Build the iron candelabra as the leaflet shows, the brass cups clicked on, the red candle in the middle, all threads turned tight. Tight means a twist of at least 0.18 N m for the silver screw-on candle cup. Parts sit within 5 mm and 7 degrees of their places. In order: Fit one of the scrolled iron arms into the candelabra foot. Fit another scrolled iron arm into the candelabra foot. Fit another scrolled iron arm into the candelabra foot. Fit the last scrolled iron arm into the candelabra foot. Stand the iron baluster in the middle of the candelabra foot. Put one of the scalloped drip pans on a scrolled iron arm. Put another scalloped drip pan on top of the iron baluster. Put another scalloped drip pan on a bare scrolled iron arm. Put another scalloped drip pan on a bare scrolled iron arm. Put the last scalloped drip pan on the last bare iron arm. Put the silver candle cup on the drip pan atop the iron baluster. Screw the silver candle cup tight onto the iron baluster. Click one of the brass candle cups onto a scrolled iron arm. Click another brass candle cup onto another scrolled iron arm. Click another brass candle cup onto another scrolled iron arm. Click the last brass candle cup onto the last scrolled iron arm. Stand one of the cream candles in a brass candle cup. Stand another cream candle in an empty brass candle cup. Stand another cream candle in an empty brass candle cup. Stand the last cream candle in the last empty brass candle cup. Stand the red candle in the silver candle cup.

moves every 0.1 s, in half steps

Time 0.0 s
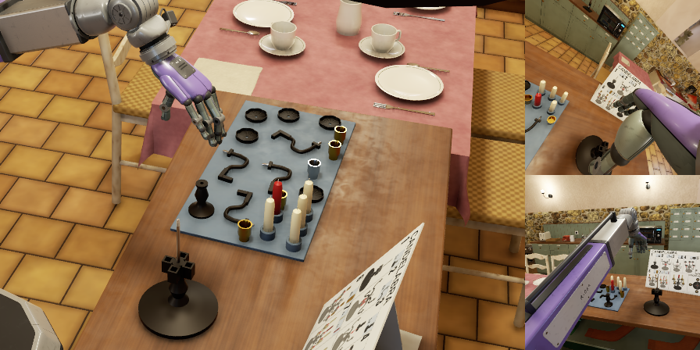C537 R480719571500600500588500453093t515490622i521603619m504605623r487605619l472601598e432678590

R498498500
Rm500499500
Ri498500500m500485501r500493502l500498501
Ri496500500m500461494r500464501l501481507
Ri495500500m501443477r501442485l504457503
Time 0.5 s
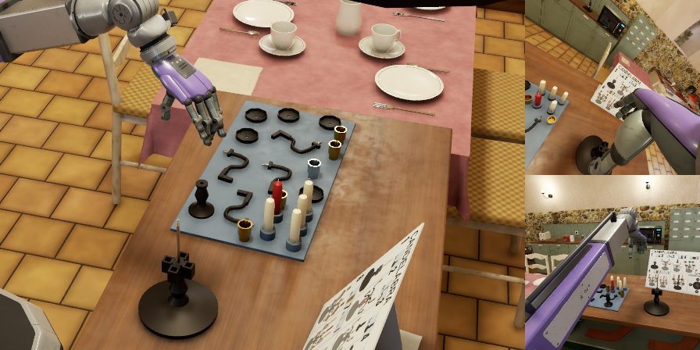C537 R480719571500600500588500453085t515490622i518603619m504577621r487582623l472590604e432678590

Rm502450466r503440464l509440482
Rm502471471r504463462l509452467
Rm501489484r503485473
Rm501497494r501496488l502495487
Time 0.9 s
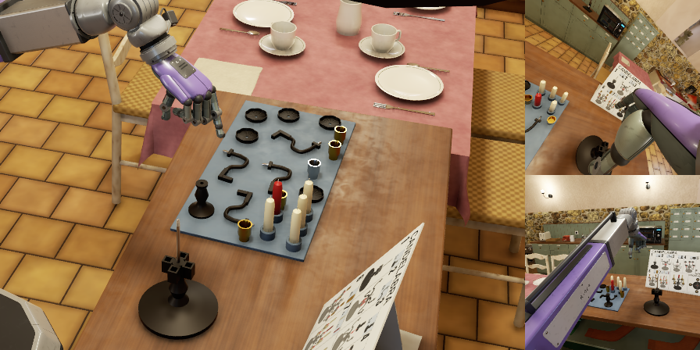C537 R480719571500600500588500453065t515490622i516603619m506537589r491533582l481533575e432678590

Rr500498494l502499494
R500508508500504500500t500504500i499497501r500499497l501499497
R503522526500508500500t500508500i499494502
R507540548500514500500t500510500i500491503
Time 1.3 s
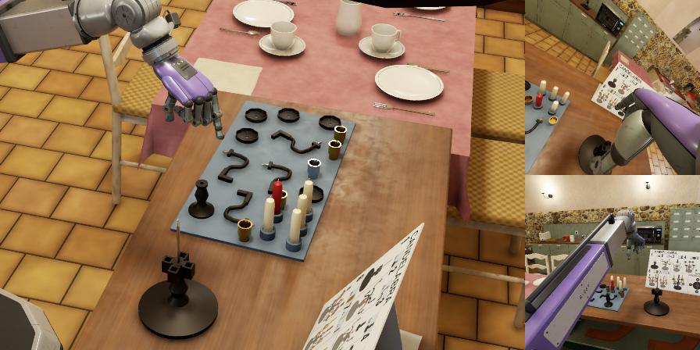C537 R481722574500600500586500450057t515496622i515599620m507537587r491531578l481532571e433680592

R511556565500522500500t500510499i500490502
R514568579500526500500t500510496i500490497
R517574587500528500500t500511489i500490491
R517576589500528500500t500510487i500490486
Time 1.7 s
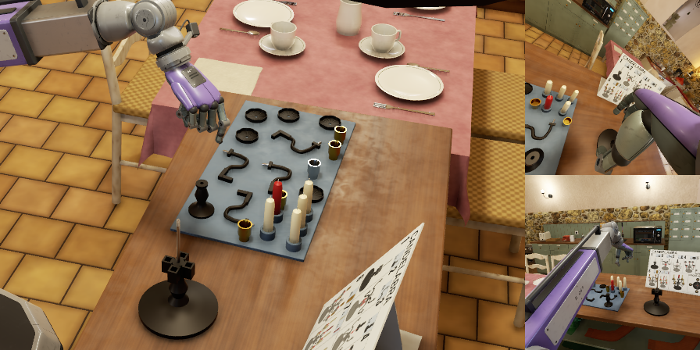C537 R484734588500600500578500437039t515508618i515587618m507537587r491531578l481532571e436691608

R517578589500528500500t501510489i501490487
R517576589500528500500t501509493i501490492
R519576589500528500500t502509495i502490497
R519576589500530500500t501510497i501491499
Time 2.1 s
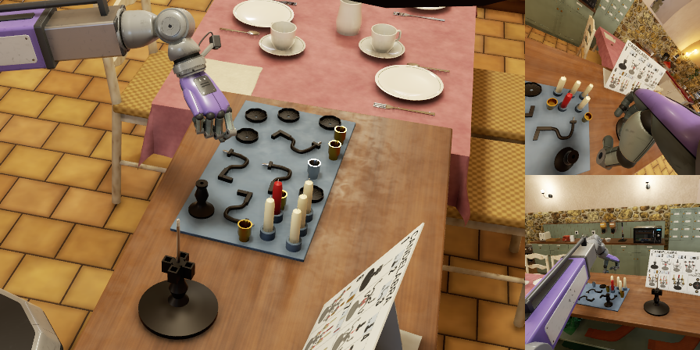C537 R488751608500600500562500421018t517522605i517572606m507537587r491531578l481532571e442704627

R517576587500530500500t501510499i501495500
R517576589500528500500t500504499i500495499
R517578589502528500500i500496500
R517578589502528500500t500500499
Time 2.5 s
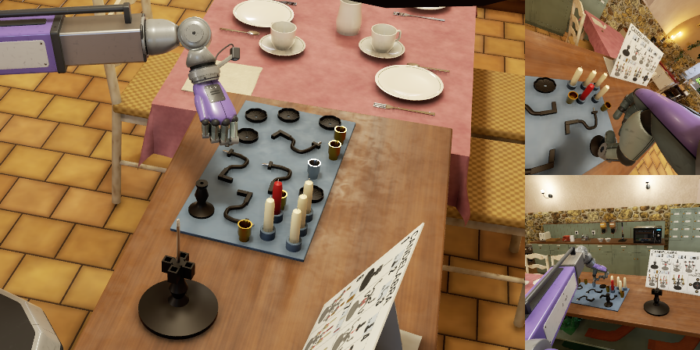C537 R492767626500600500545500411009t517528604i518566605m507537587r491531578l481532571e450717645

R517576589500530500500t500502500i500498500
R517576589500528500500t500499500
R517576589500528500500t500503499i501495498m500499498r500500498l501500499
R518574583502526500500t500501500i500500499m500500499r500500499l501500500
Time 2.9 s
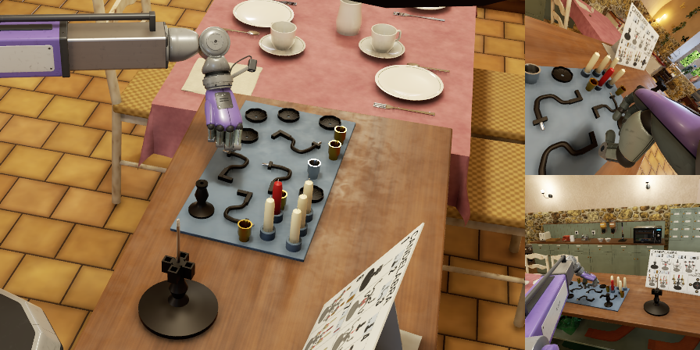C537 R495781641500600499529499404007t517529603i518564605m507536587r491531578l481532570e459730663

R516572577502524500500t500502500i500498499
R511564555502518500500t500501501i499502501m500500501
R505554528i500501501
R500534506
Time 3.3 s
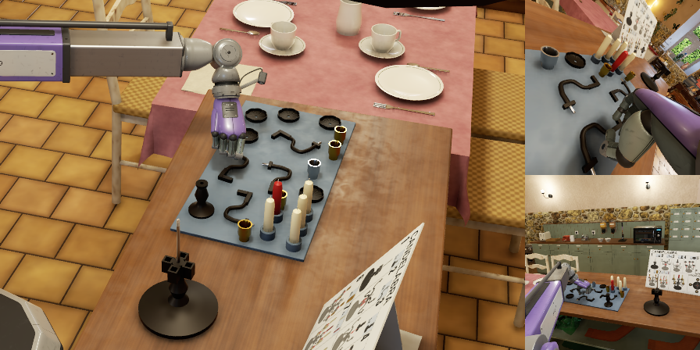C537 R498795653500600500516500401004t517531604i518564605m507536587r491531578l482532570e465742674

R498514498
R498502498500500500500
hold
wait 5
R496496498
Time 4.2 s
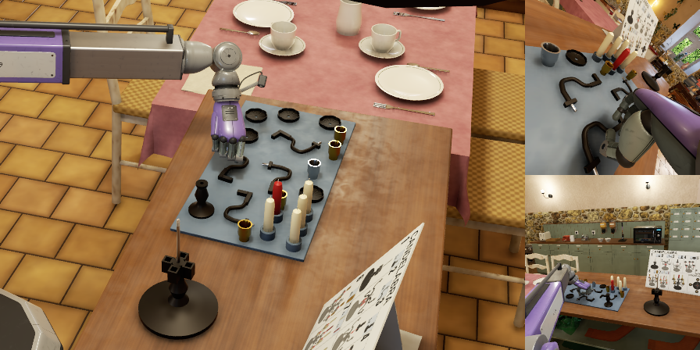C537 R498796653500600500516500401004t517531604i518564605m507536587r491531578l482532570e465744674

hold
hold
hold
R500508498
R500520496500502500500
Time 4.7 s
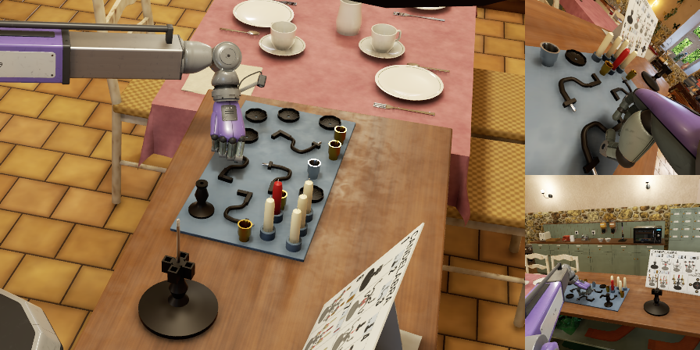C537 R498797653500600500516500401004t517531604i518564605m507536587r491531578l482532570e465744674

R500530496
R498530498
R498524500
R498516500
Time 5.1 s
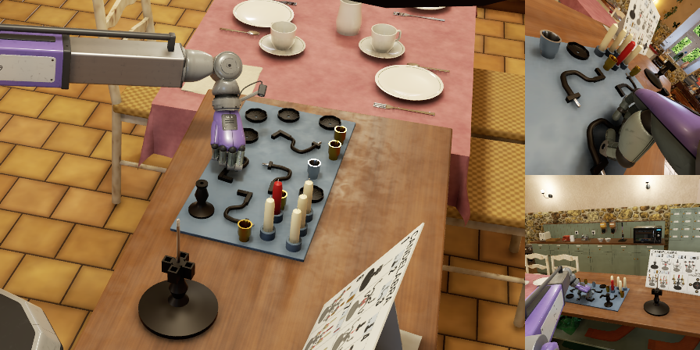C537 R498802652500600500516500401004t517531604i518564605m507536587r491531578l482532570e466749673

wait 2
R498500500
hold
Rt500499500
Rt500503500i500497500
R498498500t500505500i500496500
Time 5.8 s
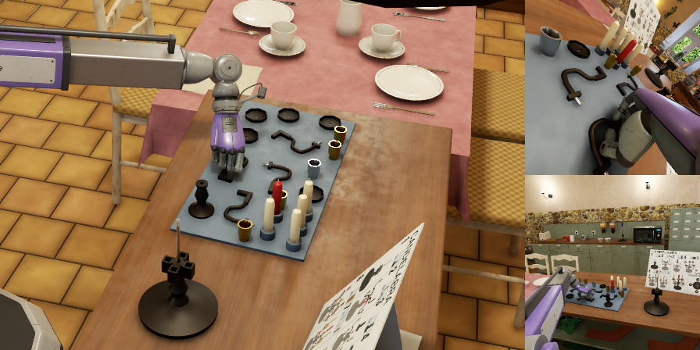C537 R498804652500600499515499401004t517531604i518564605m507536587r491531578l482532570e466750673

Ri500496500
Ri501496499
Ri501495499
Rt500497500i501495499
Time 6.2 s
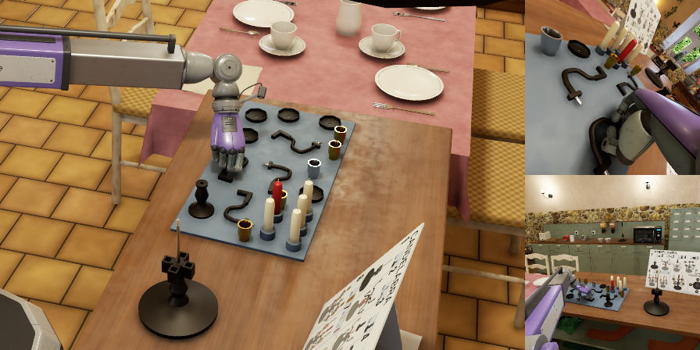C537 R498804653500600500516500401000t517536604i519558604m507536587r491531578l482532570e466750674

Ri500496499
Rt501504498i501496498m500500499
Rt502515492i503489492m500499497r500499496l501500497
Rt503523485i504483485m500498496l502499496
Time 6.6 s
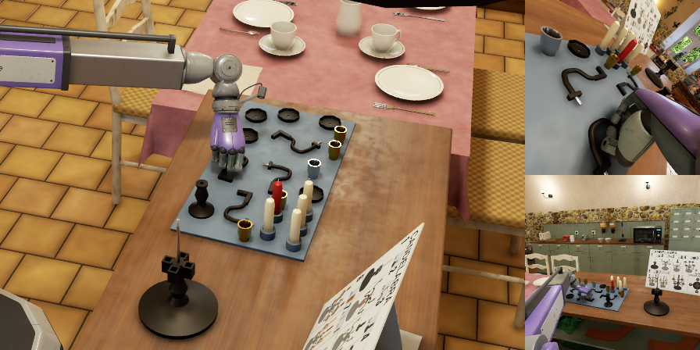C537 R498804653500600500516500401000t518535604i520554603m507536586r491531578l482532570e466750674

R498494498t503523484i505482484m500498496r500499496
R498490498t503524483i505480482m500498496r500499496l502500496
R498484498t503524482m500498496r500499496l501499496
R498480500m500499496r500499496l501499496
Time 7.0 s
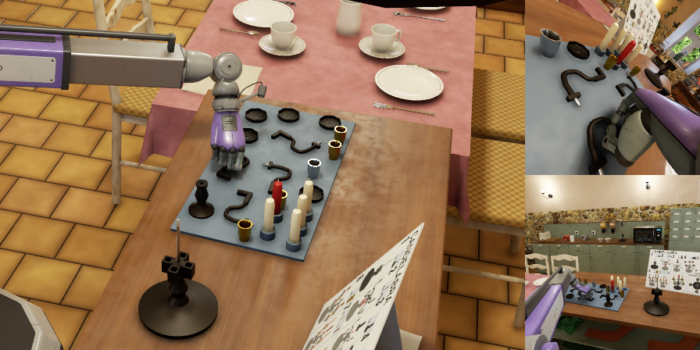C537 R498803652500600500516500401000t518538604i520554603m507534581r492530573l483531565e466749673

R498466500m500499496r500499496l501499496
R498448500m500499496r500499496l501500497
R498432498m500499496r500499496l501500497
R498422498t502523481m500499496r500499496
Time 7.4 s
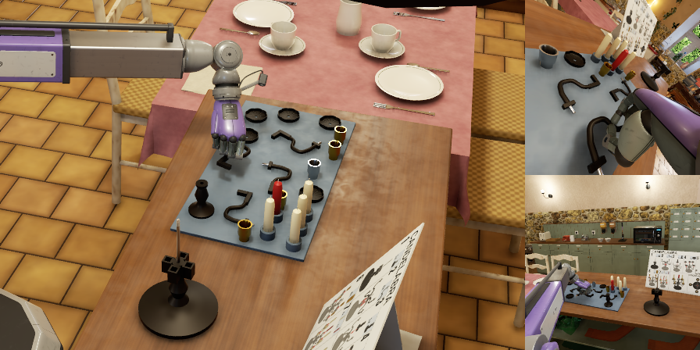C537 R498795653500600500516500401000t519538605i520554603m507532576r492529569l483530560e465741673

R498426498
R498440500m500500497r500500497l500501499
R498460500
hold
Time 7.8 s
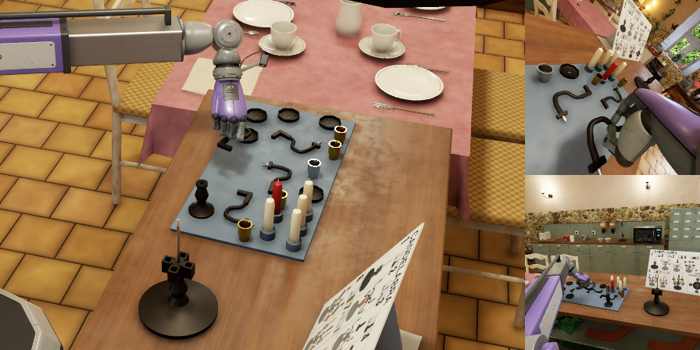C537 R498782653500600500515500401000t519539605i520554603m507532572r492528566l483531557e465731673

Rm500501498r500501498
hold
hold
R498496498
R498486498e500490502
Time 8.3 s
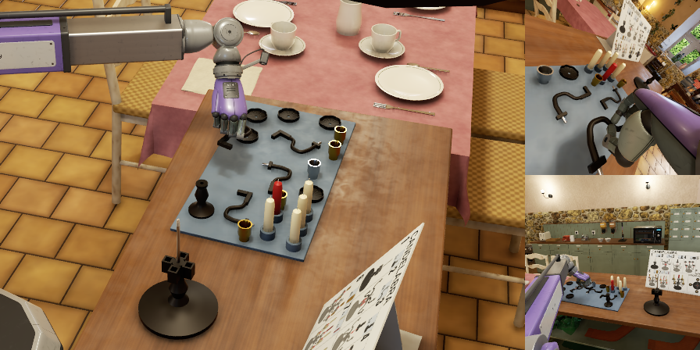C537 R498781653500600500516500401000t519539605i520554603m507533570r492529565l483531557e465731673

R498472498e500474500
R498462500e500464500
R498464500
R498476500e500480502
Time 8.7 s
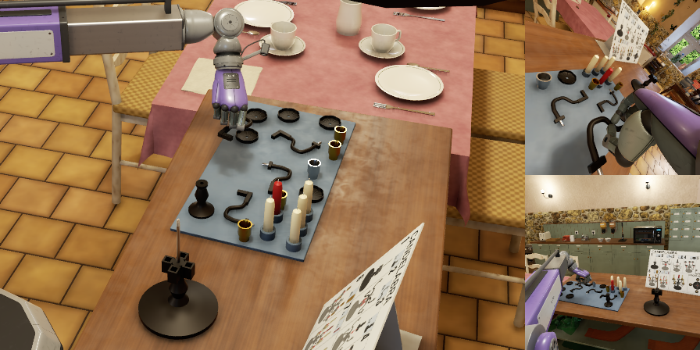C537 R498776653500600500516500401000t519539605i520554603m507533570r492529565l483531557e466725673

hold
hold
hold
hold
B502496500
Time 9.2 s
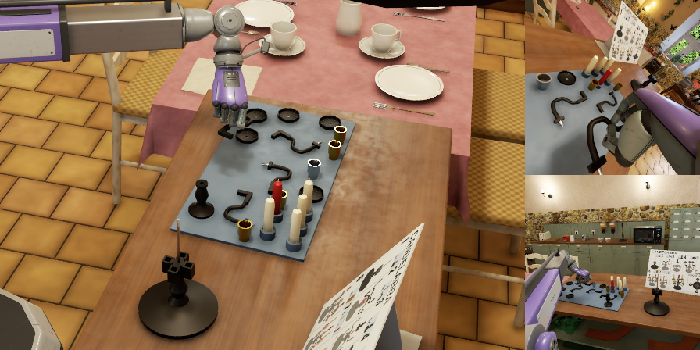C537 R498775653500600500516500401000t519539605i520554603m507533570r492529565l483531557e466724673

B506490500
B510484500
B513478500
R498498498 B516472500
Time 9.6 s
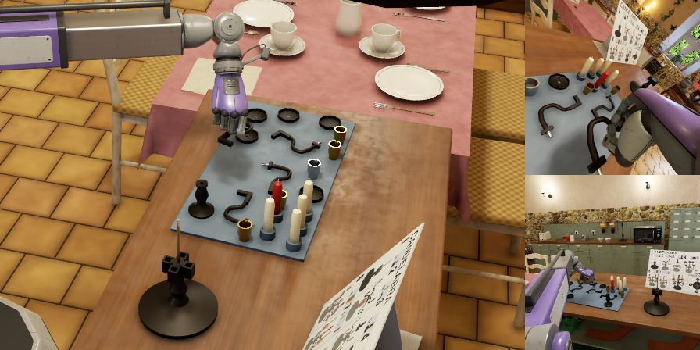C537 R498775644500600499516499401000t519539605i520554603m507533570r492529565l483531557e466724666

B519466500
B522461500
B526456500
B528452500
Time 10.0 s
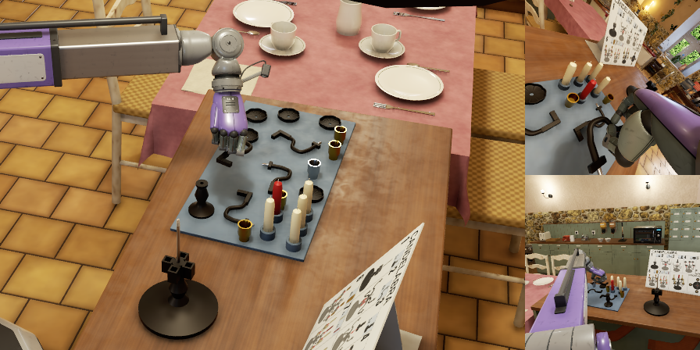C537 R499774624500600499516500401000t519539605i520554603m507533570r492529565l483531557e466724648

B531448500
B533444499
B534442499
B535438500
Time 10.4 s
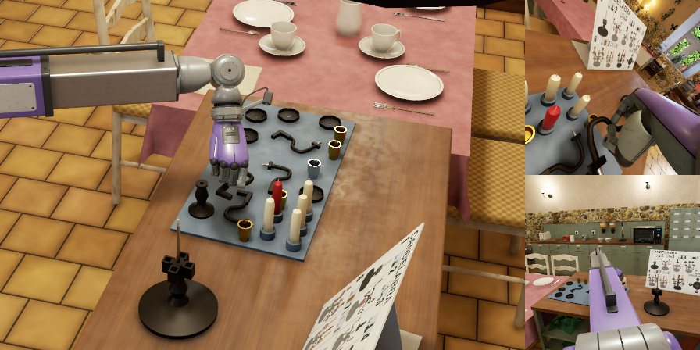C537 R500775596500600499515500401000t519539605i520554603m507533570r492529565l483531557e467724621

B536437500
B537436500
B538436500
B538436500
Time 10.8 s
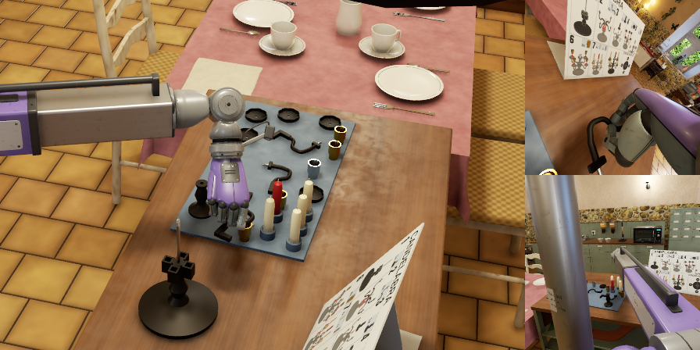C537 R501775565500600499515500401000t519539605i520554603m507533570r492529565l483531557e468724590

B537436500
B535438500
B535440500
B533443499
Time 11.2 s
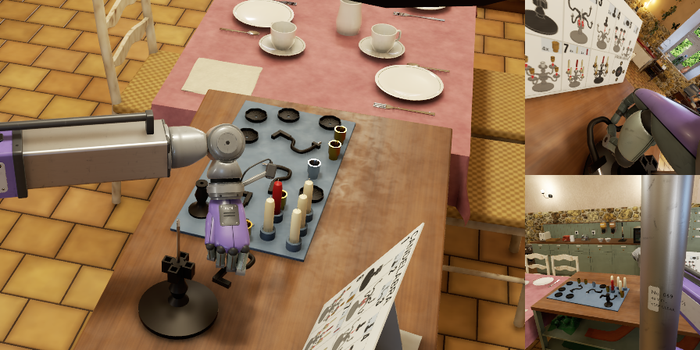C537 R502775538500600500515500401000t519539605i520554603m507533570r492529565l483531557e469724559

B532445499
Rt501523480r499500498 B530449500
B527454500
B524458500
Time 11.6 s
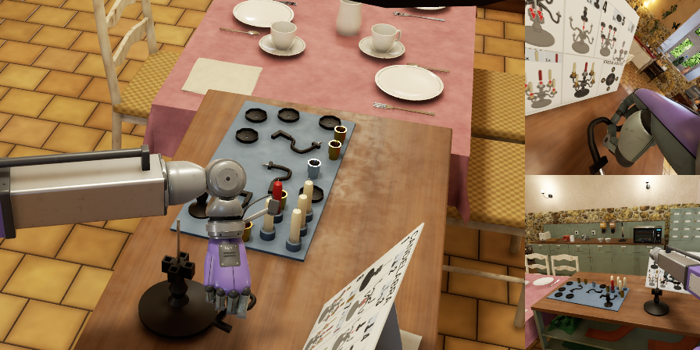C537 R503775510500600500515500401000t518539605i520554603m507533570r492529564l483531557e470724534

B521463500
B518468500
B515474500
B512480500
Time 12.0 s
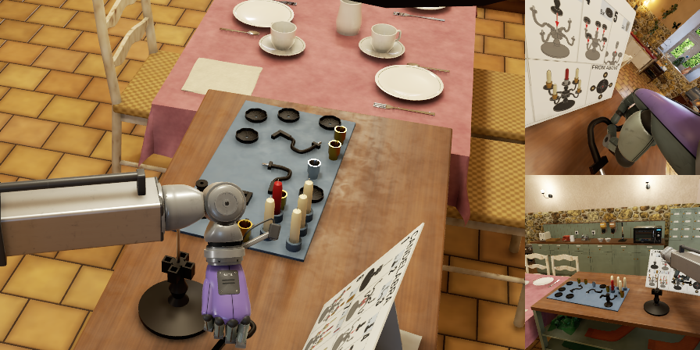C537 R503775497500600500515500401000t518539605i520555603m507533570r492529564l483531557e471724518

B508487500
B504493500
hold
hold
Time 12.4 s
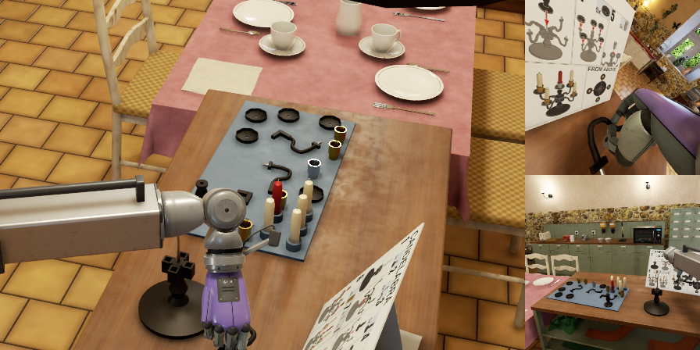C537 R503775492500600500515500401000t518539605i520555603m507533570r492529564l483531557e471724513

hold
hold
R498494504506504502500
R497492510512508505500
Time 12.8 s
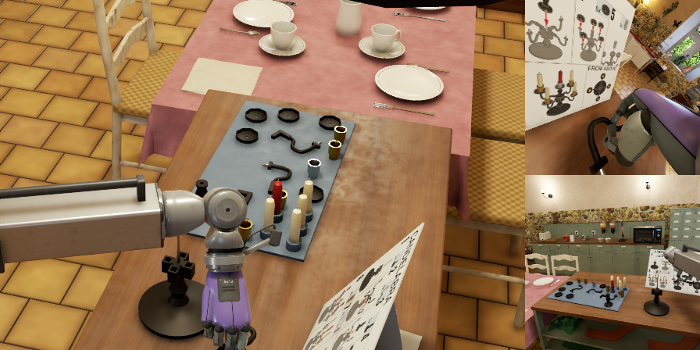C537 R503774493499600502514502401000t518539605i520555603m507533570r492529564l483531557e471724513

R497490516520514507500
R495488520526518507500
R495486524530522510500
R495486526531524512500
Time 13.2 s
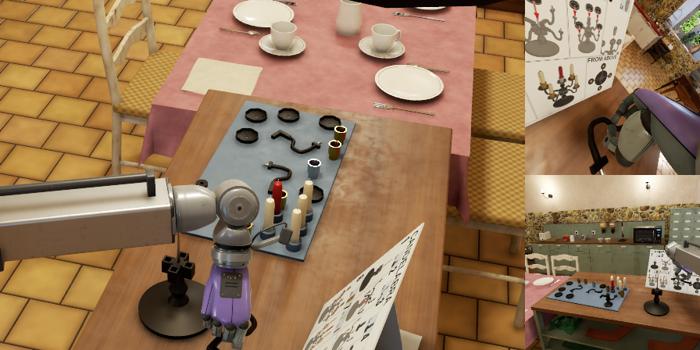C537 R503773497495599517503517401000t518539605i520555603m507533570r492529564l483531557e476719511

R497488524531524512500
R495488524531524512500
R495486526531522512500
R495486526531522512500
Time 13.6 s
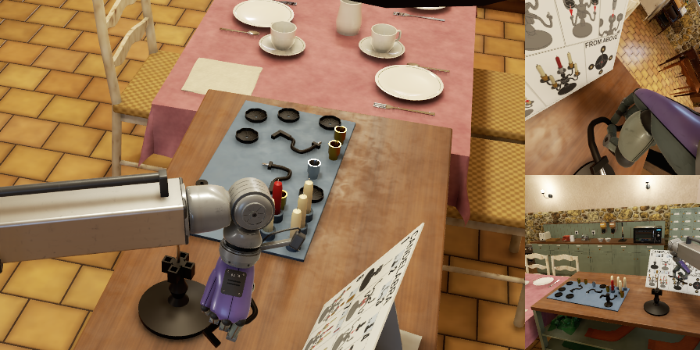C537 R502771504492591540483538409000t518539605i520555603m507533570r492529564l483531557e481715506

R495488526532524510500
R493488526532524510500
R493488526533524512500
R493490526533524512500
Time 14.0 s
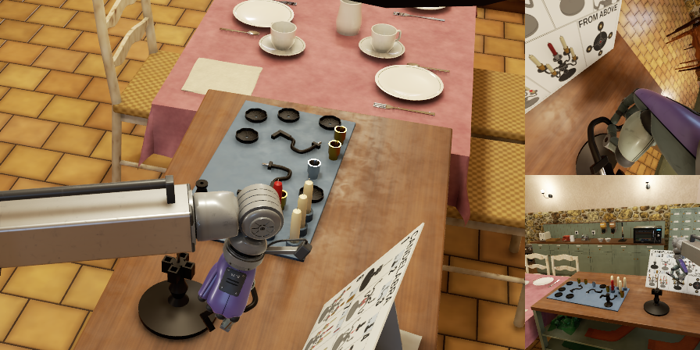C537 R501768510494580560465554423000t518539605i520555603m507533570r492529564l483531557e485713500

R493490526533524512500
R493490528532522510500
R493490526532522510500
R493490526533524512500
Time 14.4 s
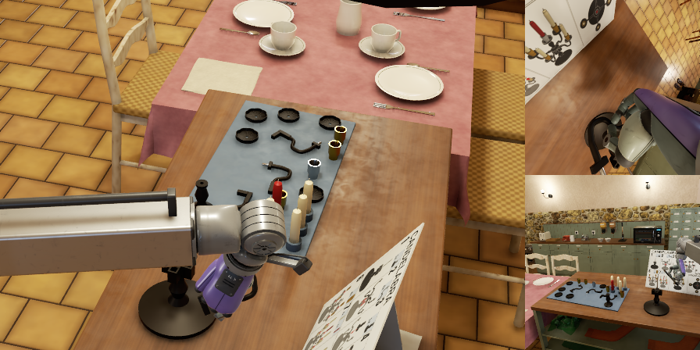C537 R500767516499566576451565443000t518539605i520555603m507533570r492529564l483531557e486715494

R491490526533524512500
R491490528533524512500
R491490528532524510500
R493490528532524510500
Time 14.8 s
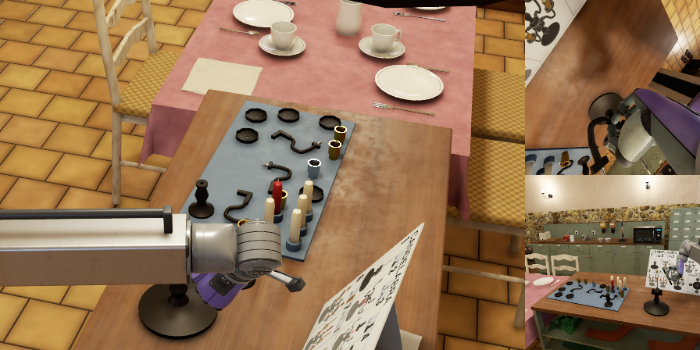C537 R499764523508548587438571467000t518539605i520555603m507533570r492529564l483531557e485718488

R491492528534522510500
R490492530533522512500
R490490530533524512500
R490490530531524512500
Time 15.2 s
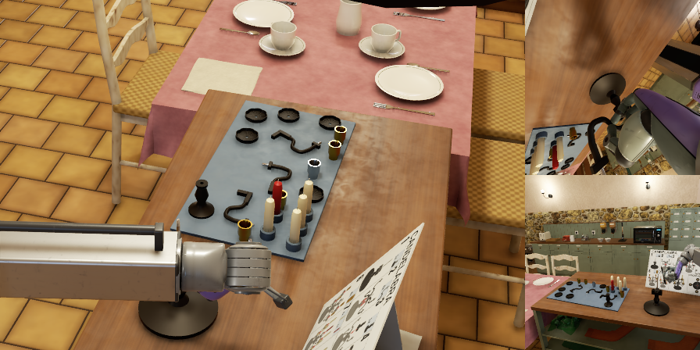C537 R499762529520530593429570493000t518539605i520555603m507533570r492529564l483531557e481724485

R490492530532524510500
R490492530532524510500
R489494527532522510500
R489496525528520507500
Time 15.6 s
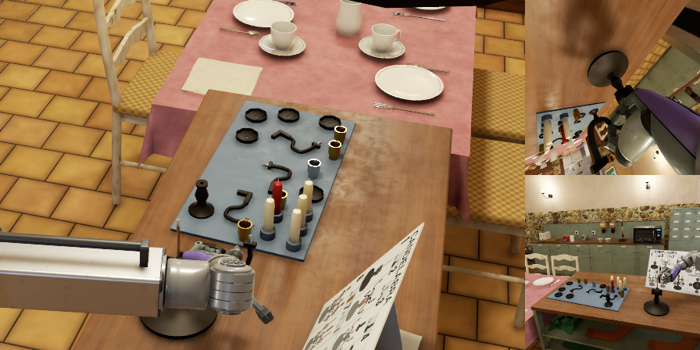C537 R498761535533512594425564518000t518539605i520555603m507533570r492529564l483531557e475731483

R485508519518514505500
R481518513510508503500
R486516505
hold
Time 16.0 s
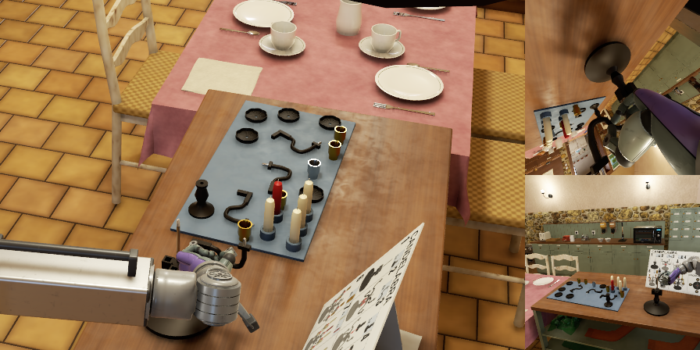C537 R496763537537507592425561526000t518539605i520555603m507533570r492529564l483531557e470737484

hold
R498498500
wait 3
R488506497500494500500
R482514497500492498500
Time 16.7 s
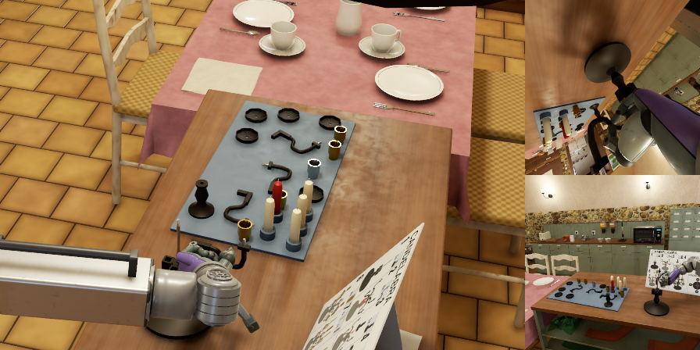C537 R495764537536507593425561525000t518539605i520555603m507533570r492529564l483531557e470738484

R484516497500492498500
R492512498
R498508498
R498508498
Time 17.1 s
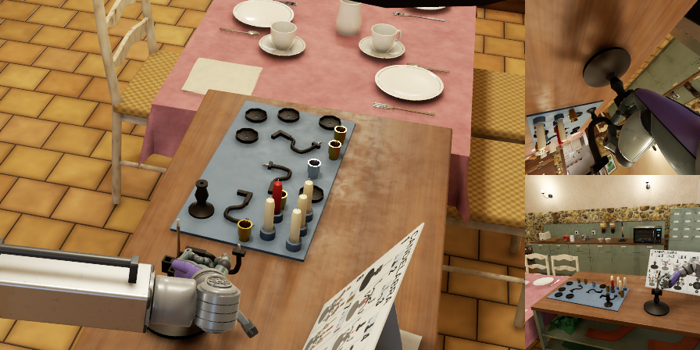C537 R493767537533507594424562522000t518539605i520555603m507533570r492529564l483531557e470740483

R498506498
R498508500
R498508500500500498500
R496508500498500496500
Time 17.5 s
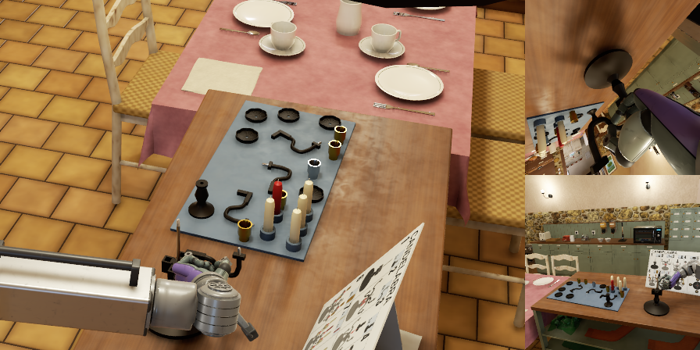C537 R493769537533507594425562522000t518539605i520555603m507533570r492529564l483531557e470742483

R496510498496500492500
R496512500495500488500
R496512500495500486500
R498512500497500488500
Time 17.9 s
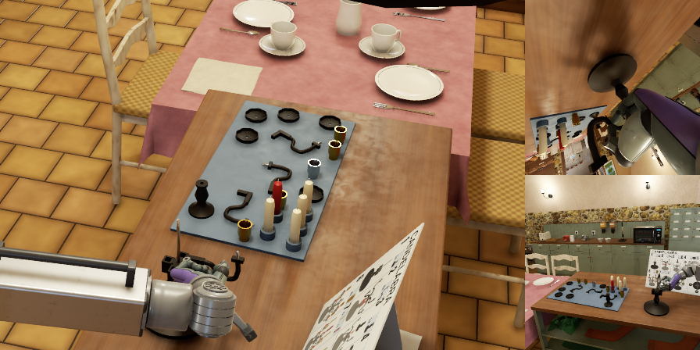C537 R493772537534507594429568520000t518539605i520555603m507533570r492529564l483531557e469743484

R498514498498500492500
R498514500498500496500
R498510498
R498504500500500502500
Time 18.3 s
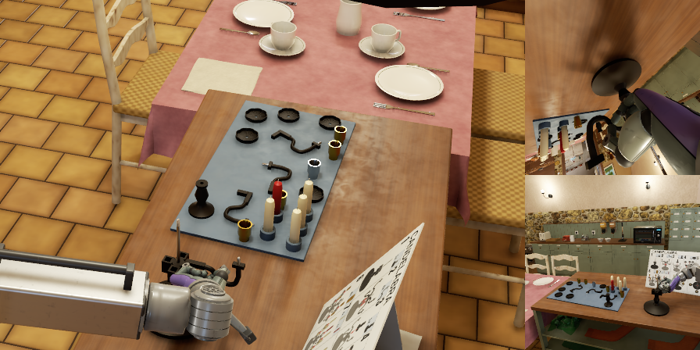C537 R493775537534507594432570520000t519539605i519554603m507533570r492529564l483531557e468745484

hold
hold
hold
R498500498t500513491i503488492r500500499
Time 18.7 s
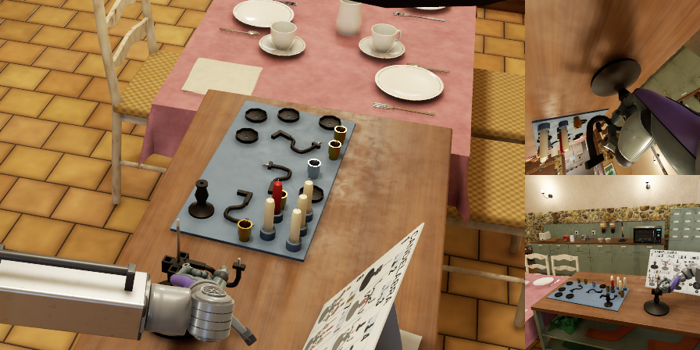C537 R493775537534507594430569520000t518539605i519554603m507533570r492529564l483531557e468745484

Rt500501500i500500499r500500501l501500500
Rt500499500i500501500r499500500l499500500
Rr500500499l499500500
Rt500499499i500501500r500500499l501500500
R494496496i500501501l501500500
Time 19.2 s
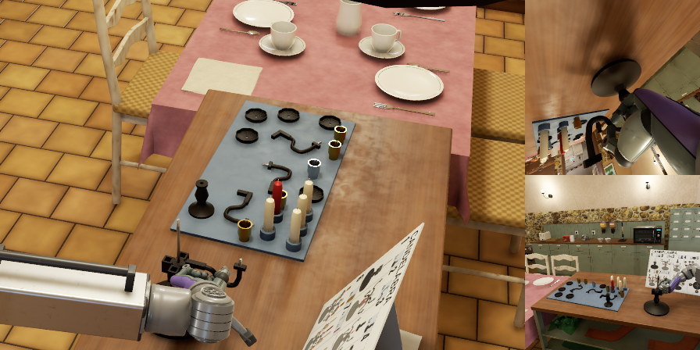C537 R493775537534507594431569520000t519537605i519556603m507533570r492529565l482531557e468746484

R487490475t499495500i499505501m500500501r500500501l501500501
R480476453t499491500i498510502m500502505r500501507l500499505
R482440457i499508501m500501510r500501506l500501509
R491402478t500498499m500500509l500500506
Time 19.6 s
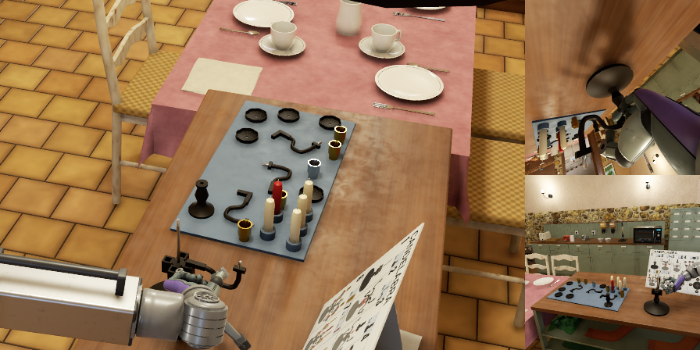C537 R491770530534507594431569520005t518529605i518564605m507534575r492529570l482530561e465741479

R496380496502500500500m499502509r500501503
R498376500m499503507r500501503l500500505
R498374500
R498378500m500501503r499501503
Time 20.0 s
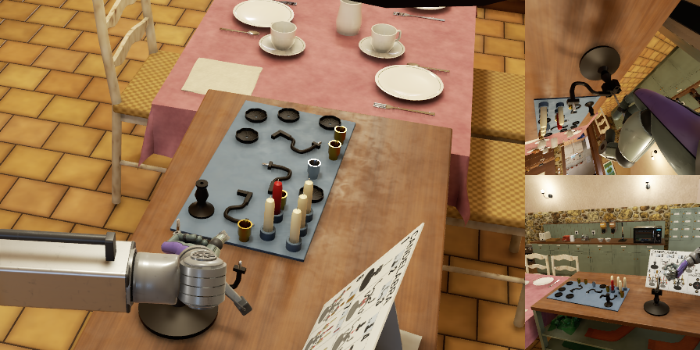C537 R491747530534507594431569520006t518530604i518565605m506536585r492530574l482531567e465722478

R498392500r499501503l500501502
R498412500l500501502
R498446500r500500502
Rl500501502
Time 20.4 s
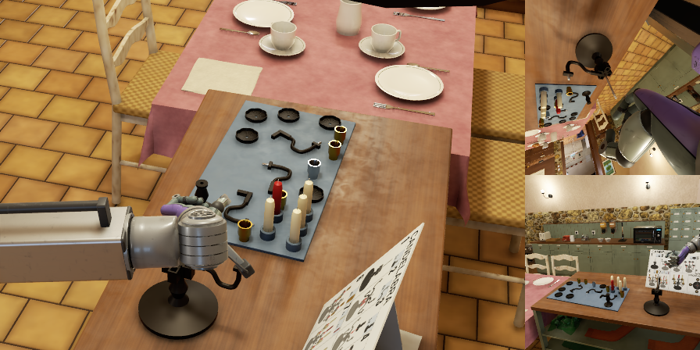C537 R490730530534507594431569520006t518530604i518565605m506536586r491531577l482531569e465707478

R498494500
hold
hold
B500501500
B498504500
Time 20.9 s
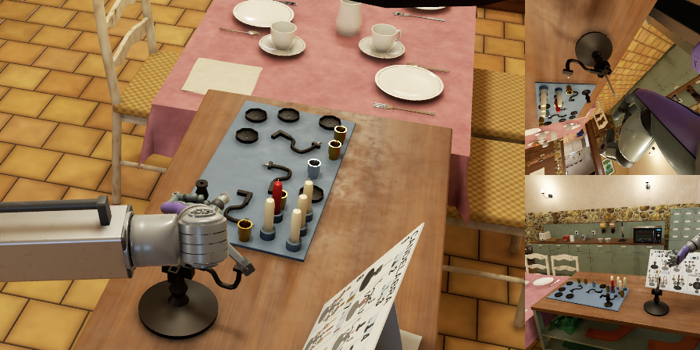C537 R491730530534506594431569520006t518530604i518565605m506536586r491531578l481532570e465707478

B496508500
B495513500
B493517500
B491522500
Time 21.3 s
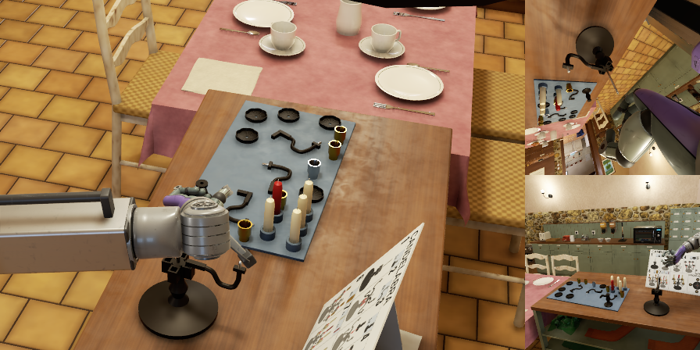C537 R491730535534506594431569521006t518530604i518565605m506536586r491531578l481532570e466707484

B489526500
B487530500
B485534500
B484538500
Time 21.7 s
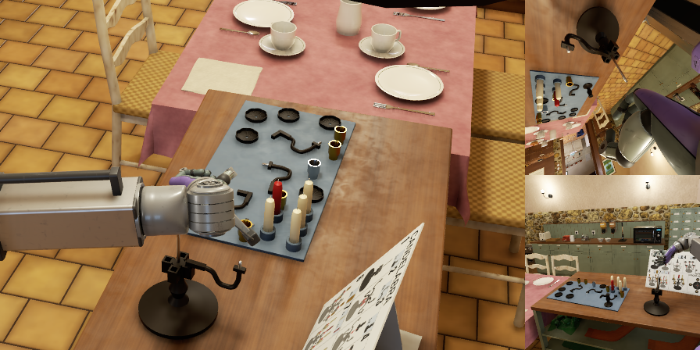C537 R492730547534506594431569521006t518530604i518565605m506536586r491531578l481532570e467707497

B483542500
B482544500
B480547500
B479550500
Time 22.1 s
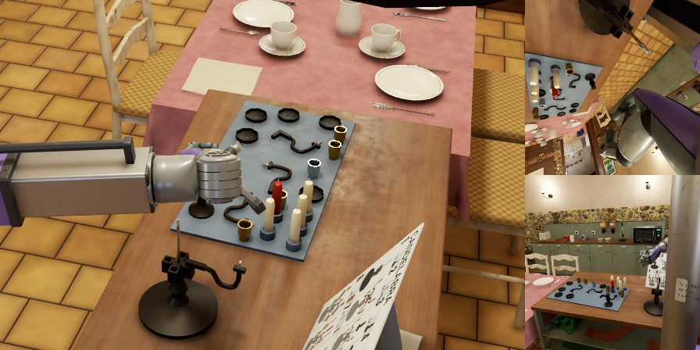C537 R494730569534506594431569521006t518530604i518565605m506536586r491531578l481532570e469707517

B478553500
B477555500
B476556499
B475558499
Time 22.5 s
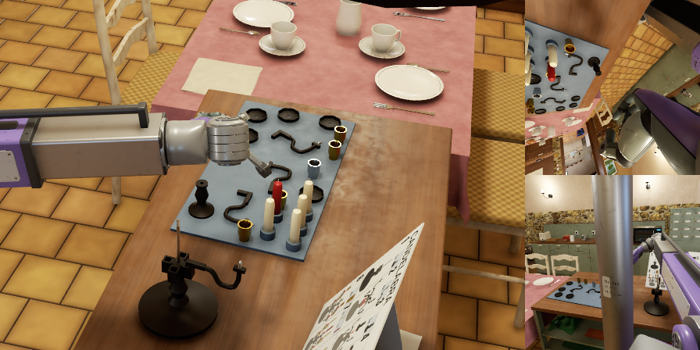C537 R497730593534506594431569521006t518530604i518565605m506536586r491531578l481532570e471707542

B475559500
B475560500
B475560500
B474560500
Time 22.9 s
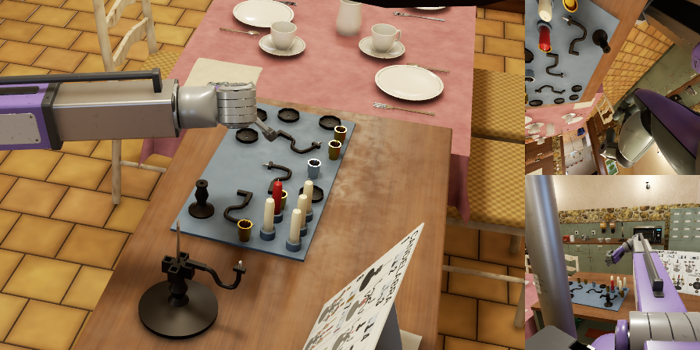C537 R499730621534506594431569521006t518530604i518565605m506536586r491531578l481532570e474707569

B474560500
B475559500
B475559500
B476557500
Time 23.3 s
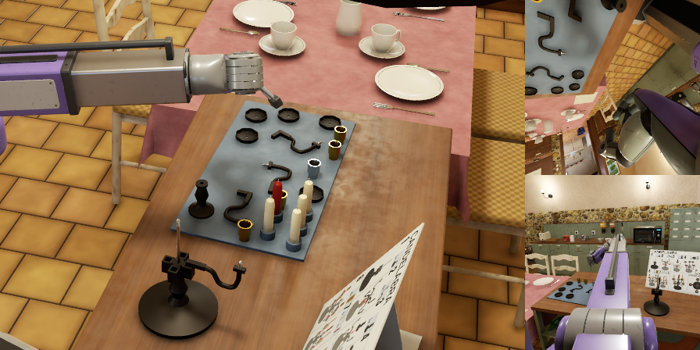C537 R502730648534506594431569521006t518530604i518565605m506536586r491531578l481532570e476707596

B477556500
B477554500
B478551500
B479549500
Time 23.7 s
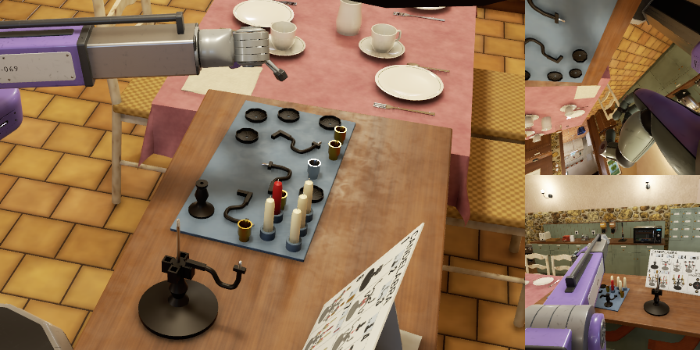C537 R504730673534506594431569521006t518530604i518565605m506536586r491531578l481532570e479707621

B481546500
B482543500
B483540500
B485536500
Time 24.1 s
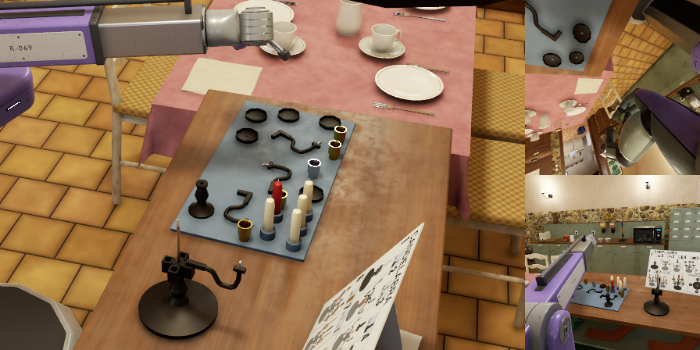C537 R506730693534506594431569521006t518530604i518565605m506536586r491531578l481532570e481707641

B487532500
B488529500
B490524500
B491520499
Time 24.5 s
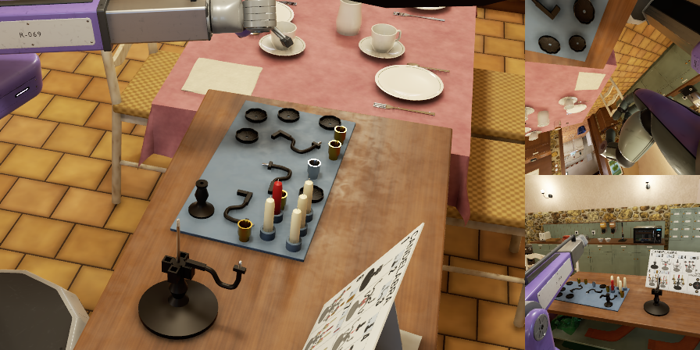C537 R507730705534506594431569521006t518530604i518565605m506536586r491531578l481532570e482707654

B493515500
B495511500
B498507500
hold
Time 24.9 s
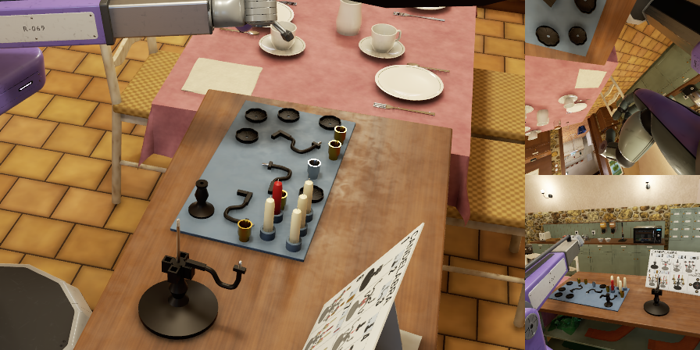C537 R508730712534506594431569521006t518530604i518565605m506536586r491531578l481532570e483707660

hold
hold
hold
R501506490494496498500
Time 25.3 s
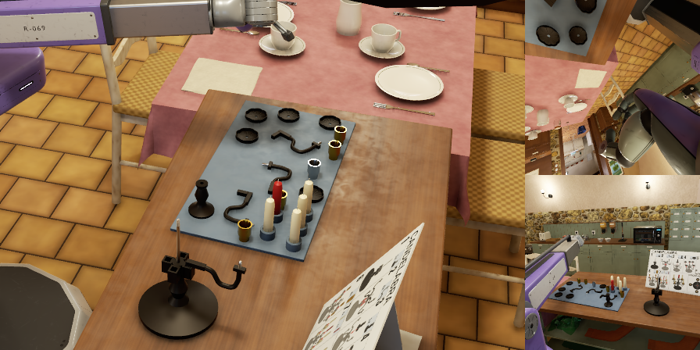C537 R508730712534506594431569521006t518530604i518565605m506536586r491531578l481532570e483707660

R503514478488490495500
R506522464480484493500
R510528456477480489500
R513534451471478488500
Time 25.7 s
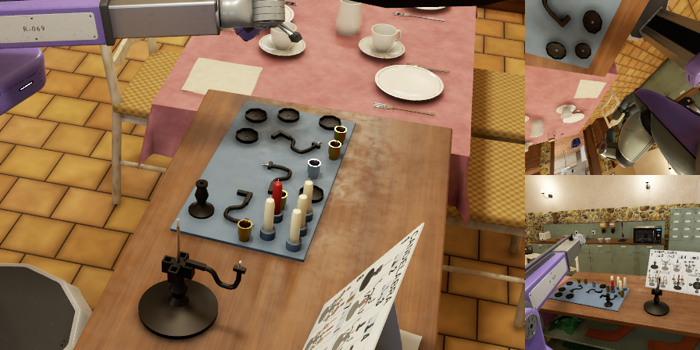C537 R509733707527514595432573509006t518530604i518565605m506536586r491531578l481532570e487706658

R513538449469478488500
R511538448469476486500
R511538448469476486500
R511536448467476486500
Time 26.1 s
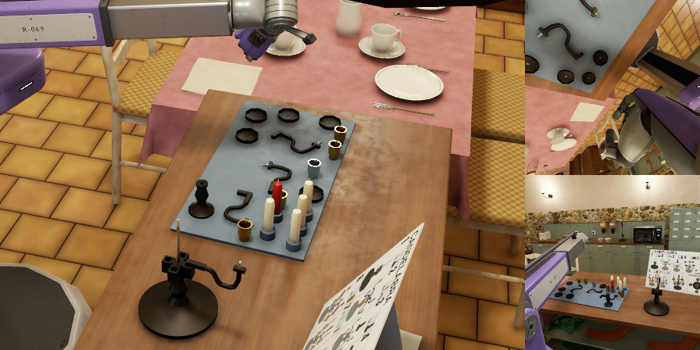C537 R511742697514530594440578484006t518530604i518565605m506536586r491531578l481532570e494705656

R511538448467476488500
R511538450467476488500
R510538452469476488500
R510538452467476486500
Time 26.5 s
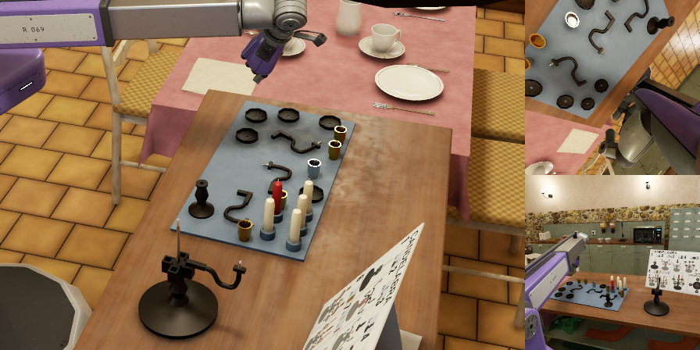C537 R514751685501551586453576455006t518530604i518565605m506536586r491531578l481532570e498705656

R510538452467476486500
R511538450467476486500
R511538450469476486500
R509538450469476486500
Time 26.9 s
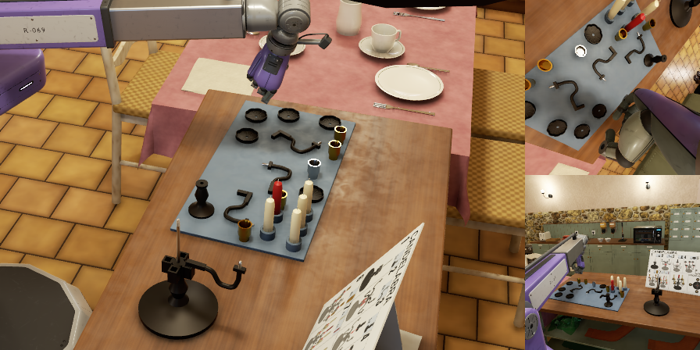C537 R516760675493568573469568433006t518530604i518565605m506536586r491531578l481532570e500708658

R508540452467476486500
R508540452467476486500
R508540452467476486500
R508540452467476486500
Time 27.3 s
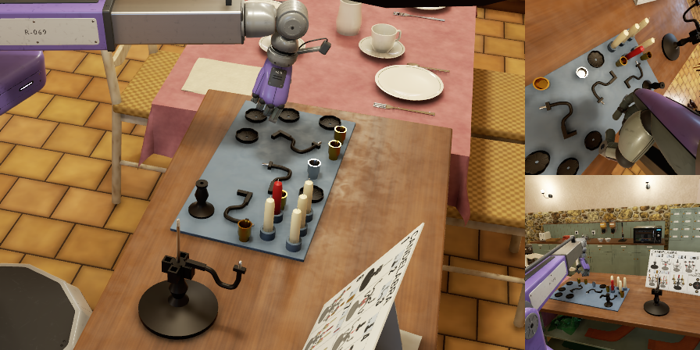C537 R519768665489583555486554417006t518530604i518565605m506536586r491531578l481532570e499713660

R508540452467476484500
R508540452467476484500
R506540452467476486500
R506542452469476486500
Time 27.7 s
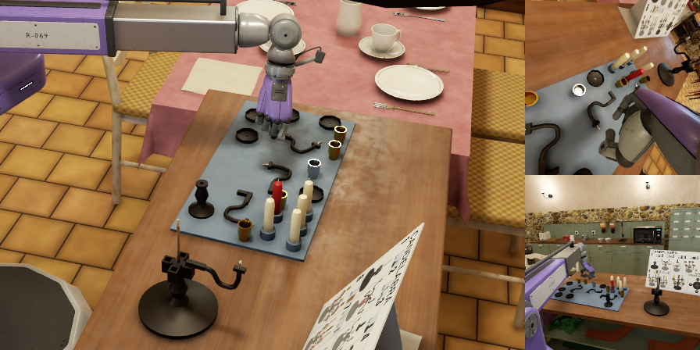C537 R521777655489593534505535406006t518530604i518565605m506536586r491531578l481532570e495720663

R506542452469476486500
R508542452467476484500
R506542454467476484500
R506544456471476486500
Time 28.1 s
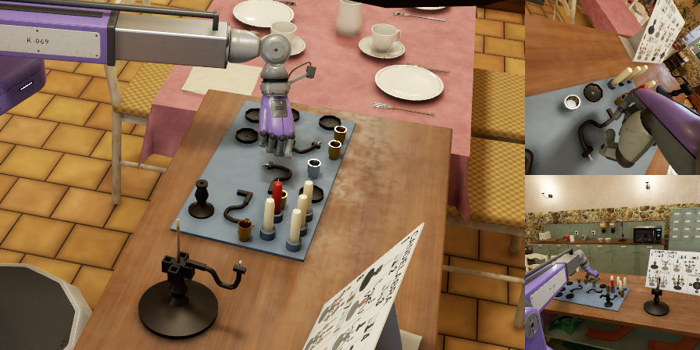C537 R523786645494599513523514404006t518530604i518565605m506536586r491531578l481532570e490731664

R504544462475480489500
R501546474482488491500
R501542490
R498528498
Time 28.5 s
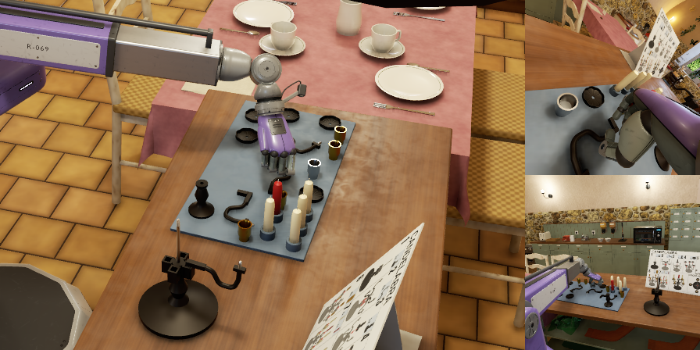C537 R524795639499600500533500405006t518530604i518565605m506536586r491531578l481532570e487741663

R498510500
hold
hold
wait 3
R497510516500496498500
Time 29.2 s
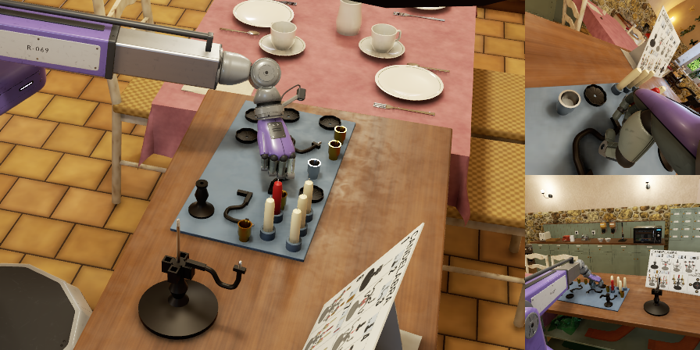C537 R524796639499600500533500406006t518530604i518565605m506536586r491531578l481532570e487743663

R498522530500494498500
R499530526
R499530510
R498524500
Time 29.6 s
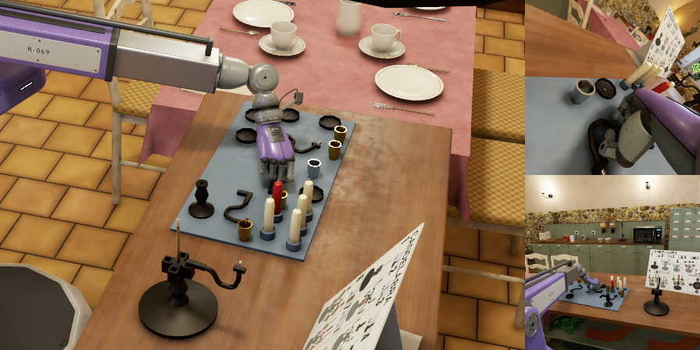C537 R524803643500600500535500406006t518530604i518565605m506536586r491531578l481532570e486747667

R498516498
R496506500
Rt499500500
hold
R498502500t499500501
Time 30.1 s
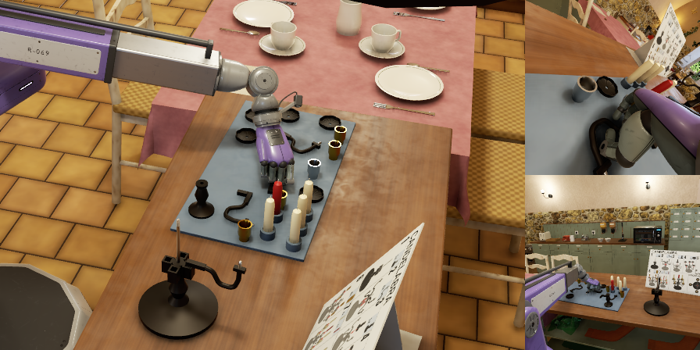C537 R524804643500600500535500406005t518531604i518565604m506536586r491531578l481532570e486749667

hold
Rt500503500i500497500
R498500500t500505500i500496500
Ri500496500
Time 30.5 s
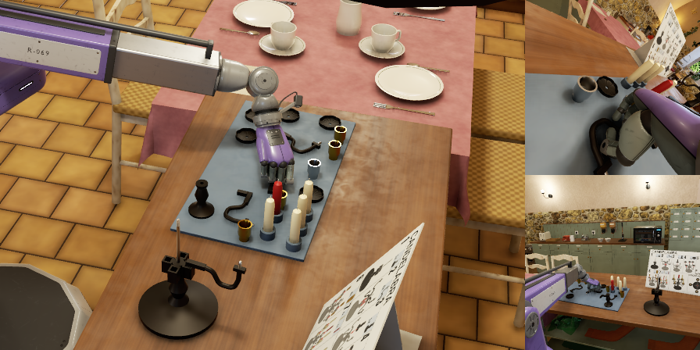C537 R524804643500600500535500406000t517534604i518562604m506536586r491531578l481532570e486749667

R498498500i500496500
Ri500496500
Rt500496500i500496500
Ri501496499
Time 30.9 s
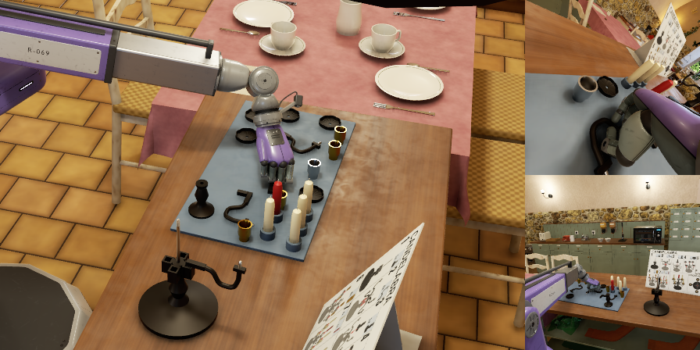C537 R524804643500600500535500406000t517533604i519558604m506536586r491531578l481532570e486749667

Ri501495499
Rt500500499i500498499
Rt501510496i501492495m500499498r500500498l501500499
R498496500t502520490i503485488m500498496r500499496l502499496
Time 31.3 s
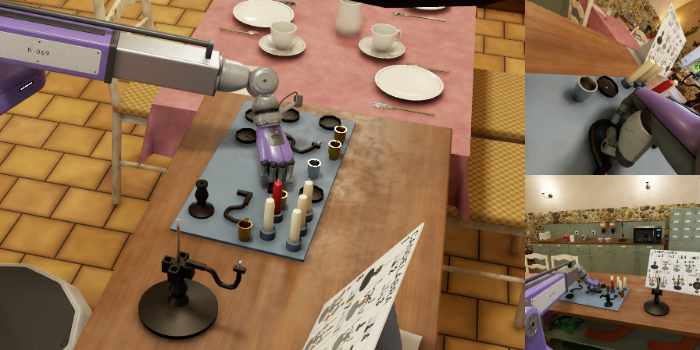C537 R524804643500600500535500406000t517535603i520553602m506535585r491531578l482532570e486749667

R498490500t504524485i505481483m500498496
R498484498m500498496r500499496l502499496
R498478498t503524483i505480482m500498496r500499496l502500496
R496468498t502523482m500499496r500499496l501500496
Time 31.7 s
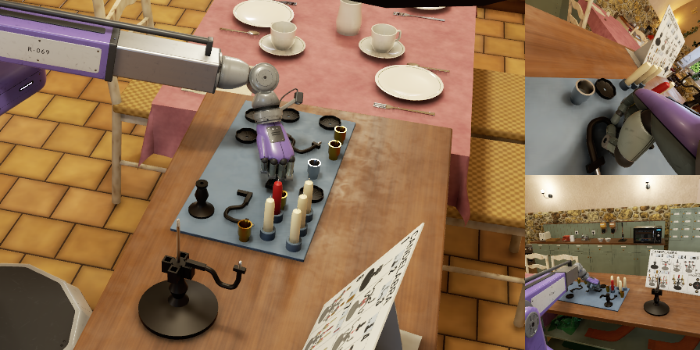C537 R524801643500600500535500406000t519538605i520554603m506533580r492530573l484531564e486747667

R494454498i505480481m500499496r500499496l501499496
R491436489498496504500t502523481m500499496r500499496l500499496
R485416477495492510500m500499496r500499496
R478404467493488516500m500499496r500499496
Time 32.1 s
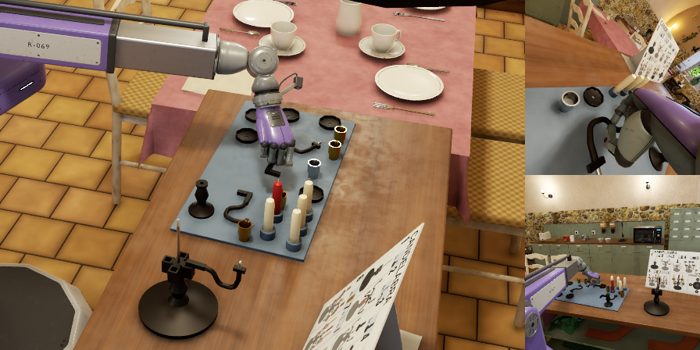C537 R522788640496600498538500408000t519538605i520554603m507532575r492529569l483530559e485737665

R470396458491486518500m500500496r500500496l500501498
R465406448489482521500
R459424440487478525500m500500497r500500496
R455448434486476529500
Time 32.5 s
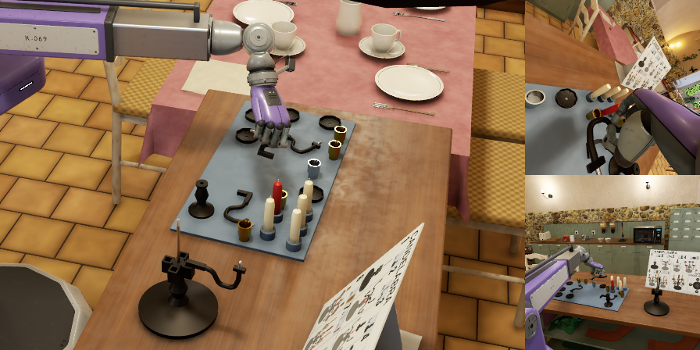C537 R515771630481598488550499414000t519538605i520554603m507532571r492528565l483531557e482722659

R452470431486476531500
R452486431486476531500
R451494433484476529500
R451498433484476529500
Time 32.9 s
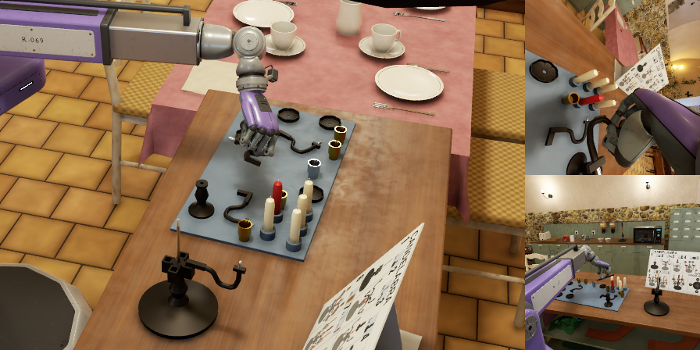C537 R505768616465590475564503423000t519538605i520554603m507532571r492528565l483531557e478721650

R452498431484476529500
R452500431484476531500
R452500431484476531500
R451502433486476529500
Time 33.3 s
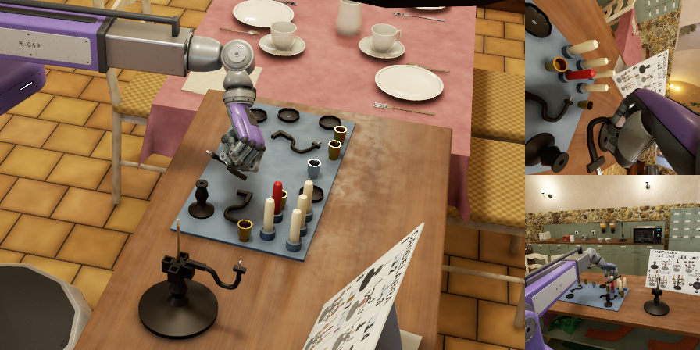C537 R496768602453578459574511434000t519538605i520554603m507532571r492528565l483531557e473723643

R449502433486476529500
R450500431484476529500
R449500433484476529500
R449500433484476529500
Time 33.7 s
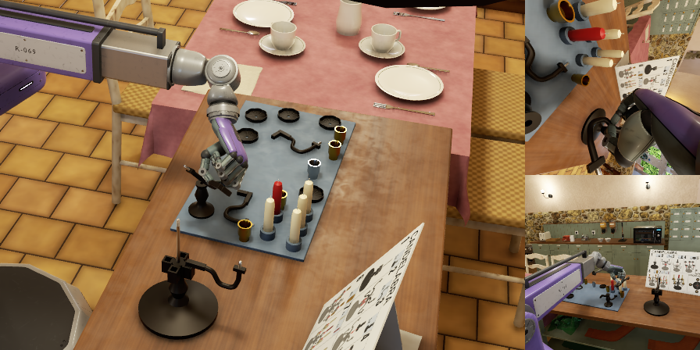C537 R486768588446563444581520445000t519538605i520554603m507532571r492528565l483531557e466727635

R450502431484476531500
R450502431486476531500
R447500433486476529500
R447498433486476529500t501522480m500501499r500501498
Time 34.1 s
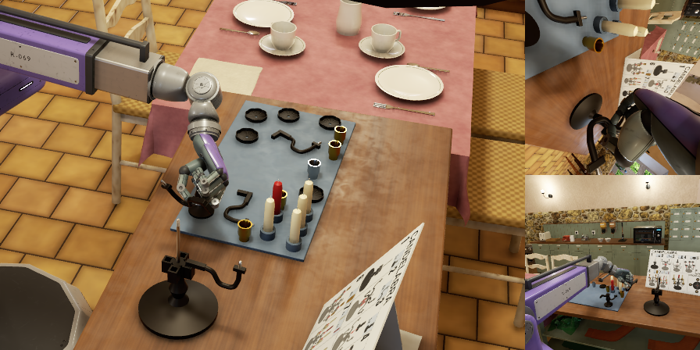C537 R476768574445545430584533456000t519538605i520554603m507532570r492528565l483531557e457731627

R447496433484476529500
R448490431484476529500
R446486431484476529500
R446482431486476529500
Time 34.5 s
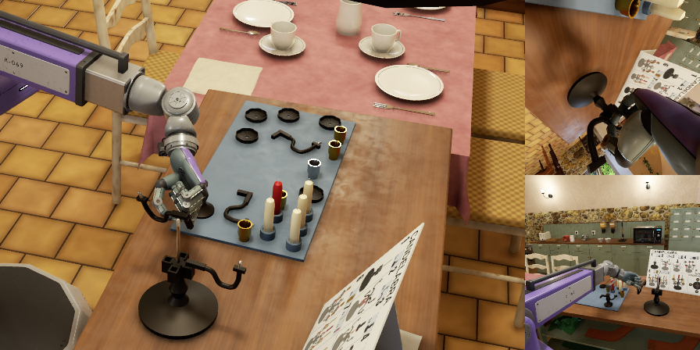C537 R468767562450529418583544465000t519538605i520554603m507533570r492529564l483531557e447734619

R445480433486476529500
R449480435486476529500
R451480437487478527500
R467492450489482521500
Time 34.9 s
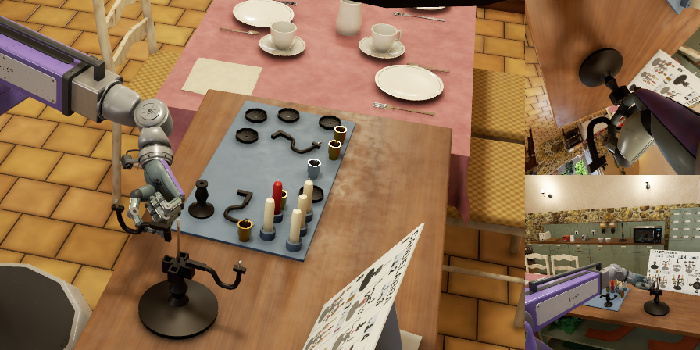C537 R458762547461511409577559474000t519538605i520554603m507533570r492529564l483531557e437734611

R486508467493490512500
R501516484496496506500
hold
R500502498
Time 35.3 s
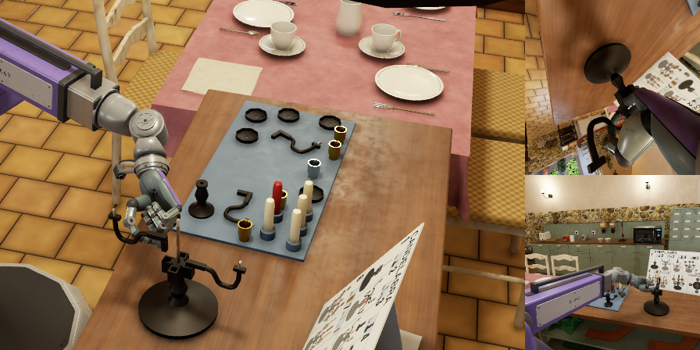C537 R457764544463506407575561475000t519538605i520554603m507533570r492529564l483531557e435737608

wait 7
R498500502
hold
hold
hold
R504504500504500506500
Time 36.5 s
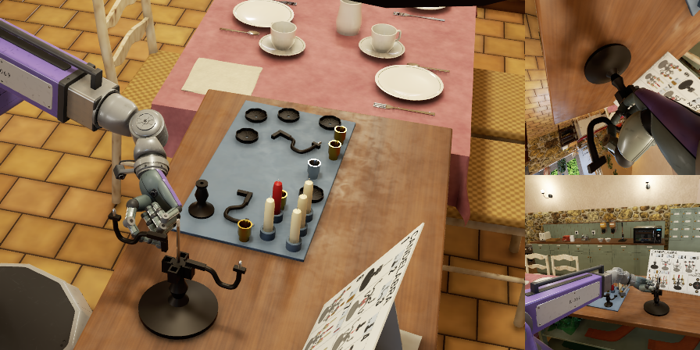C537 R457764544463506407575561475000t519538605i520554603m507533570r492529564l483531557e435738608

R510512501505500512500
R508514498505500512500
R502512498
R498508500
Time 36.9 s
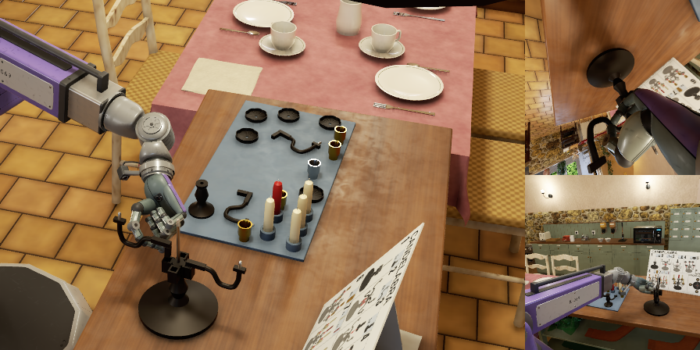C537 R459767544463507407571567476000t519538605i520554603m507533570r492529564l483531557e438739607

R498508500
R498508500
R498508500
R498508500
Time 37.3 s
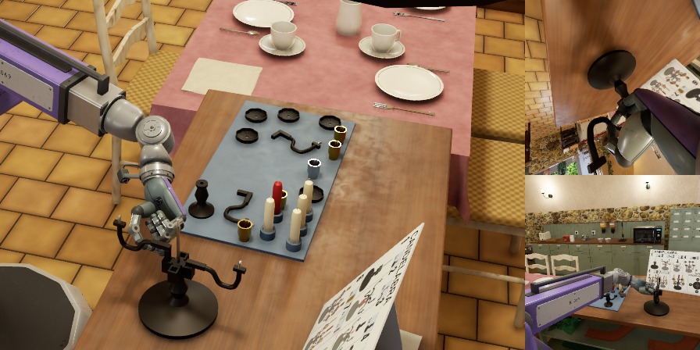C537 R459769544463507407571567476000t519538605i520554603m507533570r492529564l483531557e438740607

R498510500502500504500
R500512500504500508500
R500514500503500512500t500522479i505479481
R500514500505500512500
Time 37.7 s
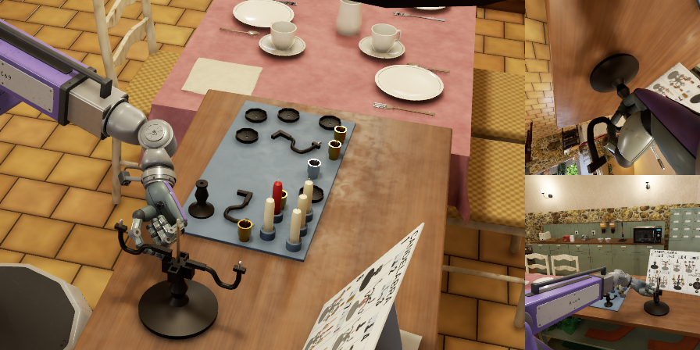C537 R459772544463506407567570477000t519538605i520554603m507533570r492529564l483531557e440742607

R498514500505500512500
R498514500504500508500
R498514500
R498510500
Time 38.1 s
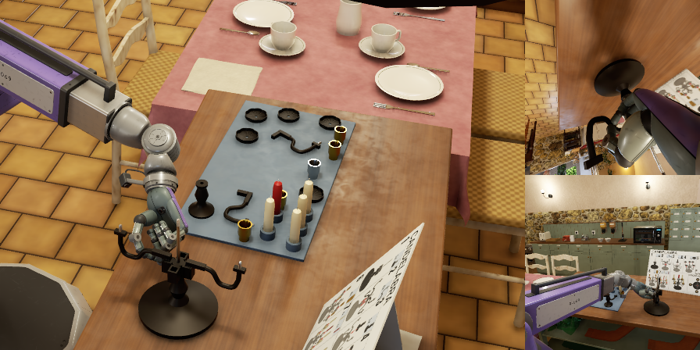C537 R459775544462506408563574479000t519538604i520554603m507533570r492529564l483531557e441744606

R498506500500500500500
hold
R498502500500500500500
hold
hold
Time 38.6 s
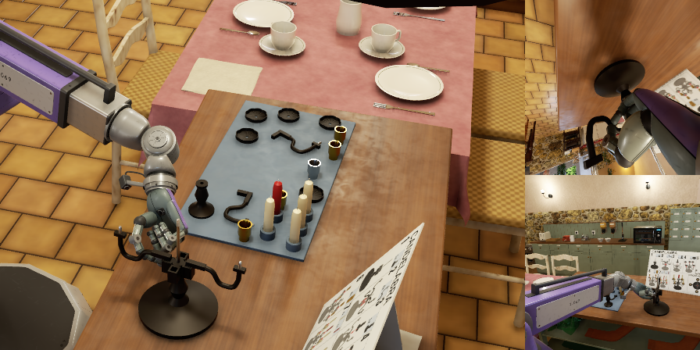C537 R459775544462506408564574479000t519538604i519554603m507533570r492529564l483531557e441744607

R498502498500500500500t500518485i504484487
Rt499507495i501494496r500500499
Rt500499500i500501500r500500501
Rr499500500
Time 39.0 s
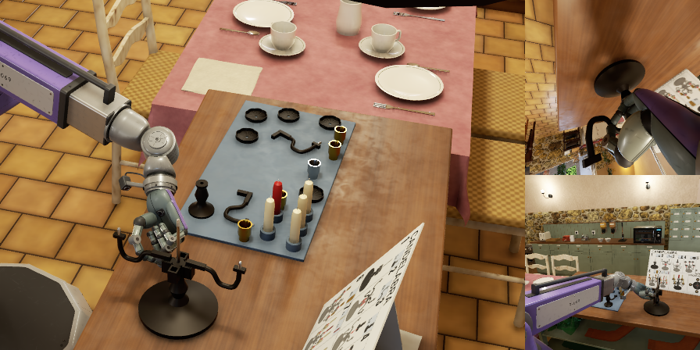C537 R459776544462506408564573479000t519538605i519555604m507533570r492529564l483531557e441745607

Rt500499499r500500499
R502498504t500499499i500501500r500500499
R507498518t499496501i499503501
R512496535502498500500t498493500i498509502m500500504r500500503l500500503
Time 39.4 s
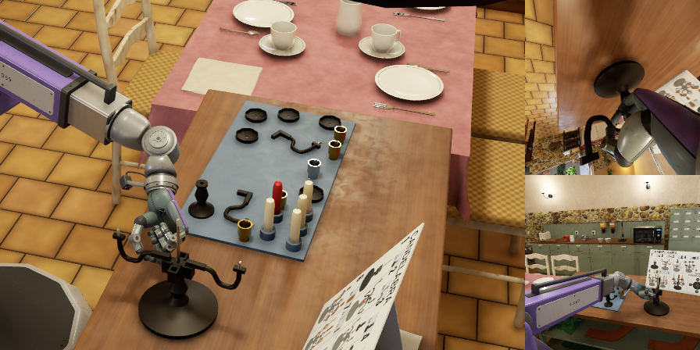C537 R460776545462506407564574479000t519535605i519556604m507533570r492529565l483531557e441745608

R510492535512492499500t499491500i499509501m500501505r499501507l500500505
R505488524522486497500t499496499m500502511r499501505l500501510
R498484508528482495500t500501499i500502500m500501506l500501506
R494482500532480496500m500501504r500501503
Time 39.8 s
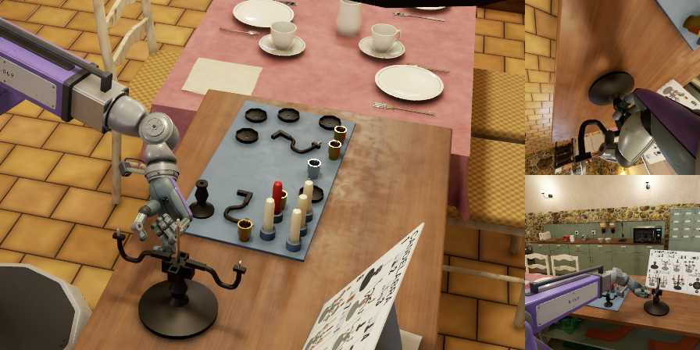C537 R461774550470518406566575493006t518529604i518565605m507534579r492530572l482531564e439739609

R492482496532478494500t500502500m500501503r500501503l500500502
R492484496534478494500r500501503l500501503
R492484494534478494500m500501503r500501503
R492484492534478496500m500501503r500501503l500501502
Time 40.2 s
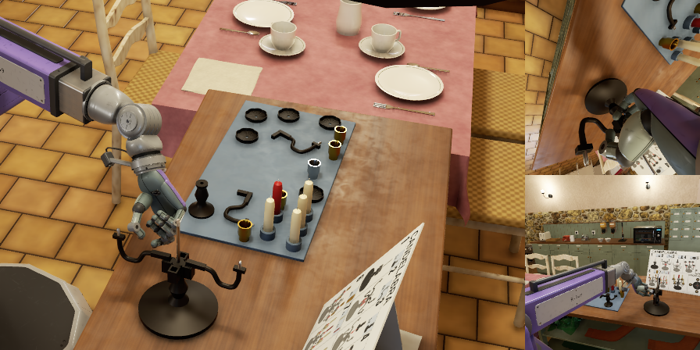C537 R461772550485539409568571519005t518530604i518565605m507535582r492531575l482532567e431729602

R492484492532478496500m499501503l500501502
R492484492532478494500m499501503l500500503
R494484492534478494500m500501503l500500503
R492486492534478496500l500500501
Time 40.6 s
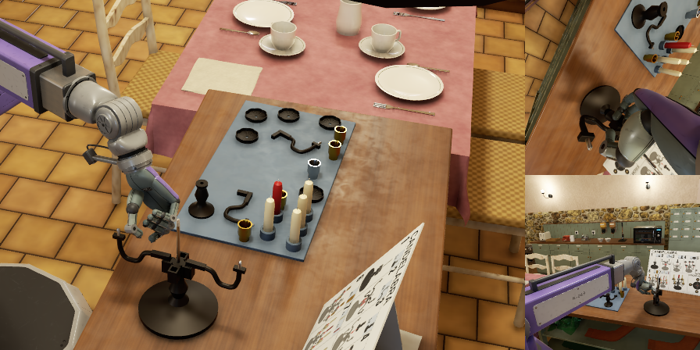C537 R461770549500559419565562544005t518531604i518565605m506536585r492532578l482532570e426722592

R493486490534476496500l500500501
R493486490534478496500
R495486490534478494500
R494486492534478496500
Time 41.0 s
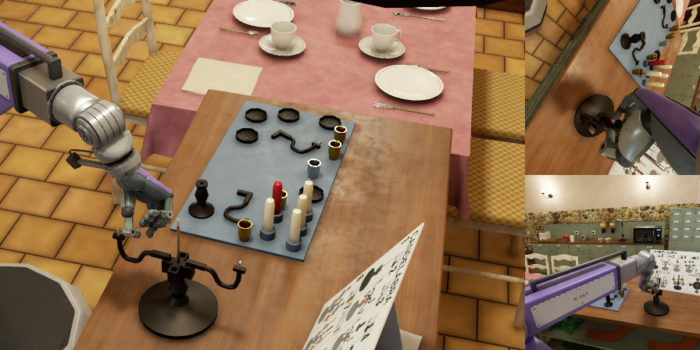C537 R460768548513575435558547567005t518531604i518565605m507536587r492532578l482532570e423716578

R492488492534478496500
R493488490534478496500
R493488488534478496500
R495488490534478496500
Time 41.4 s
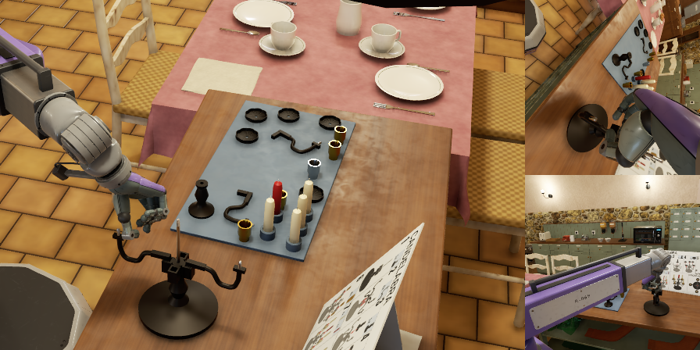C537 R460766547523585454549531582005t518531604i518565605m507536587r492532578l482532570e421714564

R495490490534478496500
R495490490534478498500
R495494490530480498500
R499500490526482497500
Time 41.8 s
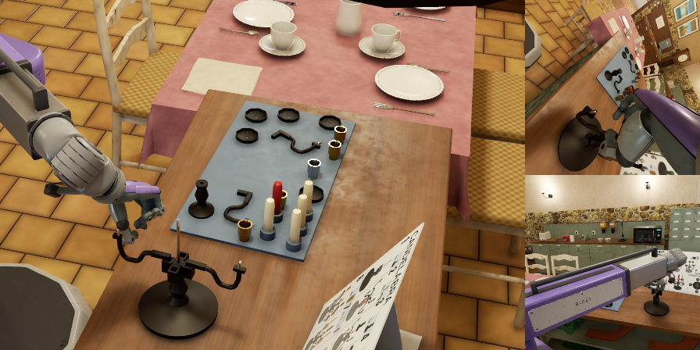C537 R459764546532593481535508594005t518531604i518565605m507536587r492532578l482532570e422715549

R504516492518490499500
R508528494510496501500
R506524498
hold
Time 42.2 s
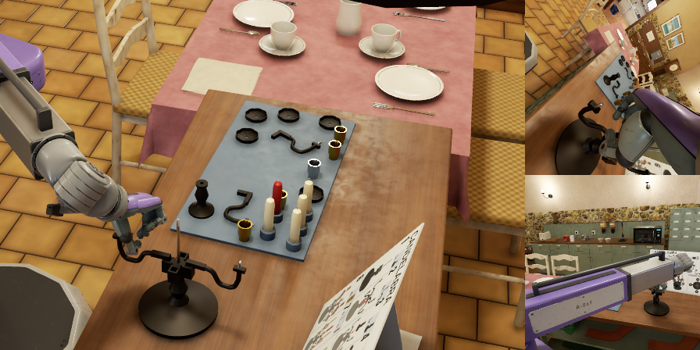C537 R461768545533594490530500595005t518531604i518565605m507536587r492532578l482532570e425720543

hold
hold
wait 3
R502510500
R506520498498500500500
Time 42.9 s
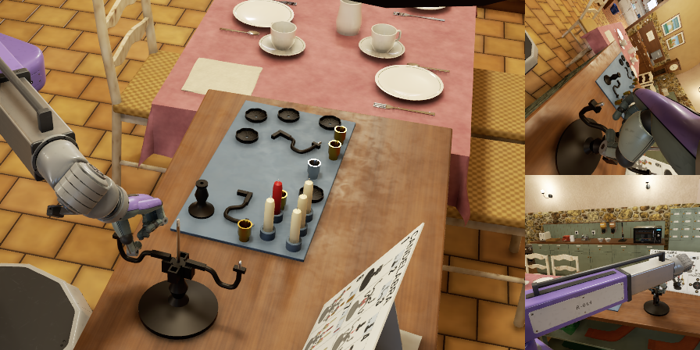C537 R461769545533594490530500595005t518531604i518565605m507536587r492532578l482532570e425721543

R510528497
R510528497
R506524498
R504516500
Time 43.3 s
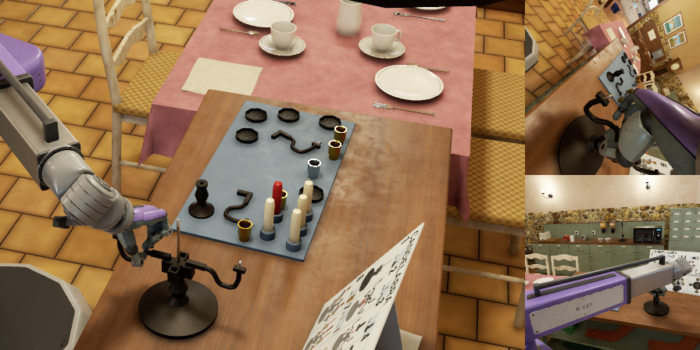C537 R463775544532594489530500595005t518531604i518565605m507536587r492532578l482532570e427725543

hold
hold
hold
Rt500502500i500498500
Rt500505500i501495499
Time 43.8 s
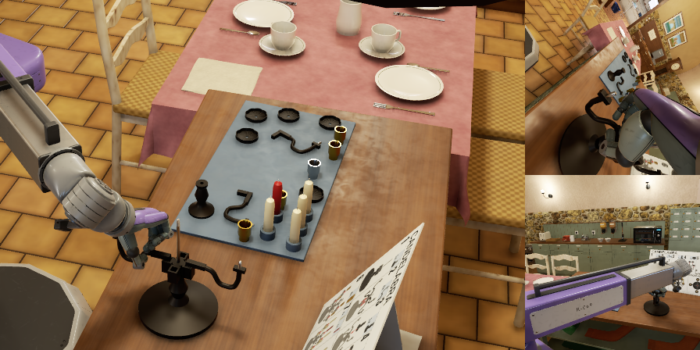C537 R463776544533594489530500595005t518531604i518565605m507536587r492532578l482532570e427726543

hold
Ri501495499
Ri500495499
Rt499501500i500495499
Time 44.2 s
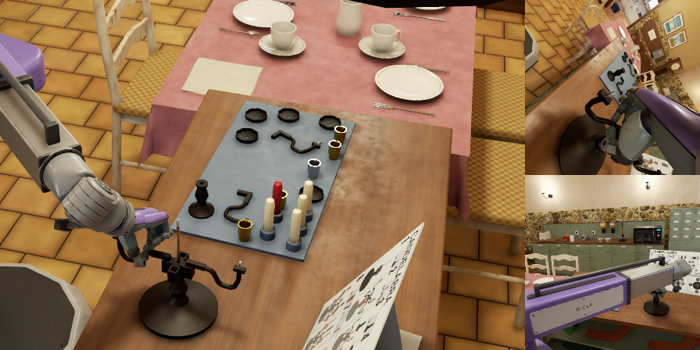C537 R463775544533594489530500595000t518536604i519558604m507536587r492532578l482532570e427726543

Rt500502500i500499500
Rt500503498i501496498r500499500
Rt502512492i503488491m500499497r500499496l501500498
Rt503520486i505480484m500498496l502499496
R498494500t503522484i505480482m500498496r500499496
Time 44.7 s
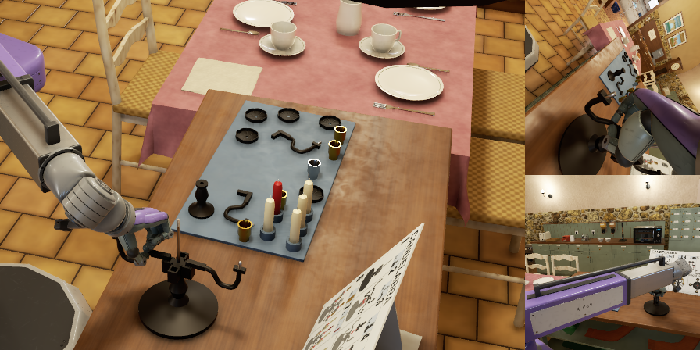C537 R463775544533594489530500595000t518538603i520555602m507535584r492531576l482532568e427726543

R498490500i505480483m500498496r500499496l502499496
R498484500t503523483m500498496r500499496l501499496
R498480500m500499496r500499496l501499496
R498476500m500499496r500499496l501499496
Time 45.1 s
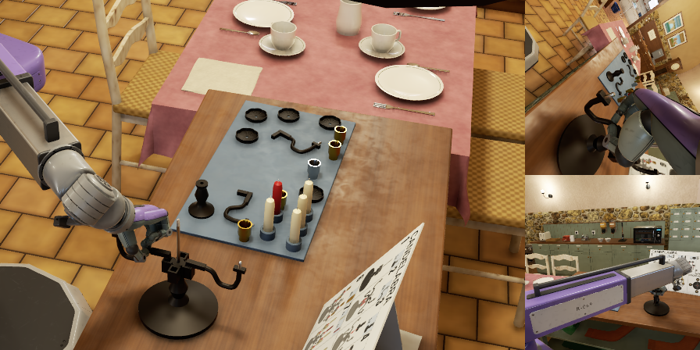C537 R463773544533594489530501595000t518539604i520555603m507533579r492530572l483530563e427724543

R500474502m500499496r500499496l501500497
R500470502t503522482m500499496r500499496l501500497
R500468502m500499496r500499496
R496468504500504500500m500499496r500500496l500501498
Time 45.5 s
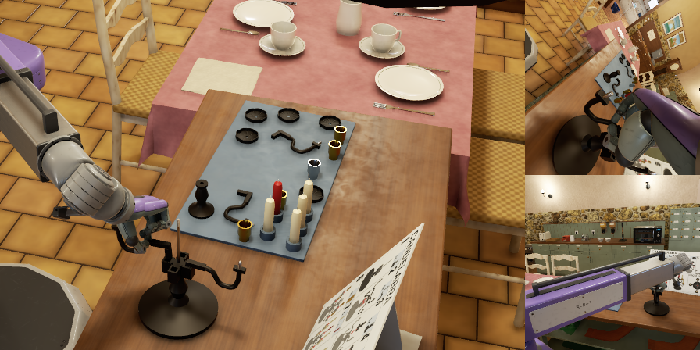C537 R463768544533594489530501595000t518539604i520555603m507532575r492529567l484530559e427720543

R491468510500510500500
R489478517502520502500m500500497r499500497l500501499
R489486525502530502500
R492494530502536502500
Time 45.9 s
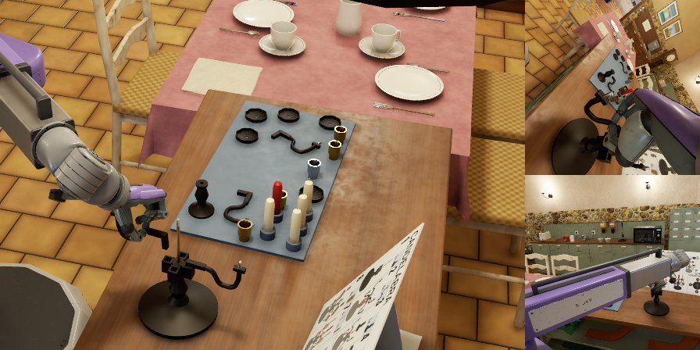C537 R462764547530594486542500591000t518539604i520555603m507532571r492529565l483531557e424716548

R498494532502538502500
R504494530502540504500
R509494528502540504500
R511494527502540502500
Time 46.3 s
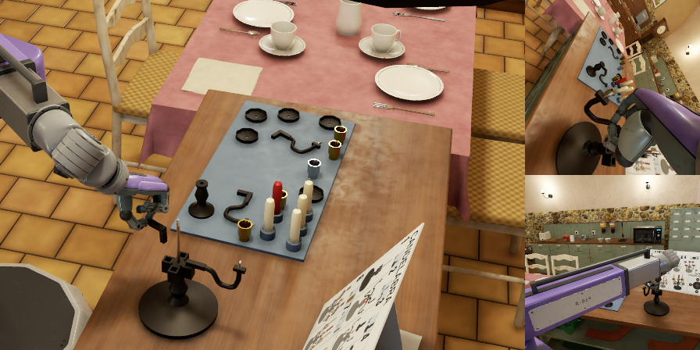C537 R462763553523595480564501576000t518539604i520555603m507532571r492529565l483531557e420715559

R515494525504540500500
R517496523504538502500
R519496519504538502500
R523494519502540502500
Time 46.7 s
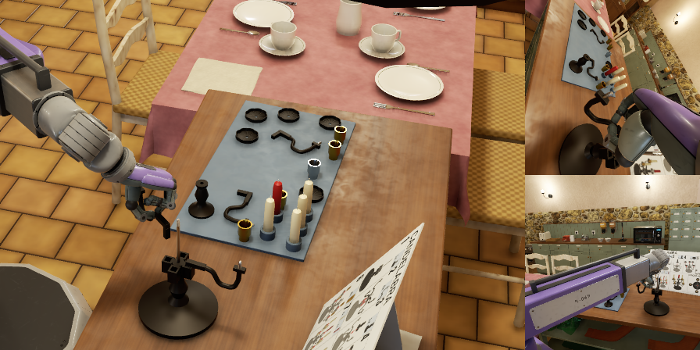C537 R465763557515596477583500556000t518539604i520555603m507532571r492529565l483531557e420715569

R525494517502540500500
R525494515504540500500
R525494511504540500500
R526494509504540500500
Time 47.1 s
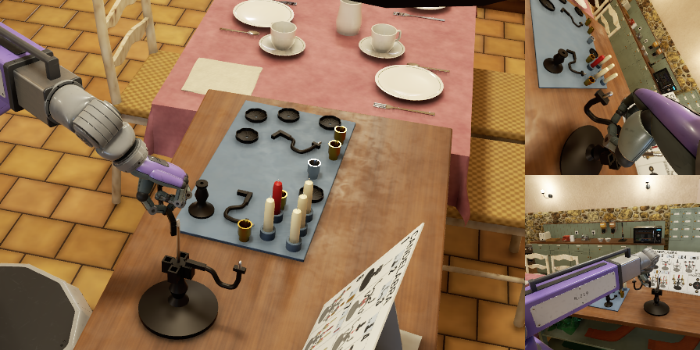C537 R470762560508597477595500532000t518539604i520555603m507532571r492529565l483531557e424714577

R528494507504540500500
R528496503504538500500
R528496499502538500500
R528494493502540500500
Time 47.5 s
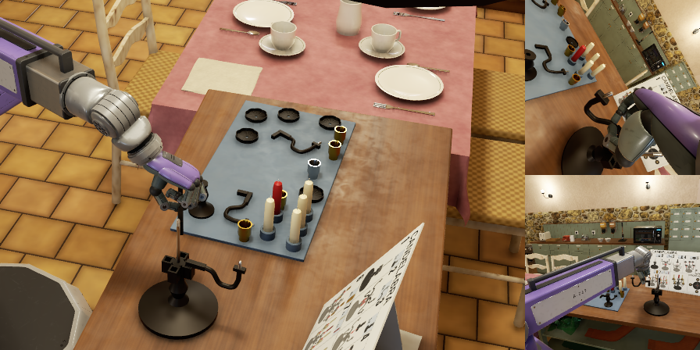C537 R476762560501598478600500505000t518539604i520555603m507532571r492529565l483531557e429714583

R527494489504540498500
R521496483504536498500
R515500479502532498500
R507510478500522500500
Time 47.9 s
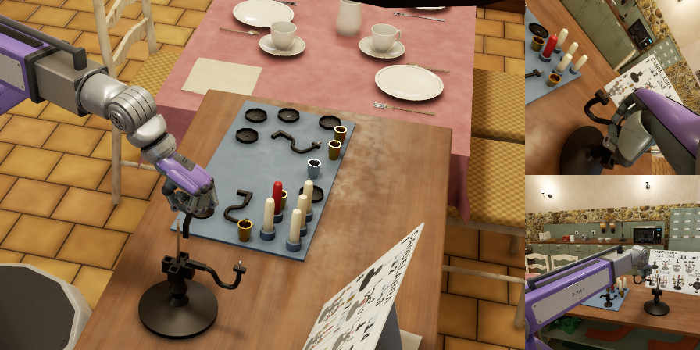C537 R481762557497598481598500480000t518539604i520555603m507532571r492529565l483531557e435714585

R499520480500512500500
R497516486
R496506494
hold
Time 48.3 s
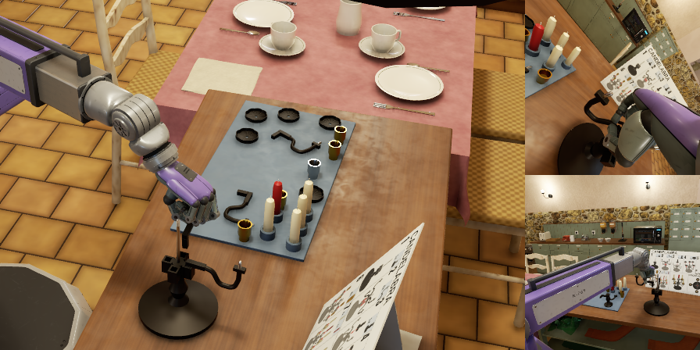C537 R481765554495598481597500475000t518539604i520555603m507532571r492529565l483531557e436716583

hold
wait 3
R496502496498506500500
R494506492496512502500t504522481m500501499r500500498
R496508492
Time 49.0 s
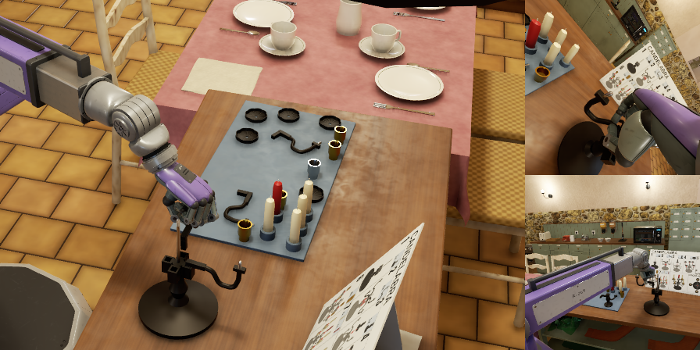C537 R480765554495598480596500473000t518539604i520555603m507532570r492529565l483531557e436717584

R498508496
R498508500
R498508500
R498508500
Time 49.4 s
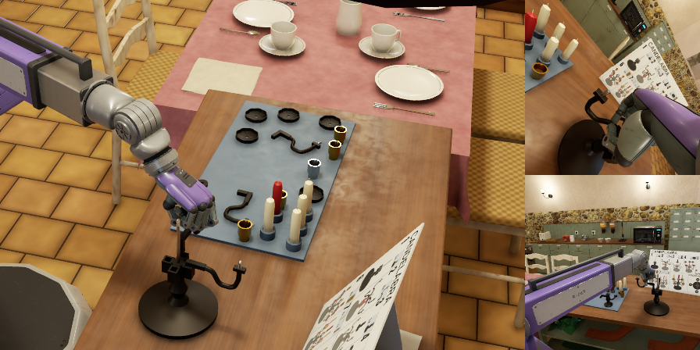C537 R480768553494598479595500470000t519539604i520555603m507533570r492529564l483531556e436719584

R498508500
R498508500502500498500
R498508500504500498500
R496510500508500496500
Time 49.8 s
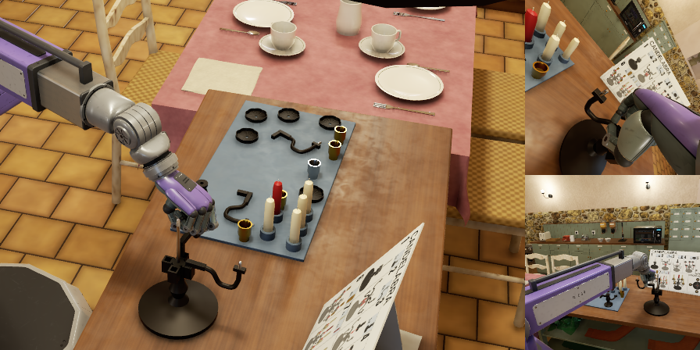C537 R480770553494598480595500470000t519539604i520555603m507533570r492529564l483531556e436720584

R498512500512500497500
R498514498514500495500
R498516498512500497500
R496516498508500496500
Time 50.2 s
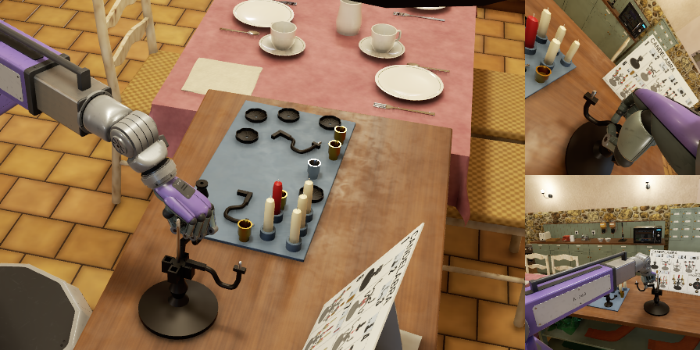C537 R481772554496599488595500470000t519539604i519555603m507533570r492529564l483531556e435722581

R496516498506500498500t502523479i505480483
R498512500502500498500
R498506500498500500500
R498502500
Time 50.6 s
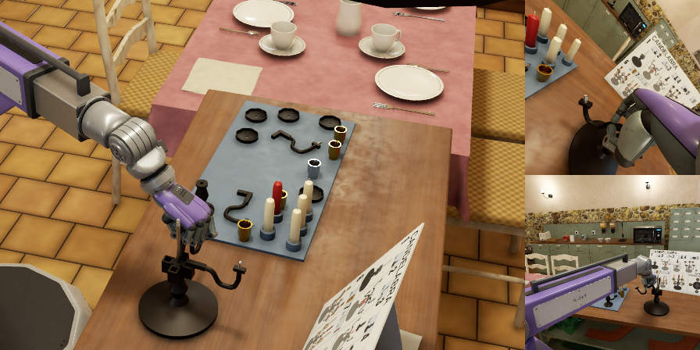C537 R480775554497599489595500470000t518539604i519555603m507533570r492529564l483531556e435724580

hold
hold
R498494500
R498486500
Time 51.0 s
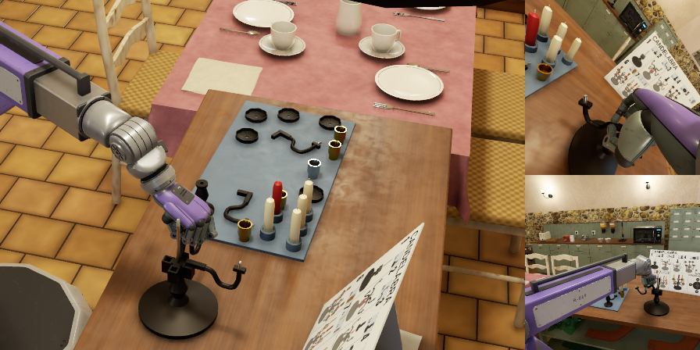C537 R480775554497599489595500470000t518539604i519555603m507533570r492529564l483531556e435724580

R498478500
R498472500
R498468500
R498466500
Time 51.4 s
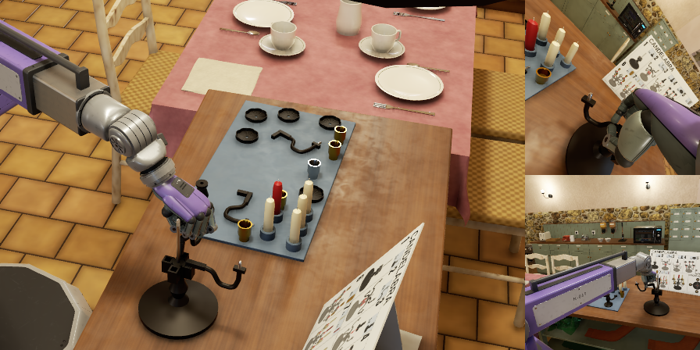C537 R480770553497599489595500470000t518539604i519555603m507533570r492529564l483531556e435720580

R498468500
R498474500
R500482500
hold
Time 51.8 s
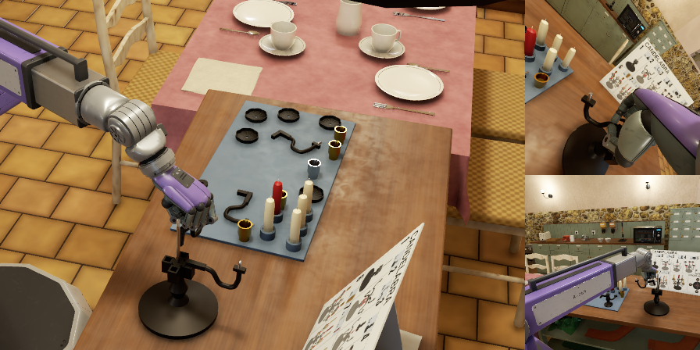C537 R480765553497599489595499470000t518539604i519555603m507533570r492529564l483531556e435716580

R498496500
hold
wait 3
R498498500508500498500
R498498500518498495500
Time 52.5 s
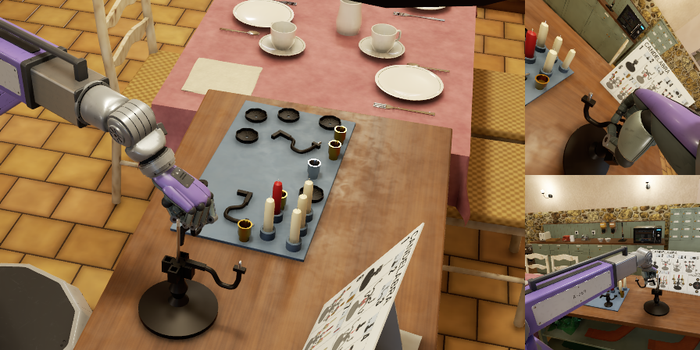C537 R480765554498600492595500470000t518539604i519555603m507533570r492529564l483531556e435716580

R498498500522498493500
R498500500522498493500
R498500498522498493500
R498500498524496493500
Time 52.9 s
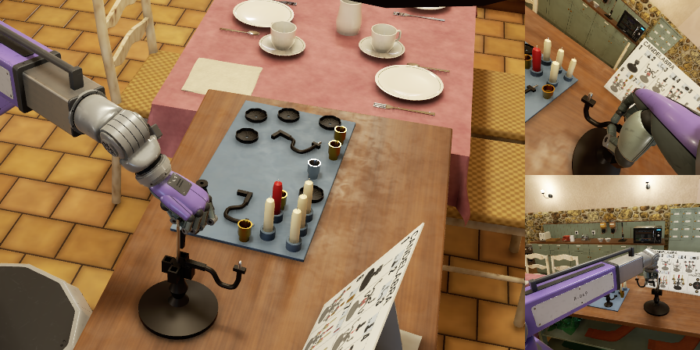C537 R481766554502600508596500472000t518539604i519555603m507533570r492529564l483531556e434717573

R498498498524498493500
R498498500524498493500
R498500500524498493500
R496502498522498493500
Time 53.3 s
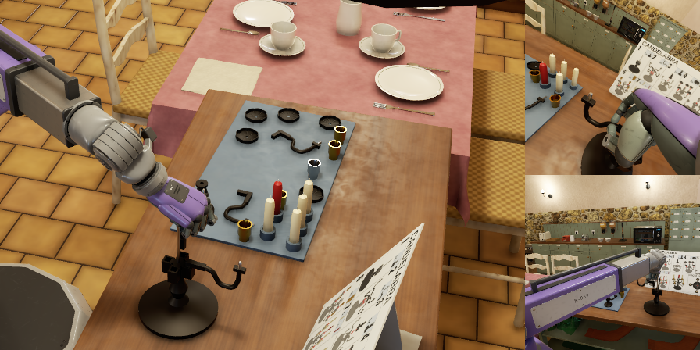C537 R481765555506598521596500473000t518539604i519555603m507533570r492529564l483531556e433718566

R496504498
R496506500508498498500
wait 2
R498508500
hold
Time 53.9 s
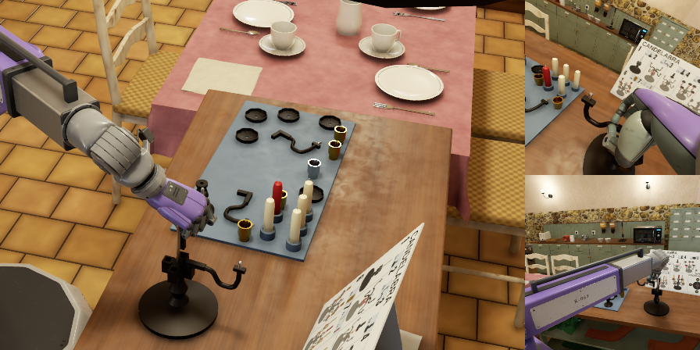C537 R481765554506596526597501475000t518539604i519555603m507533570r492529564l483531556e433718563

hold
R498518500508502496500
R498526500510502497500
R498530502510502497500t503523481i506479481
R498534502
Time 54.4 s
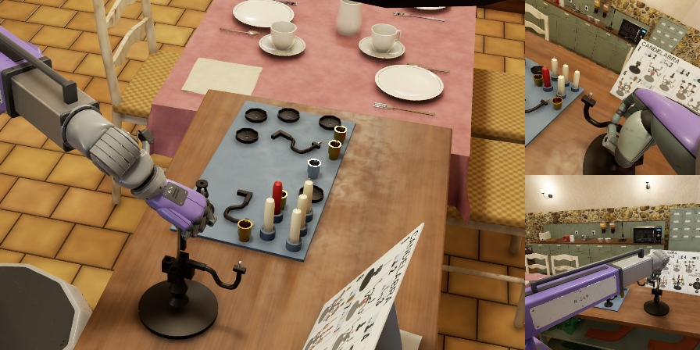C537 R481765554507596526597500475000t518539605i519555603m507533570r492529564l483531556e433719563

R498536504
R498540504
R498544504514502495500
R502500498502500500500
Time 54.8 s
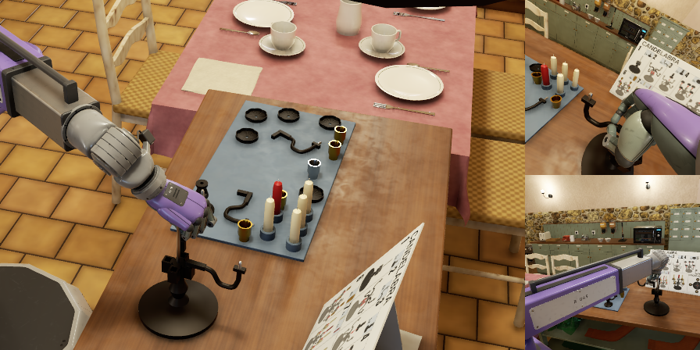C537 R481765554506597524597500475000t519539605i519555603m507533570r492529564l483531556e433719563

R502502496500500500500
hold
hold
hold
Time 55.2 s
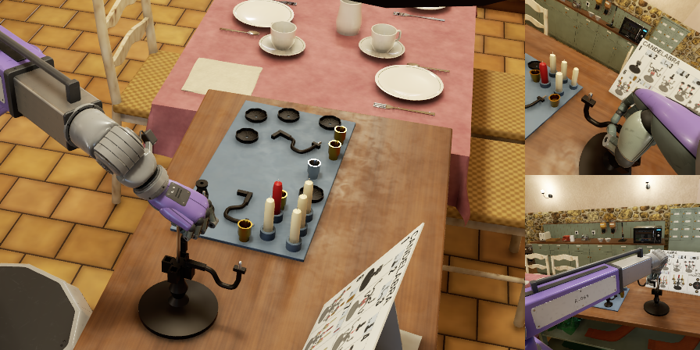C537 R481765553505597522597501475000t519539605i519555603m507533570r492529564l483531556e434718564

R500496508
R503490518502502498500
R508488534490502501500
R512490547478504507500
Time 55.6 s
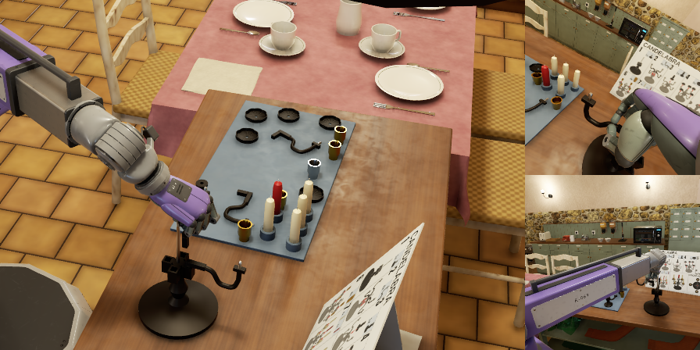C537 R482765555505597523597501475000t519539605i519555603m507533570r492529564l483531556e434717567

R511500555466504508500
R513512557463504510500
R511526551468504508500
R510534541474502507500
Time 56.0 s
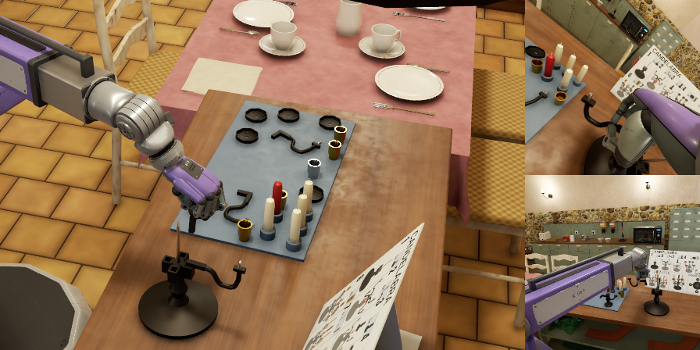C537 R484766565500600501596501472000t519539605i519555603m507533570r492529564l483531556e438718586

R506540534478502505500
R506544532478502505500
R510562541472504507500
R512580547470504508500
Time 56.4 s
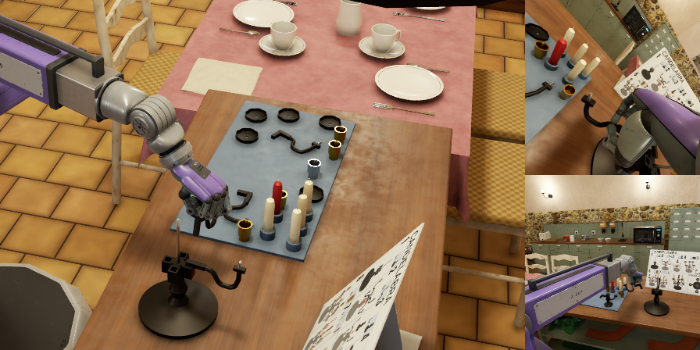C537 R487777572495598482595500470000t519539605i519555603m507533570r492529564l483531556e440726599

R508584534478502507500
R501576516
R498558502
R498538498
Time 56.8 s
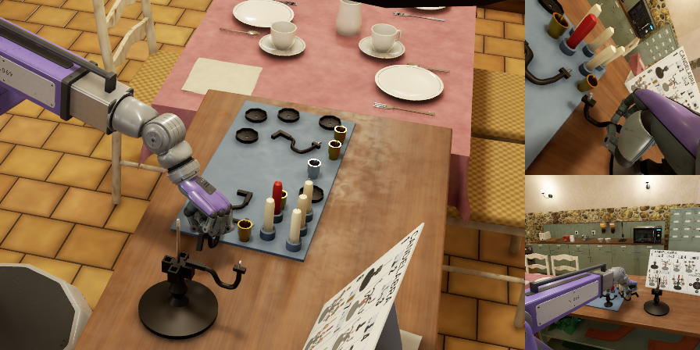C537 R488792576492596472595499469000t519539605i519555603m507533570r492529564l483531556e442739607

R496522492
R493512486
R491510482
R491512480
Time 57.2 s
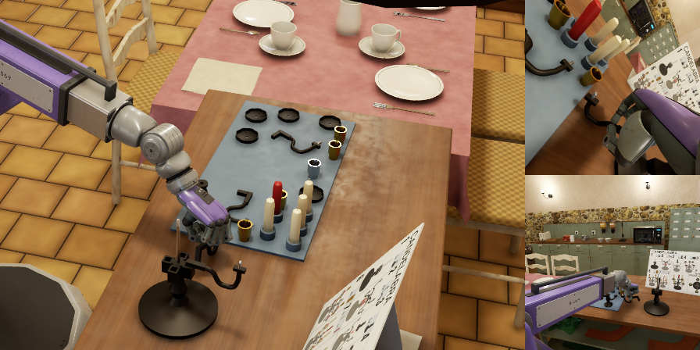C537 R487796574492596473595499469000t519539605i519555603m507533570r492529564l483531556e442742605

R491516478
R491518478
R493512486
hold
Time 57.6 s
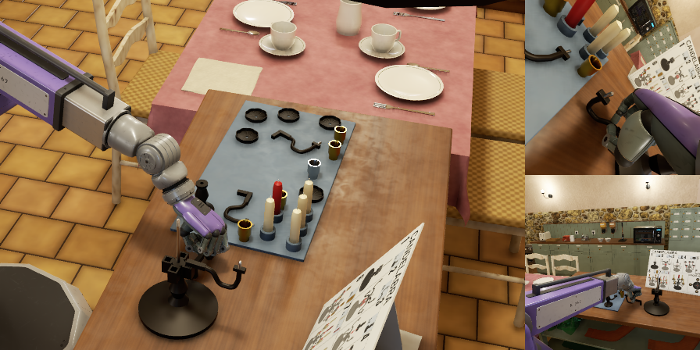C537 R486799570492596473595499469000t519539605i519554603m507533570r492529564l483531556e441745602

hold
hold
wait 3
R500486500
R500468502
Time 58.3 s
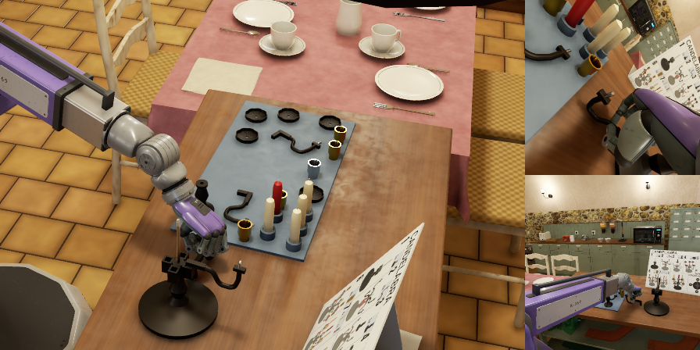C537 R486798570492596473595499469000t519539605i519554603m507533570r492529564l483531556e441744602

R500438502500498502500
R500410500502496502500
R496392492504492504500
R493388484506492504500
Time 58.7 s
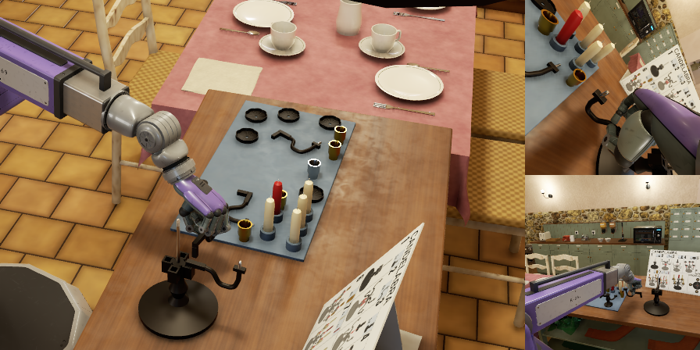C537 R486783570491596474596501472000t519539605i519554603m507533570r492529564l483531556e441732601

R490390469506492504500
R486402457506492504500
R483434445504492504500
R479468441504492504500
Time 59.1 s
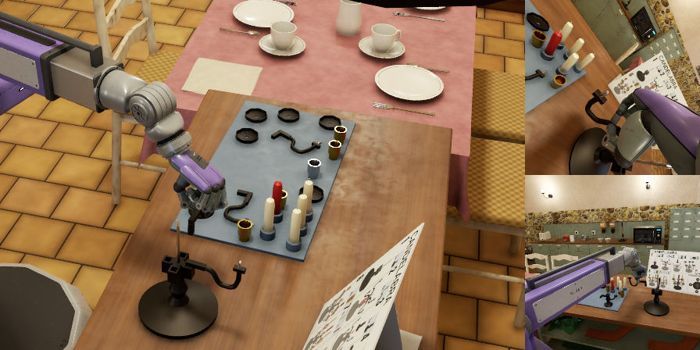C537 R484766564490597476597505477000t519539605i519554603m507533570r492529564l483531556e440715592

R481496447
R484504457502498502500
R491504476
R495500490
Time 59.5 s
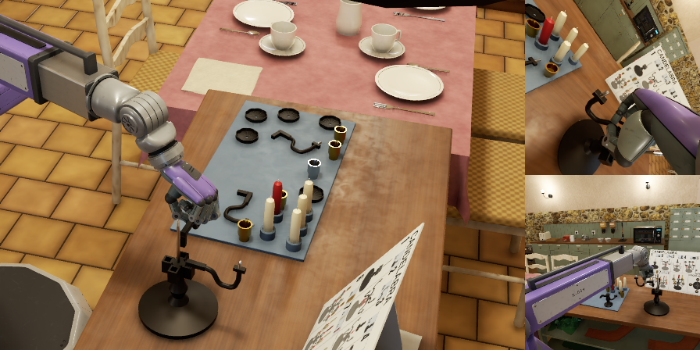C537 R481765554488597478598507480000t519539605i519554603m507533570r492529564l483531556e439715583

hold
hold
hold
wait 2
R498502498510500495500
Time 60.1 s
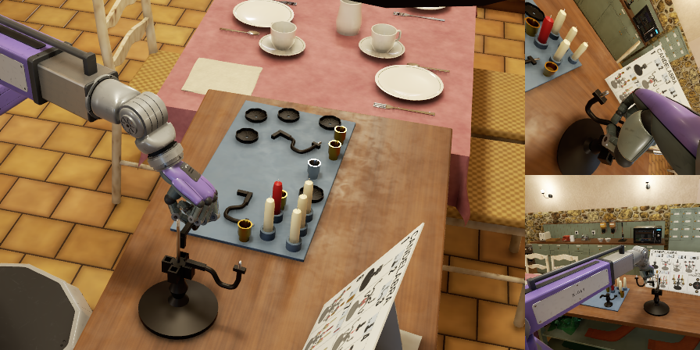C537 R481765554488597477598507480000t519539605i519554603m507533570r492529564l483531556e439715583

R498506494520500491500
R496510494518500491500
R498512498
R498512500
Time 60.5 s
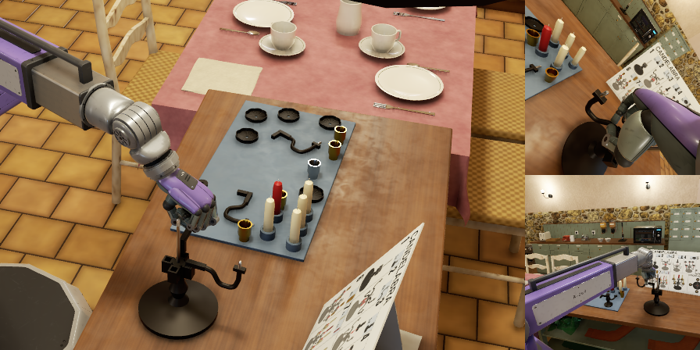C537 R481767554493599487598505480000t519539605i519554603m507533570r492529564l483531556e437717578

R498510500
R498508500
R498508500
hold
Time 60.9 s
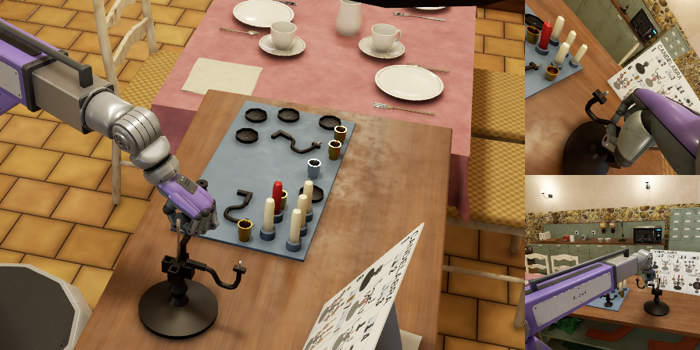C537 R481769554493599487598505480000t519539605i519554603m507533570r492529564l483531556e437719578

hold
hold
Rt501523480i505480481
hold
hold
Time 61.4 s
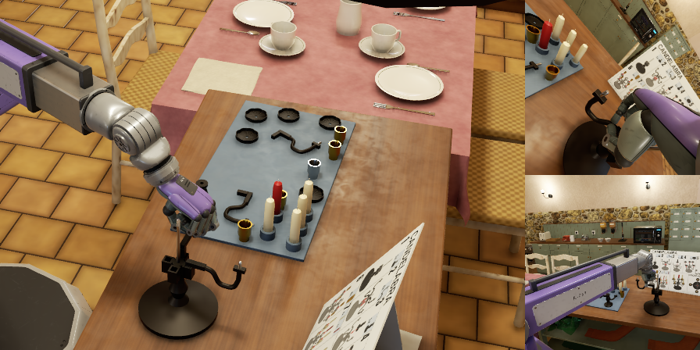C537 R481770553493599487598505480000t519539605i520554603m507533570r492529564l483531556e437719578

hold
R498504500504498498500
R498510500510498495500
R498514500512500495500
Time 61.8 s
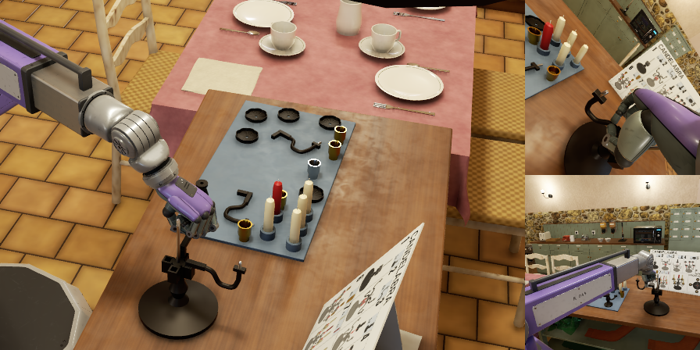C537 R481771554494599490598504481000t519539605i520554603m507533570r492529564l483531556e437720577

R498514500512500495500
R498514500508500496500
R498512498
R500508500
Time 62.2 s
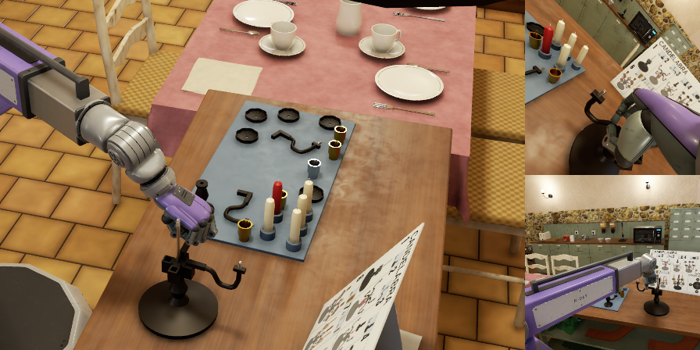C537 R481774554496600495598503481000t519539605i520554603m507533570r492529564l483531556e436723575

R500504502498500500500
R500502502
hold
hold
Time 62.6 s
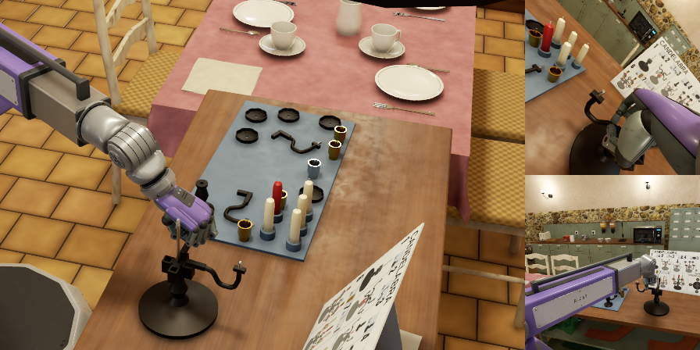C537 R481775554496600494598502481000t519539605i519554603m507533570r492529564l483531556e436724575

hold
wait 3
Rt500513491i502489491r500500499
Rt500500499i500500499r500500501l499500500
Rt500499500i500501500r499500500l499500500
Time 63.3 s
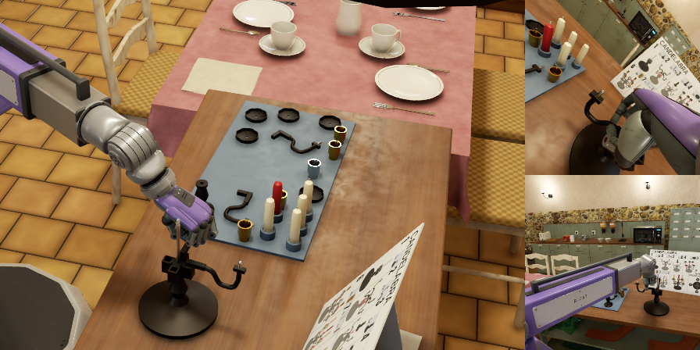C537 R481775554496600494598502481000t519538605i520555603m507533570r492528564l483531556e436724575

Rr500500499l501500500
Rt500499500i500501501r500500499l501500500
R498496500t500498500
R500480504t499495500i498505501m500500501r500500501l500500501
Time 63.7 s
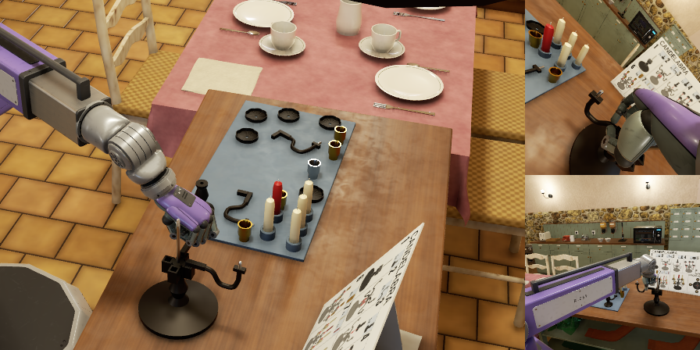C537 R481775554496600495598502481000t519536605i520556604m507533570r492528564l483531556e436724575

R501456510500500502500t499491500i498511502m500501508r500501506l500500506
R503428520502494504500t499494499i499509501m500502507l500500510
R503412526502488508500t499498499i499504500m500500509l500500506
R504420532503478512500m499502508r499502507l500501508
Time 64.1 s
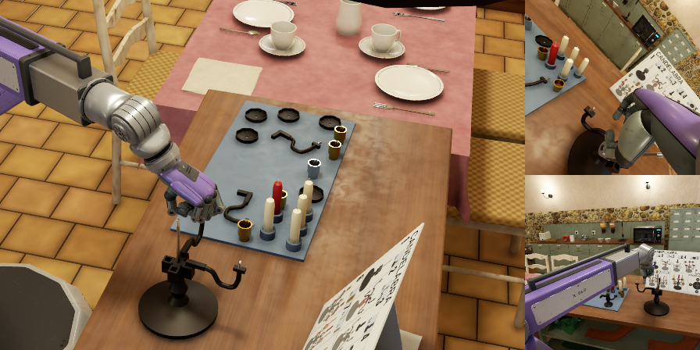C537 R481763557494600495599505484006t518529604i518565605m507534578r492529571l482531563e437713577

R508438538505470516500m499502507r499502507
R512462541503464516500t500501500m499503506l500501506
R516478539501462514500m500501503
R522488537500460508500m500501502l500501502
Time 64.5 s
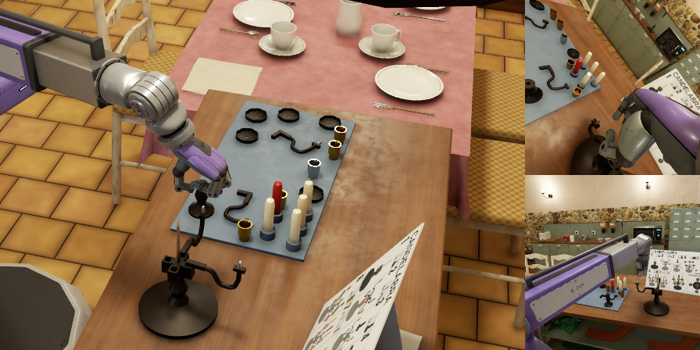C537 R484754566484599493598516510005t518530604i518565605m506536586r491532578l482532570e444704578

R528494536496460504500
R534496534494460502500
R538498532492460500500m500500501
R541498528492460498500
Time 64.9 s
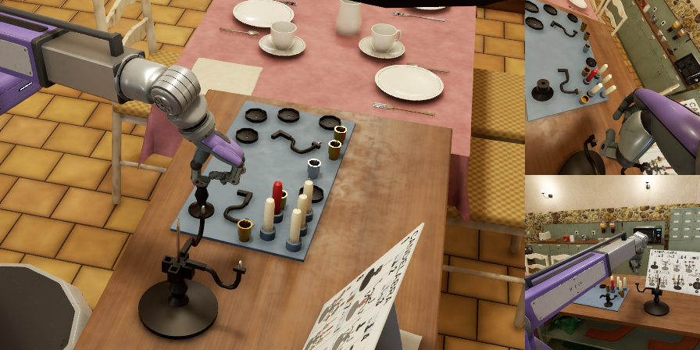C537 R490753571486598486593518532005t518531604i518565605m506536586r491532578l482532570e452702580

R541500528490462495500
R543498528490462495500
R543498528490462493500
R544498530492460494500
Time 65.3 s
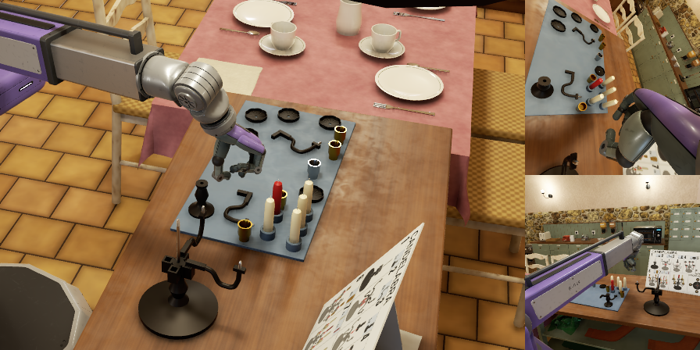C537 R500754577495597475580519557005t518531604i518565605m506536587r491532578l482532570e461702584

R542498530492462494500
R544498532490462493500
R542498532490462491500
R540498534490462491500
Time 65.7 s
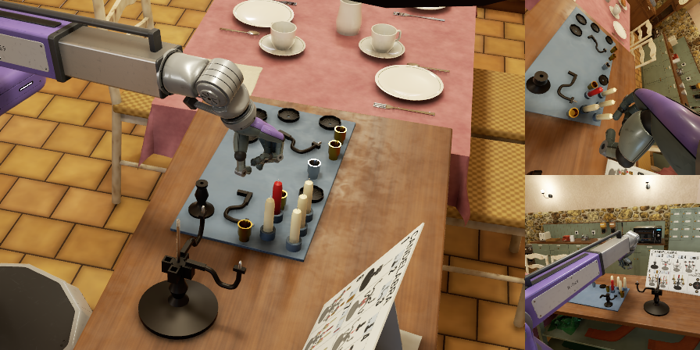C537 R510754583507595469563520575005t518531604i518565605m506536587r491532578l482532570e469703587

R538498538492462492500
R532498542492462494500
R526498545494460494500
R514498545498462500500
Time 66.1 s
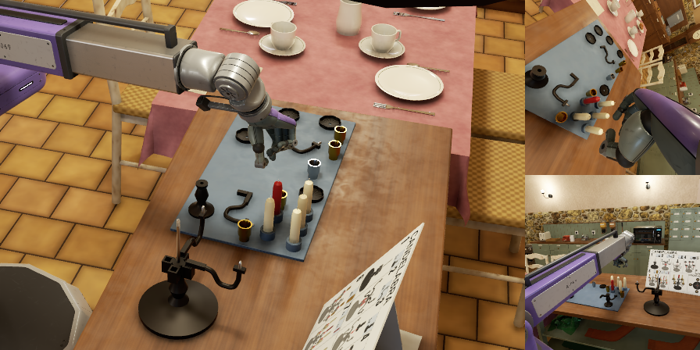C537 R517754592519593468542522588005t518531604i518565605m506536587r491532578l482532570e476703593

R502498544504462508500
R490498544507464514500
R482498545511464517500
R474502545513464517500
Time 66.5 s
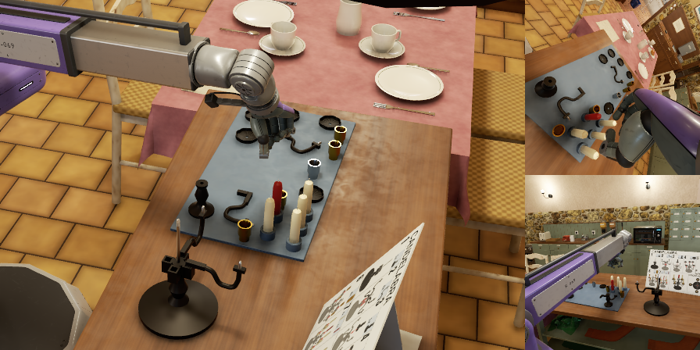C537 R516754600518595475520521596005t518531604i518565605m506536587r491532578l482532570e482702595

R470510544513466517500
R466528542513466519500
R466548542515468519500
R466574536515470519500
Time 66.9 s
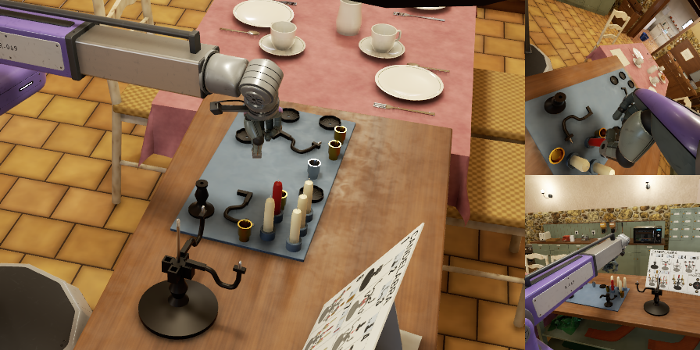C537 R510759609511599488495513599005t518531604i518565605m506536587r491532578l482532570e486708598

R468594530513474515500
R471608525511478513500
R475610519509482511500
R479602513507486510500
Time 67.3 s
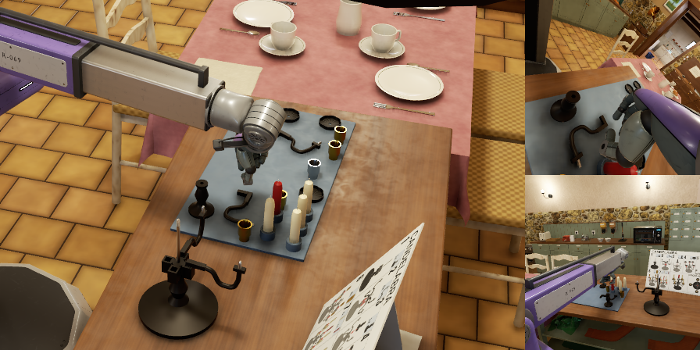C537 R504782615503600497477503597005t518531604i518565605m506536587r491532578l482532570e488727600

R481592511508490508500
R488572507504494504500
R494552504
R496526500
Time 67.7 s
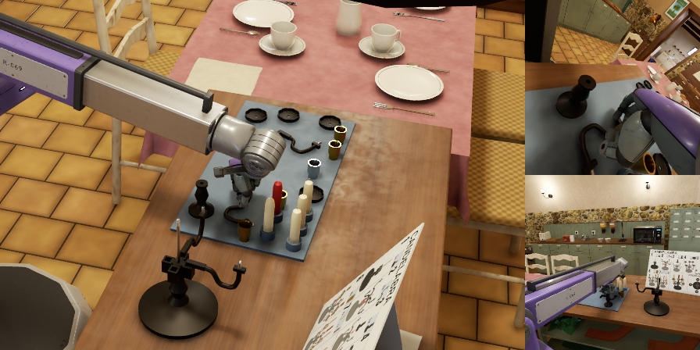C537 R502796617500600500473500596005t518531604i518565605m506536587r491532578l482532570e490742600

R496508498
hold
R498498500
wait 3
R496508498
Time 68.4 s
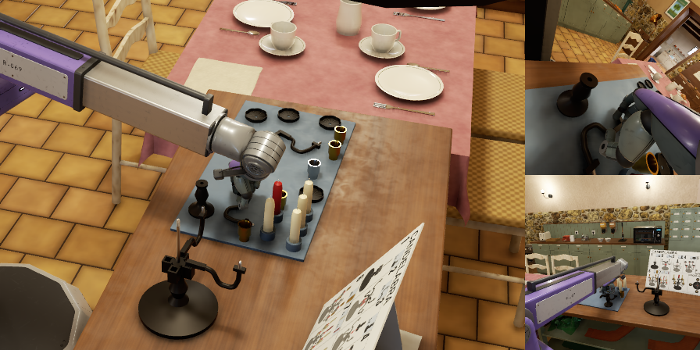C537 R502797617500600500473500596005t518531604i518565605m506536587r491532578l482532570e489743600

R496520498502500500500
R496528498
R498530498
R498524498
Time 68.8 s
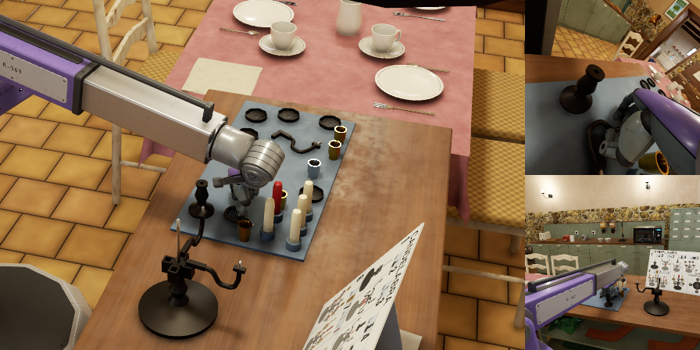C537 R501801616500600500473499596005t518531604i518565605m506536587r491532578l482532570e490748600

R498516500
R496506500
hold
hold
Rt500503500i500498500
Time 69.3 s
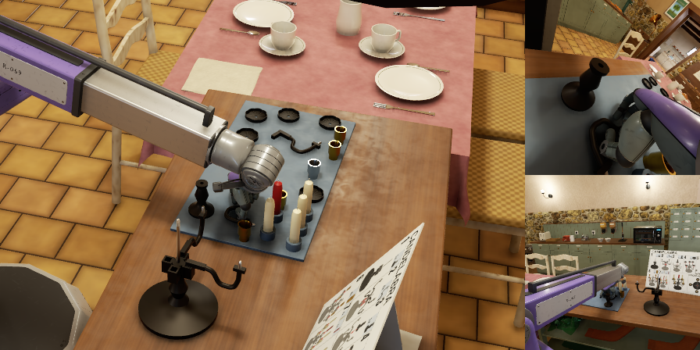C537 R501804616500600500473499596004t518531604i518564604m506536587r491532578l482532570e490749600

Rt500505500i501496500
R498498498
R498498498500498500500i501496500
Rt500502500i500496500
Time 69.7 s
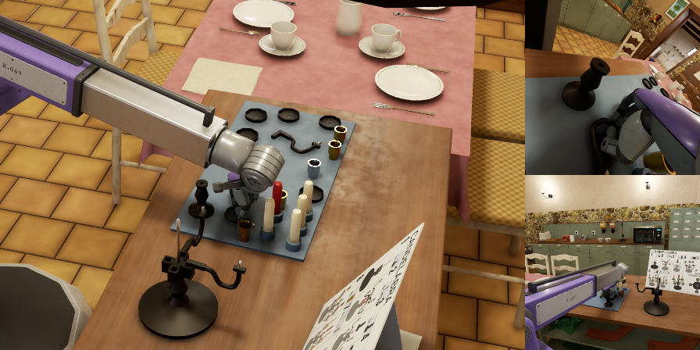C537 R501804616500600500473499596000t518535604i519560604m506536587r491532578l482532570e490749600

R498498500500500500500t500502500i500496499
Rt500497500i500496499
Ri500498500
Rt501508495i502492495m500500498r500499498l501500499
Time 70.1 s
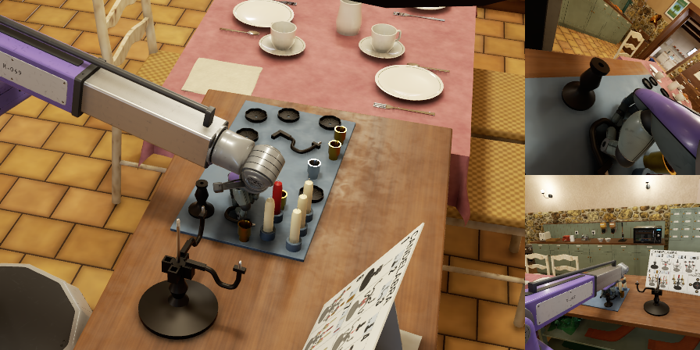C537 R502804616500600500473499596000t518534604i519556603m506536587r491532578l482532570e490750600

Rt502519490i503485489m500498496r500499496l501499496
R498492500t503524484i504481483m500498496l502499496
R496488500i504483485m500498496r500499496l502500496
R496482500t503524483i504481483m500498496r500499496l502500496
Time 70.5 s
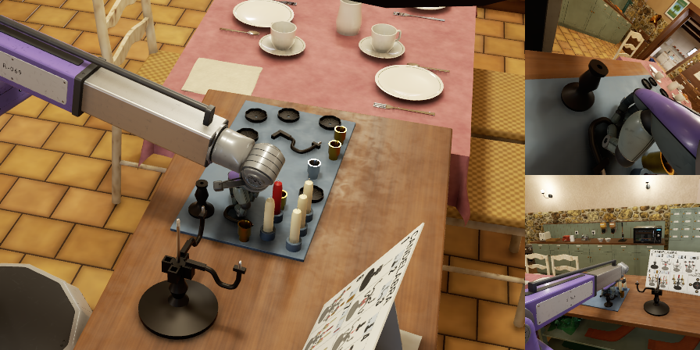C537 R502803616500600500473500596000t518538604i520554602m506534582r491531575l483531566e490749600

R496474500m500499496r500499496l501499496
R496460500t503523481i505480482m500499496r500499496l501499496
R494444498496502498500m501499496r500499496l501499496
R486422495492506496500m501499496r500499496
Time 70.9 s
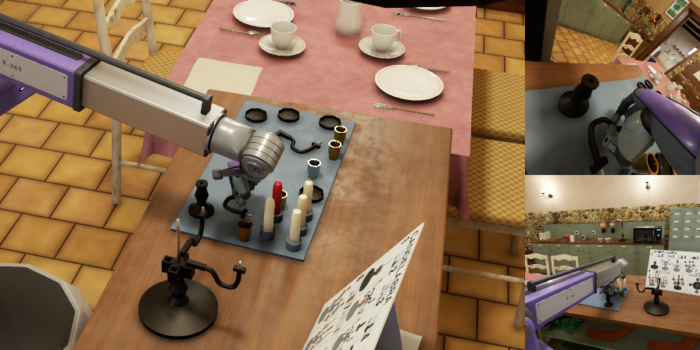C537 R501796616500600500473500596000t518539604i520555603m507533577r492529570l484530560e489743600

R476404495486510495500m500499496r500499496l500500498
R464394492482516493500m500499496r500500496
R459396488476518491500
R453418482475522489500m500500497r500500496l500501499
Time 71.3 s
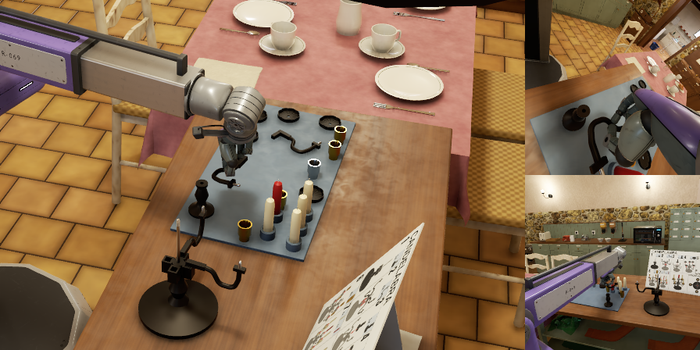C537 R495775614505599485485515598000t518539604i520555603m507531572r492529567l483530558e478723603

R449440477471524488500
R447464473471524486500
R447480471469524486500
R450492467469524486500
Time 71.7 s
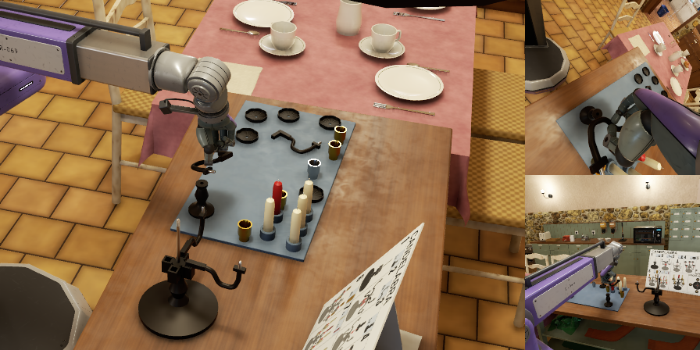C537 R485769607510593465503535594000t518539604i520555603m507532571r492529565l483531556e462714608

R452498463469524488500
R454500460469524488500
R456500458469524486500
R456500454469526486500
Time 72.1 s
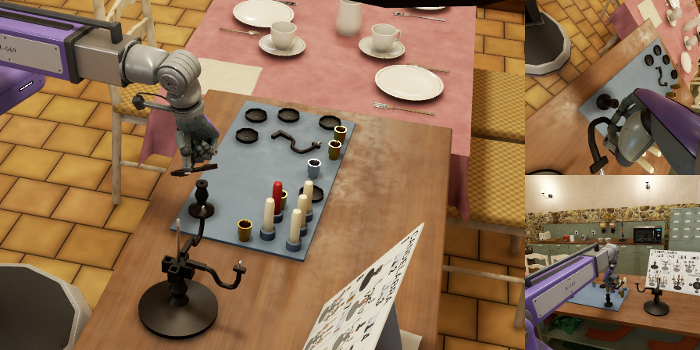C537 R476769599510583444522553582000t518539604i520555603m507532571r492529565l483531556e448713613

R459500450469526486500
R463502448469524488500
R467502446469524488500
R469502442469524486500
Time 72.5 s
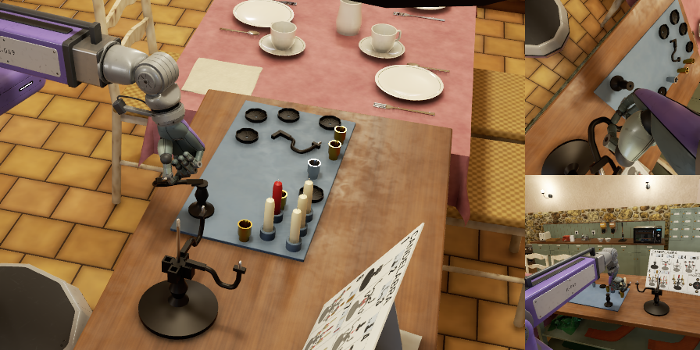C537 R469769587505569427540565564000t518539604i520555603m507532571r492529565l483531556e437716615

R471502440469524486500
R473502439469524486500
R475502437469526486500
R477502437467526488500
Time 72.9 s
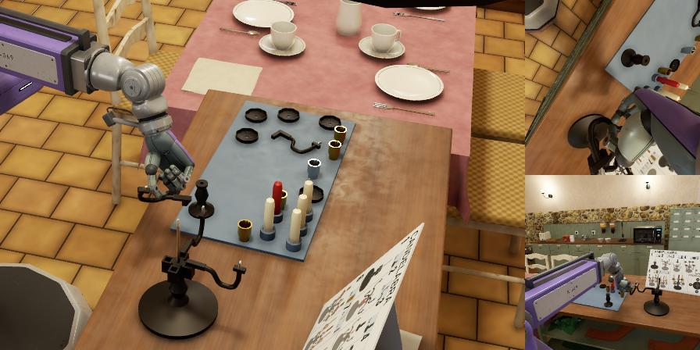C537 R465768576498554416554571545000t518539604i520555603m507532571r492529565l483531556e431720616

R479504435467526488500
R483504435469524486500
R483504437469524486500
R483500437469524486500
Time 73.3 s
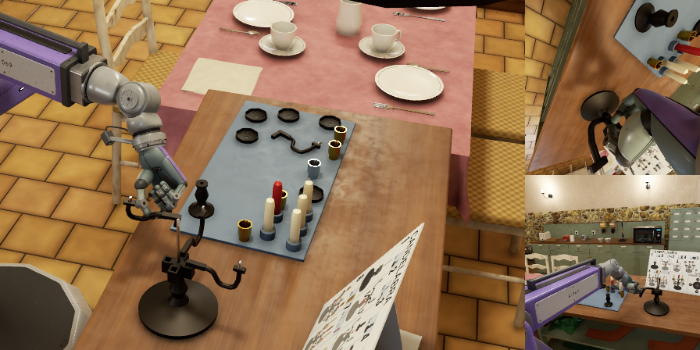C537 R461769563487536408566573519000t518539604i520555603m507532571r492529565l483531556e429727614

R485498439469524488500
R485492439469524488500
R485488441469526488500
R487476447471524488500
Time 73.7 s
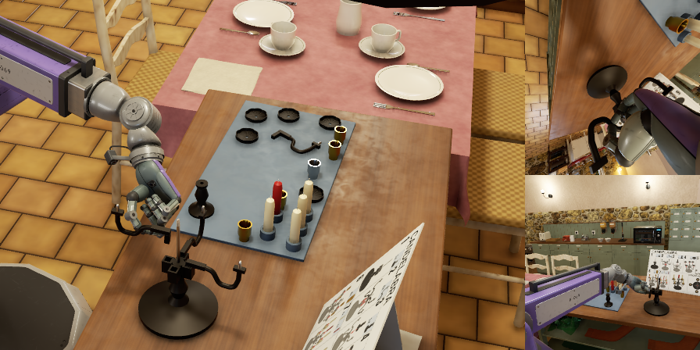C537 R457767551473518405573568493000t518539604i520555603m507532571r492529565l483531556e431733611

R488470455473520489500
R498484468480514493500
R507504478488508495500
R509512488
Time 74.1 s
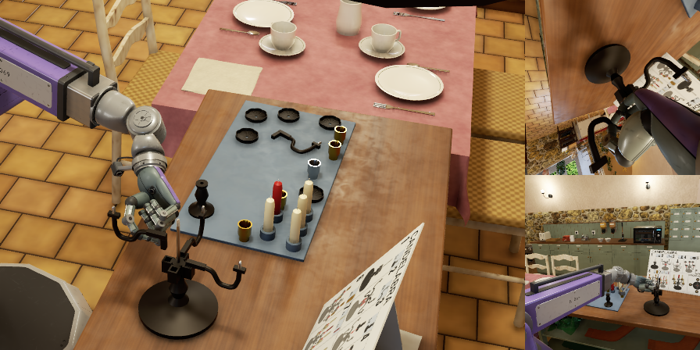C537 R457764544464507407575561476000t518539604i520555603m507532571r492529565l483531556e434736609

R502506496
hold
hold
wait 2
Rt503523480i505480483m500501499r500500498
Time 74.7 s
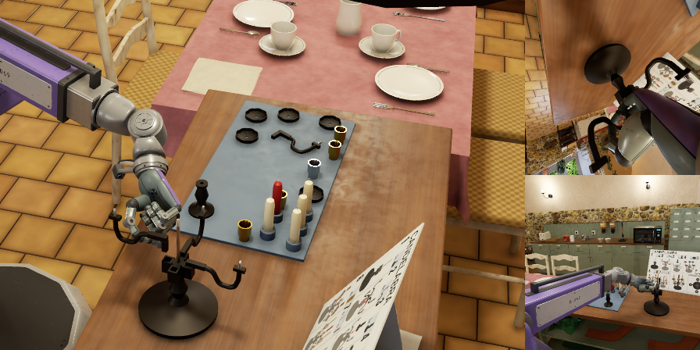C537 R457764544464507407575561475000t518539604i520555603m507532571r492529565l483531556e435737608

hold
hold
R504504500502504504500
R508510498502506508500
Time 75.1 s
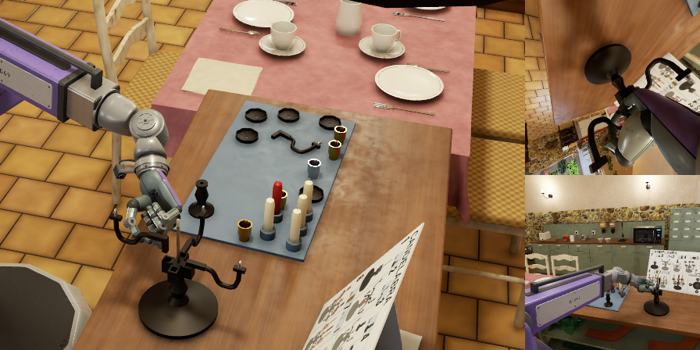C537 R458765544463507408574563475000t518539604i519555603m507533570r492528564l483531556e435737608

R508514498502504506500
R502512500
R498508500
R498508500
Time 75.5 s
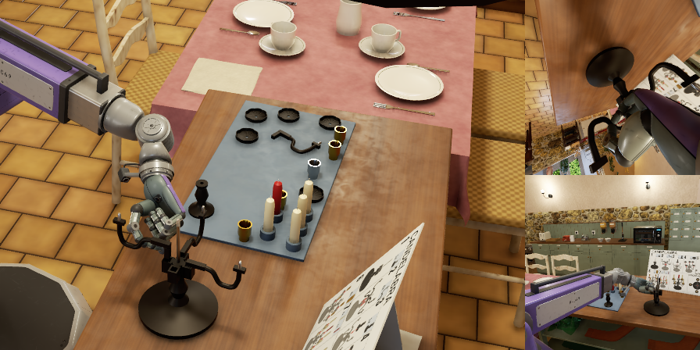C537 R459767544461506408572564474000t518539604i519555603m507533570r492528564l483531556e438739608

R498508500
R498510500
R498508500502500502500
R498510500502500504500
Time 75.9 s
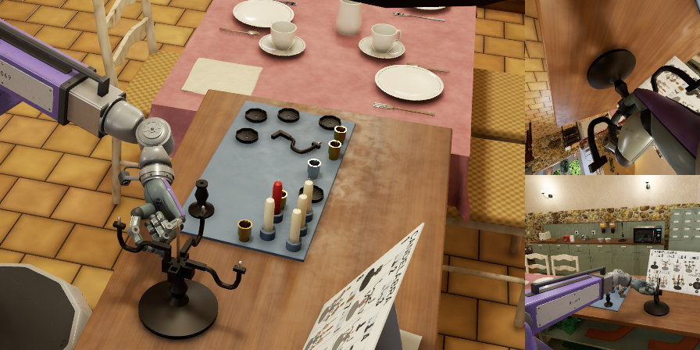C537 R459770544461507408572565475000t518539604i519555603m507533570r492528564l483531556e438741608

R498510500504500508500
R500512500505500512500
R500514500505500514500
R498514500503500512500
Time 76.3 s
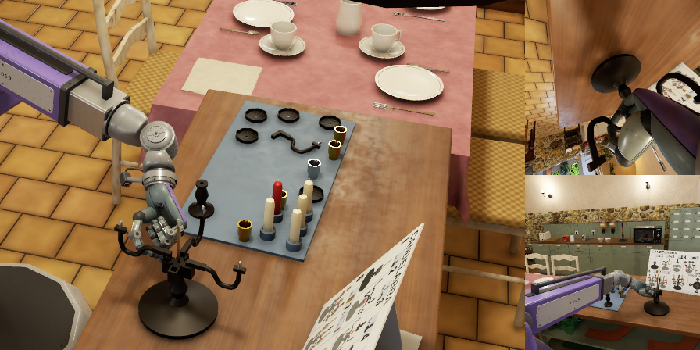C537 R459772544461506408566571476000t519539604i519555603m507533570r492528564l483531556e440742607

R498514498504500508500t502523479
R498514498
R498510500500500500500
R498506500498500498500
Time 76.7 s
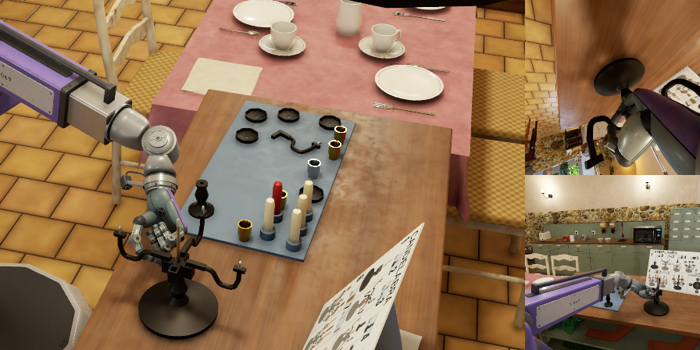C537 R459775544461506408565573477000t519539604i519555603m507533570r492528564l483531556e441744607

hold
R498502500
hold
hold
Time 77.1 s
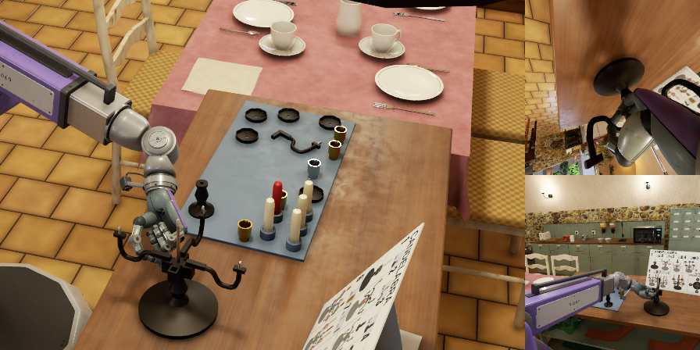C537 R459775544461505408565572476000t519539605i519555603m507533570r492528564l483531556e441745607

hold
Rt500513490i502489492r500500499
Rt499500500i500500499r500500499l500500499
Rt500499500i500501500r499500500l500500499
Rt500499500r499500500l500500501
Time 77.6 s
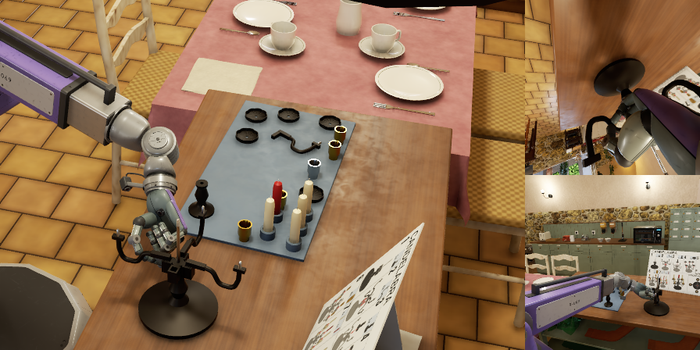C537 R459775544461505408565572476000t519538605i519556603m507533570r492528564l483531556e441745607

Rt500499499i500501500r500500501l500500501
R500498502500500498500r501500500
R507498520t500495500i499505501m500500501r501500500
R512496543502500498500t499492500i498509502m500501508r500500504l501500505
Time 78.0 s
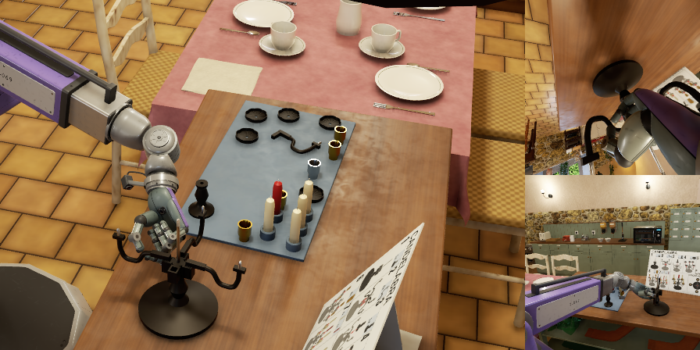C537 R460775546461506408566572477000t519535604i519559604m507533571r493528565l482531557e441745608

R508492573510504493500t499494500m500501506r499502509l500500509
R501488594519508485500t499498500i499504501m499502511l500500506
R494488608527510479500i500501500m499502506r499501504l500501508
R494488614531512476500m500503505r500501503
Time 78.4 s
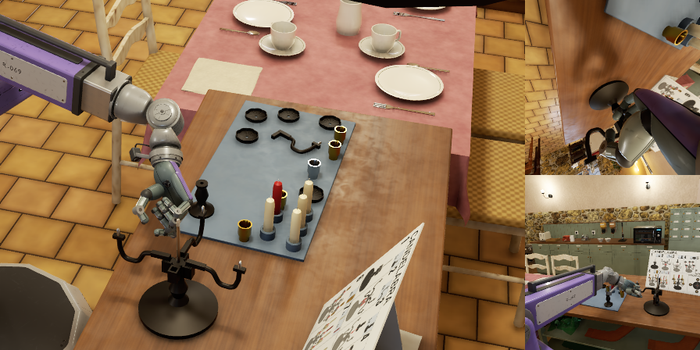C537 R460774562459519411571568482005t518531604i518565605m506534581r492530573l482531565e440739620

R496492616531512474500m500501503r500501503l500501506
R502492618531512474500m500501503r500501503l500501502
R510494619531512476500l500501502
R518494617533512476500m500501502l500501502
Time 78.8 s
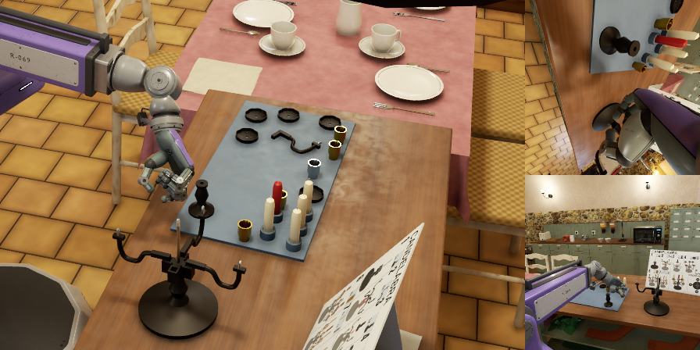C537 R461774589458547422582557490005t518531604i518565605m506536584r492531578l482532569e437731633

R526494616531514476500m500500502
R532494612531512476500m500500502
R540494608531512476500
R547494607531512476500
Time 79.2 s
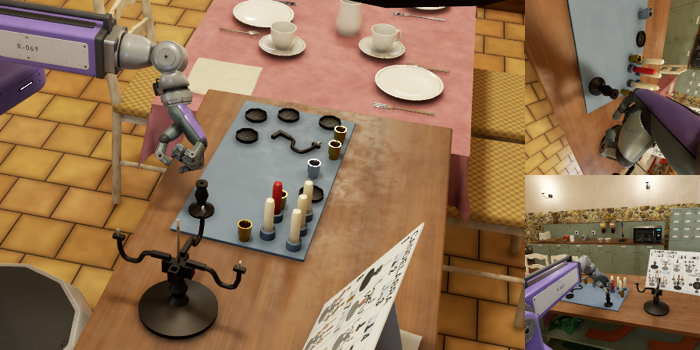C537 R468774612462567437589545494005t518531604i518565605m506536586r491531578l482532570e438725644

R555494601529512477500
R561494599529510477500
R567496596527510479500
R571496592527510479500
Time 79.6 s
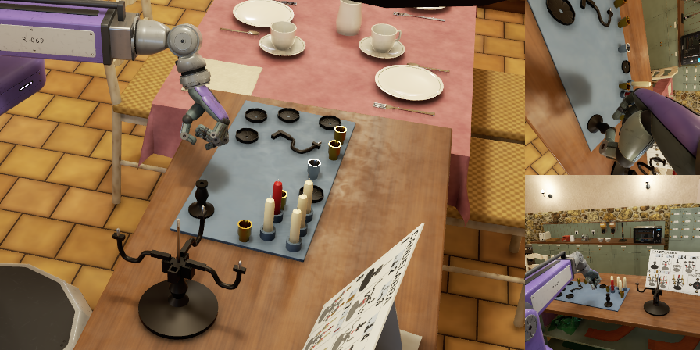C537 R481774632468582453594533494005t518531604i518565605m506536586r491531578l482532570e444722654

R578496588527510479500
R580496584527508477500
R584496582525508477500
R586496579525508479500
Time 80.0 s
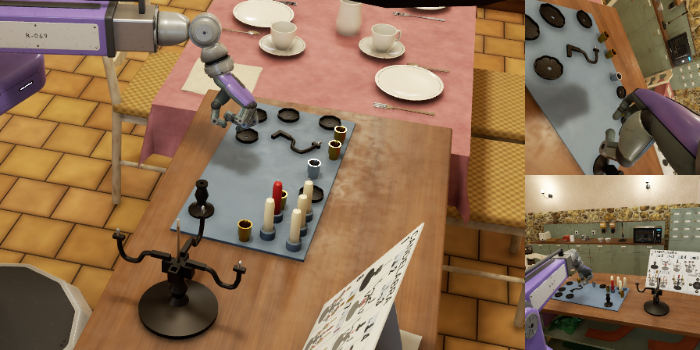C537 R497774650478593469597521493005t518531604i518565605m506536586r491531578l482532570e454721661

R590498577525510479500
R590502575525508479500
R590510573525508479500
R588520571523508481500
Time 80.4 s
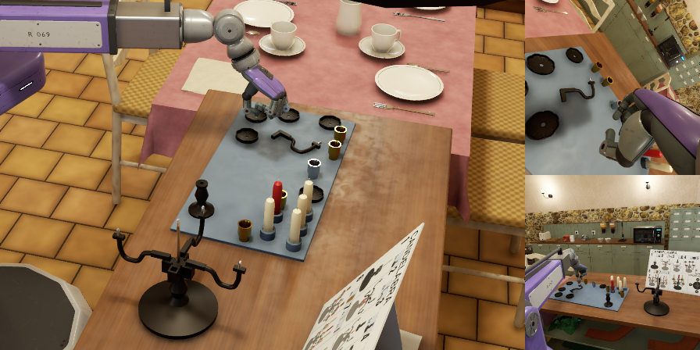C537 R515775665488598486599511490005t518531604i518565605m506536586r491531578l482532570e466722669

R585538565521508481500
R577558556519508483500
R564572545517506485500
R548578537515504489500
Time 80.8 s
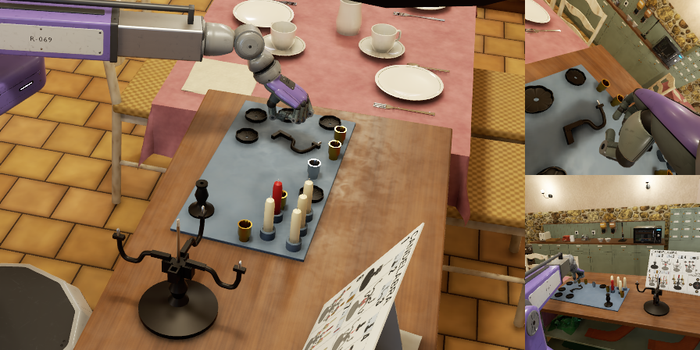C537 R530787676497600497599503486005t518531604i518565605m506536586r491531578l482532570e477732675

R527570521508502492500
R512552507504502494500
R502528498
hold
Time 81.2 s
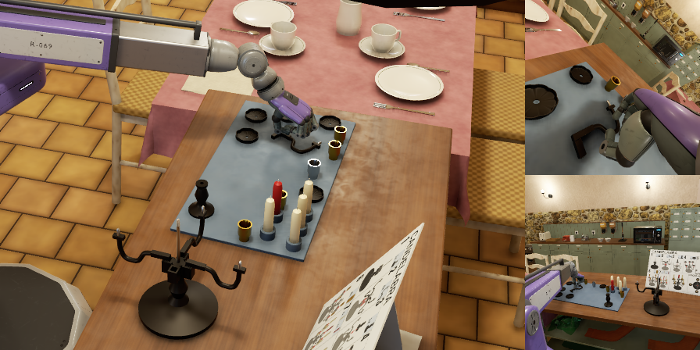C537 R532797678499600500599501485005t518531604i518565605m506536586r491531578l482532570e480742676

hold
hold
R498498500
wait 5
R498496498
hold
hold
R498498498
hold
hold
R498508500
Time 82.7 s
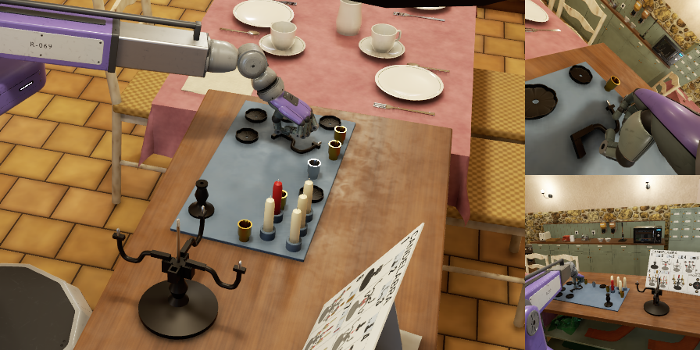C537 R532796678500600500599500485005t518531604i518565605m506536586r491531578l482532570e479742676

R496520500
R496530500
R498532498
R498526498
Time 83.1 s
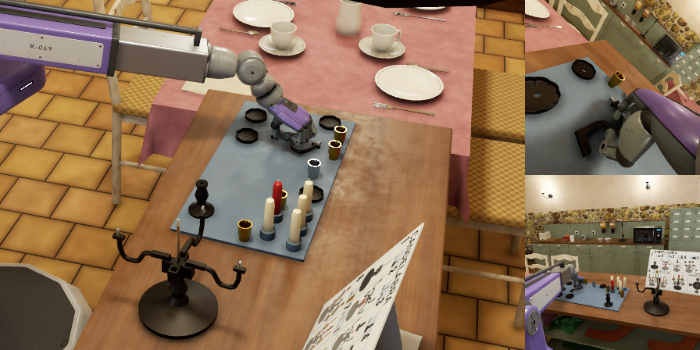C537 R532801678500600500599500485005t518531604i518565605m506536586r491531578l482532570e479747676

R498516500
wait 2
Ri500499500
hold
Ri500499501
Rt500503499i500497500
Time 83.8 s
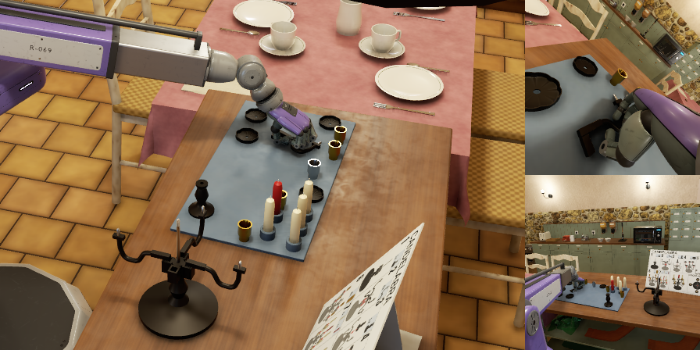C537 R532804678500600500599500485005t518531604i518565604m507536586r491531578l482532570e479749676

R498500498t500505500i501496500
R498498498i501496500
Ri501496500
R496498500t500502500i500496500
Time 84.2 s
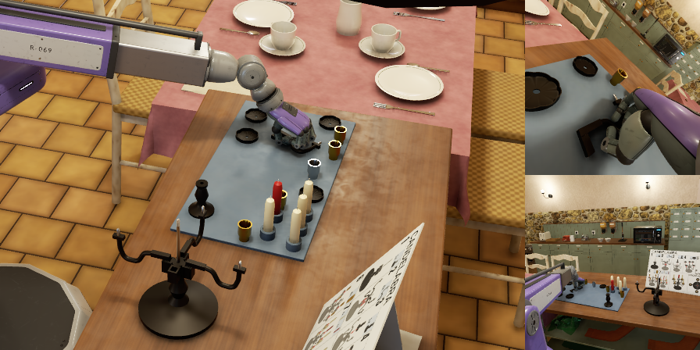C537 R532804678500600500599500485000t518536604i519560604m506536586r491531578l482532570e479749676

Ri500495499
Rt500502500i501495499
Rt500502498i501496498
Rt501512492i502489492m500499497r500499496l501500498
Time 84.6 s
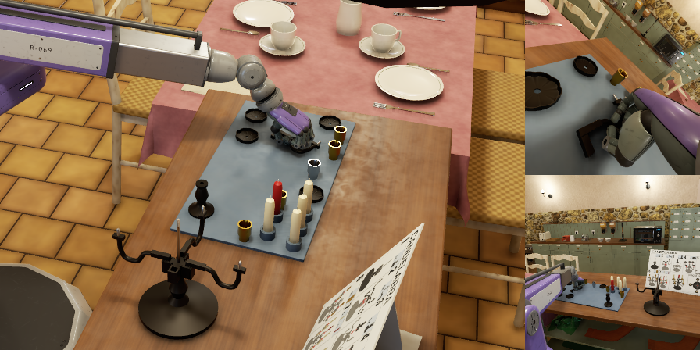C537 R532804678500600500599500485000t518537604i520556604m506536586r491531578l482532570e479749676

Rt503520485i504482485m500498496l501499496
R498494500t503522484i504481483m500498496r500499496l502499496
R498490500i503481484m500498496r500499496l502499496
R498484498t504524483m500498496r500499496l502500496
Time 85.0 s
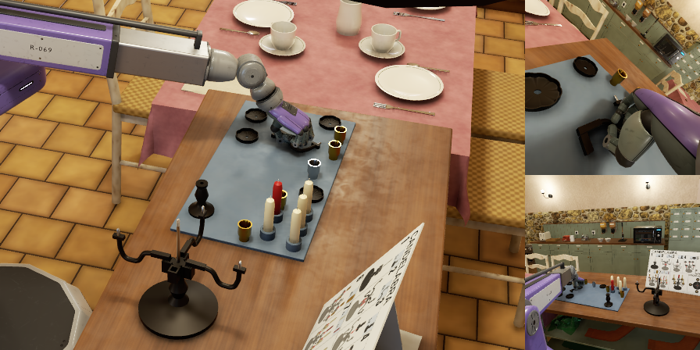C537 R532803678500600500599500485000t518539604i520555603m507534581r492530574l483531565e479748676

R498478498t504523482i505480483m500499496r500499496l501499496
R496474496500498500500m500499496r500499496l501499496
R493472490500494500500t504523481m500499496r500499496l500499496
R485476477500486500500m500499496r500499496
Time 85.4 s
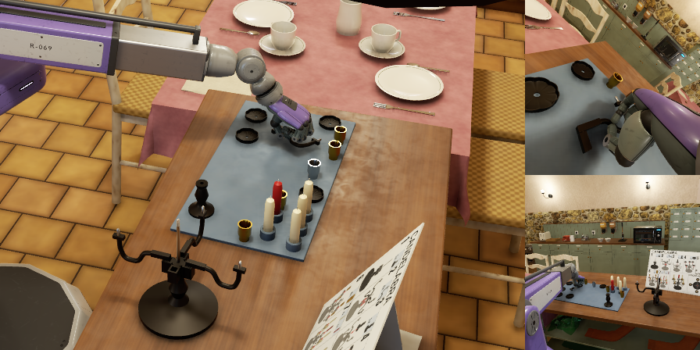C537 R532799678500600500599500487000t518539604i519555603m507532577r492529570l484530560e479745675

R476482465500476498500m500499496r500499496l500501498
R468490454500468498500m500500496r500500496
R463494446500464500500
R461494442500462500500
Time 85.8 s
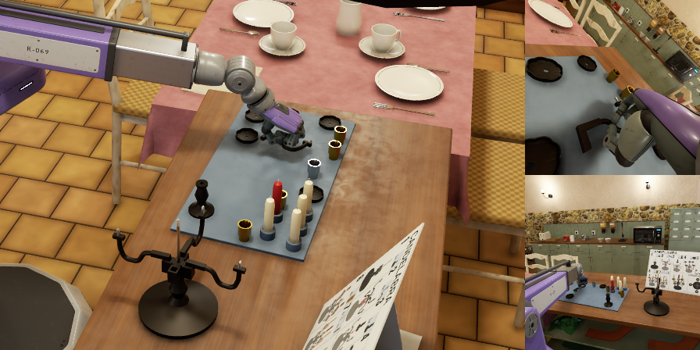C537 R525797668500600500600500509000t518539604i519555603m507532572r492529566l483531557e474743663

R461492442502460500500m500501498r500500497l501500500
R463494442502460500500
R463494442500462500500
R463494444500462500500
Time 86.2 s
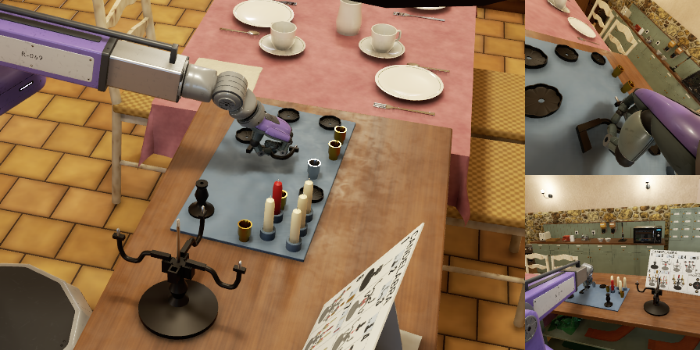C537 R519796658500600500595500532000t518539604i519555603m507533570r492528565l484531557e469742648

R461494442500460502500
R461494442500460502500
R461494442500462500500
R461492442500462500500
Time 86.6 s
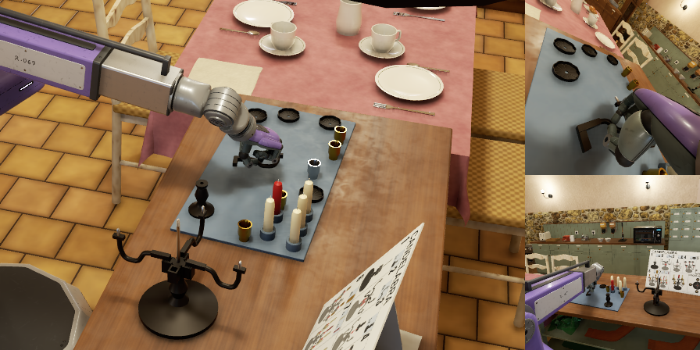C537 R511796646500600500581500559000t518539604i519555603m507533570r492528565l484531557e466742633

R461494442500462500500
R463494444500462502500
R467494448500466502500
R474498459500472502500
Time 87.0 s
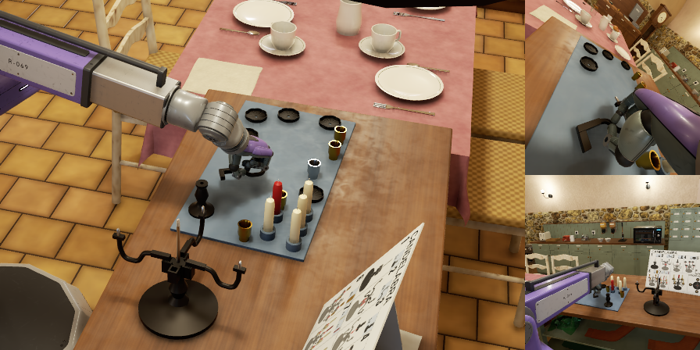C537 R504795635500600500564500577000t518539604i519555603m507533570r492528565l484531557e465741621

R481504471500482500500
R489506483500490502500
hold
hold
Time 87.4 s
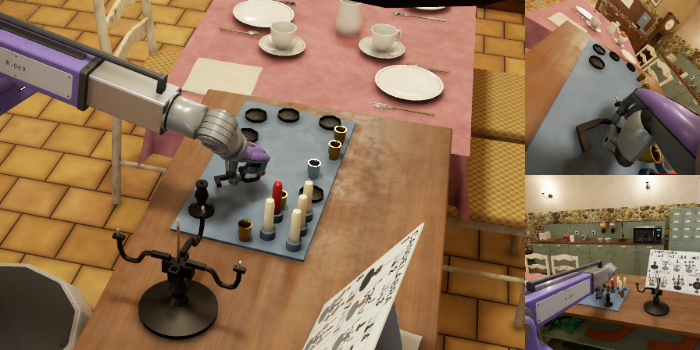C537 R503796632500600500559500581000t518539604i519555603m507533570r492528565l484531557e466742616

R496498500
hold
R498498500
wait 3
R496508500
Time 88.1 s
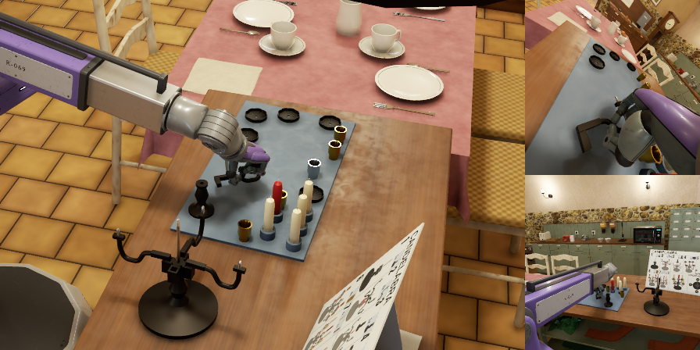C537 R503796633499600500559500581000t518539604i519555603m507533570r492528565l484531557e466742616

R496518500
R498528500
R498528498
R498522498500500498500t504523479i505480483
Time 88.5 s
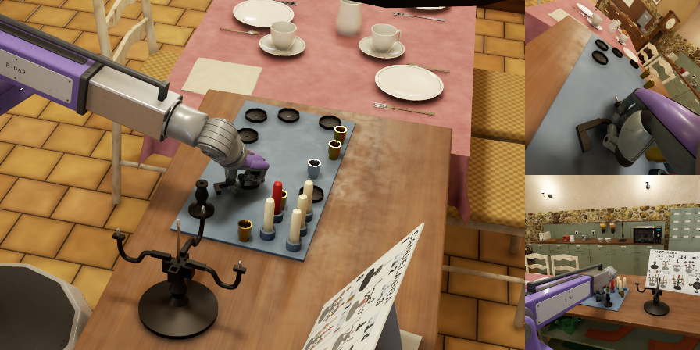C537 R503802632499600500559500581000t518539604i519555603m507533570r492528565l484531557e466747616

R498514500
hold
R496502500
hold
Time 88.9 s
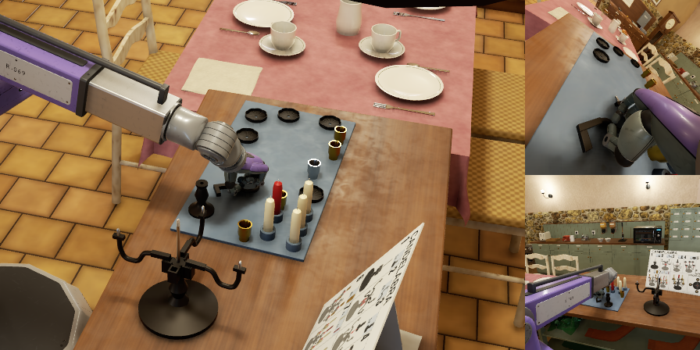C537 R503803633500600500559500581000t519539604i519555603m507533570r492528565l484531557e466748616

hold
hold
Rt501513491i502489493r500500499
Rt500499500i500499500r500500501l501500500
Ri500501500r499500500l499500500
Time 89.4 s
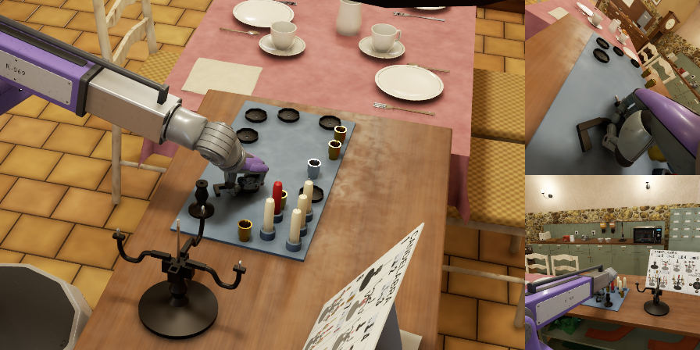C537 R503803632500600500559500580000t519539604i520555603m507533570r492528565l484531556e466748616

R498500500r500500499l499500500
Rt500499500i500501500r500500499l500500501
Rl501500500
Rt500495500i499505501m500500501r500500501l501500501
Rt499490501i498510502m500502505r499501506l500499505
Ri498510501m500500509l499500508
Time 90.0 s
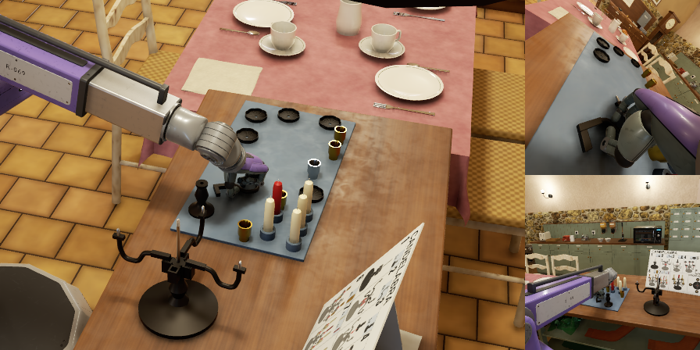C537 R503804633500600500559500581000t519534604i519560604m507533571r492528566l483531557e466749616

Rt499497500i499506501m500501507
Rt500501499m500500508r500501503l500502508
Rt500502499m499503509r500502507l500502508
Rt500504498i500497499m499502507r500502505l500502506
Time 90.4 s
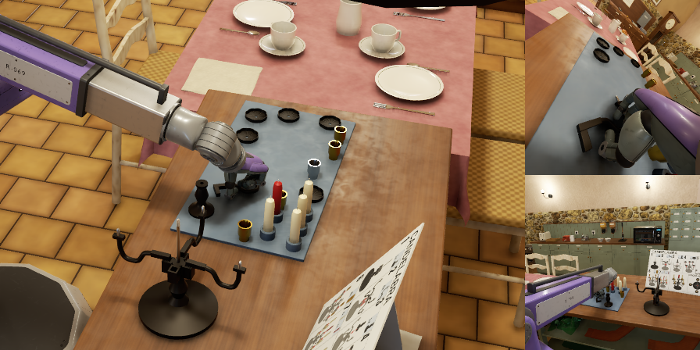C537 R503804633500600500559500581006t518530604i518566605m507534583r492530575l482531567e466749616

Rt500508497i501493497m500501500r500500499l501500500
R498494500t501510495i502489495m500498496r500499496l502499496
R498486500t500498501i500501501m500501502r500500501l500501502
R498478500i499505503m500501503l500501502
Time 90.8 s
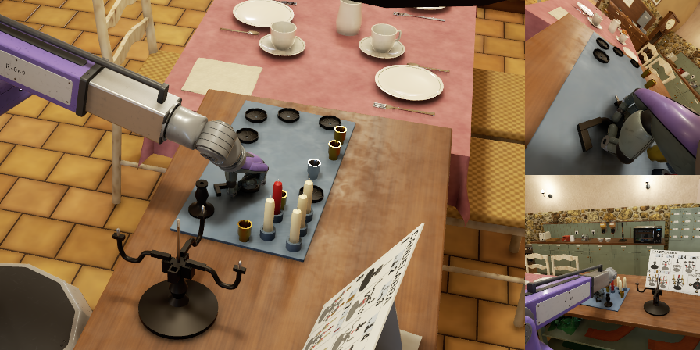C537 R503803633500600500559500580000t518537601i519559602m506534583r492531575l483531567e466748616

R498470498
R498468498m500501501l500501502
R498470498
R498480500500524500500l500500501
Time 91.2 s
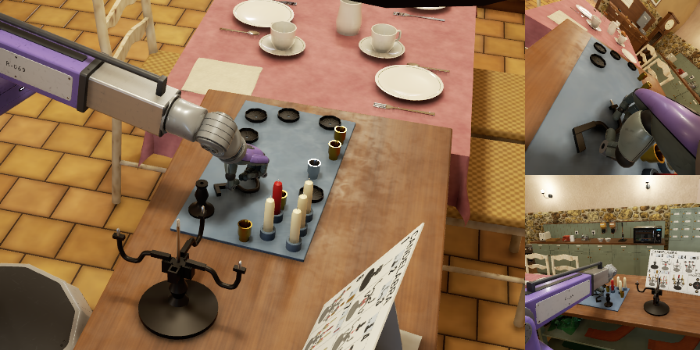C537 R503797632500600500559500580004t518531604i518565605m506536587r492531578l482532570e466743616

R498490500500564500500
R496496500500598500500
R496498500500614500500
R496498500498616498500
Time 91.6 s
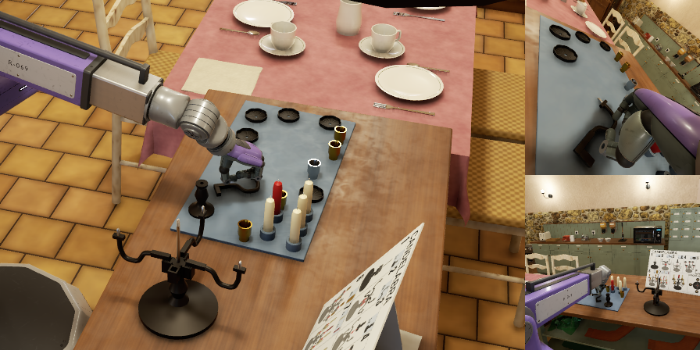C537 R502796632499600500593501537005t518531604i518565605m506536587r492531578l482532570e455742626

R498498500498612498500
R498496500498612498500
R500496500498612498500
R500496500496612498500
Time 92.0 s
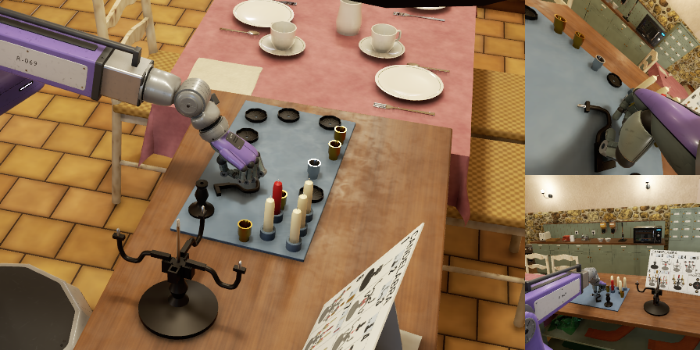C537 R502796633499600501593501463005t518531604i518565605m506536587r492531578l482532570e451742643

R500496500496614500500
R500498498496616500500
R500498498496618500500
R500498498498616500500
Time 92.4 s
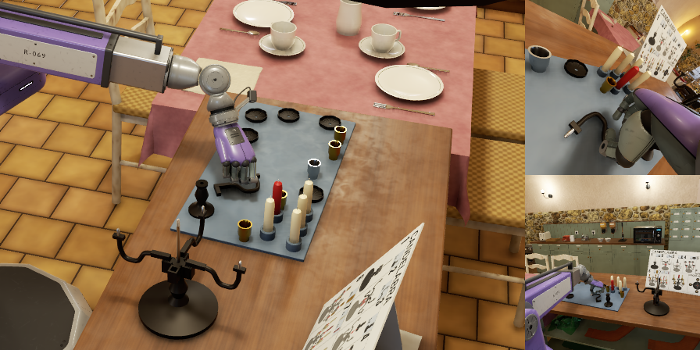C537 R502796633500600501540501408005t518531604i518565605m506536587r492531578l482532570e463742657

R500498498498614502500
R500498498498616502500
R500498500498618504500
R500496500500600504500
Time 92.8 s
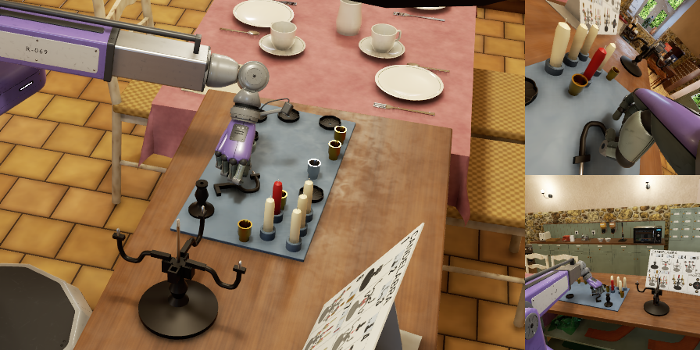C537 R503796633501600500464500407005t518531604i518565605m506536587r492531578l482532570e483742660

R500496500500560504500
hold
R496498498
hold
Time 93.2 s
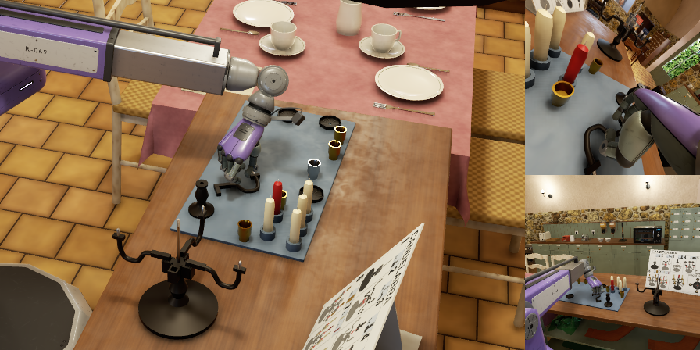C537 R503796633500600499441499419005t518531604i518565605m506536587r492531578l482532570e491743658

hold
hold
hold
R496490502500506498500
R496482506500510498500
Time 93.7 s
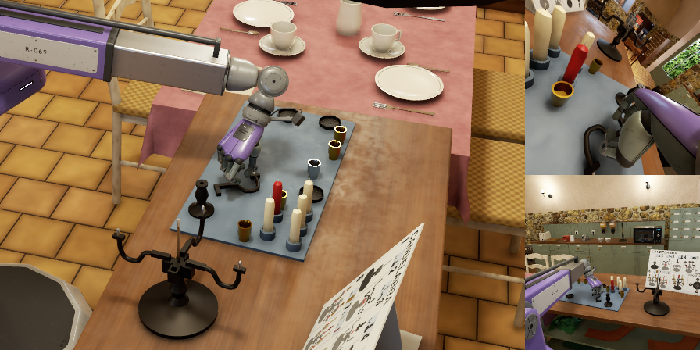C537 R502796633500600500440499420005t518531604i518565605m506536587r492531578l482532570e491742658

R494482508500514498500
R494490506500514498500
R494506504500510500500
R496518500502506500500
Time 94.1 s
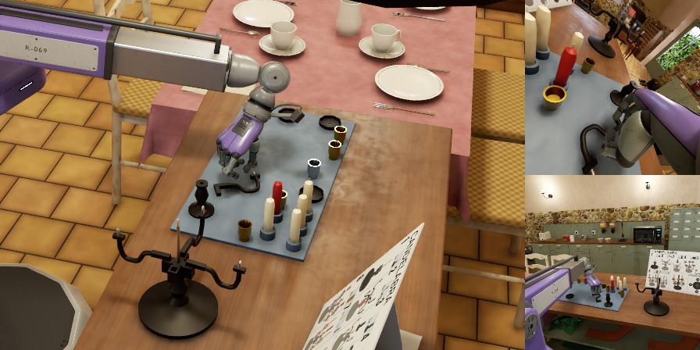C537 R502794634501600499433500426005t518531604i518565605m506536587r492531578l482532570e492741658

R498518500
hold
hold
hold
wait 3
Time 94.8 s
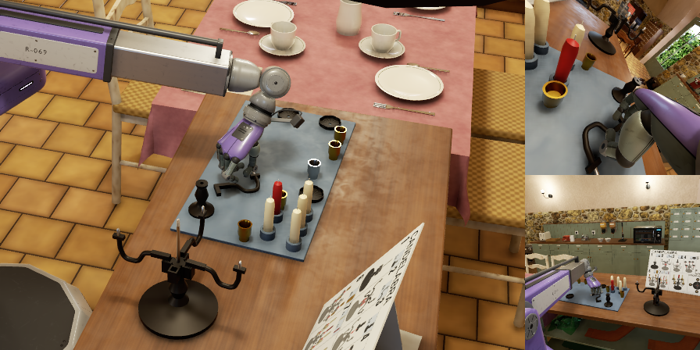C537 R502797634500600500432500426005t518531604i518565605m506536587r492531578l482532570e492743657

R496508498
R496520498500498500500
R498530498
R498530498
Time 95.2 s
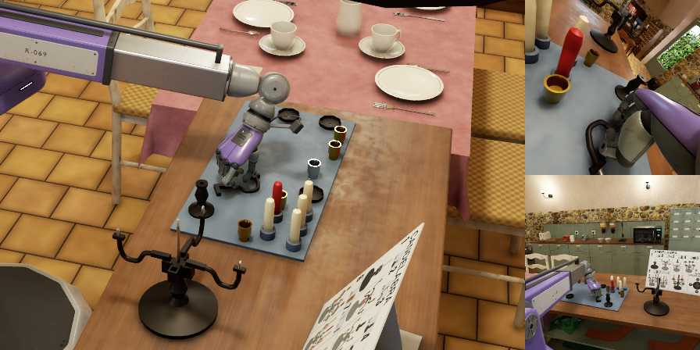C537 R502801634500600500433500426005t518531604i518565605m506536587r492531578l482532570e492746657

R498524500
R498516500
R498506500
hold
R498502500500500500500t500499500
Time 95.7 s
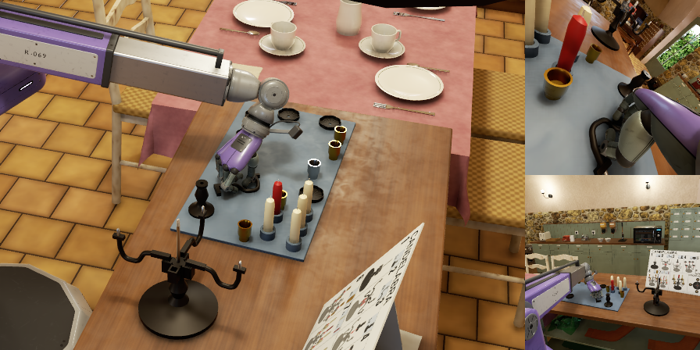C537 R501804634500600500433500426004t518531604i518564604m506536587r492531578l482532570e492749657

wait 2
R500500500t500503501i500498501
Rt499505500i500496500
Rt500504500
Rt500503500i501496500
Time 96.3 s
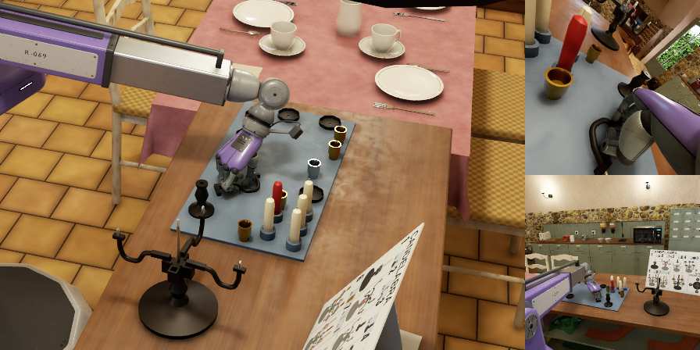C537 R502804634500600500433500426000t517534604i519561604m506536587r492531578l482532570e492749657

Rt500502500i500496500
Rt500502500i500496500
Rt500497500i500496499
Rt500499500i500499500
Rt501509495i502492495m500499498r500499497l501500499
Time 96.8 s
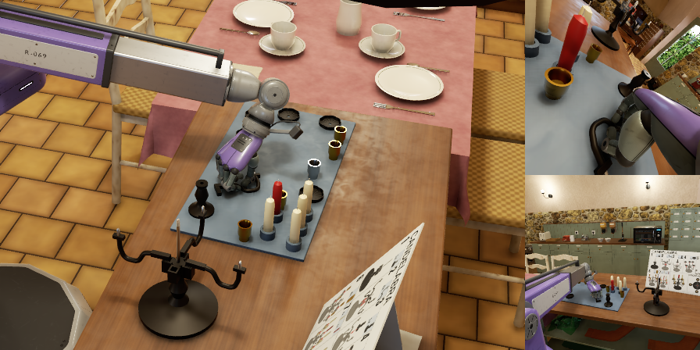C537 R502804634500600500433500426000t517535604i519557603m506536587r492531578l482532570e492749657

R498498500t502519489i503485488m500498496r500499496l501499496
R498492498t504523484i505480483m500498496r500499496l502499496
R498486498t503521485i504482484m500498496r500499496l502499496
R498480498t503523484i504481484m500498496r500499496l502500496
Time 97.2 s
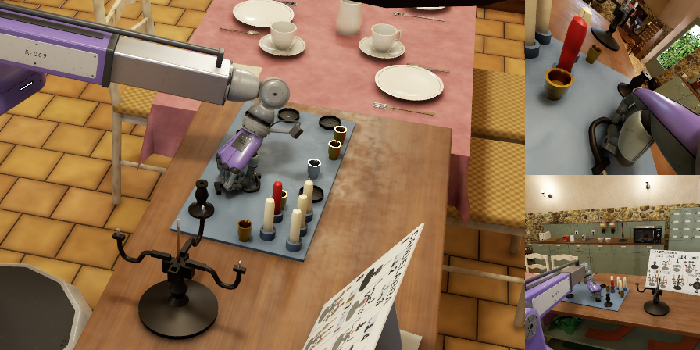C537 R502803634500600500433500426000t518538603i520554602m506534582r492530574l483531566e492748657

R498476500m500499496r500499496l501499496
R500462498500500498500t504523483i505480483m500499496r500499496l501499496
R504446498500502496500t504522482i505480482m500499496r500499496l500499496
R514422493503502490500m500499496r500499496
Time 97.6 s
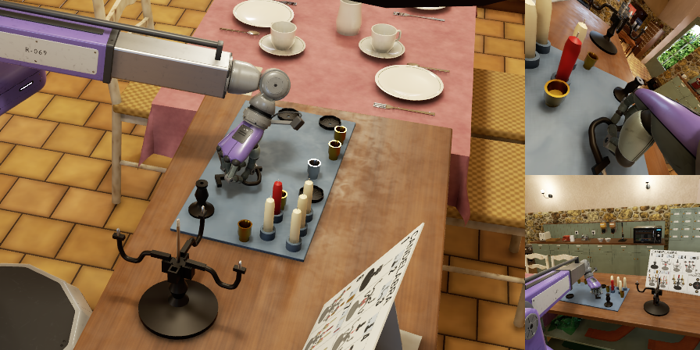C537 R502796634501600500433501426000t518539604i520555603m507533577r492529570l484530560e492742657

R527406489503504484500m500499496r500499496
R533394484505504478500m500499496r500499496l500501499
R533388482505506474500
R529384477507506472500m500500497r500500497l500501499
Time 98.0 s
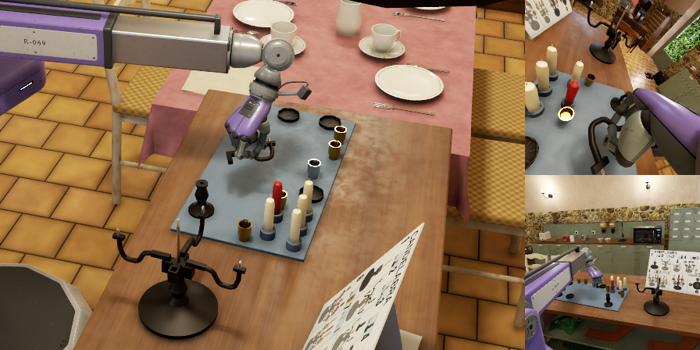C537 R508780632512599503432510428000t518539604i520555603m507532573r492528567l483530558e493724653

R525384473507508472500
R522384469510508470500
R518386463512510471500
R512388453516512469500m500501499r500501498
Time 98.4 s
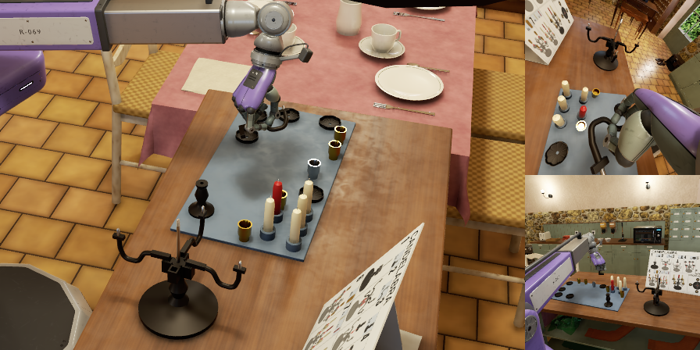C537 R515754626534594508431530434000t518539604i520555603m507532571r492528565l483531557e490702645

R507396446518512467500
R503406438520514467500
R497420434522516469500
R496436430524518469500
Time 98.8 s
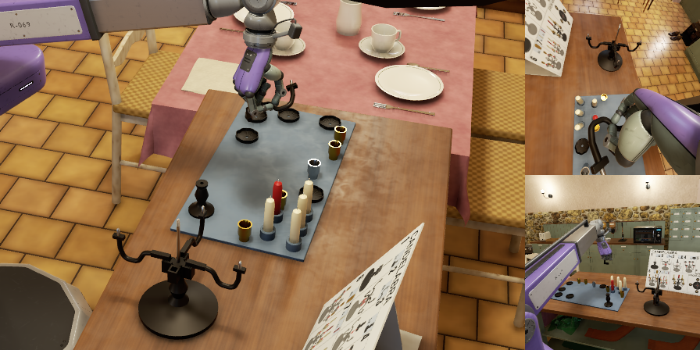C537 R517735615554583516434553446000t518539604i520555603m507533570r492529564l483531557e482686630

R492450427526518471500
R488460427525520473500
R486466425525520473500
R482470425525520473500
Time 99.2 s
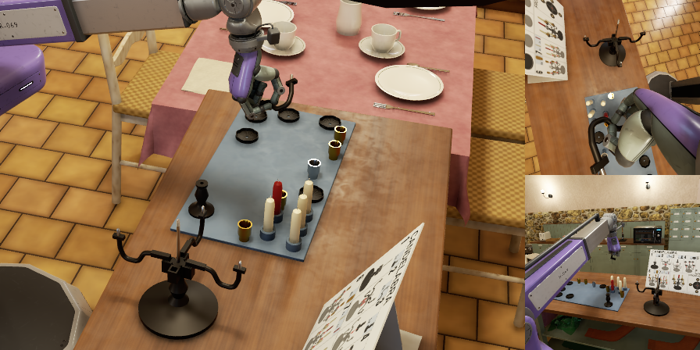C537 R516727600570568520440572466000t518539604i520555603m507533570r492529564l483531557e474680612

R480472425525520473500
R478472425525522475500
R476472425525522473500
R474470425523522473500
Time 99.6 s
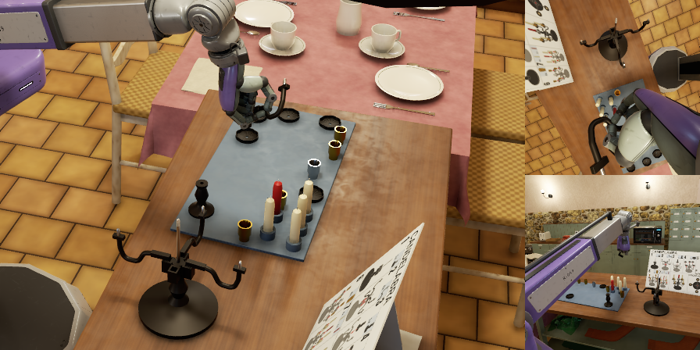C537 R514722587582553520449584485000t518539604i520555603m507533570r492529564l483531557e463679594

R470470424523522473500
R468466424523522473500
R466466422523522473500
R462464422523522473500
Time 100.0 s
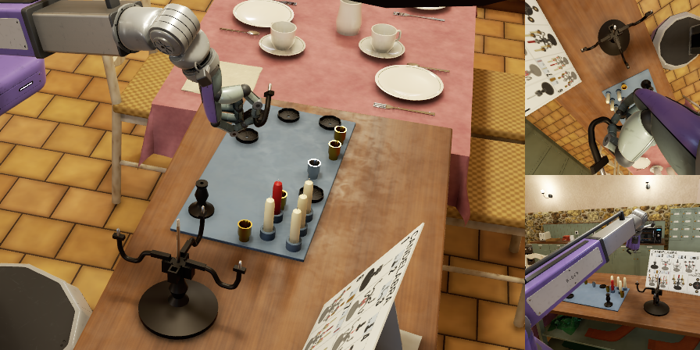C537 R508714570594532513467594509000t518539604i520555603m507533570r492529564l483531557e451679579

R458466424521522473500
R456468424521522473500
R454474421523524473500
R450482419523524473500
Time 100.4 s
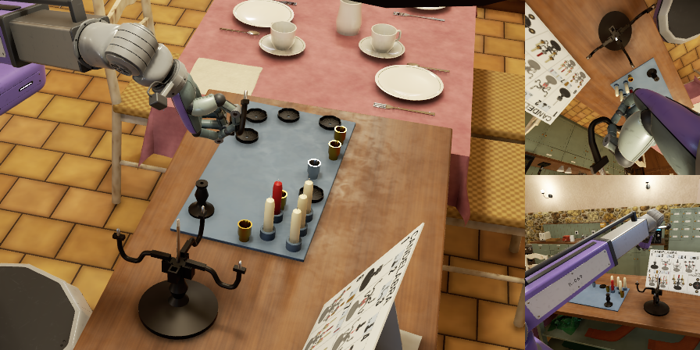C537 R501707554599514501486595528000t518539604i520555603m507533570r492529564l483531557e438680566

R448492419523524475500
R444506419525524475500
R444524421527522477500
R444548423529522481500
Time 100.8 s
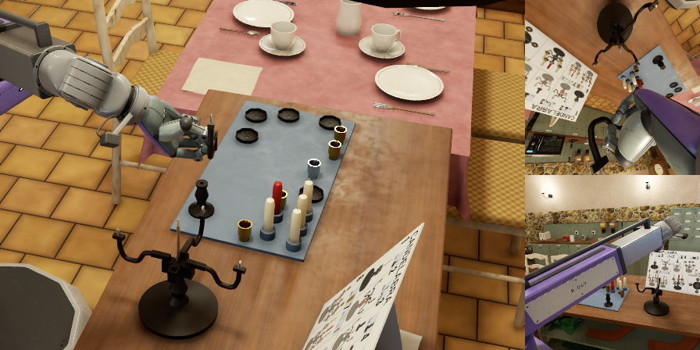C537 R492707540599500488505590543000t518539604i520555603m507533570r492529564l483531557e424688555

R448568429529522487500
R453586439528520491500
R458596452528516495500t503522481i505480483
R462604464526514497500
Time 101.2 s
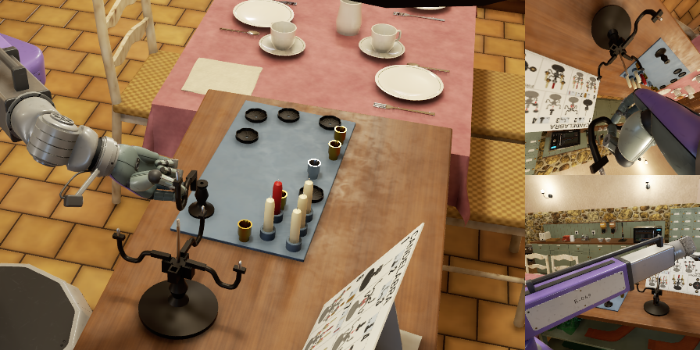C537 R481724525596496473520578560000t518539604i520555603m507533570r492529564l483531557e415705546

R465610472524512499500
R467614480524510503500
R473612487524508505500
R476606495520508505500
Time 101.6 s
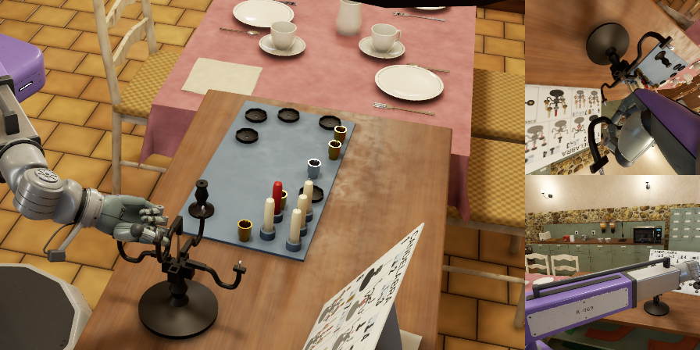C537 R475747520594501466524567570000t518539604i519555603m507533570r492529564l483531557e410724542

R480596501518506505500
R487574511512504505500
R495552514
R499526512
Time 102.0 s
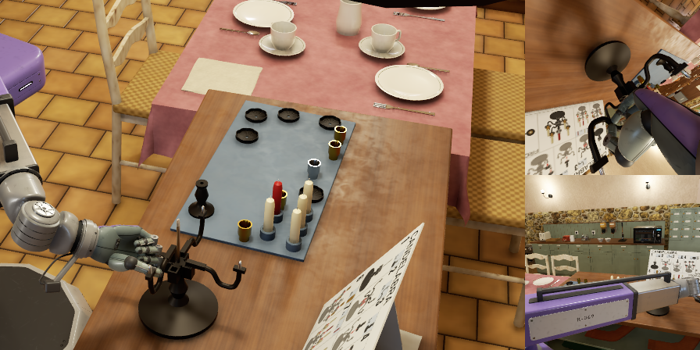C537 R473763521593506463525561575000t518539604i519555603m507533570r492529564l483531557e408737542

hold
hold
hold
hold
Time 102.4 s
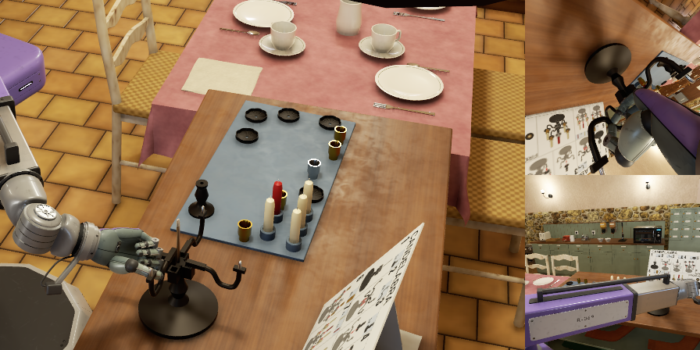C537 R473764521593507463525561575000t518539604i519555603m507533570r492529564l483531557e408738543

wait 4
R500498504
hold
hold
hold
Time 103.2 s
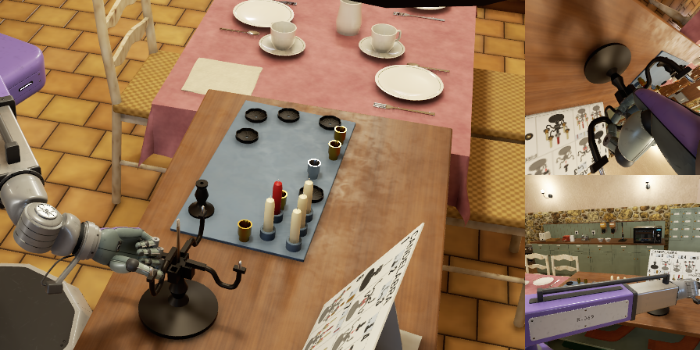C537 R473764522593507463525561575000t518539604i519555603m507533570r492529564l483531557e408738543

R498504506498500500500
R495510510496502502500
R498512508
R498510504
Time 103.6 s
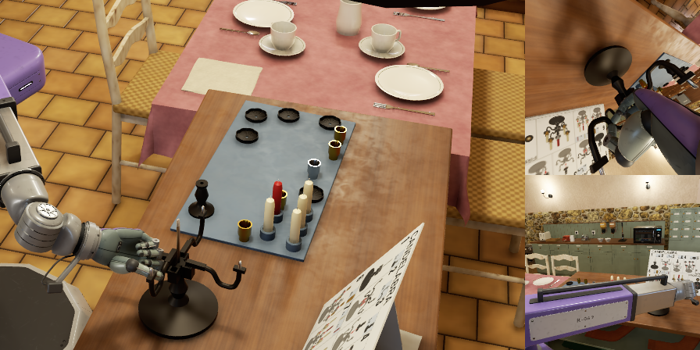C537 R473766523592507462525563573000t518539604i519555603m507533570r492529564l483531557e408739545

R498510500
R498508502
R498508502
R500508502
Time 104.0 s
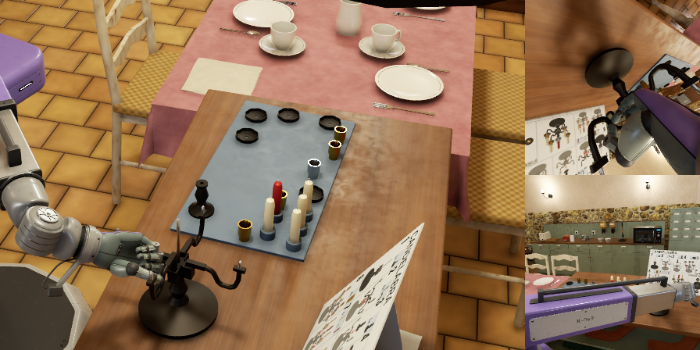C537 R473769523592507462525563573000t518539604i519555603m507533570r492529564l483531557e408741545

R498508500498500500500
R498508500496500502500
R498510502492500504500
R500512502488500503500
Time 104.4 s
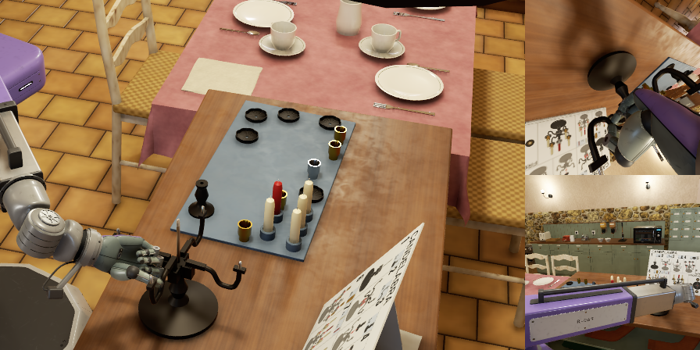C537 R473771523592507462524566571000t518539604i519555603m507533570r492529564l483531557e408742546

R500514502486500503500t502522480
R498514502488500503500
R498514502492500504500
R500514502
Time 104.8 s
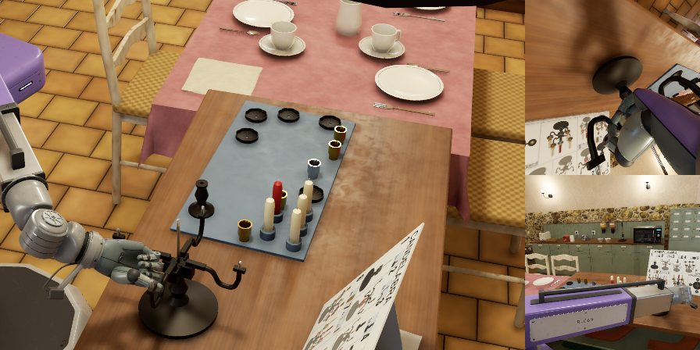C537 R473773523592506462523571566000t519539604i519555603m507533570r492529564l483531557e409744548

R500510500
R498506500502500500500
R498502500
hold
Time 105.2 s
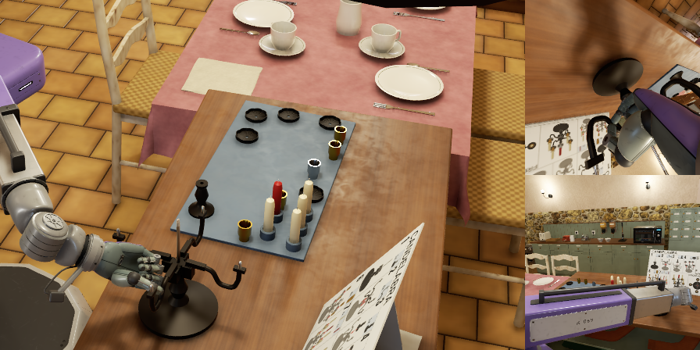C537 R473775523592506462523571567000t519539604i519555603m507533570r492529564l483531557e409745547

hold
Rt501518485i504484488
Rt500507496i501494497
Rt500499500i500501500r500501500
Rr500500501
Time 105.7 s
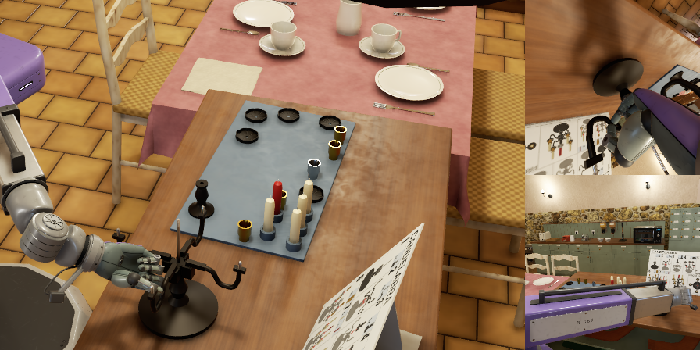C537 R473775523592506462523571567000t519538605i519555604m507533570r493529564l483531557e409745547

Rt500499499i500501500r500499500
R496496504i500501500r500500499
R475492513t500497500i500503501r500500499
R455480520500500498500t499493501i499508501m500500504r500500503l500500503
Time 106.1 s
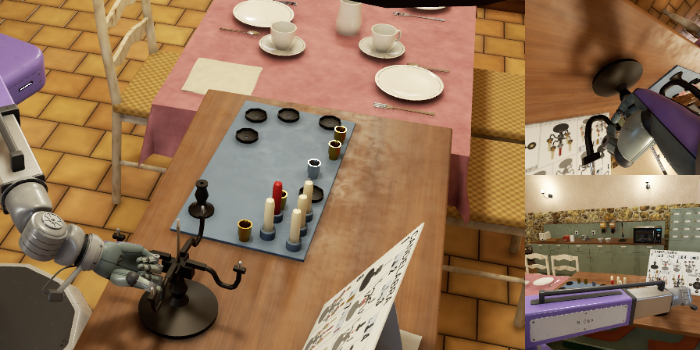C537 R471775524592506462523571567000t519537604i519557604m507533570r493529565l483531557e407745548

R457444516t499492501i498508501m500501506r499500503l500500505
R478412509t499496500m500502511r499502509l500501509
R494404504m500502510l500501506
R500418502m500502506r500501504
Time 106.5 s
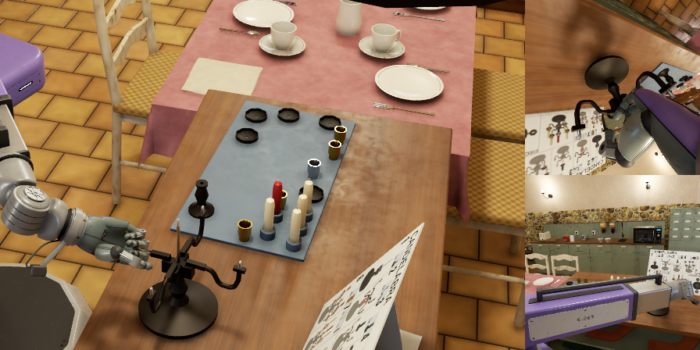C537 R466761526592506462523571567005t518530605i518566605m507534580r492530573l482531565e402734551

R500448500i500499500m500501503r500501503l500501502
Rm500501503r499501503l500501502
Rr499501503l500501505
Rm499501503
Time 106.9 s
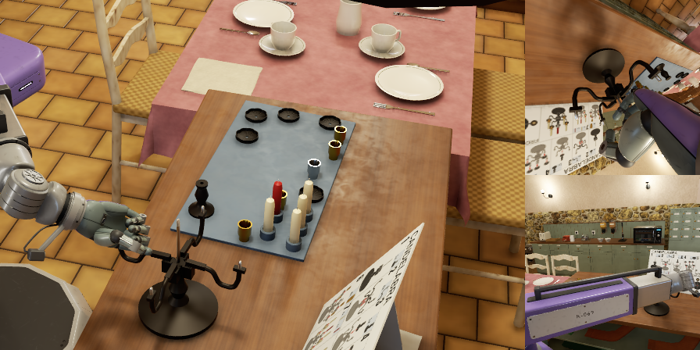C537 R466755526592506462523571567005t518530604i518565605m507535585r491531577l482532567e402728551

Rr500500501
Rt500500501i500502502m500501503
Rt500494506i499510510m499505508
Rt500480515i501523515m499520527
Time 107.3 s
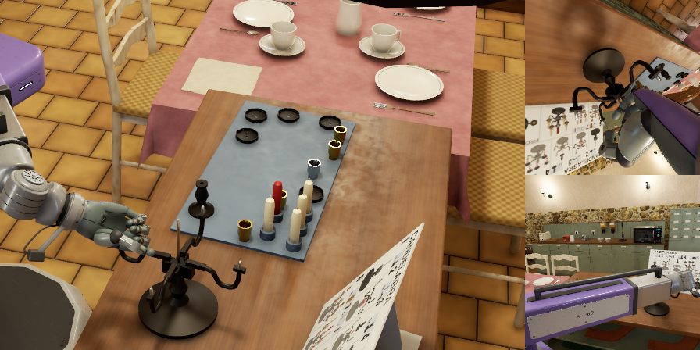C537 R466755526592506462524571567009t518529606i518568609m506537589r491531578l482532570e402728551

Rt499469516i504532512m498549535l500500501
Rt499470510i504525504m500556526
Rt498478503i505513500m501543510
Ri503506498m502526500
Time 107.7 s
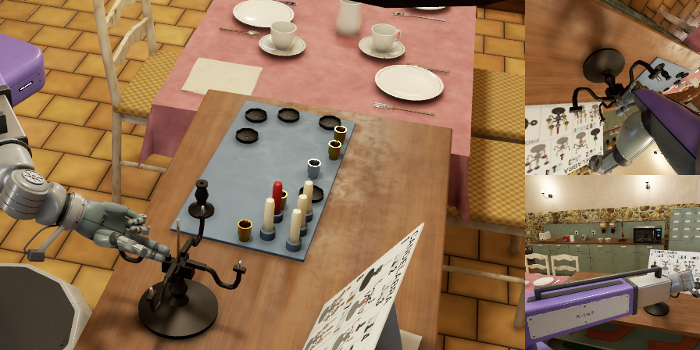C537 R466755526592506462524571567087t517495622i522600620m505593624r491531579l482532570e402728551

hold
Rt499498500
R500486500496498500500t499504500i500496501m500495500
R504466500492496498500t499508500i500492502m500490500
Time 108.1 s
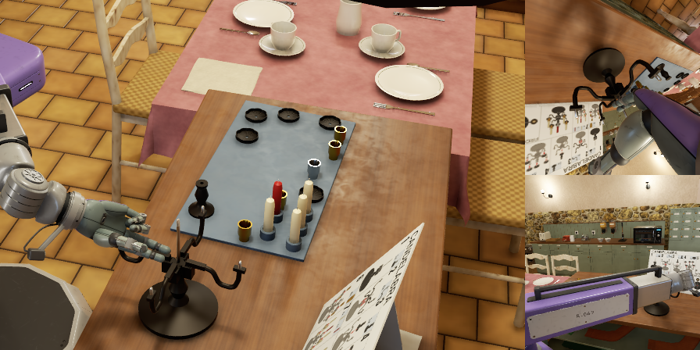C537 R466754526592505462523571566093t515491622i523602620m506604623r491531579l482532570e402728551

R508440502484494495500t500511500i500491503m500488500
R514418505474492495500t500511500m500489500
R516404507468490492500t500511500i500494502m500490500
R517402511464486492500t500511500i500492501m500489500
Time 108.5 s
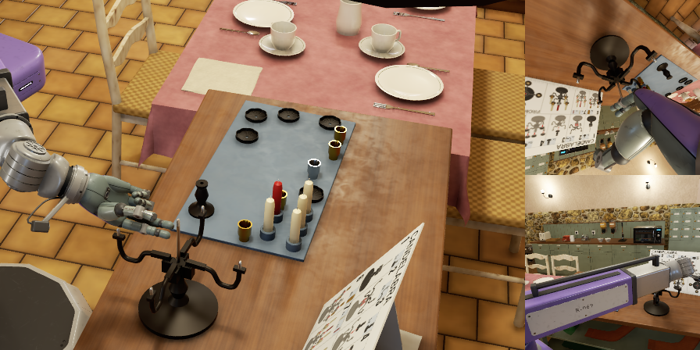C537 R469737527595495468522581554068t515506622i523591622m506587623r491531579l482532570e404717552

R517406517462486492500t500509500i500490501m500489500
R517412521462484494500t500507500i500490500m500489500
R515422525462484494500t500505500i500490500m500495500
R515430525462482494500t500505500i500491500m500496500
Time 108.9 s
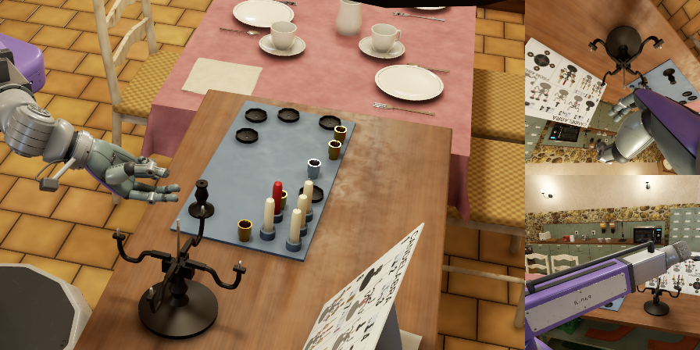C537 R472720531597485481521592534047t515515622i523578623m506576623r491531579l482532570e405705555

R515440527462482494500t500506500i500496500
R517448529462482496500t500499499i500498500m500497499
R516452531462482498500t501515496i499490499m500490497r500499497l501500498
R514460533464482498500t500498500i500499500m500499500r500500499l500500501
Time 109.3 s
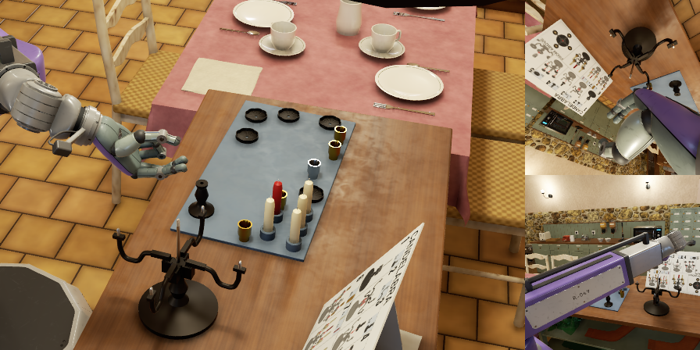C537 R476710538598481498519597512031t516524621i523570623m506569621r491531578l482532569e408698559

R514466533464482498500t499499501m500502501
R514474535464482498500t499500501i501501500m500502501
R514478535464480498500t500501500i501501500m500502500
R514480535464480498500t500501500
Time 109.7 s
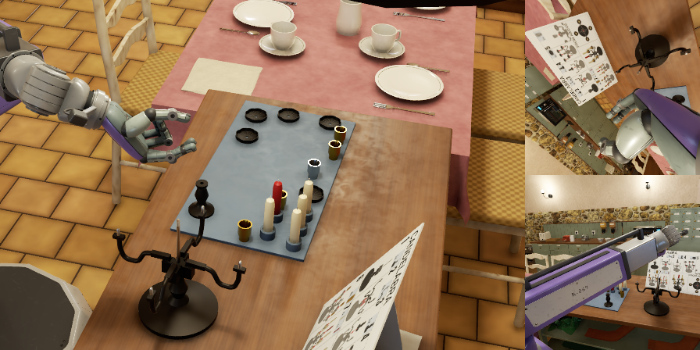C537 R479705545597481516520597490036t515522622i524573623m506573623r491532578l482532570e410694563

R514484535464480498500
R514488535464480500500
R512492537464480500500
R512494537464480500500
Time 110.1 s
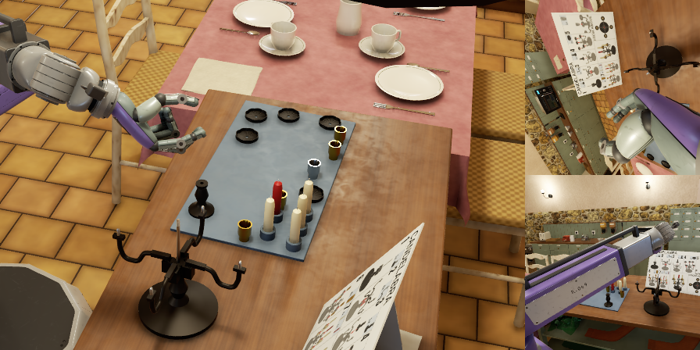C537 R482703553594487533523592469037t515521622i524573623m506574622r491532578l482532570e412692567

R512496535466478500500
R512498535466478500500
R510500537466478498500
R510500537464478498500
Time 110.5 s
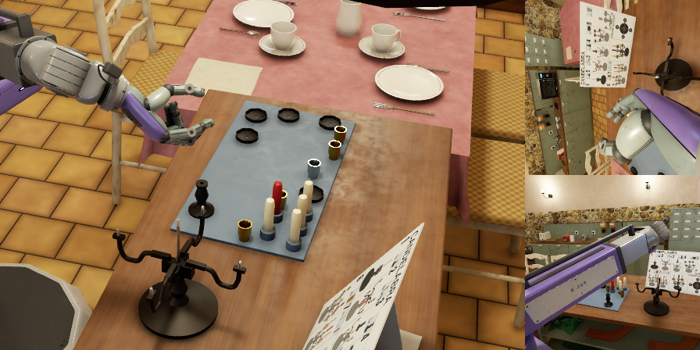C537 R484704560588497548529583452037t515521622i524573623m506574622r491532578l482532570e415691571

R508502534466478500500
R510504535466478500500
R508506536466478498500
R508506536466478498500
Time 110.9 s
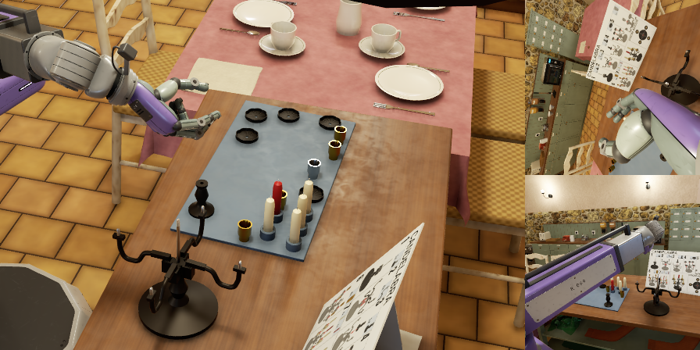C537 R486705568579509560538569439037t515521622i524573623m506574622r491532578l482532570e418691574

R506506534466478498500
R506506534466478500500
R506508534466476500500
R506508534466476498500
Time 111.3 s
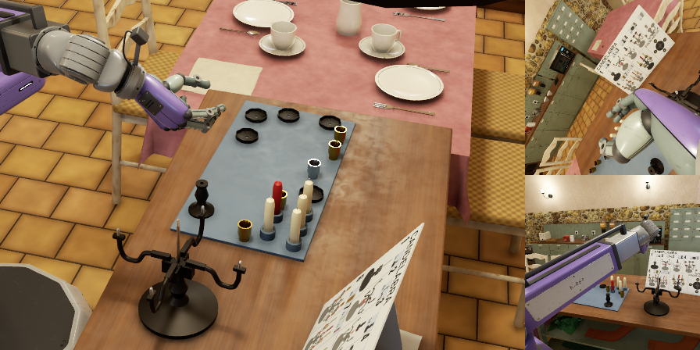C537 R487707575569524568548554431037t515521622i524573623m506574622r491532578l482532570e420690578

R504508532466476498500
R502510532466476498500
R502510530466476498500
R502510532468476498500
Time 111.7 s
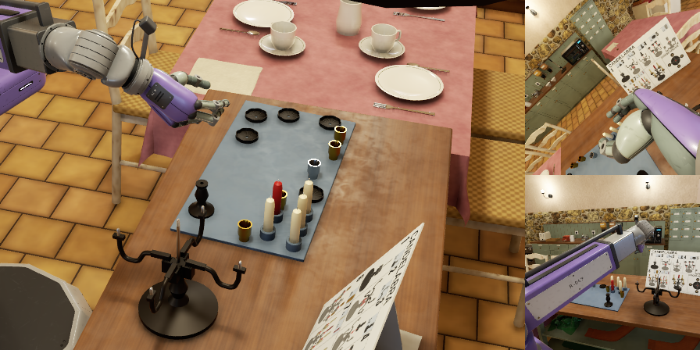C537 R488710580560538571559539429037t515521622i524573623m506574622r491532578l482532570e422690582

R502508532468476498500
R502510530466476498500
R503510528466476496500
R503510528468474496500
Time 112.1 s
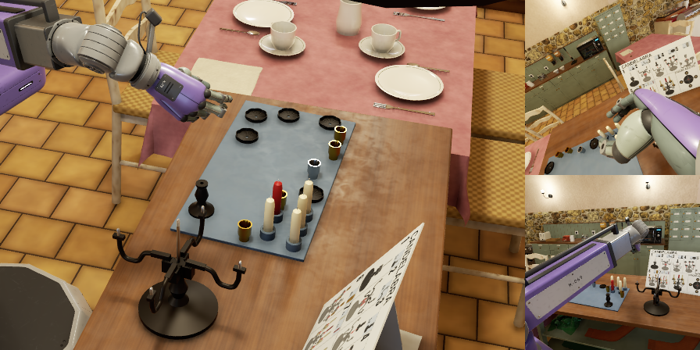C537 R488713586549553569571522433037t515521622i524573623m506574622r491532578l482532570e424690586

R501510528468474496500
R499510526468474498500
R499512526468476498500
R499512526468476496500
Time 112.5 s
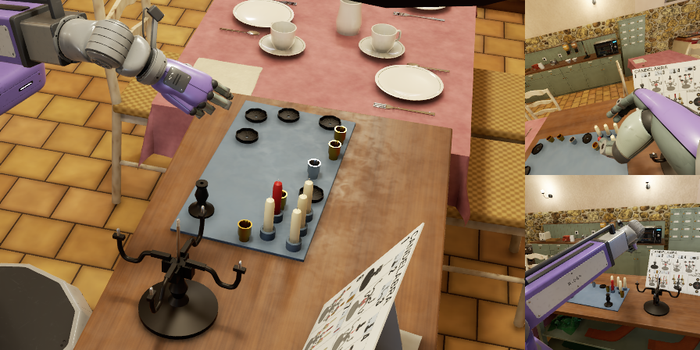C537 R488716592537569562583505445037t515521622i524573623m506574622r491532578l482532570e426690589

R499512526468474496500
R499512524468474496500
R501514524468474496500
R499516522470474496500
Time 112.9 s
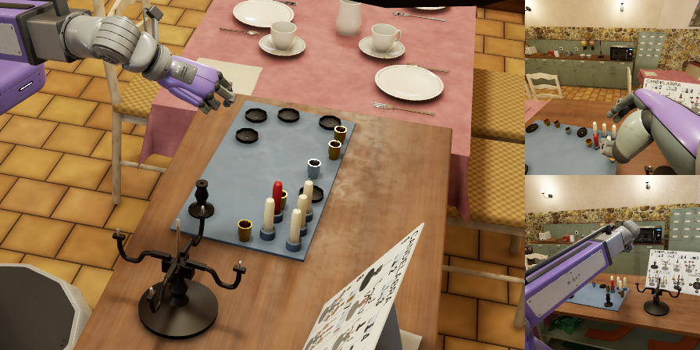C537 R488720597529581551592492461037t515521622i524573623m506574622r491532578l482532570e428690593

R499518522470474498500
R499518522470472498500
R499520522468472498500
R499522520470472496500
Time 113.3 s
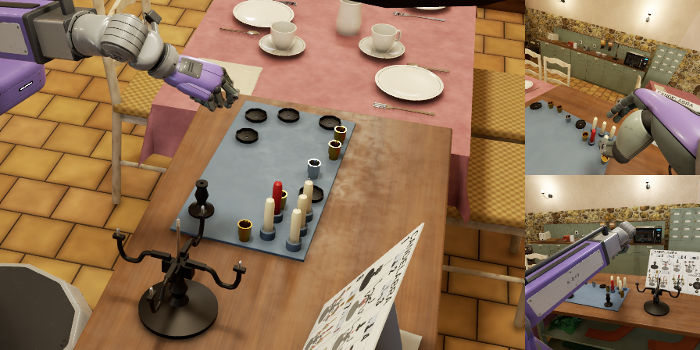C537 R488724601522590538597485481037t515521622i524573623m506574622r491532578l482532570e430691597

R499526520470472496500
R499530518472472499500
R497534518472472501500
R497540520472470501500
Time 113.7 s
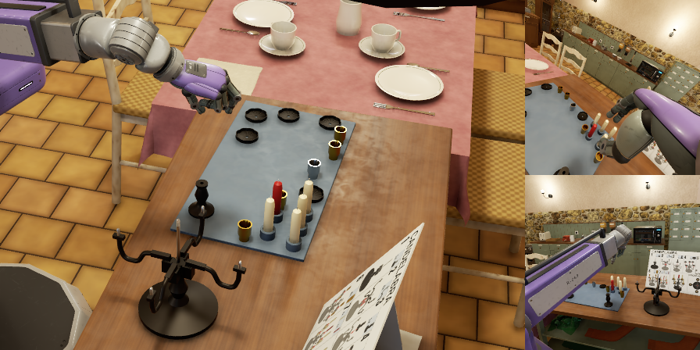C537 R488731604516596523598482504037t515521622i524573623m506574622r491532578l482532570e432694600

R495548520472468501500
R495558520474468501500
R493570522476468503500
R491584524478468505500
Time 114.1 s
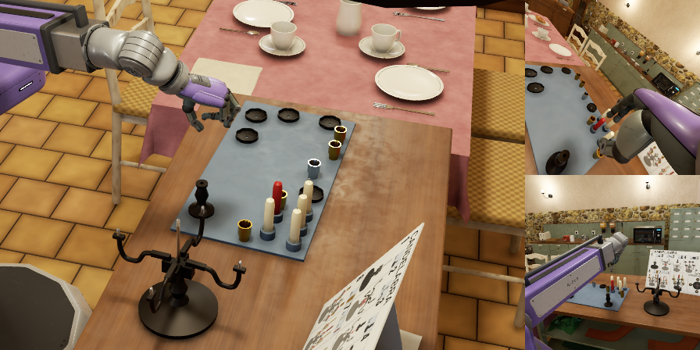C537 R487744608512599509595486528037t515521622i524573623m506574622r491532578l482532570e434701604

R487596523480468509500
R485606523485468511500
R483608521489474513500
R481600519495480512500
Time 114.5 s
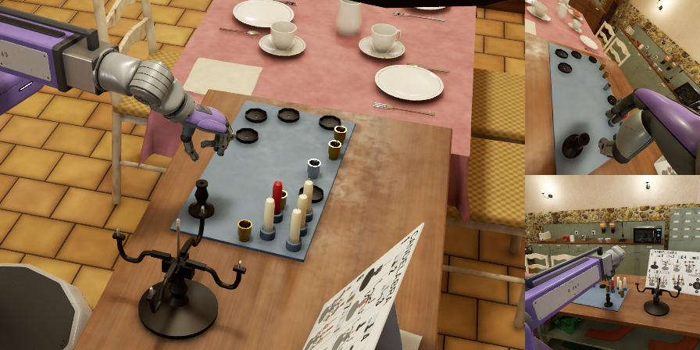C537 R484765612504600501588497547037t515521622i524573623m506574622r491532578l482532570e437715607

R481584513497486510500
R488564507
R496542502
hold
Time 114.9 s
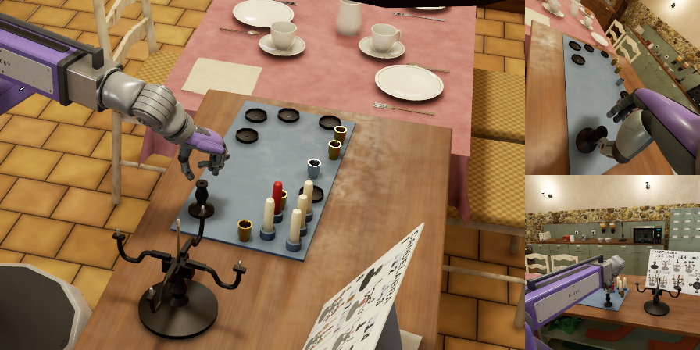C537 R482777613500600500586500551037t515521622i524573623m506574622r491532578l482532570e438726608

hold
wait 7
R498500498
hold
hold
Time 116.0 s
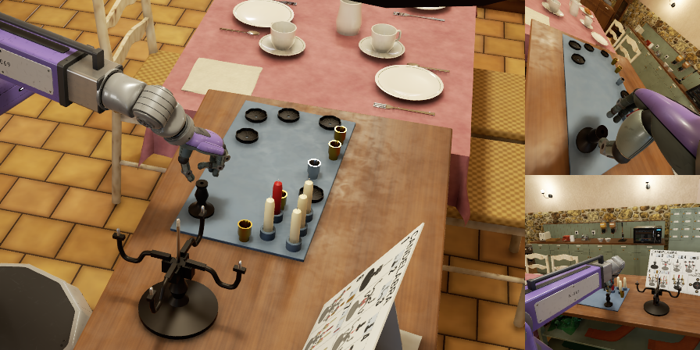C537 R482777613500600500586500551037t515521622i524573623m506574622r491532578l482532570e438726607

hold
R496508500
R494520500
R494530500
R496530498
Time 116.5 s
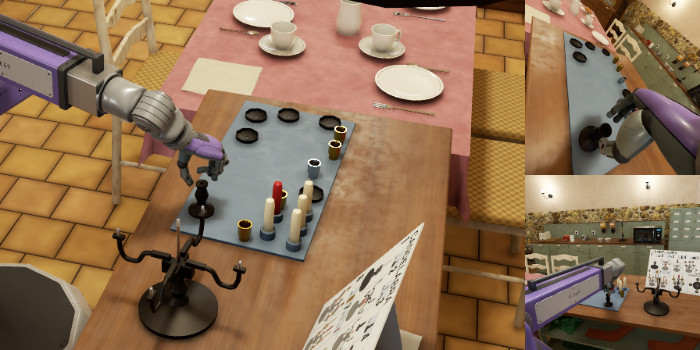C537 R482781613500600500586500551037t515521622i524573623m506574622r491532578l482532570e437729608

R498522498
R498516500
hold
hold
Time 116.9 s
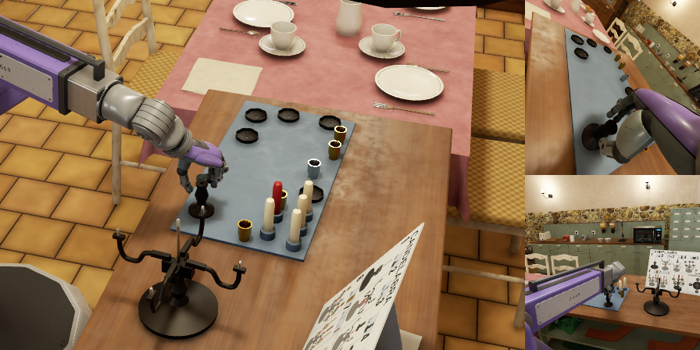C537 R482784613500600501586500551037t515521622i524573623m506574622r491532578l482532570e437732607

hold
Rt500502500i500499500m500499500
Rt500505500i500495500m500496500
Rt500509500i500492500m500492500
Rt500510500i500490500m500490500
Rt500510500i500490499m500489500
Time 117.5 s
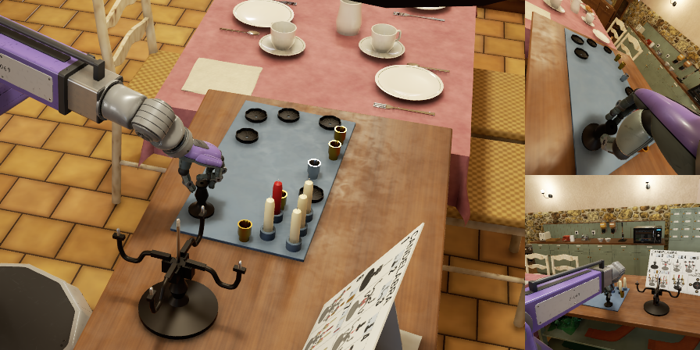C537 R482784613500600500586500551025t515528622i524567623m506568623r491532578l482532570e437732608

Rt500502499i499499500m500499500
Rt501509496i499497499m500497498r500499497l501500498
Rt502517493i498494498m499493496r500499496l502499496
Rt502519493i499491498m499491496r500499496
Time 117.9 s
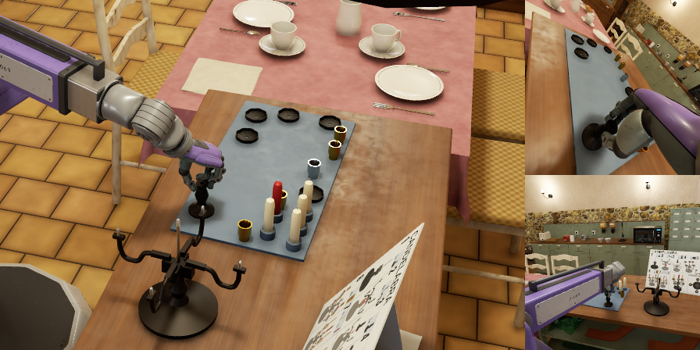C537 R481784613500600500586500551018t516532621i524564623m506565622r491531576l483531567e437732608

R500492498t502519493i499490498m499489496r500499496l502499496
R498484498r500499496l501499496
R496468496i498490498m500489496r500499496l501499496
R491452489498502500500t501519493r500499496l501500496
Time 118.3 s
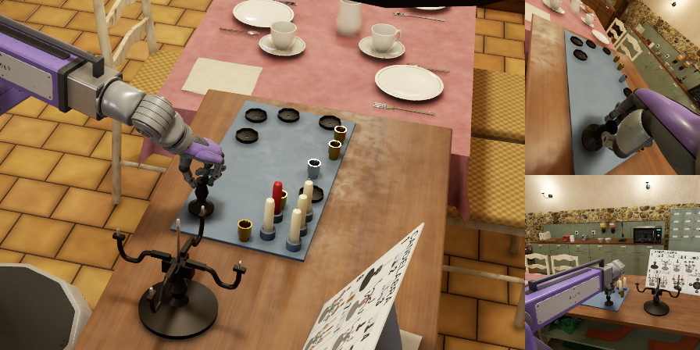C537 R482782613500600500586500551017t516532621i524563623m506565623r491530572l483530563e437730607

R477434471500508500500r500499496l501500497
R464424452500514500500r500499496l501500497
R455420436500518500500t502520492r500499496l500500498
R456420428500518500500
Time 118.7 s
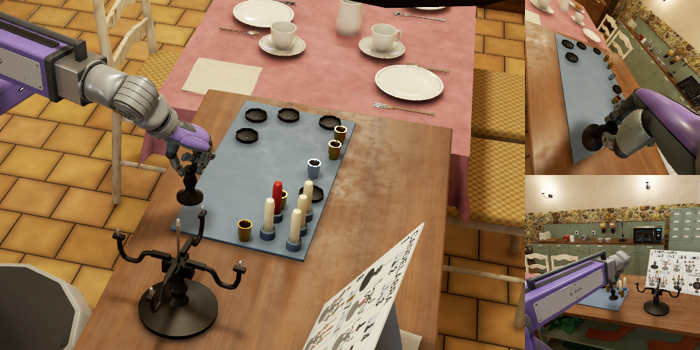C537 R475767603500600500590500543017t515532622i524562623m506565623r492528568l483530558e431719603

R462418422500518500500r500500496l500501499
R468418420500518500500
R476418417500520500500
R480418415500520500500r500500497
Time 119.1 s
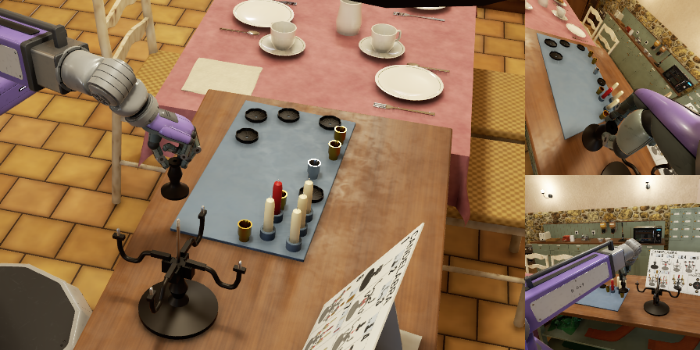C537 R469751587501600500595499531017t515532622i524562623m506565623r492529565l483531557e425707592

R489420413500518500500
R495422412500518500500
R503424408498518502500
R507424406498518502500
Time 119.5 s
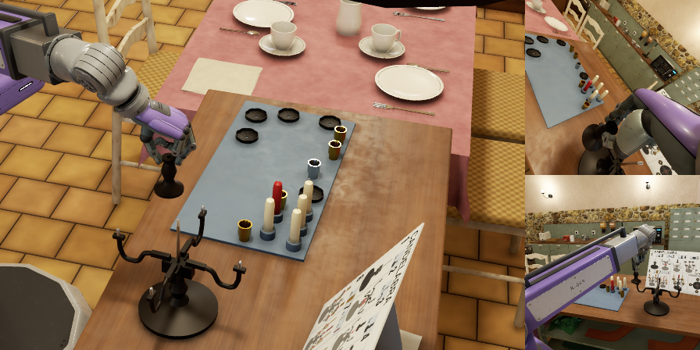C537 R469736569500600500598500518017t515532622i524562623m506565623r492528565l483531557e425694579

R513426407500516500500
R517430407500516498500
R519432407498516500500
R521438409498516500500
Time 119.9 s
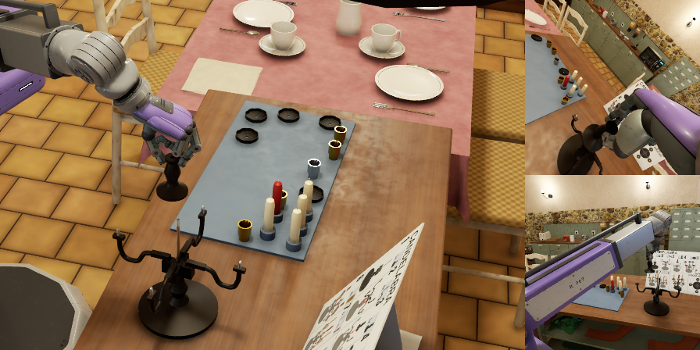C537 R473723550500600500600500508017t515532622i524562623m506565623r492528565l483531557e429682564

R518470423498514500500
R515506443500510498500
R506532468
R501538488
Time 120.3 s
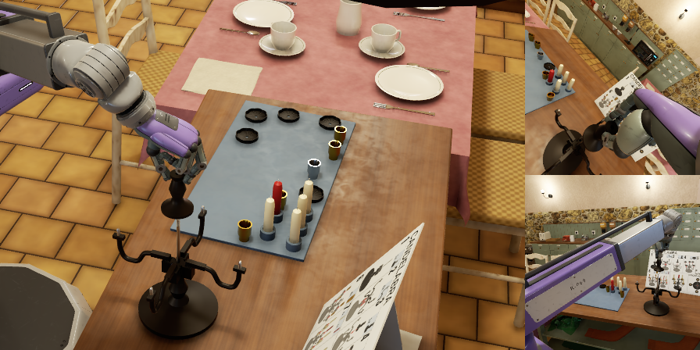C537 R476725540500600501600500502017t515532622i524562623m506565623r492528565l483531557e432681554

R498524502
R498508504498500500500
hold
hold
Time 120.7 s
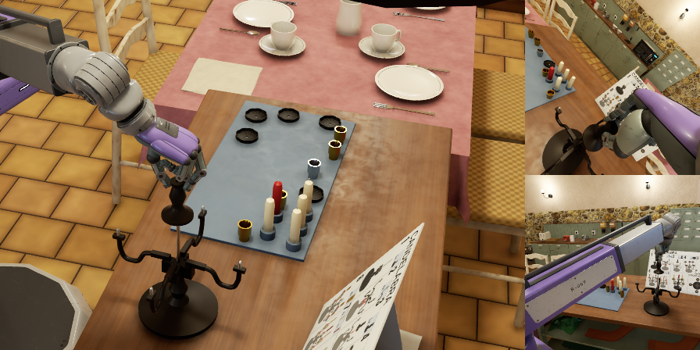C537 R476727540500600500600500502017t515532622i524562623m506565623r492528565l483531557e432684554

hold
hold
hold
hold
hold
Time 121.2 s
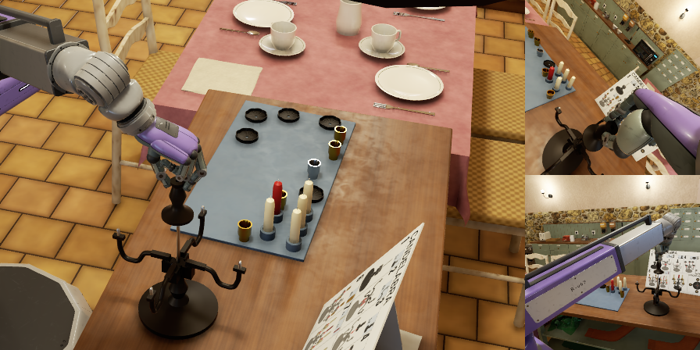C537 R476727540500600500600500502017t515532622i524562623m506565623r492528565l483531557e432684554

R496494502
hold
hold
R498496502
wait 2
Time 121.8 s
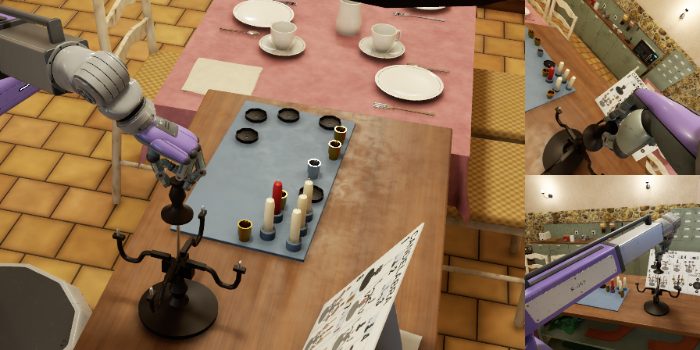C537 R476727540500600500600500502017t515532622i524562623m506565623r492528565l483531557e432684555

R498500504502500498500
R498502504
R498504504502500498500
R498504502
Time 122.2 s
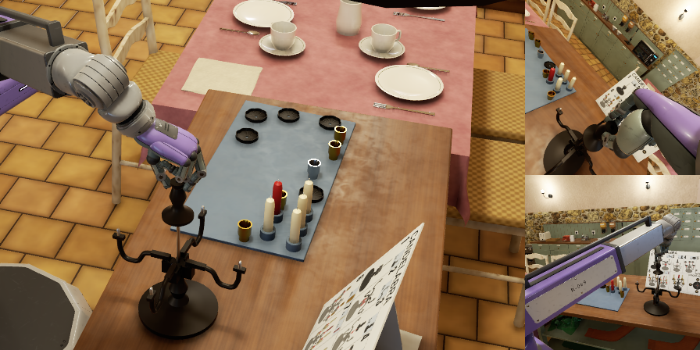C537 R476728541501600501600499502017t515532622i524562623m506565623r492528565l483531557e431685555

R496504502
R496504500
R498506500
R498506502
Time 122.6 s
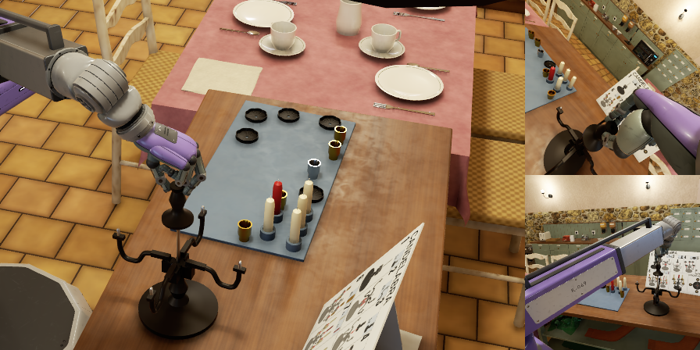C537 R476730541502600501600498502017t515532622i524562623m506565623r492528565l483531557e431687554

R498504502
R498502502
hold
hold
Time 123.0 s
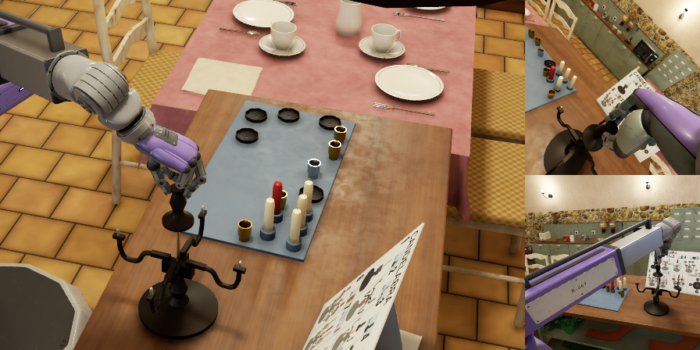C537 R476731541501600501600498502017t515532622i524562623m506565623r492528565l483531557e431688555

hold
R496506502
R496516502
R498530500
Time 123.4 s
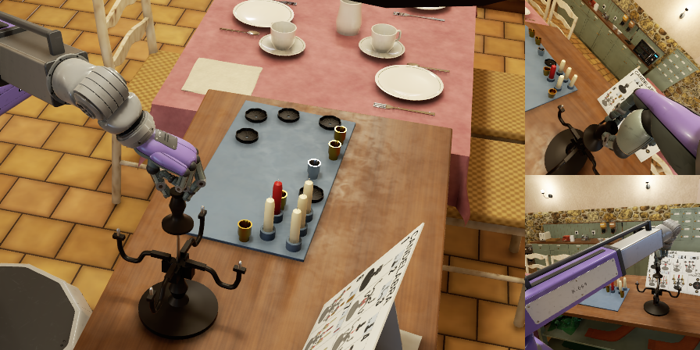C537 R475733541501600501600499502017t515532622i524562623m506565623r492528565l483531557e431689555

R498540500
R498548500
R498550502
R498546502
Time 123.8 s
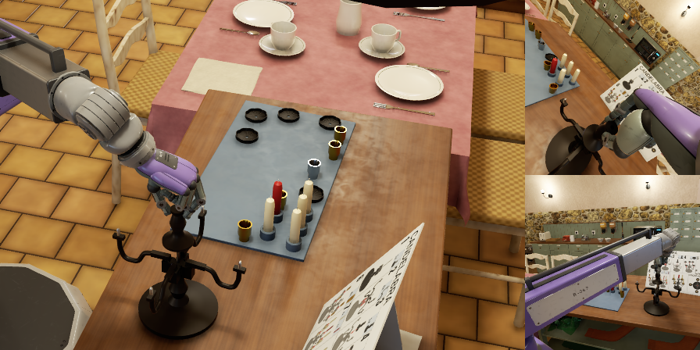C537 R476744541501600502600498502017t515532622i524562623m506565623r492528565l483531557e431698555

R498544502
R498534500t503519493i499492498m499488495
R498524500
R498514502
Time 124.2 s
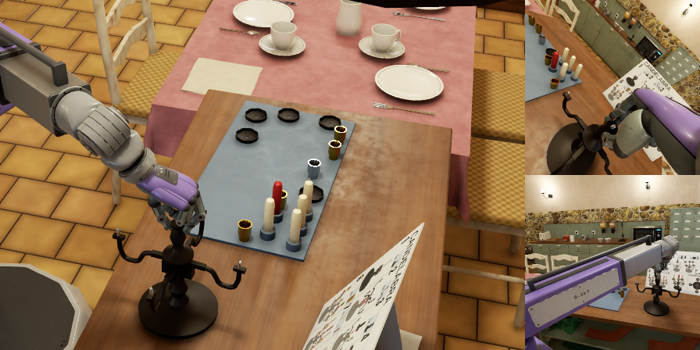C537 R476751541501600502600499502017t515532622i524562623m505564622r492528565l483531557e431704555

R498508502
R498502502
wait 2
R496500500t501510497i499496499m500494498r500500499l501500500
Rt500499500i500499500m500499500r500501500l499500500
Ri500501500m500501500r499500500l500500501
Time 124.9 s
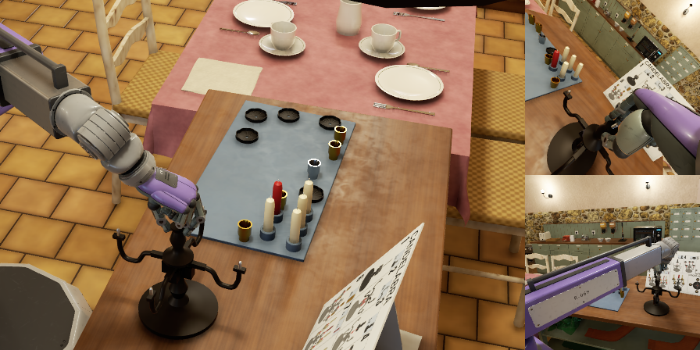C537 R476752541502600501600498502019t515530622i524563623m505565623r492529565l483531556e431706555

R498498502r500499500l500500501
Rt500499500i500501500m500501500r500499500l501500500
R498494502i500501500
R498476500t500495500i500505500m500505500r500501500l500500501
R500460506t500492500i500510500m500510500r500500503l500500502
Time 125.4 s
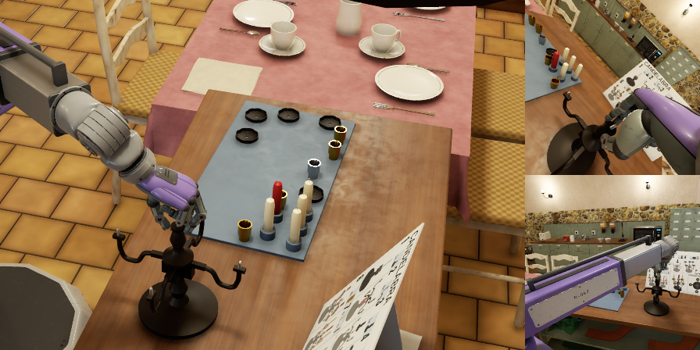C537 R476750541502600501600498502026t515527622i524567623m505569623r492528565l483531557e431705555

R508468536t500490500i500512500m501512500r499502507l500500508
R520490573t500490500i500512500m501511500l500500508
R529518598t500489500i500511500m501510500r500501504l500501509
R536532608t500489500i500510500m500510500r500501503
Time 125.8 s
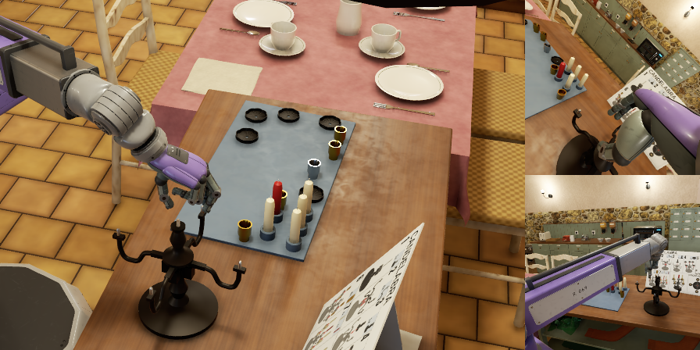C537 R479749553501600501600499502050t515516622i524580623m506582623r491530573l482531565e433703566

R538538608t500490500i500509500m500509500r500501503l500502505
R542536608500500500500m500505500r500501503l500501502
R548532609m500501500r500501503l500501502
R552526609l500501502
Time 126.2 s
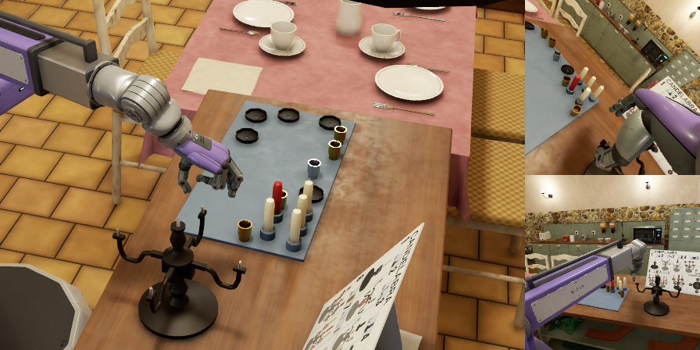C537 R489757576501600501600499502068t515506622i524589623m506590623r492531578l482532569e440709584

R559516605500500500500
R565508604
R571504600
R575500596
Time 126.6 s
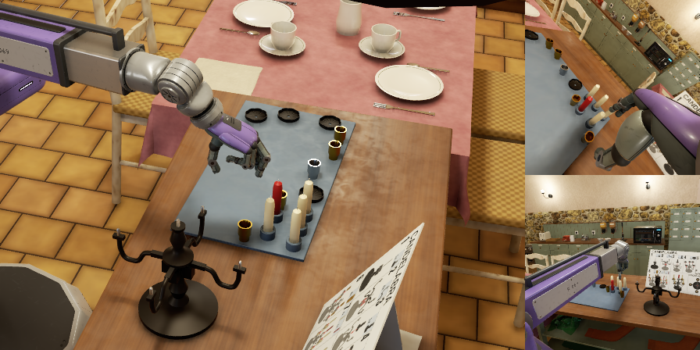C537 R502759597500600501600500502068t515506622i524589623m506589623r492532578l482533570e450711602

R581500590
R586502587500500500500
R588508583
R588516579
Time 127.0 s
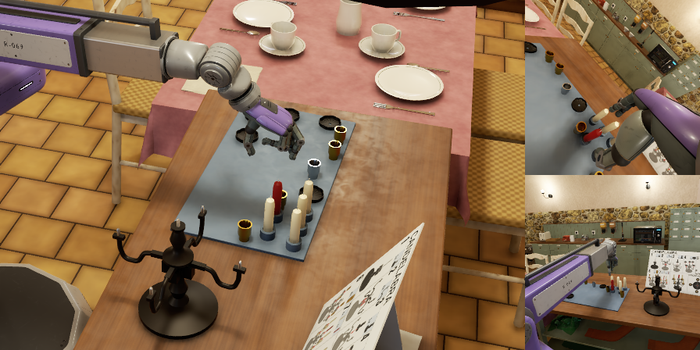C537 R517760612500600500600500502068t515506622i524589623m506589623r492532578l482533570e466712616

R584536570
R579556564
R567578554
R556590543
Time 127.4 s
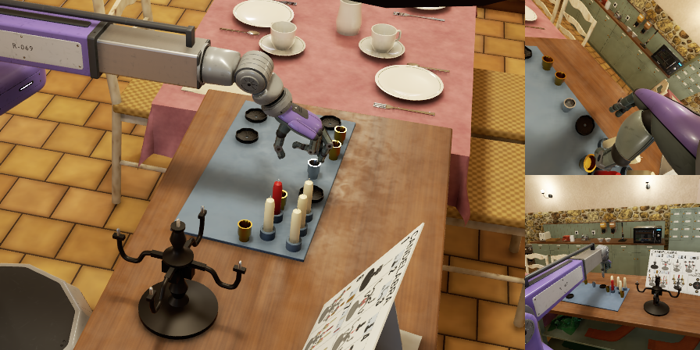C537 R535773626499600500600501502068t515506622i524589623m506589623r492532578l482533570e481720627

R544594532
R535588526
R521574515
R508554504
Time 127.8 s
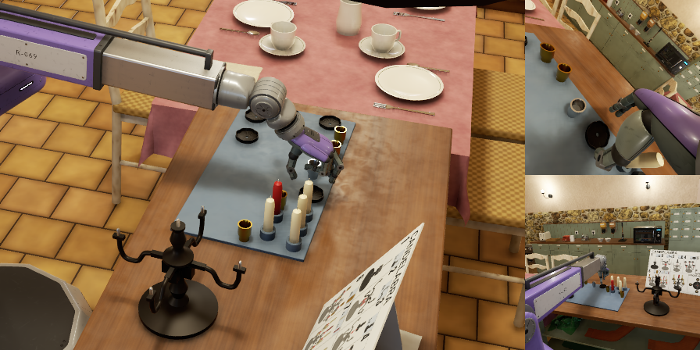C537 R542789631500600500600500502068t515506622i524589623m506589623r492532578l482533570e489735631

R498528500
R496510500
hold
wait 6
R498496496
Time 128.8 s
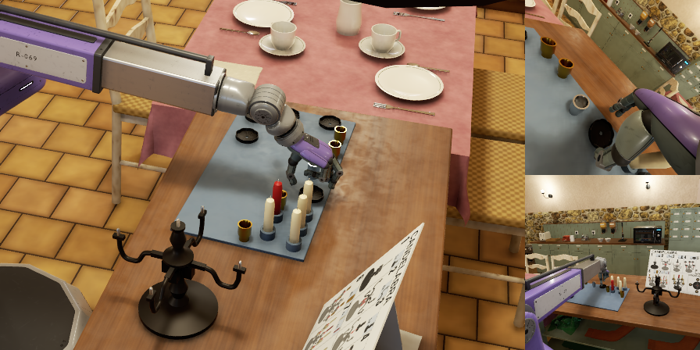C537 R542792631500600500600500502068t515506622i524589623m506589623r492532578l482533570e489739631

hold
hold
hold
R498508498498500500500
R498518496
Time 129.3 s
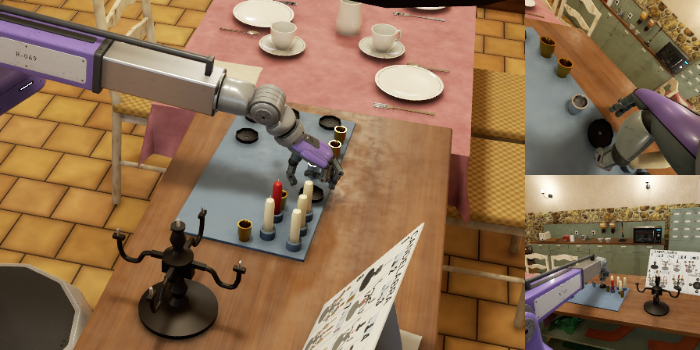C537 R542792631500600500600500502068t515506622i524589623m506589623r492532578l482533570e489739631

R498526496
R498528498
R496524500
R496516500
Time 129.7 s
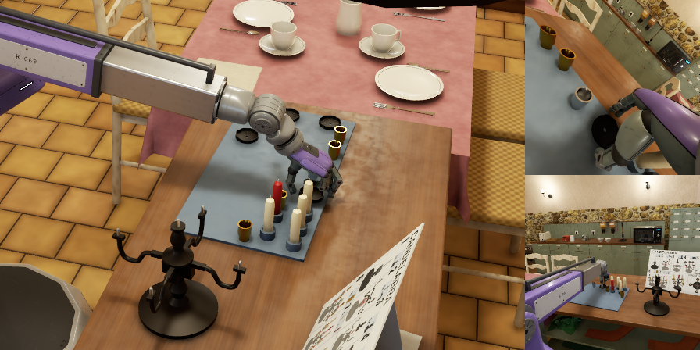C537 R542798630500600500600500502068t515506622i524589623m506589623r492532578l482533570e489744631

hold
hold
hold
Rt500504500i500499500m500497500
Rt500507500i500495500m500493500
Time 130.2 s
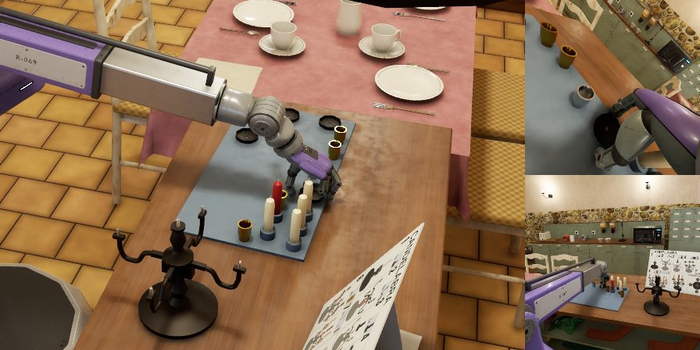C537 R542799630500600500600500502067t515507622i524589623m506589623r492532578l482533570e489745631

Rt500510500i500492500m500490500
Rt500510500i500490500m500489500
Ri500490500m500495500
Rt500495500i500495500m500500499
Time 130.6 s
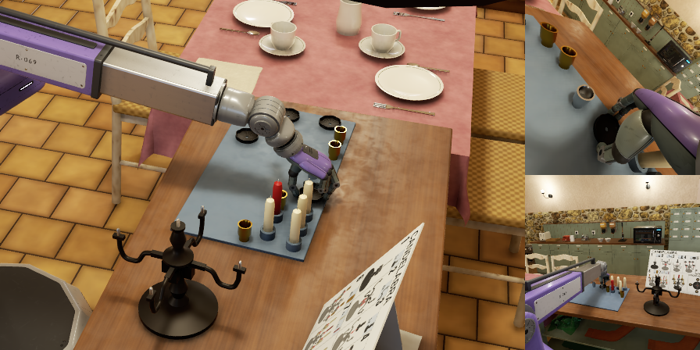C537 R542799630500600500600500502051t515514622i524579623m506580624r492532578l482533570e489745631

Rt500499500i499500500m500497499r500500499
Rt501506499i499499500m500494499r500499496l501499498
Rt501512498i499498500m500493499l501499496
Ri500497500r500499496l502499496
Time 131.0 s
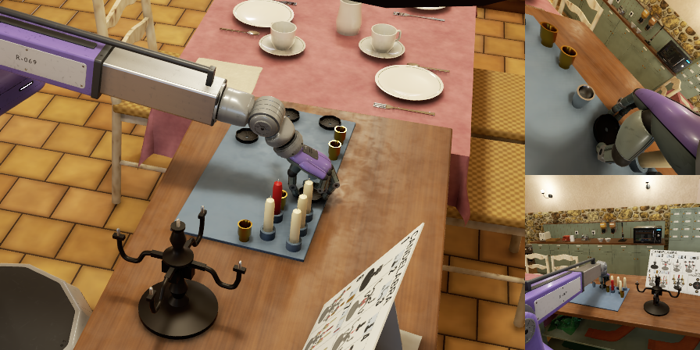C537 R542799630500600500600500502050t516514622i524579623m506578623r492531575l482532567e489745631

R498494500t500512498i500493499m500491498r500499496l502500496
R498490500r500499496l501500496
R498476500r500499496l501499496
R498456498r500499496l501499496
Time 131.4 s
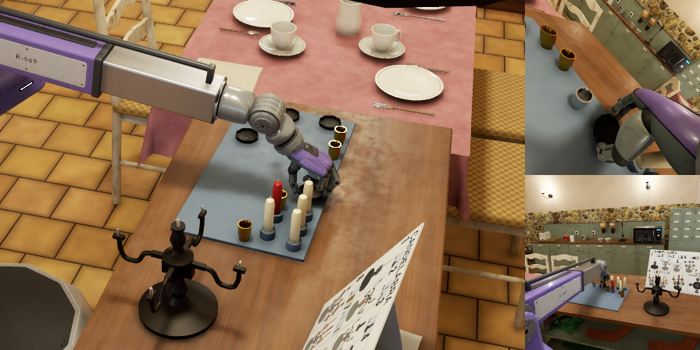C537 R542796630500600500600500502049t515514622i524578623m506578623r492530571l483531562e489744631

R492432496i499495500r500499496l501500496
R482410491r500499496l500500497
R471394486r500499496l500500497
R457390478r500500496
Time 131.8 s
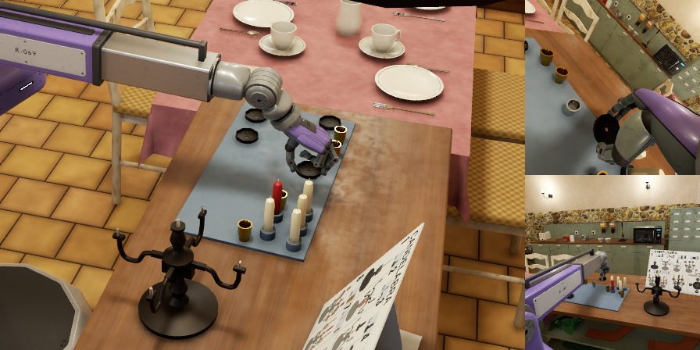C537 R539781629500600499600500502049t515514622i524578623m506578623r492529567l483531558e486730630

R445394471
R434400464500500502500
R422414456t499511498r500500497
R413436447498500502500
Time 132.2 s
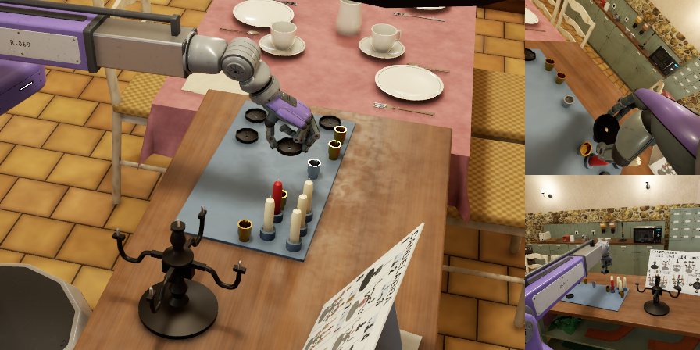C537 R525761621500600499600500502049t515514622i524578623m506578623r492529565l483531556e475713625

R405458437
R402476429
R402488421
R408490415498500502500
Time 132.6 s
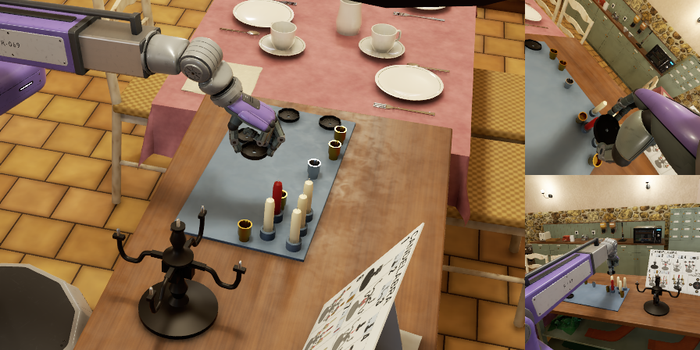C537 R506756607500600498600500502049t515514622i524578623m506578623r492528564l483531556e457709615

R417488408
R423482402498500502500
R433472398498500502500
R443458397
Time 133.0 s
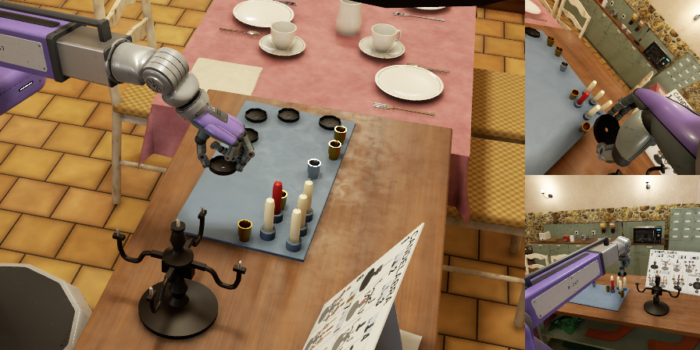C537 R492752588499600497600501502049t515514622i524578623m506578623r492528564l483531556e445706600

R455450400498500502500
R463450406498500502500
R474462425
R483486449
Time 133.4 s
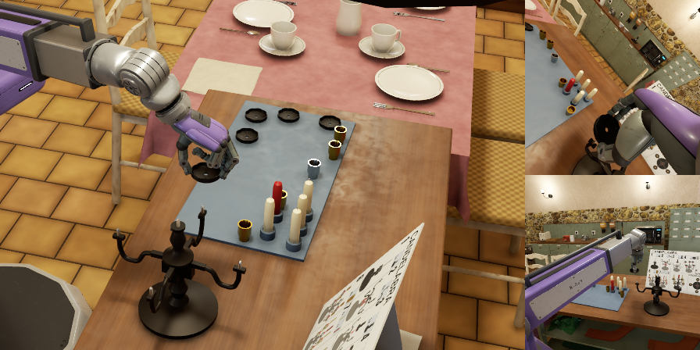C537 R486744572499600496600501502049t515514622i524578623m506578623r492528564l483531556e440698585

R491502474
hold
R498500496498500500500
hold
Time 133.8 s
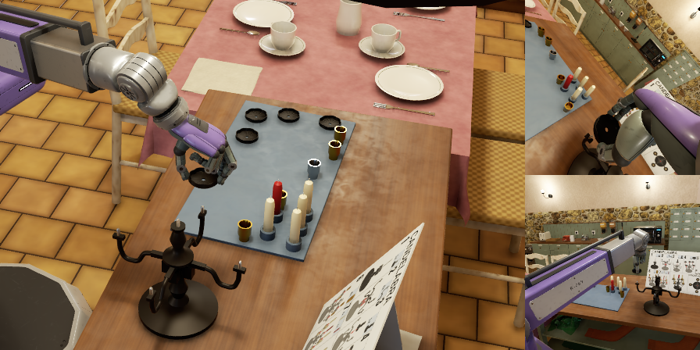C537 R486745569498600496600502502049t515514622i524578623m506578623r492528564l483531556e439699582

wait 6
R498500502
hold
hold
hold
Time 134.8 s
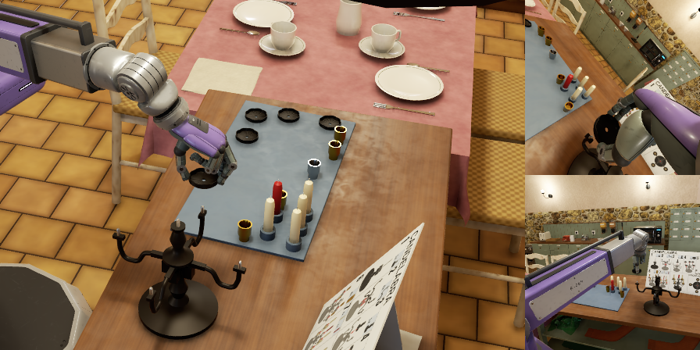C537 R486745569498600495600502502049t515514622i524578623m506578623r492528564l483531556e439699582

R498516502
R498534502498500500500
R498550500
R498550498
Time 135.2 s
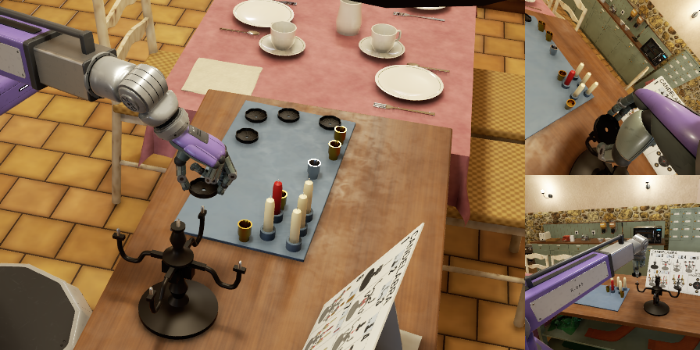C537 R486751569498600495600502502049t515514622i524578623m506578623r492528564l483531556e439704583

R496548498
R496538498
R496524500
R498512500
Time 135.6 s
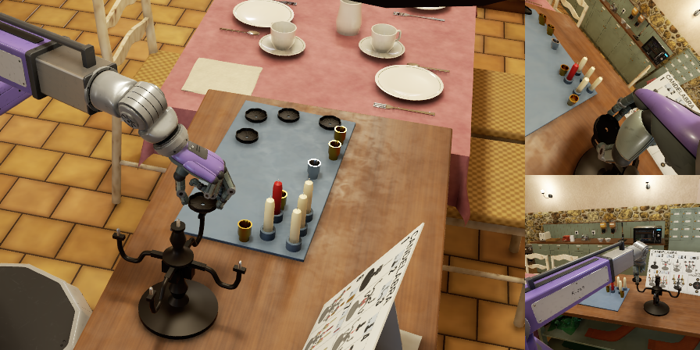C537 R485759569498600495600502502049t515514622i524578623m506578623r492528564l483531556e439711583

R498508500
R498508500
R498510500
R498512500
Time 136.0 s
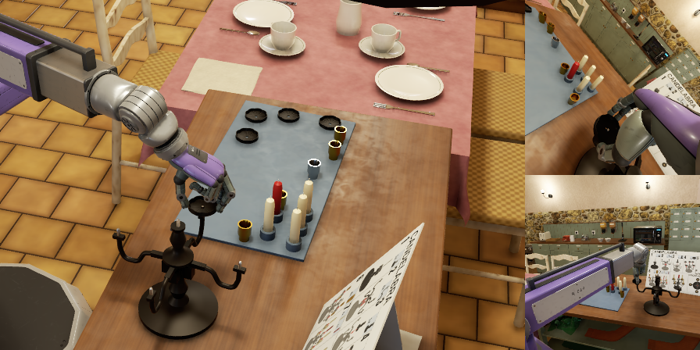C537 R485761568498600495600502502049t515514622i524578623m506578623r492528564l483531556e439712583

R498512500
R498508500
R498506500
hold
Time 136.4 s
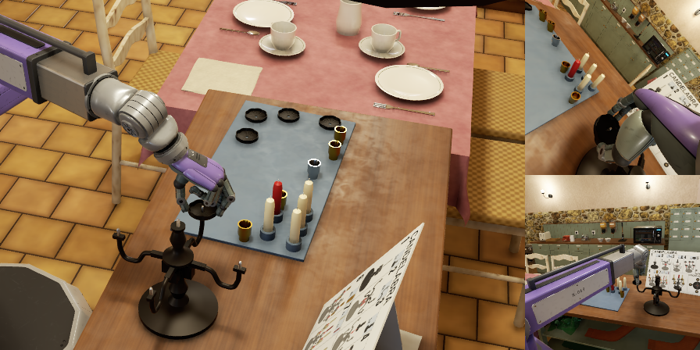C537 R485763568498600495600502502049t515514622i524578623m506578623r492528564l483531556e439714583

R498502500
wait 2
Rt500508499i500496500m500493499r500500499
Rt500503500i500499500m500498500
Rt500499500i500501500m500501500r499500500l500500499
Rr499500500l500500499
Rt500499500i500501500m500501500r500500499l500500501
R498496502t500499500i500501500m500501500r501500500l500500501
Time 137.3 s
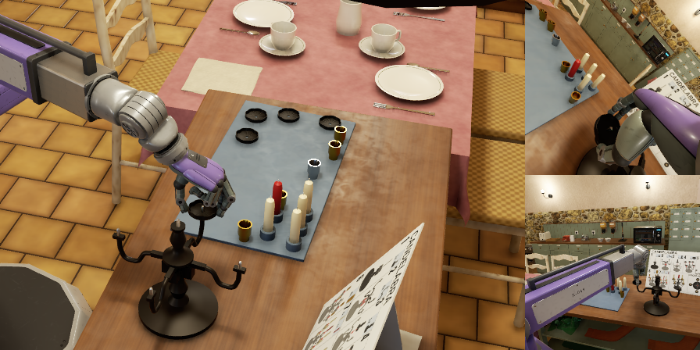C537 R485764568498600495600502502052t515512622i524579623m506579623r492528564l483531555e439715583

R499486510t500497500i500503500m500503500
R503478526500502500500t500494500i500507500m500507500r500500503l500500502
R507488556t500494500i500508500m500508500r499499505l500500508
R513506587500504498500t500497500m500506500r499502508l500499508
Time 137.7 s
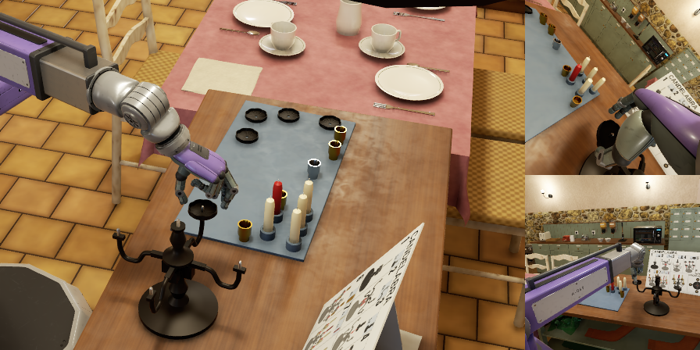C537 R486761574498600495600502501064t514507622i524586623m506586623r492528567l483531559e439712587

R516520607502504498500r499503507l500500506
R518524617r499503506l500500505
R518526619502502500500r500501503l500501502
R518526619502504500500t501500500r500501503l500501502
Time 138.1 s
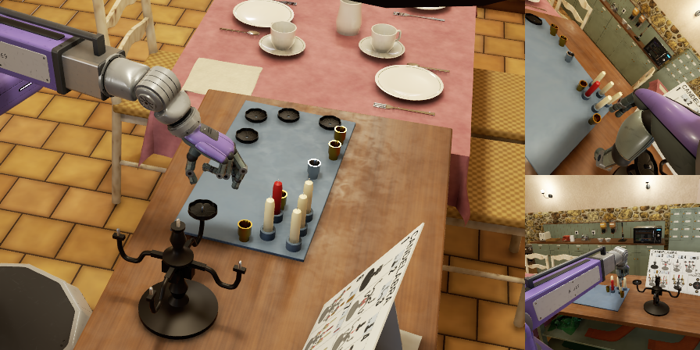C537 R489765593499600495600501499068t514506622i524589623m506588623r491531575l482530566e441717607

R518526617l500501502
R518524617502504498500r500500502l500502505
R518524617502504498500l500501504
R516524617504504498500
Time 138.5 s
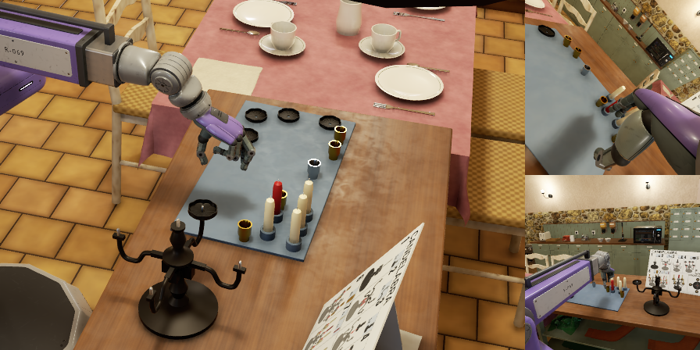C537 R494771619499600496600501495068t515506622i524589623m506589623r491531578l482532570e442721626

R518524617
R518526617504502498500
R518526617502504500500
R516526617502504500500
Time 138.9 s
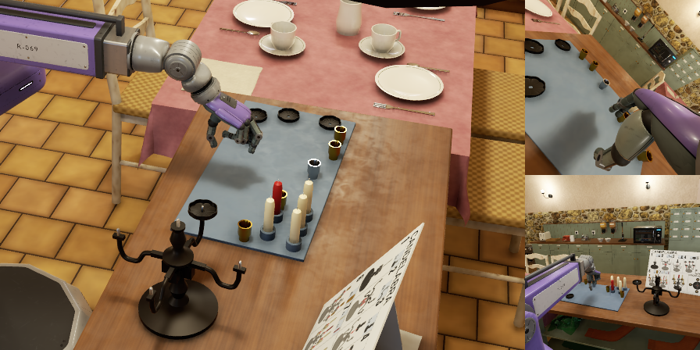C537 R497776639499600497600501494068t515506622i524589623m506589623r491531579l482532570e445726645

R518524615502504498500
R516526615504502498500
R518524615504502498500
R518524615
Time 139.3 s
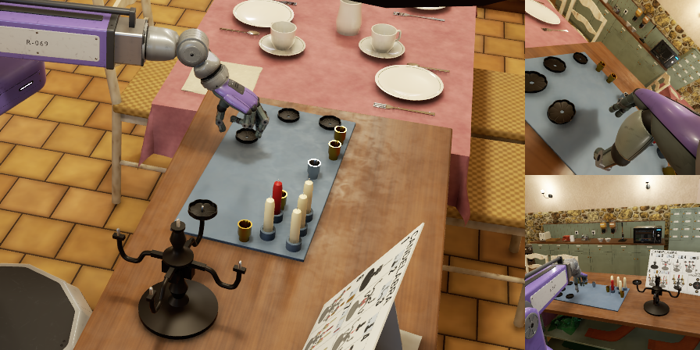C537 R501782666500600499600500491068t515506622i524589623m506589623r491531579l482532570e448730664

R516526607502504500500
R513530593
R507534558502502498500
R503538526
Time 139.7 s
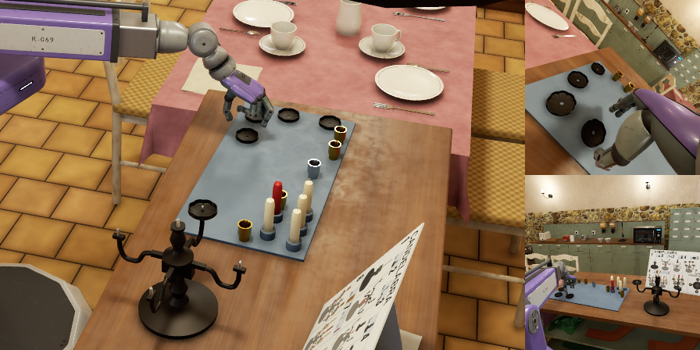C537 R504788684500600499599500489068t515506622i524589623m506589623r491531579l482532570e452735679

R500526504
hold
hold
hold
hold
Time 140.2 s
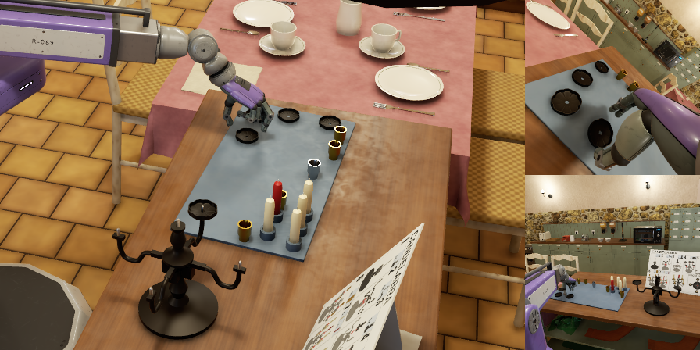C537 R504792685500600500599500489068t515506622i524589623m506589623r491531579l482532570e452738680

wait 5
R498498498
hold
hold
R500508498
R500518498
R498528498
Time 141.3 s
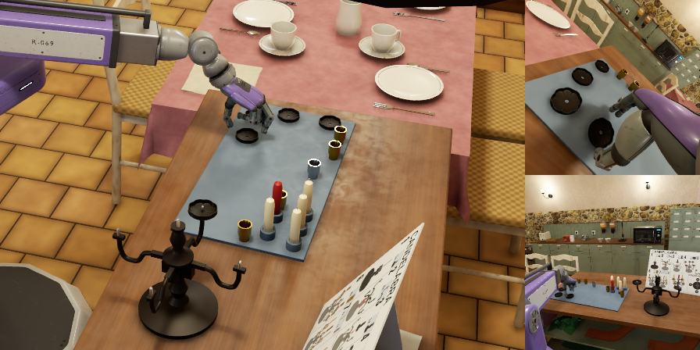C537 R505794684500600500599500489068t515506622i524589623m506589623r491531579l482532570e452740679

R498530498
R498524500
R498514500
R498506500
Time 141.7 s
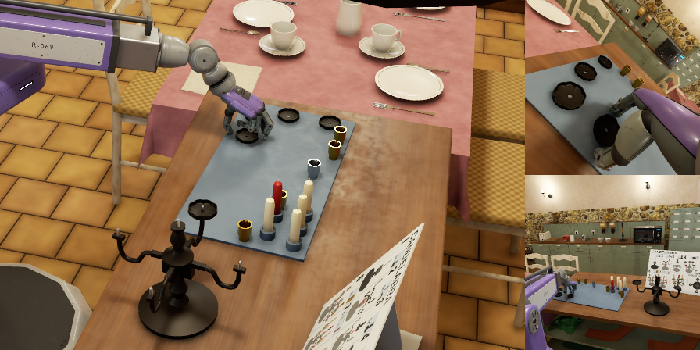C537 R505799685500600500599500489068t515506622i524589623m506589623r491531579l482532570e452744679

hold
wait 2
Rt500504500i500497500m500497500
Rt500508500i500494500m500493500
Rt500511500i500491500m500490500
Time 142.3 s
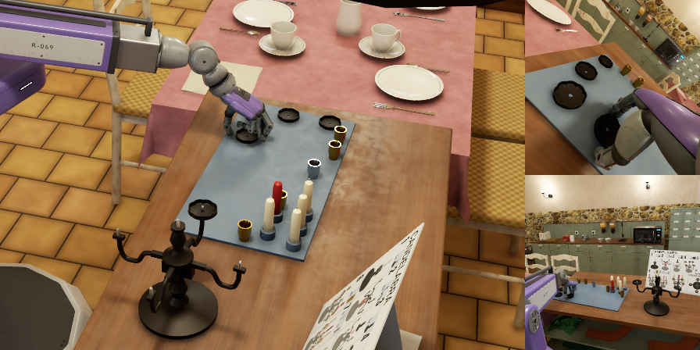C537 R505799685500600500599500489062t515509622i524585623m506586623r491531579l482532570e452744679

Rt500510500i500490500m500489500
Rt500507500i500496500m500495500
Rt500496500i499500500m500499500
R498500498t500501499i499499500m500497499r500500498l500500499
Rt500506499i499496500m500495499r500499496l501499497
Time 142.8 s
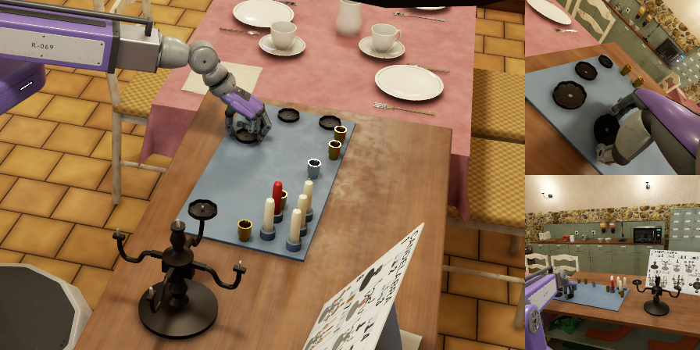C537 R505799685500600500599500489053t515512623i524580623m506579623r491531579l482532570e452744679

Rt500511499i500494500m500494499l501499496
Rt500510499m500495499r500499496l502499496
R498496498t500513498i500492499m500492498r500499496l502500496
R498490498t500514498i499492499m500491499r500499496l501500496
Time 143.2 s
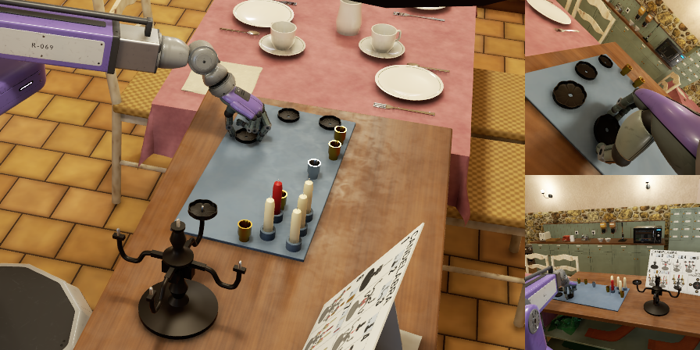C537 R504799684500600500599500489050t515513622i524578623m506578623r492530574l484531565e452744679

R498478494r500499496l501499496
R497464484t501513498r500499496l500499496
R492454462m500492498r500499496
R484450431r500499496l500500498
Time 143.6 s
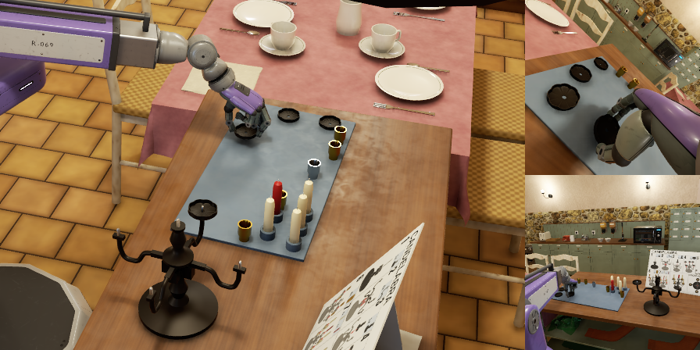C537 R504793681500600500599500489049t515513622i524577623m506577624r492529570l484530560e451739677

R479450407r500499496l500501498
R478448393
R478448391r500500496l500501499
R476448391
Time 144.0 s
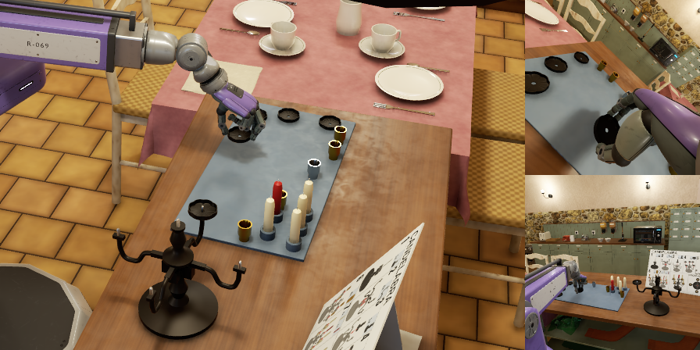C537 R500783662500600500599500489049t515513622i524577623m506577623r492528566l483531557e447731661

R476448389
R476448389
R478446389
R478446389
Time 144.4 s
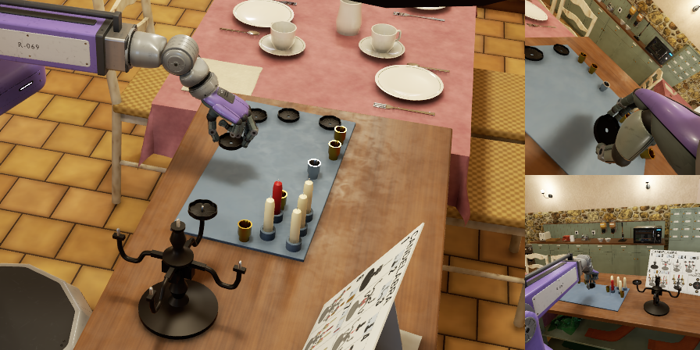C537 R496775643500600500599500489049t515513622i524577623m506577623r492528565l483531557e443723643

R476448389
R476448389
R476448389
R476446389
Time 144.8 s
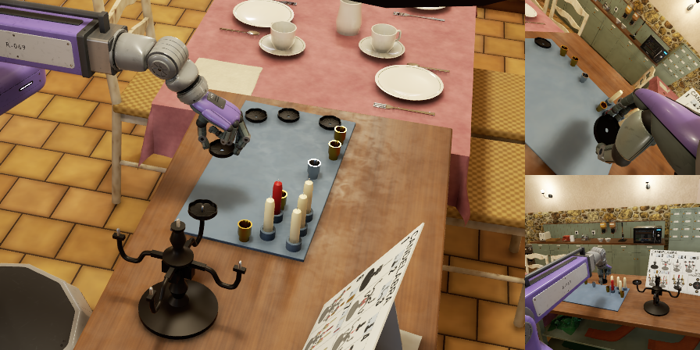C537 R492764621500600500599500489049t515513622i524577623m506577623r492528565l483531557e440715626

R476446387
R476448389
R476446389
R476446389
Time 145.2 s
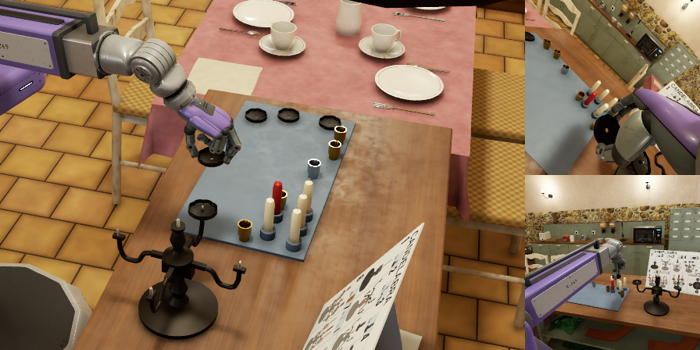C537 R487753596500600500599500489049t515513622i524577623m506577623r492528565l483531557e437706607

R476448391
R478448391
R476448391
R476448389
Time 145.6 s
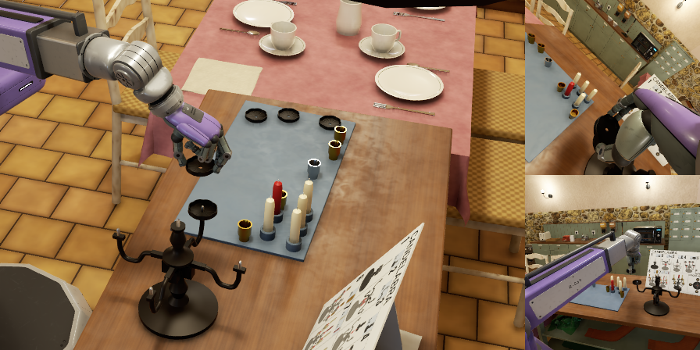C537 R483743575500600500599500489049t515513622i524577623m506577623r492528565l483531557e435698589

R476446389
R476446389
R477448395
R477454399
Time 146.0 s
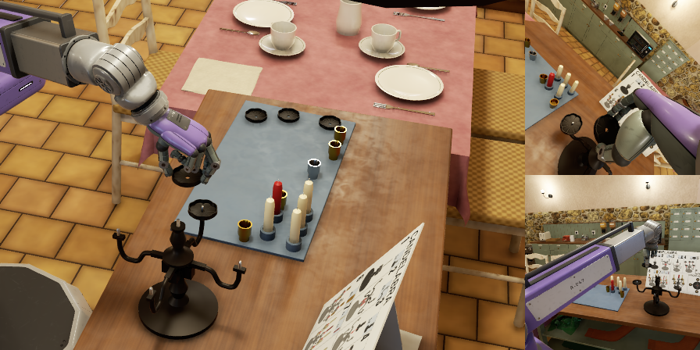C537 R479733553500600500599500489049t515513622i524577623m506577623r492528565l483531557e433689569

R482468419
R487490447
R493504474
hold
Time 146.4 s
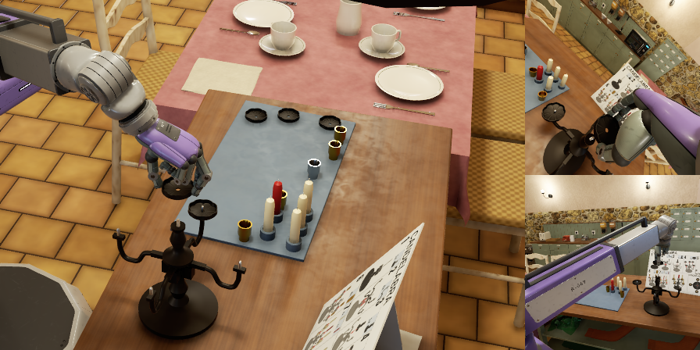C537 R476730541500600500599500489049t515513622i524577623m506577623r492528565l483531557e432686558

R498500498
hold
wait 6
R498498504
hold
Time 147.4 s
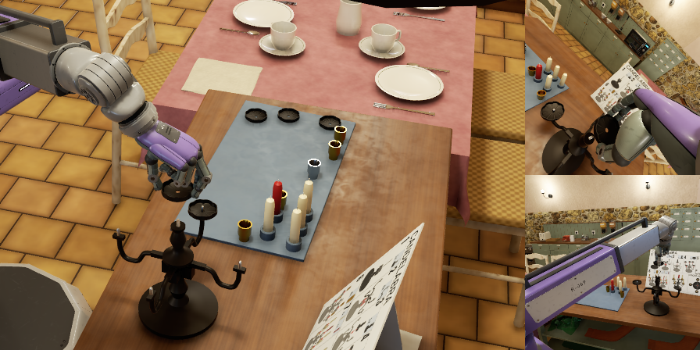C537 R476730540500600500599500489049t515513622i524577623m506577623r492528565l483531557e432686558

hold
hold
R498516502498500502500
R500534502494500502500
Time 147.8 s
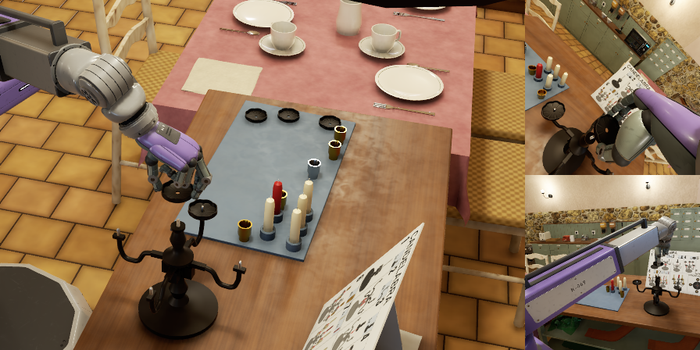C537 R476731541500600499599500489049t515513622i524577623m506577623r492528565l483531557e432687559

R500548502
R500550502
R498544500
R498538500
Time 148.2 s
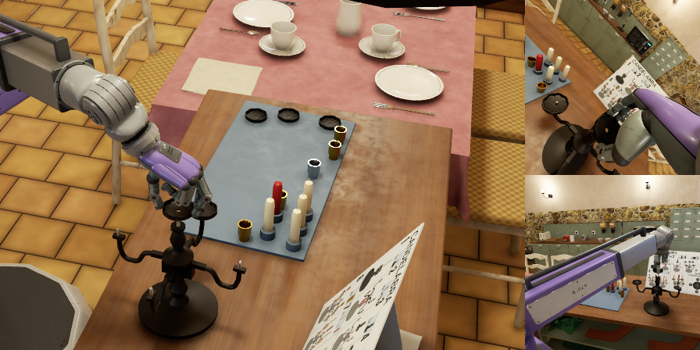C537 R477742541499600497599500489049t515513622i524577623m506577623r492528565l483531557e432695560

R498524500
R498514502
R498508502
R498508502
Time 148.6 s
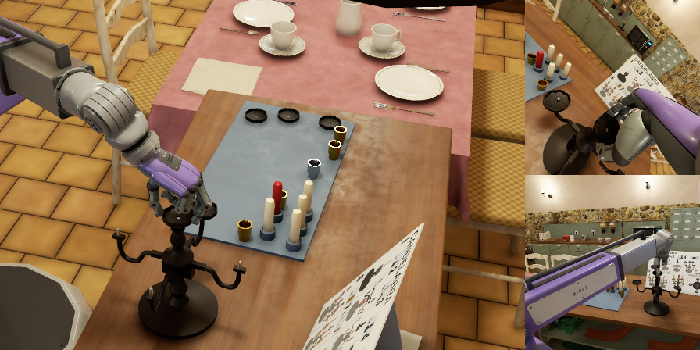C537 R477745541499600497599500489049t515513622i524577623m506577623r492528565l483531557e432699560

R498510500
R498512500
R498510500
R498508502
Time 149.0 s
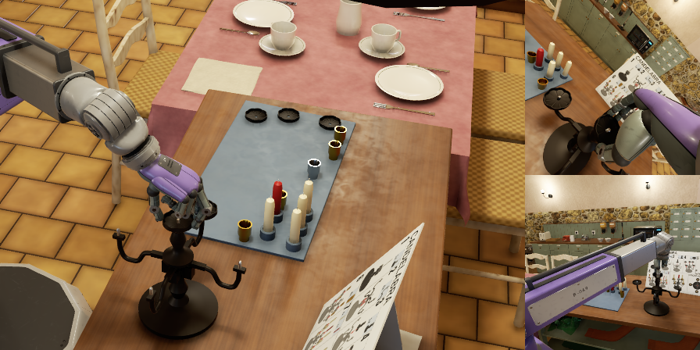C537 R477747541499600497599500489049t515513622i524577623m506577623r492528565l483531557e432701560

R498506502
R498504500
R498502500
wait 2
Rt500507499i500497500m500496499
Rt500499500i500499500m500499500r500500501
Ri500501500m500501500r500499500
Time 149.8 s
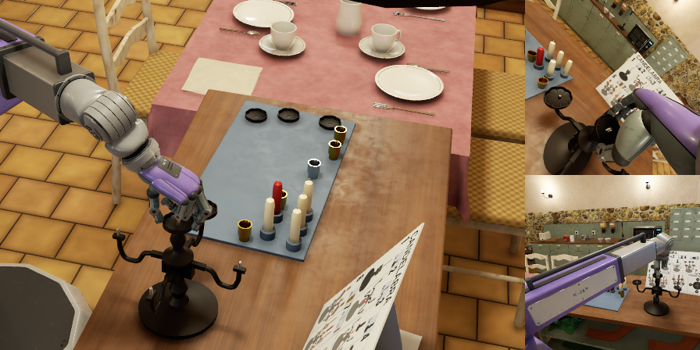C537 R477748541499600497599500489051t515512623i524578623m506578623r492528565l483531557e432702560

Rt500499500r500500499
Rt500499500i500501500m500501500r500500499
R498496502t500499500i500501500m500501500
R499486510500502500500t500495500i500505500m500505500r500500501
R503478524t500493500i500509500m500509500r500500503l499501504
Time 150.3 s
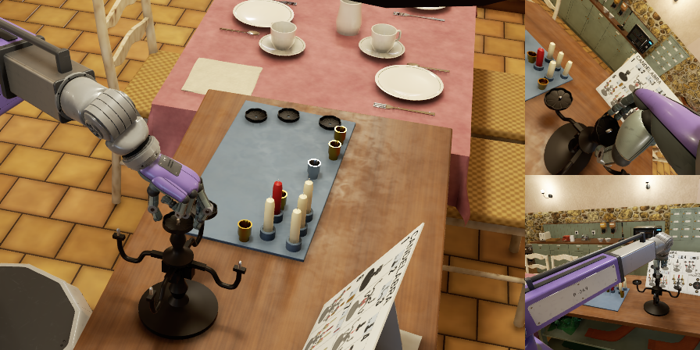C537 R477747542499600497599500488059t515508623i524582623m506582623r492528566l483531557e432701561

R509488555500504500500t500495500i500509500m500509500r499502507l499500506
R516506583500506500500t500499500l500500510
R519520605500508500500r499502508l500501507
R520526611502508500500t500501499r500502506
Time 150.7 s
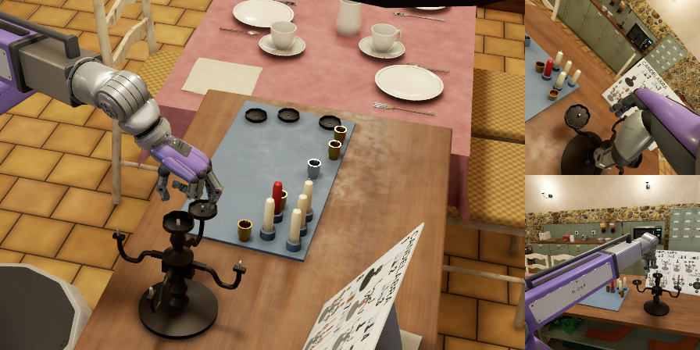C537 R479748555499600497599501485069t515505623i524589623m506589623r491530574l482531565e434702574

R520526613502506498500r500501503l500501502
R522526613500506498500r500501502l500500504
R522526613500508500500
R522526611502508500500
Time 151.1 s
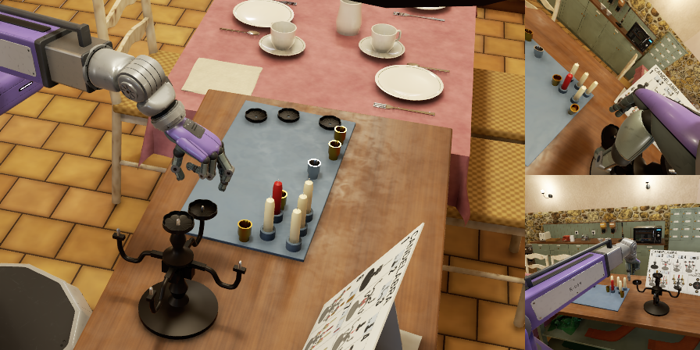C537 R485754581499600497598500479068t515506622i524589623m506589623r491531578l482532570e436707595

R520526613502508500500
R520526611502506498500
R520528613502506498500
R520528613502506500500
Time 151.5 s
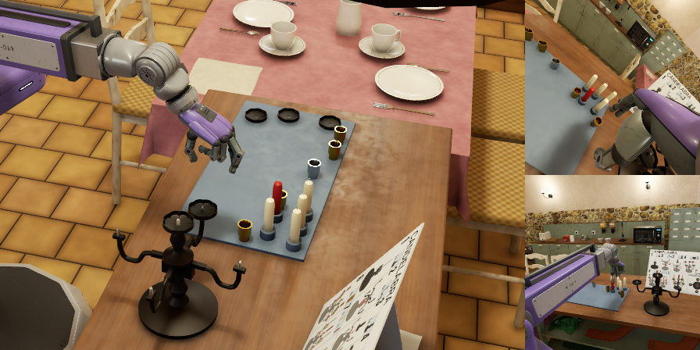C537 R489760603499600498597500474068t515506622i524589623m506589623r491531579l482532570e438712615

R520526613500508500500
R520526613500508500500
R520526611502508498500
R522526611502506498500
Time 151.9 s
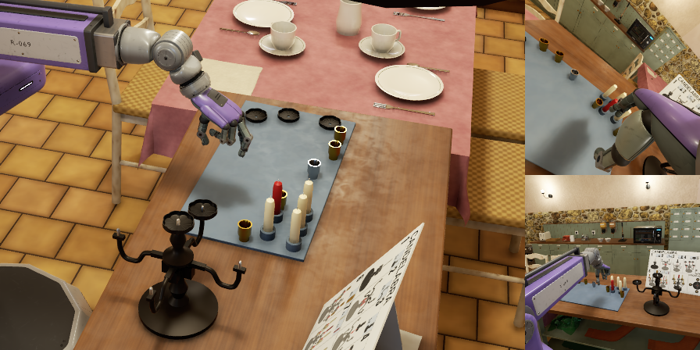C537 R493765623499600498595500469068t515506622i524589623m506589623r491531579l482532570e441716635

R522526611502506500500
R522526611502506500500
R520526609502508500500
R520526611502508500500
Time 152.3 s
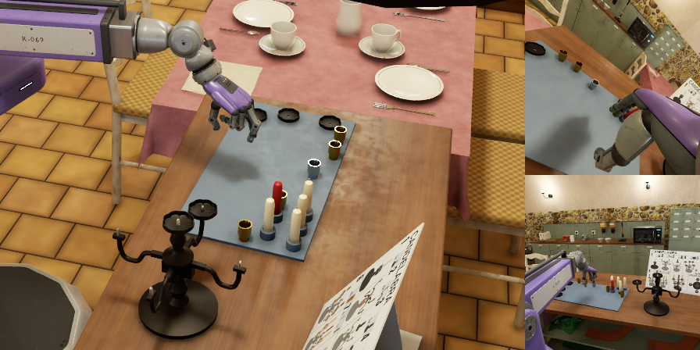C537 R498771648499600499593500464068t515506622i524589623m506589623r491531579l482532570e445721653

R520526611502508500500
R520526611502506498500
R520526609502506498500
R520526611502506500500
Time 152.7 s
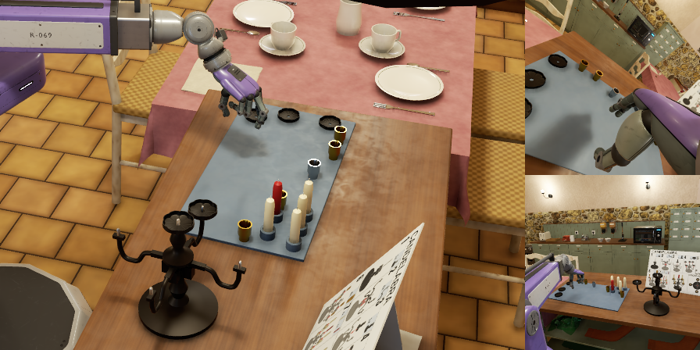C537 R502776667500600499592500460068t515506622i524589623m506589623r491531579l482532570e450725672

R520526611500508500500
R520526611500508500500
R522526611502508498500
R522526609502506498500
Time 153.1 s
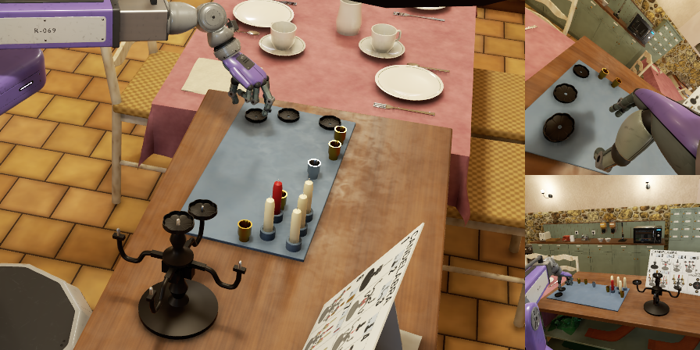C537 R507782692500600499589500454068t515506622i524589623m506589623r491531579l482532570e455730692

R519528603502506500500
R515530589502506500500
R509534555
R505536522
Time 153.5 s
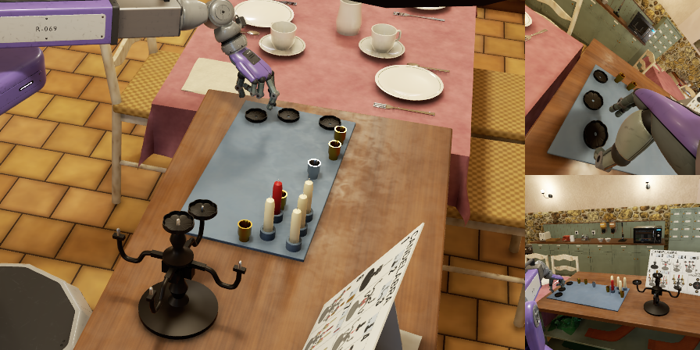C537 R509789707500600500587500451068t515506622i524589623m506589623r491531579l482532570e460735708

R500526504
hold
R498500498
hold
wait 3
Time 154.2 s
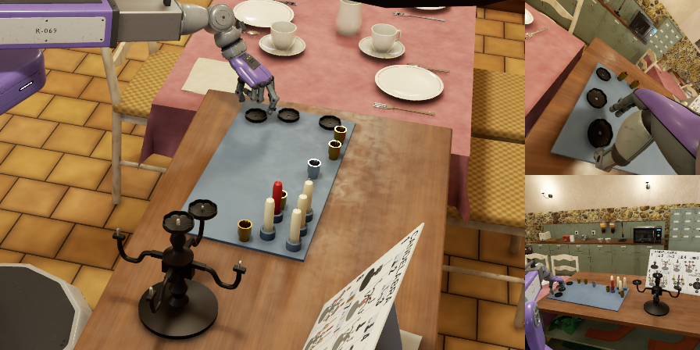C537 R510792708500600500587500451068t515506622i524589623m506589623r491531579l482532570e460738708

hold
hold
R498498496
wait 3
R498508498
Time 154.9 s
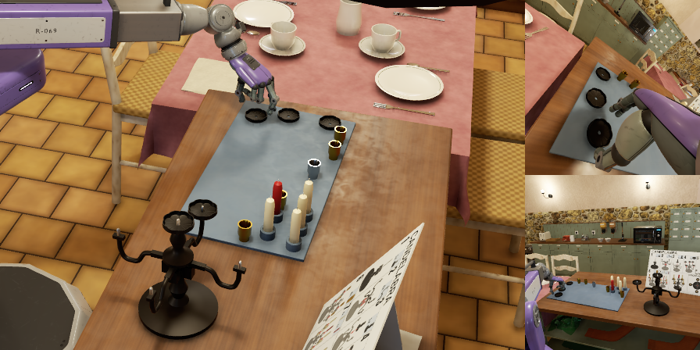C537 R510792707500600500587500451068t515506622i524589623m506589623r491531579l482532570e460738708

R498520498
R500528498
R500530500
R498522500
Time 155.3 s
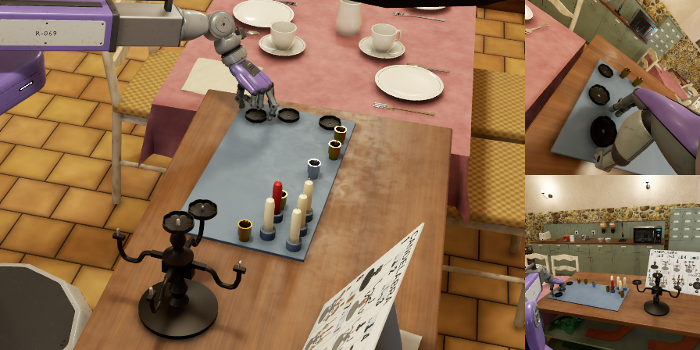C537 R510797707500600500587500451068t515506622i524589623m506589623r491531579l482532570e460742708

R498516500
hold
hold
R498498498
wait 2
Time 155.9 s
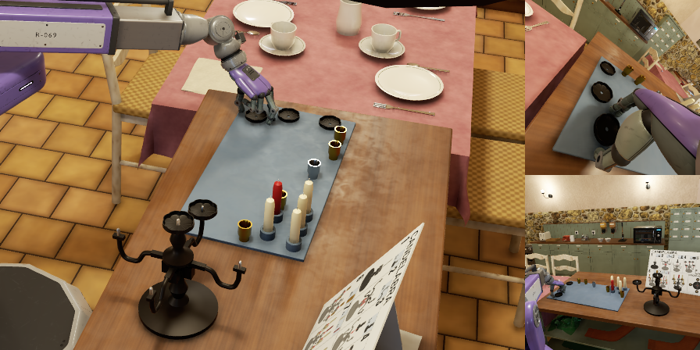C537 R510799707500600500587500451068t515506622i524589623m506589623r491531579l482532570e460744708

Rt500502500i500498500m500497499
Rt500505500i500495500m500494499
Rt500509500i500492500m500491500
Rt500510500i500490500m500489500
Rt500508500i500494500m500495500
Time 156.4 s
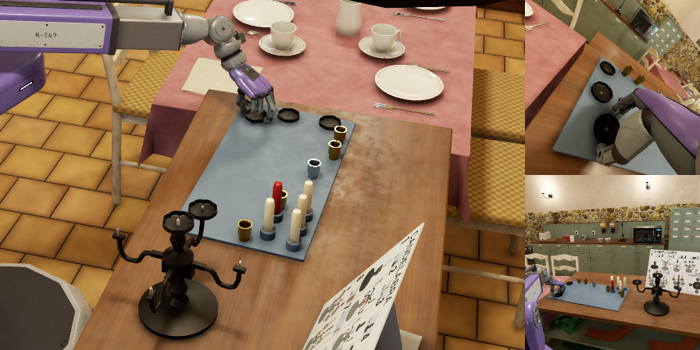C537 R510799707500600500587500451055t515512622i524582623m506582623r491531579l482532570e460744708

Rt500499501i500499500m501500500
Rt500499500i499499500m500498500r500500499
Rt500504499i499496500m500495499r500499496l501500498
Rt501509499i499495500m500493499l502499496
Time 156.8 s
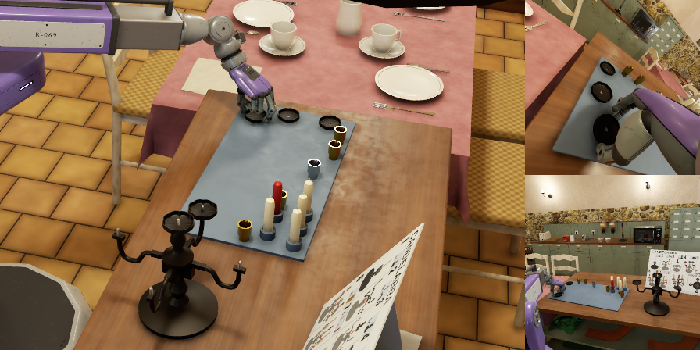C537 R510799707500600500587500451052t515513622i523579623m506579623r491531578l482532569e460744708

Rt501510499m500495499r500499496
R498494498t501512498i500493500m500492499r500499496l502499496
R498490498r500499496l501499496
R498480494t500512498i500493499r500499496l501499496
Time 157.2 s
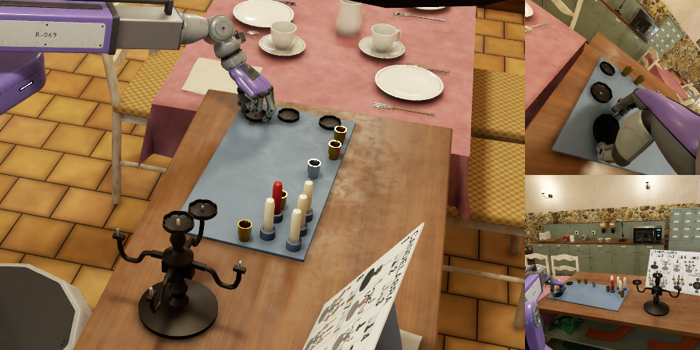C537 R510799707500600500587500451049t515514622i524579623m506578623r491530574l484531565e460744708

R499468484r500499496l501499496
R498460458r500499496
R496460426r500499496l500500498
R495462400r500499496l500501499
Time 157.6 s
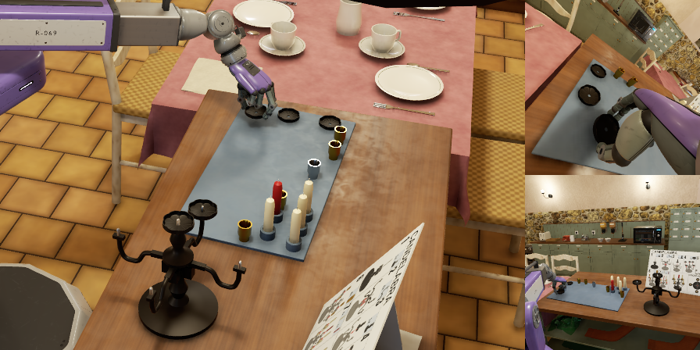C537 R510792700500600500587500451049t515514622i524578623m506578623r492529569l484529559e460738701

R494464388
R496464384r500500496l500501499
R494464380500500502500
R494464380
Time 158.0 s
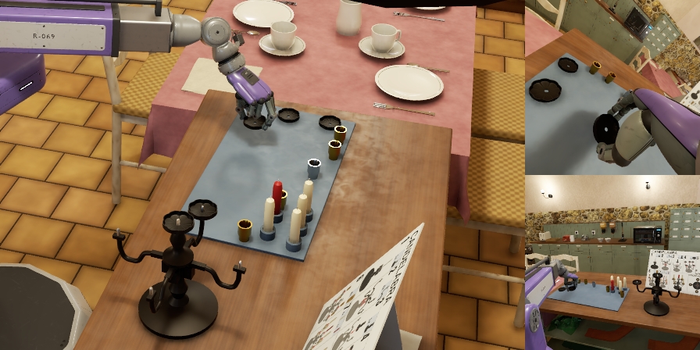C537 R509785677499600501587501452049t515514622i524578623m506578623r492528566l483531557e458733682

R494462382
R494462382t501512498r500500497
R494462382
R496462382
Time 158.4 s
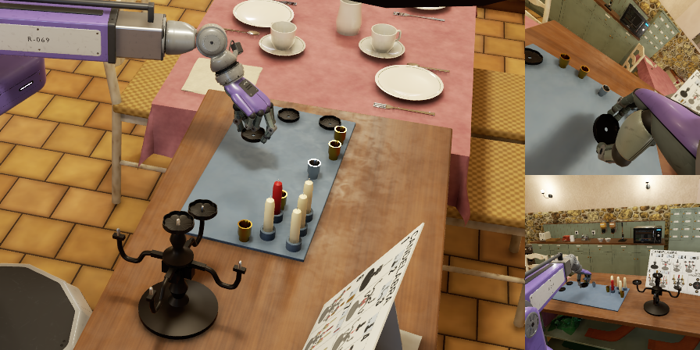C537 R508778654499600501588502452049t515514622i524578623m506578623r492528565l483531557e457726663

R496464382
R494464382
R494464380
R494464382500500502500
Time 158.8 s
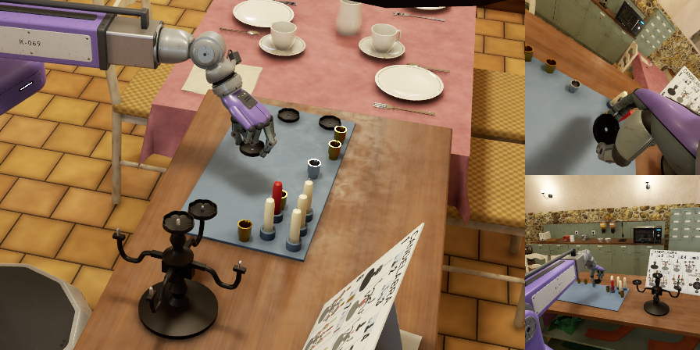C537 R508772634499600501588502452049t515514622i524578623m506578623r492528565l483531557e457721644

R494462384
R494462382
R494462382
R494464382
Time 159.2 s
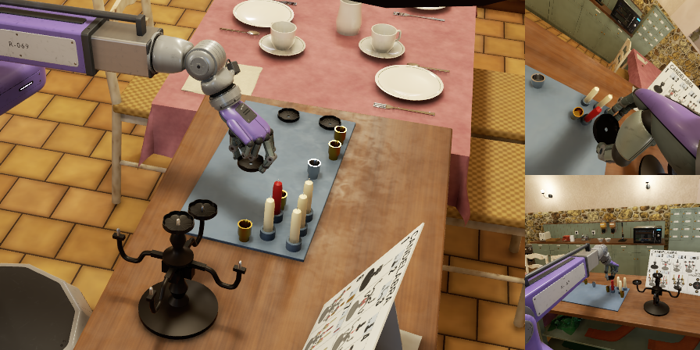C537 R507764607498600501588503452049t515514622i524578623m506578623r492528565l483531557e458715624

R492464383
R492462381
R494462382
R494464382
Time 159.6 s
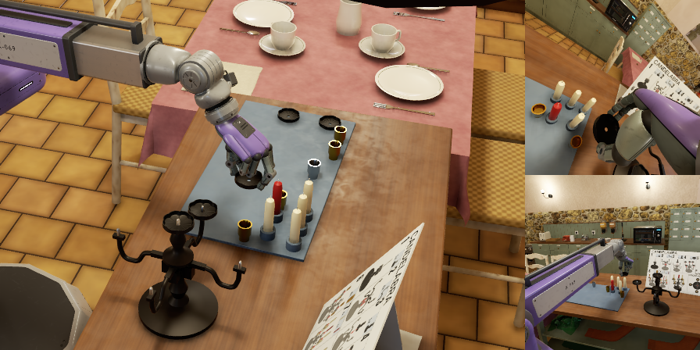C537 R506757584498600501588503452049t515514622i524578623m506578623r492528565l483531557e459709605

R494462382
R494462382
R494462382500500502500
R494464384
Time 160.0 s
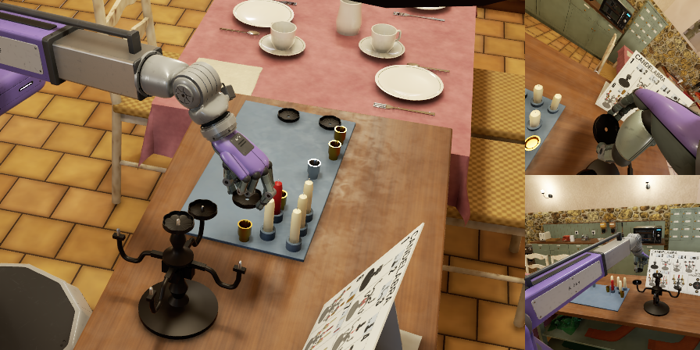C537 R506751561497600501588503452049t515514622i524578623m506578623r492528565l483531557e460703584

R494464384t502512498r500501498l501500500
R494464388
R494466394
R494478416
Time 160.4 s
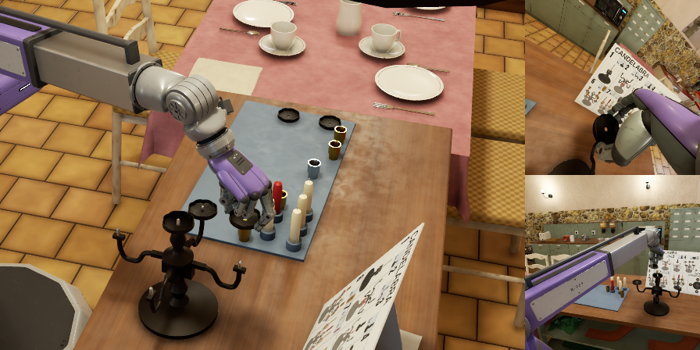C537 R505744539496600502588504452049t516514622i524578623m506577623r492529564l483531556e461697563

R495498444498502500500
R495508472
R497506490
hold
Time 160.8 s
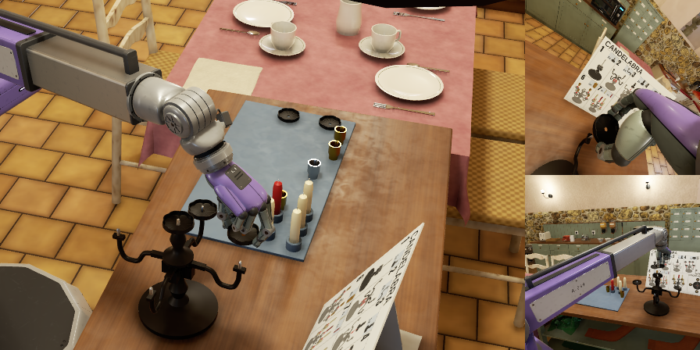C537 R505744531496600501587504451049t516514622i524578623m506577623r492529564l483531556e462697557

hold
hold
hold
R498498502
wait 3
Rt499512498
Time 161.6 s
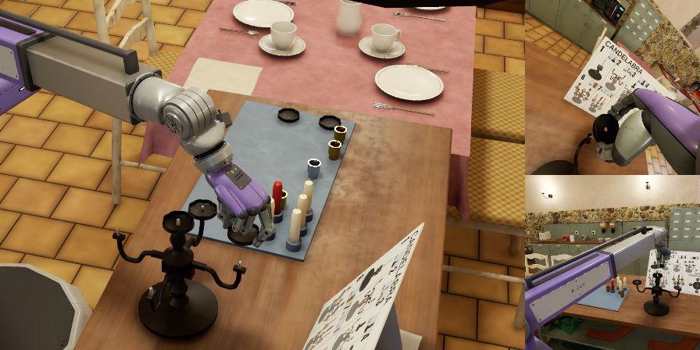C537 R505745531496600501587504451049t516514622i524578623m506577623r492529564l483531556e462697557

hold
R496496502
hold
hold
hold
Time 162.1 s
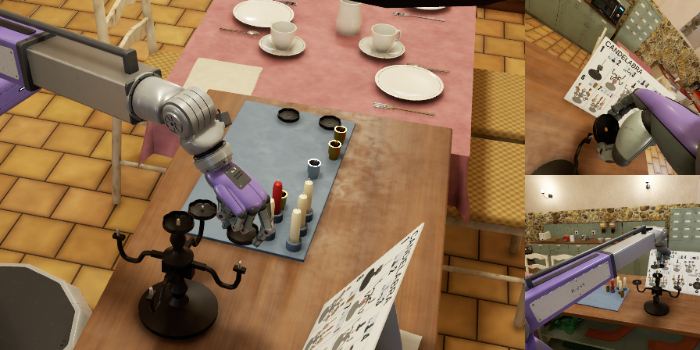C537 R505745531496600501587504451049t515514622i524578623m506577623r492529564l483531556e461697557

R498516500498500502500
R498534500496500504500
R496548502
R496548502
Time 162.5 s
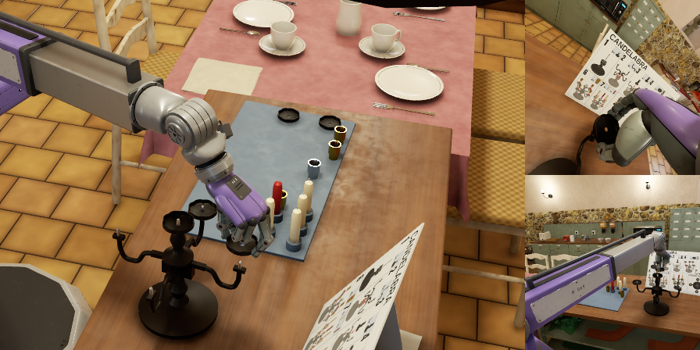C537 R505752531494600499587504451049t515514622i524578623m506577623r492529564l483531556e462702558

R496544502
R496538500
R496524500t502512498
R496514500
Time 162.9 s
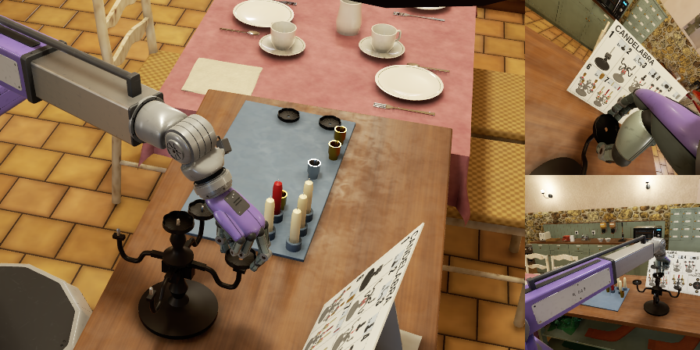C537 R504758531495600499587504451049t515514622i524578623m506577623r492529564l483531556e462709558

R496508502500500502500
R496508502
R498510502
R498510500
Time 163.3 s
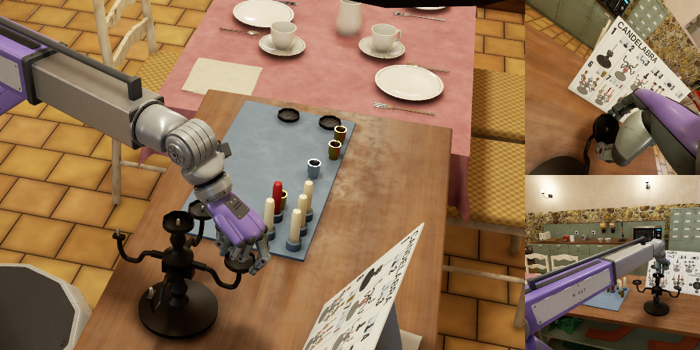C537 R504761531494600499587505451049t516514622i524578623m506577623r492529564l483531556e462711558

R498510500
R496508500
R496506502
hold
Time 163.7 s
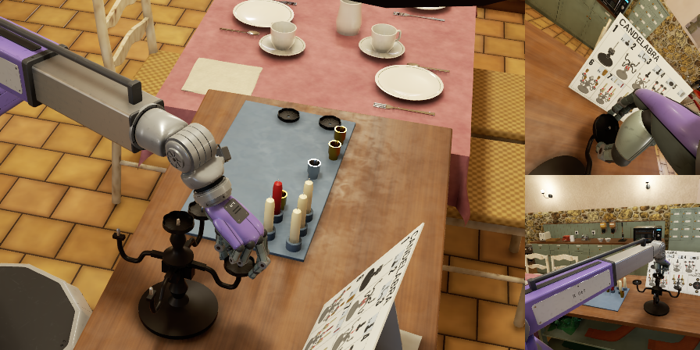C537 R504763531494600499587505451049t516514622i524578623m506577623r492529564l483531556e462713558

R498500502
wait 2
R498498500t500509499i500495500m500494499
Rt500503500i500498500m500498500r500500499
Rt500499500i500501500m500501500r500500501
Rr499500500
Rt500499500i500501500m500501500r500500499
R498494500i500501500m500501500r500500499
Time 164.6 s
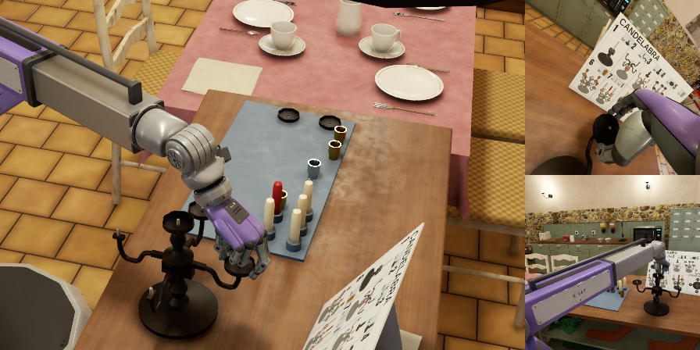C537 R504763531494600499587505451053t516512622i524580623m506579623r492529565l483531557e462713558

R498476500t500497500i500503500m500503500
R498454506t500494499i500506500m500508499r500500503l500500502
R501444528500498498500t500493499i500508500m500509499r499501506l499500508
R505448556500496498500t499497500i499506500m500507500l499500507
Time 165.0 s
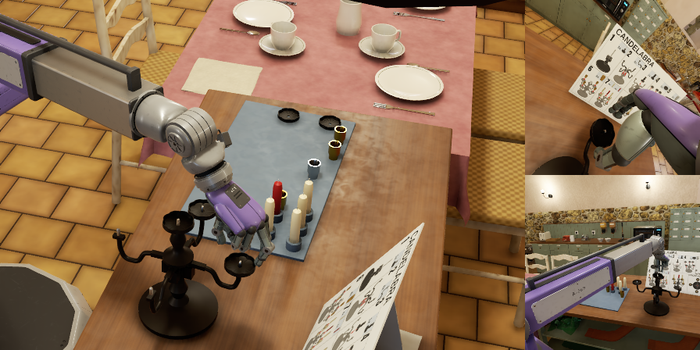C537 R504755534494600499588505452067t516506622i524587623m506587623r492529569l483530561e462707560

R511474587500494498500m500503500l499501509
R514500609500494500500r500501503
R516516619502492500500r500501503l500502505
R516520619502492500500r500501503l501501503
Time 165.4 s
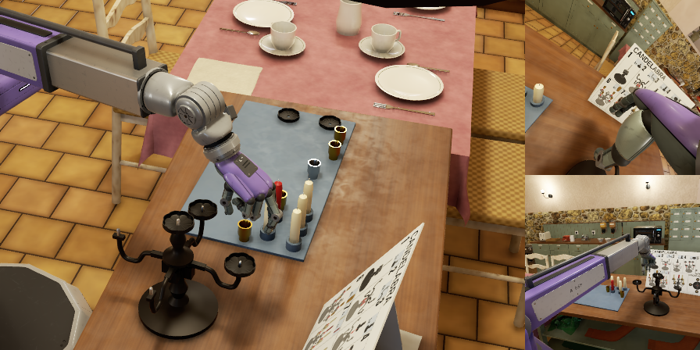C537 R508755555495600499590504456068t515506622i523589623m506589623r492531574l481532568e463706576

R516520617502492498500r499501503l501501502
R514520619500492498500r499501503l501501502
R514520619500492498500l500501502
R516522619502492500500
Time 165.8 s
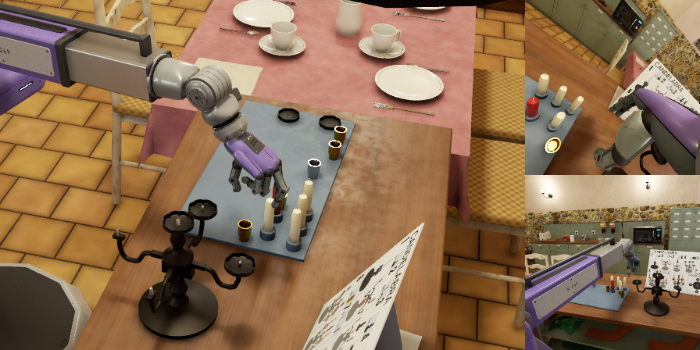C537 R511760579496600498592503461068t515506622i523589623m506589623r491532578l481532570e463710596

R516524619502492500500
R516522617502492498500
R516520619502492498500
R516520619502492498500
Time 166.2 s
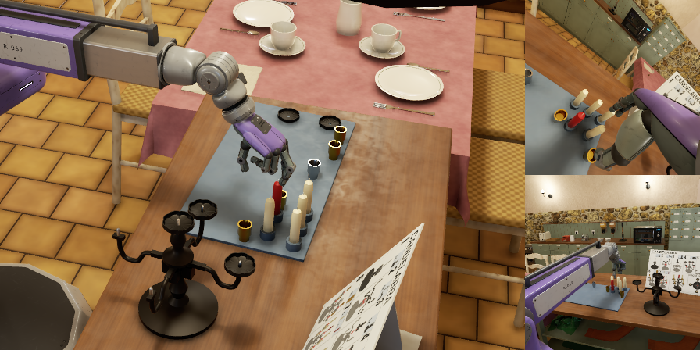C537 R514764599496600499594503465068t515506622i523589623m506589623r491532578l481532570e465714615

R516522619502492498500
R514522617502492498500
R514522617502492498500
R514520617502492498500
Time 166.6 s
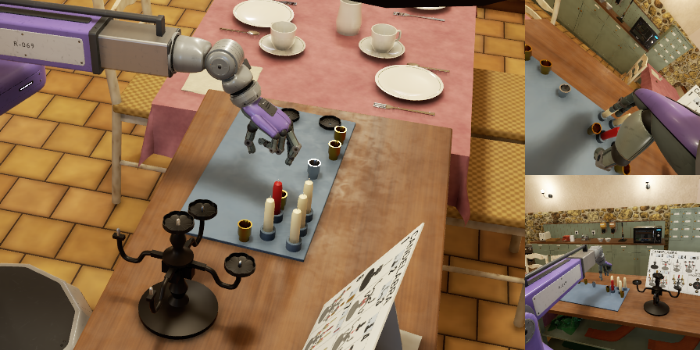C537 R517769623497600499595502470068t515506622i523589623m506589623r491532578l481532570e466719633

R516522617502492500500
R516522617502492500500
R516520617500492498500
R514518617500492498500
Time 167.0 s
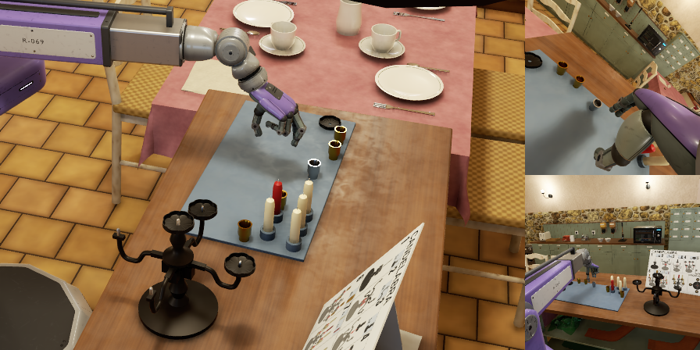C537 R521774649498600498597502476068t515506622i523589623m506589623r491532578l481532570e469723652

R514516617502492498500
R516514619502492498500
R516510619502492498500
R516506619502492498500
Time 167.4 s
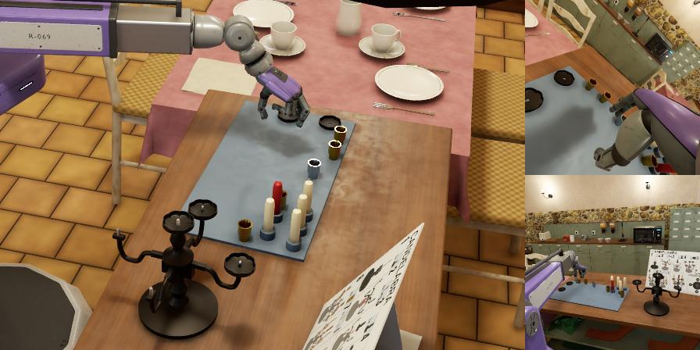C537 R525777673499600499598501481068t515506622i523589623m506589623r491532578l481532570e472725670

R516504619502492498500
R516504617502492498500
R516510619502492498500
R514518615502492498500
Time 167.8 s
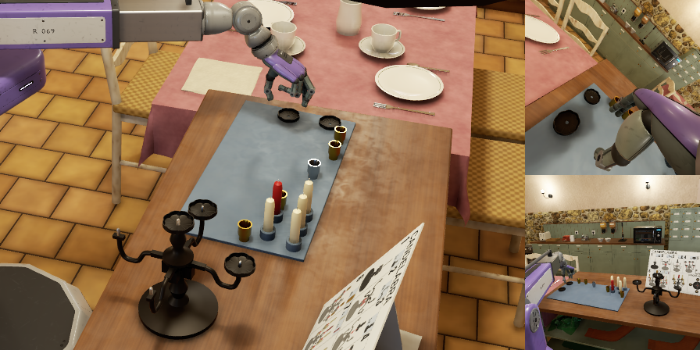C537 R528778694499600499599501485068t515506622i523589623m506589623r491532578l481532570e475727689

R513538599502494500500
R510554577502494500500
R506556542
R499548516
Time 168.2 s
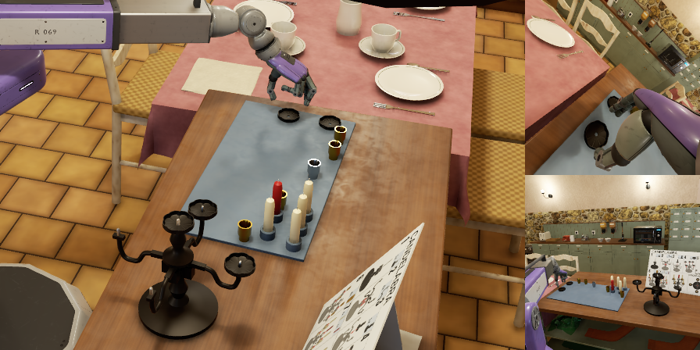C537 R530789710499600500599501489068t515506622i523589623m506589623r491532578l481532570e478735701

R498526502
hold
hold
R498498498
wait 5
R500498498
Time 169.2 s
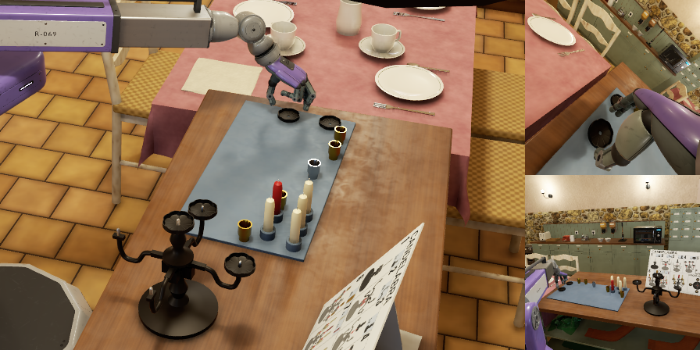C537 R530792710499600500599501489068t515506622i523589623m506589623r491532578l481532570e478738702

hold
hold
R498496498
hold
hold
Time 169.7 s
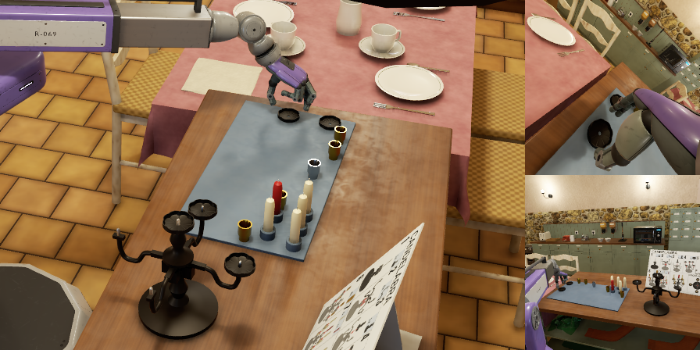C537 R530792710499600500599501489068t515506622i523589623m506589623r491532578l481532570e478738701

R498510498
R498520498500500498500
R498528498
R496530498
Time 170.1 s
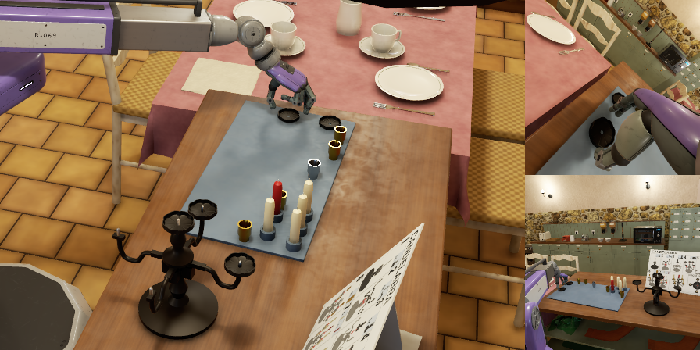C537 R530794710500600500599500489068t515506622i523589623m506589623r491532578l481532570e478741701

R498524500
R498516500
hold
hold
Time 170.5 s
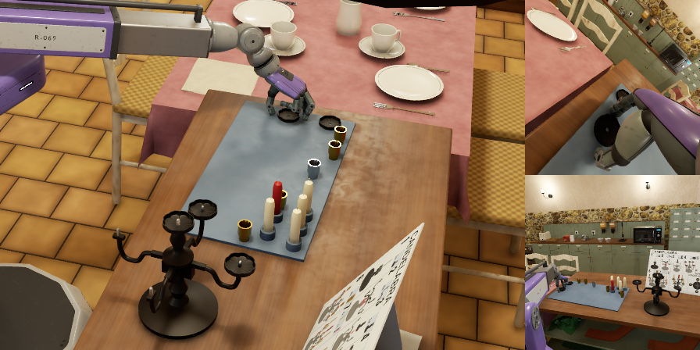C537 R530799710500600500599500489068t515506622i523589623m506589623r491532578l481532570e478745701

R498498498
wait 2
Rt500504500i500495500m500496500
Rt500507500i500492500m500493500
Rt500510500i500490500m500490500
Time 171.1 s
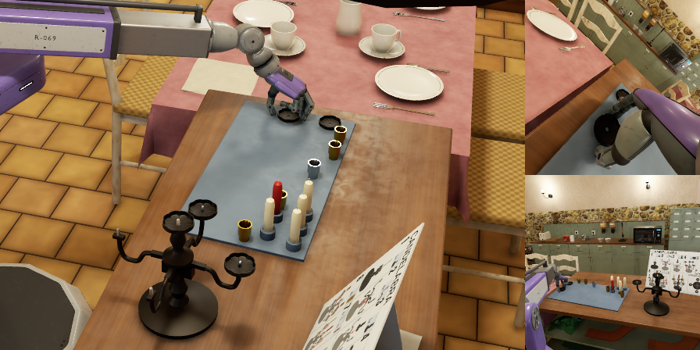C537 R530799710500600500599500489061t515509622i523584623m506586623r491532578l481532570e478745701

Rt500510500i500494500m500489500
Ri500495500m500495500
Rt500497500i500499500m500500499
Rt500501499i500497500m500498499r500499498l501500499
Rt500507499i500495500m500495499r500499496l502499496
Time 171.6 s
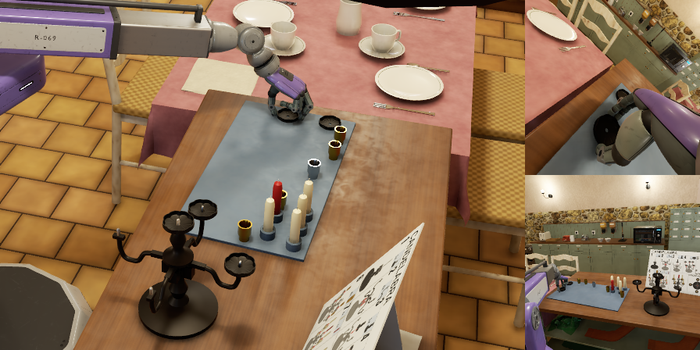C537 R530799710500600500599500489052t515512622i524579623m506579622r491532577l481532570e478745701

R498496500t501510499i500494500
R498490500t501511498i499492499m500493499r500499496l502500496
R496478494t501513498m500492499r500499496l502500496
R495466484i499492499r500499496l501500496
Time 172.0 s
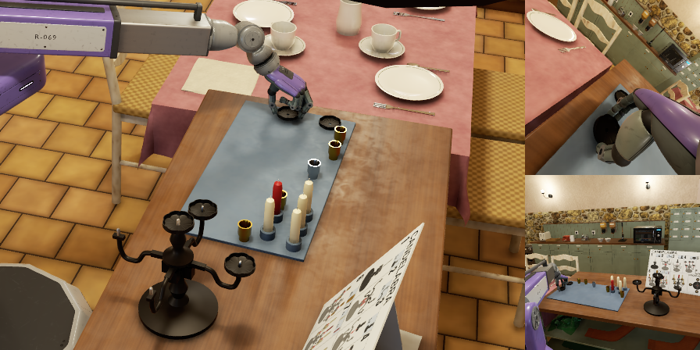C537 R530798709500600500599500489050t515513622i524578623m506578623r491530573l483532564e478743701

R488460461t500512498r500499496l501499496
R481462433r500499496l501500496
R473464408r500499496l501500496
R469464394r500499496
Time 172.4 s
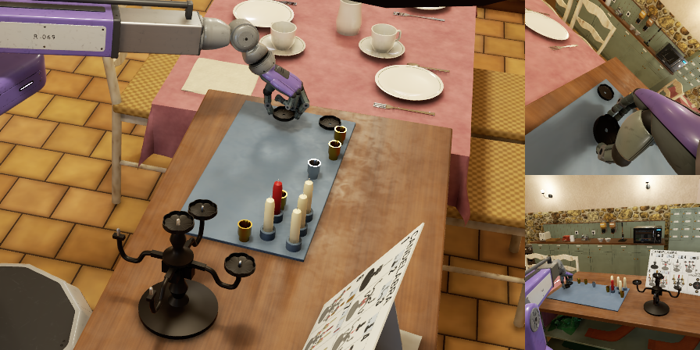C537 R526790695500600500599500489049t515513622i524577623m506578623r491529568l483531559e474737691

R468464392r500500496l500500498
R466464390498500498500r500500496
R464464390
R464464390
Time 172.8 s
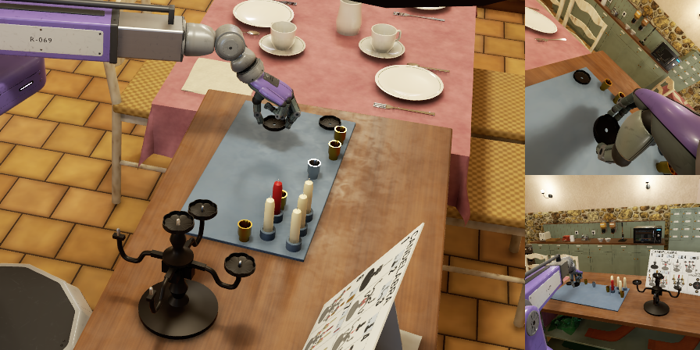C537 R520783674502600500599498489049t515513622i524577623m506578623r492529565l483531557e467732673

R464464392
R462464392
R457464394498502500500
R455464394
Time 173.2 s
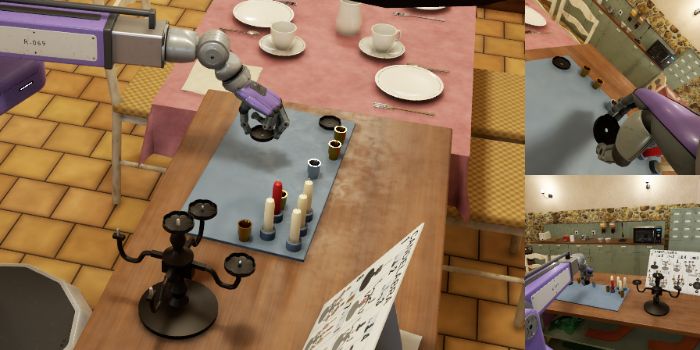C537 R512776653502600500599498489049t515513622i524577623m506578623r492529565l483531557e459726655

R453466395
R453464395
R451466397498500500500
R449464395498500498500
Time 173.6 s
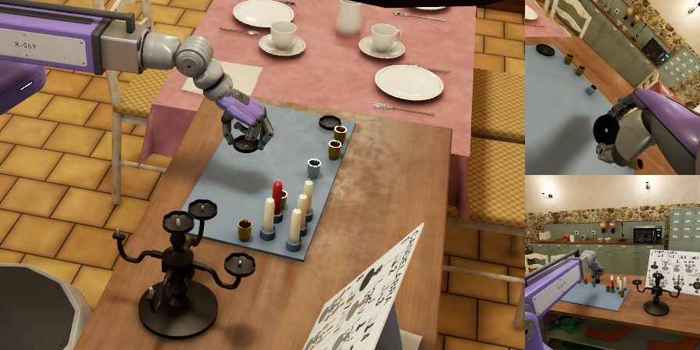C537 R503770632502600499599498489049t515513622i524577623m506578623r492529565l483531557e451721639

R445464397
R443466399
R441466399
R441466401
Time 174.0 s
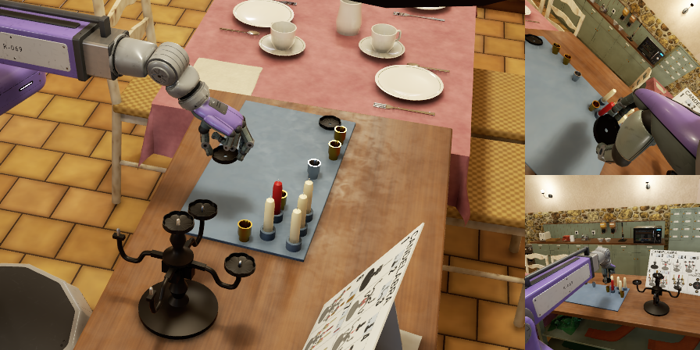C537 R494764615503600499599497489049t515513622i524577623m506578623r492529565l483531557e441716623

R439466403
R437466403498500500500
R435466404
R433466404
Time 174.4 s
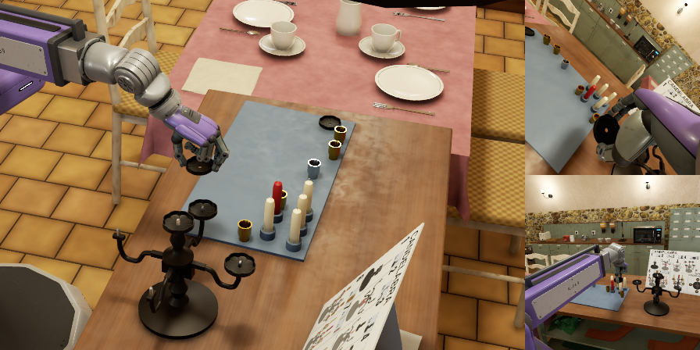C537 R481756593504600499599496489049t515513622i524577623m506578623r492529565l483531557e431711608

R433466406500500500500
R433468408
R431468408
R429468408498500500500
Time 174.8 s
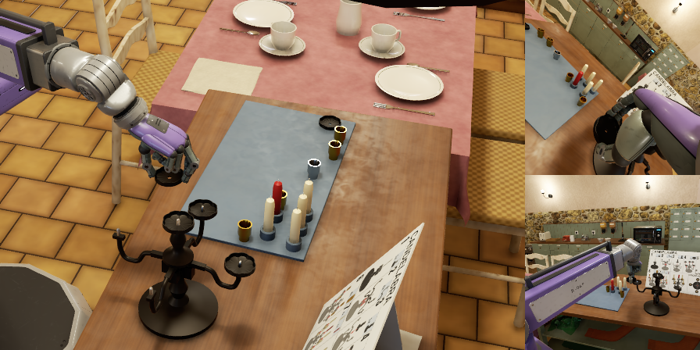C537 R467750575504600499599496489049t515513622i524577623m506578623r492529565l483531557e420706593

R429468410
R429468410
R430470414500502500500
R436472421t502512498r500500498
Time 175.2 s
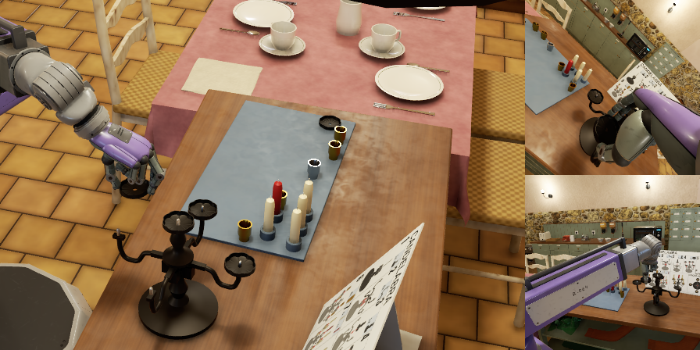C537 R454744557505600498599495489049t515513622i524577623m506578623r492529565l483531557e409701579

R449482437
R466502458
R481512479
hold
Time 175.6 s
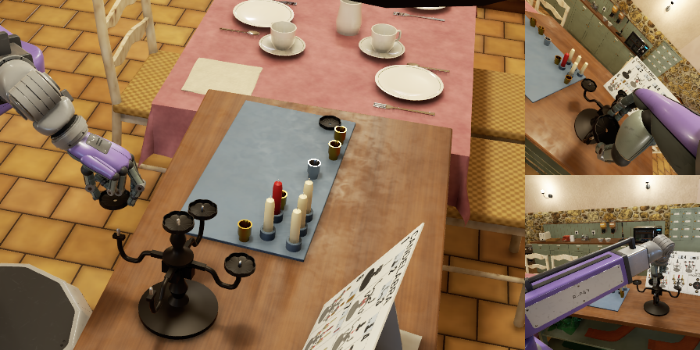C537 R448745550505600498599495489049t516513622i524577623m506577623r492529565l483531556e403701571

hold
hold
hold
Rt499512498
hold
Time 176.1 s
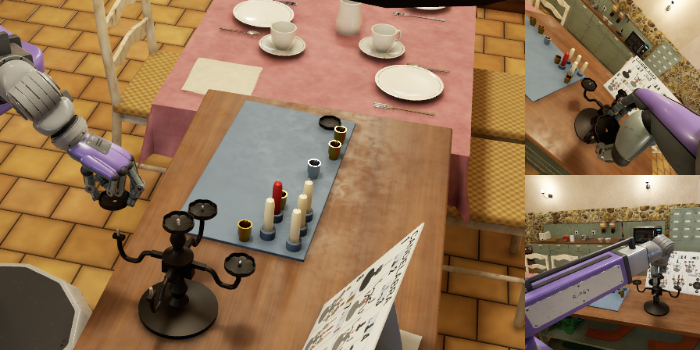C537 R448745550504600498599495489049t516513622i524577623m506577623r492529565l483531556e403701571

hold
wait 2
R500500502
hold
hold
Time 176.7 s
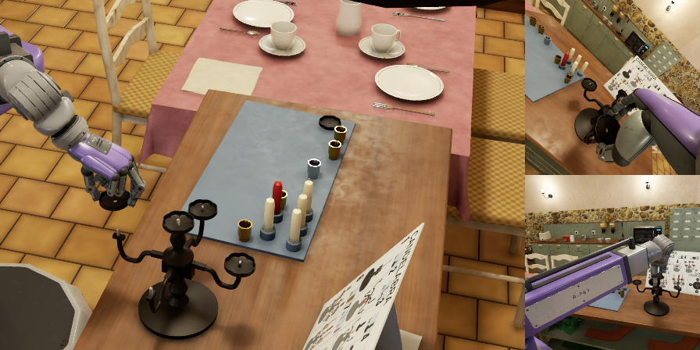C537 R448745550504600498599495489049t515513622i524577623m506577623r492529565l483531556e404701571

hold
R500516498496500500500
R502534496494500502500
R502548498
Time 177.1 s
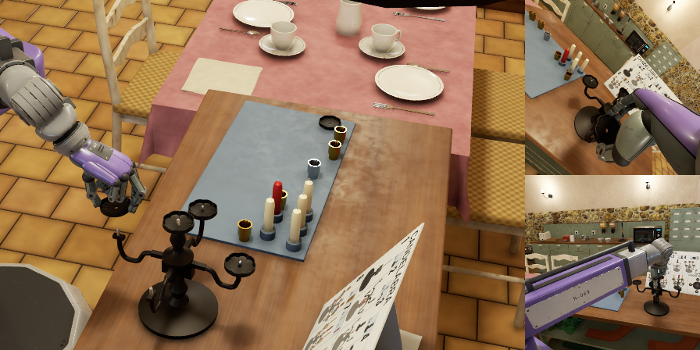C537 R448749549504600496599496489049t515513622i524577623m506577623r492529565l483531556e404703571

R502550498
R500544500
R500538500
R500524500
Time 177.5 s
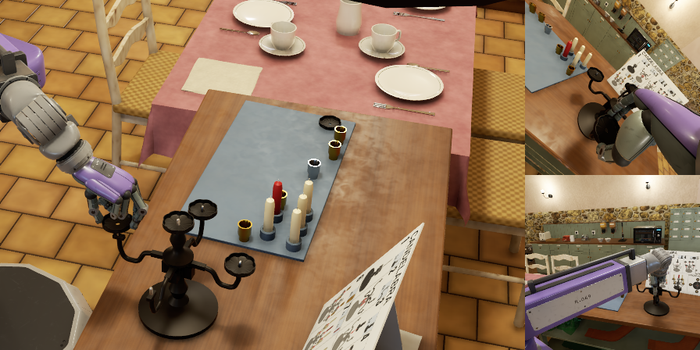C537 R449758549504600496599496489049t515513622i524577623m506577623r492529565l483531556e404711571

R500514500
R500508500
R498508500
R498510500
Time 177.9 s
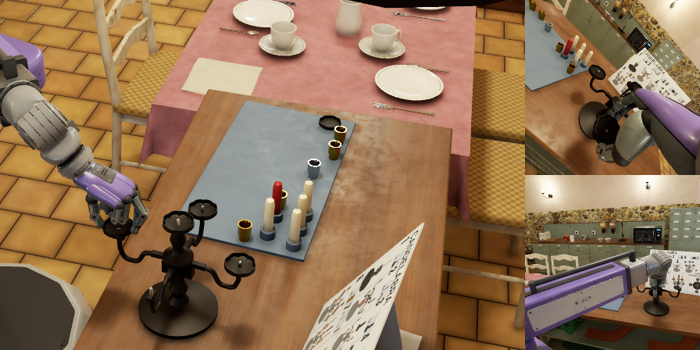C537 R449760549504600495599496489049t515513622i524577623m506577623r492529565l483531556e404713571

R498512500
R500512500
R500510500
R500506500
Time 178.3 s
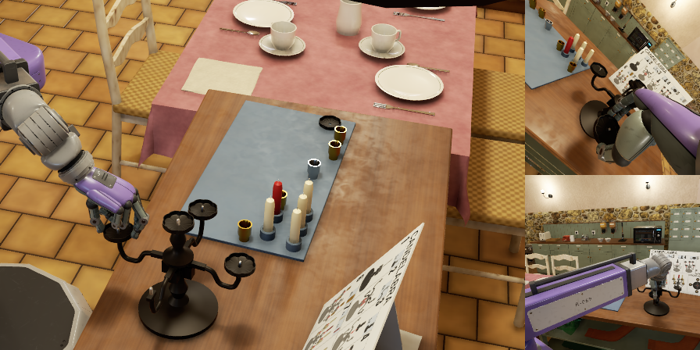C537 R449763549504600495599496489049t515513622i524577623m506577623r492529565l483531556e405715571

R498504502
hold
Rt502512498
hold
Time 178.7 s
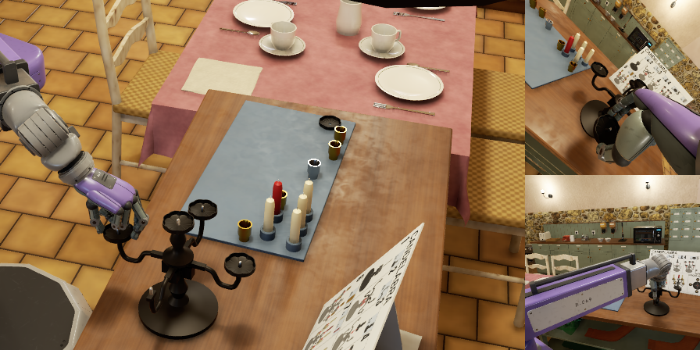C537 R449763549504600495599496489049t515513622i524577623m506577623r492529565l483531556e404716572

hold
Rt500506499i499496500m500497499r500500499
Rt499500500i500499500m500501500r500500499
R500500500t499499500i500501500r499500500
Rr499500500
Rt500499500i500501500m500501500r500500499
R500496500t500499500i500501500r500500499
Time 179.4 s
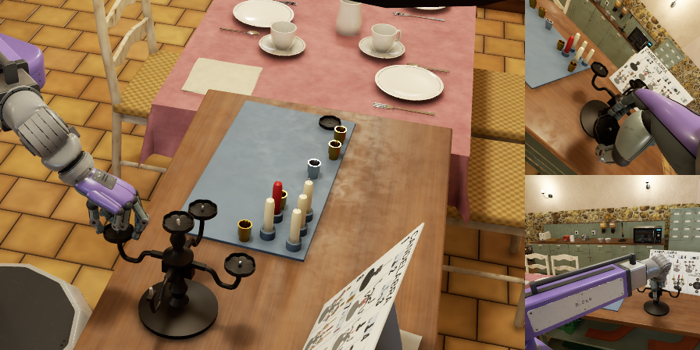C537 R449763549504600495599496489053t515511623i524579623m506579623r492529565l483531556e405716572

R500478502t500495500i500505500m500505500r501500500l500500501
R504456508t500492499i500509500m500509500r500500503l500500502
R517438527t500494499i500508500r500502509l500500505
R533434550t500499500m500505500l500500507
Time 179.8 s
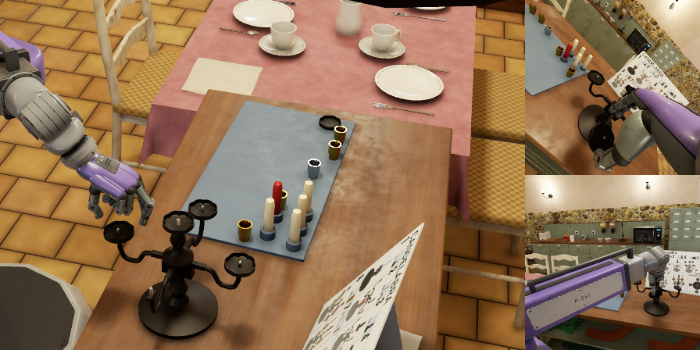C537 R451754552504600495599496489069t515504622i524588623m506588623r492529571l483531560e406710573

R550448573502498500500r499502508l500500510
R559470589l500501509
R567486598502496500500t500501500r500501503
R569492600
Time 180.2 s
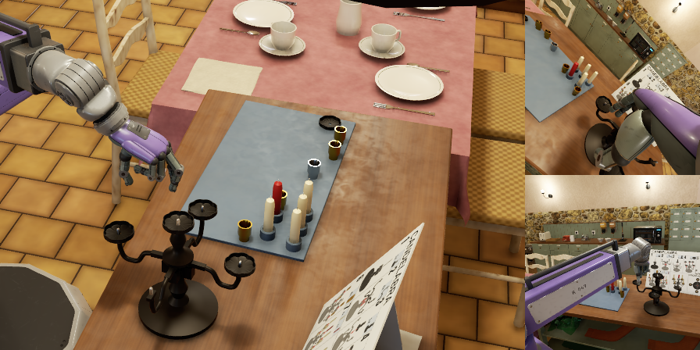C537 R463749570503600496599497490068t515506622i524589623m507589623r491531578l482532569e414704586

R567496598l500501502
R567498598502498500500
R567498598502496500500
R567498600
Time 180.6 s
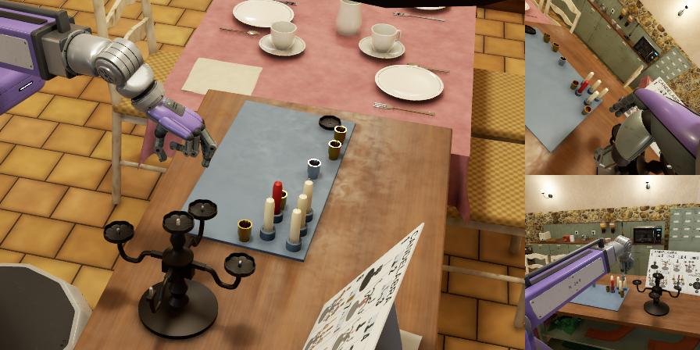C537 R477749589502600496600498492068t515506622i524589623m507589623r492532578l482532570e426704602

R567500598
R567500600502498498500
R567500598502496500500
R567498598502496500500
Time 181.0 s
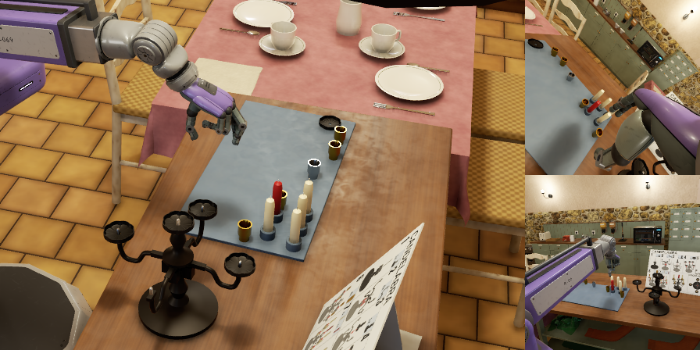C537 R489749607502600497600498493068t515506622i524589623m507589623r492532578l482532570e437704617

R567498596
R567498598502498498500
R567498598502496498500
R567498598
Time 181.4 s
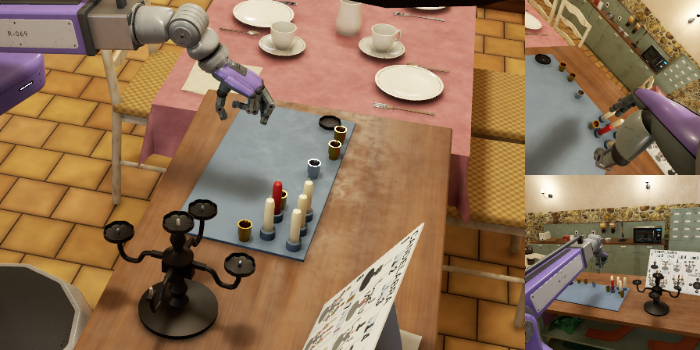C537 R504749629502600497600498495068t515506622i524589623m507589623r492532578l482532570e449703632

R565498596502496500500
R565498596
R567496598502498500500
R567496598
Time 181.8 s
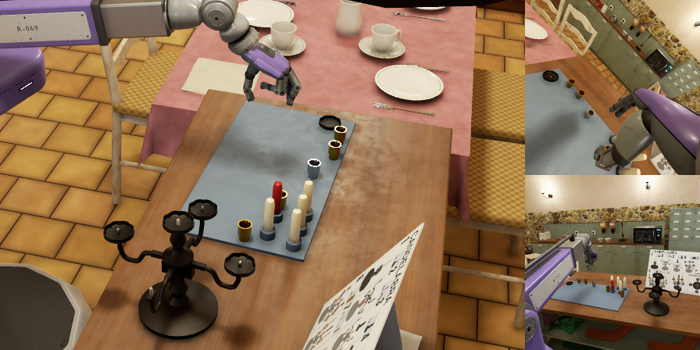C537 R517749648501600498600499497068t515506622i524589623m507589623r492532578l482532570e462703647

R565498596502496498500
R565498596
R565498598502496500500
R567500598
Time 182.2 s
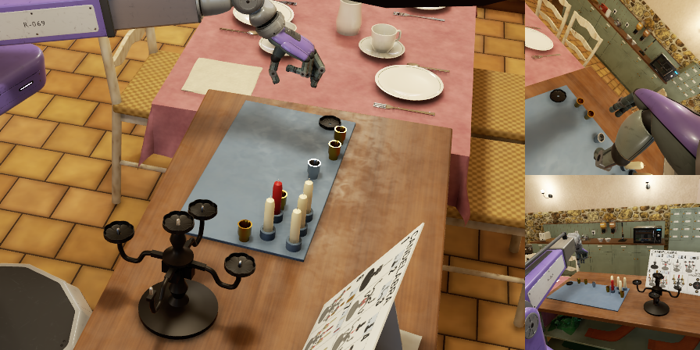C537 R531749668500600498600500499068t515506622i524589623m507589623r492532578l482532570e476702662

R565508596502498500500
R563516593502498498500
R559534589
R554554581502498498500
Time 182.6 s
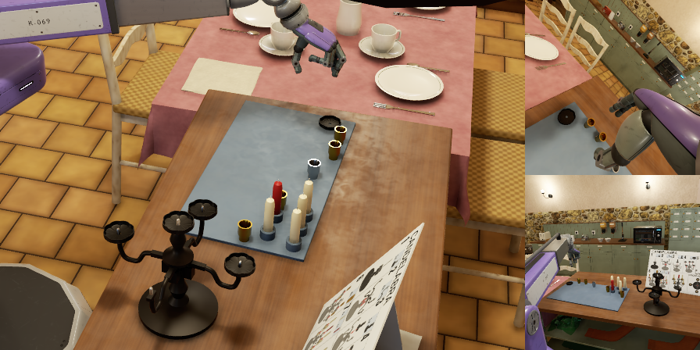C537 R542752684500600499600500500068t515506622i524589623m507589623r492532578l482532570e489705678

R546578569502498500500
R539592558
R534600548502498498500
R528602544
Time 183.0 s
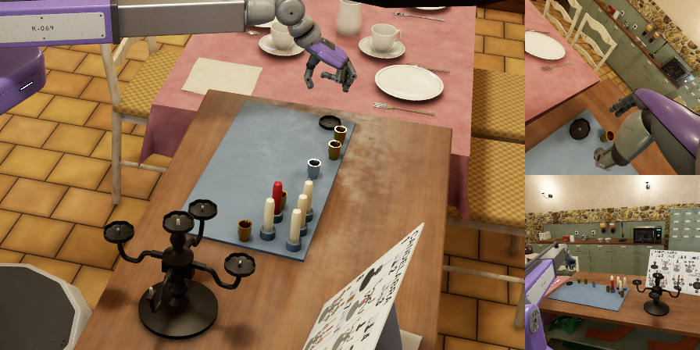C537 R552772698500600500600500501068t515506622i524589623m507589623r492532578l482532570e498720688

R524598537
R518590531
R511572519500498500500
R504552506
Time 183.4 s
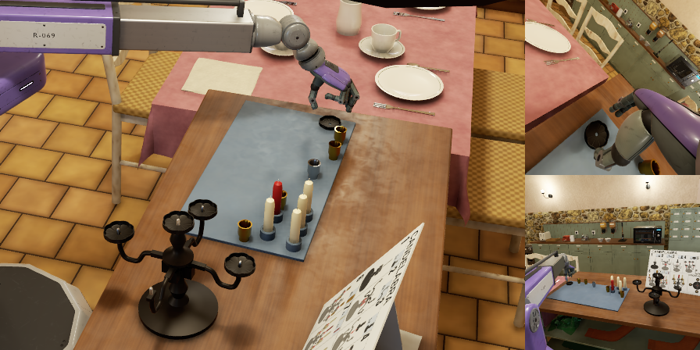C537 R556788704500600500600500502068t515506622i524589623m507589623r492532578l482532570e503736694

R498526500
R498508498
hold
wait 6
R496496498
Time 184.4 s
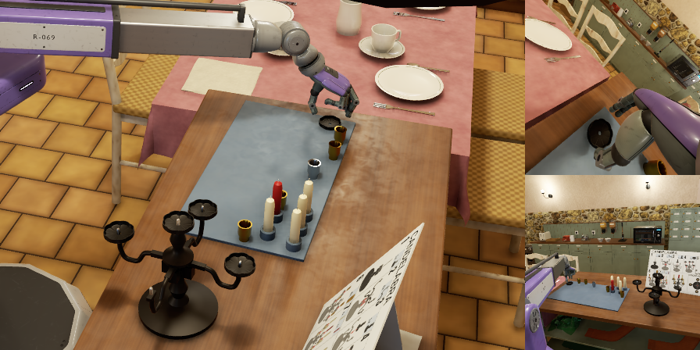C537 R556792704500600500600500502068t515506622i524589623m507589623r492532578l482532570e503739694

hold
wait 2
R498508498
R498520498500502500500
R498528500
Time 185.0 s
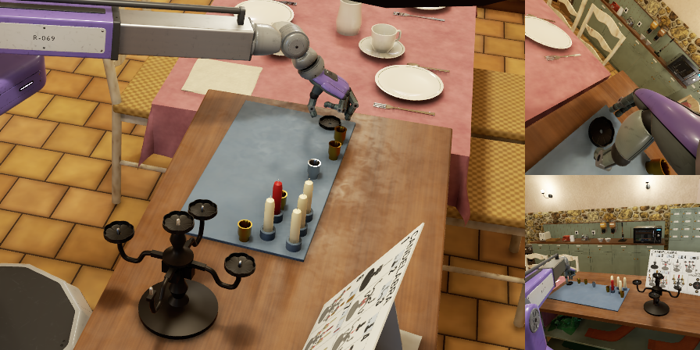C537 R556795703500600500600500501068t515506622i524589623m507589623r492532578l482532570e503741694

R498528500
R498522500
R498514498
R498506500
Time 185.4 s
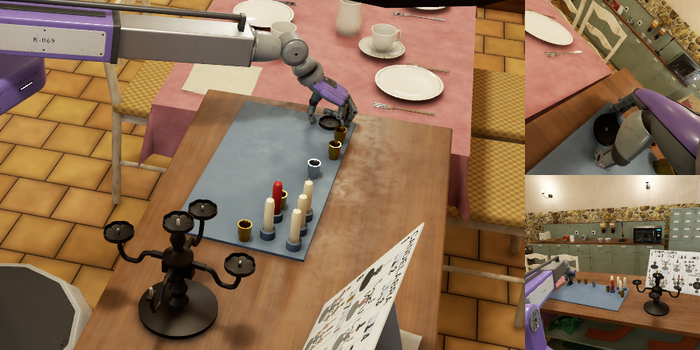C537 R556799703500600500600500501068t515506622i524589623m507589623r492532578l482532570e503745694

hold
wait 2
Rt500504500i500495500m500497500
Rt500507500i500492500m500493500
Rt500510500i500490500m500490500
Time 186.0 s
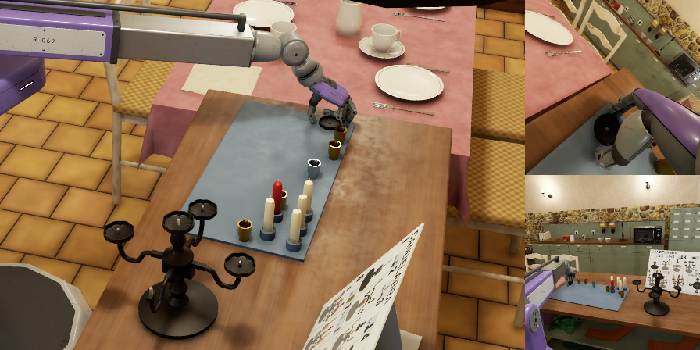C537 R556799704500600500600500501062t515508622i524584623m506586623r492532578l482532570e503745694

Rt500510500i500494500m500489500
Rt500508500i500495500m500495500
R498498498t500497500i500499500m500499500
Rt500501499i500497500m500498499r500499498l500500499
Rt501507499i499495500m500495499r500499496l501499497
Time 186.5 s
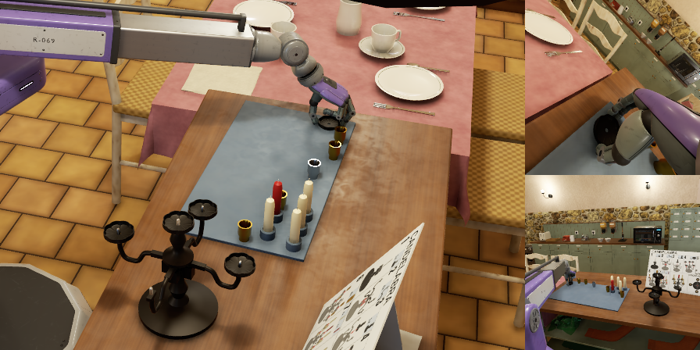C537 R556799704500600500600500501052t515512622i524579623m507579623r492532578l482532570e503745694

Rt501511499i499495500m500495499l501499496
Rr500499496l502499496
R498494500t500513498i500492500m500492499r500499496l502500496
R498488500i500491499r500499496l501500496
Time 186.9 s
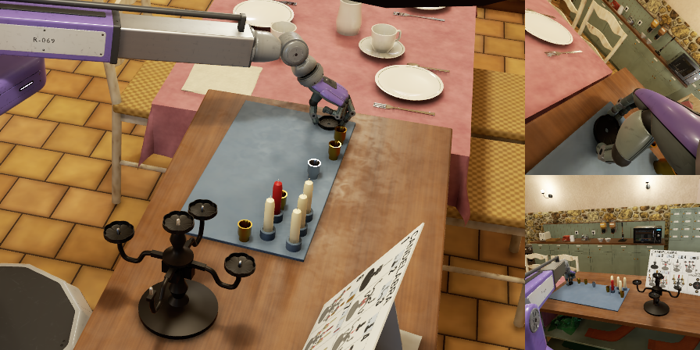C537 R556799704500600500600500501049t515513622i524577623m507578623r492530573l484531564e503745694

R498476496r500499496l501499496
R501458490r500499496l500499496
R505438474i499493499r500499496
R512422457r500499496l500500498
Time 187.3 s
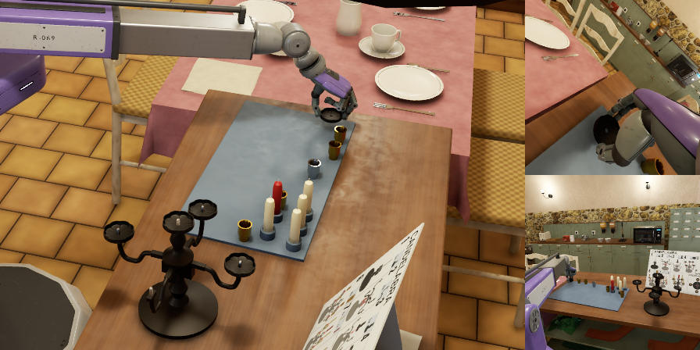C537 R556792702500600500600500501049t515513622i524577623m507577623r492529569l483530559e503739692

R518420431r500499496l500501498
R523430411
R524448393502502500500
R524464383r500500497
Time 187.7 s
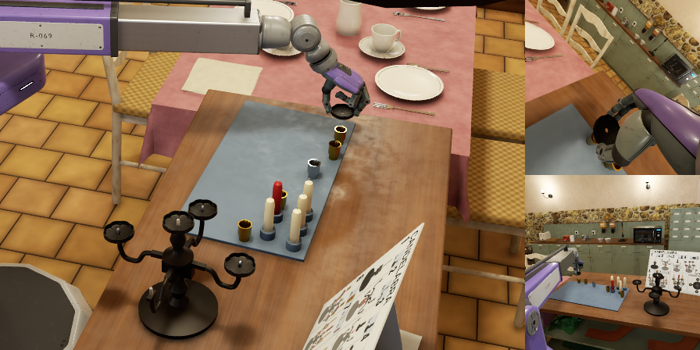C537 R561779685500600501600500501049t515513622i524577623m507577623r492528566l483531557e508728678

R520482379500502500500
R516490377
R512494376500502498500
R508494376500504498500
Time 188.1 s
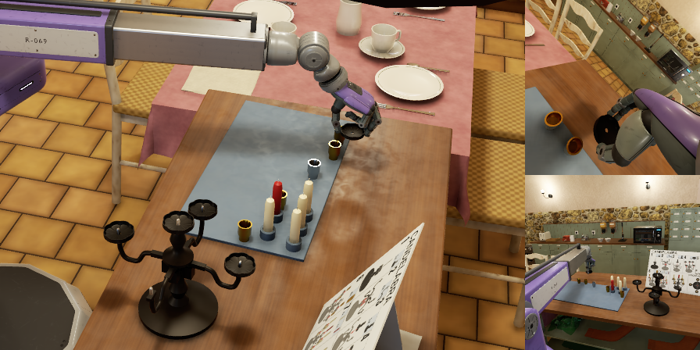C537 R565777662500600501600500500049t515513622i524577623m507577623r492528564l483531557e511726658

R504496376
R500496376500502500500
R494494376500502500500
R488490375
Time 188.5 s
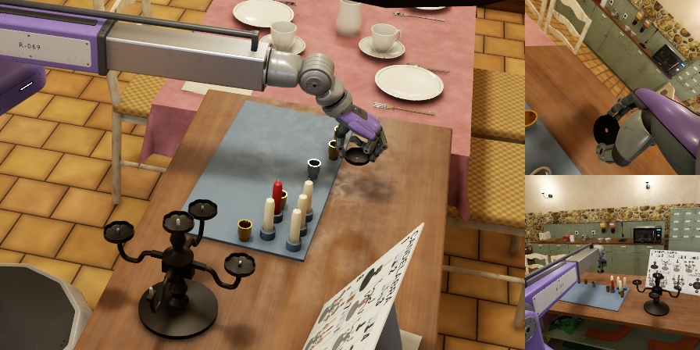C537 R565776634500600501600500498049t515513622i524577623m507577623r492528564l483531557e512726636

R482484377500502500500
R478480379500502500500
R474476378500504500500
R468474380
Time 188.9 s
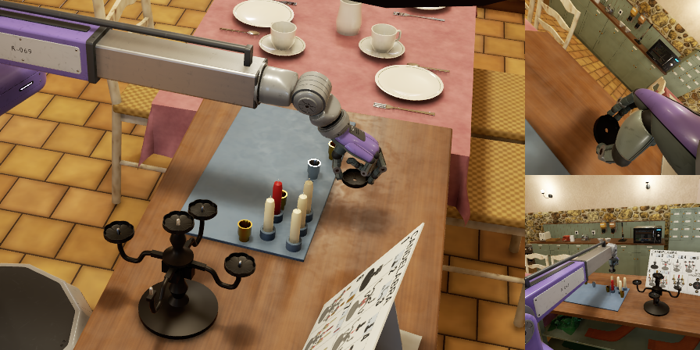C537 R562773610500600502600500496049t515513622i524577623m507577623r492528564l483531557e509723616

R464470386
R458468386500502500500
R452468387
R448470387500502500500
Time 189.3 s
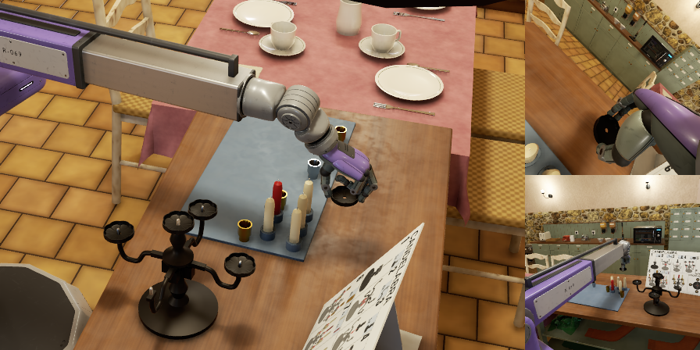C537 R554767588500600502600500495049t515513622i524577623m507577623r492528564l483531557e503718596

R442470393500502500500
R437470395
R431468398500502500500
R429470402
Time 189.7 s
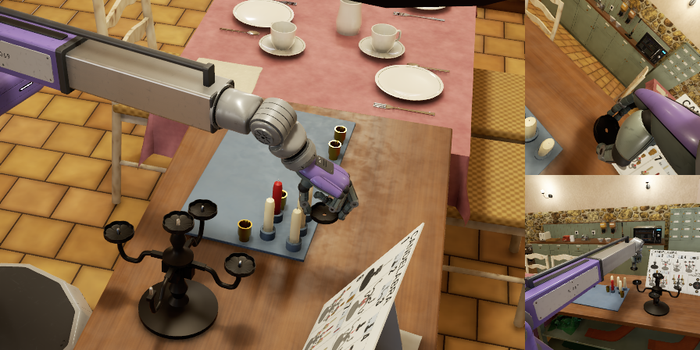C537 R541762567501600502600499494049t515513622i524577623m507577623r492528564l483531557e493714578

R423470404500504500500
R419472408
R415470409
R412470415500502500500
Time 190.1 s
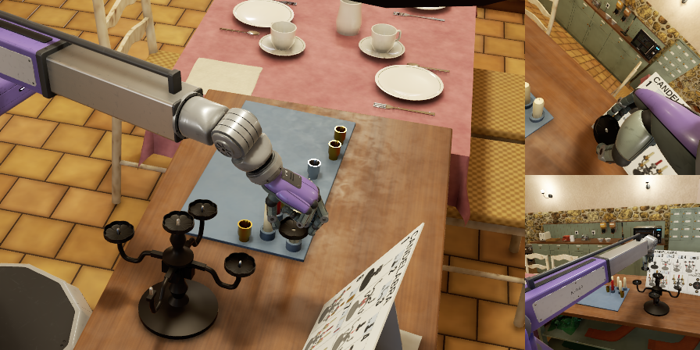C537 R526756549501600502600499492049t515513622i524577623m507577623r492528564l483531557e479709563

R408470417
R406472423502502500500
R404472427
R400472429500502500500
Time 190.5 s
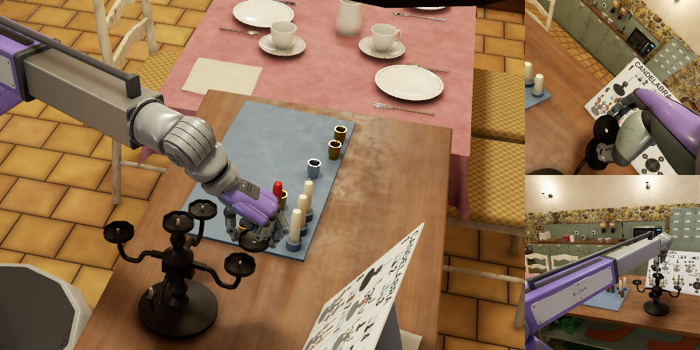C537 R507751534501600503600499491049t515513622i524577623m507577623r492528564l483531557e463705550

R397472433
R395472436500502502500t502512498m499492498r500501498
R393472440502502502500
R393472442
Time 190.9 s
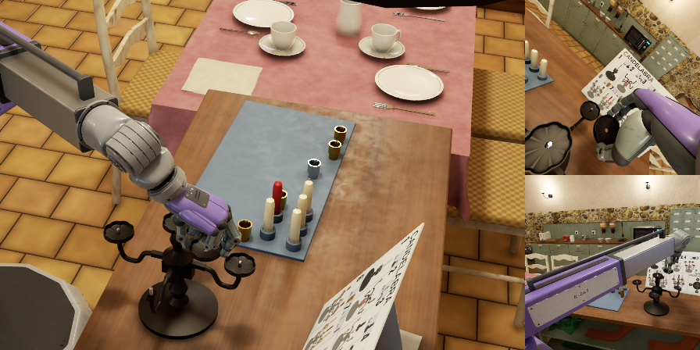C537 R490747523501600503600499490049t516513622i524577623m506577623r492529564l483531557e445700539

R395474446500502500500
R398476453
R416488464500502500500t499512498i499493500r499500499
R445504477
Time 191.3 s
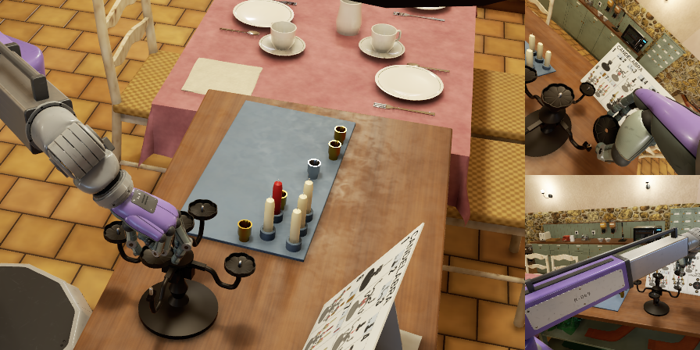C537 R469743512502600503599498489049t516513622i524577623m506577623r492529564l483531557e428697531

R470512490
R488508497500500502500
hold
hold
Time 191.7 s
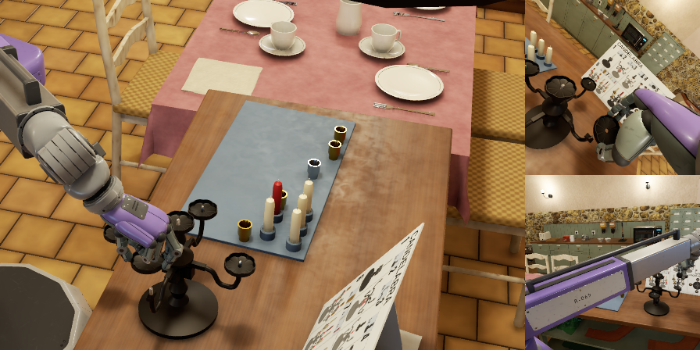C537 R467745511501600504599499489049t515513622i524577623m506577623r492529564l483531557e425699530

hold
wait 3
Rt499512498m501493498
hold
R500498504
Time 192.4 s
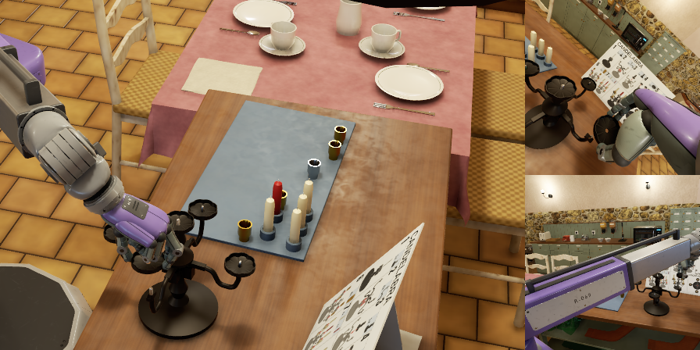C537 R467745511501600503599499489049t515513622i524577623m507577623r492529564l483531557e425699530

hold
hold
R498498502
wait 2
R500514502504500500500
R500532502506500500500
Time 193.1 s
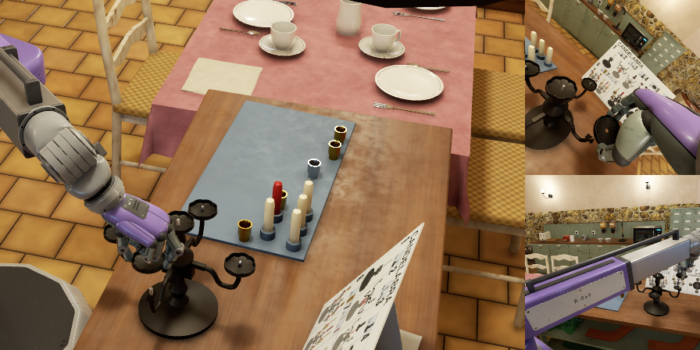C537 R467746512501600504599499489049t514513622i524577623m507577623r492529564l483531557e425699530

R500546502
R500548504
R500544504
R500538502
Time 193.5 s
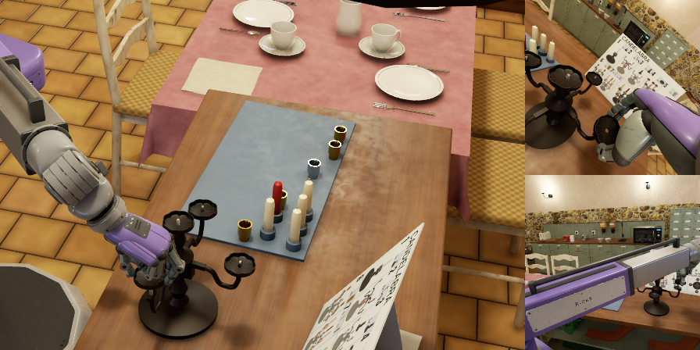C537 R468755512501600506599500489049t514513622i524577623m507577623r492529564l483531557e426708530

R498524502
R498514502
R498506502
R498506502
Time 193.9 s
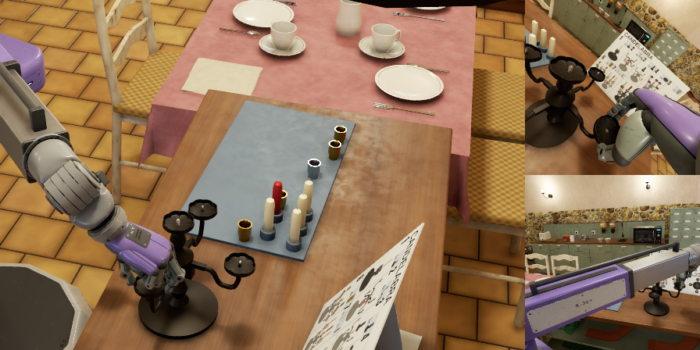C537 R468759512501600506599500489049t514513622i524577623m507577623r492529564l483531557e425711530

R498510502
R498512502
R498512502t501512498
R498508502
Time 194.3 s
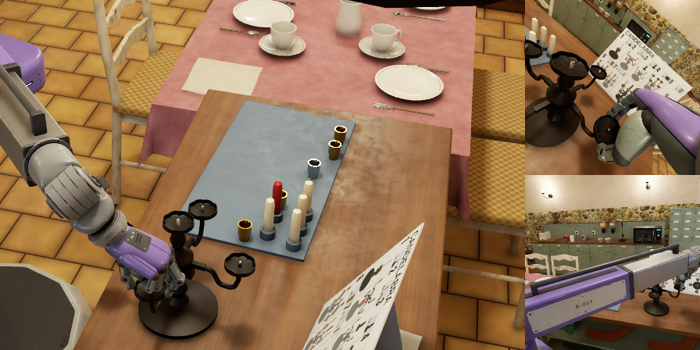C537 R468761512501600506599500489049t514513622i524577623m507577623r492529564l483531557e425713530

R500506502
hold
R498500500
hold
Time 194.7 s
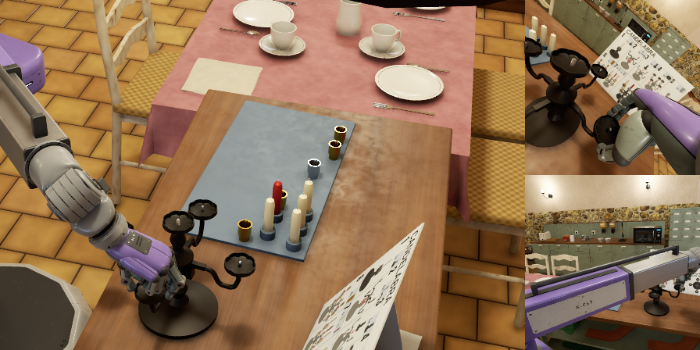C537 R468763513501600506599500489049t515513622i524577623m507577623r492529564l483531557e426714530

hold
R500498502
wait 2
Rt501509498i499494499m500494499
Rt500503500i500498500m500498500r500500499
Rt500499500i500501500m500501500r500500501l501500500
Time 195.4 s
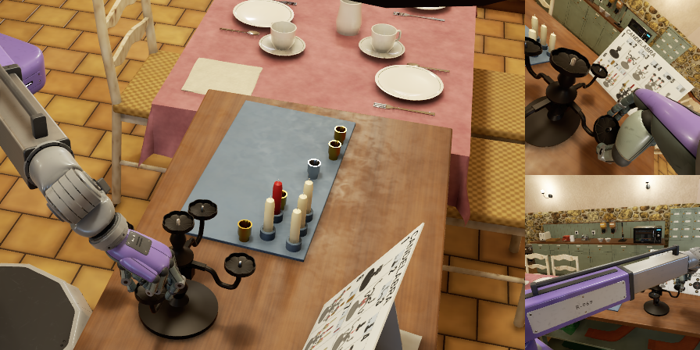C537 R468763512501600506599500489050t515513622i524577623m507578623r492529564l483531557e426714530

Rr499500500l499500500
Rt500499500i500501500m500501500r500500499l499500500
R498496502i500501500m500501500r500500499l501500500
R498482502t500497500i500503500m500503500l501500500
R498470502t500494500i500507500m500506500r500500503l501500504
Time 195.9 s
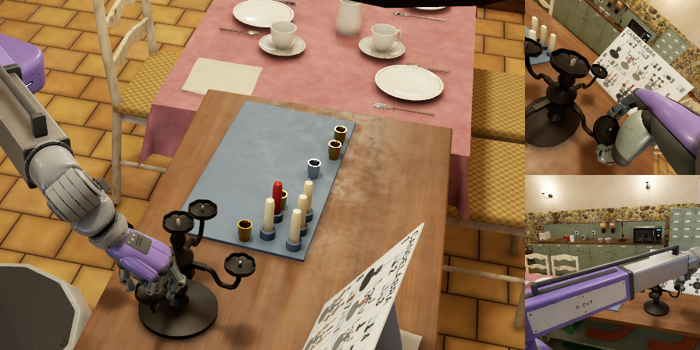C537 R468762513501600506599500489054t515511623i524579623m507580623r492528564l482531556e426714530

R498474500i499510500m500508500r500501506
Ri499507500l500501507
Rt500501500m499503500r499502509l500501509
Rl500501508
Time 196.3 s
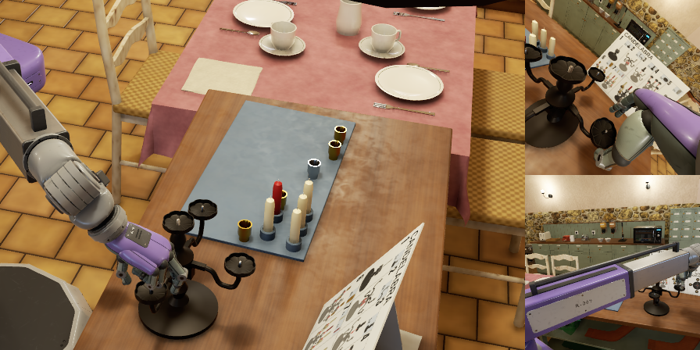C537 R468759512501600506599500489068t515505623i524589623m507588623r492530571l482531564e426711530

Rr499502506
R500486506500502500500t500506499i500499500m500497500r500501503l500501504
R503468512500504500500t500509499i500495500m500493500
R511444523500506500500t500511500i500492500m500490500
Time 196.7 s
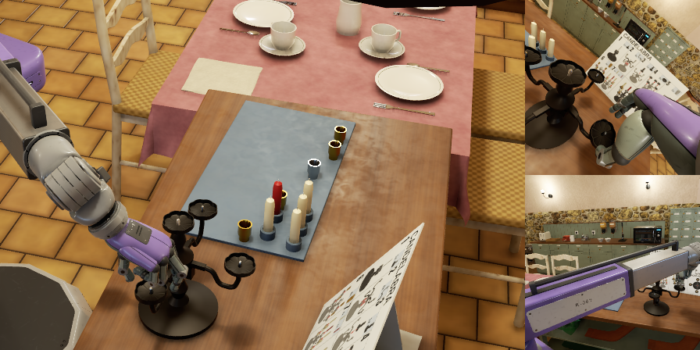C537 R468757513501600506599500487059t515511622i523587623m506585623r491531578l482532570e426709531

R514422531500506500500i500490500m500495500
R520408541500508500500i500496500m500495500
R525404551500510500500i500496500
R537416568500514500500t500497500i500497500
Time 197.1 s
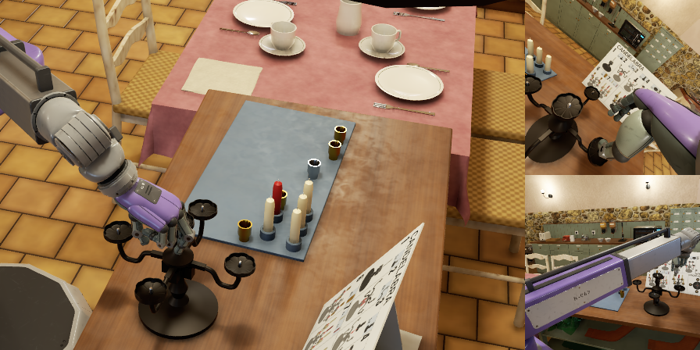C537 R471743519501600506599500483045t515519622i523579623m506578623r492531578l482532570e429695539

R544436582500518500500t500499500
R551458595498520500500t500497500i500499500m500499500
R555476601498522500500t501504499i500497500m500497499r500500499
R557488605500522500500t500502500i500499500m500499500
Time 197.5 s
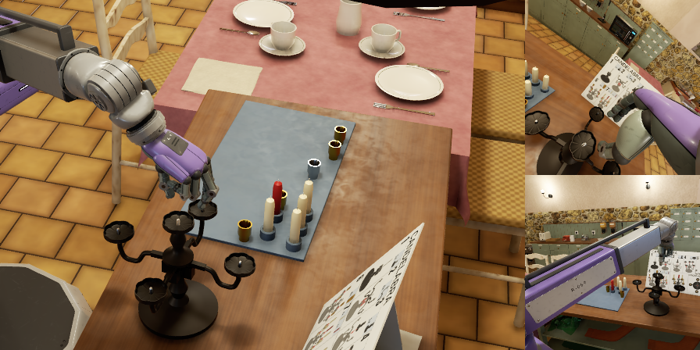C537 R480731536501600505596500471044t515517622i523576623m506576623r492531578l482532570e437687559

R555494605500522500500t500502500
R557496603500522500500i500501500m500501500
R555498603498522502500
R557498603498522500500
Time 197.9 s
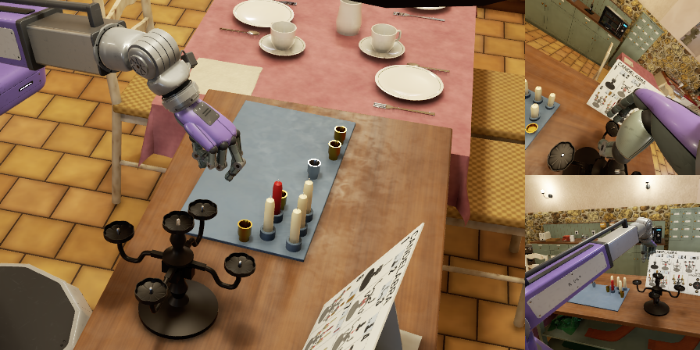C537 R492730556502600504590500456041t515519622i523575623m506575623r492531578l482532570e447687580

R557498605498522500500
R557498605500524500500
R555498603500524500500
R555498603500522500500
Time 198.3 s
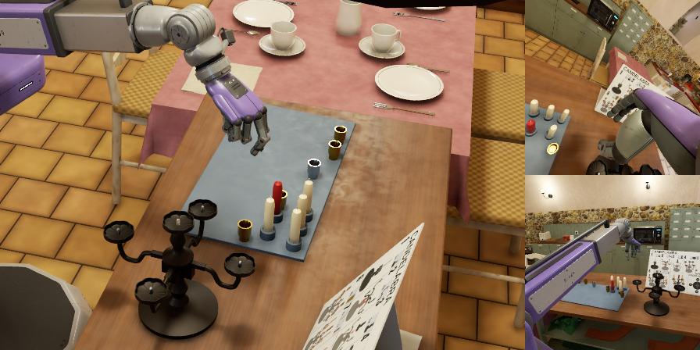C537 R505730579502600503581500441041t515519622i523575623m506575623r492531578l482532570e457687602

R555498603500522500500
R555498603500522502500
R555498603500522502500
R555498603498522500500
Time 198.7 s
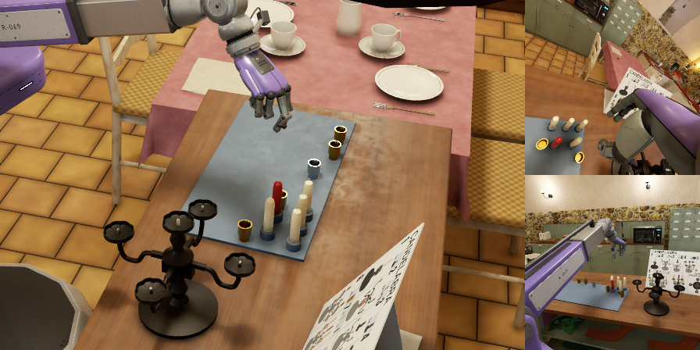C537 R516730600501600502571501429041t515519622i523575623m506575623r492531578l482532570e469687622

R557500603498522500500
R555506601500522500500
R555514601500522500500
R551532595500520500500
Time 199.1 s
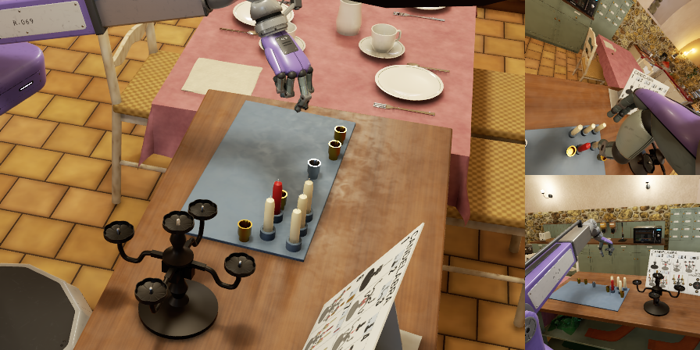C537 R527732620501600501559500419041t515519622i523575623m506575623r492531578l482532570e483688643

R546552586500518500500
R538574572500516500500
R531590560500514500500
R525598549500512500500
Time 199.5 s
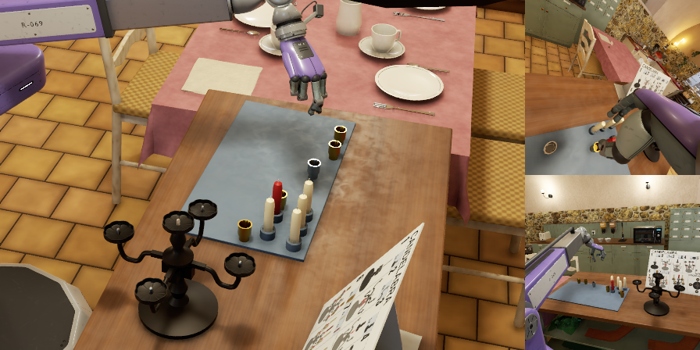C537 R536746635501600500549500413041t515519622i523575623m506575623r492531578l482532570e493699658

R522602543500510500500
R522604541500508500500
R520606539500508500500
R518602537500508500500
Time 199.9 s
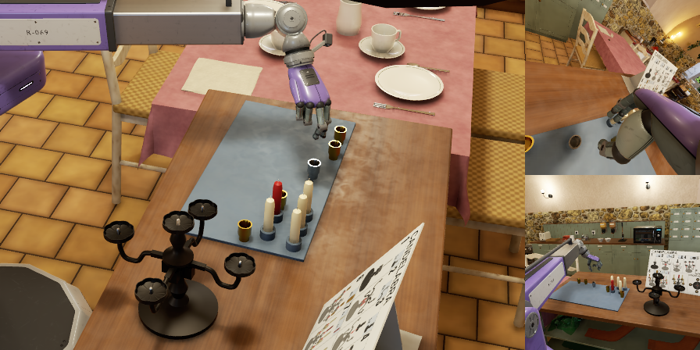C537 R540764643501600500544499410041t515519622i523575623m506575623r492531578l482532570e499717666

R516594533500506500500
R511578523500504500500
R503560512
R500538504
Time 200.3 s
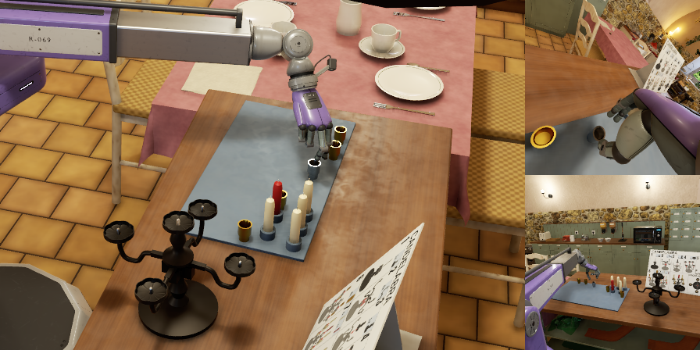C537 R543784649500600499540499408041t515519622i523575623m506575623r492531578l482532570e503732671

R498516500
hold
hold
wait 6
R496498498
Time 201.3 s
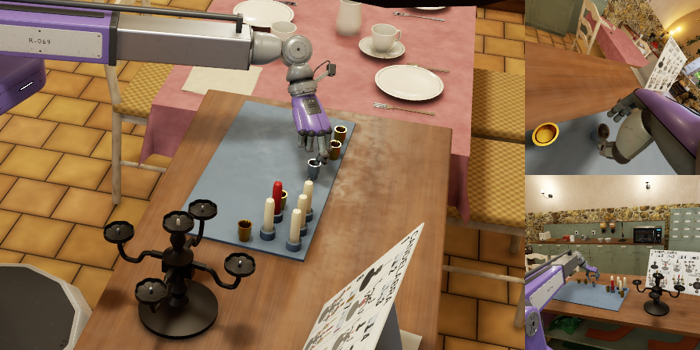C537 R543786649500600500540500408041t515519622i523575623m506575623r492531578l482532570e503734671

hold
hold
hold
R498508498500502500500
R498518498
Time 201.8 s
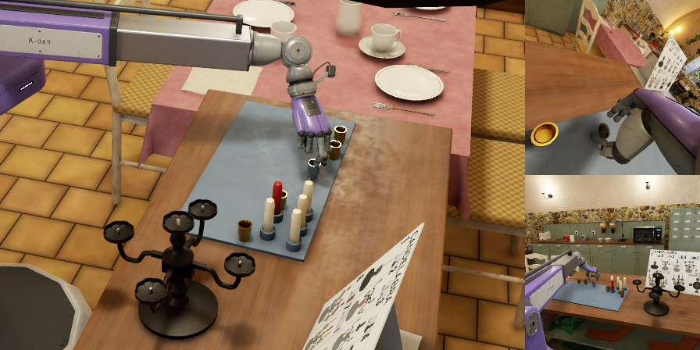C537 R543787649500600500539500408041t515519622i523575623m506575623r492531578l482532570e503734671

R498528498
R498528500
R498522500
R498514500
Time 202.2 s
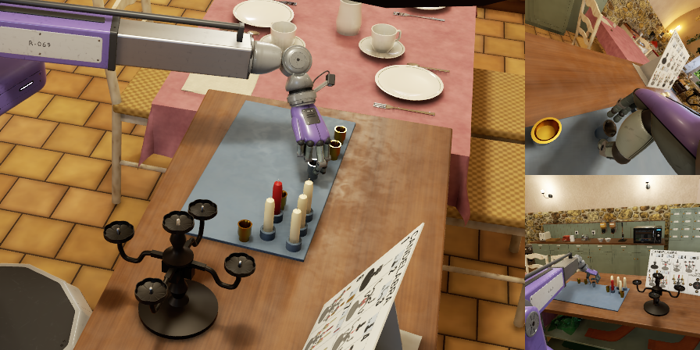C537 R543793649500600500539500408041t515519622i523575623m506575623r492531578l482532570e503739671

hold
R498500500502500500500
hold
hold
R496498498t500503500i500497500m500499500
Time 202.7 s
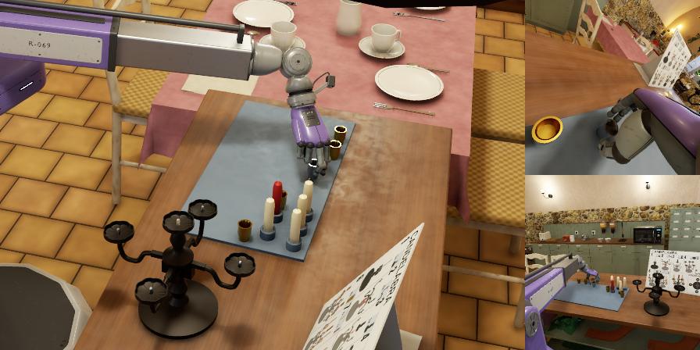C537 R543793649500600500539500408041t515519622i523575623m506575623r492531578l482532570e504740671

Rt500506500i500494500m500495500
Rt500509500i500491500m500492500
Rt500511500i500490500m500490500
Rt500510500m500490500
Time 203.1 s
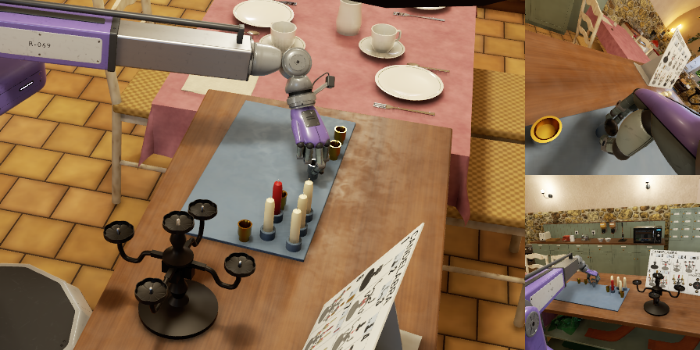C537 R543793649500600500539500408025t515527623i524567623m506568623r492531578l482532570e503740671

Rt500499499i500497499m500495500
Rt501505498i500496499m500499499
R498498500t501513495i499493498m500496497r500499497l501500498
Rt502521493i499491498m500494497r500499496l501499496
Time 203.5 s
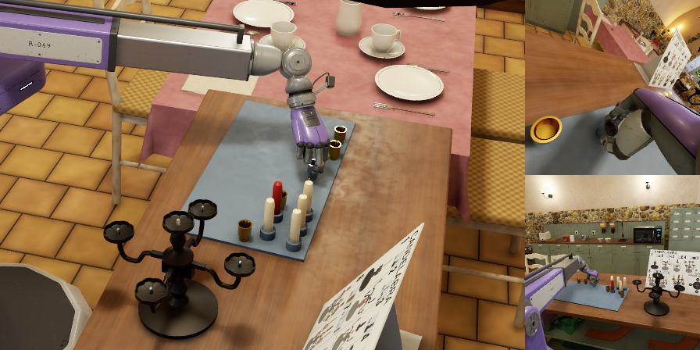C537 R543793649500600500539500408023t515527622i524565623m506565623r492531578l482532570e503740671

Rt502521493i498490498m500492497r500499496l502499496
Rt503519494i498489498r500499496l502499496
R498490500r500499496l501500496
R496484498r500499496l501499496
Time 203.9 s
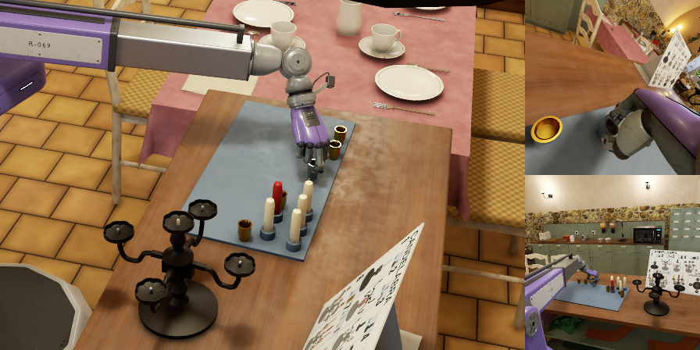C537 R543793649500600500539500408021t514529622i524565623m506565623r492530573l483531564e503740671

R490470493r500499496l501499496
R481460483500502500500r500499496l501500496
R460454466500504500500r500499496
R439452447500506500500r500499496
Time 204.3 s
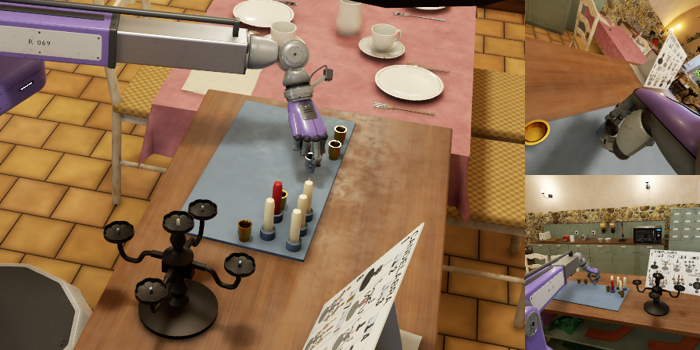C537 R540787646500600500538500408021t514529622i524564623m506565622r492529569l484531559e500734668

R424450430500508500500r500500496l500500498
R420450426500508500500
R420450424498510500500
R420450422498510500500t504519494r500500497
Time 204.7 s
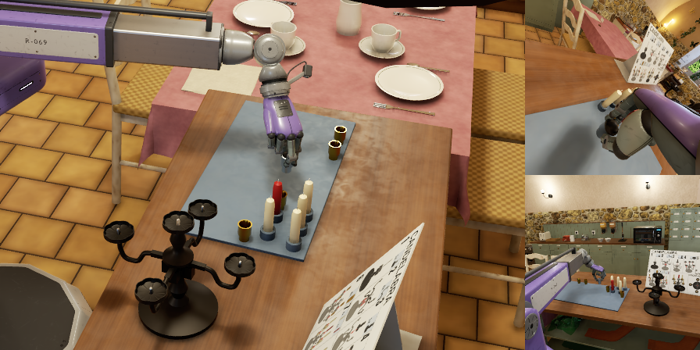C537 R525777632501600501533500406021t514529622i524564623m506565622r492529566l484531557e487726657

R422448418500510500500
R424448418500510500500
R426448418500510502500
R430448416500510502500
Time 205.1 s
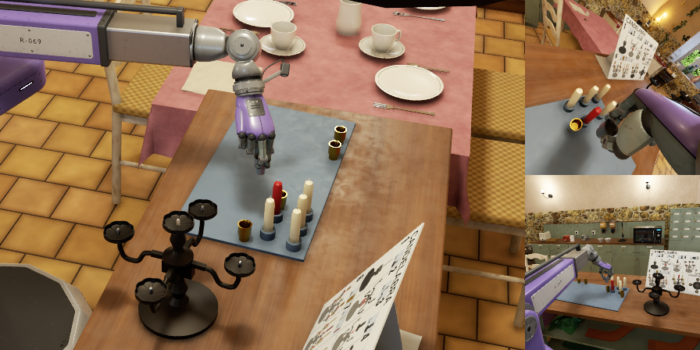C537 R510768616501600501527500404021t515529622i524564623m506565622r492528564l483531556e474718644

R432448414500510500500
R435446410498510500500
R439446409498510500500
R443446407498510500500
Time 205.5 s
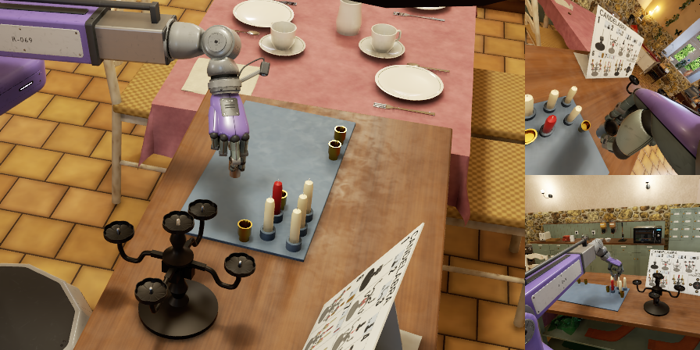C537 R498758598501600501520500402021t515529622i524564623m506565622r492528564l483531556e464710630

R447448405500510500500
R449448403500510502500
R453446401500510502500
R455446400498510500500
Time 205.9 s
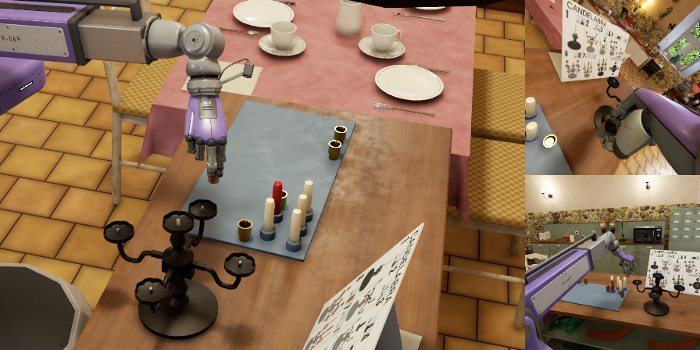C537 R489749582500600501515501401021t515529622i524564623m506565622r492528564l483531556e457701615

R459446398498510500500
R461446398498510500500
R465446398498510500500
R465448398498510500500
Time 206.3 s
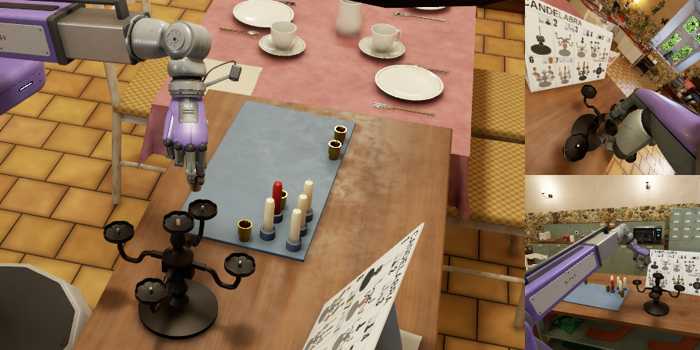C537 R482738562501600501508501400021t515529622i524564623m506565622r492528564l483531556e454693598

R471450404498508500500
R474458415500508500500
R481480439
R488500461498504500500
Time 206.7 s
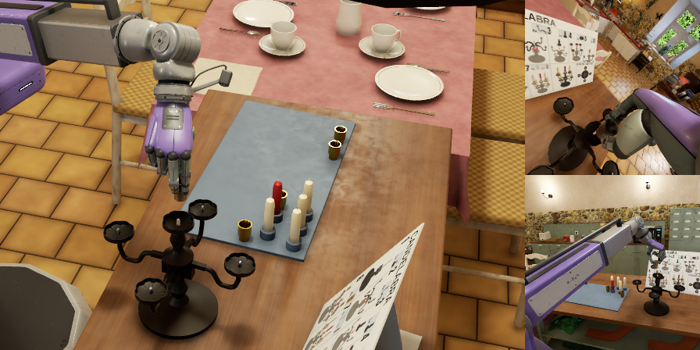C537 R477730544500600501502501400021t515529622i524564623m506565622r492528564l483531556e452686584

R493506484
hold
hold
hold
hold
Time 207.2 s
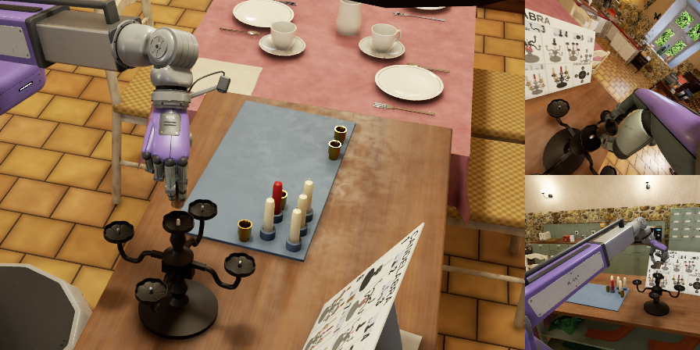C537 R476731540500600500501500400021t515529622i524564623m506565622r492528564l483531556e452687582

hold
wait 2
R498512500500500496500
R496526500500500494500
R496536500500500494500
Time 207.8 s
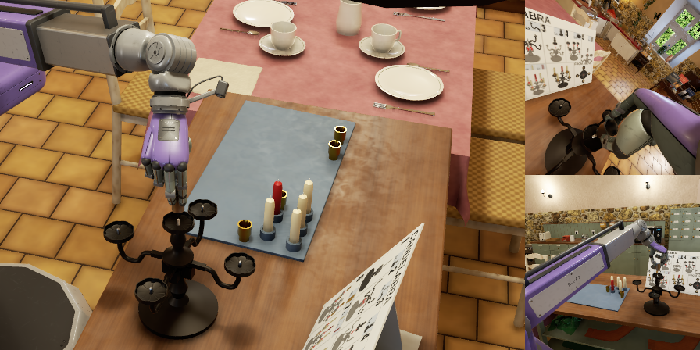C537 R476733540502600500501500400021t515529622i524564623m506565622r492528564l483531556e451689582

R498532502
R498522502
R498512502
R498508500
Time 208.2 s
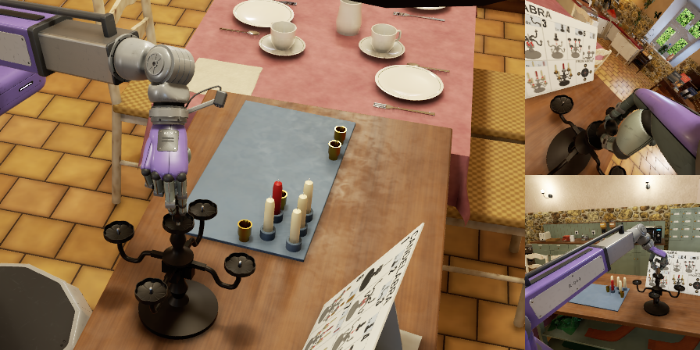C537 R476739540504600500501500400021t515529622i524564623m506565622r492528564l483531556e450694583

R498506500
R498506500
R496506500
R498504500
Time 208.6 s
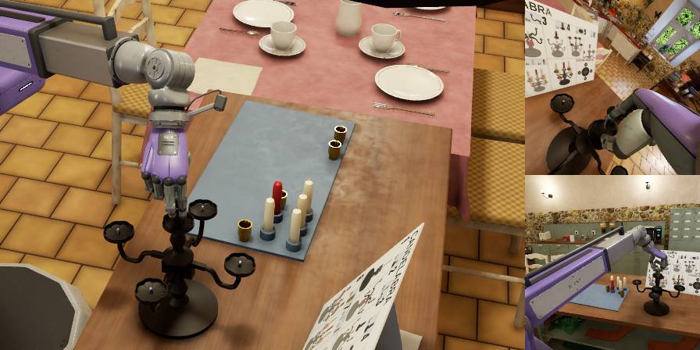C537 R476741540504600500501500400021t515529622i524564623m506565622r492528564l483531556e450696583

R498502500
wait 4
R498500502
hold
hold
R498500502500514500500
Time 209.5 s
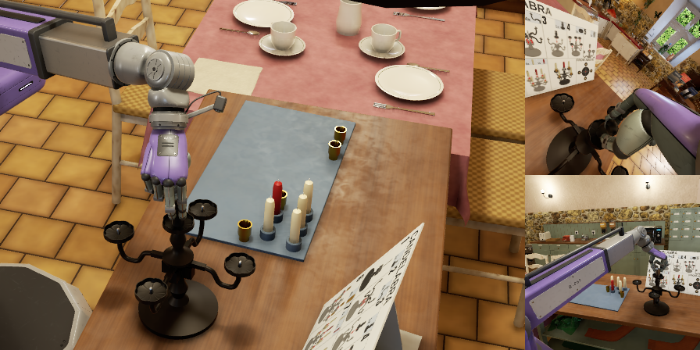C537 R476741540504600500501500400021t515529622i524564623m506565622r492528564l483531556e450696583

R500500502500528500500
R500500502500538500500
R498500502500538500500
R498500502500538500500t506518493
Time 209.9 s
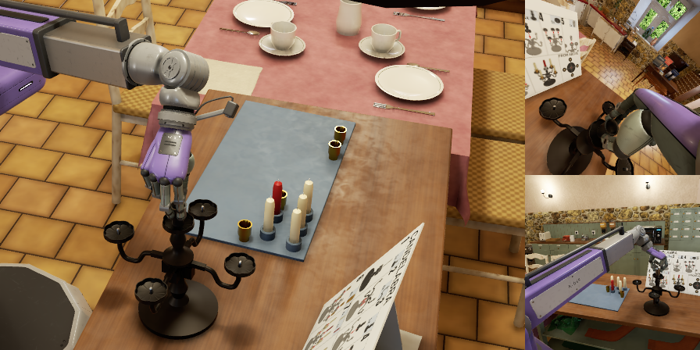C537 R476741540504600499477500403021t514529622i524564623m506565622r492528564l483531556e456696583

R498500502500538500500
R500500502500538500500
R500500502500538502500
R500500502500538502500
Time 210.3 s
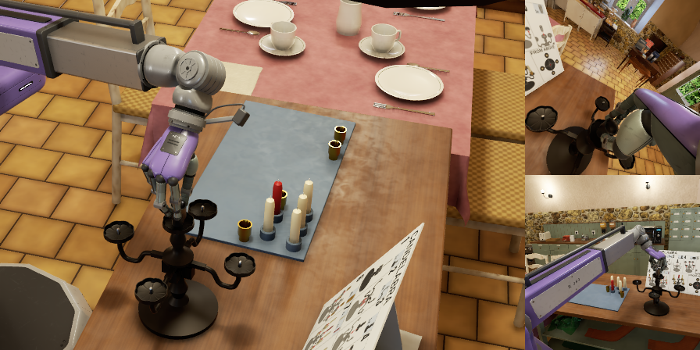C537 R476741540503600498456499410021t515529622i524565623m506565622r492528564l483531556e462696582

R500500502500538500500
R500500502500538500500
R500498502502538500500
R500498502502538500500
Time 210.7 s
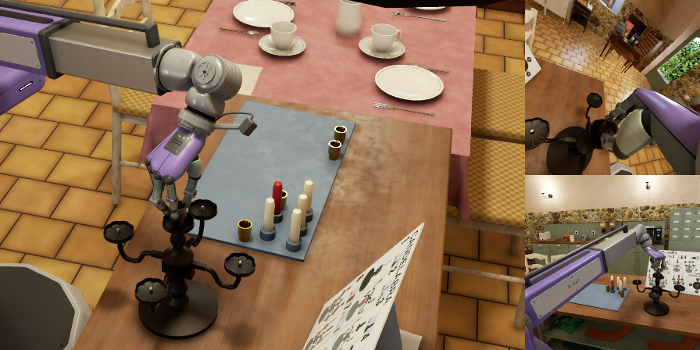C537 R476741540502600497432499427021t515529622i524565623m506565623r492528564l483531556e469696579

R500500502500538500500
R500500502500538500500
R500498502500536500500
R500498502502524500500t503517494i498488497
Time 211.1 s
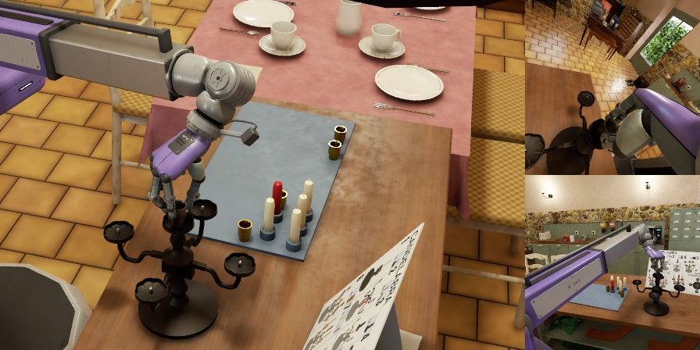C537 R476741541502600496418499443021t516529622i524565623m506565622r492528564l483531556e475696575

hold
hold
R500498500504500500500t502513496i498490498m500494498
R500498498506500502500t501504499i499497499m500498499r500500499
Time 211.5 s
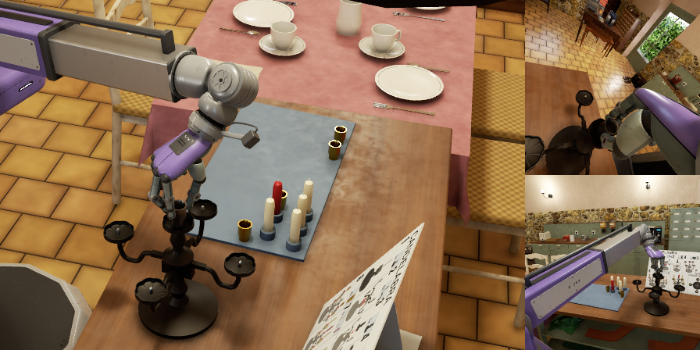C537 R476741541501600498415500447022t515529622i524566623m506566623r492528564l483531556e476695574

R498498498506500502500t500499500i500501500m500501500r500500499
R498498500504492500500r499500500
R498498500502454500500t500499500r499500500
R498500500500412500500t500499500i500501500m500501500r500500499
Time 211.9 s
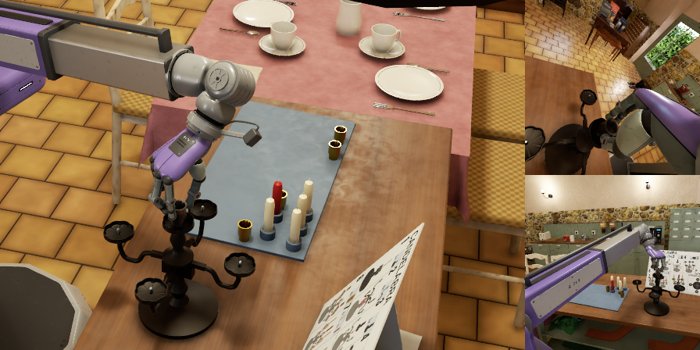C537 R476741541500600501427500431025t515528622i524568623m506568623r492528565l483531556e475695574

R498500500500386500500t500497500i500502500m500502500r500500499
R498498500500380498500t500496500i500504500m500503500
R496498500498378498500t500497500i500503500m500503500
R496498500498376498500t500499500r500500501l500500501
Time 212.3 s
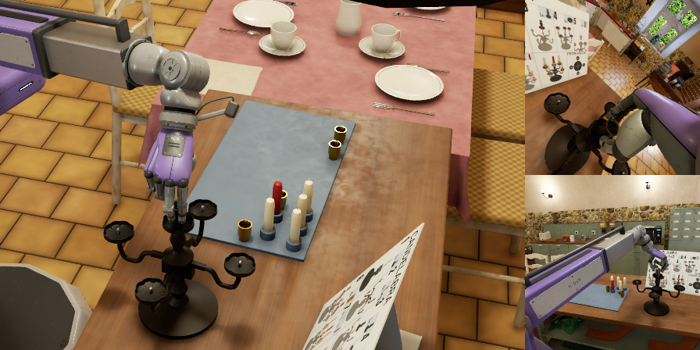C537 R477742541499600501500501400032t515524622i524571623m506571623r492528565l483531556e456696582

R496498502500376498500m500499500r500501506l499500505
R496496500500378496500m500499500l500499507
R496496498500378496500i499499500l499501507
R496496498500378496500r499502507l500501506
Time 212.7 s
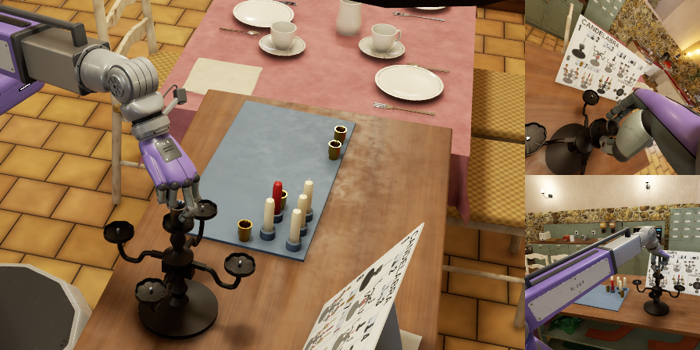C537 R476741541498600500573501432032t515524622i524571623m506570623r492529571l482531563e438696575

R496498498500378496500
R496498500502378496500
R498498498502378498500r500501502l500501505
R498496498502386498500
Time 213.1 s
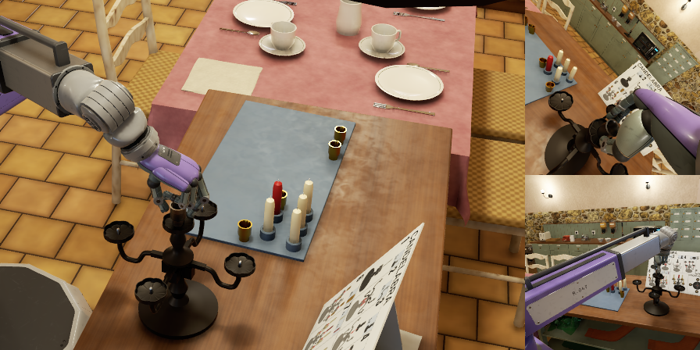C537 R476741541499600499600501498031t515524622i523571623m506570623r491531577l483531567e433696557

R498496498502424498500r500500501l500501502
R498498500504466498500l500501502
hold
hold
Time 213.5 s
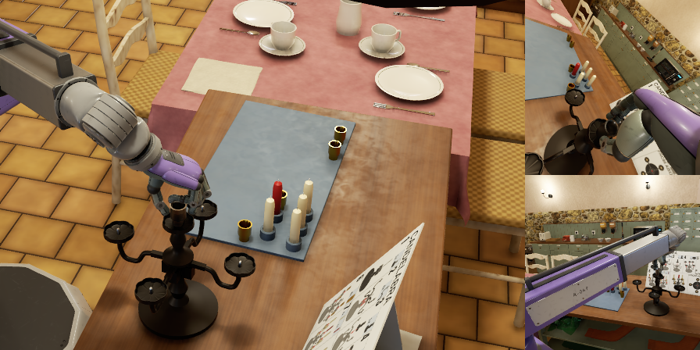C537 R476741540500600500595500531031t515524622i523571623m506570623r491531579l482532570e435696547

R498498500
Rt500503500i500493500m500496500
Rt500505500i500492499m500495500
Ri500491499m500495500
Rt500499500i500498500m500495500
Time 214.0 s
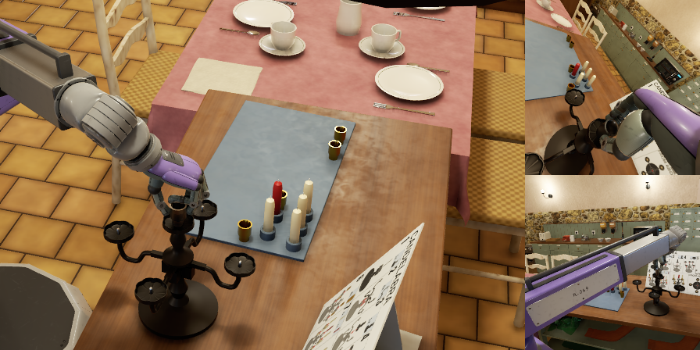C537 R476741540500600500595500531025t515526622i524565623m506566623r491531579l482532570e435696547

R498498502500524500500m500494500
R498500502500568500500t500507498i499496499m500498499
R496500502500606502500t501517495i499492498m500495497r500499496l501499497
R496498502498620500500t503524492i499489497m499490495l501499496
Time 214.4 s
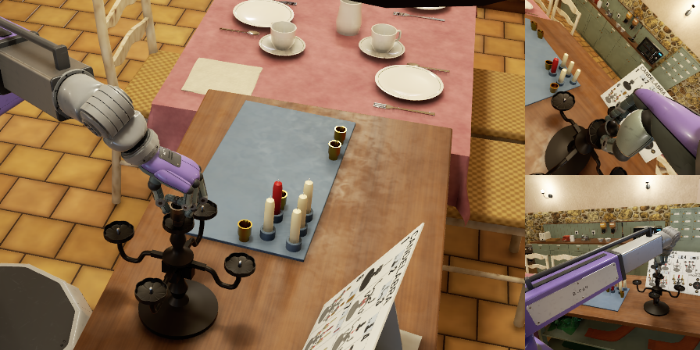C537 R476742540499600501600501504023t514526622i524564623m506565623r491531579l482532570e432696557

R498496500498624500500t504523492i498488497m499488495r500499496l502499496
R498496502498624500500r500499496l502499496
R498496502498622500500r500499496l501499496
R498496502496622502500r500499496l501499496
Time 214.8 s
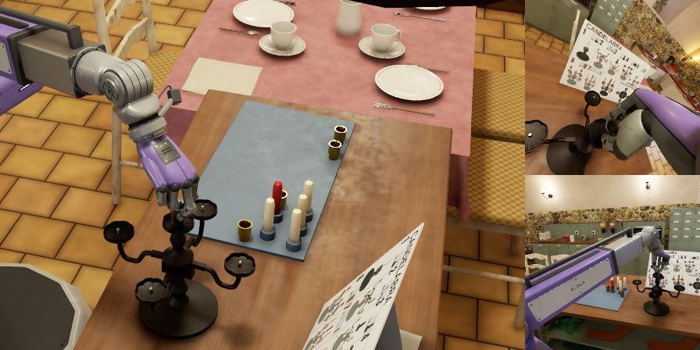C537 R476742540500600502563502422021t514529621i524564623m506565623r492530573l484530564e437696575

R498496500496624502500i498487497r500499496l501500496
R498496500498624502500r500499496
R498496502498624502500r500499496l500500498
R498496502498622502500m500488495r500499496l500500498
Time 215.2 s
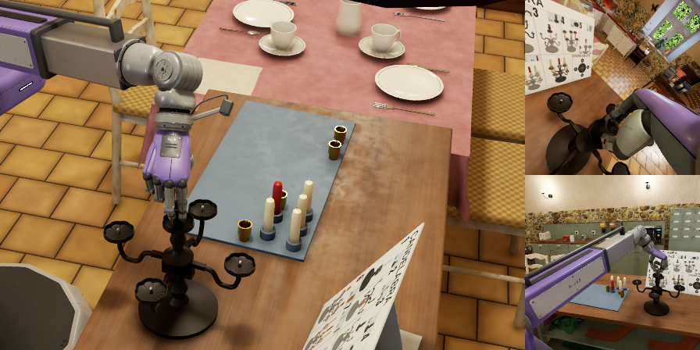C537 R476742540501600501495501400020t514529622i524564623m506565623r492529570l484530560e456696582

R498496502500622502500
R498496502500624502500r500500496l500501499
R498496502500598504500
R498496502500554504500
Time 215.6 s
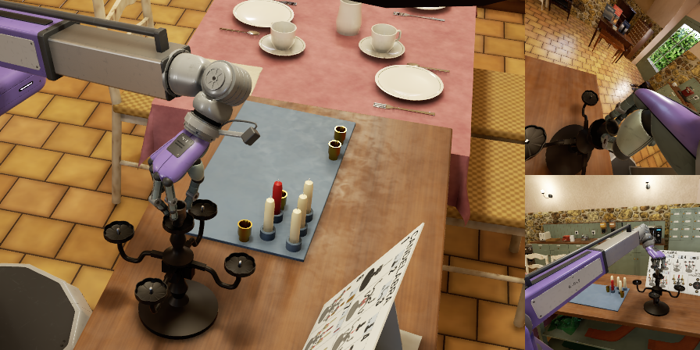C537 R476742540501600499420500440020t514529622i524564623m506565623r492528566l483531557e475695574

hold
Rt504521493r500501497
hold
Rt503516495i498490498m500491497r500500498
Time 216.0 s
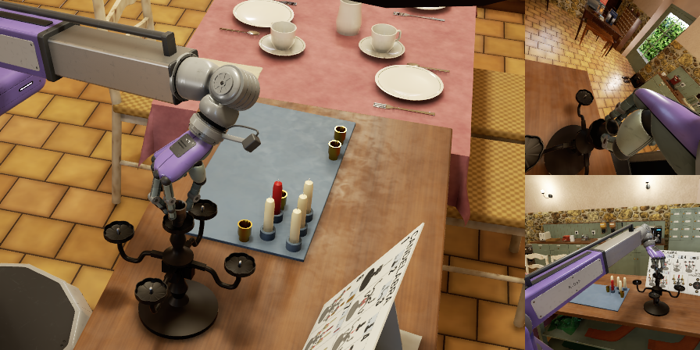C537 R476742540500600499415500447021t515529622i524564623m506565623r492529565l483531557e477696572

Rt501506498i499497499m500497499r500499500
R500496502502494500500t499500500i500501500m500501500r500499501l500500501
R500496502502456498500t500499500r500500501l500500501
R498498502500412498500l501500500
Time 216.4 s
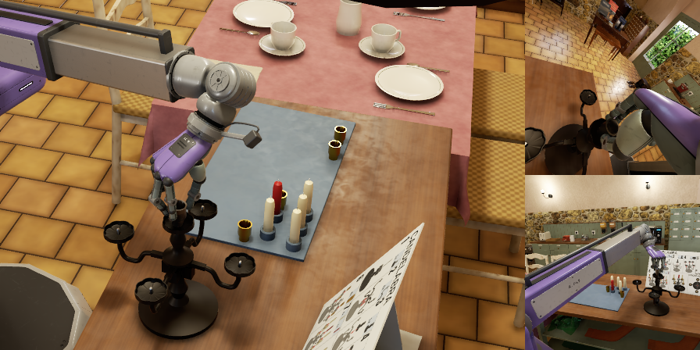C537 R476742540500600501426501433024t515528622i524566623m506567623r492528566l483531557e475695573

R496498502500384498500t500499500i499500500m500500499l500500499
R498498502498376500500t500497500i500502500m500502500
R498498502498376500500t500495499i500504499m500504499
R498498502498376498500m500503500
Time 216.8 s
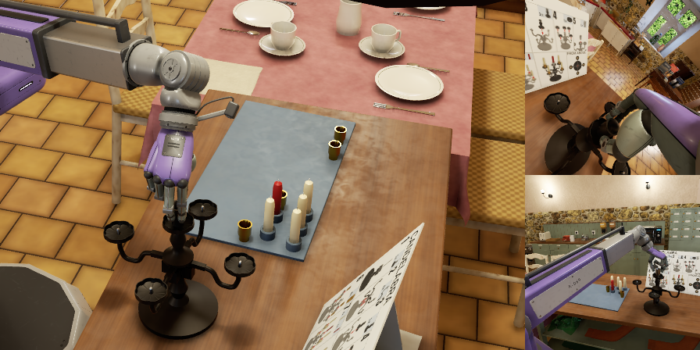C537 R476742541499600501499501400031t515524621i524569623m506570623r492528566l483531556e456696582

R496496500500376498500t500499500i500502500r500500501l500500502
R496496500500376496500i500502500r499501506l500500508
R496496500500376496500t500502501i500501500r499502508l500501510
R496496498500378496500l500500505
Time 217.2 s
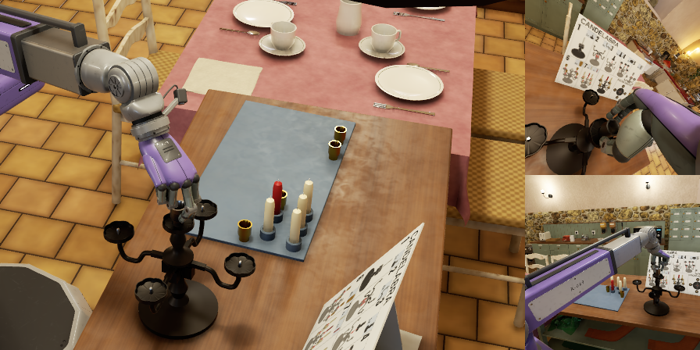C537 R476742541498600501573502432032t515524622i524571623m506571623r491530573l483531564e438696575

R498496498500378496500r500502504l500500502
R498498498500378496500i500499500r500501503l500500502
R498498498502378498500r500501503l500501506
R498496498502384498500
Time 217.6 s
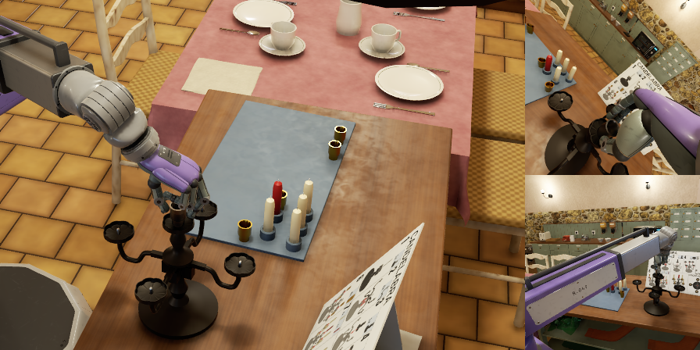C537 R476742541499600499600501497031t515525622i524571623m506571623r491531577l483531567e433696557

R498496500502422498500r500500501l500501502
R498496500502466498500l500501502
hold
hold
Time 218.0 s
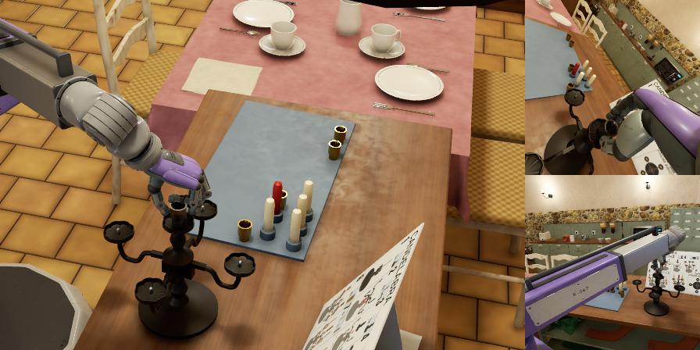C537 R476741540500600499595500531031t515525622i524570623m506571623r491531578l482532570e435695548

Rl500500501
Rt500504500i500497500m500496500
Rt500505500i500496500m500495500
Rt500505500i500495500m500495500
Rt500500499i500495500m500495500
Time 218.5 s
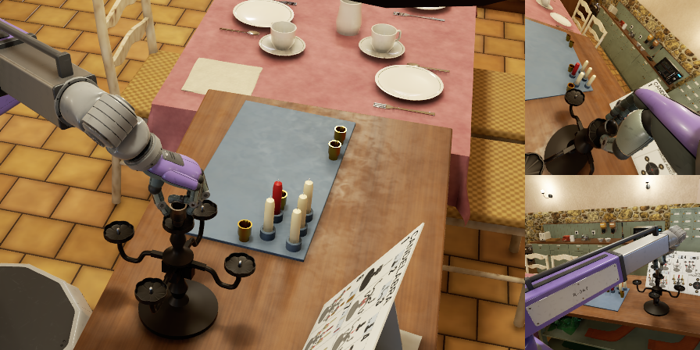C537 R476741540500600500595500531025t515527623i524566623m506566623r491531578l482532570e435696547

R498500502500524500500i500495500m500495500
R498500502500568500500t500506498i500498499m500498499
R498500502500604500500t502516496i499496499m500496498r500499497l501500498
R498498500498620500500t503524493i498492498m500491496r500499496l501499496
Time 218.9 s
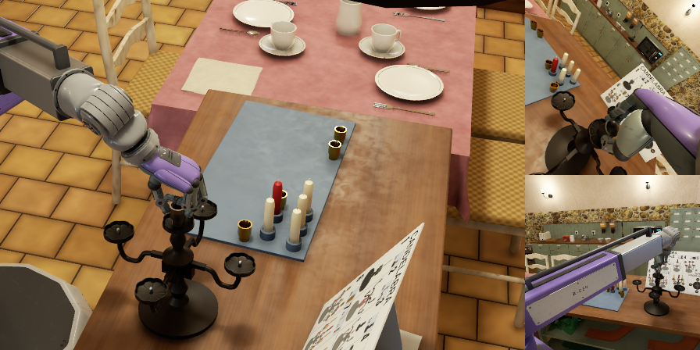C537 R476742540499600501600501493022t514527622i524564623m506565623r491531578l482532570e432696557

R498498500498624500500t504525491i498489497m500489495r500499496
R498498502498624500500i498488497m500488495r500499496l501499496
R500498502498622500500t504523492r500499496l502500496
R500498500498622500500t504522492r500499496l502500496
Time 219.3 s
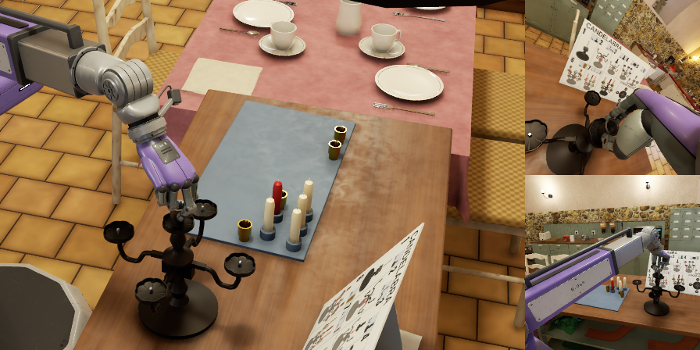C537 R476742540500600502570501429021t514530622i524565623m506565623r492530574l483531565e437696575

R500498500496622502500m499487495r500499496l501500496
R498498500496624502500r500499496l500499496
R500498500498624502500
R498498500500624502500r500499496l500500498
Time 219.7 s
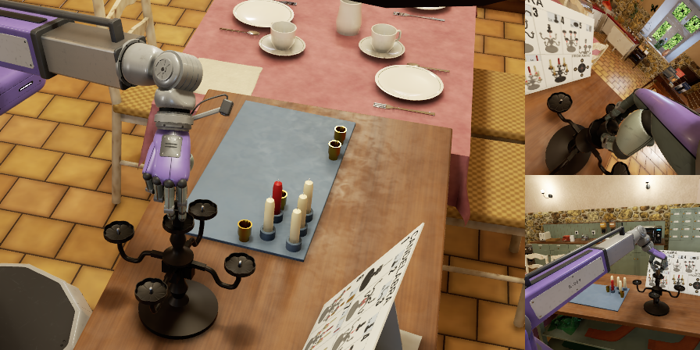C537 R476742540501600501485501401021t515529622i524565623m506565623r492529569l484530559e456696582

R498498500500622502500
R500498502500624502500m500488495r500500496l500501499
R500496502500598502500
R498496500500552504500
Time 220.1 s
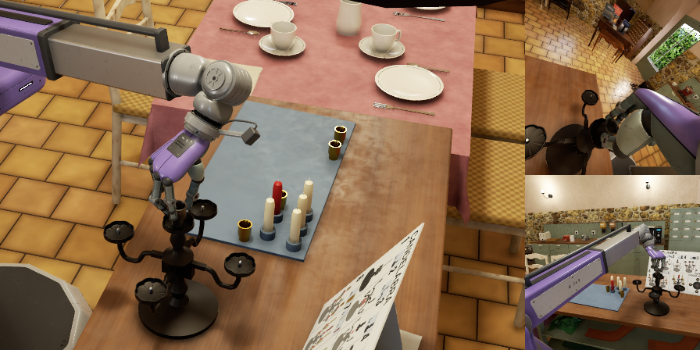C537 R476742540501600500424501436021t515530622i524565623m506565623r492528566l483531557e475695574

R498496500500518502500r500500497
hold
hold
Rt502516494i499490497m500490496
R498498502502494500500t501506498i500497499m500497499r500500499
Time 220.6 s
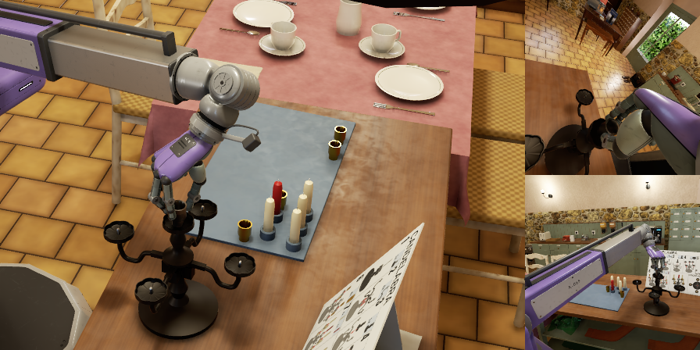C537 R476742540500600500415500447021t515530622i524565623m506565623r492528565l483531557e477695572

R498498502502454500500t500499500i500501500m500501500r500500501l500500501
R498498500500412500500l500500501
R498498502498384500500t500499500i499500500l501500500
R498498502498378498500t500499500i499500500m500501500r500500499l500500499
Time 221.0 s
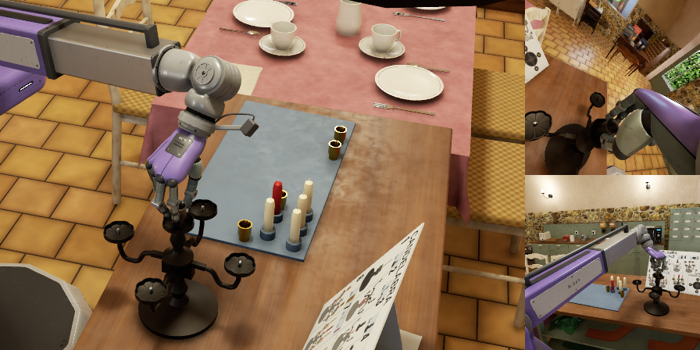C537 R476742540500600501450500413025t516528622i524567623m506567623r492528566l483531557e466696579

R496498500500378498500t500497500i500503500m500502500r500500499
R496498500500378498500t499495500i500504500m500504500
R496498500498378498500t499496500
R498498502498378496500t500499500m500501500r500500503l500500502
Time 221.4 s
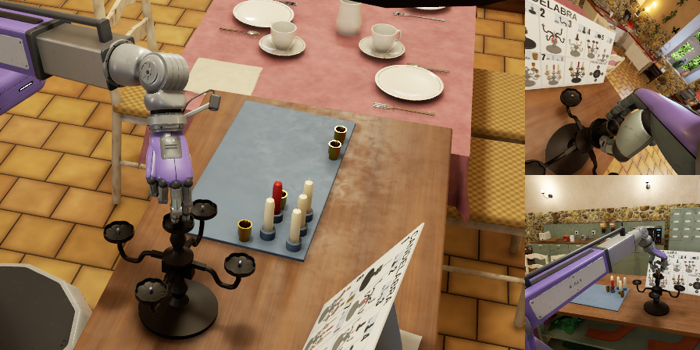C537 R476742541499600501520501402031t515524622i524570623m506571623r492528565l483531556e445696581

R496496500500378496500i500500499r499502506l500500508
R496496498500378496500t500501500i500499500r499502508l500500510
R496496498500378498500m501500500r500501504l500501509
R498498500502378498500r500501503l500501506
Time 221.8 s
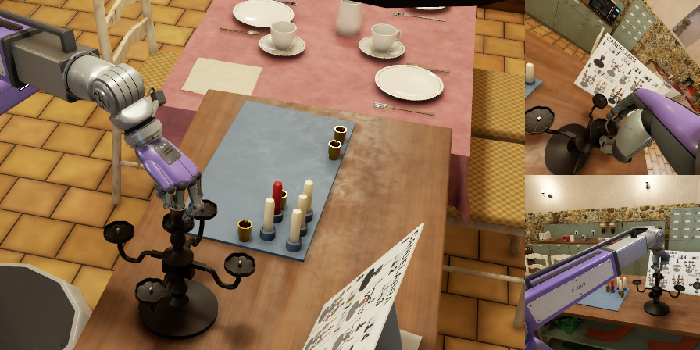C537 R476742541498600499591501458032t515524622i524571623m506571623r492530573l482531565e433696567

R498498500502378498500r500501503l500501505
R498498498504386496500
R498496498504424498500r500501503
R498498498502466498500l500501502
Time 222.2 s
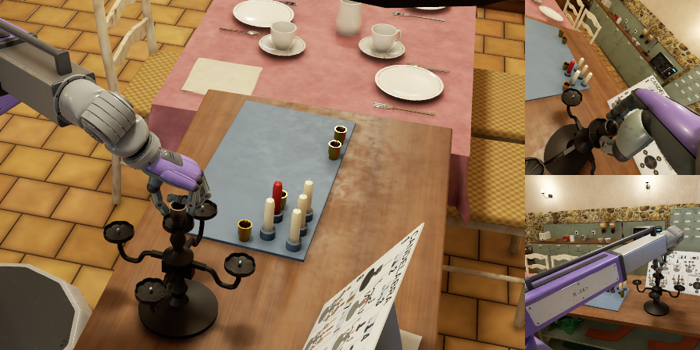C537 R476741540500600499596500528031t515524622i524570623m507571623r492531577l482532569e435696548

hold
hold
R498498502
hold
hold
R498498502
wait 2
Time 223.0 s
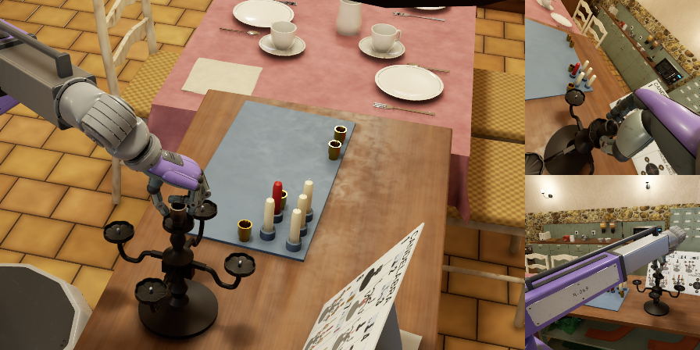C537 R476742540500600500595500531031t515524622i524570623m507571623r492532578l482532570e435696548

Rt500503500i500495500m500495500
Rt500505500i500493500m500494500
Ri500493499m500494499
R498498502500508500500t500499500i500493499m500494500
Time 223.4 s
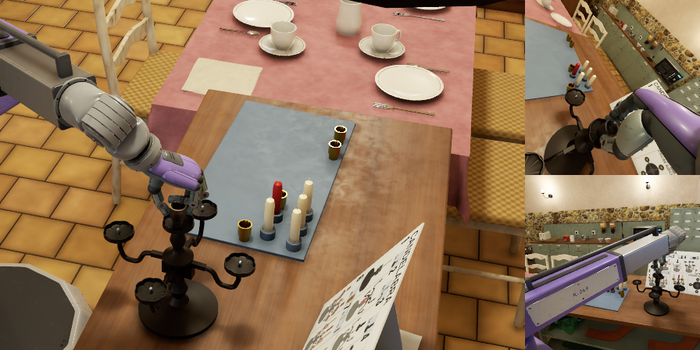C537 R476742540500600500595500531024t515527622i524565623m507566623r492532578l482532570e435696548

R498498502500546500500t500505499i500497500m500497499
R498498502500588502500t501514496i499494499m499493498r500499496l501499498
R496498502500616500500t503523492i498490498m499490495l501499496
R498498502498622500500t504524491i498489497m499488495r500499496l502499496
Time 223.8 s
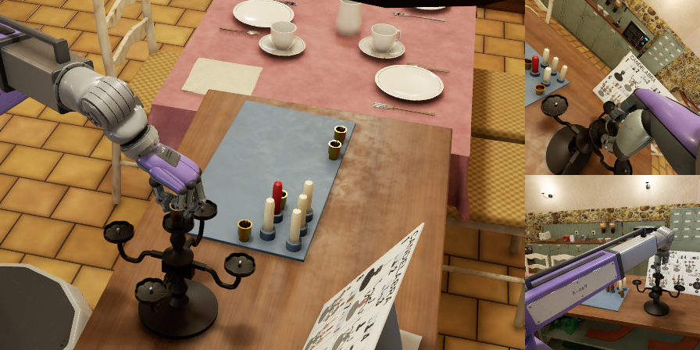C537 R476742541499600501596501473021t514528622i524563623m506565623r492531575l482531567e432696560

R498498502498624500500t504524491i498487496m500486494r500499496l502499496
R498498502498624500500t504523492r500499496l502500496
R498498502498624500500t504522492r500499496l501499496
R498498502498622500500i497487497r500499496l501499496
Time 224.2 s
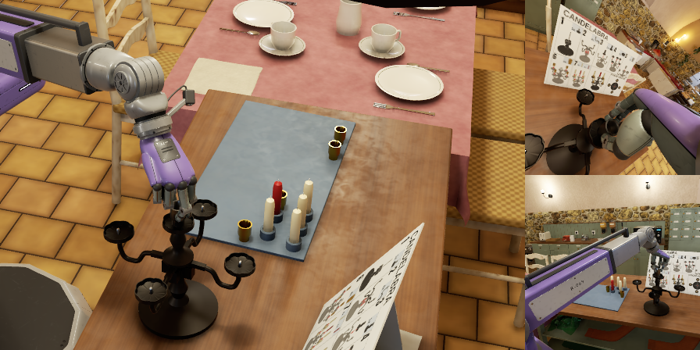C537 R476742540500600502554502416021t514529622i525563623m507565623r492530572l484531563e439696577

R498498502498622502500r500499496l500499496
R498498502498622502500r500499496
R498498502498624502500r500499496
R498498504498624502500r500500496l500501499
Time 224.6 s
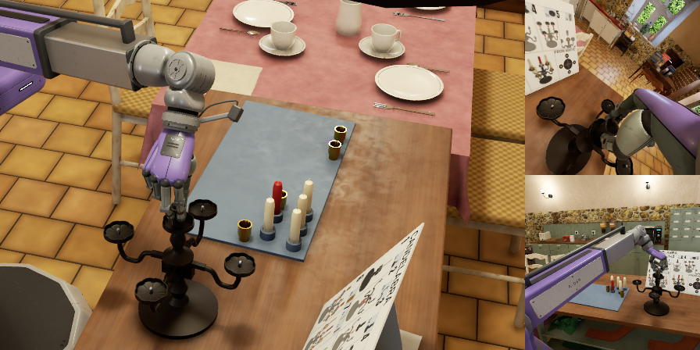C537 R476742540501600500465501406021t515529622i524563623m507565623r492528567l483530558e458696582

R498498504500624504500
R498498504502614504500
R500496504500578502500r500500497l501501499
R500496504500534502500
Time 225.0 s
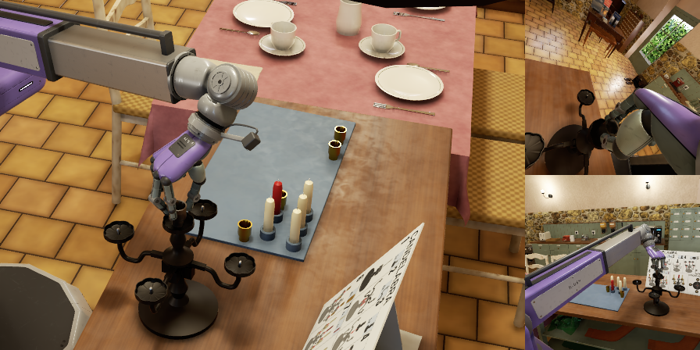C537 R476742540501600499416500446021t516529622i524564623m507565623r492529565l483531557e476695573

hold
hold
Rt502517494i498490497m499490496
R498498504502494500500t501506498i499496499m500496499r500500499
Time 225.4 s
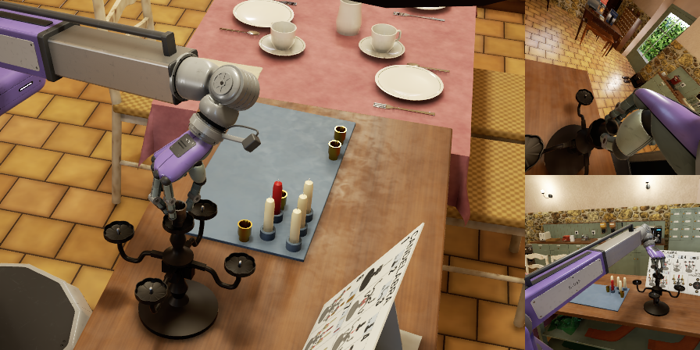C537 R476742540500600500416500446021t516529622i525564623m507565623r492529564l484531556e477696572

R498498502502456500500t500499500i500499500m500501500r500500501
R498498502500412498500i499500500r500500501
R498498502500384498500t499499500i499500500r499500500
R498498502500376500500t499499500m500500499r500500499
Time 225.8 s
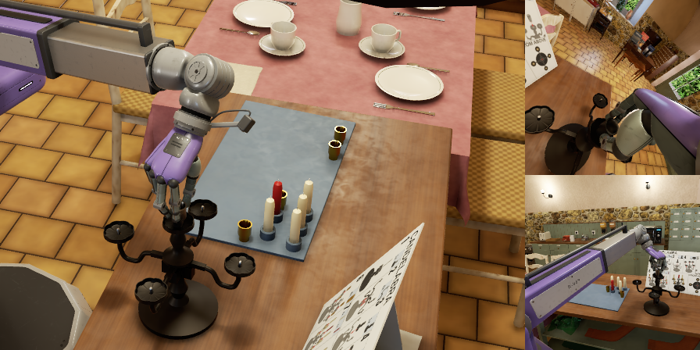C537 R476742541500600501449501414025t516528622i524567623m507567623r492529565l484531556e466696579

R500498502498376500500t500497500i500501500m500502500
R500498502498378498500t499495500i500507500m500505500r500500503l500499504
R498496502500376496500t499497500i500507499r499501505l499500505
R496496500500376496500t499499500i500503499m499503499r499501505l499501509
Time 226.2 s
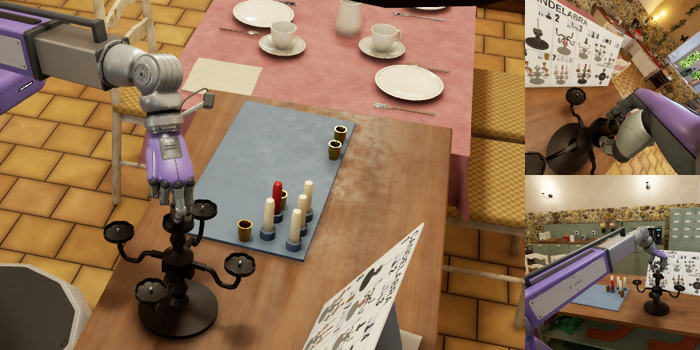C537 R476742541499600501539502408034t515524622i524573623m507572623r492529569l483531560e446696581

R496496500500378496500i500499499m499500499l499500506
R496496498500376496500t500501500i500498500m500499500r500501503l500500506
R498496498500378496500r500501503l500500505
R498496498500376496500m500499500r500501503l500502506
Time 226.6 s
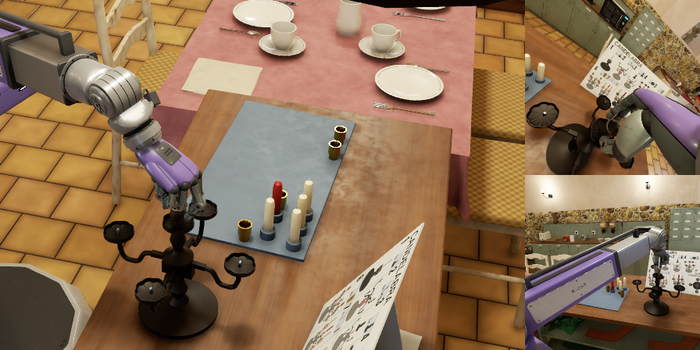C537 R476742541498600500594502466032t515524622i524571623m507571623r492531574l482531567e433696567

R498496498500378496500r499501503l500501502
R498496498502384498500r499501503l500501502
R498496498502422498500l500501502
Rr500500501
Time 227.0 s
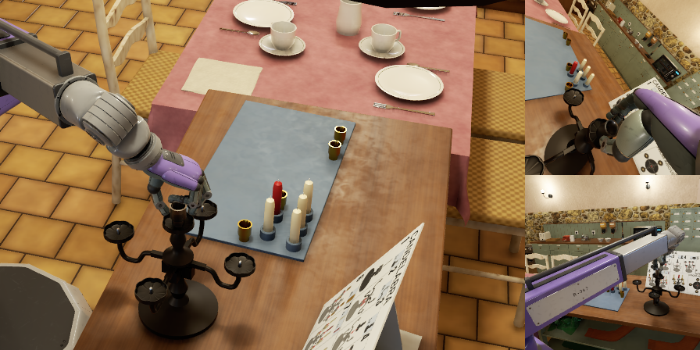C537 R476742540500600499595501530032t515524622i524571623m506571623r491532578l481532570e435696549

hold
hold
hold
Rt500503500i500496500m500497500
Rt500505500i500494500m500496500
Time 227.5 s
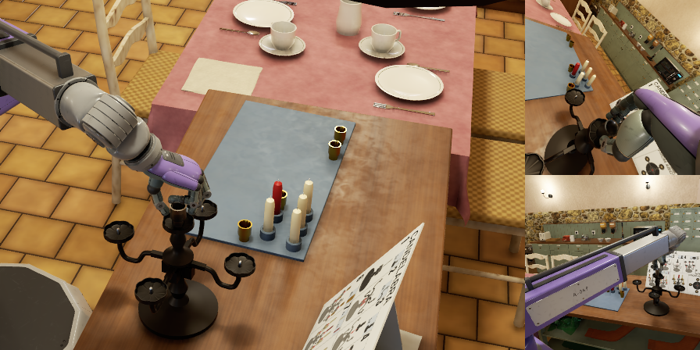C537 R476742540500600500595500531029t515526622i524569623m506569623r491532578l481533570e435696548

R498498502i500494500m500496500
R498498502500506500500t500499500i500494499m500496500
R498500502500544500500i500494499m500495500
R498500502500588500500t500504499i499497500m500499500l501500500
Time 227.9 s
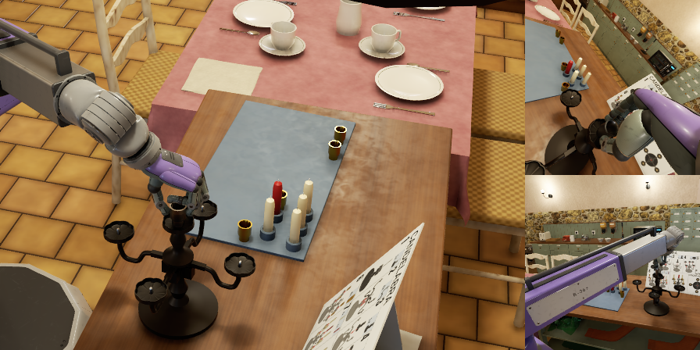C537 R476742540499600500598501521025t515525622i524564623m506566623r491532578l481533570e434696550

R496498502500616500500t501514496i498494499m500496498r500499497l501499498
R496498500498624500500t502522493i498491498m500491496r500499496l502499496
R498498500498622500500t503522492i498488497m499488495r500499496
R498496500496622500500i498486497m499487495r500499496l502500496
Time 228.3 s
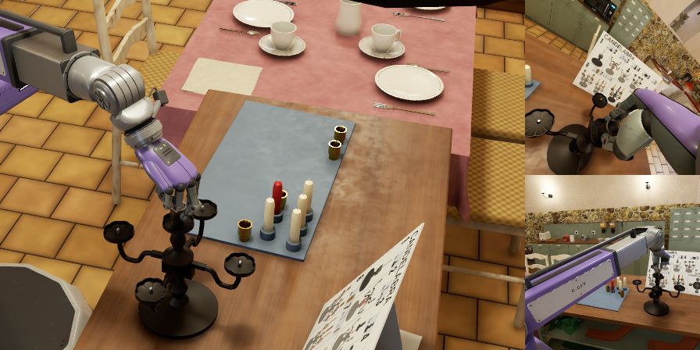C537 R476742541500600502577501437021t515529621i524564623m506566623r491531575l482531566e434696569

R498496500496624500500t503520493r500499496l502500496
R498496500496622502500r500499496l501499496
R496496500498622502500r500499496l501499496
R496496502498624502500r500499496l500499496
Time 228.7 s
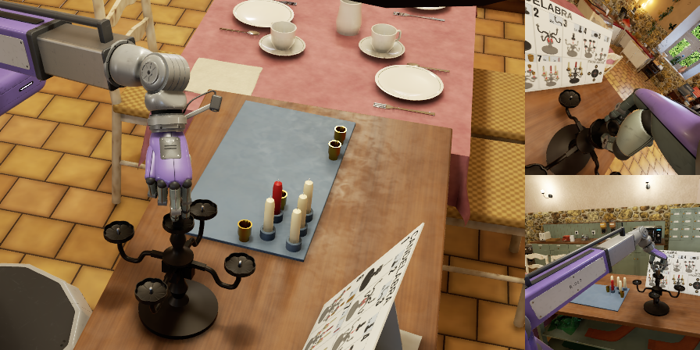C537 R477742540501600501506501400020t515529621i524563623m506566623r492529570l483530561e448696581

R496496502498624502500r500499496
R496496502500624502500r500499496l500500498
R496496504500622502500r500500496l501501498
R496496504500614502500
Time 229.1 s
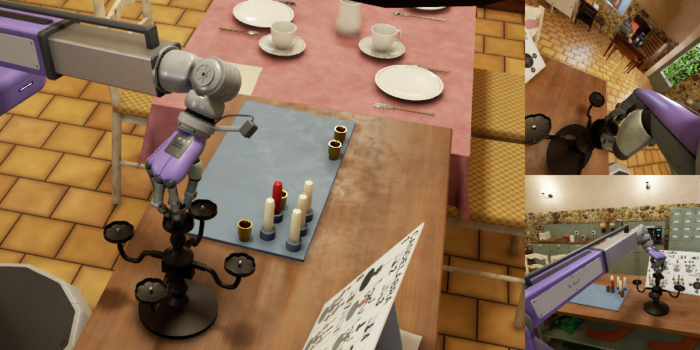C537 R476742540502600500438501422020t515529622i525563623m506565623r492528567l483530558e469696578

R498496504500576504500
Rr500500497
R498496504502508502500
hold
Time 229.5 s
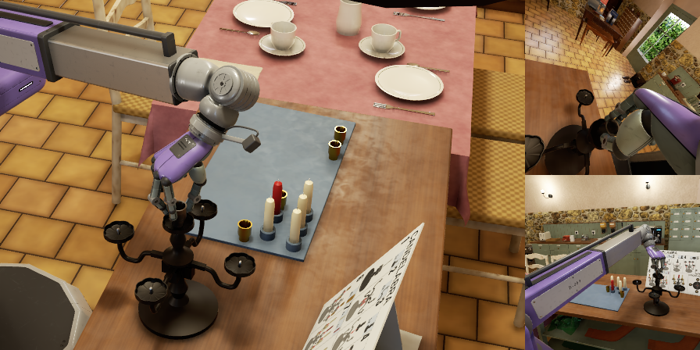C537 R476742540500600500415500447020t516529622i525563623m506565623r492529565l483531556e477696572

hold
R498496506t500511497i499493499m500494498r500500499
R498496506500494500500t501500500i500501500m500499500r500500501
R498496506500454500500t500499500m500501500r500500501
R498496504500410500500r500500499
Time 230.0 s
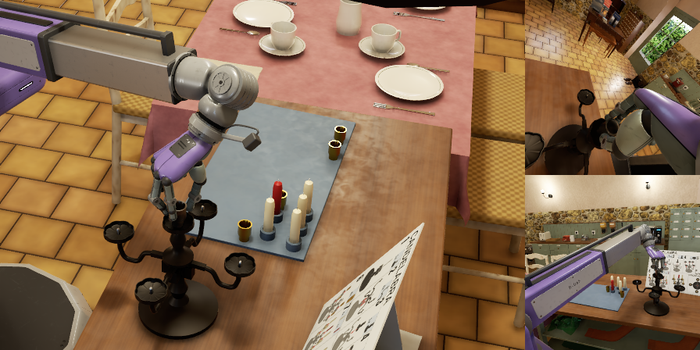C537 R476742540500600500421500439023t517528622i525565623m506567623r492529566l484531557e475696574

R498496502500384500500t499499500i499499500m500501500r500500499
R498498502500378498500t499498500i500499500m500501500
R498498502500378498500t500496500i500502500m500504500
R498498502500376498500i500502499m500504499
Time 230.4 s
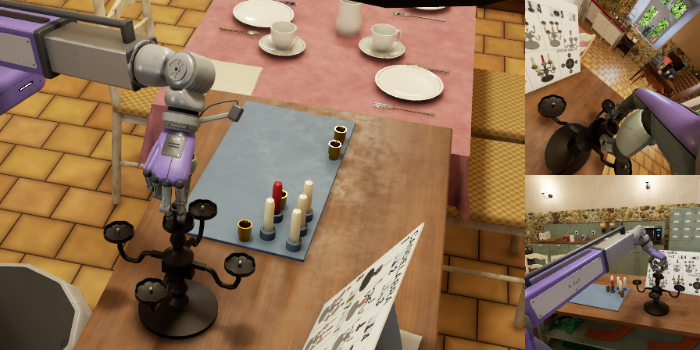C537 R476742541500600501478501402026t516526622i525567623m506568623r492529566l484531557e455696582

R498498502498376498500t500498500i499502499m500502499
R496496500498378498500
R496496500500378496500t500501500i500502499m500499500r500500503l500499503
R496496498500376496500t499501500i500503500r499501506l499500505
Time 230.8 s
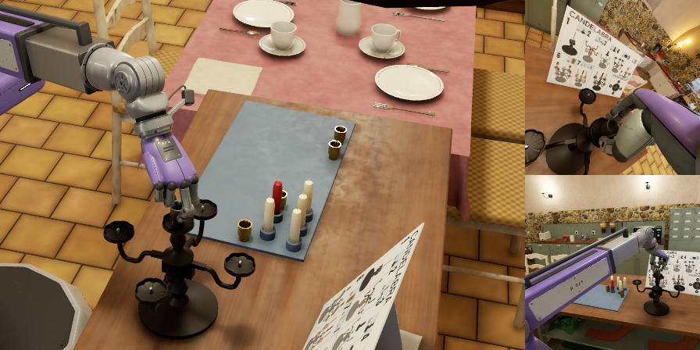C537 R476742541498600501565502424031t516524622i524569623m506571622r492528566l484531557e438696576

R498496498500376496500i500502500l499501510
R498496498500378496500r500500505l499501507
R498496498502378498500r500500504l500500503
R498496498502384498500r500501503l500501502
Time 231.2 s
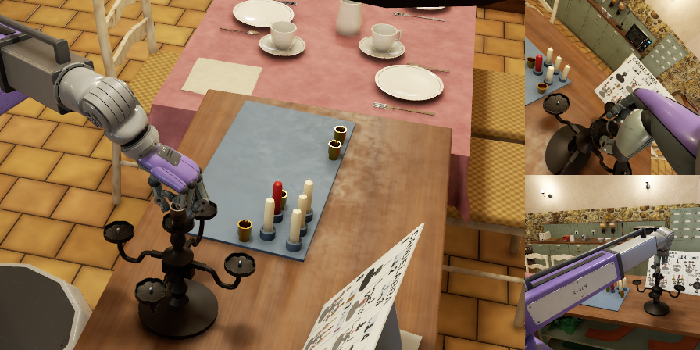C537 R476742541499600499600501497031t515525622i524571623m506570622r492529574l482531565e433696557

R498496498502422498500l500501502
R498496498502464498500r500502503l500501505
hold
R498498502l500501502
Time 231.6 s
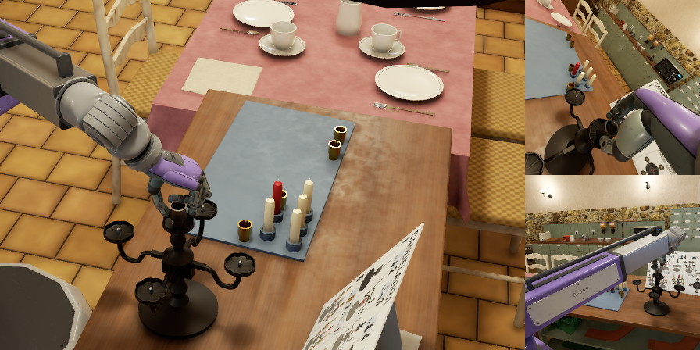C537 R476742541500600500595500531031t515525622i524571623m506570622r492531578l482532569e435696548

Rl500500501
Rt500503500i500499500m500498500l500500501
Rt500505500i500497500m500496500
hold
Rt500499500i500497500m500496500
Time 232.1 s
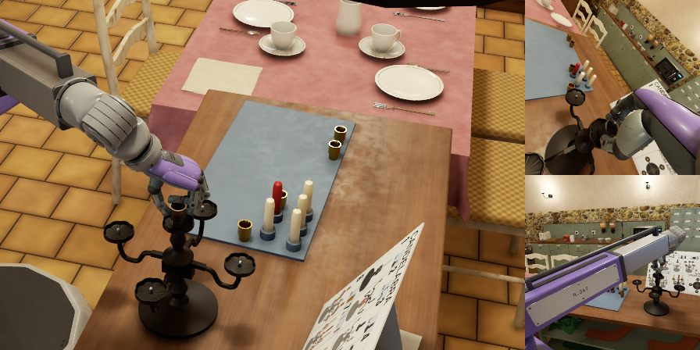C537 R476742541500600500595500531026t515527622i524568623m506567622r492531578l482532570e435696548

R498498500500524500500i500497501m500496501
R498500500500568500500
R498500502500606500500i500495500m500501500
R498498504498622500500i500493499
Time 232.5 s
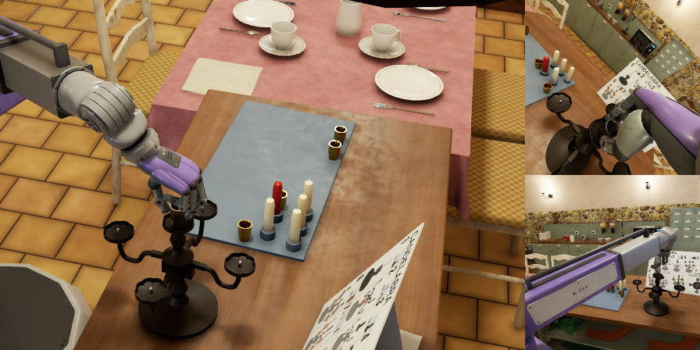C537 R476742541499600501599501483025t515525622i524564623m506566624r492531578l482532570e432696557

R498496502498622500500i500493499
R498496500496622500500t500506499i499497500m500495499
R496496498496624500500t501514496i498494499m500490497r500499496l501500498
R494496500496624500500t502521493i497490497m500486495l502499496
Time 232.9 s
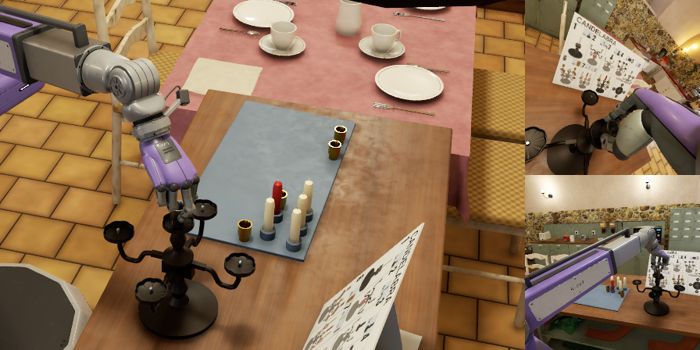C537 R477742541500600501554501416021t515529621i524562623m506567623r492531577l482532569e438697576

R494496500498622500500t502520493i497488497m500485495r500499496
R494496500498622502500m499485494r500499496l502499496
R494496500498622502500i497487496r500499496l501499496
R494496502498624502500t500518493r500499496l501499496
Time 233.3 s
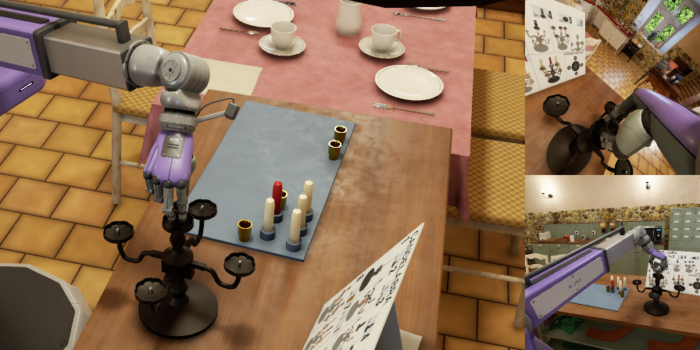C537 R477742540501600500475501403020t517530621i524563623m506566623r492530572l483530563e456696582

R496496502500624502500r500499496l501499496
R496496504502624504500t499518493r500499496l501500497
R496496504502600504500r500499496
R496494506500554504500r500499496l500501498
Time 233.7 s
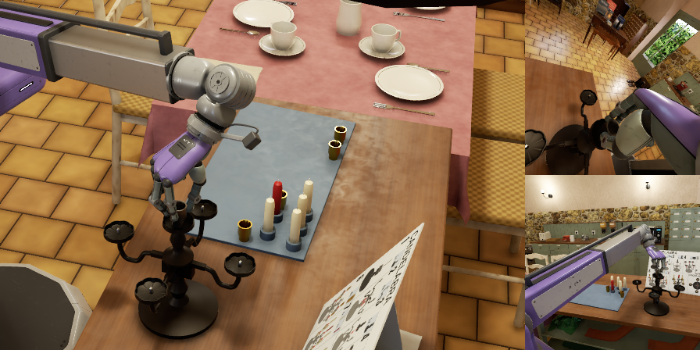C537 R476742540501600500417500444020t517530621i524563623m505566623r492529568l484530560e475696574

R496494506500518502500
Rt497518493i498487497m500487495r500500496l500501498
hold
Rt497514495i499490497m500490496r500500498
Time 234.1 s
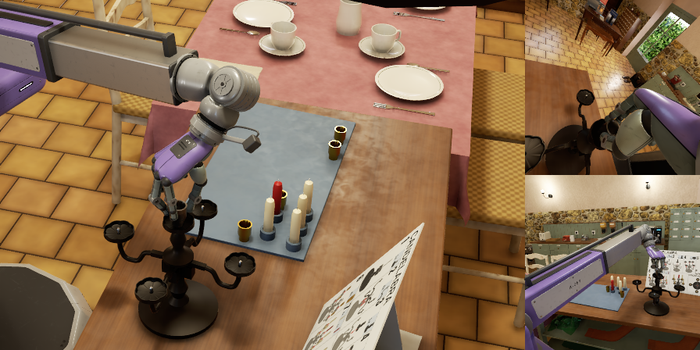C537 R476742540500600499415500447020t517529621i524562623m506565623r492528565l483531557e477696572

Rt499505499i499497499m500497499r500500501l500500501
R496496506502494500500t500499500i499501500m500501500
R496496506502454500500
R496496504502412500500t499499500i499500500m500500499
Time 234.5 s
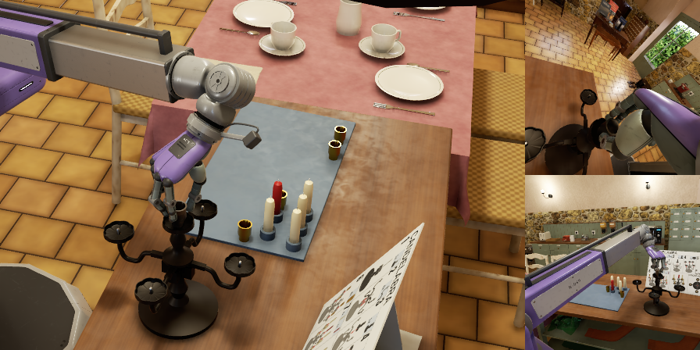C537 R476742540500600501426501432024t518528622i524566623m506567624r492528566l483531558e475696574

R496496504500384500500t499499500i499500500m500501500
R498496502498376498500t500497500i500501499m500503500
R500498502498376498500t500497500m500504500
R498498500498376498500t500498500m500502500
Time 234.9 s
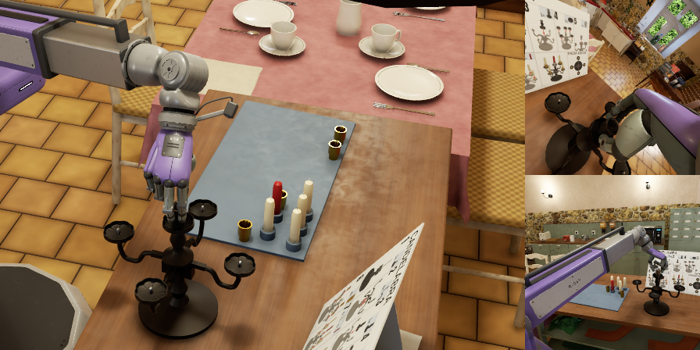C537 R476742541500600501489501401029t518526622i524568623m506570623r492528566l483531558e455696582

R496498500500378498500
R496496500500378498500
R496496500500378496500t499500500i500502500r500500503l500500502
R496496500500376496500
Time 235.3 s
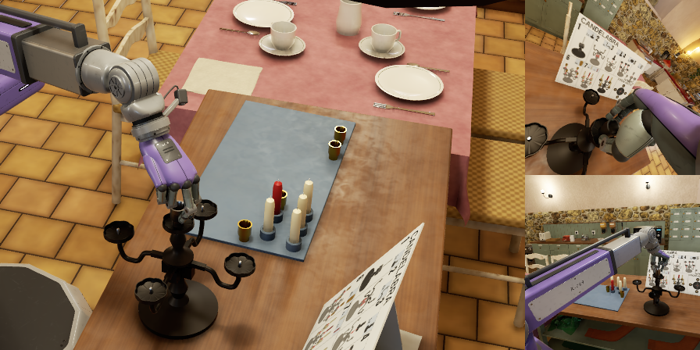C537 R476742541498600501565502424029t517525622i524568622m506571623r492528567l483531558e438696575

R496496498500376496500r499500503l500499505
R498496498500376496500t499500500r499502507l500501509
R498496498500378496500t499500500r499501505l500500506
R498496498502384498500m501500499l500500504
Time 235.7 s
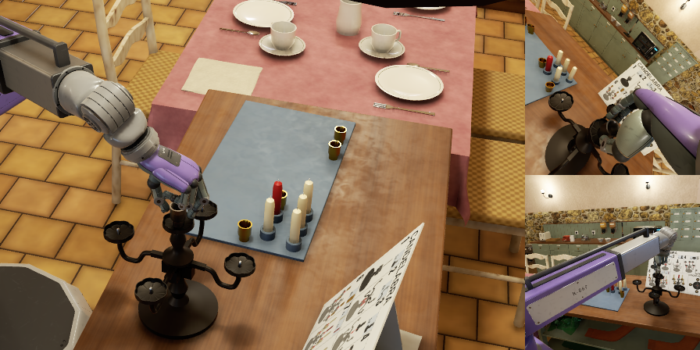C537 R476742541499600499600501507030t516525622i524570622m506571623r491530575l483531566e432696557

R498496498502422498500i500501501r500501502l500501502
R498498498502466498500r500501502l500501503
Rt499500500r500501502
Rr500501501l500501502
Rl500501502
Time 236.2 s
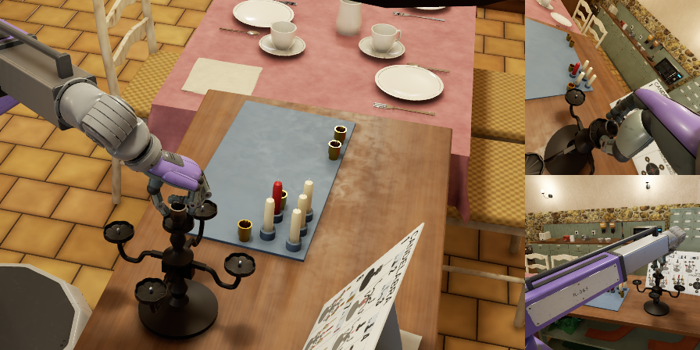C537 R476742541500600500595500531031t515525622i524571623m506571622r491531578l482532569e435696548

Rt500503501i500493500m500498501l500501502
Rt500504500i500492499m500496500
Rt500504500i500491499m500496500
Rt500499500i499494499m500495500
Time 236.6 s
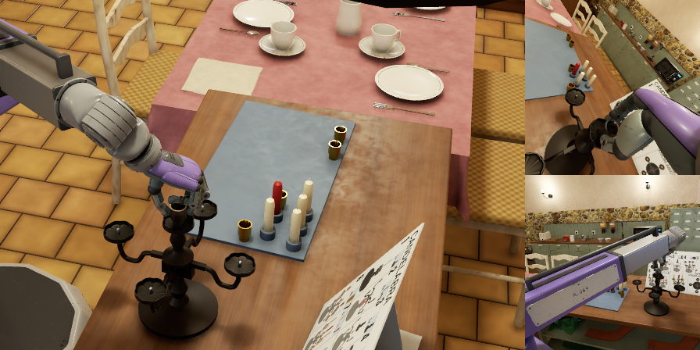C537 R476742541500600500595500531024t515527622i525564623m506567623r491531578l482532570e435696548

R498498502500524500500t500499500i499500500m500495500
R498498502500568500500t500501500i499500500m499500500
R496498502500604500500t501511497i499496499m500498498r500499498l501500500
R498498500500620500500t502519494i499490498m500492496r500499496l501499497
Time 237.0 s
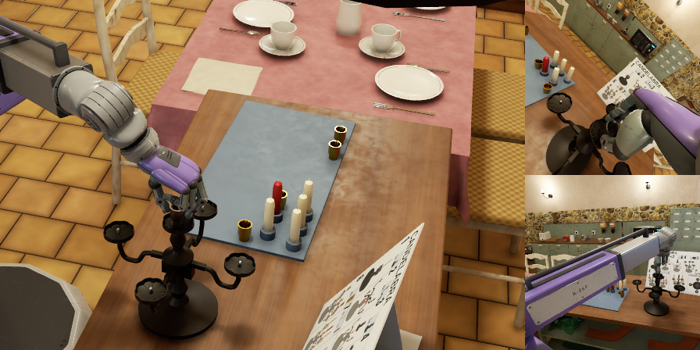C537 R476742541499600501600501493024t515527622i524564623m506566623r492531578l482532570e432696557

R498498500498622500500t502523492i498487497m500487495l501499496
R498496500496624500500t502520493m499487495r500499496l501499496
R496496500496624500500t502521493i498487497m499487495r500499496l502499496
R496496500498624500500i498488497r500499496l501500496
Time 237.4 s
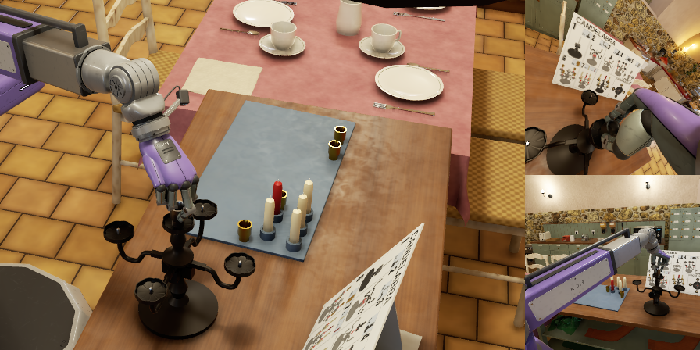C537 R477742541500600501554501416020t515529622i525562623m506566623r492530573l483531564e438697576

R496496500498622502500m499486495r500499496l501500496
R496496500498622502500r500499496l501500496
R494496502498622502500r500499496l501500497
R494496502500624502500r500499496l500500497
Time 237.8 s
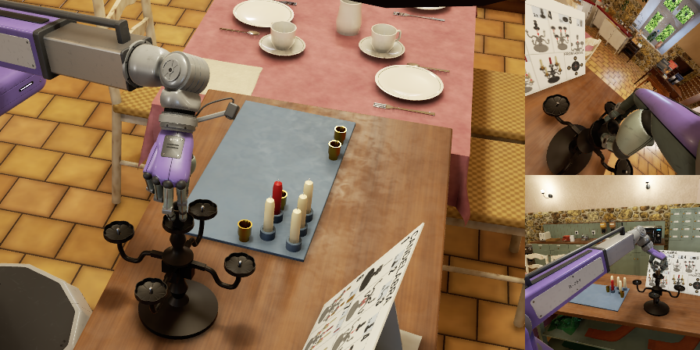C537 R476742540502600501475501403020t515529622i525562623m506566623r492529569l484531559e456696582

R496496502500624504500r500499496
R496498504500624504500
R496496506500598504500m500487495r500500497l500500499
R496496506502554502500
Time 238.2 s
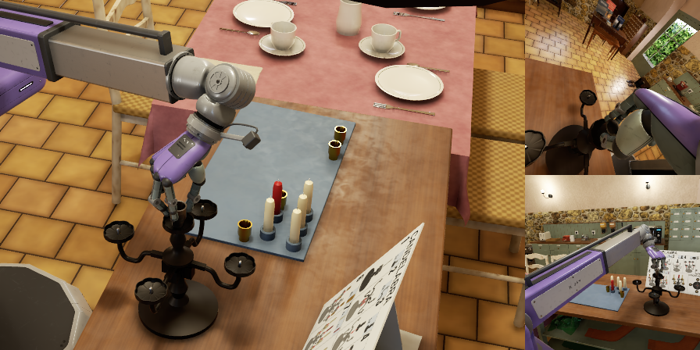C537 R476742540501600499420500441020t516529622i525562623m506565623r492528566l483531557e475696574

R498496506502518502500
hold
R498496506t500521492m499488495r500501498
Rt500516495i498491498m500491497
Rt500505498i499497499m500497499r500500499
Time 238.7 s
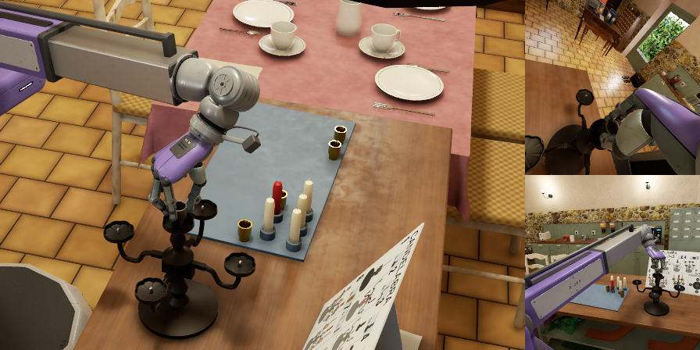C537 R476742540500600500415500447020t517529622i525563623m506565623r492529564l483531556e477696572

R498496506502492500500t500499500i500501500m500501500r500499501
R498496506502454500500
R498498504500412500500t499499500
R498498502500386500500t499499500i499499500m500500499
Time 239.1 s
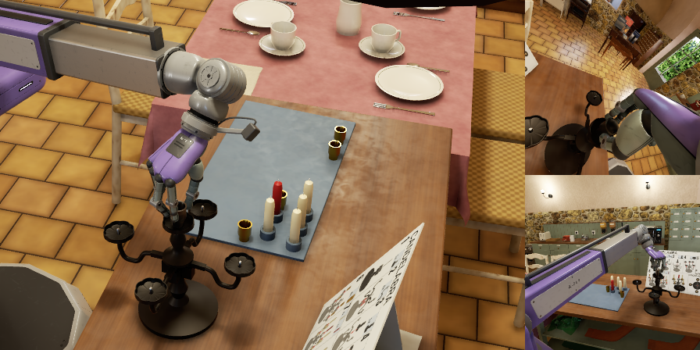C537 R476742541500600501433500426024t517528622i525566623m506567623r492528565l483531556e471696577

R498498502500376498500t500497500i499500500m500503500
R498498500500374498500t499496500i499504500m500505500r500500503l500500503
R498498502498378498500t499497500i499505499r499501505l500500508
R498496502498378498500t499499500i499504499m500501500r499501506l500500506
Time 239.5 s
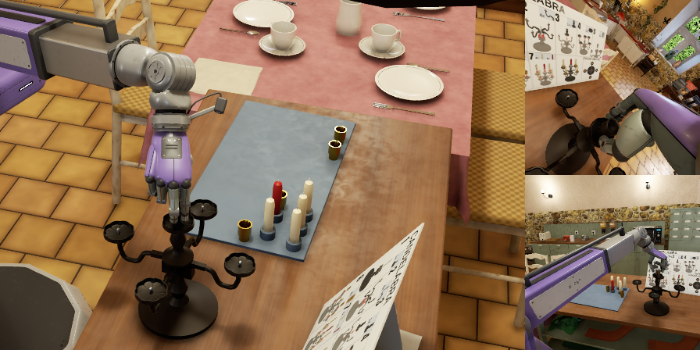C537 R476742541499600501519501402033t516524622i524571624m506572623r492528570l483530561e450696582

R496496500500376498500t499500500i500501499m500499500r499503507l499501509
R496496498500376496500
R496496498500376496500i500499500r500502505
R498496498500378496500
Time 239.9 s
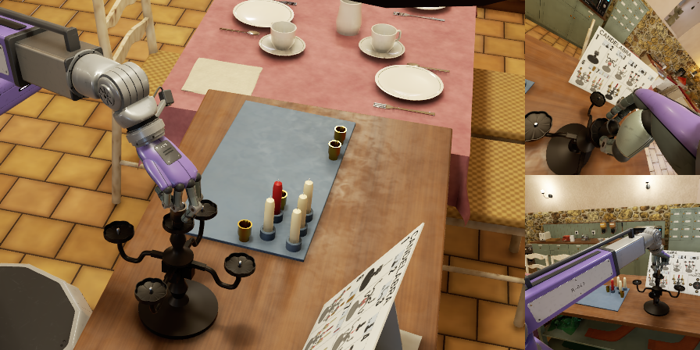C537 R476742541498600500585502448032t515524622i524571623m506571623r491531577l482531568e435697572

R498496498500378496500l500501502
R498496498502376496500l500501502
R498496500502384498500l500501502
R498496500502422498500
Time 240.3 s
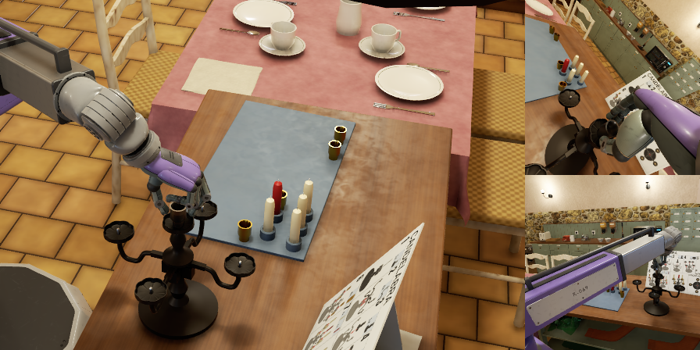C537 R476742541499600499599501516032t515524622i524570623m506571623r492531578l482532570e434696552

R498498498502466498500
hold
hold
R498498502
Rt500503500i500496500m500496500
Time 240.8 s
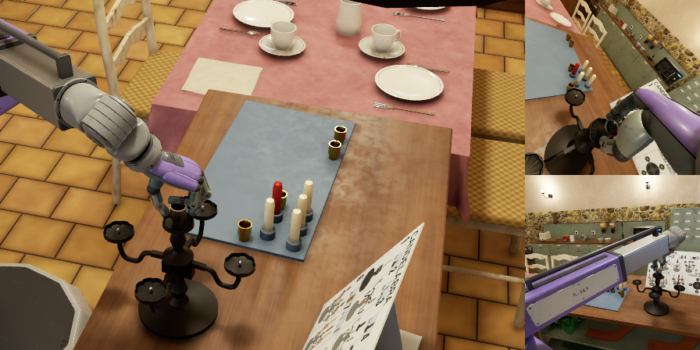C537 R476742540500600500595500531032t515524622i524570623m506571623r492531578l482532570e435696548

Rt500505500i500494500m500495500
Ri500494500m500495500
R498498500500498500500t499500500i500494499m500495500
R498498500500524500500t500499500i500494499m500497500
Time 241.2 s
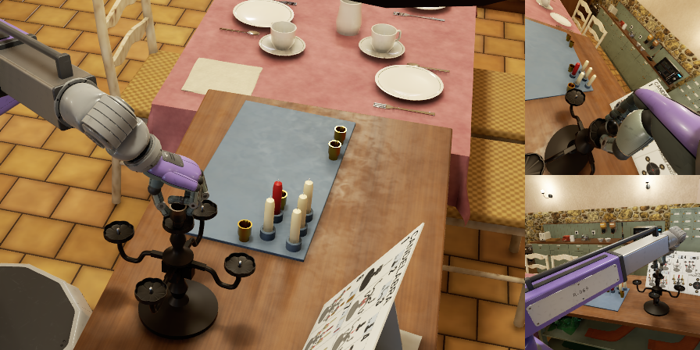C537 R476742541500600500595500531024t515526622i524565623m506566623r492531578l482532570e435696548

R498498500500568500500t500507498i499497499m500497498r500500499
R498498502500604500500t501516495i499494499m500495497r500499496l501499497
R498498502498620500500t503523492i498491498m500491496l502499496
R498498502498624500500t504524492i498488497m499489496r500499496
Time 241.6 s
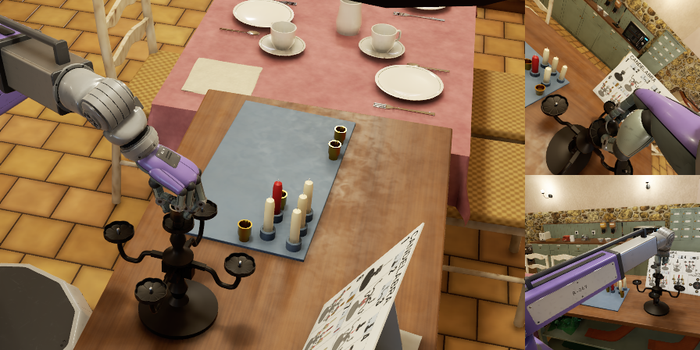C537 R476742541499600501596501473021t514528621i524564623m506565623r492531576l482531568e432697562

R498498502498622500500t504522492m499488496r500499496l502500496
R498498502498622500500r500499496l501499496
R498498502498622502500i498487497r500499496l501499496
R498498502498622502500m500487495r500499496l501499496
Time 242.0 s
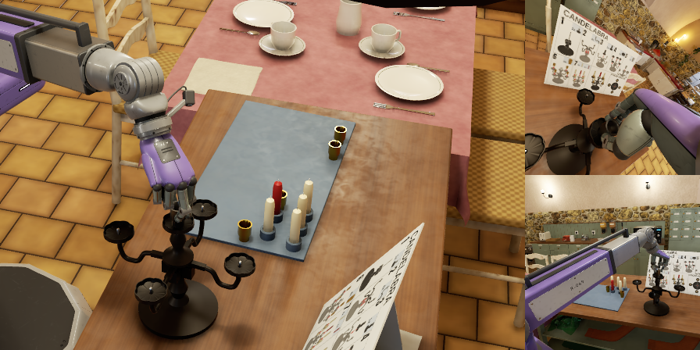C537 R476742541500600502554501416021t515530621i524564623m506566623r492530572l483531563e441697579

R498498500498622502500r500499496l501500497
R498498502498624502500r500499496l501500497
R498498502498624502500r500499496
R498498502500624502500
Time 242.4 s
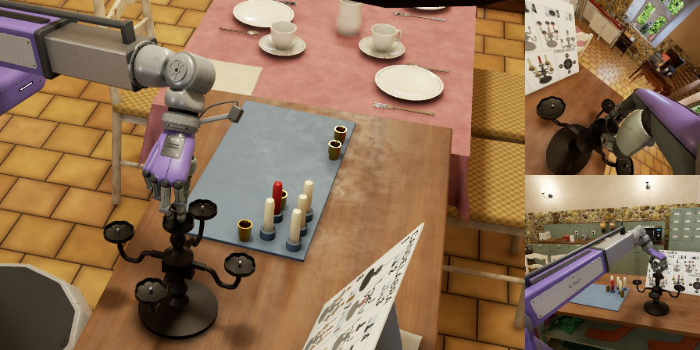C537 R476742540501600500466501406020t515529622i525564623m506565623r492528567l484530558e461696581

R498496502502624502500m500488495r500500497l500501499
R498496502502598504500
R498496504500554504500
R498496504r500501498
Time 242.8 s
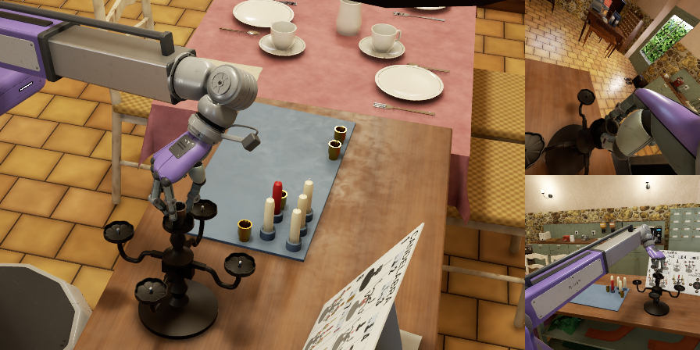C537 R476742540500600499416500446020t515529622i525564623m506565623r492528565l483531557e476696573

hold
R498496504502500500500
Rt502516495i498490498m499491497
Rt501506498i499497499m500497499
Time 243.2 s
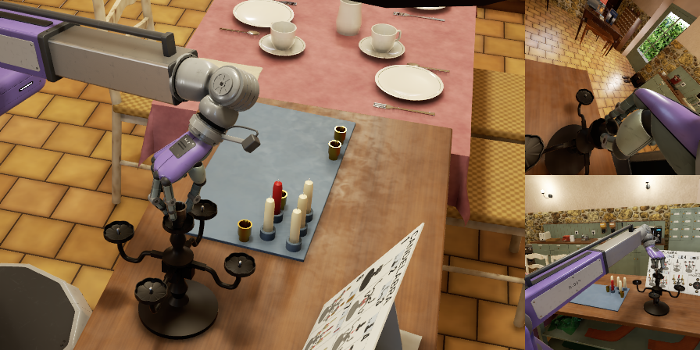C537 R476742540500600499415500447021t516529622i525564623m506565623r492529565l483531557e477696572

R498496504502494500500t500499500i500501500m500501500r500499500
R498498502502454500500
R498498502500412500500t499499500m500501500
R498498502500384500500i499500500
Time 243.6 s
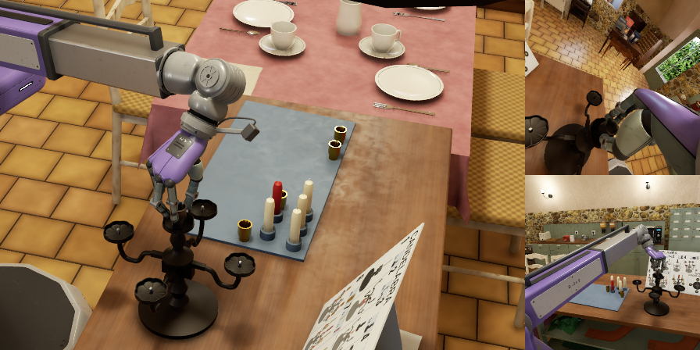C537 R476742541500600500441500419025t516527622i525566623m506567623r493528565l483531557e471696577

R500498502500378500500t499497500i500502500m500503500r500501500
R500498500500376498500t499496500i499505499m500505499r500500503l500500503
R498498502500376498500i499506499r499501505l499500505
R496496502498376498500t500499500i499503499m500501500r499500506l499501509
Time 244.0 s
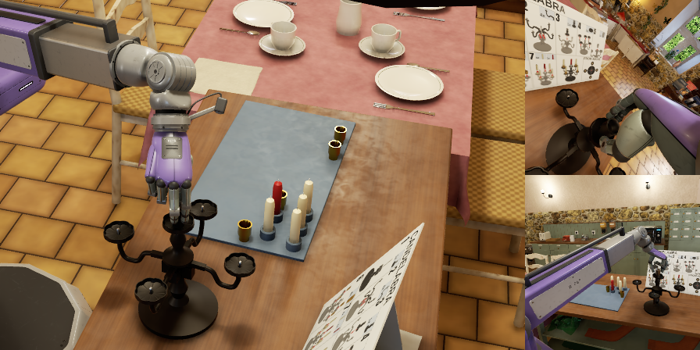C537 R476742541499600501510502400032t515524622i524571623m506572623r492528568l483531559e451696582

R496496500498378496500r499503506l499501506
R496496498500378496500t500501500i500499500r500502505
R496496498500376496500m500499500r500502505l500501502
R498496498500376498500l500501505
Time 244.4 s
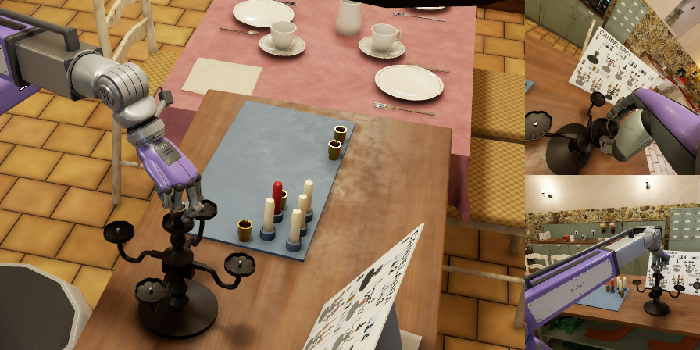C537 R476742541499600500586501448032t515524622i524571623m506571623r492531576l482532566e435697572

R498496500500378496500i500499500
R498496498502376498500l500500504
R498496498502384498500l500500501
R498496498502422498500l500500501
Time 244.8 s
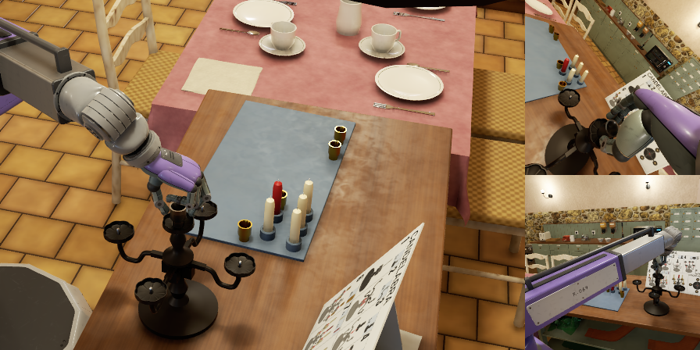C537 R476742541499600499597501523031t515525622i524570623m506571623r492531578l482532570e434696552

hold
R498498502502492498500
hold
hold
Rt500503500i500499500m500496500
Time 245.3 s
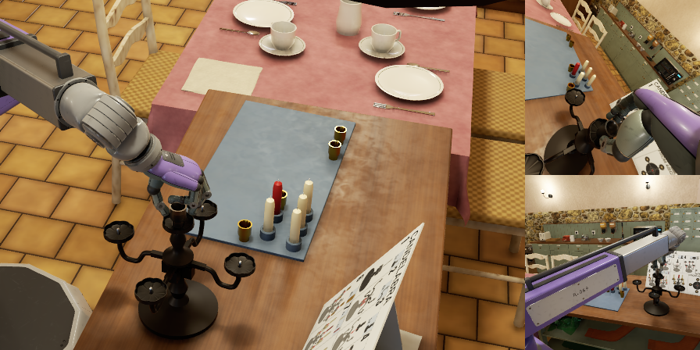C537 R476742541500600500595500531031t515525622i524570623m506571623r492531578l482532570e435696548

Rt500504500i500498500m500495500
Rt500504500i500497500m500495500
R498498500500506500500t500499500m500495500
R498500500500544500500i500497500m500497500
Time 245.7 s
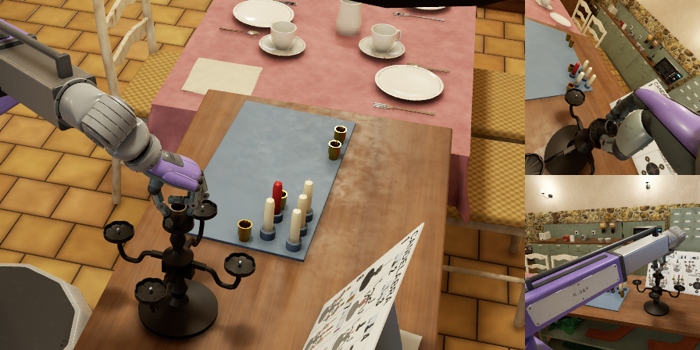C537 R476742540500600500596500530026t515526622i524568623m506566623r492531578l482532570e435696548

R498500502500588502500m500500499
R498498504500616500500i500497501
R498498502498622500500i500497500
R498498500498624500500i500496500m500499500
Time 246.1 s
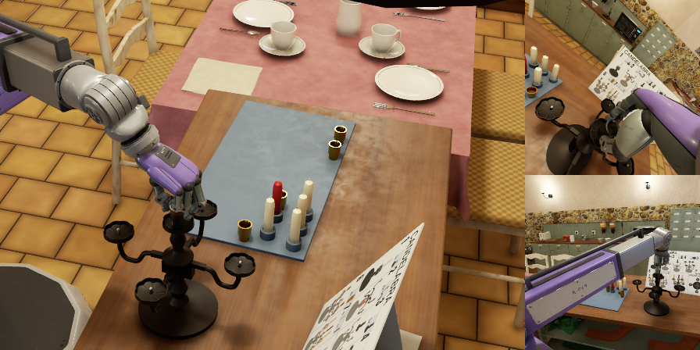C537 R476742541499600501596501473026t515525622i524565623m506567623r492531578l482532570e432697565

R498496500496622500500t500502500i500499500m500499500
R496496500496624500500t500510498i499495499m500495499r500500498l501500499
R496496500496622500500t501518495i498491498m499490497r500499496l501499496
R498496500498622502500t502521492i498487497m499487495l502499496
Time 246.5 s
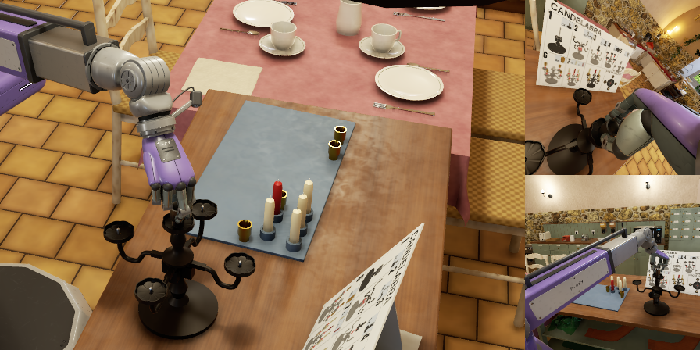C537 R476742541500600502536501407022t515529621i524564623m507567623r492531577l482532569e443697580

R496496500498624502500r500499496l502499496
R496496500498624502500t502520493i497486497m500486495r500499496l502500496
R496496502498622502500r500499496l501499496
R496496502500624504500t501520493r500499496l501499496
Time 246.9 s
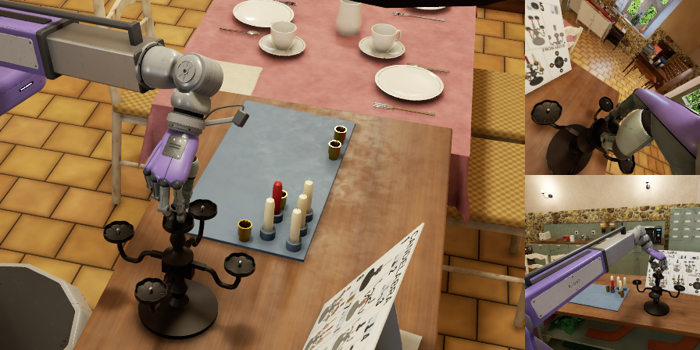C537 R477742540502600500455501411020t516530621i524563623m507567623r492530572l484531563e464696580

R496496504502614504500m499487495r500499496l500499496
R496496504502576502500r500499496
Rr500499496l500500498
Rr500499496l500501498
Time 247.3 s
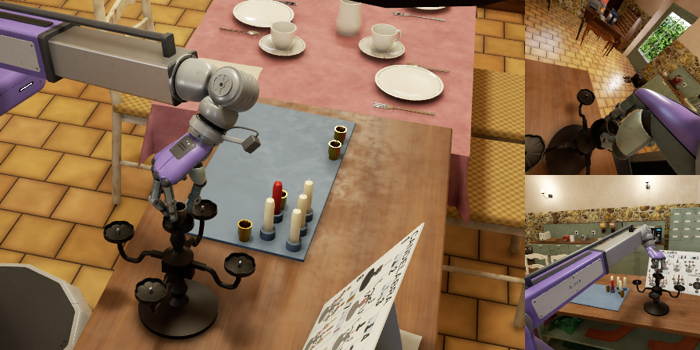C537 R476742540501600499416500446020t516529622i524563623m507566623r492529568l483530559e476696572

R496496506502500502500
hold
Rt499521492i498488497r500501498
Rt499511497i499494499m500494498r500500499
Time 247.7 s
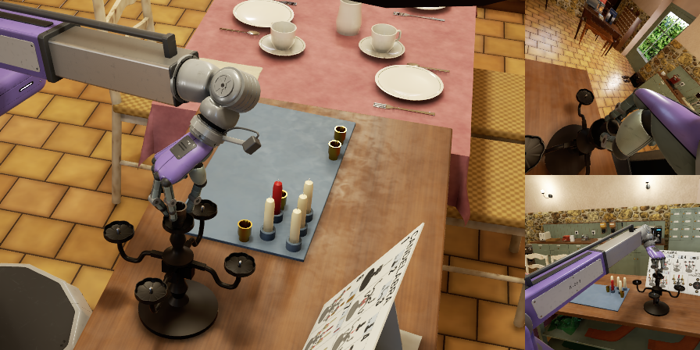C537 R476742540500600500415500447020t517529622i524563623m507566623r492528565l483531557e477696572

Rt500499500i499500500m500499500r500500501
R498496506500474500500i499501500m500501500
R498496504500430500500
R498496504500394498500t499500500i499500500m500501500
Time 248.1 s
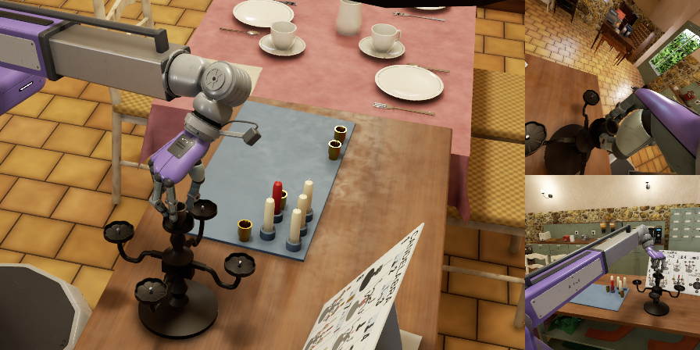C537 R476742540500600500433500426025t517528622i524566623m507568623r492528566l483531557e473696576

R498498502500378498500t500499500i500499500
R498498502500376500500t500495500i500502500m500504500
R500498502500376500500t500496500i500502499m500504499
R498498502500376498500i500502499m500503499
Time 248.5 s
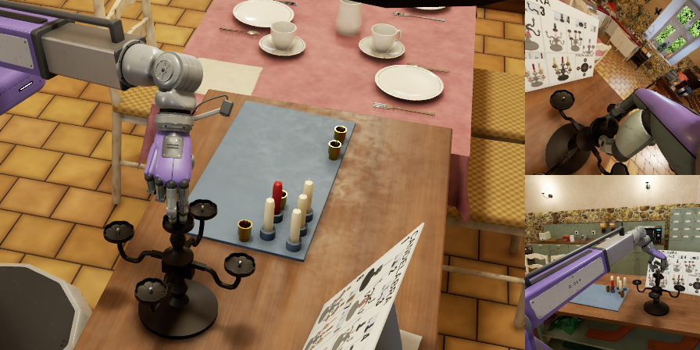C537 R476742541499600501509501400032t517524622i524569624m507571623r492528566l483531557e453696582

R496498500500376496500t500501500m500500499
R496496500498376496500t499501500i500501499m500499500r500500502l500500502
R498494498498376496500i500502500r499502505l500499505
R498494498500376496500r499501505l499501509
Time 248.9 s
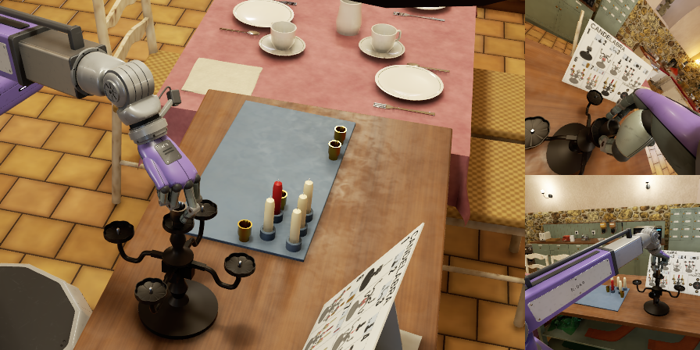C537 R476742541498600500579502439031t516525622i524570623m507571623r492529570l483530560e436697574

R498496498500376496500t499500500r500500505l499501506
R498496498500376496500r500501503l500501504
R498496498500376496500t499500500r500501503l500501502
R498496498502400496500l500501502
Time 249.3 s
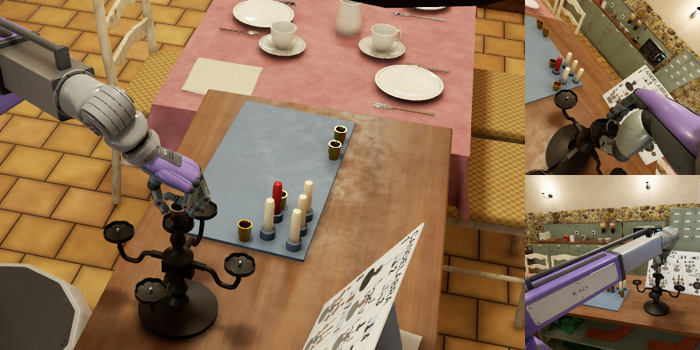C537 R476742541499600499599501516032t515524622i524571623m507571623r492530575l482532566e433696554

R498496498502444496500r500501503l500501502
Rl500501502
Rl500500504
Rr499501501
hold
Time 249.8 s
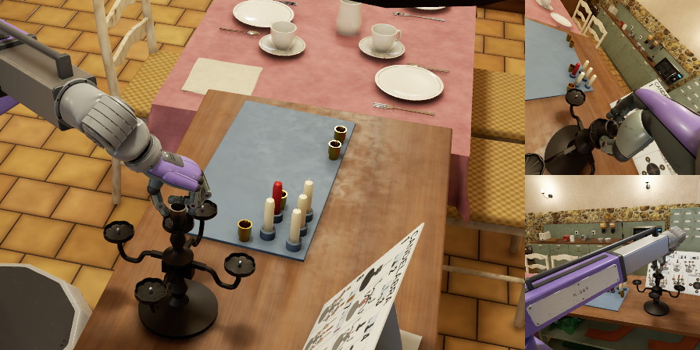C537 R476742541500600500595500531032t515524622i524571623m507571623r491531578l482532570e435696548

R498498500
hold
R498498498
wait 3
Rt500502500i500498500m500498500
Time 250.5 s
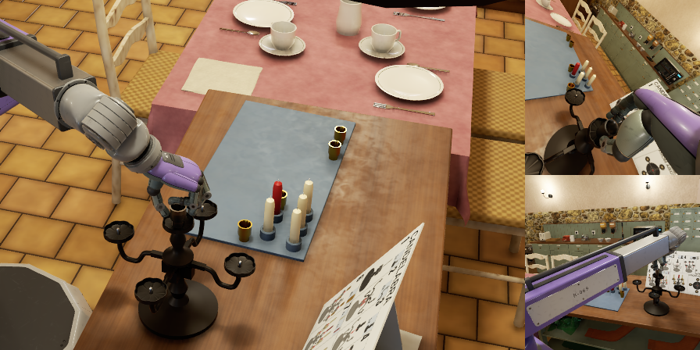C537 R476742540500600500595500531032t515525622i524571623m507571623r491531578l482532570e435696547

Rt500505500i500495500m500495500
hold
R498498502500506500500t499500500i500495500m500495500
R498498502500546500500t500499500i500495500m500495500
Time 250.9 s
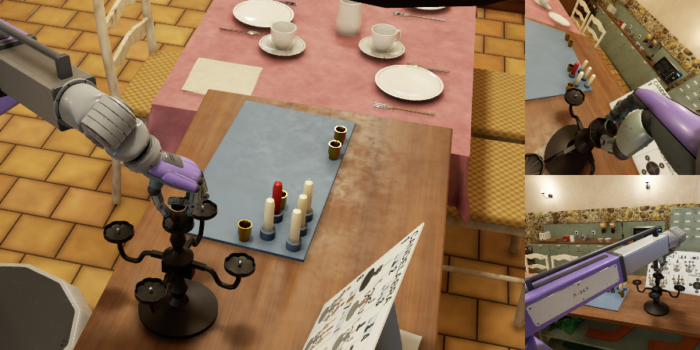C537 R476742540500600500595500530025t515527622i524566623m507566623r491531578l482532570e435696548

R498500502500588502500i500495500m499500500
R498500502500614500500t501506498i499498499m499498499
R498498500498622500500t502516496i498495499m499493497r501499496l501500498
R498498500498622500500t502522492i498490497m500488495l502499496
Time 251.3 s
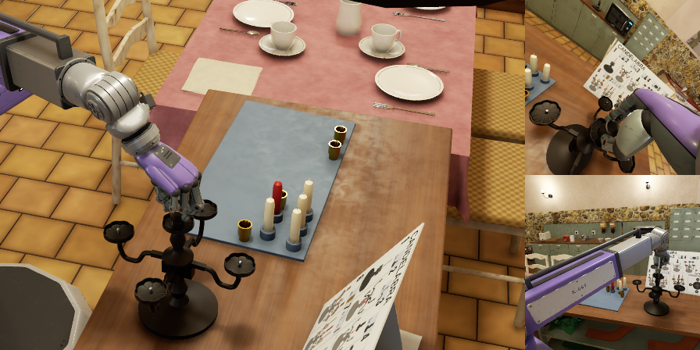C537 R476742541499600502589501453022t515528622i524564623m506566623r491531577l482532569e432697565

R498496500496622500500t503522492i498488496m500488495r500499496
R498496500496622500500r500499496l502499496
R498496500496624502500t503520493i498488497m499488495r500499496l502499496
R498496500498624502500r500499496l501499496
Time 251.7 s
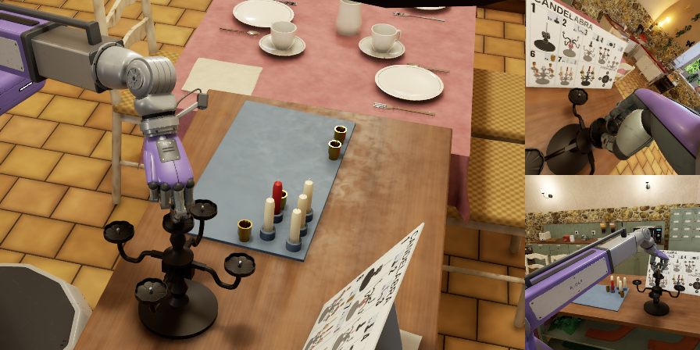C537 R476743540500600501526501403020t515529621i524564623m506565623r492530573l484530564e443697580

R498496500498624502500r500499496l501499496
R498496500498622502500r500499496
R498496500498622502500r500499496l501500498
R498496502500622502500r500499496l500501498
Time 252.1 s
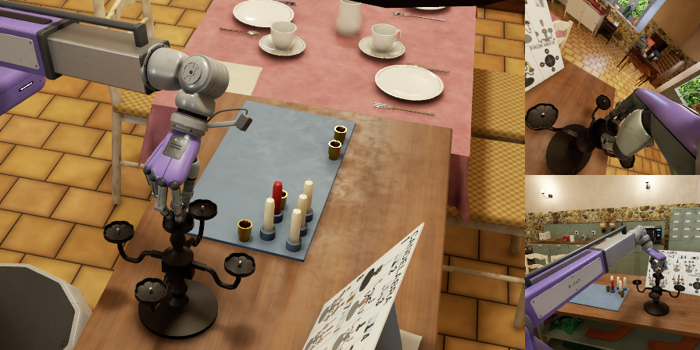C537 R476743540501600500456501410020t515529621i524564623m505565623r492529569l484530560e464696580

R498496502500616502500
R498496502500576504500t502520493r500500496l500501499
R498496502500534502500
hold
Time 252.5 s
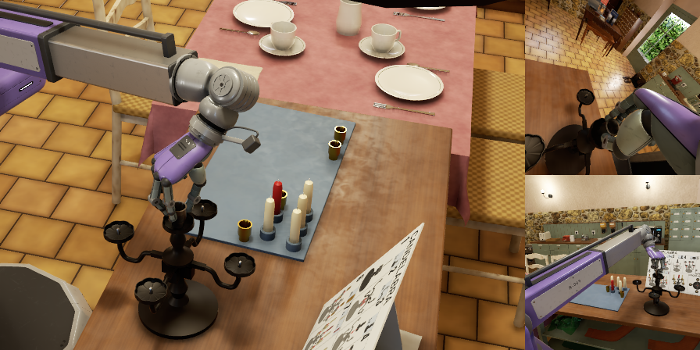C537 R476743540501600499415500447020t515529621i524564623m505565623r492528566l483531558e476696572

R498496502502502500500
Rr500500497l500500499
hold
Rt501510497i499494499m500494498r500500499
Rt501500500i500501500m500499500r500500501l500500501
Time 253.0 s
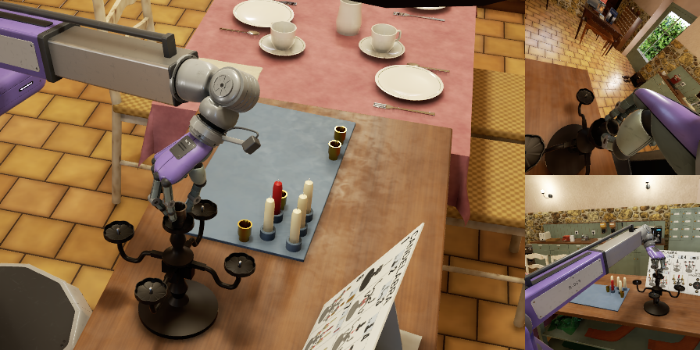C537 R476743540500600500415500447021t515529621i524564623m505565623r492528564l483531556e477696572

R498496502500476500500t500499500m500501500
R498496502500432500500r500500501
R496496502500394500500t500499500i500500499m500500499
R496498502500380500500m500501500
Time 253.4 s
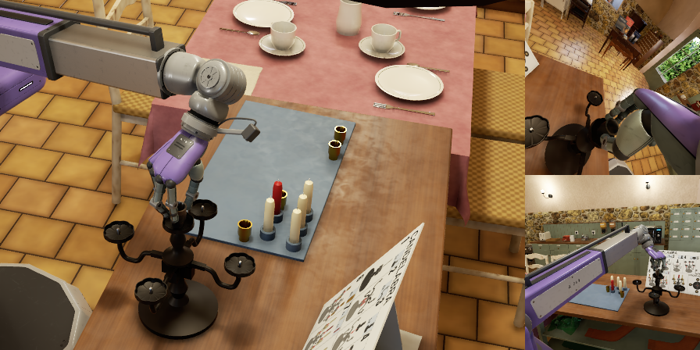C537 R476742540500600501442501419025t515528622i525567623m505568623r492528565l483531557e469696578

R498498500500378498500t499496500i500502500m500503500
R498498500500376498500i500503500m500503500
R498498500498376498500t500498500r500500501l501500501
R496498500498378496500i499502500r499501505l500500505
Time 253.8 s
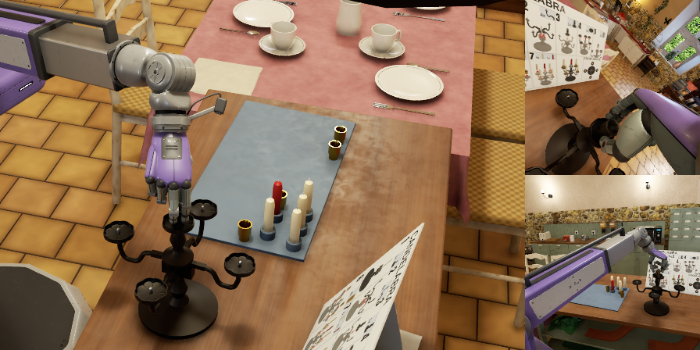C537 R476742541498600501520501402031t515524622i525569623m505570623r492528566l483531557e448697581

R496496500500378496500m501500500r499501505l500499507
R496496500500378496500l500501508
R496496498500378496500r500501503l500501505
R498498498500378496500r500501503
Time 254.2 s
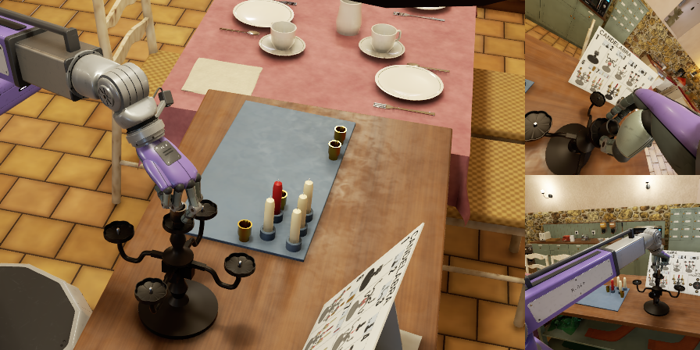C537 R476742541498600500586501448031t515524622i524570623m506570623r492530572l482531565e434697569

R498496498502378498500r500501503l500501502
R498498498502376498500r500501503l500501502
R498496498502402498500r500501503l500501502
R498498498502446498500l500501502
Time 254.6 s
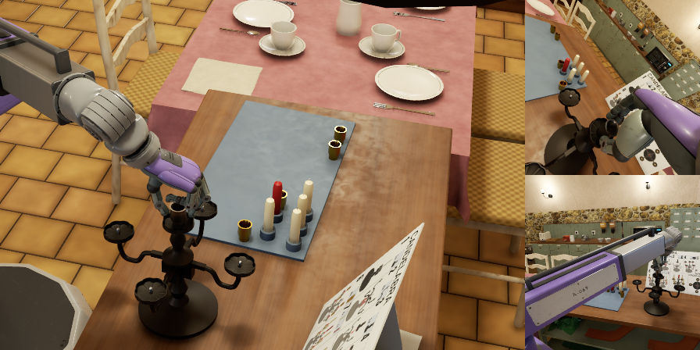C537 R476742540500600499597501524031t515524622i524570623m506570623r492531576l482532567e434696550

Rl500501504
hold
R498498500502500500500l500500502
Rt500501500i500499500m500498500
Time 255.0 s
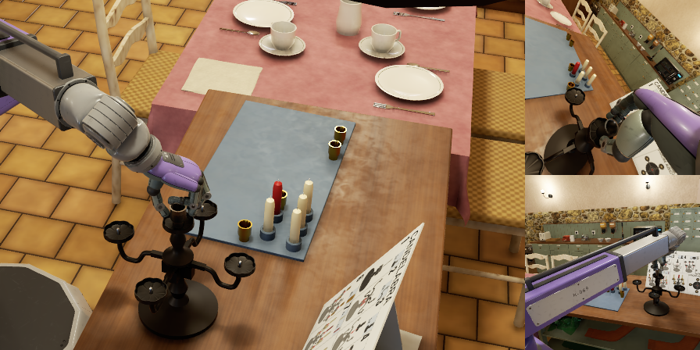C537 R476742540500600499595500531031t515525622i524571623m506570623r492531578l482532570e435696548

Rt500505500i500496500m500495500
R498498502m500495500
Rt500504500i500496500m500495500
R498498502500506500500t500499500i500496500m500499500
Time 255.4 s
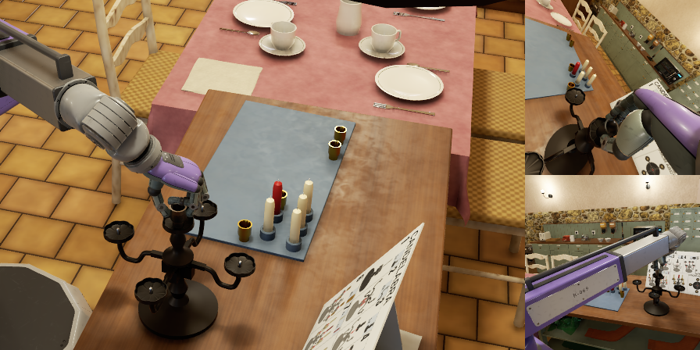C537 R476742540500600500595500531025t515527622i524567623m506566623r492531578l482532570e435696547

R498498502500546500500i500496500
R498498502500590500500t500502499i499500500m500498499
R498498502500616500500t501511497i499496499m500494498r500499498l501500499
R498498500498620500500t502520494i499492498m500490496r500499496l501499496
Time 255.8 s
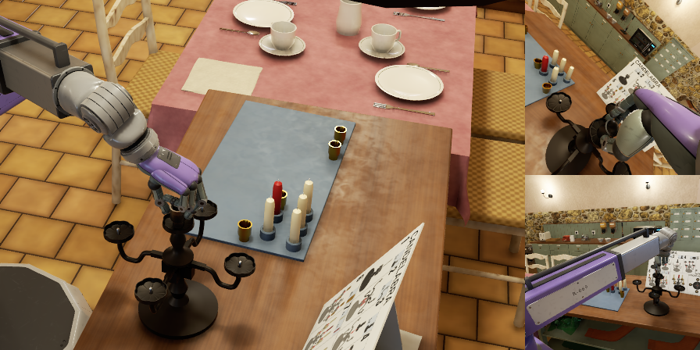C537 R476742540499600501598501482024t515527622i524565623m506566623r492531578l482532570e432697560

R498498500498622500500t503523492i499488497m499487495l502499496
R498498502496622500500r500499496l502499496
R498498500496622500500i498489497m499487495r500499496l502500496
R498498500498624500500r500499496l501499496
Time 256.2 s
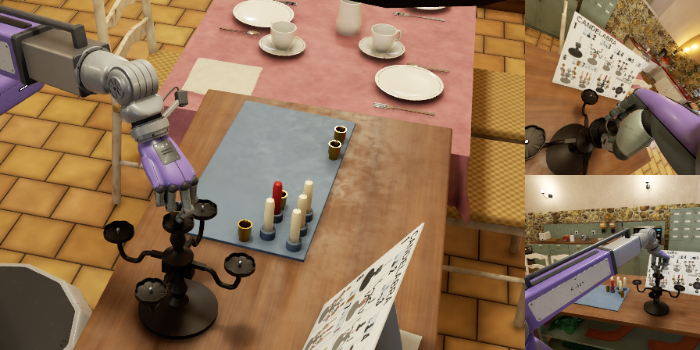C537 R476743540500600501555501416021t515529621i524564623m506565623r492530573l483531564e439697577

R498496500498624500500r500499496l501499496
R498496500498622502500r500499496l500499496
R498496500498622502500r500499496
R498498500500624502500r500499496
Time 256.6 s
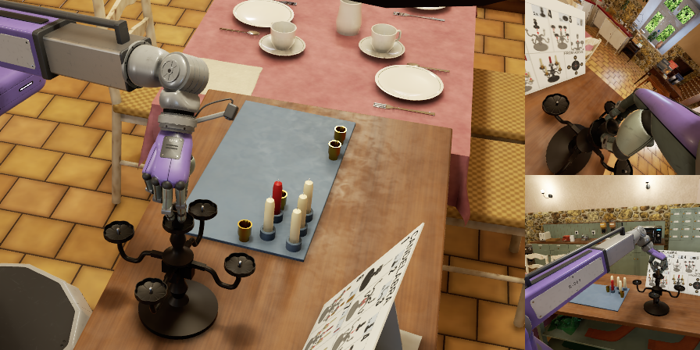C537 R476742540501600501475501403021t515529622i524564623m506565623r492529569l483530559e458696582

R498498502500624504500r500499496l500501498
R498496502500616504500
R498496502500576504500
R498496502500534502500r500501498
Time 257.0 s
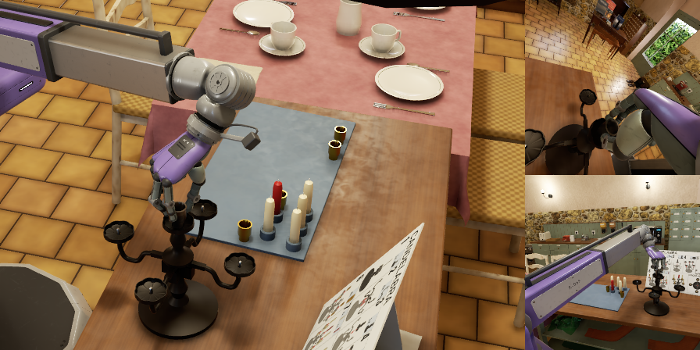C537 R476743540500600500417500444021t515529621i524565623m506565623r492528566l483531557e476696573

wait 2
Rr499501498
Rt501511497i499494499m500493498r500500499
Rt500499500i500499500m499500500r500500501
R498496502502480500500i500501500m500501500
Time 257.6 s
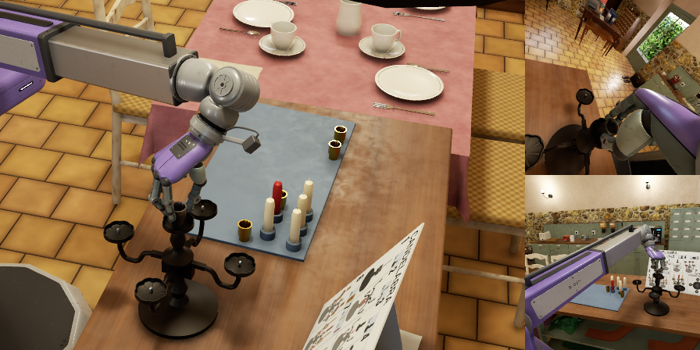C537 R476742540500600500415500447023t515528622i525566623m506566623r492529565l483531557e477696572

R498498500502444500500
R498498500500414500500t500499500i499500500m500501500r500500499
R498498500498402498500i500501500r500500499
R498496500498400498500t500496500i500503500m500503500
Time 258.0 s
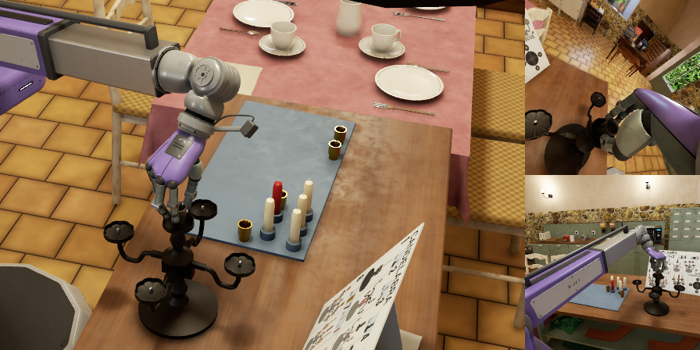C537 R476743540500600501449500414026t516527622i524567623m505568623r492529565l483531557e466696579

R498496500500400498500m500503499
R496498500500400498500t500499500r500500502l500500502
R496498502498400498500m501501500r499501505
R496498500498400498500r499501505l500500508
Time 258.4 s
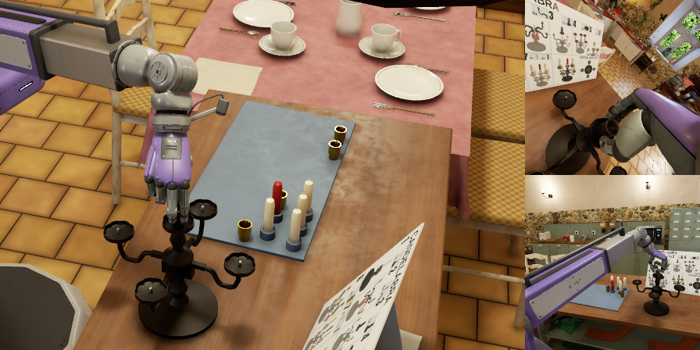C537 R476742540499600501505501400031t515524622i524570623m505571623r492529567l483531558e449697582

R498498500500398498500i499501500l500500505
R498496498500420498500r500501503l500501506
R498496498498456496500r500501503
R498496500r500501503
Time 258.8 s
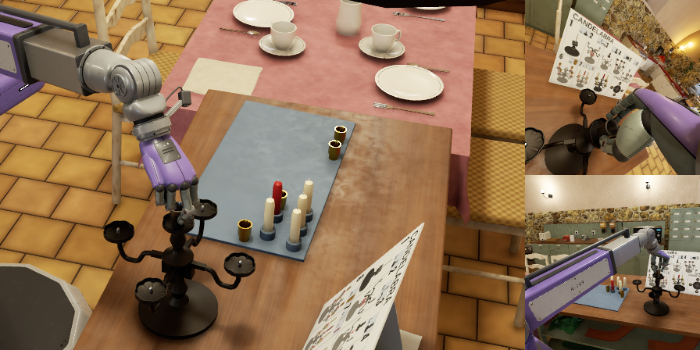C537 R476742540499600500561500421031t516525622i524571623m506571623r492530573l483531565e438697576

R498498502500498498500r500501503l500500502
Rr500501503l500500502
Rt499501500i500497500m500497500l499501505
Rt499504500i500494500m500494500
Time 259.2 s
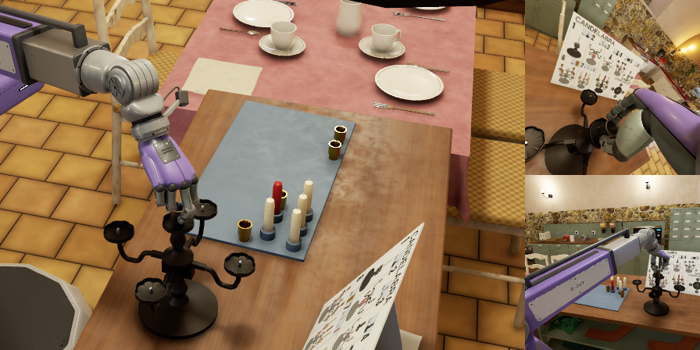C537 R476742540500600500562500422029t515525622i523569623m506569623r492532577l482532569e437697576

Ri500494500m500494500l500501503
Rt500504500i500494499m500494499
R498498500500506500500t501500500i500497499m500498499
R498498500500536500500t501508498i499495499m500494498r500499499l501500499
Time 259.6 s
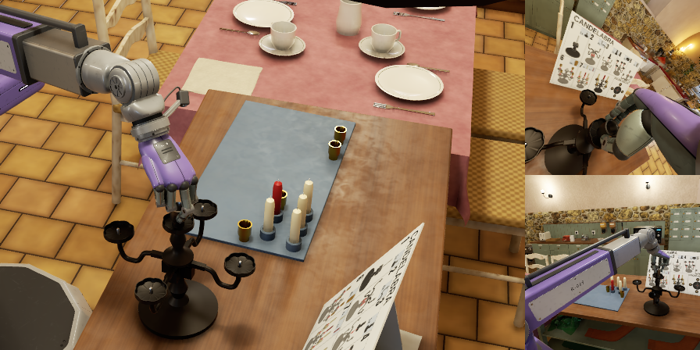C537 R476742540500600500561500421024t515527622i524565623m507566623r492532578l482532570e438697576

R498498502500572500500t502517494i499491498m499491496r500499496l501499496
R498498502500594500500t503523491i498488497m499488495
R498498500500598500500t504522492r500499496l502499496
R498498500500600502500i498488497m500487495r500499496l502500496
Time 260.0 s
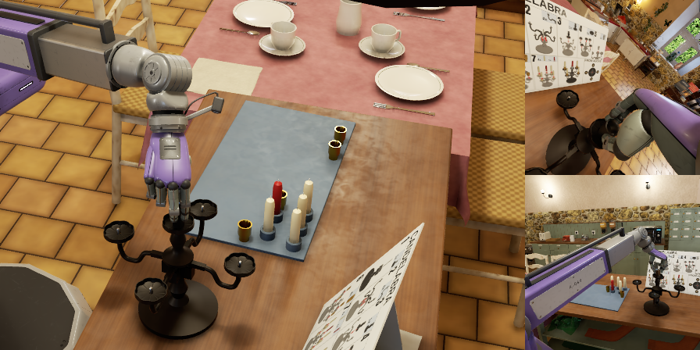C537 R476742540501600501503501400021t513529621i524564623m506565623r492530574l483531565e449697582

R496498500500600502500r500499496l502500496
R498498502500600502500r500499496l501499496
R498498502500600502500m499487495r500499496l500499496
R498498502500600502500t505519493i498489497m499488495r500499496
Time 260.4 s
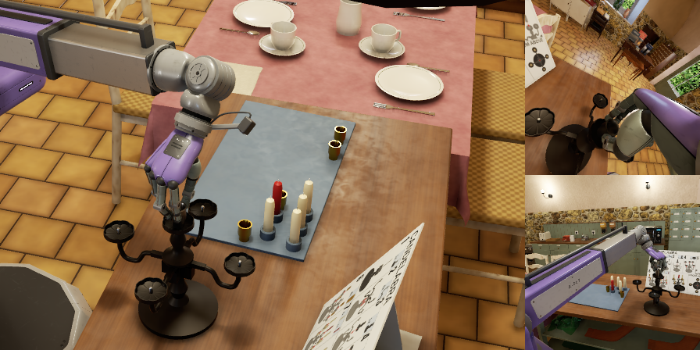C537 R476742540501600500447501415021t513529621i524564623m507566623r492529570l484530561e466696579

R498498502500592502500t505521492i497488497m499487495r500499496l500500498
R498496502502562502500r500499496l500501498
R498496502502528502500t505521492r500500496
hold
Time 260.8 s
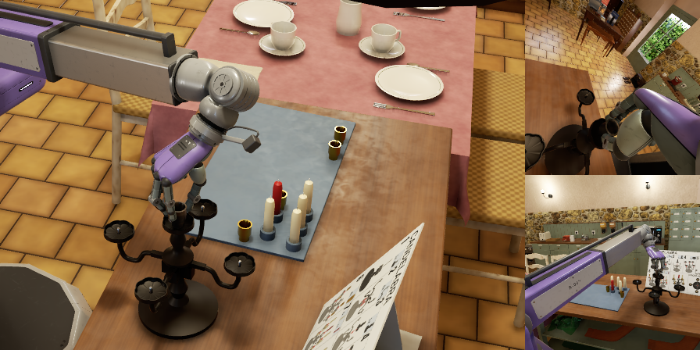C537 R476742540500600500416500446021t514529621i524564623m507566623r492528565l483531557e477696572

hold
Rt504516495i498490498m499490497
R498498502502494498500t501505499i499497500m500497499r500500499
R498498502502466498500t500499500i500500499m500501500r500500501
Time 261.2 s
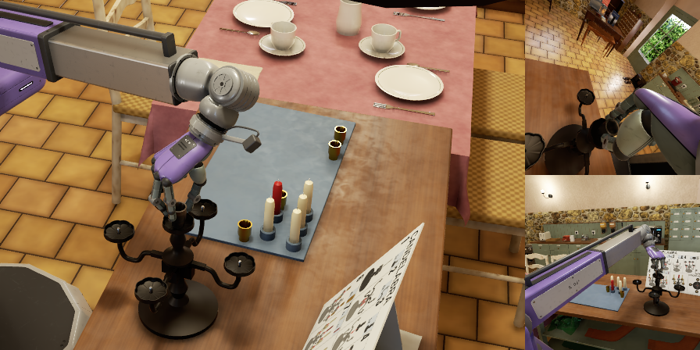C537 R476742540500600500416500445022t514529621i524565623m507566623r492529565l483531557e477696572

R498498502500432500500i500501500
R498498502500410500500t500499500m500501500
R498498502500406500500i500501500
R498498500500404498500t499497500i500503500m500503500r500500499
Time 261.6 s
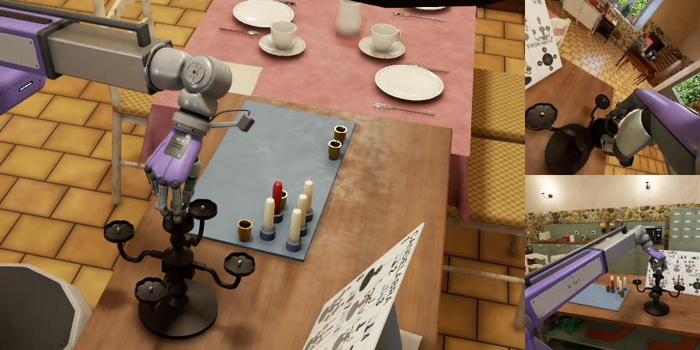C537 R476742540499600501462500408026t514527622i524567624m507568624r492529566l483531557e465696580

R496498500500412498500t499496499i500506499m500504499
R496498500498442498500t500497499i500503499
R498498500498474498500t500499500r500500503l500499504
R498498500t501500501l500500504
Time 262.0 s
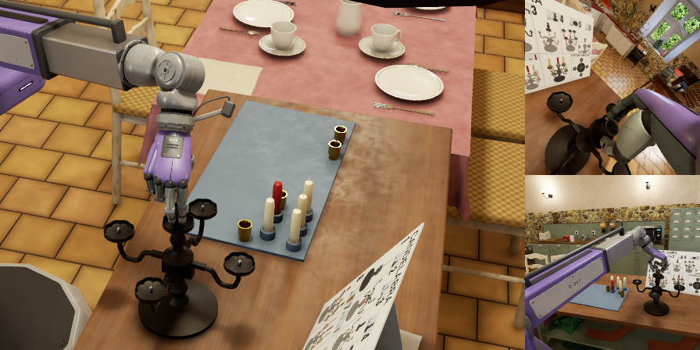C537 R476742540500600500494500400033t514524621i524571623m507572623r492529567l483530559e454697582

Rm500499500r499502509l499501509
Rl499501506
Rr499502506
Rt500502500i500501500m500499500r500501504l500501506
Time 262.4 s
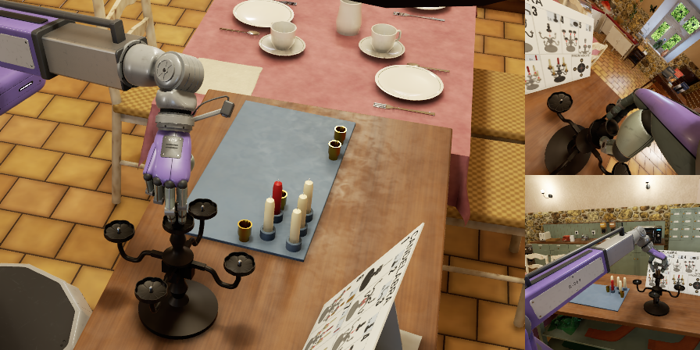C537 R476742540500600500495500400032t515524622i524571623m507571623r492530575l482531566e454697582

Rt500505500i500497500m500496500r500501503
Ri500497500m500495500
Rt500504500
Rt500499500i500497500m500495500
Rm499500500
Rm500501500
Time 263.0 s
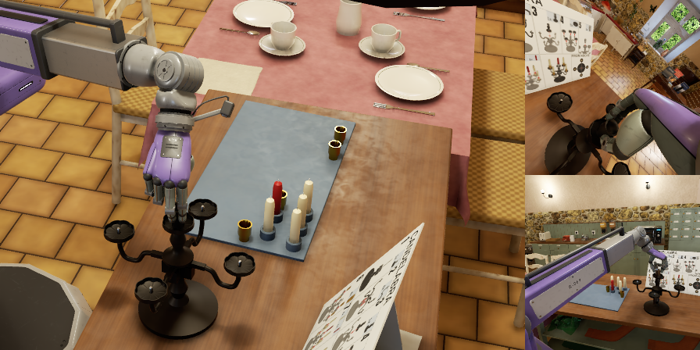C537 R476742540500600500495500400026t515526622i524567623m507567623r492532579l482532570e454697582

Ri500497501
hold
Rt501506499i499499500m500497499
Rt502515495i499495498m499492497r500499496l501500497
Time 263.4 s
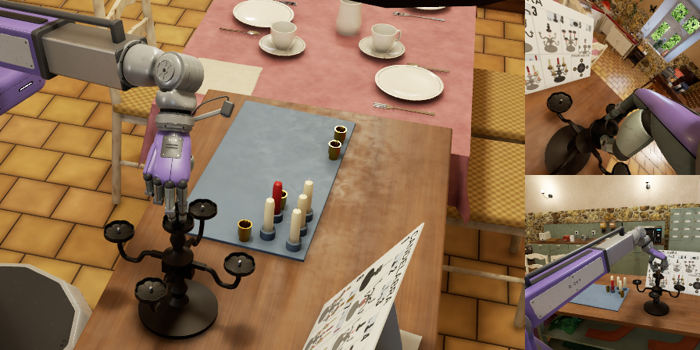C537 R476742540500600500495500400025t515527622i524566623m507568623r492532579l482532570e454697582

Rt502515495i499494498m499492497l502499496
R498498500500504500500t501516495i499492498m499491497r500499496
R498498500500532500500t501518494i498490498m500490497r500499496l502499496
R498498500500564500500t502520493i498490497m500489496r500499496l501499496
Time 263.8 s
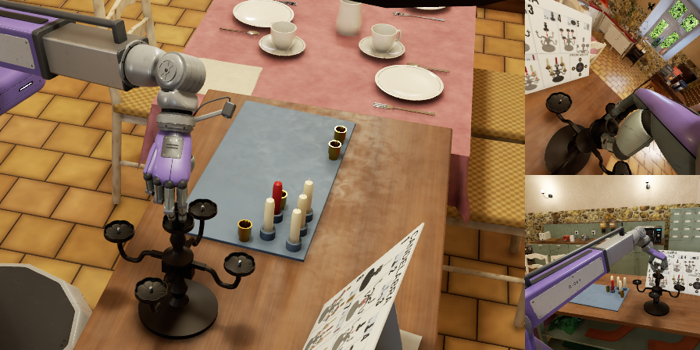C537 R476742540500600500488500401022t515529621i524565623m506566623r492530574l483531566e455697582

R498498500500586500500t503522492i498489497m500487495r500499496l501499496
R496498502500590500500t504521493r500499496l501499496
R496498502502590500500t506521493i498491498r500499496
R496498502502584502500i498490498r500499496l500500498
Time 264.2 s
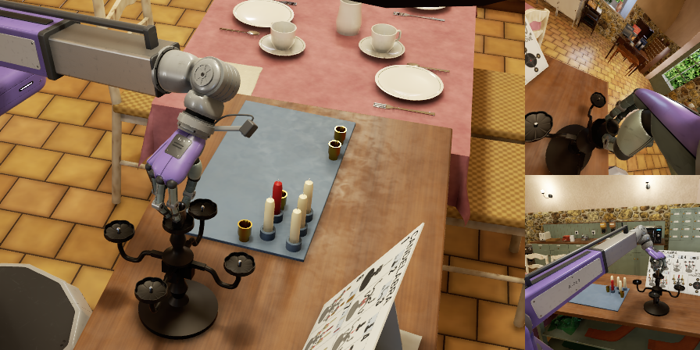C537 R476742540501600500441500420021t512530621i524564622m507566623r492529570l484530561e470696577

R498498502502556502500r500499496l500501498
Rr500499496
R496498502500504500500t506523491i498488497m499485495r500500496l500501499
Rt507526489i498486496m499484494l500501499
Rt508529487i497485495m498483493
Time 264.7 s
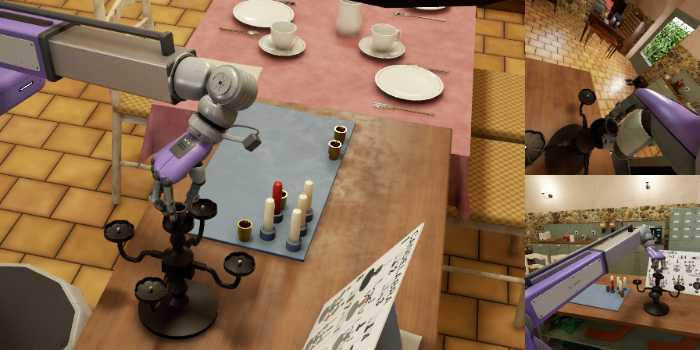C537 R476742540500600500418500443020t513530621i525564623m506566623r492528565l483531557e476696573

Rt504515495i498493498m499491497r500500499
Rt499500500i499500500m500501500r500500501l500499501
R498498502500480500500t500499500i500501500
R498498502500440500500t500499500m501501500
R498498500500408498500i500501500m501501500
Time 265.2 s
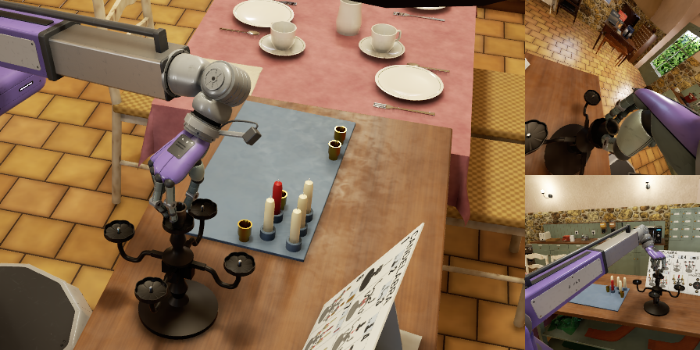C537 R476742540500600500428500431024t513528622i525567623m507568623r492528566l483530558e473696576

R498498500500394498500t500499500m500501500
R498498500500392498500t500497500i499503500m500504500
R498498500498392500500m500503500
R496498500498392498500r500500501l500500501
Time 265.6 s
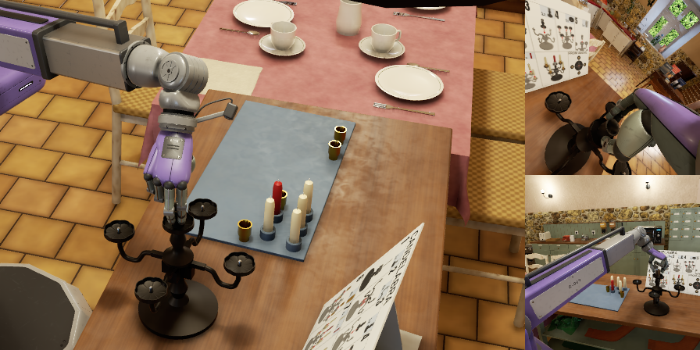C537 R476743540499600501499501400030t513525622i524570623m507571623r492528566l483530558e455697582

R498496500498392498500t501499500m500500499r500501506l500501504
R498496500500392496500r499501506l500501505
R498496500498392496500t502500500m499499500r499502508l500502510
R496496500498394496500r499502506
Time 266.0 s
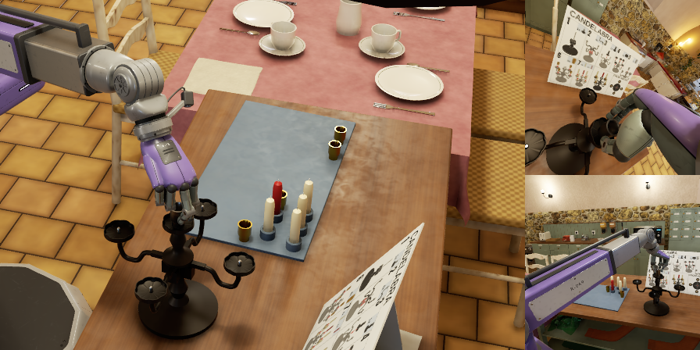C537 R476743541499600501565502424031t514525622i524570623m506571623r491530575l482531566e439697577

R496496500498394496500r500501503l500500505
R498494498500416496500r500501502l500501502
R498494498500452496500l500501502
Rl500501502
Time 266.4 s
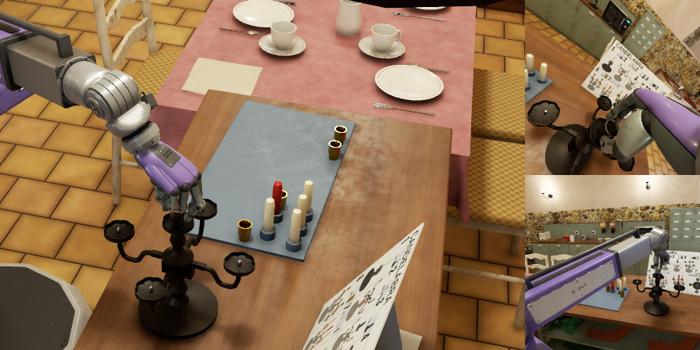C537 R476742540500600501592501461031t515525622i524570623m506570623r491531578l482532569e432697566

R498498500498496498500
hold
Rl500500501
Rt500501500i500498500m500498500
Rt500504500i500495500m500494500
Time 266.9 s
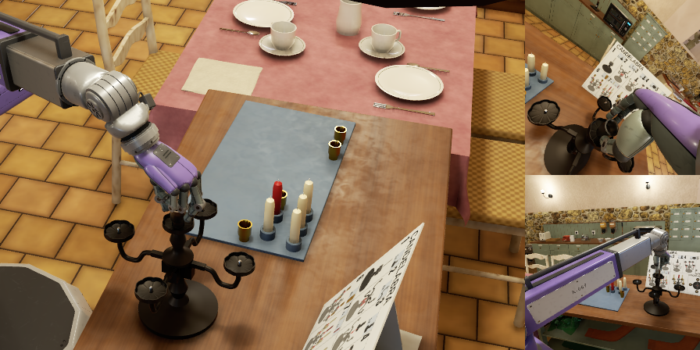C537 R476742540500600500593500462030t515525622i524570623m506570623r491531578l482532570e432697565

Ri500495500
Rt500504500i500495500m500494500
R498498500500506500500t500499500i500495500m500499500
R498498502502540500500t501504499i499497500m500497499
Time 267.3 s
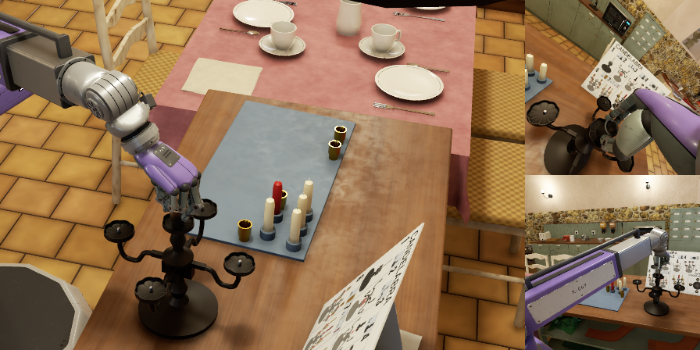C537 R476742540500600500591500459024t515526622i524565623m506566624r491531578l482532570e432697566

R498498502502578502500t502514496i499494499m500493497r500499496l501500498
R498498502500602500500t502521493i498491498m500489496l501499496
R498498500498608500500t504523492i498489497m499486494r500499496l502499496
R496498498498608502500t505521492r500499496l501499496
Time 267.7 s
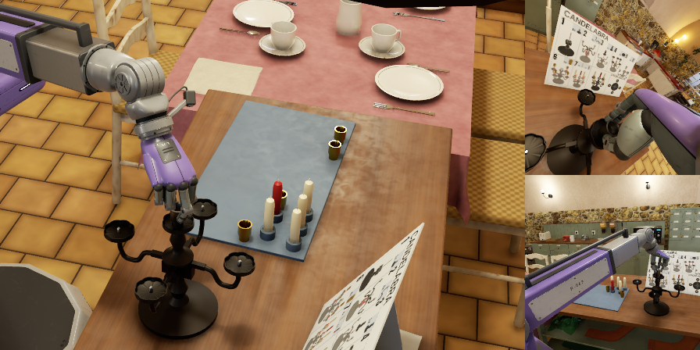C537 R477742541500600501554501416021t512529621i524563623m507567624r491531575l483531566e439697577

R494498498498608502500i498491497m499484493r500499496l501500496
R496498500498608502500t508517494i498493498m500487495r500499496l501499496
R496496500498608502500t510519493i498491497m499486494r500499496l501500496
R496496500500608502500t511520493r500499496l501500496
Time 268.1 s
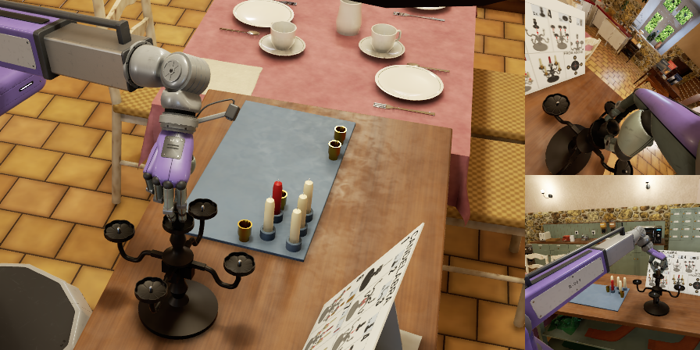C537 R476742540500600500476500403020t509530621i525564623m506565623r492529570l484531560e456697582

R496498500500608502500t512520493i497490498r500499496
R502498500500608500500t513521492i497488497m500490496r500499496l500500498
R504498500500600500500t515521492m500492497r500500496l500500498
R504498498500566502500i498486496m500496499r500500496
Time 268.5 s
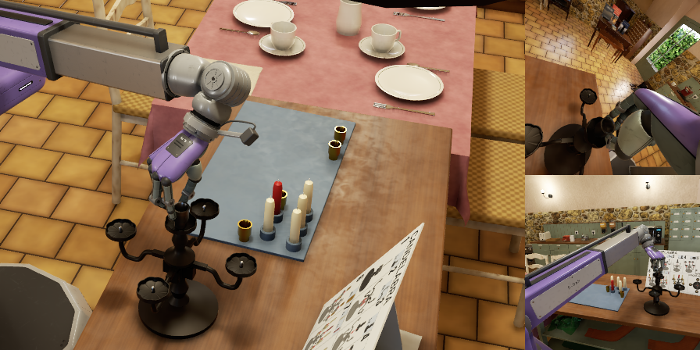C537 R476742541501600499419500441012t508533620i524564623m506555619r492528566l483531557e473696575

R502498496502530502500t515518493i498486496m500500501
hold
R502498494t516518493i497485496r500501498
hold
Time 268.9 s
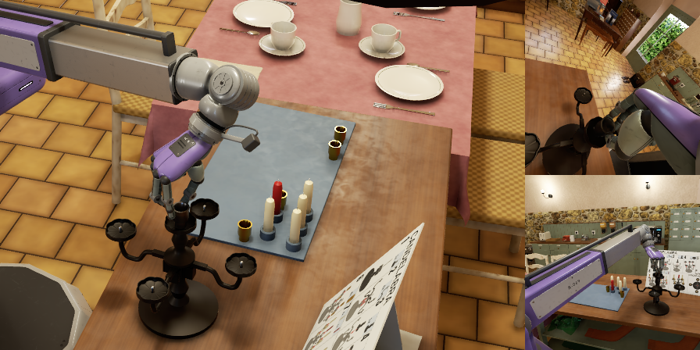C537 R476742541499600500416499446012t509533620i524564623m506557621r492529565l483531556e477696573

Rt509509497i498492498r500500499
Rt499500500i500499500r500499500
R500498492500480498500t500499500i500501500m500501500
R500498492500446498500m500501500
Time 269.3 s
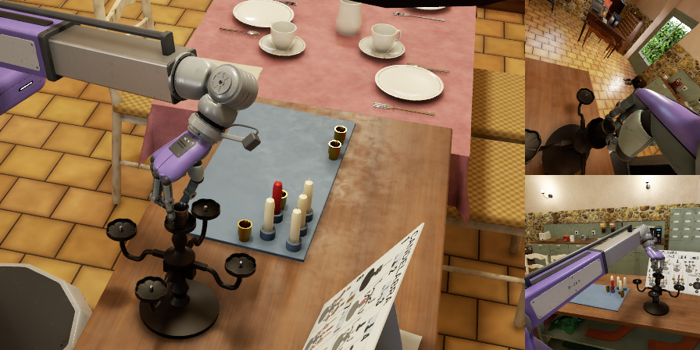C537 R476742541499600500420499440016t506531620i524566623m505558621r492528565l483531556e476696573

R502500494502418498500t502500500i500501500m500501500
R502500496502406498500t502500500m500501500
R502498496500404498500t502496499i500504499m500507500r500500501l500500501
R502498498500404498500t505493500i500506499m501511500r500500503l499500505
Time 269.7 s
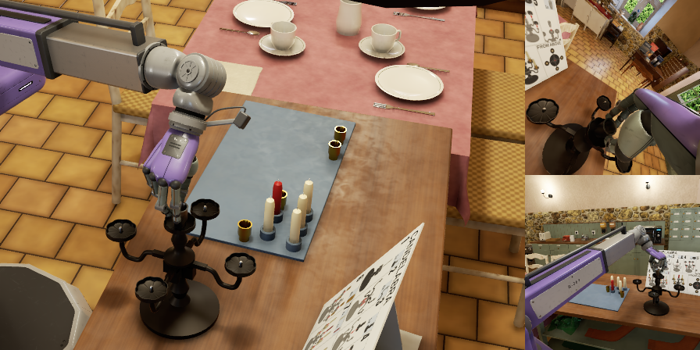C537 R476742540499600501469500405024t509527620i524569623m505563621r492528566l483531557e463696581

R502498500498424498500t507493501i499505500m502513501r499502507l500499507
R498498500498458498500t505497501m501508501l499501507
Rt503500501i499499500m500502501r500501505l500501505
R498500500500498498500r500501503
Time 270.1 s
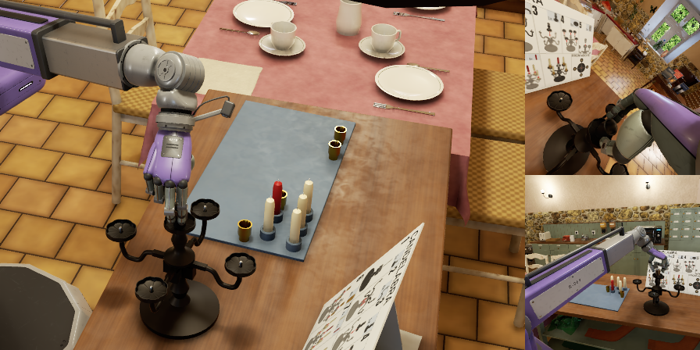C537 R476742540499600500495500400034t515523621i523572623m506572622r492530573l482531564e454697582

Ri500499500r500501503l500501502
Rt500501500r499502504l500501506
Rt500504500i500497500m500496500
Ri500495500
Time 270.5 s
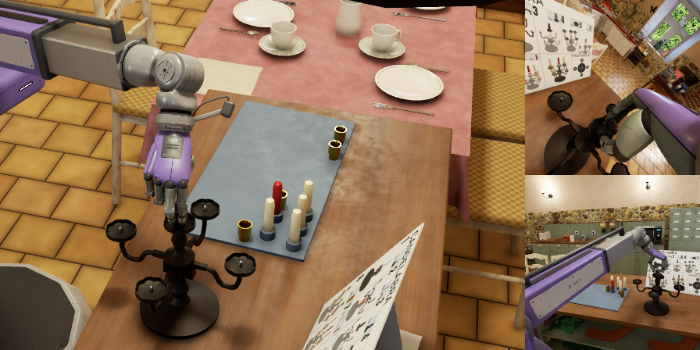C537 R476742540500600500495500400029t515526622i523570623m506570623r491532578l482532570e454697582

Rt500504500m500496500
Rt500504500i500496500m500496500
Rt500499500i500496500m500496500
Ri501500500m500495500
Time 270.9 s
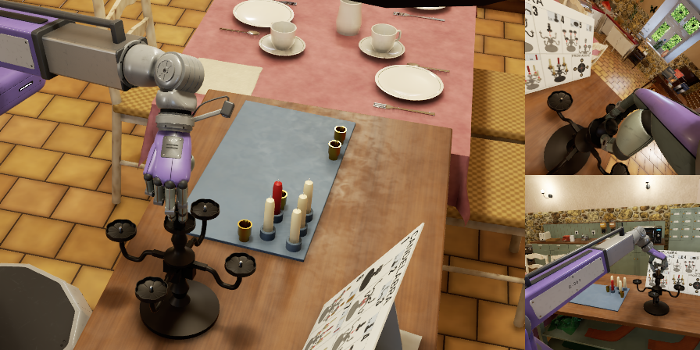C537 R476742540500600500495500400025t515527622i524567623m506566623r491532579l482532570e454697582

Rt501507498i500496499m500498499
Rt502519494i499490497m500492496r500499496l501500498
R498498502t503528489i498485496m500488494l501499496
R498498502500506500500t502521493i498489498m500490496r500499496l502499496
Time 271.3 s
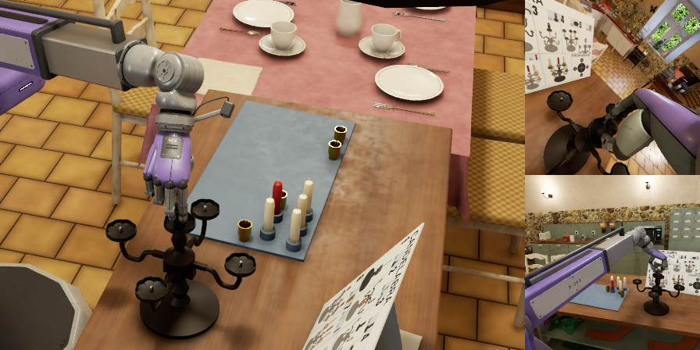C537 R476742540500600500495500400021t515529621i525566623m506564622r491531576l483531567e454697582

R500496500500534500500i498489497r500499496l502499496
R502496500500564498500i498488497r500499496l501500496
R502498500500582498500t504521492i498487497m499490496r500499496l501499496
R500498500500588500500t508525490i497487497m499488495r500499496l501499496
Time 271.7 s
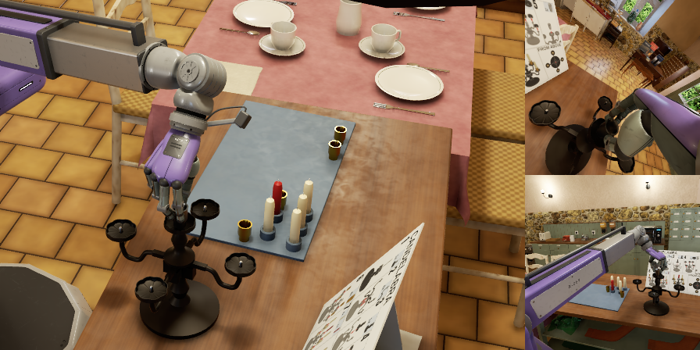C537 R477742540501600500461500408020t509530621i525564623m507565622r491530572l484531562e463697581

R498496500500590502500t511527488i497486496m499485493r500499496
R498496502500586502500t513528488m499484493r500499496l500500498
R496496502502558502500t516528488m499483493r500499496
Rt518528488i496488496m499482492r500500496l500501499
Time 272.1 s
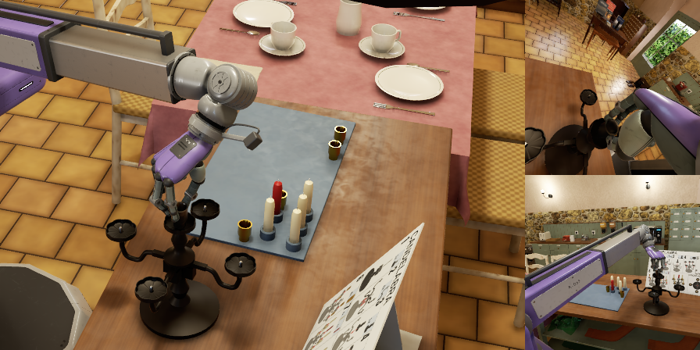C537 R477742540500600500419500442017t506532620i526563623m506564622r491529568l484530558e476696574

Rt519527488i496485495m499484493r500500496l500501499
hold
Rt519527487i496484495r500500496l500501500
Rt510514495i497492498m500493497r500500499
Rt499500500i499500500m501501500r500500501l500500501
Rt500499500i500501500l500499501
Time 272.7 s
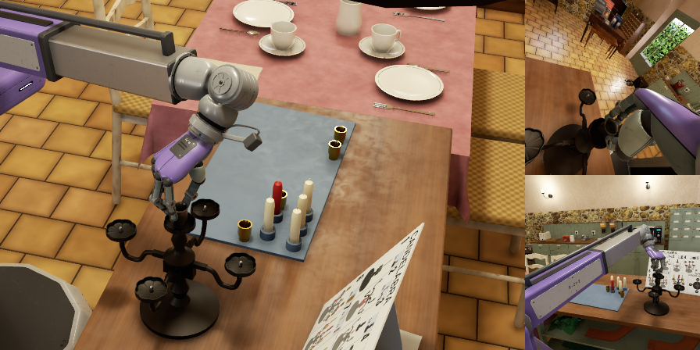C537 R476742540500600500418500442019t506531620i525565623m506564622r492529566l483531557e476696573

Rm501501500
Rt502499500i500501500
Rm500501500
R498488502t502495500i500505500m500504500r500500501
R496470508t506490501i500509500m500510500r500501504l501499504
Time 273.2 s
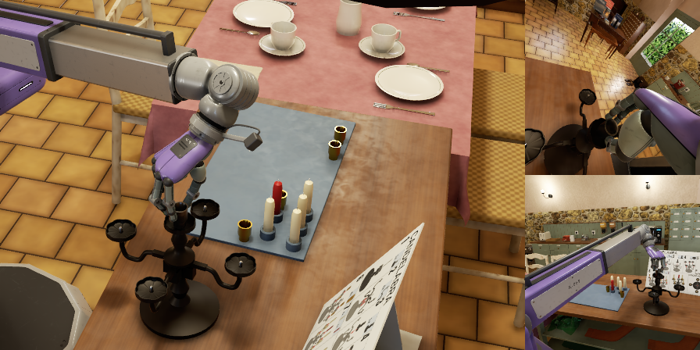C537 R477742540500600500418500442025t507528621i525567623m507568623r492529567l483530557e476696573

R484472529500496500500t507489501i499509500m500511500r500501506l500501508
R471500563500490500500t505494501m500506500r500501506
R463530590500484500500t503498500i499501500m499501500r500502506l500501504
R463544604500480500500r500501503l499502505
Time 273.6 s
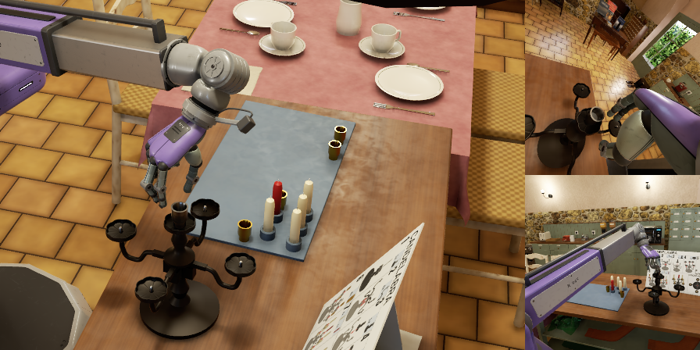C537 R473741551500600500422500438043t514519622i524576623m507577623r492530575l483531565e471695584

R468546608500478500500t501501500m500499500r500501503l499501506
R480544613500476500500
R504538612502472500500l500501502
R530530608502470500500
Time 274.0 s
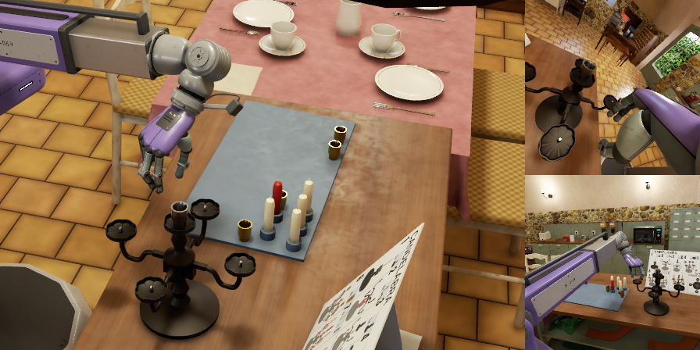C537 R469750573500600499433499425041t514520622i524575623m507576623r492531578l482532570e462704606

R559524595502468500500
R582520576502470500500l500500501
R597530553502472500500
R602548533502476500500
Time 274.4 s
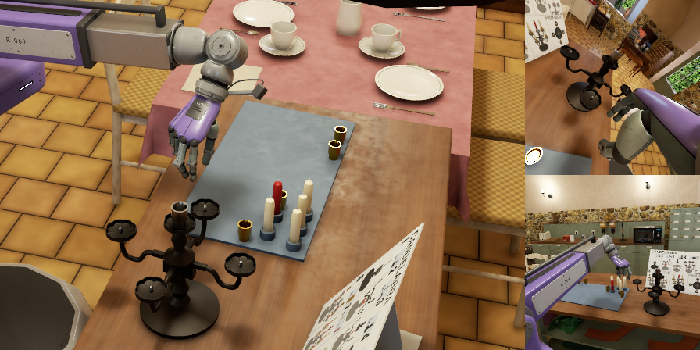C537 R481754587499600500448499415041t514520622i524575623m507576623r492531578l482532570e471708622

R593568519502480500500
R580586510502484498500
R564594505500488498500
R552594503500492498500
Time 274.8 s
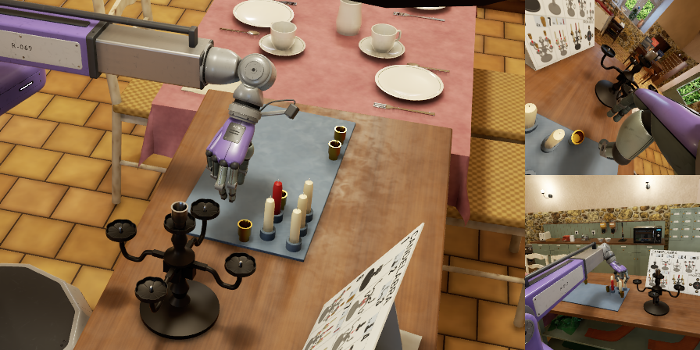C537 R501771592499600500461500408041t514520622i524575623m507576623r492531578l481532571e484721625

R536582500500494498500
R518566497
R502540498
R496518498
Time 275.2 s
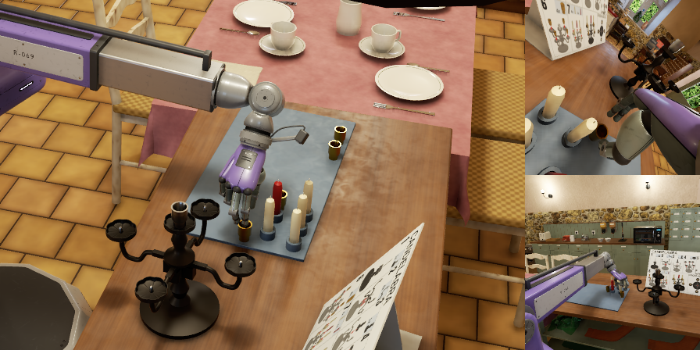C537 R506785592499600500463500407041t514520622i524575623m507576623r492531578l481532571e488733625

hold
hold
R498496500
hold
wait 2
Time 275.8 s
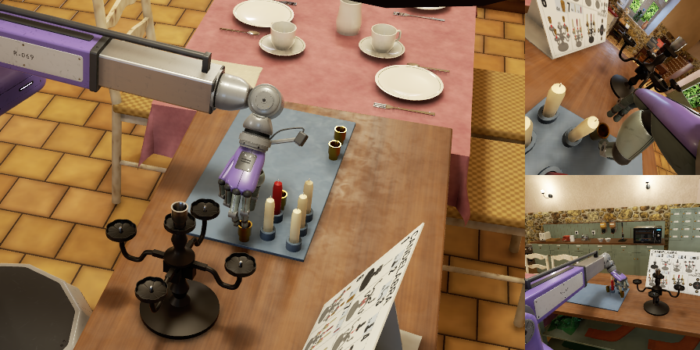C537 R506786592499600500463500407041t514520622i524575623m507576623r492531578l481532571e488734625

R498508498
R498520496
R496528496500498498500
R496530498
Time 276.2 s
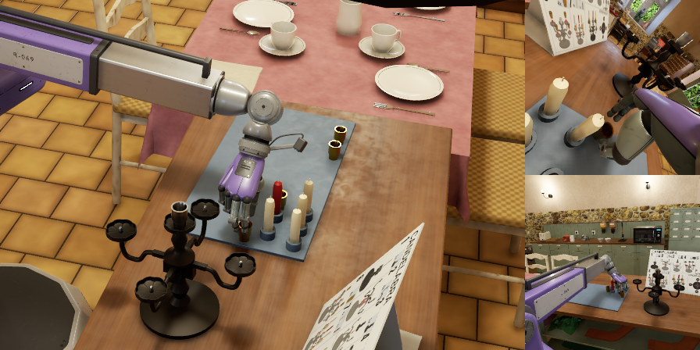C537 R506790592500600500464500407041t514520622i524575623m507576623r492531578l481532571e488737625

R496524500
R498516500
hold
hold
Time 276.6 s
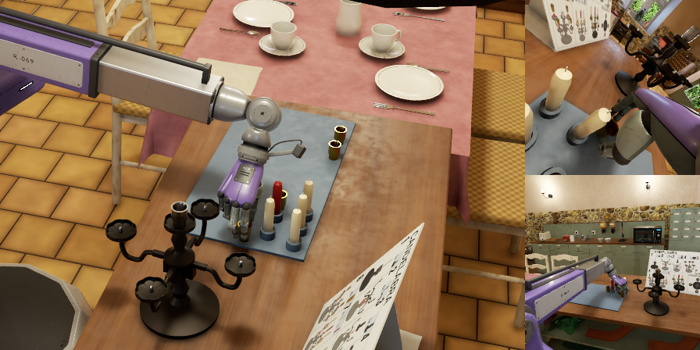C537 R506793592500600500464500407041t514520622i524575623m507576623r492531578l481532571e488740625

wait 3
Rt501503500i500497500m500497500
Rt501506500i500493500m500493500
Rt500509500i500490500m500491500
Rt500511500i500489500m500490500
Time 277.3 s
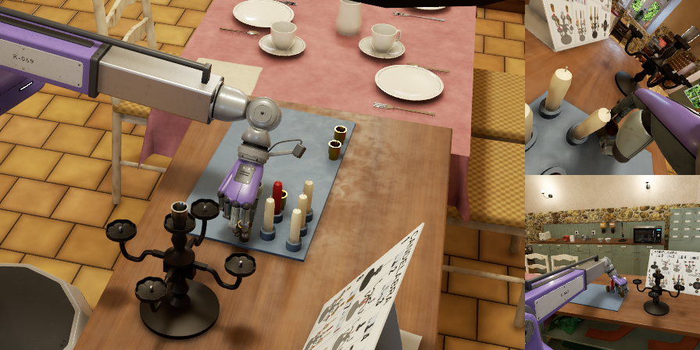C537 R506793592500600500464500407030t515525622i524569623m507570623r492531578l481532571e488740625

Rt500510500i500495500m500495500
Rt500499500i499499500m499500500
Rt501506497i499496499m499497498r500500499l501500499
Rt501513495i498492498m500493497r500499496l502499496
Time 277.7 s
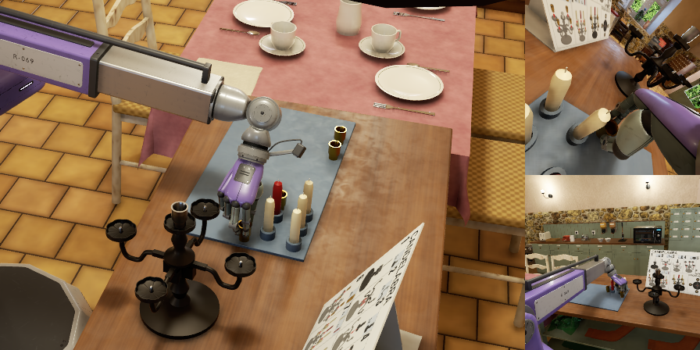C537 R506793592500600500464500407025t515527622i524566623m506567623r492531578l481532571e488740625

Rt502518494i499490498m500491497
Rr500499496l502499496
R498494500i499490498m500491497r500499496l502499496
R498490500t501514495i498492498m500492497r500499496l501499496
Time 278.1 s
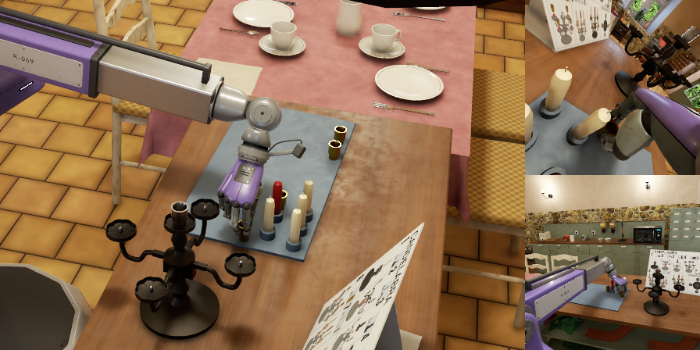C537 R506793592500600500464500407022t515529621i524564623m506566623r492530574l483531566e488740625

R492478500t501512497i498494499m500494498r500499496l501499496
R482464501r500499496l501500496
R460452504r500499496
R429448510t501513496i499493498r500499496l500500498
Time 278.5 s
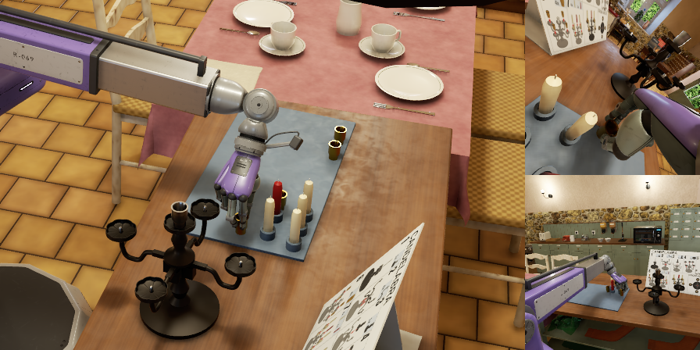C537 R503788592500600500464500407022t515528622i524564623m507566623r492529569l484530560e485735625

R405442511t502515495i499492498m499493498r500499496l500500498
R395436509t502517494i499491498m499492497r500500496
R400426499t502518494m500491497l500501499
R409418487
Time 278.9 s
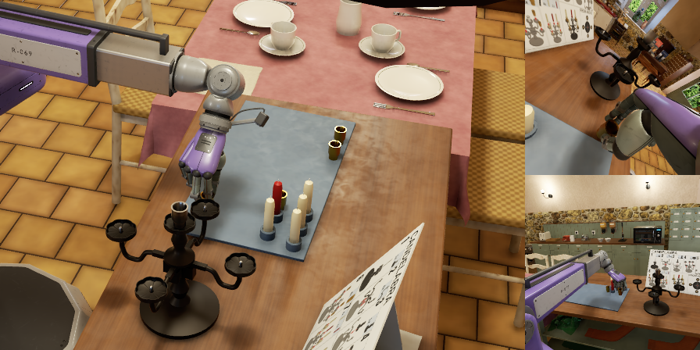C537 R486777594501600500464500407022t515529622i524564623m506566623r492528566l483530557e466725627

R430408468498502502500r499501498
R457402448
R491404433
R520410423
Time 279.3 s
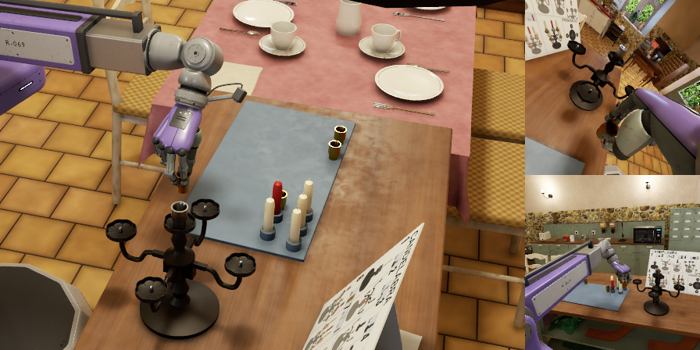C537 R475757585500600499463500407022t515529622i524564623m507566623r492529565l483531557e458710621

R540422420
R550436425498500500500
R545460438
R532486458
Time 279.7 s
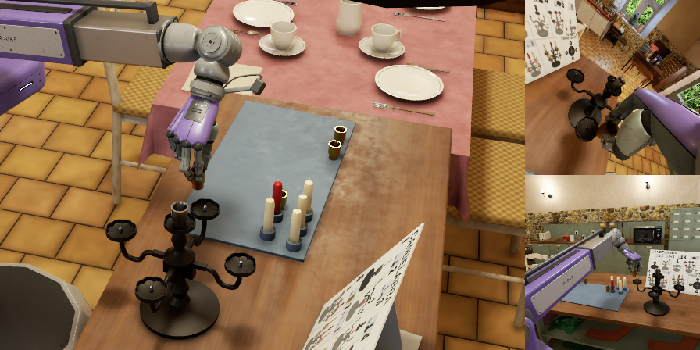C537 R484745571500600499463499407022t515529622i524564623m507566623r492529565l483531557e468699608

R517502479
R504504492
hold
hold
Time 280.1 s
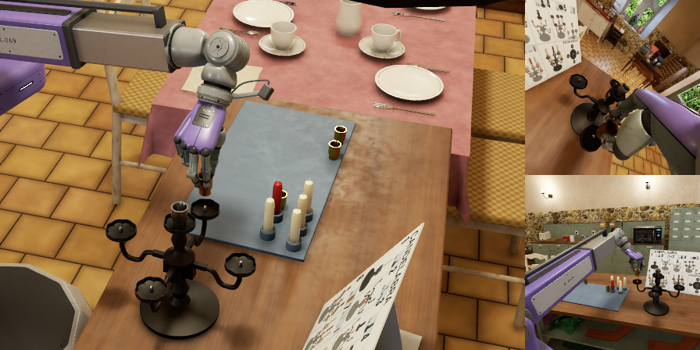C537 R486745568500600499463499407022t515529622i524564623m507566623r492529565l483531557e470699605

hold
hold
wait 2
R500512500498500502500
R500526500496500504500
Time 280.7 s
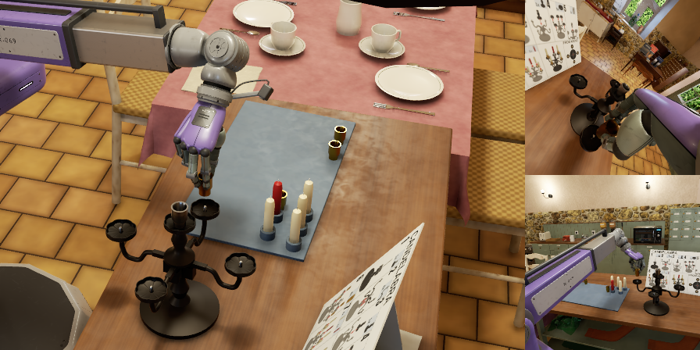C537 R486746568500600498463498407022t515529622i524564623m507566623r492529565l483531557e470700606

R500534500
R498530498
R498520498
R496512500
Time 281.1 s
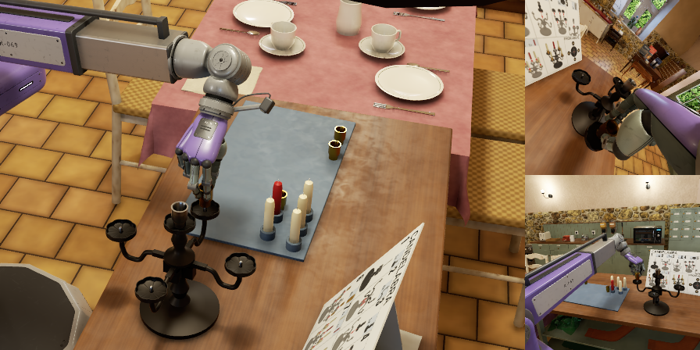C537 R487752568498600497463496407022t515529622i524564623m507566623r492529565l483531557e471706606

R496508500
R498508500
R498508498
R498510500
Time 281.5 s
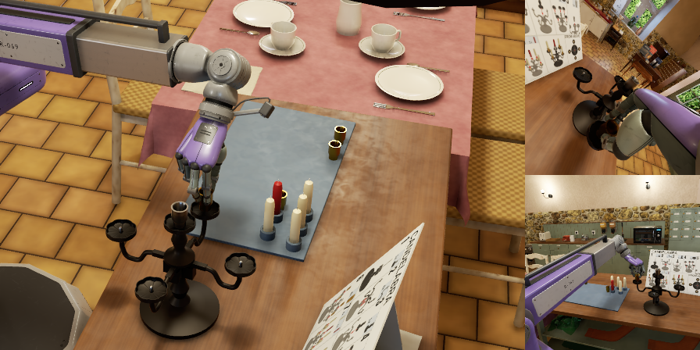C537 R487755568498600497463496407022t515529622i524564623m507566623r492529565l483531557e471708606

R496508500
R498506500
R498506500
R498506500
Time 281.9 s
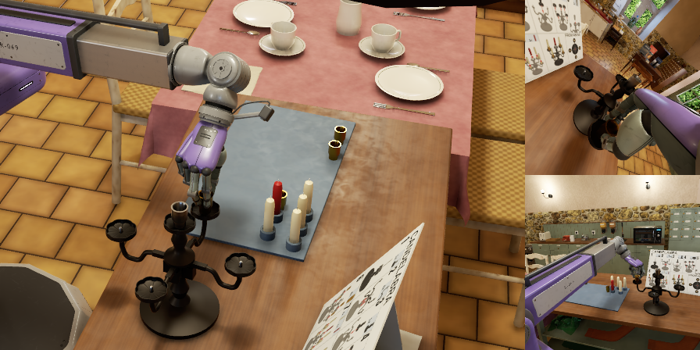C537 R487756568498600497463496407021t515529622i524564623m507566623r492529565l483531557e471709606

R496506498
R496504498
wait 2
R496498498
R498492498
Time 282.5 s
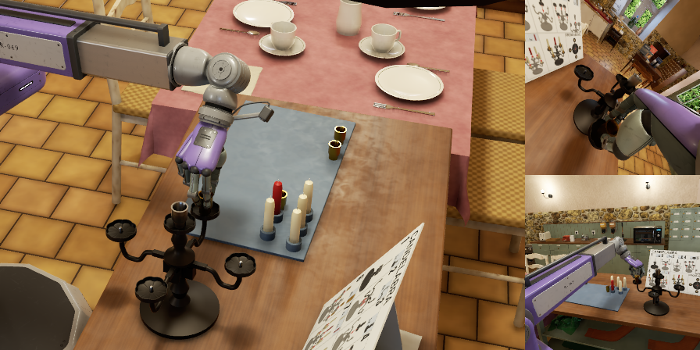C537 R487756568498600497463496407021t515528622i524564623m507565623r492529565l483531557e471710606

R498490498
R498490500
R496492500
hold
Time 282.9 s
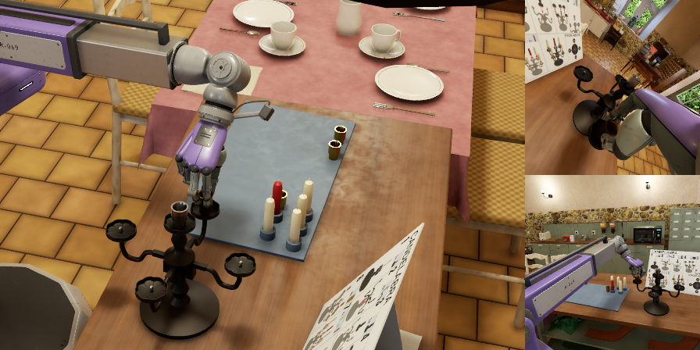C537 R487756568498600497463496407021t515529622i524564623m507566623r492529565l483531557e471709606

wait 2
R498498500t501508498i499495499m499495498r500500499
R498502500t500499500i500499500m500499500r500500499
Ri500501500m500501500r499500500
Ri500501500r499500500
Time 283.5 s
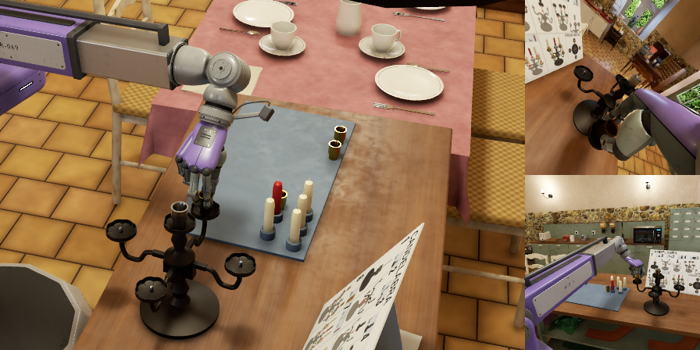C537 R487756568498600497463496407024t515527622i524565623m506566623r492529565l483531557e471709606

Rt500500499i500501500m500502500r500500499
R496496500i500501500r500500499
R496478500t500496500i500505500m500505500r500500501l500500501
R498456502500498500500t500491501i500509500m500507500r500500503l500500502
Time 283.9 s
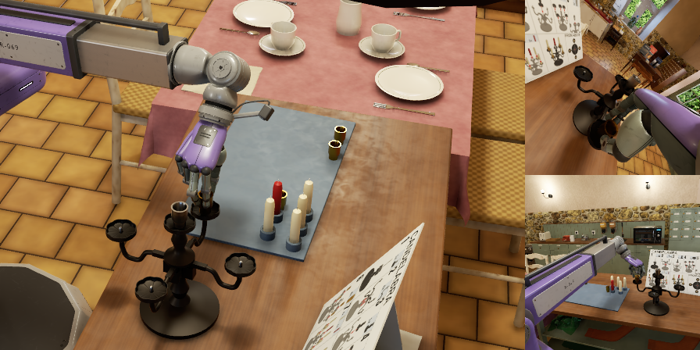C537 R486755568498600497463496407028t515525621i524567623m506569623r492529565l483531557e471708606

R509440515500494500500m500507500l500500508
R520440533500486500500t500496500i499505500r500502508l500500506
R539468558502476500500m500501500l500501509
R552502579502468500500t500501500r500502506l500501505
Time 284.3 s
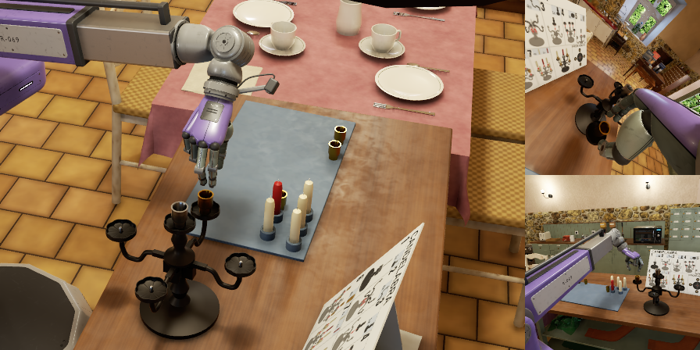C537 R489745572498600497469496405042t515518622i524575623m507576623r492530572l482531563e472700612

R561524591502462500500l500502504
R561530593500460500500r500501503l500501502
R561534591502462498500l500501502
R561534591502462498500l500500502
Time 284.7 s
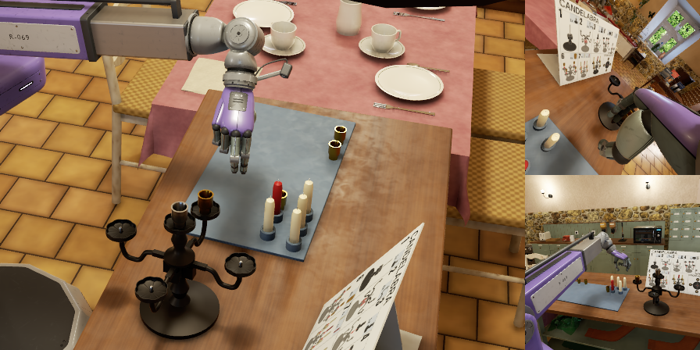C537 R503751592499600497497497400042t515519622i523575623m507576623r492532578l482532568e476705627

R561534591502462498500l500500502
R561534591502462500500
R559534589502462500500l500500501
R559534589502462498500
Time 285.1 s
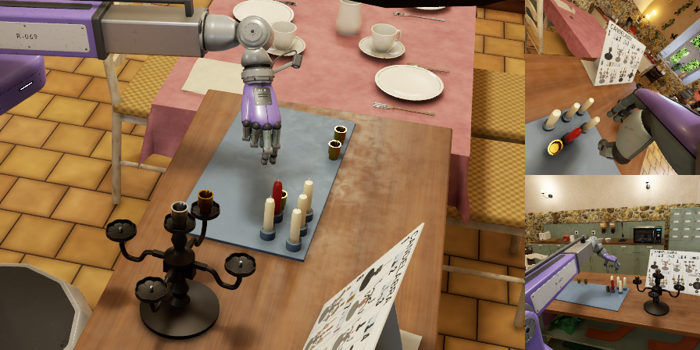C537 R514757608499600497519497402042t515519622i523575623m507576623r492532578l482532570e481710641

R561534591502462498500
R561532591502462498500
R561532589502462498500
R559532589504462498500
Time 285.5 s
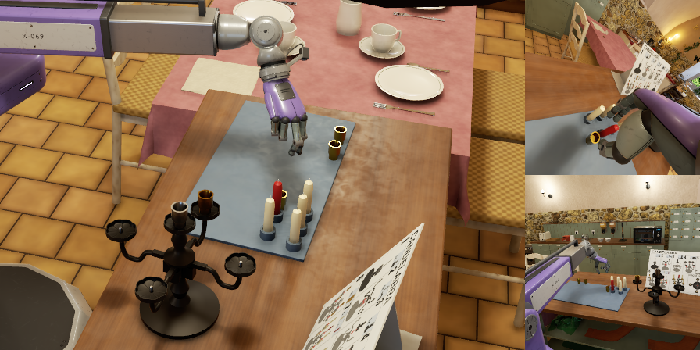C537 R528765628500600497547498412042t515519622i523575623m507576623r492532578l482532570e487716653

R561530591504462498500
R563528593502460500500
R563524593502460500500
R563520593502460498500
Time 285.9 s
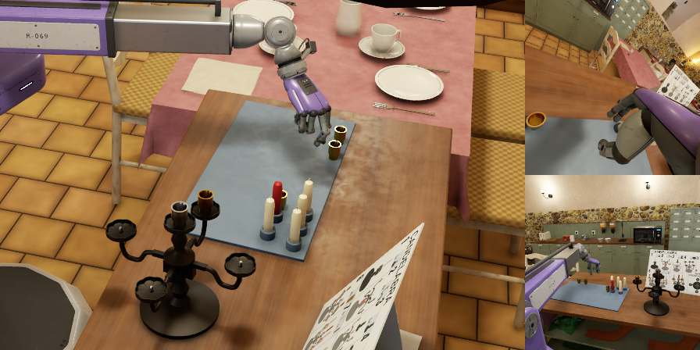C537 R541771647499600498569499427042t515519622i523575623m507576623r492532578l482532570e494721664

R563520591502462498500
R561524589502462498500
R552540575502468498500
R539554558504474498500
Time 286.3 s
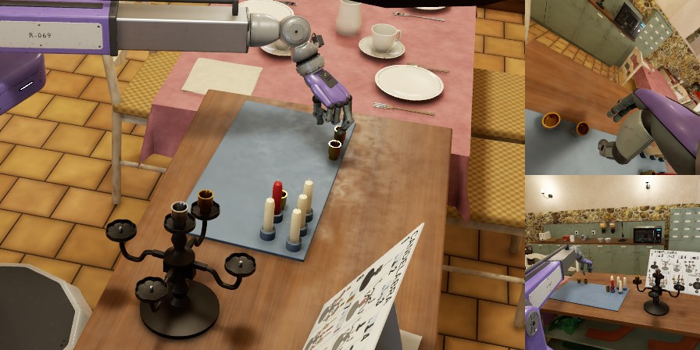C537 R553776664500600499584500447042t515519622i523575623m507576623r492532578l482532570e502725674

R522556531
R507546510502494498500
R500526500
hold
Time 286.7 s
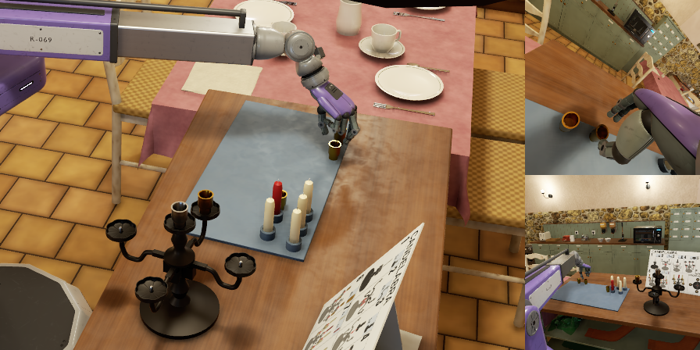C537 R556786668500600500588500452042t515519622i523575623m507576623r492532578l482532570e505734676

R496500500
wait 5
R498496498
hold
R498496498
hold
hold
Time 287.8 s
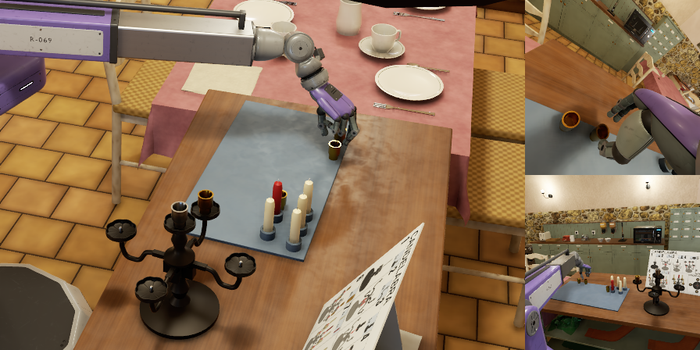C537 R556786668500600500588500452042t515519622i523575623m507576623r492532578l482532570e504734676

R498506498
R498518498500502502500
R498528500
R498528500500500500500
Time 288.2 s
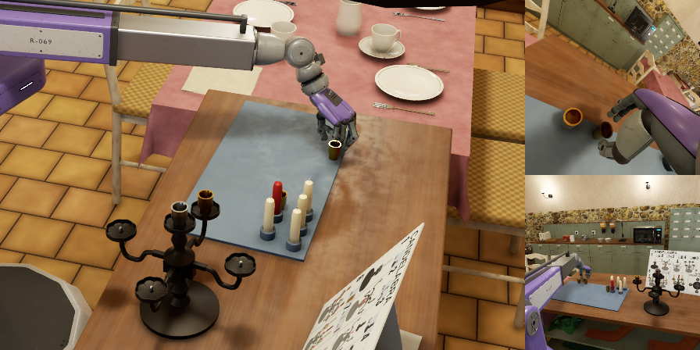C537 R556789668499600500587501451042t515519622i523575623m507576623r492532578l482532570e505737676

R498522500
R496514498
hold
hold
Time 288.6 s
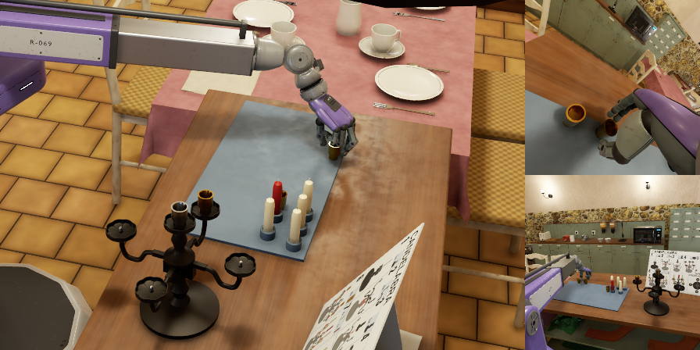C537 R556793668500600500588500452042t515519622i523575623m507576623r492532578l482532570e505740676

R498498500
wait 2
Rt500504500i500493500m500495500
Rt500508500i500489500m500492500
Rt500510500m500489500
Rt500511500i500492499m500494500
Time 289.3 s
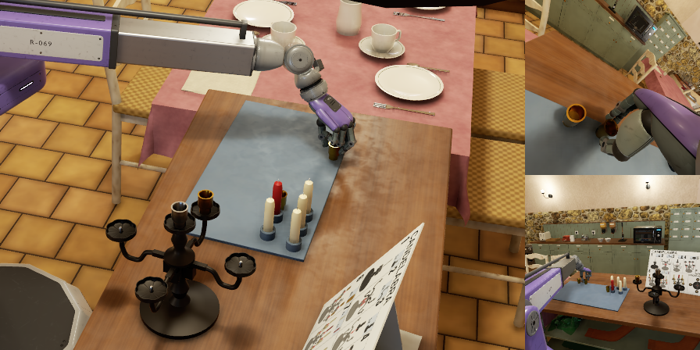C537 R556793668500600500588500452029t515524622i524567623m507570623r492532578l482532570e505740676

Rt500501500i500497500m500494500
Rt501503498i500496499m500497498
Rt501511496i499492499m499493497r500499497l501500498
Rt502519493i499490498m499492496r500499496l501499496
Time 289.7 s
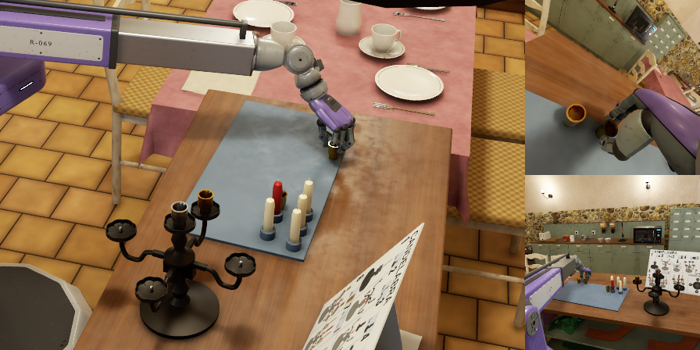C537 R556793668500600500588500452023t515526622i524564623m506565623r492532578l482532570e505740676

R498494500t502520493i498490498m499492497r500499496l502499496
R498488498i498489498m500491497r500499496l502499496
R498476494t503519494r500499496l501500496
R499464482r500499496l501499496
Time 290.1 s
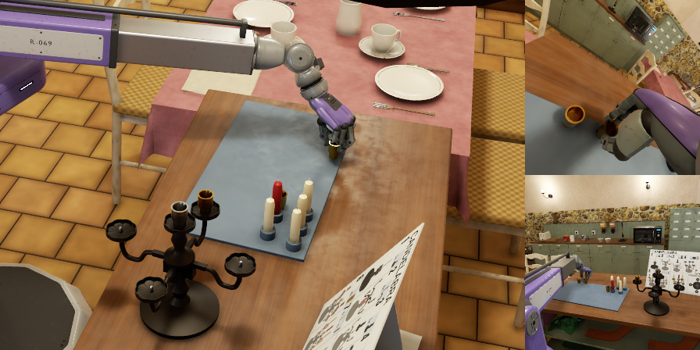C537 R556792668500600500588500452021t514528622i524563623m506564623r492530573l483531564e505739675

R498458460t503519494r500499496l501499496
R500460428r500499496l501500496
R499460402r500499496l500500497
R496462386r500499496
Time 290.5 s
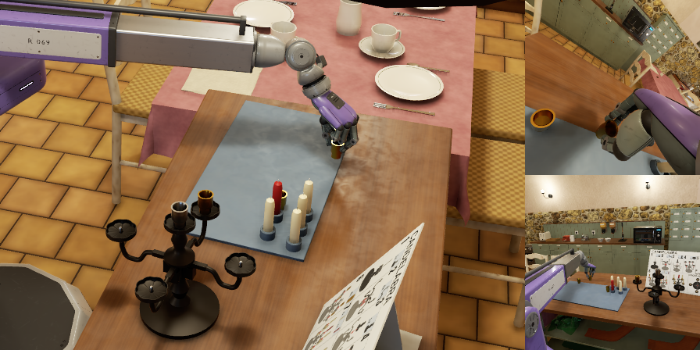C537 R557785658500600500588500452021t514527622i524563623m506564623r492529569l484530560e505732665

R492460383r500499496l500500498
R488460383
R486460383
R482462385t504519494m500492497r499501497l500501500
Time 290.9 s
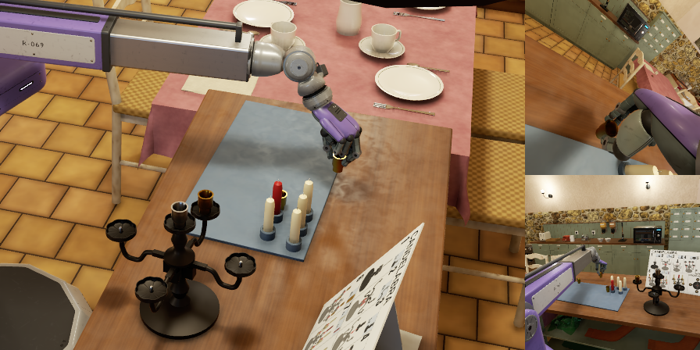C537 R555777633500600500588500452021t514527622i524563623m506564623r492528565l483530557e504726645

R478460383
R474460384
R470462386
R466462386
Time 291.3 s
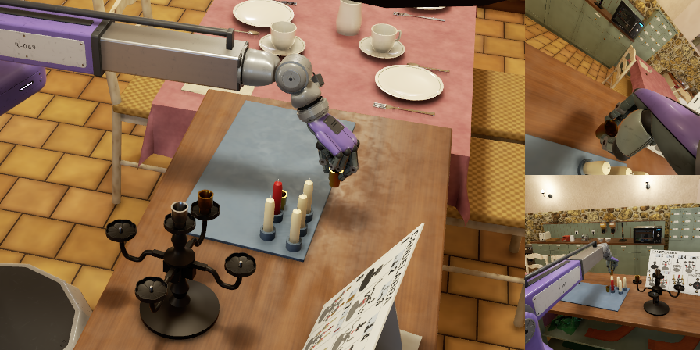C537 R551770610500600500588500452021t515527622i524563623m506563623r492529564l483531556e500720626

R462460388500500502500
R460462390
R456462392
R452462391
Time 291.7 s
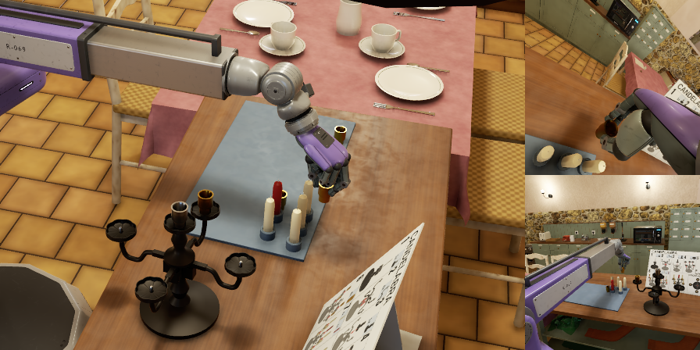C537 R544763588499600501588501452021t515527622i524563623m506563623r492529564l483531556e494714606

R447460393
R443462395
R439460397
R437462401
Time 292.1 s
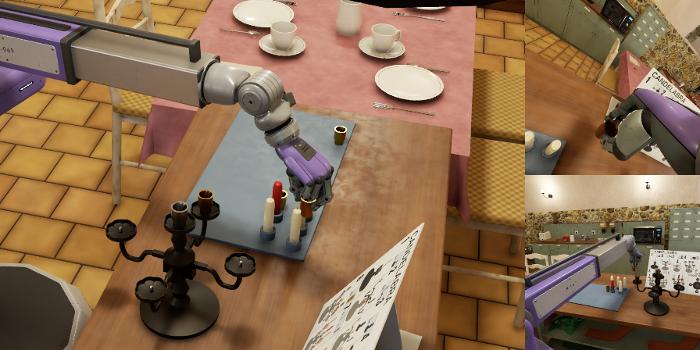C537 R535757570499600500588501452021t515527622i524563623m506563623r492529564l483531556e485708589

R435462402
R431462404
R427462406
R425464408
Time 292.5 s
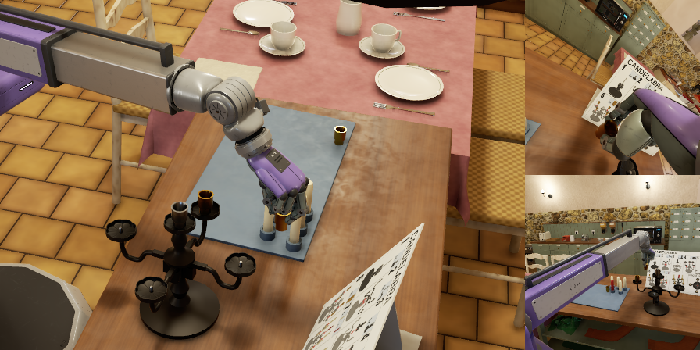C537 R520749548499600500588501452021t515527622i524563623m506563623r492529564l483531556e473702572

R426464414
R428466422
R439478439500502502500
R458498460
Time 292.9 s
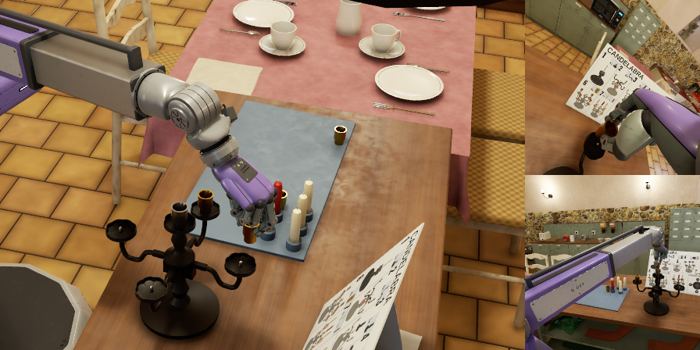C537 R508744534499600500588501452021t515527622i524563623m506563623r492529564l483531556e462697559

R479508481
R490506493
R496500500
hold
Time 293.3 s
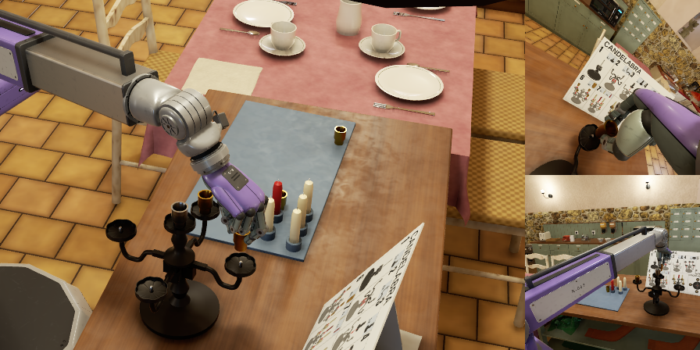C537 R504745530498600500587502451021t515527622i524563623m506563623r492529564l483531556e460698557

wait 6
R498498502
hold
hold
hold
R500512502
R502526502502500500500
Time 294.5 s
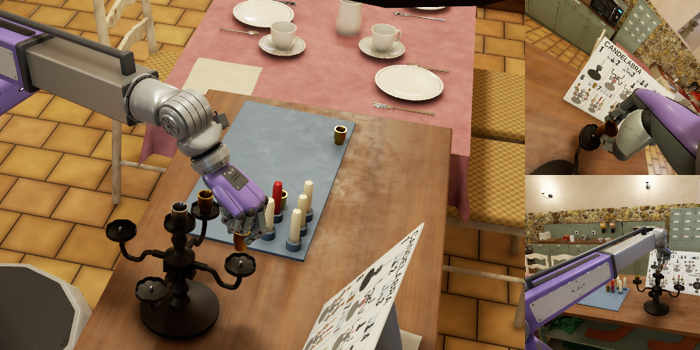C537 R504745531498600500587502451021t515527622i524563623m506563623r492529564l483531556e460699557

R500536502
R498530500
R496520500
R498512500
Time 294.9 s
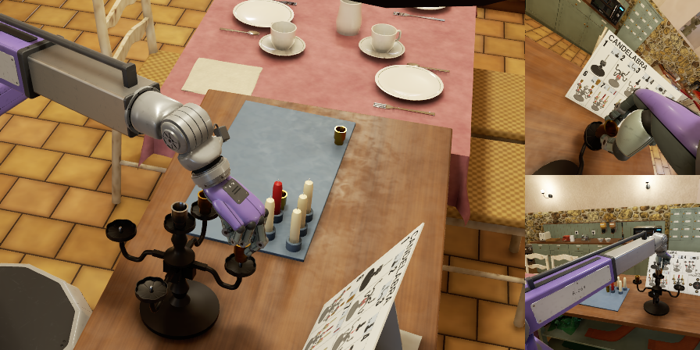C537 R505752531498600501587502451021t515527622i524563623m506563623r492529564l483531556e461704557

R498508500
R498508502
R498508502
R498508500
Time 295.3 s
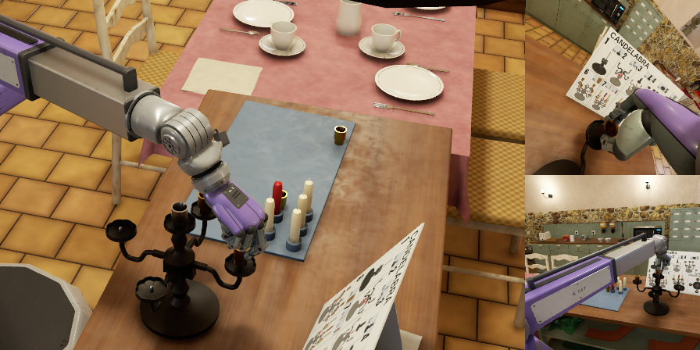C537 R505755531498600501587502451021t515527622i524563623m506563623r492529564l483531556e460706557

R498508500
R496508500
R498506502
R498506500
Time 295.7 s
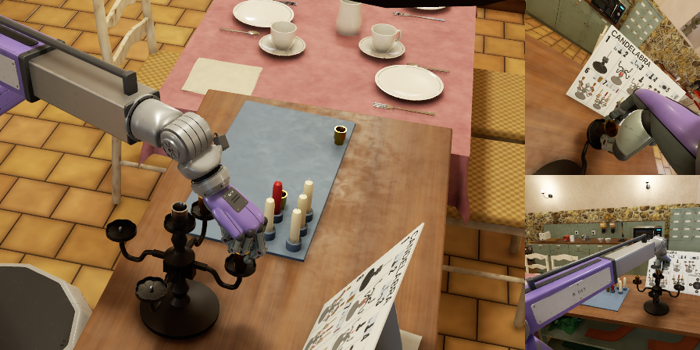C537 R505756531498600501587502451021t515527622i524563623m506563623r492529564l483531556e460708557

Rt503520493m500493497
hold
R496502502
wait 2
R498496500
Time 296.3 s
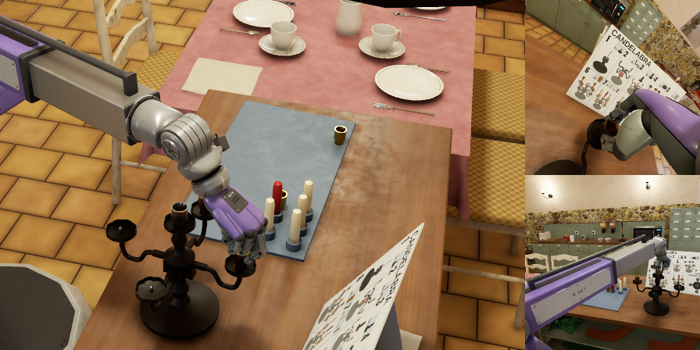C537 R505757531498600501587502451021t515528622i524563623m507564623r492529564l483531556e460708557

R498492500
R496490502
R498490502
R498490500
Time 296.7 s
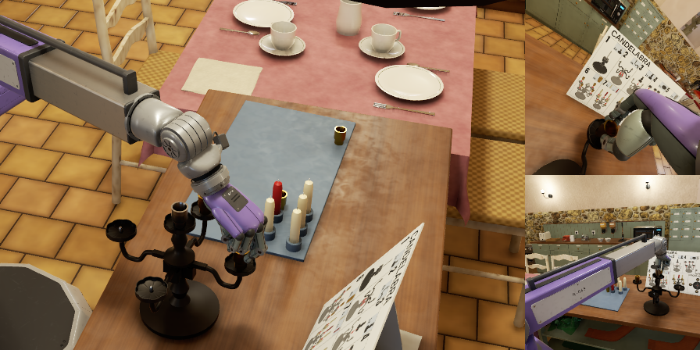C537 R505756531498600501587502451021t515527622i524563623m507564623r492529564l483531556e460707557

R498492500
hold
hold
R500498500t503515495i498492498m499495498r500500499
R500500500t501505499i499497500m500498500
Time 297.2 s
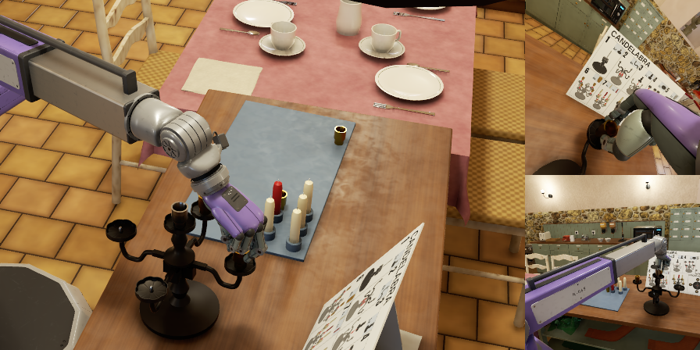C537 R504756531498600501587502451021t515527622i524563623m507564622r492529564l483531556e460707557

Rt500499500i500501500m500501500r499500500l499500500
R498500502r499500500l500500499
Ri500501500m500501499r500500499l501500500
R498494502t500500499i500501500m500501500r501500500l501500500
R500478504t500497500i500503500m500503500
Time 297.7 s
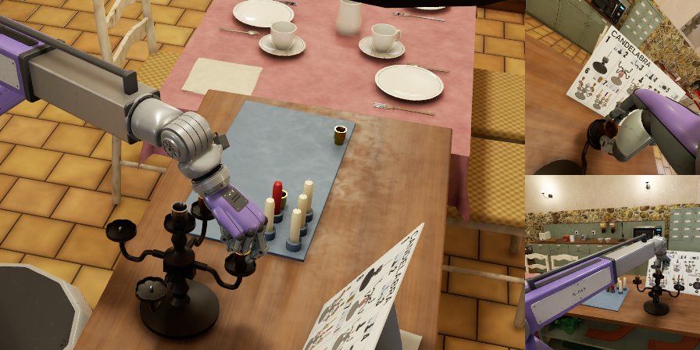C537 R505756531498600501587502451026t515525622i524565623m507566623r492529564l483531556e460707557

R503464514500498498500t500494500i500511500m500507500r500500503l500500502
R514472547500496498500t500492500i500511500m500510500l500500508
R526494579500494500500t500496500m500507500r499501509l500500510
R535512604500492500500t500499500i500502499l500501510
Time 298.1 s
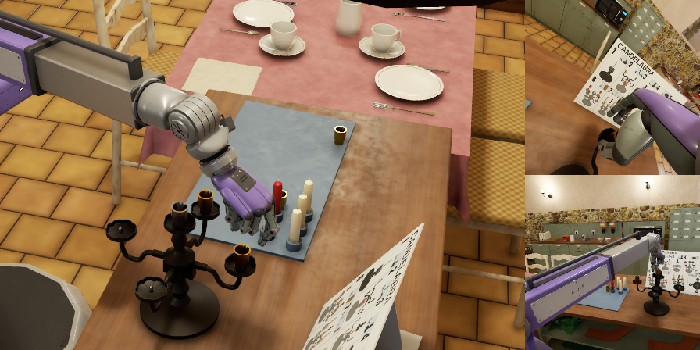C537 R509752542498600501589502454043t515518622i524576623m507576623r492529572l482531563e462704564

R538518610500492500500r500501504l500501505
R538520612500492500500r500501503l500501504
R540520612500492500500r500501503
R538520612500490498500
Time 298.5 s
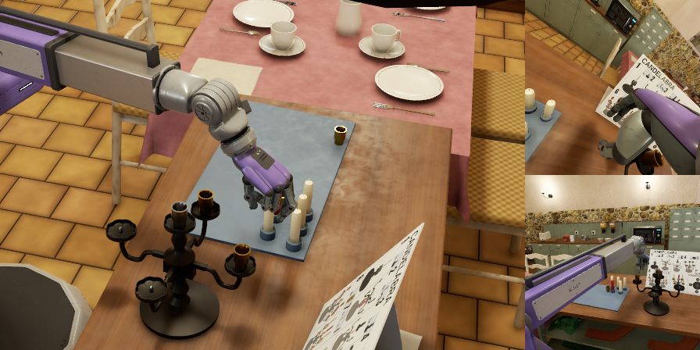C537 R515756561498600500591502458042t515519622i524575623m507576623r492531576l482532568e468708582

R538520614500490498500l500501502
R538520614502492500500l500501502
R538520612502492500500
R540520612502492500500
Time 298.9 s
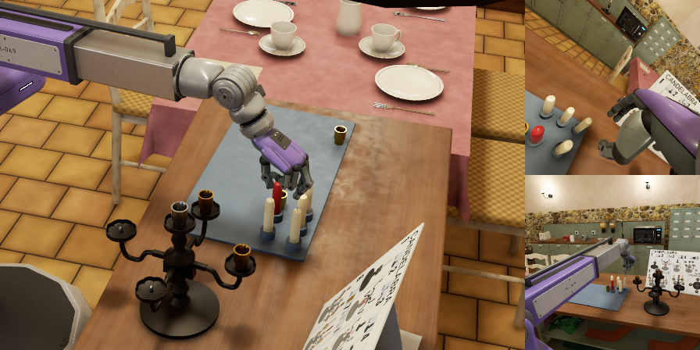C537 R523760583498600500593502463042t515519622i524575623m507576623r491531578l482533570e474712600

R538518612500490498500l500500501
R540518612500490498500
R538520612500492498500
R538522612502492500500
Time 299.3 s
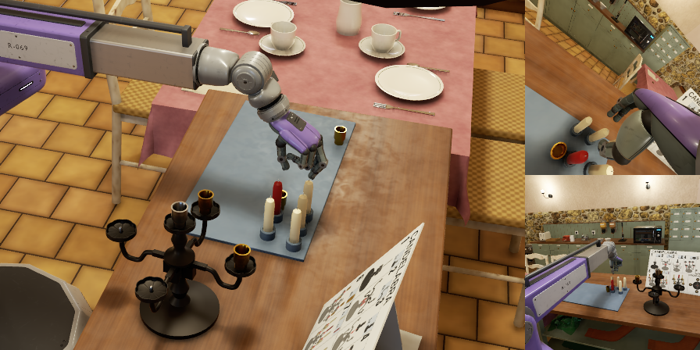C537 R533765608499600500595501470042t515519622i524575623m507576623r491531578l482532570e480715618

R538520612502492500500
R538518612500490498500
R538518612500490498500
R538520610500492498500
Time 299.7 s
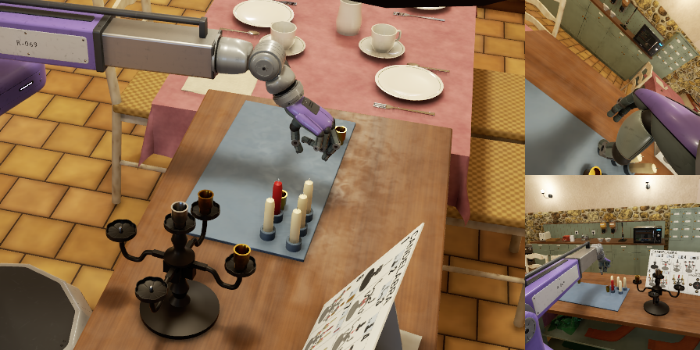C537 R540769627499600500597501475042t515519622i524575623m507576623r491531578l482532570e487719635

R538520612502492500500
R538520612502492500500
R538518610502492498500
R538518610500492498500
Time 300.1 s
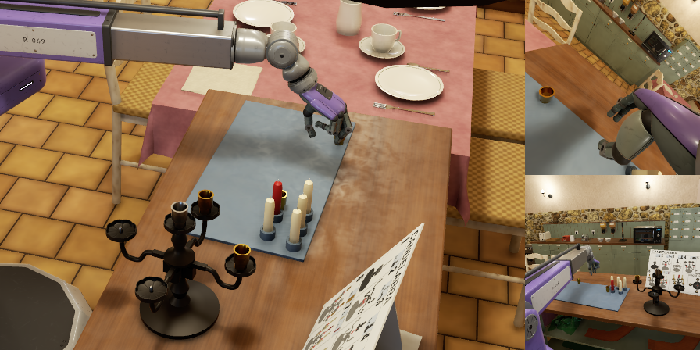C537 R549774653499600500598501481042t515519622i524575623m507576623r491531578l482532570e495723653

R538518610500490498500
R538520612502490500500
R538520610502492500500
R535522604500492498500
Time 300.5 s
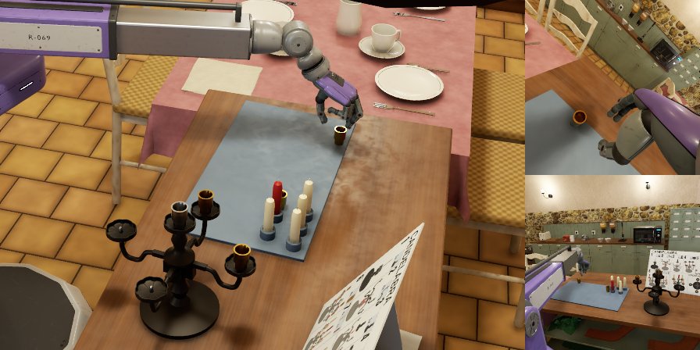C537 R557779674499600500599501486042t515519622i524575623m507576623r491531578l482532570e503727670

R529524590500494498500
R517532555
R509534524502498498500
R500524504
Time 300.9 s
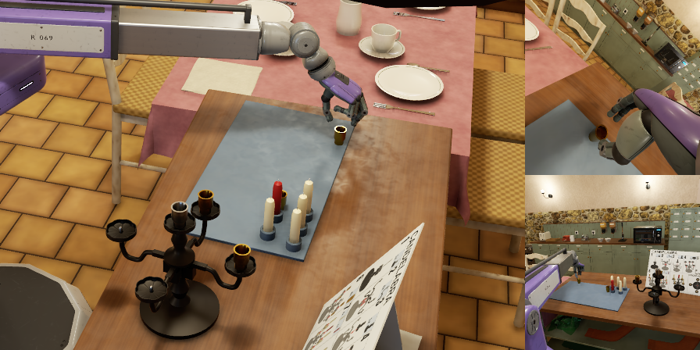C537 R560785684500600500599500489042t515519622i524575623m507576623r491531578l482532570e507732680

hold
R496500500500500500500
hold
hold
R498496498
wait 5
R498496498
hold
hold
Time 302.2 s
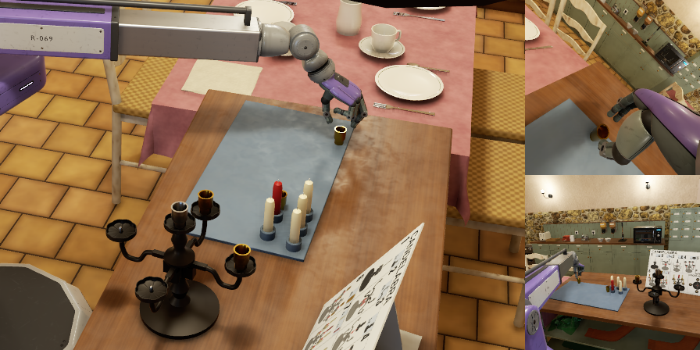C537 R560786684500600500599500489042t515519622i524575623m507576623r491531578l482532570e507734680

hold
R496508498
R496520498
R498528498
R498528500
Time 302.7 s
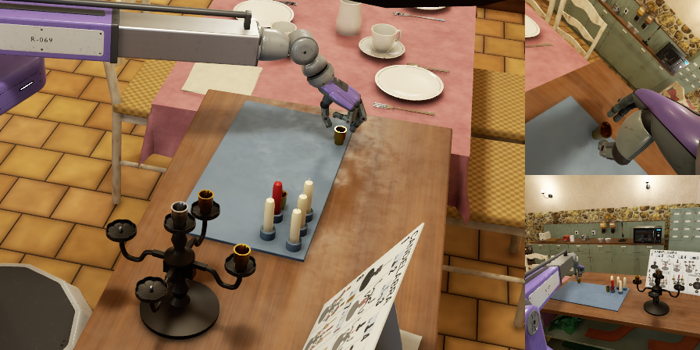C537 R560790684500600500599501489042t515519622i524575623m507576623r491531578l482532570e507737680

R498522500
R498514500
R498506498
hold
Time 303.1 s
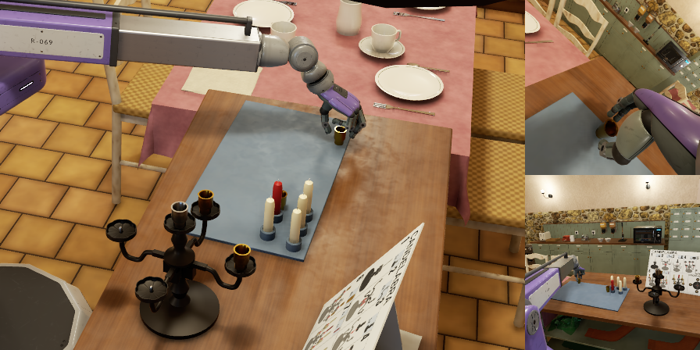C537 R560793684499600500599501489042t515519622i524575623m507576623r491531578l482532570e507740680

hold
hold
Rt500504500i500498500m500497500
Rt500507500i500495500m500493500
Rt500510500i500491500m500490500
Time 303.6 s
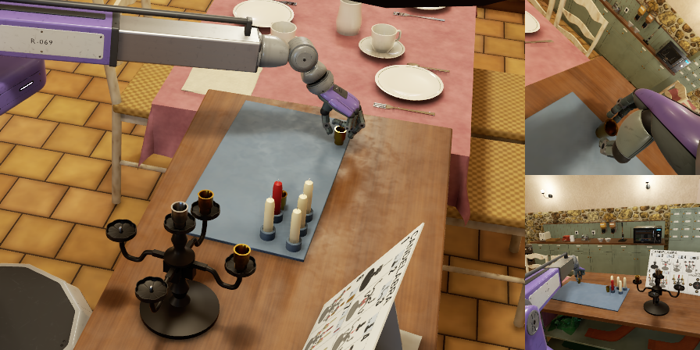C537 R560793684500600500599500489033t515524622i524572623m507571623r491531578l482532570e507740680

Rt500511500i500490500m500489500
Rt500509500i500491500m500495500
Rt501500500i500499501m500499500
Rt501507497i499500499m499497498r500500499l501500500
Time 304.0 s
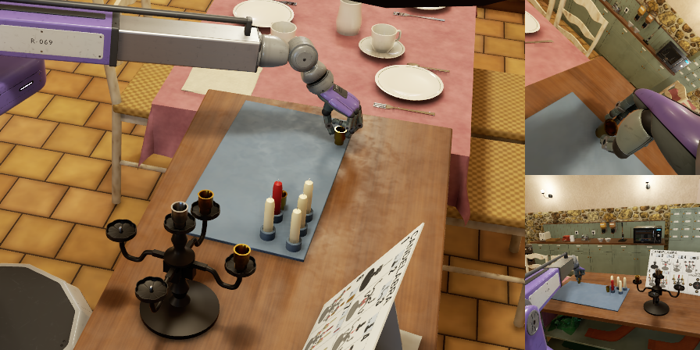C537 R560793684500600500599500489024t515527623i524566623m507566623r491531578l482532570e507740680

Rt502514495i498496499m499493497r500499496l501499496
Rt502519493i498493498m499491496l502499496
Rt501517494i499492498r500499496l502499496
R498494500i499490498m500490497r500499496l502500496
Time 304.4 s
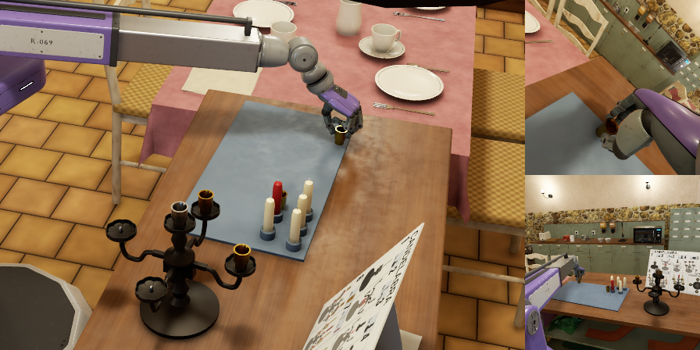C537 R560793684500600500599501489021t515530621i523567623m506565622r492530574l483531565e507740680

R498488500r500499496l501499496
R494476496t501517494i499491498r500499496l501499496
R487466487r500499496l500499496
R472460468
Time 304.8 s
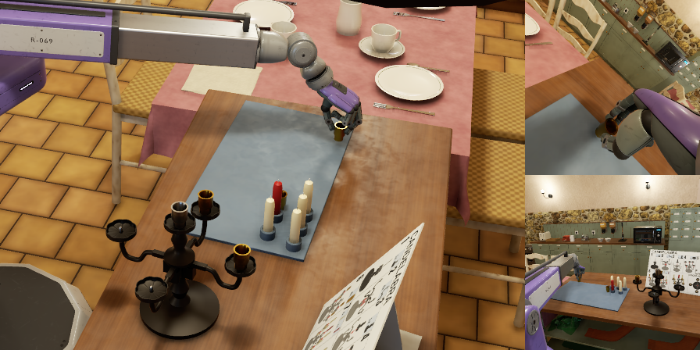C537 R560790683500600500599500489021t515530622i524566623m506565623r492529570l484530561e507737679

R451462443t500517494m500490496r500499496l500500498
R434464424r500499496l501501498
R426466414
R423466410
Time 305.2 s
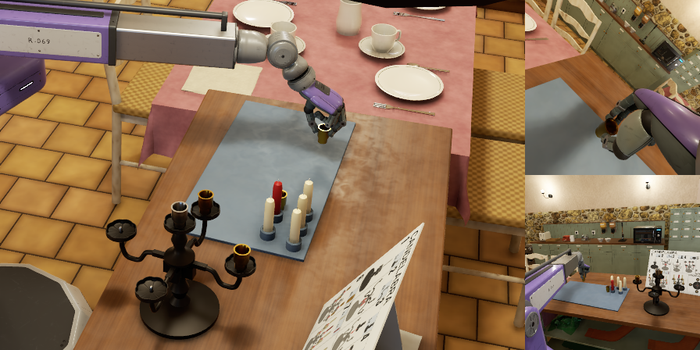C537 R549783670500600500599500489021t515530622i524566623m506565623r492528567l484531557e495731668

R423466410r500500497
R424466412498500500500
R425468410
R423468410
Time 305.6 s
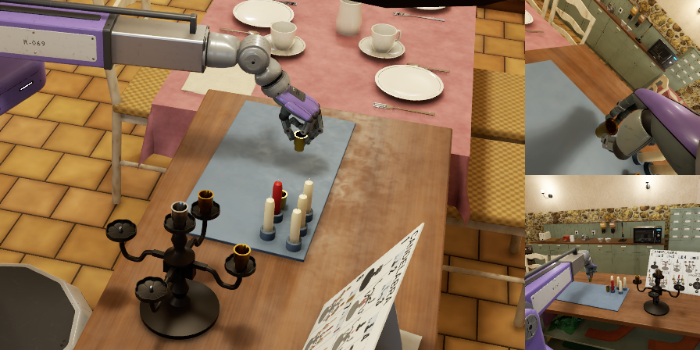C537 R532777650500600500599500489021t515530622i524566623m506565623r492528565l484531557e480726653

R423468410500500500500
R423466410
R425466410
R423466410
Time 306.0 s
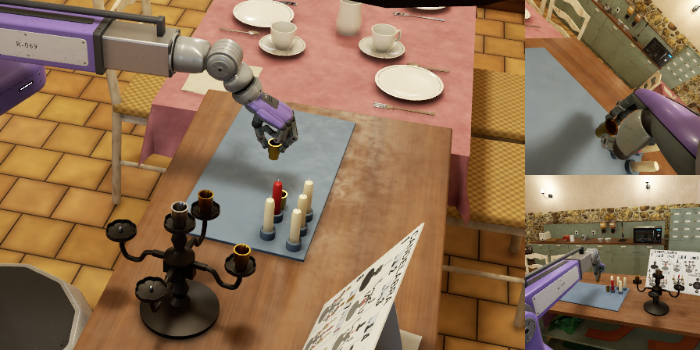C537 R519771635501600500599499489021t515530622i524566623m506565623r492528565l484531557e466722638

R423468410
R423468410498500500500
R425468410
R425466410
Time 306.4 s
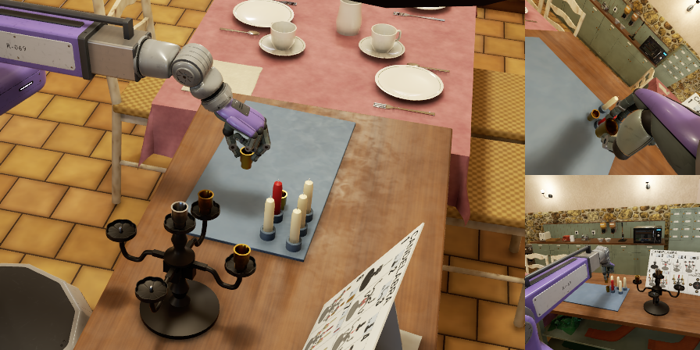C537 R505765617501600499599499489021t515530622i524566623m506565623r492528565l484531557e452717624

R423466410
R423468410
R425468410
R425468410
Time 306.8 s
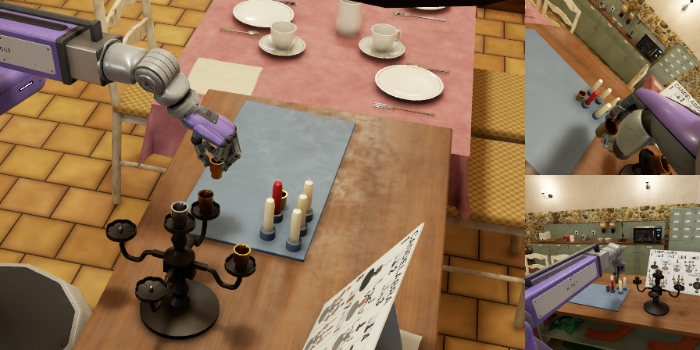C537 R488759597501600499599499489021t514530622i524566623m506565623r492528565l484531557e439712610

R425468410500500500500
R423466408
R423468410
R423468410
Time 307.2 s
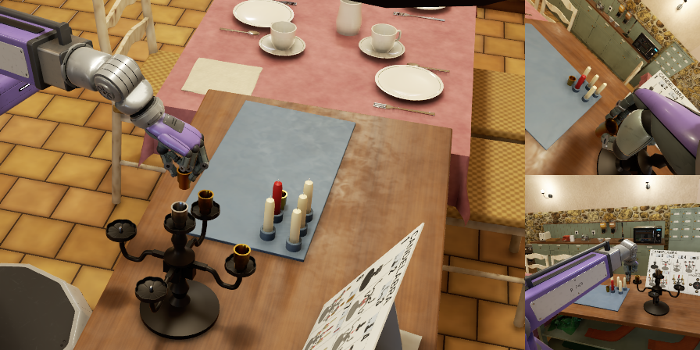C537 R473752579502600500599498489021t514530622i524566623m506565623r492528565l484531557e426707596

R425468410
R426468412
R425468410498500500500
R426470414
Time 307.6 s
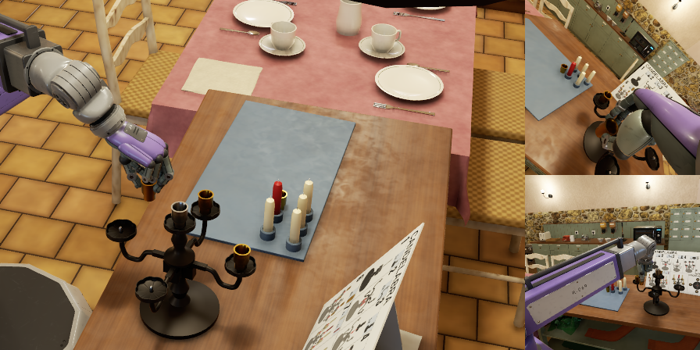C537 R460747564502600499599498489021t514530622i524566623m506565623r492528565l484531557e415702582

R432472420
R445482435t501516495r500501498
R464500456
R481512479
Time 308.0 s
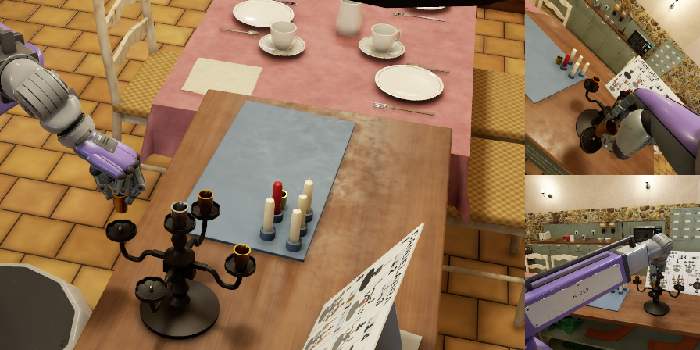C537 R449745550502600499599498490021t514529622i524566623m506565623r492528565l484531557e406700571

hold
hold
hold
hold
R498498500
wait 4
R500498502
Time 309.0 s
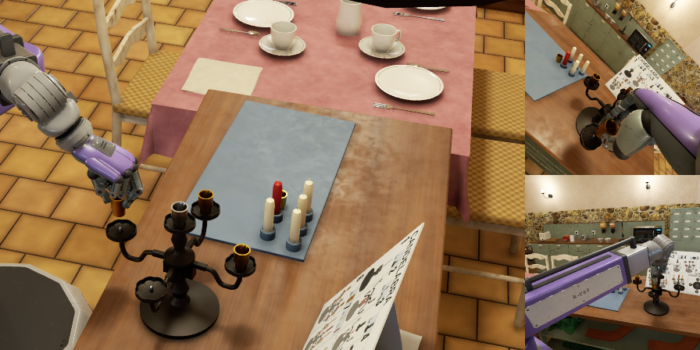C537 R449745550502600499599498489021t514529622i524566623m506565623r492528565l484531557e406701570

hold
hold
hold
R498514500496500498500
R498528500494500496500
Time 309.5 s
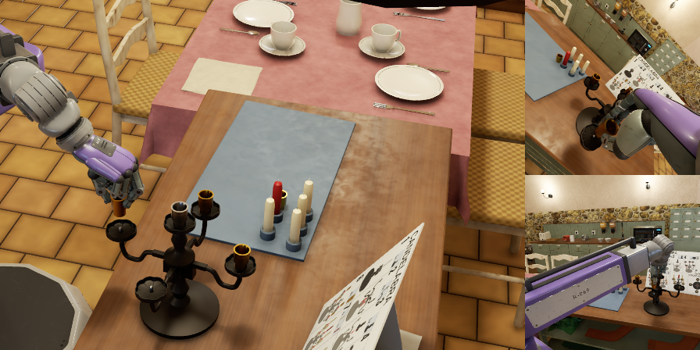C537 R449746550502600498599498489021t514529622i524566623m506565623r492528565l484531557e406701570

R498534500
R500530500
R500520500
R500512502
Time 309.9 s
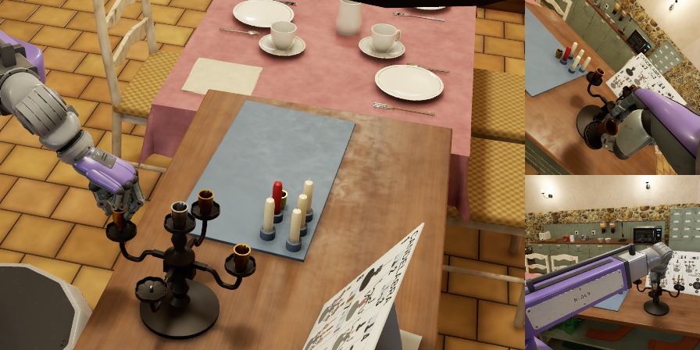C537 R449753550504600496599496490021t514529622i524566623m506565623r492528565l484531557e405707571

R498508502
R498508500
R498510500
R500510500
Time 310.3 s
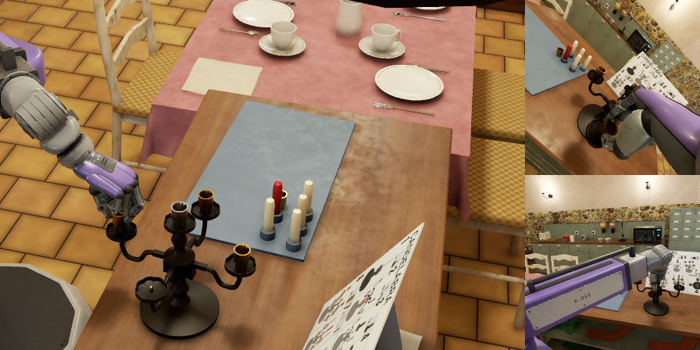C537 R449754550504600496599496490021t514529622i524566623m506565623r492528565l484531557e405709571

R500510500
R498508500
R498506500
R498506500
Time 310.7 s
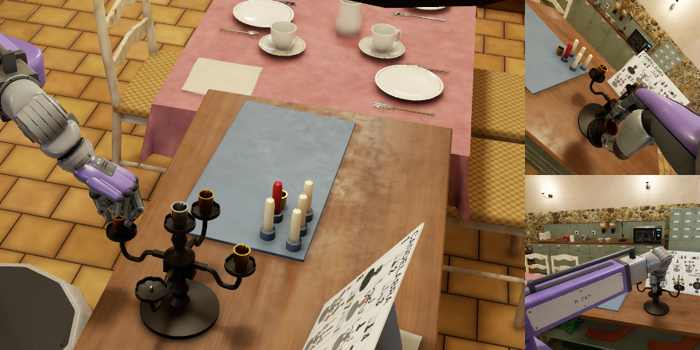C537 R449756550504600496599496490021t514529622i524566623m506565623r492528565l484531557e405710571

R500506500
hold
hold
R500498500
R500494500
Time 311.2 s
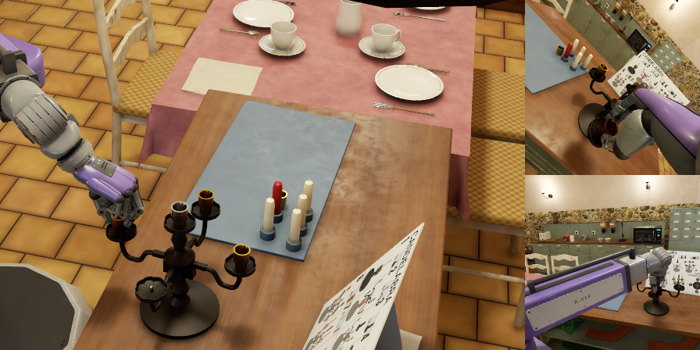C537 R449757550504600496599496489021t514529622i524565623m506564623r492528565l484531557e405710571

R500492500
R500492500
hold
hold
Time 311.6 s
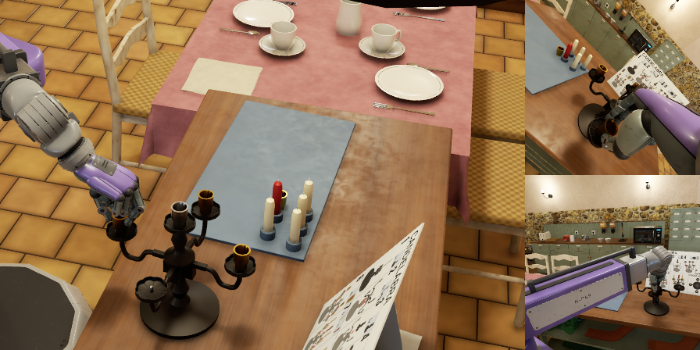C537 R449756550503600496599496490021t514529622i524566623m506564623r492528565l484531557e405710571

hold
R498500500t500508498i499496499m500495498r500500499l500500501
R498502500t500499500i500499500m500499500r500501500l499500500
R498502502i500501500m500501500r499500500l501500500
Rm500501500r500500499l501500500
Rt500500499i500501500m500501500r500499500
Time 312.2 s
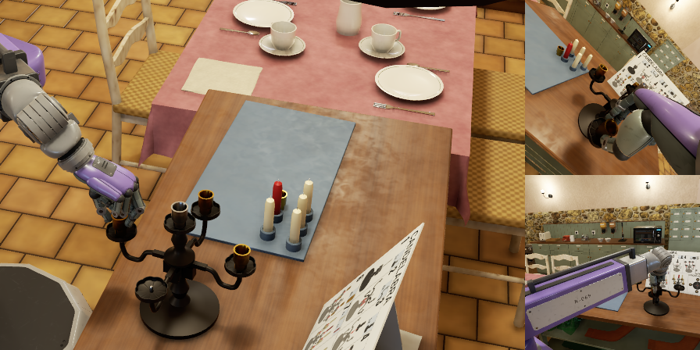C537 R449756550504600496599496489025t514527622i524567623m506566623r492529565l484531556e405710571

R500496500t500499500i500502500m500501500
R502480504t500495500i500505500m500506500r500500501l500500501
R505466514498498500500t501491500i500509500m500510500r499501505l499500505
R518478543494490502500t501493500i500507500m500508500r499501506l500499507
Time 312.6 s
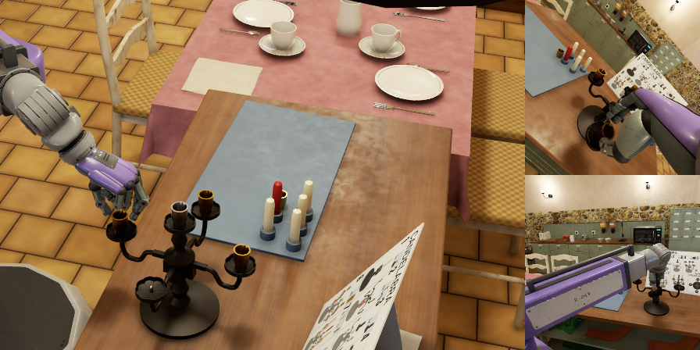C537 R450752551504600495599496490039t515520622i524574623m506574623r492529569l483531559e405708572

R532504574492482504500t501497500i500503500r500500505l499501507
R545526594490478503500r500502506l500500504
R551532601488476503500r500502505l500500503
R557530601488476503500r499502505l500501506
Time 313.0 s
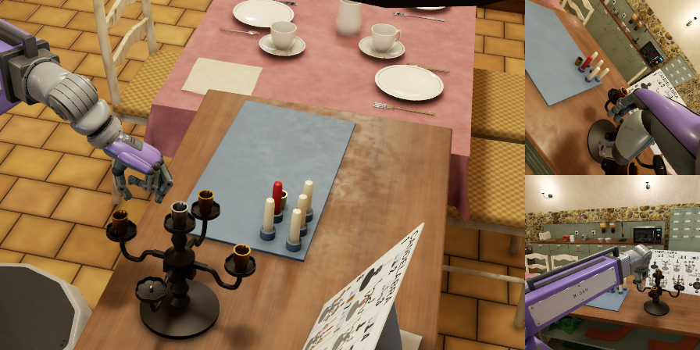C537 R459757569502599488600499506042t515519622i524575623m506576623r492530576l483531565e412710586

R561528597490476503500l499502506
R567526596490476503500
R571522592488474503500
R578514588488474503500
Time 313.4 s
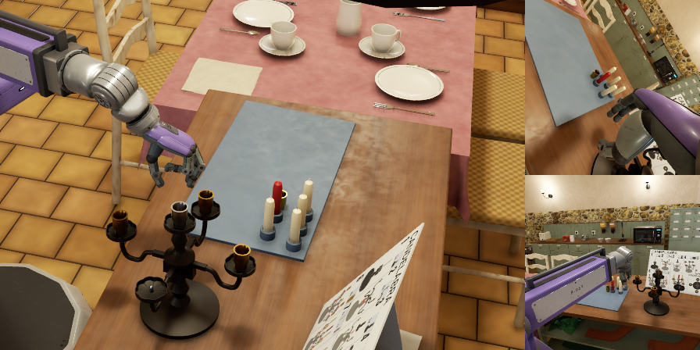C537 R472762588501598480597503522042t515519622i524575623m506576623r491531578l482533570e423713601

R582508582490476501500
R588504579490476501500
R590502573490476501500
R595502569490478501500
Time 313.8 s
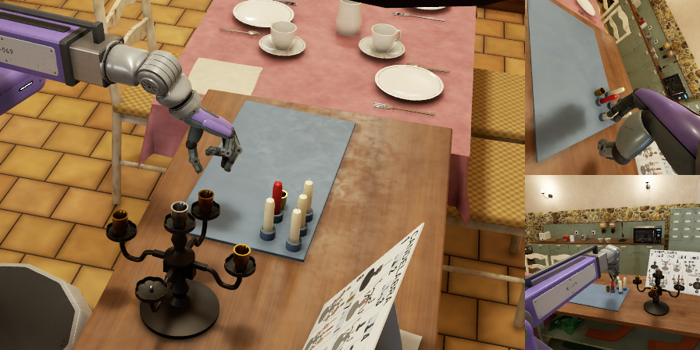C537 R490763603503596472592508537042t515519622i524575623m506576623r491531578l482533570e439714613

R597504565490478503500
R599512561492478504500
R599522555492478502500
R592542549492482500500
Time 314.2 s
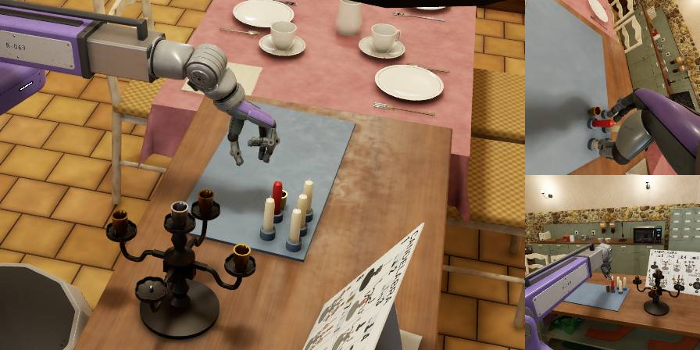C537 R510767615505594467586513550042t515519622i524575623m506576623r491531578l482533570e459715621

R582560542492484502500
R566572534494486500500
R549574523496488500500
R528566507
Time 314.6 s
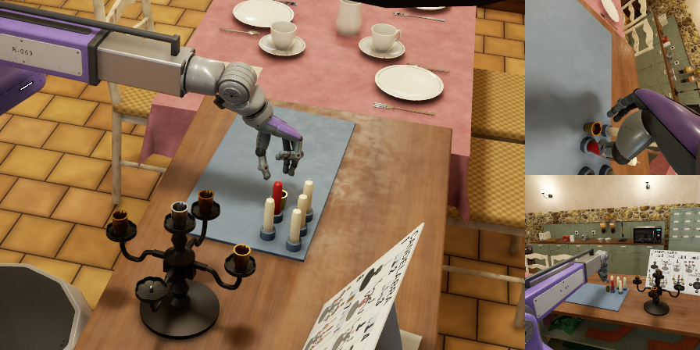C537 R523781621507593463581516556042t515519622i524575623m506576623r491531578l482533570e473726627

R510550497
R500528494
hold
hold
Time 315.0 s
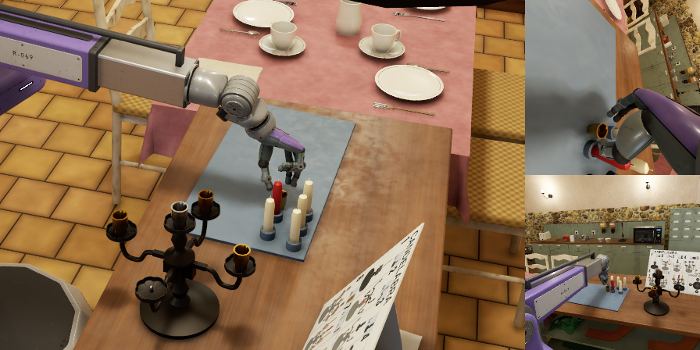C537 R524786621507593463581516557042t515519622i524575623m506576623r491531578l482533570e475732627

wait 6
R496496498
hold
hold
hold
R496508496
R496520494
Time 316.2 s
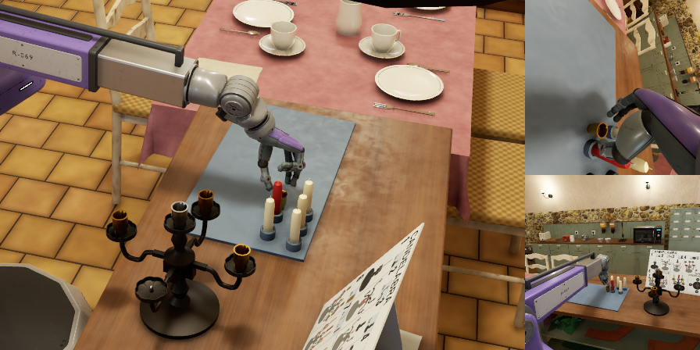C537 R523787620507593463581516557042t515519622i524575623m506576623r491531578l482533570e475732626

R498528492498500500500
R500530492
R500524494
R498516496
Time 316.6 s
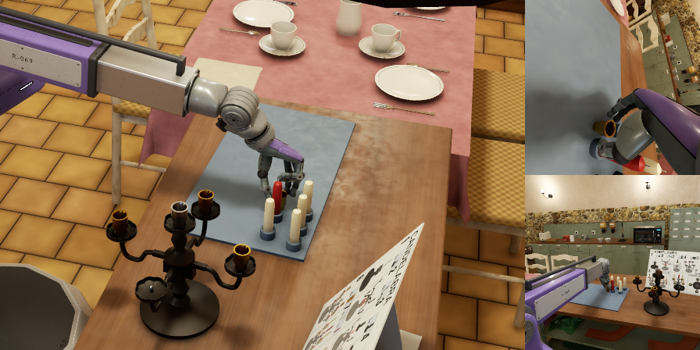C537 R524793619507592462581517556042t515519622i524575623m506576623r491531578l482533570e475737626

R496506498
hold
hold
hold
Rt500504500i500498500m500496500
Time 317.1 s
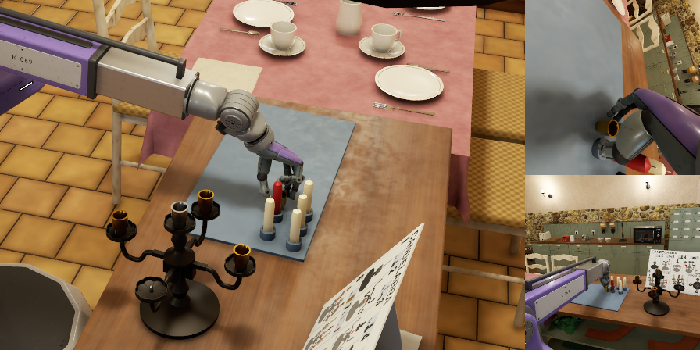C537 R523794619507592462581517556042t515519622i524575623m506576623r491531578l482533570e475738626

Rt500507500i500494500m500492500
Rt500510500i500491500m500489500
Rt500511500i500489500m500489500
Rt500509500i500491500m500497500
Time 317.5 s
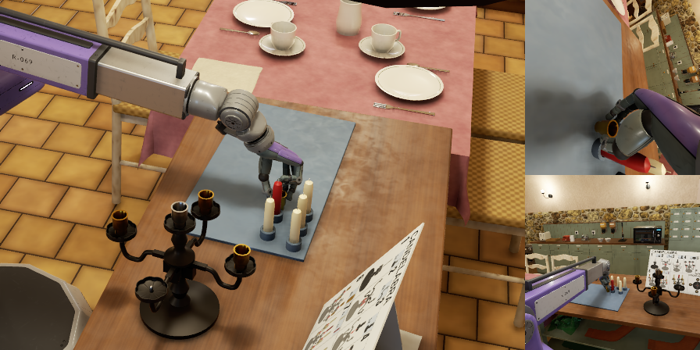C537 R523794619507592462581517556026t515527622i524568623m506567623r491531578l482533570e475738626

Rt500503498i499501499m500498498r500500499
Rt501510496i499499499m500495497r500499496l501499497
Rt501511495i499498499m500493497l502499496
R498494498i499496499m500494498r500499496
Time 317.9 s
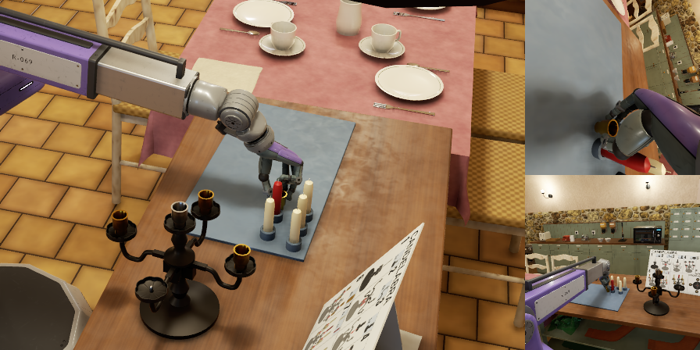C537 R523794619507592462581517556023t515529621i524567623m506566623r491531576l482532567e475738626

R498490498t501512496i499492498m499490497r500499496l502500496
R498476502t501512497r500499496l501499496
R496458508r500499496l501499496
R495432510t501513496m500491497r500499496l501499496
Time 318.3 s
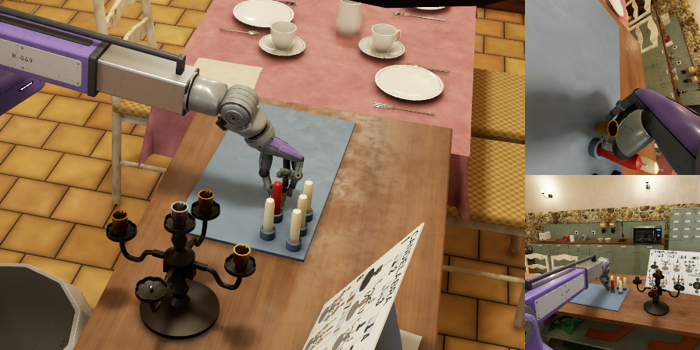C537 R523790619507592462581516556022t515528622i524566623m506565623r491529572l483531562e475735626

R496408506t501515495r500499496l501500496
R496402500t501517495i499493499m500491497r500499496
R494416496t501518494i499492498m500490496r500499496l500500498
R489426489500502500500r500500496l500500498
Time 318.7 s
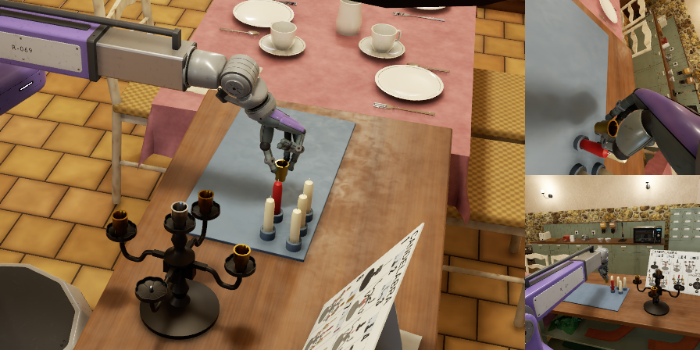C537 R523773620507592462581516556022t516529621i524566623m506565623r492528568l484531558e474721627

R479418481500504500500i498491498m500489496
R471404472502506500500
R466394468502506500500r500500497
R466390466500506500500
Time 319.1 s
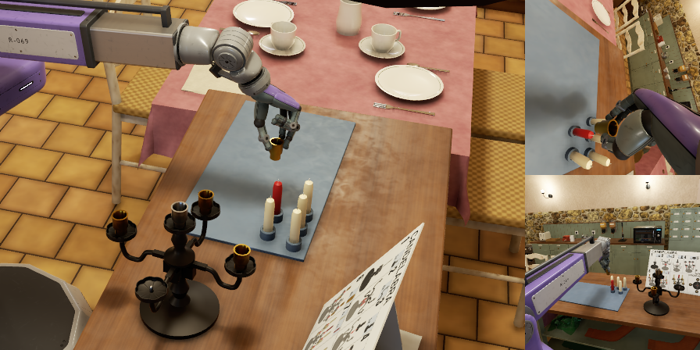C537 R518755616506593463583516554022t515529621i523566623m506565623r492528566l484531556e470706623

R464390466500506500500
R462392462500508500500
R458394458500510500500
R451406449500510502500
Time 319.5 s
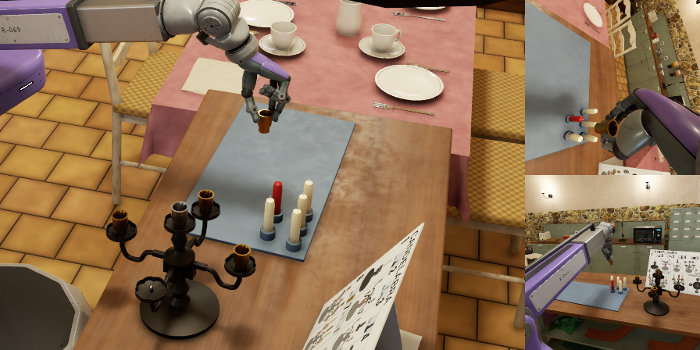C537 R511734609505593463585516550022t515529621i523566623m506565623r492528565l483531556e464689618

R441422437500512502500
R432444424500514500500
R426466414500516500500
R427482408500518500500
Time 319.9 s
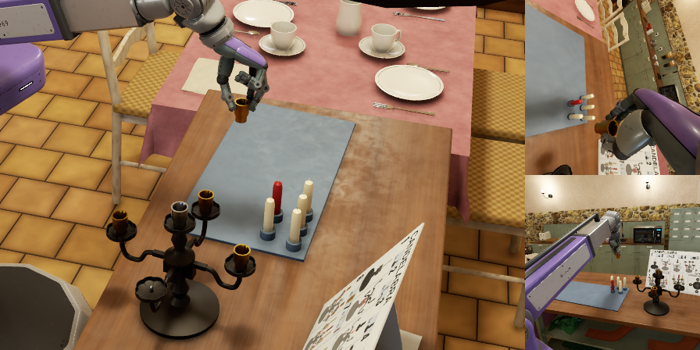C537 R501723597502593463589515543022t515529621i523566623m506565623r492528565l483531556e453679608

R429492402500518502500
R433496400500518502500
R439496397498518500500
R443498397498518500500
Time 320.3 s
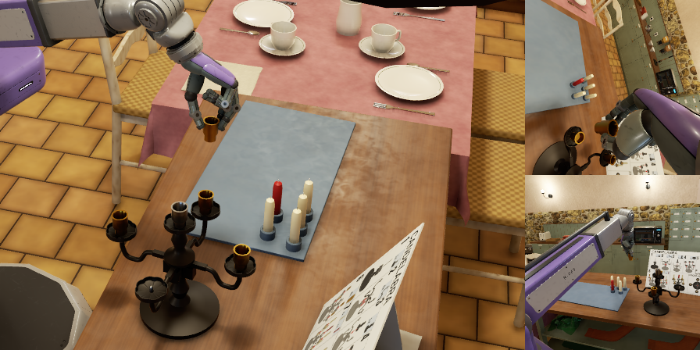C537 R486722575497593463594516531022t515529621i523566623m506565623r492528565l483531556e443678594

R447498393500518500500
R452498389500518500500
R456498390500518500500
R460500388498518500500
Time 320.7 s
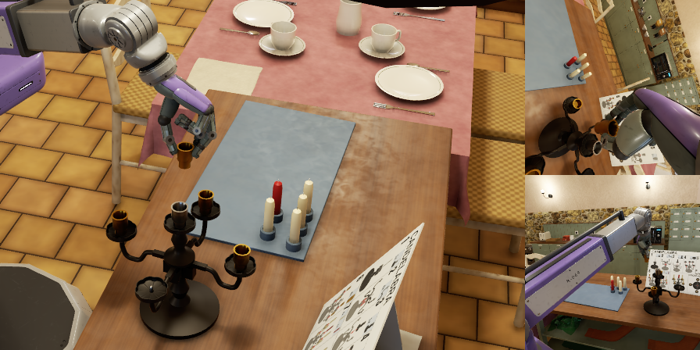C537 R477722554493593465597515519022t515529621i523566623m506565623r492528565l483531556e436678578

R466500388498516500500
R470506388498516500500
R470514386500518500500
R474532392500516500500
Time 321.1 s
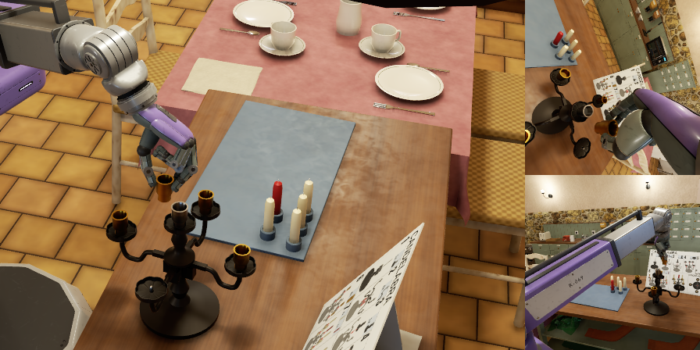C537 R470723531489593466599515508022t515529621i523566623m506565623r492528565l483531556e433679560

R479552407500514500500
R484572425498510500500
R489582447498508500500
R492576468498506500500
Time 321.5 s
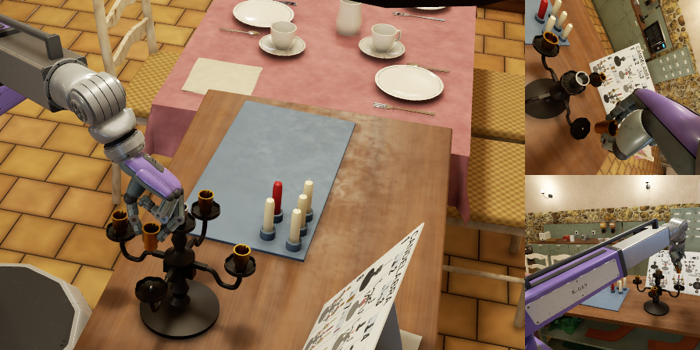C537 R467736515486593467599515501022t515529621i523566623m506565623r492528565l483531556e432690547

R495562484
R498538494
R498516500
hold
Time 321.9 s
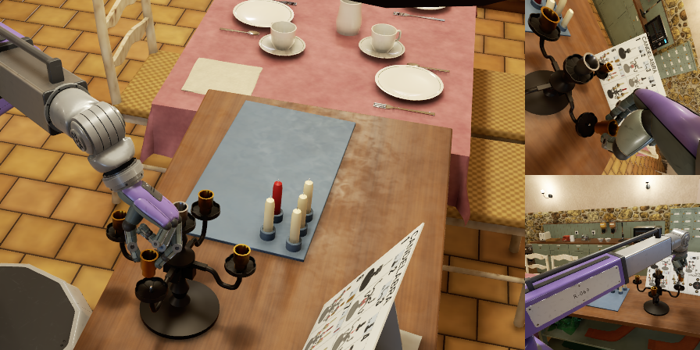C537 R467746513485593467599515499022t515529621i523566623m506565623r492528565l483531556e431698546

Rt500517495i499491498r500501498
hold
hold
hold
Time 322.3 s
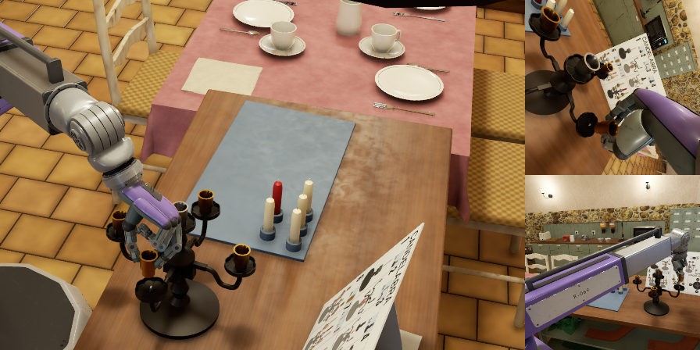C537 R467746513485593467599515499022t514529622i524566623m506565623r492529564l483531556e431698546

hold
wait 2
R500498504
hold
hold
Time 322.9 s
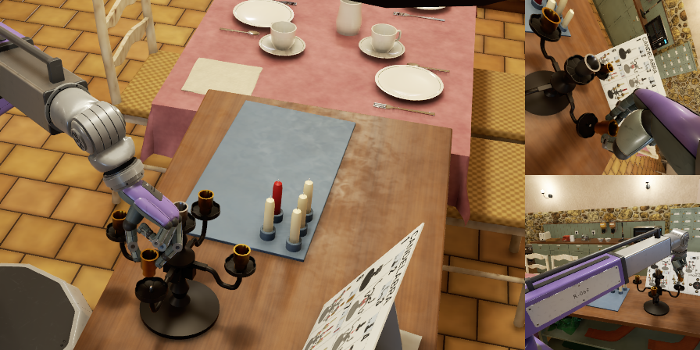C537 R467746513485593467599515499022t514529622i524566623m506565623r492529564l483531556e432698546

hold
R498512502502500494500
R500526504503500490500t502517494i499492498m499488495
R500532502502500492500
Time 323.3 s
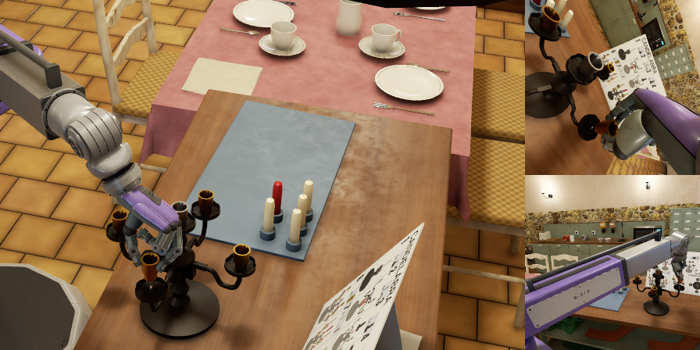C537 R467749514489594468599511499022t514529622i524565623m506565623r492529564l483531556e430700546

R500530502
R498522500500500498500
R498514502
R498508502
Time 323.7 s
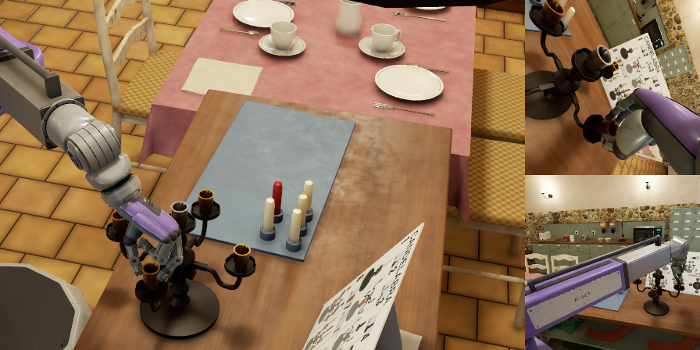C537 R467753514490594468599510499021t515529622i524565623m505565623r492529564l483531556e430705546

R498506502
R498508502
R498510502
R498510502
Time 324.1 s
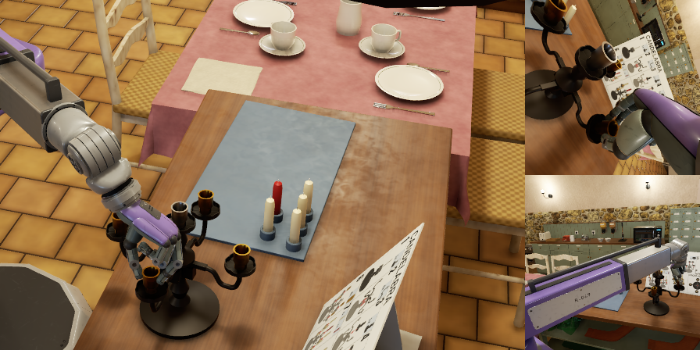C537 R467756514490594468599510499021t515529622i524565623m505565623r492529564l483531556e429707546

R498506500
R498506500
R498506502
hold
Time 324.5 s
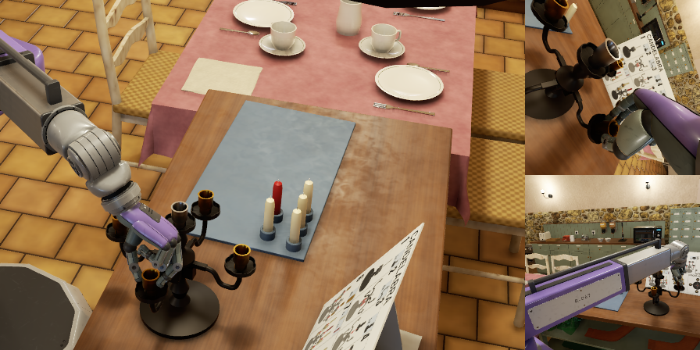C537 R467757514490594468599510499021t514529622i524565623m505565623r492529564l483531556e429708546

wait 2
R500498502
R500492502
R500490502
R498490502t503518494m501489496
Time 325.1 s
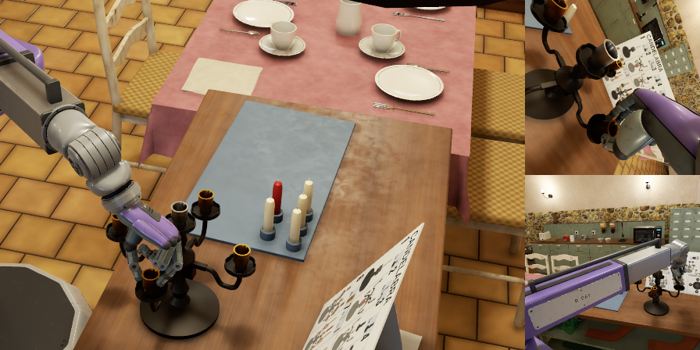C537 R467756514490594468599510499021t514529622i524565623m505565623r492529564l483531556e430708546

R498492502
hold
hold
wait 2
R498494502
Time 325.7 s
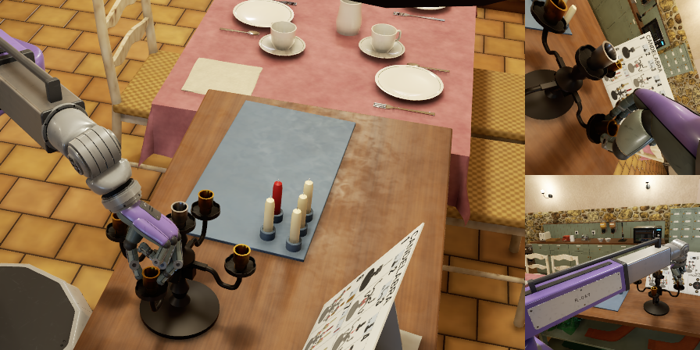C537 R467756514490594468599510499022t516529622i524565623m507565623r492529564l483531556e429707546

hold
hold
hold
R498490500
R498486500
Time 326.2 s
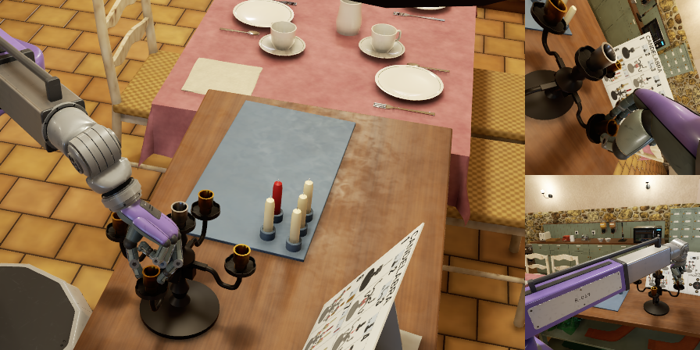C537 R467755514490594468599510499022t516529622i524565623m507565623r492529564l483531556e429707546

R498492500
R498502500
R496508500
R498510500
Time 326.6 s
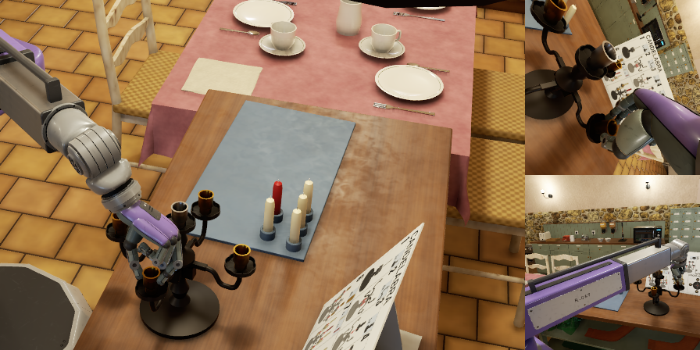C537 R467756513490594468599510499021t516529622i524566623m507565623r492529564l483531556e429707546

R498508502
R500508504
R498508504
R498508504
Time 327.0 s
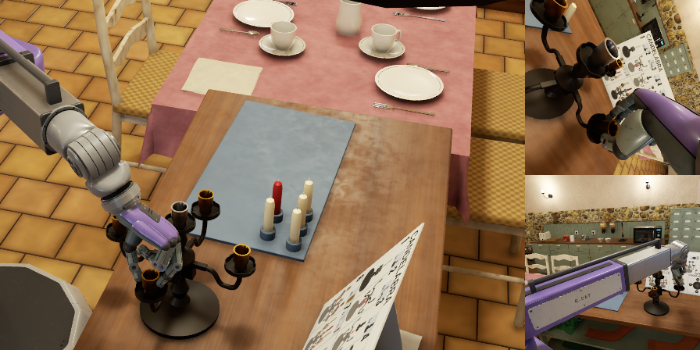C537 R467757513490594468600510499021t515529622i524565623m507565623r492529564l483531556e429708546

hold
R500508504
hold
R500506504
hold
R500502504
R500494504
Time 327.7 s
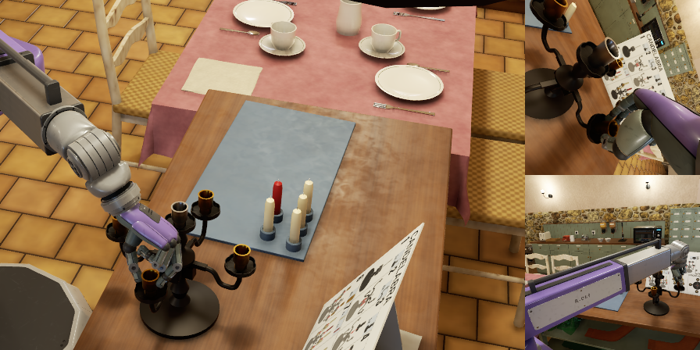C537 R467757513490594468599510499021t515528622i524565622m506564623r492529564l483531556e429708546

R500490504
R500490504
R498492504
hold
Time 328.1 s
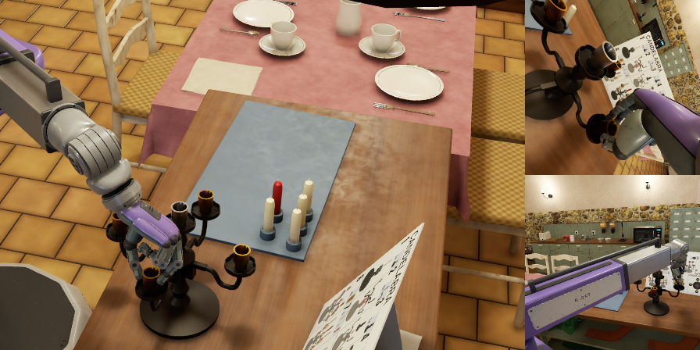C537 R467756514490594468599510499022t516528622i524565623m507564623r492529564l483531556e430707546

hold
hold
R498494502
R498492502
hold
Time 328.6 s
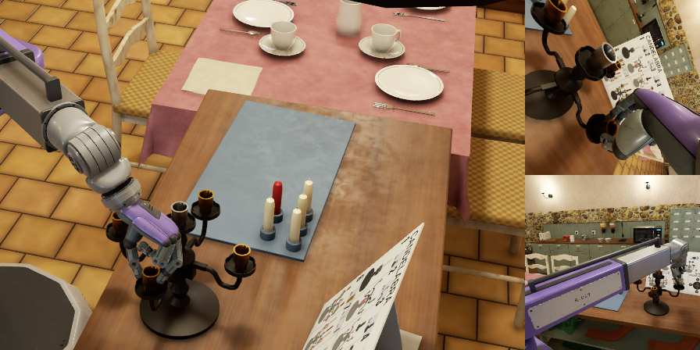C537 R467755514490594468599510499021t516529622i524565623m507565623r492529564l483531556e429707546

hold
R498496500
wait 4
R498500500t500509497i499496499m499494498r500500499
R498504500t500499500i500499500m500499500r500500501l501500500
R498504502i500501500m500501500r499500500l499500500
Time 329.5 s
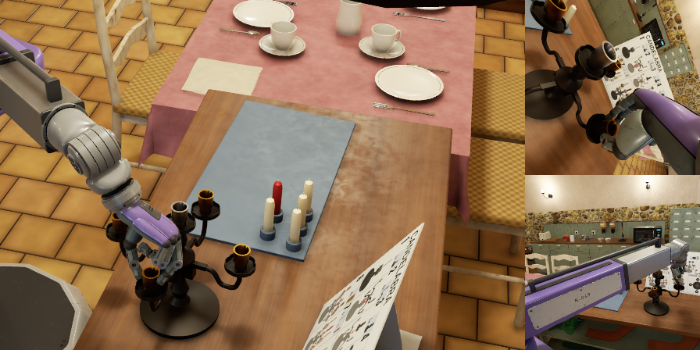C537 R467756513490594468599510499023t516528622i524566623m506565623r492529565l484531556e429707546

R498502502r500500499l499500500
Rt500500499i500501500m500501500r500500499l500500501
R498494502t500499500i500502500m500501500l501500500
R500474502t500496500i500505500m500505499r500500501l501500501
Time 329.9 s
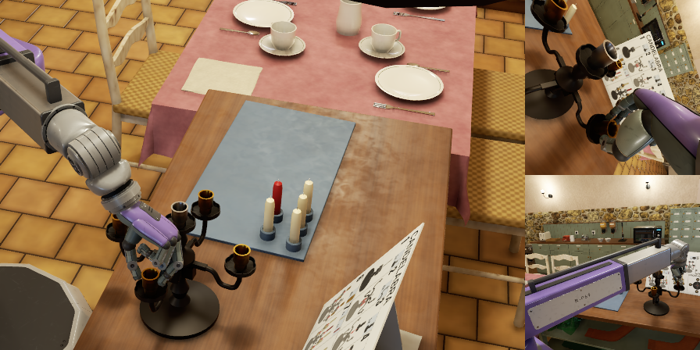C537 R467756514490594468599510499027t516526622i524568623m507567624r492529565l483531556e429707546

R498456502t500494500i500507500m500510499r500501505l500499505
R498462502m500508499r500501506l499501507
Rt499498500i499503500m500503500l499501510
Rr499501503l500501508
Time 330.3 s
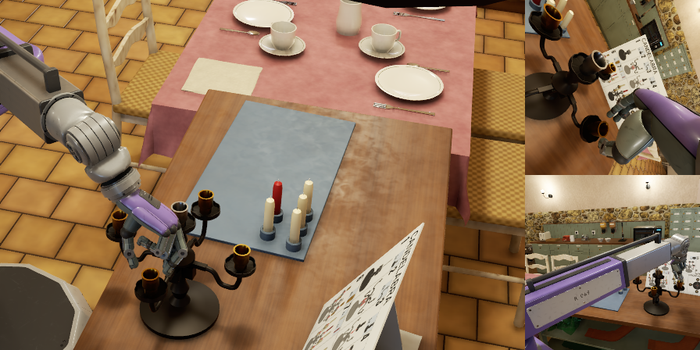C537 R467750514490594468599510499039t515521622i524574623m507575623r492530571l482531564e429702546

Rr499501503l500501505
Rr499501503l500502504
R502488504500502500500t500503500i500498500m500497500r500501505l500501504
R505470512502504498500t500504499i500499500m500498499r500501503
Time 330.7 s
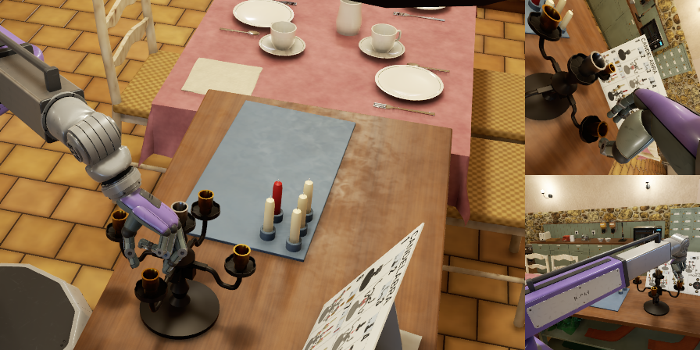C537 R467750514490594468599510499038t515521622i523574623m507574623r491531576l481532569e430702546

R513446523502506498500t501510498i500496500m500495499r500500499l501500500
R518426533502508498500t500501500i500499500m500499500r500500501l501501501
R528418546504512496500t500502500m500498500r500500501
R537424560506516494500t499496501m500501501
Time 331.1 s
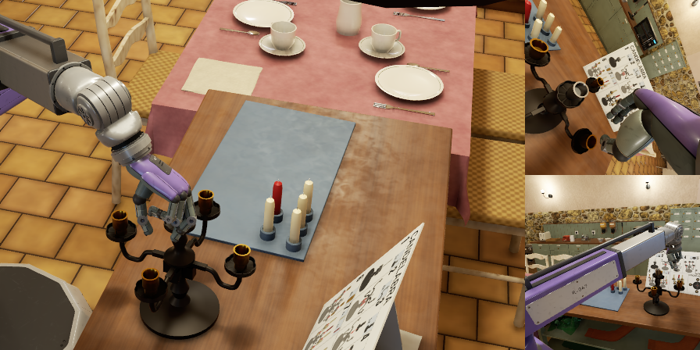C537 R472735521490595471599508492030t515526621i523572623m507571622r492531578l482533570e433691552

R546440577508520494500
R552460587508524492500
R555478593508526492500
R559486595508526492500
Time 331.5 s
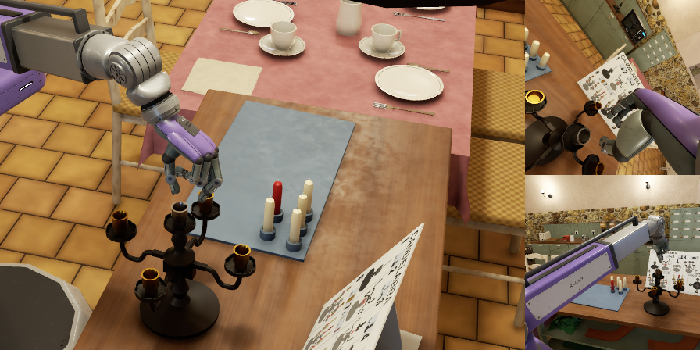C537 R483728539490597478597505476033t515524622i523572623m507572623r492531578l482533570e441685567

R559492597510526493500
R559496597510526493500
R559500597511526491500
R559502597509526490500
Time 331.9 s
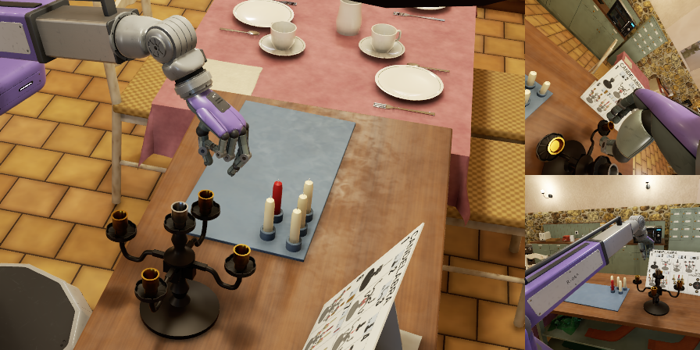C537 R495728558492599487591502459033t515524622i523572623m507572623r492531578l482533570e451684584

R557506595508526492500
R557514595510526493500
R553532589510524493500
R548552583508522492500
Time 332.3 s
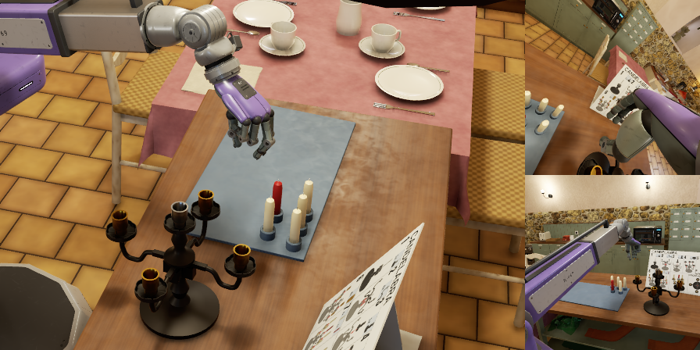C537 R505731575495600493584501446033t515524622i523572623m507572623r492531578l482533570e460687601

R542572570506520494500
R535586560506516494500
R529596550504514494500
R526598545504512494500
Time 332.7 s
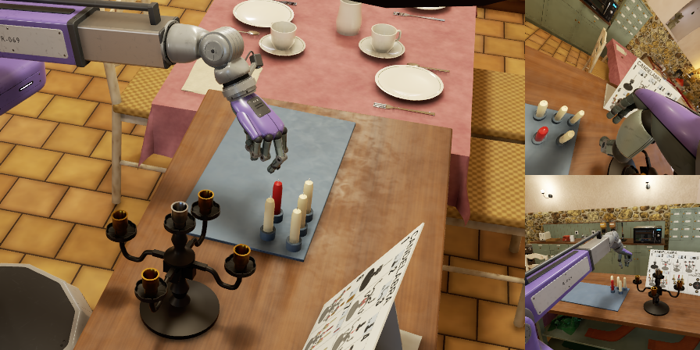C537 R514750589498600497576500435033t515524622i523572623m507572623r492531578l482533570e467702612

R524594541504510496500
R520590535504510496500
R513576525
R505558512502504498500
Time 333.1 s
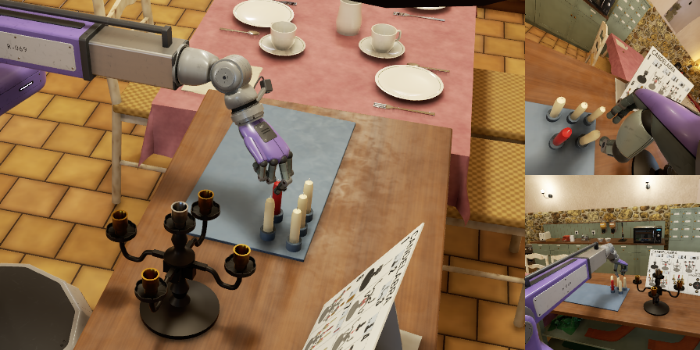C537 R518768595500600500572500431033t515524622i523572623m507572623r492531578l482533570e471717619

R500534504
R496516500
hold
hold
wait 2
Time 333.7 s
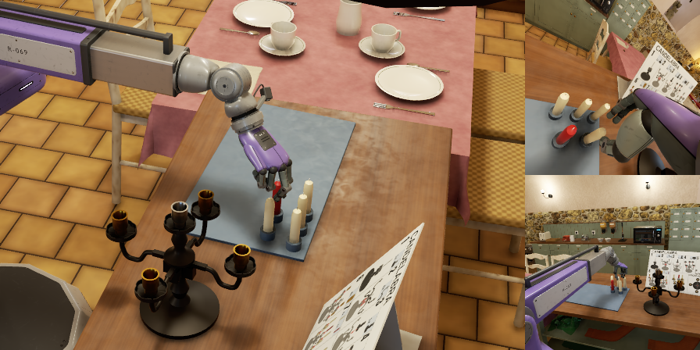C537 R518771595500600500572500431033t515524622i523572623m507572623r492531578l482533570e471721619

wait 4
R498498498
hold
hold
hold
R496508498
R496520498
R496528498
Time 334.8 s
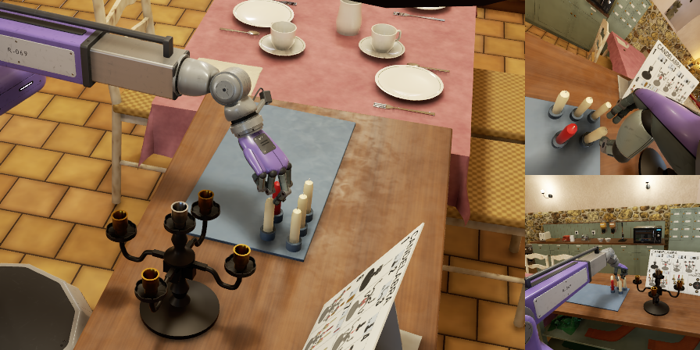C537 R518774595500600500572500431033t515524622i523572623m507572623r492531578l482533570e471723619

R498530500
R498530500
R498528500
R498522500
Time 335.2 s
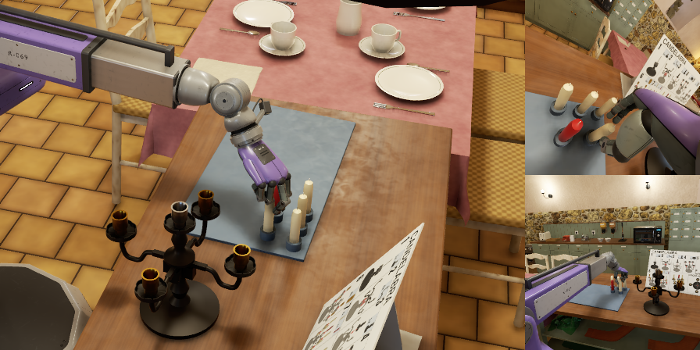C537 R518780595500600500572500431033t515524622i523572623m507572623r492531578l482533570e471728619

R496516500
hold
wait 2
Rt500502500m500498500
Rt500505500i500496500m500494500
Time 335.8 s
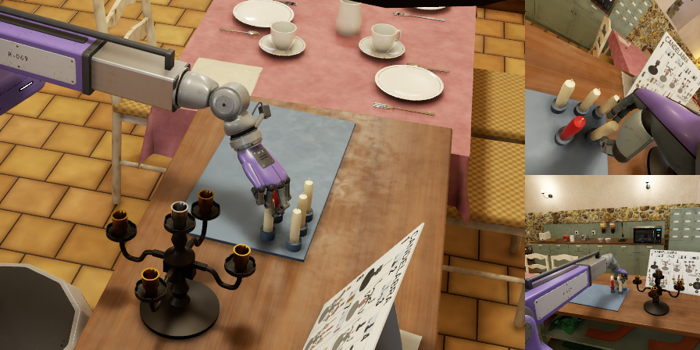C537 R518782595500600500572500431033t515524622i523572623m507571623r492531578l482533570e471730619

Rt500508500i500493500m500491500
Rt500510500i500490500m500489500
Rt500509500i500490499m500494500
Rt500503500i500496500m500495500
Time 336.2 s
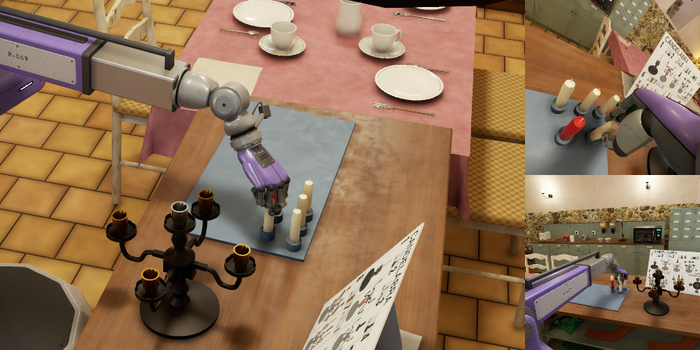C537 R518781595500600500572500431015t515532622i524562623m507562624r492531578l482533570e471730619

Rt500501499i500501500m500497499
Rt501507497i499499500m499494498r500499498l501500499
Rt502514495i499495499m499492496r500499496l501499496
Rt501510497i499496499m499494497
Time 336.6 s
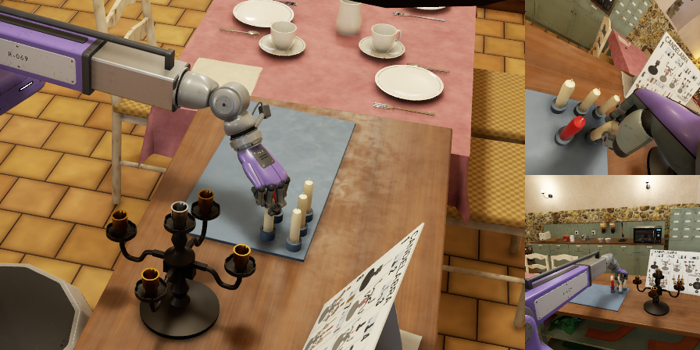C537 R518782595500600500572500431013t515533622i523562623m506560624r492531577l482532569e471730619

Rt501510497i500496499m500494497r500499496l502499496
R498492498t500511496m500494497r500499496l502500496
R498484498r500499496l501500496
R498472500i499496499r500499496l501499496
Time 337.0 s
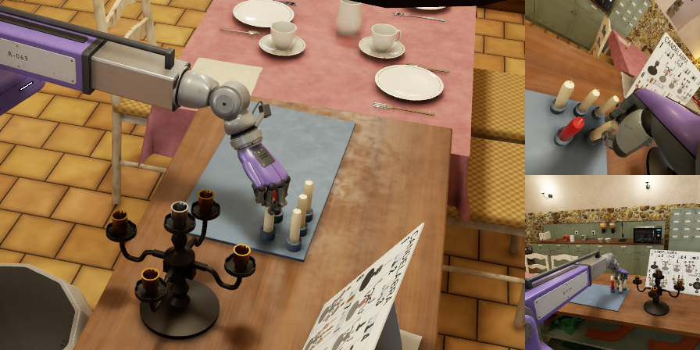C537 R518781595500600500572500431013t515533622i524562623m506560623r492530573l483531564e471729619

R496462500m500493497r500499496l500499496
R494454498r500499496l500500496
R488446491r500499496
R475432479r500500496l500500498
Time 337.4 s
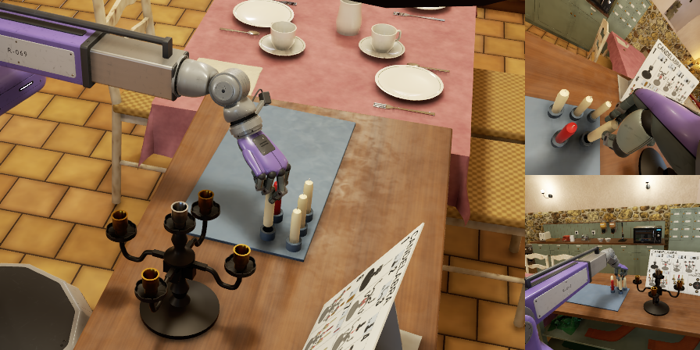C537 R517772594500600500572500431013t515533621i523562623m507561623r492528568l483531558e470722619

R458420466
R446410455r500500497
R442406451t500512496i499495499m499492497r500500497
R442406451t501514495i499494498m499491496
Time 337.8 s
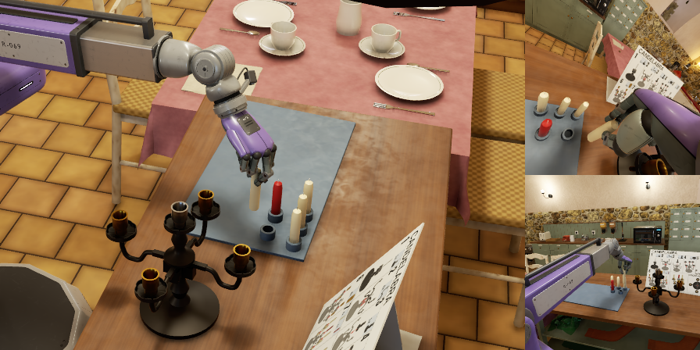C537 R508756587500600500572500431013t515533621i523562623m507561623r492528565l483531557e462708612

R442404451t501515494i499493498m499490496
R440402451
R442404451
R442404451
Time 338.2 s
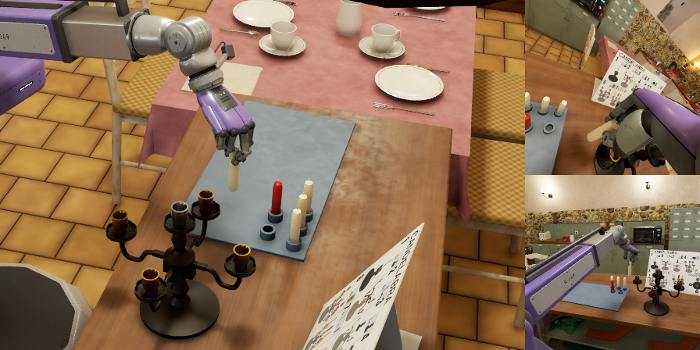C537 R499739578501600500572500431012t515534621i524562622m506560623r492528564l483531557e452693604

R442410453
R448444459498500502500
R460482466
R477518481
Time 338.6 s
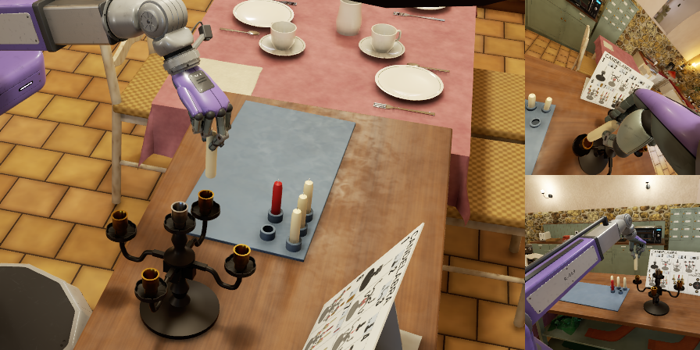C537 R488725569500600500572500431012t515534621i524562622m506560623r492528564l483531557e444683598

R490532491
R496526500
R498512500
R498500500
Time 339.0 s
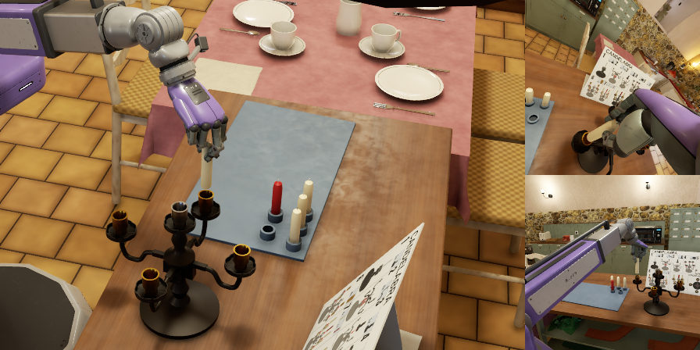C537 R486730568500600500572500431012t515534621i524562622m506560623r492528564l483531557e443687597

hold
hold
Rt500514495
hold
hold
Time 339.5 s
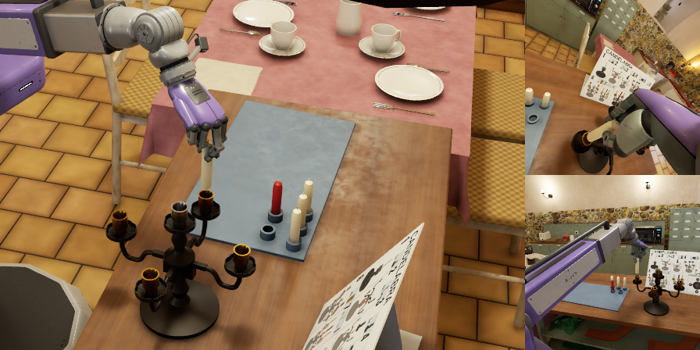C537 R486730568500600500572500431012t515534621i524561622m506560623r492528564l483531557e443687597

R496502500498500498500
R496508502496500498500
R496514502
R498516502498500500500
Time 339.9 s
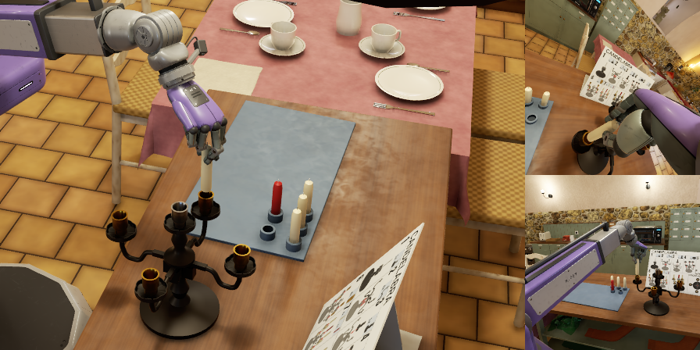C537 R486732568500600498572498431012t515534621i524561622m506560623r492528564l483531557e443689598

R498514500
R498512500
R496510498
R496510500
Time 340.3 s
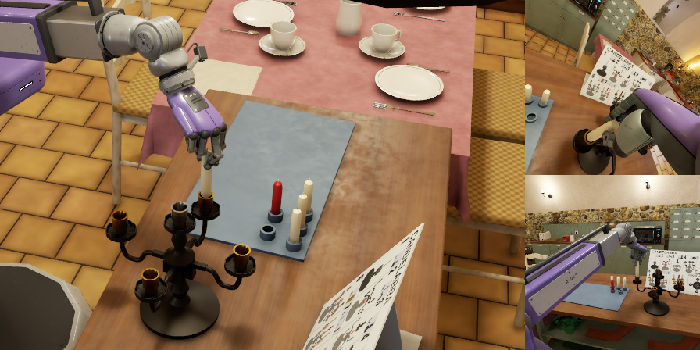C537 R486735568500600497572498431012t515534621i523561622m506560623r492528564l483531557e443692599

R498512502496500500500
R500514504492500502500
R502516506490500505500
R502516506490500505500
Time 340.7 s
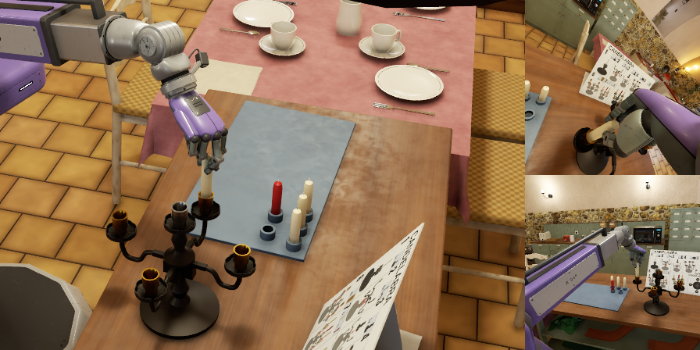C537 R487738569498600492572496431012t515534621i524561622m506560623r492528564l483531557e443694601

R500512504
R498508500
hold
hold
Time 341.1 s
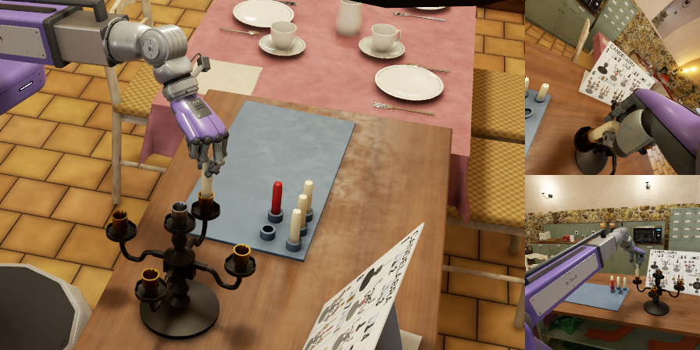C537 R487740569498600490572495431012t515534621i524561622m506560623r492528564l483531557e444696602

R498500500
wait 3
Rt500511497i499495499m500493497
Rt500504499i500498500m500498499r500500499
Rt500499500i500501500m500501500r500500499
Rr499500500
Rt500499500i500501500m500501500r499500500
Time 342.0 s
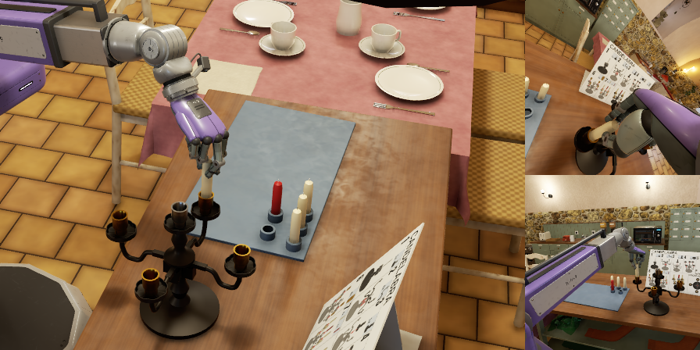C537 R487740569498600490572495431015t515532622i524563623m506562623r492528564l483531557e444697602

R498496500i500501500r500500499
R498478500t500497500i500503500m500503500r500500499
R502462502t500493500i500507500m500509499r500500503l500500503
R520466509502502500500t500493500i500509500r500500505l500500505
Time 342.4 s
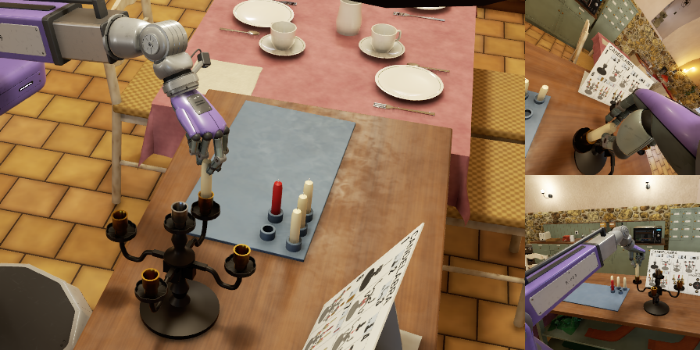C537 R487737569498600490572495431022t515529622i524566623m506566623r492528565l483531557e444694602

R543486518502504500500i500506500m500506500r500502509l500501510
R565520525504506498500i500502500l500501506
R576546532504506498500r500501503
R580562532506508498500r499501503l500501502
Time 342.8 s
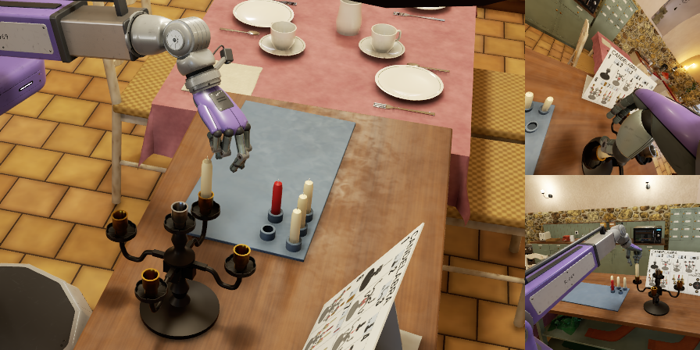C537 R498739574498600493570497428033t514524622i524572623m506572623r492530574l482531565e455695605

R582564534506508496500r499501504l500501505
R580564534504506496500
R580564534504506496500l500501504
R580564532504506498500
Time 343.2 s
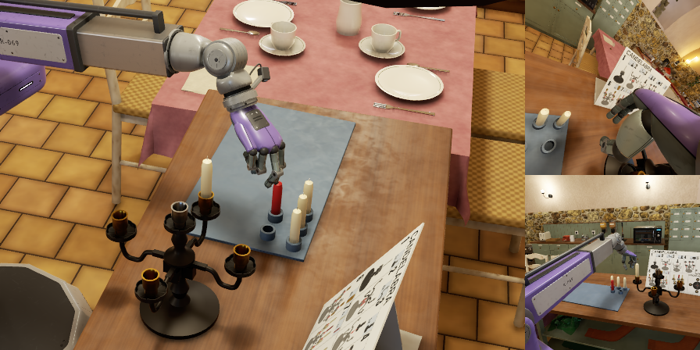C537 R515752581499600496566498425033t515524622i524572623m506572623r491531578l482532570e471706610

R578562532506506496500
R571560530504506496500
R555556525504506496500
R533550514
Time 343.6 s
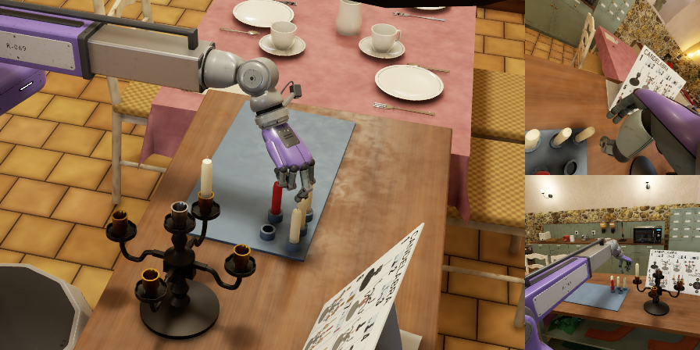C537 R529765587500600500563500422033t515524622i524572623m506572623r491531579l482532570e485716614

R512540505
R500524500
R496508500
hold
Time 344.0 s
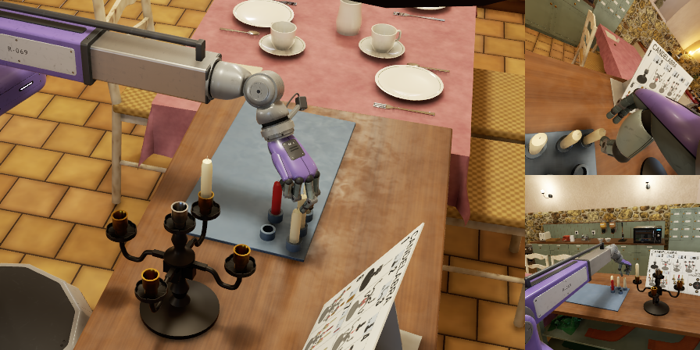C537 R531771587500600500562500422033t515524622i524572623m506572623r491531579l482532570e487721614

hold
hold
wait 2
R496508500
R496522500
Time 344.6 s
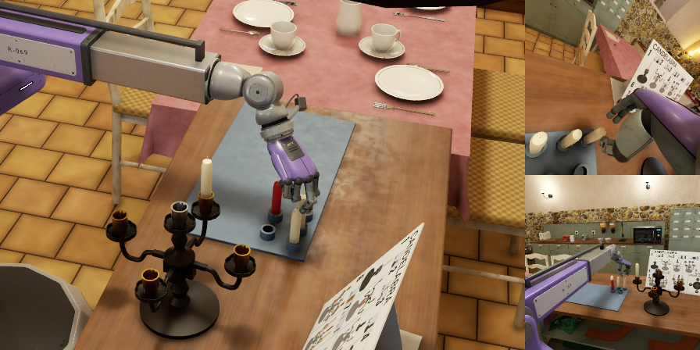C537 R531772587500600500562500422033t515524622i524572623m506572623r491531579l482532570e486721614

R496530498500500502500
R498532498
R498530500500500500500
R498528500
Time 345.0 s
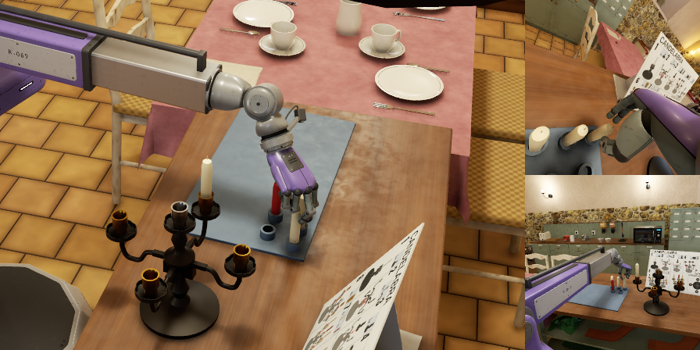C537 R531779587500600500562500422033t515524622i524572623m506572623r491531579l482532570e487727614

R496520500
R496516500
R498506500
hold
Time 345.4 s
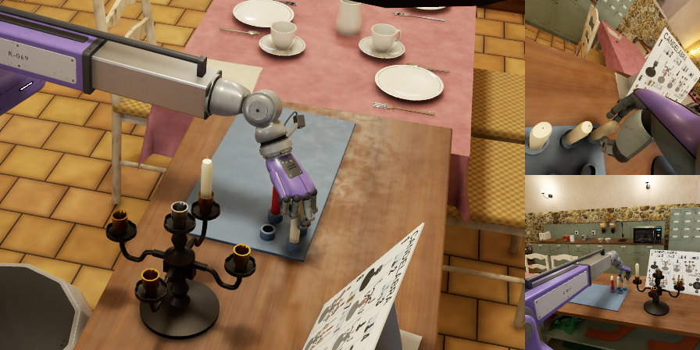C537 R531782587500600500562500422033t515524622i524572623m506572623r491531579l482532570e487730614

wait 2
Rt500503500i500498500m500496499
Rt500506500i500495500m500492499
Rt500509500i500492500m500490500
Rt500510500i500490499m500490500
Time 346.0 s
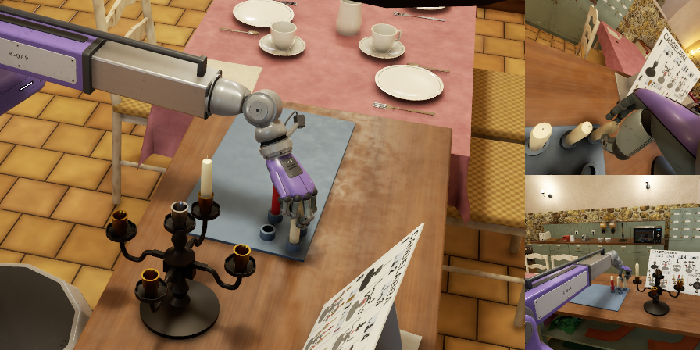C537 R531782587500600500562500422024t515528622i524568623m506566622r491531579l482532570e487730614

Rt500503500i500491499m500496500
Rt500498500i500497500m500501500
Rt501503499i500503501m500498499
Rt502511497i499501500m500495498r500499497l501499498
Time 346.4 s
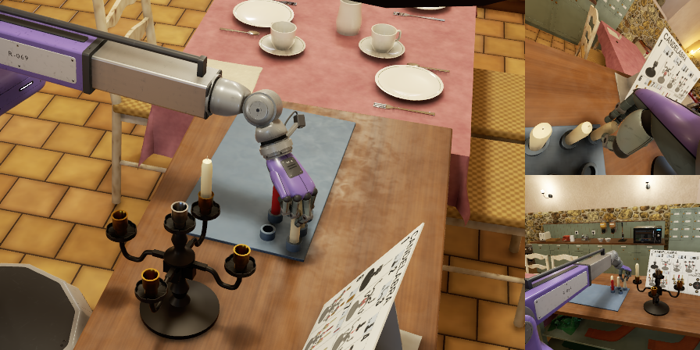C537 R531782587500600500562500422016t515531622i524562623m506562623r491531579l482532570e487730614

Ri499499499m500494498r500499496l501499496
Rt500507498
R496494500t499507497i500497499r500499496l502499496
R496488500t499509497i499496499m499493498r500499496l502500496
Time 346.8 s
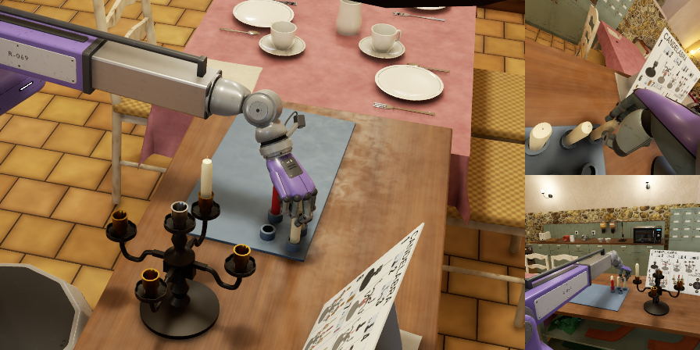C537 R531781587500600500562500422014t516534622i524563622m506562623r491530575l483531566e487730614

R498478500t500510496r500499496l501500496
R498468498r500499496l501499496
R498460494m500493497r500499496l500499496
R501454486t499510497i500496499r500499496
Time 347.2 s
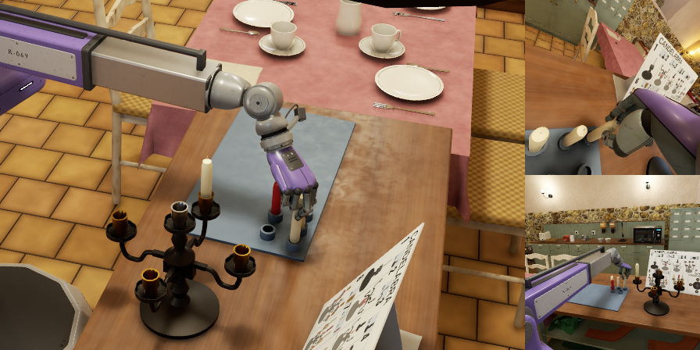C537 R531776587500600500562500422013t516534621i523563622m506561623r491529571l484530560e487725614

R506450466r500499496l500500498
R511448439r500500496l500501498
R513444413t499511496r500500496
R509440400t499512496m500492497
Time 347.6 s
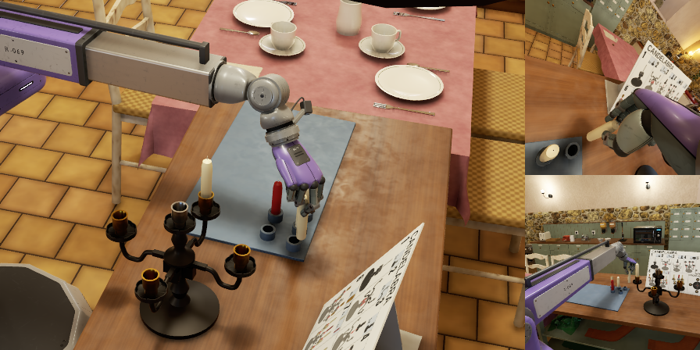C537 R533768579500600500562500422013t515534622i524562622m506561623r492528567l483531557e490717605

R499436398r500500497
R491432401i499496499
R477430403t500513495i499495499m500491496
R467430408500500500500t500514495m500490496r500501498
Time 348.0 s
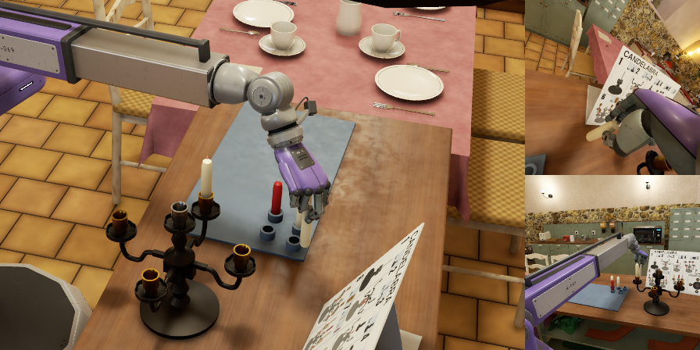C537 R533754557500600500562500422013t515534622i523562622m506561623r492528565l483531556e490706587

R452430413
R442428421
R432428428r500500498
R423432436
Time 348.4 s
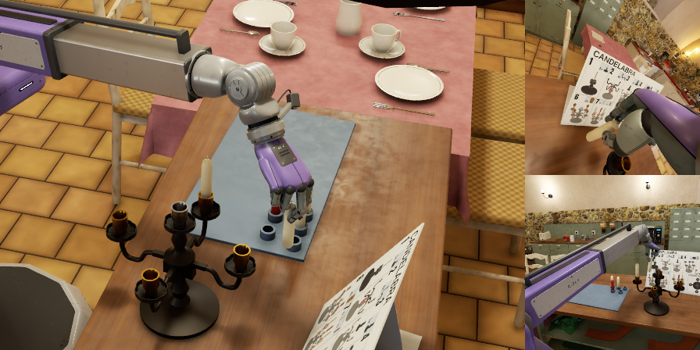C537 R523740541500600501562501422013t515534622i523562622m507561623r492529565l483531556e481694573

R417436446
R416442456500500502500
R431460470
R453486482
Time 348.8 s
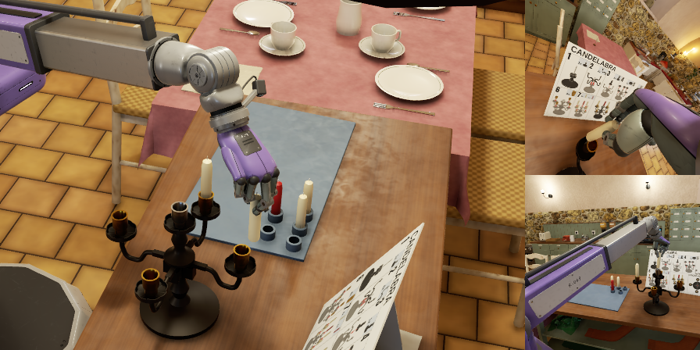C537 R507730532499600500562501422013t515534622i523562622m507561623r492529564l483531556e468685566

R474502491
hold
R496500500
hold
hold
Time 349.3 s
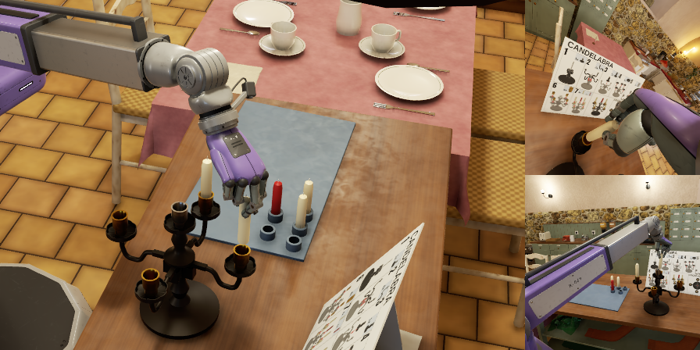C537 R504730530499600500562501422013t515534622i523562622m507561623r492529564l483531556e465685565

Rm499489495
hold
hold
R498502502496500500500
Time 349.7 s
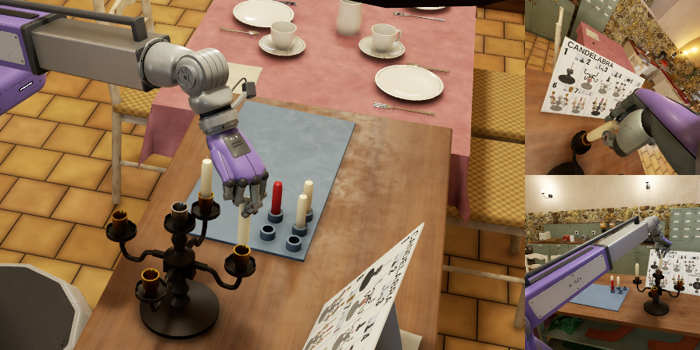C537 R504730531499600500562501422013t515534622i523562622m506561623r492529564l483531556e465685565

R496508504492500500500
R496514504492500502500
R496514502494500502500
R498514502
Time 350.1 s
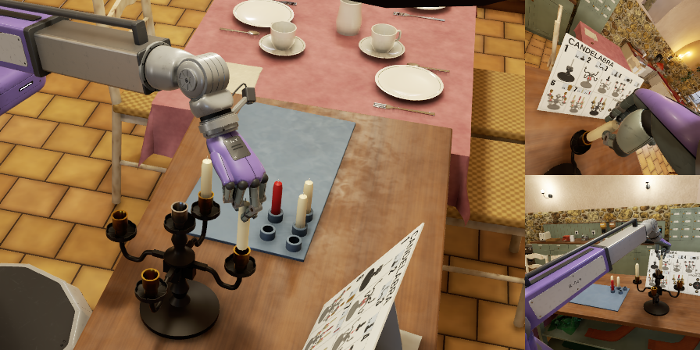C537 R504733531498600496562498422013t515534622i523562622m506561623r492529564l483531556e465688567

R496512502498500500500
R496510500
R498508500
R500510498502500502500
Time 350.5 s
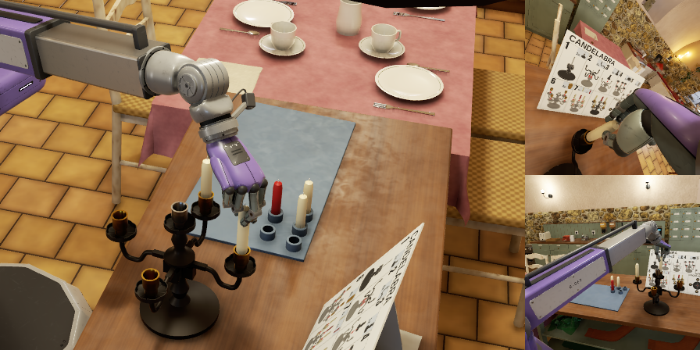C537 R504736531498600495562497422013t515534622i523562622m506561623r492529564l483531556e465691568

R502512498504500506500
R502514498503500510500
R502514500503500510500
R502512500
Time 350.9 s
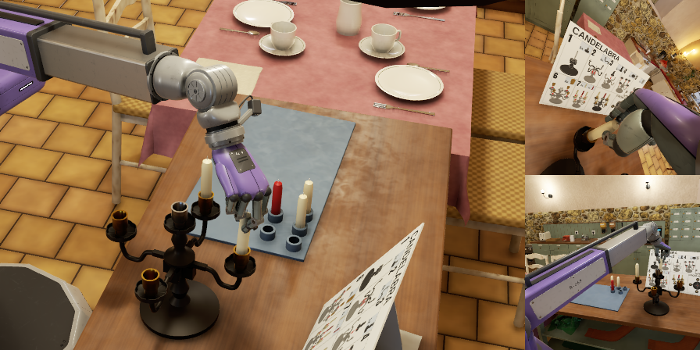C537 R505739531492600498562503422013t515534622i523562622m506561623r492529564l483531556e468692566

R500508500
R498504500500500502500t499514495i500496499
hold
hold
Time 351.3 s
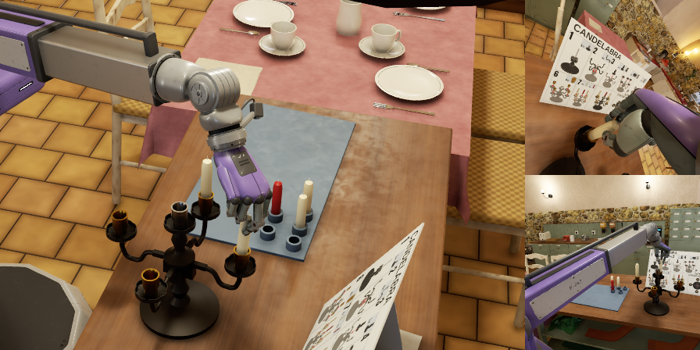C537 R505740531491600498562504422012t515534622i524562622m506561623r492529564l483531556e470693566

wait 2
Rt499507498i500498500m500494498r500500499
Rt501500500i499500500m500501500r501500500l501500500
Rt500499500i500501500r500500499l500500499
Rr499500500l499500500
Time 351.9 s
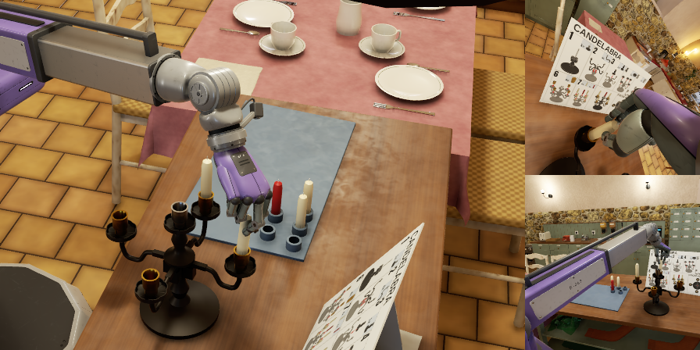C537 R505740531491600498562504422016t515532622i524563622m506562623r492529564l483531556e470693566

Rt500499500i500501500m500501500r499500500l500500501
R496496500i500502500l500500501
R496478500t500495500i500505500m500506500l501500501
R498462504t500492500i500509501m500509500r500500503l500499505
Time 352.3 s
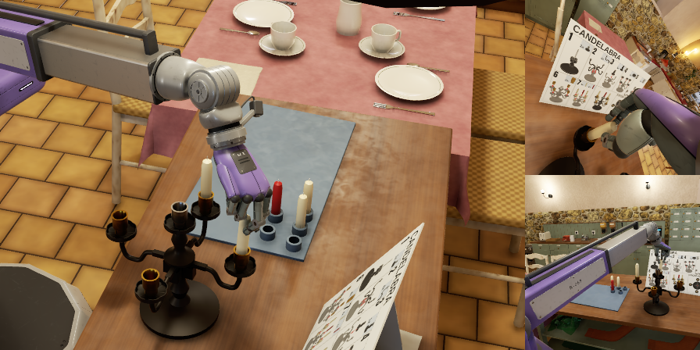C537 R505738530491600498562504422022t515529622i524567623m506566623r492529565l483531556e469692566

R509460526500502498500r500502509l500500509
R519474551i500504500l500501510
R530502576500504496500r500501506l500501508
R535528588500506496500i500499500r500501503l499501504
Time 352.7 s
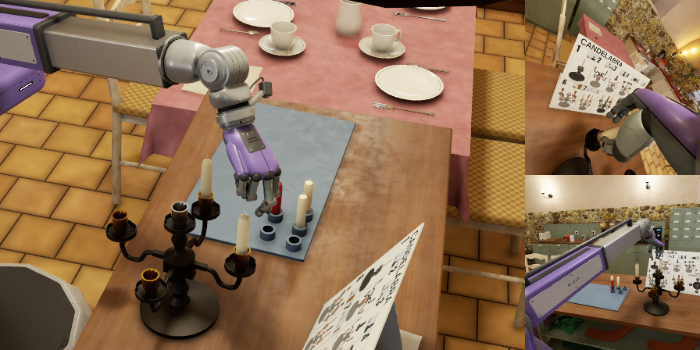C537 R510735541493600498561503421033t515524622i524572623m507572623r492530575l482531567e472688573

R537544594500506496500r499501503l500501502
R537546594502504496500l500501502
R537544594502504496500l500501502
R537546594502506496500r500500501
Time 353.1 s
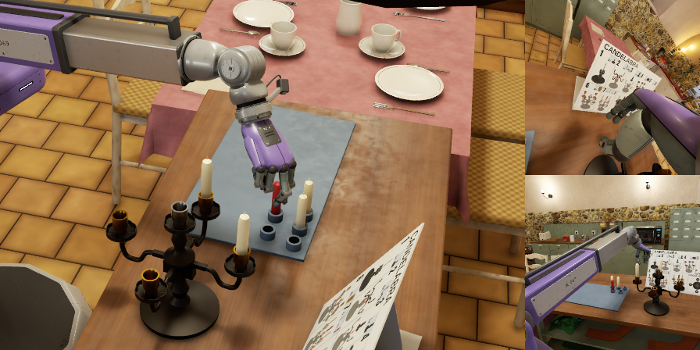C537 R518745560495600499558502419033t515524622i524571623m507572623r491531578l482532569e478697590

R537546594500506496500l500500502
R537546594500504496500
R537546594500504496500
R537544592502506496500
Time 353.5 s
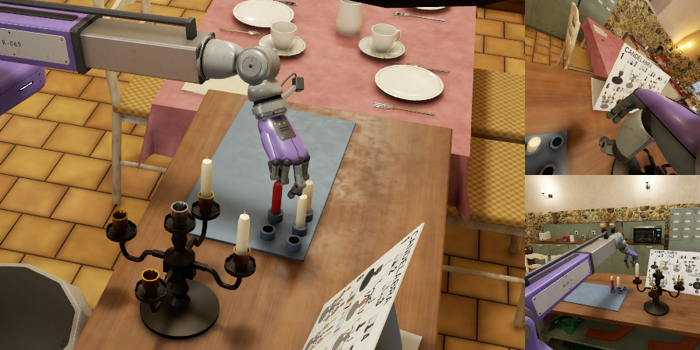C537 R525753576497600499555500417033t515524622i524571623m507572623r491531579l482532570e484705607

R537546594502506496500
R537546590502504496500
R532546582502504496500
R527544567
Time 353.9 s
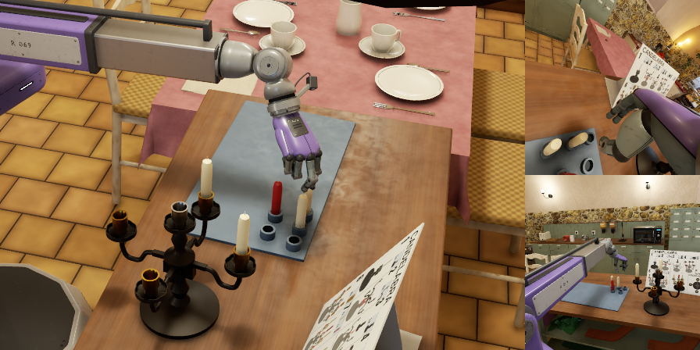C537 R532763594499600500552500415033t515524622i524571623m507572623r491531579l482532570e490714622

R516544543
R505538518
R498522502
hold
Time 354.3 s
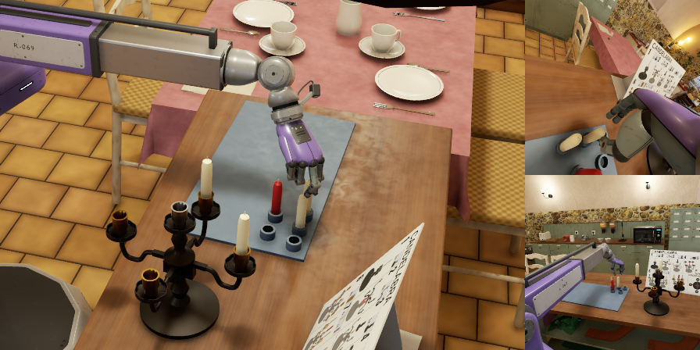C537 R535771600500600500552500414033t515524622i524571623m507572623r491531579l482532570e492720627

hold
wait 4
R496510498
R496524498
R496532498500502500500
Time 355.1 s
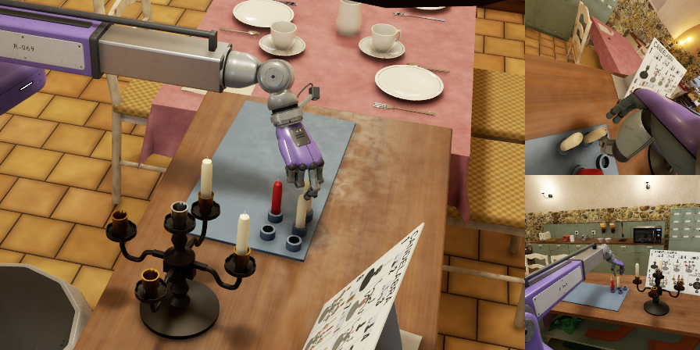C537 R534772600500600500552500415033t515524622i524571623m507572623r491531579l482532570e492723627

R498532500
R498530500
R498526500
R496522500
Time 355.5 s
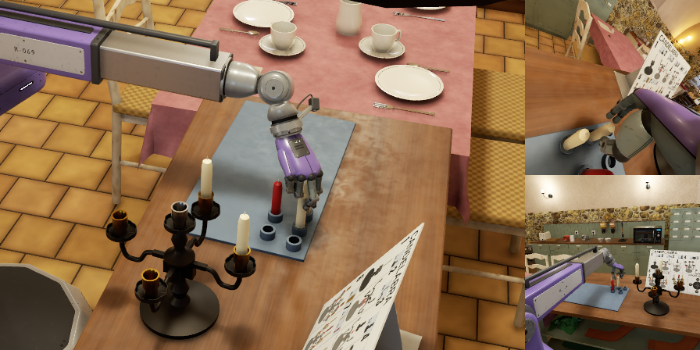C537 R535779599500600500551500414033t515524622i524571623m507572623r491531579l482532570e493728627

R496516500
hold
hold
hold
Rt500502500i500496500m500497500
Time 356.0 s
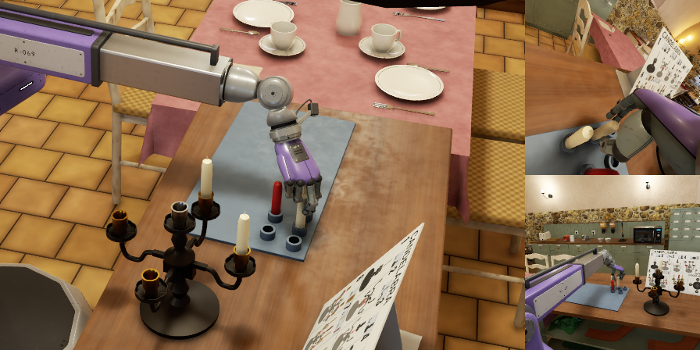C537 R534782600500600500551500414033t515524622i524571623m507572623r491531579l482532570e492730627

Rt500505500i500492500m500494500
Rt500508500m500491500
Rt500510500i500492499m500492500
Rt500506500i500494499m500494500
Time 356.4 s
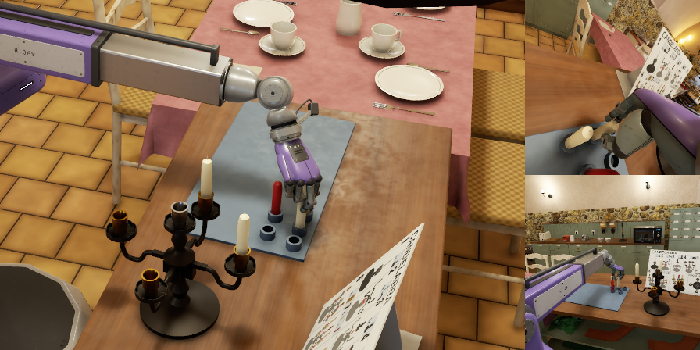C537 R534782600500600500551500414017t515531622i524563623m507563623r491531579l482532570e492730627

Rt500504500i500495499m500495500
Rt500503498i499498499m500497498r500500499
Rt501510496i499496499m499495497r500499496l501500498
Rt502517493i498494498m499492496l502499496
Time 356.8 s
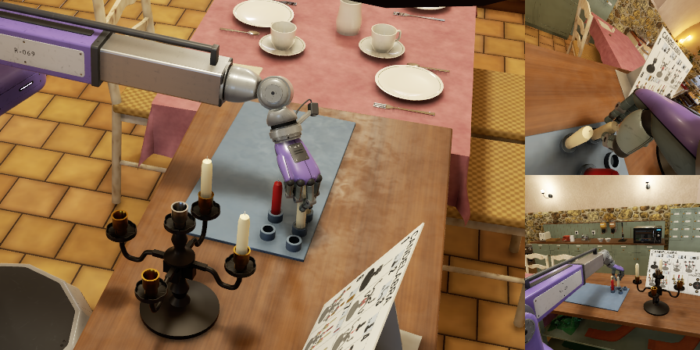C537 R534782600500600500551500414014t515532622i524560622m506561623r491531578l482532570e492730627

Ri499493499r500499496
Rr500499496l502499496
R498492498t501514495i499492498r500499496l501499496
R498484498r500499496l501499496
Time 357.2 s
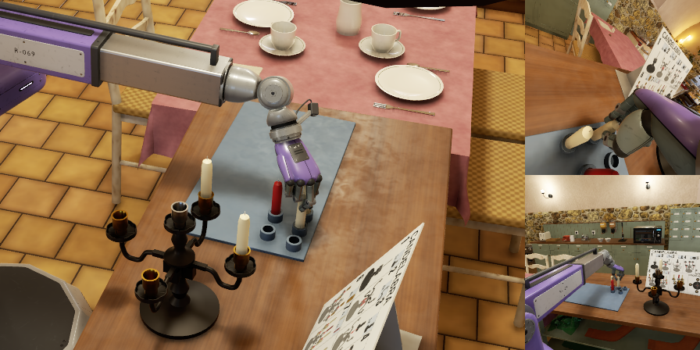C537 R535781600500600500551500414012t515534621i524560622m506561623r491530573l483531564e492730627

R496472500r500499496l501500496
R496462500r500499496l501500497
R496452496500500498500r500499496l500500497
R495442490r500499496
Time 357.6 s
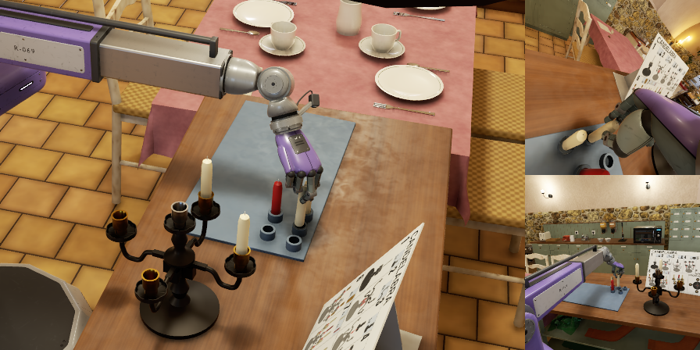C537 R534775599500600500551500414012t515534621i524560622m506561623r492529569l484530559e492724627

R487428473500502498500r500500496l500501498
R480416457500504498500
R467410438500506500500r500500497
R458414428502506500500
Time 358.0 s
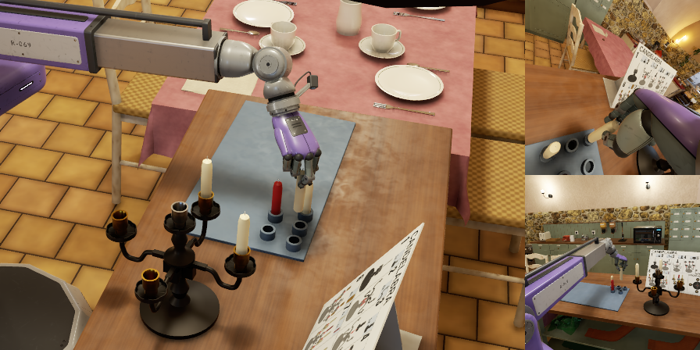C537 R531760592501600500549500413012t515534621i524560622m506561623r492528566l483531557e489711620

R452424419504504502500i498493498r500500497
R448428413
R445434411
R441440409500502500500
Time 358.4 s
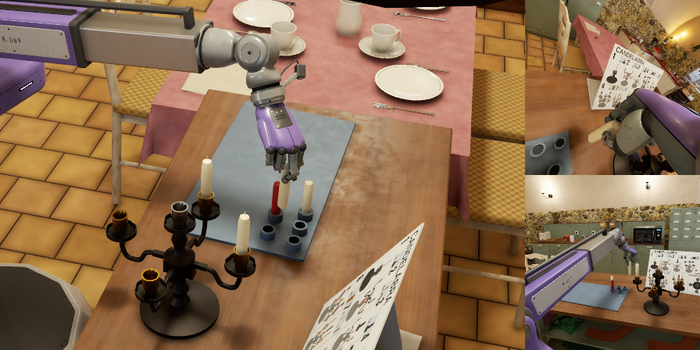C537 R523747578500600502548502412012t515534621i524560622m506561623r492528565l483531557e482699606

R439446407
R437448407500500498500
R435450410
R429448410498498498500
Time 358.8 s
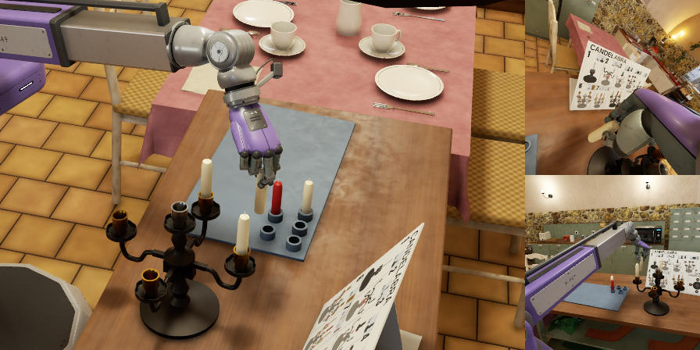C537 R510736557501600503548502412012t515534621i523560622m506561623r492528565l483531556e471690590

R426452414
R424452416498498498500
R422454418
R420456420498498498500
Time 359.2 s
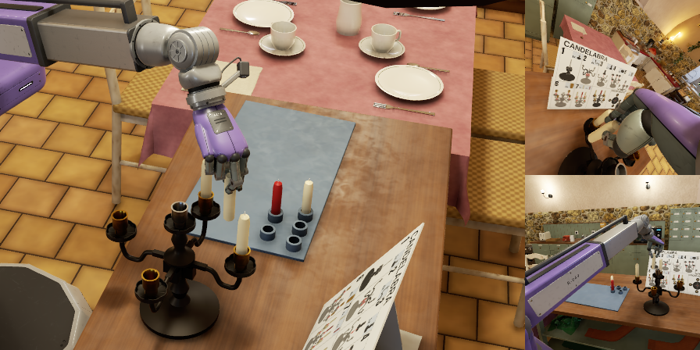C537 R498728543502600502549501413012t515534621i523560622m506561623r492528565l483531556e458683576

R416460420496498500500
R414468421496498500500
R412476421496498500500
R414490423496498500500
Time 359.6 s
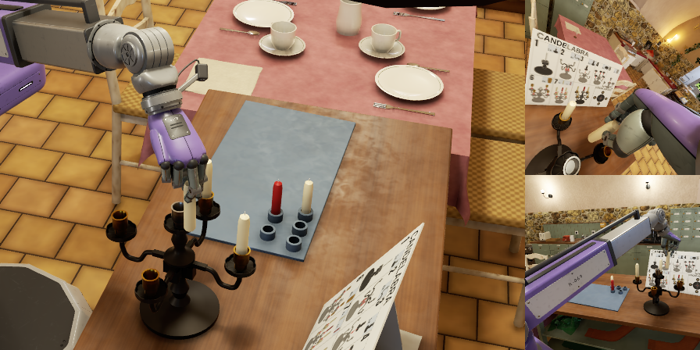C537 R480720525503600500550499414012t515534621i523560622m506561623r492528565l483531556e444678563

R423516432498498502500
R437540445502498504500
R460550466
R479546483502500504500
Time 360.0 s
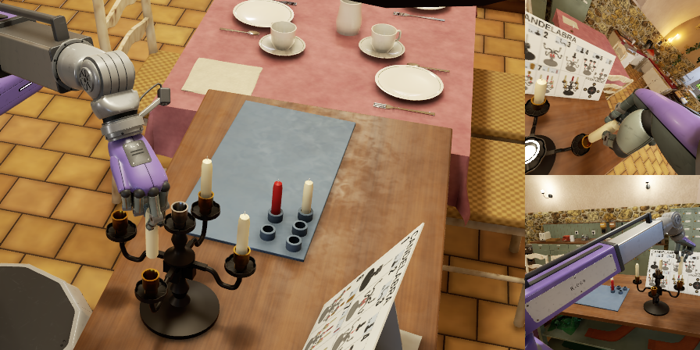C537 R468725514501600500552499414012t515534621i523560622m506561623r492528565l483531556e433683553

R494528496
hold
hold
hold
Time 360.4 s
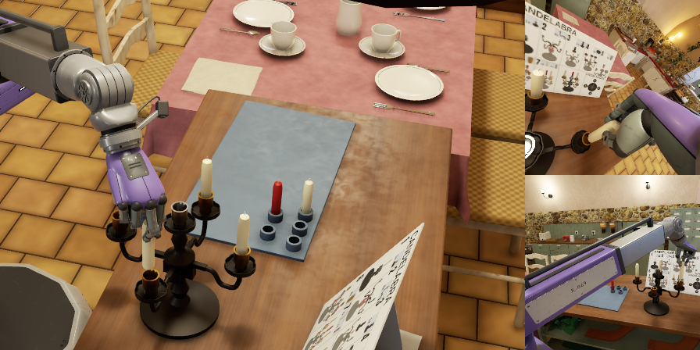C537 R467730512500600501551501414012t515534621i523560622m506561623r492528565l483531556e434686553

Rt500514495
hold
hold
hold
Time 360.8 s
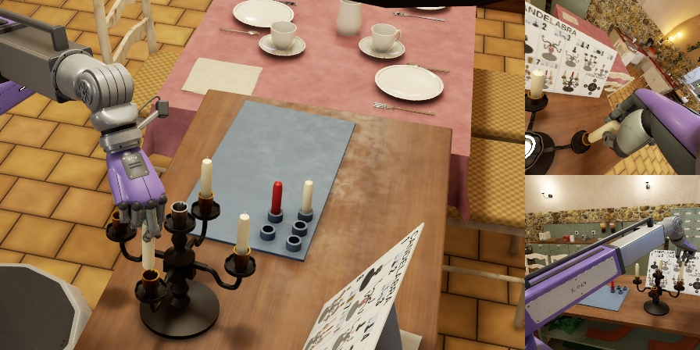C537 R467730512500600501551501414012t514534621i523560622m506561623r492528565l483531556e434686553

hold
R498498502
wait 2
R498504502498500498500
R498510502496500496500
R498516504
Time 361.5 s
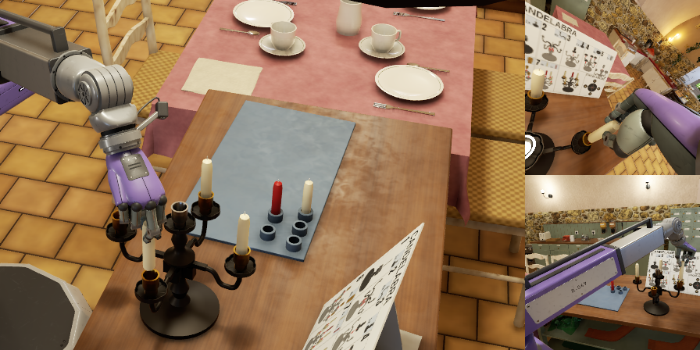C537 R467731513501600499551499414012t514534621i523560622m506561623r492528565l483531556e433687554

R498518502498500498500
R500516502
R498510500
R498508502
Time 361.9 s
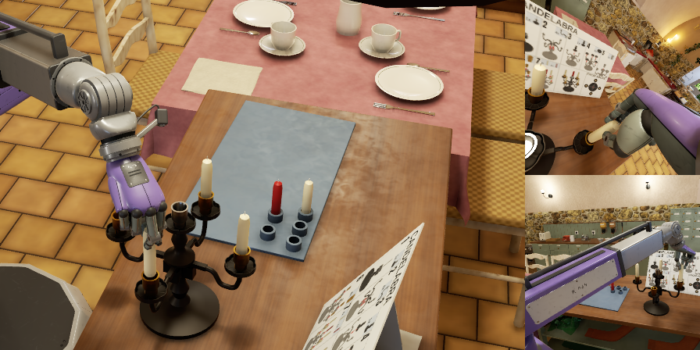C537 R467735513502600499551498414012t514534621i523560622m506561623r492528565l483531556e433691554

R498508500500500498500
R498512500504500498500
R496514496508500496500
R496516494510500497500
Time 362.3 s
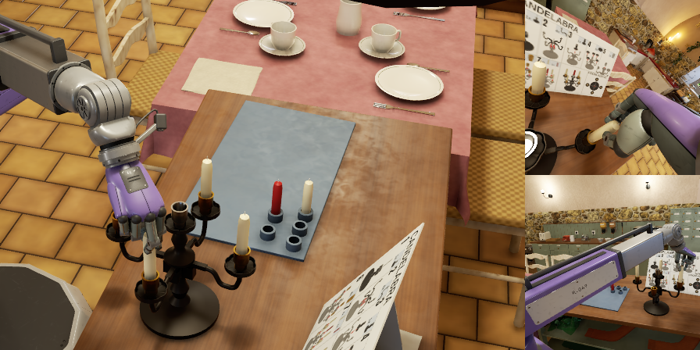C537 R467737513503600501551499414012t514534621i523560622m506561623r492528565l483531556e432693553

R496516494510500497500
R498512498508500498500
R496508500
hold
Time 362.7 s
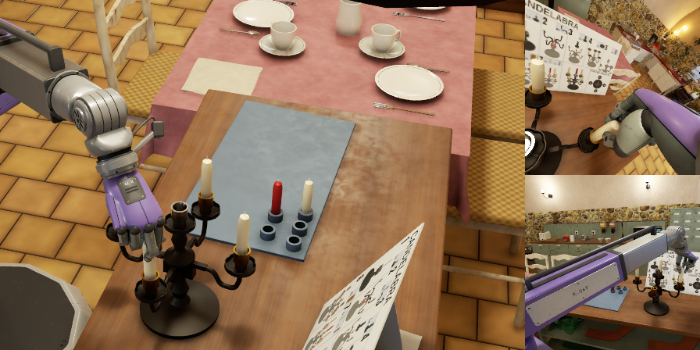C537 R467740512504600507551503414012t514534621i523560622m506561623r492528565l483531556e432694550

hold
Rt502514495
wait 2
Rt501507498i499496499m500496498r500500499
Rt499500500i500499500m500501500r500500501l500500501
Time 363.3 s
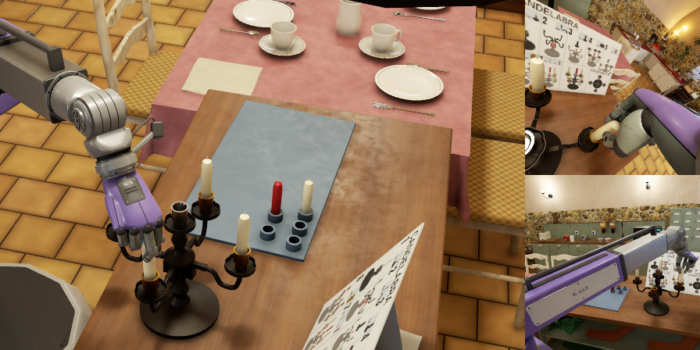C537 R467740512504600507551503414013t514533621i523560622m506561623r492528565l483531556e431694550

Rt500499500i500501500r499500500l500500499
Ri500501500m500501500r500500499l500500499
R500500500t500500499i500501500m500501500r500500499l501500500
R500496500t500499500i500501500m500501500l500500501
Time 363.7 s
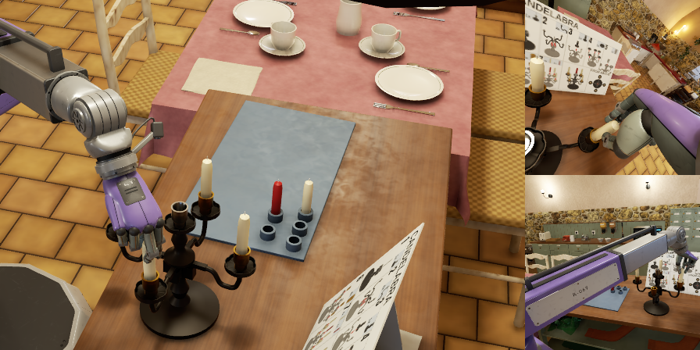C537 R467740512504600507551503414016t514531621i524562623m506563623r492528565l483531556e431694550

R498478502500502500500t500495500i500505500m500505500r500500501
R500456504t500492500i500509500m500509500r500501505l500500506
R513440521500496498500t501493500m500507500r500501506l500500510
R528440542498488500500l500499508
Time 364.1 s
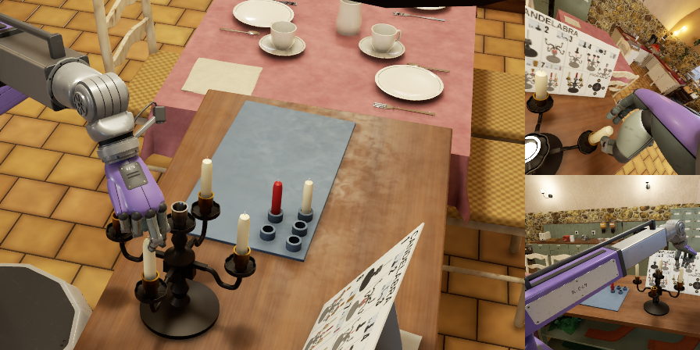C537 R468732514505600507552503415032t514524621i524570623m506571623r492529571l483531563e432689551

R546456569498482500500r500501503l500501507
R560478585498478500500r500501503
R567490596498474500500t500500501r499501503l500502505
R567494596498474500500r499501503l500501502
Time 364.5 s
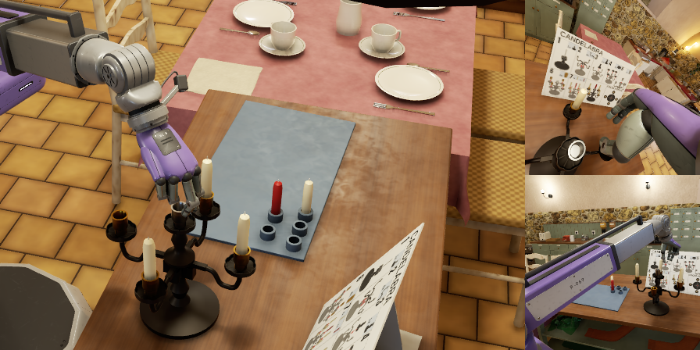C537 R480728531503600505565502424033t515523622i524571623m506571623r492531576l482532568e439684562

R565498596500474500500r499501503l500501502
R565498596500474500500l500501502
R567498596498474500500r500500501
R567498596498474500500
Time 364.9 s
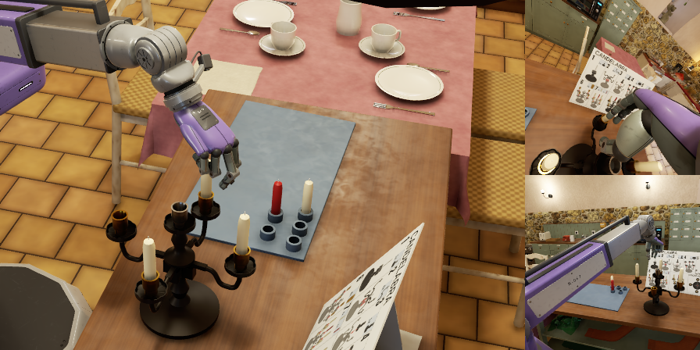C537 R494728550502600504577501436033t515523622i524571623m506571623r491531578l481532570e448684576

R567498596500474500500
R565498596500474498500
R567498596500474498500
R565500596498474500500
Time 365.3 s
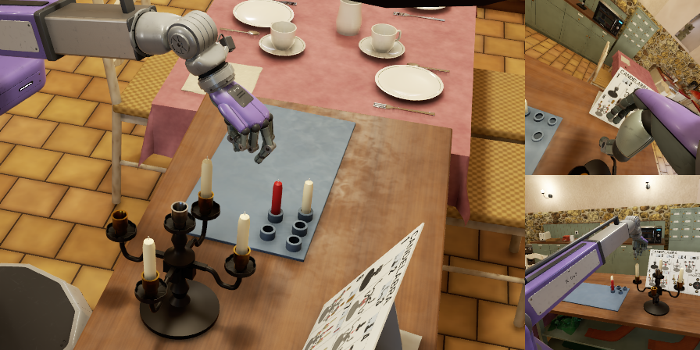C537 R505728566501600503586501449033t515523622i524571623m506571623r491531578l481533570e458684588

R565500594498476500500
R565502594498476500500
R565508594500474498500
R563518591500474498500
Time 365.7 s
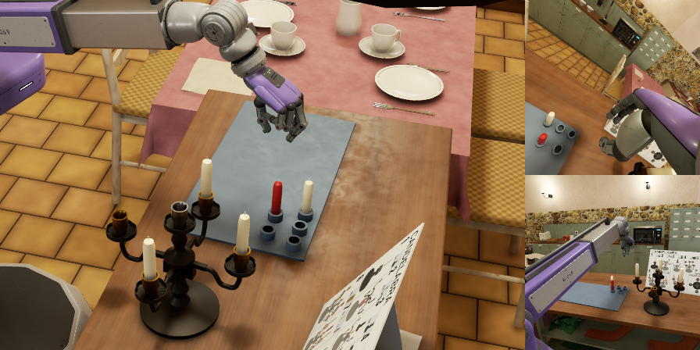C537 R519729585500600502594501465033t515524622i524571623m506571623r491531578l481533570e469685601

R558538585500478498500
R552560577498480500500
R545580564498482500500
R537590554500484500500
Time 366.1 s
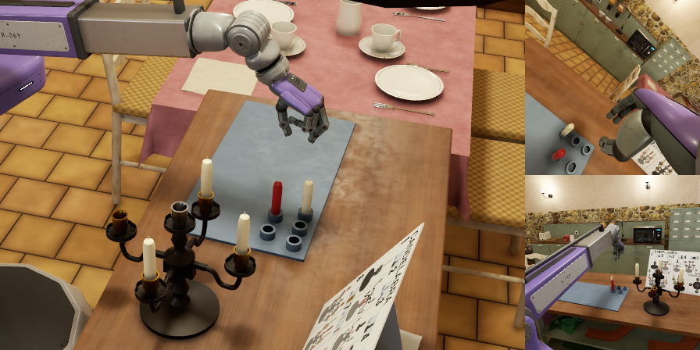C537 R530740601500600500598500478033t515524622i524571623m506571623r491531578l481533570e479694611

R532598546500488498500
R526598541500490498500
R522594535500490498500
R519584529500492500500
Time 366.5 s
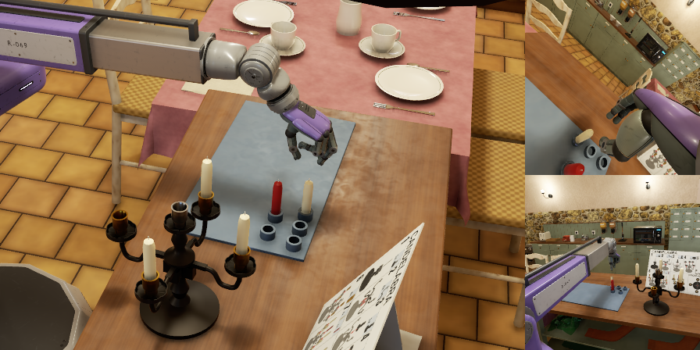C537 R537762610500600500599500487033t515524622i524571623m506572623r491531578l481533570e484711617

R509568516
R502550508500498498500
R498526502
hold
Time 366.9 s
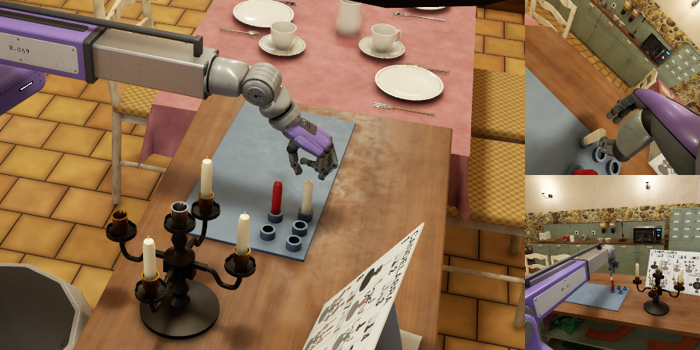C537 R538771612500600500599500489033t515524622i524571623m506572623r491531578l481533570e485721618

R498496498500500500500
hold
hold
R496498500
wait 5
R496496498
hold
hold
hold
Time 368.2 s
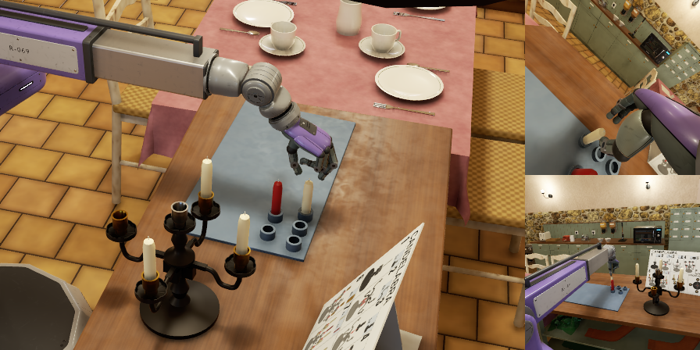C537 R538771612500600500599500489033t515524622i524571623m506572623r491531578l481533570e485721618

R496510498
R496522498
R496530498
R498530498
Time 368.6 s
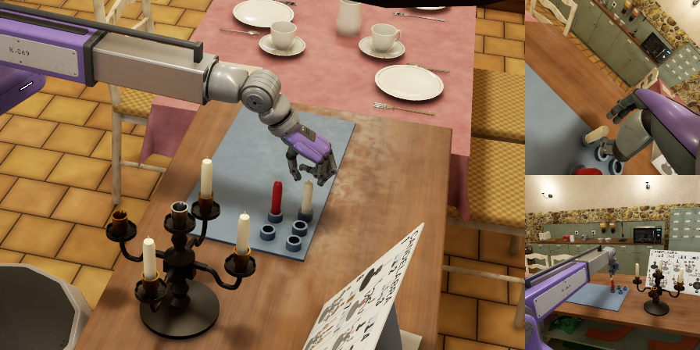C537 R538775611500600500599500489033t515524622i524571623m506572623r491531578l481533570e485724618

R498530498
R498528500
R496522500
R496516500
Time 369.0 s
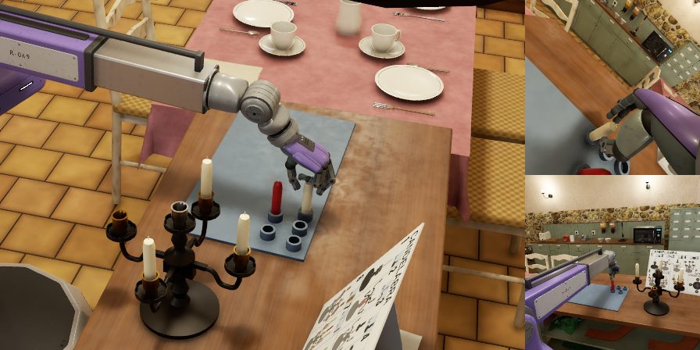C537 R538781611500600500599500489033t515524622i524571623m506572623r491531578l481533570e485729618

hold
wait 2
Rt500503500m500498500
Rt500506500i500497501m500495500
Rt500509500i500493501m500491500
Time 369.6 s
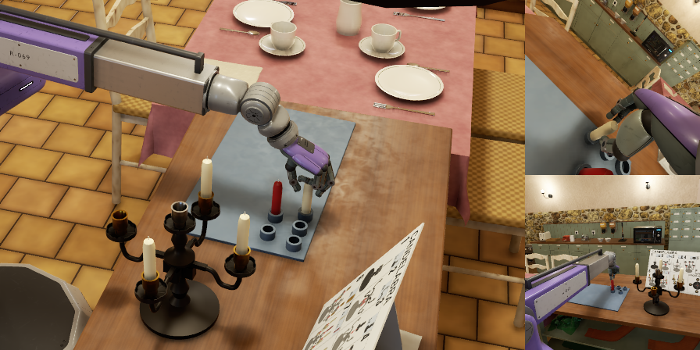C537 R538782611500600500599500489029t515526622i524571623m506569623r491531578l481533570e485730618

Rt500511500i500490500m500490500
Rt500505500i500492499m500495500
Rt500505500i500494499m500495500
Rt501506497i499498499m500497498r500500499l501500500
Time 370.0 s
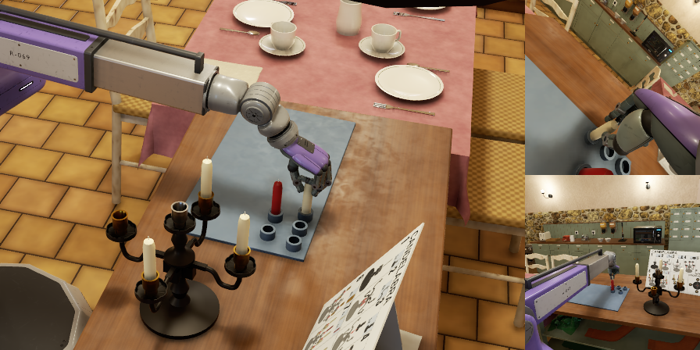C537 R538782611500600500599500489015t515532623i524562623m506562623r491531578l481533570e485730618

Rt502513494i499496499m500495497r500499496l501499497
Rt502518492i499493498m500493496l502499496
R498492500t502516494i499492498r500499496
R496484500t501514495i498491498m500491497r500499496l502500496
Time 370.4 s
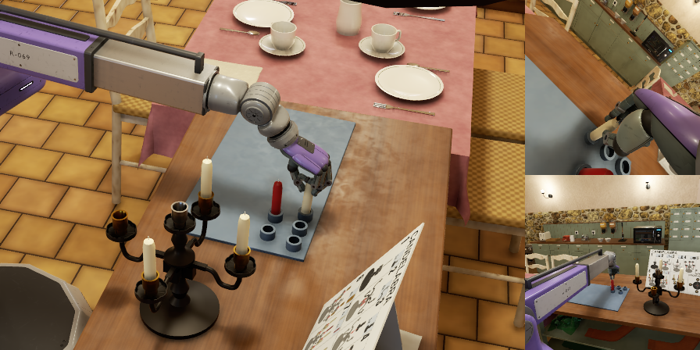C537 R538782611500600500599500489012t515535621i524563623m506562623r491531575l483532567e485730618

R496472500r500499496l501499496
R496462498r500499496l501499496
R494452498r500499496l501499496
R490442495t501515494i499492498m499492496r500499496l501500496
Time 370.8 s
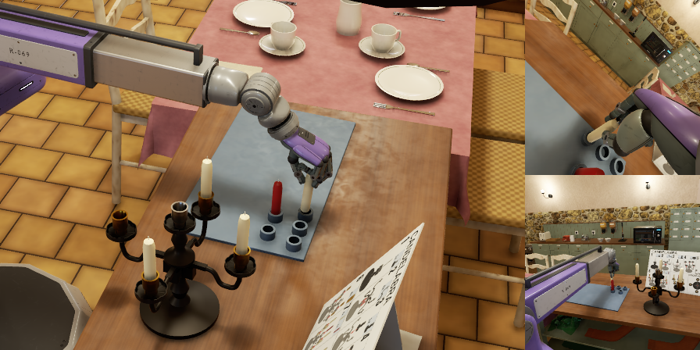C537 R538776611500600500599500489012t515534622i523562623m506561623r491529571l483531562e485724618

R478426493r500499496
R467410488r500499496l500500498
R459396486m500493497r500500496
R455388484
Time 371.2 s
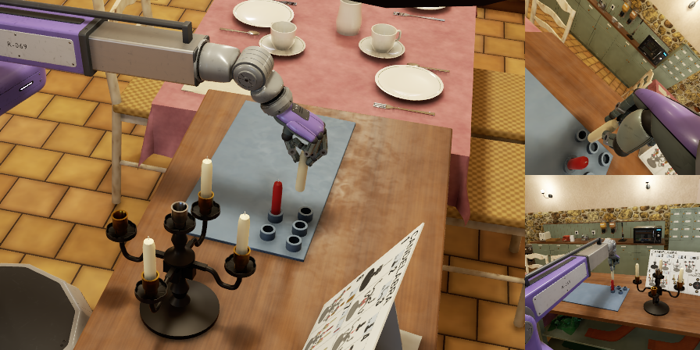C537 R532759609500600500599500489012t515534622i524562623m505561622r492528567l483530557e480711616

R455386484
R453388484r500500497l500501500
R447392481
R437398477
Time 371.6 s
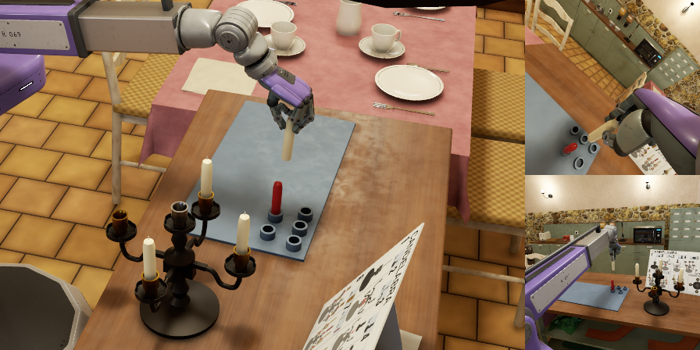C537 R523737606501600500599499488012t515535622i524562623m506561622r492528565l483531556e472692614

R421414470
R408434463
R398458457
R392476450
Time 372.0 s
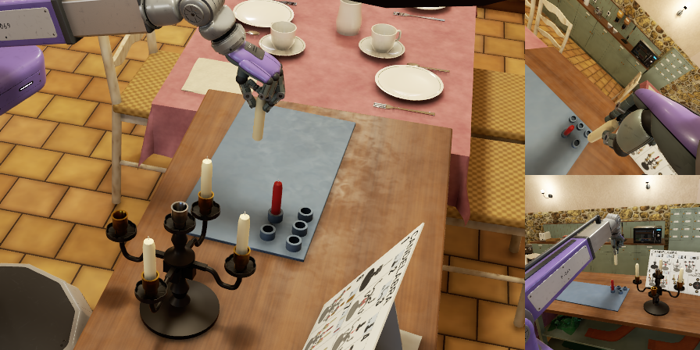C537 R507723599501600500599499488012t515535622i524562623m506561622r492528565l483531556e457681609

R391490446
R391496442
R393500436
R397500433500500500500
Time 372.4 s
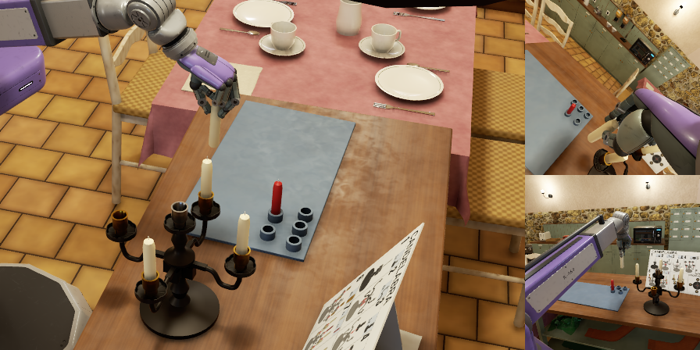C537 R486722589501600500599499489012t515535622i524562623m506561622r492528565l483531556e438681600

R402500427
R404500423
R410500417
R414500413
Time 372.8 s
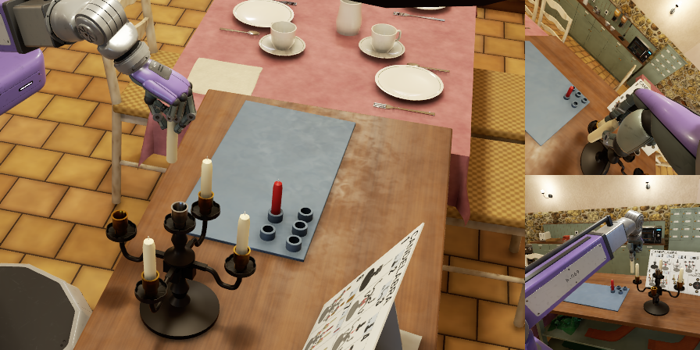C537 R470722576501600500599499489012t515535622i524562623m506561622r492528565l483531556e422682589

R419500410
R423504410
R432514414
R446524427
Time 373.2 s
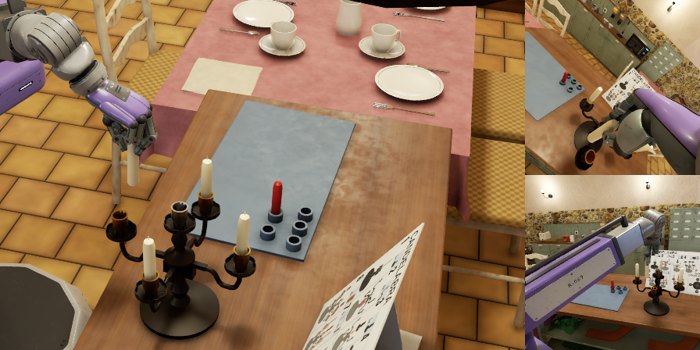C537 R453724556501600500599499489012t515535622i524562623m506561622r492528565l483531556e410682574

R466534454
R483538479
R494526494
hold
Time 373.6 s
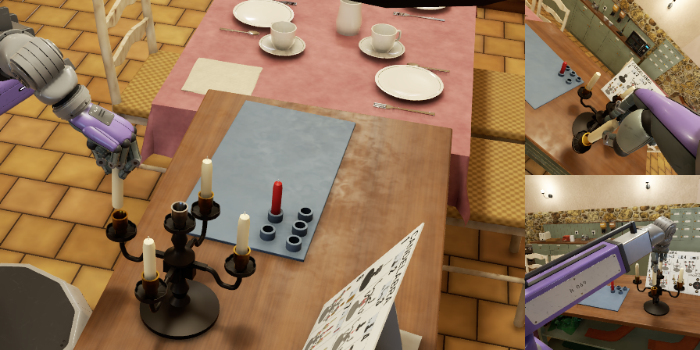C537 R449730550501600500599499489012t515535622i524562623m506561622r492528565l483531556e406688569

hold
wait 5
R498500502
R500500502
hold
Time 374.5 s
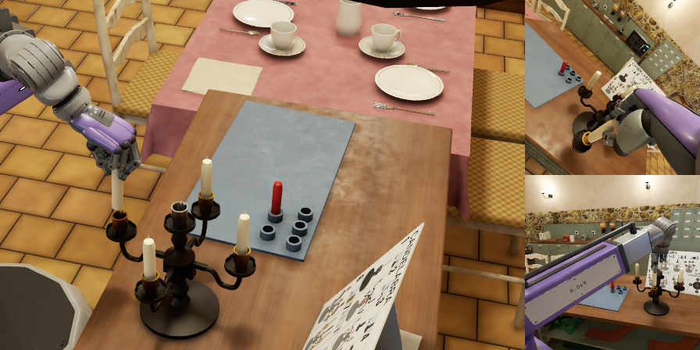C537 R449730550501600500599499489012t515535622i524562623m506561622r492528565l483531556e406688569

hold
hold
R498504500500500496500t500514495r500501498
R496510500500500492500
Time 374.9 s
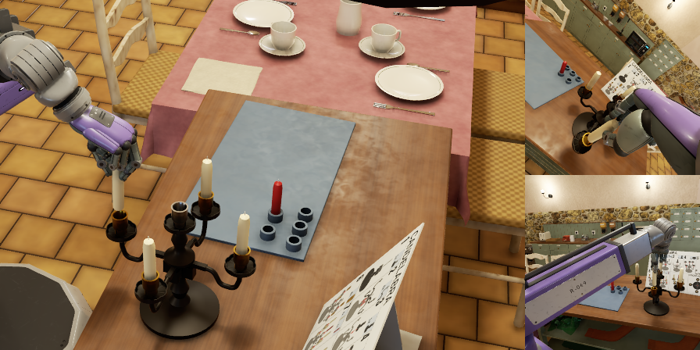C537 R449731550502600500599498489012t515534622i524562623m506561622r492529564l483531556e406688569

R496516500502500492500
R498516500
R498516500
R498512500
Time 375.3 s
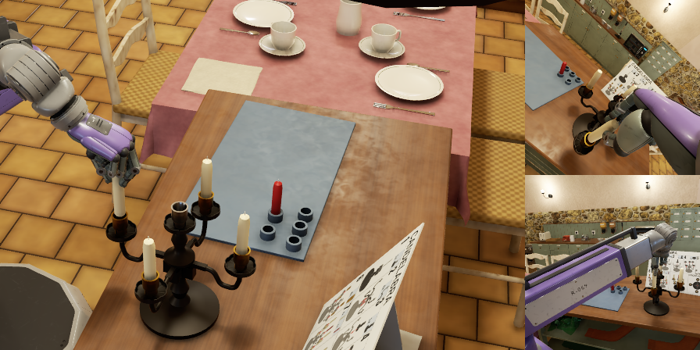C537 R449734550505600501599495489012t514534622i524562623m506561622r492529564l483531556e405692569

R498510500
R500508500500500498500
R498512502498500494500
R494514504496500492500
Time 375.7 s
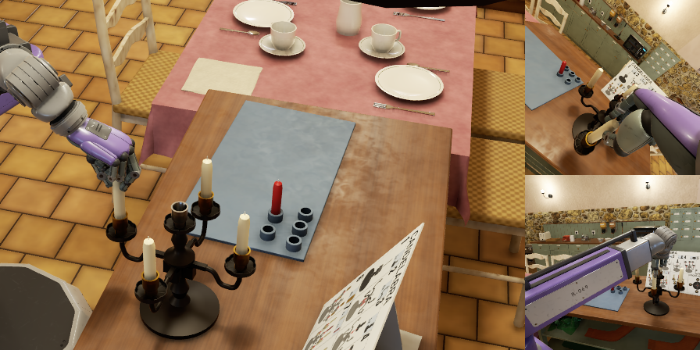C537 R449736550506600501599494489012t514534622i524562623m506561623r492529564l483531556e404694569

R492516504495500490500
R492516504495500490500
R494514502496500492500t502514495
R496510500
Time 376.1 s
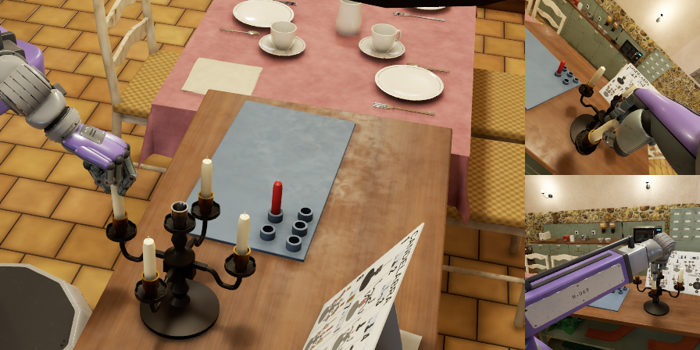C537 R448740550513599498599487489012t514534622i524562623m506561623r492529564l483531556e400699571

R500506500
hold
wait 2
Rt501507498i499496499m500496499r500500499
Rt500501500i500501500m500501500r500500501l501500500
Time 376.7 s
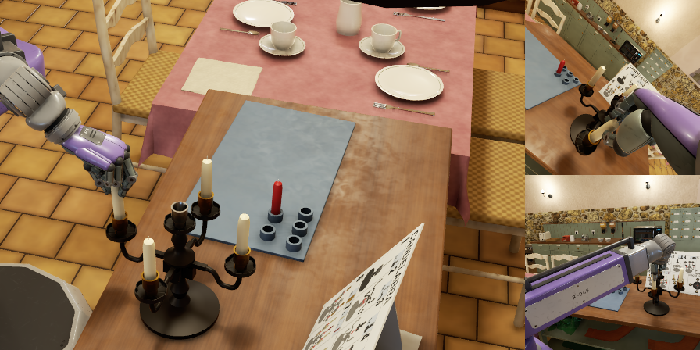C537 R448740550513599498599487489013t514534622i524562623m506561623r492529564l483531556e400700571

Rt500499500r499500500l500500499
Rr500500499l499500500
Rt500499500i500501500m500500499r500500499l500500501
R498496500t500499500m500501500l500500501
R498476500t500495500i500505500m500505500r500500501
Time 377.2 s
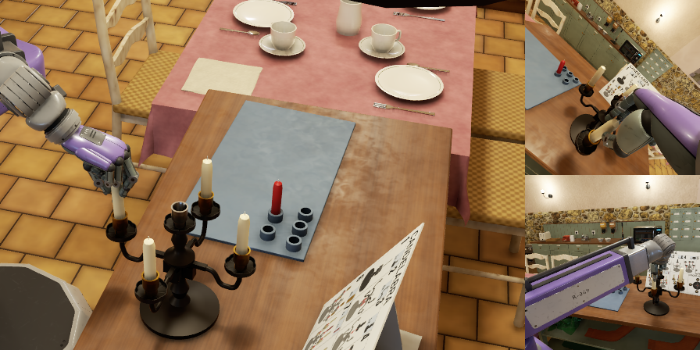C537 R448740550513599498599487489017t514532622i524565623m506563623r492529564l482531556e400700571

R502458506t500490500i500508500m500510500r500501507l500500506
R514460531t501492500m500507500r500501506l500500509
R531480560500500502500i500503500l500501510
R548508583502500504500r499501503l500500506
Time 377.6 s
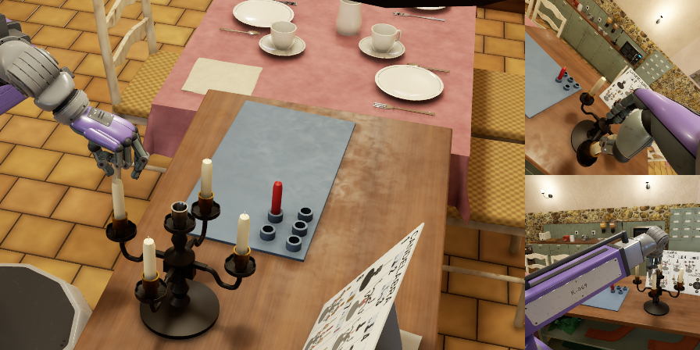C537 R450734556513599498599487489033t515524622i524572623m506571623r492530571l482531564e402695576

R557528591502500506500m501500500r499501503l500501504
R563540591r499501503
R569542592500500504500r500501503l501501502
R574542586502500504500r500501503l501501502
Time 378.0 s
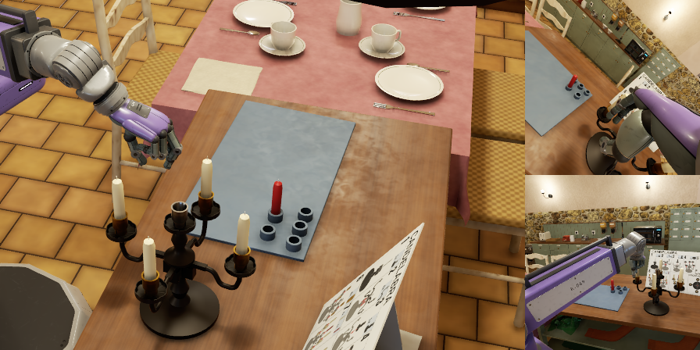C537 R465742576508600498599492489033t515523622i524571623m507571623r492531575l482532568e413699591

R578542582502500504500
R584542574502500504500r500500502l500500502
R588540571
R595540565502500502500
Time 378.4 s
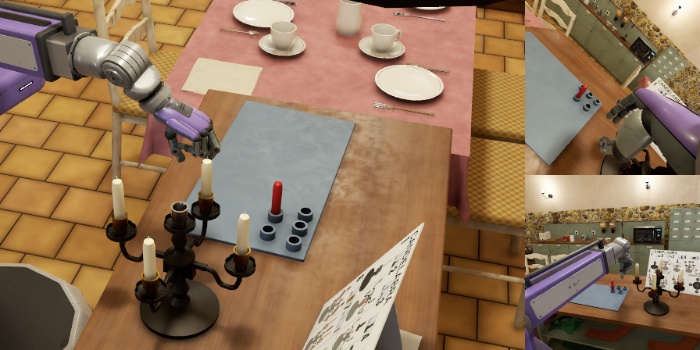C537 R479750589505600499599495488033t515523622i524571623m507571623r492532578l481532570e428705603

R597538559500500502500
R601538553500500504500
R604536549
R604536545502500502500
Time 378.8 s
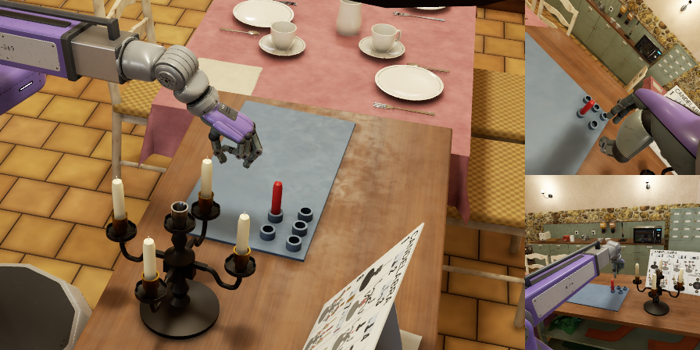C537 R502759602502600499599498488033t515523622i524571623m507571623r492532578l481532570e447711611

R604534543502500502500
R600536537
R587536531502500500500
R555540517500500500500
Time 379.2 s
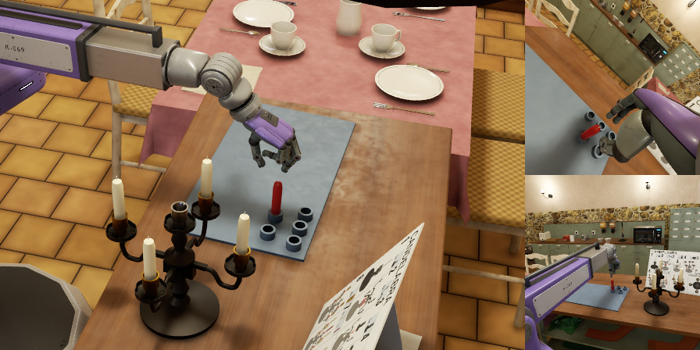C537 R520766609500600500599500488033t515523622i524571623m507571623r492532578l481532570e466716616

R524540507
R502526500
hold
hold
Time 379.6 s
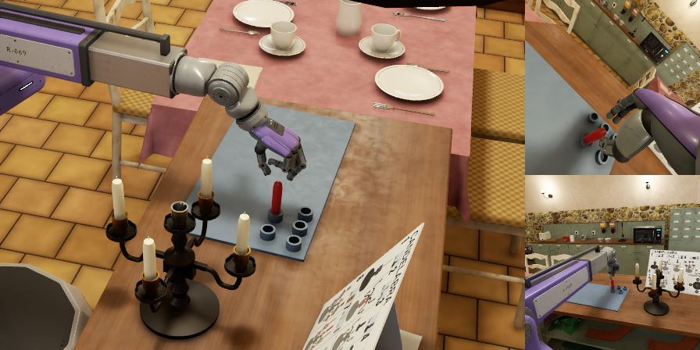C537 R522771610500600500599500488033t515523622i524571623m507571623r492532578l481532570e470721617

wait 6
R498496498
hold
hold
R496498498
hold
hold
R496510500
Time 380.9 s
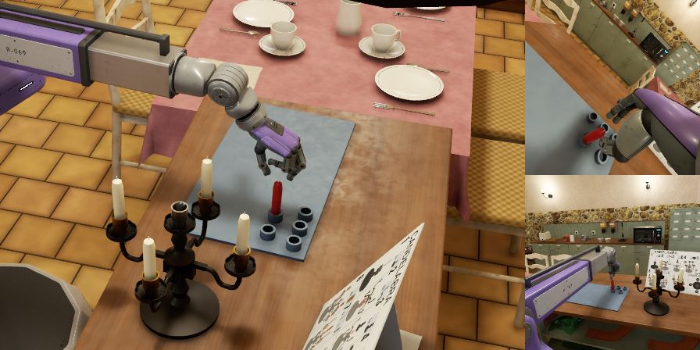C537 R522771609500600500599500488033t515523622i524571623m507571623r492532578l481532570e469721617

R496524500502500500500
R496532500
R498532498
R498530498
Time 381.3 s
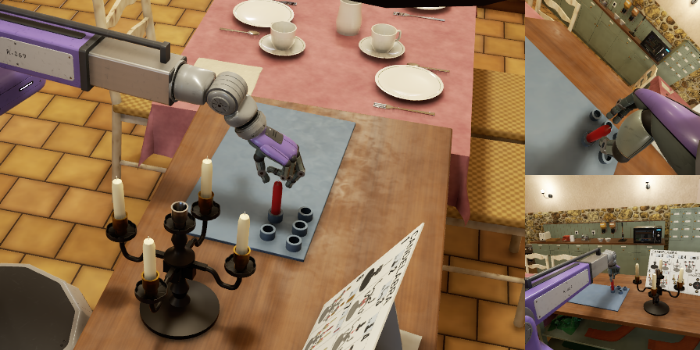C537 R521776609500600501599500488033t515523622i524571623m507571623r492532578l481532570e469726617

R498528498
R496522500
R496516500
hold
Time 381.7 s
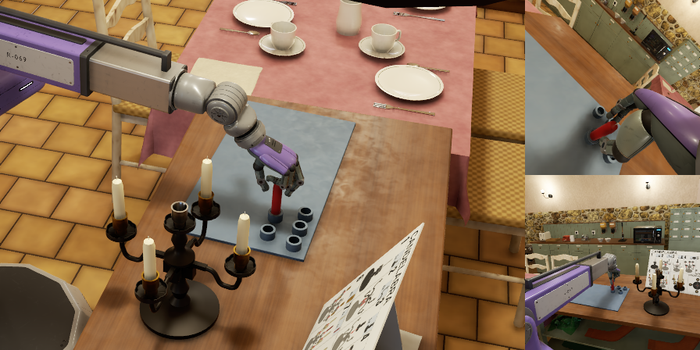C537 R521781609500600501599500488033t515523622i524571623m507571623r492532578l481532570e469730617

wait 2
Rt500502500i500499500m500499500
Rt500505500i500496500m500495500
Rt500508500i500492500m500492500
Rt500510500i500490499m500490500
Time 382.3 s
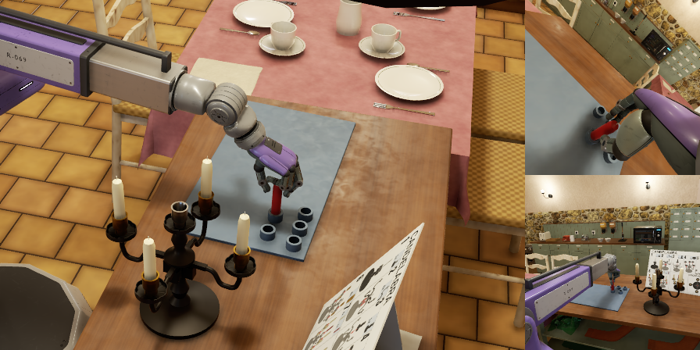C537 R521782609500600500599500488024t515528622i524567623m507567623r492532578l481532570e469730617

Rt500501500i500497500m499500500l501500500
Rt501506498i499497499m499497499r500499498l501500499
Rt501512496i499495499m499495498r500499496l502499496
Rt502516494i499492498m500491497
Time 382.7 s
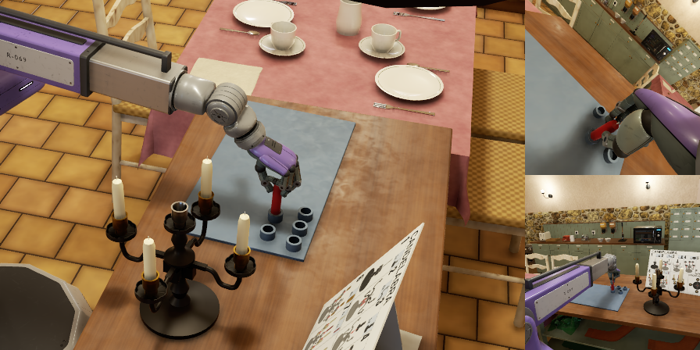C537 R521782609500600500599500488014t515534621i524562622m506562622r492531577l482532569e469730617

Rt501511496i499494499m500494498r500499496l502499496
R498492500t501511496i499493499m500494498r500499496l502500496
R498484500r500499496l501500496
R498472500t501512496i499492498m500493497r500499496l501499496
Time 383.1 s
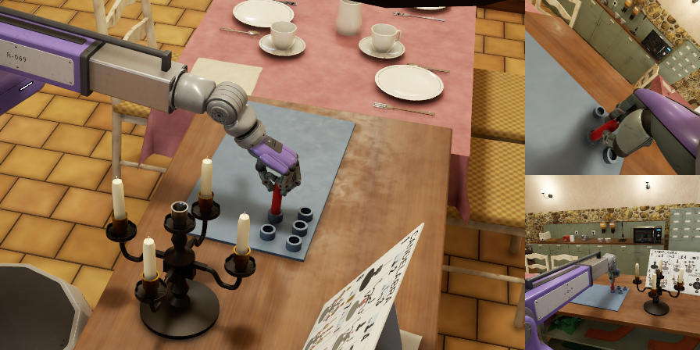C537 R522781609500600500599500488013t516534621i524562623m506562622r492530572l483531563e469729617

R498464498t501513495m500492497r500499496l501499496
R499456490t501514495r500499496
R501452476i498492498r500499496l500500498
R505446448t501515495r500499496
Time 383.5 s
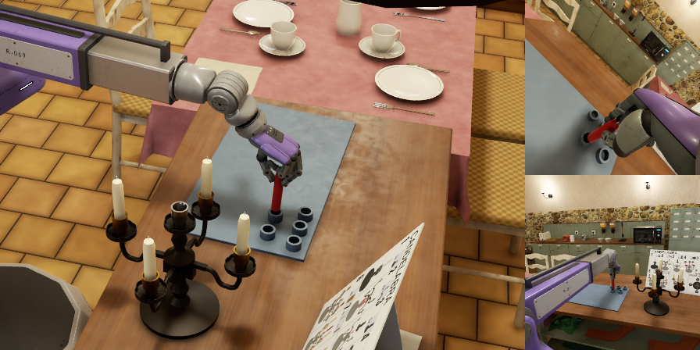C537 R522773608500600500599500488012t516534621i524561623m506561622r492528568l484530559e470723615

R506444422r500500496l500501499
R503440404
R497438398
R489432395
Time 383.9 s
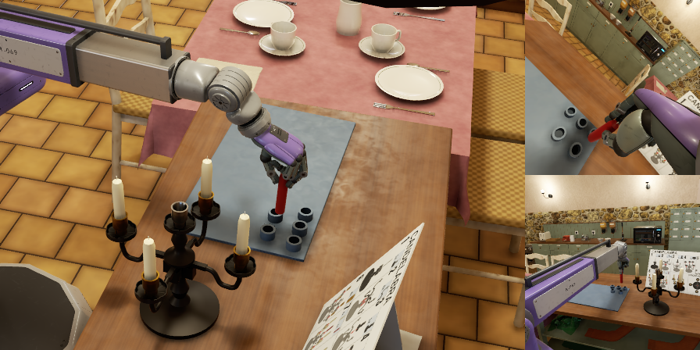C537 R523763593500600501599500489012t515534621i523562623m506561622r492528565l483531557e472713600

R483432399r500500497l500501500
R473428400
R465428404
R455428412
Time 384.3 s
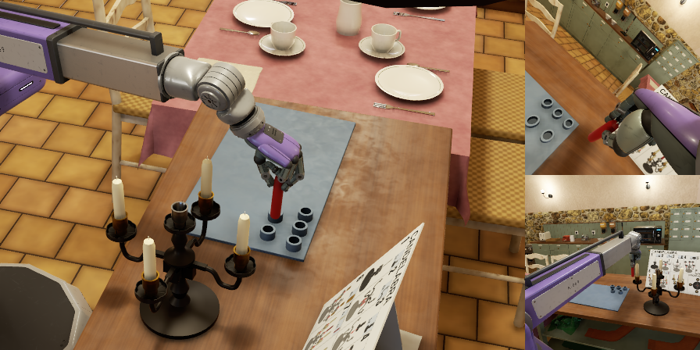C537 R520750573500600501599500489012t515534621i523562623m506561622r492528564l483531557e469702583

R446428417
R434430424
R426428430
R419430438
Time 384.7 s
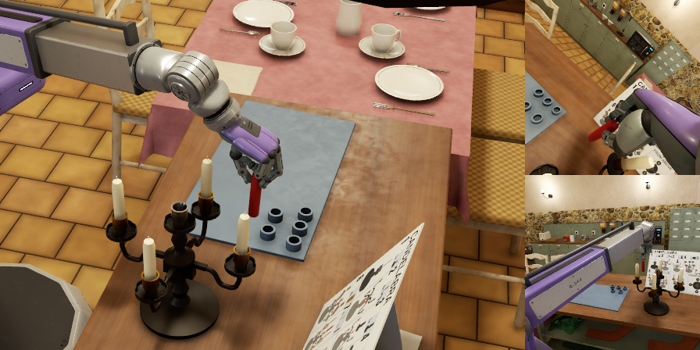C537 R507734555500600501599500488012t515534621i523562623m506561622r492528564l483531557e459690570

R415432443
R409432449
R404434455
R406440463
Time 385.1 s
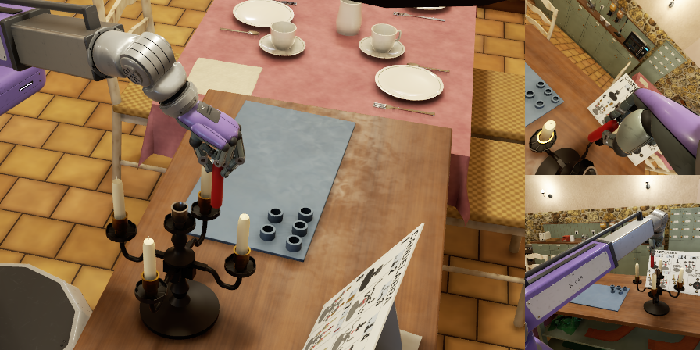C537 R492723546501600500599499488012t515534621i523562623m506561622r492528564l483531557e444679561

R415450470
R439474481
R460496490
R482506497
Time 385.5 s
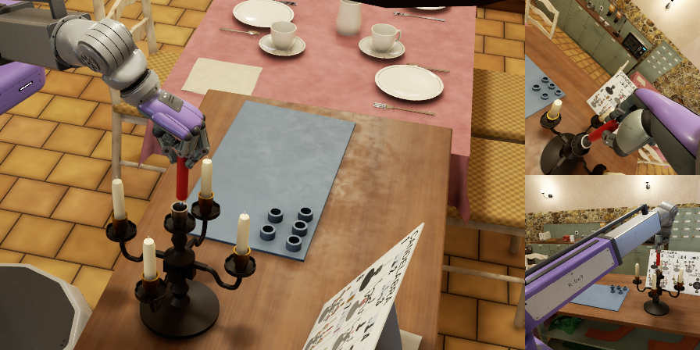C537 R477716540501600501599499488012t515534621i523562623m506561622r492528564l483531557e433674557

hold
hold
hold
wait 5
R498500502
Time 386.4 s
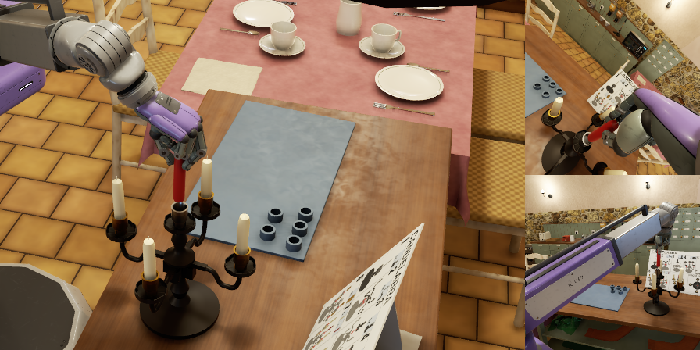C537 R477716540500600501599500488012t515534621i523562623m506561622r492528564l483531557e433674557

hold
hold
hold
R496502500502500498500
R496508500502500496500
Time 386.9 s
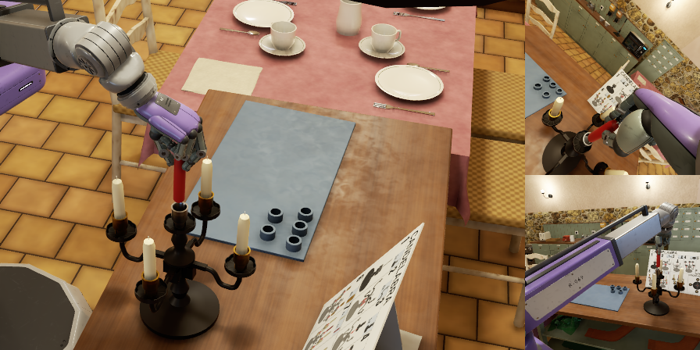C537 R476717540500600501599500488012t515534621i523562623m506561622r492528564l483531557e432675557

R496514500
R496516502500500496500
R496512502
R498510500
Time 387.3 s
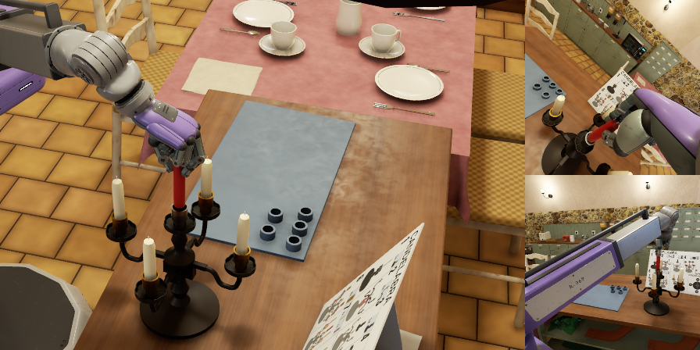C537 R476720541503600502599497488012t515534621i523562623m506561622r492528564l483531557e431678557

R498508500
R498510500
R498512500
R498514500
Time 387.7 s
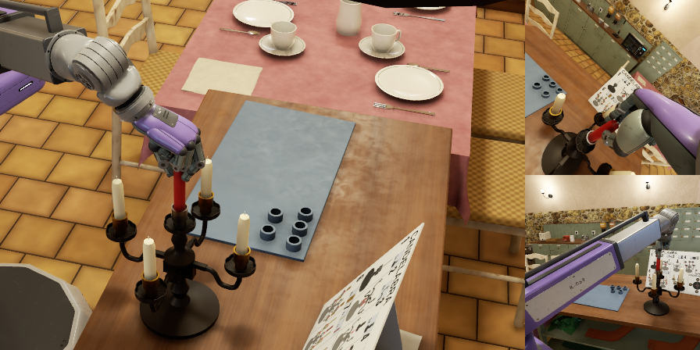C537 R476722540503600502599497488012t515534621i523562623m506561622r492528564l483531557e431680557

R498516502
R498514502
R498512500
R498508500
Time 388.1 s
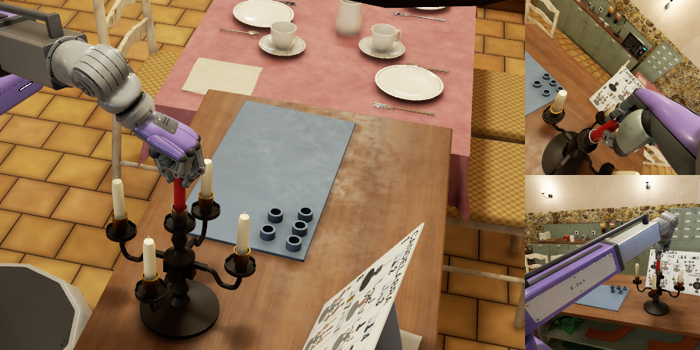C537 R476726540503600502599497488012t515534621i523562623m506561622r492528564l483531557e431683557

R498504500
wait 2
Rt500507498i500496499m500496499
Rt500499500i500501500m500501500r500500499
Rr500500499
Rr499500500
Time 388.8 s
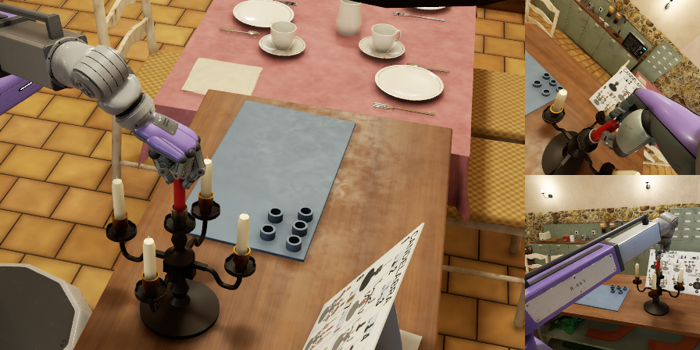C537 R476726540503600502599497488015t515533622i524563623m506563623r493528564l483531557e431683557

Rt500499500i500501500m500501500r499500500
R498496502t500499500m500502500r500500501l500500501
R498480502t500494500i500505500m500505500r500500501
R500460504t500491500i500509500m500509500r500500505l500500507
R505446524500496500500t500489500i500511500m500511500r499502509l500500505
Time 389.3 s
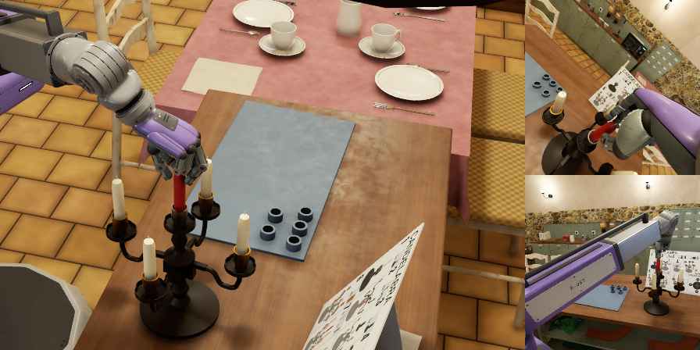C537 R476723541503600502599497488026t515527622i524568623m506568623r492528566l482531559e431681558

R513444551500492500500t500491500i500508500l500500506
R522458579500488500500r500501504
R529472598500486500500i500502500m500502500r500501505l500501508
R530484608502484500500l500501506
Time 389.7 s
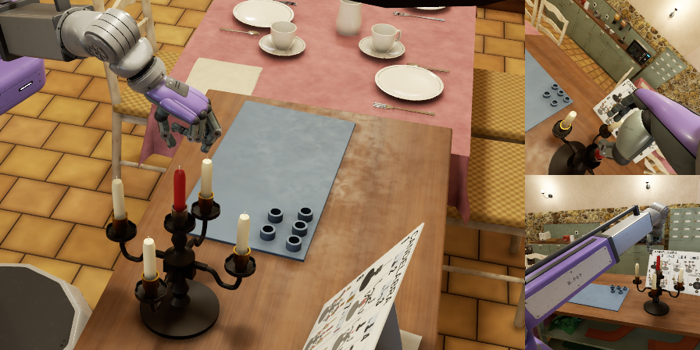C537 R480714554502600501600498495042t515519622i524576623m506576623r492530575l482531566e435674568

R530486610502482500500l500501502
R530488610502482500500l500501502
R532488608500482498500
R532486608500484498500
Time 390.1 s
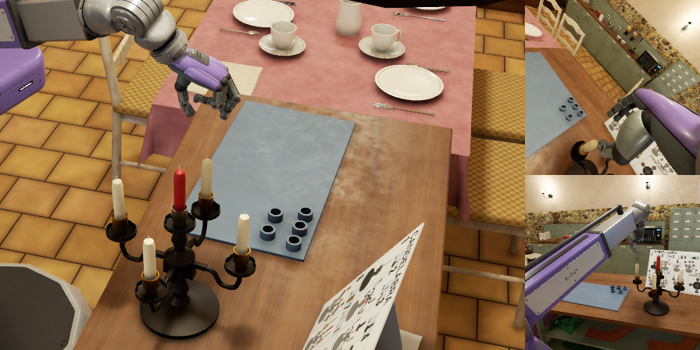C537 R486712573502600502600498506043t515519622i524577623m506577623r492531578l482532569e440672583

R531486606502484500500
R527488600502484500500
R525490587502486500500
R519492567502488500500
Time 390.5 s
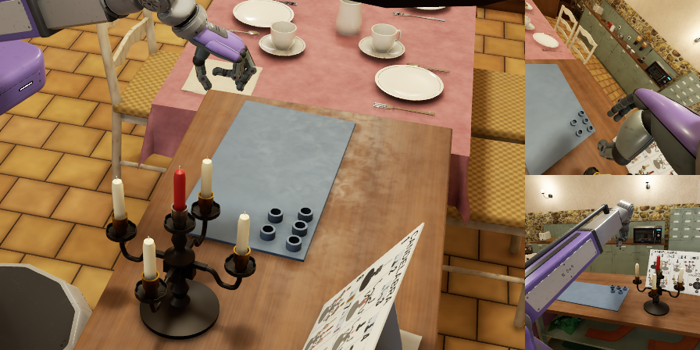C537 R493710595502600502598498517043t515518622i524577623m506577623r492531578l482532570e445670598

R513492549502492500500
R505496526
hold
R498498500500500498500
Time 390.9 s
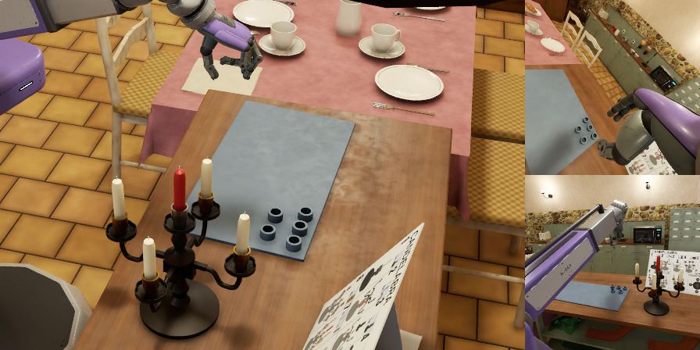C537 R495709602501600502598498521043t515518622i524577623m506577623r492531578l482532570e447670602

hold
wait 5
R496498498
hold
hold
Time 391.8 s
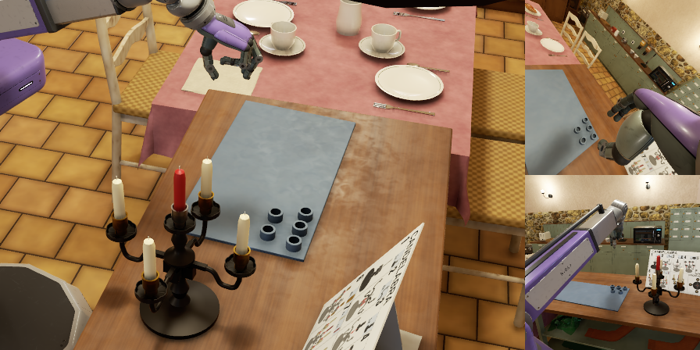C537 R495709602502600502598497521043t515518622i524577623m506577623r492531578l482532570e447670602

hold
hold
hold
hold
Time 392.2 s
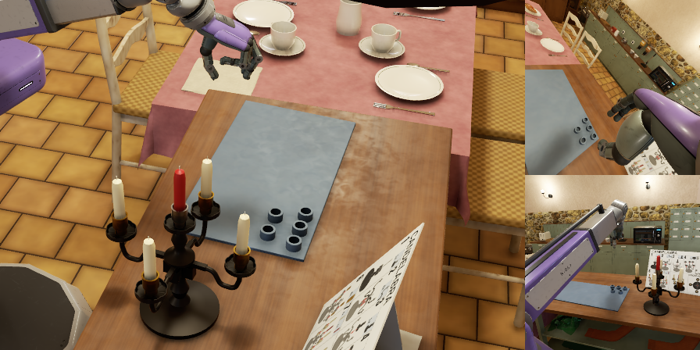C537 R495709602502600502598497521043t515518622i524577623m506577623r492531578l482532570e447670602

hold
hold
hold
hold
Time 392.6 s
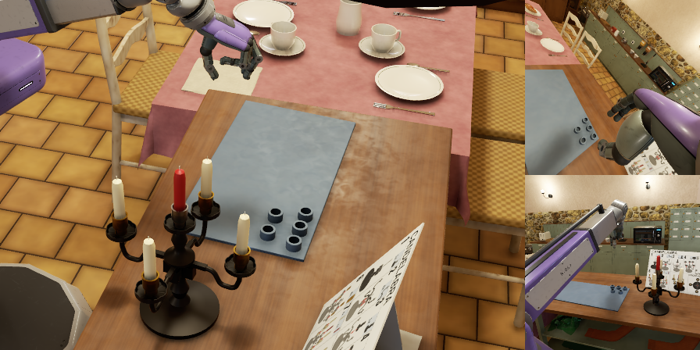C537 R495709602502600502598497521043t515518622i524577623m506577623r492531578l482532570e447670602

done
